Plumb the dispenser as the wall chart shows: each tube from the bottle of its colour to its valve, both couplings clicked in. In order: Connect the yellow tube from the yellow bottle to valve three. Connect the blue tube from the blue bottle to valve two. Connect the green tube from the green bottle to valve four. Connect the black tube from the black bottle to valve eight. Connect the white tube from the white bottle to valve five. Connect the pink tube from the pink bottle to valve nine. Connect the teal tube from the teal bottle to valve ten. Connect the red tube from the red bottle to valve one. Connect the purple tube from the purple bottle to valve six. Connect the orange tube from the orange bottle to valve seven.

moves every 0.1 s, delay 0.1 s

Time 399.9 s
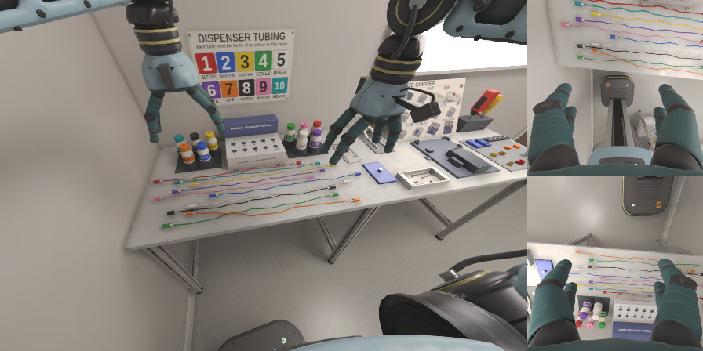C545 R550554322500600500404500471112t519434631i519566631m481566631r481434631e603507267 L461547329500600500596500529112t519566631i519434631m481434631r481566631e428507261

R499499498 L499500498
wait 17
R500501500t500501500i500499500m500499500r500501500 L499500499t500499500i500501500m500501500r500499500
R502506506t500512500i500488500m500488500r500512500 L496507503t500488500i500512500m500512500r500488500
R504511511 L494514506
R504510510t500511500i500489500m500489500r500511500 L494513506t500489500i500511500m500511500r500489500
Rt500510499i500490499m500490499r500510499 Lt500489500i500511500m500511500r500489500
Rt500511498i500490500m500490500r500510500 Lt500489498i500511500m500511500r500489500
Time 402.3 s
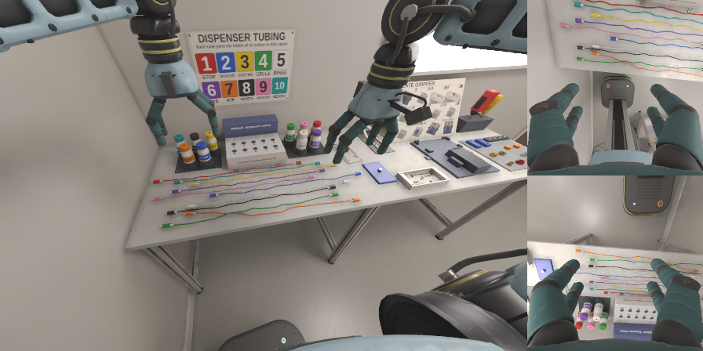C545 R551558325500600500404500471091t519447631i519554632m481554632r481446632e603508268 L459551331500600500596500529091t519553631i519446631m481446631r481554631e427509263

Rt500511493i500489495m500489495r500511495 Lt500489494i500511496m500511496r500489496
Rt500515485i500488488m500488488r500512488 Lt500487486i500511490m500511490r500489490
Rt500516484i500485484m500485484r500515484 L499500498t500484483i500515484m500515484r500485484
Rt500513486i500486484m500486484r500514484 Lt500487486i500515484m500515484r500485484
R498499499t500509491i500488488m500488488r500512488 Lt500491490i500512487m500512487r500488487
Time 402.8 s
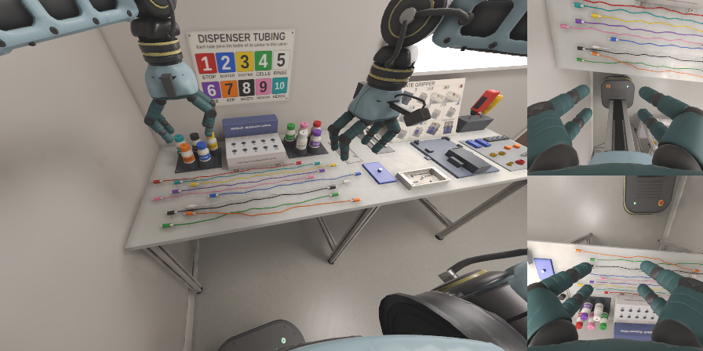C545 R551558325500600500404500471050t519469616i519535620m481535620r481465620e603508268 L459551331500600500596500529051t519531616i519465621m481465621r481535621e427509263

Rt500508495i500491492m500491492r500509492 Lt500492495i500508491m500508491r500492491
Rt500509497i500492495m500492495r500508495 Lt500491497i500508494m500508494r500492494
R499499498t500503499i500491497m500491497r500509497 Lt500497499i500508497m500508497r500492497
R499499498t500502499i500498499m500498499r500502499 Lt500499499i500502499m500502499r500498499
Rt500509495i500490493m500490493r500510493 Lt500493497i500506496m500506496r500494496
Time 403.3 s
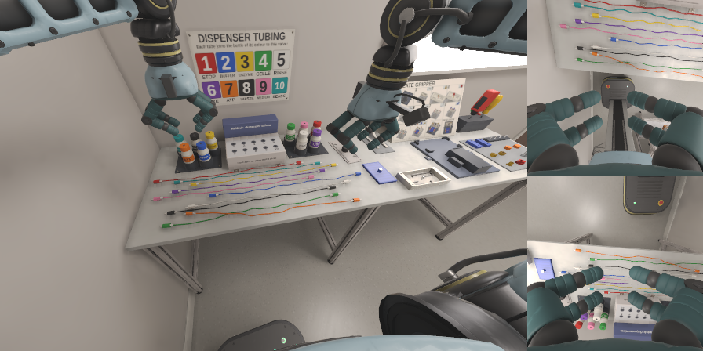C545 R551558325500600500404500471025t519480609i519521609m481521609r481479609e603508268 L459551331500600500596500529026t519521609i519479609m481479609r481522609e427509263

Rt500503499i500496498m500496498r500504498 Lt500497500i500503500m500503500r500496500
Rt500507495i500487492m500487492r500513492 Lt500494496i500511494m500511494r500489494
Rt500500501i500498500m500498500r500502500 Lt500501501i500500501m500500501r500500501
Rt500497503i500503504m500503504r500497504 L501500499501500499500i500500501m500500501r500501501
Ri500506505m500506505r500494505 L507503502502499496500i500497503m500497503r500503503
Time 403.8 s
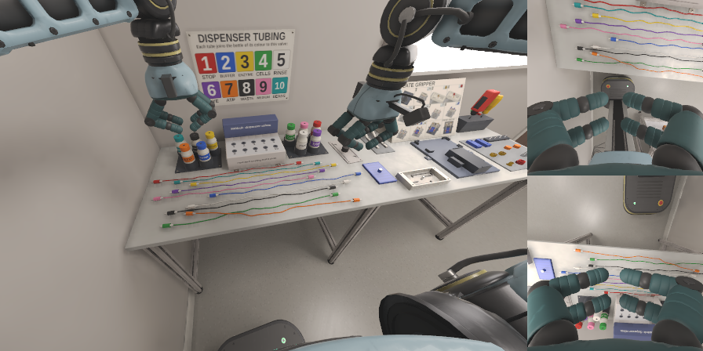C545 R551557325500600500404500471010t519486606i519512604m481512604r481488604e603508268 L459551331500600500596500529015t519516607i519485607m481485607r481515607e427509263

Rt500497502 L519507507503497490500
L535511513504494481500e500509507
L551511519506490472500e498513509
L565508524506485463500e496517511
L575499528504479454500e494521513
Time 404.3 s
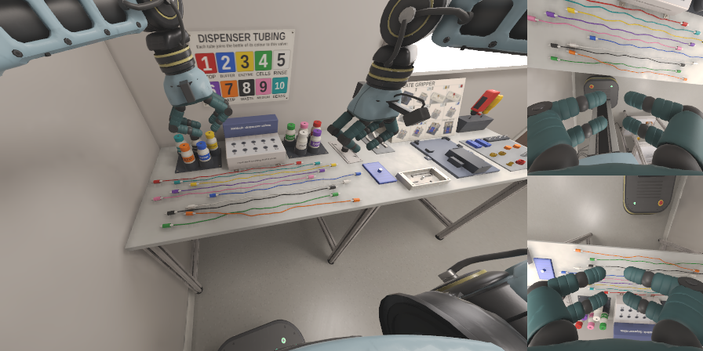C545 R551557325500600500404500471019t519482609i519517609m481517609r481483609e603508268 L474555337525597507590474536019t519517609i519483609m481483609r481517609e427513266

L578488532500473447500e493524514
L573475537495466441500e491528514
L560464544489461436500e490531514
L539458550482456433500
L514460556476454433500
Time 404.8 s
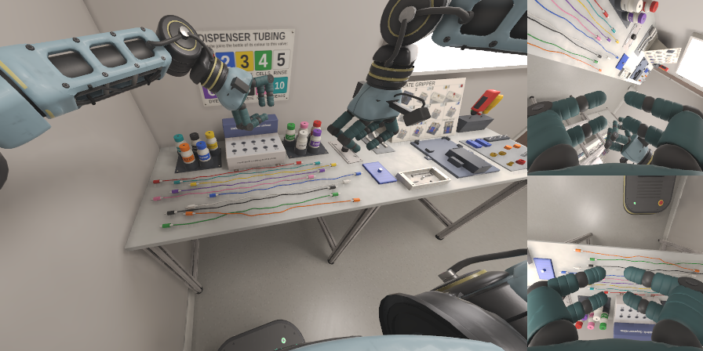C545 R551557325500600500404500471019t519482609i519517609m481517609r481483609e603508268 L506547352578557527529430565019t519518609i519483609m481482609r481517609e425522271

L489471560470453434500
L467487560467453436500
L452506555465454441500
L445524546465457447500
L445537534467461454500
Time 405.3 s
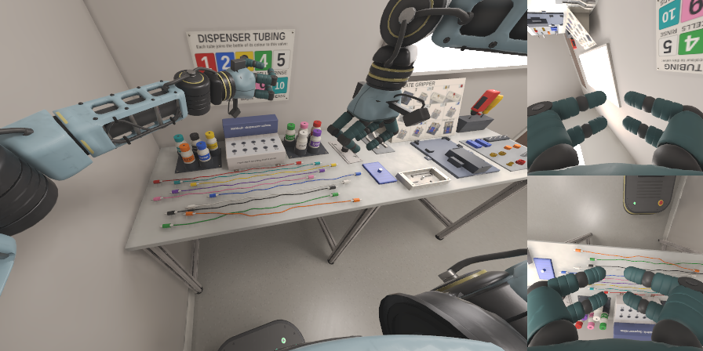C545 R551558325500600500404500471019t519482609i519517609m481517609r481483609e603508268 L502536380568501574427491567019t519518609i519483609m481482609r481517609e422537275

L450543522471466462500
L458542512475471471500
L468536506481478479500
L479525501487485487500
L489513499
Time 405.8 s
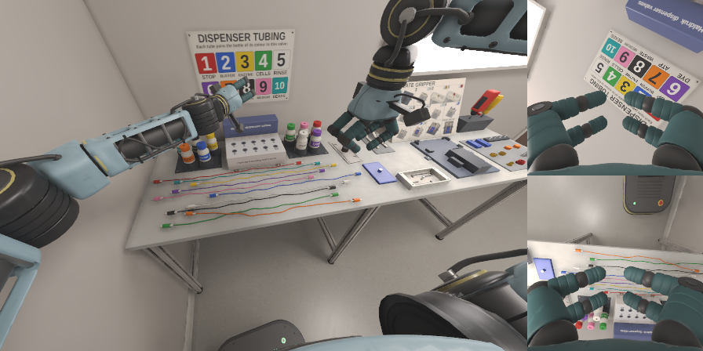C545 R551558325500600500404500471019t519482609i519517609m481517609r481483609e603508268 L479555392525514596420558512019t519518609i519483609m481482609r481517609e420548276

hold
L499500499499499499500
hold
L499499498
hold
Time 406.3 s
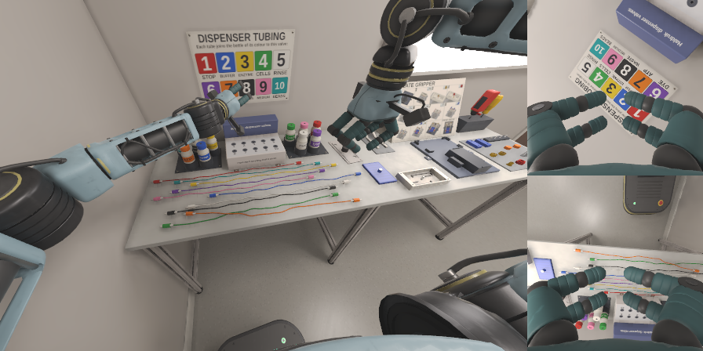C545 R551558325500600500404500471019t519482609i519517609m481517609r481483609e603508268 L478557392521517596421562506019t519517609i519483609m481482609r481517609e421548277

L496503498499498498500
L490514498494493493500e501512501
L480534496485485486500e501520500
L470558489474477479500e501528500
L464582475463469473500e501536498
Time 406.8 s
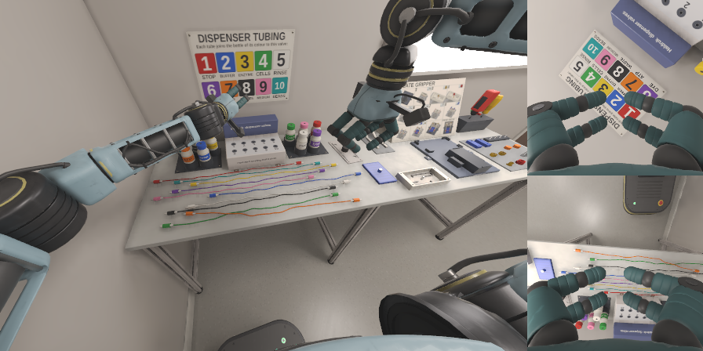C545 R551557325500600500404500471019t519482609i519517609m481517609r481483609e603508268 L473565391512526596429570490019t519517609i519483609m481482609r481517609e420554277

L464601455453464471500e502540497
L471609432446463472500e503544495
L482604413441466476500e504544491
L492587404441472480500e506541490
L499565406446479484500e507536490
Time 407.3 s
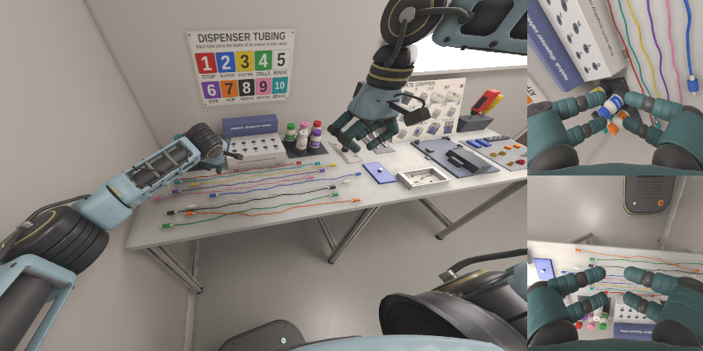C545 R551557325500600500404500471019t519482609i519517609m481517609r481483609e603508268 L460611364494586551484550415019t519518609i519482609m481482609r481517609e419574273

L501542421456486488500e506528491
L501523444469492493500e506518494
L501510469482496497500
hold
hold
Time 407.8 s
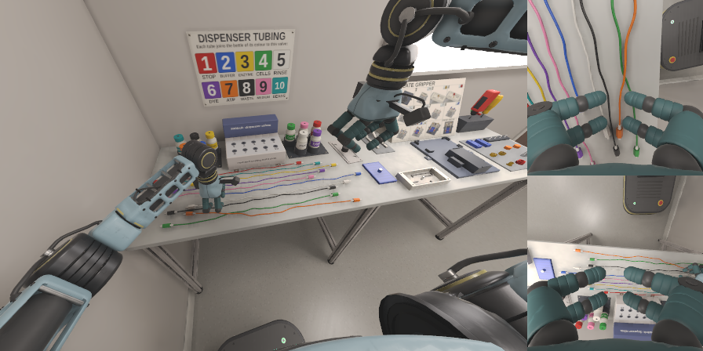C545 R551557325500600500404500471019t519482609i519517609m481517609r481483609e603508268 L460626336502600501504501400019t519518609i519482609m481482609r481517609e421582270

hold
hold
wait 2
L499499498
hold
L498499498
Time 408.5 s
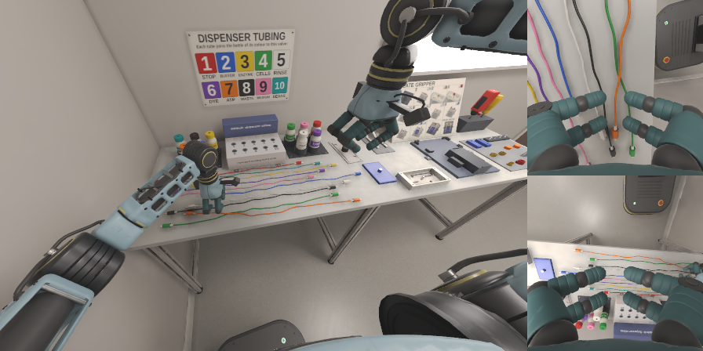C545 R551557325500600500404500471019t519482609i519517609m481517609r481483609e603508268 L460626336502600500505500400019t519518609i519482609m481482609r481517609e421582270

hold
hold
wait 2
R495500500501499504500
R486500504502496511500
R473499509504494521500e508512504
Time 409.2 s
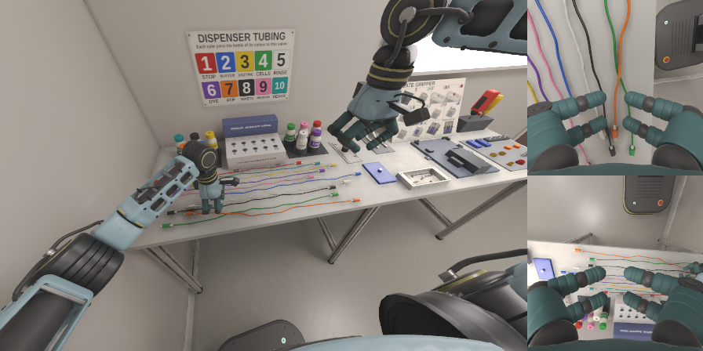C545 R551558325498600500404499471019t519482609i519517609m481517609r481483609e603508268 L460626336502600500505500400019t519518609i519482609m481482609r481517609e421582270

R461495516507492532500e512517505
R451485523512491542500e517525505
R447471531517493551500e521533506
R452453540522497558500e523541506
R467436550526505563500e524548505
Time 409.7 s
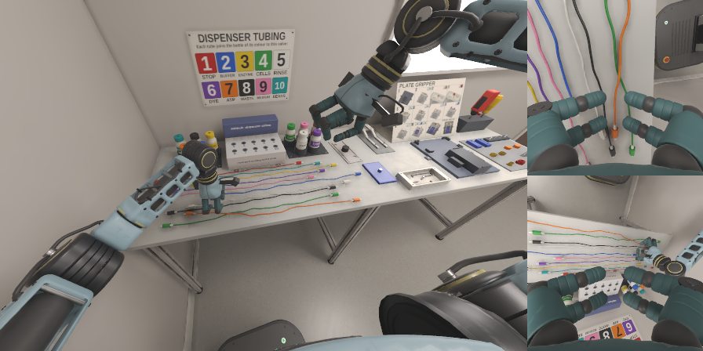C545 R529551336442581512424452455019t519482609i519517609m481518609r481482609e611520271 L460626336502600500505500400019t519518609i519482609m481482609r481517609e421582270

R492424561528515564500e523555504
R524422569528527562500e521559501
R555433576522538557500e516556500
R578455578512546550500
R592486576499550541500
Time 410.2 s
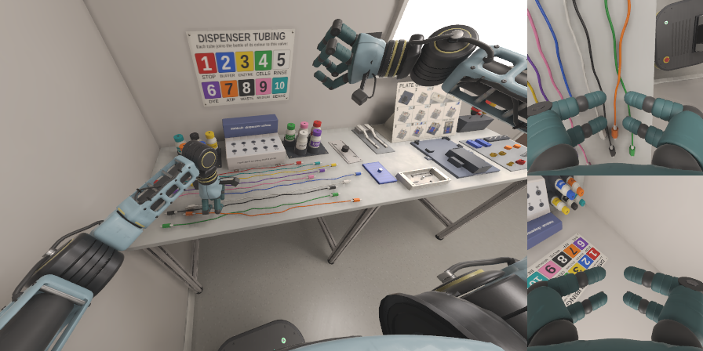C545 R534517367417494555469422446019t519482609i519518609m481518609r481482609e618542273 L460626336502600500505500400019t519518609i519482609m481482609r481517609e420582270

R599517568488551533500e504526499
R597541554480548525500e503519499
R588558538475542517500e503515499
R574563521473535511500
R557558509476527507500
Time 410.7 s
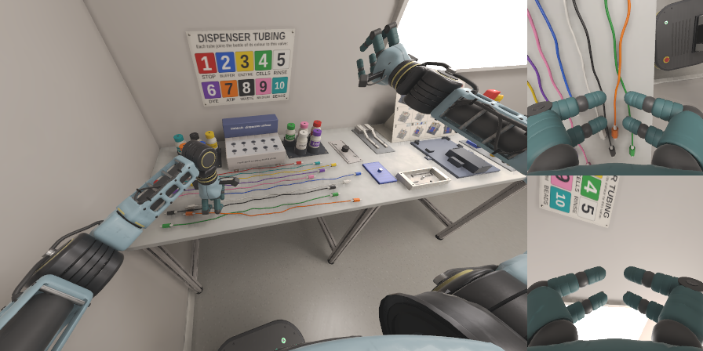C545 R573526394474486595479404480019t519482609i519518609m481518609r481482609e619549272 L460626336502600500505500400019t519518609i519482609m481482609r481517609e420582270

R539544501481519505500
R522527498488511503500
R510512498
R503503498497502500500
hold
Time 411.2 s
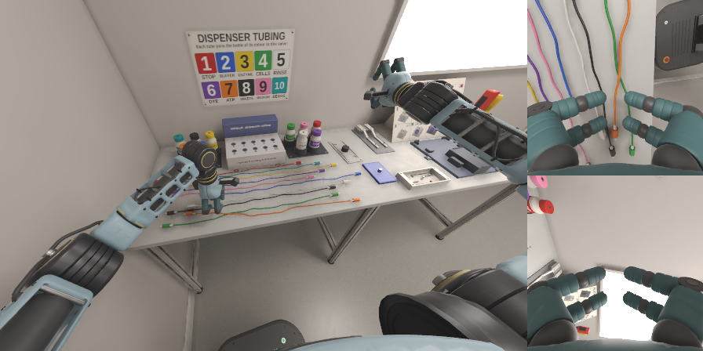C545 R591545396500511599485402510019t519482609i519518609m481518609r481482609e619553272 L460626336502600500505500400019t519518609i519482609m481482609r481517609e420582270

hold
hold
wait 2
R499498497
hold
hold
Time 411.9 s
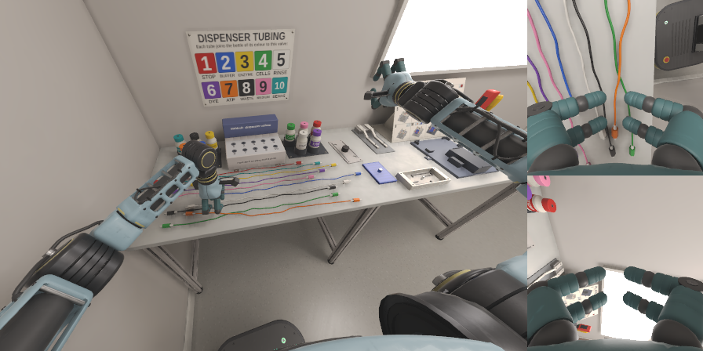C545 R591545396501512599485402512019t519482609i519518609m481518609r481482609e619553271 L460626336502600500505500400019t519518609i519482609m481482609r481517609e420582270

hold
R501500498500501500500
R508509497497504501500
R522531494489509502500
R538561486477516504500
R546593473463520505500e500524495
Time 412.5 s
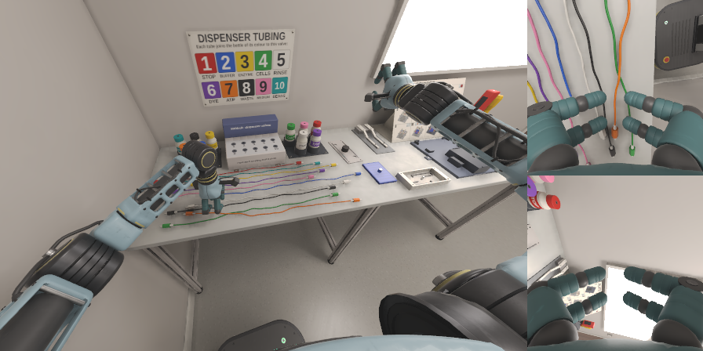C545 R595550396505516599487402517019t519482609i519518609m481518609r481482609e620555271 L460626336502600500505500400019t519518609i519482609m481482609r481517609e421582270

R541619453450519507500e499528494
R523631432440512509500e496531497
R500627413435503511500e495530496
R479607405436494513500e493527499
R467580408443488515500e492523501
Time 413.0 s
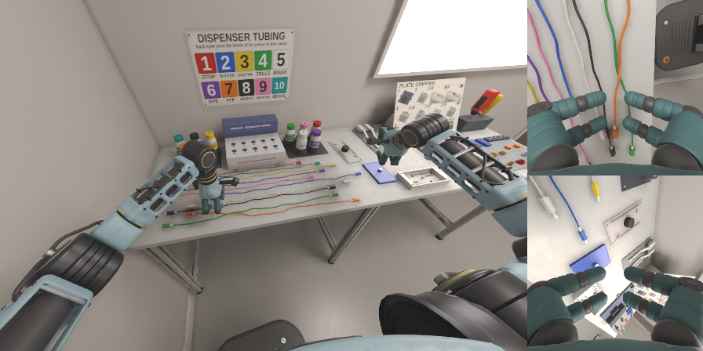C545 R609602373519580558505441580019t519482609i519518609m481518609r481482609e618570268 L460626336502600500505499400019t519518609i519482609m481482609r481517609e420582270

R467551424455487514500e492518503
R475527448470490511500e494512504
R487511473484494506500
hold
hold
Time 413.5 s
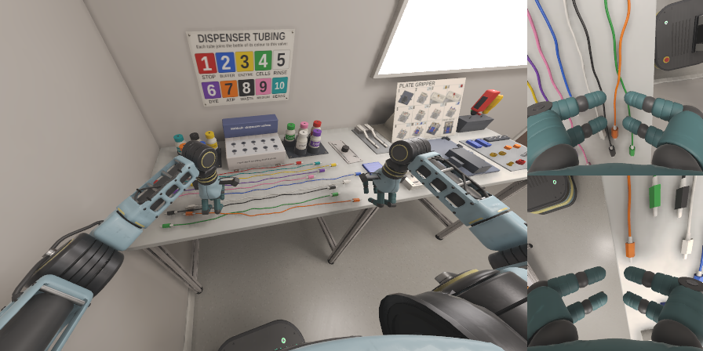C545 R598626343498600502496498600019t519482609i519518609m481518609r481482609e616578267 L460626336502600500505499400019t519518609i519482609m481482609r481517609e420582270

R499499498
hold
hold
B506497504
B517492511
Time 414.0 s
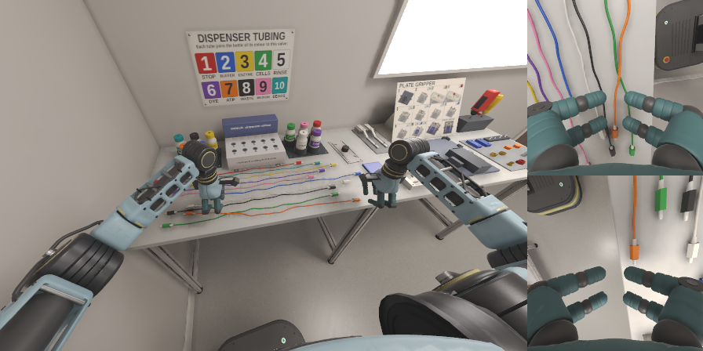C545 R597626342497600500495500600019t519482609i519518609m481518609r481482609e616578267 L460626336502600500505500400019t519518609i519482609m481482609r481517609e421582270

B530486519
R500502503499500500500 L500502503 B540482524
B547479528
B548478530
B545479528
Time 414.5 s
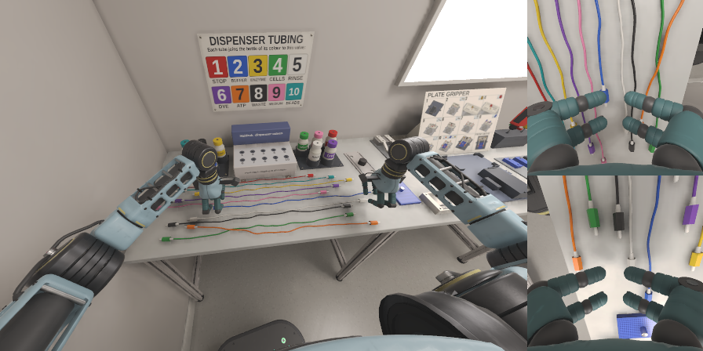C545 R597627342497600499495500600019t519482609i519518609m481518609r481482609e616578263 L460626336502600499505499400019t519518609i519482609m481482609r481517609e421582268

B538483524
B528488518
B516493510
hold
hold
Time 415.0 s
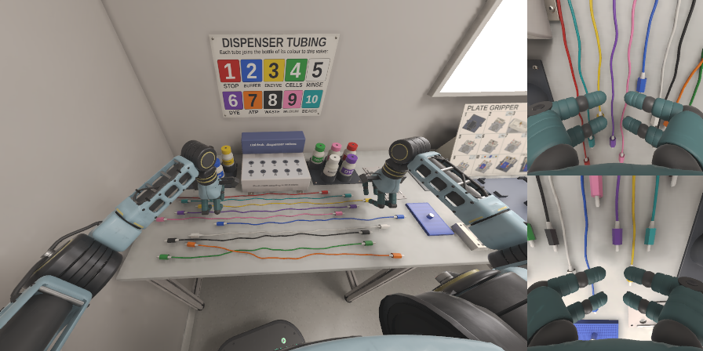C545 R597626341498600499495501600019t519482609i519518609m481518609r481482609e616578265 L460626334502600499505499400019t519518609i519482609m481482609r481517609e420582268

hold
hold
hold
hold
hold
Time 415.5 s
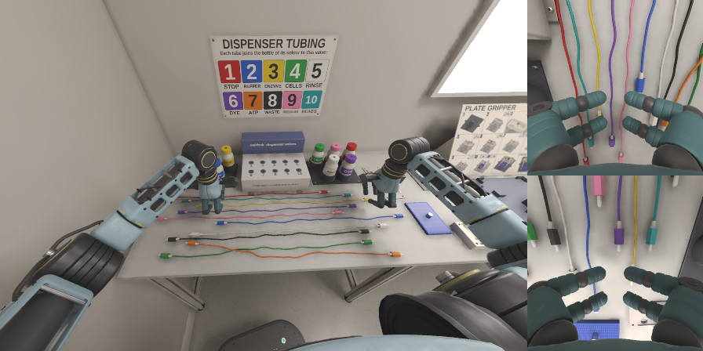C545 R597627342497600499495501600019t519482609i519518609m481518609r481482609e616578267 L460626335502600499505499400019t519518609i519482609m481482609r481517609e421582270

hold
hold
hold
hold
R500499507501501500500 L487499507502501498500
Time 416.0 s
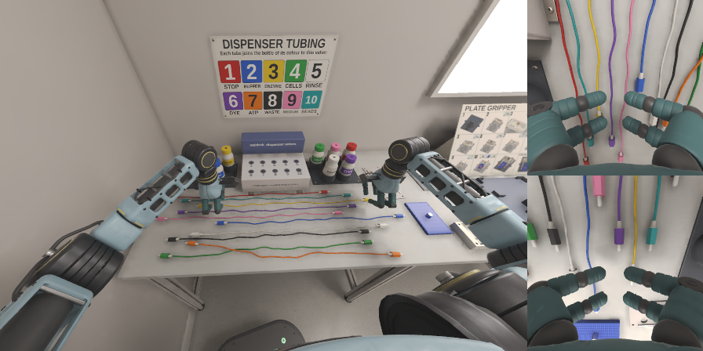C545 R597626342497600499495500600019t519482609i519518609m481518609r481482609e616578267 L460626336502600500505499400019t519518609i519482609m481482609r481517609e420582270

R501500515502502501500 L475499514504502497500
R502503521501500501500 L464502519501501497500
R501507522501498501500 L461506519498500499500
R501510516500498500500 L468511513498499501500
R500511508500499499500 L479513506500498503500
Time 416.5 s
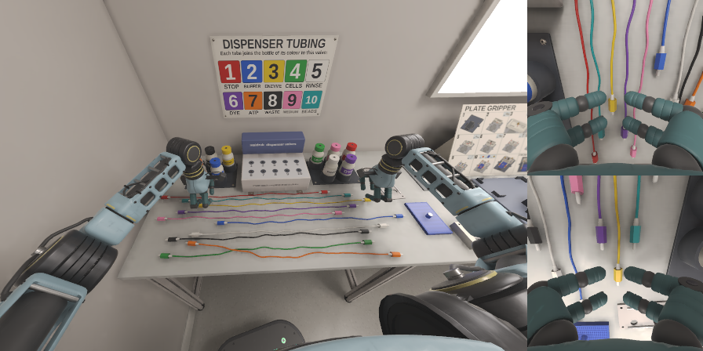C545 R598629350496600500495500600019t519482609i519518609m481518609r481482609e613579274 L447628343505600499504499400019t519518609i519482609m481482609r481517609e419579271

R499507501 L490510501
hold
L498501498
hold
hold
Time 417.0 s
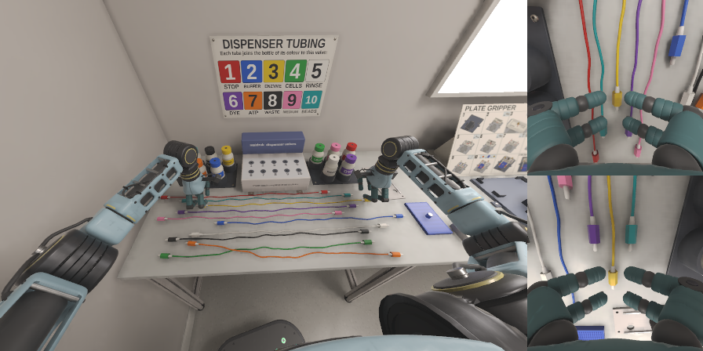C545 R598631351497600500495500600019t519482609i519518609m481518609r481482609e612580275 L444631344503600500505500400019t519518609i519482609m481482609r481517609e419579270

L500499499
hold
R500504498 L498504498t500496500i500505500m500505500r500495500
R500513496500501499500 L495513496
R500519495 L493519495t500497500i500502500m500502500r500498500
R499520496 L495520496t500496498i500506496m500506496r500494496
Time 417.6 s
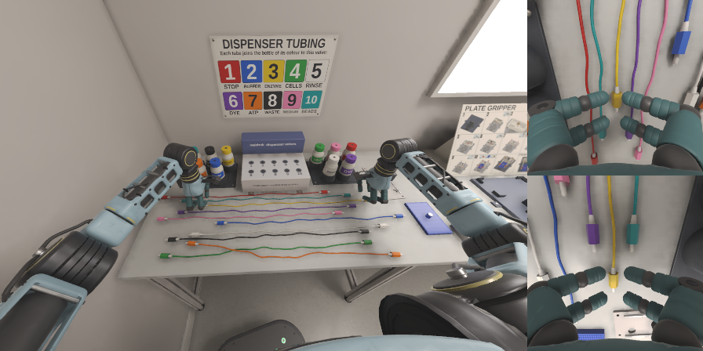C545 R598635350498600500495500600019t519482609i519518609m481518609r481482609e611581274 L443635343503600500505500400012t519514609i519486609m481486609r481513609e418581269

R499517497 L498517498t500500501i500501500m500501500r500499500
R499514499 L500513498t500496498i500507496m500507496r500493496
R500510499 L500509498t500500502i500499502m500499502r500501502
R500507499 L499505498t500500501
R499504499 L499503499
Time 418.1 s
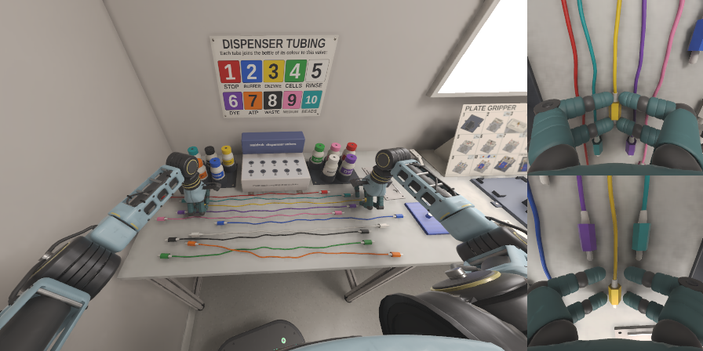C545 R598641350498600500495500600019t519482609i519518609m481518609r481482609e610583274 L442641343503600500505500400005t519511608i519490607m481490607r481510607e419583269

Lr500502501
hold
Rr500499501
Rm500501501
Rm500501502r500499502
L500499499t500506500i500494500m500494500r500506500
L501499499
L503499499
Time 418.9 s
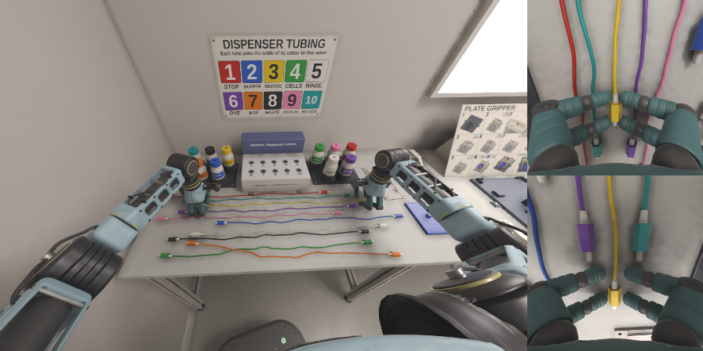C545 R598641351498600500495500600019t519482609i519518609m481517608r481483608e610583275 L442641343503600500505500400013t519515609i519485609m481486609r481515609e420583269

Rr500499502 L506499499
L508499499
Rm500502502 L508499500
L507501500
L503502500
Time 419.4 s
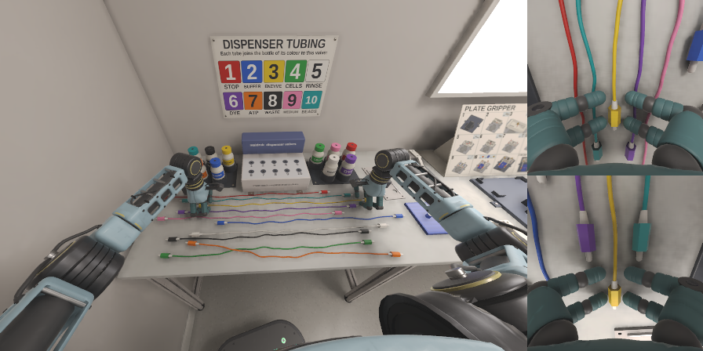C545 R598641351498600500495500600019t519482609i519518609m481517609r481483609e610583275 L445641343503600500505500400020t519518609i519482609m481482609r481518609e421583270

L501502499
Rr500499502 L500502499m500499500
Rm500502503r500498503
hold
Lm500499501r500501501
Rm500503502
Rt500505500i500495500m500495500r500505500 Lt500495500i500505500m500504501r500496501
hold
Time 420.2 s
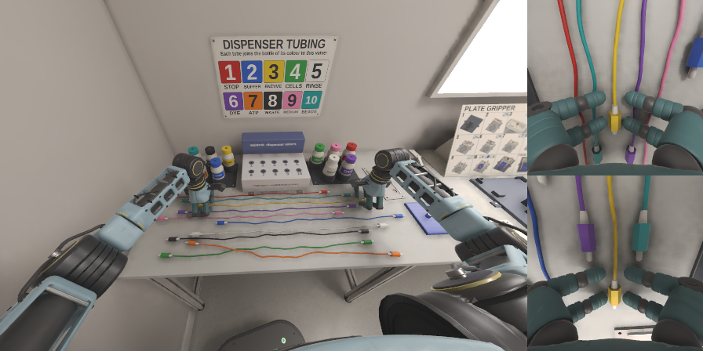C545 R598641351498600500495500600018t519483609i519517609m481517609r481483609e610583275 L446642343502600500505500400019t519517609i519482609m481482608r481517608e422583270

Rt500505500r500505500 Lt500495500i500505500m500504501r500496501
Rt500505500i500495500m500501500r500499500 Lt500495500i500505500m500504501r500496501
Rt500505500i500495500m500501500r500499500 Lt500495500i500505500m500499501r500501501
Rt500505500i500495500 Lt500495500i500505500m500499500r500501500
Rt500505500i500495500 Lt500495500i500505500
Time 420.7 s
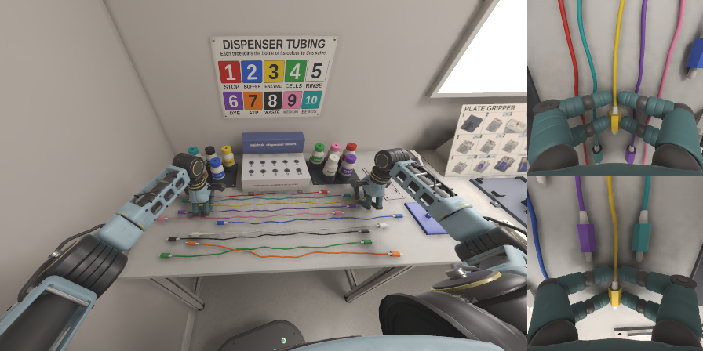C545 R598642351498600500495500600003t519491609i519510609m481514608r481486608e610583275 L446641343502600500505500400004t519510609i519489609m481486609r481514609e422583270

Rt500505500i500495500 Lt500495500i500505500
Rt500505500i500495500 Lt500495500i500505500
R500502498t500503497i500495496m500495498r500505498 Lt500498500i500503500
Rt500509492i500485488m500485490r500515490 Lt500494494i500510492m500510494r500490494
Rt500514486i500479478m500478481r500522481 L499502499t500488488i500518482m500519485r500482485
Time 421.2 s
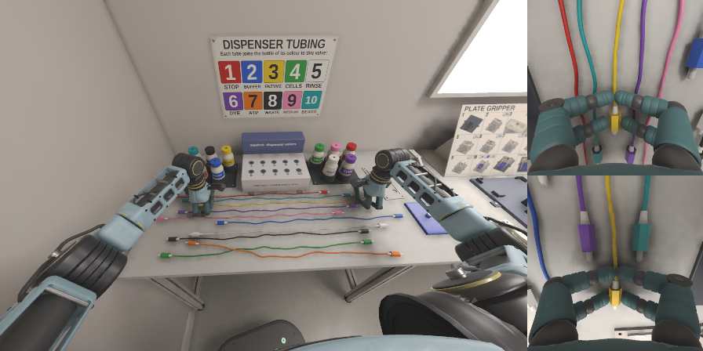C545 R598642351497600500495500600000t519494609i519508609m481513608r481487608e610583275 L446641343503600500505500400000t519506610i519492610m481486608r481514608e422583270

Rt500515485i500478477m500478480r500521480 Lt500484483i500523474m500523478r500477478
Rt500512489i500482482m500481484r500519484 Lt500486487i500520480m500519483r500481483
R500500498t500510491i500484485m500484487r500516487 L499500499t500489490i500517484m500516487r500484487
R499499499t500509493i500487489m500487490r500514490 L499498499t500491493i500514488m500513490r500487490
R499498499t500507495i500489492m500489493r500511493 L499497499t500492495i500512491m500511493r500489493
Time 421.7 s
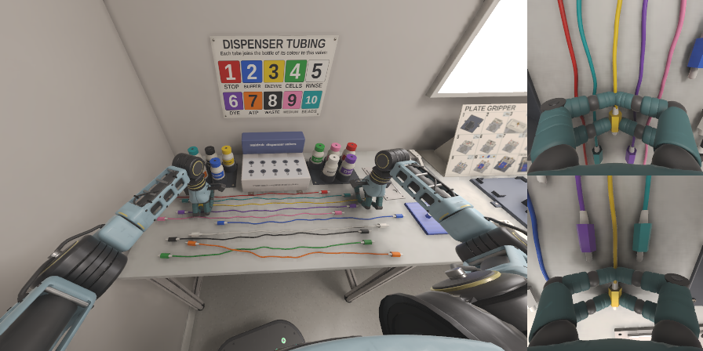C545 R598641350498600500495500600000t519495607i519506607m481512607r481488607e610583274 L446642343502600500505500400000t519505607i519495607m481488607r481512607e422583270

R499497499t500505496i500491494m500492495r500509495 Lt500494496i500509493m500508495r500491495
Rt500504498i500494496m500495498r500506497 L499498498t500495497i500508495m500505498r500495498
R500498498t500502499i500497498m500499500r500501500 Lt500496498i500506496m500503499r500497499
Rm500499500 L500498499t500497499i500504498m500501500r500499500
R500498498 L500498499
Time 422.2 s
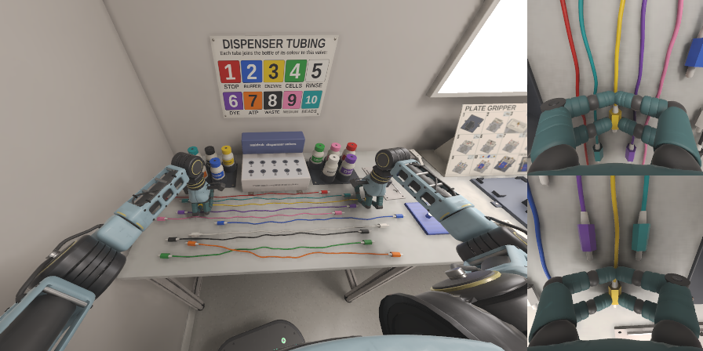C545 R598641350498600500495500600000t519495609i519507609m481511607r481489607e611583274 L446641343503600500505500400000t519505609i519494609m481489607r481511607e421583269

R499497499 L499497498
R499495499 L499496498
R499492499 L500493498i500506496r500498499
R498489498m500498499 L501489499t500496497i500506495m500502499r500497499
R497485498t500503498i500495497m500497499r500503499 L502485499i500507495m500503499
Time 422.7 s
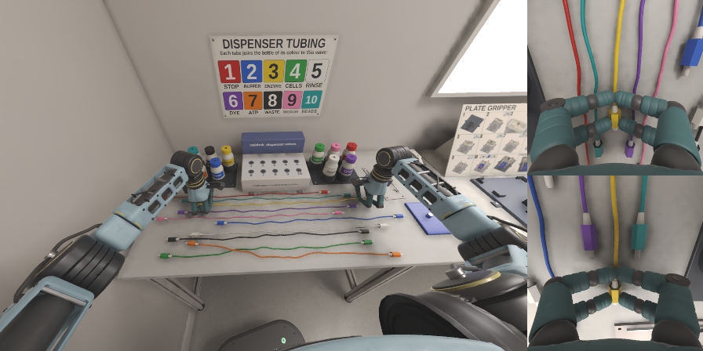C545 R598638350498600500495500600000t519495609i519507609m481511607r481489607e611582274 L446638343503600500505500400000t519505610i519493610m481489607r481511608e421582269

R496482498m500496498 L503482499t500495497i500508494m500504498r500496498
R497484499t500504497i500494496r500504498 L503485498t500495496m500505497
R498490499i500493495m500495497r500505497 L502491499i500509493r500495497
Rt500505497 L500496499t500494495m500506496r500494496
Rt500505496i500492494m500494496r500506496 Li500510492
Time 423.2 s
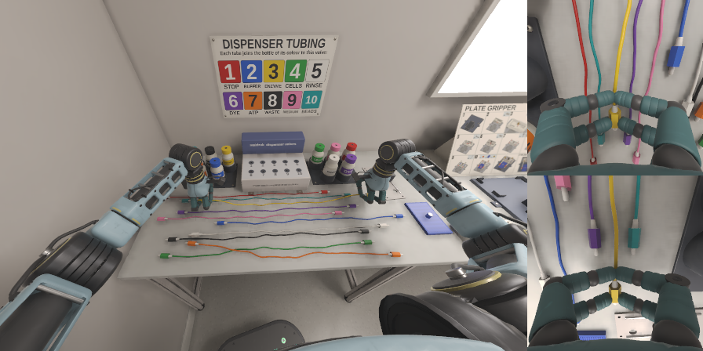C545 R597633350498600500495500600000t519495609i519507609m481511608r481489608e612580275 L447633343503600500505500400000t519505609i519493610m481489608r481511608e420581270

Rt500506496 Lt500493495m500507495r500493495
Ri500491493m500493495r500507495 Li500511491
R499492499501501500500t500506495i500490493m500492495r500508495 L500492499t500493494i500512490m500508494r500492494
R498479500502502501500t500507495i500490492 L500479501501499499500t500492494m500509494
R496463502504504504500i500489492m500491494r500509494 L500463504502496496500i500513490r500491494
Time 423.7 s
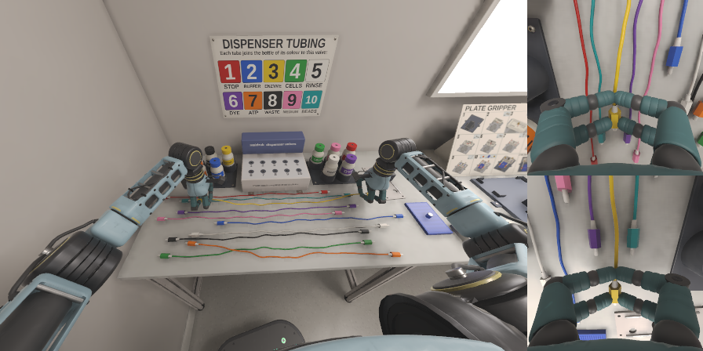C545 R597632350498600500496500600000t519495609i519506609m481511607r481489607e612580274 L447631343503600500505500400000t519505609i519493610m481489608r481511608e420581270

R492450503506507508500t500508494i500489491 L500450507503491493500i500513489m500510493r500490493e493481505
R488444505509510512500i500488491m500490493r500510493 L501442510505488489500t500491493i500514488r500490492
R485444506510512514500i500487490m500490492 L501439513507485488500m500511492r500490492
R481447508511513515500t500509493i500487489m500489492r500511492 L502439516508484487500t500491492i500515487m500511491r500489491
R477448510511513515500m500489491 L503440520509484487500t500490492m500512491
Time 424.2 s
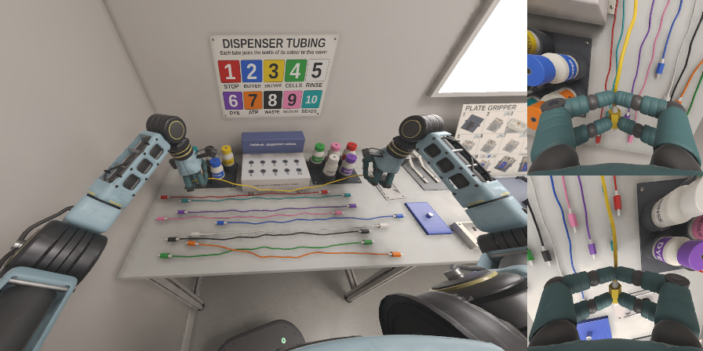C545 R591607354482597516513486598000t519495609i519506609m481510608r481489608e614576273 L448605349517598511525506403000t519505609i519493610m481489608r481510608e417572272

R473449512512513515500i500486489m500488491r500512491 L504442523510485487500i500516486m500512490r500488490
R470450514512513515500t500509492i500486488m500487490r500513490 L505444527511485488500m500513490
R466452516512514515500t500510492i500485487 L506447530512485488500t500489491i500517485m500513489r500487489
R462454518512514515500t500510491m500486489r500514489 L507450533513485489500m500514489
R458458520512513516500i500484486 L507455535514485489500t500489490i500517484m500514488r500486488
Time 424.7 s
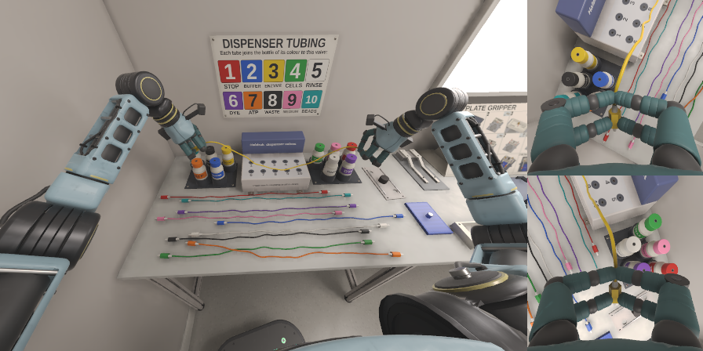C545 R577584361467586538538475589000t519495609i519506609m481510608r481489608e612577277 L451579363530590532549514414000t519505609i519494610m481489608r481510608e420561276

R455461521512513516500t500511491m500485488r500515488 L507460537514485489500t500488490m500515488
R452465523512513516500i500484485 L507467538515485489500i500518482m500515487r500485487
R450469525512513515500t500511490i500483484m500485487r500515487 L508473538515485489500t500488489
R448475526513513515500t500512489m500484486r500516486 L508480537515485489500i500519482m500516486r500484486
R446480526513513515500i500482483 L507486536516485489500t500487489i500519481
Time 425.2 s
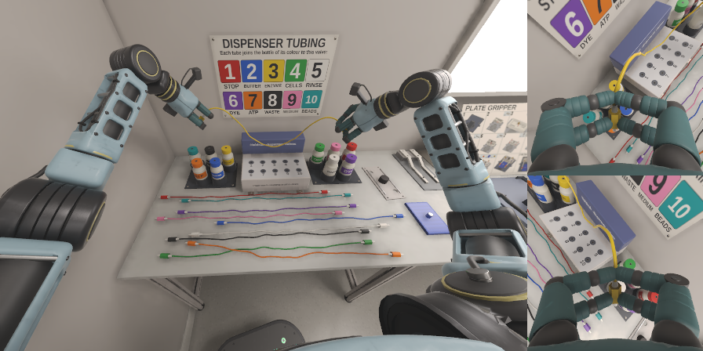C545 R556569373459569560561472574000t519495609i519506609m481510608r481490608e604579286 L455564381535575557570520431000t519505609i519494610m481489608r481510608e428552279

R445487526513513516500m500483485r500517485 L507494534516486489500t500487488i500520480m500517485r500484485
R445494526513514516500t500513488i500481481 L507500531516487488500m500517484r500483484
R446502526513514516500m500483484r500518484 L506507527516487488500t500487488i500520479m500518484
R447510525513514515500i500480480m500482484 L506512523517487488500t500486487m500518483r500482483
R450518522513513515500t500514487i500480479m500482483r500518483 L505517519517488488500i500521478
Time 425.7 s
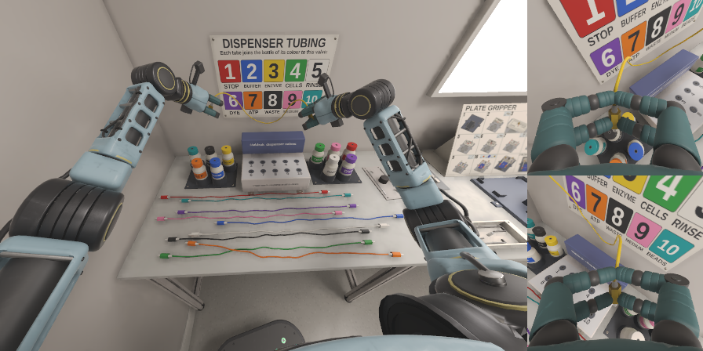C545 R534566385460549577580477556000t519495609i519506609m481510608r481490608e593585293 L458564395533555577585519450000t519504609i519494609m481490608r481510608e432555279

R454525518513513515500m500481482r500519482 L505521515517489487500t500486486i500521477m500519482r500482482
R459533514513513515500i500479478 L505525511517489487500m500519481r500481481e500536493
R464541510513513515500t500515486i500479477m500481481r500519481 L504528507518490487500t500485486i500522476
R470548505513513515500t500515485r500520480 L504531503518491487500t500485485m500520480r500481480
R477554499513512515500i500478476m500480480e455541462 L504535498518493486500i500522475
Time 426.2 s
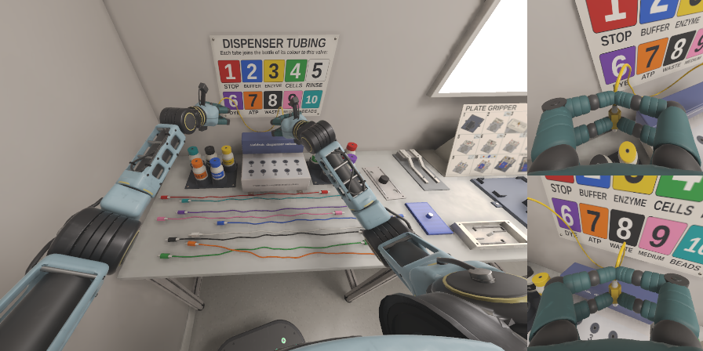C545 R515581394470522593594491532000t519495609i519506609m481510608r481490608e572604288 L460575402525524594595510472000t519504609i519495609m481490608r481510608e433574276

R483556493511510512500e459535458 L504538494516494487500
R489553489508507508500e466527460 L503542490513496490500
R493545488505504504500e474519468 L502539488508497494500
R497535489502502502500e483512477 L502533488504499497500
R498522492 L501522491
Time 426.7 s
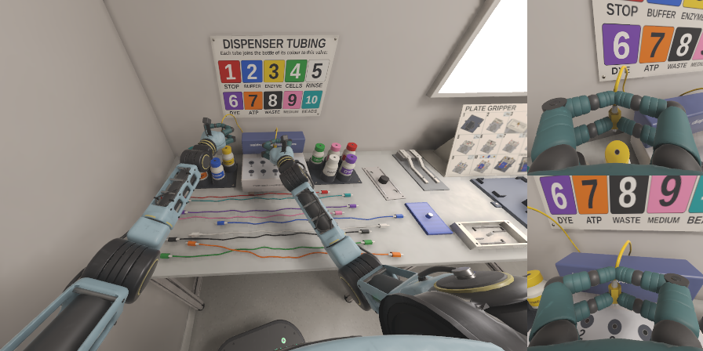C545 R511601391478509597597500522000t519495609i519506609m481510607r481490608e560615274 L461590400521505598598501479000t519504609i519495609m481490608r481510608e437587271

hold
R499503497
Lr500480480
hold
R500499499
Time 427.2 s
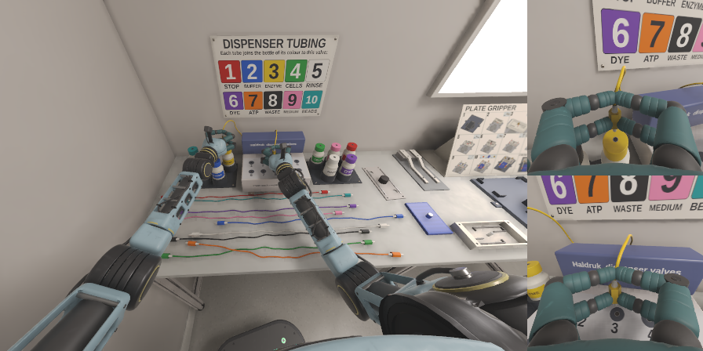C545 R511606390478509597598501522000t519495609i519506609m481510608r481490608e558617270 L462594399521504598598500478000t519505609i519494609m481490608r481510608e437590269

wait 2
R500499500
L501498497
R500499500
hold
L500499498
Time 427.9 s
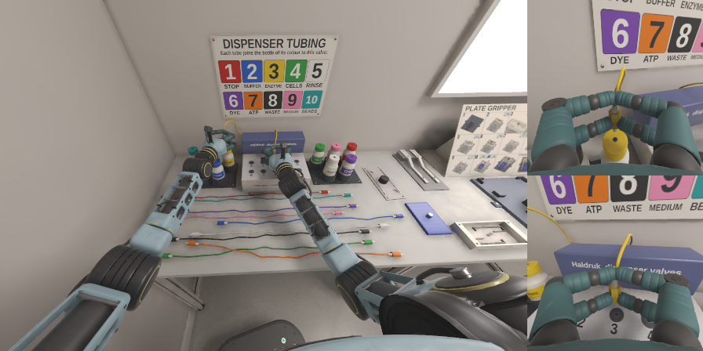C545 R511606390478509597598501522000t519495609i519506609m481510608r481490608e558617270 L462594398521504598598500478000t519505609i519494609m481490608r481510608e437590269

hold
R500500499501500500500 L500500498
R501505498504500501500 L500506498502500500500
R502511497506500501500 L501511498503500499500
R502513496505500501500 L500512499503499499500
R500511497 L500509499
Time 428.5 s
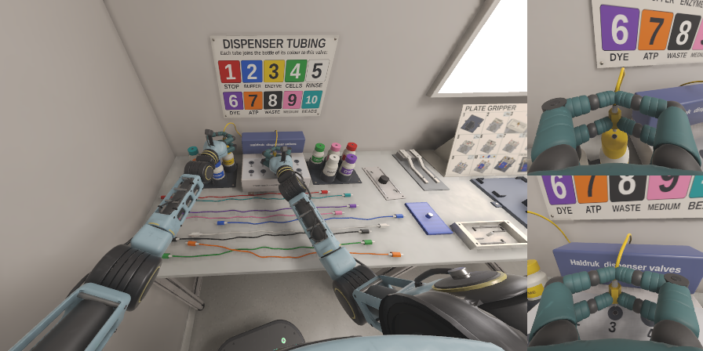C545 R511609390478503597598501522000t519495609i519506609m481510608r481490608e555618267 L462597399521501598598500479000t519505609i519494609m481490608r481510608e437590269

R500507498 L500506498
R500505499 L499505498
R500504499 L499505498
R500505499 L499505498
R500505499 L500505498499500501500
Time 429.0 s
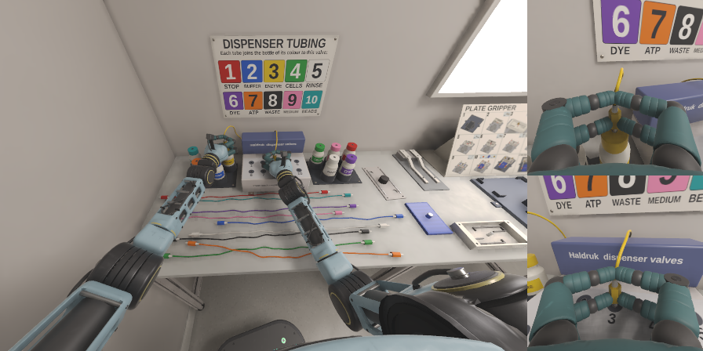C545 R511612390478502597598501522000t519495609i519506609m481510608r481490608e553618265 L462600399521501598598500479000t519505609i519494610m481490608r481510608e438589270

R500506500499500500500 L500506499497500501500
R500507500497501499500 L500507500496500501500
R500508500496501499500 L500509500495500501500
R500509500496500499500 L500509500496500501500
R500510500496500499500 L499510500496500501500
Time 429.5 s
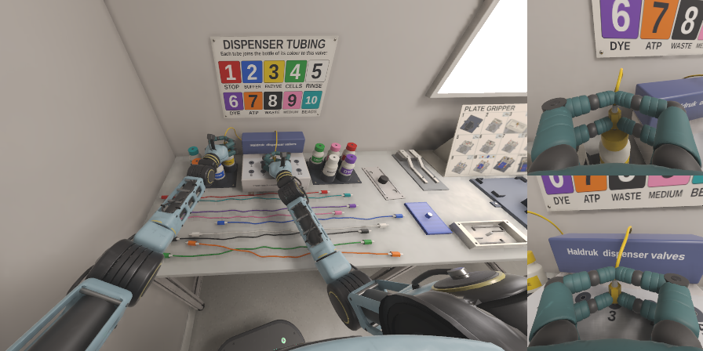C545 R511614391478505598598501522000t519495609i519506609m481510608r481490608e553618267 L462602400521505598598501479000t519505609i519494610m481490608r481510608e438588271

R500511501496500499500m500480479 L499511500496500501500
R500512501496500499500 L499512500496500500500
hold
hold
R500507500
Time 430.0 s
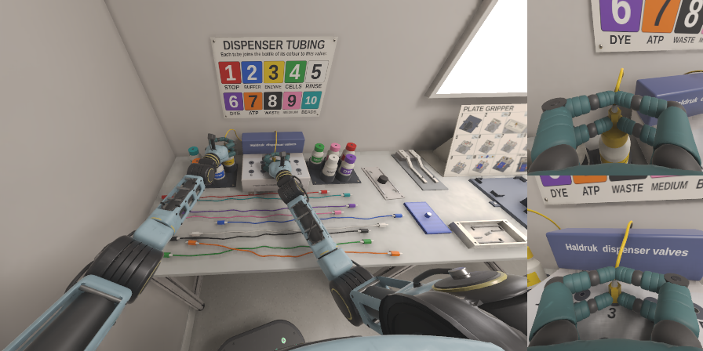C545 R511615392478509597598501522000t519495609i519506609m481510608r481490608e554618269 L462603400521509597598500479000t519505609i519494610m481490608r481510608e438587273

L499508500
hold
hold
R500504500i500479477 L500505500i500522475r500481480
R500502499500500500500t500509490i500485485m500485486r500515486 L500502499500500500500t500490490i500516483m500515486r500485486
R500499499t500497497i500499496m500497496r500504496 L500499499t500503497i500501494m500504496r500497496
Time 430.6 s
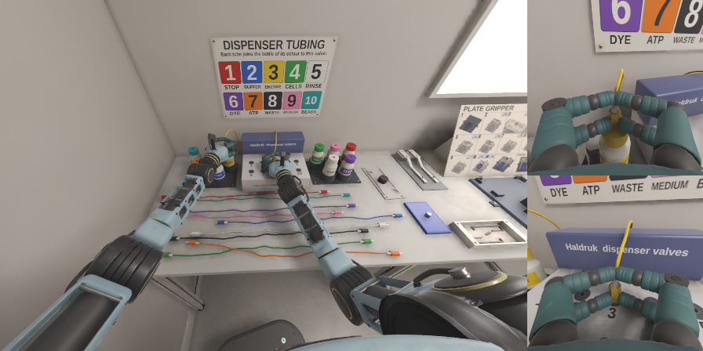C545 R511615392478509597598501522000t519495609i519506609m481510608r481490608e554618269 L462603400521509597598500479000t519505609i519494610m481490608r481510608e438586273

R500496499t500488500i500510500m500506501r500494501e504499501 L500496498t500512500i500490499m500494501r500507501
R500492499t500488501i500512501m500508501r500492501e505499502 L500492498t500513501i500487500m500492501r500508501
R500487498t500489502i500513502m500509502r500492502e506498503 L500487497t500511502m500492502r500509502
R500482496t500496500i500507501m500506501e507498504 L500482495t500504501i500494501m500495501r500505501
R501478493t500499500i500502500m500502500r500498500 L499479492m500499500r500501500
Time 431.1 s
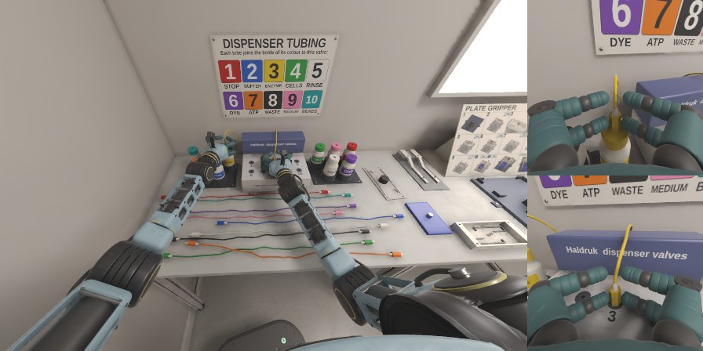C545 R511612390478509597598501522019t519482609i519517609m481517609r481483609e557617268 L462600399521509597598500479019t519518609i519483609m481483609r481518609e438589269

R503477486500500499500 L497478485
R506476479499501498500m500499500r500501500 L494479479499500502500r500499500
R509478475494502493500 L492480473496501506500
R511480476489504488500 L492482471492503511500
R512484479486504484500 L494486474489504513500
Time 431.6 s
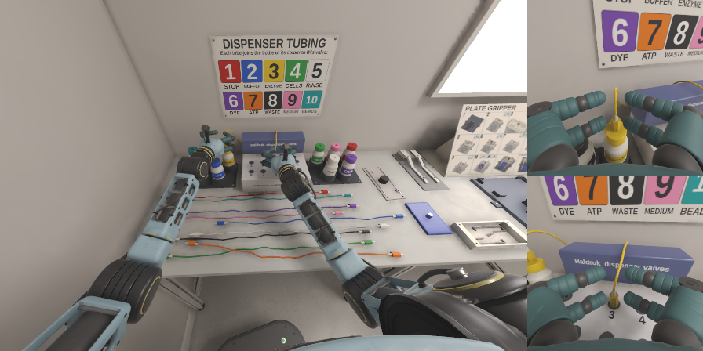C545 R514602383481514597598496520020t519482609i519518609m481518609r481482609e564617268 L460591391521513597598504478020t519518609i519482609m481482609r481518609e434598263

R512487482484503483500e514491519 L496491478487505514500
R515490484483501484500 L497493479486507514500
R519490483483499484500 L497494479485508513500
R523491482483496485500 L498495477485509512500
R527491481482494486500 L499497476485509512500
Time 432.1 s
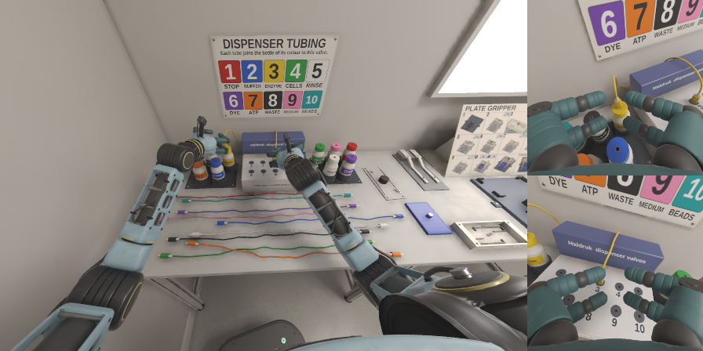C545 R521597375489541591595477522020t519482609i519518609m481518609r481482609e571613275 L458588381524537590593519467020t519518609i519482609m481482609r481518609e425595263

R532493480482492487500 L500498475485510511500
R537494479483490487500 L501500475485511511500
R542496479485487488500 L501502474485512510500
R545498479486486488500 L502504473485512510500
R548500479487485488500 L503507472485513509500
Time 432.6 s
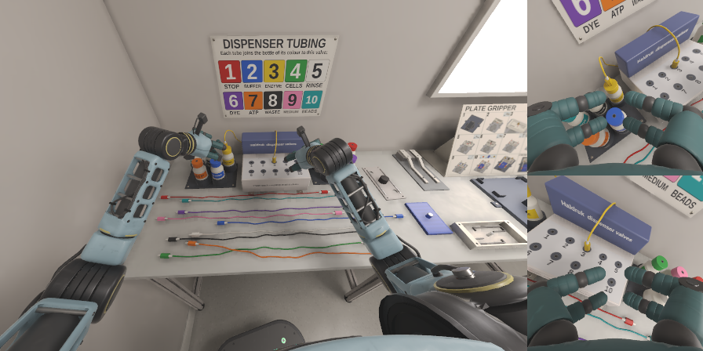C545 R537596365487564576584466543020t519482609i519518609m481518609r481482609e583607277 L458588370529560575582524449020t519518609i519482609m481482609r481518609e420590264

R550502479488484488500 L504509472486513509500
R553504479489483489500 L504511472486514509500
R555506479490482489500 L505513471486514509500
R556508479491482488500 L506515470487514509500
R557510480492482487500 L507517470487514509500e495494501
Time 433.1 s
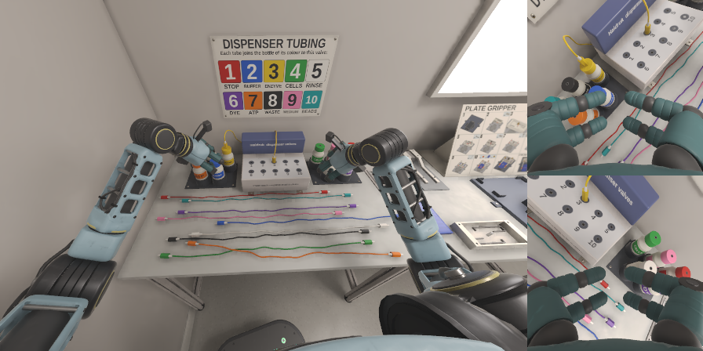C545 R560598356482578560562462568020t519482609i519518609m481518609r481482609e598602268 L460593357532578554566522428020t519518609i519482609m481482609r481518609e417588265

R557513479493482487500 L506520470487515509500
R558515479493483487500 L506522471488515509500
R558517479493484486500 L507524471489515510500
R558519479492484485500 L507525471489515510500
R556521479491485485500 L506525472489515511500
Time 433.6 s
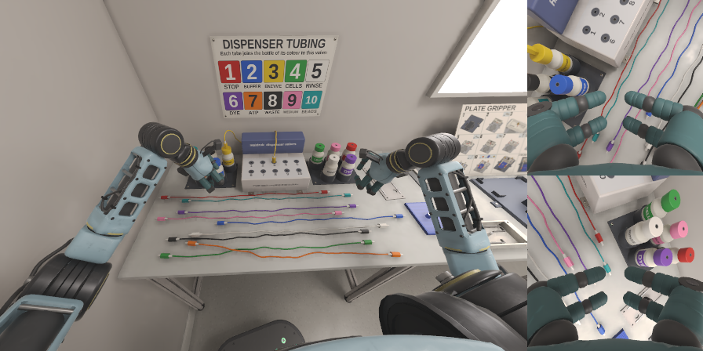C545 R583604347483586547536461585020t519482609i519518609m481518609r481482609e604599259 L463602344530589534547518414020t519518609i519482609m481482609r481518609e416588264

R555523478490486485500 L506526474490515511500
R551525479488487486500 L505527476490514512500
R548526480485488488500 L505527477490514512500
R541526482482489490500 L504527479490514512500
R534526484480491492500 L503527481491513512500
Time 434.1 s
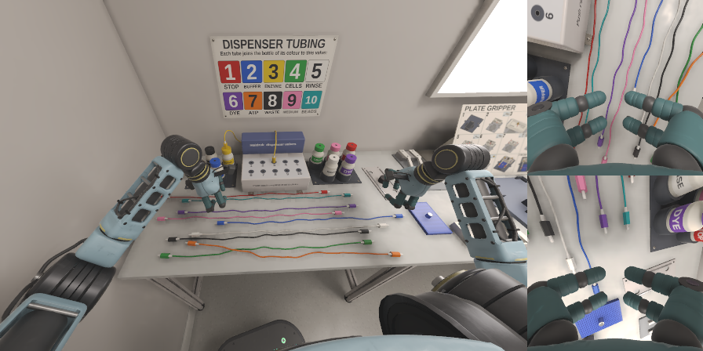C545 R609616337494596527505474596020t519482609i519518609m481518609r481482609e611593252 L465616332516598512522509403020t519518609i519482609m481482609r481518609e417589265

R526526487481494495500 L502528484492512511500
R520526489483496498500 L501529486494509509500
R513524491489497499500 L500526490496506506500
R507520494494499499500 L500521493498503503500
R503513496 L499512496
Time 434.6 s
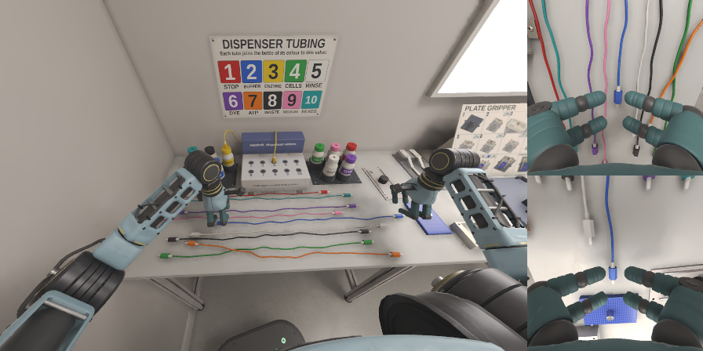C545 R619629332497600501495498600020t519482609i519518609m481518609r481482609e614588256 L466629325503600501506500400020t519518609i519482609m481482609r481518609e420590264

hold
R500501498500500500500 L499501499
hold
hold
hold
hold
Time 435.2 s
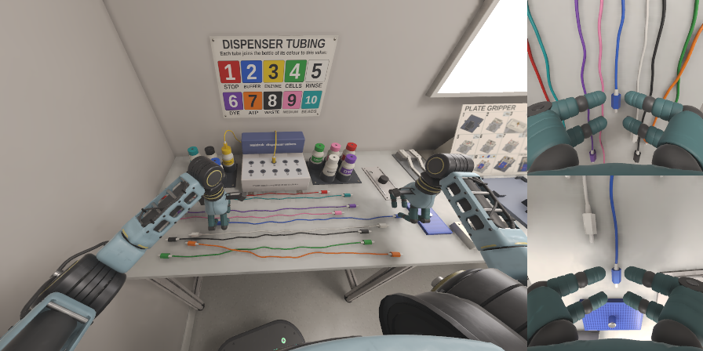C545 R620631332498600500496500600020t519482609i519518609m481518609r481482609e614588256 L466631325503600500505500400020t519518609i519482609m481482609r481518609e420591264

R499498499 L499500499
hold
hold
R499499499
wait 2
R497508499 L494508498t500495500i500505500m500505500r500495500
R495517500500499500500 L489516497500500501500
R495521500 L490521497
R497518500 L494519498t500496497i500506496m500506496r500494496
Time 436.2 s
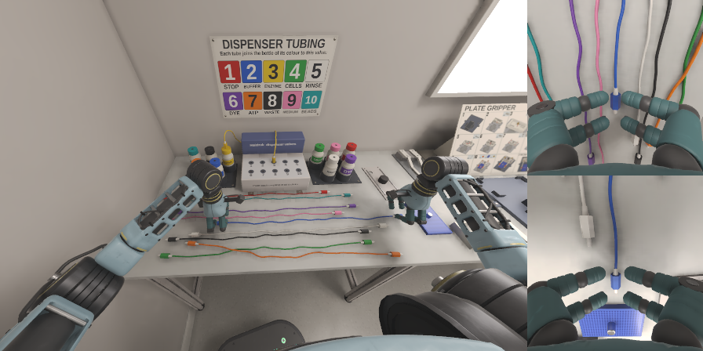C545 R619636332498600500495500600020t519482609i519518609m481518609r481482609e613589256 L463636325502600500505500400011t519513609i519486609m481486609r481513609e419592262

R499515499 L498515498t500499500i500501500m500501500r500499500
R499512498 L500511498m500500501
R499508498 L500507499
R499505499
R500502499 L499501499
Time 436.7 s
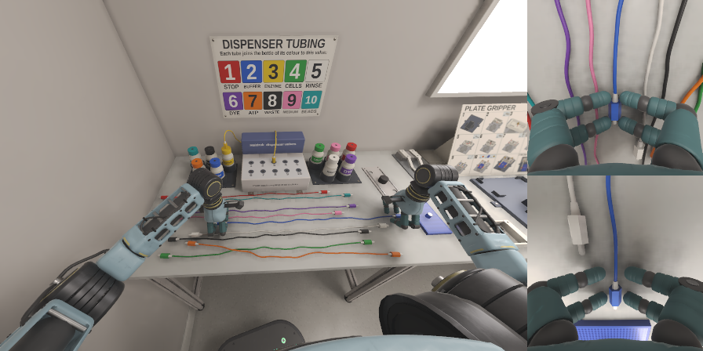C545 R619641332498600500495500600020t519482609i519518609m481518609r481483609e612590256 L463641325502600500505500400009t519512609i519488609m481488609r481512609e419594261

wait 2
Rm500500501
Rr500499501
Lt500506500i500494500m500494500r500506500
L501499499
L502499499
L505499500r500503500
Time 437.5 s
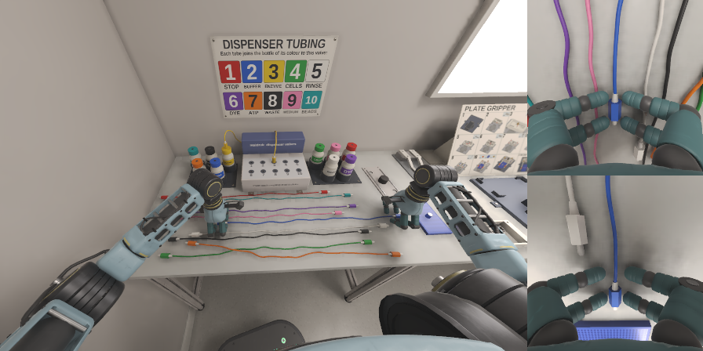C545 R619641332498600500495500600020t519482609i519518609m481517609r481483608e612590256 L463641325502600500505500400016t519516609i519484609m481484609r481516609e419594261

Rr500499502 L507500500
Rm500501502 L508500500
L507500499
L505500499
L502502499
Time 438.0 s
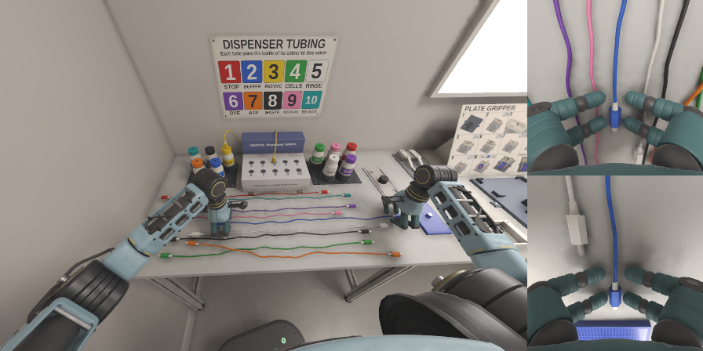C545 R619641332498600500495500600020t519482609i519518609m481517609r481483609e612590256 L466641325502600500505500400020t519518609i519482609m481482609r481519609e421594263

hold
hold
Rt500505500i500495500m500495501r500504501 Lt500495500i500505500m500505500r500495500
Rm500495500r500505500
Rt500505500i500495500m500495500 Lt500495500
Rt500505500i500495500m500501500r500499500 Lt500495500i500505501m500504501r500496501
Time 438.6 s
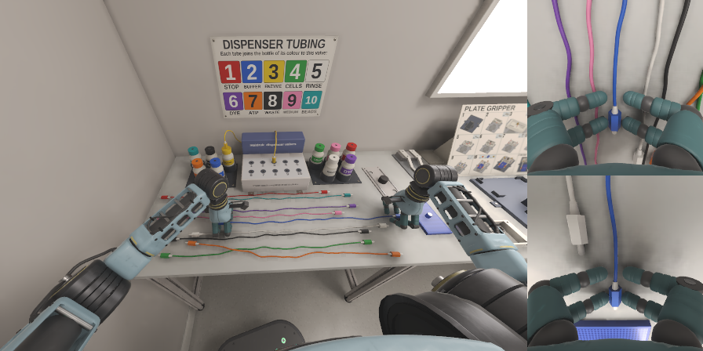C545 R619641332498600500495500600012t519486609i519514609m481514609r481486609e612590256 L467642325502600500505500400013t519514609i519485609m481485609r481515608e422594263

Rt500505500i500495500m500501500r500499500 Lt500495500i500505501m500499501r500501501
Rt500505500i500495500 Lt500495500i500505500m500499500
Rt500505500i500495500 Lt500495500i500505500
Rt500505500i500495500 Lt500495500i500505500r500501500
Rt500505500i500495500 Lt500495500i500505500
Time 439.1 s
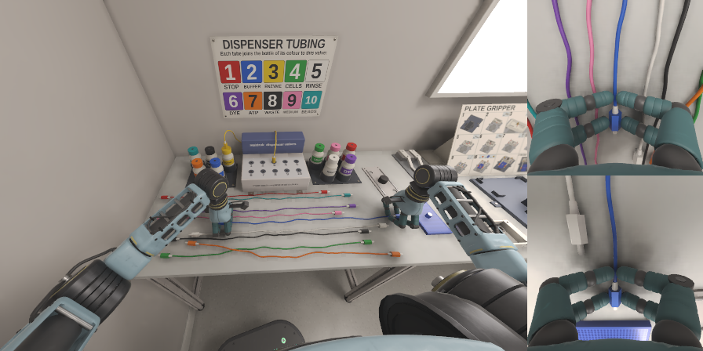C545 R619641332498600500495500600000t519493609i519509609m481515608r481485608e612590256 L467642325502600500505500400000t519508609i519491610m481485609r481515609e422594263

Rt500501499i500499499 Lt500494499i500506499
Rt500507494i500489492m500489494r500510494 Lt500494494i500510492m500510494r500490494
Rt500512488i500481482m500481485r500519485 Lt500488488i500518483m500519486r500481486
Rt500516484i500477475m500477478r500523478 Lt500486485i500521478m500521482r500479482
R499499499t500514487i500480479m500480482r500520482 L499499499t500488489i500518483m500516487r500483487
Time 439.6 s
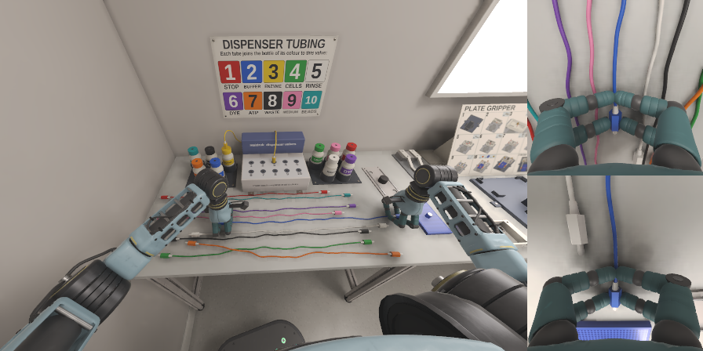C545 R619642332498600500495500600000t519495608i519506609m481512607r481488607e612590256 L467642325502600500505500400000t519505608i519494608m481489607r481512607e421594263

R499497499t500512490i500482483m500483486r500517486 L499498499t500491493i500514488m500513491r500487491
Rt500510491i500485486m500487490r500513490 L499497499t500493495i500512491m500510493r500489493
R500497499i500484485m500486489 L500497499t500494496i500509493m500507495r500492495
Rt500511491r500515489 L500497499t500496498i500507496m500504498r500495498
R500497499i500483484m500485488r500515488 L499497499t500498499i500504498m500501500r500499500
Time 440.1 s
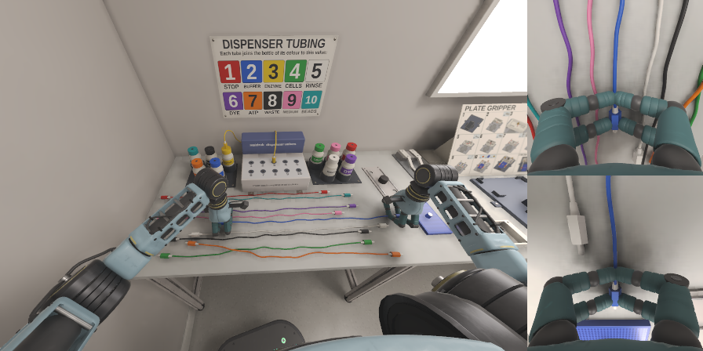C545 R619641332498600500495500600000t519495607i519505608m481510606r481490606e612590256 L467641325502600500505500400000t519505608i519494609m481489607r481511607e421594262

R499497498t500511490m500484487
R499496498t500512490i500482483m500484486r500516486 L499498499t500497498r500498499
R499496499m500483486 L500497499
R500494499t500512489i500482482m500483485r500517485 L500494499
R499491499t500513489i500481481m500483484 L500490499
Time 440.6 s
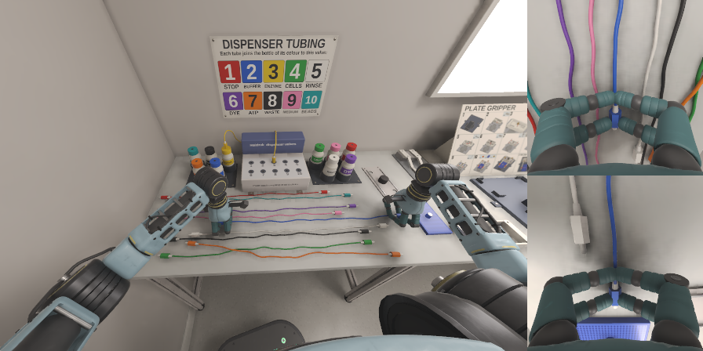C545 R619640332498600500495500600000t519496607i519505608m481510607r481490607e612590256 L467640325502600500505500400000t519505609i519493609m481489608r481511608e421594263

R498487498m500482484r500518484 L501487499
R496483499t500513488i500480480m500482483r500518483 L502484499
R496482499i500480479 L503483499
R496487499t500514487m500481482r500519482 L502488499
Ri500480478 L501494499
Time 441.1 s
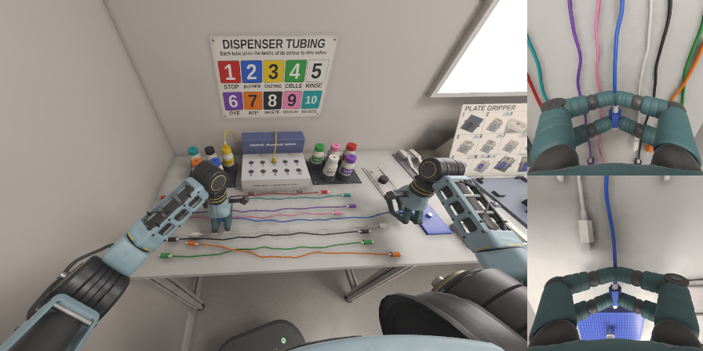C545 R618634332498600500495500600000t519496607i519505608m481510607r481490607e613589256 L467633325502600500505500400000t519505609i519493609m481489608r481511608e421592264

hold
R500499499
hold
R500497499 L500497499
R498485500502501501500 L500487500500500499500
R496472502505502502500e504494499 L500474503501498497500
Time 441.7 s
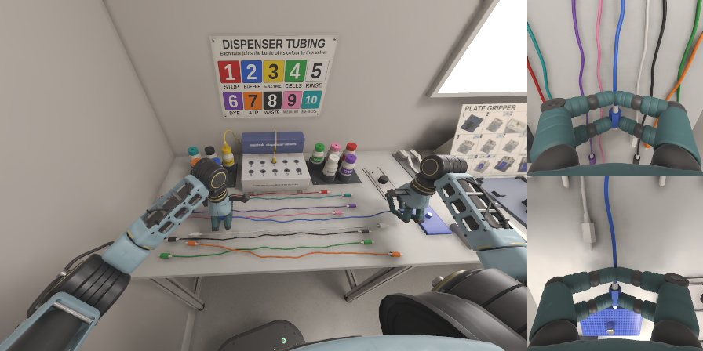C545 R617632332498600500495500600000t519496607i519505608m481510607r481490607e613589256 L468632325502600500505500400000t519505609i519493609m481489608r481511608e421592264

R492459504510504504500e507490494 L500460507502495494500e493482510
R488452506515506505500e504495492 L500451510503492492500e486471512
R483452508517508508500e498504493 L500446513504489489500m500502499e485468512
R480455509518509510500e494511496 L500445516504487487500t500496497i500506496m500503498r500497498e490474510
R477458511518509511500 L500446519505486486500m500504498r500496498
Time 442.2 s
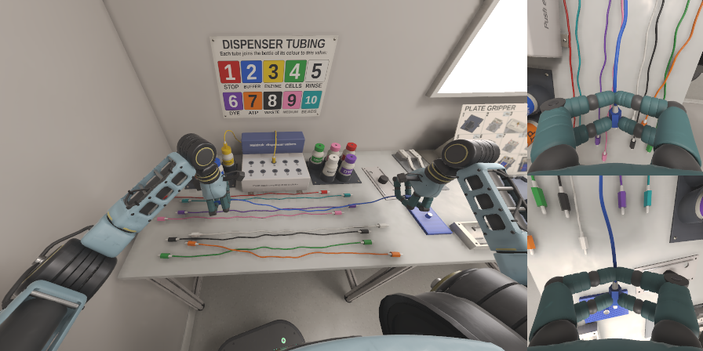C545 R612612336490597523506478597000t519496607i519505608m481510607r481490607e614589253 L469610331515599506519503402000t519505609i519493610m481489608r481511608e417581269

R474458513518509512500 L499447522505486487500t500495497i500507495r500496497
R470458515517510513500 L499448525505486487500t500495496i500508494m500505497r500495497
R465459517516510514500m500481481 L498450527505485488500
R461460519515510515500 L497452529506485488500t500494496i500509493m500506496r500494496
R458461521514510515500i500479477 L496454531507485488500m500507496r500493496
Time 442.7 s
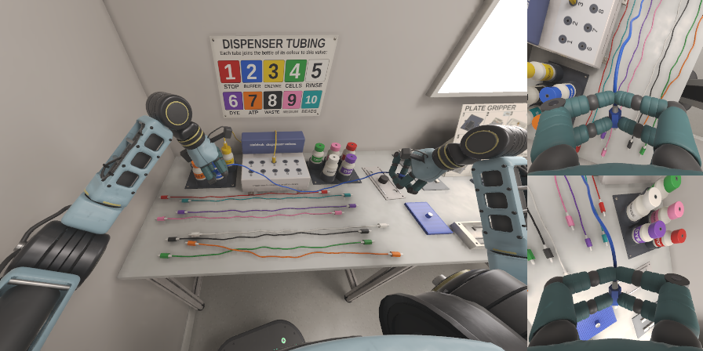C545 R599594343479586547525458587000t519495608i519506609m481510607r481490607e611592255 L469589341530594517539504408000t519505609i519493609m481489608r481511608e418574272

R455463522513511516500 L495457532508485488500t500493495i500510492m500507495r500493495
R452466524513511516500 L494461533509484489500i500511492m500508495r500492495
R450469525512511516500 L493467533509484489500t500493494i500511491m500508494r500492494
R448471526512511516500e488504523 L492471533510484490500t500492494i500512491m500509494r500491494
R447474526511512517500 L492476533511484490500i500512490m500509493r500491493
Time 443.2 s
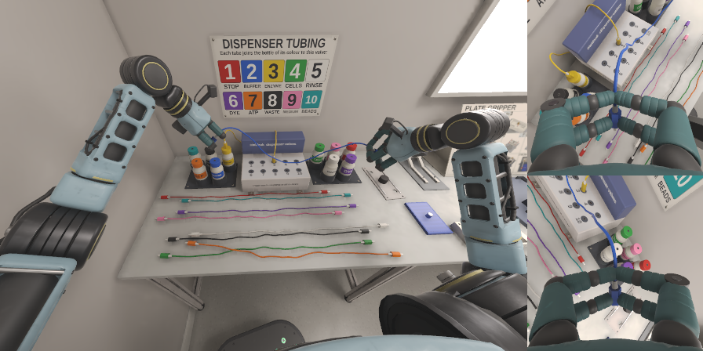C545 R579579354471569566550452572000t519495608i519506609m481510607r481490607e608594263 L467570357540584536561505421000t519505609i519493609m481489608r481511608e421565276

R445477526511512517500 L491481531511485490500t500492493i500513489m500510492r500490492
R444481527510512516500 L490487529512485490500t500491493
R443483527510512516500 L490491527513485490500i500514489m500511492r500489492
R443487528510513516500 L490496524513485490500t500491492i500515487m500512491r500489491
R443490528510513516500 L490501522513486491500t500490492r500488491
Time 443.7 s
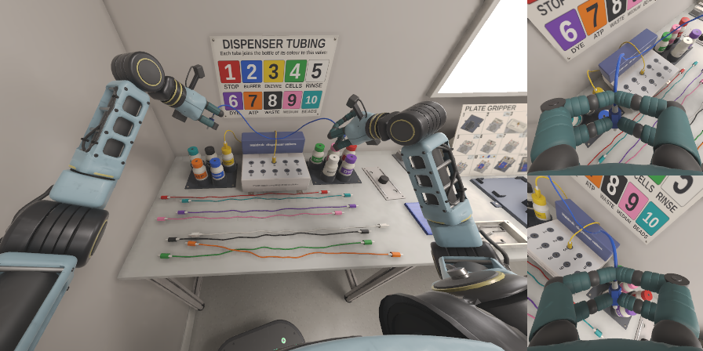C545 R552569369472550582576459551000t519495608i519506609m481510607r481490607e600594278 L463563373541568561580505440000t519505609i519494609m481490608r481510608e422565276

R442494528511514516500 L490506519514486491500m500512490r500488490
R440498527511514516500 L490510516514486491500t500490491i500516486m500513489r500487489
R439502527511514516500 L490513513515486491500i500516485
R440507526511513516500 L490516510515487492500t500489491i500517485m500514489r500486489
R442514524512513515500 L491519506515488492500i500517484m500514488r500486488
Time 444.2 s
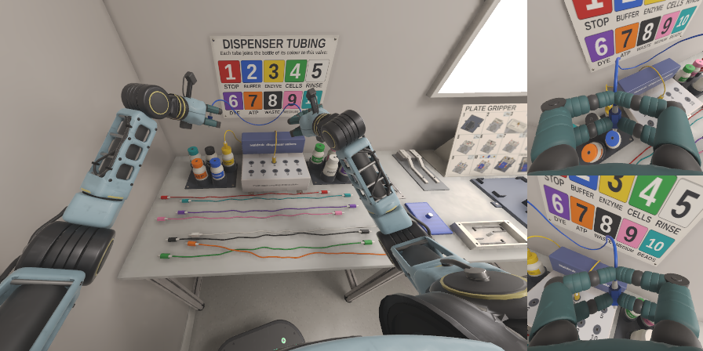C545 R527569383482531593593475527000t519495608i519506609m481510607r481490607e577601289 L458567381533548581592504460000t519504609i519494609m481490608r481510608e421577272

R444521522513512515500 L493522504515488492500t500489490m500515487r500485487
R447529519514509516500 L494524501516488492500t500488490i500518483
R452538515515506516500r500520481e456518482 L494526498516488493500t500488489m500516486r500484486
R460548508515501514500e469518476 L495530495517489494500i500519482
R469555501513498512500e478518472 L497534492517489494500i500519481m500517485r500484485
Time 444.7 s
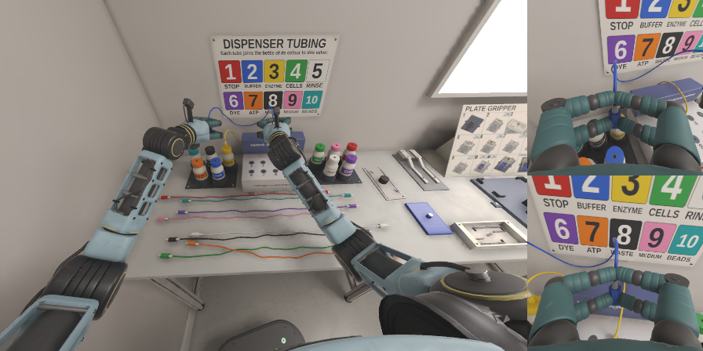C545 R505582392490508599599495510000t519495608i519506609m481510607r481490607e556610284 L455578383521523595598500478000t519504609i519494609m481490608r481510608e423594262

R480555495509496507500 L498538489514491496500r500483485
R488549491 L499538487510494497500t500487488i500520480m500517484r500483484
R495538490 L500532488506497499500i500520479m500518483
R498528491 L499524490t500486487r500482483
R499516493 L500514494501499500500i500521478m500518482r500482482
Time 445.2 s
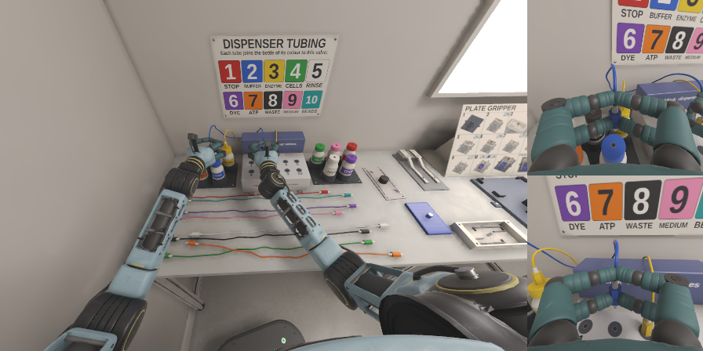C545 R500601390487499599599501513000t519496608i519506609m481510607r481490607e551615275 L454592379514509599599498486000t519504609i519494609m481490608r481510607e430606253

Lm500519482r500481482
L500501499t500486486i500521477m500519481r500481481
R500499500500500501500 L500500499i500521476m500520480
Ri500479477 Lt500485486i500522476r500480480
hold
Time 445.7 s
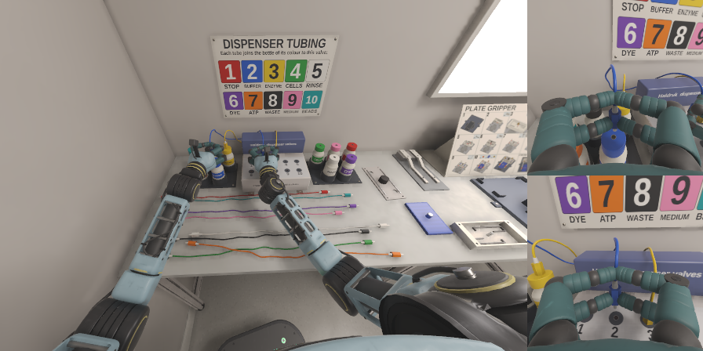C545 R500604389487499599599501513000t519496608i519506609m481510607r481490607e551616272 L454594378513508599599498487000t519504608i519494609m481490608r481510608e431608251

hold
R500506499501500499500 L500505499502500499500
R500513499e489502493 L500510500504499499500
R500515499501500498500e488502492 L499512499504499499500
R500511499 L500510499
R500508499 L500507499501500500500
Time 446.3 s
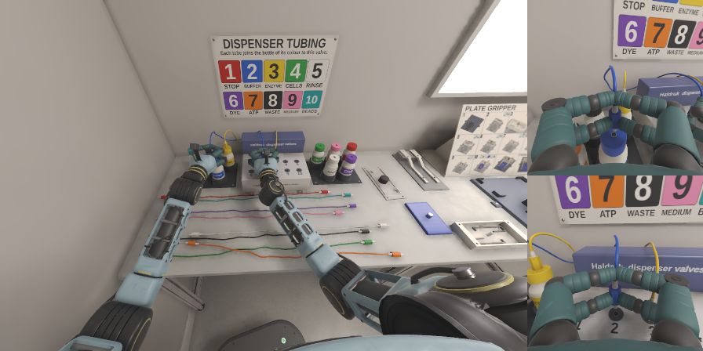C545 R499608389487498599599500513000t519496608i519506609m481510607r481490607e547616270 L454598378512505599599498488000t519504608i519494609m481490608r481510608e433609249

R501506499 L500506499
R501505499 L500505499
R501504499 L500504499
R500504500497500500500 L500504499
R500505501495500500500 L500506499
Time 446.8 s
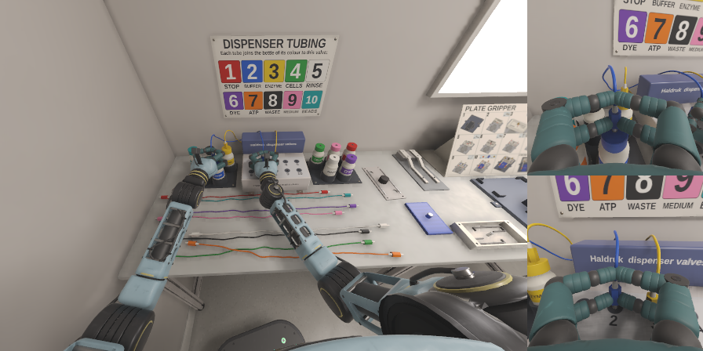C545 R500611390487498599599499513000t519496608i519506609m481510607r481490607e547616270 L454600378512504599599498488000t519504608i519495609m481490608r481510608e434610249

R500507500494500499500 L500507500
R500508500494500499500 L500508500
R500509500495500499500 L499509501
R500509500496500499500m500480480 L499510500
R500510500496500499500 L499511501
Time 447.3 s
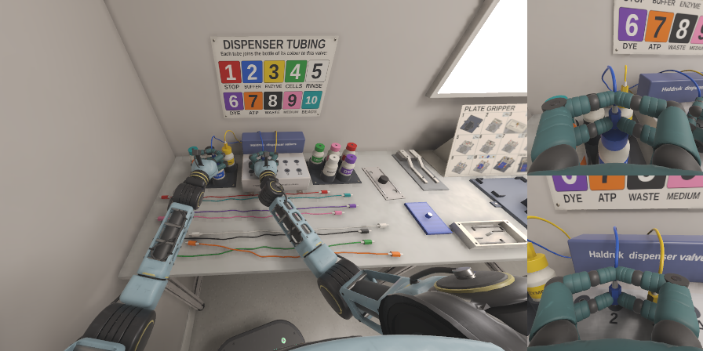C545 R499613391487506599599499513000t519496608i519506609m481510608r481490608e547616272 L454602379513503599599498488000t519504608i519495609m481490608r481510608e434610250

R500511500496500500500 L500512501
Rt500515486
hold
R500506500
hold
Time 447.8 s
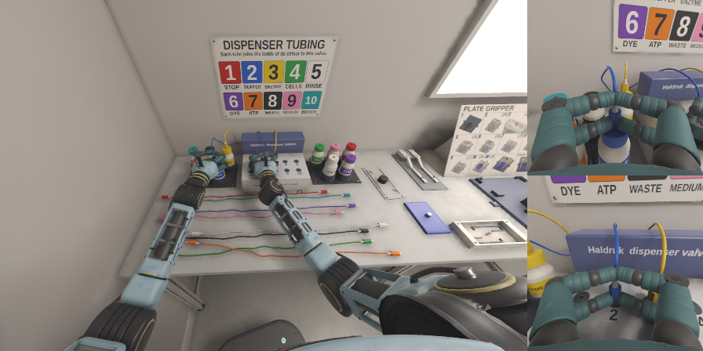C545 R499615392487509599599500514000t519496608i519506609m481510608r481490608e547616273 L453603380512504599599498488000t519504608i519495609m481490608r481510608e434610251

hold
R500503500t500513488i500481480m500482482r500518482 L500504500t500487487i500519479m500518482r500482482
R500501499500500500500t500503494i500491490m500490491r500509491 L500501499500500500500t500497494i500509489m500510491r500491491
R500498499t500491499i500506498m500503499r500497499 L500499499t500509499i500494498m500498499r500503499
R500496498t500487501i500512501m500507501r500493501 L500496498t500513501i500488500m500493501r500508501
R500491498t500487502i500514502m500508502r500492502 L500492498t500513502i500487501m500492502r500508502
R501486497t500493502i500510502m500508502r500492502 L500486497t500508502m500492503r500507503
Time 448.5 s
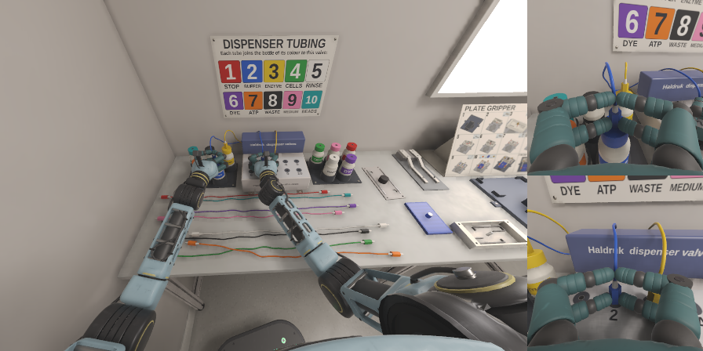C545 R499614390486509599599500514009t519486608i519512608m481514608r481486608e548616271 L454602379513504599599498488009t519513608i519488608m481487607r481514607e434610249

R501481496i500504501m500503501r500497501 L500482496t500503501i500496501m500497502r500503502
R501479495 L500479495m500499500r500501500
R501476493i500499500m500499500r500501500 L500477493t500499500m500501500r500499500
R501475489 L499475489i500501500e491499498
R502473482 L498474482e489502493
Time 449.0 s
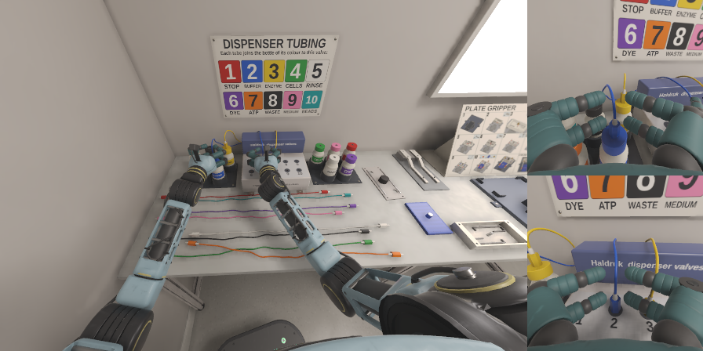C545 R500605388486509599599500514020t519482609i519518609m481518609r481482609e550616272 L454594377512504599599498488020t519518609i519482609m481482609r481518609e432610249

R504473474 L497474474e488504488
R505473465 L496475464e487508481
R506473458 L495476457
R506475453e512507478 L494477453
R506478455e511506478 L494480455
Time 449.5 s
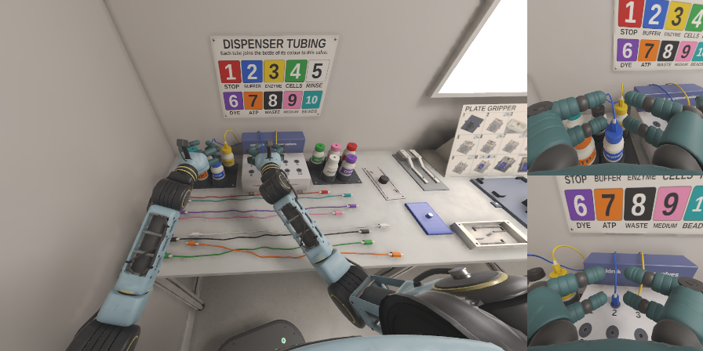C545 R502593374486509599599500514020t519482609i519518609m481518609r481482609e555619264 L452583362512504599599498488019t519518609i519483609m481482609r481517609e426613239

R504486469 L496488469
L499495485
R501499497 L500499497
hold
hold
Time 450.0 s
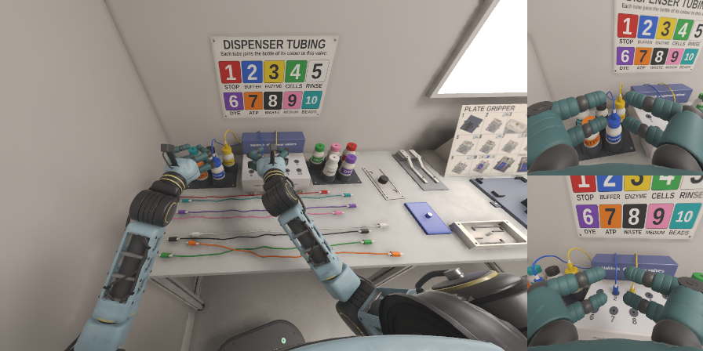C545 R503589365486509599599500514020t519482609i519518609m481518609r481482609e556620261 L450579353513504599599498488019t519518609i519483609m481482609r481517609e424615235

hold
hold
hold
R501500499
hold
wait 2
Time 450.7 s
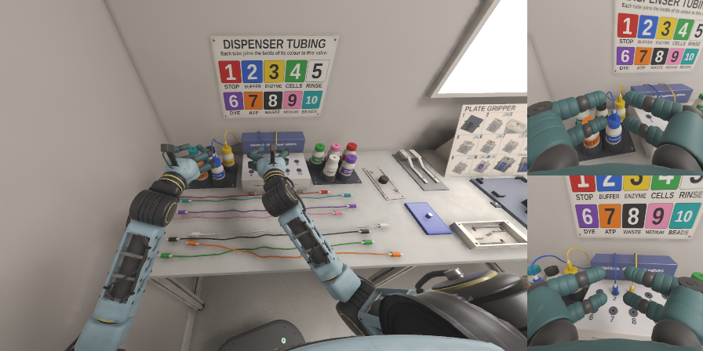C545 R503589364486509599599500514020t519482609i519518609m481518609r481482609e557620260 L451579353513504599599498488019t519518609i519483609m481482609r481517609e424615235

B500497499
B500488497
B500476493
B500463489
B500453486
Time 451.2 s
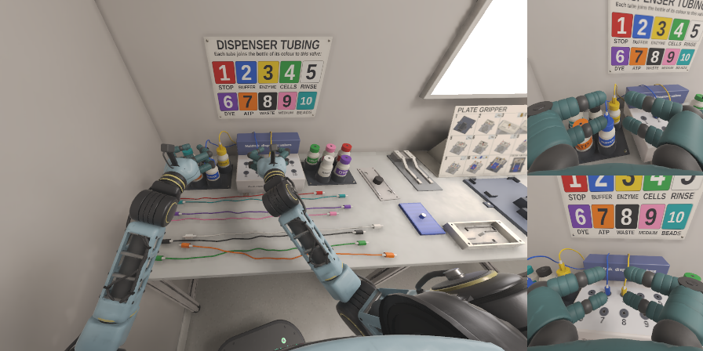C545 R504589365487509599599499513020t519482609i519518609m481518609r481482609e558620261 L451579353513503599599498487019t519518609i519483609m481482609r481517609e426615235

B500445484
B500440483
B500438482
B499439482
B499443483
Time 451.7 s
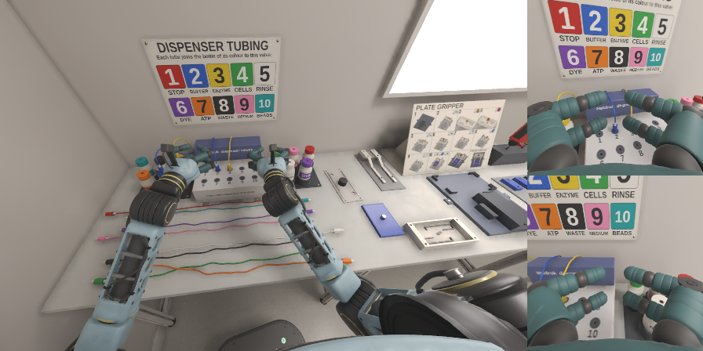C545 R503589364487509599599500514020t519482609i519518609m481518609r481482609e553620260 L451579353513504599599498488019t519518609i519483609m481482609r481517609e421615233

L500499498 B500450485
B500459488
B500470491
B500482495
hold
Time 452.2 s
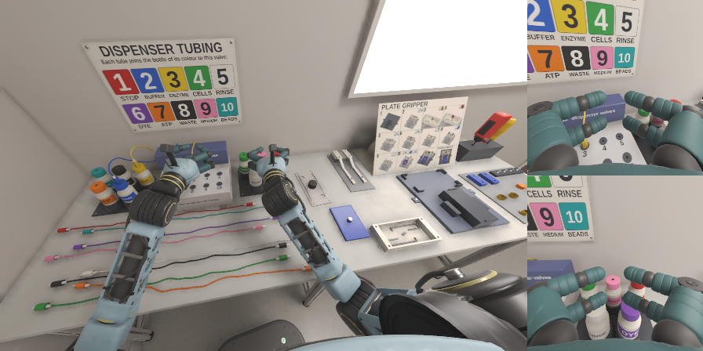C545 R503589364486509599599500514020t519482609i519518609m481518609r481482609e554620260 L450579353512504599599498488019t519518609i519483609m481482609r481517609e422615234

hold
hold
hold
hold
hold
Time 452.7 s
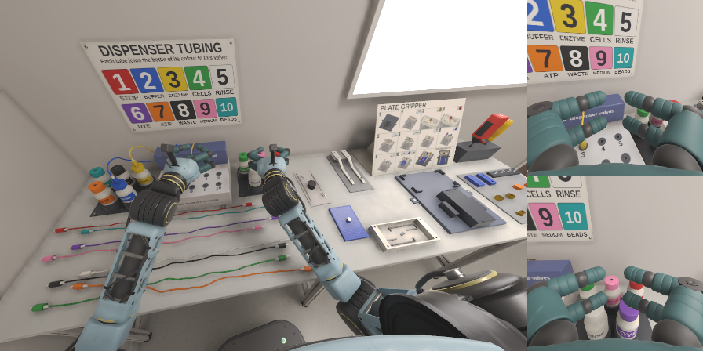C545 R503589364486509599599500514020t519482609i519518609m481518609r481482609e557620260 L451579353513504599599498488019t519518609i519483609m481482609r481517609e424615235

hold
hold
R502497493500496499500 L499497492497500502500
R504495487499491498500 L498495485493499505500
R505495484498485497500 L497494482488499508500
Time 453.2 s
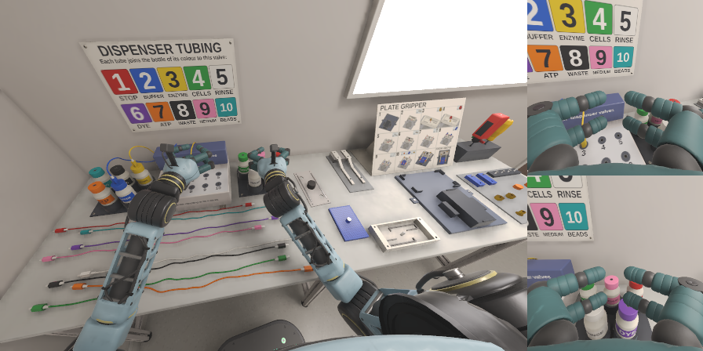C545 R504588362482510598598499518020t519482609i519518609m481518609r481482609e560620260 L450578350512507599599500488019t519518609i519483609m481482609r481517609e423614234

R505495484498482496500 L496494483484500510500
R505496486497480494500 L493496484481501511500
R505497487496479492500e556479519 L491497483481502511500
R504497486495480490500e556473522 L489499481481504511500
R505498485495481489500 L486500478481506510500
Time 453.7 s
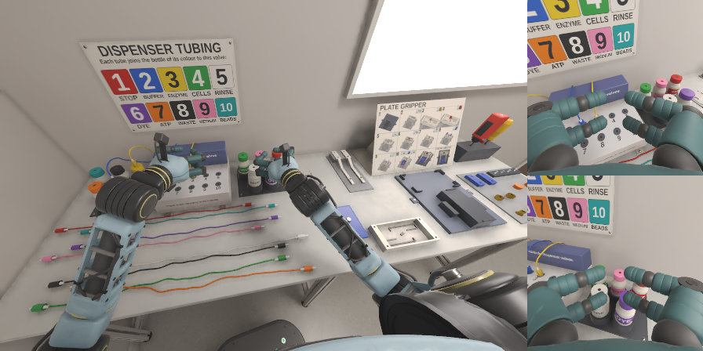C545 R505587357458516589590492543019t519482609i519518609m481518609r481482609e577616263 L447577344510532594598511485019t519518609i519483609m481482609r481517609e417610239

R505499484494482488500 L481502475482509510500
R505500483493482487500 L477504472483511509500
R504501481492483485500 L472507470484513509500
R504502481492484485500 L468510468485514509500
R504503479492485484500 L465513466487516509500
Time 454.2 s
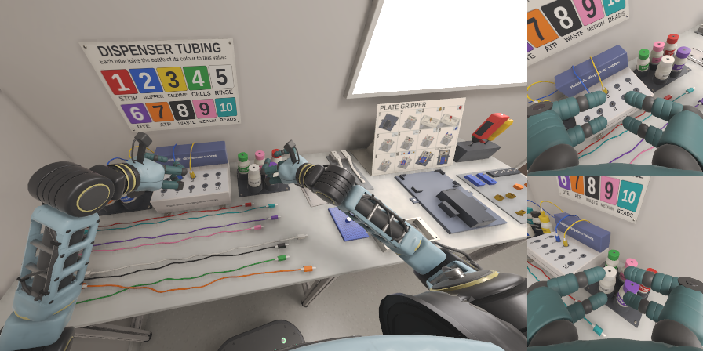C545 R507588348440537571570480569019t519482609i519518609m481518609r481482609e600598273 L436581330518559578591521464019t519518609i519483609m481483609r481517609e403602238

R504505478491486484500 L463515464489517509500
R504507477490487484500 L462517463491518509500
R503508476490487484500 L460519463492518510500
R503510474490487484500 L460521464492518511500
R503511473490487484500 L460522464492518511500
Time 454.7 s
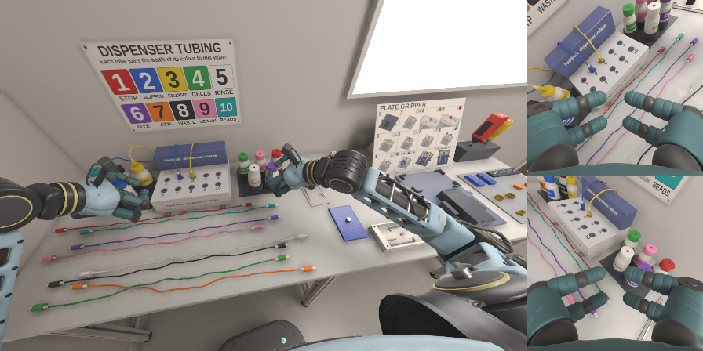C545 R508592337440561552548476584019t519482609i519518609m481518609r481482609e606586279 L419589313527573563573527438019t519518609i519483609m481483609r481517609e392598222

R503513472489487484500 L460523465493517512500
R503514472489487484500 L460525465493517512500
R503516471489487484500 L461526466493517513500
R503518469489487485500 L463526467493516513500
R503520468490486485500 L465526468492516514500
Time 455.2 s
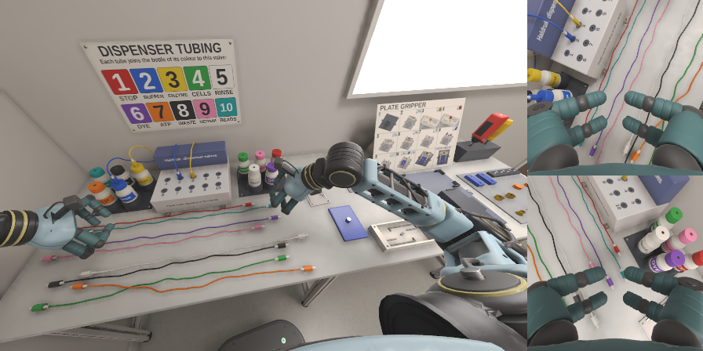C545 R510598325448579531527481594019t519482609i519518609m481518609r481482609e605584283 L403599299527583549551531420019t519518609i519483609m481483609r481517609e389595209

R502521468490486484500 L466526470492515514500
R502523468491486484500 L468527472490514514500
R502525468491486484500 L470527474489513514500
R502526468492486484500 L473527476488513514500
R502527468493486483500 L477526478487512513500
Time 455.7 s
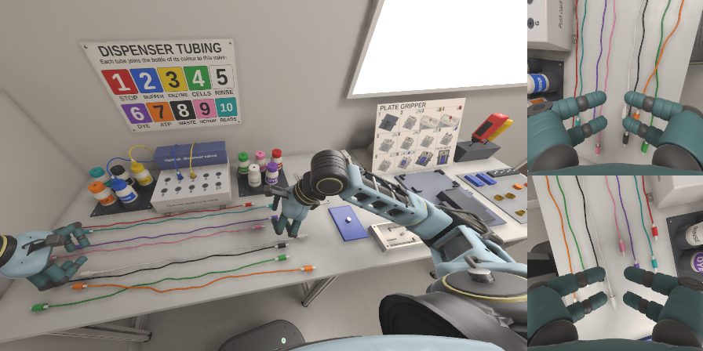C545 R511611309466594508500492600019t519482609i519518609m481518609r481482609e599587288 L387613285517594529522525406019t519518609i519483609m481483609r481517609e387589198

R501528470495487482500 L480525482485511512500
R501530472497489481500e476508514 L483525484484510511500
R501531476498492482500e478504514 L485526487484509509500
R501532480499495485500e483501512 L488526489486507507500
R501529486500497490500e490498508 L492524492491505505500
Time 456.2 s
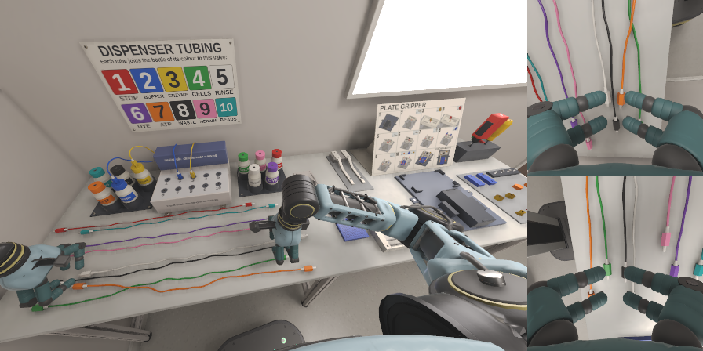C545 R512625297493600500483499599019t519482609i519518609m481518609r481482609e590590293 L379626278505600504504504400019t519518609i519483609m481483609r481517609e383583200

R502523491500499495500e497499503 L496520494
R502513496 L499513497499501501500
R502506498
hold
hold
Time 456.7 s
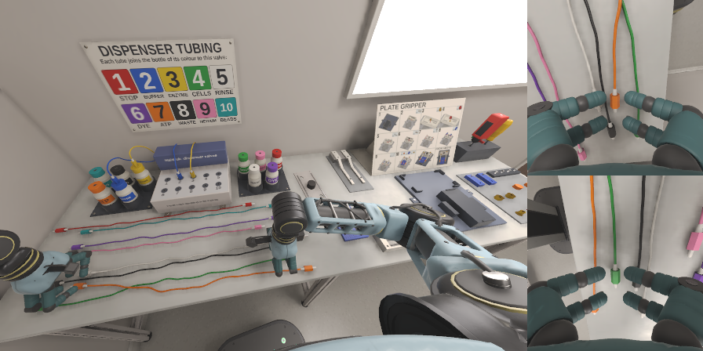C545 R512631295497600500483500598019t519482609i519518609m481518609r481482609e589590294 L378631276503600500502500400019t519518609i519483609m481483609r481517609e383583200

L501499499
hold
hold
hold
L501499500
R501500500 L502499500
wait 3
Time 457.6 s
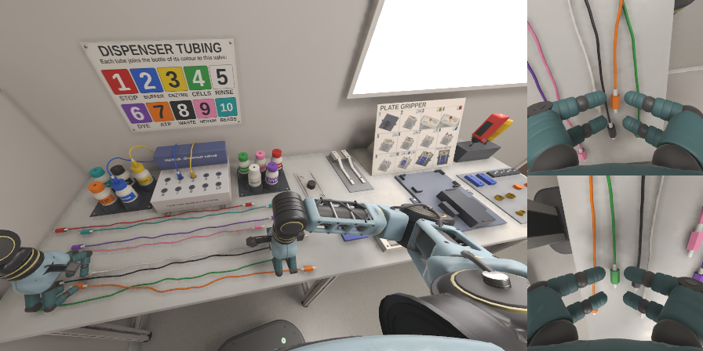C545 R512631295497600500483500598019t519482609i519518609m481518609r481482609e589590294 L378631276503600500502500400019t519518609i519483609m481483609r481517609e383583200

L495508499500501502500t500495500i500505500m500505500r500495500
L490516498499502503500t500496497i500507496m500507496r500493496
L491520498t500496500i500504500m500504500r500496500
L496517498t500494497i500508495m500509495r500491495
L500514499501500501500t500500501i500499501m500499501r500501501
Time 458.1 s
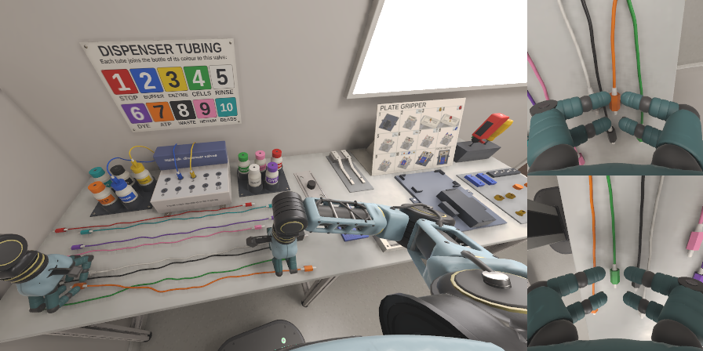C545 R512631295497600500483500598019t519482609i519518609m481518609r481482609e589590294 L375638276500600499500499400008t519512608i519488608m481489608r481511608e383584200

L502510499t500496497i500508496m500508496r500493496
L501507499t500502502i500497503m500497503r500503503
L501505499m500497502
Lm500495503
L501501499
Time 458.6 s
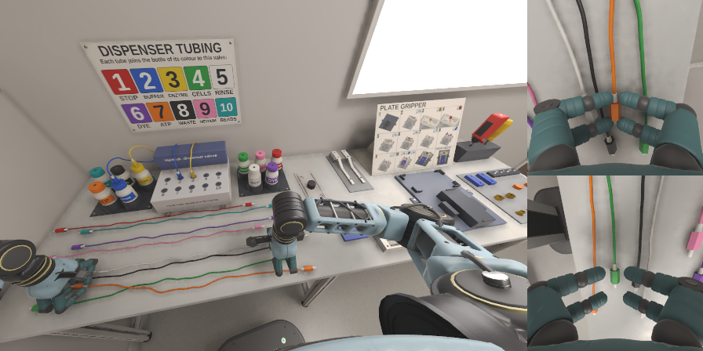C545 R512631295497600500483500598019t519482609i519518609m481518609r481482609e589590294 L375641276500600500500500400008t519512609i519488609m481489608r481511609e384585200

L501500499
Lr500501500
hold
hold
Lt500495500i500505500m500504501r500495500
Lm500505500
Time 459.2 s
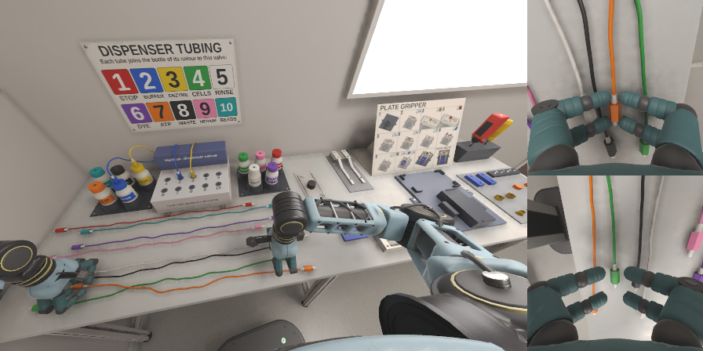C545 R512631295497600500483500598019t519482609i519518609m481518609r481482609e589590294 L375641276500600500500500400008t519512609i519488609m481488609r481512609e384585200

Lt500495500i500505500m500505500r500495500
Lt500500499i500500499m500505500r500499500
Lt500497498i500505497m500505497r500495497
Lt500494495i500510493m500509493r500491493
Lt500491494i500513490m500512490r500487490
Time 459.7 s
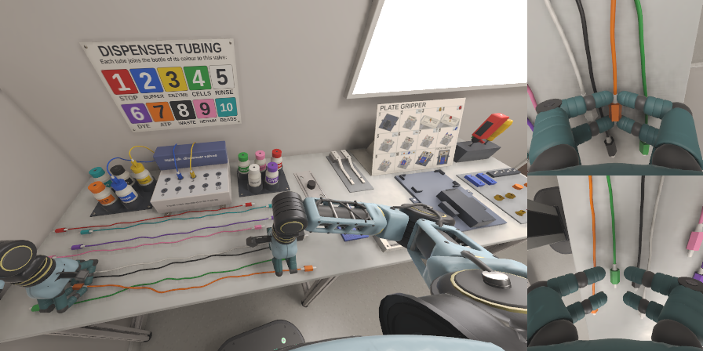C545 R512631295497600500483500598019t519482609i519518609m481518609r481482609e589590294 L375641276500600500500500400001t519509609i519491609m481492609r481509609e384585200

hold
Lt500493495i500510492m500509493r500490492
Lt500496497i500507495m500506495r500493495
Lt500498499i500504498m500503498r500496498
L501499500r500497498
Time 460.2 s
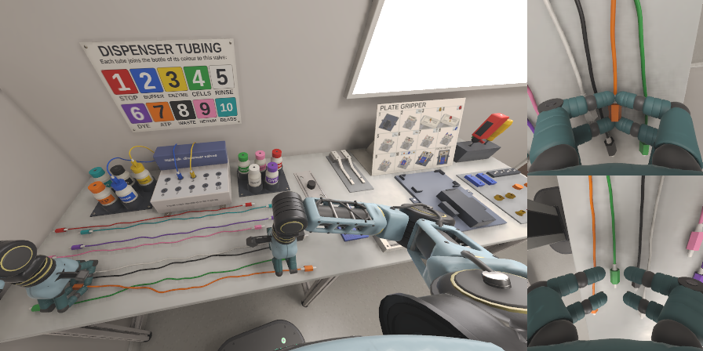C545 R512631295497600500483500598019t519482609i519518609m481518609r481482609e589590294 L375641276500600500500500400000t519508609i519492609m481492609r481507609e384585200

L501497500
L501496500
L500494499
L501492498
L501489497
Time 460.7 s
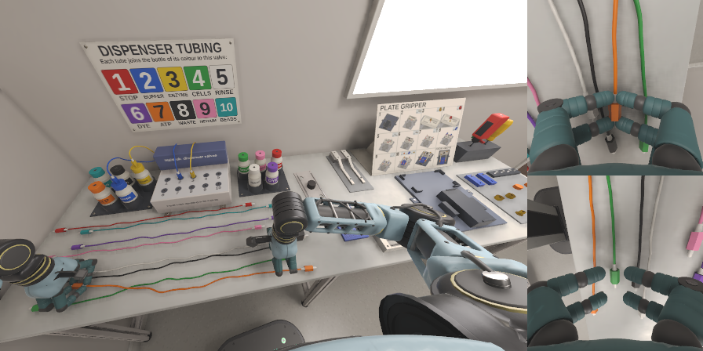C545 R512631295497600500483500598019t519482609i519518609m481518609r481482609e589590294 L375640276500600500500500400001t519508609i519491610m481492609r481508609e384585200

L501486496
L501484495
L502483494
L502486494
hold
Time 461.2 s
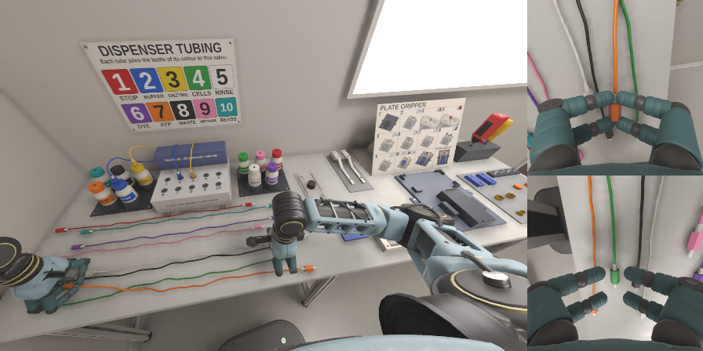C545 R512631295497600500483500598019t519482609i519518609m481518609r481482609e589590294 L375634274500600501500501400001t519508609i519491610m481492609r481508609e383582198

hold
hold
L503492497500498500500
L505485493500496500500
L506481487500494500500
L507483482499493500500
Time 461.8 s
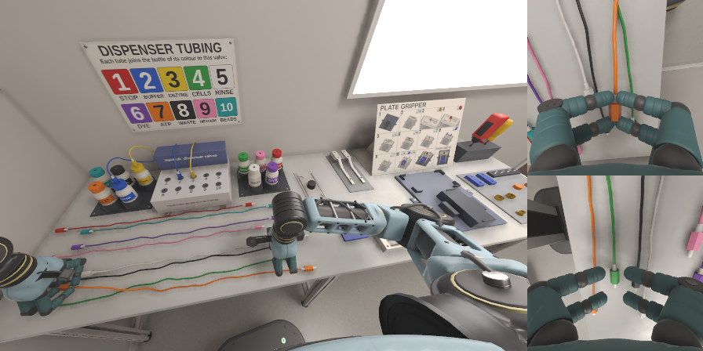C545 R512631295497600500483500598019t519482609i519518609m481518609r481482609e589590294 L376629272500600500503500400001t519508609i519491610m481492609r481508609e383581195

L507489480499492500500
L506497480499492500500
L504506481500492500500
L503513484500493500500
L502519488499494500500
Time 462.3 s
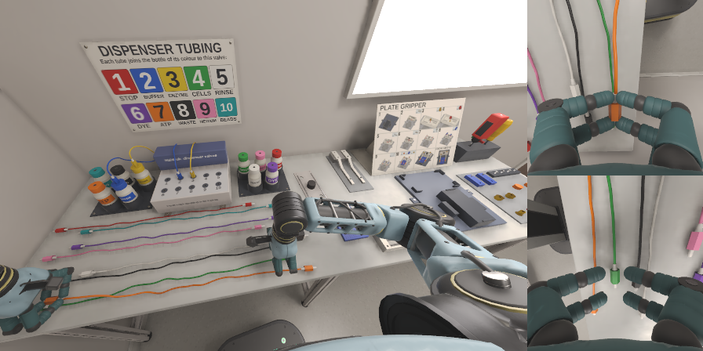C545 R512631295497600499483500598019t519482609i519518609m481518609r481482609e589590294 L378627264500600501515501401001t519508609i519491610m481492609r481508609e387585188

L500523492499496500500
L499523495
L499522497500499500500
L501517498
L501513499
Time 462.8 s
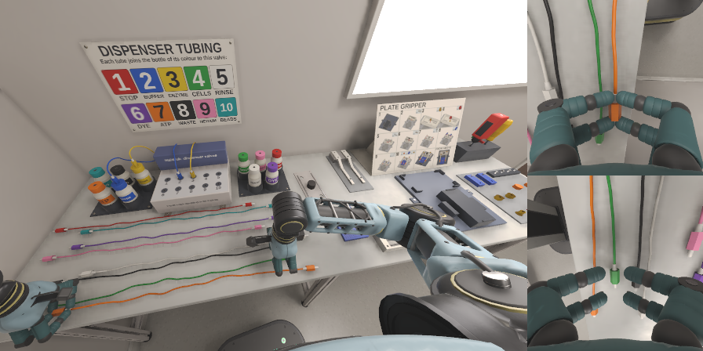C545 R512631295497600500483500598019t519482609i519518609m481518609r481482609e589590294 L378638262500600500520500402001t519508609i519491610m481492609r481508609e390587186

L501508499
L501505500
L501502499
hold
hold
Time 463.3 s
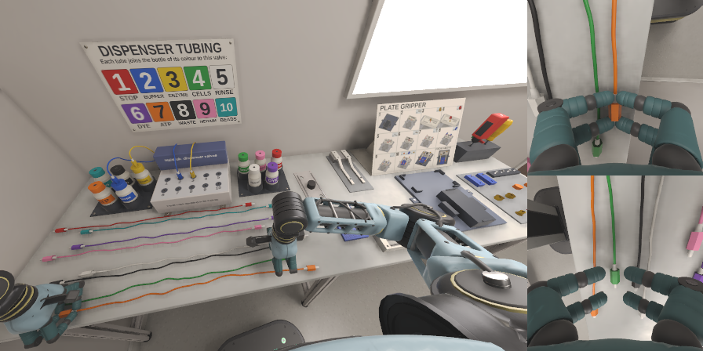C545 R512631295497600500483500598019t519482609i519518609m481518609r481482609e589590294 L378641262500600500520500402001t519508609i519491610m481492609r481508609e390588186

hold
Lt500498498i500503497m500503498r500497498
Lt500503499i500499498m500498499r500502499
Lt500507500i500493499m500493500r500508500
Lt500509500i500492500m500491500r500509500
Li500492501m500492501r500508501
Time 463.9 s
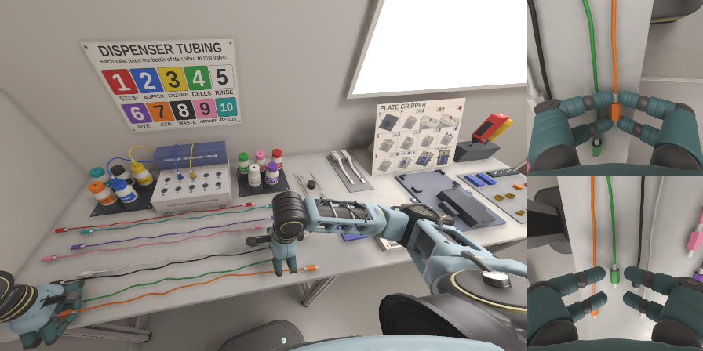C545 R512631295497600500483500598019t519482609i519518609m481518609r481482609e589590294 L378641261500600500520500402008t519513609i519488608m481488609r481512609e390588186

Lr500504500
Lt500501500i500498500m500498500
hold
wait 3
L501497500
L501493500
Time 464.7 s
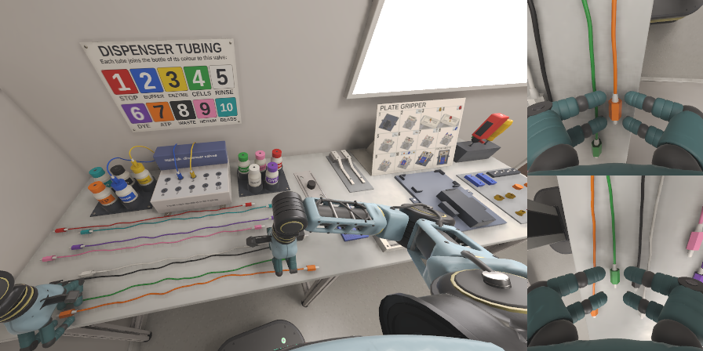C545 R512631295497600500483500598019t519482609i519518609m481518609r481482609e589590294 L378641261500600500520500402019t519518609i519482609m481482609r481517609e390588186

L501488499
L498484500
L493482501
L485482502500501499500
L475483504
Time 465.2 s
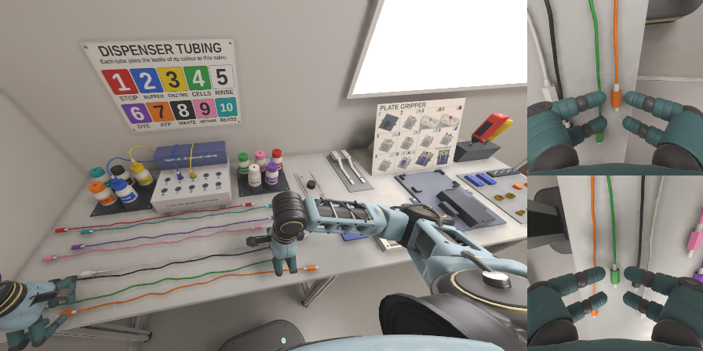C545 R512631295497600500483500598019t519482609i519518609m481518609r481482609e589590294 L377635262500600500520500402019t519518609i519482609m481482609r481517609e389587187

L469487505501501499500
L466492506501501499500
L471497505
L480499503500501500500
L490499501
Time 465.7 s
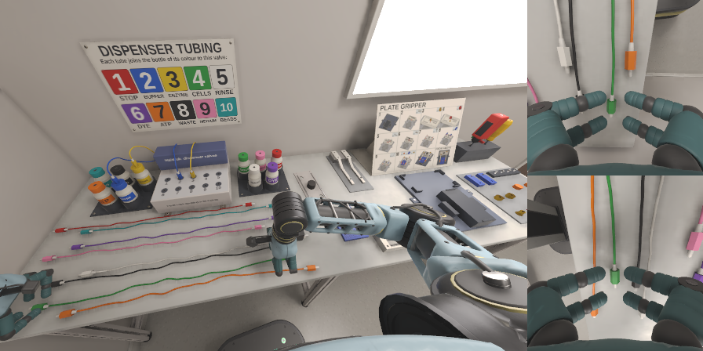C545 R512631295497600500483500598019t519482609i519518609m481518609r481482609e589590294 L363631264503600500518500402019t519518609i519482609m481482609r481517609e385583191

hold
L500499500
hold
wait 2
R506508500500498500500t500505500i500495500m500495500r500505500 L503508500500503500500
R510516500 L504517501500505500500
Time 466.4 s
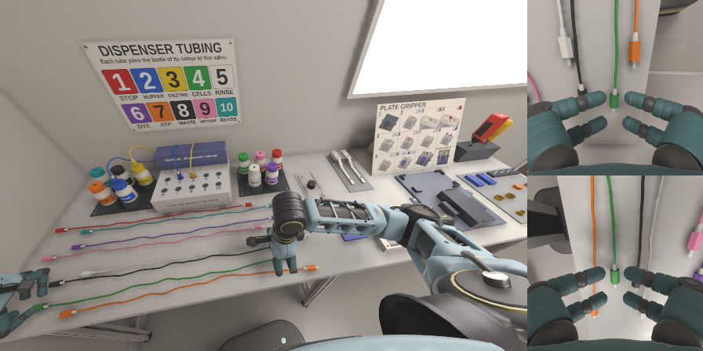C545 R512631295497600500482500598019t519482609i519517609m481518609r481482609e590590294 L361631265502600500518500402019t519518609i519482609m481482609r481517609e384582192

R510520500500498500500t500501500i500499500m500499500r500501500 L504520501500505500500
R506519500t500504497i500493496m500493496r500507496 L503518500
R502515500t500501500i500499500m500499500r500501500 L501515499
R501511499t500505497i500493496m500493496r500507496 L501512499501500500500
R501507499t500508495i500489493m500489493r500510493 L501508500
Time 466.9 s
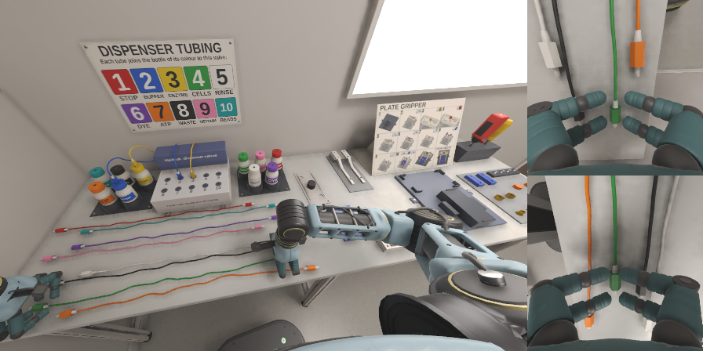C545 R515639296498600499480500598008t519487608i519511607m481511607r481489607e592590291 L362639265503600500513500401019t519518609i519482609m481482609r481517609e385583193

R501504499t500500501i500502502m500501502r500499502 L501505500
R501501496t500497503
R502501494t500495504i500507505m500507505r500494505
R502500494
Rt500499501i500501501r500498501
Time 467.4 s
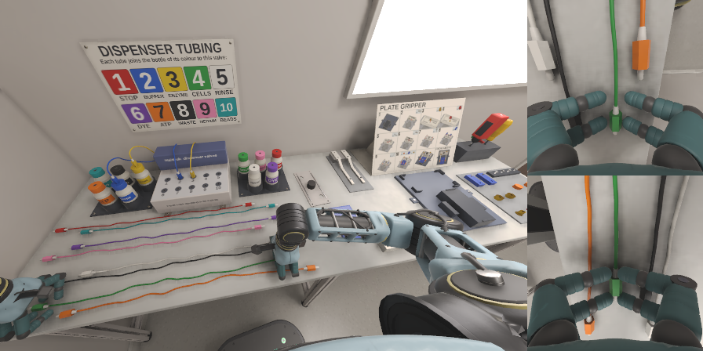C545 R515641294498600499480500598008t519487609i519512609m481512609r481488609e593591290 L362641265502600501513500401019t519518609i519482609m481482609r481517609e385584193

Lr500501501
Rt500501500m500500499
hold
Rt500495500i500506500m500505500r500494500 Lm500500501
R500500500
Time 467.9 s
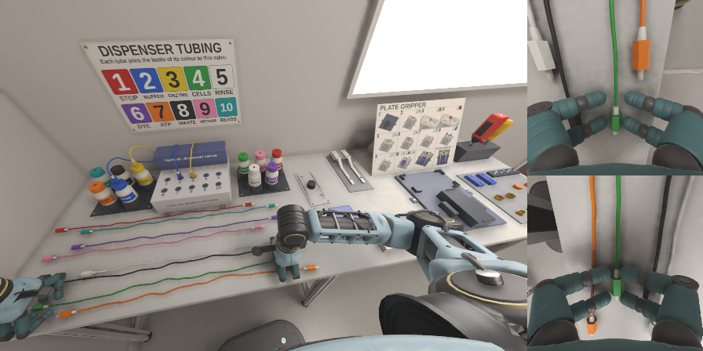C545 R515641294497600499480500598009t519487610i519513609m481513609r481487610e593591290 L362641265502600501513500401019t519518609i519482609m481482609r481517609e385584193

R498500500m500505500
R495500499
R493500498 Lr500501501
R492499498
R493500498
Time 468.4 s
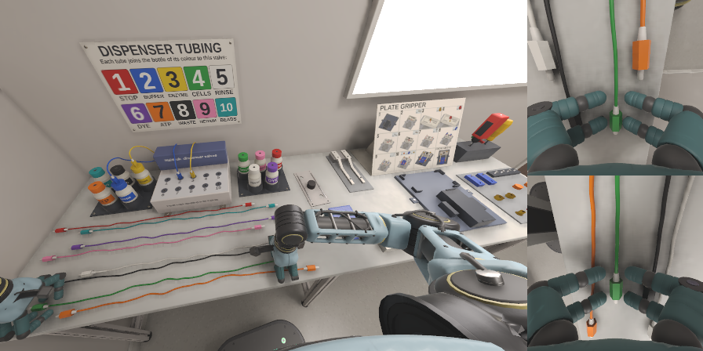C545 R513641294498600499480500598020t519482610i519519609m481519609r481481610e590592291 L362641265502600501513500401019t519518609i519482609m481483609r481517609e385584192

R496501499
R499502499 Lm500499501
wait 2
Lr500502501
R500501500
hold
Rt500506500i500495500m500496501r500505501 Lt500495500i500505500m500505500r500496501
Lr500495500
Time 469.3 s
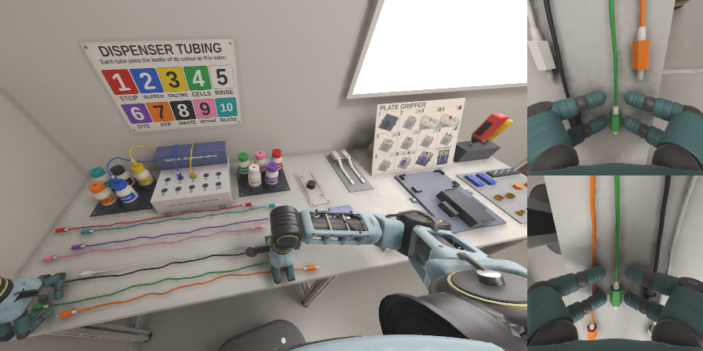C545 R511641294498600499480500598020t519482610i519519609m481518609r481482609e589593292 L362641265502600501513500401019t519518609i519482609m481482609r481518609e385584193

Ri500495499m500495500r500505500 Lt500495500i500505500m500505500
Rt500506499i500495499m500495500r500505500 Lt500495500i500505500
Rt500506500i500495500m500501500r500499500 Lt500495500i500505500m500499500r500501500
Rt500505500i500495500m500501500r500499500 Lt500495500i500505500m500499500
Rt500505500i500495500 Lt500495500i500505500
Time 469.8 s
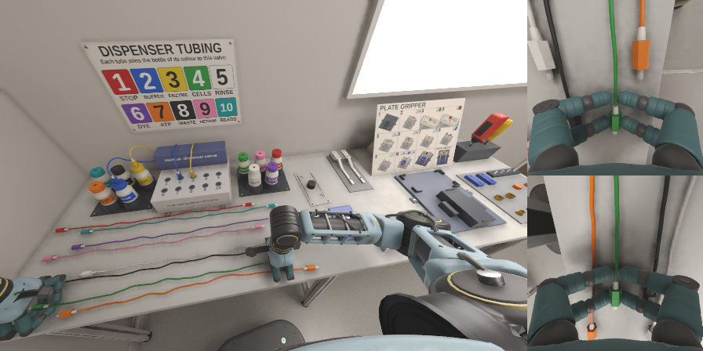C545 R511641294498600500480500598003t519492609i519511609m481515609r481486609e589593292 L362641265502600501513500401003t519509609i519490609m481486609r481515609e385584193

Rt500505499i500495500 Lt500495500i500505500
Rt500506500i500495500 Lt500495500i500505500
Rt500501499i500499499 Lt500499499i500504499
Rt500507494i500489492m500490494r500510494 Lt500493494i500510492m500510494r500490494
Rt500512488i500481482m500481485r500519485 Lt500488488i500519482m500519485r500481485
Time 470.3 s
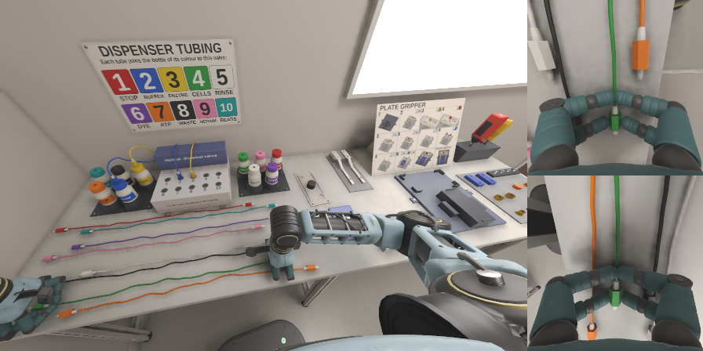C545 R511641294497600499480500598000t519495610i519509610m481515609r481485609e589593292 L362641266503600501513501401000t519507610i519492610m481485609r481516609e385584193

Rt500516483i500477475m500477478r500523478 Lt500484483i500523474m500523477r500477478
R501499499t500514486i500480479m500480482r500520482 L501498499t500486486i500520479m500519482r500481483
R501498499t500512489i500482483m500483486r500517486 L501497499t500488489i500517483m500516486r500484486
R501497500t500510491i500485486m500486489r500514489 L501496499t500490491i500515487m500514489r500486489
R501498500t500509493i500487489m500490493r500510493 Lt500490492i500513488m500511492r500489492
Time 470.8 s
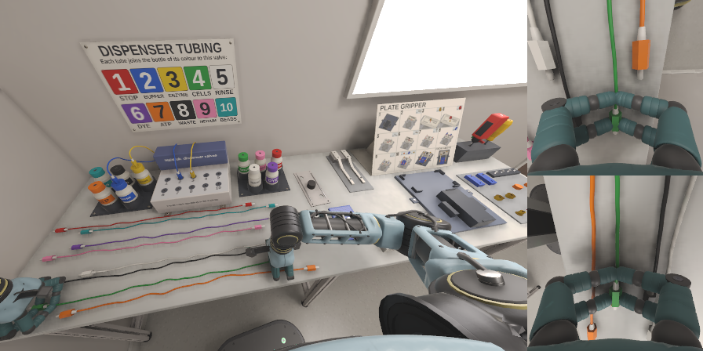C545 R511641294498600499480500598000t519496608i519507608m481510606r481490606e589593292 L362641265503600501513500401000t519505608i519495608m481490606r481511606e385584192

R501498500t500507495i500489492m500492495r500508495 L501497500i500514488r500488492
R501498499t500505496i500492494m500495497r500505497 L501497500i500515487m500512491r500488491
R501497499t500506496i500491493m500494496r500506496 Lt500489491m500513490r500487490
Ri500491494m500494497 L501497499i500516485m500514489
R501497499t500506496i500492494m500495497r500505497 L501496499t500488490r500486489
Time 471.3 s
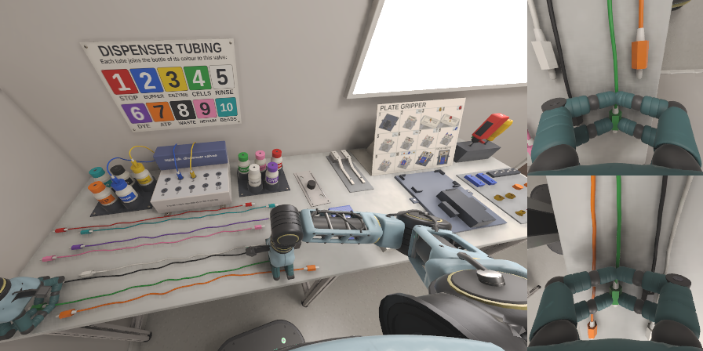C545 R511640294498600499480500598000t519496609i519507609m481511607r481490607e589593292 L362640265503600501513500401000t519505609i519495608m481490607r481511606e385584192

R501495499i500491493m500494496r500506496 L501494499m500514488
R500491499i500490493m500493496r500507496 L502490500i500517484m500515488r500485488
R500488499t500507495i500490492m500493495r500507495 L503487500t500487489i500517483m500515487r500485487
R498484499i500489492m500492495r500508495 L504483500i500518483r500484487
R498483499t500508494i500489491r500508494 L504483499t500487488i500518482m500516486r500484486
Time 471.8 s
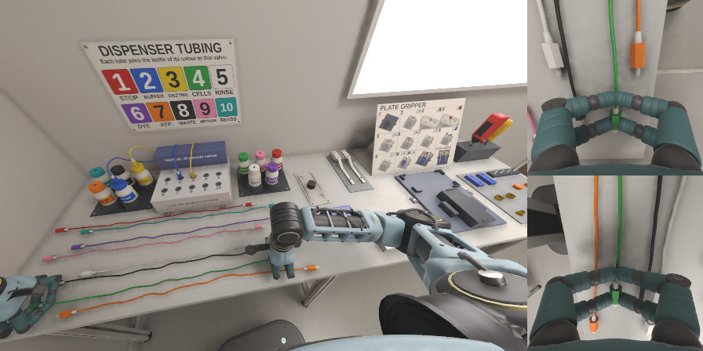C545 R511637293498600499480500598000t519496609i519507609m481511607r481490607e588592293 L363637265502600501513500401000t519505609i519495608m481490607r481511607e385583192

R498487499i500488491m500491494r500509494 L503487499i500519481m500517485r500483485
Rt500508493i500487490m500490493r500510493
Rt500509493 Lt500486487i500519480m500518484r500482484
Ri500486489m500489492r500511492 Lm500518483
Rt500509492i500486488 Lt500486486i500520479r500482483
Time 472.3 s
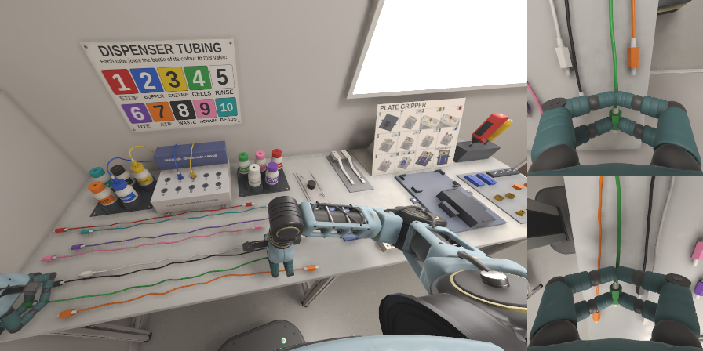C545 R510632293497600499480500598000t519496609i519507609m481511607r481490607e587592294 L363633265503600501513500401000t519505609i519495608m481490607r481511607e385582192

Rt500510492m500488491r500512491 Lt500485486m500519482r500481482
Ri500485487r500512490 Li500521478
Rt500510491m500487490r500513490 Lt500485485m500519481
Rt500511491i500484486r500513489
Rm500486489
Rt500511490i500483485r500514488
Ri500483484m500485488
Rt500512489r500515487
Ri500482483m500484487
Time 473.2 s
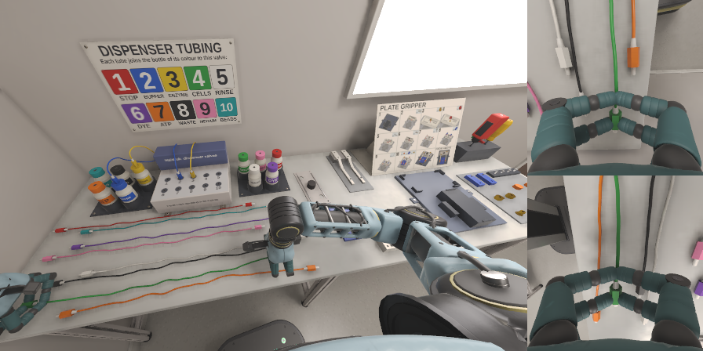C545 R510633293498600499480500598000t519496609i519507609m481511607r481490607e587592294 L363633265503600501513500401000t519505608i519495608m481490607r481511607e385582192

Rm500484486r500516486
Ri500481482 Li500521476
Rt500513488i500481481m500483485r500517485
Rr500517484
Rt500514487i500480480m500482484
Ri500480479m500482483r500518483
Ri500479479
Rt500514486i500479478m500481482r500519482
Ri500479477r500519481
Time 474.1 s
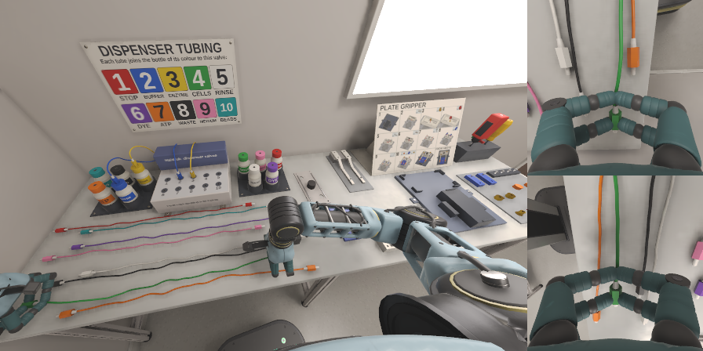C545 R510633293498600499480500598000t519497609i519507609m481511607r481490607e587592294 L363633265503600501513500401000t519505608i519495609m481490607r481511607e385582192

Rt500515485m500480481r500519481
hold
Ri500478477
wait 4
Ri500478476
Rr500520480 Lt500482483i500519478r500481481
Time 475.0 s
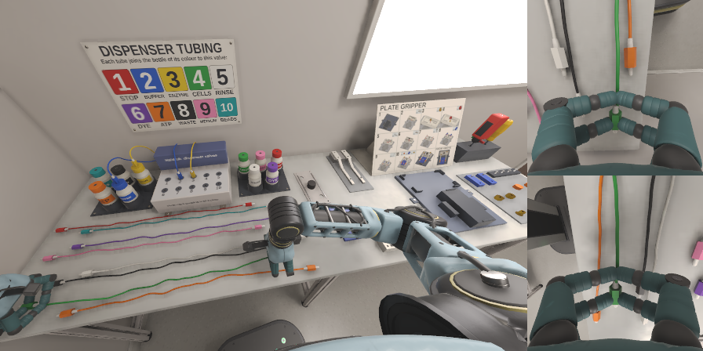C545 R510633294498600500481500598000t519497609i519507609m481510607r481490607e587592295 L363633265503600500512500401000t519508610i519498608m481491607r481511607e385583193

Lt500483484i500518479
hold
Lt500484485
hold
hold
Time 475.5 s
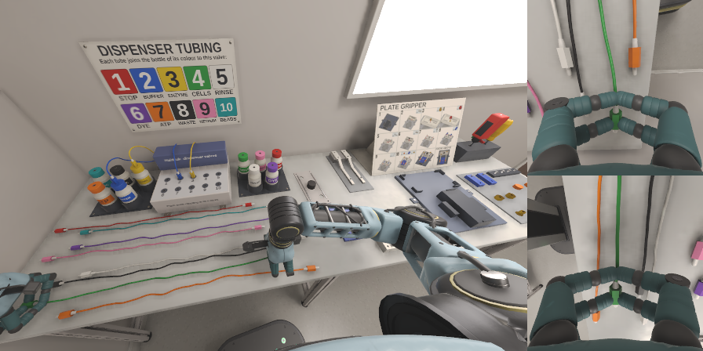C545 R510633293497600499480500598000t519497609i519507609m481511607r481490607e587592294 L363633265503600501513500401000t519506609i519497608m481491607r481511607e385582192

hold
R500489505500500501500 L501487505501499499500
R499477509501501502500 L502474511502498498500
R498464515501504505500e502485510 L504459518505495496500
R498457519502506508500e507475513 L506451522509492494500
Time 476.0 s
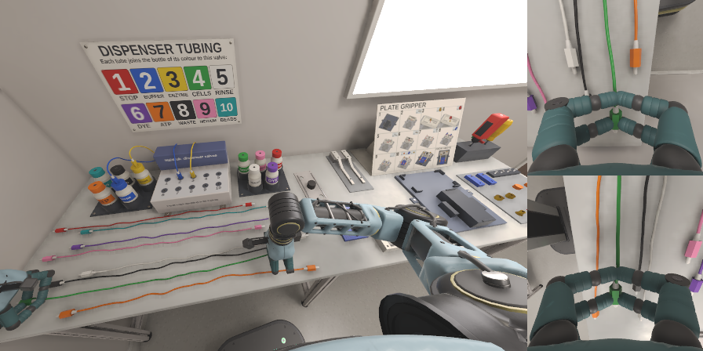C545 R510628295496600500481499598000t519497609i519507609m481511607r481490607e587589296 L363627268504600502514502401000t519506609i519497607m481491607r481511608e383580195

R497454522502509512500e512472511 L510449524512489492500e494492511
R496454523503510514500 L513450525513488490500e493487507
R496455524504511515500 L517451527514486489500e492484507
R495456525506512515500 L519452528513485489500
R494457528507512514500 L522454530513484490500
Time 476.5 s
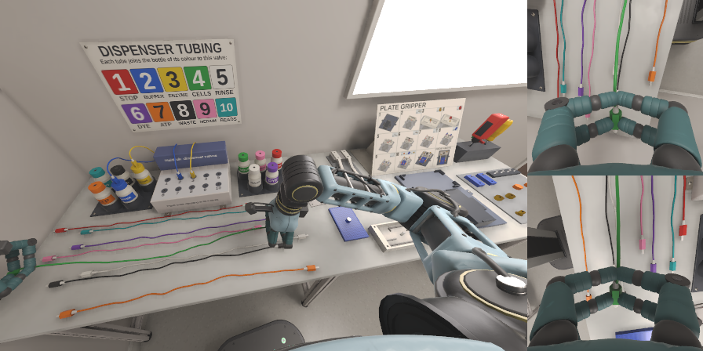C545 R508609305479598505495493600000t519497609i519507609m481510607r481490607e591581298 L368607279514597520531515406000t519506609i519497608m481491607r481511607e380576198

R494458530507512514500 L525456532512484490500
R493459532507512514500 L527458535512483490500
R492460534508512514500 L529460537512483490500
R491462536509511514500 L531462538512483491500e497497520
R491464537509511513500 L533465539512482492500e499504527
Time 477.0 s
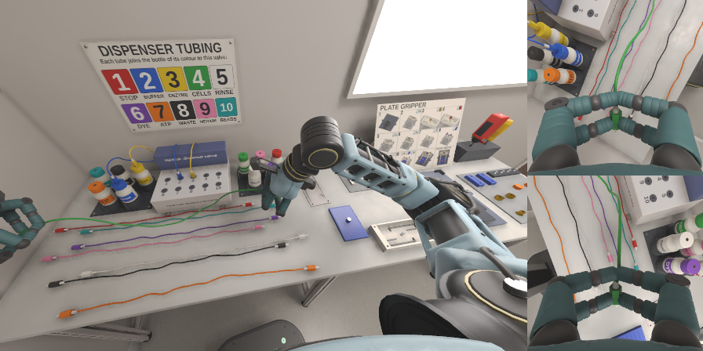C545 R504590319461590521516484597000t519497609i519507609m481511607r481490607e592576300 L379587294520589541556524421000t519506609i519497608m481491607r481511607e377570203

R490466538510511513500 L535468541512482492500e501509532
R490468540510512513500 L536471543512482493500
R489470542511512514500e488503506 L538473544512482493500
R489472543511512514500e486505506 L539476545512482494500
R489476544511511513500 L540480545513482494500
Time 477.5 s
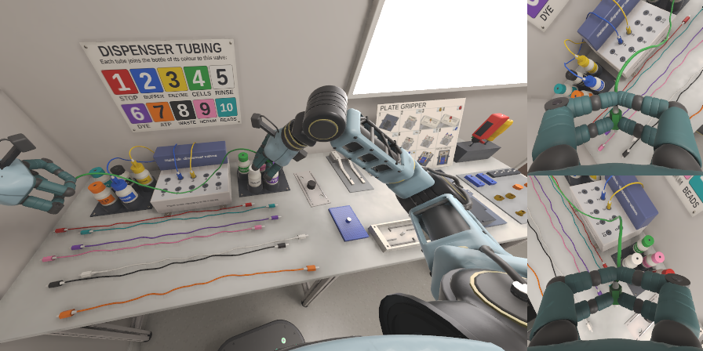C545 R498574337450576541536476590000t519497609i519507609m481511607r481490607e589574303 L393573314514579560579528445000t519506609i519497607m481491607r481511607e378573218

R488479545511511513500 L541483546513482494500
R487482545512511513500 L542486546513482495500
R487485545512512513500 L542489547513482495500
R487490545512511513500 L542494547514482496500
R486494544512511513500 L542499547515483496500
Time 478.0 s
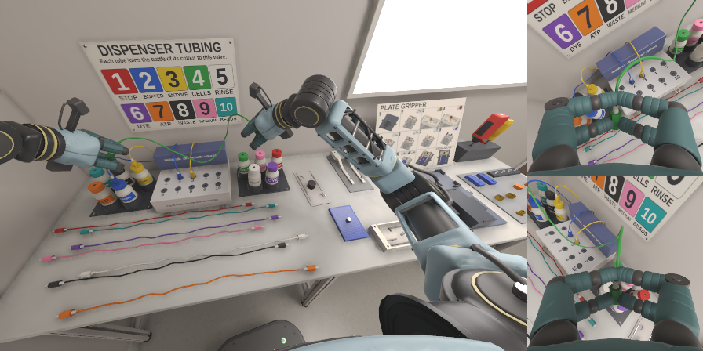C545 R492563361445556562558472576000t519497609i519506609m481510607r481490607e580576306 L412565337500565576594527477000t519506609i519497607m481491607r481511607e388578244

R486499542512511513500 L542504546515483497500
R486503540512511513500e483514499 L541508545516484497500
R486508537512511513500 L540514543517485497500
R486512534511511514500 L538520540519486497500
R487518529511511514500 L535528535520488497500e535523513
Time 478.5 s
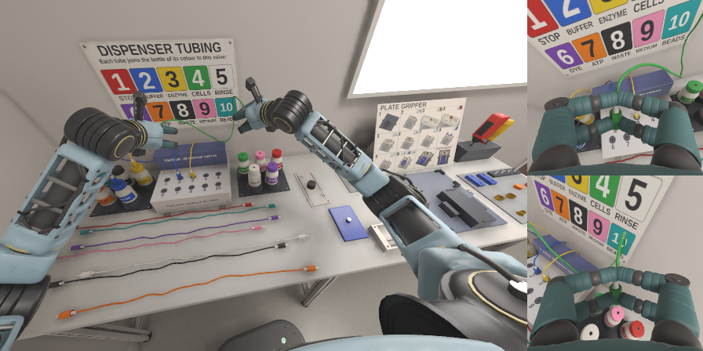C545 R485564380448534579575474560000t519497608i519506609m481510607r481490607e572583305 L429569359481547586597523508000t519506609i519497607m481491607r481511607e404584259

R488523524510511515500 L531533531521491496500e532525505
R489529517509510515500 L525538524522495496500e526527497
R490533511508510515500 L521541518523498495500e521529489
R491538504506511515500 L516545510523502494500e517533481
R492542498504511514500 L512546504521506493500e520537474
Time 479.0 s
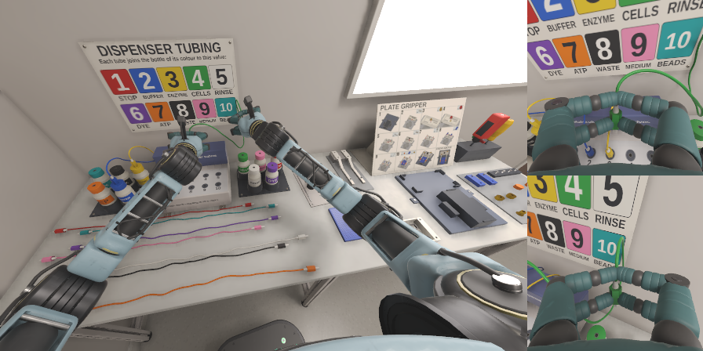C545 R481573390456514589588485546000t519497608i519506609m481510607r481490607e563594300 L440582371473522594596512525000t519506609i519497607m481491607r481511607e414593259

R495543493503509511500 L508547498517508494500e524539470
R497540489502506508500 L506545493512507496500e527535470
R499532489 L505538491e525527475
R500524491 L504529491503502500500e522519481
R501514494 L502517494e514511489
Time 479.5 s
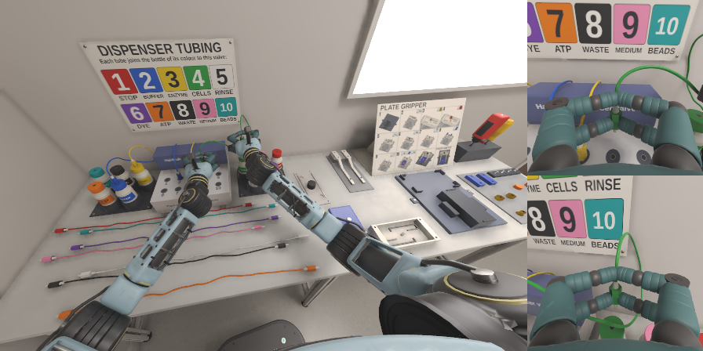C545 R479591388465504594594499535000t519497608i519506609m481510607r481490607e554608287 L444602371482501598598499518000t519506609i519497607m481491607r481511607e426610246

L500508496e507505495
hold
hold
hold
hold
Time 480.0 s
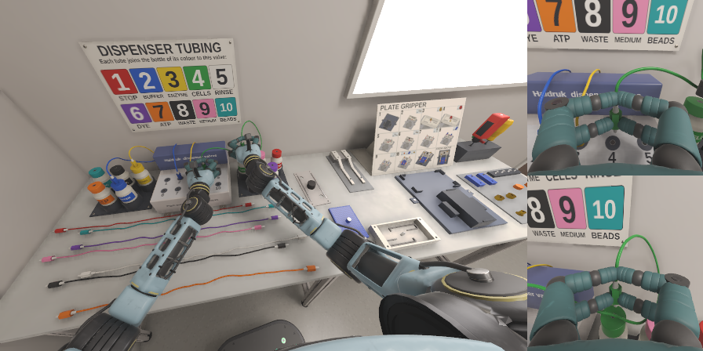C545 R479594387466504594594499534000t519497608i519506609m481510607r481490607e554608286 L444605370483501598598499517000t519506609i519497607m481491607r481511607e427611244

Rm500480480
R500498499
hold
hold
R500499498
hold
hold
R500499499
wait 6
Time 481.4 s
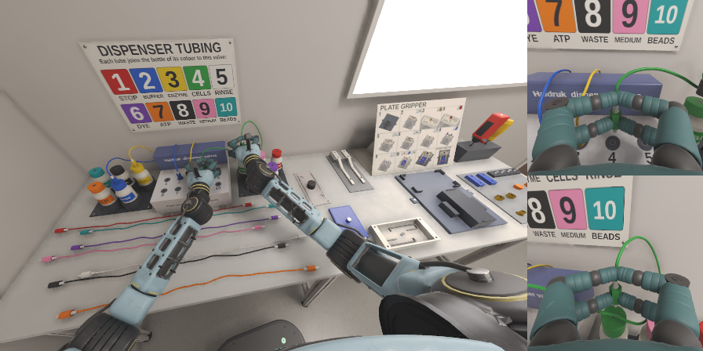C545 R479594387466504594594499534000t519497608i519506609m481510607r481490607e554608286 L444605370483501598598499517000t519506609i519497607m481490608r481511607e427611244

hold
hold
hold
hold
hold
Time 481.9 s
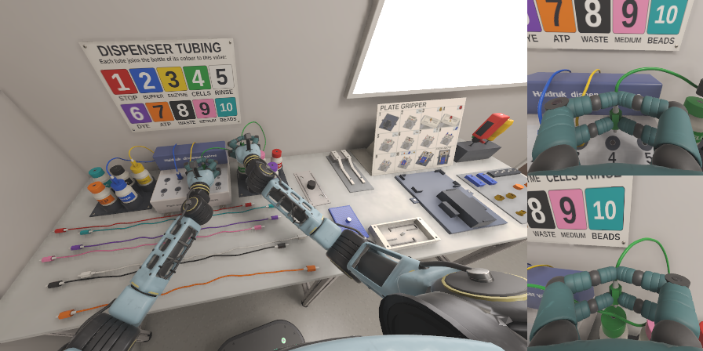C545 R479594387466504594594499534000t519496609i519507609m481510607r481490608e554608286 L444605370483501598598499517000t519506609i519497607m481490608r481511607e427611244

hold
R499506498501501501500 L498504497501500500500e506504496
R498512497502501501500 L497510495502501501500e512507491
R498514497 L498512495e515508491
R499511498 L499510497e514505494
R501507499501500500500 L500507499e512504498
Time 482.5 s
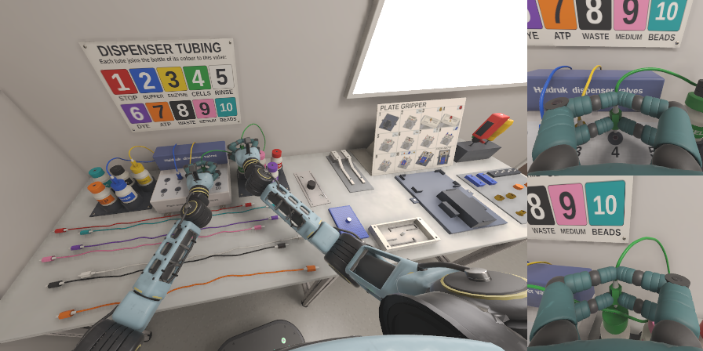C545 R479598387466502594594499534000t519496609i519507609m481510607r481490608e553610283 L443609369483499599599500517000t519506609i519497607m481491608r481511607e432614241

R501505500 L500505499e511503499
R500505499e493503494 L501505499e511502499
R500505499e491503493 L500505499e510502499
R500505499499500500500e493502495 L500505499498499499500e507501500
R500505500498500499500 L500506499495499499500e504500501
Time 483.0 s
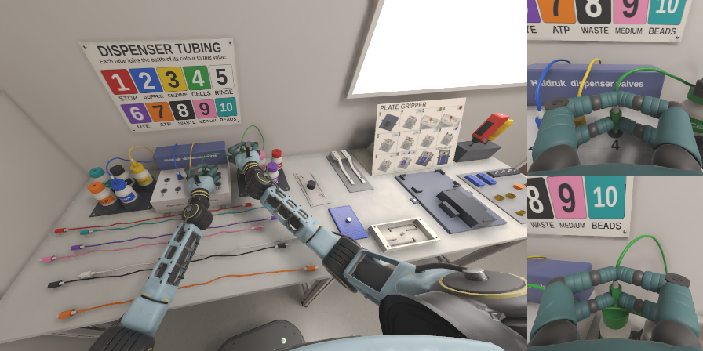C545 R479600387466501594594499534000t519496609i519507609m481510608r481490608e551611281 L443611370484499599599500516000t519506609i519497607m481490608r481511607e435615240

R500507500497501499500 L500507500494500499500e503500502
R500508500496501498500 L500509500494500499500e503500501
R500508500496500499500 L500510500495500499500e503501500
R500509501496500498500 L500510499495500499500e503500500
R500511501496500499500 L500511500
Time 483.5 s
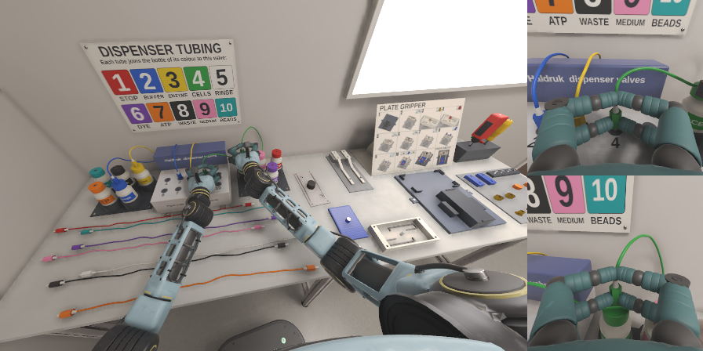C545 R478602388467505594594499533000t519496609i519507609m481511608r481490608e550611283 L443613371483505598599499517000t519506609i519497607m481490608r481511608e437615242

R500512501496500499500 L500511500496500499500
hold
hold
hold
L500507499
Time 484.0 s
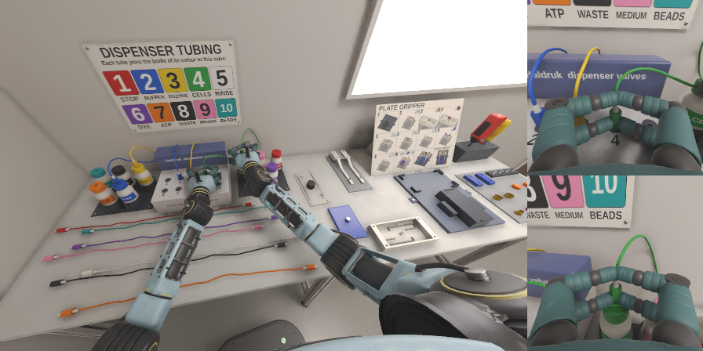C545 R478603389466509594594499534000t519496609i519507609m481511608r481490608e550610285 L443615371483509598599499517000t519506609i519497607m481490608r481511608e437614243

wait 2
R500504500i500478476m500480480r500519480 L500504499i500518480
R500501500t500509489i500484483m500485486r500514486 L500501499500500500500t500490490i500512487m500514486r500485486
R500499499t500497497i500498495m500496496r500503496 L500498499t500502497i500498497m500503496r500496496
R500496499501500501500t500488500i500509500m500506501r500493501 L500496499t500511500i500487502m500493501r500506501
R500492498t500487501i500512501m500508502r500492502 L500491498t500511501i500485502m500492501r500507501
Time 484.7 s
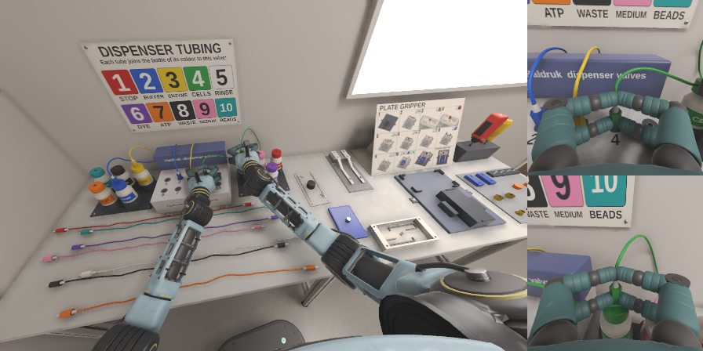C545 R478603388467510594594499534000t519494607i519507608m481511607r481490607e551610284 L443614371483509598599499517000t519507607i519496606m481490608r481511607e437615242

R501487497t500488502i500512502m500509502r500491502 L500486498i500486503m500491502r500508502
R501482496t500495501i500506501m500506502r500492502 L500482496i500493502m500495502
R502479495t500499500m500501500r500497500 L500479495i500498501m500498501r500502501
R502476493r500501500 L501476492
R504475490r500502500e507497506 L502475489m500501500r500499500e489499499
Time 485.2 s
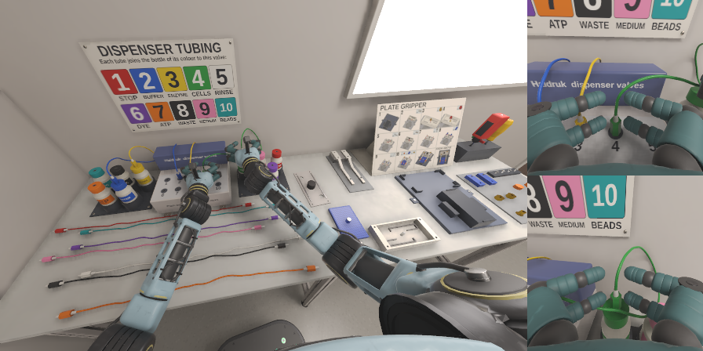C545 R479596386466509594594500534020t519482609i519518609m481519609r481481609e552609284 L443607369483509598599499517019t519517609i519482609m481482609r481518609e434614241

R506473483e510499503 L503474482e488501495
R509473475e513502499 L504473475e489503490
R511473466e514505493 L506473465e491506483
R514473459e515506489 L507473458e492507478
R515475455e515507487 L507475454e493507475
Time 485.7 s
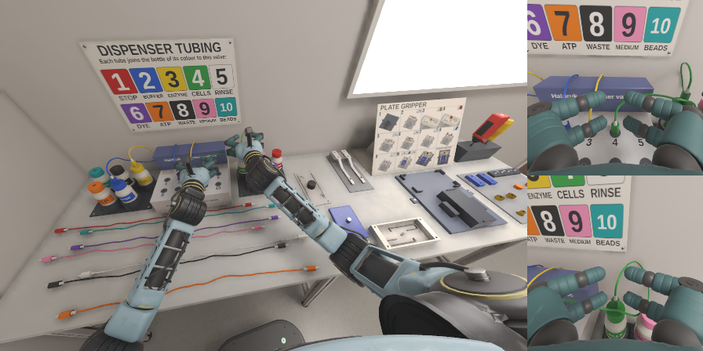C545 R482585378466509594594500534020t519482609i519518609m481518609r481482609e557610284 L445597360484509598599499517019t519517609i519482609m481482609r481518609e430615237

R515479457e514507487 L507478456e495506475
R510487471 L505486469e497504483
R504494486
hold
hold
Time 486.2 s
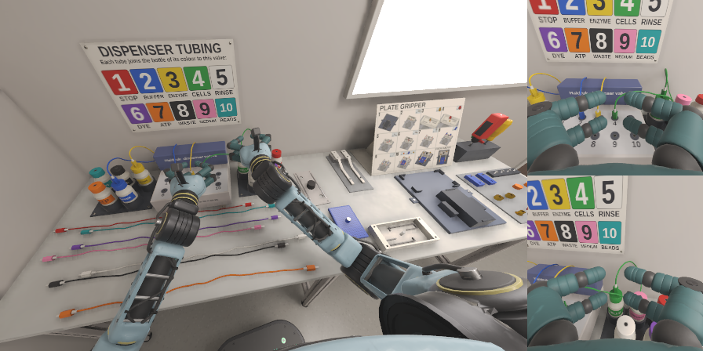C545 R487577363466509594594500534020t519482609i519518609m481518609r481482609e562612280 L447588345484509598599499516019t519517609i519482609m481482609r481518609e427618229

L500500499
R501499498
hold
hold
L500500499
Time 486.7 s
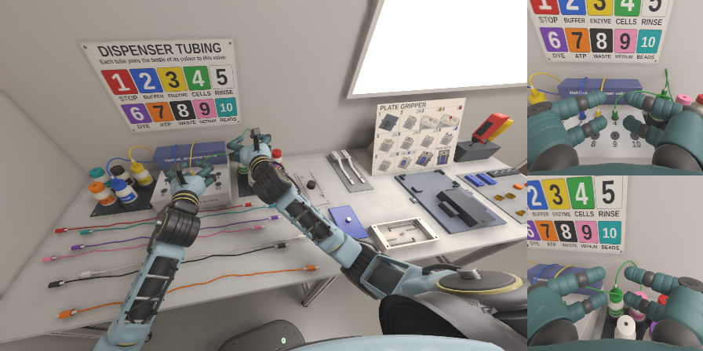C545 R487577363466509594594500534020t519482609i519518609m481518609r481482609e562612279 L447589345483509598599499517019t519517609i519482609m481482609r481518609e428618228

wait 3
R500496499e499496501 L500496499e500497500
R500490499e499490501 L500490499e500491500
R500483499e499483501 L501483499e500483500
R500476499e499477501 L501476499e500478501
R500470499e498474503 L500470499e500475503
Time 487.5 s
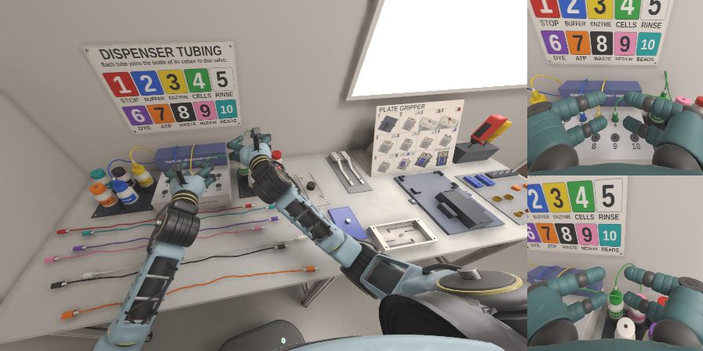C545 R487577363466509594594500534020t519482609i519518609m481518609r481482609e562612279 L447588344483509598599499517019t519517609i519482609m481482609r481518609e428618228

R500470499e498474503 L500470499e500475503
R500472499e498475502 L500473499e500475502
R501474499e499475500 L500475499e500476500
R501475498e500475500 L500475498e500475500
R500475498e500475500 L500475498e500475500
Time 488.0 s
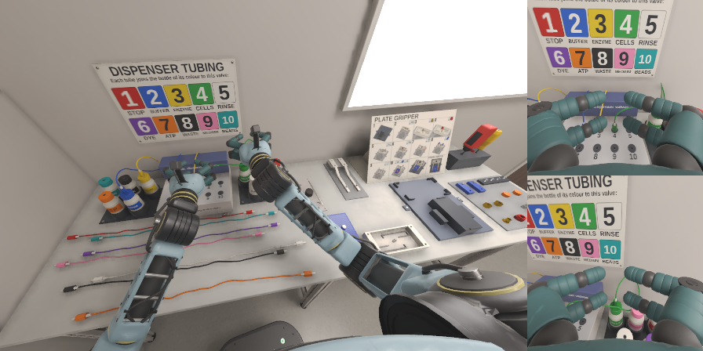C545 R487576363466509594594500534020t519482609i519518609m481518609r481482609e562612280 L447587345483509598599499517019t519517609i519482609m481482609r481518609e428617229

R500475499e499475501 L500475499e500475500
R500475499e499475500 L500475499e500475500
R500475499e500475500 L500475499e500475500
R500475499e500475500 L501475499e500475500
R500474499e500475501 L501474499e500475501
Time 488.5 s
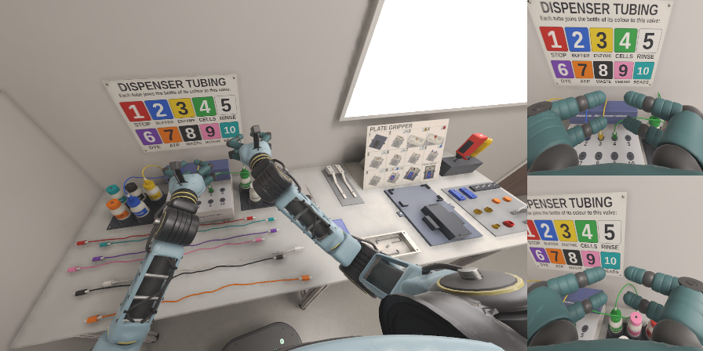C545 R487576363466509594594500534020t519482609i519518609m481518609r481482609e562611280 L447587344483509598599499517019t519517609i519482609m481482609r481518609e428616229

R501475499e500475501 L500475499e500475500
R501478499e501476499 L500478499e500476499
R500484498e502479497 L500484499e500478497
R500491498 L500491499e500486498
hold
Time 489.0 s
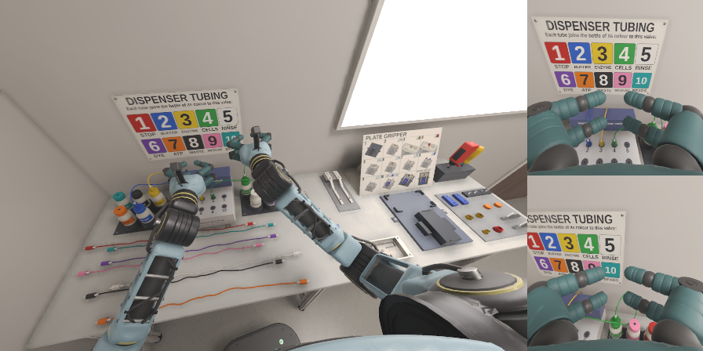C545 R487577363466509594594500534020t519482609i519518609m481518609r481482609e562612279 L447588345483509598599499517019t519517609i519482609m481482609r481518609e428617228

hold
hold
B501502500
B503512502
B506526506
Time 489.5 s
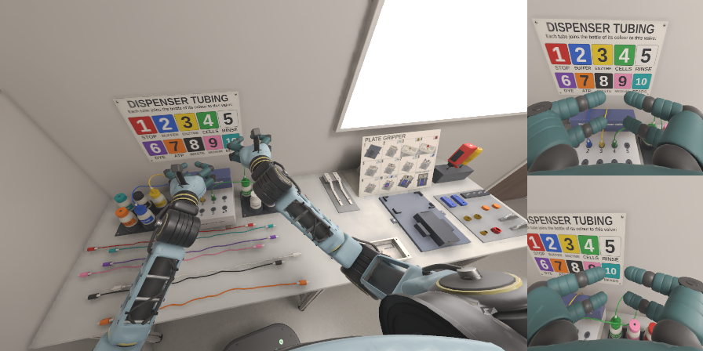C545 R487578363466509594594500534020t519482609i519518609m481518609r481482609e562612279 L447589345483509598599499517019t519517609i519482609m481482609r481518609e428618228

B509539509
B512549511
L495500498 B514554512
B514554512
B512549510
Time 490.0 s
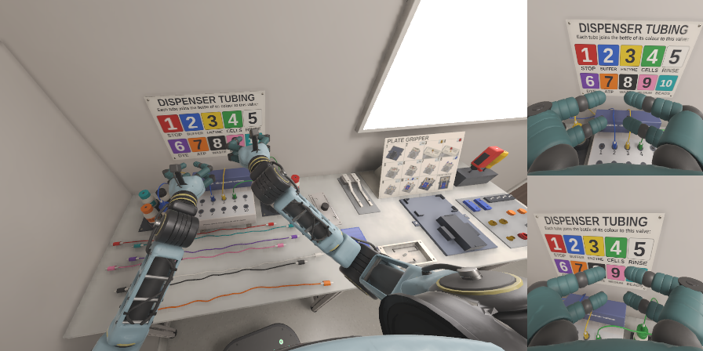C545 R487577363466509594594499534020t519482609i519518609m481518609r481482609e560612279 L447589345483509598599499517019t519517609i519482609m481482609r481518609e426618228

B509540508
B506527506
B503512503
hold
hold
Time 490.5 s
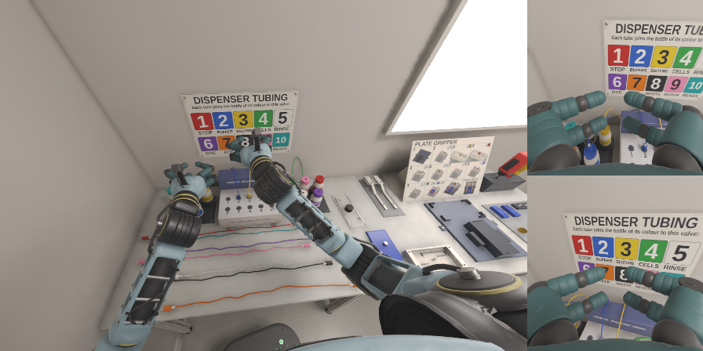C545 R488577363467509594594499534020t519482609i519518609m481518609r481482609e565613279 L449589345484509598599499516019t519517609i519482609m481482609r481518609e431618229

R502499500500500500500
hold
hold
hold
hold
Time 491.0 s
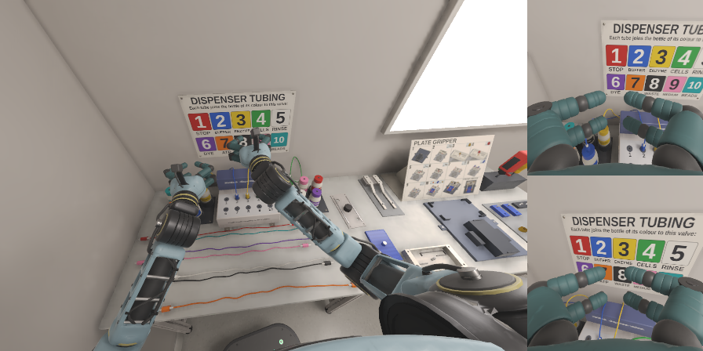C545 R487577363467509594594499534020t519482609i519518609m481518609r481482609e562612279 L447589345483509598599499517019t519517609i519482609m481482609r481518609e428618228

hold
hold
hold
hold
R503497492497500498500 L501497491497497500500
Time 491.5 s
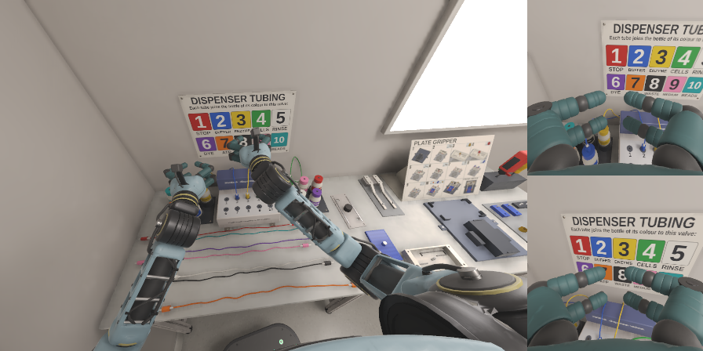C545 R487577363467509594594499534020t519482609i519518609m481518609r481482609e562612279 L447589344483509598599499517019t519517609i519482609m481482609r481518609e428618228

R506495486494499495500 L503495484494494500500
R509493484491498493500 L505494480489491500500
R510495485488497491500 L504496481484490500500
R510497487486496489500 L503498483481491500500
R510500488485494489500 L500501483479493500500e517495521
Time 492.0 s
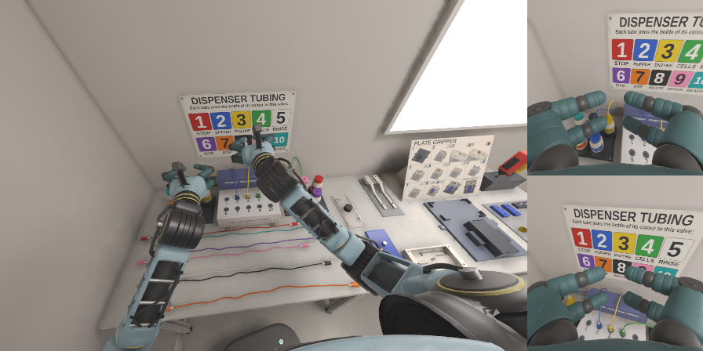C545 R490576358466523591593495536020t519482609i519518609m481518609r481482609e563610283 L448588338473524593596502527019t519517609i519482609m481482609r481518609e435618232

R511501487485493490500 L498505482478497500500e511495518
R513503486485491491500 L495508480478501501500
R515506485485490491500 L493512479479506501500
R517509484486489491500e513493507 L491515479480510502500
R519512484487488492500e517495503 L488518480482513502500
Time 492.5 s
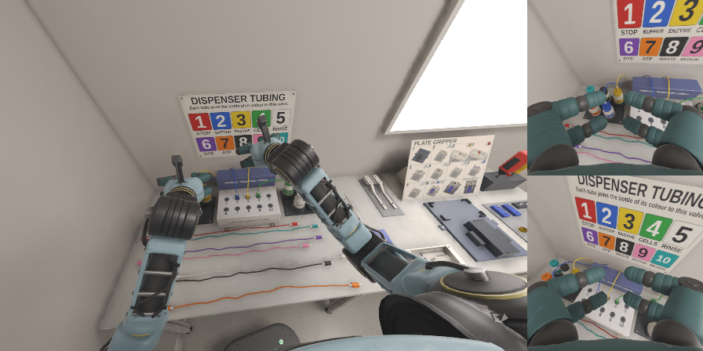C545 R495578352461546579587491548020t519482609i519518609m481518609r481482609e565607286 L447591330472549582596512526019t519517609i519482609m481482609r481518609e438617235

R521515483488487492500e520497498 L486521480483515502500
R523518482488486493500 L485522481485516502500
R524522481489486493500 L484524481486517502500
R526525481490485493500 L483525482487517502500
R527528481491485493500 L482526482487518501500
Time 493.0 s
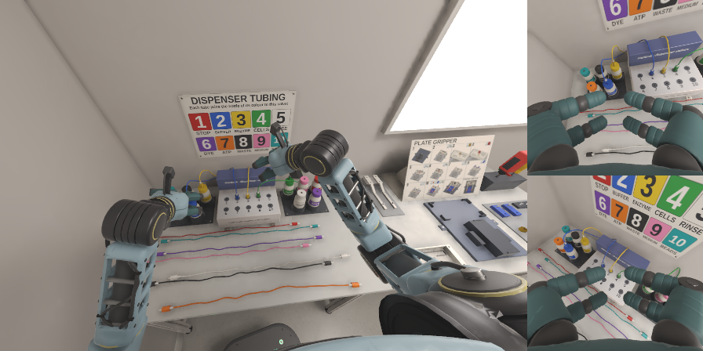C545 R505587343452566558572492569020t519482609i519518609m481518609r481482609e577607282 L441602321490570571598519496019t519517609i519482609m481482609r481518609e429618229

R529531480492484492500 L481527483488518502500
R530534479493484492500 L480529483489519502500
R531536479494484492500 L480530483489519502500
R531537479494484492500 L480530482489519502500
R531538479495485492500 L479530482490519502500
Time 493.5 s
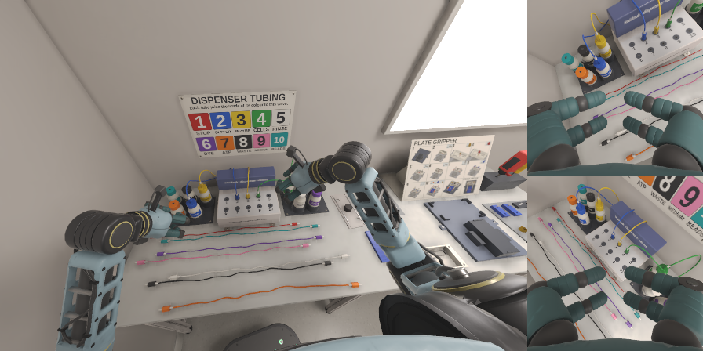C545 R519602334448577538551493585020t519482609i519518609m481518609r481482609e590607269 L432616313507581558591518464019t519517609i519482609m481482609r481518609e421617220

R530539479496485491500 L479531483490519503500
R529540479497485491500 L479532483490519503500
R529540479497486490500 L479532483490519503500
R529540479497486490500 L479532482491519503500
R529540479497487489500 L479531482491520504500
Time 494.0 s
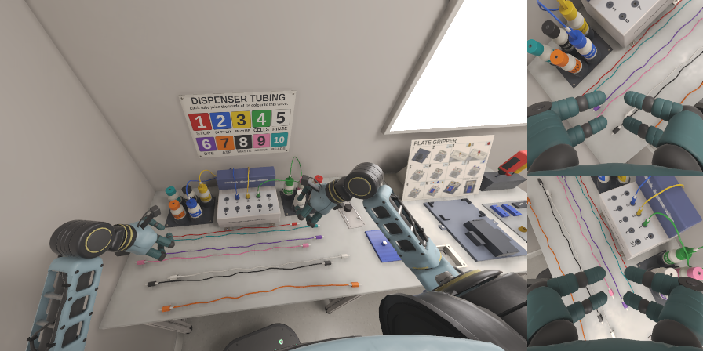C545 R532620325452585521529492595020t519482609i519518609m481518609r481482609e600604255 L423631305518590540575514435019t519517609i519482609m481482609r481518609e412614214

R528540479498487488500 L479531482491520505500
R527540479498488487500 L480531483491519505500
R527541479498488487500 L481531483491519506500
R526541479498488486500 L482530483492519507500
R525541480498489485500 L483529483492519508500
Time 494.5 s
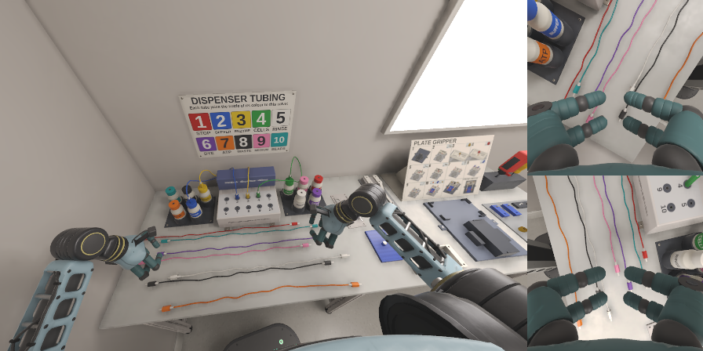C545 R544637316464593511510492599020t519482609i519518609m481518609r481482609e605600247 L415644298521595523553509416019t519517609i519482609m481482609r481518609e406611212

R523541480498490484500 L485528484492518509500
R521541481497491483500 L486528485492518510500
R519540482497492483500 L488528486493517511500
R515538485497494485500 L489529486494514511500
R511534488497497489500 L491529487495511510500
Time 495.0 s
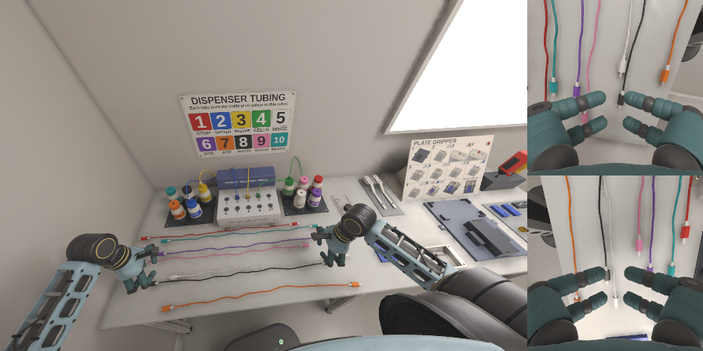C545 R556659307489599503491496600020t519482609i519518609m481518609r481482609e609597246 L407659290510599505523502403019t519517609i519482609m481482609r481518609e401607211

R507528492498499493500 L493526490497507507500
R504521495 L496522493
R502512497 L499514496
hold
R500501499500500500500
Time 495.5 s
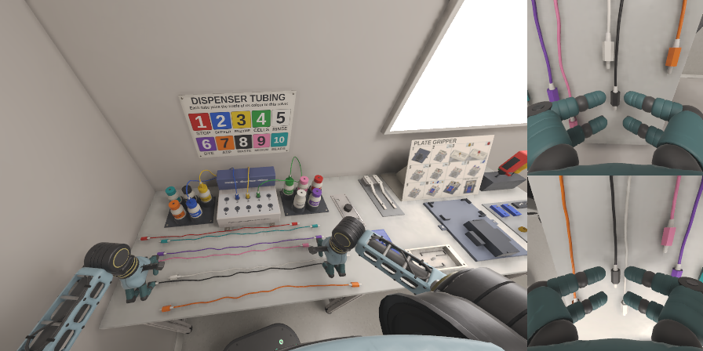C545 R558669304497600500489500599020t519482609i519518609m481518609r481482609e607599246 L405669287502600500515500401019t519517609i519482609m481482609r481518609e402608211

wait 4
L500499500
hold
hold
hold
R506508501t500505500i500495500m500495500r500505500 L503508500500501500500
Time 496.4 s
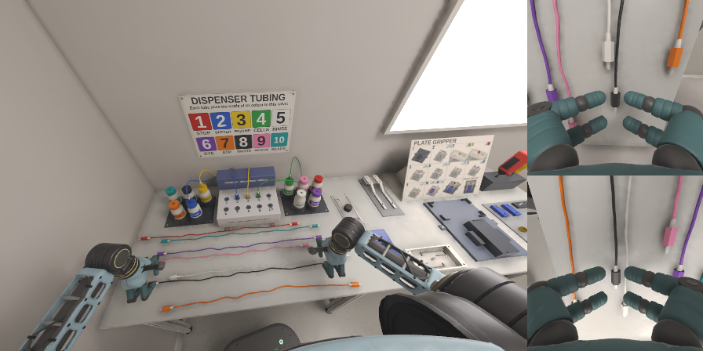C545 R558669304498600500489500599020t519482609i519518609m481518609r481482609e607599246 L405669287502600501515500401019t519517609i519482609m481482609r481518609e402608211

R511516502 L505517500500502500500
R510520501t500503500i500497500m500497500r500502500 L505521500
R505518500t500504497i500493496m500494496r500507496 L502519500
R502514499t500501500i500499500m500499500r500501500 L501515499
R500511499t500504497i500494496m500494496r500507496 L500512499
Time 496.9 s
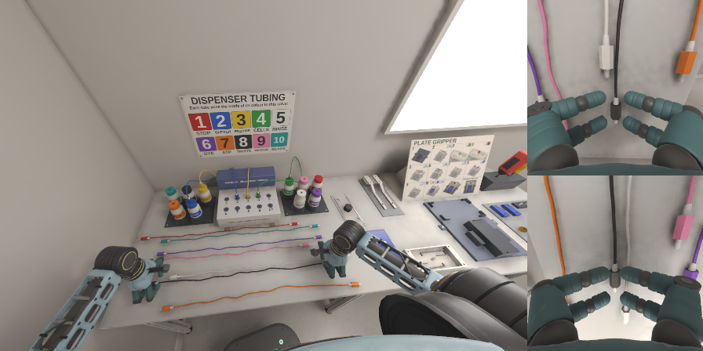C545 R561676305497600500489500599010t519487609i519513609m481513608r481487609e606599246 L406676288502600500513500401019t519517609i519482609m481482609r481518609e403609212

R500507499t500499502i500501502m500501502r500498502 L500508499
R500504499t500499501 L500505499
R500502499r500497502 L500503499
Ri500502501
L500501499
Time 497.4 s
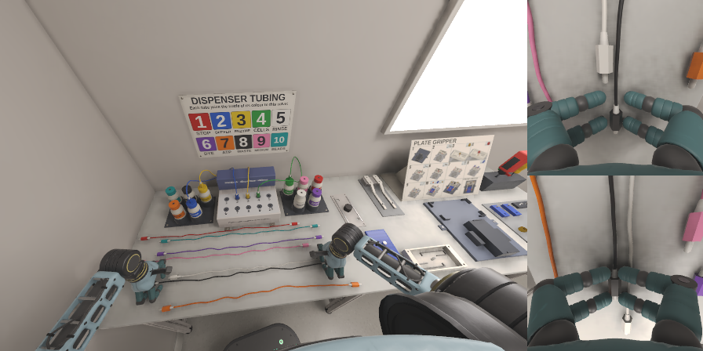C545 R561679305497600500489500599008t519487609i519512609m481512609r481488609e605601246 L406680288502600500513500401019t519517609i519482609m481483609r481517609e405610212

hold
hold
Lm500499501
Rt500494500i500506500m500506500r500494500 Lr500501501
hold
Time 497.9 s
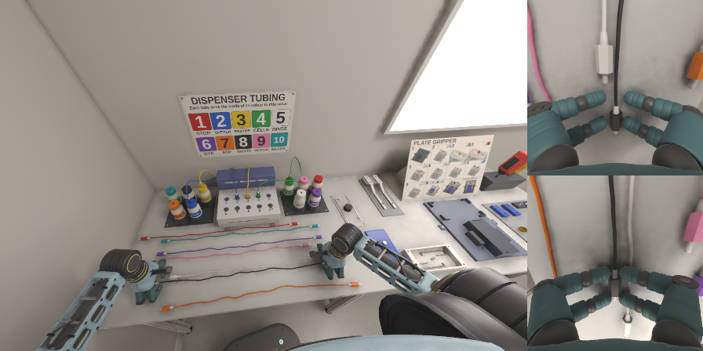C545 R561679305497600500489500599009t519487609i519513609m481512609r481488609e605601246 L406680288502600500513500401019t519517609i519482609m481483609r481517609e404610212

R498499499
R495499499m500503500
R492499499
R491499499 Lm500498501
R492499499
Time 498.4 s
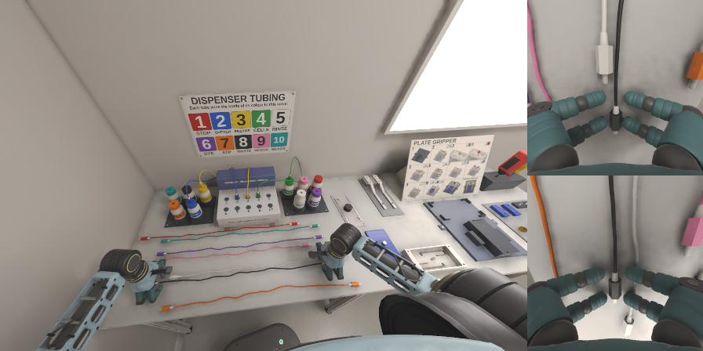C545 R559679305497600500489500599021t519481609i519519609m481518609r481482609e604602246 L406680288502600500513500401019t519517609i519482609m481483609r481517609e404610212

R495501498 Lr500501502
R498502498
R499502499
hold
Lm500499502r500502502
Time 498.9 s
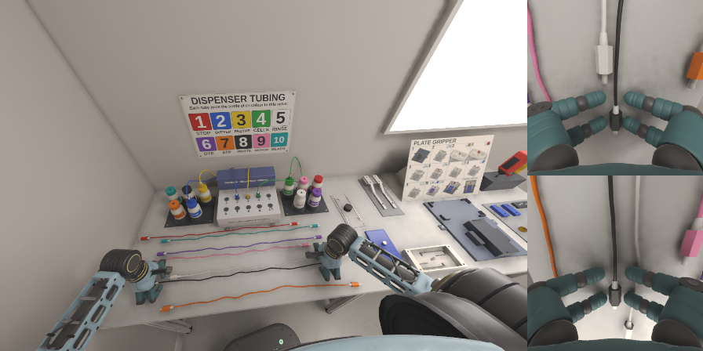C545 R558680305498600500489500599021t519481609i519519609m481518609r481482609e603602247 L406680288502600500513500401019t519517609i519482609m481482609r481517609e404610213

Rr500499501
hold
Rt500505500i500495500m500496501r500504501 Lt500495500i500505500m500504501r500496501
Lm500505500r500495500
Ri500495500m500495501r500504501 Lt500495500i500505500m500505500r500495500
Rt500505500i500495499m500495500r500505500 Lt500495500i500505500m500501500r500499500
Rt500505500i500495500m500501500r500499500 Lt500495500i500505500r500501500
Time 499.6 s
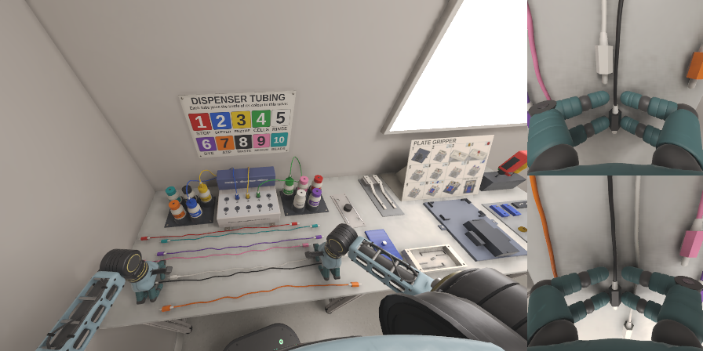C545 R558679305498600500489500599012t519486609i519514609m481514609r481485609e603603247 L406679288502600501513500401009t519512609i519487609m481486609r481514609e404610213

Rt500505500i500495500m500501500r500499500 Lt500495500i500505500m500499500
Rt500505500i500495500r500499500 Lt500495500i500505500
Rt500505500i500495500 Lt500495500i500505500
Rt500505500i500495500 Lt500495500i500506500
Rt500505500i500495500 Lt500499499i500502499m500501500r500499500
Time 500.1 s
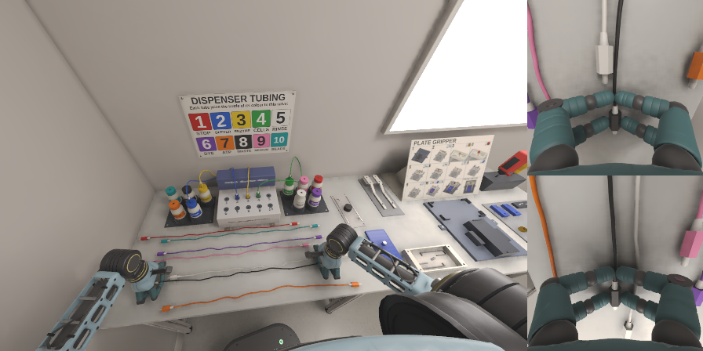C545 R558679305498600500489500599000t519492609i519508610m481515609r481485609e603602247 L406680288502600501513500401000t519507610i519491610m481485609r481515609e405610213

Rt500503497i500495496m500496498r500504498 Lt500493494i500511491m500511493r500489493
Rt500509491i500485487m500485490r500515490 Lt500488487i500519481m500520484r500481484
Rt500514485i500479477m500478481r500522481 Lt500484484i500523475m500523478r500477478
Rt500515485i500478476m500479480r500521480 Lt500487487i500520479m500520482r500481482
Rt500513489i500481481m500482484r500518484 Lt500489490i500517484m500517486r500483486
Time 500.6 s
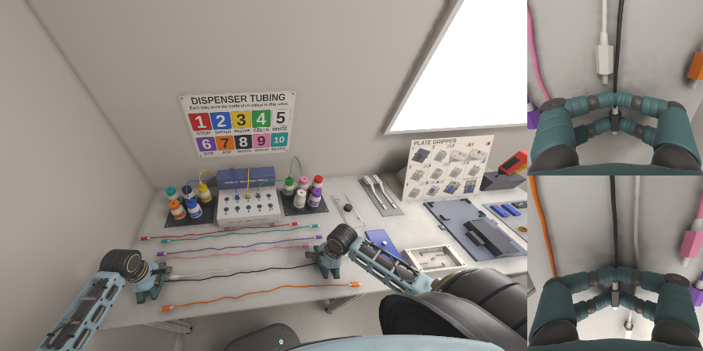C545 R558680305498600500489500599000t519495608i519506608m481512607r481488607e603602246 L406680288502600500513500401000t519504607i519495608m481489607r481511607e405610212

R500499499t500511492i500484485m500484488r500515488 L500499499t500491492i500514487m500514489r500486489
R500498499t500509493i500486487m500487490r500513490 L500498499t500492494i500512490m500512492r500488492
R501497499t500507495i500488491m500489493r500510493 L500497499t500494496i500510493m500509494r500491494
R501497499t500506496i500491493m500492495r500507495 L500497499t500496497i500507495m500506496r500494496
R500498499t500505497i500492494m500495497r500505497 L500498499t500497498i500505496m500503499r500497499
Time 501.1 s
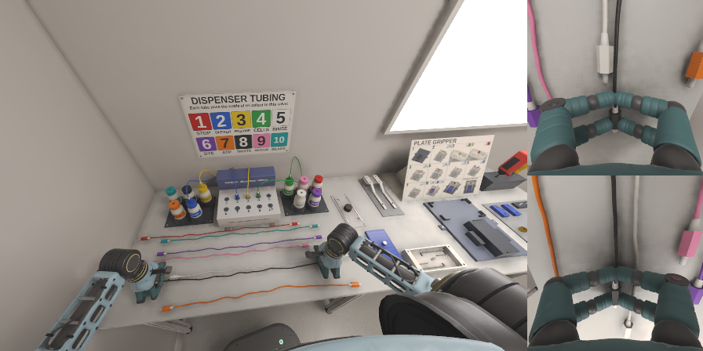C545 R558679305498600500489500599000t519495608i519506609m481510607r481489607e604602246 L406679288502600501513500401000t519505608i519494609m481489607r481511607e404610212

R500498499 Lt500498499i500504498m500501500r500499500
R500498499t500504498i500494496m500497499r500502499 L500498499
R500498499t500503499i500495497m500499500r500501500 L500497499
R500496499 L500496499t500497498i500504497
R500494499t500503498m500498499r500502499 L500495499
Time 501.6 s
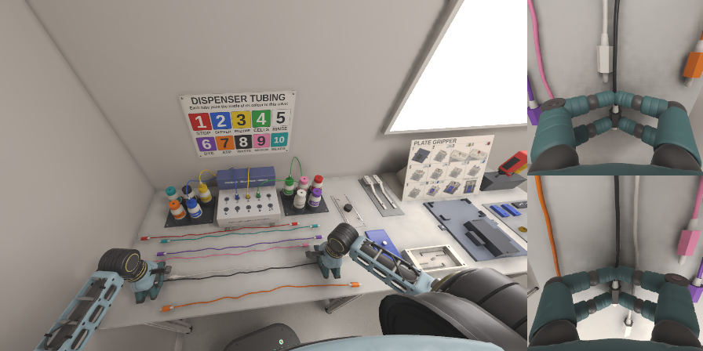C545 R558678305498600500489500599000t519495609i519507610m481511608r481489608e604602246 L406678288502600501513500401000t519505609i519493609m481489608r481511608e404609212

R499491499 L501491499i500505497m500502499r500497499
R498488499 L502487499t500496497i500506496m500503498r500497498
R498484499 L503484500m500504498r500496498
R497483499 L504483500t500495497i500507495m500505497r500496497
R498488499 L503488500r500495497
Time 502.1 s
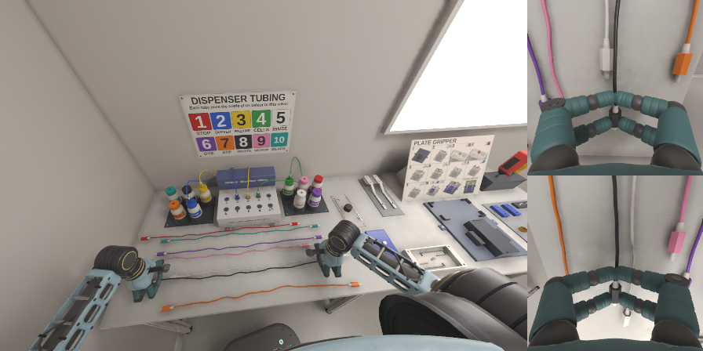C545 R557672305497600500489499599000t519495609i519507610m481511608r481489608e605600246 L407672288502600501513500401000t519505609i519494609m481489608r481511608e403609211

R499494499 Lt500494496i500508494m500506496r500494496
Li500509493
Lm500507496r500493496
Lt500493495i500510492m500507495r500492495
Li500511492m500508495
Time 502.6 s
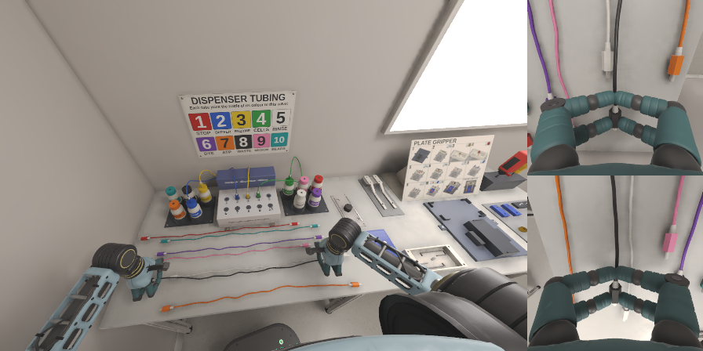C545 R557671304498600500489500599000t519495609i519507610m481511608r481489608e606600247 L407671288502600500513500401000t519505609i519493609m481489608r481511608e403608211

Lt500493494i500511491m500509494r500491494
Lt500492494i500512490m500509493
R500500500 Lm500510493r500490493
Lt500492493i500513489m500510492r500490492
Lt500491493m500511492r500489492
R500500499 Li500514488m500511491r500489491
Lm500512491r500488491
Lt500490492i500515487m500512490r500488490
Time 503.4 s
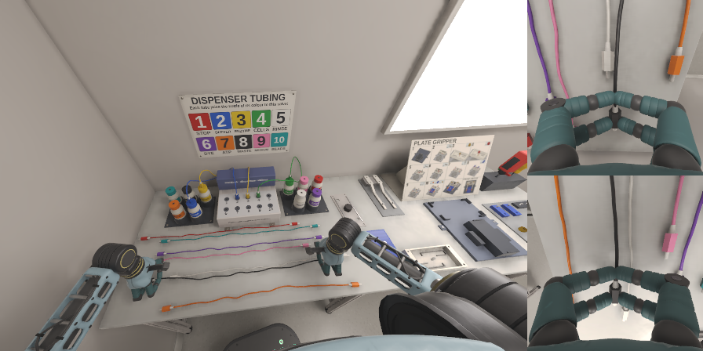C545 R557671305498600500489500599000t519495609i519507610m481511608r481489608e606600247 L407671288502600500513500401000t519505609i519494609m481489608r481511608e403608211

Lm500513490r500487490
R499494500 L500492501500499499500t500490491i500516486m500513489r500487489
R499485503500500501500 L500480504500498499500m500514489r500486489
R498473506501501504500 L500465509501494498500t500489491i500517485m500514488r500486488
R497464509501503507500 L500453513503489496500t500489490i500517484m500515487r500485487
R495458511502504510500 L500447516505484494500
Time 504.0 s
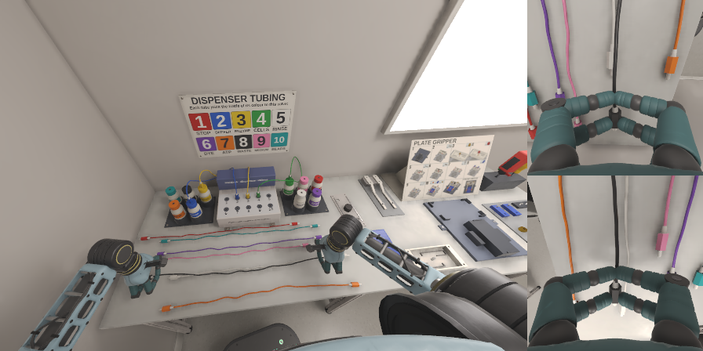C545 R556666306496600500489499599000t519495609i519507610m481511608r481489608e607599247 L407665289504600501516500401000t519504609i519494609m481489608r481510608e402608212

R492457512502505512500 L501448518506481493500t500488489i500518483m500516486r500484486
R490457512503506514500 L502451519507480494500
R488458513503507515500 L502453521508480495500i500518482m500517485r500484485
R487459513504508515500 L502454523510480496500i500519482r500483485
R485460515504509515500 L503456525511480496500t500487488i500519481m500517484r500483484
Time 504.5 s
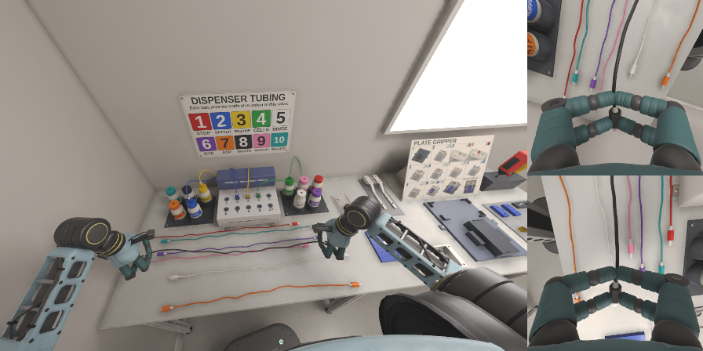C545 R552647311477597505498494600000t519495609i519507610m481511608r481489608e608597246 L408642298510599513543507410000t519504609i519494609m481490608r481510608e402608217

R482461516504509514500 L503458527512481497500i500519480m500518483r500482483
R480461517504509514500 L503460528513482498500t500486487i500520480
R478462518505509513500 L503462530514482499500i500520479m500519482r500481482
R476464518505510513500 L504464531514483499500
R475466519505510513500 L504466533515483499500t500486486i500521478m500519481r500481481
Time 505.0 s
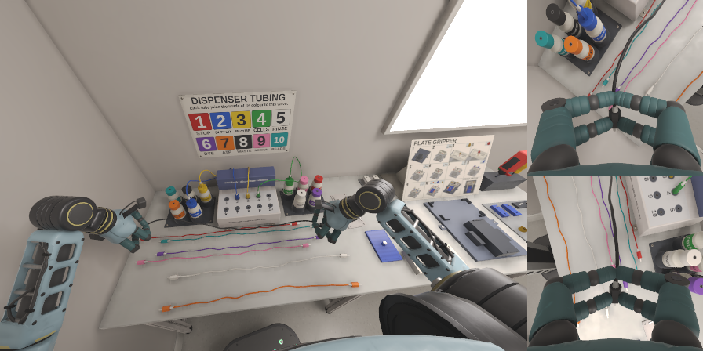C545 R543629319459590516514489598000t519495609i519507610m481511608r481489608e605601248 L409623312507594534568520430000t519504609i519494609m481490608r481510608e405608226

R473468520506510513500 L504468534516484499500i500521477m500520480r500480480
R472470521506510512500 L505471535517484500500
R471472522507510512500 L505474536518485500500t500485485i500521476
R469474523507510512500 L504477536518485500500
R467477523507510511500 L504479537518486500500
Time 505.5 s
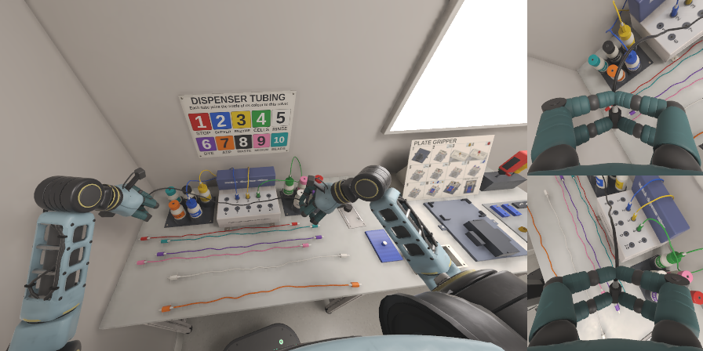C545 R529613331445577532533485593000t519495609i519507610m481511608r481489608e597606258 L411607330495581558585534459000t519504608i519495609m481490608r481510608e411608237

R466480524508510511500 L504482538519487501500
R465483524508511511500 L504486538520488501500
R464486525509511511500e469515510 L504489538521488500500
R463490524510510511500 L504492538521489500500
R463495524510510511500 L504496538521490500500
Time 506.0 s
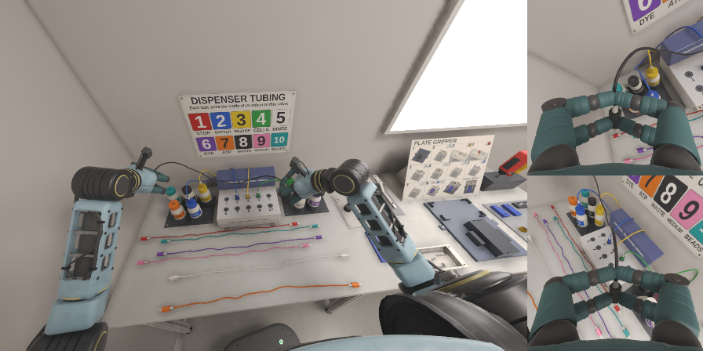C545 R513605343441563550551482584000t519494609i519507610m481511608r481489608e585612265 L412600348481562577590541489000t519504608i519495609m481490608r481510608e419609243

R463500524511510511500 L503499538522492500500
R464505523511509511500 L503504537523493499500
R465510522511509511500 L503509535523495498500
R466517520511508512500t500504497m500497498r500503498 L503514533523498496500
R468523518511506513500i500493495 L503519530522501494500
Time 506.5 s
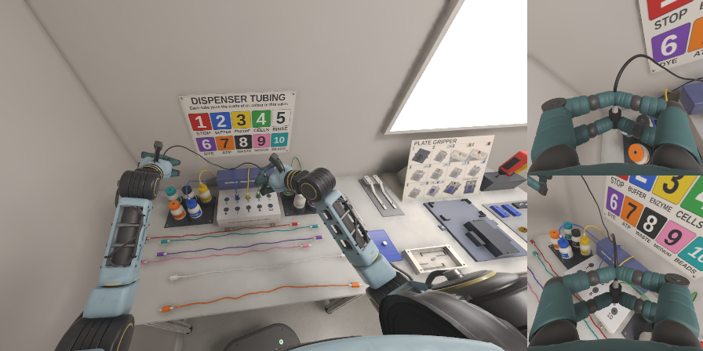C545 R498606353440546565564480574000t519495609i519507610m481511608r481489608e573617264 L413600365473537589591540512000t519504608i519495609m481490608r481510608e427610246

R471529515511504513500t500505497m500496498r500504498 L502524526521505493500i500521477
R475535511509502514500t500505496i500492494m500495497r500504497 L502528520519508491500
R479539506507500515500r500505497 L501530514516511489500i500522476
R485540503506498516500t500506496i500491493m500494496r500506497 L500531509512514487500
R490542499504496516500t500506495r500506496 L499531504508516487500
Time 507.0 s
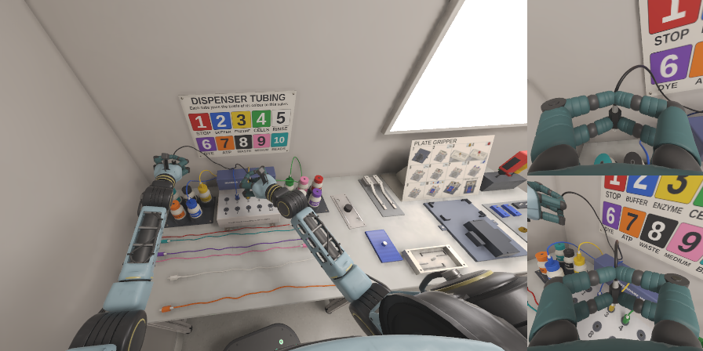C545 R485618361436523573572485568000t519495609i519506610m481511608r481489607e564620259 L414609377483511598596523514000t519504609i519494609m481490608r481510608e430610247

R494545496502495515500t500507495i500490492m500493495 L497532500505518487500
R499545494500495512500i500489492m500492495r500507495 L495535496502517488500
R503541493499497508500i500489491m500492494r500508495 L494538491500515490500
R504534492499498504500t500508494i500488490r500508494 L494535489499511493500
R503525491i500487490m500491493r500509494 L497529488
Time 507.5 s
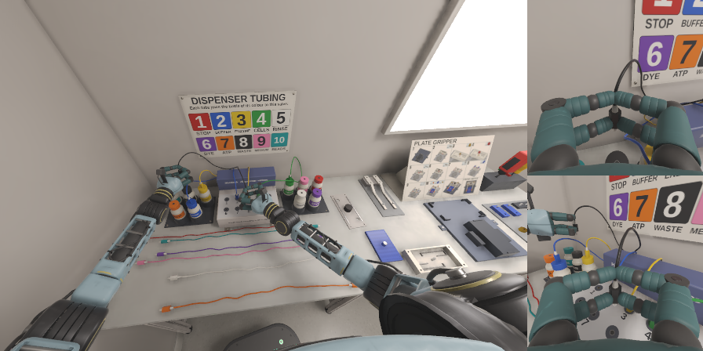C545 R482638359428506569570499572000t519495610i519507610m481510608r481490607e574615269 L415626378511503599599502489000t519504609i519494609m481490608r481510608e412600250

R502515493t500509493i500487489m500490493r500509493 L499520490499503499500
Ri500486489m500490492r500510493
Rt500509492i500486488m500489491r500511492 L501504497499501500500
R500500499t500510492i500485488
R500500499i500485487m500488491r500512491
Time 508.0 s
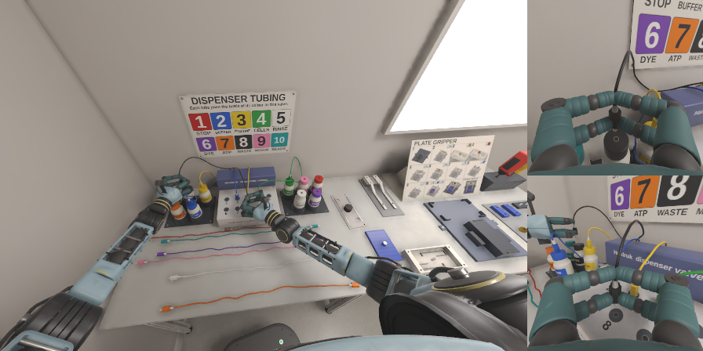C545 R482644358428505569569500572000t519495609i519506610m481510608r481490608e575614270 L414632376515504599599500485000t519504609i519494609m481490608r481510608e412600251

Rt500510491m500488490r500512490 L500499498
Ri500484486m500487490r500513490
Rt500511490i500484485m500486489r500513489
Ri500483485m500486488r500514489
R501503499i500483484r500514488 L501502499501499500500
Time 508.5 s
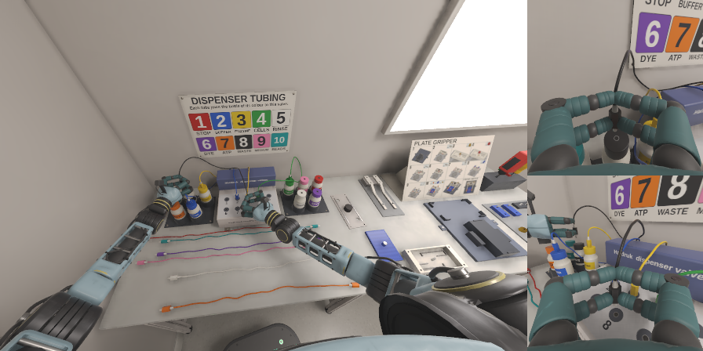C545 R482644357428506569569499572000t519495609i519506609m481510608r481490608e575614270 L414633375515504599599500485000t519504609i519494609m481490608r481510608e412600251

R501509499501500499500t500512490i500482484m500485487r500515488 L502507499503499499500
R501512499t500512489i500482483r500515487 L503511499504500499500
R501510499m500484486 L503510498
R501508499t500513488i500481482r500516486 L502507498
R501506499m500483485r500517485 L501506498
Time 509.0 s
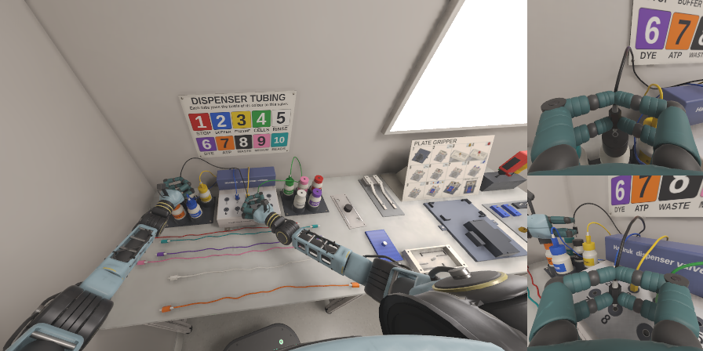C545 R482648357428506569569498573000t519495609i519506609m481510608r481489608e573614271 L415636375515501599599499485000t519504609i519494609m481490608r481510608e416600254

R500505499i500481481 L501504498
R500505499t500514487i500480480m500483484r500518484 L501505498
R500505499m500482483r500518483 L501504499499499500500
R500506499t500514486i500479479m500482482 L501505500498499500500
R501507499i500479478m500481481r500519481 L500506499496500501500
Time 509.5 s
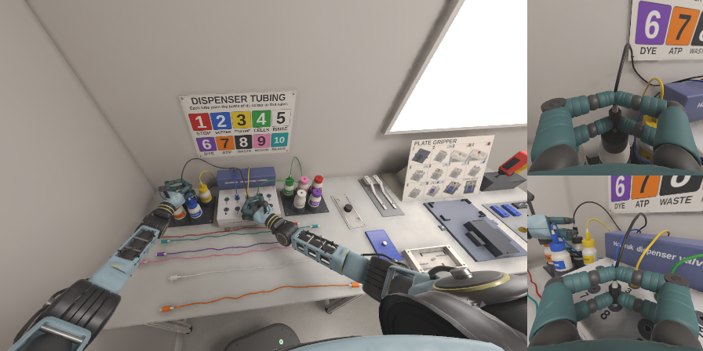C545 R482650358428505569569498572000t519495609i519506609m481510608r481490608e572614273 L415639376514501599599499486000t519504609i519494609m481490608r481510608e419599256

R501508500t500515486 L500507499496500501500
R501509500t500515485i500478477m500481480r500520480 L499508499496500501500
R501509500i500478476m500480479 L500509500496500501500
R501510501t500516484r500520479 L500510500496500501500
R501511501i500478475 L499511500496499500500
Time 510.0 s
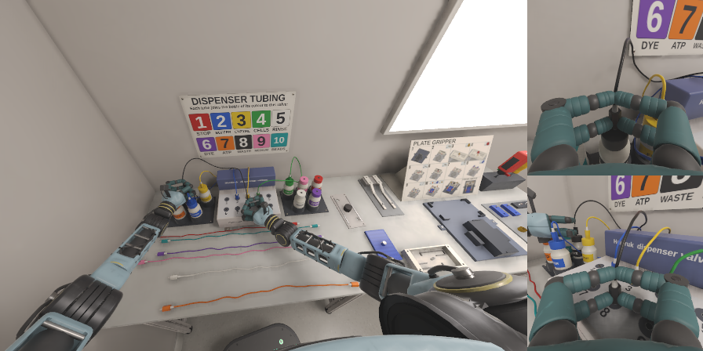C545 R482652359428505569569498572000t519495609i519506609m481510608r481490608e571614275 L415640377515506599599500485000t519504609i519494609m481490608r481510608e418598259

R501511501 L499511500496499500500
hold
hold
hold
L499511498
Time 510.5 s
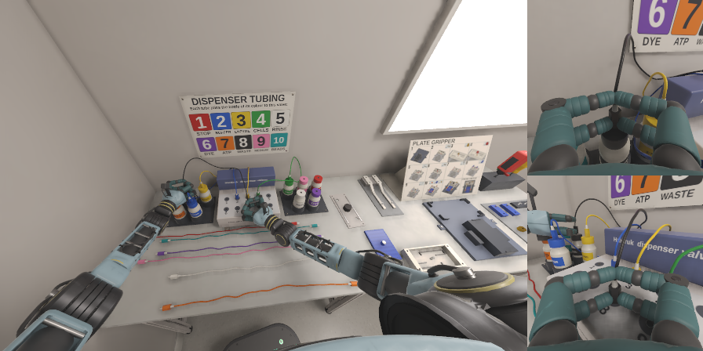C545 R482653360428505569569498572000t519495609i519506609m481510608r481489608e570614276 L414641378514509599599499486000t519504609i519494609m481490608r481510608e418597260

L499513497
hold
hold
Lm500520479
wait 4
R500505500500500500500t500514486i500480478m500482481r500519481 L500506498500500500500t500487487i500520479m500518482r500482482
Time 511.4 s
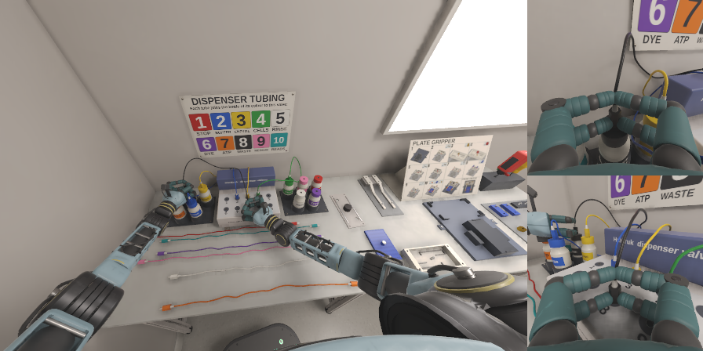C545 R482653360428505569569498572000t519495609i519506609m481510608r481489608e570614276 L414642378514509599599499486000t519504609i519494609m481490608r481510608e419597260

R500502500t500504493i500491489m500491491r500510491 L500502498t500496494i500509489m500510491r500490491
R500499499t500492499i500506498m500503499r500498499 L500499499t500508499i500494498m500498499r500503499
R500496499t500487500i500512500m500508501r500493501 L501496499t500513500i500489500m500493501r500508501
R501492498t500486502i500513502m500509502r500492502 L501492498t500514502i500487501m500492502r500509502
R501487498t500492501i500509502m500508502r500492502 L501486496t500508502i500491502m500492502r500508502
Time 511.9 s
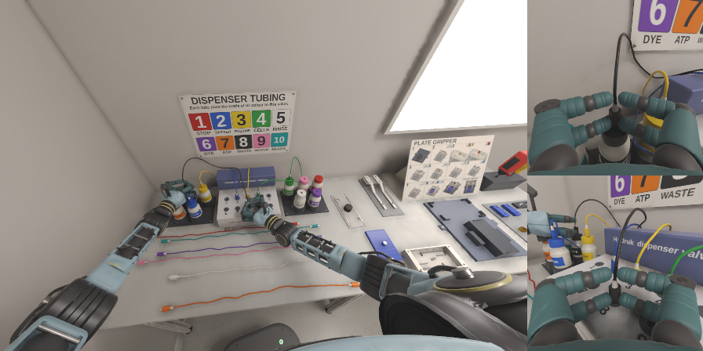C545 R482652358428506569569499572014t519484609i519514608m481515608r481485608e572614273 L415641376514510598599499486014t519516608i519486608m481485608r481515608e416599254

R502482496t500498500i500504501m500503501r500496501 L500481495t500502501i500496501m500496501r500506502
R504479495t500501500i500501500r500499500 L500477493t500499500m500499500r500504501
R505476494m500499500r500501500 L500472492501500500500m500501500r500502500
R507476492 L500467490r500500499
R512474488 L499465484r500498500
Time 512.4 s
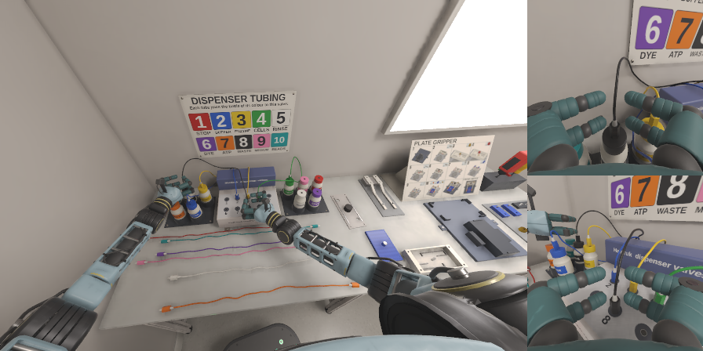C545 R484643356428506569569499572020t519482609i519518609m481518609r481482609e576614268 L415630374514509599599499486020t519518609i519482609m481482609r481521610e408600247

R518474482 L498464475r500497500
R525474475 L502466465
R531475469 L507469458
R534477466 L515474455
R532480468 L520480457e499512460
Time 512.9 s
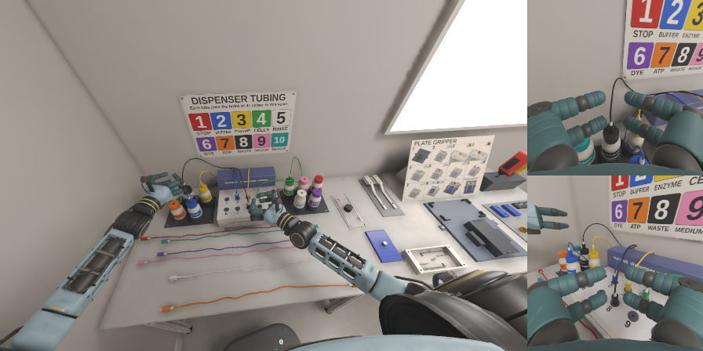C545 R494632347428506569569498572019t519482609i519518609m481518609r481482609e586614258 L416616361514510599599499486020t519518609i519482609m481482609r481518609e401603233

R522487478 L516488471
L508495486
L502499497
hold
hold
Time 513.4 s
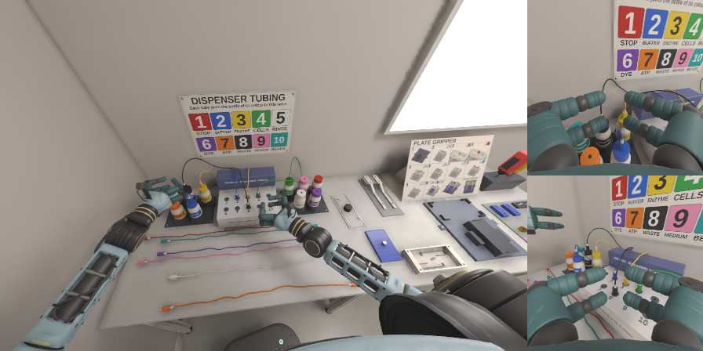C545 R501628340428505569569498572019t519482609i519518609m481518609r481482609e594610249 L420612352514509599599499486020t519518609i519482609m481482609r481518609e401606222

hold
hold
R501500498 L501500498
R501500498 L501500499
L501500499
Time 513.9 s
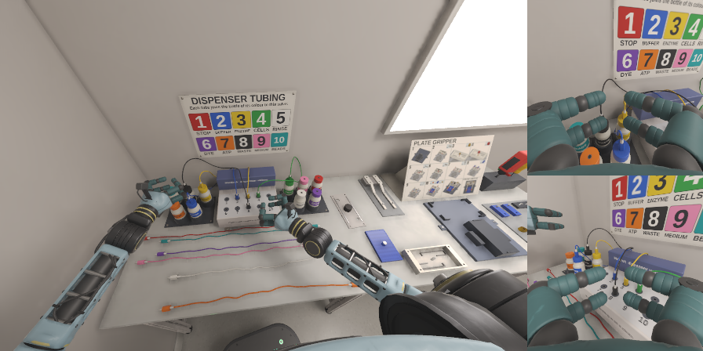C545 R501628340428505569569498572019t519482609i519518609m481518609r481482609e594610249 L421612352514509599599499486020t519518609i519482609m481482609r481518609e401606222

R501499499
hold
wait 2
B499497498
B495486491
B490472482
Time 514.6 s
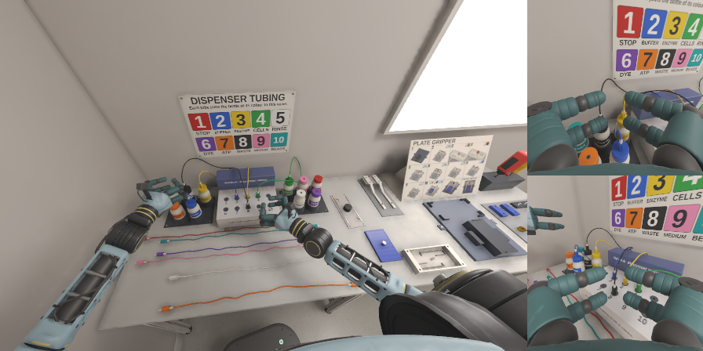C545 R501628340428505569569498572019t519482609i519518609m481518609r481482609e595610249 L421613352514509599599499486020t519518609i519482609m481482609r481518609e401606221

B485460474
B482451469
B480447466
B480448466
B482453470
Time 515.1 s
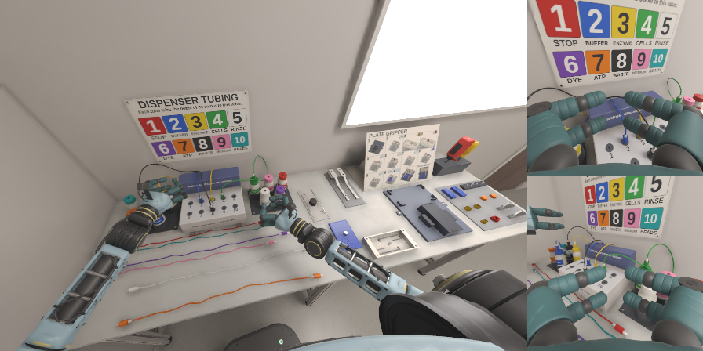C545 R501628340428505569569499573019t519482609i519518609m481518609r481482609e590609250 L421612351514509599599500486020t519518609i519482609m481482609r481518609e397606220

B486462476
B490474483
B495488492
hold
hold
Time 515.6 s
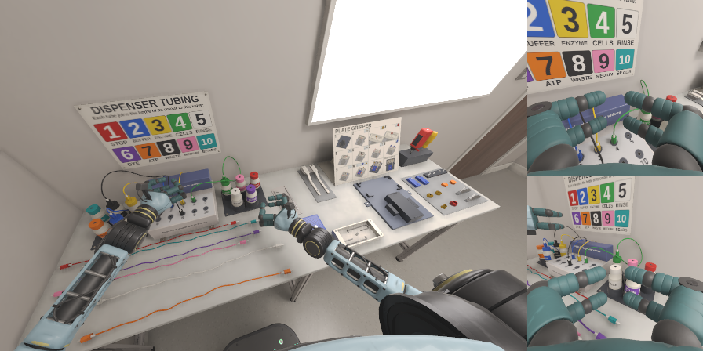C545 R500628340428505569569499573019t519482609i519518609m481518609r481482609e592610249 L420612352514509599599499486020t519518609i519482609m481482609r481518609e399606222

hold
hold
hold
hold
hold
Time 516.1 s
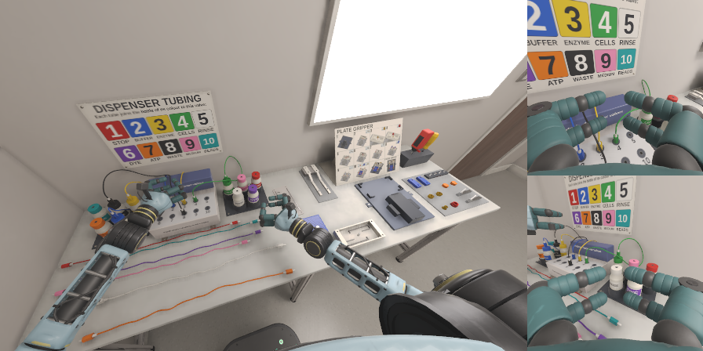C545 R501628340428505569569498572019t519482609i519518609m481518609r481482609e594610249 L421612352514509599599499486020t519518609i519482609m481482609r481518609e400606222

hold
hold
hold
hold
R506497494500499498500 L501497494499496501500
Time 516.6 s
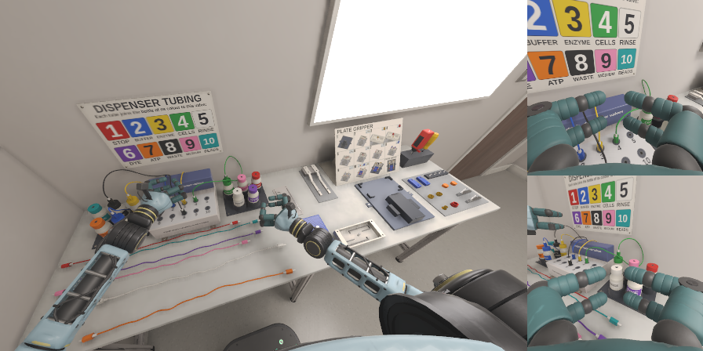C545 R501628340428505569569498572019t519482609i519518609m481518609r481482609e594610249 L421612352514509599599499486020t519518609i519482609m481482609r481518609e401606222

R510495490499498496500 L500495489499491501500
R512494488498496493500 L499494486498485502500
R512495488497494490500 L498494486496480502500
R510496490497494488500 L497495488495478502500
R509497492497494488500 L496496489493477502500e557521502
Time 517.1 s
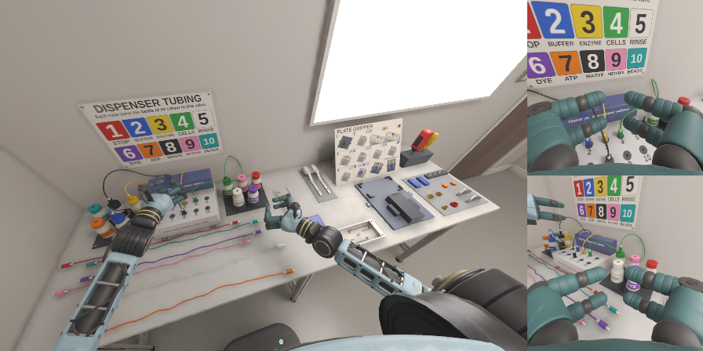C545 R505626336425516564564493577019t519482609i519518609m481518609r481482609e601605248 L420610347492514599600502508020t519518609i519482609m481482609r481518609e417616218

R508498492496494488500 L494496488492478502500
R507498492496494488500 L492496486490479501500
R506498492496494488500 L489497483488481500500
R505499492497494488500 L485498479486483500500
R505500492497494488500 L480501475483487500500
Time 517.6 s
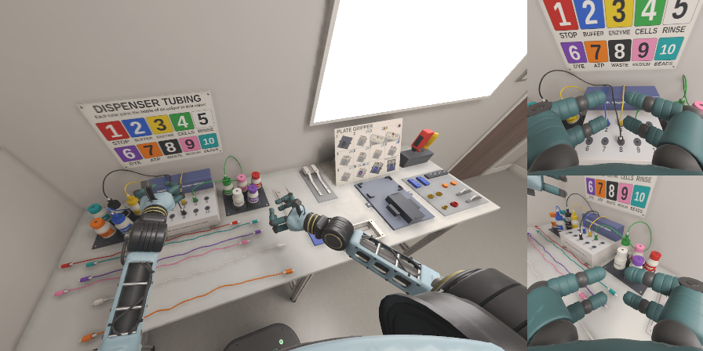C545 R509626332424534555554486583019t519482609i519518609m481518609r481482609e606599250 L415609340463529588593507536020t519518609i519482609m481482609r481518609e434620220

R505501492496494488500 L475504471480493500500
R504503493496494488500 L472508468478499500500
R503503493496494487500 L470511467478504500500
R503505494496494487500 L470514467479508501500e465493486
R503505493496494488500 L470515468480511502500
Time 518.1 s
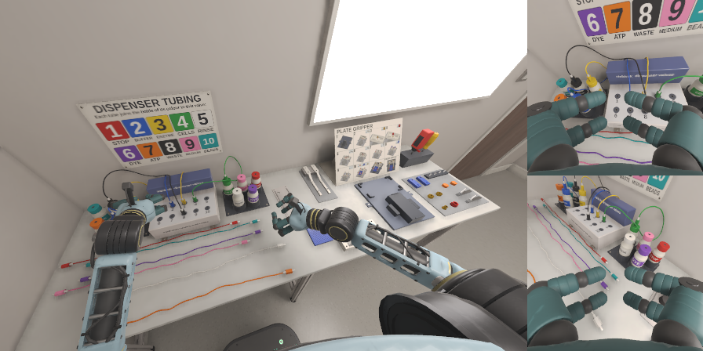C545 R511628329428552546543482588019t519482609i519518609m481518609r481482609e610593256 L403614326462555575592520533020t519518609i519482609m481482609r481518609e426619217

R503507494496494488500 L471516468481513502500
R502507494496494488500 L472516469482514502500
R502509494496494487500 L474517470483514502500
R502510494496494487500 L475518471483514503500
R502511495496494488500 L476520472483515503500
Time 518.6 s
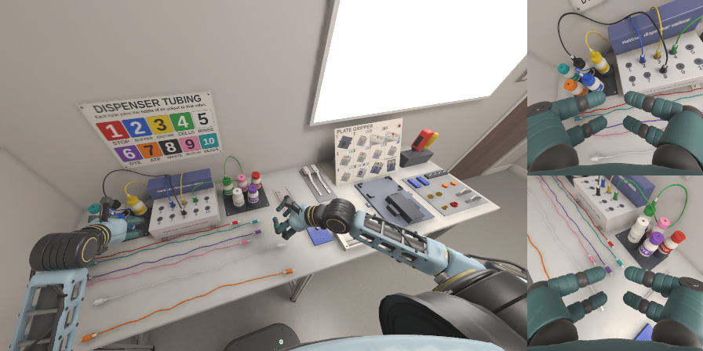C545 R512632327436568536531480593019t519482609i519518609m481518609r481482609e610591263 L391623312474573564595529506020t519518609i519482609m481482609r481518609e412614208

R502511495496494488500 L477520473484515504500
R501512495496494488500 L478521473484515504500
R501513495496494488500 L479521473484515504500
R501514496496494488500 L480521474484515504500
R501515496496494488500 L481521475485515504500
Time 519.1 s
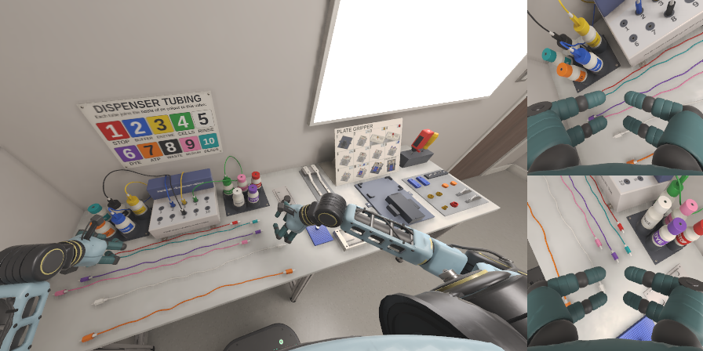C545 R513639325447581526518481597020t519482609i519518609m481518609r481482609e607594269 L381633300483585549591533475020t519518609i519482609m481482609r481518609e402607201

R501515496496495488500 L482522475485516504500
R501516496496494487500 L483522476485516504500
R500516496496494487500 L485522476485517504500
R501517496496494487500 L487523478486517504500
R501517497496495488500 L488523479486517503500
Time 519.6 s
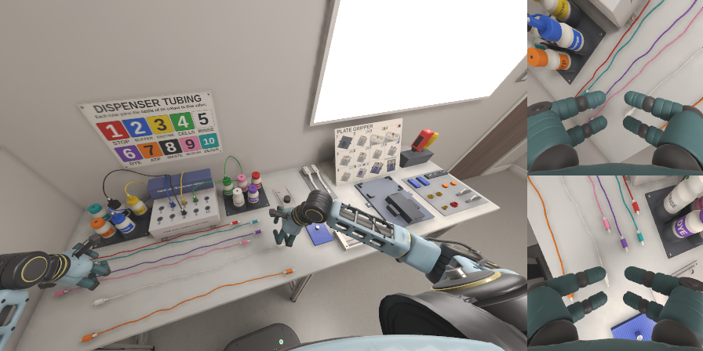C545 R514647323462591516506485599020t519482609i519518609m481518609r481482609e600598274 L374644289488594532578529445020t519518609i519482609m481482609r481518609e396600197

R501517497496495488500 L489522480487517502500
R501517497496494488500 L490521481487518501500
R501517496496494488500 L491521483488518501500
R501517496496494488500 L493520485489519500500
R501518497496494488500 L495519487489519499500
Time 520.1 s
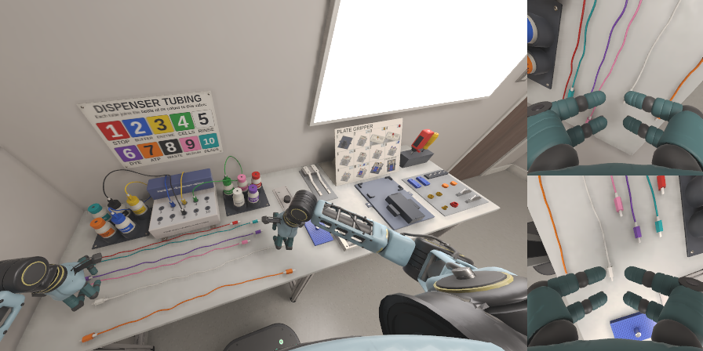C545 R514655321479597507494492599020t519482609i519518609m481518609r481482609e592601279 L369654281492598516558517421020t519518609i519482609m481482609r481518609e392596198

R501519498496494487500 L496519488490519497500
R501521498496495488500 L497520489491519496500
R501522498497495490500 L497521490492517496500
R501523497498496492500 L498522490494515496500
R501520498 L500521493496510497500
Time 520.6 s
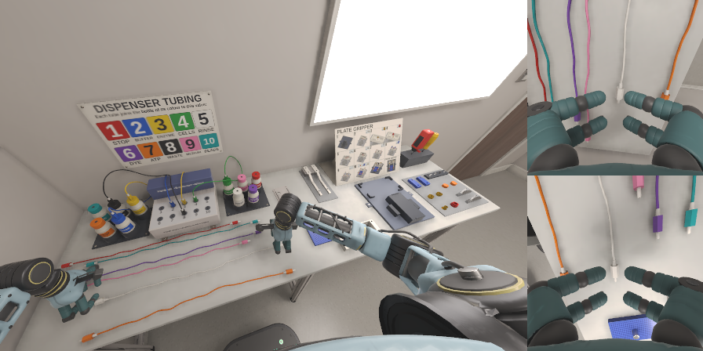C545 R515665321496600500485499599019t519482609i519518609m481518609r481482609e584604282 L368664276501600503534502406020t519518609i519482609m481482609r481518609e390595202

R501516498 L501519495498506498500
R501509499 L501513497
R501504499500500500500
hold
hold
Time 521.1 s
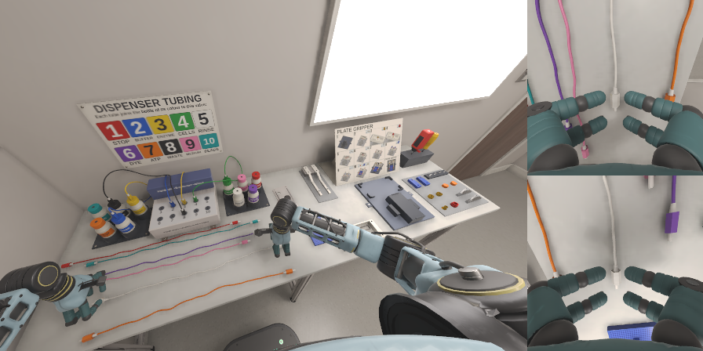C545 R515669320498600500485500599020t519482609i519518609m481518609r481482609e582605282 L368669275503600501529500404020t519518609i519482609m481482609r481518609e391597204

hold
hold
R501499500
R501499501 L501499501
hold
hold
R501500500 L501499499
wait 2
R500508499500498500500 L504508499
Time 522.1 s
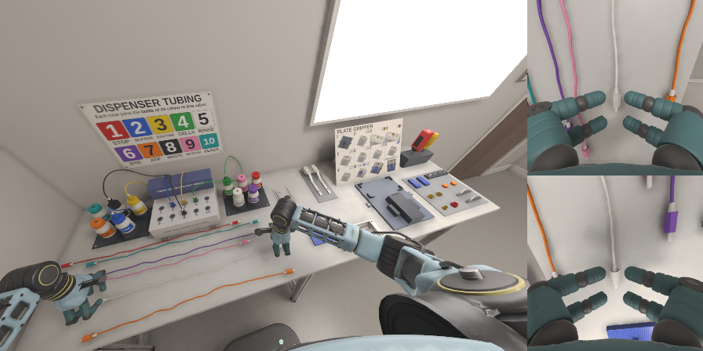C545 R515669321498600500485500599020t519482609i519518609m481518609r481482609e582605282 L368669275503600501529500404020t519518609i519482609m481482609r481518609e391597204

R499516499500496500500 L506516500500499501500
R499521499 L506520500
R499519499 L503518500
R500515499 L502515499
R501512499 L501511499
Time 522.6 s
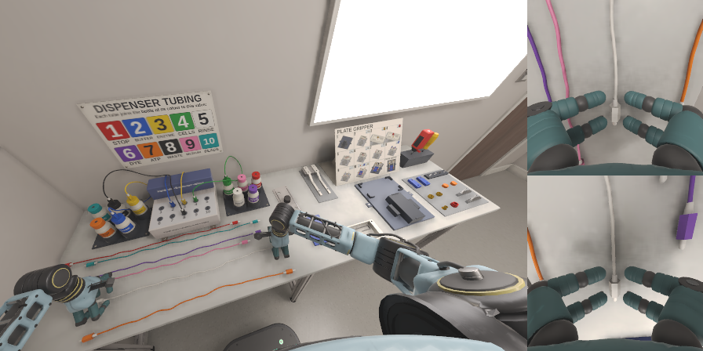C545 R514677321498600499481500598020t519482609i519518609m481518609r481482609e580607282 L369677275502600501530500405020t519518609i519482609m481482609r481518609e393599205

R501508499 L500508499
R501506499 L501505500
hold
hold
L501500499
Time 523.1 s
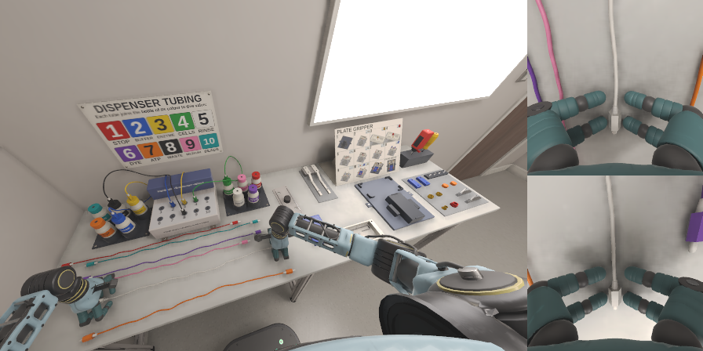C545 R514680321498600500481500598020t519482609i519518609m481517609r481483608e579607281 L369680275502600501530500405020t519518609i519482609m481482609r481517609e394600207

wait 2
Rt500505500i500495500m500496501r500504501 Lt500495500i500505500m500505500r500495500
hold
Rt500505500i500495500m500496501r500504501 Lt500495500i500505500m500505500r500495500
Rt500505500i500495500m500500501r500500501 Lt500495500i500505500m500499500r500501500
Rt500505500i500495500m500501500r500499500 Lt500495500i500505500m500499500r500501500
Rt500505500i500495500 Lt500495500i500505500
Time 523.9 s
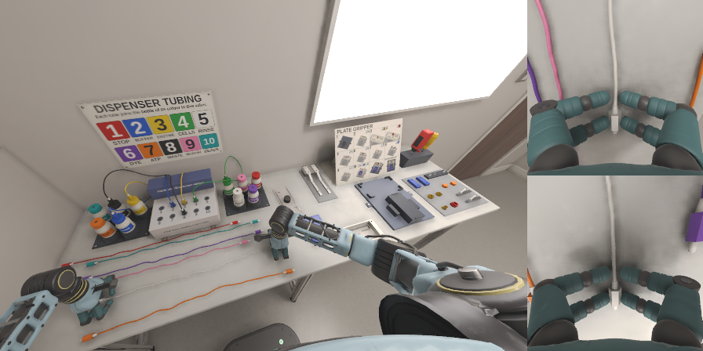C545 R514680321498600500481500598007t519489609i519512609m481514609r481486609e579607281 L369680275502600501530500405007t519511609i519488609m481485609r481515609e394600207

Rt500505500i500495500 Lt500495500i500505500
Rt500505500i500495500 Lt500495500i500505500
Rt500505500i500495500 Lt500495499i500506499
Rt500501499i500499499 Lt500499499i500502499
Rt500507494i500489492m500490494r500510494 Lt500493494i500511492m500511494r500490494
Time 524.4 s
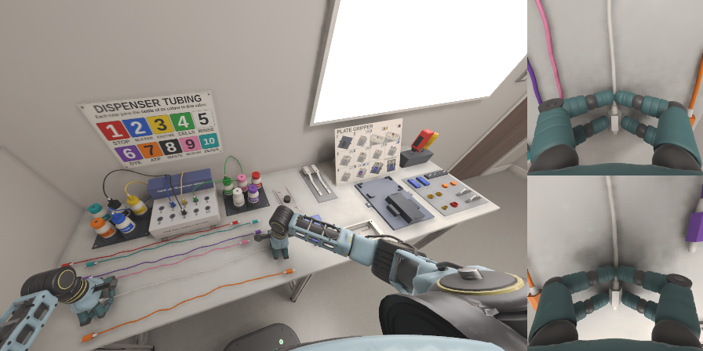C545 R514680321497600500481500598000t519494610i519508610m481515609r481485609e579607281 L369680275502600501530500405000t519506610i519492610m481485609r481515609e394600207

Rt500512488i500481482m500481485r500519485 Lt500487488i500519482m500519485r500481485
Rt500516484i500477475m500477478r500523478 Lt500484483i500523474m500523477r500477477
Rt500513487i500480479m500481483r500519483 Lt500486487i500520479m500519482r500480482
Rt500511490i500483484m500484487r500516487 Lt500487489i500518482m500516487r500484487
R501498500t500510492i500485487m500486489r500514489 L501499499i500518482m500516486
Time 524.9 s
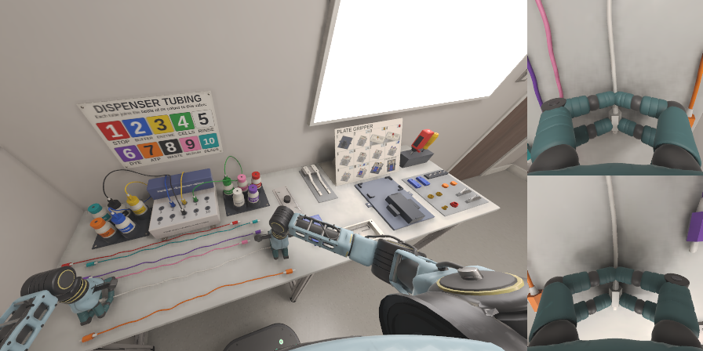C545 R514680321498600500481500598000t519496608i519505608m481512607r481489607e579607281 L369680275502600501530500405000t519504608i519495608m481490606r481510606e394600207

R501497500t500508494i500488490m500488492r500511492 L501498499t500487489i500519481m500517486r500483486
R501497500t500507495i500490492m500491495r500508495 L501497499t500487488i500519480m500517485r500483485
R501498499 L501497500m500518484r500482484
R501498499i500490493m500493496r500507496 L501496500t500486487i500520479m500518483r500482483
R500498499t500505497i500493495m500495498r500505498 Lr500481483
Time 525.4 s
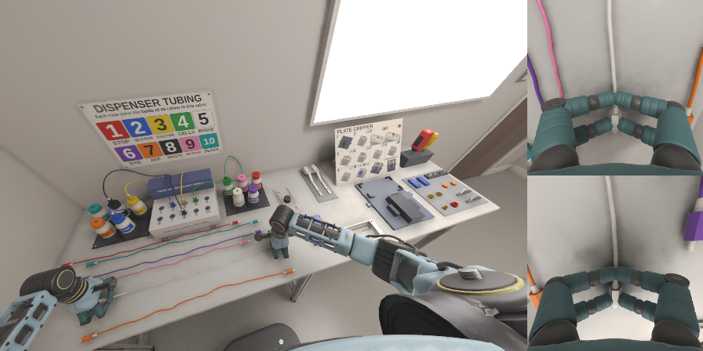C545 R514679321498600500481500598000t519495608i519506608m481511607r481489606e579607281 L369679275502600501530500405000t519504608i519495608m481490606r481510606e394600206

R500498499m500496498r500504498 L500497499t500486486i500521478m500519482r500481482
R500497499 L500497499
R501495500t500504498i500495497m500498499r500502499 L500495499
R501493500t500503498i500496497m500499499 L501492500
R500489499 L503488500
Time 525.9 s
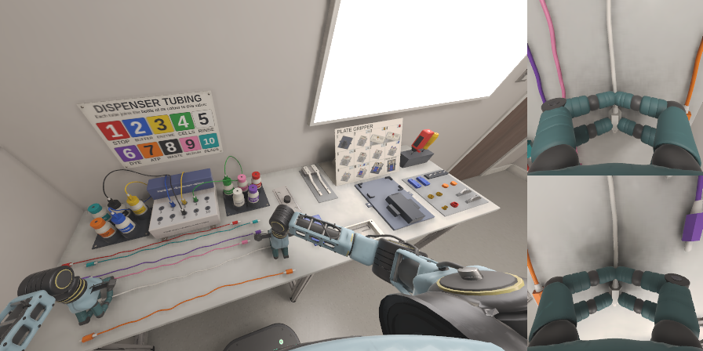C545 R514678321498600500481500598000t519495609i519506609m481511607r481489607e579607281 L369678275502600501530500405000t519504608i519495608m481490607r481510607e394600206

R499486499i500495497m500498499 L504485500
R498483499e502495506 L504483500
R498485499 L504485500
hold
R500496499
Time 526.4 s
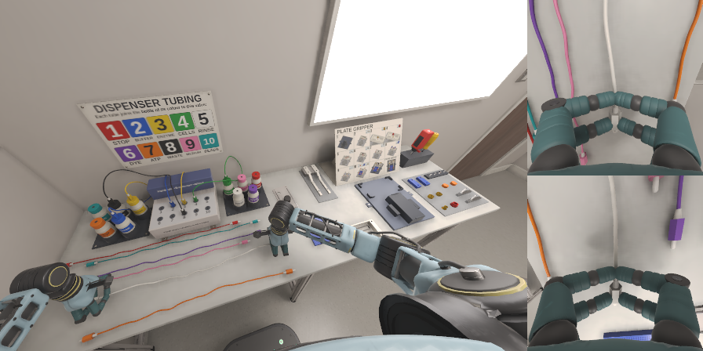C545 R513671321498600500481500598000t519495609i519507609m481511608r481489608e580605283 L370671275502600501530500405000t519504608i519495608m481490607r481510607e392598204

hold
hold
hold
R500489501500501501500 L501486502500499499500
R499478503501502503500 L501471506500496499500
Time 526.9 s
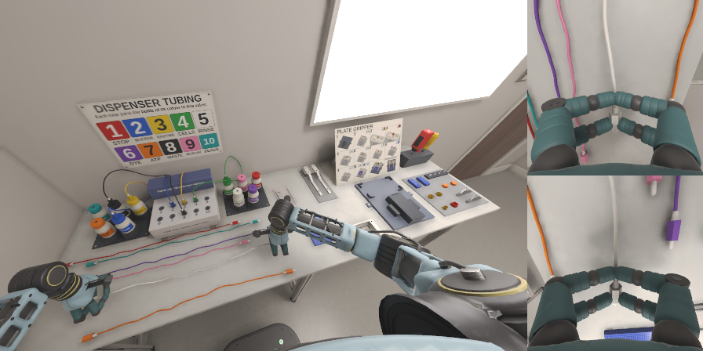C545 R513670321497600500481500598000t519495609i519507609m481511608r481489608e581605283 L370670276502600501530500405000t519504608i519495608m481490607r481510607e392597204

R498465506503504506500 L504456511501491498500
R498457507504506508500 L507448515502486497500
R497454508505508511500 L510445518504482496500
R496456508506509513500 L513446521505479497500
R495458509506509514500 L516447523506478498500
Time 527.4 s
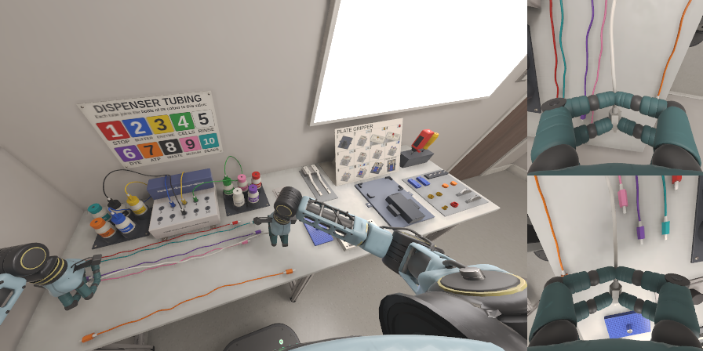C545 R511652324484598507492491599000t519495609i519507609m481511608r481489608e587602283 L373648283505600506550503414000t519504608i519495608m481490607r481510607e389594205

R494459510506509514500 L519449526507479499500
R492458511506510514500 L521450530509479500500
R491458512506510514500 L523451533510480500500
R489458514507510514500 L525453535511480501500
R488457516507510514500 L526454536511481502500
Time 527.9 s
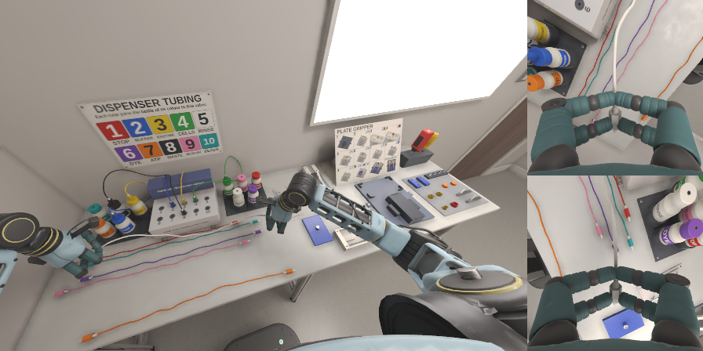C545 R507632330466592521510482598000t519495609i519507609m481511608r481489608e591600282 L382625297501598521575513436000t519504608i519495608m481490607r481510607e390596214

R486457518507510514500 L527457538512482502500
R485458519507510514500 L528459540513483502500
R484459521507510514500 L529462541514484503500
R483460522507510514500 L530463542515485503500
R482461524507510513500e485500512 L531466543516485503500
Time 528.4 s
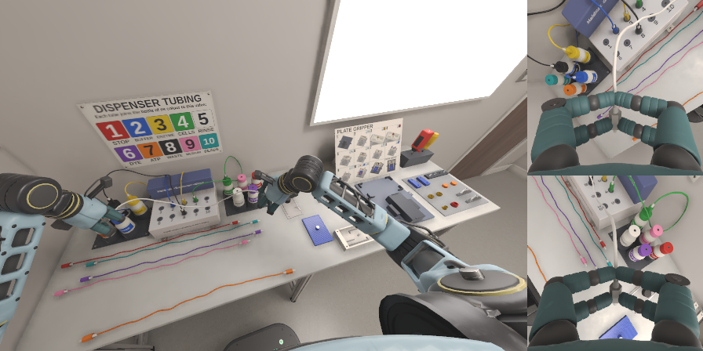C545 R499613340452580536530476592000t519495609i519507609m481511608r481489608e586600285 L394607316488592538589527462000t519504608i519495608m481490607r481510607e394597231

R481462524507510513500 L532468544517485503500
R480463525507510513500 L532470545518486503500
R479465526507510514500 L532472546518487503500
R479467526507511514500 L531475546519488503500
R478469527508511514500 L531478546520488502500
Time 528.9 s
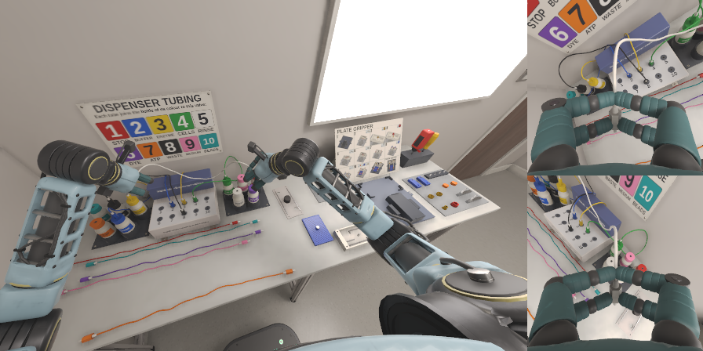C545 R489596352444564552549475584000t519495609i519507609m481511608r481489608e577601290 L408593338474579556593537491000t519504608i519495608m481490607r481510607e404596248

R478471526508511514500 L531481544521489502500
R479474526508510513500 L530484542521490501500e524498521
R479476525508510513500 L528488539522492501500e522499516
R480479523508510513500 L526491537522493500500e521501513
R481482521509511514500t500504497 L525495534523494499500
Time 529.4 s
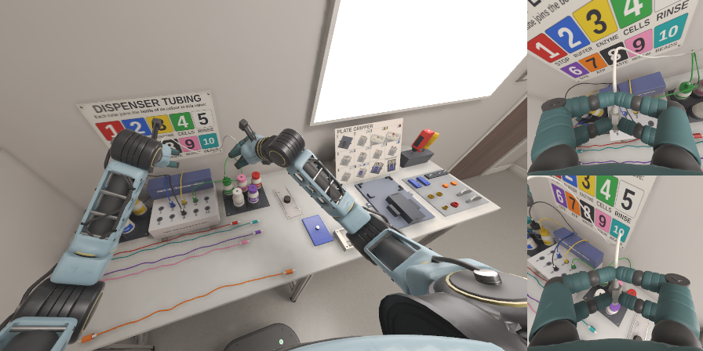C545 R479584365442546567566479572000t519495609i519507609m481511608r481489608e565601293 L421586358462557573591536518000t519505608i519494608m481490607r481510607e415595258

R482485520509511514500i500494496m500497498r500503498 L523498531523495498500i500521477
R484489517508511514500t500505497m500496498r500504498 L520502527523497497500
R485492514508510513500t500505496i500493494m500496497 L518505523523498497500t500485485
R487496511508510513500t500506496i500492494m500495497r500505497 L515509517523500496500
R489499507508510514500i500491494 L513513513522502495500
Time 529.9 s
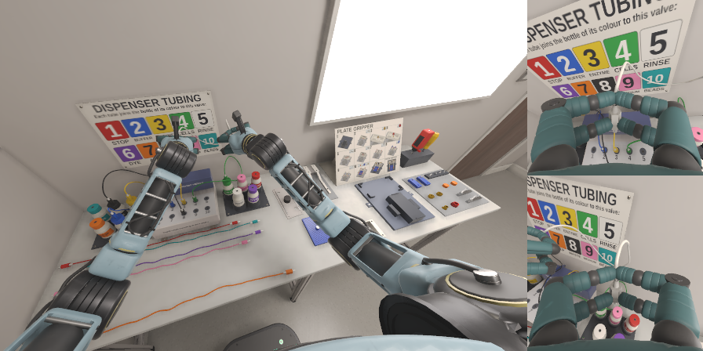C545 R473579373446528579580486559000t519495609i519507609m481511608r481489607e556604291 L429585370459534585591524534000t519505609i519494609m481490607r481510607e422597260

R492504503508510514500t500506495i500491493m500494496r500506496 L510517508522504493500e502516484
R494510499508509514500t500507495i500490493m500493496 L508522503521506493500
R497518494507507511500i500489492m500492495r500507495 L507528497517507494500
R500525490505505508500t500507494m500492494e494516471 L505532492513507495500e505520475
R502525489t500508494i500488491m500491494r500508495 L504531490508505497500e511519478
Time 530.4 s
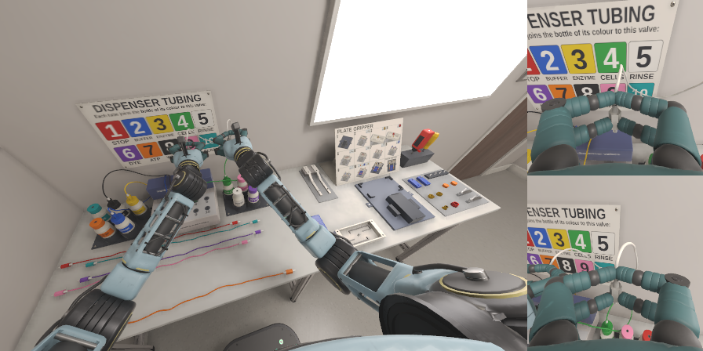C545 R470584374454508588589498546000t519495609i519507609m481511608r481490607e547612278 L434594373469508595595503531000t519505608i519494609m481490607r481510607e425606251

R502520491m500491493r500508494 L503525490
R502512494t500509493i500487490m500490492r500509494 L502515494
L501507497
Ri500486489m500489491r500509493
Rt500510492i500486488r500510493
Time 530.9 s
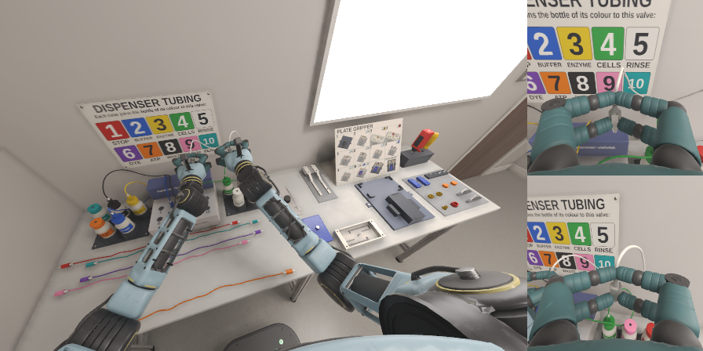C545 R471590372455506589589499545000t519495609i519506609m481511608r481490607e547615274 L435601371471505596596501529000t519505608i519494609m481490607r481510607e427610246

Ri500485488m500488490r500511492
Rt500510491i500485487
Rm500487489r500512491
Rt500511491i500484486 L499499498
Rt500511490m500486488r500512490
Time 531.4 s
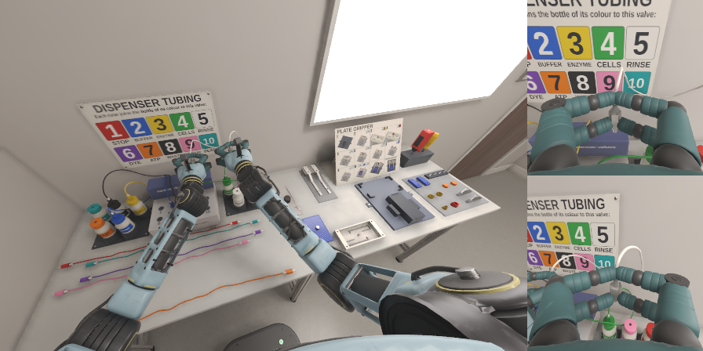C545 R471590372455506589589499545000t519495609i519506609m481511608r481491607e547615274 L435601371471505596596501529000t519505609i519494609m481490607r481510607e427610246

Ri500483485m500485487r500513490
Rt500512490i500483484r500513489
Rt500512489i500482483m500484486r500514488
hold
Rt500513488i500481482m500483485r500515487
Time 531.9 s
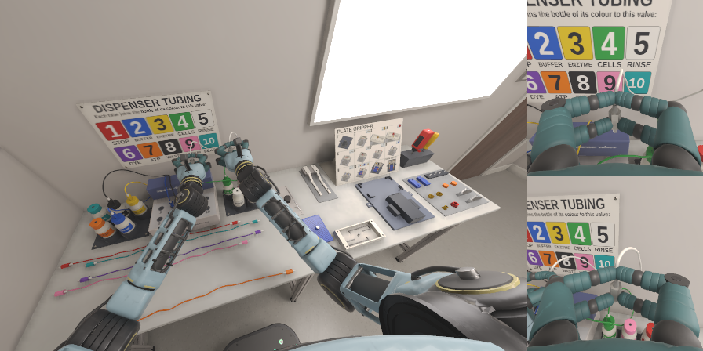C545 R471590372455506589589499545000t519496609i519506609m481511608r481491607e547615274 L435601371471505596596501529000t519505609i519494609m481490607r481510607e427610246

Rm500483484
Ri500481481
Rm500482483r500516486
Rt500514487i500480480m500482482r500516485
R500502498i500480479m500481481 L500502498
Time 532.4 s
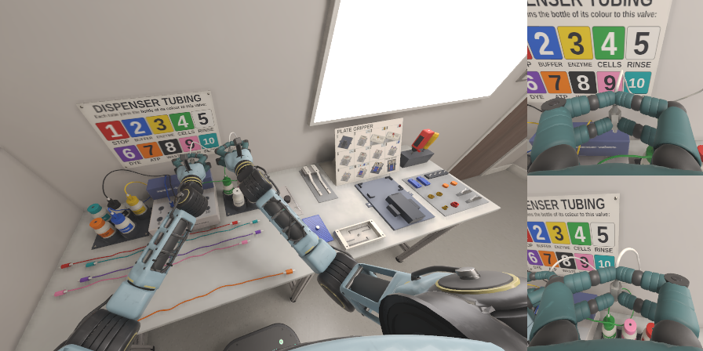C545 R471590372455506589589499545000t519496609i519506609m481511609r481491607e547615274 L435601371471505596596501529000t519505609i519494609m481490607r481510607e427610246

R500507498t500514486i500479478r500517484e499508501 L500507498e501508501
R500514498t500515486m500480480e499515501 L500514499e501515501
R500521499i500479477r500518483e500522501 L500521499e501522501
R500527499t500515485i500478477m500480479e499524500 L500526499e501524501
R501529499i500478476m500479478r500519482e499526499 L500529499e501525500
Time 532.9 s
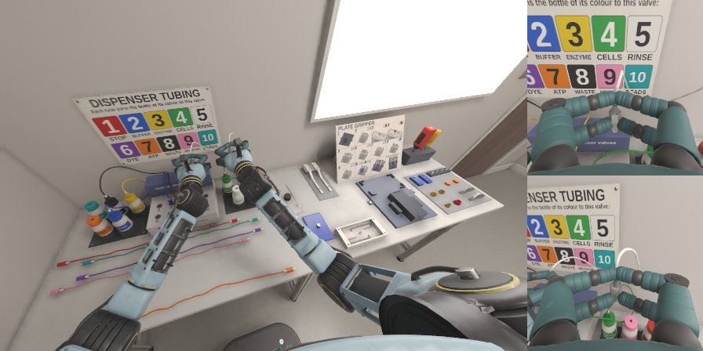C545 R470590372455506589589499545000t519496609i519506609m481511609r481491606e547615273 L435602371471505596596501529000t519505609i519494609m481490607r481510607e428610245

R501528499e499526499 L501528499e501525500
R501526499e499525500 L501526498e501525501
R500524499m500479477e499524501 L501524498e501525501
R500524498t500515485e500524501 L500524499e500524501
R500522498m500478476e500524502 L500523499e500524501
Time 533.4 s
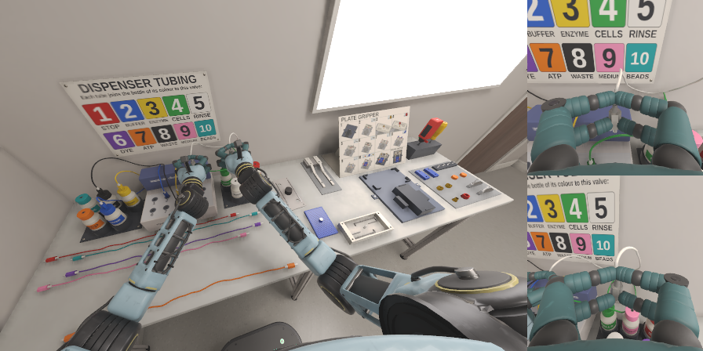C545 R471591372455506589589499545000t519496609i519506609m481512610r481492606e547615273 L435603370471505596596501529000t519505609i519494609m481490607r481510607e428611245

R500524499r500517484e500524501 L500524499e500524501
R500523499e499524502 L500523499e500524501
R500524499e499524501 L500524499e500524501
R500523499r500516486e499524501 L500523499e500524501
R500524499e499524501 L500524499e501524501
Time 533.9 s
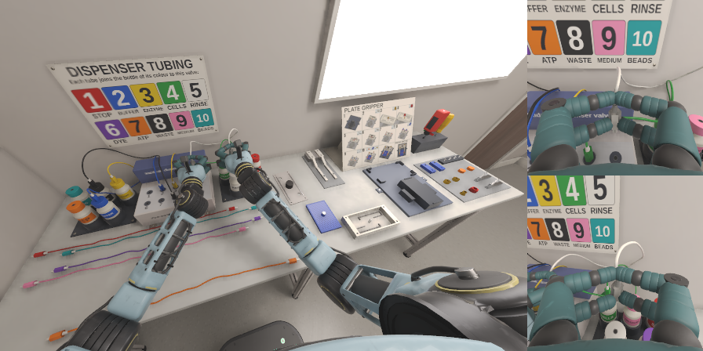C545 R470591372455506589589499545000t519496609i519505609m481512610r481493604e547615273 L435603371471505596596501529000t519505608i519494609m481490607r481510607e428611245

R500524499e500524501 L501524499e501524501
R501523499e500524501 L501523499e500524501
R501521499i500477475r500515488e500524502 L501520499e499523502
R501516499t500516484m500483481r500511493e500522504 L500516499e498522502
R500510499e499515504 L500510499e499515502
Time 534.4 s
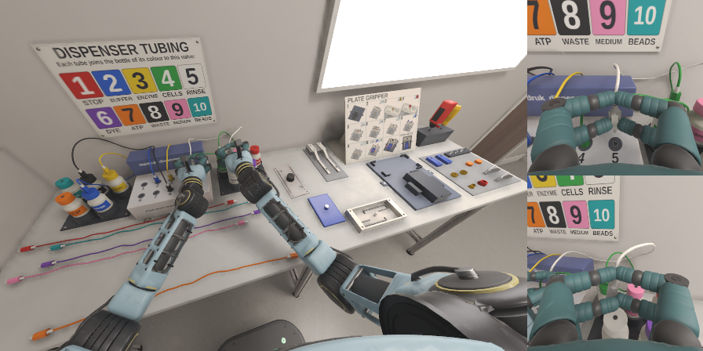C545 R471590372455506589589499545000t519496609i519506609m481507607r481497601e547615274 L435602371471505596596501529000t519505608i519494609m481490607r481510607e428610246

hold
Rr500512491
L500499498
hold
hold
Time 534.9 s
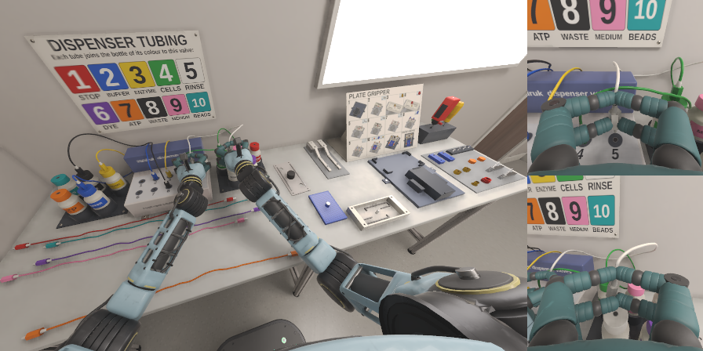C545 R471589372455506589589499545000t519496609i519506609m481506607r481497601e547615274 L435601371471505596596501529000t519505609i519494609m481490607r481510607e427610246

hold
hold
hold
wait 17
R501502499500500495500 L500502500502500500500
R502505498499500491500 L500505500503500500500e509503498
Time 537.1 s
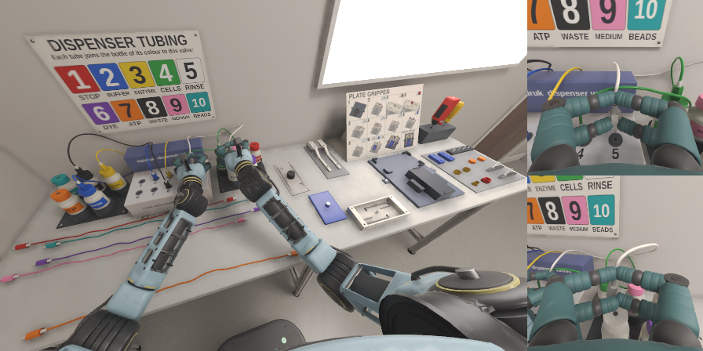C545 R471590372455507589589498545000t519496609i519506609m481506607r481497601e548615274 L435601371471505596596501529000t519505608i519494609m481490607r481510607e428610246

R503508498499500488500 L501505499
R502508498499500488500
R502508499 L500500499
R501507499499500496500 L500500499501500500500
R500506499 L500503500502500501500
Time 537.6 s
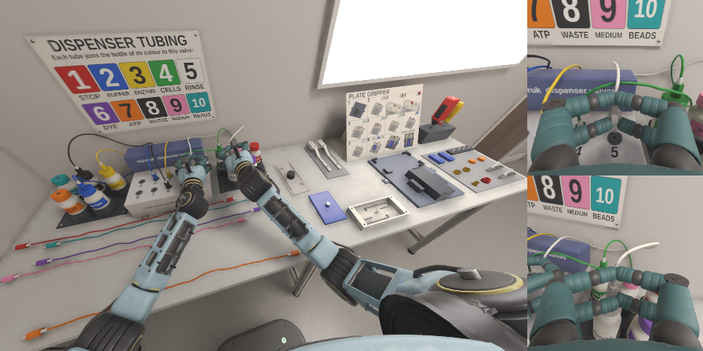C545 R471594371457514589588485545000t519496609i519506609m481506607r481497601e550614276 L435603371471502596596500529000t519505608i519494609m481490607r481510607e430611245

R500504499 L500506499503500501500e510503498
R500503499 L500507499e513504497
R500503499 L501507499e513504497
R501503499 L501506499501500500500e511503498
R500503499 L500506499e510502498
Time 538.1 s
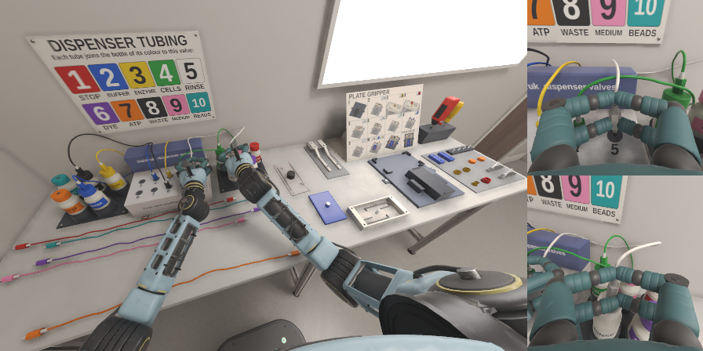C545 R471596371457515589588485545000t519496609i519506609m481506607r481497601e550614276 L435606371471500596596500529000t519505608i519494609m481490607r481510607e434613244

R500503499 L500505499e509502499
R500503499 L500505499e509501499
L500505499498500500500e508501500
L500507500495500499500e507500501
L500508501494500498500m500519481
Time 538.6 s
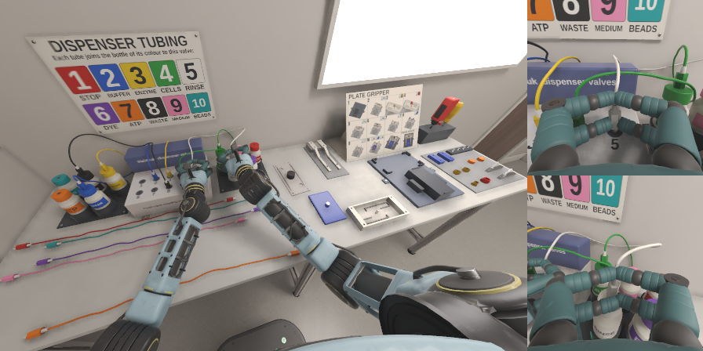C545 R471597372457515589588485545000t519496609i519506609m481506607r481497601e550614276 L435608371471501596596500529000t519505608i519494609m481490607r481510607e438614244

L500509500495500498500
L500509500496500499500
L500510500496500499500
L500511500496500499500r500481481
L500511500496500499500
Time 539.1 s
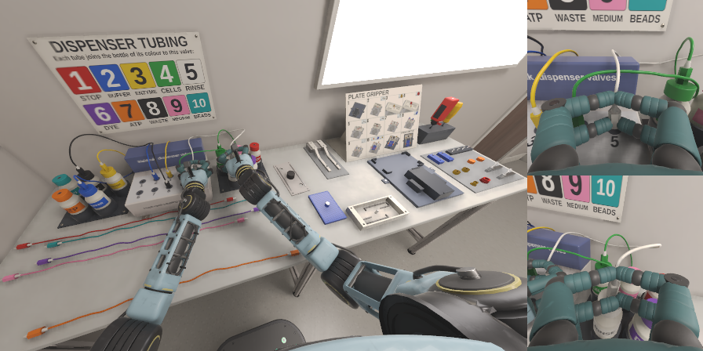C545 R471597372457515589588485545000t519496609i519506609m481506607r481497601e550614276 L434610372471508596596500529000t519505608i519494609m481490607r481510607e438613245

L500509500
hold
hold
R500503501
R499505502
R499506502
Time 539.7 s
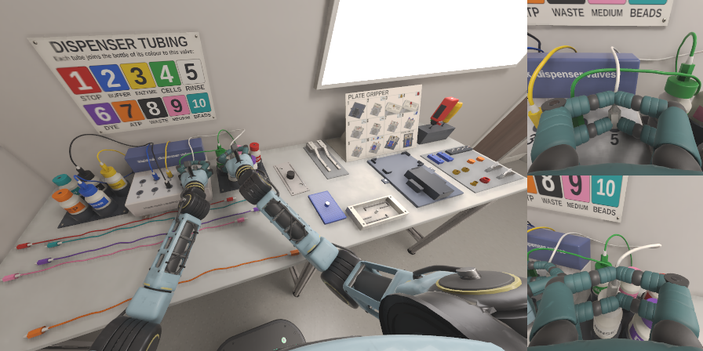C545 R471597372457515589588485545000t519496609i519506609m481506607r481497601e549614277 L434610373472509595596500528000t519505608i519494609m481490607r481510607e437613245

R499507502
R500508502
R500509502t500516485i500477476m500484483r500511492
R500510502t500514487i500479479m500486485r500509494
R500510502t500513489i500481482m500488488r500507496
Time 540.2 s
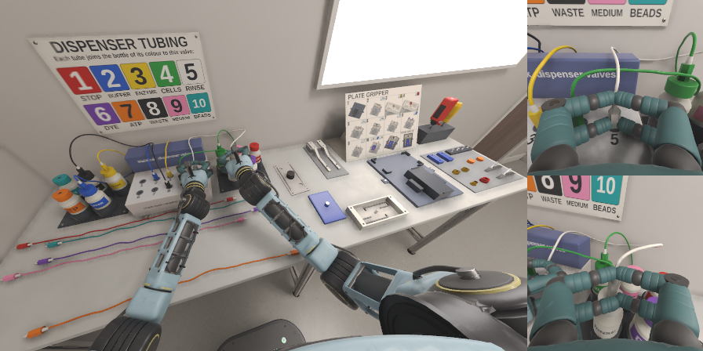C545 R471598373456514589588485545000t519496609i519506609m481506607r481497602e549615276 L434610373472509595596500528000t519505608i519494609m481490607r481510607e437613246

Rt500511491i500483486m500490491r500505499
Rt500510492i500486488m500493493r500502500
Rt500508494i500488491m500495495r500500502
Ri500487490r500501501
Rt500509493m500494494
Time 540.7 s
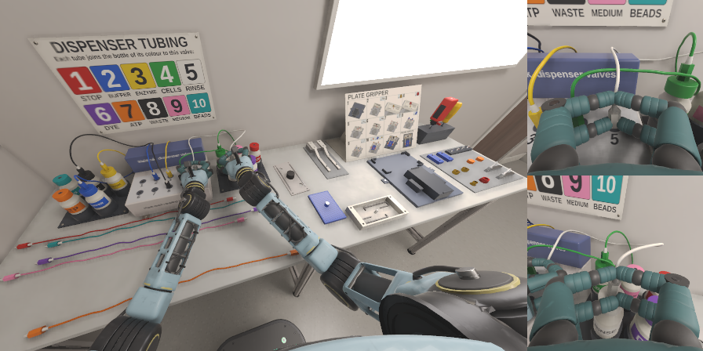C545 R471599373456514589588485546000t519495610i519507610m481507608r481496602e549615276 L434610373472509595596500528000t519505608i519494609m481489607r481510607e437613246

Rr500502500
R500505501t500504495i500492493m500497496r500499502
R501502500500500500500t500494498i500502497m500505500r500492505
R501499499t500488499i500510499m500510501r500487506
R501495500t500488500i500511500m500510502
R500491499t500492501r500490503e502498505
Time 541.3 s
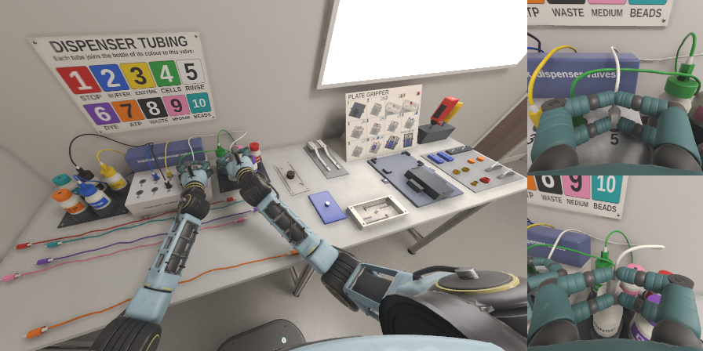C545 R471598372456514589588485546011t519486609i519513609m481514608r481486608e549615275 L435610372472509595596500528000t519505608i519494609m481489607r481510607e437613245

R500488499r500495501
R500488500r500498500
R499489501500500501500
R498489502502500506500
R497490504504500512500
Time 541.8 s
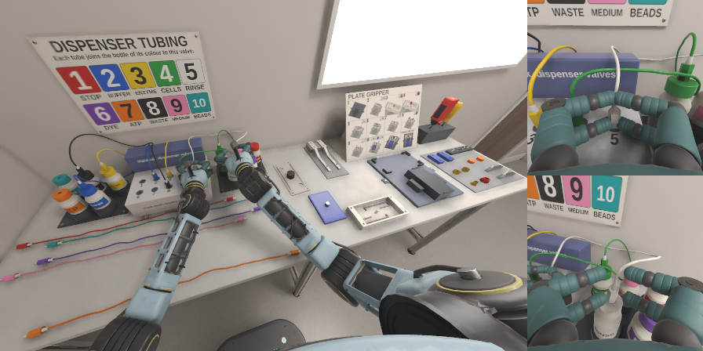C545 R471593372456514589588486545019t519483609i519518609m481517609r481482609e550614277 L435610372472509595596500528000t519505608i519494609m481489607r481510607e437613245

R497492505505500515500
R497494504505500513500
R498497503503500508500
R499499501
hold
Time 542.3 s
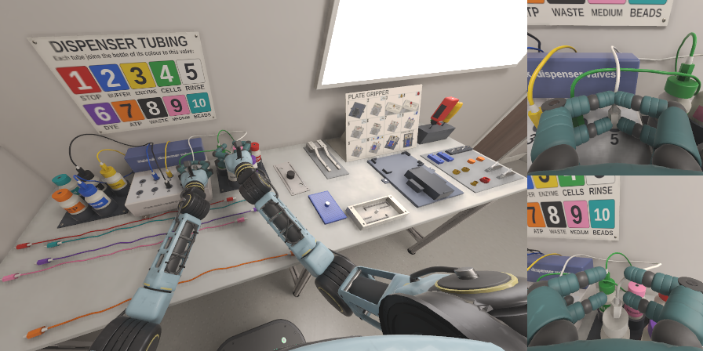C545 R470590373455501589589499545019t519483609i519518609m481517609r481482609e546615273 L435610372472509595596500528000t519505608i519494609m481489607r481510607e437613245

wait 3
R500501503
hold
R499501502500500501500
hold
hold
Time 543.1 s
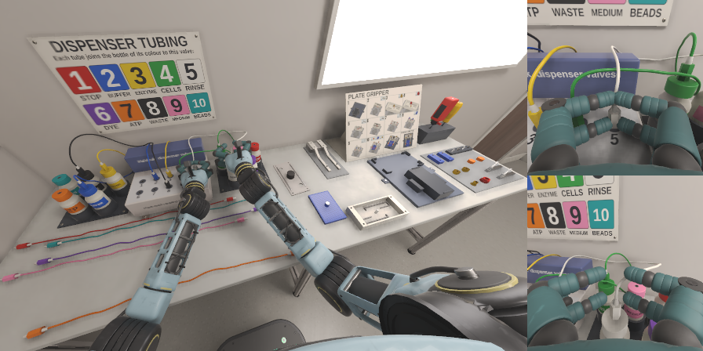C545 R470590374455500589589500545019t519483609i519518609m481517609r481482609e545615273 L435610372472509595596500528000t519505608i519494609m481489607r481510607e437613245

hold
Rt500505500i500495500m500495500r500505500
hold
Rt500505500i500495500m500495500
Rt500505500i500495500m500495500r500505500
Rt500505500i500495500m500495500r500505500
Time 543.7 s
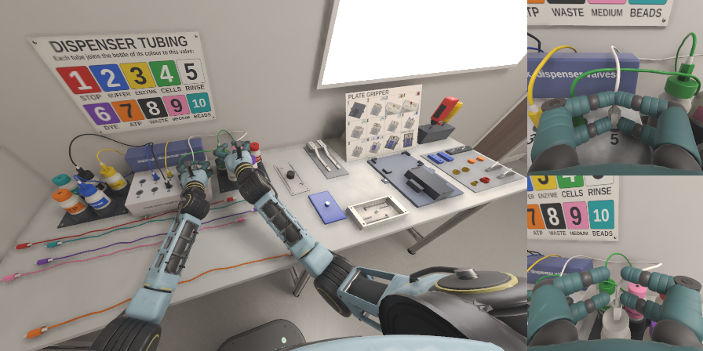C545 R470590374455500589589500545010t519487609i519513609m481513609r481486609e545615273 L435610372472509595596500528000t519505608i519494609m481489607r481510607e437613245

Rt500505500i500495500m500495500r500505500
Rt500505500i500495500m500495500r500505500
Rt500505500i500495500m500499500r500502500
Rt500505500i500495500m500500499r500499500
Rt500505499i500495499r500499499
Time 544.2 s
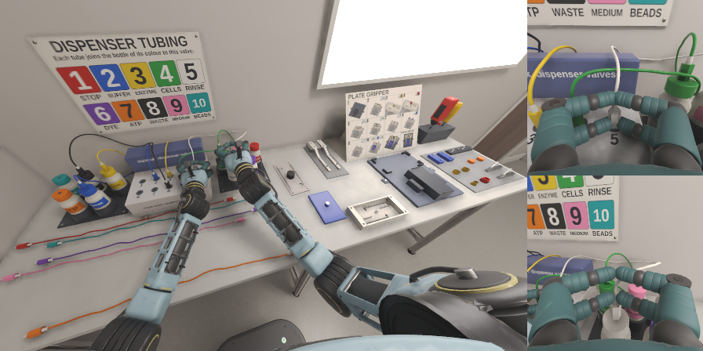C545 R470590374455500589589500545000t519495610i519507610m481509610r481491610e545615273 L435610372472509595596500528000t519505608i519494609m481489607r481510607e437613245

R500502501t500505499i500494499m500500499
R500504501i500493498
R499507501t500502498i500497497m500499499r500502499
R499508501t500504495i500494494m500496497r500505497
R499509501t500504496i500495495m500497498r500504498
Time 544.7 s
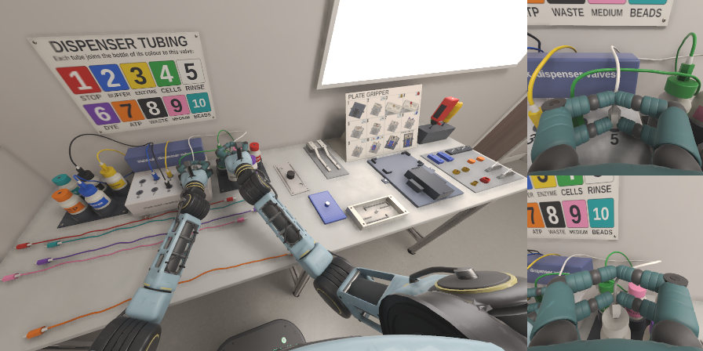C545 R470592374455500589589500545000t519496611i519507611m481509609r481491609e544616272 L435610373472509595596500528000t519505608i519494609m481489607r481510607e437613245

R500510501t500503497i500496496r500502499
R500512501
R500512502t500502498e502501498
R500512503i500497497r500502499 Lm500520480
Rt500501498
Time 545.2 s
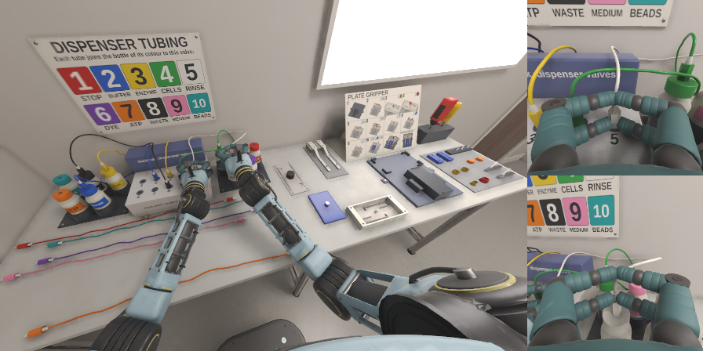C545 R470593374455499589589500545000t519496610i519507610m481509608r481491608e544616272 L434610373472509595596500528000t519505608i519494609m481489608r481510608e437613246

hold
R499508502
hold
Ri500498498
hold
R500507502t500500499i500499498m500498499r500501499
R500504502t500495500i500504499m500502500r500498500
R500500502t500488500i500510500m500506501r500493501
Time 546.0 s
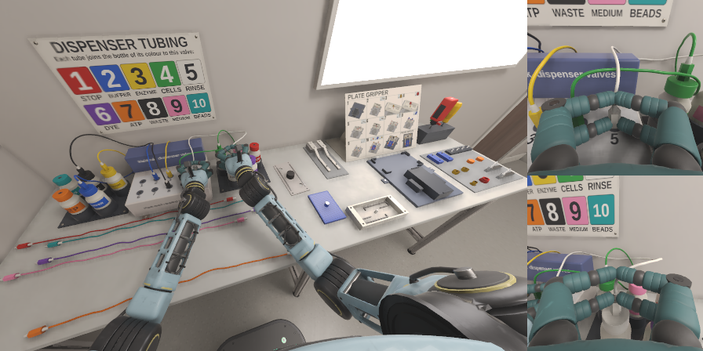C545 R470593374455500589589500545000t519494609i519508609m481509609r481491608e545616273 L434610373472509595596500528000t519505608i519494609m481489608r481510608e437613246

R500497502t500486500i500512500m500509501r500492501
R500493501m500508501r500492501
R500491500t500495500i500505500m500505500
R500493500t500499500i500501500r500498500
R500496500t500501500
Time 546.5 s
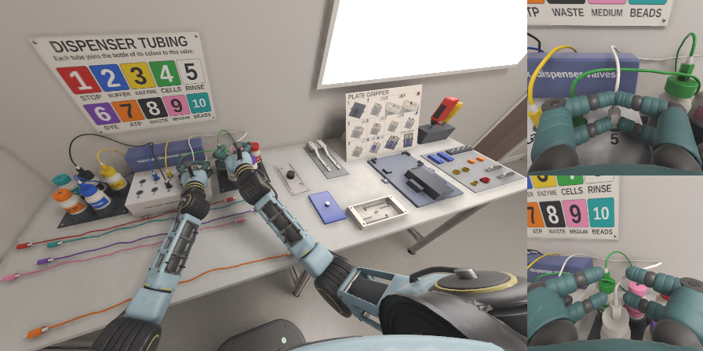C545 R470591374455500589589500545023t519480609i519520609m481518609r481482609e545615273 L435610372472509595596500528000t519505608i519494609m481489608r481510608e437613245

Ri500499500
hold
hold
L500505500t500486487i500520478m500519482r500482482
Rt500501500i500499500 L500502499500500500500t500494493i500512488m500512490r500489490
L500499499t500506499i500497497m500500498r500501498
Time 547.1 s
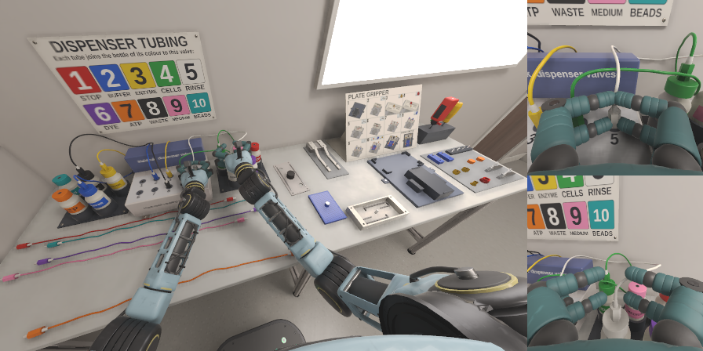C545 R470590374455500589589500545021t519481609i519519609m481518609r481482609e545615273 L435610372472510595596500528000t519505608i519494609m481489608r481510608e437613245

L500496499t500512500i500488500m500493501r500508501
R500499499 L500492499t500513502i500487501m500492502r500509502
L501487498i500488502m500492502r500508502
L501482496t500503501i500495501m500496502r500504502
R501498497 L501479494i500499500m500499500r500501500
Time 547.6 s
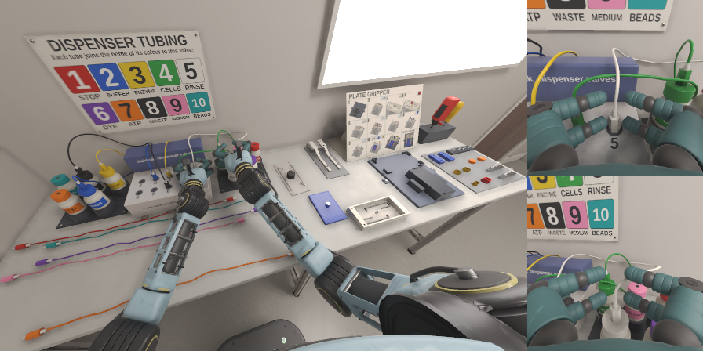C545 R470590373455500589589500545019t519482609i519518609m481518609r481482609e545615272 L435606371472510595596500528021t519519609i519481609m481481609r481519609e437613244

R505493490500500499500 L502477487m500501500r500499500
R510487482500498498500 L502476478499500500500
R513484476499494494500 L497476468493500503500e481503487
R513485474497490490500 L492476463486501505500e472500489
R511488477496487486500 L487480463482503506500e466496493
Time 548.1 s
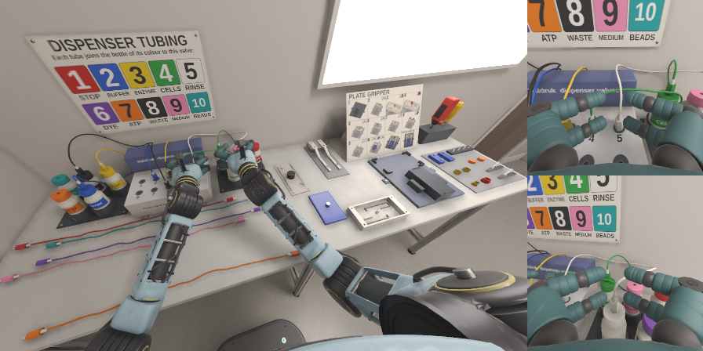C545 R474585366450504587586495550019t519482609i519518609m481518609r481482609e555615274 L434596361472516595596505528020t519518609i519482609m481482609r481518609e430614240

R509492480495485485500 L483484465480506506500
R508494483495485484500 L478488466480508506500
R507496482494486484500 L473490466480510506500
R507497482494487484500e530474526 L468492465481511506500
R506499481494487483500 L464493464482513506500
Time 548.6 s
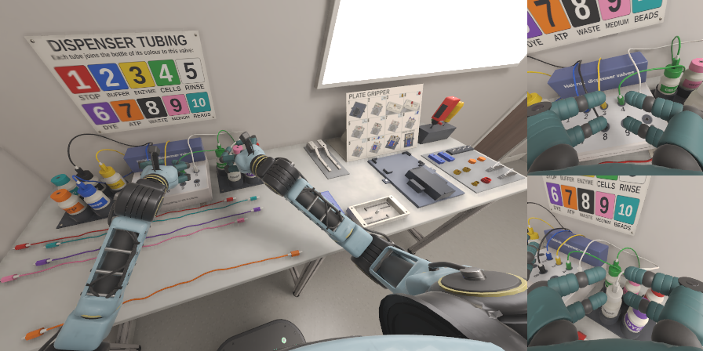C545 R477583357436524573571481568019t519482609i519518609m481518609r481482609e572606286 L424591345481541589597520512020t519518609i519482609m481482609r481518609e414610235

R506501481494487483500 L460495464482514505500
R506503480494487483500 L457498464483514505500
R505505480494487483500 L455500464484515505500
R504507480494488483500 L452502464484515506500
R503510481493488483500 L450503464484516506500
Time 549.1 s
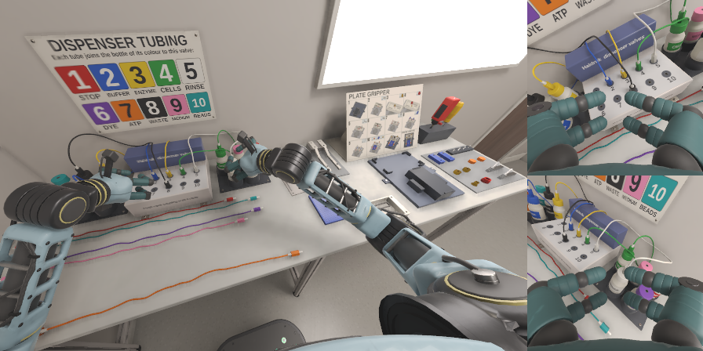C545 R479585348433547558550471582019t519482609i519518609m481518609r481482609e579597293 L405591329495562578594529483020t519518609i519482609m481482609r481518609e396601224

R502512481493488483500 L449505465485516506500
R502515481493488482500 L448506465486516506500
R501517482493489482500 L448508466486516506500
R500520482493489483500 L447510466486516507500
R499521483493489483500 L447512467486516507500
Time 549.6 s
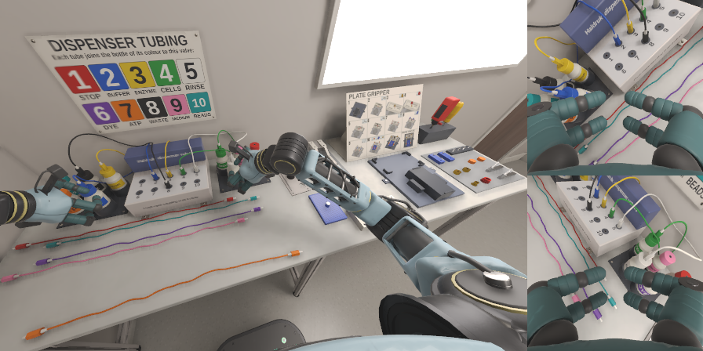C545 R480593339440569540526470592019t519482609i519518609m481518609r481482609e577592298 L382595313507578563583531454020t519518609i519482609m481482609r481518609e387591213

R499523484494489483500 L447513468486516507500
R499523484494489483500 L448515468486516507500
R499524485493489483500 L449516469486516508500
R499523486493489483500 L451518470486516508500
R499523488493490483500 L453519471486515509500
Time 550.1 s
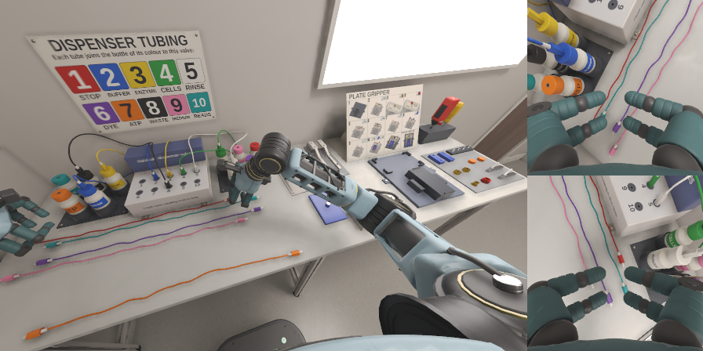C545 R479604332456587523502475597019t519482609i519518609m481518609r481482609e571590302 L359603299511590543564526428020t519518609i519482609m481482609r481518609e381582210

R499523490493490483500 L455521473486515509500
R499522491493490482500 L458522474485514509500
R499521492494490482500 L461523476484514508500
R499521492494491482500 L465524478484514508500
R499521493493491483500 L469525480484514507500
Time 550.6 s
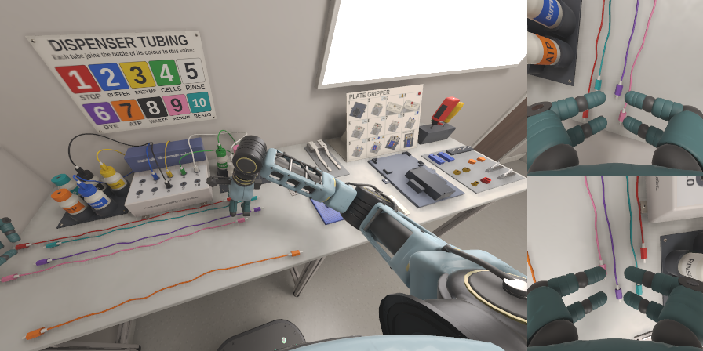C545 R479614328477597510483486598019t519482609i519518609m481518609r481482609e563588305 L342612288509597521545516412020t519518609i519482609m481482609r481518609e379576213

R499521493494492485500 L474527483485512506500
R500522494495493487500 L479528486487509505500
R500522495497496491500 L487527490491506504500
R501520497498498495500 L493522493
R501513498 L497514496
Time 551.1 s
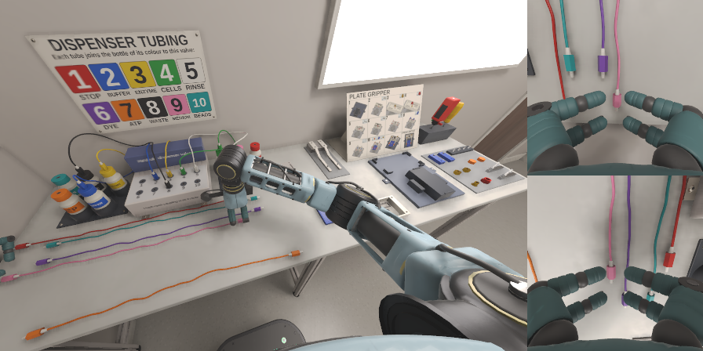C545 R479625326497600500472499596019t519482609i519518609m481518609r481482609e553586306 L332625282504600502529501404020t519518609i519482609m481482609r481518609e380575222

hold
hold
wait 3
R502499499 L502499499
R502498498 L503499500
hold
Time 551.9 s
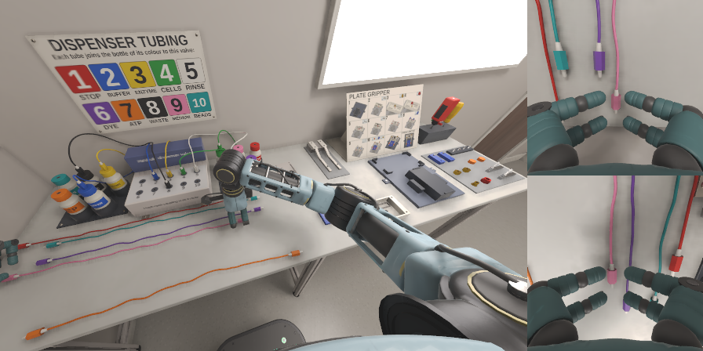C545 R479627325498600500471500596019t519482609i519518609m481518609r481482609e553587305 L331627281503600501529500404020t519518609i519482609m481482609r481518609e380576223

hold
hold
R500509496 L503506498500501501500
R499517494e500504498 L504513498500502501500
R499521495 L504518498
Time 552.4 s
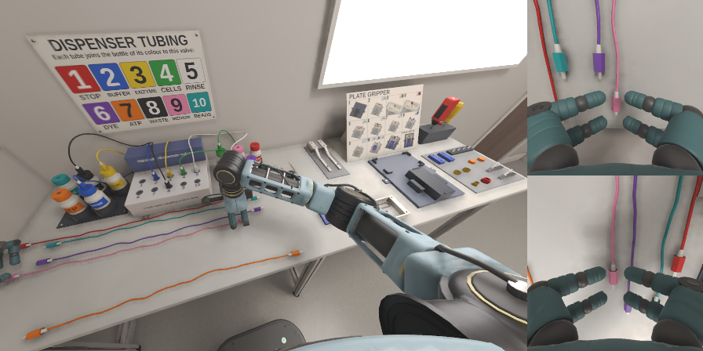C545 R479628324498600499471500596019t519482609i519518609m481518609r481482609e553588305 L331629281503600501528500404020t519518609i519482609m481482609r481518609e380577223

R500519497 L503517499
R501515499 L502514499
R501512499 L501511499
R501509499 L501508499
R501506499 L502505499
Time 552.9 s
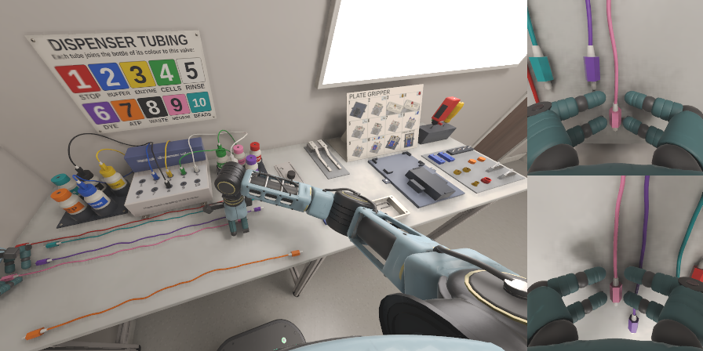C545 R478636324498600499471500596019t519482609i519518609m481518609r481482609e553590303 L332636281503600501527500404020t519518609i519482609m481482609r481518609e381579223

L502503499
hold
hold
Rt500505500i500495500m500495500r500504500 Lt500495500i500505500m500505500r500495500
hold
Rt500505500i500495500r500504500 Lt500495499
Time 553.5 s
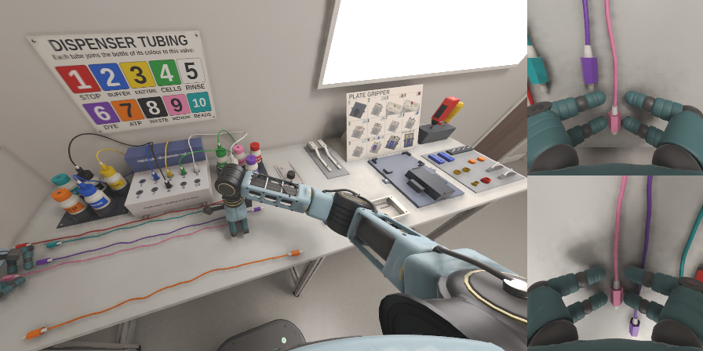C545 R478637324498600500471500596015t519485609i519516609m481516608r481484608e553590304 L332637281502600501527500404016t519516609i519484609m481484609r481516608e381580223

R501501500t500505500i500495500m500501501r500499501 Lt500495500i500505501m500499501r500501501
Rt500505500i500495500 Lt500495500i500505500m500499500
Rt500505500i500495500 Lt500495500i500505500r500501500
Rt500505500i500495500 Lt500495500i500505500
Rt500505500i500495500 Lt500495500i500505500
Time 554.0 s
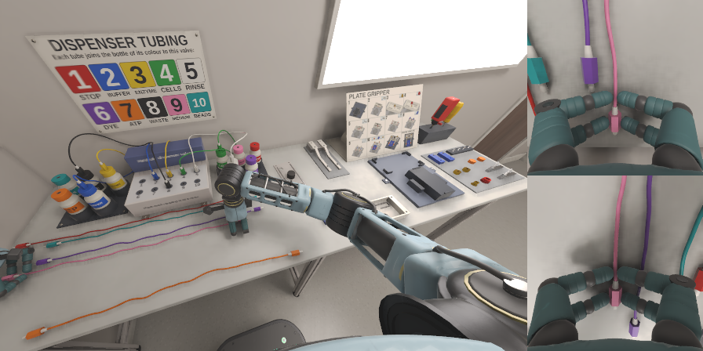C545 R478637324498600500471500596001t519492609i519509609m481515608r481485608e553590304 L332637281502600501527500404002t519508609i519491609m481485609r481515609e381580223

Rt500505500i500495500 Lt500495500i500505500
Rt500503497i500495496m500495498r500505498 Lt500499499i500503499
Rt500509492i500485488m500485490r500515490 Lt500493494i500510492m500510494r500490494
Rt500514485i500478478m500478481r500522481 Lt500488488i500518482m500518486r500482486
Rt500515485i500478477m500479480r500521480 Lt500484483i500523474m500523478r500477478
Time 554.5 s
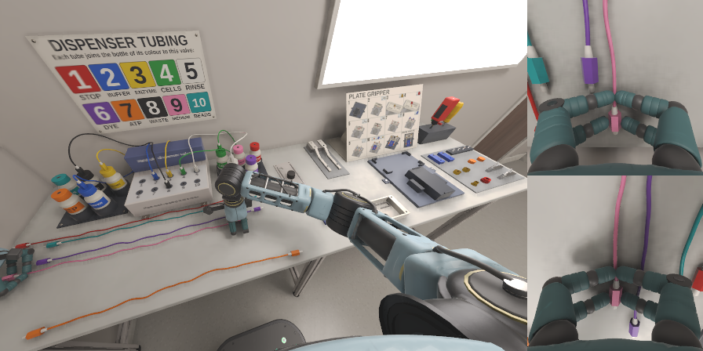C545 R478637324498600499471500596000t519494609i519508609m481513608r481487608e553590304 L332637281502600501527500404000t519506610i519492610m481486608r481514608e381580223

Rt500512489i500482482m500482485r500518485 L501499499t500487487i500519480m500519483r500481483
R501500499t500511491i500485486m500485488r500516488 L501498499t500489490i500516485m500516487r500484487
R501498499t500509493i500487489m500487491r500513491 L501497499t500491493i500514488m500513490r500487490
R501497500t500507495i500489492m500489493r500511493 L501496499t500492495i500512491m500511493r500489493
R501497500t500506496i500492494m500492495r500508495 L501496499t500494496i500509493m500508495r500492495
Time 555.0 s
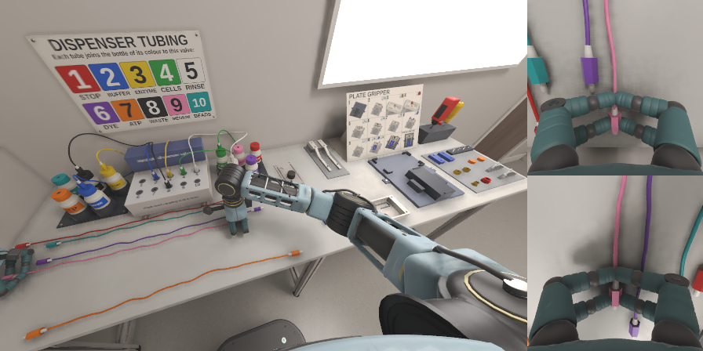C545 R478637324498600499471500596000t519495608i519505608m481512607r481488607e553590303 L332637281502600501527500404000t519505608i519495608m481489606r481511606e381579222

R501497500t500504497i500494496m500495497r500505497 L501497499t500494496i500508494m500506497r500494497
R501498499t500503499i500497498m500499500r500501500 L501497500
L502497499t500495497i500507496m500504498r500496498
R502498499 L502497499
R502497499 L502496499i500508495m500505497r500495497
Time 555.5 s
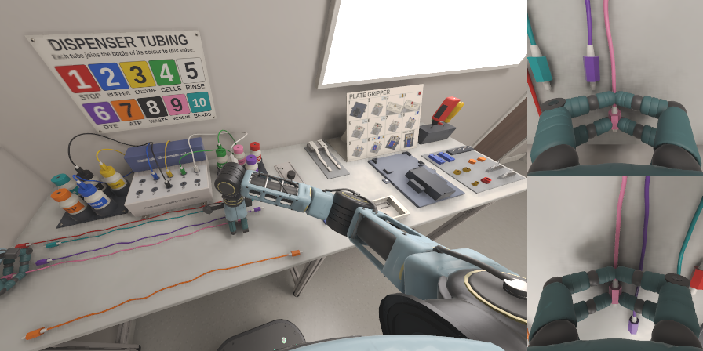C545 R478636324498600500471500596000t519494609i519507609m481512608r481488608e553590303 L332636281502600501527500404000t519505609i519494609m481489607r481511607e381579222

R501495499 L501495499
R500493500m500498499 L502492499i500507495
R499489499i500495497r500502499 L503488499t500494496i500508494
R499486498m500497499r500503499 L504485500m500506496r500494496
R498482498t500504497i500494496m500497498r500503498 L504482500t500493495i500509493
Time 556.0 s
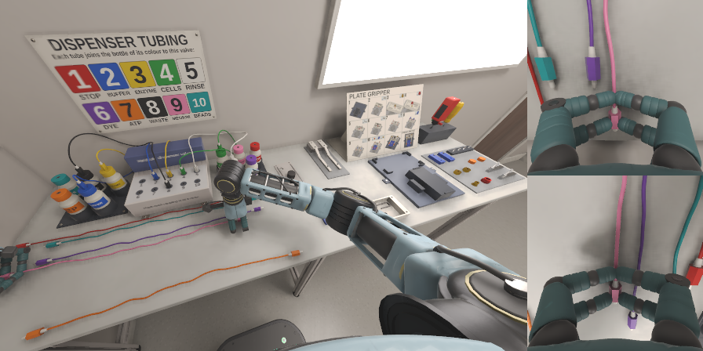C545 R478633324498600500471500596000t519495609i519507609m481511607r481489607e553589304 L332633281502600501527500404000t519505609i519494609m481489607r481511607e381579222

R498484499i500493496m500496498r500504498 L504484500i500510493m500507496r500493496
Rt500505496i500492495m500495497r500505497 Lt500493494i500510492m500508495r500492495
Ri500492494 Lt500492494i500511491r500492494
Rt500506496i500491494m500494496r500506496 Lm500509494r500491494
Rt500506495i500491493 L502499499t500492493i500512490r500491493
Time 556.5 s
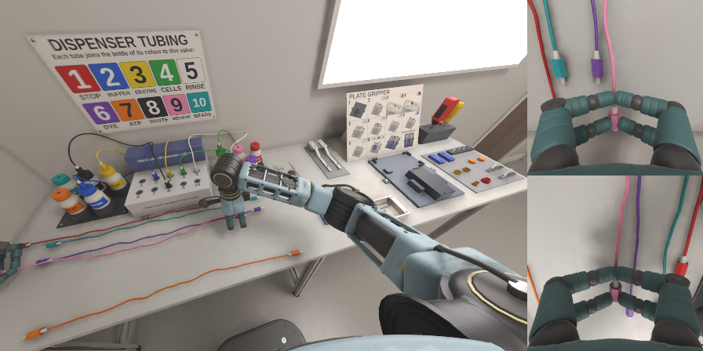C545 R477628323498600500471500596000t519495609i519507609m481511608r481489607e551588305 L333628281502600501527500404000t519505609i519494609m481489607r481511607e380577221

Rt500507495i500490493m500493495r500507496 Lt500491493i500513490m500510493r500490493
Ri500490492m500492495r500507495 Li500513489r500490492
Rt500507494i500489491m500492494r500508494 Li500514489m500511492r500489492
Rt500508494m500491493 Lt500490492i500514488m500512491r500489491
Ri500488491r500509494 Lr500488491
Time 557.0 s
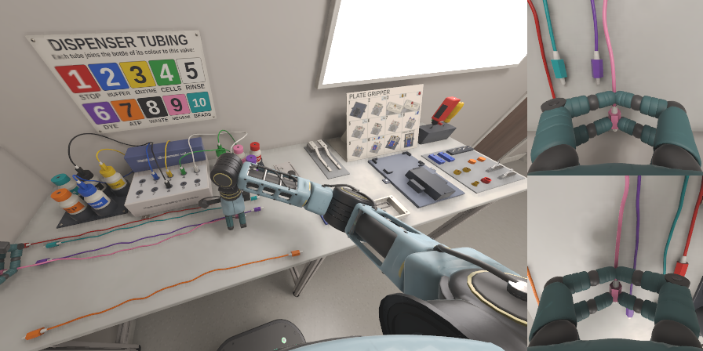C545 R477628323498600499471500596000t519495609i519506609m481511608r481489607e551588305 L333628281502600501527500404000t519505609i519494609m481489607r481510607e380577221

Rt500508493i500487490m500490492r500510493 Lt500490491i500515487m500513490r500488490
Rt500509493m500489492 Lt500489491r500487490
Ri500486489m500489491r500511492 Li500516486m500514489r500487489
Rm500488491 Lt500489490i500516485r500486488
Rt500510492i500485488m500488490r500512491 Lt500488490i500517485m500514488
Rm500487490 Lt500488489i500517484m500515487r500485487
Rt500510491i500485487m500487489r500513490
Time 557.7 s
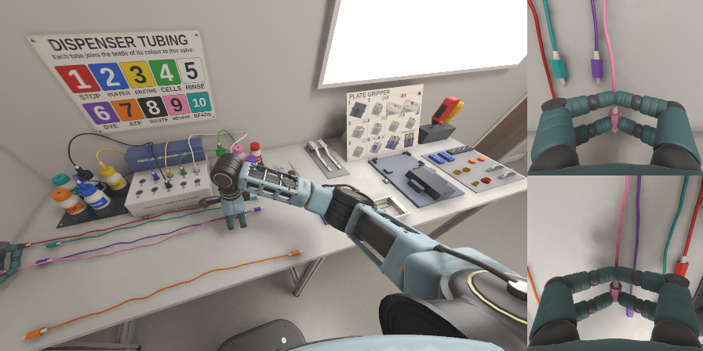C545 R477628323498600499471500596000t519495609i519506609m481511608r481490607e552588305 L333628281502600501527500404000t519505609i519495609m481489607r481510607e380577221

Rt500511491i500484486m500486488r500513490 Li500518483m500516487
Lt500487488i500518482m500516486r500484486
Rt500511490i500483485m500485487r500514489 Lm500517485r500484485
Ri500483484r500514488 Li500519481r500483484
Rt500512490i500482484m500484486r500515488 Lt500486487m500517484
Rt500512489i500482483m500484485r500515487 Li500520480m500518484
Rm500483485 Lt500486486i500520479m500518483r500482483
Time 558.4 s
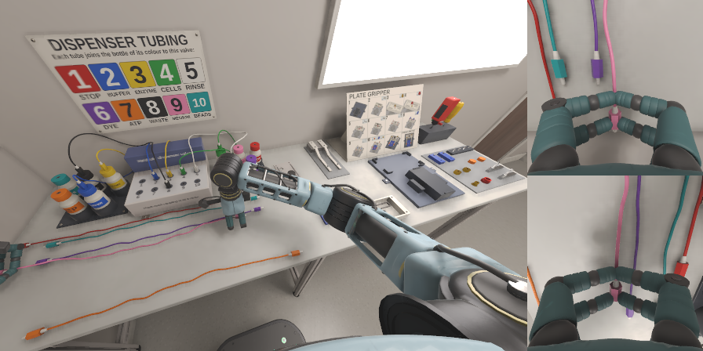C545 R477628323498600499471500596000t519495609i519506609m481511608r481490607e552588305 L333628281502600501527500404000t519505609i519495609m481490607r481510607e380577221

Rt500513488i500481482m500483484r500516486 Lm500519482r500481482
Ri500481481m500482483 Lt500485486i500520478
Rr500517485 Lt500485485i500521477m500519481r500481481
Rt500514487i500480480m500481482r500517484 Lm500520480
Rr500518484 Lr500480480
Ri500479479m500481481r500518483
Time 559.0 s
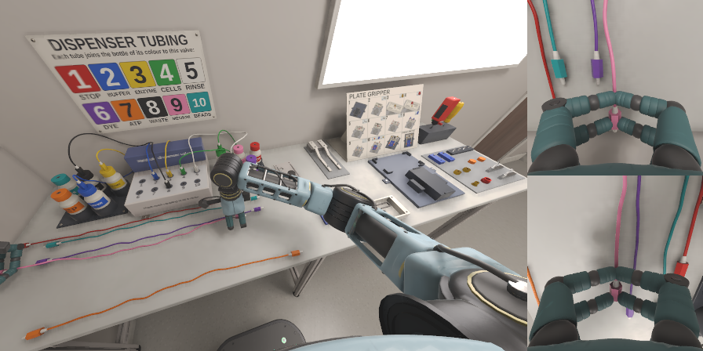C545 R477628323498600499471500596000t519496609i519506609m481511609r481490607e552588305 L333628281502600501527500404000t519504609i519495609m481490607r481510607e380577221

Rt500514486i500479478m500480480
Rt500515486i500479477m500480479r500519482
Rt500515485i500479477m500479478r500519481
hold
hold
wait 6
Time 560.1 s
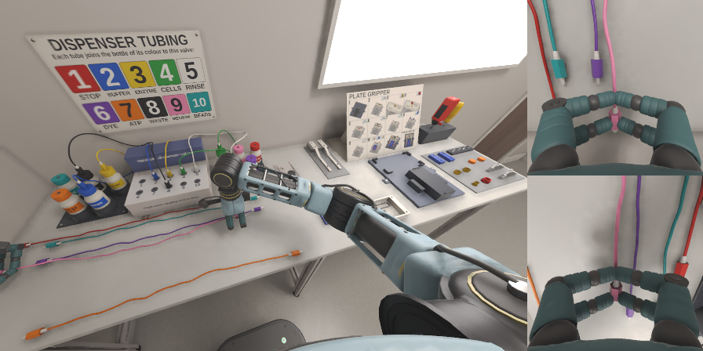C545 R477628323498600499471500596000t519496609i519505609m481511609r481490607e552588305 L333628281502600501527500404000t519504609i519495608m481490607r481510607e380577221

hold
Rm500479477
hold
Rr500518483
hold
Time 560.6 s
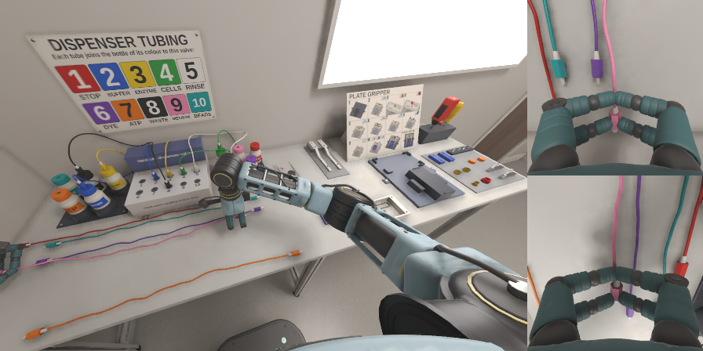C545 R477628323498600499471500596000t519496608i519505608m481511609r481491606e552588305 L333628281502600501527500404000t519504609i519495608m481490607r481510607e380577221

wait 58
Ri500479478
Rt500516484
hold
hold
hold
hold
hold
hold
hold
hold
hold
hold
hold
hold
hold
hold
hold
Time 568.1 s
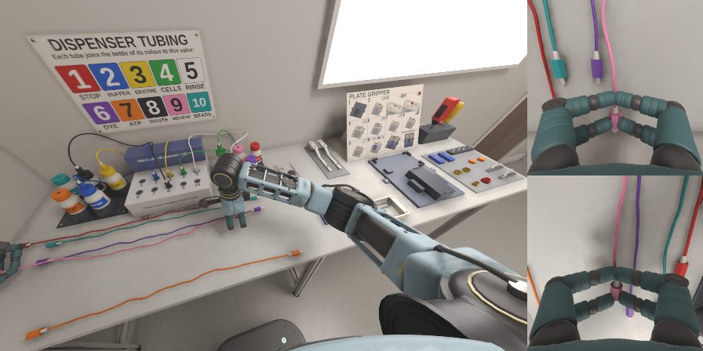C545 R477628323498600499471500596000t519495610i519505608m481511609r481491606e552588305 L333628281502600501527500404000t519504609i519495608m481490607r481510607e380577221

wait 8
Rt500516483
Rm500478476
hold
hold
hold
hold
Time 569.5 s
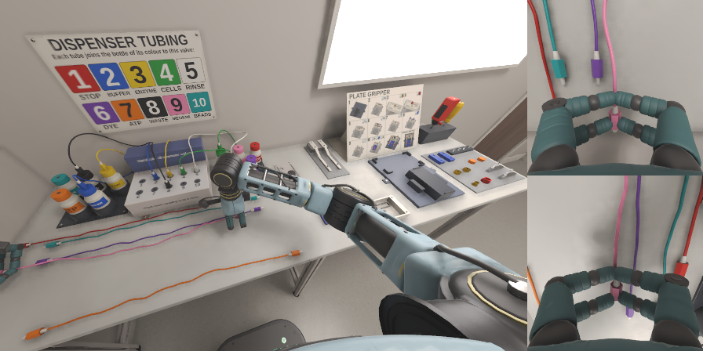C545 R477628323498600499471500596000t519495610i519505608m481511610r481491606e552588305 L333628281502600501527500404000t519504609i519495608m481490607r481510607e380577221

hold
hold
hold
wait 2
Ri500478477
hold
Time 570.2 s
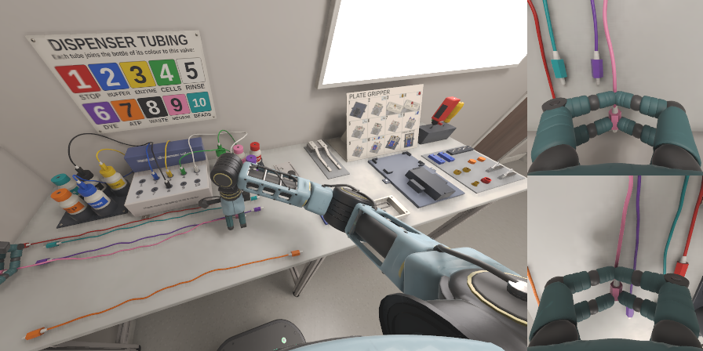C545 R477628323498600499471500596000t519495610i519506609m481511610r481491606e551588305 L333628281502600501527500404000t519504609i519495608m481490607r481510607e380577221

hold
hold
hold
hold
hold
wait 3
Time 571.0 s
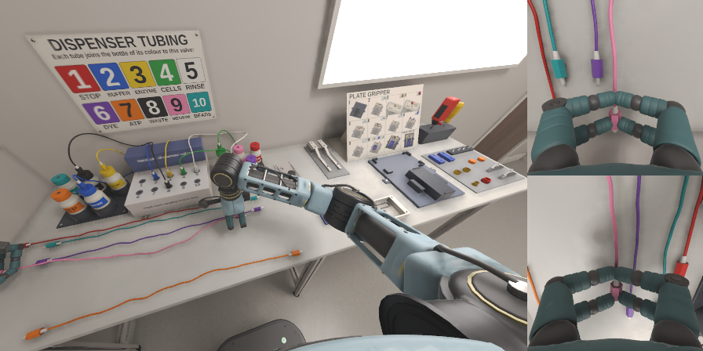C545 R477628323498600499471500596000t519495610i519506608m481511610r481492606e552588305 L333628281502600501527500404000t519504609i519495608m481490607r481510607e380577221

hold
hold
hold
hold
hold
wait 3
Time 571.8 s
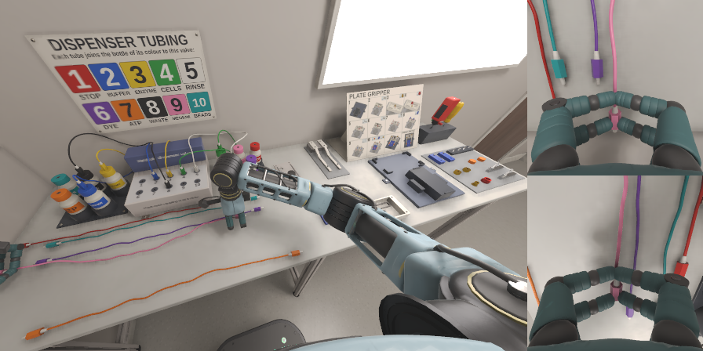C545 R477628323498600499471500596000t519495610i519506608m481511610r481492606e552588305 L333628281502600501527500404000t519504609i519495608m481490607r481510607e380577221

hold
hold
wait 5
R501511499
R501521499
R502521499
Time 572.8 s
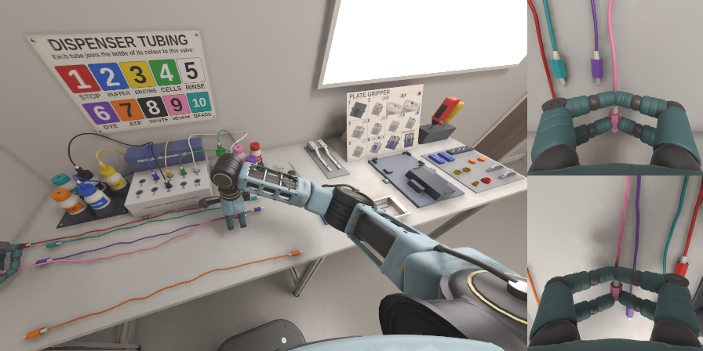C545 R477631323498600499471500596000t519495610i519505608m481511610r481492605e552589304 L333628281502600501527500404000t519504609i519495608m481490607r481510607e380577221

R501512499
R502505499
hold
Rr500517486
Rr500515490
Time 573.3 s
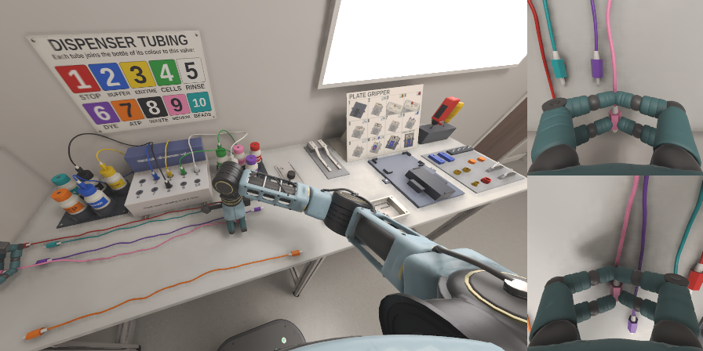C545 R477635323498600499471500596000t519495610i519505608m481506607r481497600e552590304 L333628281502600501527500404000t519504609i519495608m481490607r481510607e380577221

Rt500517483m500483482r500512493
Rr500512492
hold
Ri500478477m500483481r500512491
Ri500478478m500483482
Rt500515485i500480480m500485484r500510493
Rt500504495i500492493m500495495r500500503
Rt500485503i500513504m500514505r500482511
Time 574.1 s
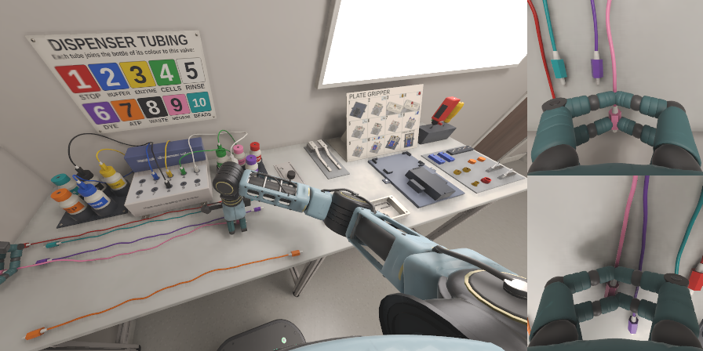C545 R477635323498600499471500596000t519495610i519505608m481507608r481497602e552590303 L333628281502600501527500404000t519504609i519495608m481490607r481510607e380577221

Rt500478504i500524506m500523507r500474512
Rt500478504i500526506m500522506r500473511
Rt500485502i500518503r500472510
Ri500508501m500507501r500474509
Rt500498500r500474508
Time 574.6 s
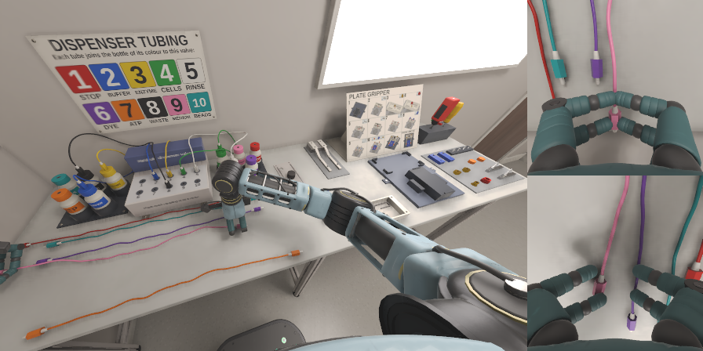C545 R477634324498600499471500596043t519470614i519530614m481529614r481478608e552589304 L333628281502600501527500404000t519504609i519495608m481490607r481510607e380577221

Rr500475508
Rr500487503
hold
Rr500493499
hold
Rt500499501m500501501r500494499
hold
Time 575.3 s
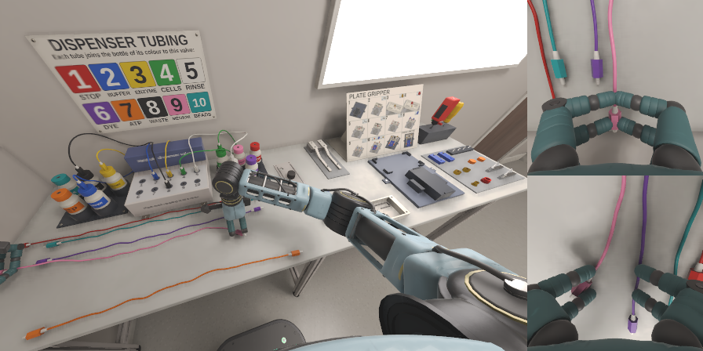C545 R477635323498600500471500596044t519470614i519530614m481530614r481467616e552590304 L333628281502600501527500404000t519504609i519495608m481490607r481510607e380577221

Rr500495498
Rm500501501r500496498
Rr500497498
Rr500500499
Rr500501499
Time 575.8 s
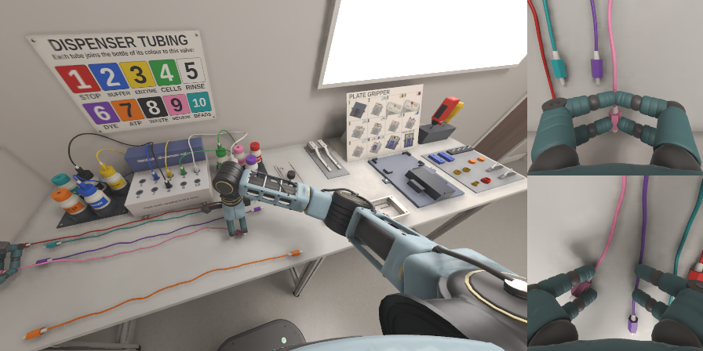C545 R477635323498600500471500596045t519469615i519530614m481530614r481469615e552590304 L333628281502600501527500404000t519504609i519495608m481490607r481510607e380577221

R501500499m500502501
R501497499
R501493499t500500499
R502487500
R503483500m500499500
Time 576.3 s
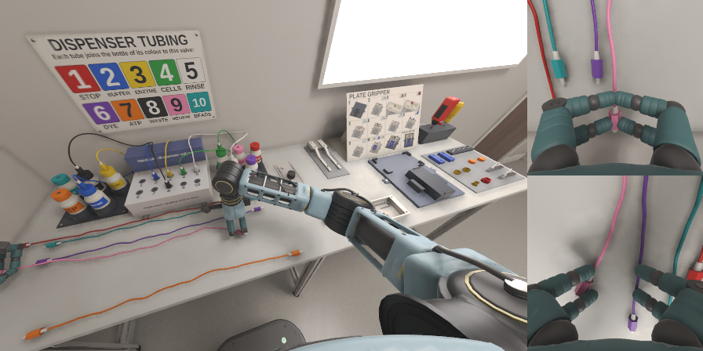C545 R477633323498600500471500596045t519469614i519530614m481531615r481470614e552589304 L333628281502600501527500404000t519504609i519495608m481490607r481510607e380577221

R503481500
R502483500499501501500
R502489500
R501495499500500500500
hold
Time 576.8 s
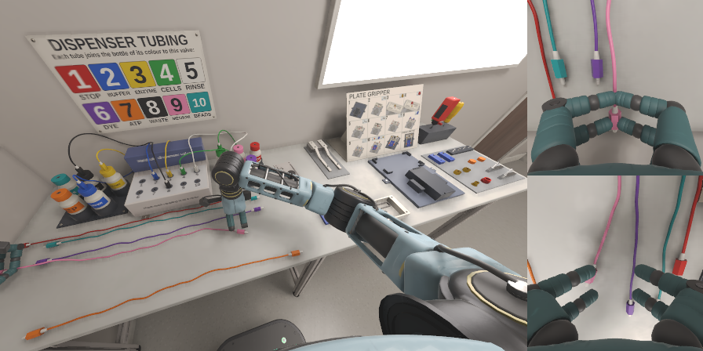C545 R478627324497600499472500596044t519470614i519530614m481530615r481470614e552588305 L333628281502600501527500404000t519504609i519495608m481490607r481510607e380577221

hold
hold
hold
hold
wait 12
R504500491t500504496i500496496m500496496r500504496
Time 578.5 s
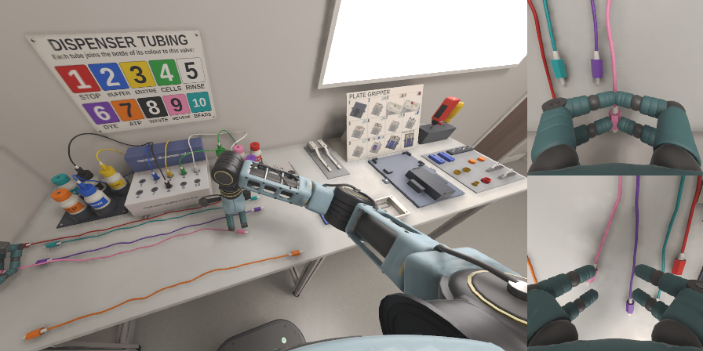C545 R478627323497600499472500596044t519470614i519530614m481530615r481470614e552588305 L333628281502600501527500404000t519504609i519495608m481490607r481510607e380577221

R506500483t500509495i500491495m500491494r500509495e508502499
R508499477t500509496i500491495r500509495e511499501
R508499477t500508498i500491497m500492497r500509497e511495503
R506499484i500497499m500494499r500503499e507495503
Rt500502499i500497498m500496498r500504498
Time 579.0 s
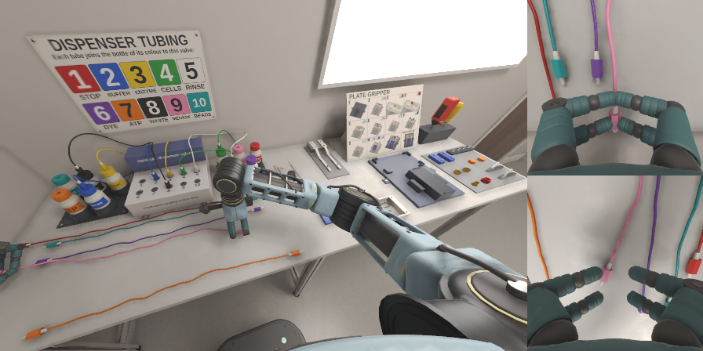C545 R480627316497600500472499596024t519480609i519521609m481521609r481479609e556587305 L333628281502600501527500404000t519504609i519495608m481490607r481510607e380577221

Rt500507496i500489494m500489494r500511494
Rt500503499i500495498m500496498r500505498
Rt500506497i500490495m500491495r500509495
Rt500497502i500504503m500504503r500496503
hold
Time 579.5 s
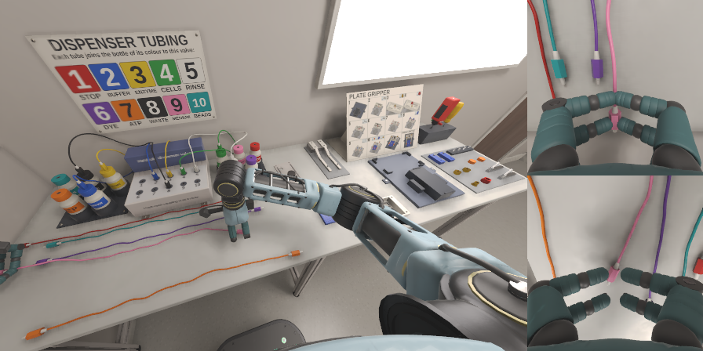C545 R480627315497600499472500596009t519487606i519512605m481512605r481488605e556587305 L333628281502600501527500404000t519504609i519495608m481490607r481510607e380577221

R501500499t500496503i500506504
hold
hold
hold
hold
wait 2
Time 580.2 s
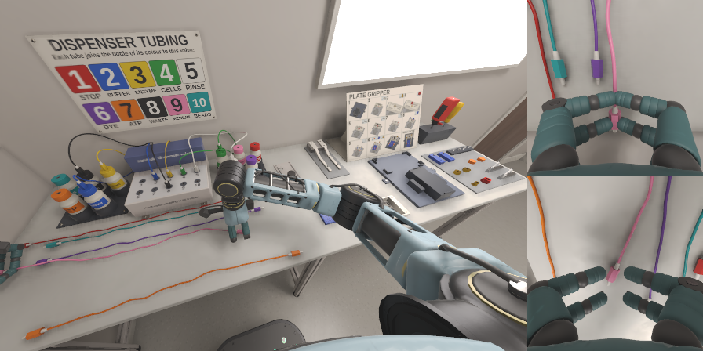C545 R480627315497600499472500596019t519482609i519518609m481517609r481482609e556587305 L333628281502600501527500404000t519504609i519495608m481490607r481510607e380577221

hold
hold
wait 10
R500499499500508501500
R500499499500515501500
R500499499500520500500
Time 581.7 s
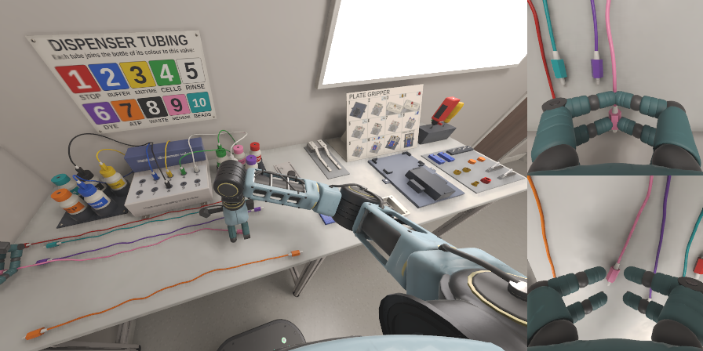C545 R480627315497600499477500597019t519482609i519518609m481517609r481482609e556588305 L333628281502600501527500404000t519504609i519495608m481490607r481510607e380577221

R500500499500521500500e498499500
R500500500500522500500e499494503
R500499500500520500500
R500499499500514500500
hold
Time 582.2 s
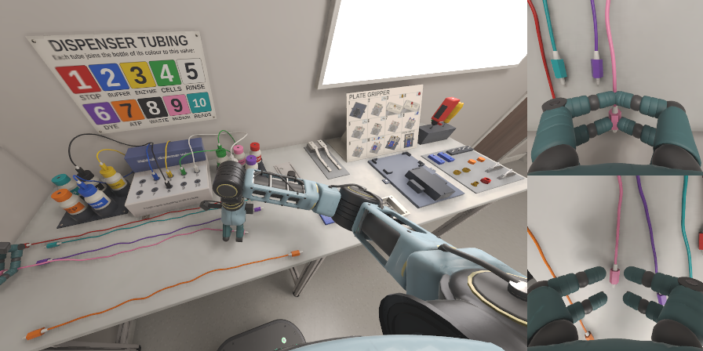C545 R480627315497600500509500600019t519482609i519518609m481517609r481482609e556587305 L333628281502600501527500404000t519504609i519495608m481490607r481510607e380577221

hold
hold
hold
hold
hold
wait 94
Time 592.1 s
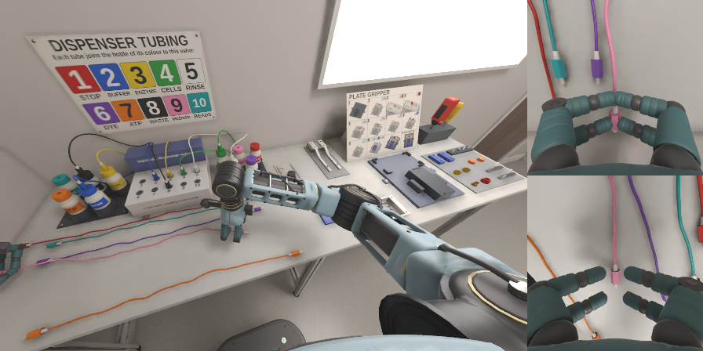C545 R479627315497600500512500599019t519482609i519518609m481517609r481482609e556587305 L333628281502600501527500404000t519504608i519495608m481490607r481510607e380577221

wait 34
Li500522476
hold
hold
hold
hold
hold
hold
hold
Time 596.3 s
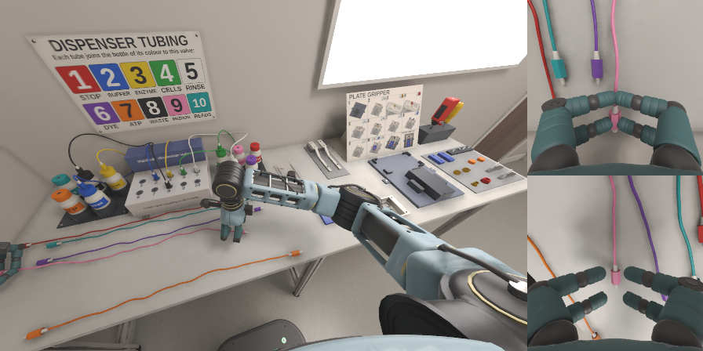C545 R479627315497600500512500599019t519482609i519518609m481517609r481482609e556587305 L333628281502600501527500404000t519505609i519495609m481490607r481510607e380577221

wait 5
R501501500
R500509500500499500500
R499517500500498500500
R500520500500498500500
R501519500
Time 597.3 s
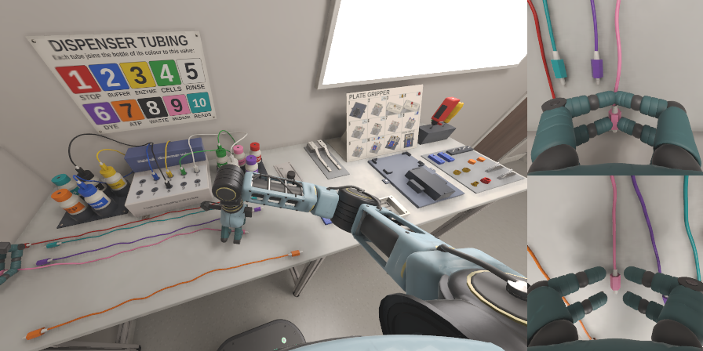C545 R479632315497600500510500599019t519482609i519518609m481517609r481482609e555589304 L333628281502600501527500404000t519505609i519494609m481490607r481510607e380577221

R501515500
R501512499
R501509499
R501506499
hold
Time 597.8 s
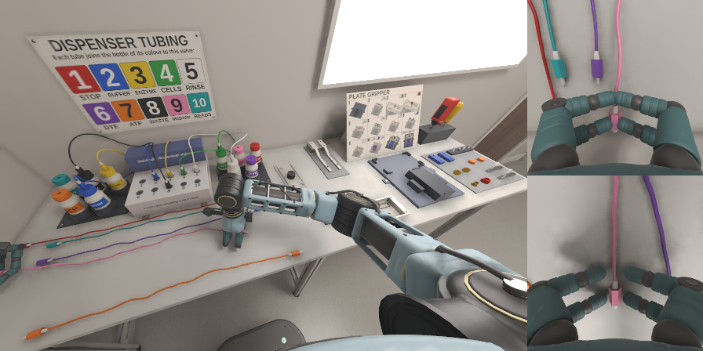C545 R479637315497600500510500599019t519482609i519518609m481517608r481482608e556590303 L333628281502600501527500404000t519505609i519494609m481490607r481510607e380577221

hold
hold
Rm500501501r500500501
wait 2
Rm500501502r500499502
Rt500505500i500495500m500496501r500504501
hold
Rt500505500i500495500m500495501r500505501
Rt500505500i500495500m500500501r500500501
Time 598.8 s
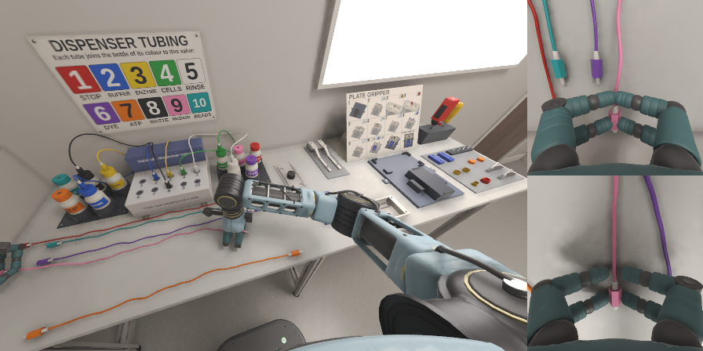C545 R479637315498600500510500599010t519487609i519513609m481514609r481486609e556590304 L333628281502600501527500404000t519505609i519494609m481490607r481510607e380577221

Rt500505500i500495500
Rt500505500i500495500m500501500r500499500
Rt500505500i500495500
Rt500505500i500495500
Rt500505500i500495500
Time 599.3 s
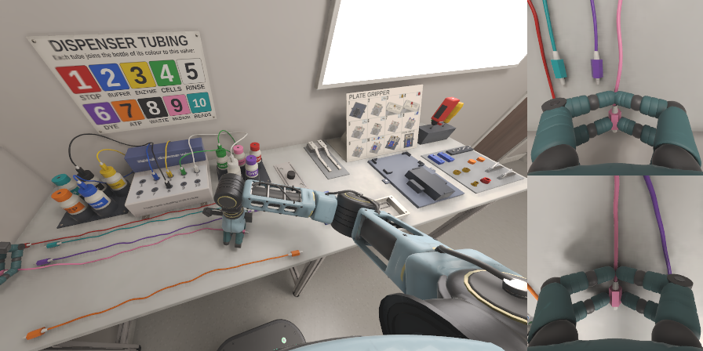C545 R479637315497600500510500599000t519493610i519508610m481515608r481485608e556590304 L333628281502600501527500404000t519505609i519494609m481490607r481510607e380577221

Rt500502498i500497498m500498499r500502499
Rt500508492i500487489m500487491r500513491
Rt500514486i500480479m500479482r500521482
Rt500516484i500478475m500478479r500522479
R501499500t500513488i500481481m500481484r500519484
R501498500t500511491i500483485m500484487r500516487
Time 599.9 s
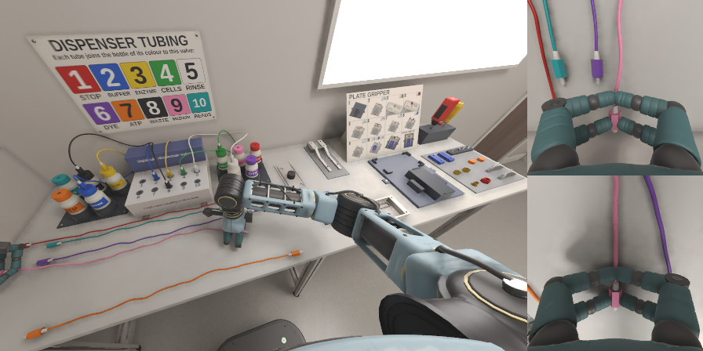C545 R479637315497600500510500599000t519496607i519506607m481512607r481489607e556591303 L333628281502600501527500404000t519505609i519494609m481490607r481510607e380577221

R501497500t500509493i500486488m500486490r500514490
R501497499t500507495i500488491m500489493r500511493
R501498499t500506495i500490492m500492495r500508495
R501498499t500506495m500492495r500507495
R501498500t500505497i500492495m500495498r500505498
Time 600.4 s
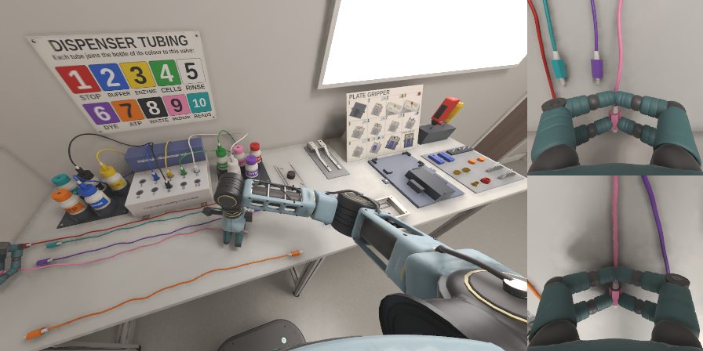C545 R479636315497600500510500599000t519495608i519506608m481511606r481490606e556590303 L333628281502600501527500404000t519505608i519494609m481490607r481510607e380577221

R502497500t500503498i500495497m500498499r500502499
R502496499t500502499i500496498m500499500r500501500
R501493499t500503498
R500490499
R498486500
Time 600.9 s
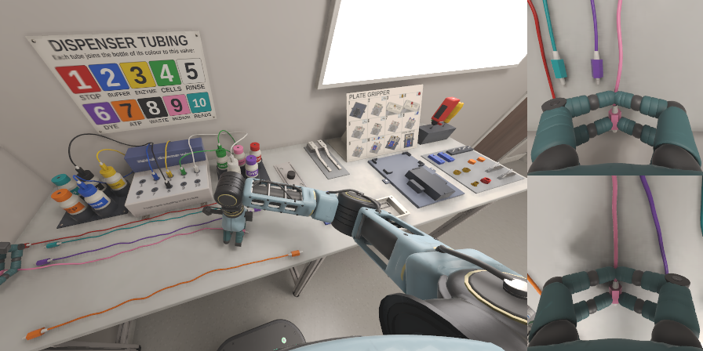C545 R479634315497600500510500599000t519494609i519507609m481512608r481489608e556590304 L333628281502600501527500404000t519505608i519494609m481490607r481510607e380577221

R497483500
R498484500
R499489499
hold
hold
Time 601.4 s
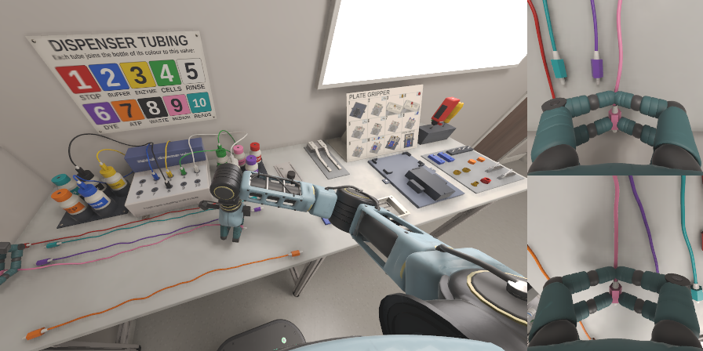C545 R478629315497600500510500599000t519494609i519507609m481512608r481489608e554588305 L333628281502600501527500404000t519505608i519494609m481490607r481510607e380577221

hold
hold
hold
hold
hold
hold
hold
Li500522475
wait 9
Lr500481481
hold
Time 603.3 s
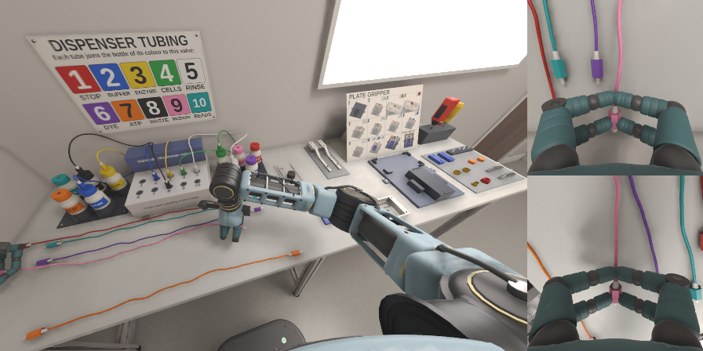C545 R478628315497600500510500599000t519494609i519507609m481512608r481489608e554588305 L333628281502600501527500404000t519504608i519494610m481489608r481509607e380577221

hold
R501489501501500501500 L502485501501499500500
R501477503501500502500e500490506 L504470503503498499500
R500463506503502505500e505480511 L507453507507495498500
R500455508504503509500e510474513 L512445510511492496500
R501451511506504512500e514477511 L517443513515489494500
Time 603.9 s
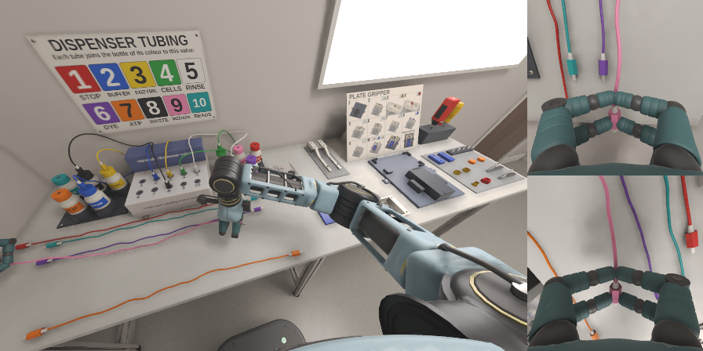C545 R477619317493600503511498599000t519494609i519507609m481512608r481489608e556582308 L335617283504600507531505405000t519504608i519494610m481489608r481509607e379574219

R501451513506505514500 L521444515517487493500
R501452516507506515500 L524447518518486493500
R500454519507506516500 L527449521518486493500
R500455522507506516500 L531451524518486493500e500501497
R500456524507507516500 L535453526517486492500
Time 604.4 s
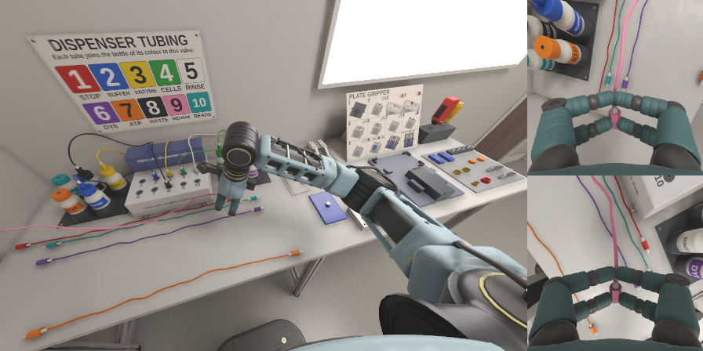C545 R477597324472595515521491597000t519494609i519507609m481512608r481489608e563576310 L344592292508594533551525418000t519504608i519494610m481489608r481510607e378573216

R500457526507507516500 L538456529517486492500
R499458529508507516500 L540459531518486492500
R499461532507507515500 L542462533518486492500
R499463534507507515500 L544465535518486492500
R499465536507507515500 L546469537518486493500
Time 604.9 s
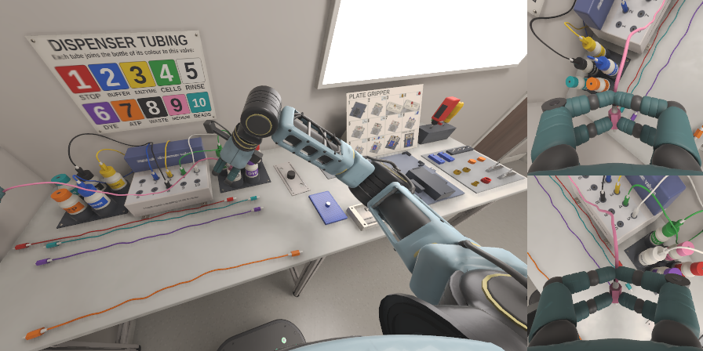C545 R475578338452583528534488593000t519494609i519507609m481512608r481489608e566572311 L361573307508581558571537440000t519504608i519494610m481489608r481510607e379577219

R499467538508507515500 L548473538518487493500
R499470540508507515500 L549477539518487493500
R498473542508507515500 L550482539519488492500
R498477544508507515500 L551487540519488492500
R498480545509508515500 L552491541519488492500
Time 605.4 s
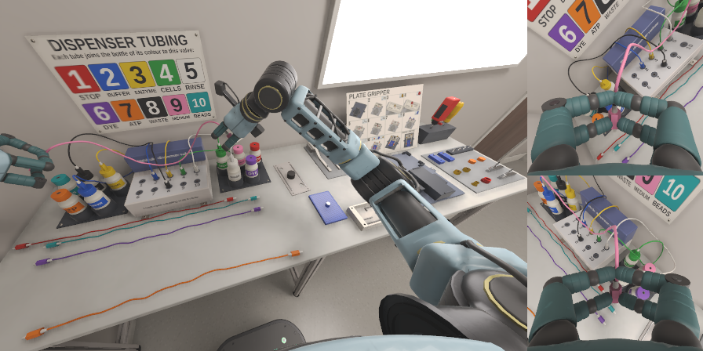C545 R474565354440569541545487588000t519494609i519507609m481512608r481489608e566571311 L380563323501564577584541464000t519504608i519494610m481489608r481510608e383582227

R498486547509508515500 L552497541519488493500
R498490548509508516500 L552502541520488492500
R497497548510508516500m500498499r500502499 L552509539520488492500
R498504546510509515500t500504497i500494496m500497498r500503498 L550515536520488491500
R498512543510509515500t500505497m500496498 L548522533519489491500
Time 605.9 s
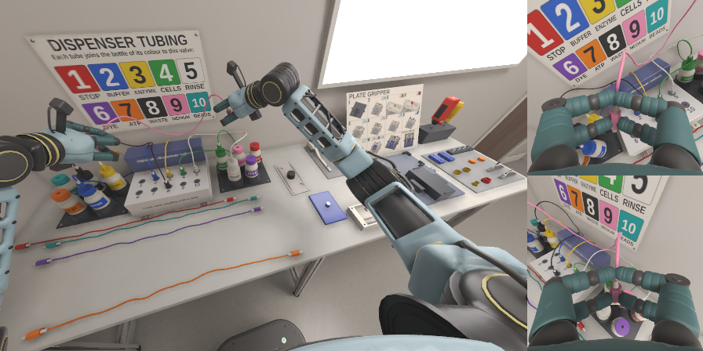C545 R472558376432548555558489581000t519494609i519507609m481511608r481489608e563573311 L402562342491541591593536493000t519504608i519494610m481489608r481510608e394592238

R498520539510508515500i500493495r500504497 L544528529519490490500
R499530532510508515500t500506496i500492494m500495497 L540536524519490490500
R500538524510508515500r500505497 L535542518519490489500
R502546514509507514500t500506495i500491493m500494496 L530549511518490488500e559534482
R502550504507505513500t500507495i500490493r500506497 L525553505517491488500e561529477
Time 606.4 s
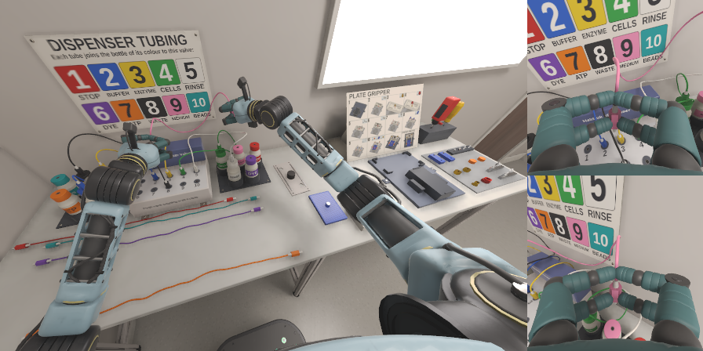C545 R471569395432521570571494570000t519495609i519507609m481511608r481490607e559587305 L421577356478514597597517519000t519504608i519494610m481490608r481510608e421612238

R503547496505504509500i500490492m500493495r500506496 L520553498513493491500e554523474
R503541492503502505500i500489492r500507496 L514549493508496494500
R502531491t500508494i500489491m500491494r500507495 L509540491504498497500
R501522492i500488491r500508495 L505529492
R501512495t500508493i500487490m500490492r500508494 L503517495
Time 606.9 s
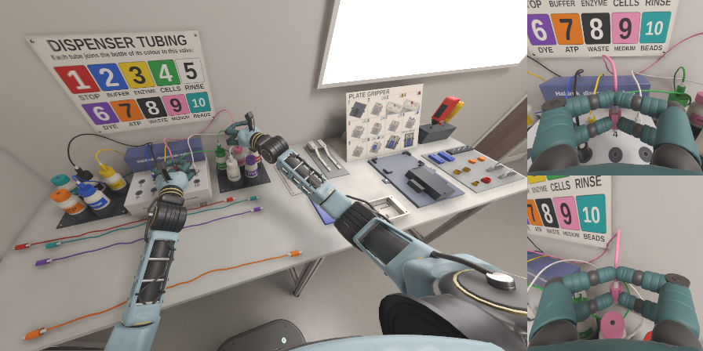C545 R472588394433509574574498567000t519495609i519507609m481511608r481490607e559598297 L427598355471502596596502529000t519504608i519494610m481490608r481510608e439619228

R500505497t500509493r500509494
Ri500486489m500489491r500510493
Rt500509492
Rt500510492i500485488m500488490r500511492
Rm500487490
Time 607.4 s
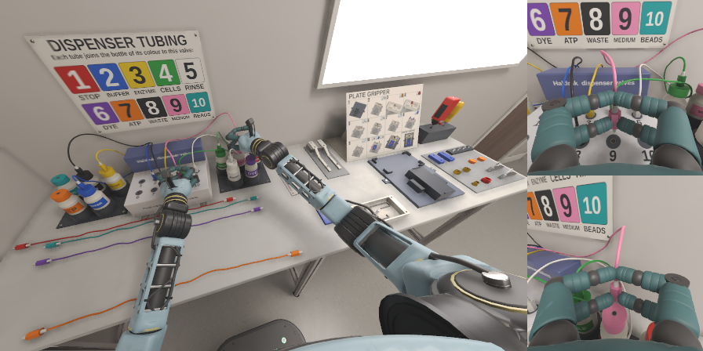C545 R472590393433509574574498567000t519495609i519506609m481511608r481491607e560599297 L428601354471502596596502529000t519504608i519494610m481490608r481510608e440619227

Rt500511491i500485487m500487489r500511491
R499499498r500512491 L499499499
Rt500511490i500484485m500486487r500512490 L498499498
R499499498i500483485m500485487r500513490
Ri500483484r500513489
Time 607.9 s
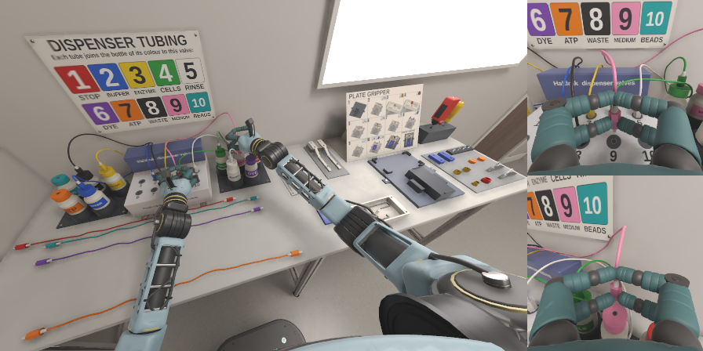C545 R472590393433510574574498567000t519495609i519506609m481511608r481491607e559599297 L428601354471502596596502529000t519504608i519494610m481489608r481510608e440619227

Rt500512489i500482484m500484486r500514489
Ri500482483m500484485r500514488
Rt500513489m500483485
Rt500513488i500482482m500483484r500515487
Ri500481482
Ri500481481m500482483r500516486
Rt500514487i500480480m500482482r500516485
Rm500481482r500517485
Ri500480479m500481480r500517484
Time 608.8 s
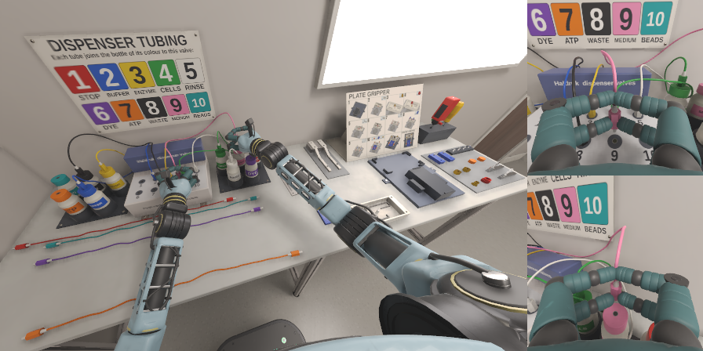C545 R472590393433510574574498567000t519496609i519506609m481511609r481491607e559599297 L427601354471502596596502529000t519504608i519494610m481489608r481510608e440619227

Rt500514486i500479478m500480480
Rt500515486m500480479r500518483
Rt500515485i500479477
Ri500478477m500479478r500519482
Ri500478476
hold
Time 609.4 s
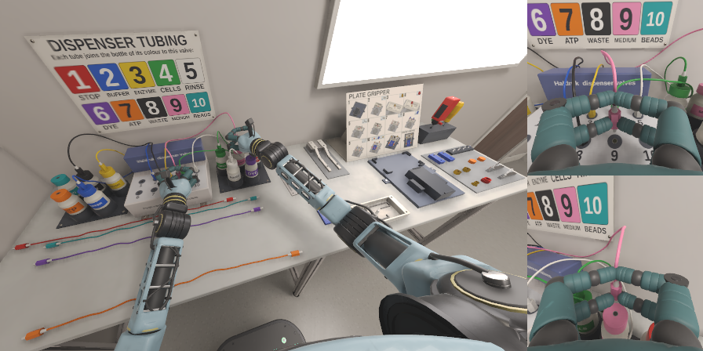C545 R472590393433510574574498567000t519496609i519506609m481511609r481491607e559599297 L427601354471502596596502529000t519504608i519494610m481489608r481510608e440619227

Rm500479477
Rt500515485
Rm500478476
hold
Rr500516486
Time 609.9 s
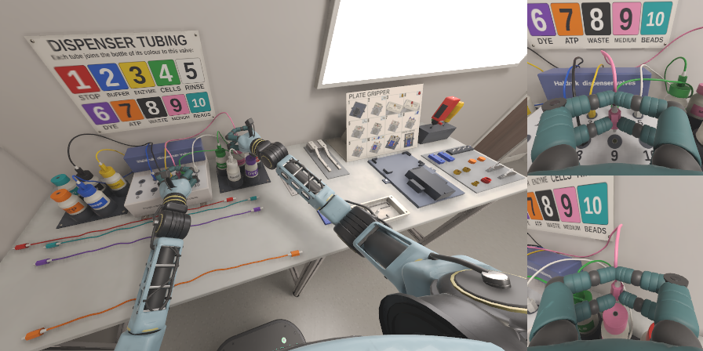C545 R472590393433510574574498567000t519496609i519506609m481512611r481494604e559599297 L427601354471502596596502529000t519504608i519494610m481489608r481510608e440619227

Rm500477474r500514489
Rt500516484i500477474m500482480r500511493
hold
hold
hold
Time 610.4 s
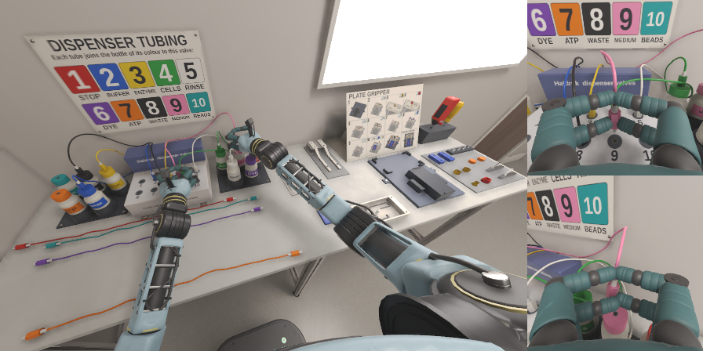C545 R472590393433510574574498567000t519495609i519506610m481507607r481497601e559599297 L427601354471502596596502529000t519504608i519494610m481489608r481510608e440619227

Rr500512491
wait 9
Rt500517484
hold
hold
hold
hold
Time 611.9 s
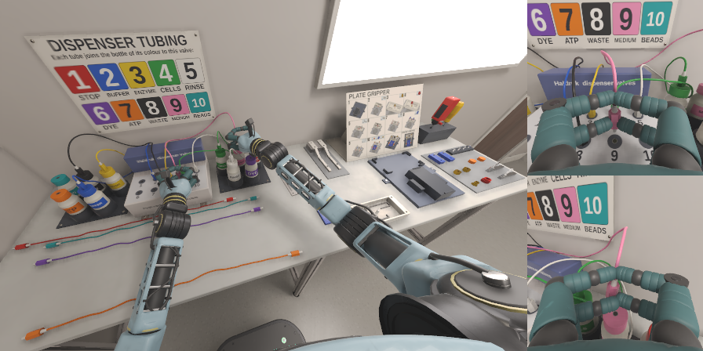C545 R472590393433510574574498567000t519495610i519506610m481507607r481497601e559599297 L427601354471502596596502529000t519504608i519494610m481490608r481510608e440619227

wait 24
R501500498 L500500499
R502505498505501495500 L500502499501500499500
R504510498509501491500 L500506498502500498500
R503511498508500491500 L500507498503500498500
R502509499 L500508498
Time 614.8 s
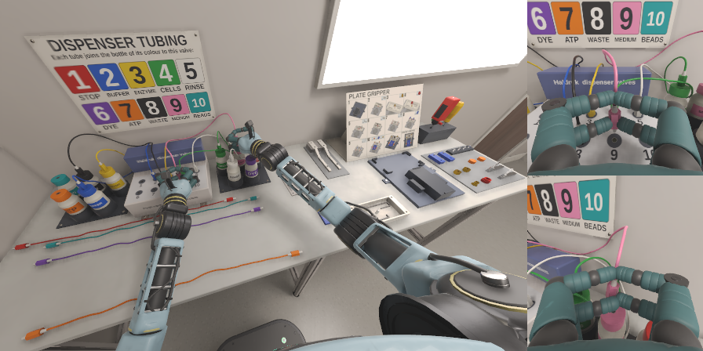C545 R473592393434509575574490566000t519495610i519506610m481507607r481497601e560600296 L427602354471501596596501529000t519504608i519494610m481490608r481510608e441620227

R501506499 L499508499
R501505499 L499508499501500499500
R500504499 L500506499
R500503499 L501505499
R500503499 L500505499
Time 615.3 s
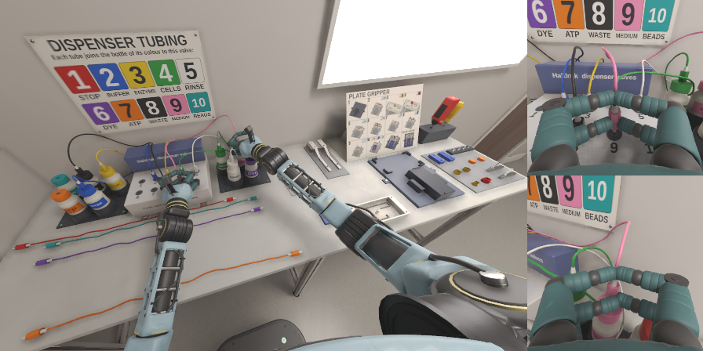C545 R473595393434510575573485566000t519495610i519506610m481507607r481497601e560600295 L427606354471499596596498529000t519504608i519494610m481490608r481510608e445620226

R500503499 L500505499
R500503499 L500505499499499500500
R500504499t500515486i500478478m500484484r500510494 L500506499498500500500
R500505500t500513488i500481482m500487487r500507496 L500507500497500499500
Rt500512490i500483485m500490490r500505498 L500508500497500499500e493500501
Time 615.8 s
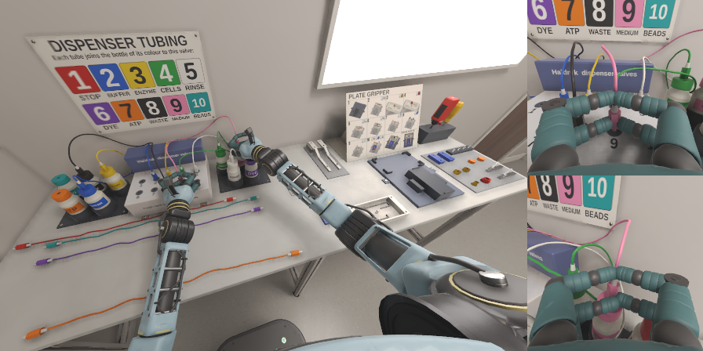C545 R473597393434509575573485566000t519495610i519506610m481507608r481497602e560600296 L427608354471500596596499529000t519504608i519494610m481489608r481510608e445620226

R499504500m500489489 L500509500
Ri500482484 L500510500498500499500
Rt500513489i500481483m500488488r500506497 L500511500
R500503501t500512490i500483485m500490490r500504498 L500511500498500499500
Rt500510493i500486489m500492493r500502501 L500510500
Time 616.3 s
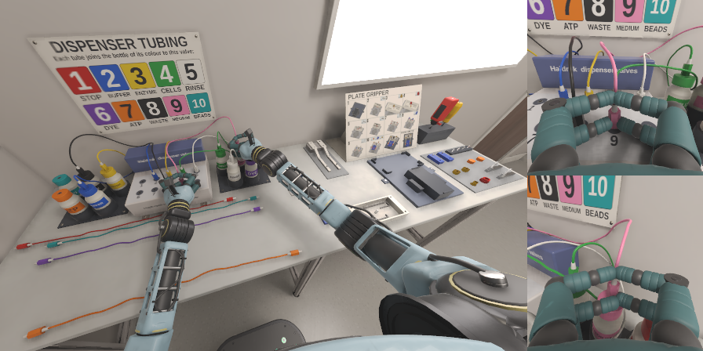C545 R473597394434509575573485566000t519495610i519506610m481507608r481497602e559600296 L427610355471503596596498529000t519504608i519494610m481489608r481510608e444620227

Rt500508494i500489491m500495495r500499502
Ri500488491r500500502
Rt500509493i500487490
Rm500494494r500502500
Ri500486489m500493494r500503499
Rt500510492i500485488m500493493
R499503501498501502500m500492493r500504498
R499504501496501504500t500511491i500484487
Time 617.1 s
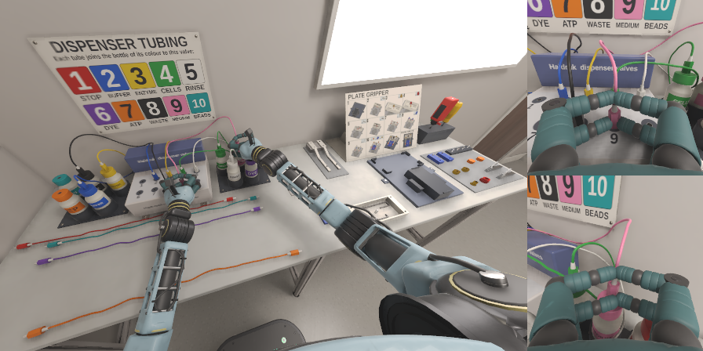C545 R473597394434509575573485566000t519495610i519507611m481507607r481496603e559600296 L427610355471503596596499529000t519504608i519494610m481489608r481510608e443620228

R498505501496501505500t500510492i500485488
R498506501496500504500t500509494i500488491m500495496r500501501
Rt500507496i500491494m500498498r500498503
R499505500499500501500t500505496i500493495m500500499r500496503
R499504500i500492495r500497503
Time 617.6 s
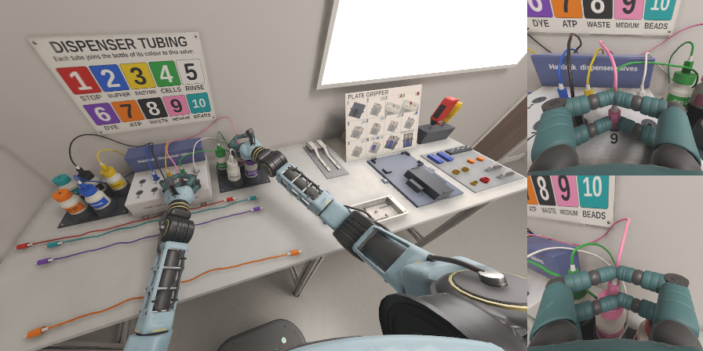C545 R473598394434509575574493566000t519495611i519507611m481508608r481496604e558601296 L427610355471503596596499529000t519504608i519494610m481489608r481510608e443620228

hold
Rt500506496m500498498r500499502
Ri500491494
R499502500t500501497i500496495m500501499r500496503
R500500499t500493498i500504497m500506501r500491504
R500499499t500488499i500510498m500509502r500488505
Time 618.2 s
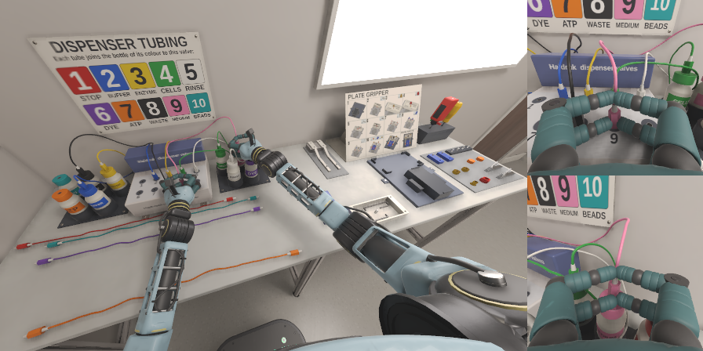C545 R473598394434509575575493566000t519494610i519507611m481508607r481494605e559601296 L427610355471503596596499529000t519504608i519494610m481489608r481510608e443620228

R500495500500500501500t500489500m500508502r500489504
R500492500t500493500i500508500r500491502
R500489499r500494501
R500488499r500496501e503497503
R499488500m500501500e502497503
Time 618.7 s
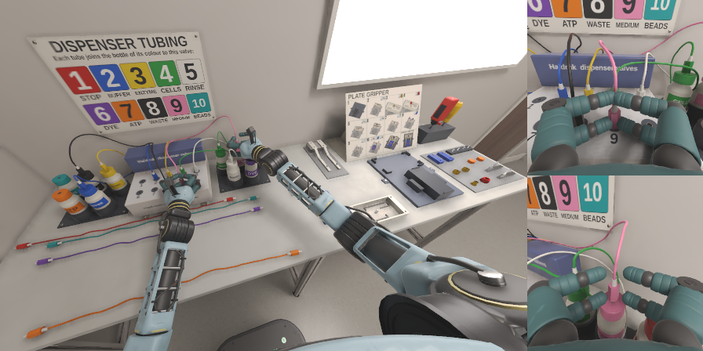C545 R473595393434509575575494566018t519483609i519517609m481517609r481480609e559601296 L427610355471503596596499529000t519504608i519494610m481489608r481510608e443620227

R498490502501500504500e499498502
R496492503502500507500
R495494503502500508500r500501500
R496496503501500507500
R498497502501500505500r500502499
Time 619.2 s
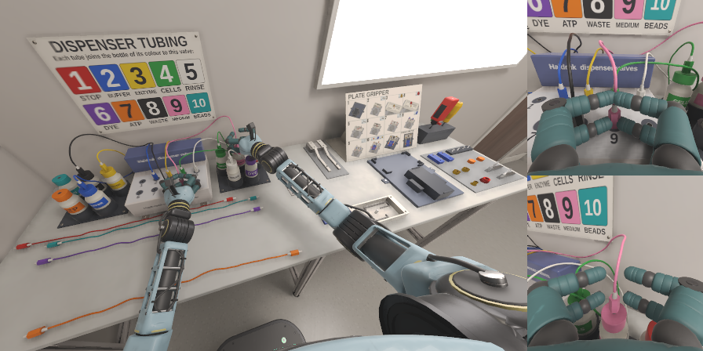C545 R472590394434502575575498566019t519483609i519518609m481518609r481480610e558601296 L427610355471503596596499529000t519504608i519494610m481489608r481510608e443620227

Rr500502499
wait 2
R499501500r500501500
hold
R499501501
R498502502
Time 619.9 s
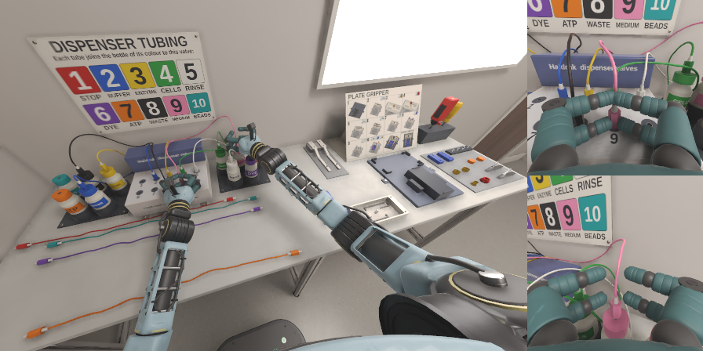C545 R472590394434499575575500566019t519483609i519518609m481518609r481482609e557601296 L427610355471503596596499529000t519504608i519494610m481489608r481510608e443620227

hold
hold
hold
Rt500505500i500495500m500495500r500505500
hold
Rt500505500m500495500r500505500
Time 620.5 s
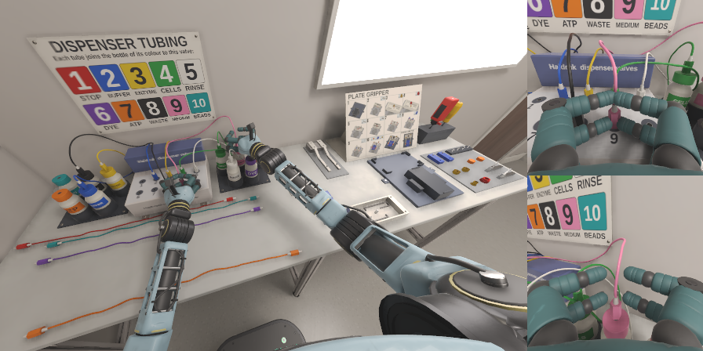C545 R471590395434499575575500566013t519486609i519515609m481515609r481485609e557601296 L427610355471503596596499529000t519504608i519494610m481489608r481510608e443620227

Rt500505500i500495500m500495500r500505500
Rt500505500i500495500m500495500r500505500
Rt500505500i500495500m500495500r500505500
Rt500505500i500495500m500495500r500505500
Rt500505500i500495500m500499500r500503500
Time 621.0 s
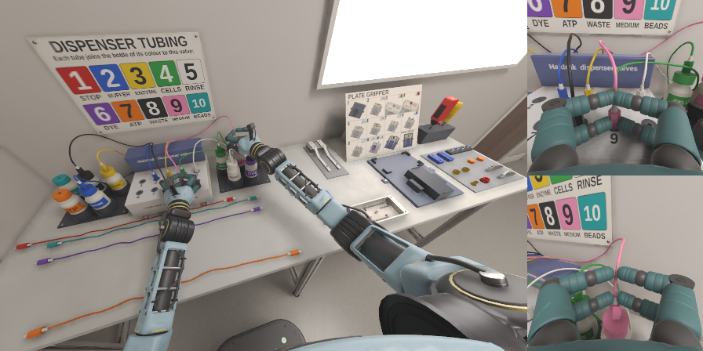C545 R471590395434499575575500566000t519492609i519509609m481509609r481491609e557601296 L427610355471503596596499529000t519504608i519494610m481489608r481510608e443620227

Rt500505500i500495500m500500499r500499500
Rt500506499i500495500r500499499
R499502500t500505499i500494499m500500499
R499504500i500493498
R499507500t500503497i500496497m500498499r500502499
R499508501t500505495i500494494m500495497r500505497
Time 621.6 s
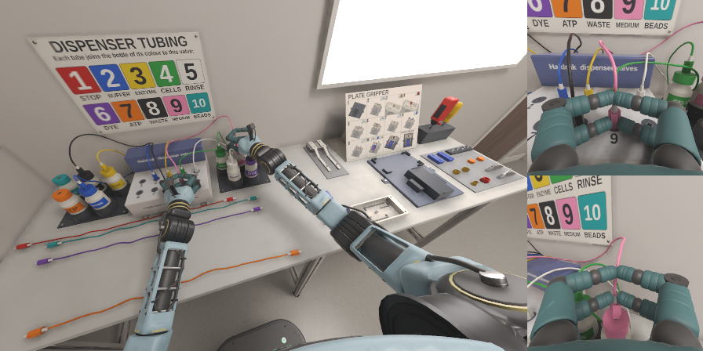C545 R471591395434499575575500566000t519496612i519507612m481509609r481490609e557601296 L427610355471503596596499529000t519504608i519494610m481489608r481510608e443620227

R499509501i500493494
R499511501
R500513501
R500513502
R499514502
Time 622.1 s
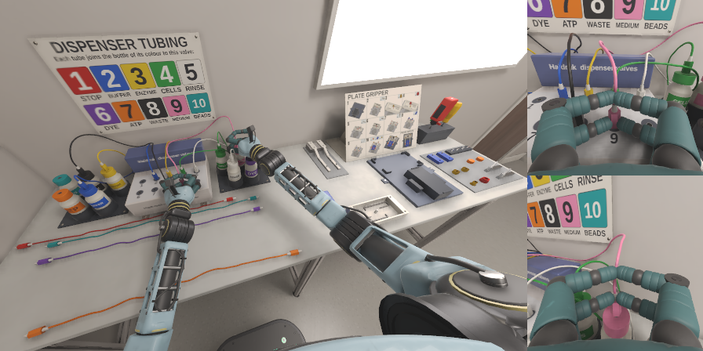C545 R471592395434499575575500566000t519496610i519507611m481509609r481491609e556601296 L427610356471503596596499529000t519504608i519494610m481489608r481509608e443620228

hold
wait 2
Lt500485487
R499509502i500494495
R499506502t500499498i500498497m500499499r500500499
R499502502500501500500t500491499i500505498m500505500r500495500
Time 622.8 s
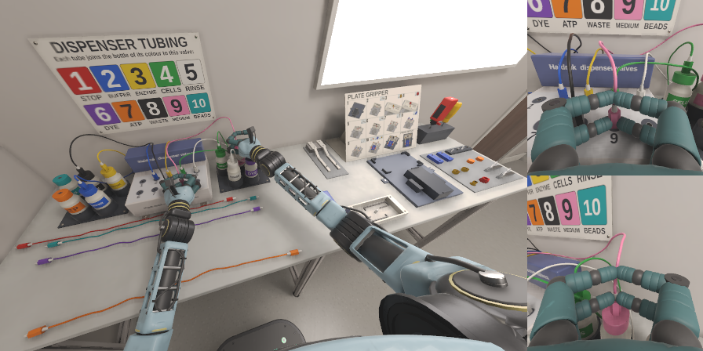C545 R471593395434499575575500566000t519496610i519507611m481509609r481492609e556601296 L427610356471503596596499529000t519504608i519494610m481489608r481509608e443620228

R499498502t500487499i500510499m500509500r500491501
R499495501500500500500m500509501r500491501
R499492500t500493500i500507500m500508501r500492501
R499492500m500503500r500494500
Rt500499500r500498500
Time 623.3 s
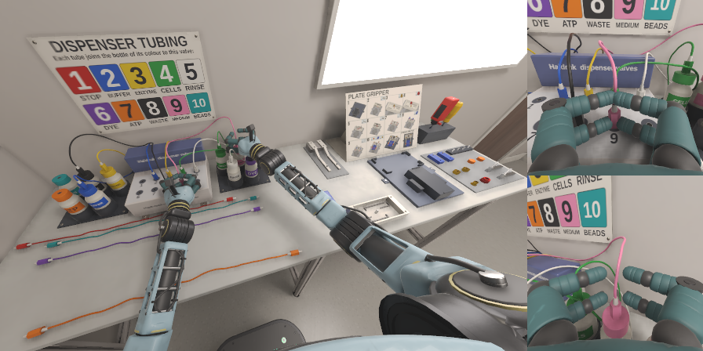C545 R471591395434500575575500566018t519482609i519517609m481518609r481481609e556601296 L427610355471503596596499529000t519504608i519494610m481489608r481509608e443620227

Rm500499500r500501500
hold
hold
Li500523473
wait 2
L500506500t500488489i500520477m500518482r500483482
L500503500t500498496i500508489m500509492r500492492
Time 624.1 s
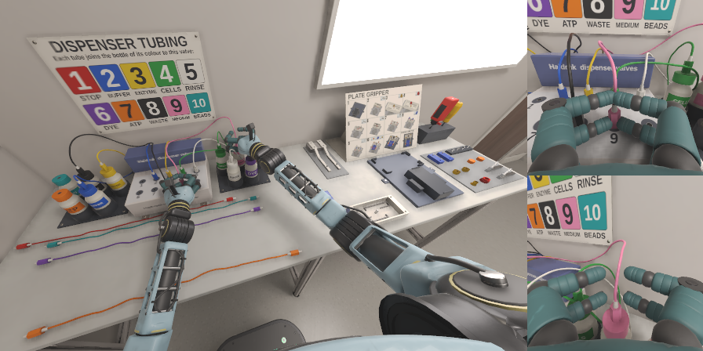C545 R471590395434499575575500566019t519482609i519518609m481518609r481482609e556601296 L427610355471503596596499529000t519504608i519494610m481489608r481509608e443620227

L500500499t500510500i500494497m500497499r500504499
L500497499501500500500t500513502i500489499m500493501r500508501
L500493499501500500500t500514503i500487501m500492502r500509502
L500489498t500507501i500491501m500493502r500508502
L501484496t500502500i500496500m500497501r500503501
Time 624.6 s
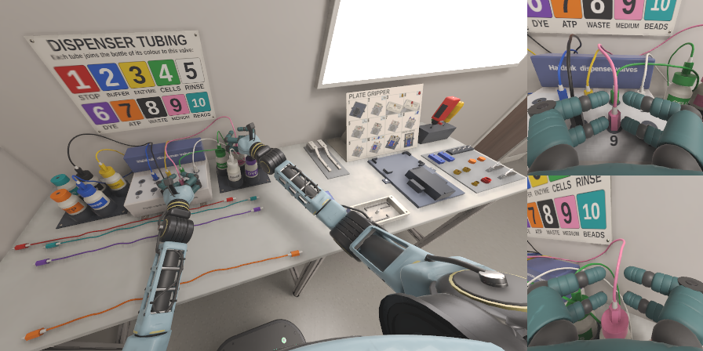C545 R471591394434500575575500566019t519482609i519518609m481518609r481482609e557601295 L427609354471504596596499529017t519517609i519484609m481483609r481516609e443620226

L501481495
R502494497 L501478494m500501500r500499500
R504486494 L502476492i500501500e488499501
R509478488 L504475486
R514475482 L506474478
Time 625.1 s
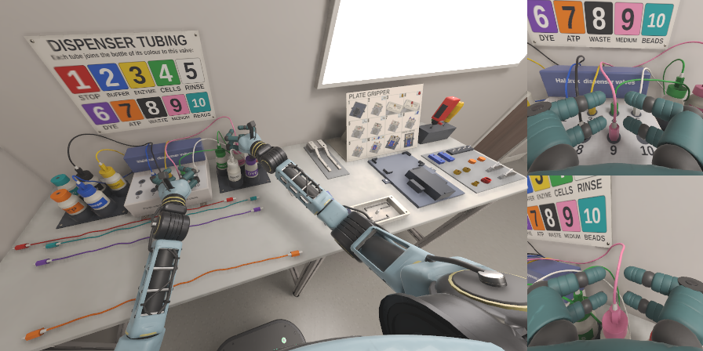C545 R473587392434500575575500566019t519482609i519518609m481518609r481482609e559601294 L428598351471504596596499529019t519518609i519482609m481482609r481518609e439620225

R521475475 L509474469
R527476469e529508487 L511475461e499503477
R530479465 L513477456e500503472
R531481464 L514480454e502502469
R524486472 L510485464
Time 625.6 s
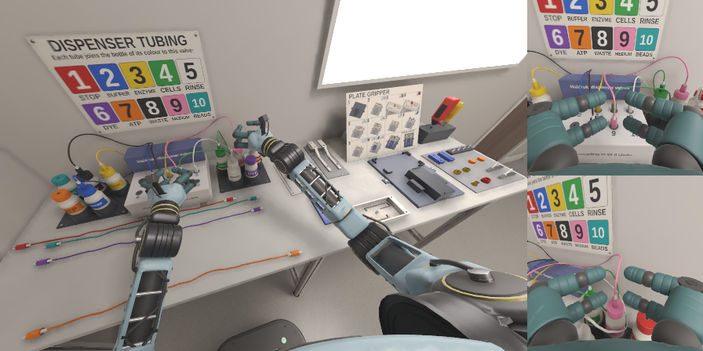C545 R485576379434500575575500566019t519482609i519518609m481518609r481482609e571605287 L433588334471504596596498529019t519518609i519483609m481482609r481518609e438621215

R513493484 L505492480
R503498494
hold
hold
hold
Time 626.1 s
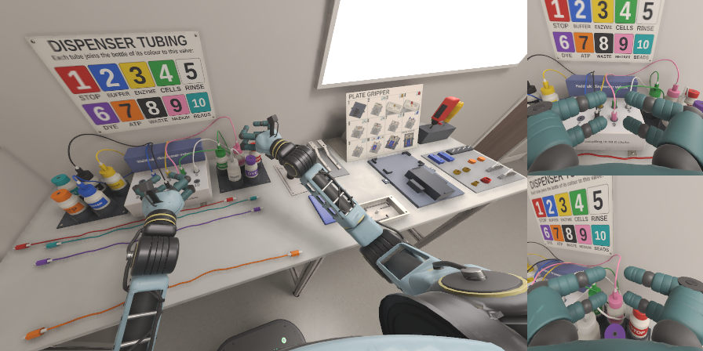C545 R488575376434500575575500566019t519482609i519518609m481518609r481482609e574606285 L434586330471504596596498529019t519518609i519483609m481482609r481518609e439621211

hold
R501499499
R501499499 L500500499
R502498498
L501500498
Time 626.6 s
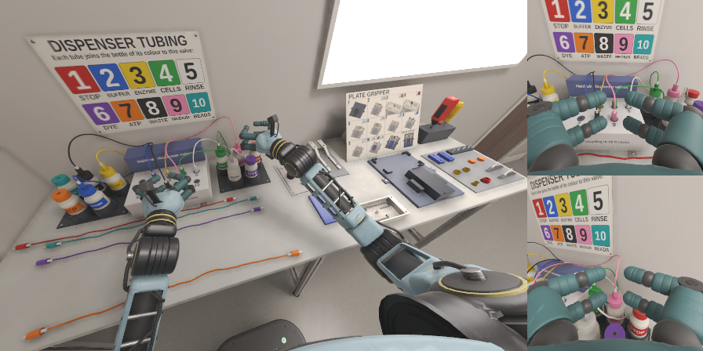C545 R488574375434500575575500566019t519482609i519518609m481518609r481482609e575606285 L435586330471504596596498529019t519518609i519483609m481482609r481518609e439621211

hold
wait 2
R500499499
R500495499e500495501 L500495499e500496501
R500489499e500489501 L500489499e500490501
R500482499e500482501 L500482499e500483501
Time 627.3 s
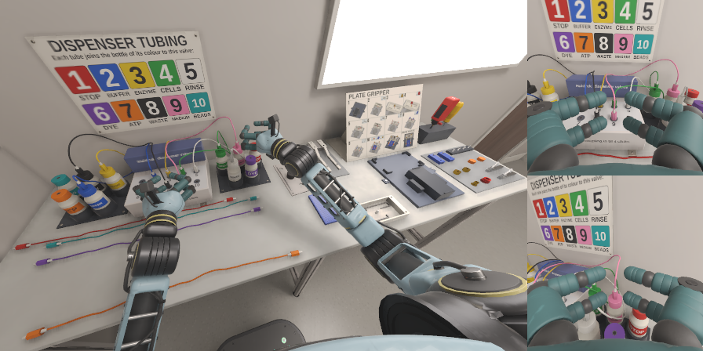C545 R489574375434500575575500566019t519482609i519518609m481518609r481482609e575605285 L435586329471503596596498529019t519518609i519483609m481482609r481518609e439621211

R500476499e499478501 L500477499e500478501
R500471499e499474502 L500471499e499476503
R499469499e499473503 L499469499e499475504
R500471498e500474502 L499471499e499475503
R500473498e500475501 L500474499e500475501
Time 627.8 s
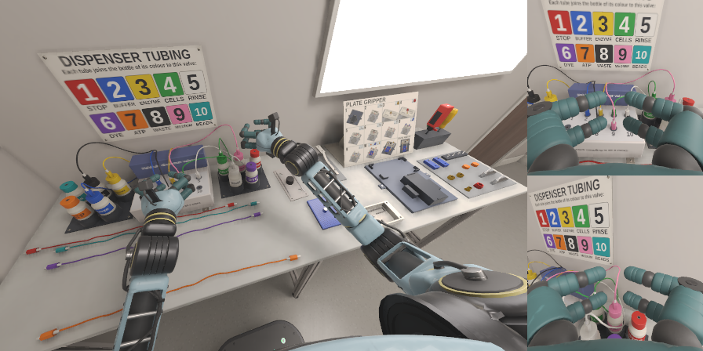C545 R488573375434500575575500566019t519482609i519518609m481518609r481482609e575604286 L435584329471503596596499529019t519518609i519483609m481482609r481518609e439620212

R500474499e500475500 L500475499e500475501
R500474499e499475500 L500475499e500475500
R500475499e499475500 L500475499e500475500
R500475499e500475500 L500475499e500475500
R500475499e500475500 L500475498e500475500
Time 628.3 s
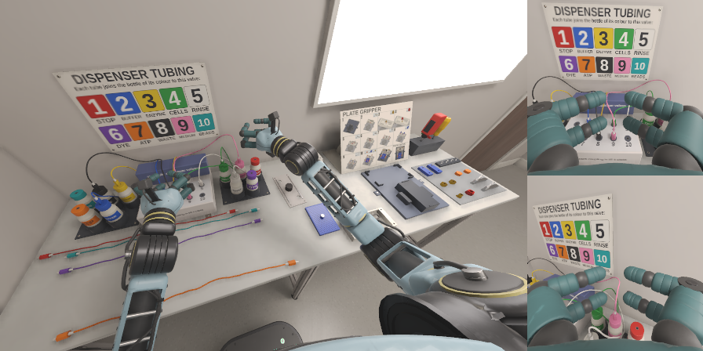C545 R489572375434500575575500566019t519482609i519518609m481518609r481482609e575604286 L435584329471503596596498529019t519518609i519483609m481482609r481518609e439620212

R500476498e500475500 L500476498e500475500
R500475498e500475500 L500476499e500475500
R499475498e500475501 L500475499e500475501
R499475499e499475501 L500475499e500475501
R500476499e500475500 L500476499e500475500
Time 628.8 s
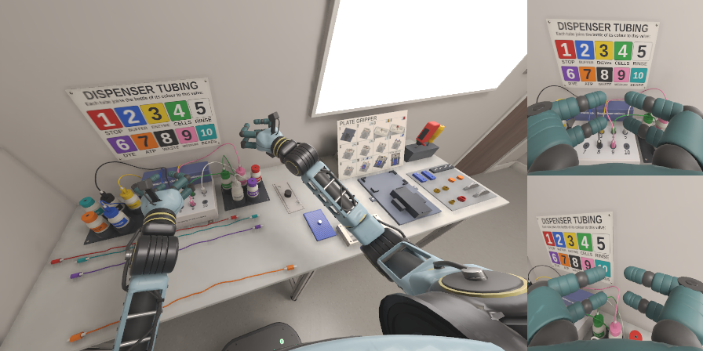C545 R488573375434500575575500566019t519482609i519518609m481518609r481482609e575604286 L435584329471503596596498529019t519518609i519483609m481482609r481518609e439620212

R500479499e500476499 L500479499e500475498
R500485499e500481498 L500485498e500479497
R500492498 L500492498e500488498
hold
R500498499
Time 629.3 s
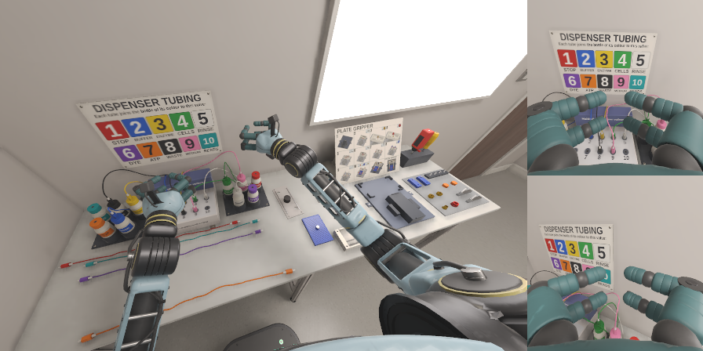C545 R488575375434500575575500566019t519482609i519518609m481518609r481482609e575606285 L435586329471504596596498529019t519518609i519483609m481482609r481518609e439621211

hold
hold
hold
hold
B503506505
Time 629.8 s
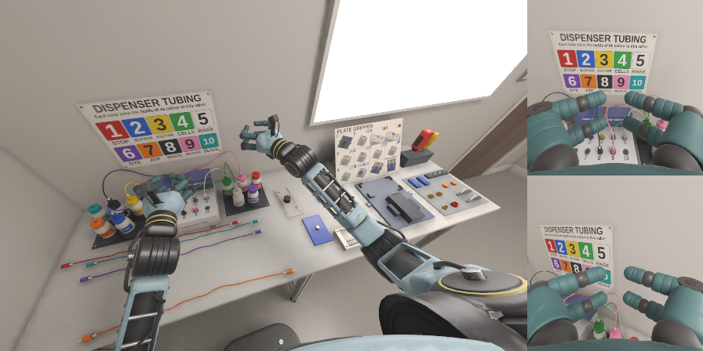C545 R488574375434500575575500566019t519482609i519518609m481518609r481482609e575606285 L435586329471503596596498529019t519518609i519483609m481482609r481518609e439621211

B510517514
B517529524
B522540532
B525548538
L496500499 B528552542
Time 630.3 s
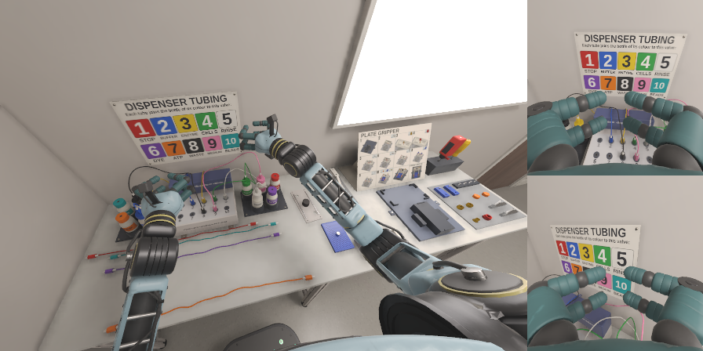C545 R487574375434500575575500566019t519482609i519518609m481518609r481482609e573606285 L434586329471504596596498529019t519518609i519483609m481482609r481518609e438621210

B528552542
B526548539
B522541533
B517531526
B510519516
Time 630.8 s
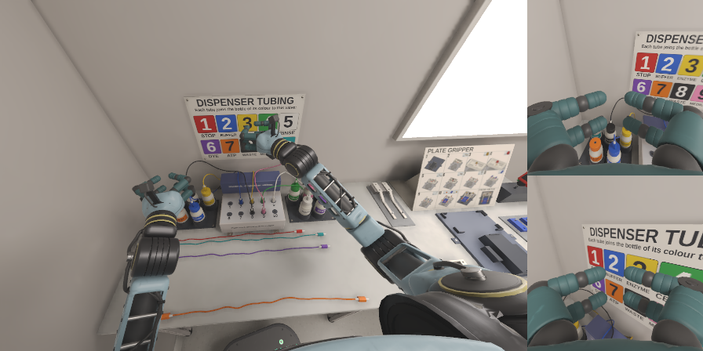C545 R489574375434500575575499566019t519482609i519518609m481518609r481482609e579606283 L435586329471504596596498529019t519518609i519483609m481482609r481518609e442621210

hold
hold
hold
hold
hold
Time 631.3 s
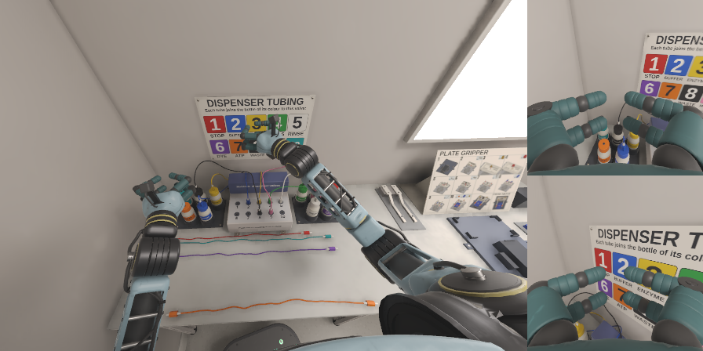C545 R488574375434499575575500566019t519482609i519518609m481518609r481482609e574606285 L434586329471503596596499529019t519518609i519483609m481482609r481518609e437621211

hold
hold
hold
hold
hold
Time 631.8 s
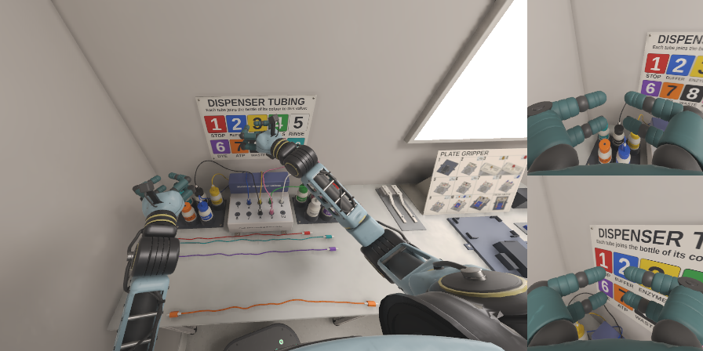C545 R488574375434499575575500566019t519482609i519518609m481518609r481482609e575606285 L435586329471503596596498529019t519518609i519483609m481482609r481518609e438621211

hold
R502498494499503497500 L501498493497498502500
R506496488497506495500 L504496487493496504500
R509496484495509492500 L505496485488494506500
R509496484493511489500 L504497487484494508500
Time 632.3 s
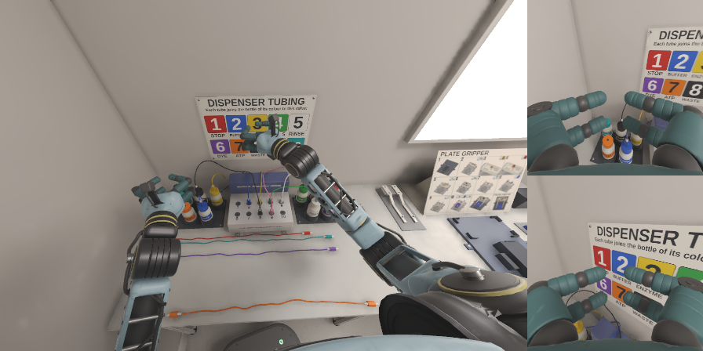C545 R490574372439505579579498562019t519482609i519518609m481518609r481482609e573608283 L436585326467509594594505533019t519518609i519483609m481482609r481518609e441621211

R508498487491512487500 L502500491481495508500
R507499488490511486500 L500503493480497508500
R509501487488509486500 L498508495479500507500
R511502485487507486500 L497511495479503506500e496498520
R513505483486504486500 L495514495480506505500
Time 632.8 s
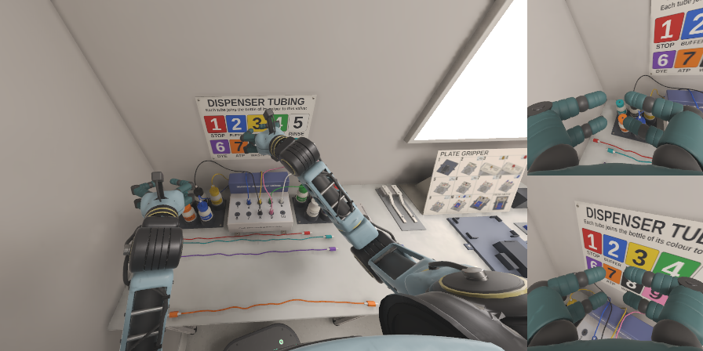C545 R495574367453527584586490551019t519482609i519518609m481518609r481482609e569607285 L436587323461530587592525532019t519518609i519483609m481482609r481518609e443621218

R515508482485501486500 L493517495480509504500
R517511481485497486500 L492521497481511503500
R519513480485494487500 L491524498482513503500
R522517480485492488500e518491504 L490526498483514503500
R524520480485490489500 L489527498484515503500
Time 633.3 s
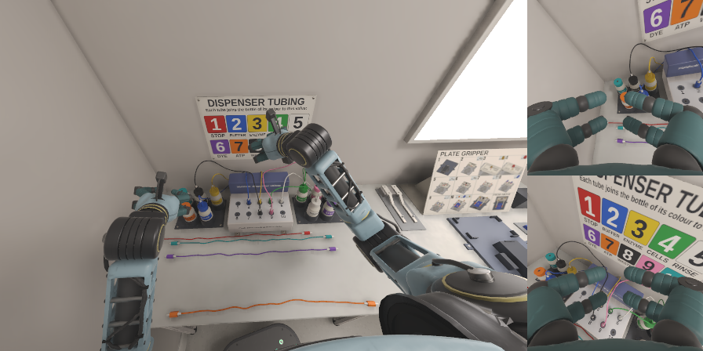C545 R503581358460556573581484557019t519482609i519518609m481518609r481482609e573603290 L432599322474555579593538504019t519518609i519483609m481482609r481518609e437620223

R526523480486488489500 L488529499485516502500
R528525480487487490500 L488530499486516502500
R529528480488486490500 L487531499486517502500
R531531480489485491500 L487531499487517502500
R532534480489485491500 L487531500487518502500
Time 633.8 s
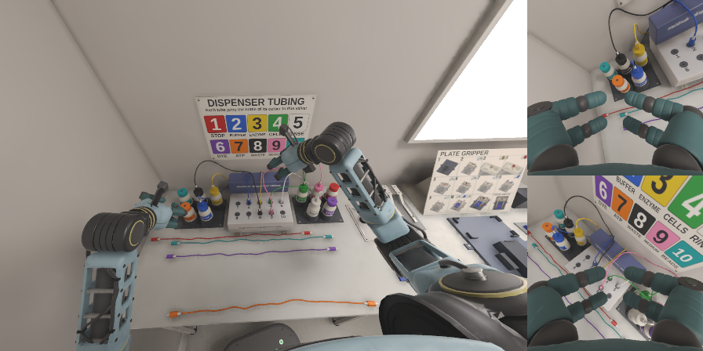C545 R515591350458573554567484573019t519482609i519518609m481518609r481482609e582602286 L428612322489570570589539475019t519518609i519483609m481482609r481518609e430619222

R533536481490485491500 L488531500488518503500e477493502
R534538482491484490500 L488531500488518503500
R535540482492484490500 L488531500488518503500
R535541483493485490500 L488531500488518503500
R534541484493486490500 L488531501488518504500
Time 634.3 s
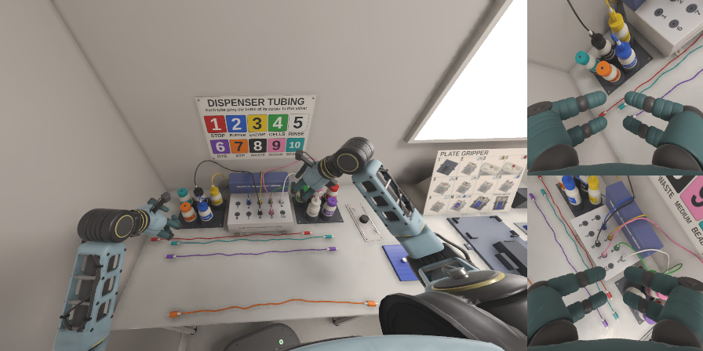C545 R530609342459585533545487589019t519482609i519518609m481518609r481482609e595601275 L423627322504583556575535444019t519518609i519483609m481482609r481518609e420617223

R533542485494486490500 L488531500489518504500
R533542486494486489500 L488530500489518504500
R533543488495487489500 L490529500489518504500
R532543488495487488500 L490529501489518505500
R530543489495488486500 L491528501489518506500
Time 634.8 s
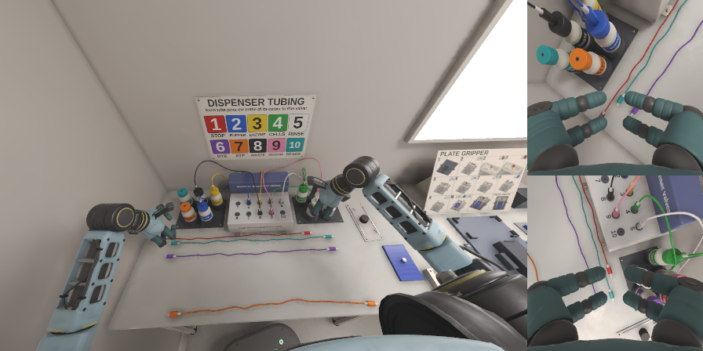C545 R545629336468593517522490597019t519482609i519518609m481518609r481482609e604598265 L418641323512592538553526419019t519518609i519483609m481482609r481518609e413613228

R529542491494488485500 L491527500489518506500
R527541493494489484500 L492527500488518506500
R525541494494489484500 L493526500488517507500
R524543495495491485500 L494526501488517507500
R523545496495493487500 L494526500488516507500
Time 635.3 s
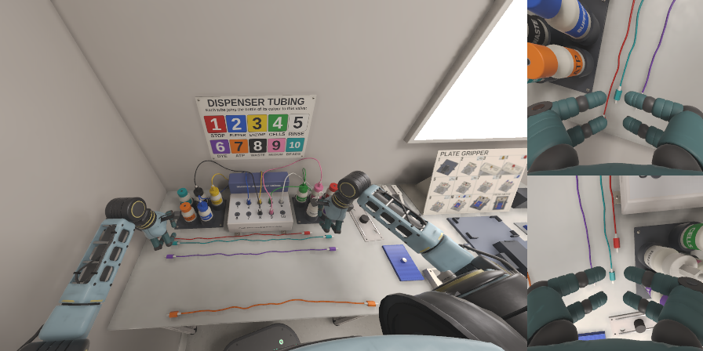C545 R560651332490599503501497600019t519482609i519518609m481518609r481482609e606595266 L414656323510598514523512403019t519518609i519483609m481482609r481518609e411607238

R519543497497495492500 L495527500489515507500
R514539498 L496527500491512506500
R508531499 L497525500494508505500
R504523499 L498521499
R501512499 L499513498
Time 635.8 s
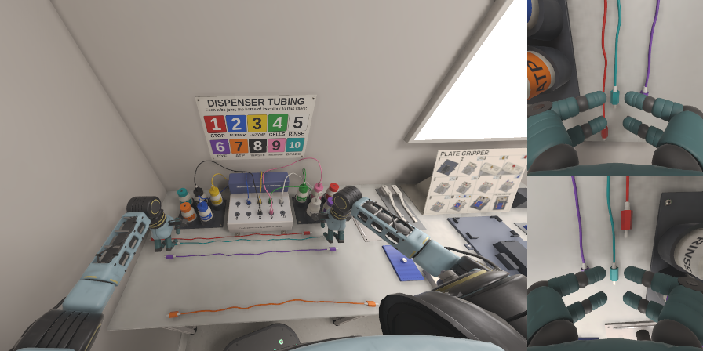C545 R566668331497600500496500600019t519482609i519518609m481518609r481482609e604598265 L412668323503600500505500400019t519518609i519483609m481482609r481518609e413604247

hold
hold
R500499499
hold
hold
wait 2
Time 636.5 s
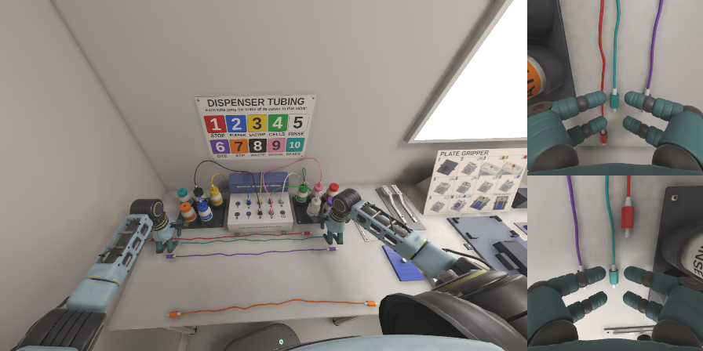C545 R566669331497600500496500600019t519482609i519518609m481518609r481482609e603598265 L412669323503600500506500400019t519518609i519483609m481482609r481518609e414604247

R499499499 L499499500
hold
hold
L500500499
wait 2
R499508498 L495508498500501500500t500496500i500505500m500505500r500495500
R498517497500499500500 L491517498
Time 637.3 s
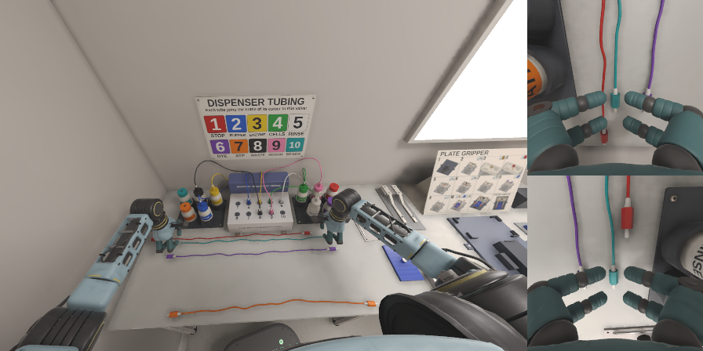C545 R566670331497600500496500600019t519482609i519518609m481518609r481482609e603599265 L411670323503600500505500400017t519517609i519483609m481483609r481517609e414604247

R498520497 L492521498t500496500
R498518498 L496519499t500496497i500506496m500506496r500494496
R499515498 L499514499t500500501i500501500m500501500r500499500
R500512499 L500510499t500496498i500507496m500507496r500493496
R500508499 L500506499t500500502i500498502m500498502r500502502
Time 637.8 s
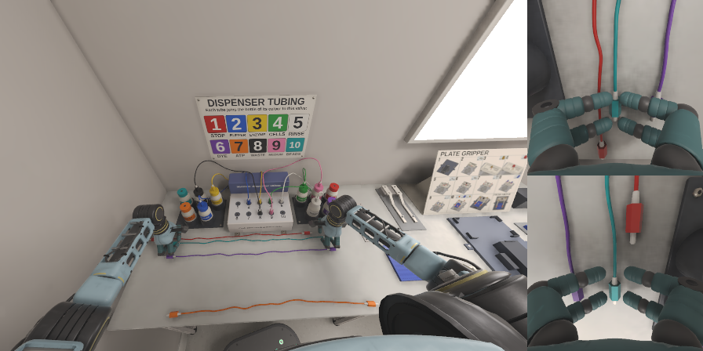C545 R565678331497600500496500600019t519482609i519518609m481518609r481482609e600601265 L409678323503600500505500400007t519512608i519490607m481489607r481511607e416603249

R500505499 L500504499t500500501m500498502r500502502
hold
R500502499
hold
hold
R500501499500500500500 Lt500506500i500494500m500494500r500506500
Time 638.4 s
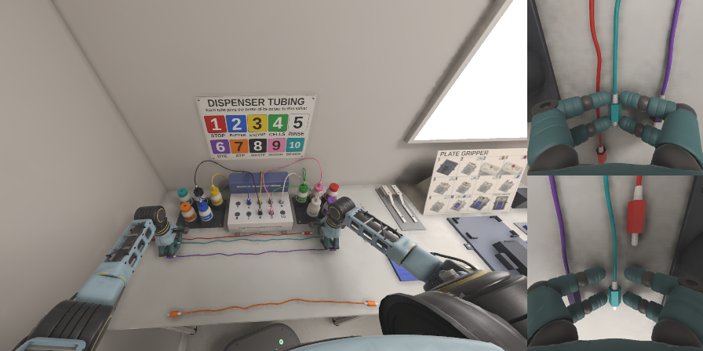C545 R565679331498600500496500600019t519482609i519518609m481517609r481483609e600602266 L410679323503600500505500400008t519512609i519488609m481488609r481512609e416603250

Rm500501501 L502499499
L505499499
L508499499
L509499499
L508500500
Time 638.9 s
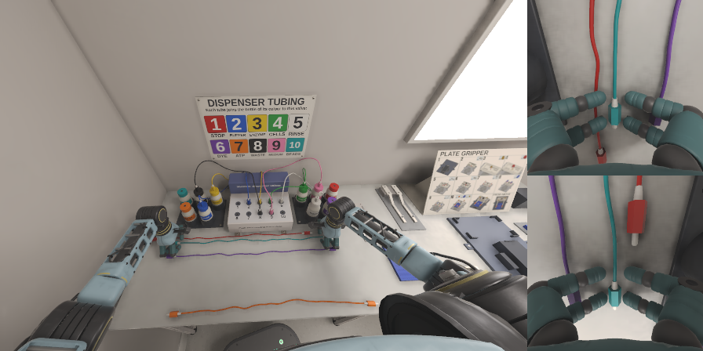C545 R565679331498600500495500600019t519482609i519518609m481517609r481483609e600602266 L411679323502600500505500400020t519518609i519482609m481482609r481518609e417604249

L505501500
Rm500502501 L502502499
Rr500499501
hold
Rr500499502
Rm500502502 Li500499501
hold
Rt500505500i500495500m500496501r500504501 Lt500495500i500504500m500505500r500496500
Li500505500
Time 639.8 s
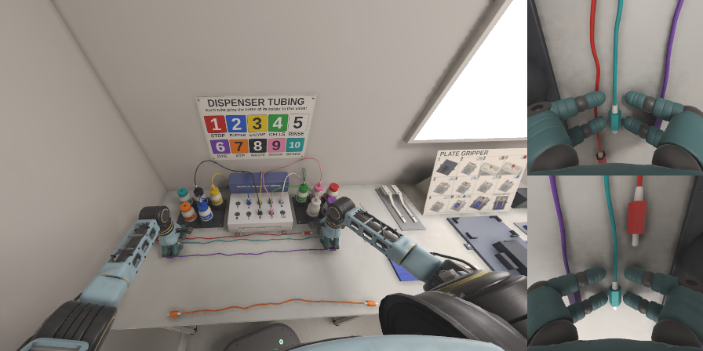C545 R565679331498600500495500600018t519483609i519517609m481517609r481483609e600602266 L413679324502600500505500400019t519517609i519482609m481482609r481517609e417604250

Rt500505500i500495500m500495500r500505500 Lt500495500r500495500
Rt500505500i500495500m500498500r500500501 Lt500495500i500505500m500505500r500496500
Rt500505500i500495500m500501500r500499500 Lt500495500i500504500m500499500r500501500
Rt500505500i500495500 Lt500495500i500504500m500499500
Rt500505500i500495500 Lt500495500i500504501
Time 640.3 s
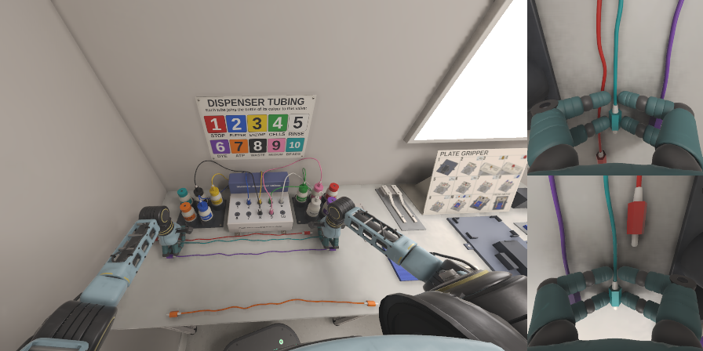C545 R565679331498600500495500600002t519491609i519509609m481515608r481486608e599602266 L413679324502600500505500400004t519509609i519489608m481486609r481515609e417604250

Rt500505500i500495500 Lt500495500i500504501
Rt500505500i500495500 Lt500495500i500504501
Rt500503497i500495496m500496498r500504498 Lt500495499i500500501
Rt500509491i500485487m500485490r500514490 Lt500496499i500500499
Rt500514485i500478477m500478481r500521481 Lt500493494i500510493m500510494r500490494
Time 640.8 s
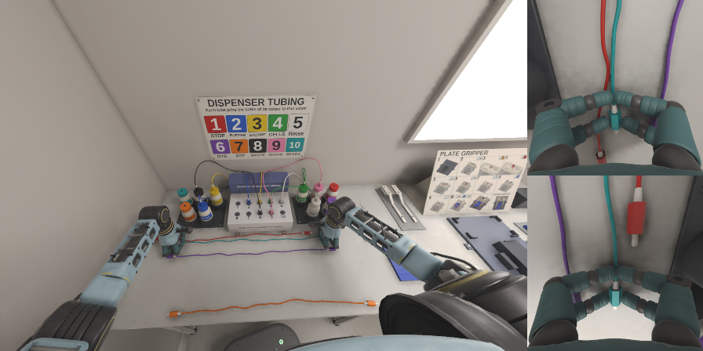C545 R565680331497600500495500600000t519494609i519507609m481513608r481487608e599602266 L413679324503600500505500400000t519504610i519490609m481485609r481516609e417604250

Rt500515485i500478477m500479481r500521481 Lt500489489i500519484m500519486r500481486
Rt500512490i500482483m500483486r500517486 L500501499t500486484i500523477m500523479r500477479
Rt500510492i500485487m500486489r500515489 Lt500487487i500521481m500518485r500482486
R500499499t500509494i500488490m500488492r500512492 L500500499i500519482r500484487
R500498499t500507495i500490492m500491494r500510494 L500499499
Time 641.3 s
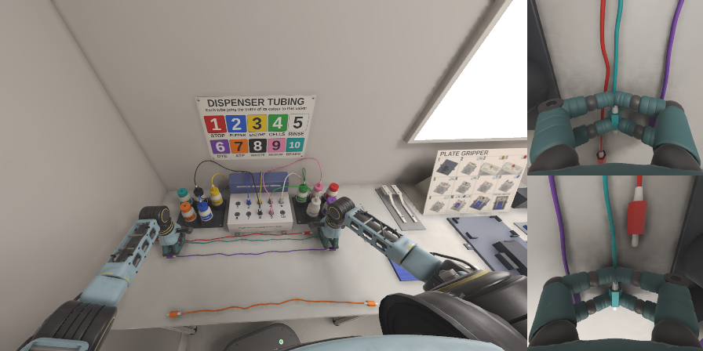C545 R565680331498600500495500600000t519495608i519505608m481512607r481488607e599602266 L413679324502600500505500400000t519503608i519493608m481490606r481510606e417604250

R500497499t500505497i500492495m500493496r500507496 L500498499t500486487i500520481m500517485r500483486
R500497499t500504498i500495497m500496498r500504498 Lt500486486i500520480m500518484r500483485
R500497499t500502499i500497498m500498499r500502499 L500497498i500521479m500518483r500482484
R500497499t500503498 Lt500485485i500521478m500519482r500482483
R499497499r500502499
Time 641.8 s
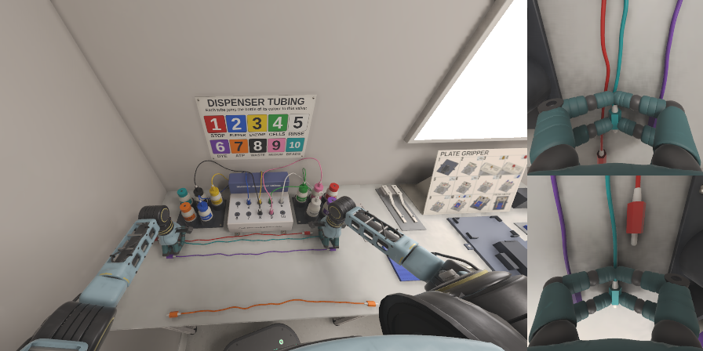C545 R565678331498600500496500600000t519494609i519506609m481512608r481488608e600602265 L413678323503600500505500400000t519504609i519492608m481490607r481510606e417604249

R499497499 L500498499i500522477r500481482
R499496499 L500496499
R500495499 L500494499
R499491498m500498499 L500490499
R498487498i500495497m500497499r500503499 L501487499
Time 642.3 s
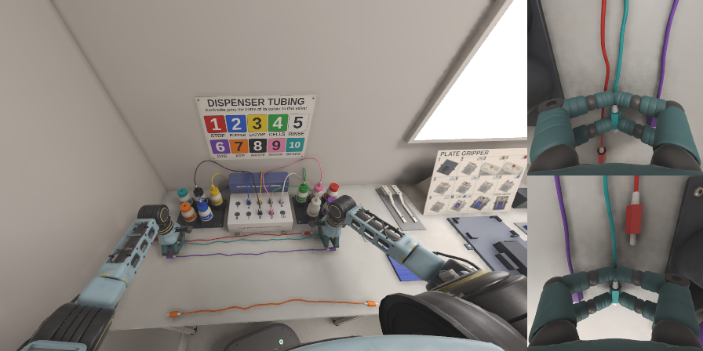C545 R565677331497600500496500600000t519494609i519506609m481512607r481489607e600601265 L413677323503600500505500400000t519504609i519492609m481490607r481510607e417604248

R497484499t500504497i500494496m500497498 L503484499
R497483499t500505497m500496498r500504498 L503483499
R497487499i500493495m500495497 L502487499
Rt500506496i500492495r500505497
Ri500492494m500494496r500506496
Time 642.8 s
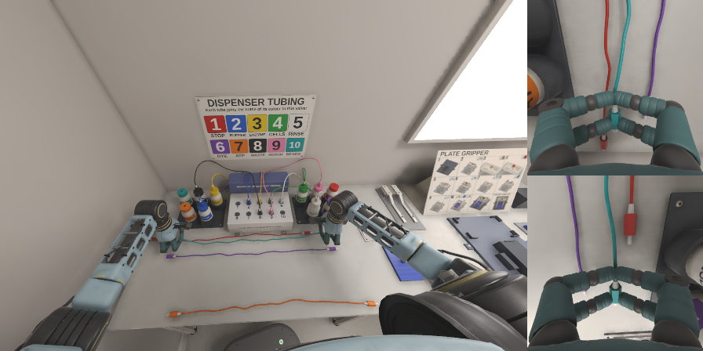C545 R564671331498600500496500600000t519495609i519506609m481511608r481489608e602599265 L414671323503600500505500400000t519504609i519492609m481490607r481510607e415605247

Ri500491494
Rt500507495i500490493m500493495r500507495 L500500499
Rm500492495r500508495
Rt500508494i500489492m500492494r500508494
Ri500489491m500491494r500509494
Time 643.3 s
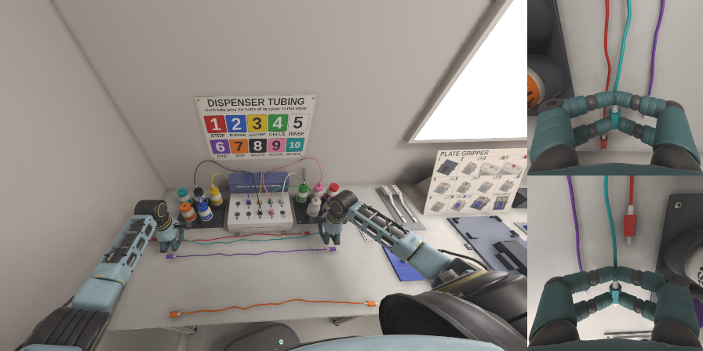C545 R564671331497600500496500600000t519495609i519506609m481511608r481489608e602599265 L414671323503600500505500400000t519504609i519492609m481490607r481510607e415605247

Rt500508493i500488490r500509493
Rt500509493m500490493r500510493
Ri500487490
Rt500509492i500487489m500489492r500511492
Ri500486488r500511491
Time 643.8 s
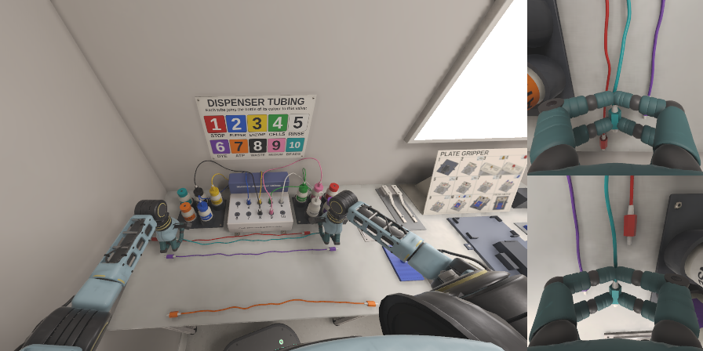C545 R564671331497600500496500600000t519495609i519506609m481511607r481490608e602599265 L414671323503600500505500400000t519504609i519493609m481490607r481510607e415605247

Rt500510492m500488491r500512491
Rt500510491i500485487r500512490
Rm500487490r500513490
Rt500511490m500487489r500513489
Ri500484486m500486489r500514489
Rm500486488r500514488
Rt500512490i500483485m500485488r500515488
Rt500512489m500485487r500515487
R500498499i500483484m500484487 L500497499
R500490500501501501500t500513488i500482483m500484486r500516486 L500486500501498498500
R499479500502501502500m500483485r500517485 L499473501503495496500
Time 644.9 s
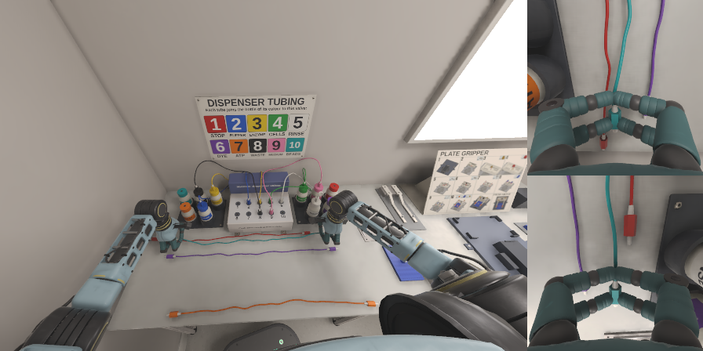C545 R564670331497600500496500600000t519495609i519505608m481511608r481490608e603599265 L414670323503600500505500400000t519503609i519492609m481490607r481510607e415605247

R498468500505503504500 L498463502506490493500
R497461500508504507500t500514487i500481482m500483484r500517484 L498460503508486491500
R497461499510506510500i500481481m500482484r500518484 L498462503510483490500
R496464499510506511500t500514486i500480479m500482483r500518483 L498465503510482490500
R495466500510506512500i500479478r500519482 L498467504511481491500
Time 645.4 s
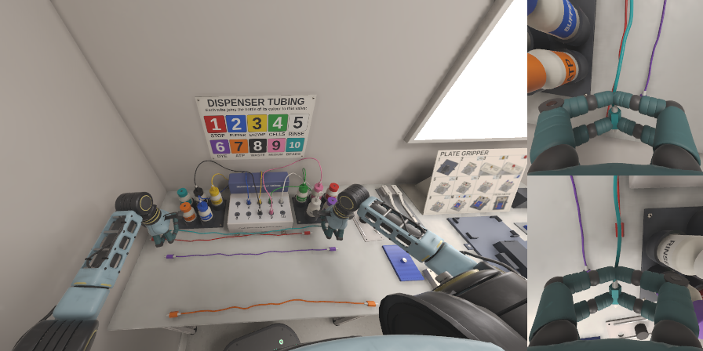C545 R563656331488599511502489599000t519495609i519506609m481510608r481490608e610593259 L414654325513598513524510403000t519503608i519492609m481490607r481510607e411606241

R495467501510506512500t500515486m500481482 L499467505511481492500
R494466501509507512500t500515485i500479477m500481481r500519481 L499466506511481493500
R493465501509507512500i500479476r500520480 L499465507511481494500
R491463502508507512500t500516484i500478476m500480480 L499465509512480495500
R490462502508508513500 L499464511512480496500
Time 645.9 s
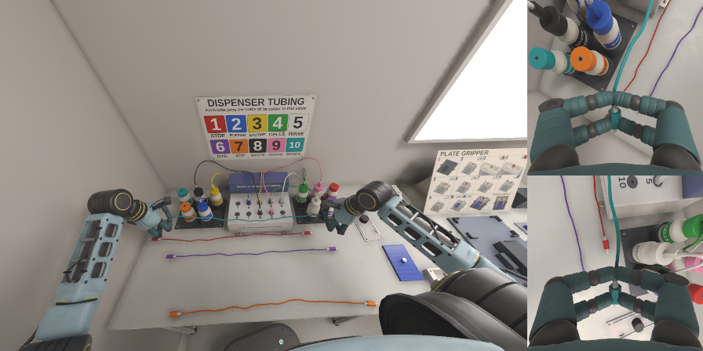C545 R560642332474593526514477596000t519495609i519506609m481510608r481490608e612592251 L414640328517593532550520416000t519503608i519492609m481490607r481510607e412608237

R488461504508508513500 L500464513512481498500
R486460506508508513500 L500463515513481499500
R483460507507508513500 L500463517513481500500
R481460509506509513500 L500464519514481500500
R479461511506509513500 L500465521514482501500
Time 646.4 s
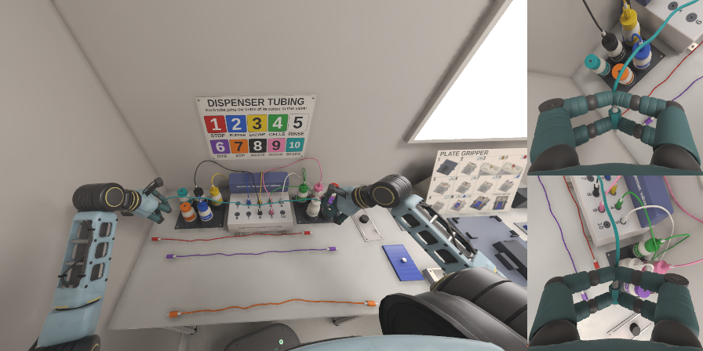C545 R553622335459581542532470590000t519495609i519506609m481510608r481490608e609596247 L413622337505583555575533443000t519503608i519492609m481490607r481510607e416610238

R477463513506509512500 L500467522515482501500m500520481
R475466514506510512500 L500470524516483502500
R472470516505510512500 L500472526516484502500
R471476518506510512500 L500475527517485502500
R469482519506510512500 L500479528518485502500
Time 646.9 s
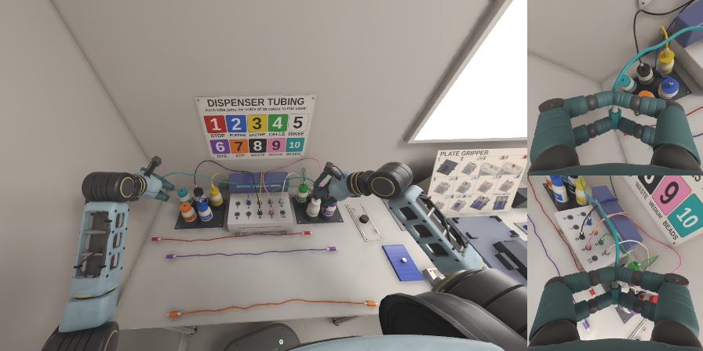C545 R542606343453569555551471581000t519495609i519506609m481510608r481490608e605600255 L413607348486568572586544474000t519503608i519493609m481490607r481510607e422610244

R469491519507510512500 L500483529519486502500
R470499518507510512500 L501487530520488501500e515500507
R473509516508510512500 L500493529521490500500e514501504
R475516514508509512500 L500498528522492498500
R479522511509507512500 L499505526523495496500
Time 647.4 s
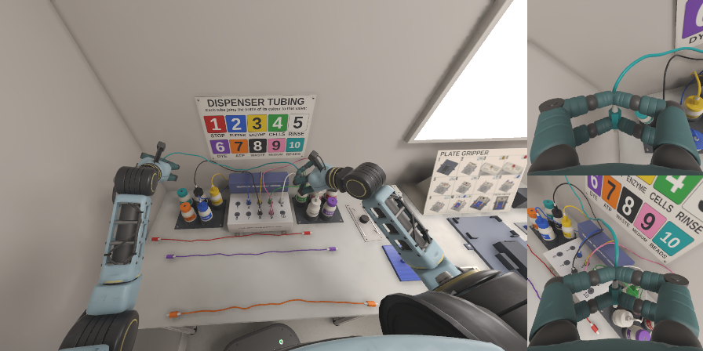C545 R530604351451556567567474570000t519495609i519506609m481510608r481490608e597606258 L412601361471547583588548503000t519503608i519493609m481490607r481510607e428610247

R482527508509506512500 L499510524523498495500
R486530505509505513500 L499517520522501493500
R488532503509505513500 L499521516521505491500
R491532500509504514500 L498525511518508489500
R493532498509503514500 L497527507516511488500
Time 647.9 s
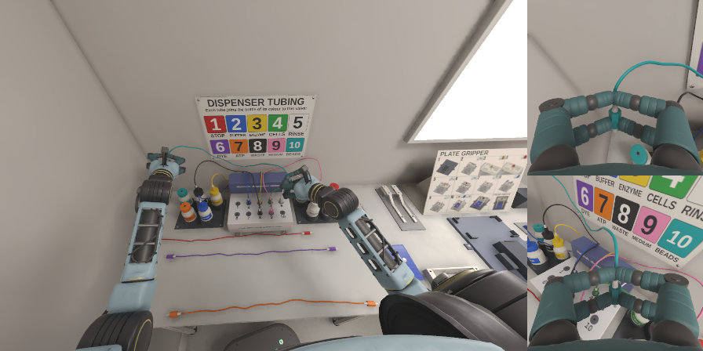C545 R521617356449534579579482559000t519495609i519506609m481510607r481490608e585615246 L412606374473517595592533520000t519503608i519493609m481490607r481510607e433611246

R495531496508502514500 L497528503514513487500
R497530496508502515500 L497528501512515486500
R498533494507502515500 L497529498509517486500
R499535493507501514500 L495531495506518487500
R500535491505501511500 L494535492504516489500
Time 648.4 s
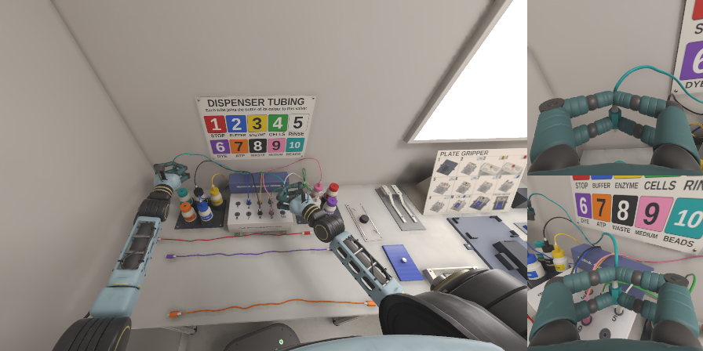C545 R519631355446512583583494555000t519495609i519506609m481510607r481490608e587614244 L413617376497501600599510503000t519503608i519493609m481490607r481510607e418607245

R501532490504501507500 L493536489502514491500
R501525491502500504500 L495532488
R501518492 L497525489500505498500
R500510495 L499515493
R500504497
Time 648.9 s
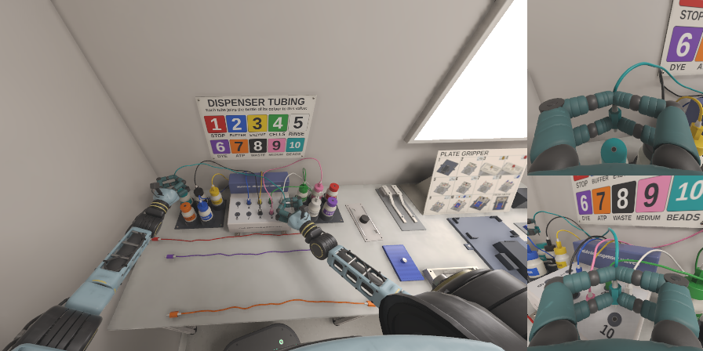C545 R520643352446503584584499554000t519495609i519506609m481510607r481490608e590613246 L412630372512497599599500488000t519503608i519493609m481490607r481510607e412603247

hold
hold
hold
R500505500501500502500 L499506498499500501500
R500511500502501503500 L499511497
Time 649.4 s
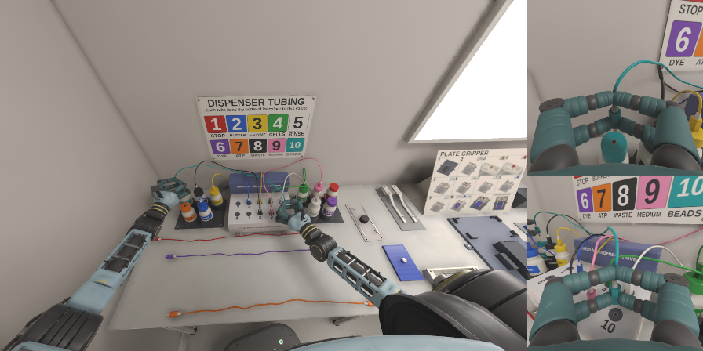C545 R520644351446503584584499554000t519495609i519506609m481510608r481490608e590613247 L411633372513498599599500487000t519503608i519493609m481490607r481510607e412603247

R501512500502501503500 L499513497499500501500
R500510499 L500510498
R500507499 L500507499
R500505499 L500505499r500481481
R501504499 L500504498
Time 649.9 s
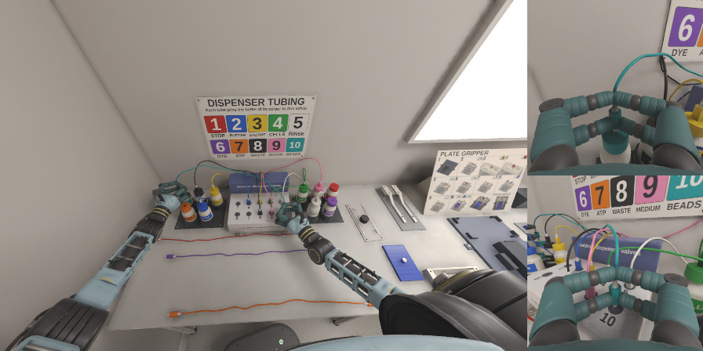C545 R520649352446500584584501554000t519495609i519506609m481510608r481490608e588613249 L411638371513499599599501487000t519503608i519493609m481490607r481510607e414602250

R500505499 L500504498
R500505499499500499500 L500505499497499501500
R500506500498500499500r500520479 L500507500494499501500
R500507500 L500509500493500501500
R500509500498500499500 L500511500494500501500
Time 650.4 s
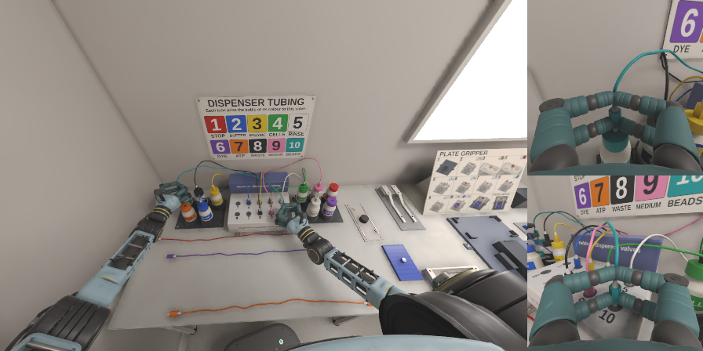C545 R519651353447500585585501553000t519495609i519506609m481510608r481490608e587614252 L411639373512503599599501487000t519503608i519493609m481490607r481510607e414602251

R500510500497500499500 L499513500495500501500
R500510501 L499515500496500501500
R499511501498500498500 L499516500496499500500
R499511501498499498500 L499517500496499500500
R499511501
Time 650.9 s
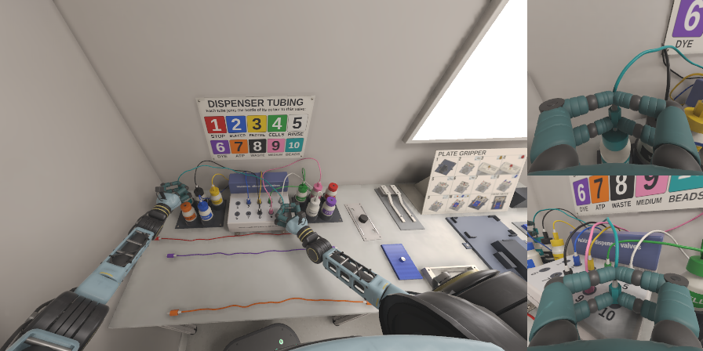C545 R519652354447502585585500553000t519495609i519506609m481510608r481490608e586614254 L411639374512508599599502488000t519503608i519493609m481490607r481510607e413601254

Rm500480479
hold
hold
L499510499
R500507501 L499505499500500500500
L499503498504500498500
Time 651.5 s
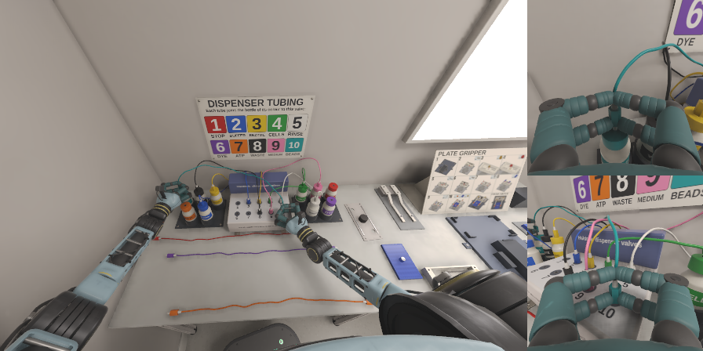C545 R519653354446503584584500554000t519495609i519506609m481510608r481490608e586614254 L411639374512510599599502487000t519503608i519493609m481490607r481510607e412601252

R500507501 L499501498508500497500
L500502498509500497500
L500503498508500498500
L500504499
L500506500
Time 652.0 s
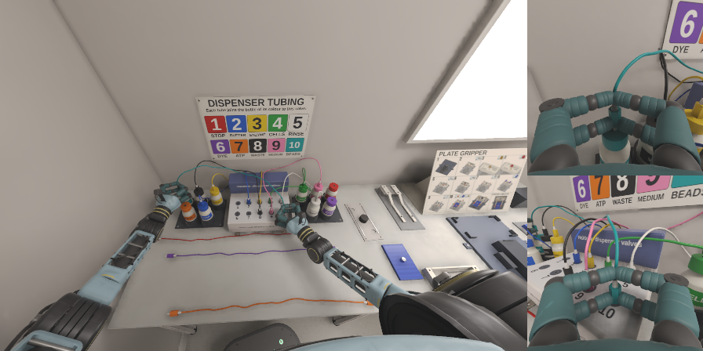C545 R519653353446504584584500554000t519495609i519506609m481510608r481490608e587614253 L411639373513499599599500487000t519503608i519493609m481490608r481510607e416602253

L500508501
L500509501
L500509501499499500500
hold
L499509500
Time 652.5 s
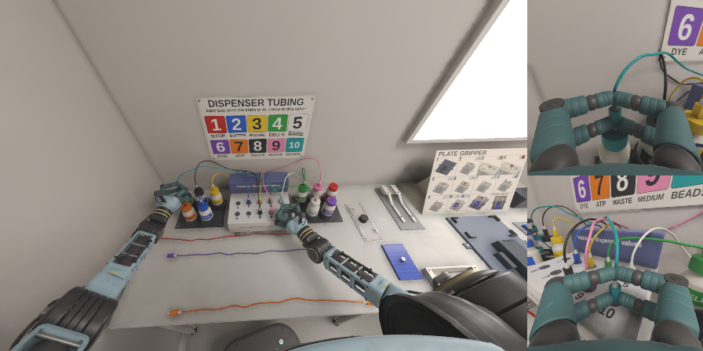C545 R519653354446503584584500554000t519495609i519506609m481510608r481490608e587614254 L411639373513498599599500487000t519503608i519493609m481490607r481510607e417601255

hold
hold
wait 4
R500505501 L500506500
R500503500 L500502499
R500501500 L500497499
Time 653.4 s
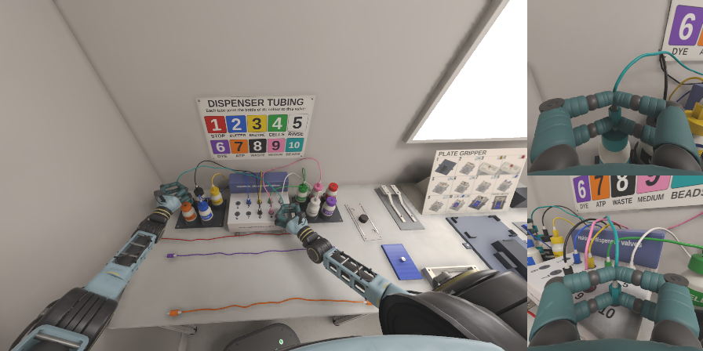C545 R519653354446503584584500554000t519495609i519506609m481510608r481490608e587614254 L411639373512498599599500488000t519503608i519493609m481490607r481510607e416602255

R500500499 L500494499
L500493499
hold
hold
hold
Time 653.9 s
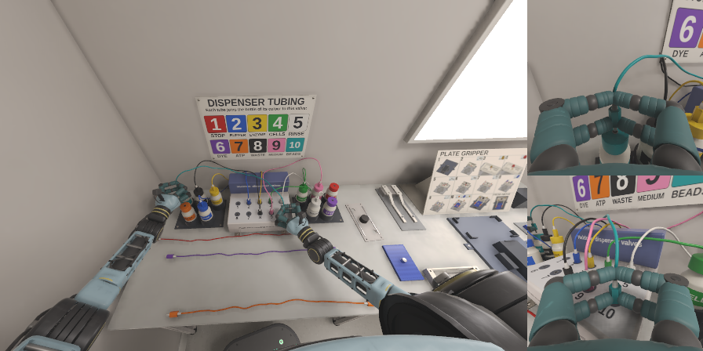C545 R519652352446504584584501554000t519495609i519506609m481510608r481490608e588613251 L411637372512499599599500488000t519503608i519493609m481490607r481510607e414603249

hold
hold
hold
R501501499
hold
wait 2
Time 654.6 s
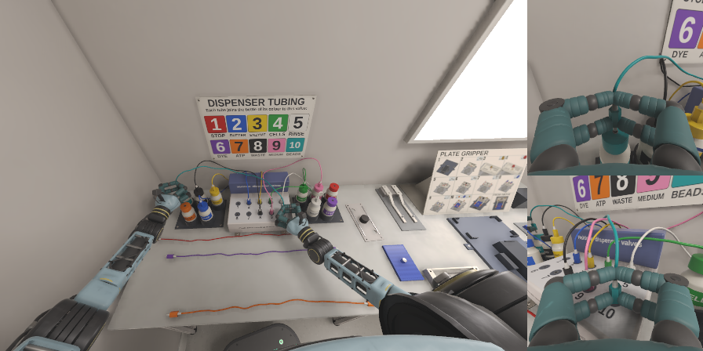C545 R520652352446504584584500554000t519495609i519506609m481510608r481490608e588613251 L411637371512499599599500488000t519503608i519493609m481490608r481510607e414603249

hold
hold
hold
hold
hold
hold
Lt500485485
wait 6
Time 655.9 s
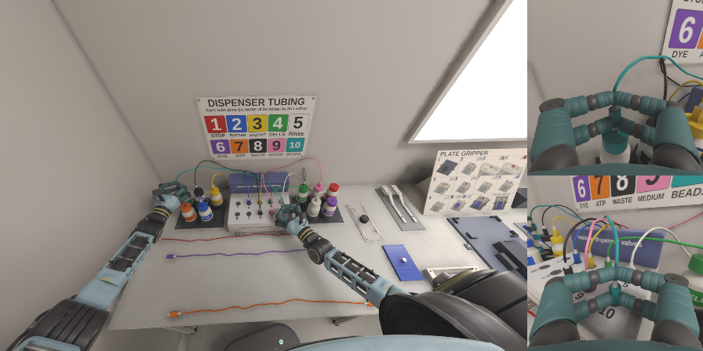C545 R520652352446504584584500554000t519495609i519506609m481510608r481490608e588613251 L411637371512499599599500488000t519503608i519493609m481490608r481509607e414603249

hold
hold
Lr500482482
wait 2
L501500500
L502500501
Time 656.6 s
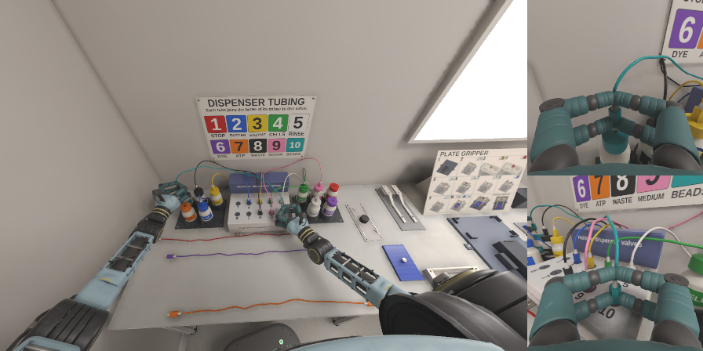C545 R520652352446504584584500554000t519495609i519506609m481510608r481490608e588613251 L411637371512499599599500488000t519503609i519493608m481490608r481509607e414603249

L502501501
L501502500
L500503499
L500503499
L500503499
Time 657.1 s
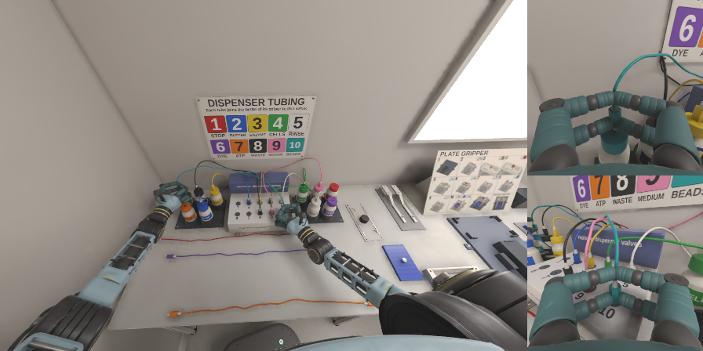C545 R520652352446504584584500554000t519495609i519506609m481510608r481490608e588613251 L411638372512498599599500488000t519503608i519493608m481490608r481509607e416602251

L501503499
L501503499
L501504499
L501505499
L501506499
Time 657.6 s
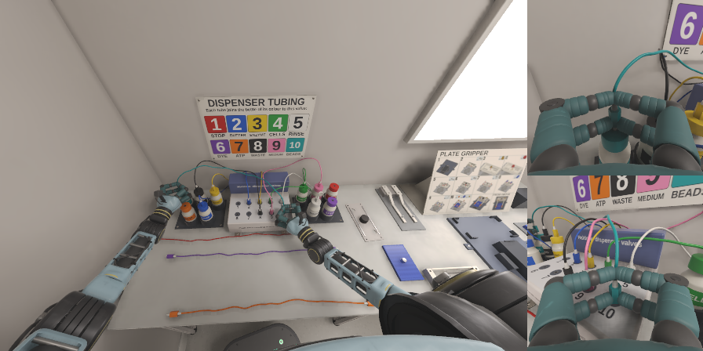C545 R519653352446504584584500554000t519495609i519506609m481510608r481490608e588614251 L411639372512498599599500488000t519503608i519493608m481490608r481510607e417602253

hold
hold
hold
L500502498i500521478
L500500498t500491490i500515484m500515486r500487487
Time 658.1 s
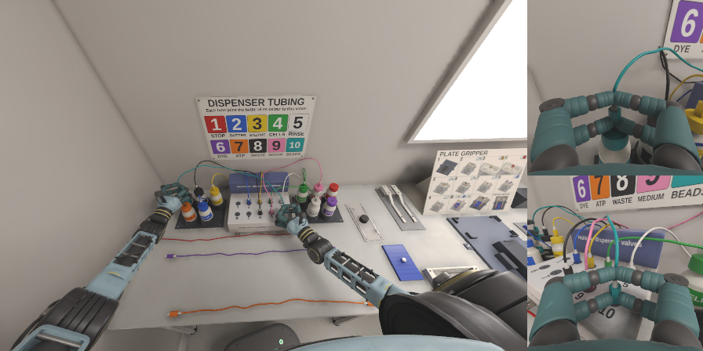C545 R519653353446504584584500554000t519495609i519506609m481510608r481490608e587614252 L411640372512499599599500488000t519503608i519493608m481490608r481510607e417601254

L500498498t500504497i500502495m500503496r500498497
L500496498t500513500i500491500m500494500r500507501
L500492498t500514501i500488501m500492501r500508502
L501488498m500492502r500508502
L501487498t500504501i500494502m500495502r500504502
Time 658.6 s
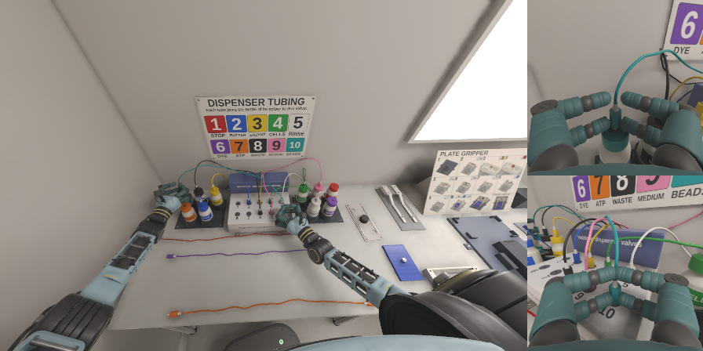C545 R520652352446504584584500554000t519495609i519506609m481510608r481490608e588613251 L411638372512499599599500488017t519517609i519484608m481484608r481516608e415603250

L500487499500500500500i500498501m500499501
L501489500
L501491501499500500500
L501493502
L501495502
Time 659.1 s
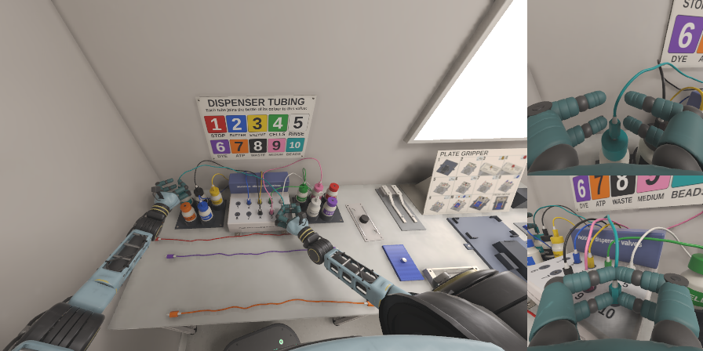C545 R520652352446504584584500554000t519495609i519506609m481510608r481490608e588613251 L411634372512500599599499488019t519518609i519482609m481482609r481518609e413603248

L501496501
hold
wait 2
L501499501
L501499502
hold
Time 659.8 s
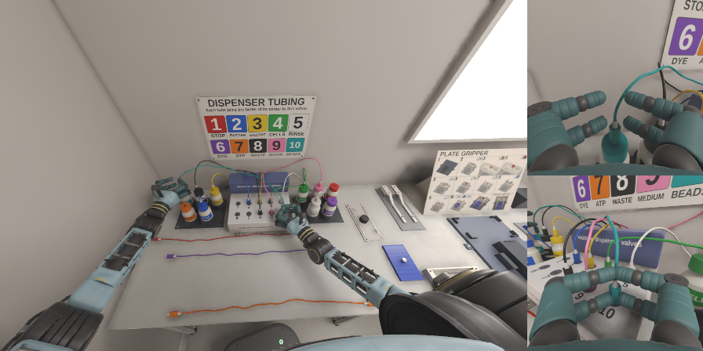C545 R520652352446504584584500554000t519495609i519506609m481510608r481490608e588613251 L411633373512500599599499488019t519518609i519482609m481483609r481518609e413602249

hold
hold
Lt500495500i500505500m500505500r500495500
hold
Lt500495500i500505500m500505500r500495500
Lt500495500i500505500m500505500r500495500
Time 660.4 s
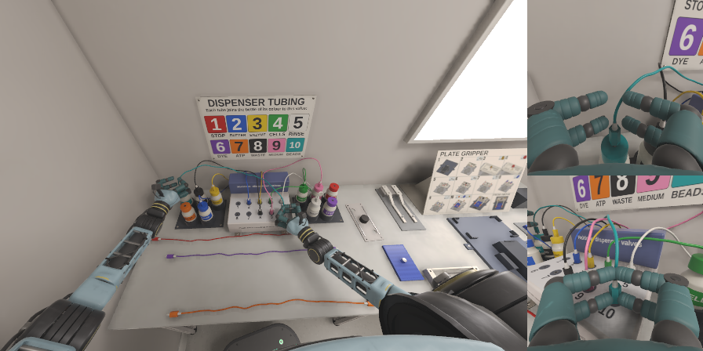C545 R520652352446504584584500554000t519495609i519506609m481510608r481490608e588613251 L411633373512500599599499488012t519514609i519486609m481486609r481514609e413602249

Lt500495500i500505500m500505500r500495500
Lt500495500i500505500m500505500r500495500
Lt500495500i500505500m500505500r500495500
Lt500495500i500505500m500500499r500500499
Lt500495500i500505500m500500499r500500499
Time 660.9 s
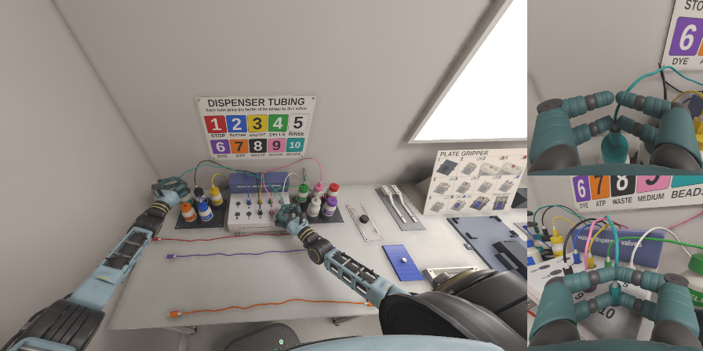C545 R520652352446504584584500554000t519495609i519506609m481510608r481490608e588613251 L411633373512500599599499488000t519507609i519492609m481491610r481510610e413602249

Lt500495500i500506500
L501500499t500495499
L501502498t500498498i500503497r500499499
L500505497t500496497i500506495m500504498r500495498
L500507497t500494495i500509492m500508495r500492495
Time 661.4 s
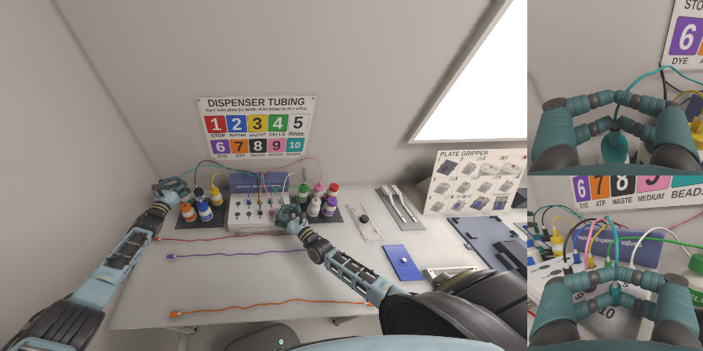C545 R519652352446504584584500554000t519495609i519506609m481510608r481490608e588613251 L411634373512500599599499488000t519505611i519493611m481491609r481510609e413602249

L500508498t500492494i500512490m500511493r500489493
L500510499t500492493i500512490m500510493
L500511499499500501500t500494495i500511492m500508494r500492494
L500512499t500496497i500507495m500505497r500495497
L500513499m500504497r500496497
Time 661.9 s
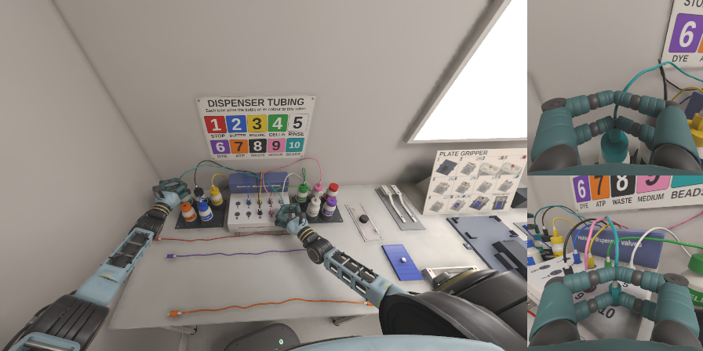C545 R519653353446504584584501554000t519495609i519506609m481510608r481490608e587614252 L411635374512499599599500488000t519504610i519493611m481492609r481508609e414602251

hold
Lt500496497
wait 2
L498513497
hold
L497513497
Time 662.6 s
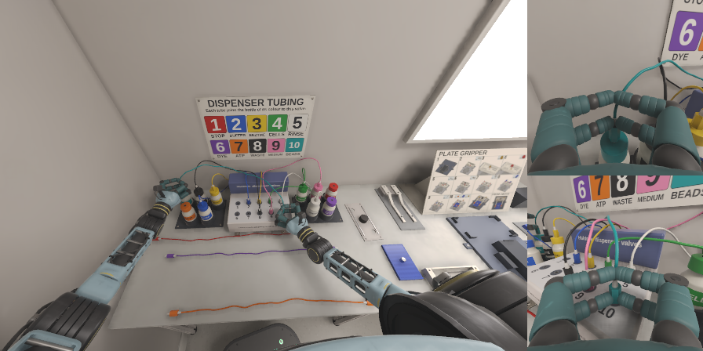C545 R519653353446503584584500554000t519495609i519506609m481510608r481490608e587614253 L411636374512501599599500488000t519504610i519493611m481491609r481508609e414602252

L498510498500500499500
hold
L500510499
hold
hold
L499509498
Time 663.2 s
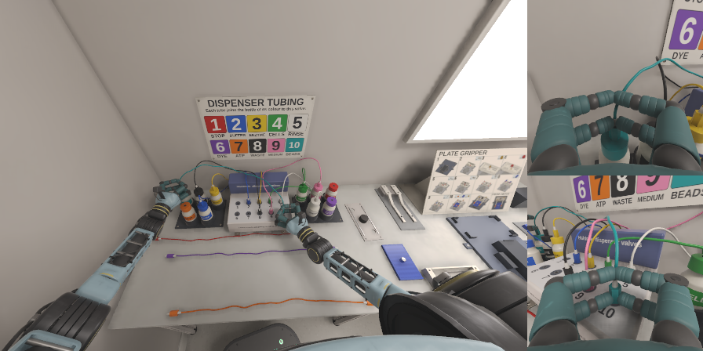C545 R519653353446503584584500554000t519495609i519506609m481510608r481490608e587614253 L411636374513500599599500487000t519504610i519493611m481491609r481508609e414601252

hold
hold
hold
L500506499i500507495r500496498
L500502499t500500498i500503497m500501499r500499499
L500498499t500508499i500495498m500495500r500505500
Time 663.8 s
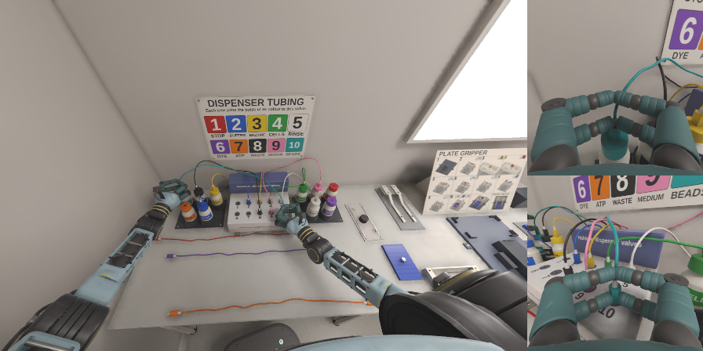C545 R519653353446503584584500554000t519495609i519506609m481510608r481490608e587614252 L411636373513501599599500487000t519505610i519493611m481491609r481509609e413602251

L500494499t500512499i500490498m500492500r500509500
L500491500t500511500i500490499m500491501r500509501
L501490500
Lm500497500r500503500
Lr500501500
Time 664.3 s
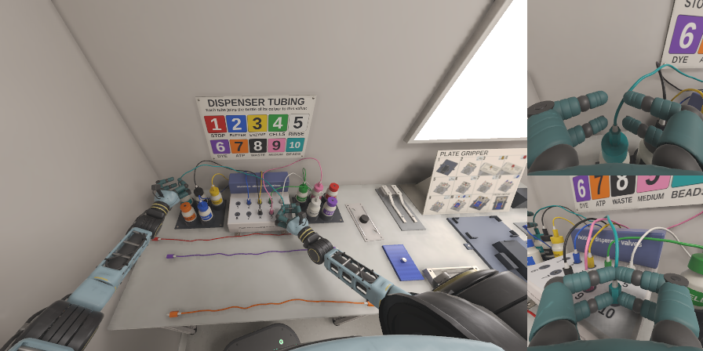C545 R520652352446504584584500554000t519495609i519506609m481510608r481490608e588613251 L411633373512501599599499488018t519517609i519483609m481482609r481518609e412602248

Li500499500
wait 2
Rt500513488i500481480m500482483r500518483
Rt500499500i500496497m500495498r500505498
R501499499t500479508i500520508m500516508r500484508
R500497499t500470508i500529508m500525509r500475509
R500493500t500471507i500531508m500529509r500471509
R500488499t500485502i500518503m500518504r500482504
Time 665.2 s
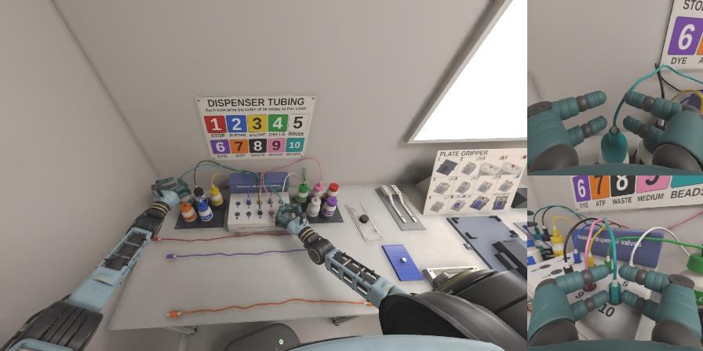C545 R519652352446504584584501554034t519473617i519523616m481524616r481475616e588613250 L411633373512500599599500488019t519517609i519482609m481482609r481518609e412602248

R501483497t500496500m500507501r500493501
R503479495r500500499 L500497496
R505479490m500499500r500501500 L500492490499499502500
R508480486500500499500 L500487484498497504500
R511481481498500495500 L501485482496494508500
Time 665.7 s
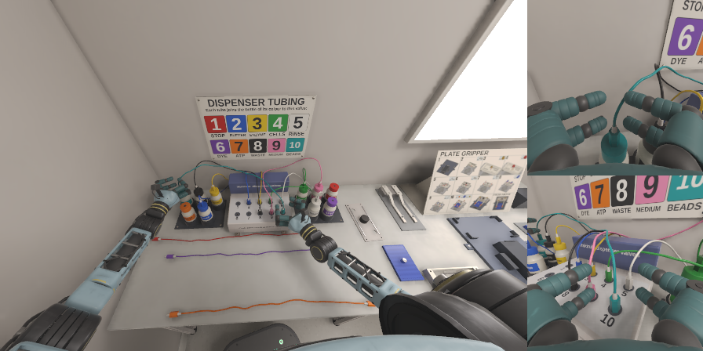C545 R521644350446505584584500554054t519465618i519535618m481535618r481465618e591612244 L411632371512502599599501488019t519517609i519482609m481482609r481518609e410604243

R512482480497499491500 L502487484494491512500
R511484482495498488500 L502491488492489515500
R509488486494497487500 L501494490490489516500
R508490489494497486500 L500495491488490516500e519512492
R507492490494497486500 L499496492486491515500
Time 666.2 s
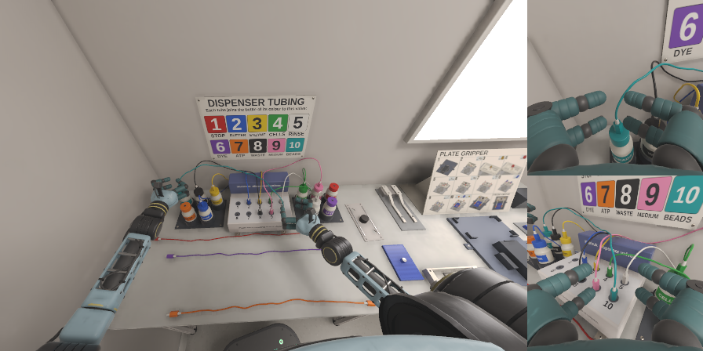C545 R525638343446520582582491557054t519465618i519535618m481535618r481465618e593609233 L412627365496515599598520501019t519517609i519482609m481482609r481518609e417612235

R507492490493496486500 L499496492485493514500
R507493490493496486500 L499496491483495513500
R508493491493495487500 L499497490482498512500
R508494491493495487500e513493505 L499498490481501510500
R507495492492495487500e516492510 L498500491480503509500
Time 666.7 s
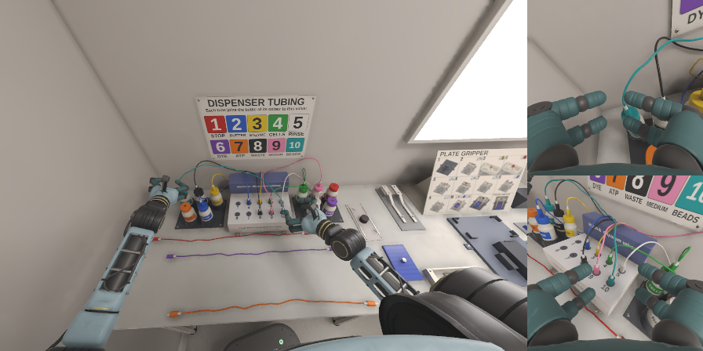C545 R529635338447540575575480564054t519465618i519535618m481535618r481465618e596606230 L411627361483537591591541500019t519517609i519482609m481482609r481518609e414611235

R507496492492494487500e516491513 L497501491480505508500
R507498493492494487500e516490516 L496501491480507507500
R507499493492493488500e516489518 L495502490480508505500
R507500494492493488500e516489520 L495503490480510504500
R507501494492493488500e516488522 L495504491481511504500
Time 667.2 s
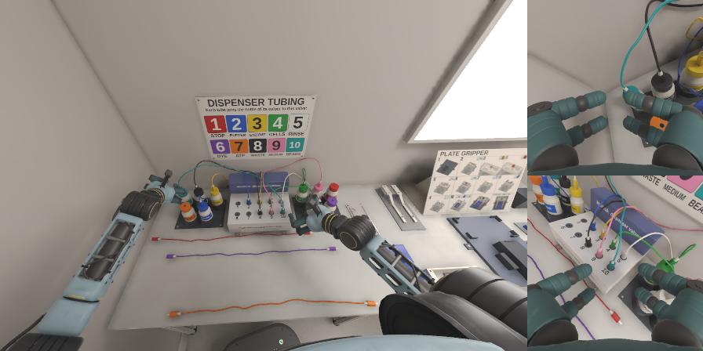C545 R532634335450559564564475573054t519465618i519535618m481535618r481465618e603602237 L410628357485561578585548478019t519517609i519482609m481482609r481518609e405603240

R507503495492492488500e515488523 L495505491481512504500
R507505495492492489500e513488524 L494506491482512503500
R507507496492492489500 L494507490482513503500
R506508496492492489500 L493507490482514503500
R506508497492491489500 L493508490483515503500
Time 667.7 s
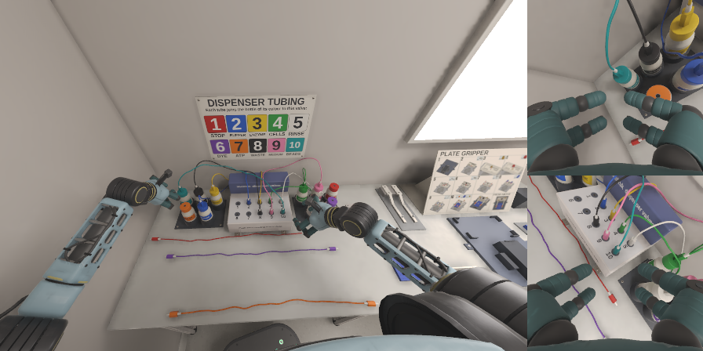C545 R536637333456575550549474583054t519465618i519535618m481535618r481465618e609596247 L407631353494581559575543449019t519517609i519482609m481482609r481518609e401596245

R507509498492491489500 L492509490484515503500
R507511498492491489500 L492510489484515503500
R507512498492491489500 L493510489484515503500
R506513498492491489500 L493511489485516503500
R506514498492491489500 L492512488485516503500
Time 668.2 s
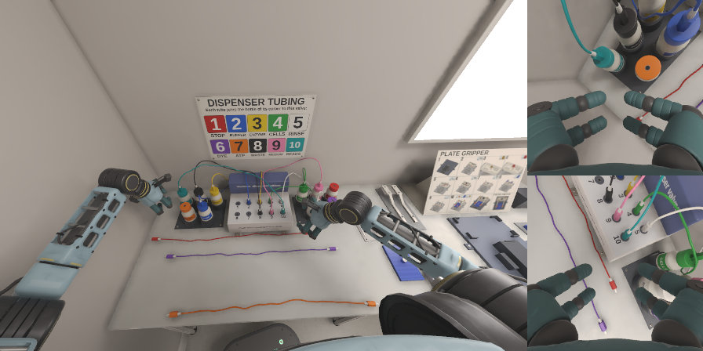C545 R538642332463586536534477591054t519465618i519535618m481535618r481465618e611593255 L404636348501592539559531426019t519517609i519482609m481482609r481518609e401591250

R505515498492490489500 L491513487486516504500
R505515498493490489500 L491514487486517504500
R504515499493491489500 L491516486487517504500
R504516499493491489500 L491518485487518503500
R504516499492491489500 L490520483488518503500
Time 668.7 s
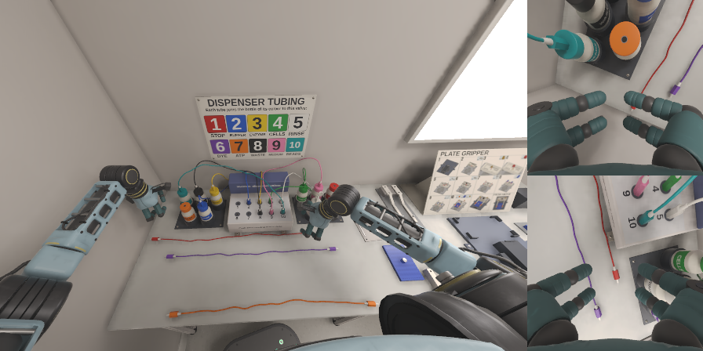C545 R541650331476595519515485598054t519465618i519535618m481535618r481465618e607594266 L400643342503599515533514406019t519517609i519482609m481482609r481518609e404586257

R504517498492491489500 L489522482490519503500
R503517498493491489500 L487529477492518503500
R502518498493492489500 L486536474493517502500
R502520498494493490500 L487539474496512501500
R502522498495494491500 L489538479
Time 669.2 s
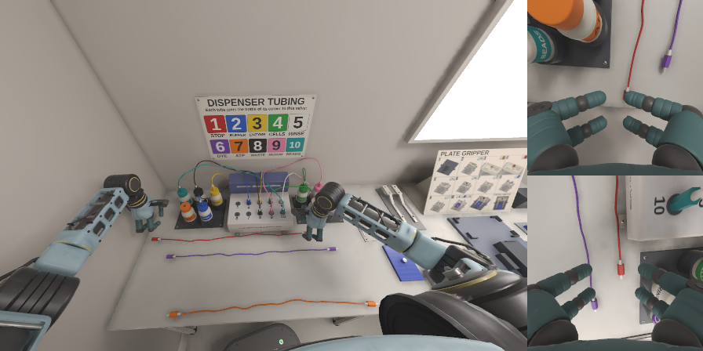C545 R543657330489599506501494600054t519465618i519535618m481535618r481465618e602597271 L395655333502600501507501400019t519517609i519482609m481482609r481518609e405587257

R502521498497496494500 L492532485
R501517498 L496524491
R501510498 L499514495500500500500
R501504499500500500500
hold
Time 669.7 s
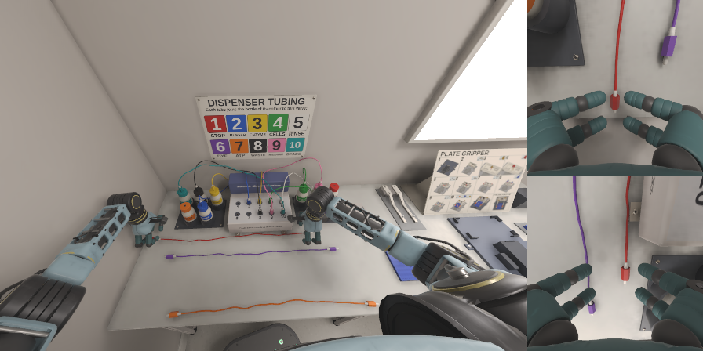C545 R544666330498600500495500600054t519465618i519535618m481535618r481465618e597600274 L392669327502600500501500400019t519517609i519482609m481482609r481518609e407591256

R500499499
hold
R499501499499500500500
R497511501495500499500
R495520502492501498500
R495522502493501498500
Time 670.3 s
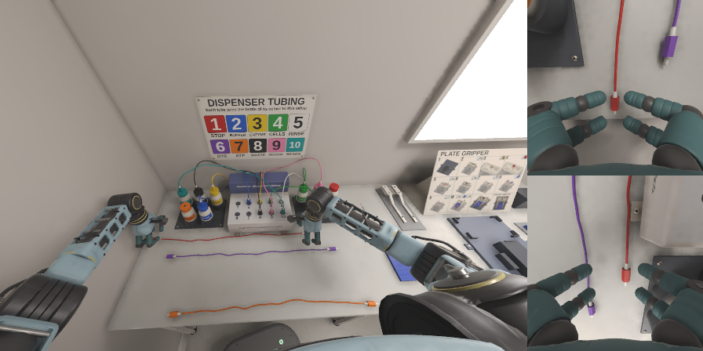C545 R544667330498600498495502600054t519465618i519535618m481535618r481465618e595601275 L392669328502600500501500400019t519517609i519482609m481482609r481518609e407591256

R497519500
R499514499
R501509498
R501504495
R501501492
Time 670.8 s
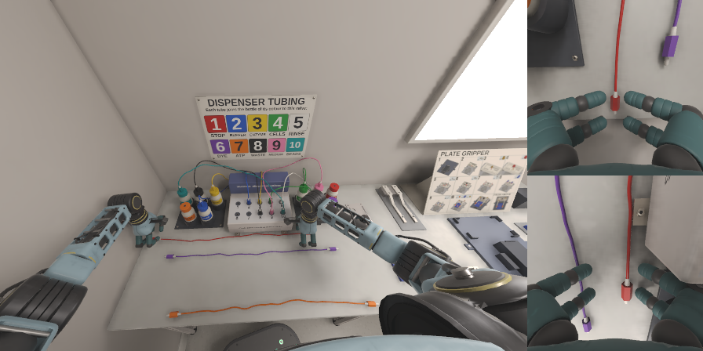C545 R543676330500600491496509600054t519465618i519535618m481535618r481465618e590604276 L392669328502600500501500400019t519517609i519482609m481482609r481518609e407591256

R500500487
R500499484
R501499482
R501499483
R501496489
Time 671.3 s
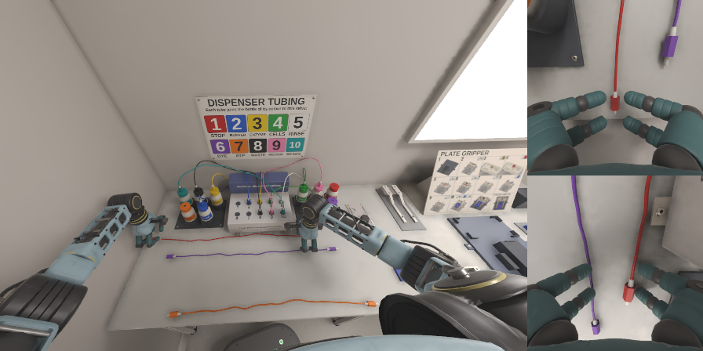C545 R543676324500600492496508600054t519465618i519535618m481535618r481465618e593604273 L392669328502600500501500400019t519517609i519482609m481482609r481518609e407591256

R500493497
R501490504502500501500
R502489509505500502500
R503491511507500502500
R504494510506500502500
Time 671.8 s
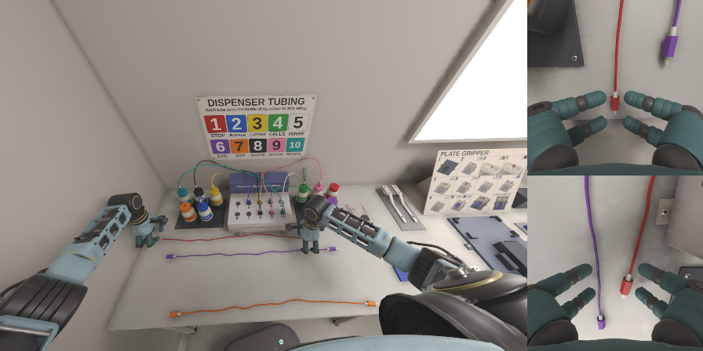C545 R543673324499600494496506600054t519465618i519535618m481535618r481465618e595603272 L392669328502600500501500400019t519517609i519482609m481482609r481518609e407591256

R502496506504500501500
R501498502
hold
hold
R500500500500502500500t500508494i500492494m500493494r500507494 L500508498500502501500
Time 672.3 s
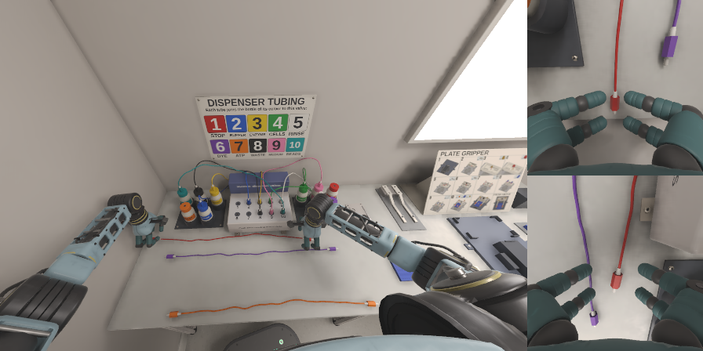C545 R544671327497600500496500600054t519465618i519535618m481535618r481465618e597602272 L392669328502600500501500400019t519517609i519482609m481482609r481518609e407591256

R500501500500504500500t500511491i500489491m500489491r500511491 L499517498501503501500
R500502501500506500500t500510492i500489492m500490492 L499521499
R500502501500506500500t500509496i500491495m500491495r500509495 L499519500
R499502501500506500500t500504499i500492498m500492498r500508498 L500515499
R499502500500506500500t500505500m500496499r500504499 L501511498e526484525
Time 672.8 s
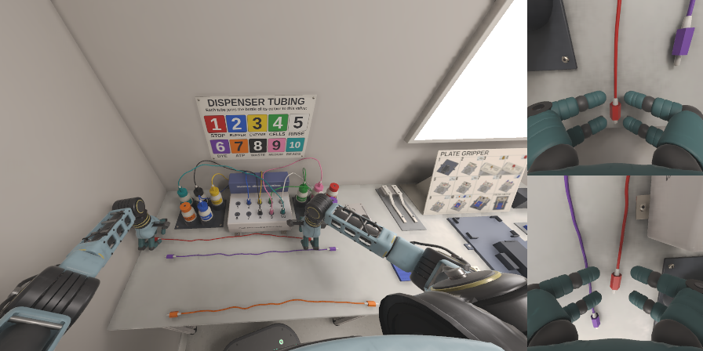C545 R544672328497600500502500600031t519477609i519524610m481524610r481476610e596602272 L392676328501600500499500400019t519517609i519482609m481482609r481518609e412590260

R500502500501506500500t500502500i500497499m500497499r500503499 L501506497e519488517
R500502500501506500500t500508496i500490494m500489494r500511494 Le507495507
R500501501500506500500t500503499i500495498m500495498r500505498 L501499497
R499502500500505500500t500508495i500488493m500488493r500512493
R499507500t500498502i500504503m500504503r500496503
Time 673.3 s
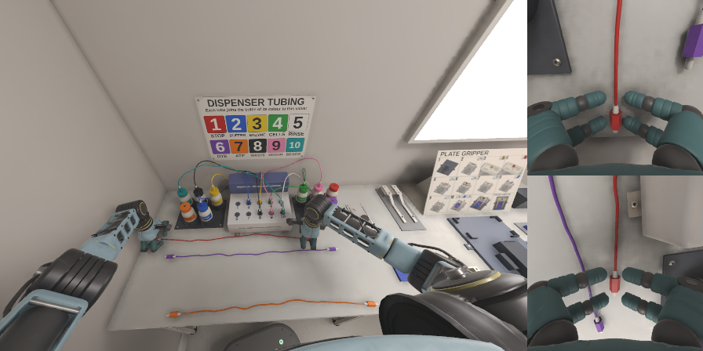C545 R544674329497600500512500599013t519485607i519513606m481514606r481486606e594604272 L391679328501600500499500400019t519517609i519482609m481482609r481518609e417588265

R499512499
R500513499
R501511499
R500508499r500499501
R500506499
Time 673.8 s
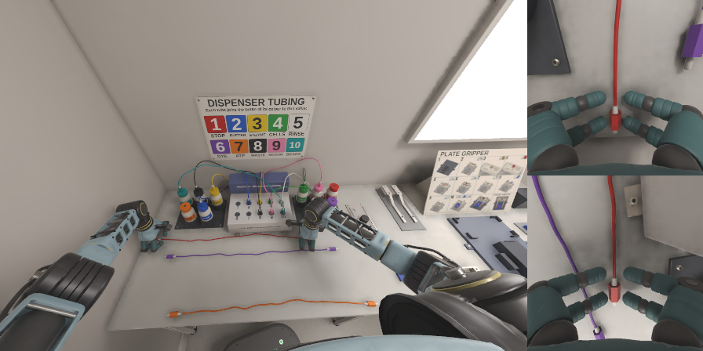C545 R544679329497600500514500599018t519483609i519517609m481517609r481483609e592605271 L392679328501600500499500400019t519517609i519482609m481482609r481518609e416588264

hold
L500499498
hold
hold
Rm500500501r500499501
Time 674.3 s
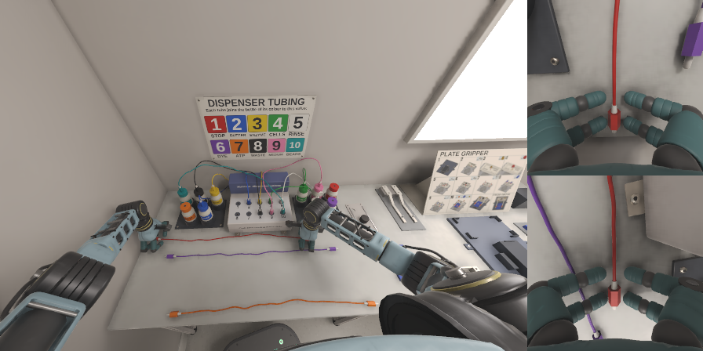C545 R543680329498600501514500599019t519483609i519518609m481518608r481483608e592605271 L392679328501600501499501400019t519517609i519482609m481482609r481518609e417588265

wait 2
Rt500505501i500495501m500496501r500504501 Lt500495500i500505500m500505500r500495500
hold
Rt500505500i500495500m500496500 Lt500495500i500505500r500495500
Rt500505500i500495500m500500501r500499501 Lt500495500i500505500m500505500r500495500
Rt500505500i500495500 Lt500495500i500505500m500499500r500500499
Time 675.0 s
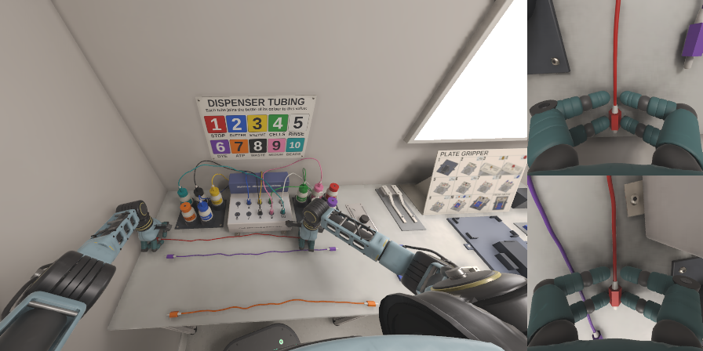C545 R543680329498600501514500599008t519489609i519512609m481514609r481486609e592605272 L392679328501600501499501400008t519512609i519488609m481486609r481514610e417588265

Rt500505500i500495500m500501500 Lt500495500i500505500m500499500
Rt500505500i500495500 Lt500495500i500505500r500501499
Rt500505500i500495500 Lt500495500i500505500
Rt500506500i500494500 Lt500494499i500505499
Rt500503497i500495496m500495498r500504498 Lt500498499i500506499
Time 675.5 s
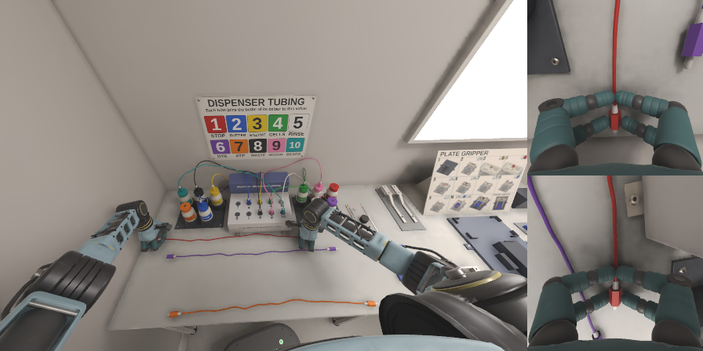C545 R543679329497600501514500599000t519494611i519509610m481515609r481485609e592605272 L392679328501600501499501400000t519506611i519492611m481485609r481515609e417588265

Rt500509491i500485487m500485490r500515490 Lt500496496i500506495m500505497r500495497
Rt500515485i500478477m500478481r500522481 Li500506495m500506497
R500500499t500513488i500480481m500482485r500519484
R500499499t500510491i500484486m500485489r500515488 L501497498r500497499e495503496
R500498499t500508493i500487489m500488492r500512491 L501496498e492505493
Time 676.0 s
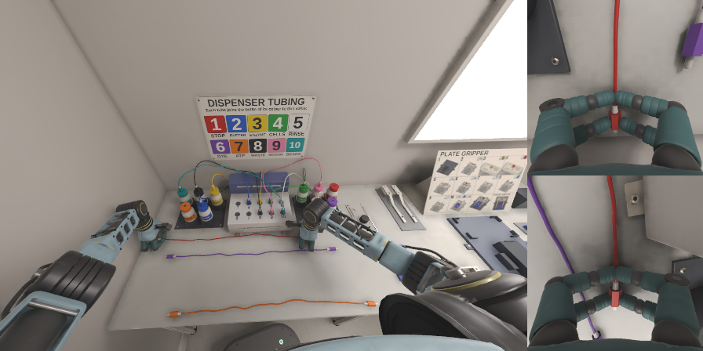C545 R543680329497600501514500599000t519496608i519506608m481511607r481488607e592605271 L392679328501600500499500400000t519506610i519492610m481488608r481512607e416588264

R500497499t500507495i500489492m500491494r500510494 L500496497
R500497499t500505496i500492494m500494496r500507496 L500496497m500502499
R500498499t500504498i500494496m500497499r500504499
R501498499t500503498i500496497m500499500r500501500 L501497498
R501498499t500503498 L501497498
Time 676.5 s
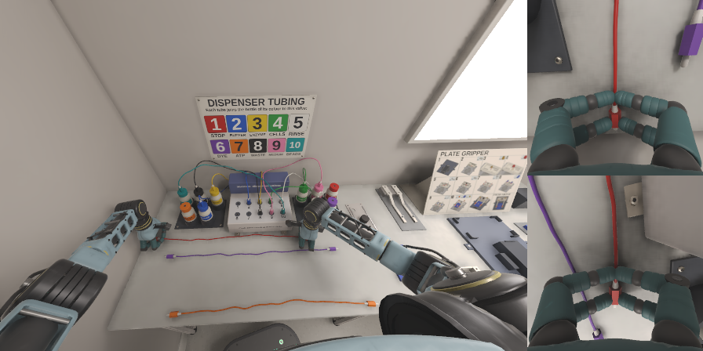C545 R543678329497600501514500599000t519495609i519507609m481511607r481489607e593605271 L392678327501600500499500400000t519506610i519492610m481489607r481512608e413590261

R500497499i500496497 L501496498
R500496499 L500495498
R499493499500501500500 L501492498
R499489499i500495497 L502489498
R498485500m500498499r500502499 L503485498
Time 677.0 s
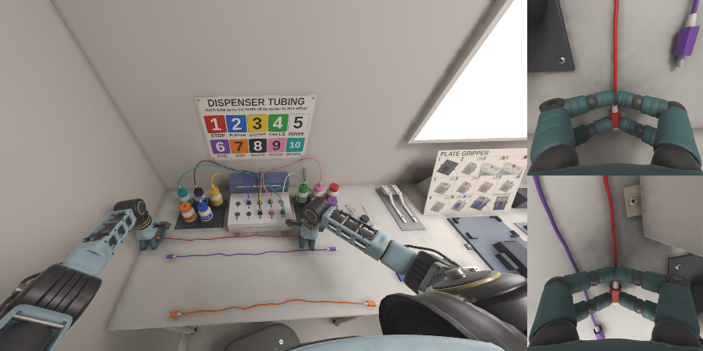C545 R543677329497600500514500599000t519495609i519507609m481511608r481489607e593605271 L392676327501600500499500400000t519506610i519492610m481489607r481512608e411590260

R497482500t500504497i500494496m500497498r500503498 L504482498
R497485500i500493496m500496498r500504498 L503484497
R498491499t500505496i500493495m500496497
Rm500495497r500505497
Rt500506496i500492494 L501499499
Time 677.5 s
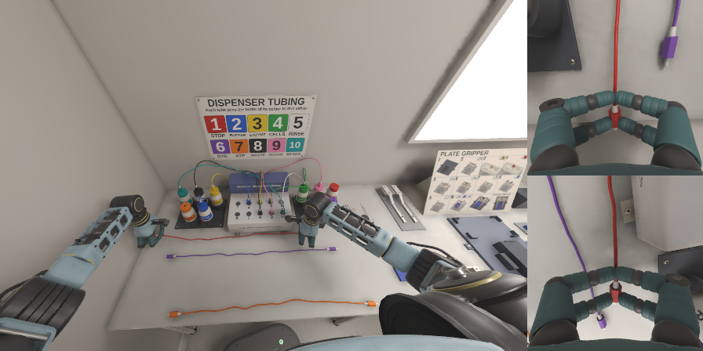C545 R542671329497600501515500599000t519495609i519507609m481511608r481489607e594604272 L393670327501600501499501400000t519506610i519492610m481489607r481512608e406591255

R500499499i500491494m500494496r500506497
Rt500506495i500490493m500493495r500506496
Rt500507495r500507496
Ri500489492m500492494r500507495
R500499499t500508494i500489491m500491494r500508494
Ri500488491m500491493r500509494
Rm500490493
Rt500509493i500487490m500490492r500510493
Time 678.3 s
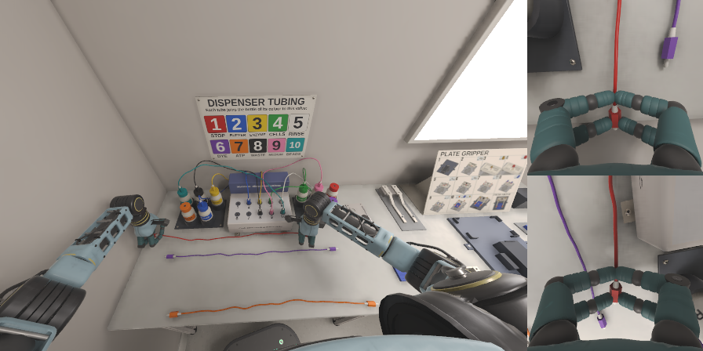C545 R542671329497600500515500599000t519495609i519506609m481511608r481490607e594604272 L393670327501600500499500400000t519506610i519492610m481489607r481512608e406591255

Ri500486489m500489491
Rt500509492r500511492
R500501499i500485488m500488491
R500511499t500510492m500487490r500512491
R500521499i500485487r500512491
R500520499t500511491i500484486m500486489r500512490
R500512499m500486488r500513490
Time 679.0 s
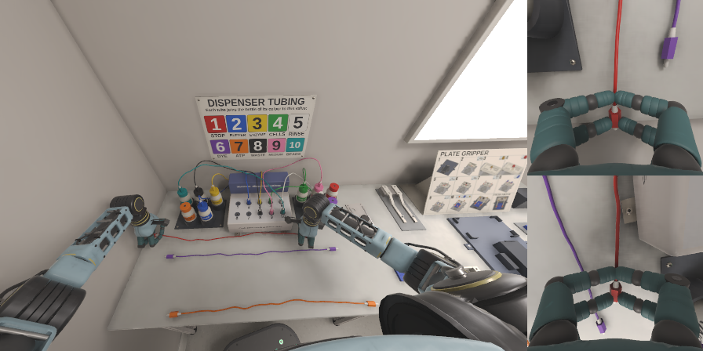C545 R542676329498600500515500599000t519496609i519506609m481511608r481490607e592605272 L393670327501600500499500400000t519506610i519492610m481489607r481512608e406591255

Rt500511490i500483485m500485487r500513489
R501501499r500514489
Rt500512490i500482484m500484486r500514489
Rt500512489i500482483m500484485r500515488
Rm500483485
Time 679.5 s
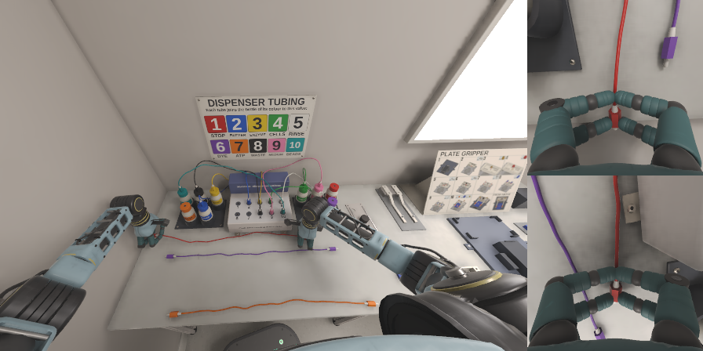C545 R542677329498600500515500599000t519496609i519506609m481511608r481490607e592605272 L393670327501600500499500400000t519506610i519492610m481489607r481512608e406591255

Rt500513488i500481482m500483484r500516487
Rr500516486
Ri500481481m500482483
Rt500514487i500480480m500481482r500517485
hold
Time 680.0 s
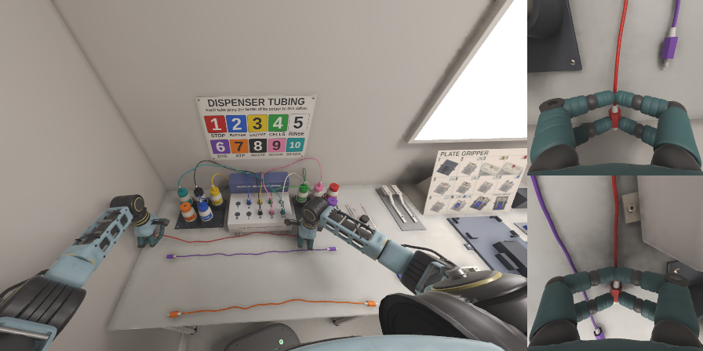C545 R542677329498600500515500599000t519496609i519506609m481511609r481491606e592605272 L393670327501600500499500400000t519506610i519492610m481489607r481512608e406591255

Rt500509491i500486486m500485487r500513490
Rt500497497i500499495m500496495r500502498
Rt500488500i500510500m500505500r500493503
Rt500487500i500513501m500507500r500491503
Rt500488501i500513502m500508501r500490503
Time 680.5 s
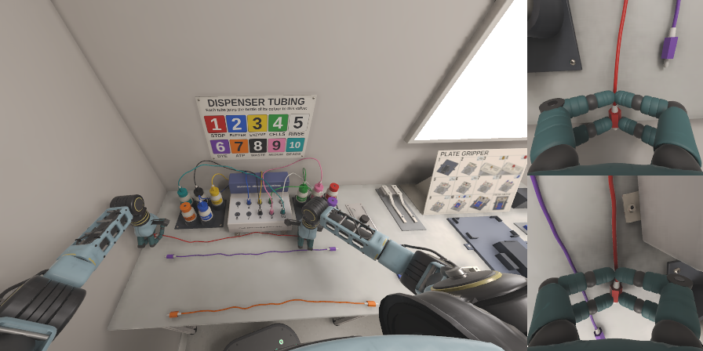C545 R542678329498600500515500599009t519487608i519512608m481514608r481487608e592605272 L393670327501600500499500400000t519506610i519492610m481489607r481512608e406591255

Rt500495501i500510502m500506501r500495502
Rt500499501i500507501m500504501
hold
Rt500501500r500501500
Ri500501500
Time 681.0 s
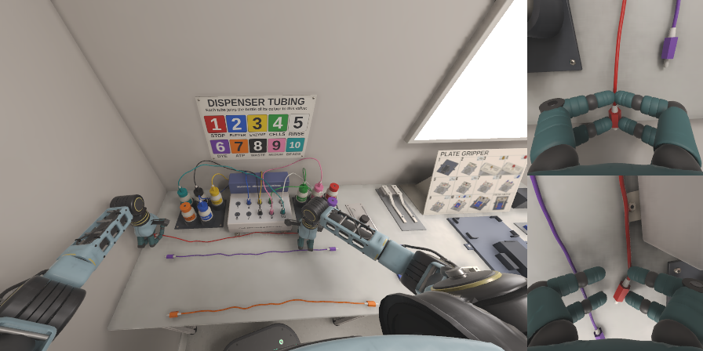C545 R542678329497600500515500599024t519482609i519522610m481520609r481482609e592605272 L393670327501600500499500400000t519506610i519492610m481489607r481512608e406591255

R500497499i500499500m500499500
R500494499i500498500
R501489499i500497500m500498500
R502484499500500501500m500498500
R502481498i500498500m500498500
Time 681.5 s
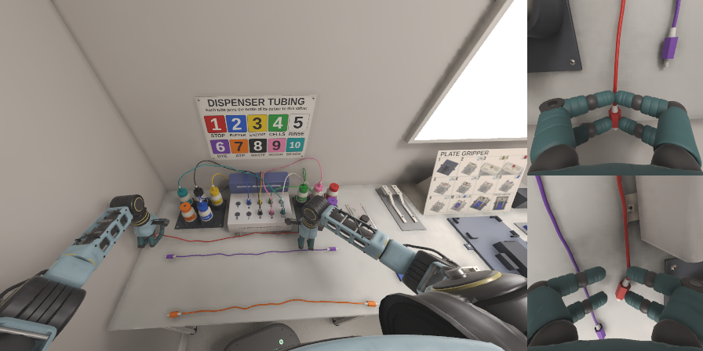C545 R543674329497600501515500599021t519482609i519519609m481519610r481482609e593604271 L393670327501600500499500400000t519506610i519492610m481489607r481512608e406591255

R501482498i500498500m500498500
R501487499
Rm500498499
hold
hold
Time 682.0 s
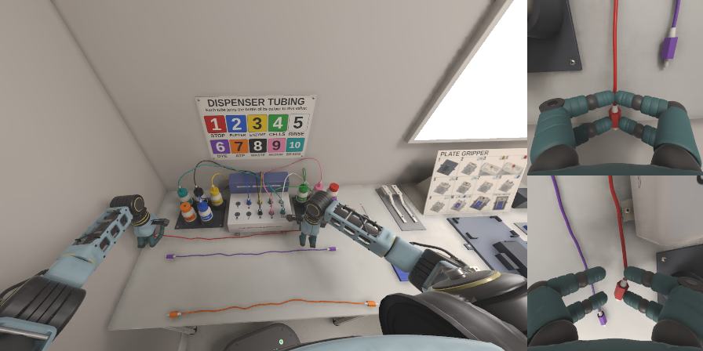C545 R543669329497600501515500599019t519482609i519517609m481518609r481482609e595603272 L393670327501600500499500400000t519506610i519492610m481489607r481512608e406591255

hold
hold
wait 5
Ri500501500
hold
hold
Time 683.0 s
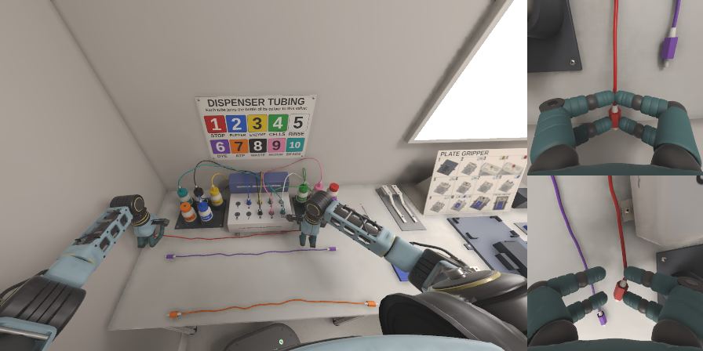C545 R543669329497600500515500599019t519482609i519517609m481517609r481482609e595603272 L393670327501600500499500400000t519506610i519492610m481489607r481512608e406591255

hold
hold
Rm500500499
Rm500501500
hold
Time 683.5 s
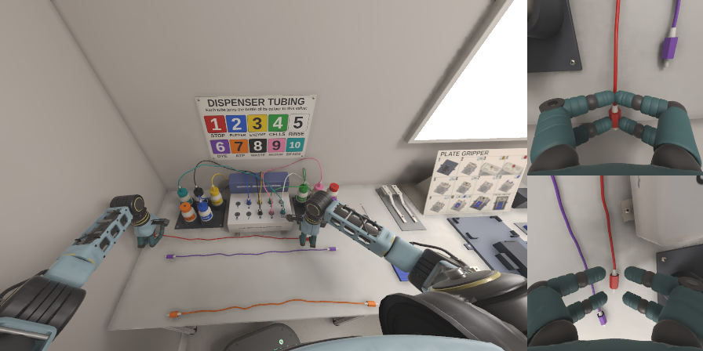C545 R543669329497600500515500599019t519482609i519518609m481517608r481482609e595603272 L393670327501600500499500400000t519506610i519492610m481489607r481512608e406591255

R501499498501501500500t500492500i500507500m500508501r500492500
R505497497501507500500t500483508i500517508m500518509r500482508
R509495495500513500500e508496496
R512494494500516500500i500512507
R513494495500517500500t500496502r500495503
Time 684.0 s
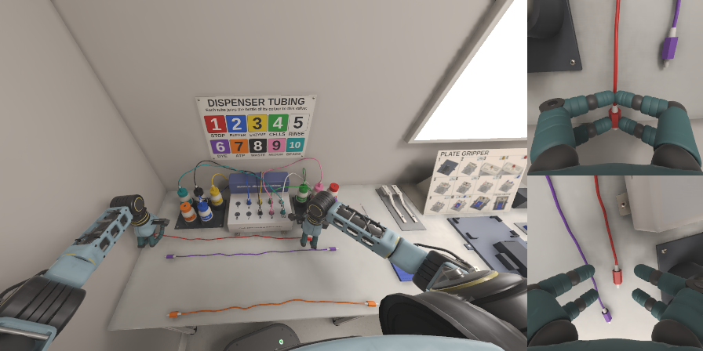C545 R545668328497600501527500596050t519466617i519533616m481533617r481467617e598602270 L393670327501600500499500400000t519506610i519492610m481489607r481512608e406591255

R513494495500517500500
R511495495500516500500
R507497496500510500500
hold
hold
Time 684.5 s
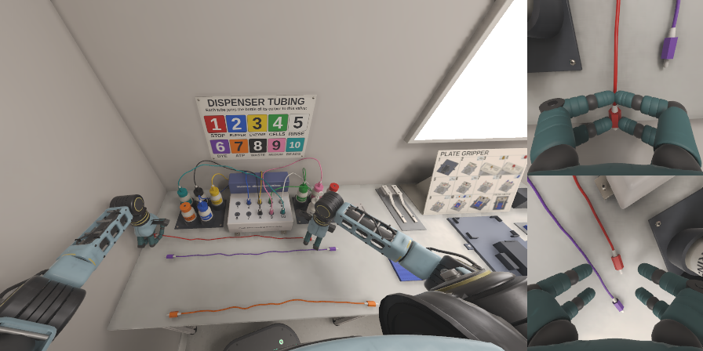C545 R550666327497600502546500589053t519465617i519535618m481535618r481465618e600601267 L393670327501600500499500400000t519506610i519492610m481489607r481512608e406591255

hold
R498502500500496500500t500509493i500491493m500491493r500509493
R496505501500493500500t500511492i500489492m500489492r500511492
R495507502500491500500t500510493i500489492m500489492r500511492
R494508502500490500500t500509497i500491496m500491496r500509496
R494508502500490500500t500501499i500497499m500497499r500503499
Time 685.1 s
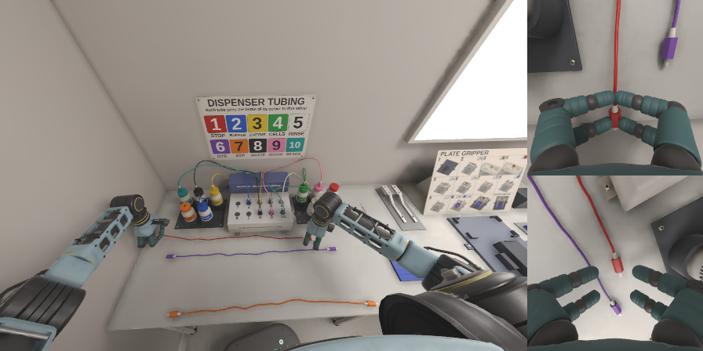C545 R548668327497600502538500593032t519476610i519525610m481525610r481475610e599601269 L393670327501600500499500400000t519506610i519492610m481489607r481512608e406591255

R494508501500490500500t500506497i500492496m500492496r500508496
R495507502500490500500t500503500i500496500m500496500r500505500
R495507502500490500500t500507496i500490494m500490494r500510494
R495507502501490500500t500501501i500499501m500499501r500501501
R495508501501490500500t500505498i500492496m500492496r500508496
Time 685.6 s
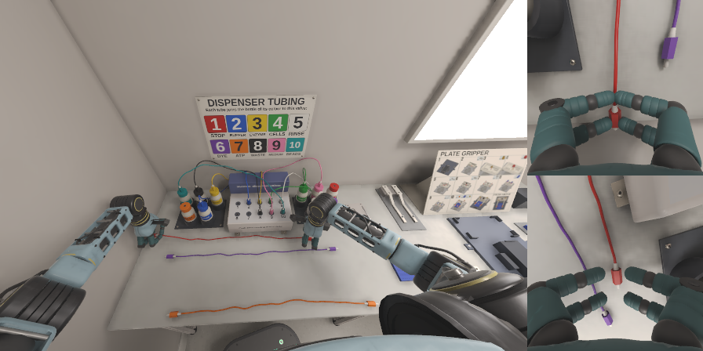C545 R546672328497600501524500597019t519482608i519517608m481517608r481483608e597602270 L393670327501600500499500400000t519506610i519492610m481489607r481512608e406591255

R496511500t500499503i500503503m500503503r500497503
R498514500t500499501r500497502
R500514499t500497502
R500511499
R500508499
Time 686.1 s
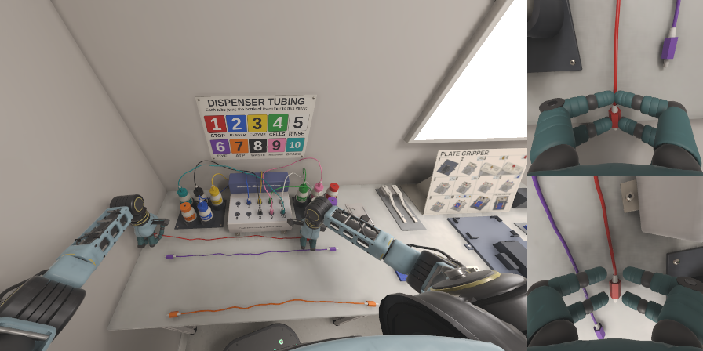C545 R545678329497600501515500599018t519483609i519517609m481517609r481483609e594604271 L393670327501600500499500400000t519506610i519492610m481489607r481512608e406591255

R500506499
hold
hold
hold
Rt500505500i500495500m500496501r500504501
hold
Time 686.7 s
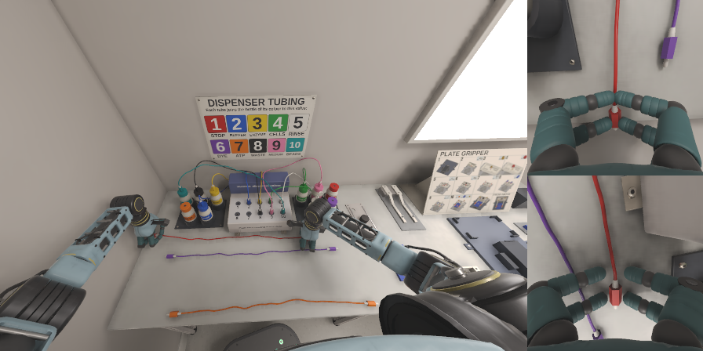C545 R545679329497600501516499599019t519482609i519518609m481517608r481483608e593605271 L393670327501600500499500400000t519506610i519492610m481489607r481512608e406591255

R500502499500500501500t500505500i500495500m500496501r500504501
Rt500505500i500495500m500501501r500499501
Rt500505500i500495500
R501502499t500505500i500495500
Rt500505500i500495500
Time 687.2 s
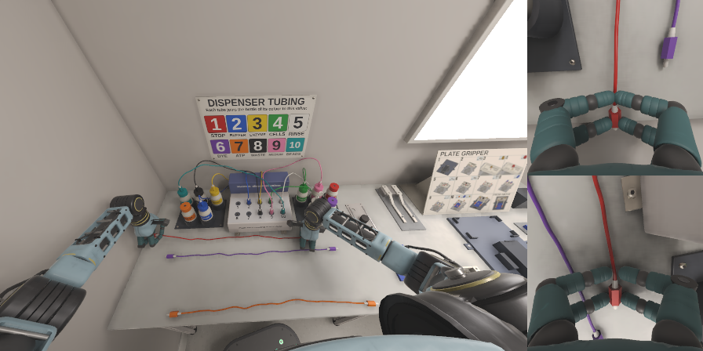C545 R545679329497600501515499599003t519491609i519510609m481515608r481486608e593605271 L393670327501600500499500400000t519506610i519492610m481489607r481512608e406591256

Rt500505500i500495500
Rt500505500i500495500
Rt500503497i500495496m500496498r500504498
Rt500509491i500485487m500485490r500514490
Rt500514485i500478477m500478481r500521481
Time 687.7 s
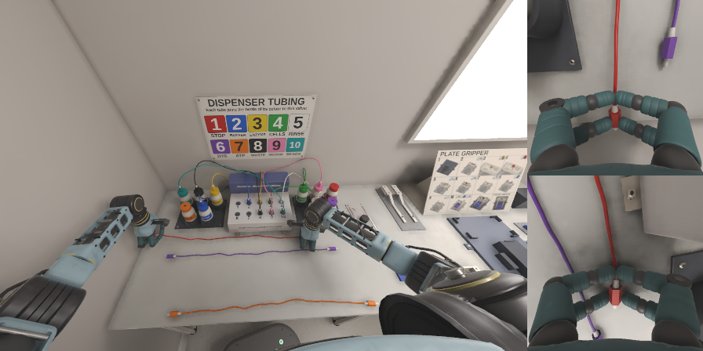C545 R545679330496600501515499599000t519494610i519509610m481515609r481485608e594605271 L393670327501600500499500400000t519506610i519492610m481489607r481512608e406591256

Rt500515485i500478476m500479480r500521481
R500499499t500513489i500481481m500482485r500518485
R500498499t500511491i500484485m500485488r500516488
R500497499t500509493i500487488m500487491r500513491
R501497499t500507495i500489491m500489493r500511493
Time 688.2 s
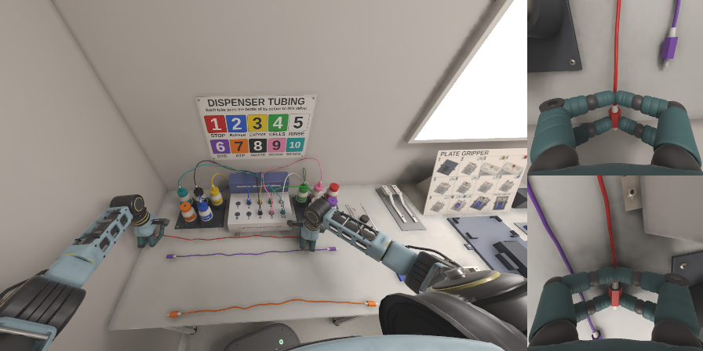C545 R544679329496600501515499599000t519495607i519505608m481512607r481488606e593605271 L393670327501600500499500400000t519506610i519492610m481489607r481512608e406591255

R500497499t500506497i500491494m500492496r500508496
R500498499i500492494m500494497r500506497
R500498499t500504498i500494496m500496499r500504499
R501498499t500503499i500496498m500499500r500501500
R501496499
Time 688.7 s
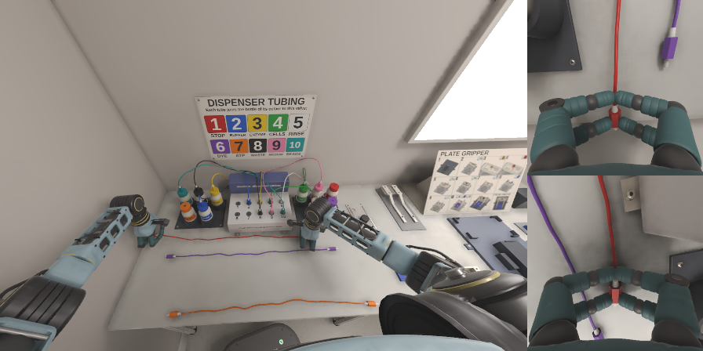C545 R545678329496600501515500599000t519495609i519506609m481511607r481489607e594604271 L393670327501600500499500400000t519506610i519492610m481489607r481512608e406591255

R500494499
R499491499m500498499
R498488499t500504497i500494496m500497499r500503499
R497484499m500497498r500503498
R497483500t500505496i500493495m500496498r500504498
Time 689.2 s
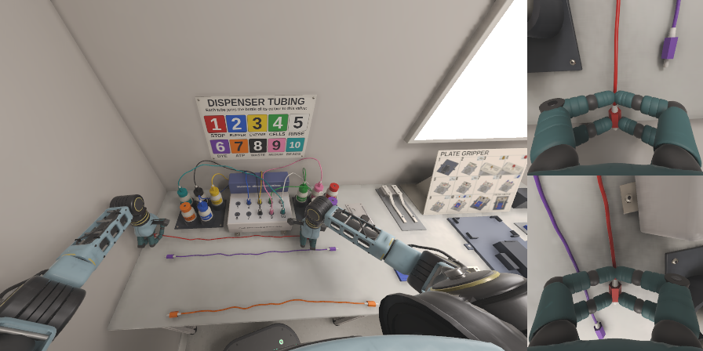C545 R544675329496600501516499599000t519495610i519507610m481511608r481489608e595603271 L393670327501600500499500400000t519506610i519492610m481489607r481512608e406591255

R498487500i500492494r500505497
Rt500506496m500495497
Rt500506495i500491493m500494496r500506496
R500499499
Rt500507494i500490492m500493495r500507495
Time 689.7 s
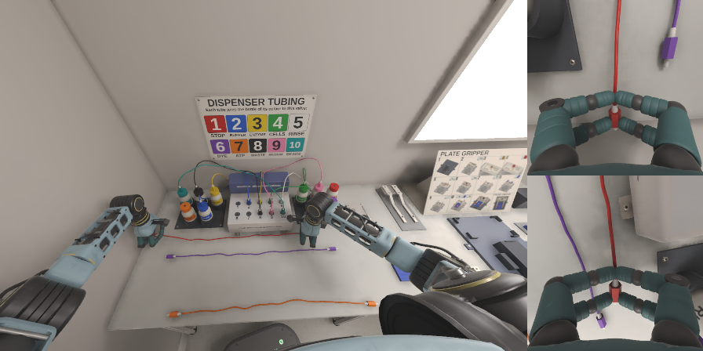C545 R544671329496600501516499599000t519495609i519506609m481511608r481489608e595603272 L393670327501600500499500400000t519506610i519492610m481489607r481512608e406591255

R500497499 L500497499
R500488500501501501500i500489491m500492494r500508494 L501486500499499500500
R501476501503502501500t500508494m500491494r500509494 L502472502498497500500
R502464502507506503500i500488491 L505456505496492500500
R504458502510509505500t500508493i500488490m500490493r500510493 L510445508495487499500
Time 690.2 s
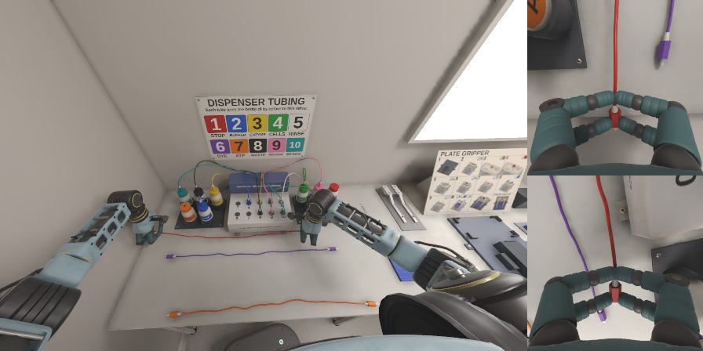C545 R544665330495600504517497598000t519495609i519506609m481511608r481489608e597602271 L393664328501600499501499400000t519506610i519493610m481489607r481512608e405590255

R505457502512511507500t500509493i500487489 L515441510496483498500
R505460503513512507500m500489492r500511492 L519441511498480498500
R506462504513513507500t500509492i500486488 L522444512501478497500
R506462506513513507500t500510492m500488491r500512491 L524447513505478497500
R507460508513513506500i500485487r500512490 L526451513508480496500
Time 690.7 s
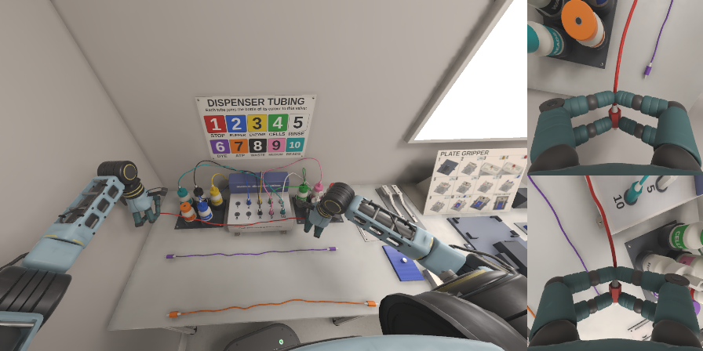C545 R546645333487596527538480590000t519495609i519506609m481510608r481489608e608593264 L402636334505600499533497406000t519506610i519493609m481489607r481511608e403584258

R509459509513514506500m500487490r500513490 L528455513510481496500
R510458511513514506500t500510491i500484486m500487489r500513489e510488492 L530459513513482496500
R511457514513514505500t500511491m500486489r500514489 L531462514514483496500
R512457517513514504500t500511490i500483485m500486488r500514488 L532466514516484496500
R514458519513515504500i500483484m500485488r500515488 L533470514517485496500e502506497
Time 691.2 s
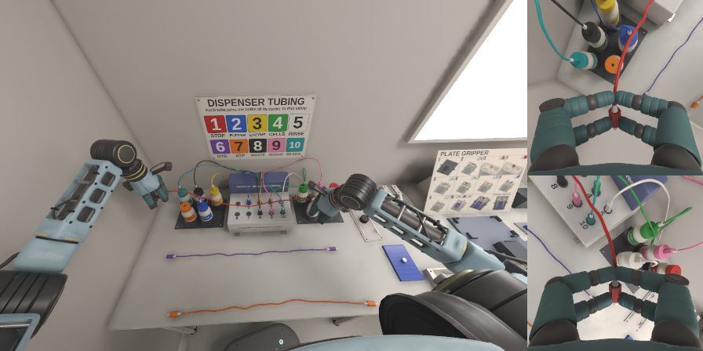C545 R550626339487587548558467575000t519495609i519506609m481510608r481490608e612589261 L415617341507598520558512419000t519506610i519493609m481489607r481511608e402585257

R515460522513515504500t500512490m500485487r500515487 L533474514518486496500
R515462524514515504500t500512489i500482483 L533476513518488496500
R516465526514514503500m500484486r500516486 L533480513519489495500
R517468527514514503500i500481482 L534483514519490495500
R517472529514514503500t500513488i500481481m500483485r500517485 L533486514520490495500
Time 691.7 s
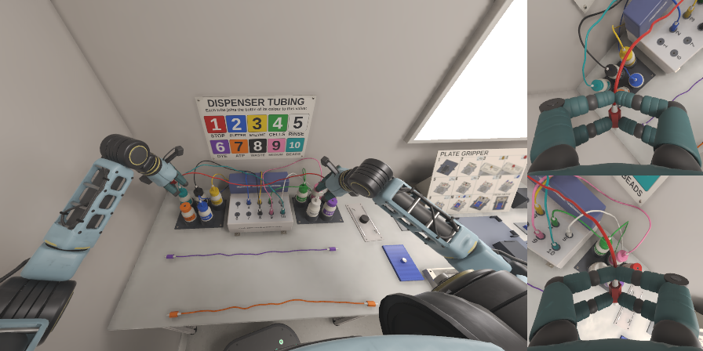C545 R558609351496574567575458552000t519496609i519506609m481510608r481490608e611590262 L431607349506587548574529439000t519506610i519493609m481489607r481512608e405590256

R517476530515514503500m500483484r500517484e495503509 L533489513521491495500
R517480530515513503500i500481480 L533493513521492495500
R517484530516512503500t500514487i500480480m500482483r500518483 L533495513521493495500
R517489529516511504500i500480479 L533498512521494495500m500502499r500498499
R516494529517510504500t500514486i500480478m500481482r500519482 L532502512522495494500t500495497i500506496m500503498r500497498
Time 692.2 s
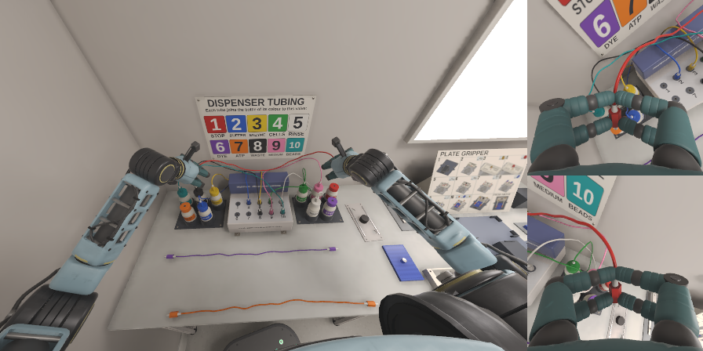C545 R566600366507558581585454525000t519496609i519505609m481510607r481490608e608593265 L446604356504567574583539460000t519506610i519493609m481489608r481511608e411598253

R516500528518509505500i500479478 L532506512522496493500i500507496r500496498
R515505526518508506500t500515485i500479477m500481481r500519481 L531510512522498492500t500494496i500508495m500504497r500496497e518521487
R515511523518505507500m500480480r500520480 L530515511521500491500i500508494m500505497r500495497e519521485
R514516520518503508500e485520487 L528519510521502490500t500494495i500509494e520521483
R513520517517500510500e484520484 L527524508520504489500t500493495i500509493m500506496r500495497e522520482
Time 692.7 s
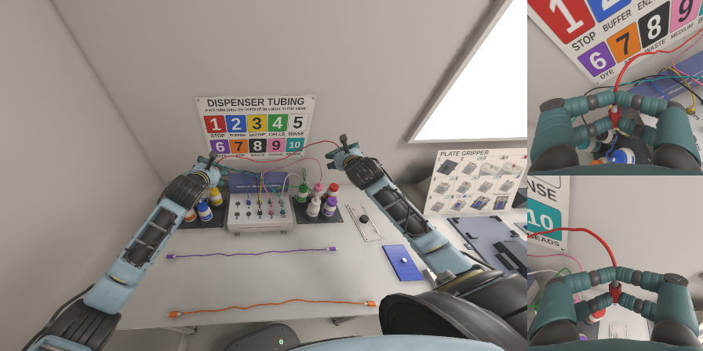C545 R573602379512535593592460504000t519496608i519505609m481510607r481490607e602601262 L460607363509539592589538475000t519505610i519493609m481489608r481510607e420607247

R511524513516498511500e482520483 L524528506518506488500i500510492m500507495r500494496e521517483
R509527508514495512500e483518482 L521531504515509486500t500492494i500511492
R507528504513493513500e485514484 L517534503512512485500m500508495r500493496
R506527500511491514500 L513534501508514485500i500512491m500509494r500493495
R505527498508490515500 L509535499505515484500t500492493m500509493r500492495
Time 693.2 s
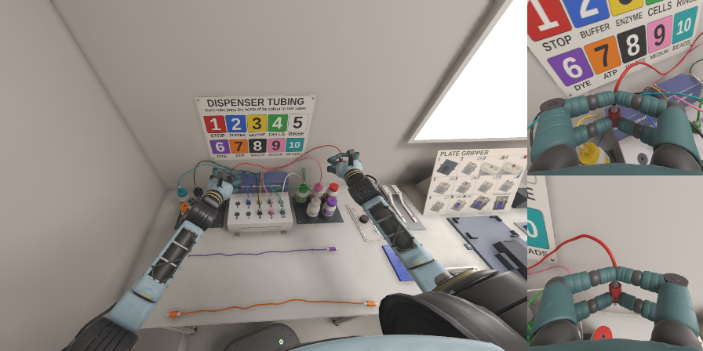C545 R577612384501518598597476503000t519496608i519505609m481510607r481490607e596607256 L470619366525516595592526471000t519505610i519493609m481489608r481509607e427612242

R505528496506488515500i500478476 L506535498501516484500t500491493i500513490m500510492
R505529495504488514500 L503536496499516485500t500491492r500492494
R504531492503489512500 L500537494497514488500t500490492i500514489m500511491r500491494
R503532490502491509500 L497538492496511491500m500512491
R502528490 L497532492497507495500i500515488m500512490r500491493
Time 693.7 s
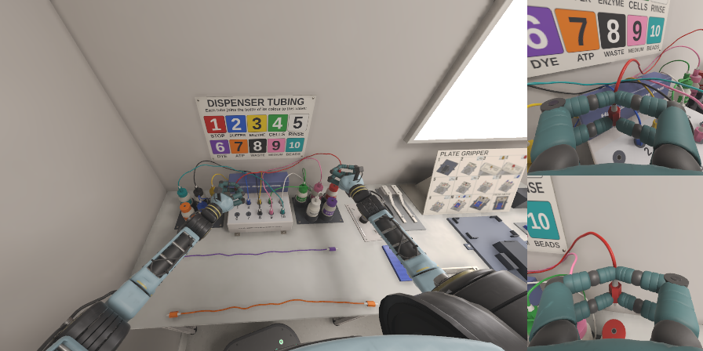C545 R579626382481508598598497519000t519495609i519506609m481510607r481490607e597607253 L474635364549507587587505451000t519505610i519494609m481489608r481509606e422608247

R501520491500498502500 L498525492t500489491i500515487m500513489r500490492
R499512494 L499514494499501499500
Lt500489490i500516486m500514488r500489492
Lr500489491
L499500499t500488490i500517485m500515487r500488491
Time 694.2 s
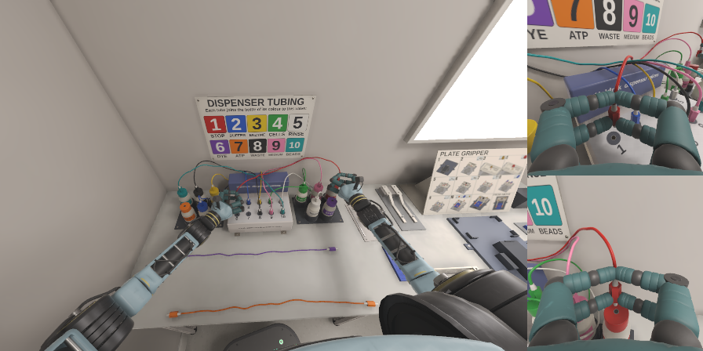C545 R580633380478507597598500522000t519495609i519506609m481510608r481490608e596608252 L474644362553507584585501447000t519505610i519494609m481489609r481509606e423606250

Lt500488489i500517484m500516486r500488490
Lt500487489i500518484r500487490
Lt500487488i500518483m500517485r500487489
R499498498 Lm500517484
Lt500486487i500519482r500486488
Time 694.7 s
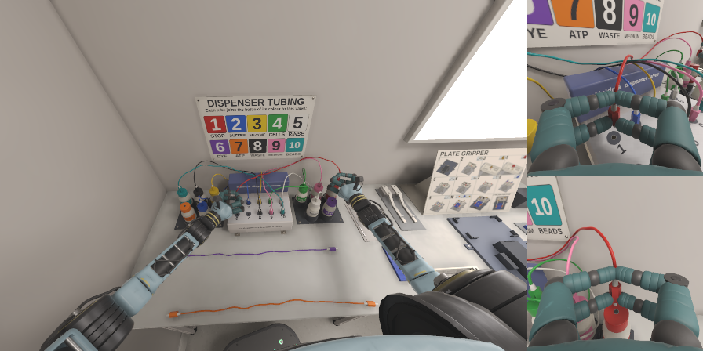C545 R580633379478507597598500522000t519495609i519506609m481510608r481490608e596608252 L474644362553507584585501447000t519505610i519494609m481489609r481508606e423606250

Li500519481m500518482
Li500520481
Lt500485486i500520480m500519481r500485488
Lm500520480r500485488
Lt500485485i500521479m500520479r500485487
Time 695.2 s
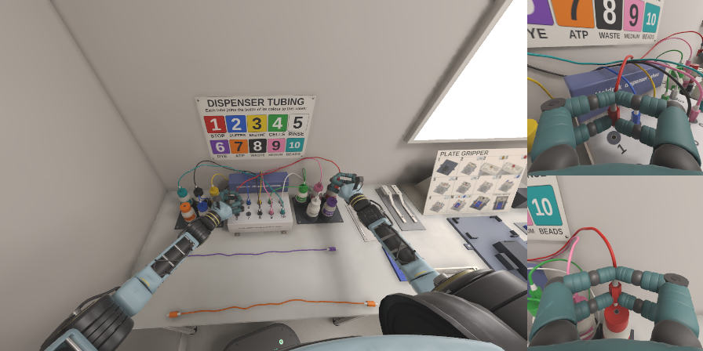C545 R579633379478507597598500522000t519495609i519506609m481510608r481490608e596608252 L474644362553507584585501447000t519505610i519494609m481488610r481507604e423606250

Li500521478m500521478
Lt500484484i500522477m500522476
Lr500486489
Li500522476r500487492
Lt500484485i500521478m500515484r500490494
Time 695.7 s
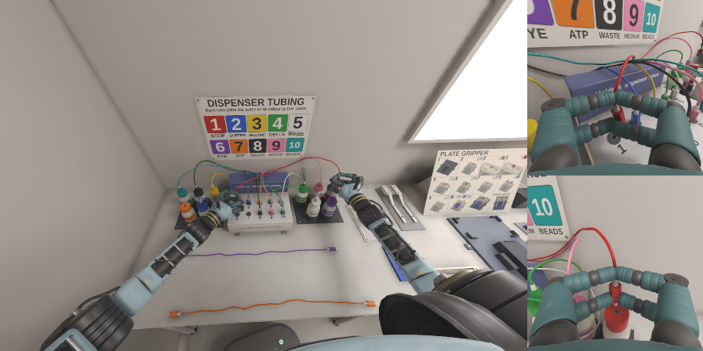C545 R579633379478507597598500522000t519495609i519506609m481510608r481490608e596608252 L474644362553507584585501447000t519505610i519494609m481494606r481503601e423606250

Lt500486487i500520481m500513487r500492496
Lt500488490i500517486m500510491r500495499
Lt500490493i500513490m500506495r500499502
Lt500491494i500512492m500504496r500500503
Lr500500502
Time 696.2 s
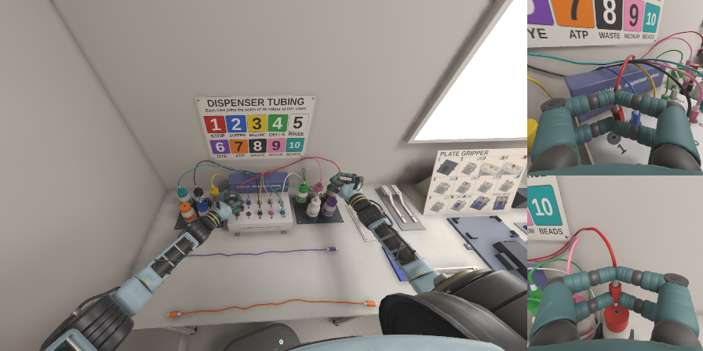C545 R579633379478507597598500522000t519495609i519506609m481510608r481490608e596608252 L474644362553507584585501447000t519505610i519493610m481493607r481504603e423606250

Li500513491m500505495r500499501
Lt500490492i500514489m500506494r500498499
Lm500507494r500497499
Li500515488m500507493
Lt500491493i500512491m500504496r500499501
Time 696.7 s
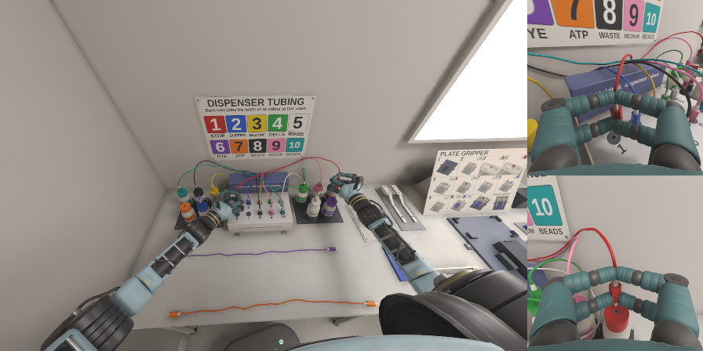C545 R579633379478507597598500522000t519495609i519506609m481510608r481490608e596608252 L474644362553507584585501447000t519505611i519493610m481493607r481504603e423606250

Lt500493495i500509494m500501498r500502503
Lt500495497i500507496m500500499r500504504
Lt500494496r500503503
Li500508495r500501501
Li500509494m500502499r500499499
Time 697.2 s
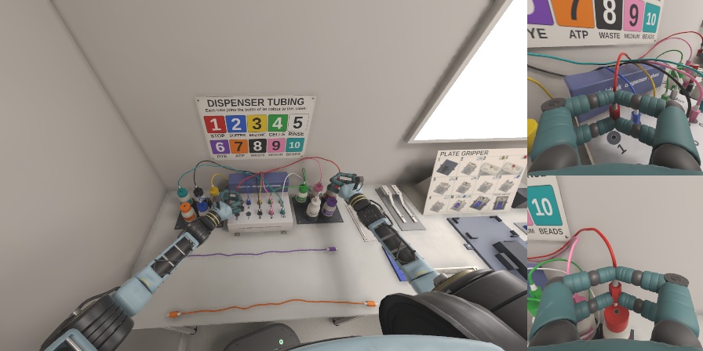C545 R579633379478507597598500522000t519495609i519506609m481510608r481490608e596608252 L474644362553507584585501447000t519505611i519493611m481493607r481507607e423606250

Lt500493495i500509493r500498499
Lt500493494i500510492m500503498r500498498
Lt500492494i500511492r500497498
Lm500503498r500497498
Lt500492493i500512491m500503497
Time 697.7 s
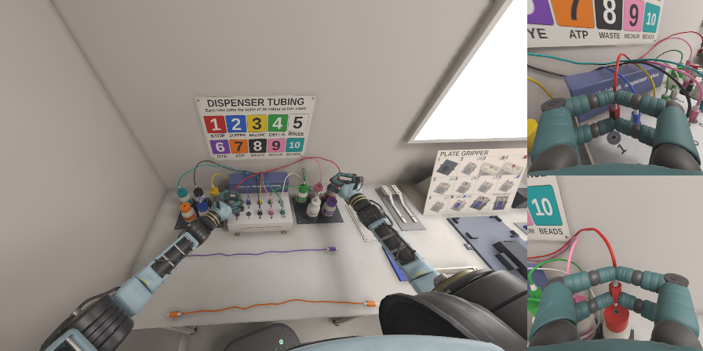C545 R579633379478507597598500522000t519495609i519506609m481510608r481490608e596608252 L474644362553507584585501447000t519505611i519493611m481494606r481506606e423606250

Lt500491493m500504497r500496497
Li500513490
Lm500505497r500495497
Lt500490492i500514489r500495497
Li500515488m500506496r500494496
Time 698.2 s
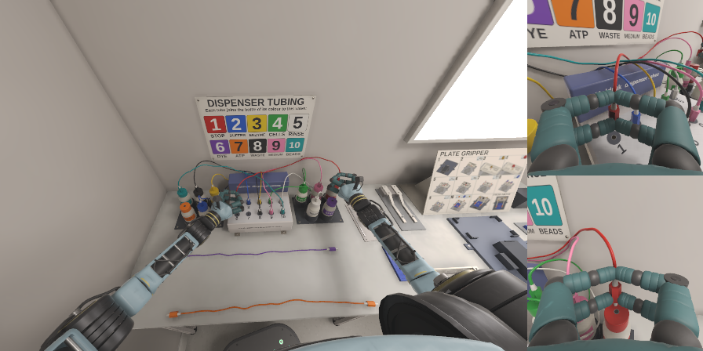C545 R579633379478507597598500522000t519495609i519506609m481510608r481490608e596608252 L474644362553507584585501447000t519505611i519493611m481494606r481506606e423606250

Lt500489491m500506495
Li500516487m500507495r500493495
Lt500489490i500516486m500507494
Lt500488490i500517486m500508494r500493494
Li500517485r500492494
Lt500488489m500509493r500492493
Lt500487489i500518484r500491493
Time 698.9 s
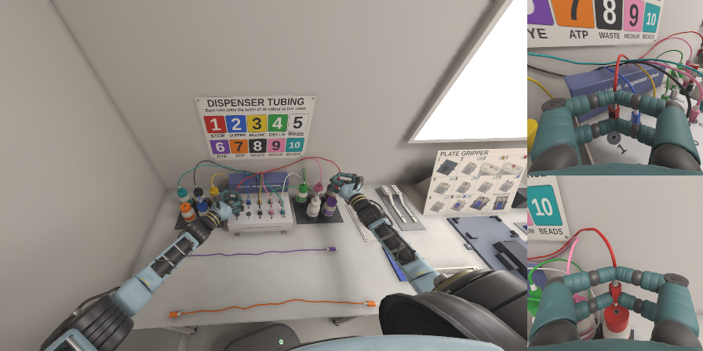C545 R579633379478507597598500522000t519495609i519506609m481510608r481490608e596608252 L474644362553507584585501447000t519505611i519493611m481495606r481505605e423606250

Lt500487488i500518483m500509492
Li500519483m500510492r500490492
Lt500486487i500519482m500510491
Li500520481m500511491r500489491
hold
Lt500485486i500521480m500512490r500489490
Lr500488490
Li500521479m500512489r500488489
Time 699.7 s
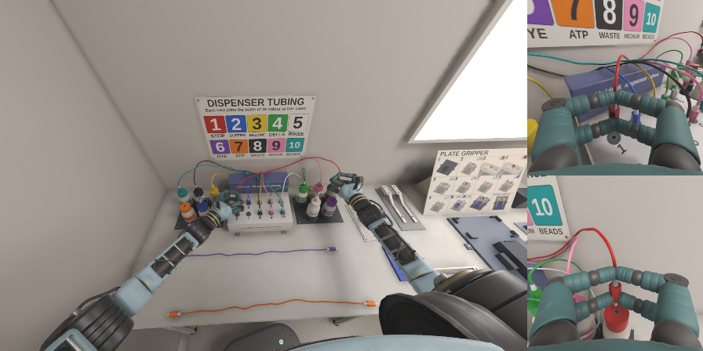C545 R579633379478507597598500522000t519495609i519506609m481510608r481490608e596608252 L474644362553507584585501447000t519504611i519494610m481495605r481505605e423606250

Lt500484485i500522478m500513488
Lr500487488
Lt500484484i500522477m500514487
Li500523476r500486487
Lt500483483m500514486
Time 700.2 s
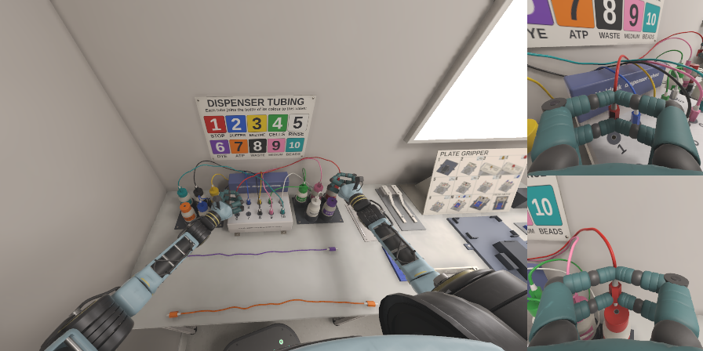C545 R579633379478507597598500522000t519495609i519506609m481510608r481490608e596608252 L474644362553507584585501447000t519504611i519494610m481495605r481505605e423606250

Li500523475r500486486
Li500524474m500515485r500485485
Lt500483482
Lt500482482i500524473m500516484
hold
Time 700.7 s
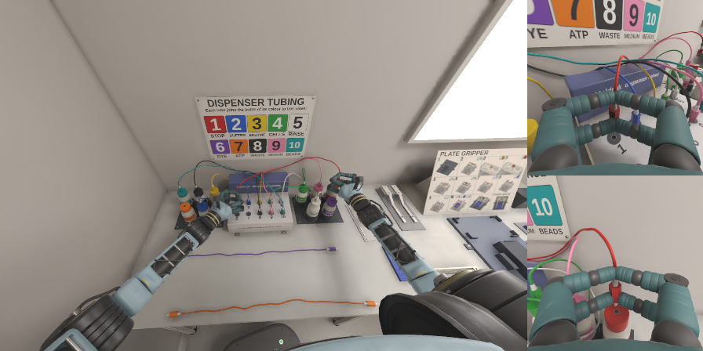C545 R579633379478507597598500522000t519495609i519506609m481510608r481490608e596608252 L474644362553507584585501447000t519504611i519494610m481495605r481505605e423606250

hold
hold
hold
hold
hold
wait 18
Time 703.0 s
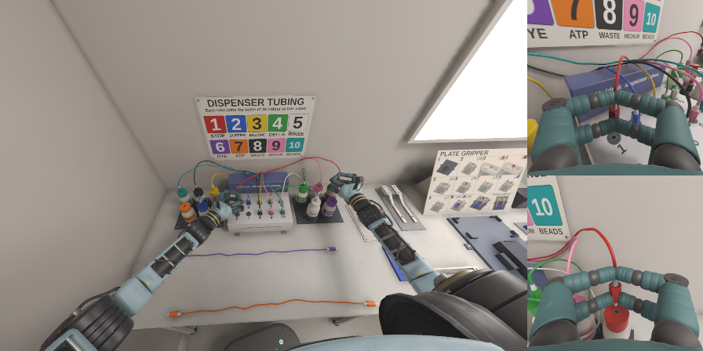C545 R579633379478507597598500522000t519495609i519506609m481510608r481490608e596608252 L474644362553507584585501447000t519504611i519494610m481495605r481505605e423606250

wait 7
R500499499501499500500 L499500498
R500502499503500500500 L497504496495500502500
R500504499504500501500 L495509493491500504500
R499504499 L495509494492500504500
R499502499502500500500 L497508496
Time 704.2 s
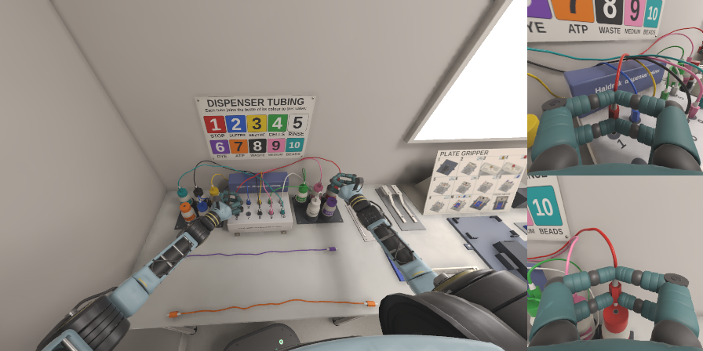C545 R580634380478504597598500522000t519495609i519506609m481510608r481490608e594609252 L473646361553514584585500447000t519504611i519494610m481495605r481505605e420606249

R500503499503500500500 L499505498
R500505500504500500500 L500503499
R500506499 L500502499
R499506499 L500502500
R499505499
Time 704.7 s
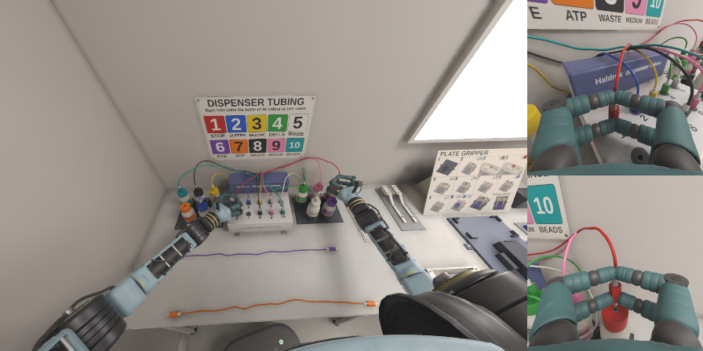C545 R580636380478500597597499522000t519495609i519506609m481510608r481490608e591611254 L472649361553517583585500447000t519504611i519494610m481495605r481505605e421605250

R499505499 L500501499
R499505499 L500502499
R500505498 L500503499
R500504499498500500500 L500503499
R500505499497500500500 L499503498
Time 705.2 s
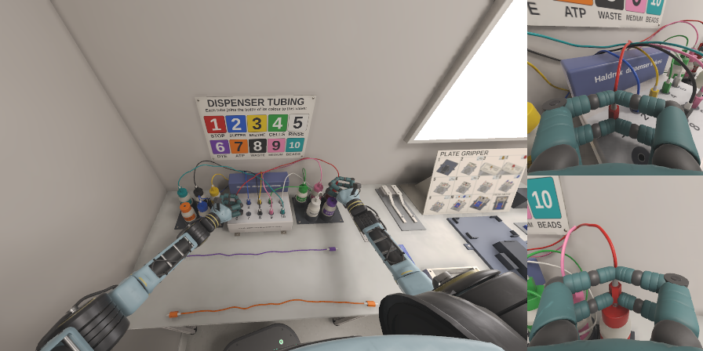C545 R580639380478500597597499522000t519495609i519506609m481510608r481490608e590611255 L473650361553516583585500447000t519504611i519494610m481495605r481505605e422605251

R499506499496500499500 L499504499499500500500
R500508500496500499500 L499505499
R500509500495500499500 L500504500
R500509500495500499500
R500510499
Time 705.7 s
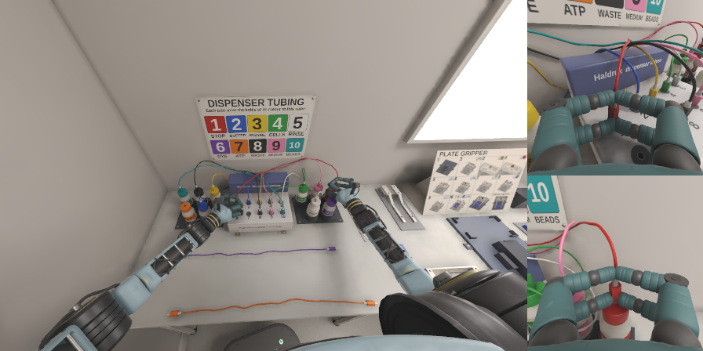C545 R580641381477505597597499523000t519495609i519506609m481510608r481490608e592610257 L473651362553517583585499447000t519504611i519494610m481495605r481505605e423605252

R500511500496501499500 L499504500500500500500
hold
R500508500498500500500
R500507499
hold
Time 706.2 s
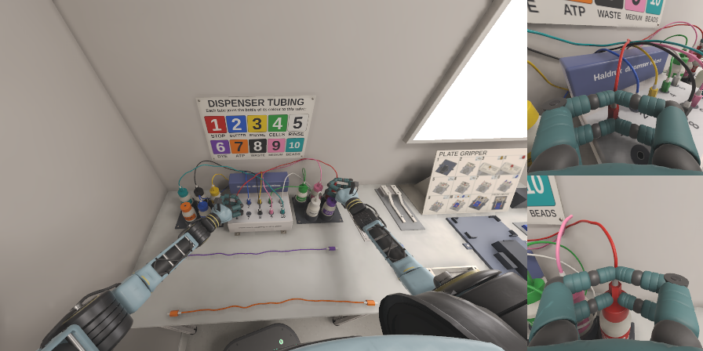C545 R580642382478509597597499522000t519495609i519506609m481510608r481490608e593610258 L473651362553516583584499446000t519504611i519494610m481495605r481505605e423605253

hold
hold
R500504499 L499501499
R500502499 L499498499
R500501499 L500497499
R500500499 L501496500
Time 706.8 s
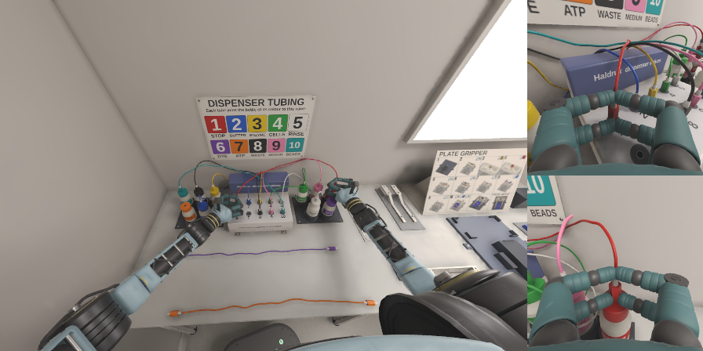C545 R580642381478510597597499522000t519495609i519506609m481510608r481490608e594609256 L473650361553517583585499447000t519504611i519494610m481495605r481505605e422605251

L502496501
L502496501
R499500498
hold
hold
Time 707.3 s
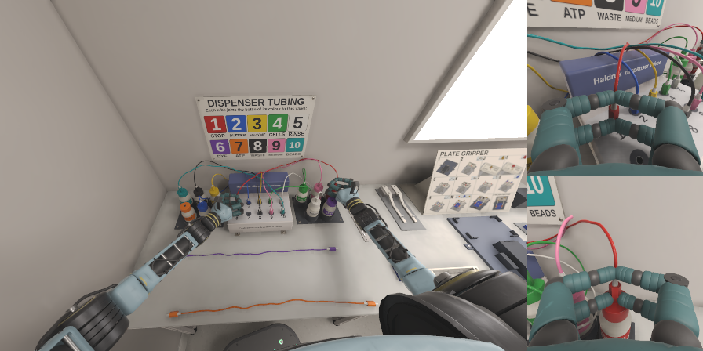C545 R580642381478510597597500522000t519495609i519506609m481510608r481490608e593609255 L473649362553517583585499447000t519504611i519494610m481495605r481505605e422605251

L499500499
L499501499
hold
L500502499
L500502499
L500502499
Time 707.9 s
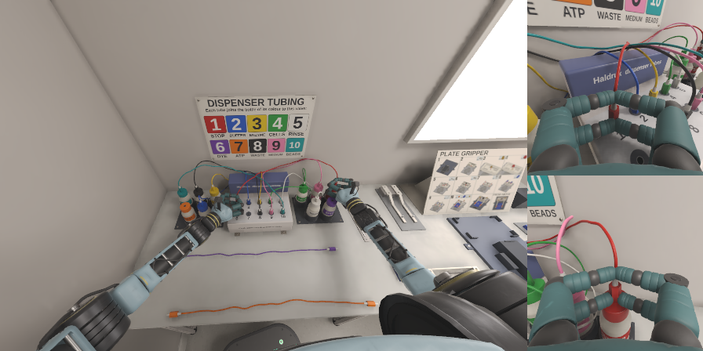C545 R580642381478510597597500522000t519495609i519506609m481510608r481490608e593609255 L473650362553517583584499447000t519504611i519494610m481495605r481505605e422605251

L499502499
L499503499
L499504499
L499505499
hold
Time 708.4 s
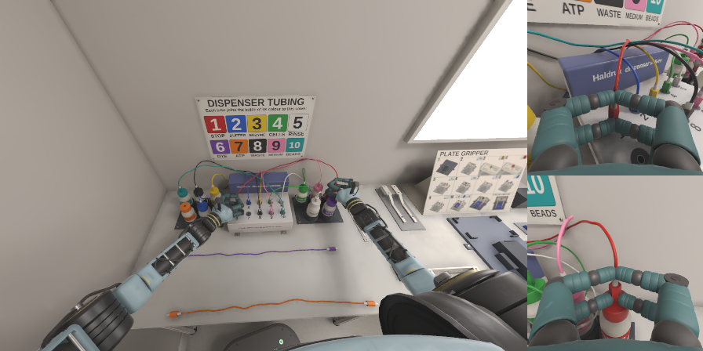C545 R579642381478509597597500522000t519495609i519506609m481510608r481490608e593609256 L473651362553517583584499446000t519504611i519494610m481495605r481505605e424605252

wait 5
L499501499t500483482m500515485
L499500499t500489487i500518481m500510490r500490490
L499498498t500502495i500502493m500498499r500502499
L499496498t500512498i500490498m500488503r500512503
L499492499t500513499i500487499m500487504r500512504
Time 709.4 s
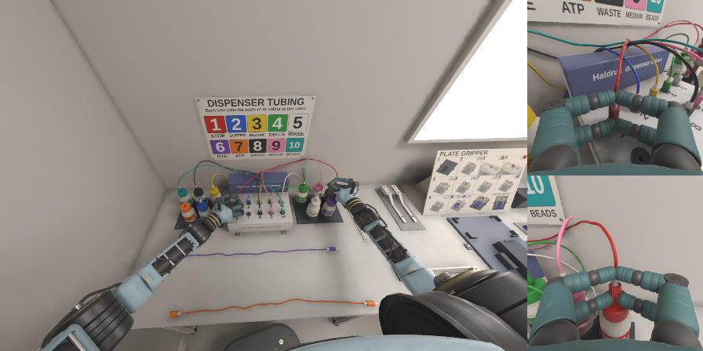C545 R579642381478510597597500522000t519495609i519506609m481510608r481490608e593609256 L473651362553517583585499447000t519508608i519493607m481493605r481508605e423605252

L499489499i500488502
L500487498501501500500t500504501i500494501
L500487498502501499500i500498501m500498501
L500490501505500497500
L501493504509500494500
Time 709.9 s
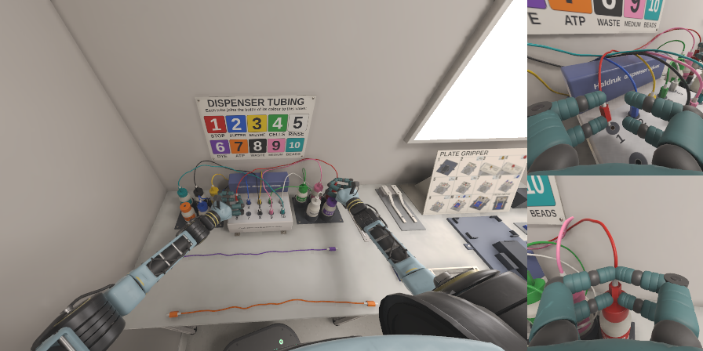C545 R580642381478510597597500522000t519495609i519506609m481510608r481490608e594609255 L473646362553516583584500446019t519518609i519482609m481482609r481517609e420605251

L501496505511500494500
L501497504510500494500
L501498501506499496500
L500499500503499498500
hold
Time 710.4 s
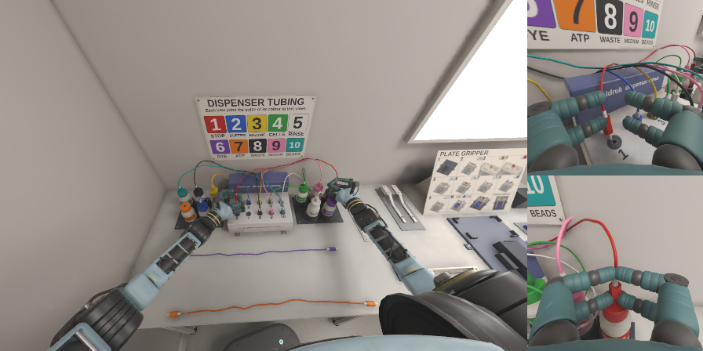C545 R579642381478510597597500522000t519495609i519506609m481510608r481490608e593609255 L474644364554500584584500446019t519518609i519482609m481482609r481517609e427606252

hold
hold
L497501498495498500500t500503500i500497500m500497500r500503500
L496502497490496501500
L494503498486494501500i500498500r500503500
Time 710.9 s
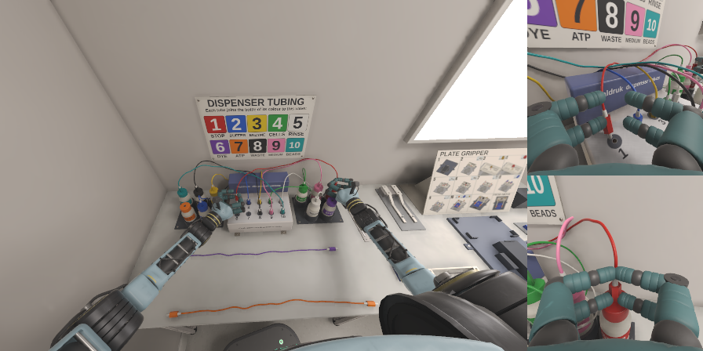C545 R579642381478510597597500522000t519495609i519506609m481510608r481490608e593609255 L473645364552503585585498448022t519519609i519481609m481481609r481518609e427606252

L495504499485494501500
L496505501484493501500
L497505502483493502500
L497505503484494502500
L497505503486495502500
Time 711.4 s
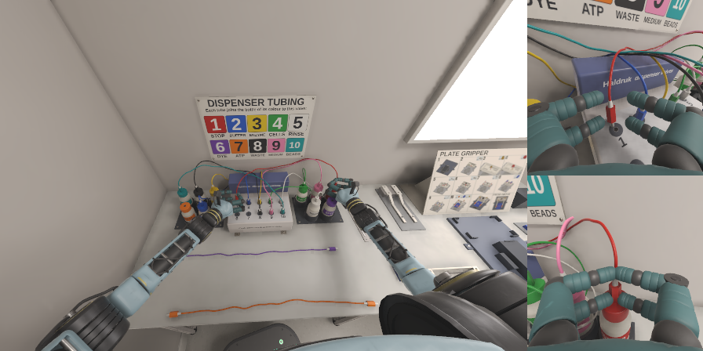C545 R580642381478510597597500522000t519495609i519506609m481510608r481490608e593609255 L471648364542527586591488459025t519520609i519480609m481479609r481521609e421606250

L498504504489495501500
L499503505492496501500
L501503506495498500500
L503503507
L504503508499500500500
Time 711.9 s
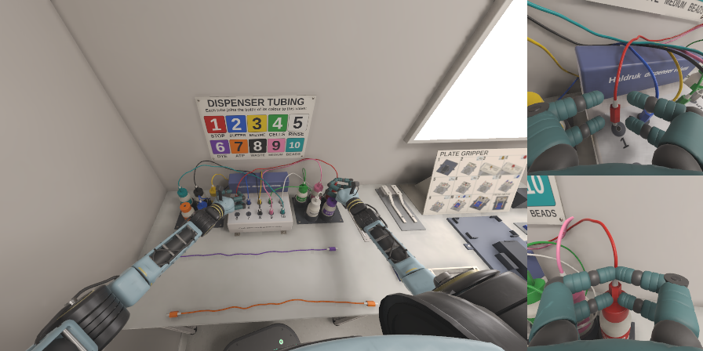C545 R580642381478510597597500522000t519495609i519506609m481510608r481490608e593609255 L471650367538538584593484466025t519520609i519480609m481479609r481521609e422603255

L503503507
L502502505
L501501502
hold
hold
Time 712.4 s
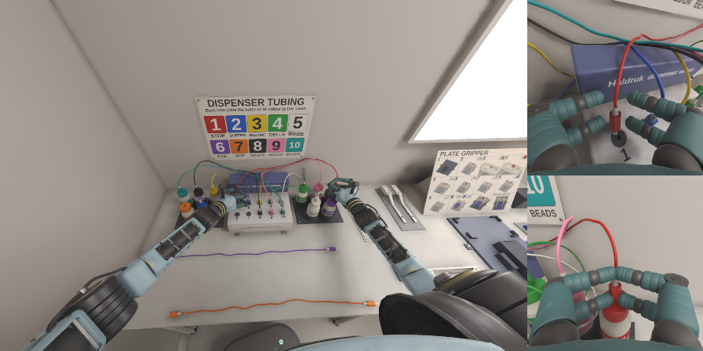C545 R580642381478510597597500522000t519495609i519506609m481510608r481490608e593609255 L473651370538538584593484466025t519520609i519480609m481479609r481521609e425601257

hold
L500500500t500495500i500505500m500505500r500495500
L501500501
Lt500495500i500505500m500505500r500495500
Lt500495500i500505500m500505500r500495500
Lt500495500i500505500m500505500r500495500
Lt500495500i500505500m500505500r500495500
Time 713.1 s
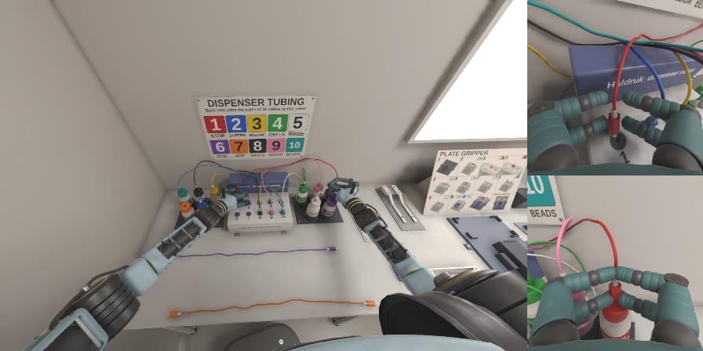C545 R579642381478510597597500522000t519495609i519506609m481510608r481490608e593609255 L473651370538538584593484466012t519514609i519486609m481485609r481515609e426601258

L499498499t500495500i500505500m500500499r500500499
L500497498t500495500i500505500m500499499r500501499
L500495497504501500500t500495500i500505500
L500494495508503499500t500495500i500505500
L500493493512505499500t500499499i500502499m500501500r500499500
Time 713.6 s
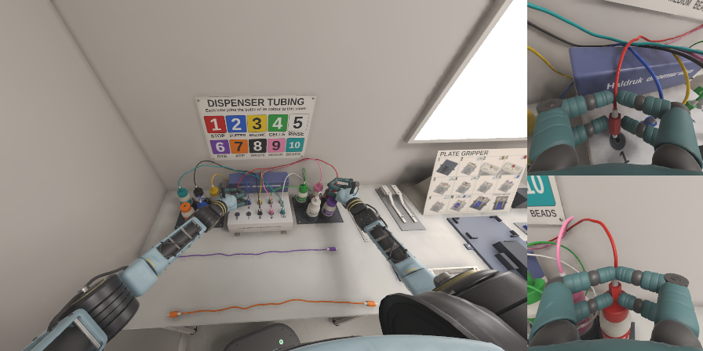C545 R580642380478510597597500522000t519495609i519506609m481510608r481490608e593609255 L473650370538536585592485465001t519508610i519491610m481486609r481515609e425602256

L501493492515507498500t500492493i500511491m500511493r500489493
L501493491518508498500t500487487i500520481m500520485r500480485
L501495490519508498500t500483483i500523474m500523478r500477478e511510493
L501496490518507498500t500484484i500522476e513508495
L501498490516506498500t500485485m500521479
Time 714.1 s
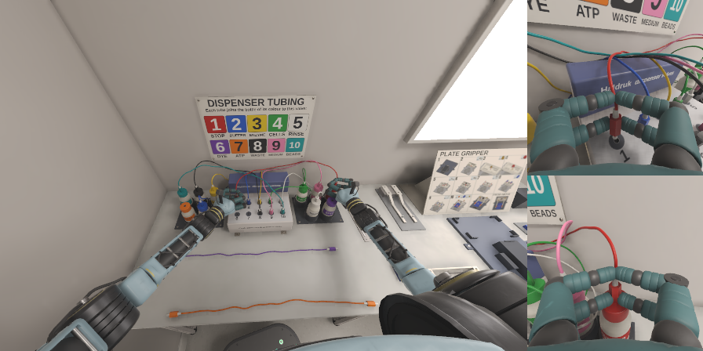C545 R580642381478510597597500522000t519495609i519506609m481510608r481490608e594609255 L474647367548514586587493452000t519506608i519493608m481489608r481512608e427606253

L501498492512505499500t500487487i500520479
L500498494509503499500t500487488
L500498496i500520480
hold
hold
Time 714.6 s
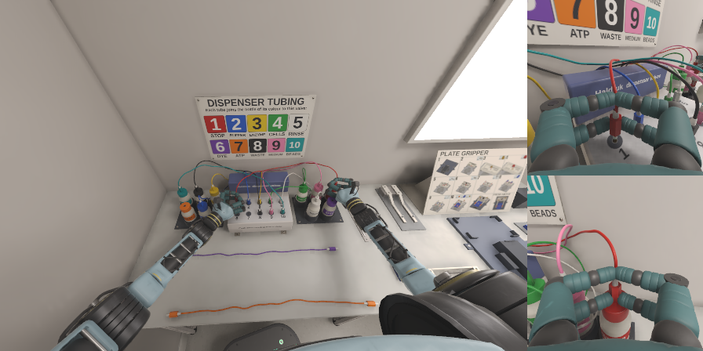C545 R580642380478510597597500522000t519495609i519506609m481510608r481490608e594609255 L474646364553500585585500447000t519505607i519494607m481489608r481512608e430606254

hold
L499502499501500499500
L500505500502500499500
L500505500502500499500
L501504500
L500503500
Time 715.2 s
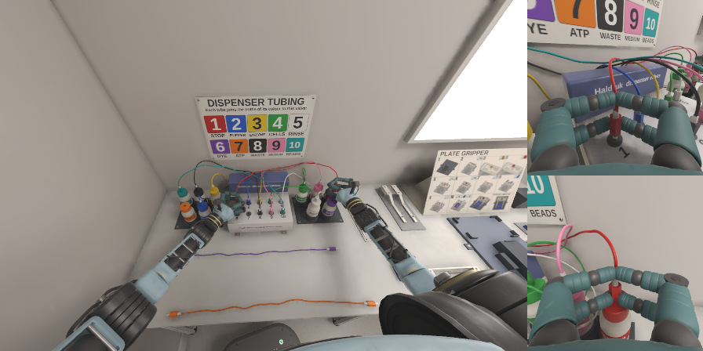C545 R580642380478510597597500522000t519495609i519506609m481510608r481490608e594609255 L474647364554498584584500446000t519505607i519495607m481489608r481512608e435605256

L500503500
L500502499
L500502499
L499502499
L500503499
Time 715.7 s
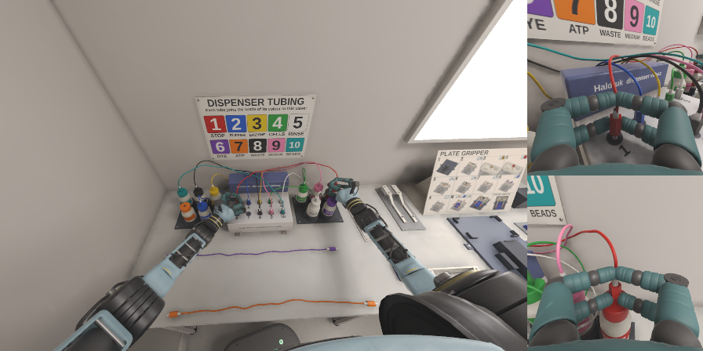C545 R579642381478510597597500522000t519495609i519506609m481510608r481490608e594609255 L474649365554498584584500446000t519505608i519495607m481489608r481512608e438603258

L499505499499500501500
L499506499498500502500
L499507499497500502500
L499507499497500502500
L499508498
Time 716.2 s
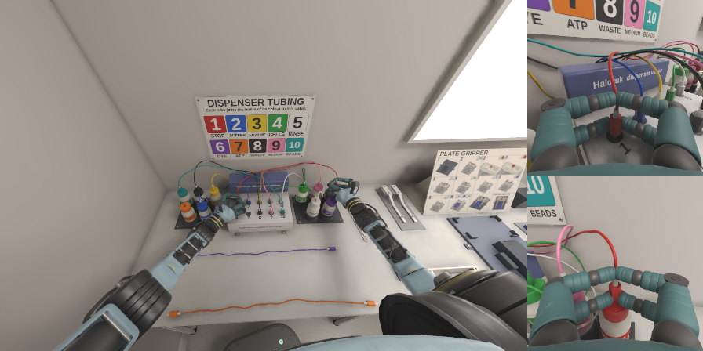C545 R579642381478509597597500522000t519495609i519506609m481510608r481490608e593609256 L475650366554500584584500446000t519505608i519495607m481489608r481512608e440601261

L499509497497500501500
L499510497
L499510497498500501500
hold
hold
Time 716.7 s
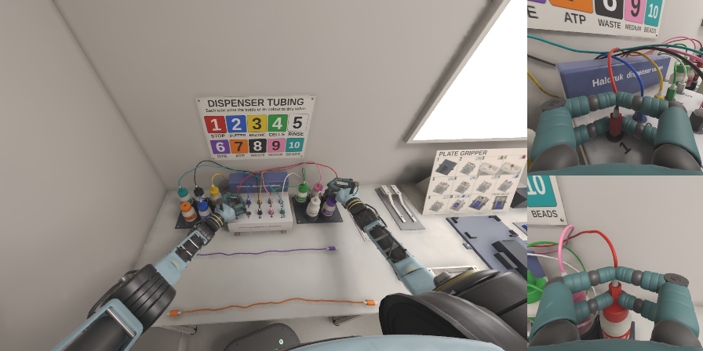C545 R579642381478509597597500522000t519495609i519506609m481510608r481490608e593610257 L475651367554504584584500446000t519505608i519495607m481489608r481512608e443599264

L498509496500499500500
hold
hold
L498509496
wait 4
L497508496e495506494
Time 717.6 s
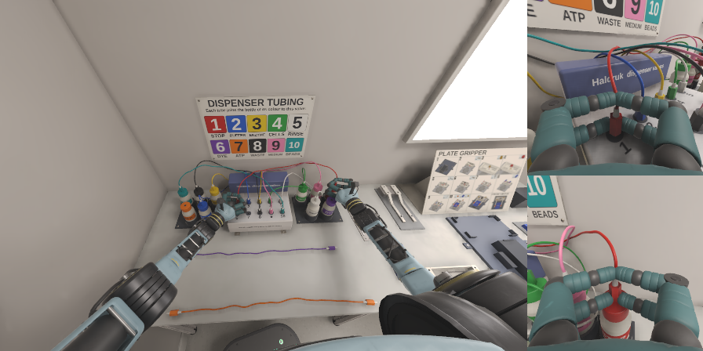C545 R579641381478509597597500522000t519495609i519506609m481510608r481490608e593610257 L475652368554505584584501446000t519505607i519495607m481489607r481512608e443599265

L496509495e499504497
Lm500520480e506499500
L496510495
L496510494
Le503501499
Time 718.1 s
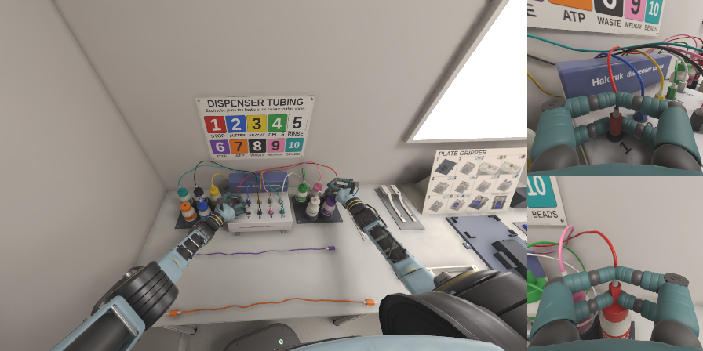C545 R579642381478509597597500522000t519495609i519506609m481510608r481490608e592610257 L474652367554505584584501446000t519505607i519495607m481489607r481512608e444598265

hold
hold
hold
hold
L497507496m500520481r500479480
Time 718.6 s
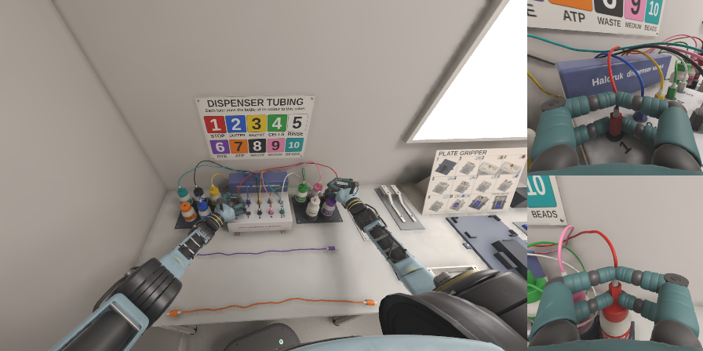C545 R579642381478509597597500522000t519495609i519506609m481510608r481490608e593610257 L474652367554504584584501446000t519505607i519495607m481489607r481512608e445597266

L498504498t500492492i500513487m500515487r500484486
L499502499t500504499i500499497m500503497r500496496
L499501499t500513502i500488502m500494502r500505501
L500501499t500514502i500486502m500492502r500506501
Lt500513503i500486503m500492503r500506502
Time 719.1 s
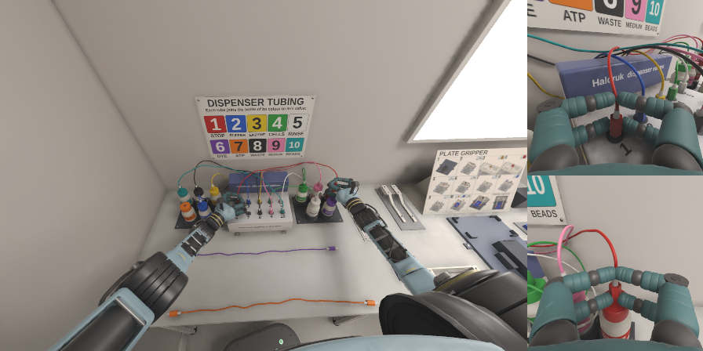C545 R579641381478509597597500522000t519495609i519506609m481510608r481490608e593609256 L475652366554505584584500446012t519515608i519487608m481485608r481515608e449594266

Lt500505500i500493501
Lt500501500i500498500m500498500r500502500
Lt500498500
Li500501500m500501500
Lm500501500r500499500
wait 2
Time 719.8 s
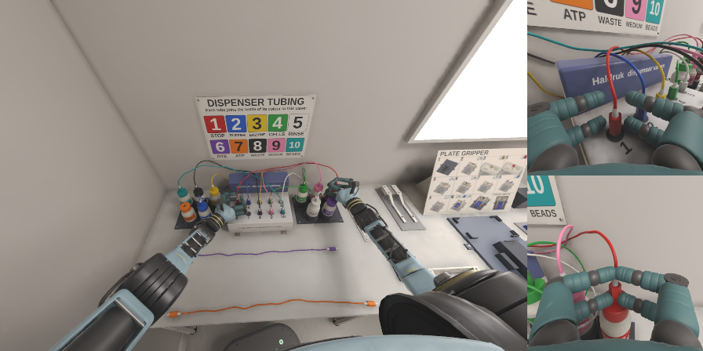C545 R579642380478510597597500522000t519495609i519506609m481510608r481490608e593609255 L475652366553504584584500446021t519518609i519481609m481482609r481518609e449595266

hold
hold
L499499498
hold
hold
hold
Lt500505500i500495500m500495500r500505500
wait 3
Lr500501500
hold
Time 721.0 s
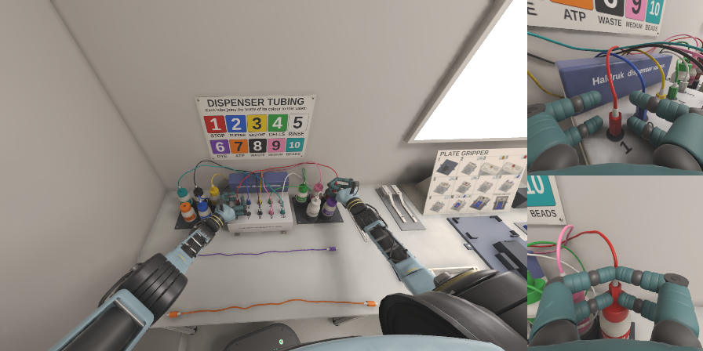C545 R579642380478510597597500522000t519495609i519506609m481510608r481490608e593609255 L475652366553504584584500446031t519523609i519476609m481477609r481523609e449595266

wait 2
L500499499500500499500
hold
L501498499500500498500e479517487
L500495499501500498500e470522480
L499490496e465524476
L496485494502500499500e468521476
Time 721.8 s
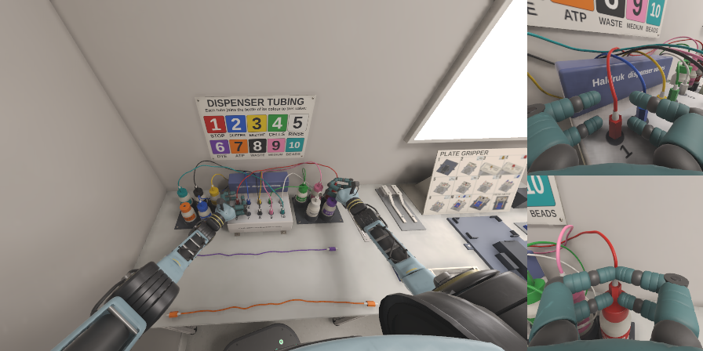C545 R579642380478510597597500522000t519495609i519506609m481510608r481490608e593609255 L475651366553503584585499447031t519523609i519476609m481477609r481523609e439602260

L495482492e472517477
L495483491503500500500
L496486492
hold
hold
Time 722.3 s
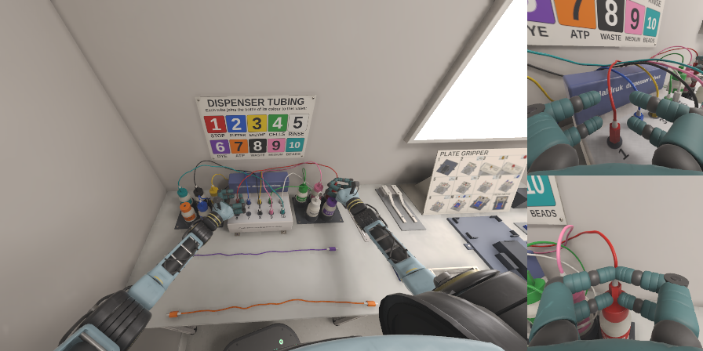C545 R580642381478510597597500522000t519495609i519506609m481510608r481490608e594609255 L474645364553501585585500447031t519523609i519476609m481477609r481523609e430607252

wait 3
L499499499
hold
hold
Lt500495500i500505500m500505500r500495500
hold
Lt500495500i500505500m500505500r500495500
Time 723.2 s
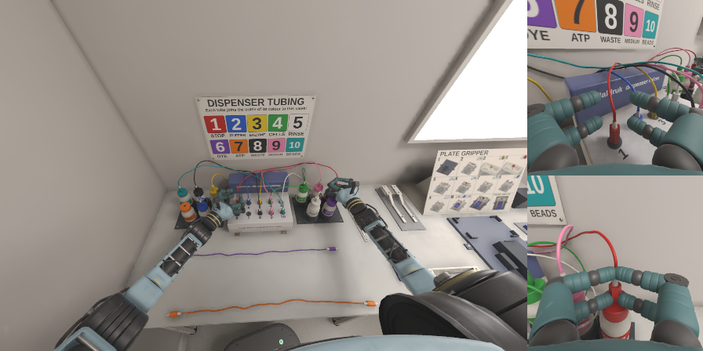C545 R580642381478510597597500522000t519495609i519506609m481510608r481490608e594609255 L474644364553500585585500447029t519522609i519477609m481477609r481523609e430607251

Lt500495500i500505500m500505500r500495500
Lt500495500i500505500m500505500r500495500
Lt500495500i500505500m500505500r500495500
Lt500495500i500505500m500505500r500495500
Lt500495500i500505500m500505500r500495500
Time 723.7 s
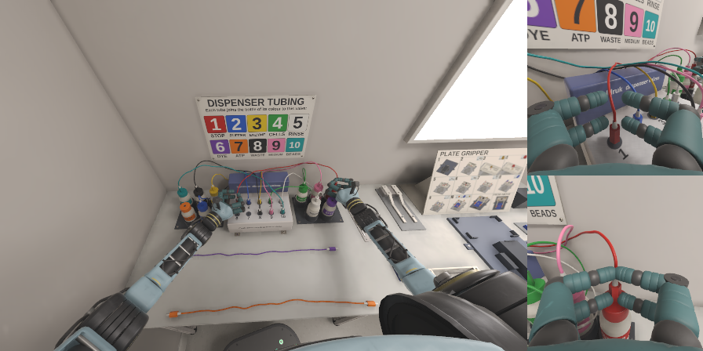C545 R580642381478510597597500522000t519495609i519506609m481510608r481490608e594609255 L474644364553500585585500447012t519513609i519485609m481486609r481514609e430607251

Lt500495500i500505500m500505500r500495500
Lt500495500i500505500m500505500r500495500
Lt500495500i500505500m500505500r500495500
Lt500496500i500505500m500505500r500495500
Lt500495500i500505500m500500499r500501500
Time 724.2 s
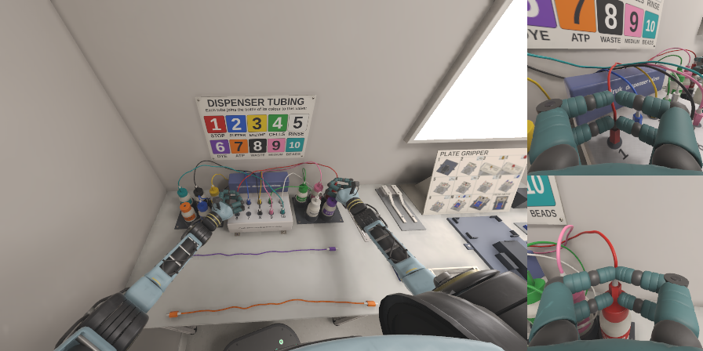C545 R580642381478510597597500522000t519495609i519506609m481510608r481490608e594609255 L474644364553500585585500447000t519506609i519492609m481492610r481508609e430607251

Lt500494500i500505500m500500499r500501500
L500500499t500495499i500506499r500501499
L500503499i500507498
L499505499t500497497i500504497m500501499r500498499
L499507499t500495495i500506494m500504497r500496497
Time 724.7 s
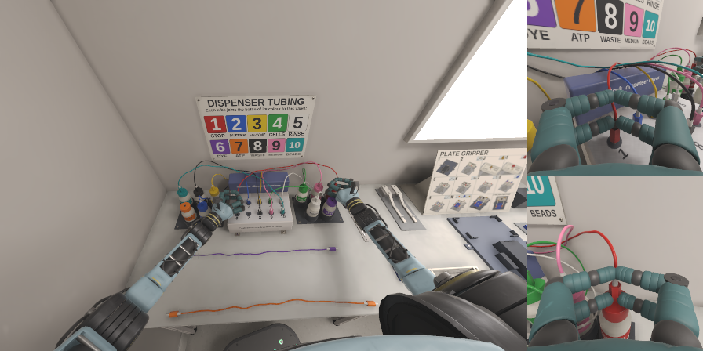C545 R580642381478510597597500522000t519495609i519506609m481510608r481490608e594609255 L474645364553500585585500447000t519504612i519493612m481492609r481509609e431607252

L499508499
L499509499t500497497i500504496m500503499r500497499
L499511499m500502499
L498512499r500498499
L498513499t500498497i500503497
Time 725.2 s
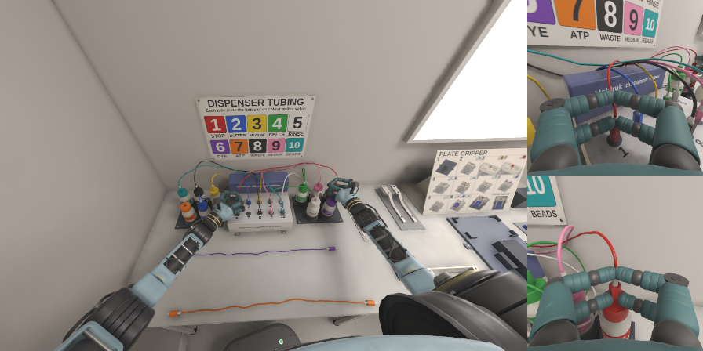C545 R579642381478509597597500522000t519495609i519506609m481510608r481490608e593610257 L474646365554499584584500446000t519504611i519492611m481492608r481508609e433606255

Lt500501497
Lt500497498i500504497m500503499r500498499
Lt500496497i500506496m500504498r500496498
Lt500495498
hold
L499507500i500505497m500503499r500497499
L499504499t500502499i500501498m500499500r500501500
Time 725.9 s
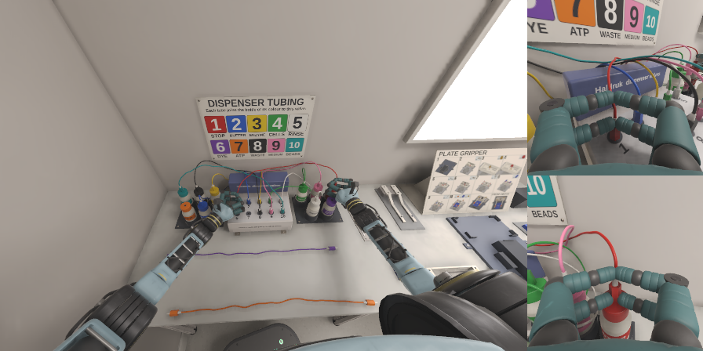C545 R579642381478509597597499522000t519495609i519506609m481510608r481490608e593610257 L474647365554500584584500446000t519504610i519493610m481493608r481508608e433606256

L499501499t500509499i500494499m500493501r500507501
L499497499t500513499i500490499m500490501r500510501
L500494499t500511500i500491500m500490502r500510502
L501491499m500493501r500509501
L500491498r500503500
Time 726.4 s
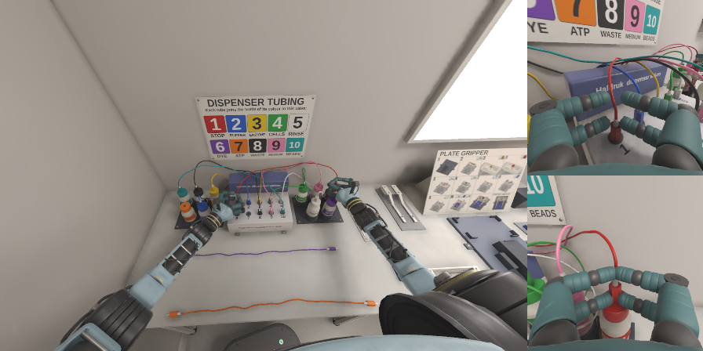C545 R580641381478510597597500522000t519495609i519506609m481510608r481490608e594609255 L474646364553501585585500447016t519516609i519484609m481484609r481516609e431607252

L499494498m500499500
Lr500499500
Lm500501500
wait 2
R500499499t500515485i500479477m500481481
R500498500501500500500t500508491i500487486m500487488r500513488
R500497500t500495497i500502496m500499497r500501497
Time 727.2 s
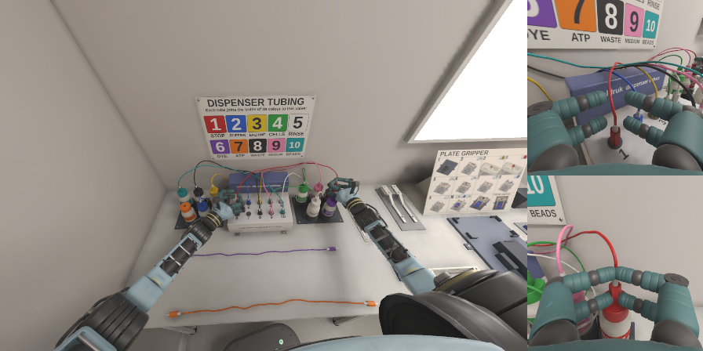C545 R580642381478509597597500522000t519495609i519506609m481510608r481490608e594609255 L474644364553500585585500447019t519518609i519483609m481483609r481518609e430607251

R500495499t500488500i500511500m500507501r500493501
R499491498t500487501i500513501m500508501r500492501
R499486497i500511502m500508502r500492502
R500482497t500496501i500505501m500504501r500496501
R500479494 L499498497
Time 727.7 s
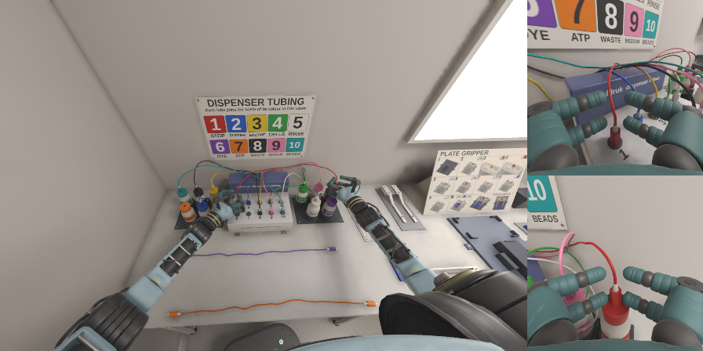C545 R580637380478509597597499522020t519482609i519518609m481518609r481482609e595608254 L474644364553500585585500447019t519518609i519483609m481483609r481518609e430607251

R501477486t500501500 L495492491500499501500
R501477476r500501500 L491486483500497502500
R499477466501502497500 L490484479500492504500
R496479461501505494500 L491485480500487507500
R495485466501510490500 L492488483500484510500
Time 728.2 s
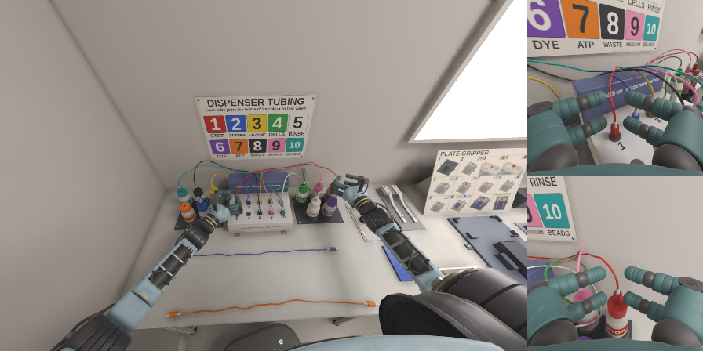C545 R580628369480510598598496520019t519483609i519518609m481518609r481483609e599606241 L471639358546503589589504454019t519518609i519483609m481483609r481518609e424613240

R496491475501513486500 L492491486499483511500
R496496483500514483500 L492493489497484512500
R495498486497514482500e461517483 L492495489495484512500
R494499486495512482500 L491494488493485513500
R494499485492511483500 L490494487492486513500
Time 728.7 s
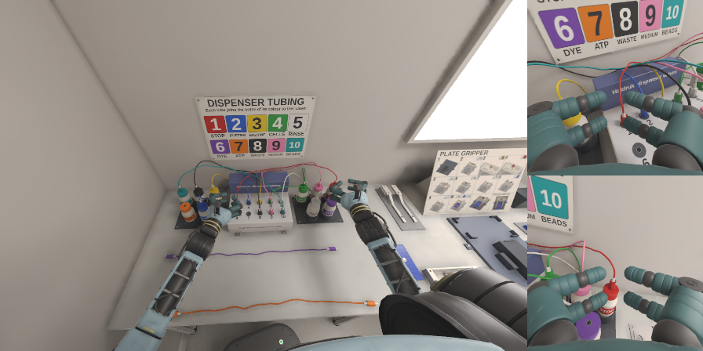C545 R578626361503515599596472501019t519483609i519518609m481518609r481483609e583614230 L467637353522515596595520476019t519518609i519483609m481483609r481518609e436620226

R495500485490509483500 L488494486490488514500
R494501485487508484500 L487495486489490513500
R494503485485505485500 L486495486487492513500
R494503485483503487500 L485495486485495512500e491500500
R494504485482501488500 L484496485483498512500e482499504
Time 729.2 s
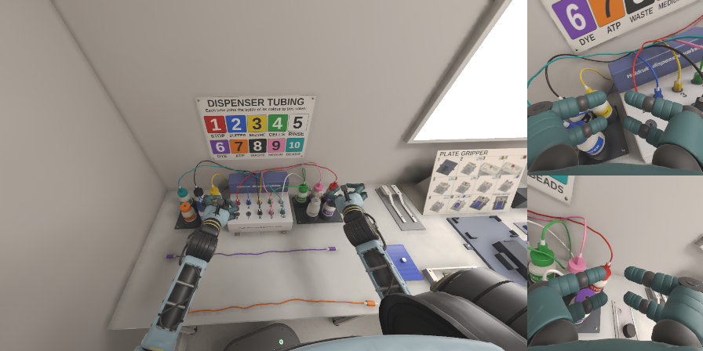C545 R577627354519532593586449500019t519483609i519518609m481518609r481483609e582614228 L460635347503536593592536484019t519518609i519483609m481483609r481518609e440621221

R493504485481499489500 L483497484483500511500e478498507
R494505485480497490500 L481499484482502510500e476496509
R494506485479496492500 L480500485482504509500
R494507485479494494500 L480501485482506508500
R494508486479493495500 L480502486482508507500
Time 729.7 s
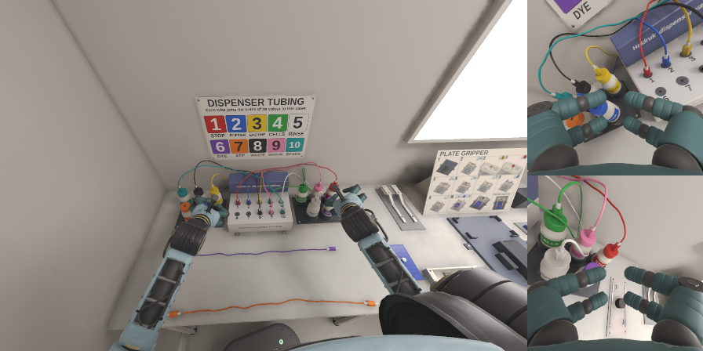C545 R574630348523553582578439518019t519483609i519518609m481518609r481483609e589611232 L453634340498557582585543472019t519518609i519483609m481483609r481518609e431619223

R494509486479492495500e520490518 L479504486482509506500
R495509486480491496500 L479505486482510505500
R495510486480490497500 L478506486483511505500
R495510487480489498500 L478507486483513504500
R495511487480488498500 L477508486484513504500
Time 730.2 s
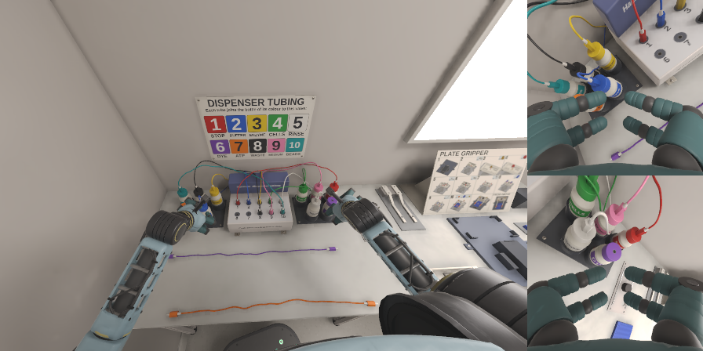C545 R572636341516577562568445550019t519483609i519518609m481518609r481483609e599606240 L442638332504579562574539445019t519518609i519483609m481483609r481518609e418615228

R496511487481487498500m500499500 L477508486484514503500
R496512486482487499500 L478509486485514503500
R496513486482486500500 L478511486485515503500
R496513487483486500500 L478512486486515503500
R497514487483485500500 L478513486487516502500
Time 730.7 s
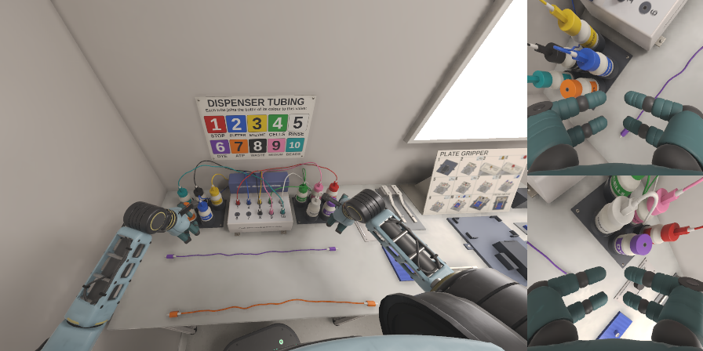C545 R570642335507591541553462576019t519483609i519518609m481517609r481483609e603603246 L433643326511591540557527422019t519518609i519483609m481483609r481518609e410610231

R497515486484484500500 L478513486488516502500
R497515486485483500500 L478514486488516502500
R497516486486483500500 L478515486488516503500
R497516486487482501500 L479517486489517504500
R498517487488481501500 L481519486490517505500
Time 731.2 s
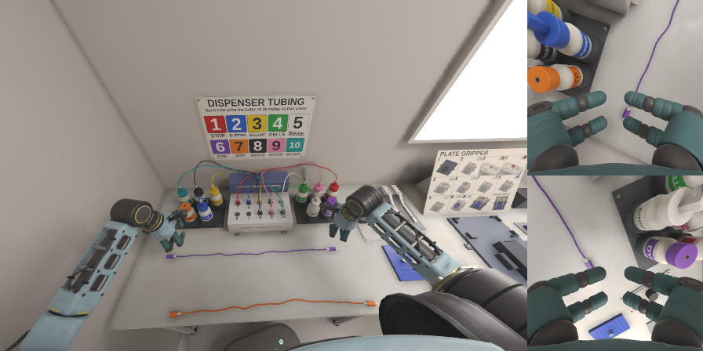C545 R568650328500598519530482594019t519483609i519518609m481517609r481483609e606599251 L423650319514597519533513407019t519518609i519483609m481483609r481518609e404606233

R498518486489481501500 L482519486491517506500
R498520485490480500500 L483521486491517507500
R498523484491481500500 L484523486492516508500
R498528484493484499500 L485527487493514508500
R499532485495488499500 L487529488495510507500
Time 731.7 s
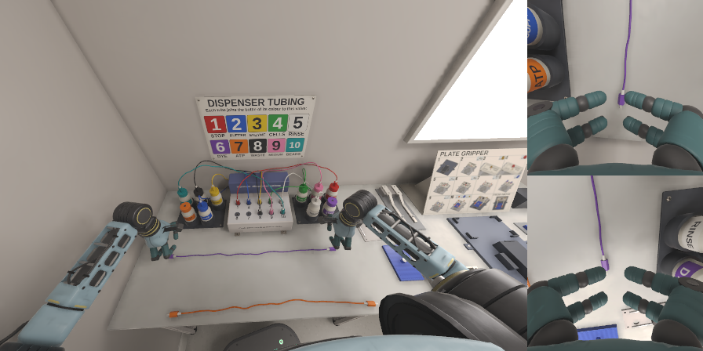C545 R567660321497600503501497600019t519483609i519518609m481517609r481483609e607598253 L415661313507600503507502400019t519518609i519483609m481483609r481518609e403603235

R499530488497493500500 L491526491497506505500
R500524492 L495521494
R500514495 L498513497
hold
hold
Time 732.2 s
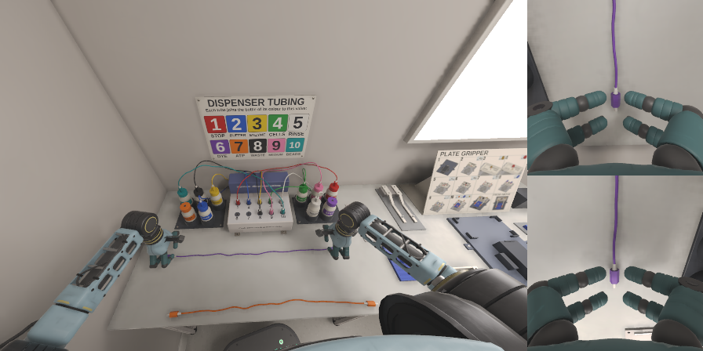C545 R567670318496600500494500600019t519483609i519518609m481517609r481483609e606599253 L413669311502600499502499400019t519518609i519483609m481483609r481518609e404604235

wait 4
R500500500
hold
hold
hold
R498507499 L502508498501500499500
R496515498 L504517498
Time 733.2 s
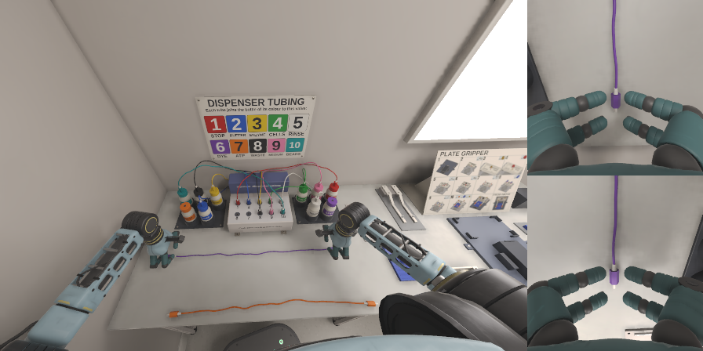C545 R567670318496600500494500600019t519483609i519518609m481517609r481483609e606600253 L413669311502600500502500400019t519518609i519483609m481483609r481518609e404604235

R496519498500501500500 L504521498
R498518499 L501519499
R499515500 L500515499
R500512499 L500512499
R500508498 L500508498
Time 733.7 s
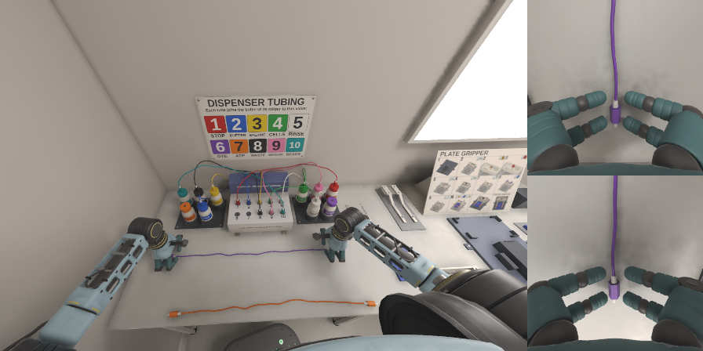C545 R566678318496600500495500600019t519483609i519518609m481517609r481483609e602603253 L414678310503600500502500400019t519518609i519483609m481483609r481518609e407606236

R500505499 L500506498
R500503499
Rm500501501r500499501
hold
Lr500500501
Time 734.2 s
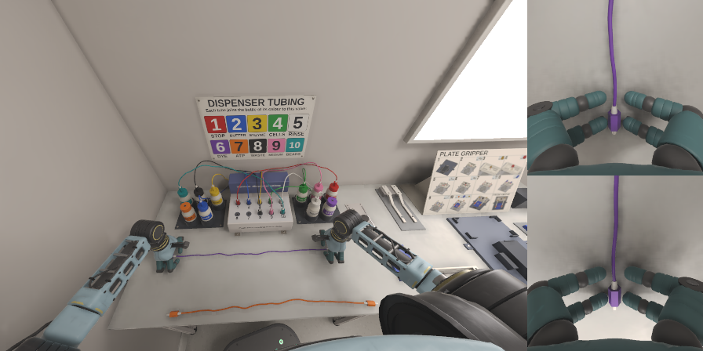C545 R566680319497600500495500600019t519483609i519518609m481517608r481483608e602603254 L414680311503600501502500400019t519518609i519483609m481483608r481517608e407606236

Lm500499501
Rt500505500i500495500m500496501r500504501 Lt500495500i500505500m500504501r500496501
hold
Rt500505500i500495500m500496501 Lt500495500i500505500m500504501r500496501
Rt500505500i500495500m500501501r500499501 Lt500495500i500505500m500500501r500500501
Rt500505500i500495500 Lt500495500i500505500m500499500r500501500
Rt500505500i500495500 Lt500495500i500505500
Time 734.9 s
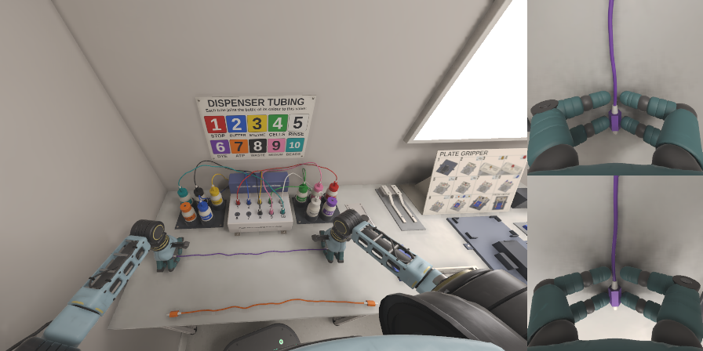C545 R566680319497600500495499600006t519489609i519512609m481514608r481486608e602603254 L414680311503600501502501400006t519511609i519489609m481486609r481515609e407606236

Rt500505500i500495500 Lt500495500i500505500
Rt500505500i500495500 Lt500495500i500505500
Rt500505500i500495500 Lt500495500i500505500
Rt500501499i500499499m500500501r500500501 Lt500499499i500501499
Rt500507494i500489491m500490494r500510494 Lt500493494i500511491m500511494r500489494
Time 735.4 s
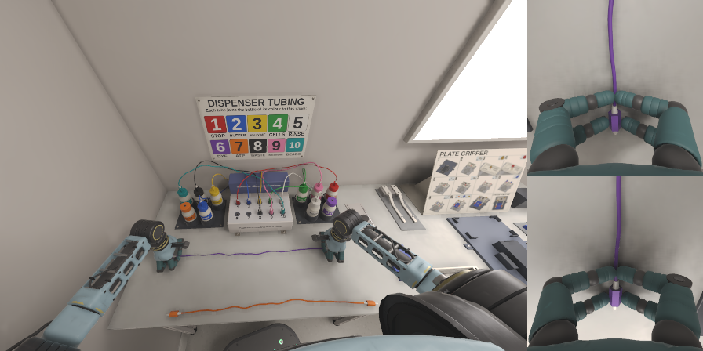C545 R566680319496600500495499600000t519494610i519509610m481515609r481485609e602603254 L414680311503600501502501400000t519506610i519492611m481485609r481515609e407606236

Rt500512488i500481482m500481485r500519485 Lt500488488i500519482m500519485r500481485
R500501499t500516484i500477475m500477479r500522479 Lt500484483i500523474m500523478r500477478
R500499499t500514487i500480479m500480483r500520483 L500499499t500486486i500520479m500520482r500480482
R500498499t500512489i500483483m500483486r500517486 L500497499t500488489i500518483m500517486r500483486
R500497499t500510492i500485487m500486489r500514489 L500498499t500489490i500516485m500513490r500487490
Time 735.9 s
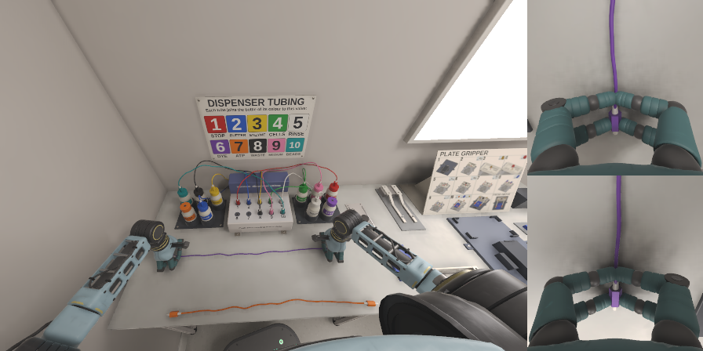C545 R566680318497600500495500600000t519496608i519506608m481512607r481489607e602603253 L414679310503600501502500400000t519505608i519495608m481490606r481510605e407606236

R500497499t500508493i500487489m500488491r500512491 Lm500514489r500486489
R500497499t500507495i500490492m500490494r500509494 L500497499t500488489i500517484
R500498499t500505496i500492494m500494497r500505497 L500497499m500515488r500485488
R500497499t500503498i500495497m500497499r500502499 Li500518483m500515487r500484487
R500497499t500502499i500496498m500499500r500501501 L499498499t500487488m500516486
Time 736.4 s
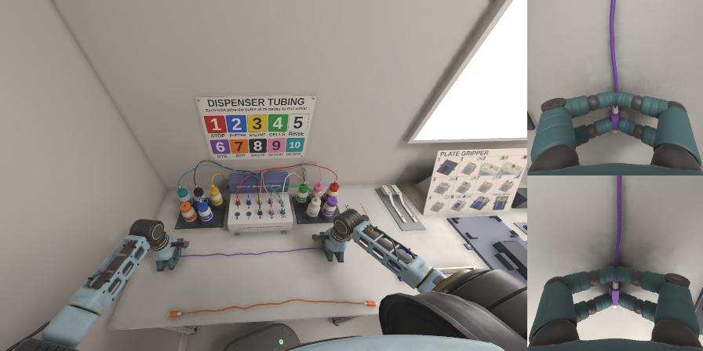C545 R566679318496600500495500600000t519495608i519506608m481511607r481489606e602603253 L414679310503600500502500400000t519505608i519495608m481490606r481510606e407606235

R500496499i500496498r500501500 L499496499i500518482r500484486
R500495499t500503498 L500494499i500519481m500517485r500483485
R499491499 L501491499
R498487498t500504498m500498499r500502499 L502488499t500486487i500519480m500518484r500483484
R497484498t500504497i500495496 L503484499r500482483
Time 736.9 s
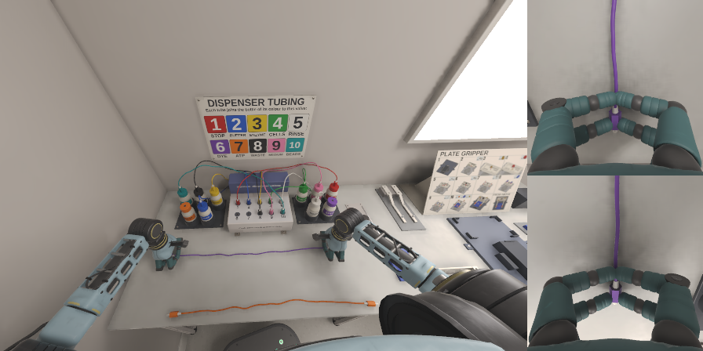C545 R566676318496600500495500600000t519494609i519507609m481511607r481489607e603602253 L414676310503600501502500400000t519505608i519495608m481490606r481510606e406606235

R496483499i500494496m500497498r500503498 L504483499t500485486i500520479m500518483
R497487500t500505497m500496498r500504498 L502487499
Rt500505496i500493495m500495497
R500498499t500506496i500492494r500505497
Rm500494496r500506496
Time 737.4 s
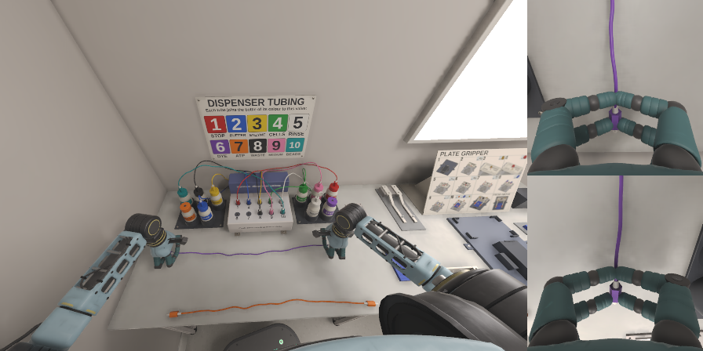C545 R565671318496600500495500600000t519495609i519507609m481511608r481489607e604601253 L415671310503600501502500400000t519505608i519495607m481490606r481510606e405605234

Rt500507495i500491493
Ri500490493m500493496r500507496
Ri500489492m500492495r500507495 Lt500486488i500518482m500516486r500483486
Rt500508494m500492494r500508494 Lt500488489i500517484m500515488r500485488
Ri500488491m500491493 Lt500487488i500518482m500515487r500485487
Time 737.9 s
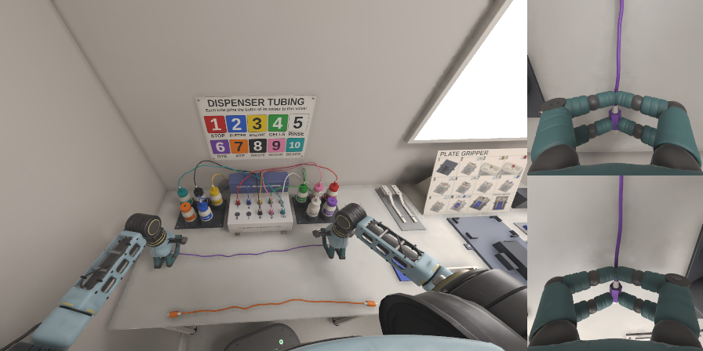C545 R565671318496600500495500600000t519495609i519507609m481511608r481490607e605601253 L415671310503600500502500400000t519505609i519494609m481490607r481510607e405605234

Rr500509494 Lt500488489i500517483m500514488r500486488
R500501499t500509493i500487490m500490492r500510493 Lt500489492i500515487m500512491r500488491
R500507499i500487489m500489492 Lt500491493i500513489m500509493r500491493
R500513499t500509492i500486488m500489491r500511492 Lt500493495i500510492m500507496r500494496
R500516499t500508493i500487490m500490492r500509493 Lt500494496i500508495m500504498r500496498
R500516499t500507495i500489492m500492494r500508495 Lt500496498i500505497m500501500r500499500
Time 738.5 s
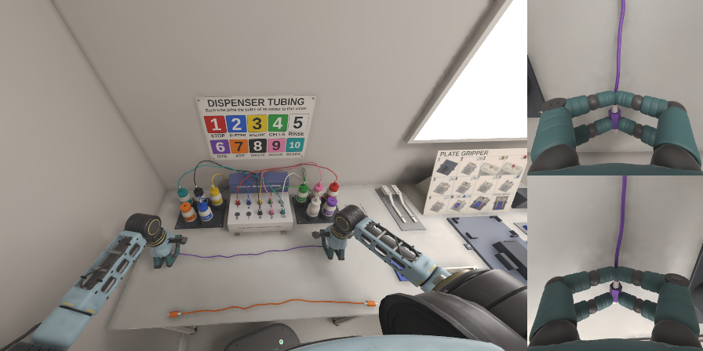C545 R565675318496600500495500600000t519495609i519506609m481511608r481490607e603602253 L415671310503600500502500400000t519505609i519494609m481489608r481511607e405605234

R500513499i500490493m500493495r500507496 Lr500499499
R500508499t500506495i500491493r500506496 Lm500502499
R500506499t500506496i500491494m500494496r500505497
R500506499r500504498
R500506499i500492495m500495497r500504499 Lr500498499
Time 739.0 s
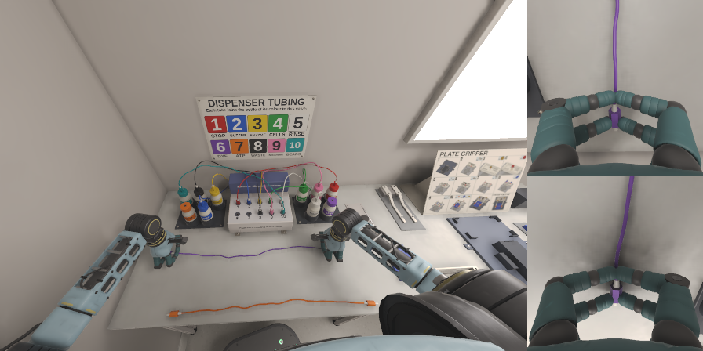C545 R565678319497600500495500600000t519495610i519507609m481511608r481490605e602603254 L415671311503600501502500400000t519506610i519494610m481489608r481511608e405605235

hold
hold
R501504499t500504496i500493495m500496498r500502501
Rt500504497i500495496m500498499r500501502
hold
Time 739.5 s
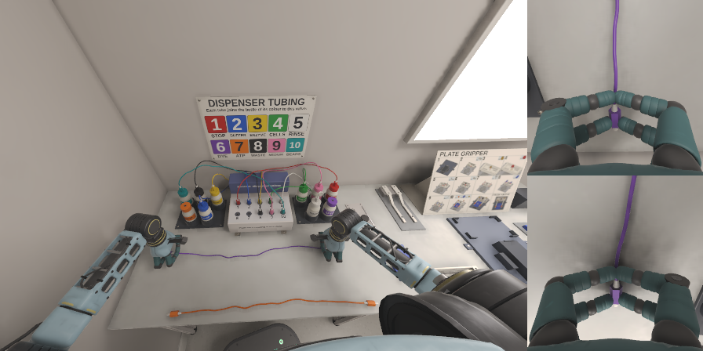C545 R565679319497600500495499600000t519495610i519507610m481511607r481490605e602603254 L415671311503600501502500400000t519506610i519494610m481489608r481511608e405605235

hold
Rm500498500
L501499499
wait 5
R501502499
R501501499
R501500499
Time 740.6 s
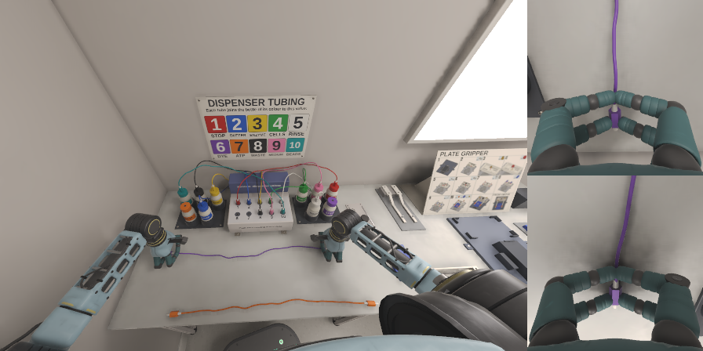C545 R565679318497600500495499600000t519495610i519507609m481511606r481489606e602603254 L415671310503600500502500400000t519506610i519494610m481489608r481511608e405605235

R501499499
R501499499i500495497
R500498499
R500498499
R500498499
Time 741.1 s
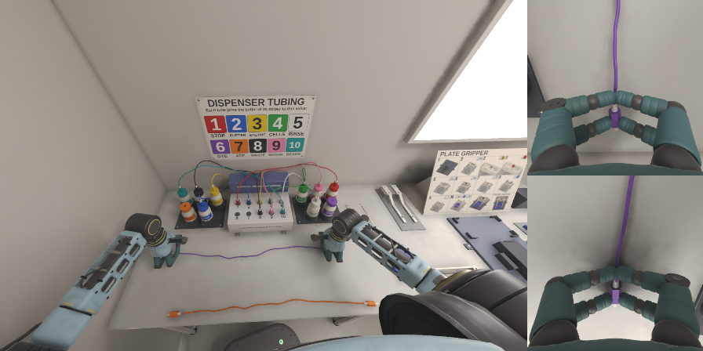C545 R565678318497600500495500600000t519495610i519507609m481511607r481489607e602603253 L415671310503600500502500400000t519506610i519494610m481489608r481511608e405605234

R500498499r500502499
R500496499i500494496m500497499
R500494499m500496498r500503498
R500490499t500505496i500493495r500504498
R500487499i500492495m500495497r500505497
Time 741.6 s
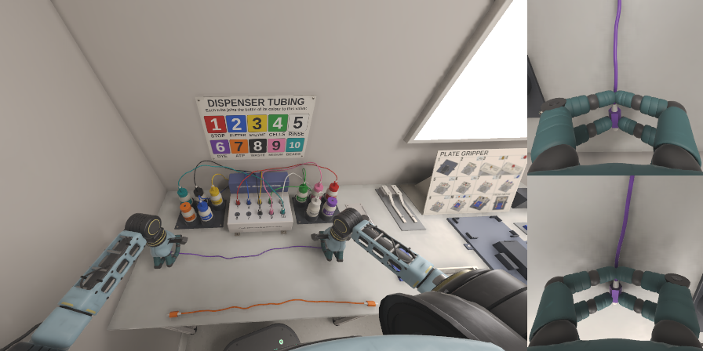C545 R565677318496600500495500600000t519495610i519507609m481511608r481489608e603603253 L415671310503600500502500400000t519506610i519494610m481489608r481511608e405605234

R500484499t500506496
R500485499t500506495i500491494m500494496r500506496
R500489499i500491493
R500495499t500507494i500490492m500493495r500507495
Rm500492495
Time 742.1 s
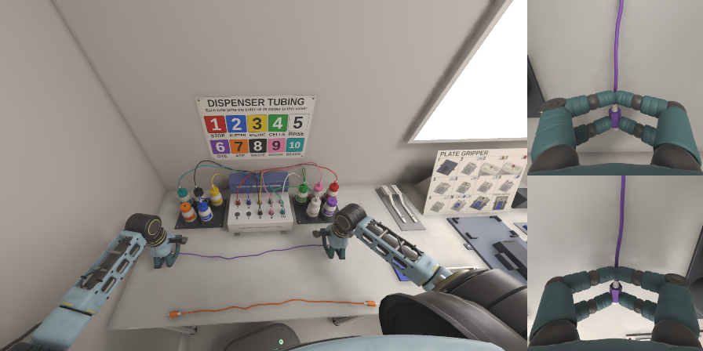C545 R565671318496600500495500600000t519495610i519506609m481511608r481489608e605601253 L415671310503600500502500400000t519506610i519494610m481489608r481511608e405605234

Ri500489492r500508495
Rt500508494i500488491m500491494r500508494
Rt500508493m500491493r500509494
Rt500509493i500487490m500490492r500509493
R500496499m500489492r500510493 L500496500500499500500
R500485500501500501500t500509492i500486489m500489491r500511492 L500484501500498500500
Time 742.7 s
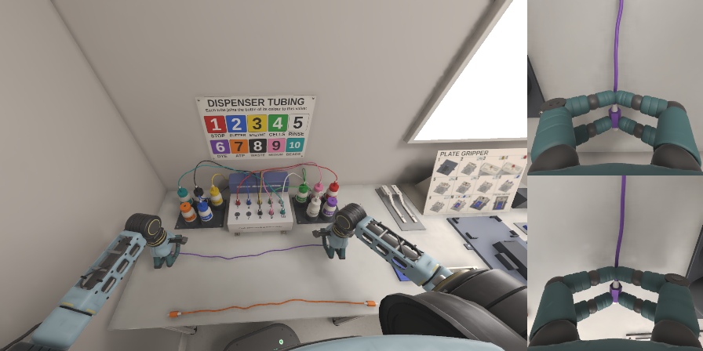C545 R565671318496600500495500600000t519495610i519506609m481511608r481490607e604601253 L415671310503600500502500400000t519506610i519494610m481489608r481511608e405605234

R500472502502502502500t500510492m500488491 L502468504501496498500
R501459504505505505500i500485488m500488490r500512491 L504453507502492496500
R501451505507508508500t500510491i500485487m500487489 L507444509503487493500
R501447506509510510500t500511491r500512491 L510441511504484491500t500495496i500506495m500503498r500497498e494493506
R501448508510511512500t500511490i500484486m500486488r500512490 L514441513506482490500i500507495
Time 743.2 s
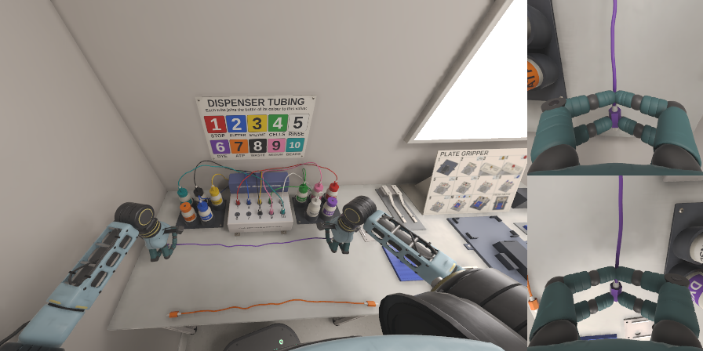C545 R565655320489599508502493600000t519495609i519506609m481511608r481491607e609596249 L417653313508600504514503401000t519506610i519494610m481489608r481511608e402603235

R502448510510511513500 L517442515508482490500m500504497r500496497
R503448512511511513500i500483485m500485487r500513489 L520444517510482490500t500494496i500508494m500505497r500495497
R503448514511511513500t500512489i500483484 L522448518511482491500t500494495m500505496
R503449516511511513500i500482484m500484486r500514489 L525451519512483491500i500509493m500506496r500494496
R503450519510510514500i500482483m500484485r500514488 L526455519514484491500t500493495i500510493
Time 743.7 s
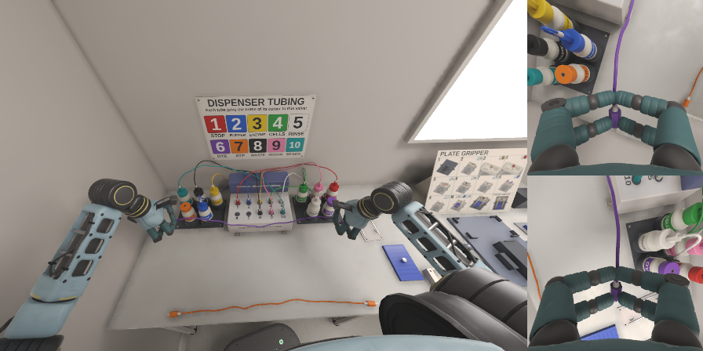C545 R565631326473592527522479595000t519496609i519506609m481511608r481491607e608597242 L425628322519596522542513410000t519505610i519494610m481489608r481511608e404602239

R503452521510510514500t500513488m500483484r500515487 L528459520515485491500t500493494i500510492m500507495r500493495
R504455524511510514500i500481482 L529464520516485491500t500492494i500511492m500508495
R504458526511511514500t500513487i500481481m500482483 L530468520516486491500i500511491m500508494r500492494
R505462527511511514500t500514487i500480481r500516486 L531473520517487491500i500512491m500509494
R504466528511511515500i500480480m500481482r500516485 L531478519518488491500t500491493i500512490m500509493r500491493
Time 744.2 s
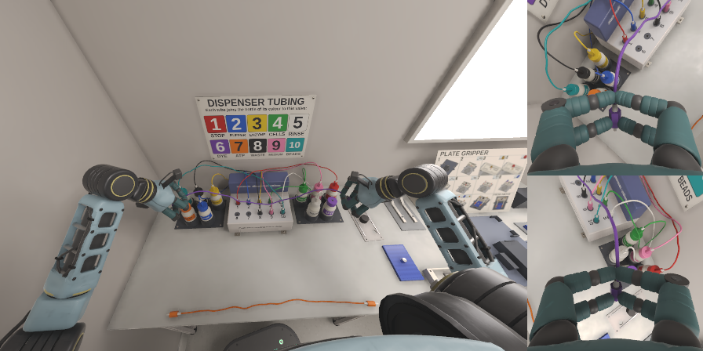C545 R567610337460579546542471586000t519496609i519506609m481511609r481491607e605601246 L438610332523584549564525427000t519505610i519494610m481489608r481511608e410605243

R504473528511510515500t500514486i500480479m500481481 L531483519518488491500i500513489m500510493
R504479528510510514500i500479479r500517484 L531488518518489490500t500491492m500510492r500490492
R505486528510510514500t500515486i500479478m500480480 L530493518519490490500t500490492i500514488m500511492r500489492
R504492527510511514500t500515485m500480479r500518483 L530498517520491490500
R504499524510511515500i500478477m500479478 L529504517520492490500i500515487m500512491r500488491
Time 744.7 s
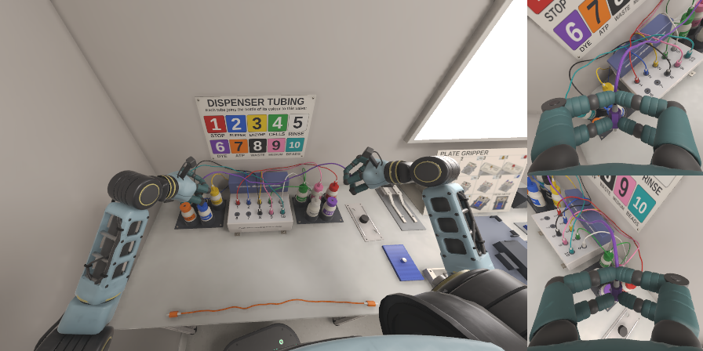C545 R568600351453561564561471573000t519496609i519506609m481511609r481491606e600605250 L452604342523564573580531448000t519505610i519494610m481490608r481511608e421611240

R503505521510511514500i500478476r500518482 L528510516520493489500t500490491m500512490
R503512518510512514500m500479477 L527516514519495488500t500489491i500516486m500513490r500487490
R502517515510512514500r500518483 L525521512519496487500t500489490i500516485m500513489r500487489
R502522511510512514500r500517485 L523527510518498486500i500517485m500514489
R501526507509512514500m500478475r500514490 L521533508518500484500t500488490i500517484m500514488r500486488
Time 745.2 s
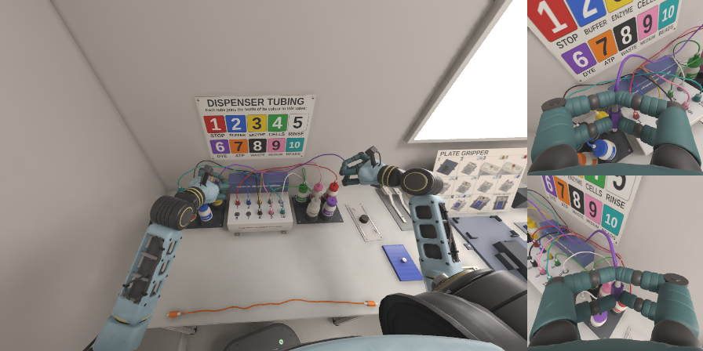C545 R570604361454540579579478557000t519496609i519505609m481507607r481498600e588613247 L465609350524536590589528465000t519505609i519494610m481490608r481510608e433618231

R501530504509512514500t500516484m500483481r500511494 L518539506516503483500t500488489m500515487
R500532500509513514500 L515544503514506482500i500518483r500485487
R500536497508513513500 L511548499511509482500t500487488i500518482m500516486
R499539494507512512500i500477475r500511492 L505550496507510483500i500519482r500484486
R499540491506510509500 L499550493504509487500i500519481m500517485r500484485
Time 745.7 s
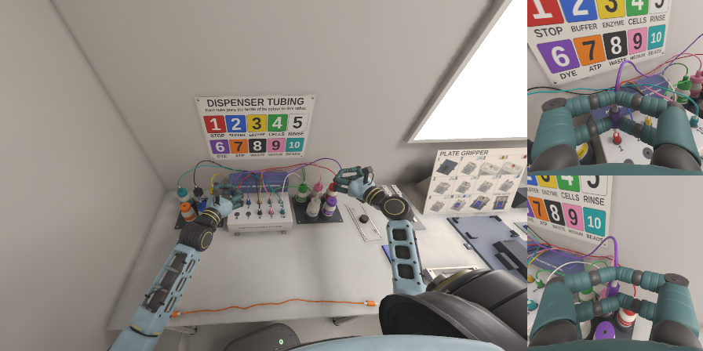C545 R571618363463519591592490539000t519496609i519506609m481507607r481498601e571619238 L474626353537507592592511462000t519505609i519494609m481490608r481510608e426617231

R500537489504507506500 L496546491502507491500
R501530489 L497537490t500486487i500520480m500517484r500483484
R501521491 L498526491i500520479m500518483
R501511495 L500514494499501500500r500482483
Lt500485486i500521478m500519482
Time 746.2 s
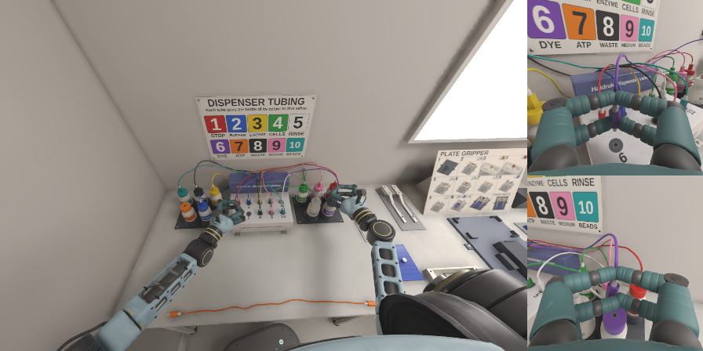C545 R572631359470512595595495531000t519496609i519506609m481507607r481498601e565620234 L474642349545500589589502455000t519505609i519494609m481490608r481510608e420613236

Li500521477r500482482
Lm500519481
Lt500485485i500522476m500520480r500481481
Li500522475r500481480
Lt500484484m500520479
R500500498501500500500
R501503499502500497500
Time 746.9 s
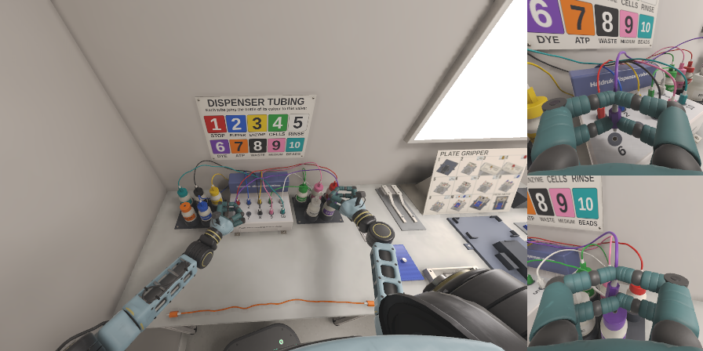C545 R572632359469512594595495531000t519496609i519506609m481507607r481498601e565620234 L474644349545501589589502455000t519505609i519494609m481490608r481510608e420613236

R501506499504500494500
R501509499505500492500
R501510499505500492500
R501508499
R501505499
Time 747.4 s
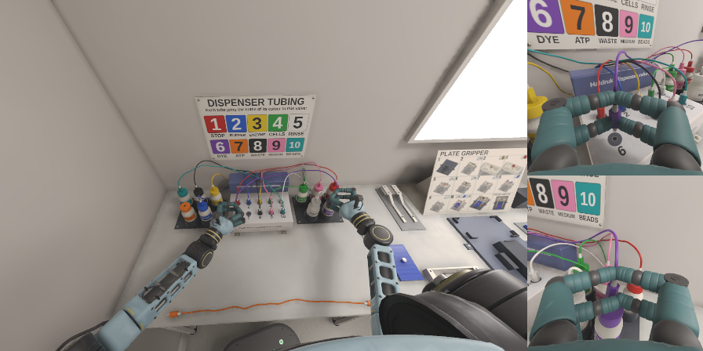C545 R572636359470509595594484531000t519496609i519506609m481507607r481498601e562620236 L474644349545501589589502455000t519505609i519494609m481490608r481510608e420613236

hold
hold
hold
R500500500 L499502500
R500500501 L499504500501501499500
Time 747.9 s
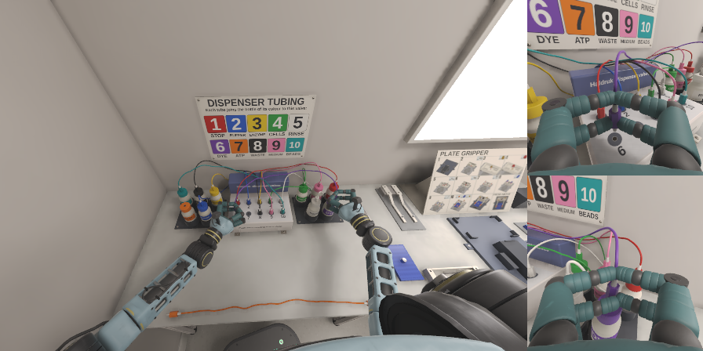C545 R572637359471509595594484531000t519496609i519506609m481507607r481498601e562620236 L474644349545501589589502455000t519505609i519494609m481490608r481510608e420613236

R500501501 L500504500
R500502500 L500503499
R500503499 L499503499500500499500
R500503499 L499505499
R500503499 L500506499501500499500
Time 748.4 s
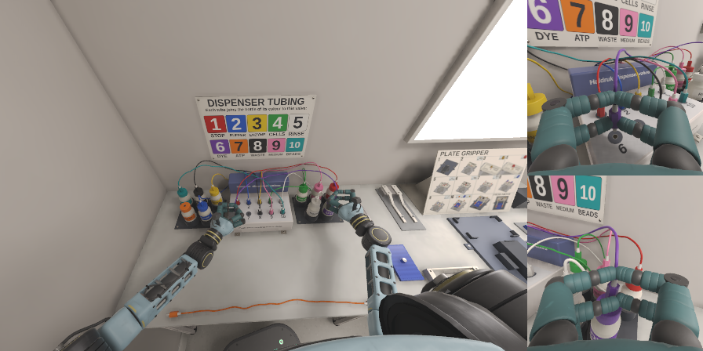C545 R573638360470509595594484531000t519496609i519506609m481507607r481498601e562620236 L474646349546500589589501454000t519505609i519494609m481490608r481510608e420612238

R499503499 L500507500
R499503499 L500506500
R500504499t500516484i500478475m500483482 L500506499
R500504499t500515486i500479479m500485485r500509494 L500505499
R500505499t500513489i500481483m500487488r500507497 L500505499499500500500
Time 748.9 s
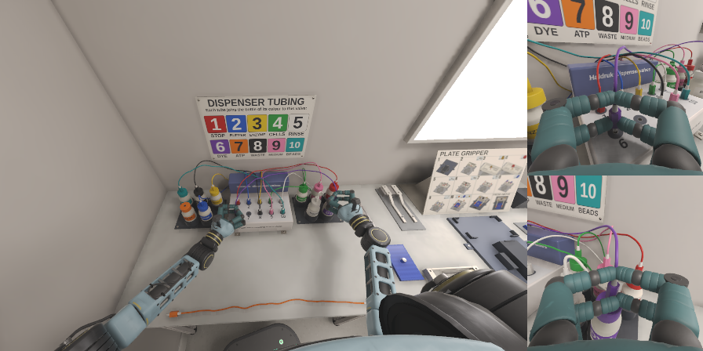C545 R573639360470509595594483531000t519496609i519506609m481507607r481497601e561621237 L474649350546499589589501454000t519504609i519494609m481490608r481510608e422612240

Rr500506497 L500505500498500501500
R500504500t500514488i500481482m500487487r500507496 L500507500497500501500
R500503500i500480480m500486486r500508495 L499507500497500502500
R499503500t500515487 L499508500
R499504500t500515486i500479479m500485485r500509494 L499508499498500501500
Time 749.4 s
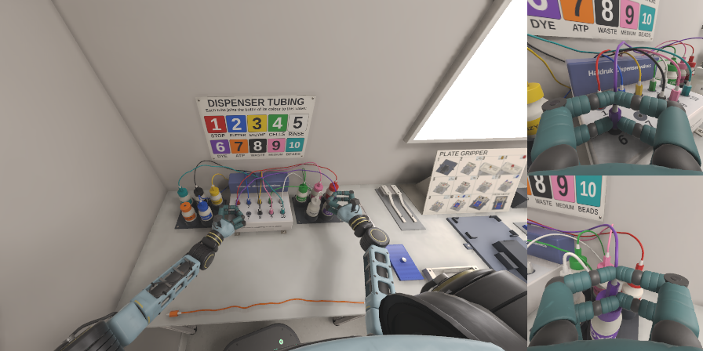C545 R573640360470509595594483531000t519495610i519506610m481507608r481497602e561621239 L474651351546502589589500454000t519504609i519494609m481490608r481510608e422612241

L499510499498500501500
Rt500515487i500480480m500486486r500508495 L499511500
Rt500513489i500482484m500488489r500506497 L499511500
R500504501t500511491i500484487m500491491r500503499 Lr500480479
Rt500510493i500487490m500493494r500501501
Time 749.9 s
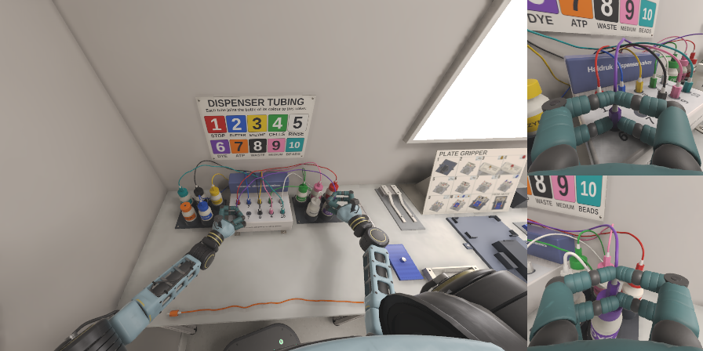C545 R572640361470509595594483531000t519495610i519506610m481507608r481497602e561621239 L474653351546503589589500454000t519504609i519494609m481490608r481510608e423612242

Rt500508494i500489492m500495496r500499503
Rt500509493i500488491m500495495r500500502
Ri500487490m500494495r500501501
Rt500510492i500486489m500493494r500502500
hold
R499502500t500505494i500492492m500497496r500499502 L499505499
R500501499t500495497i500502496m500505499r500492504 L499503499
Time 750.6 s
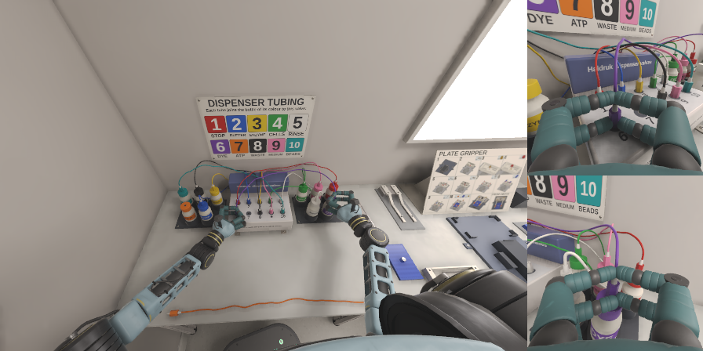C545 R572640361470509595594483531000t519495611i519507611m481507608r481496603e561621239 L474653351546503589589500454000t519504609i519494609m481490608r481510608e423612242

R500501499t500488498i500510498m500510501r500487506 L499501499
R500500499t500487499i500511499r500486506 L500500499
Rt500491501i500509501m500507502r500489504
R499498499r500491503
R499497499r500493503
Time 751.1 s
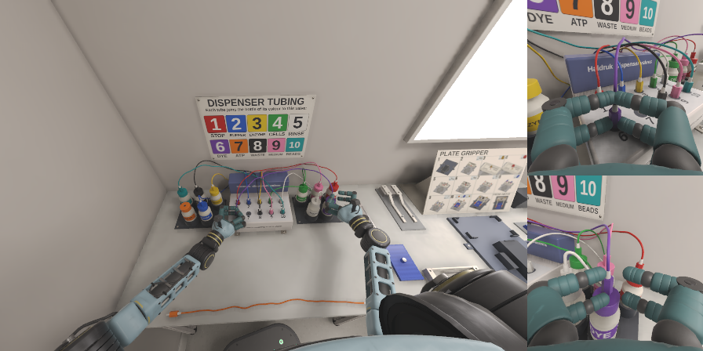C545 R573640359470509595594484531019t519482609i519517609m481517609r481483608e561621237 L474652350546504589589500454000t519504609i519494609m481490608r481510608e422612241

R499495499
R499490499501500501500
R499487500501500503500r500501500
R499485500502500507500r500503499
R499486501503500511500
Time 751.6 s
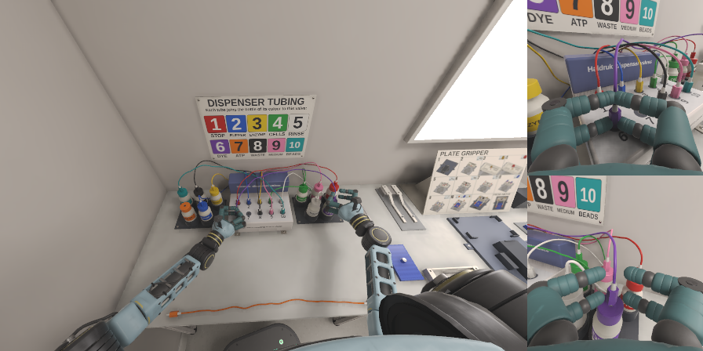C545 R572636360470507595594487531019t519482609i519517609m481517609r481480610e561620236 L474652350546504589589500454000t519504609i519494609m481490608r481510608e422612240

R498488501503500512500
R498491501503500512500
R498495500502500508500r500501500
hold
hold
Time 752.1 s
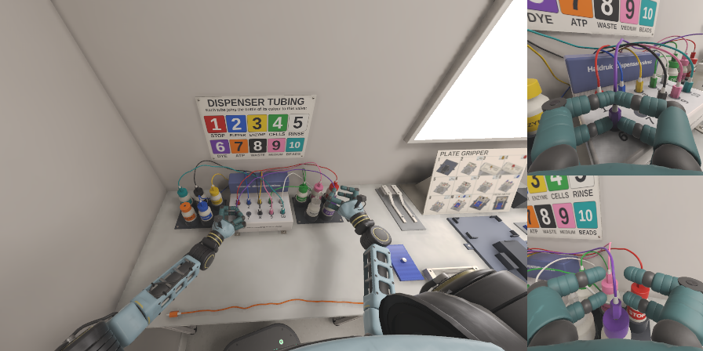C545 R572632360470499595595500530019t519482609i519517609m481517609r481482609e559621238 L474652350546504589589500454000t519504609i519494609m481490608r481510608e422612240

hold
R500499501
R499499502
hold
hold
R500500500
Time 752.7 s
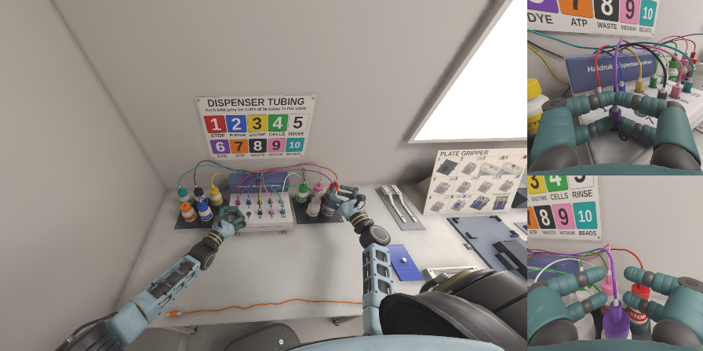C545 R571632361470499595595500530019t519482609i519517609m481517609r481482609e559621238 L474652350546504589589500454000t519504609i519494609m481490608r481510608e422612240

hold
hold
Rt500505500i500495500m500495500r500505500
hold
Rt500505500m500495500r500505500
Rt500505500i500495500m500495500r500505500
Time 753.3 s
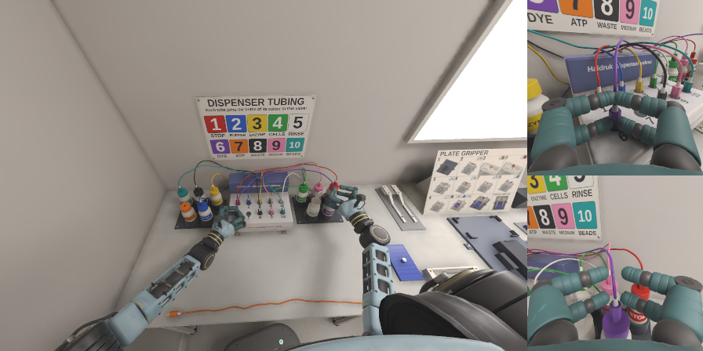C545 R571633361470499595595500530010t519487609i519513609m481513609r481486609e559621239 L474652350546504589589500454000t519504609i519494609m481490608r481510608e422612240

Rt500505500i500495500m500495500r500505500
Rt500505500i500495500m500495500r500505500
Rt500505500i500495500m500495500r500505500
Rt500505500i500495501m500500499r500500499
Rt500505500i500495500m500500499r500500499
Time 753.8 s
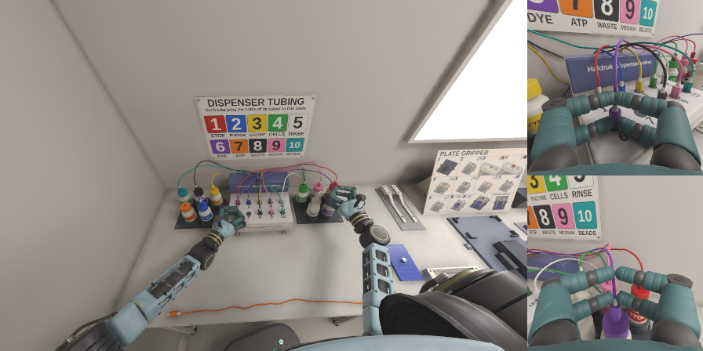C545 R571633361470499595595500530000t519493609i519508609m481509610r481491610e559621239 L474652350546504589589500454000t519504609i519494609m481490608r481510608e422612240

Rt500505500i500495500
Rt500506499i500494499
R499502498t500502498i500497498m500499499r500502499
R499505497t500504496i500494495m500495497r500505497
R499507497t500506494i500490492m500492495r500508495
R499508498t500508493i500487490m500489493r500511493
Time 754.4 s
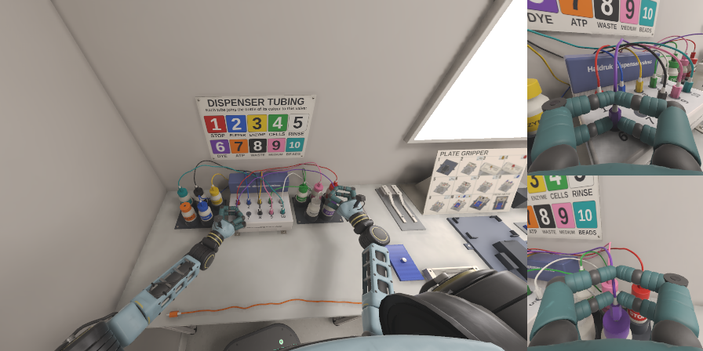C545 R571634361470499595595500530000t519495611i519507611m481509609r481491609e559621239 L474652350546504589589500454000t519504609i519494609m481490608r481510608e422612241

R500509499t500508493i500488490r500510493
R500511500m500490493
R500512500t500506495i500491493m500492495r500507495
R500512499t500504497i500494495m500495497r500504497
R500512499
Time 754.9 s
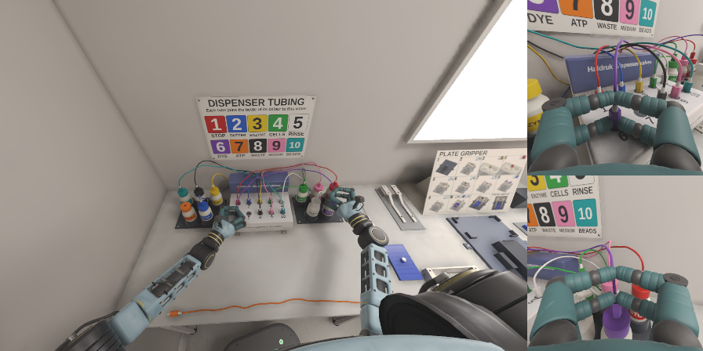C545 R572635362470499595595499530000t519496610i519506610m481508609r481492609e559621240 L475653351546503589589500454000t519504609i519494609m481490608r481510608e423612242

Rm500495497
hold
hold
R500504500t500503497i500495496m500496497r500503498
R500501500t500496499i500501498m500501499r500498499
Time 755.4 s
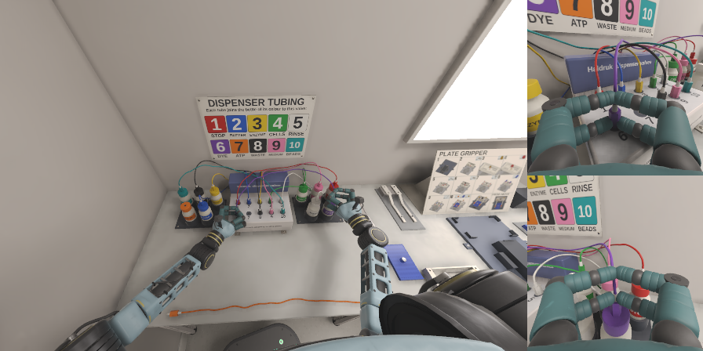C545 R572636361470500595595499530000t519496610i519507610m481509609r481492609e559621240 L474652351546503589589500454000t519504609i519494609m481490608r481510608e423612242

R500497499t500489499i500508498m500507499r500493500
R499494499t500488499i500511499m500509500r500491500
R499491499t500491500m500509500r500491501
R499491499m500505500r500495500
Rm500502500r500498500
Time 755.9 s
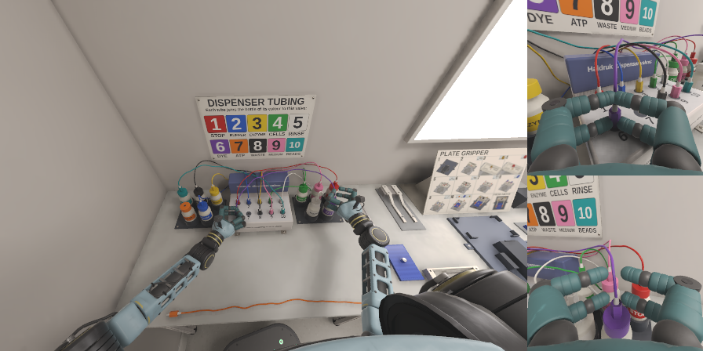C545 R571634361470500595595500530015t519484609i519515609m481516609r481484609e559621239 L474652350546504589589500454000t519504609i519494609m481490608r481510608e422612240

R500497499
hold
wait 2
Lt500487487i500520478m500519482r500482482
L500499499t500496494i500509489m500510491r500491491
L500497499t500508499i500494498m500498499r500503499
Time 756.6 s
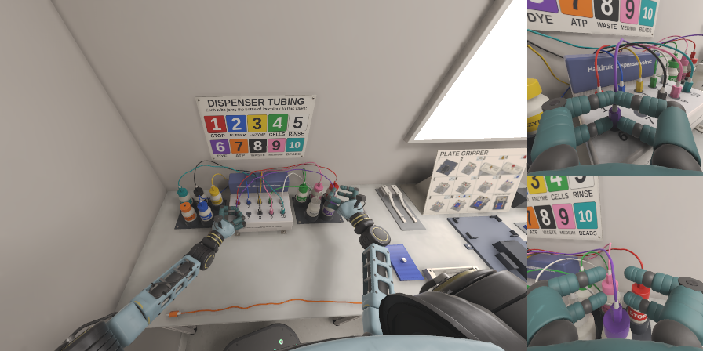C545 R571632361470499595595500530019t519483609i519518609m481518609r481482609e559621238 L474652350546504589589500454000t519505609i519494609m481490608r481510608e422612240

L500495499t500513501i500488500m500493501r500508501
L500491498t500513501i500487501m500492501r500508501
L500487498t500507501i500491502m500492502r500508502
L499483497m500496501r500503501
R500498497 L498480495i500499500m500499500
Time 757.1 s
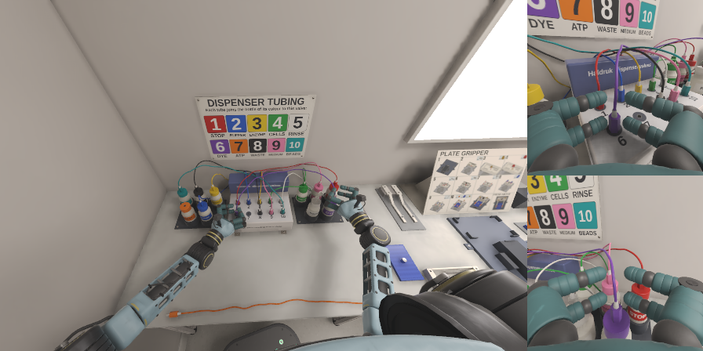C545 R571632360470499595595500530019t519483609i519518609m481518609r481482609e559621238 L474648349546504589589500454019t519518609i519482609m481481609r481519609e420612238

R502492488 L494479486m500501500r500499500
R506486477499500499500 L492479477499499502500
R510481463497497494500 L492480470496496507500
R512480455495494489500 L492481469493493512500
R512483451492491485500e531481456 L492484471491491516500e540519445
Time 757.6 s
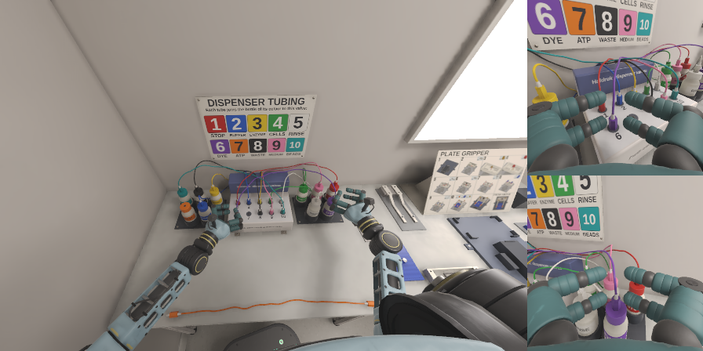C545 R575627349467505594594495533019t519483609i519518609m481518609r481482609e564618227 L472639340542512590590505457019t519518609i519482609m481482609r481518609e420617221

R512489451490490484500e533477458 L490488474489491518500e545514454
R511495453489488485500 L488491476487492518500e539509465
R509499453488487486500 L487493476485494517500e530505474
R508503454487486487500 L486493474484496516500e518502481
R508507455487486488500 L485493472484498516500e508500487
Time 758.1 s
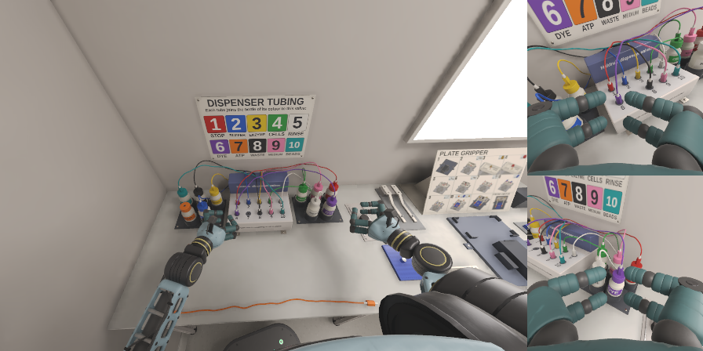C545 R579625328456530584584481551019t519483609i519518609m481518609r481482609e576607210 L466635328526540588590522463019t519518609i519482609m481482609r481518609e434621206

R507510458487485489500 L484494470483500515500
R507512460488485489500 L484495470482502514500
R506514463488485489500e516481489 L483497469482504513500
R505516465487485489500e508490494 L481499468482506513500
R504517467487484488500e501499500 L480502467481508512500
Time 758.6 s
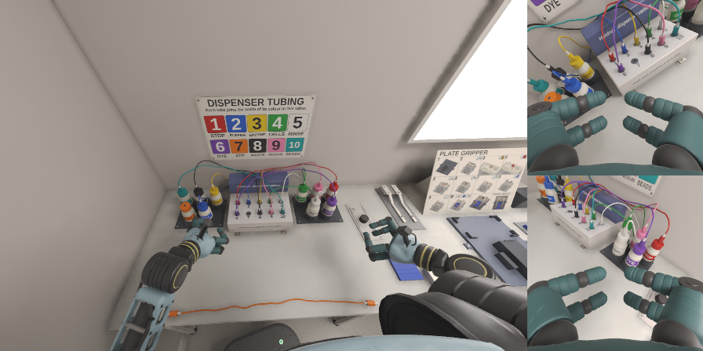C545 R582631309446554565567480572019t519483609i519518609m481518609r481482609e583598203 L458634314518566573583530453019t519518609i519482609m481482609r481518609e429619203

R504518468488484488500e500500501 L478504466481509512500
R504518470488484488500e500502502 L478506465482510511500
R504519471488485488500e502500501 L477509465482511511500
R503520472488485487500e500503502 L477512464482512510500
R502521474489485486500e501500501 L477514464483514509500
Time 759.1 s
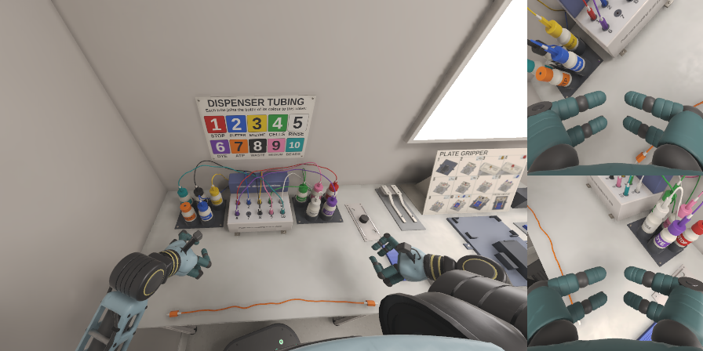C545 R584640295446574541544483588019t519483609i519518609m481518609r481482609e582599203 L448637297514586550568528433019t519518609i519482609m481482609r481518609e417616202

R502521475489485485500e501500500 L477518465484515508500
R502521476489486485500e499501500 L478521465484516508500
R501521478490487484500e499500499 L479524467485516508500
R501521479490488483500e501497497 L481525468486517508500
R501521480491488483500e495500497 L483527471487518507500
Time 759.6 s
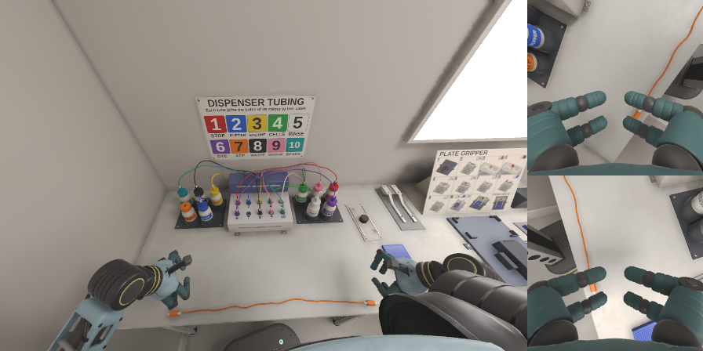C545 R585649285458588520523489597019t519483609i519518609m481518609r481482609e582599203 L439646283512595528548519415019t519518609i519482609m481482609r481518609e408610198

R501521482492489482500e493501497 L486528473488518507500
R500522484492491481500e493500496 L488528476488519507500
R499523484493493480500 L490528479489519507500
R499524485494495481500 L493529483490517506500
R500525487496496484500 L494530486492514505500
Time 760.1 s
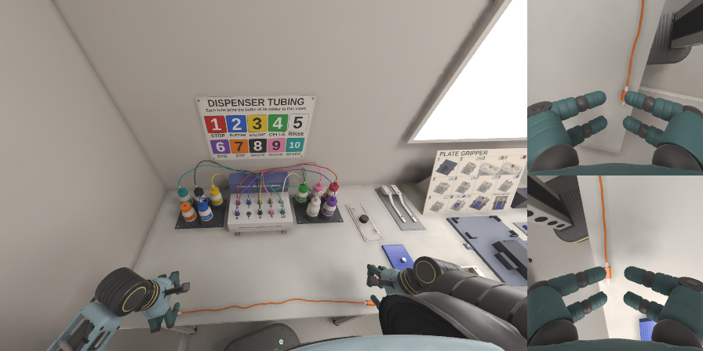C545 R586660277484599504507497600019t519483609i519518609m481518609r481482609e580598201 L434659271506600507519506402019t519518609i519482609m481482609r481518609e402605196

R500525491497498490500 L497527490495509503500
R500522494499499495500 L498523493497505501500
R500514497 L500514497
R500506498500500499500
L500501500
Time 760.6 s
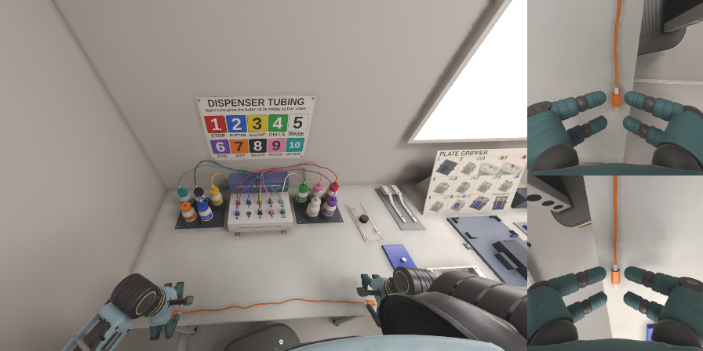C545 R586670273496600501504499600019t519483609i519518609m481518609r481482609e578598199 L432669267503600500508500400019t519518609i519482609m481482609r481518609e402605197

R500500500
hold
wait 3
R501500501 L501501501
hold
hold
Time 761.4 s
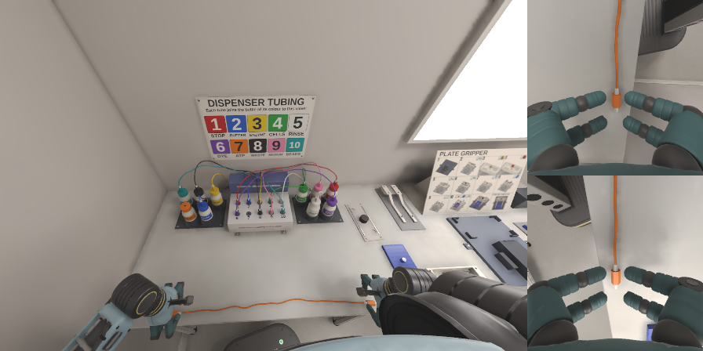C545 R586670274496600501504499600019t519483609i519518609m481518609r481482609e578598200 L432669267503600500508500400019t519518609i519482609m481482609r481518609e402606197

hold
R498509500500501500500 L502508498
R497517501500502500500 L504516497501500501500
R497521501500502500500 L504521498
R499518501 L503519499
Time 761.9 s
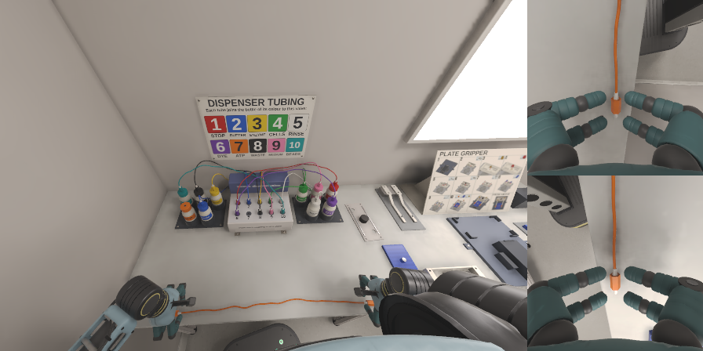C545 R586674274496600501506500600019t519483609i519518609m481518609r481482609e578599200 L433673267502600501508500400019t519518609i519482609m481482609r481518609e403606197

R500515500 L501515500
R500512500 L500512500
R500509500 L500509500
R500506500 L500506500
hold
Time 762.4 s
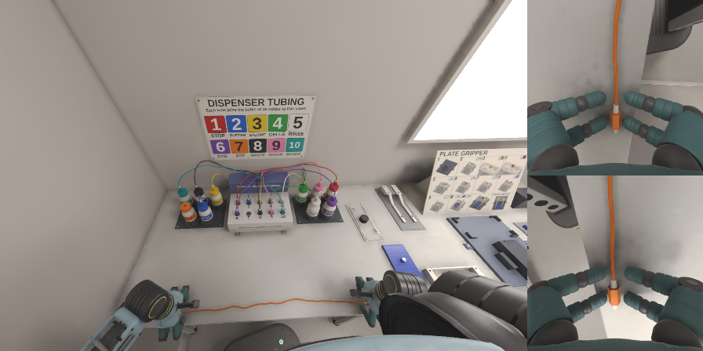C545 R586680274496600501506500600019t519483609i519518609m481518609r481482608e577601202 L434679267502600501508501400019t519518609i519482609m481482609r481518609e405608197

Rm500500501r500500501
hold
Rr500500502
hold
Rt500505500i500495500m500496501r500504501 Lt500495500i500505500m500505500r500495500
hold
Rt500505500i500495500m500496501r500504501 Lt500495500i500505500m500505500
Rt500505500i500495500m500501501r500499501 Lt500495500i500505500m500499500r500501500
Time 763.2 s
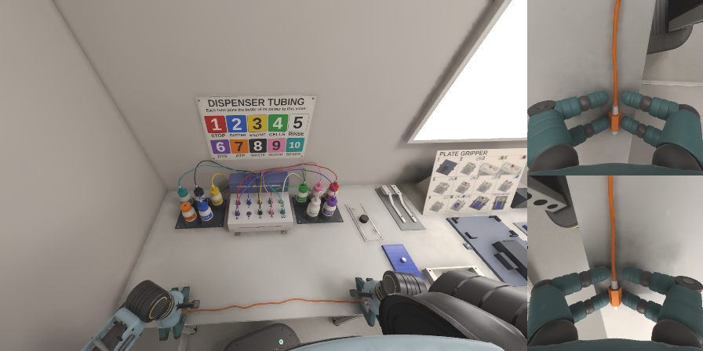C545 R586680274497600501506499600010t519487609i519514609m481515608r481486608e577601202 L434680267502600501508501400010t519513609i519486609m481486609r481514609e405608197

Rt500505500i500495500 Lt500495500i500505500m500499500r500501500
Rt500505500i500495500 Lt500495500i500505500
Rt500505500i500495500m500501501 Lt500495500i500505500
Rt500505500i500495500 Lt500495500i500505500
Rt500505500i500495500 Lt500495500i500505500
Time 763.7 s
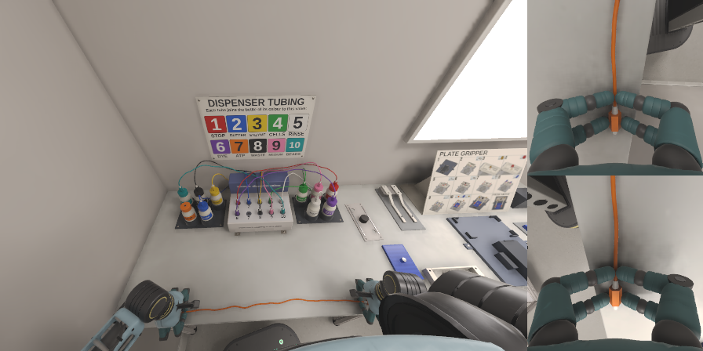C545 R586680274497600501506499600000t519493609i519509609m481515608r481486608e577601202 L434680267502600501508501400000t519507609i519492610m481485609r481515609e405608197

Rt500503497i500495496m500496498r500504498 Lt500499499i500502499
Rt500509492i500485488m500486491r500514491 Lt500493494i500511492m500510494r500490494
Rt500514486i500479478m500479482r500521482 Lt500488488i500519482m500519485r500481485
Rt500515485i500478476m500478480r500521480 Lt500484483i500523474m500523477r500477478
R500500499t500513488i500481480m500482484r500518484 L500499500t500486487i500520479m500518484r500482484
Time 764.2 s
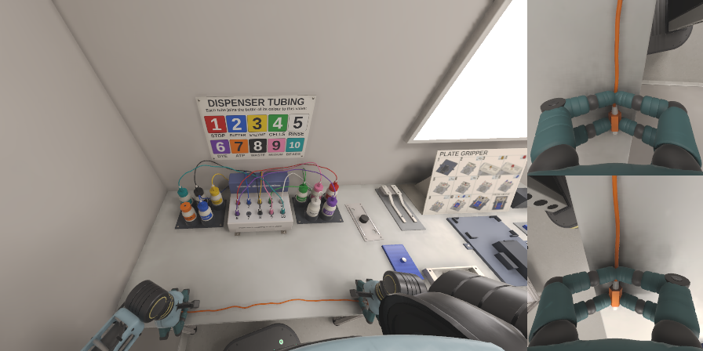C545 R586680274497600501506499600000t519496608i519506608m481512607r481489606e577601202 L434679267502600501508501400000t519505608i519495608m481490606r481510606e405608197

R500499500t500511491i500484485m500484488r500516488 L500499500i500519481m500516487r500484487
R500498500t500509493i500486488m500487491r500513491 L500498500m500517486r500483486
R500497500t500507494i500488491m500489493r500511493 L500497499i500519480m500517485
Rt500506496i500491493m500492495r500508495 Lm500518484r500482484
R500499499t500504497i500493495m500496498r500504498 L500498500i500520479m500518483r500482483
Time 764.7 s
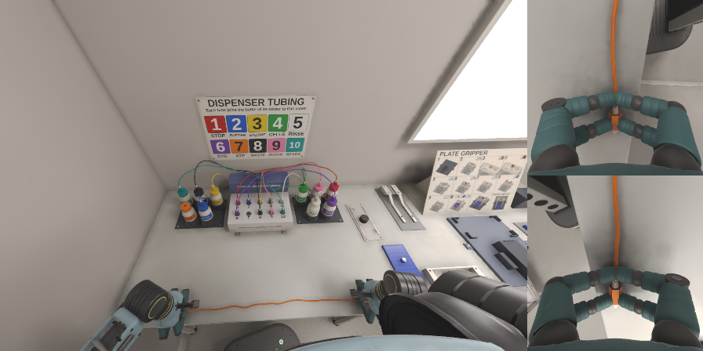C545 R586679274497600501506500600000t519495608i519506608m481511606r481490606e577601202 L433679267502600501508501400000t519504607i519495608m481490606r481510606e405608197

R500498499t500503499i500496498m500499500r500501500 Lt500486487i500520478
R500498500 L500498500m500519482r500481482
R500497500r500501500 L501497499
R500495500 L501495499
R499491500 L501491500
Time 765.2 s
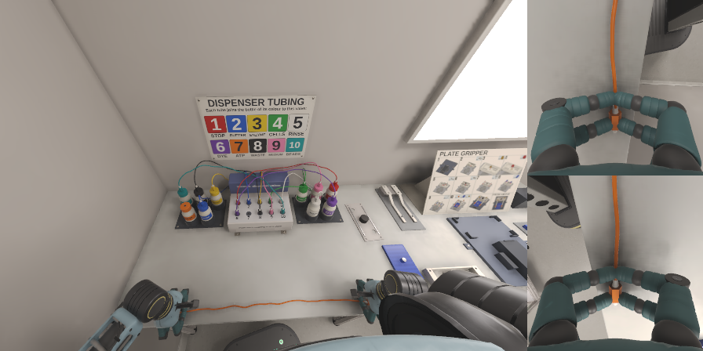C545 R586678274496600501506500600000t519495610i519507609m481511607r481489607e577600202 L434677267502600501508501400000t519504607i519495608m481490607r481510606e404607197

R498488500r500502499 L502488500
R497484500t500504497i500494496m500497499r500503499 L503484500
R497483500m500497498r500503498 L503483500
R498488500t500505496i500493495m500496498r500504498 L502488500
Ri500492495m500495497r500505497
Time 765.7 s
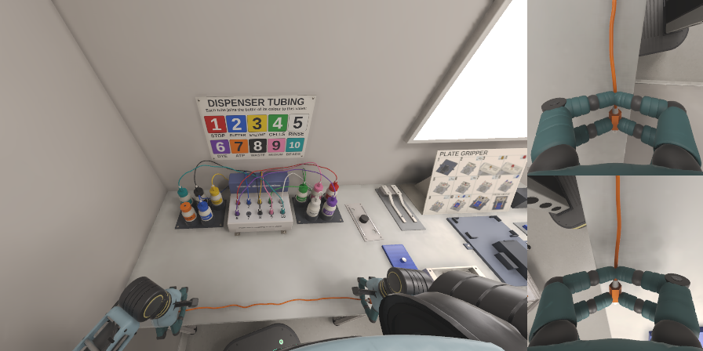C545 R585671274496600501506499600000t519495610i519507609m481511608r481489608e577599200 L435671267502600501508501400000t519504607i519495608m481490607r481510607e403607197

Rt500506496i500492494
Rm500494496r500506496
Rt500507495i500491493
Ri500490492m500493495r500507495
Rt500507494i500489492r500508495
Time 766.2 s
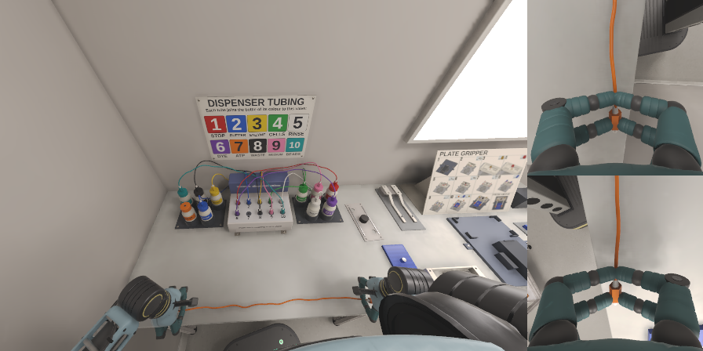C545 R584671274496600501506500600000t519495609i519507609m481511608r481489608e577599200 L435671267502600501508501400000t519504607i519495608m481490607r481510607e403607197

Rm500492494r500508494
Rt500508494i500488491m500491494r500509494
Rt500508493i500488490m500491493r500509493
Rt500509493i500487490m500490493r500510493
Ri500487489r500510492
Rm500489492r500511492
Rt500510492i500486488m500488491r500511491
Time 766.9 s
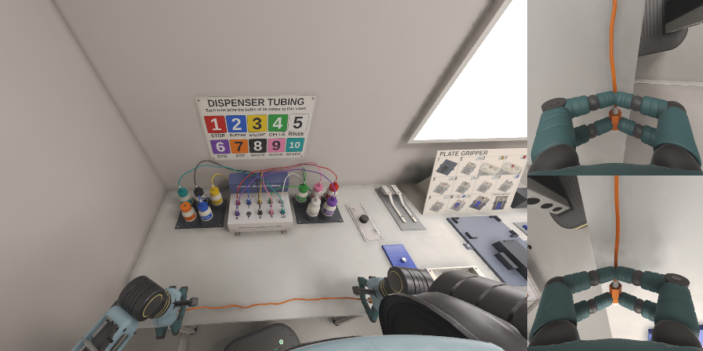C545 R584671274496600501506500600000t519495609i519506609m481511608r481489608e577599200 L435671267502600501508501400000t519504607i519495608m481490607r481510607e403607197

Rr500512491
Rt500510491i500485487m500487490r500513490
hold
Rt500511490i500484486m500487489r500513489
Rm500486489r500514489
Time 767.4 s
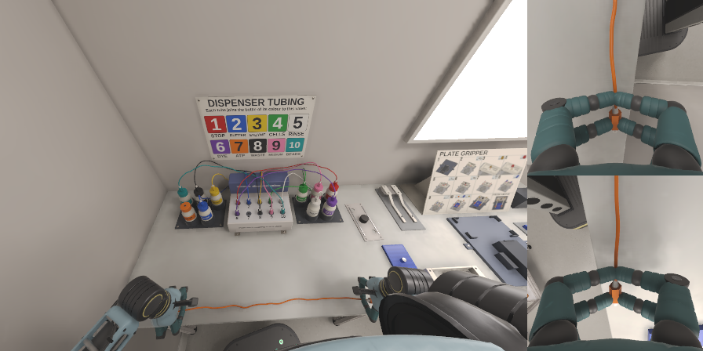C545 R584671274496600501506500600000t519495609i519506609m481511608r481490608e577599200 L435671267502600501508501400000t519504607i519495608m481490607r481510607e403607197

Ri500483485m500486488r500514488
Rt500512490m500485488r500515488
Rt500512489i500483484m500485487r500515487
Ri500482483m500484486r500516486
hold
Rt500513488i500482482m500483485r500517485
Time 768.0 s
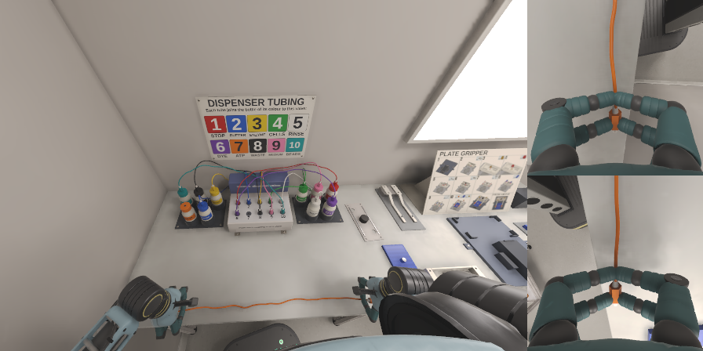C545 R584671274496600501506500600000t519495609i519506609m481511607r481490608e577599200 L435671267502600501508501400000t519504607i519495608m481490607r481510607e403607197

Ri500481482
Ri500481481m500483484r500517484
Rt500514487i500480480m500482483r500518483
hold
Rt500514486i500480479m500481482r500518482
Ri500480478r500519482
Rt500515485i500479477m500481481r500519481
hold
Rm500480480r500520480
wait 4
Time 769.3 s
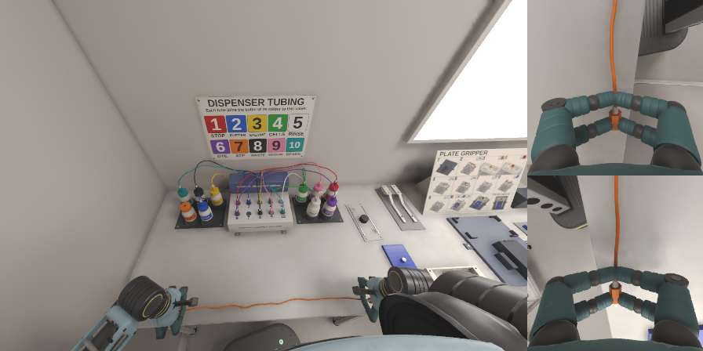C545 R584671274496600501506500600000t519496609i519505609m481510607r481490607e577599200 L435671267502600501508501400000t519504607i519495608m481490607r481510607e403607197

hold
hold
hold
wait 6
Li500521477
hold
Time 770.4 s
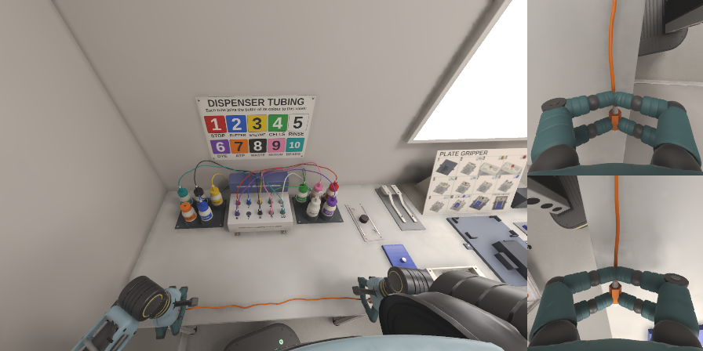C545 R584671274496600501506500600000t519496609i519505609m481510607r481490607e577599200 L435671267502600501508501400000t519504607i519495609m481490607r481510607e403607197

hold
hold
hold
hold
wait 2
Rt500516484i500478476
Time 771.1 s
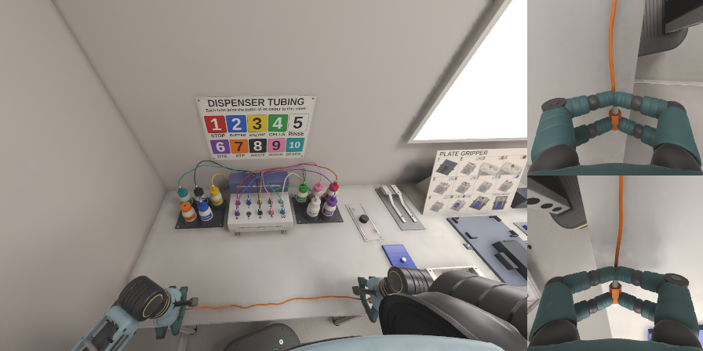C545 R584671274496600501506500600000t519495609i519506609m481510607r481490608e577599200 L435671267502600501508501400000t519504607i519494609m481490607r481510607e403607197

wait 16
R499488507 L500490506500499500500
R497476514500501501500 L500479512500497499500
R494463522502502504500 L500467518501493498500
R491455527504504508500 L499460522502489496500
R487452530506505513500 L498458524503486495500
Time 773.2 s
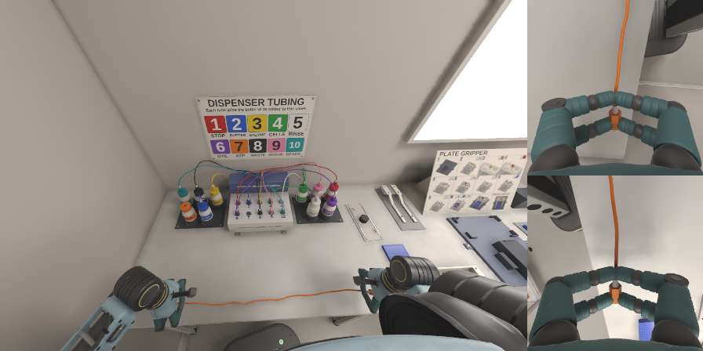C545 R582660281492600503509497600000t519495609i519506609m481510607r481490607e579601203 L435661273504600503516502401000t519505608i519494609m481490607r481510607e403608201

R484453530506507516500 L498459524505484494500t500485486
R481455530506508519500 L498461523506484493500
R479456530506509519500e510512523 L498461523507484493500
R476457531506509519500e523503522 L498461524509485493500
R474458532505510519500e531497522 L498461526510486493500
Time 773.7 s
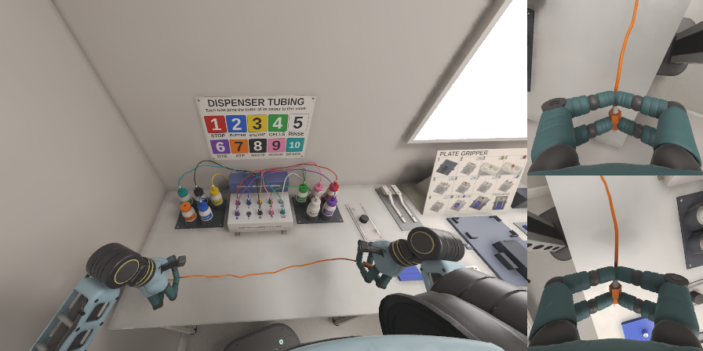C545 R573639295468593515522492597000t519495609i519506609m481510607r481490607e583607213 L434642284513598514540508409000t519505608i519494609m481490607r481510607e405610206

R471459532504510518500e522502527 L497461527510486492500
R469459533503510517500e518505530 L497461529511487492500
R466461533503510516500e514506533 L496461530512488491500
R464462533502511515500e509508535 L495462531512488491500
R462463533503511514500e502510538 L495463532513489491500
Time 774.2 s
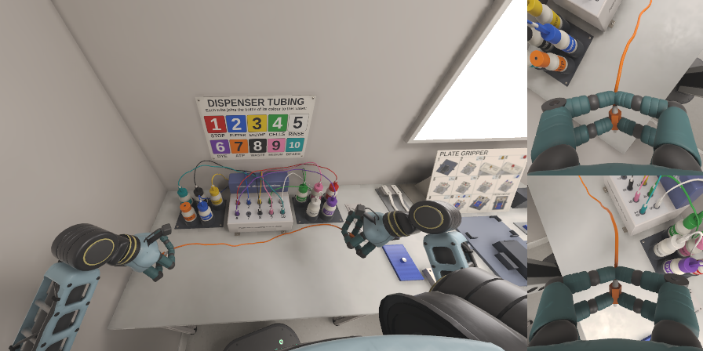C545 R558621311449582526539495592000t519495609i519506609m481510607r481490608e592608228 L432624297521592534559516421000t519505608i519494609m481490607r481510607e408612214

R461465533503512513500 L495464533513489492500
R459466533503512512500 L495464533514490492500
R458468533503512510500 L494465534514490491500
R457469532503512509500 L494466534514491491500
R456470532504513509500 L494467535514491490500
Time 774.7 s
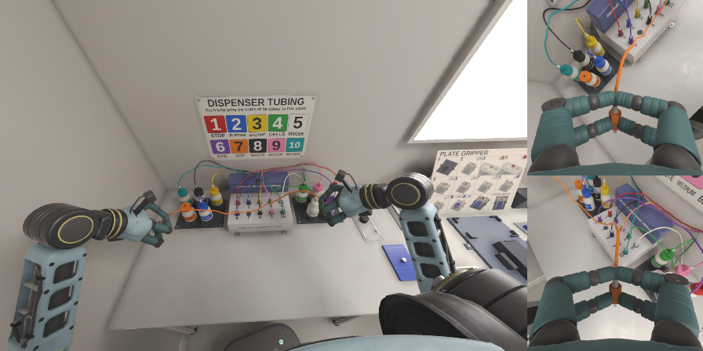C545 R540606326443572538556500583000t519495609i519506609m481510607r481490608e590612247 L430608314525580555573521435000t519505608i519494609m481490607r481510607e411612224

R455472531505514508500 L494468535515491491500
R453473531506514507500 L493470535515491490500
R452475530508515506500 L493471535515491490500
R450476530509516505500 L493473535515492490500
R450479528511517504500e460504532 L493474534515492491500
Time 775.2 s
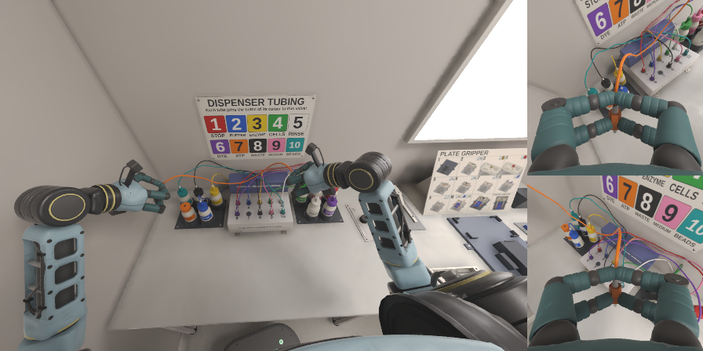C545 R521595340447564555572500570000t519495609i519506609m481510608r481490608e584613263 L427595329528563572583522449000t519505608i519494609m481490607r481510607e414612232

R450481527512517504500e452506524 L493476533514491491500
R453485523514517504500 L493478532514491490500
R456488519515517503500 L493480530515491490500
R462492514516517503500 L494482528515491490500
R466496511517516503500 L494484526514491490500
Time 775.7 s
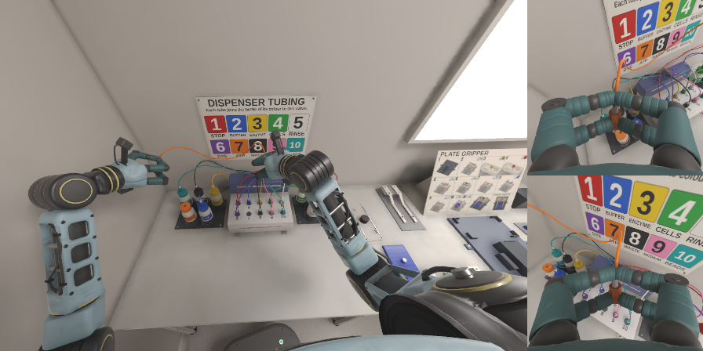C545 R499588353464548580589492545000t519495610i519506609m481510607r481490608e562615274 L424584346525540588593516467000t519505608i519494609m481490607r481510607e421611240

R471500507517515504500 L495487523514491490500
R475503504518514504500e481506488 L495491519514490491500
R479506501518514505500e485506485 L496495515514489491500
R482508499518513506500 L497499511514489491500
R486511496517512508500 L498503506513489491500
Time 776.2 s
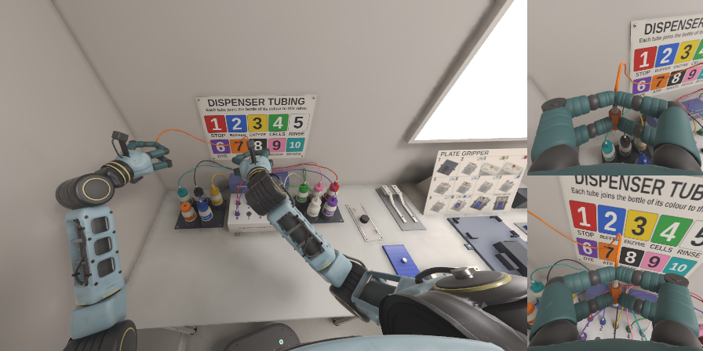C545 R489589356482523596597490520000t519495609i519506609m481510607r481490608e553617268 L421579356515517597598507483000t519505608i519494609m481490607r481510607e430613241

R488515493517511509500 L499509501513489492500
R491521490515510509500 L499517494510491494500
R494525488512508508500 L500524489507493496500
R496525487507504506500 L500525488
R499522489503502503500e506502493 L501521490
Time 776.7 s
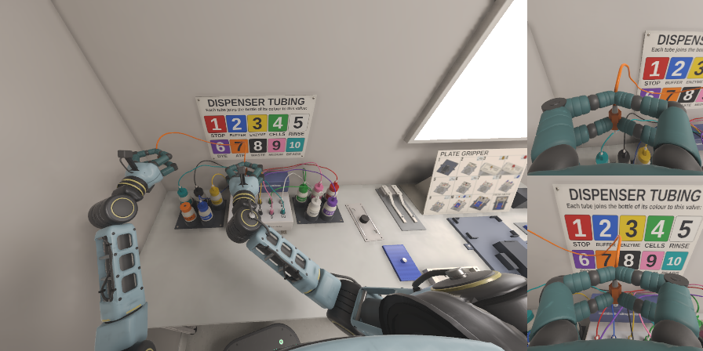C545 R485598352495501600600500505000t519495609i519506609m481510608r481490608e551620260 L420587354504502600600499496000t519505608i519494609m481490607r481510607e439618233

R500514493 L501512494
R501507497
hold
hold
hold
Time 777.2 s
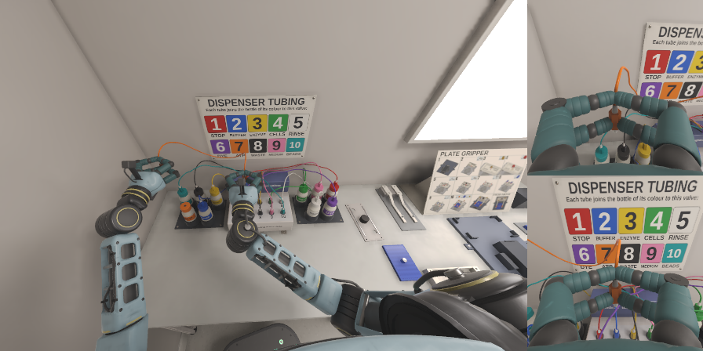C545 R485602351496500600600500504000t519495610i519506609m481510608r481490608e552620259 L420590353503502600600499497000t519505608i519494609m481490607r481510607e439619230

Li500522475
hold
R501499498 L501499498
hold
L501499498
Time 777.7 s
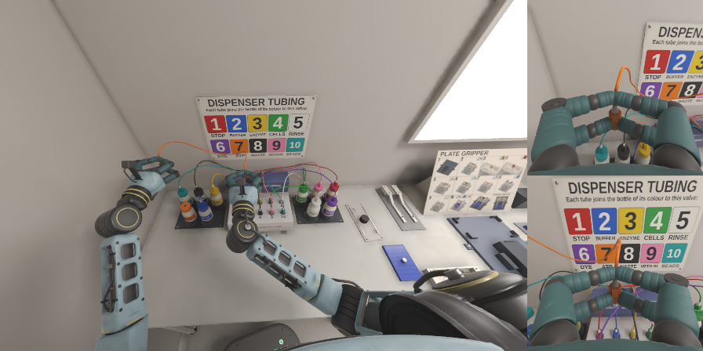C545 R485602351496501600600501504000t519495610i519506609m481510608r481490608e552620259 L420590352504502600600499497000t519505608i519494609m481490607r481510607e439619230

R501499499
hold
L501499499
hold
hold
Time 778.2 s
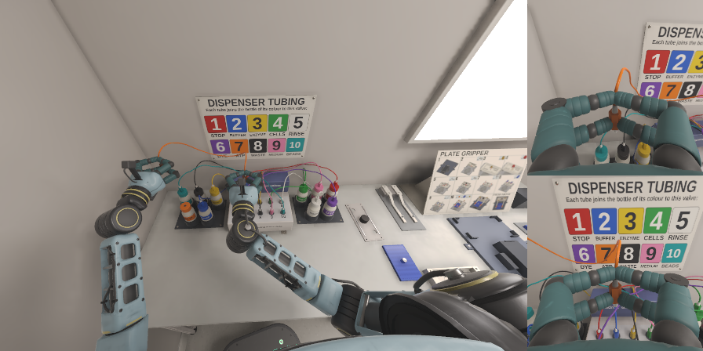C545 R485602351496501600600500504000t519495610i519506609m481510608r481490608e552620259 L420590352504502600600499497000t519505608i519494609m481490607r481510607e439619230

hold
hold
hold
L501500499
R501503499e500504501 L501503499e501504501
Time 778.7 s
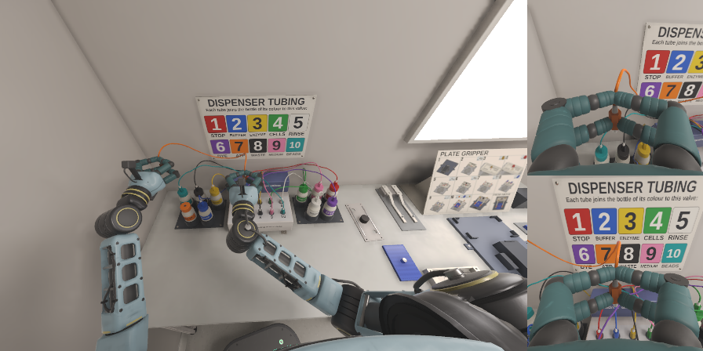C545 R485602351496501600600500504000t519495610i519506609m481510608r481490608e552620259 L420590352504502600600499497000t519505608i519494609m481490607r481510607e440619230

R501509499e500510501 L501509499e501510501
R500516499e500517501 L501516499e501517501
R500523499e500522500 L500523499e500522500
R500529499e500524499 L500528499e499525498
R501529499e501525499 L500529498e499525498
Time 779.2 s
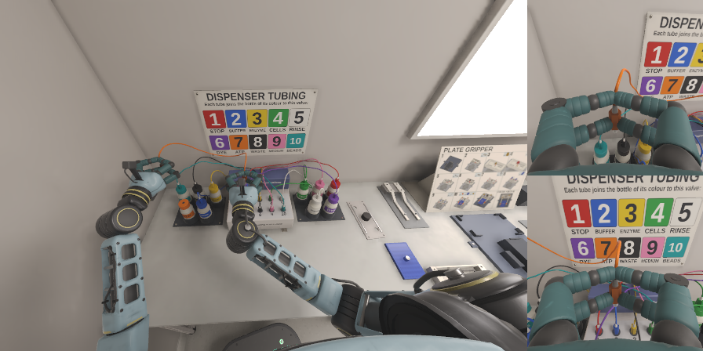C545 R485602351496501600600500504000t519495610i519506609m481510608r481490608e552619259 L420590352503502600600499497000t519505608i519494609m481490607r481510607e440618230

R501526499e500524500 L501526498e499525499
R501523499e500524501 L501524499501500499500e500524500
R501523499e500524501 L501523499e500524501
R501524499e500524500 L501523499e500524501
R501523499e500524500 L501522499e500524501
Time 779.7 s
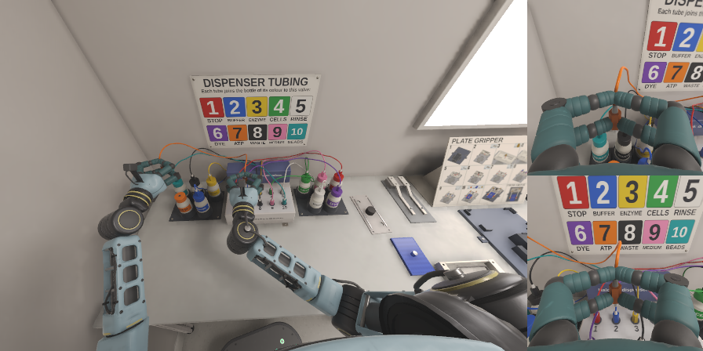C545 R485603351496501600600500504000t519495610i519506609m481510608r481490608e552620258 L420592352504502600600498496000t519505608i519494610m481490607r481510607e440619229

R500523499e499524500 L501522499e499524501
R500523499e499524501 L501523499e499524501
R500523499e500524501 L500523499e500524501
R501523499e500524501 L500524499e500524501
R501523499e500524500 L501523499e500524501
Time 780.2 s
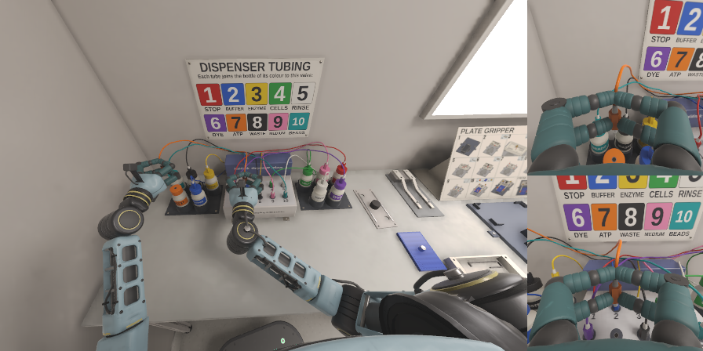C545 R485603351496501600600500504000t519495610i519506609m481510608r481490608e552620259 L420591352504502600600498496000t519505608i519494610m481490607r481510607e440619229

R501523499e500524500 L501523499e500524501
R501523499e500524500 L501523499e500524501
R501521499e499524501 L500521499e500524502
R500517499e498523501 L500516499e500523504
R500509499e498516502 L500509499e500515504
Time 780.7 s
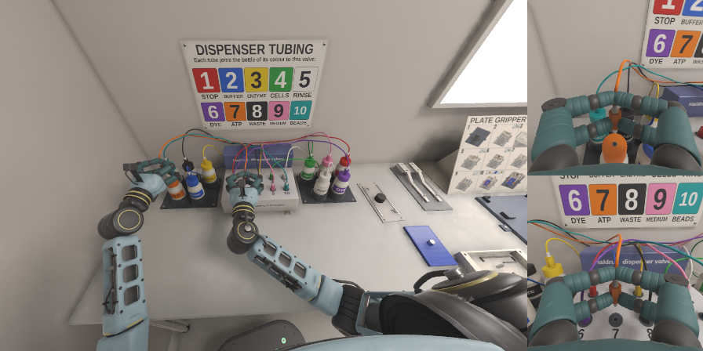C545 R485602351496501600600500504000t519495610i519506609m481510608r481490608e552620259 L420590352504502600600499496000t519505608i519494610m481490607r481510607e440619230

Re499507501 L501503499
hold
hold
hold
hold
hold
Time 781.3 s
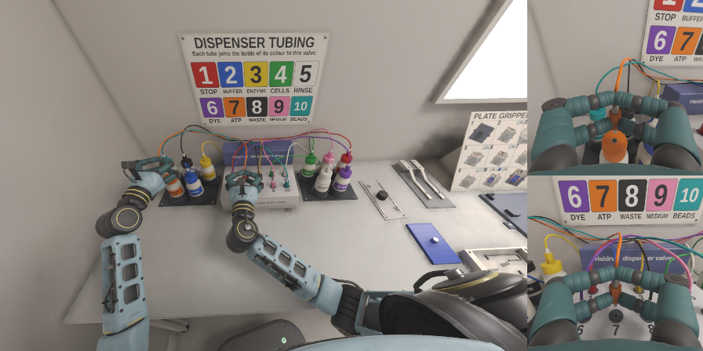C545 R485601351496501600600500504000t519495610i519506609m481510608r481490608e552620259 L421590352504502600600498497000t519505608i519494609m481490607r481510607e440619230

R501500500
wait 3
R501506499501500499500 L501505500502500501500
R501511498 L501511499503500502500
R501513498501500499500 L501512499
R501510499 L501509499
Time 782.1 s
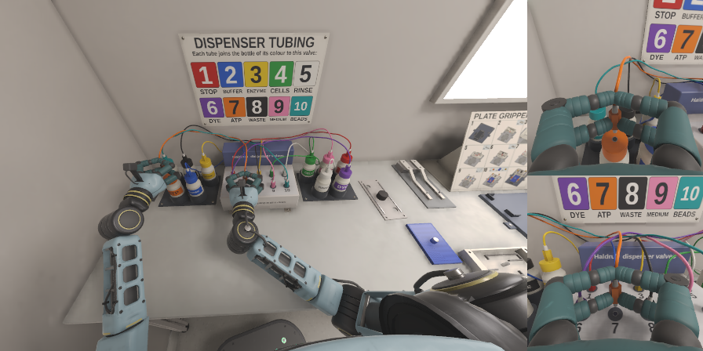C545 R485604351496500600600499504000t519495610i519506609m481510608r481490608e553620258 L421592352503499600600500497000t519505608i519494609m481490607r481510607e439619228

R501507499 L500507499
R500505500 L501506499
R500505499 L501505499
R500505499 L501504499
R501505500 L500505500499501500500
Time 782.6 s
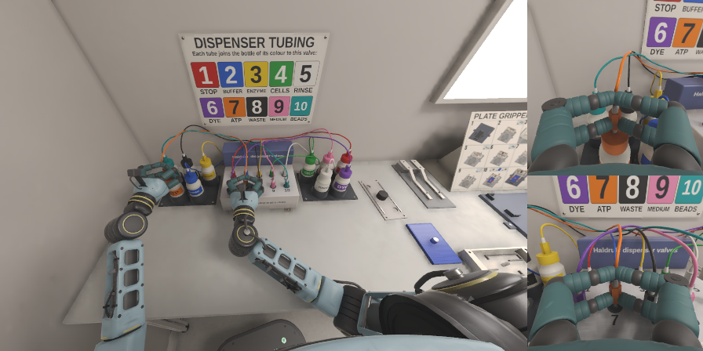C545 R485607351496499600600499504000t519495610i519506609m481510608r481490608e553620258 L421595352503499600600500497000t519505608i519494609m481490607r481510607e438619227

R501506500498500500500 L500506500497501500500
R501507500 L500507501496500500500
R501509501497500500500 L500508501
R500509501 L500508501498500500500
R500510501498500499500 L500509501498500500500
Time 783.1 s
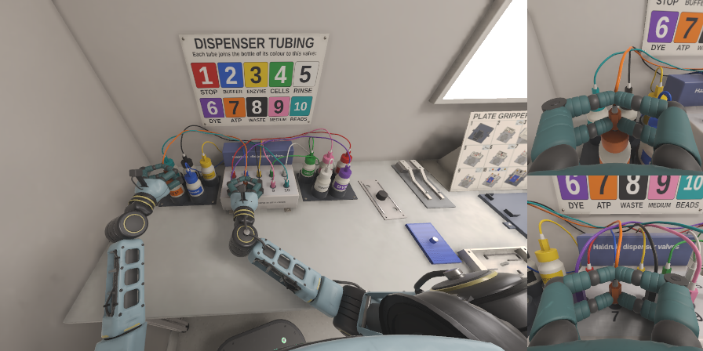C545 R485609351496501600600500504000t519495610i519506609m481510608r481490608e553620259 L420597353504502600600500496000t519505608i519494609m481490607r481510607e438619228

R500510501498500499500 L500511502
R500511502 L500511502498500500500
R500509502 L500511502
hold
hold
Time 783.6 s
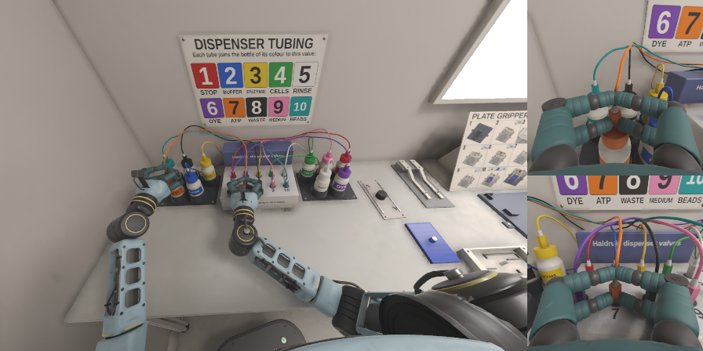C545 R485610352495503600600500505000t519495610i519506609m481510608r481490608e552620260 L420599354504503600600500496000t519505608i519494609m481490607r481510607e437619229

R500505501 L500504501i500521476
R501502500501500500500t500510489i500485484m500485486r500515486 L500501500500500500500t500492492i500515484m500514488r500487488
R501499499t500497496i500499495m500497496r500503496 L500499500t500505498i500499495m500501497r500499497
R501497499t500488499i500511500m500507501r500493501 L500496499t500514501i500486500m500491502r500510502
R501492499t500487500i500514500m500509501r500491501 L501492498t500516502i500483500m500489502r500512502
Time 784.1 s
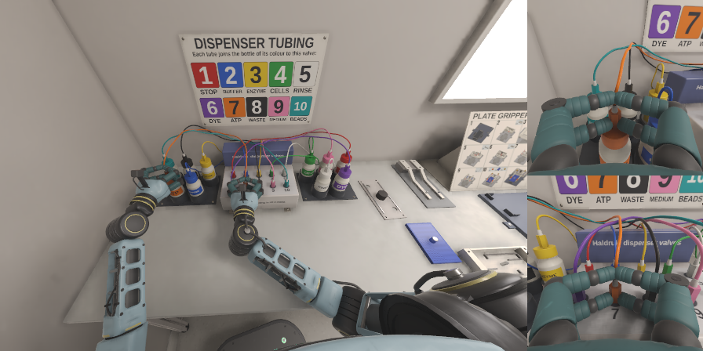C545 R485610352495504600600500505000t519494609i519506608m481510608r481490608e552620258 L421598353504504600600500496000t519506607i519494609m481490607r481510607e438619228

R501487498i500513502m500510502r500490502 L501487497m500488503r500512503
R501482496i500506501m500506502r500494502 L501482496i500493500m500494501r500506501
R501479494m500502501r500498501 L501479495t500501500i500498500r500501500
R501477492m500499500 L500477493r500499500
R501476490t500501500r500501500 L500475490m500501500
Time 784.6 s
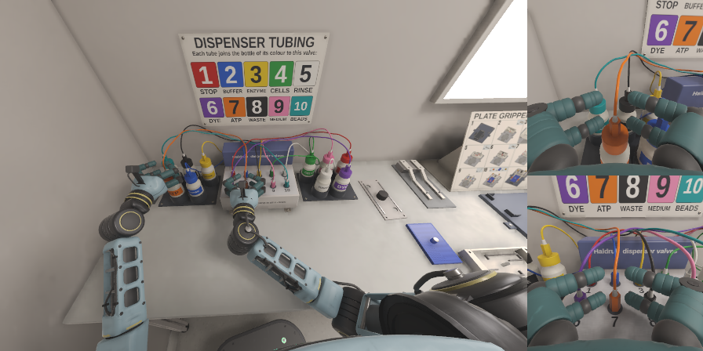C545 R485603350495503600600500505021t519481609i519518609m481520609r481480609e552620257 L421592352504504600600500496027t519521609i519479609m481478609r481522609e440619229

R501475482m500499500e498500497 L500474483
R501475474 L500474474
R502475464 L499474464
R502476457 L499476457
R503478453 L499478453
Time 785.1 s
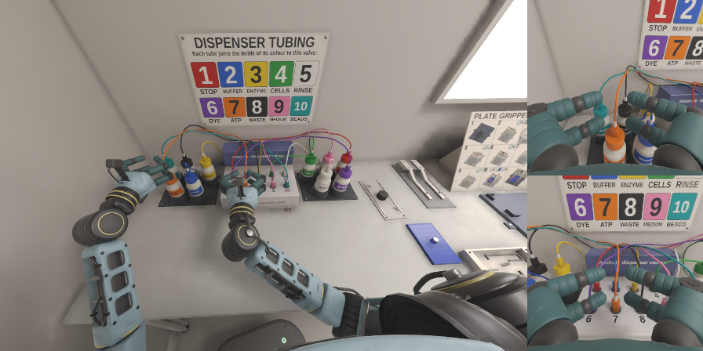C545 R486592339495503600600500505020t519482609i519518609m481519609r481481609e551621252 L420580341503504600600500497026t519521609i519479609m481479609r481521609e442620225

R503480453 L499480455
R503484457e501500483 L500483469
R502487463 L500486486
R502490473 L500490497
R501493481 L501493500
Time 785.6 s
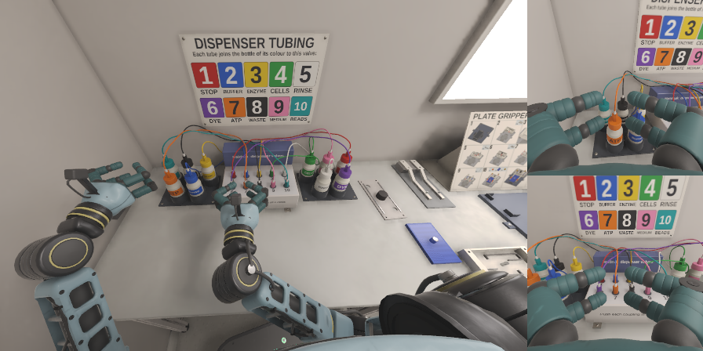C545 R487585322495503600600500505020t519482609i519518609m481519609r481481609e552621245 L420573327504503600600500496026t519521609i519479609m481479609r481521609e442621220

R501496489 L501496499
hold
hold
hold
hold
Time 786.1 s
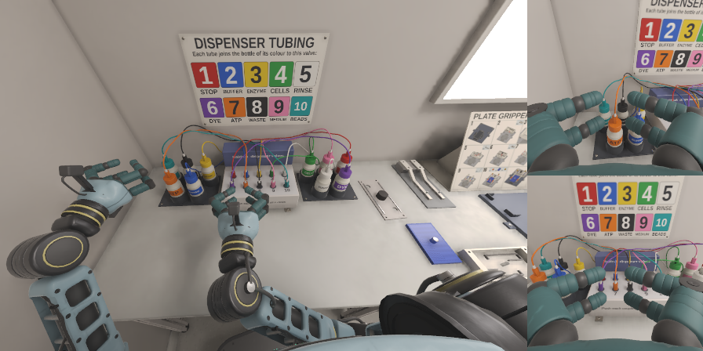C545 R487583317495503600600500505020t519482609i519518609m481519609r481481609e552621243 L420571327504503600600500496026t519521609i519479609m481479609r481521609e441621221

hold
hold
hold
hold
hold
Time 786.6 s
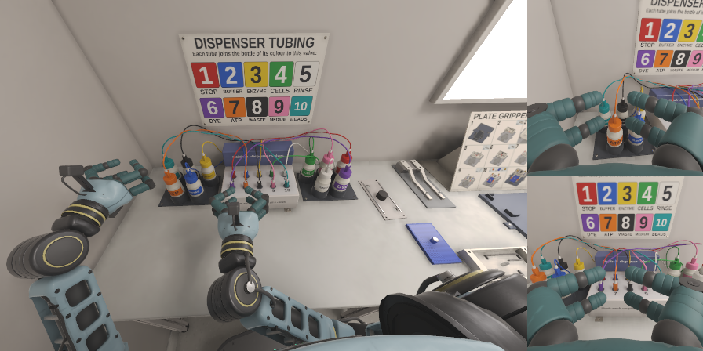C545 R487583317495503600600500505020t519482609i519518609m481519609r481481609e552621243 L420571327504503600600500496026t519521609i519479609m481479609r481521609e441621221

hold
hold
hold
hold
hold
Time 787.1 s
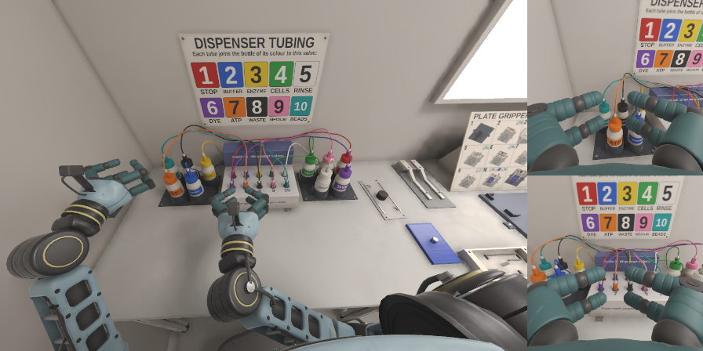C545 R487583317495503600600500505020t519482609i519518609m481519609r481481609e552621243 L420571327504503600600500496026t519521609i519479609m481479609r481521609e441621221

done
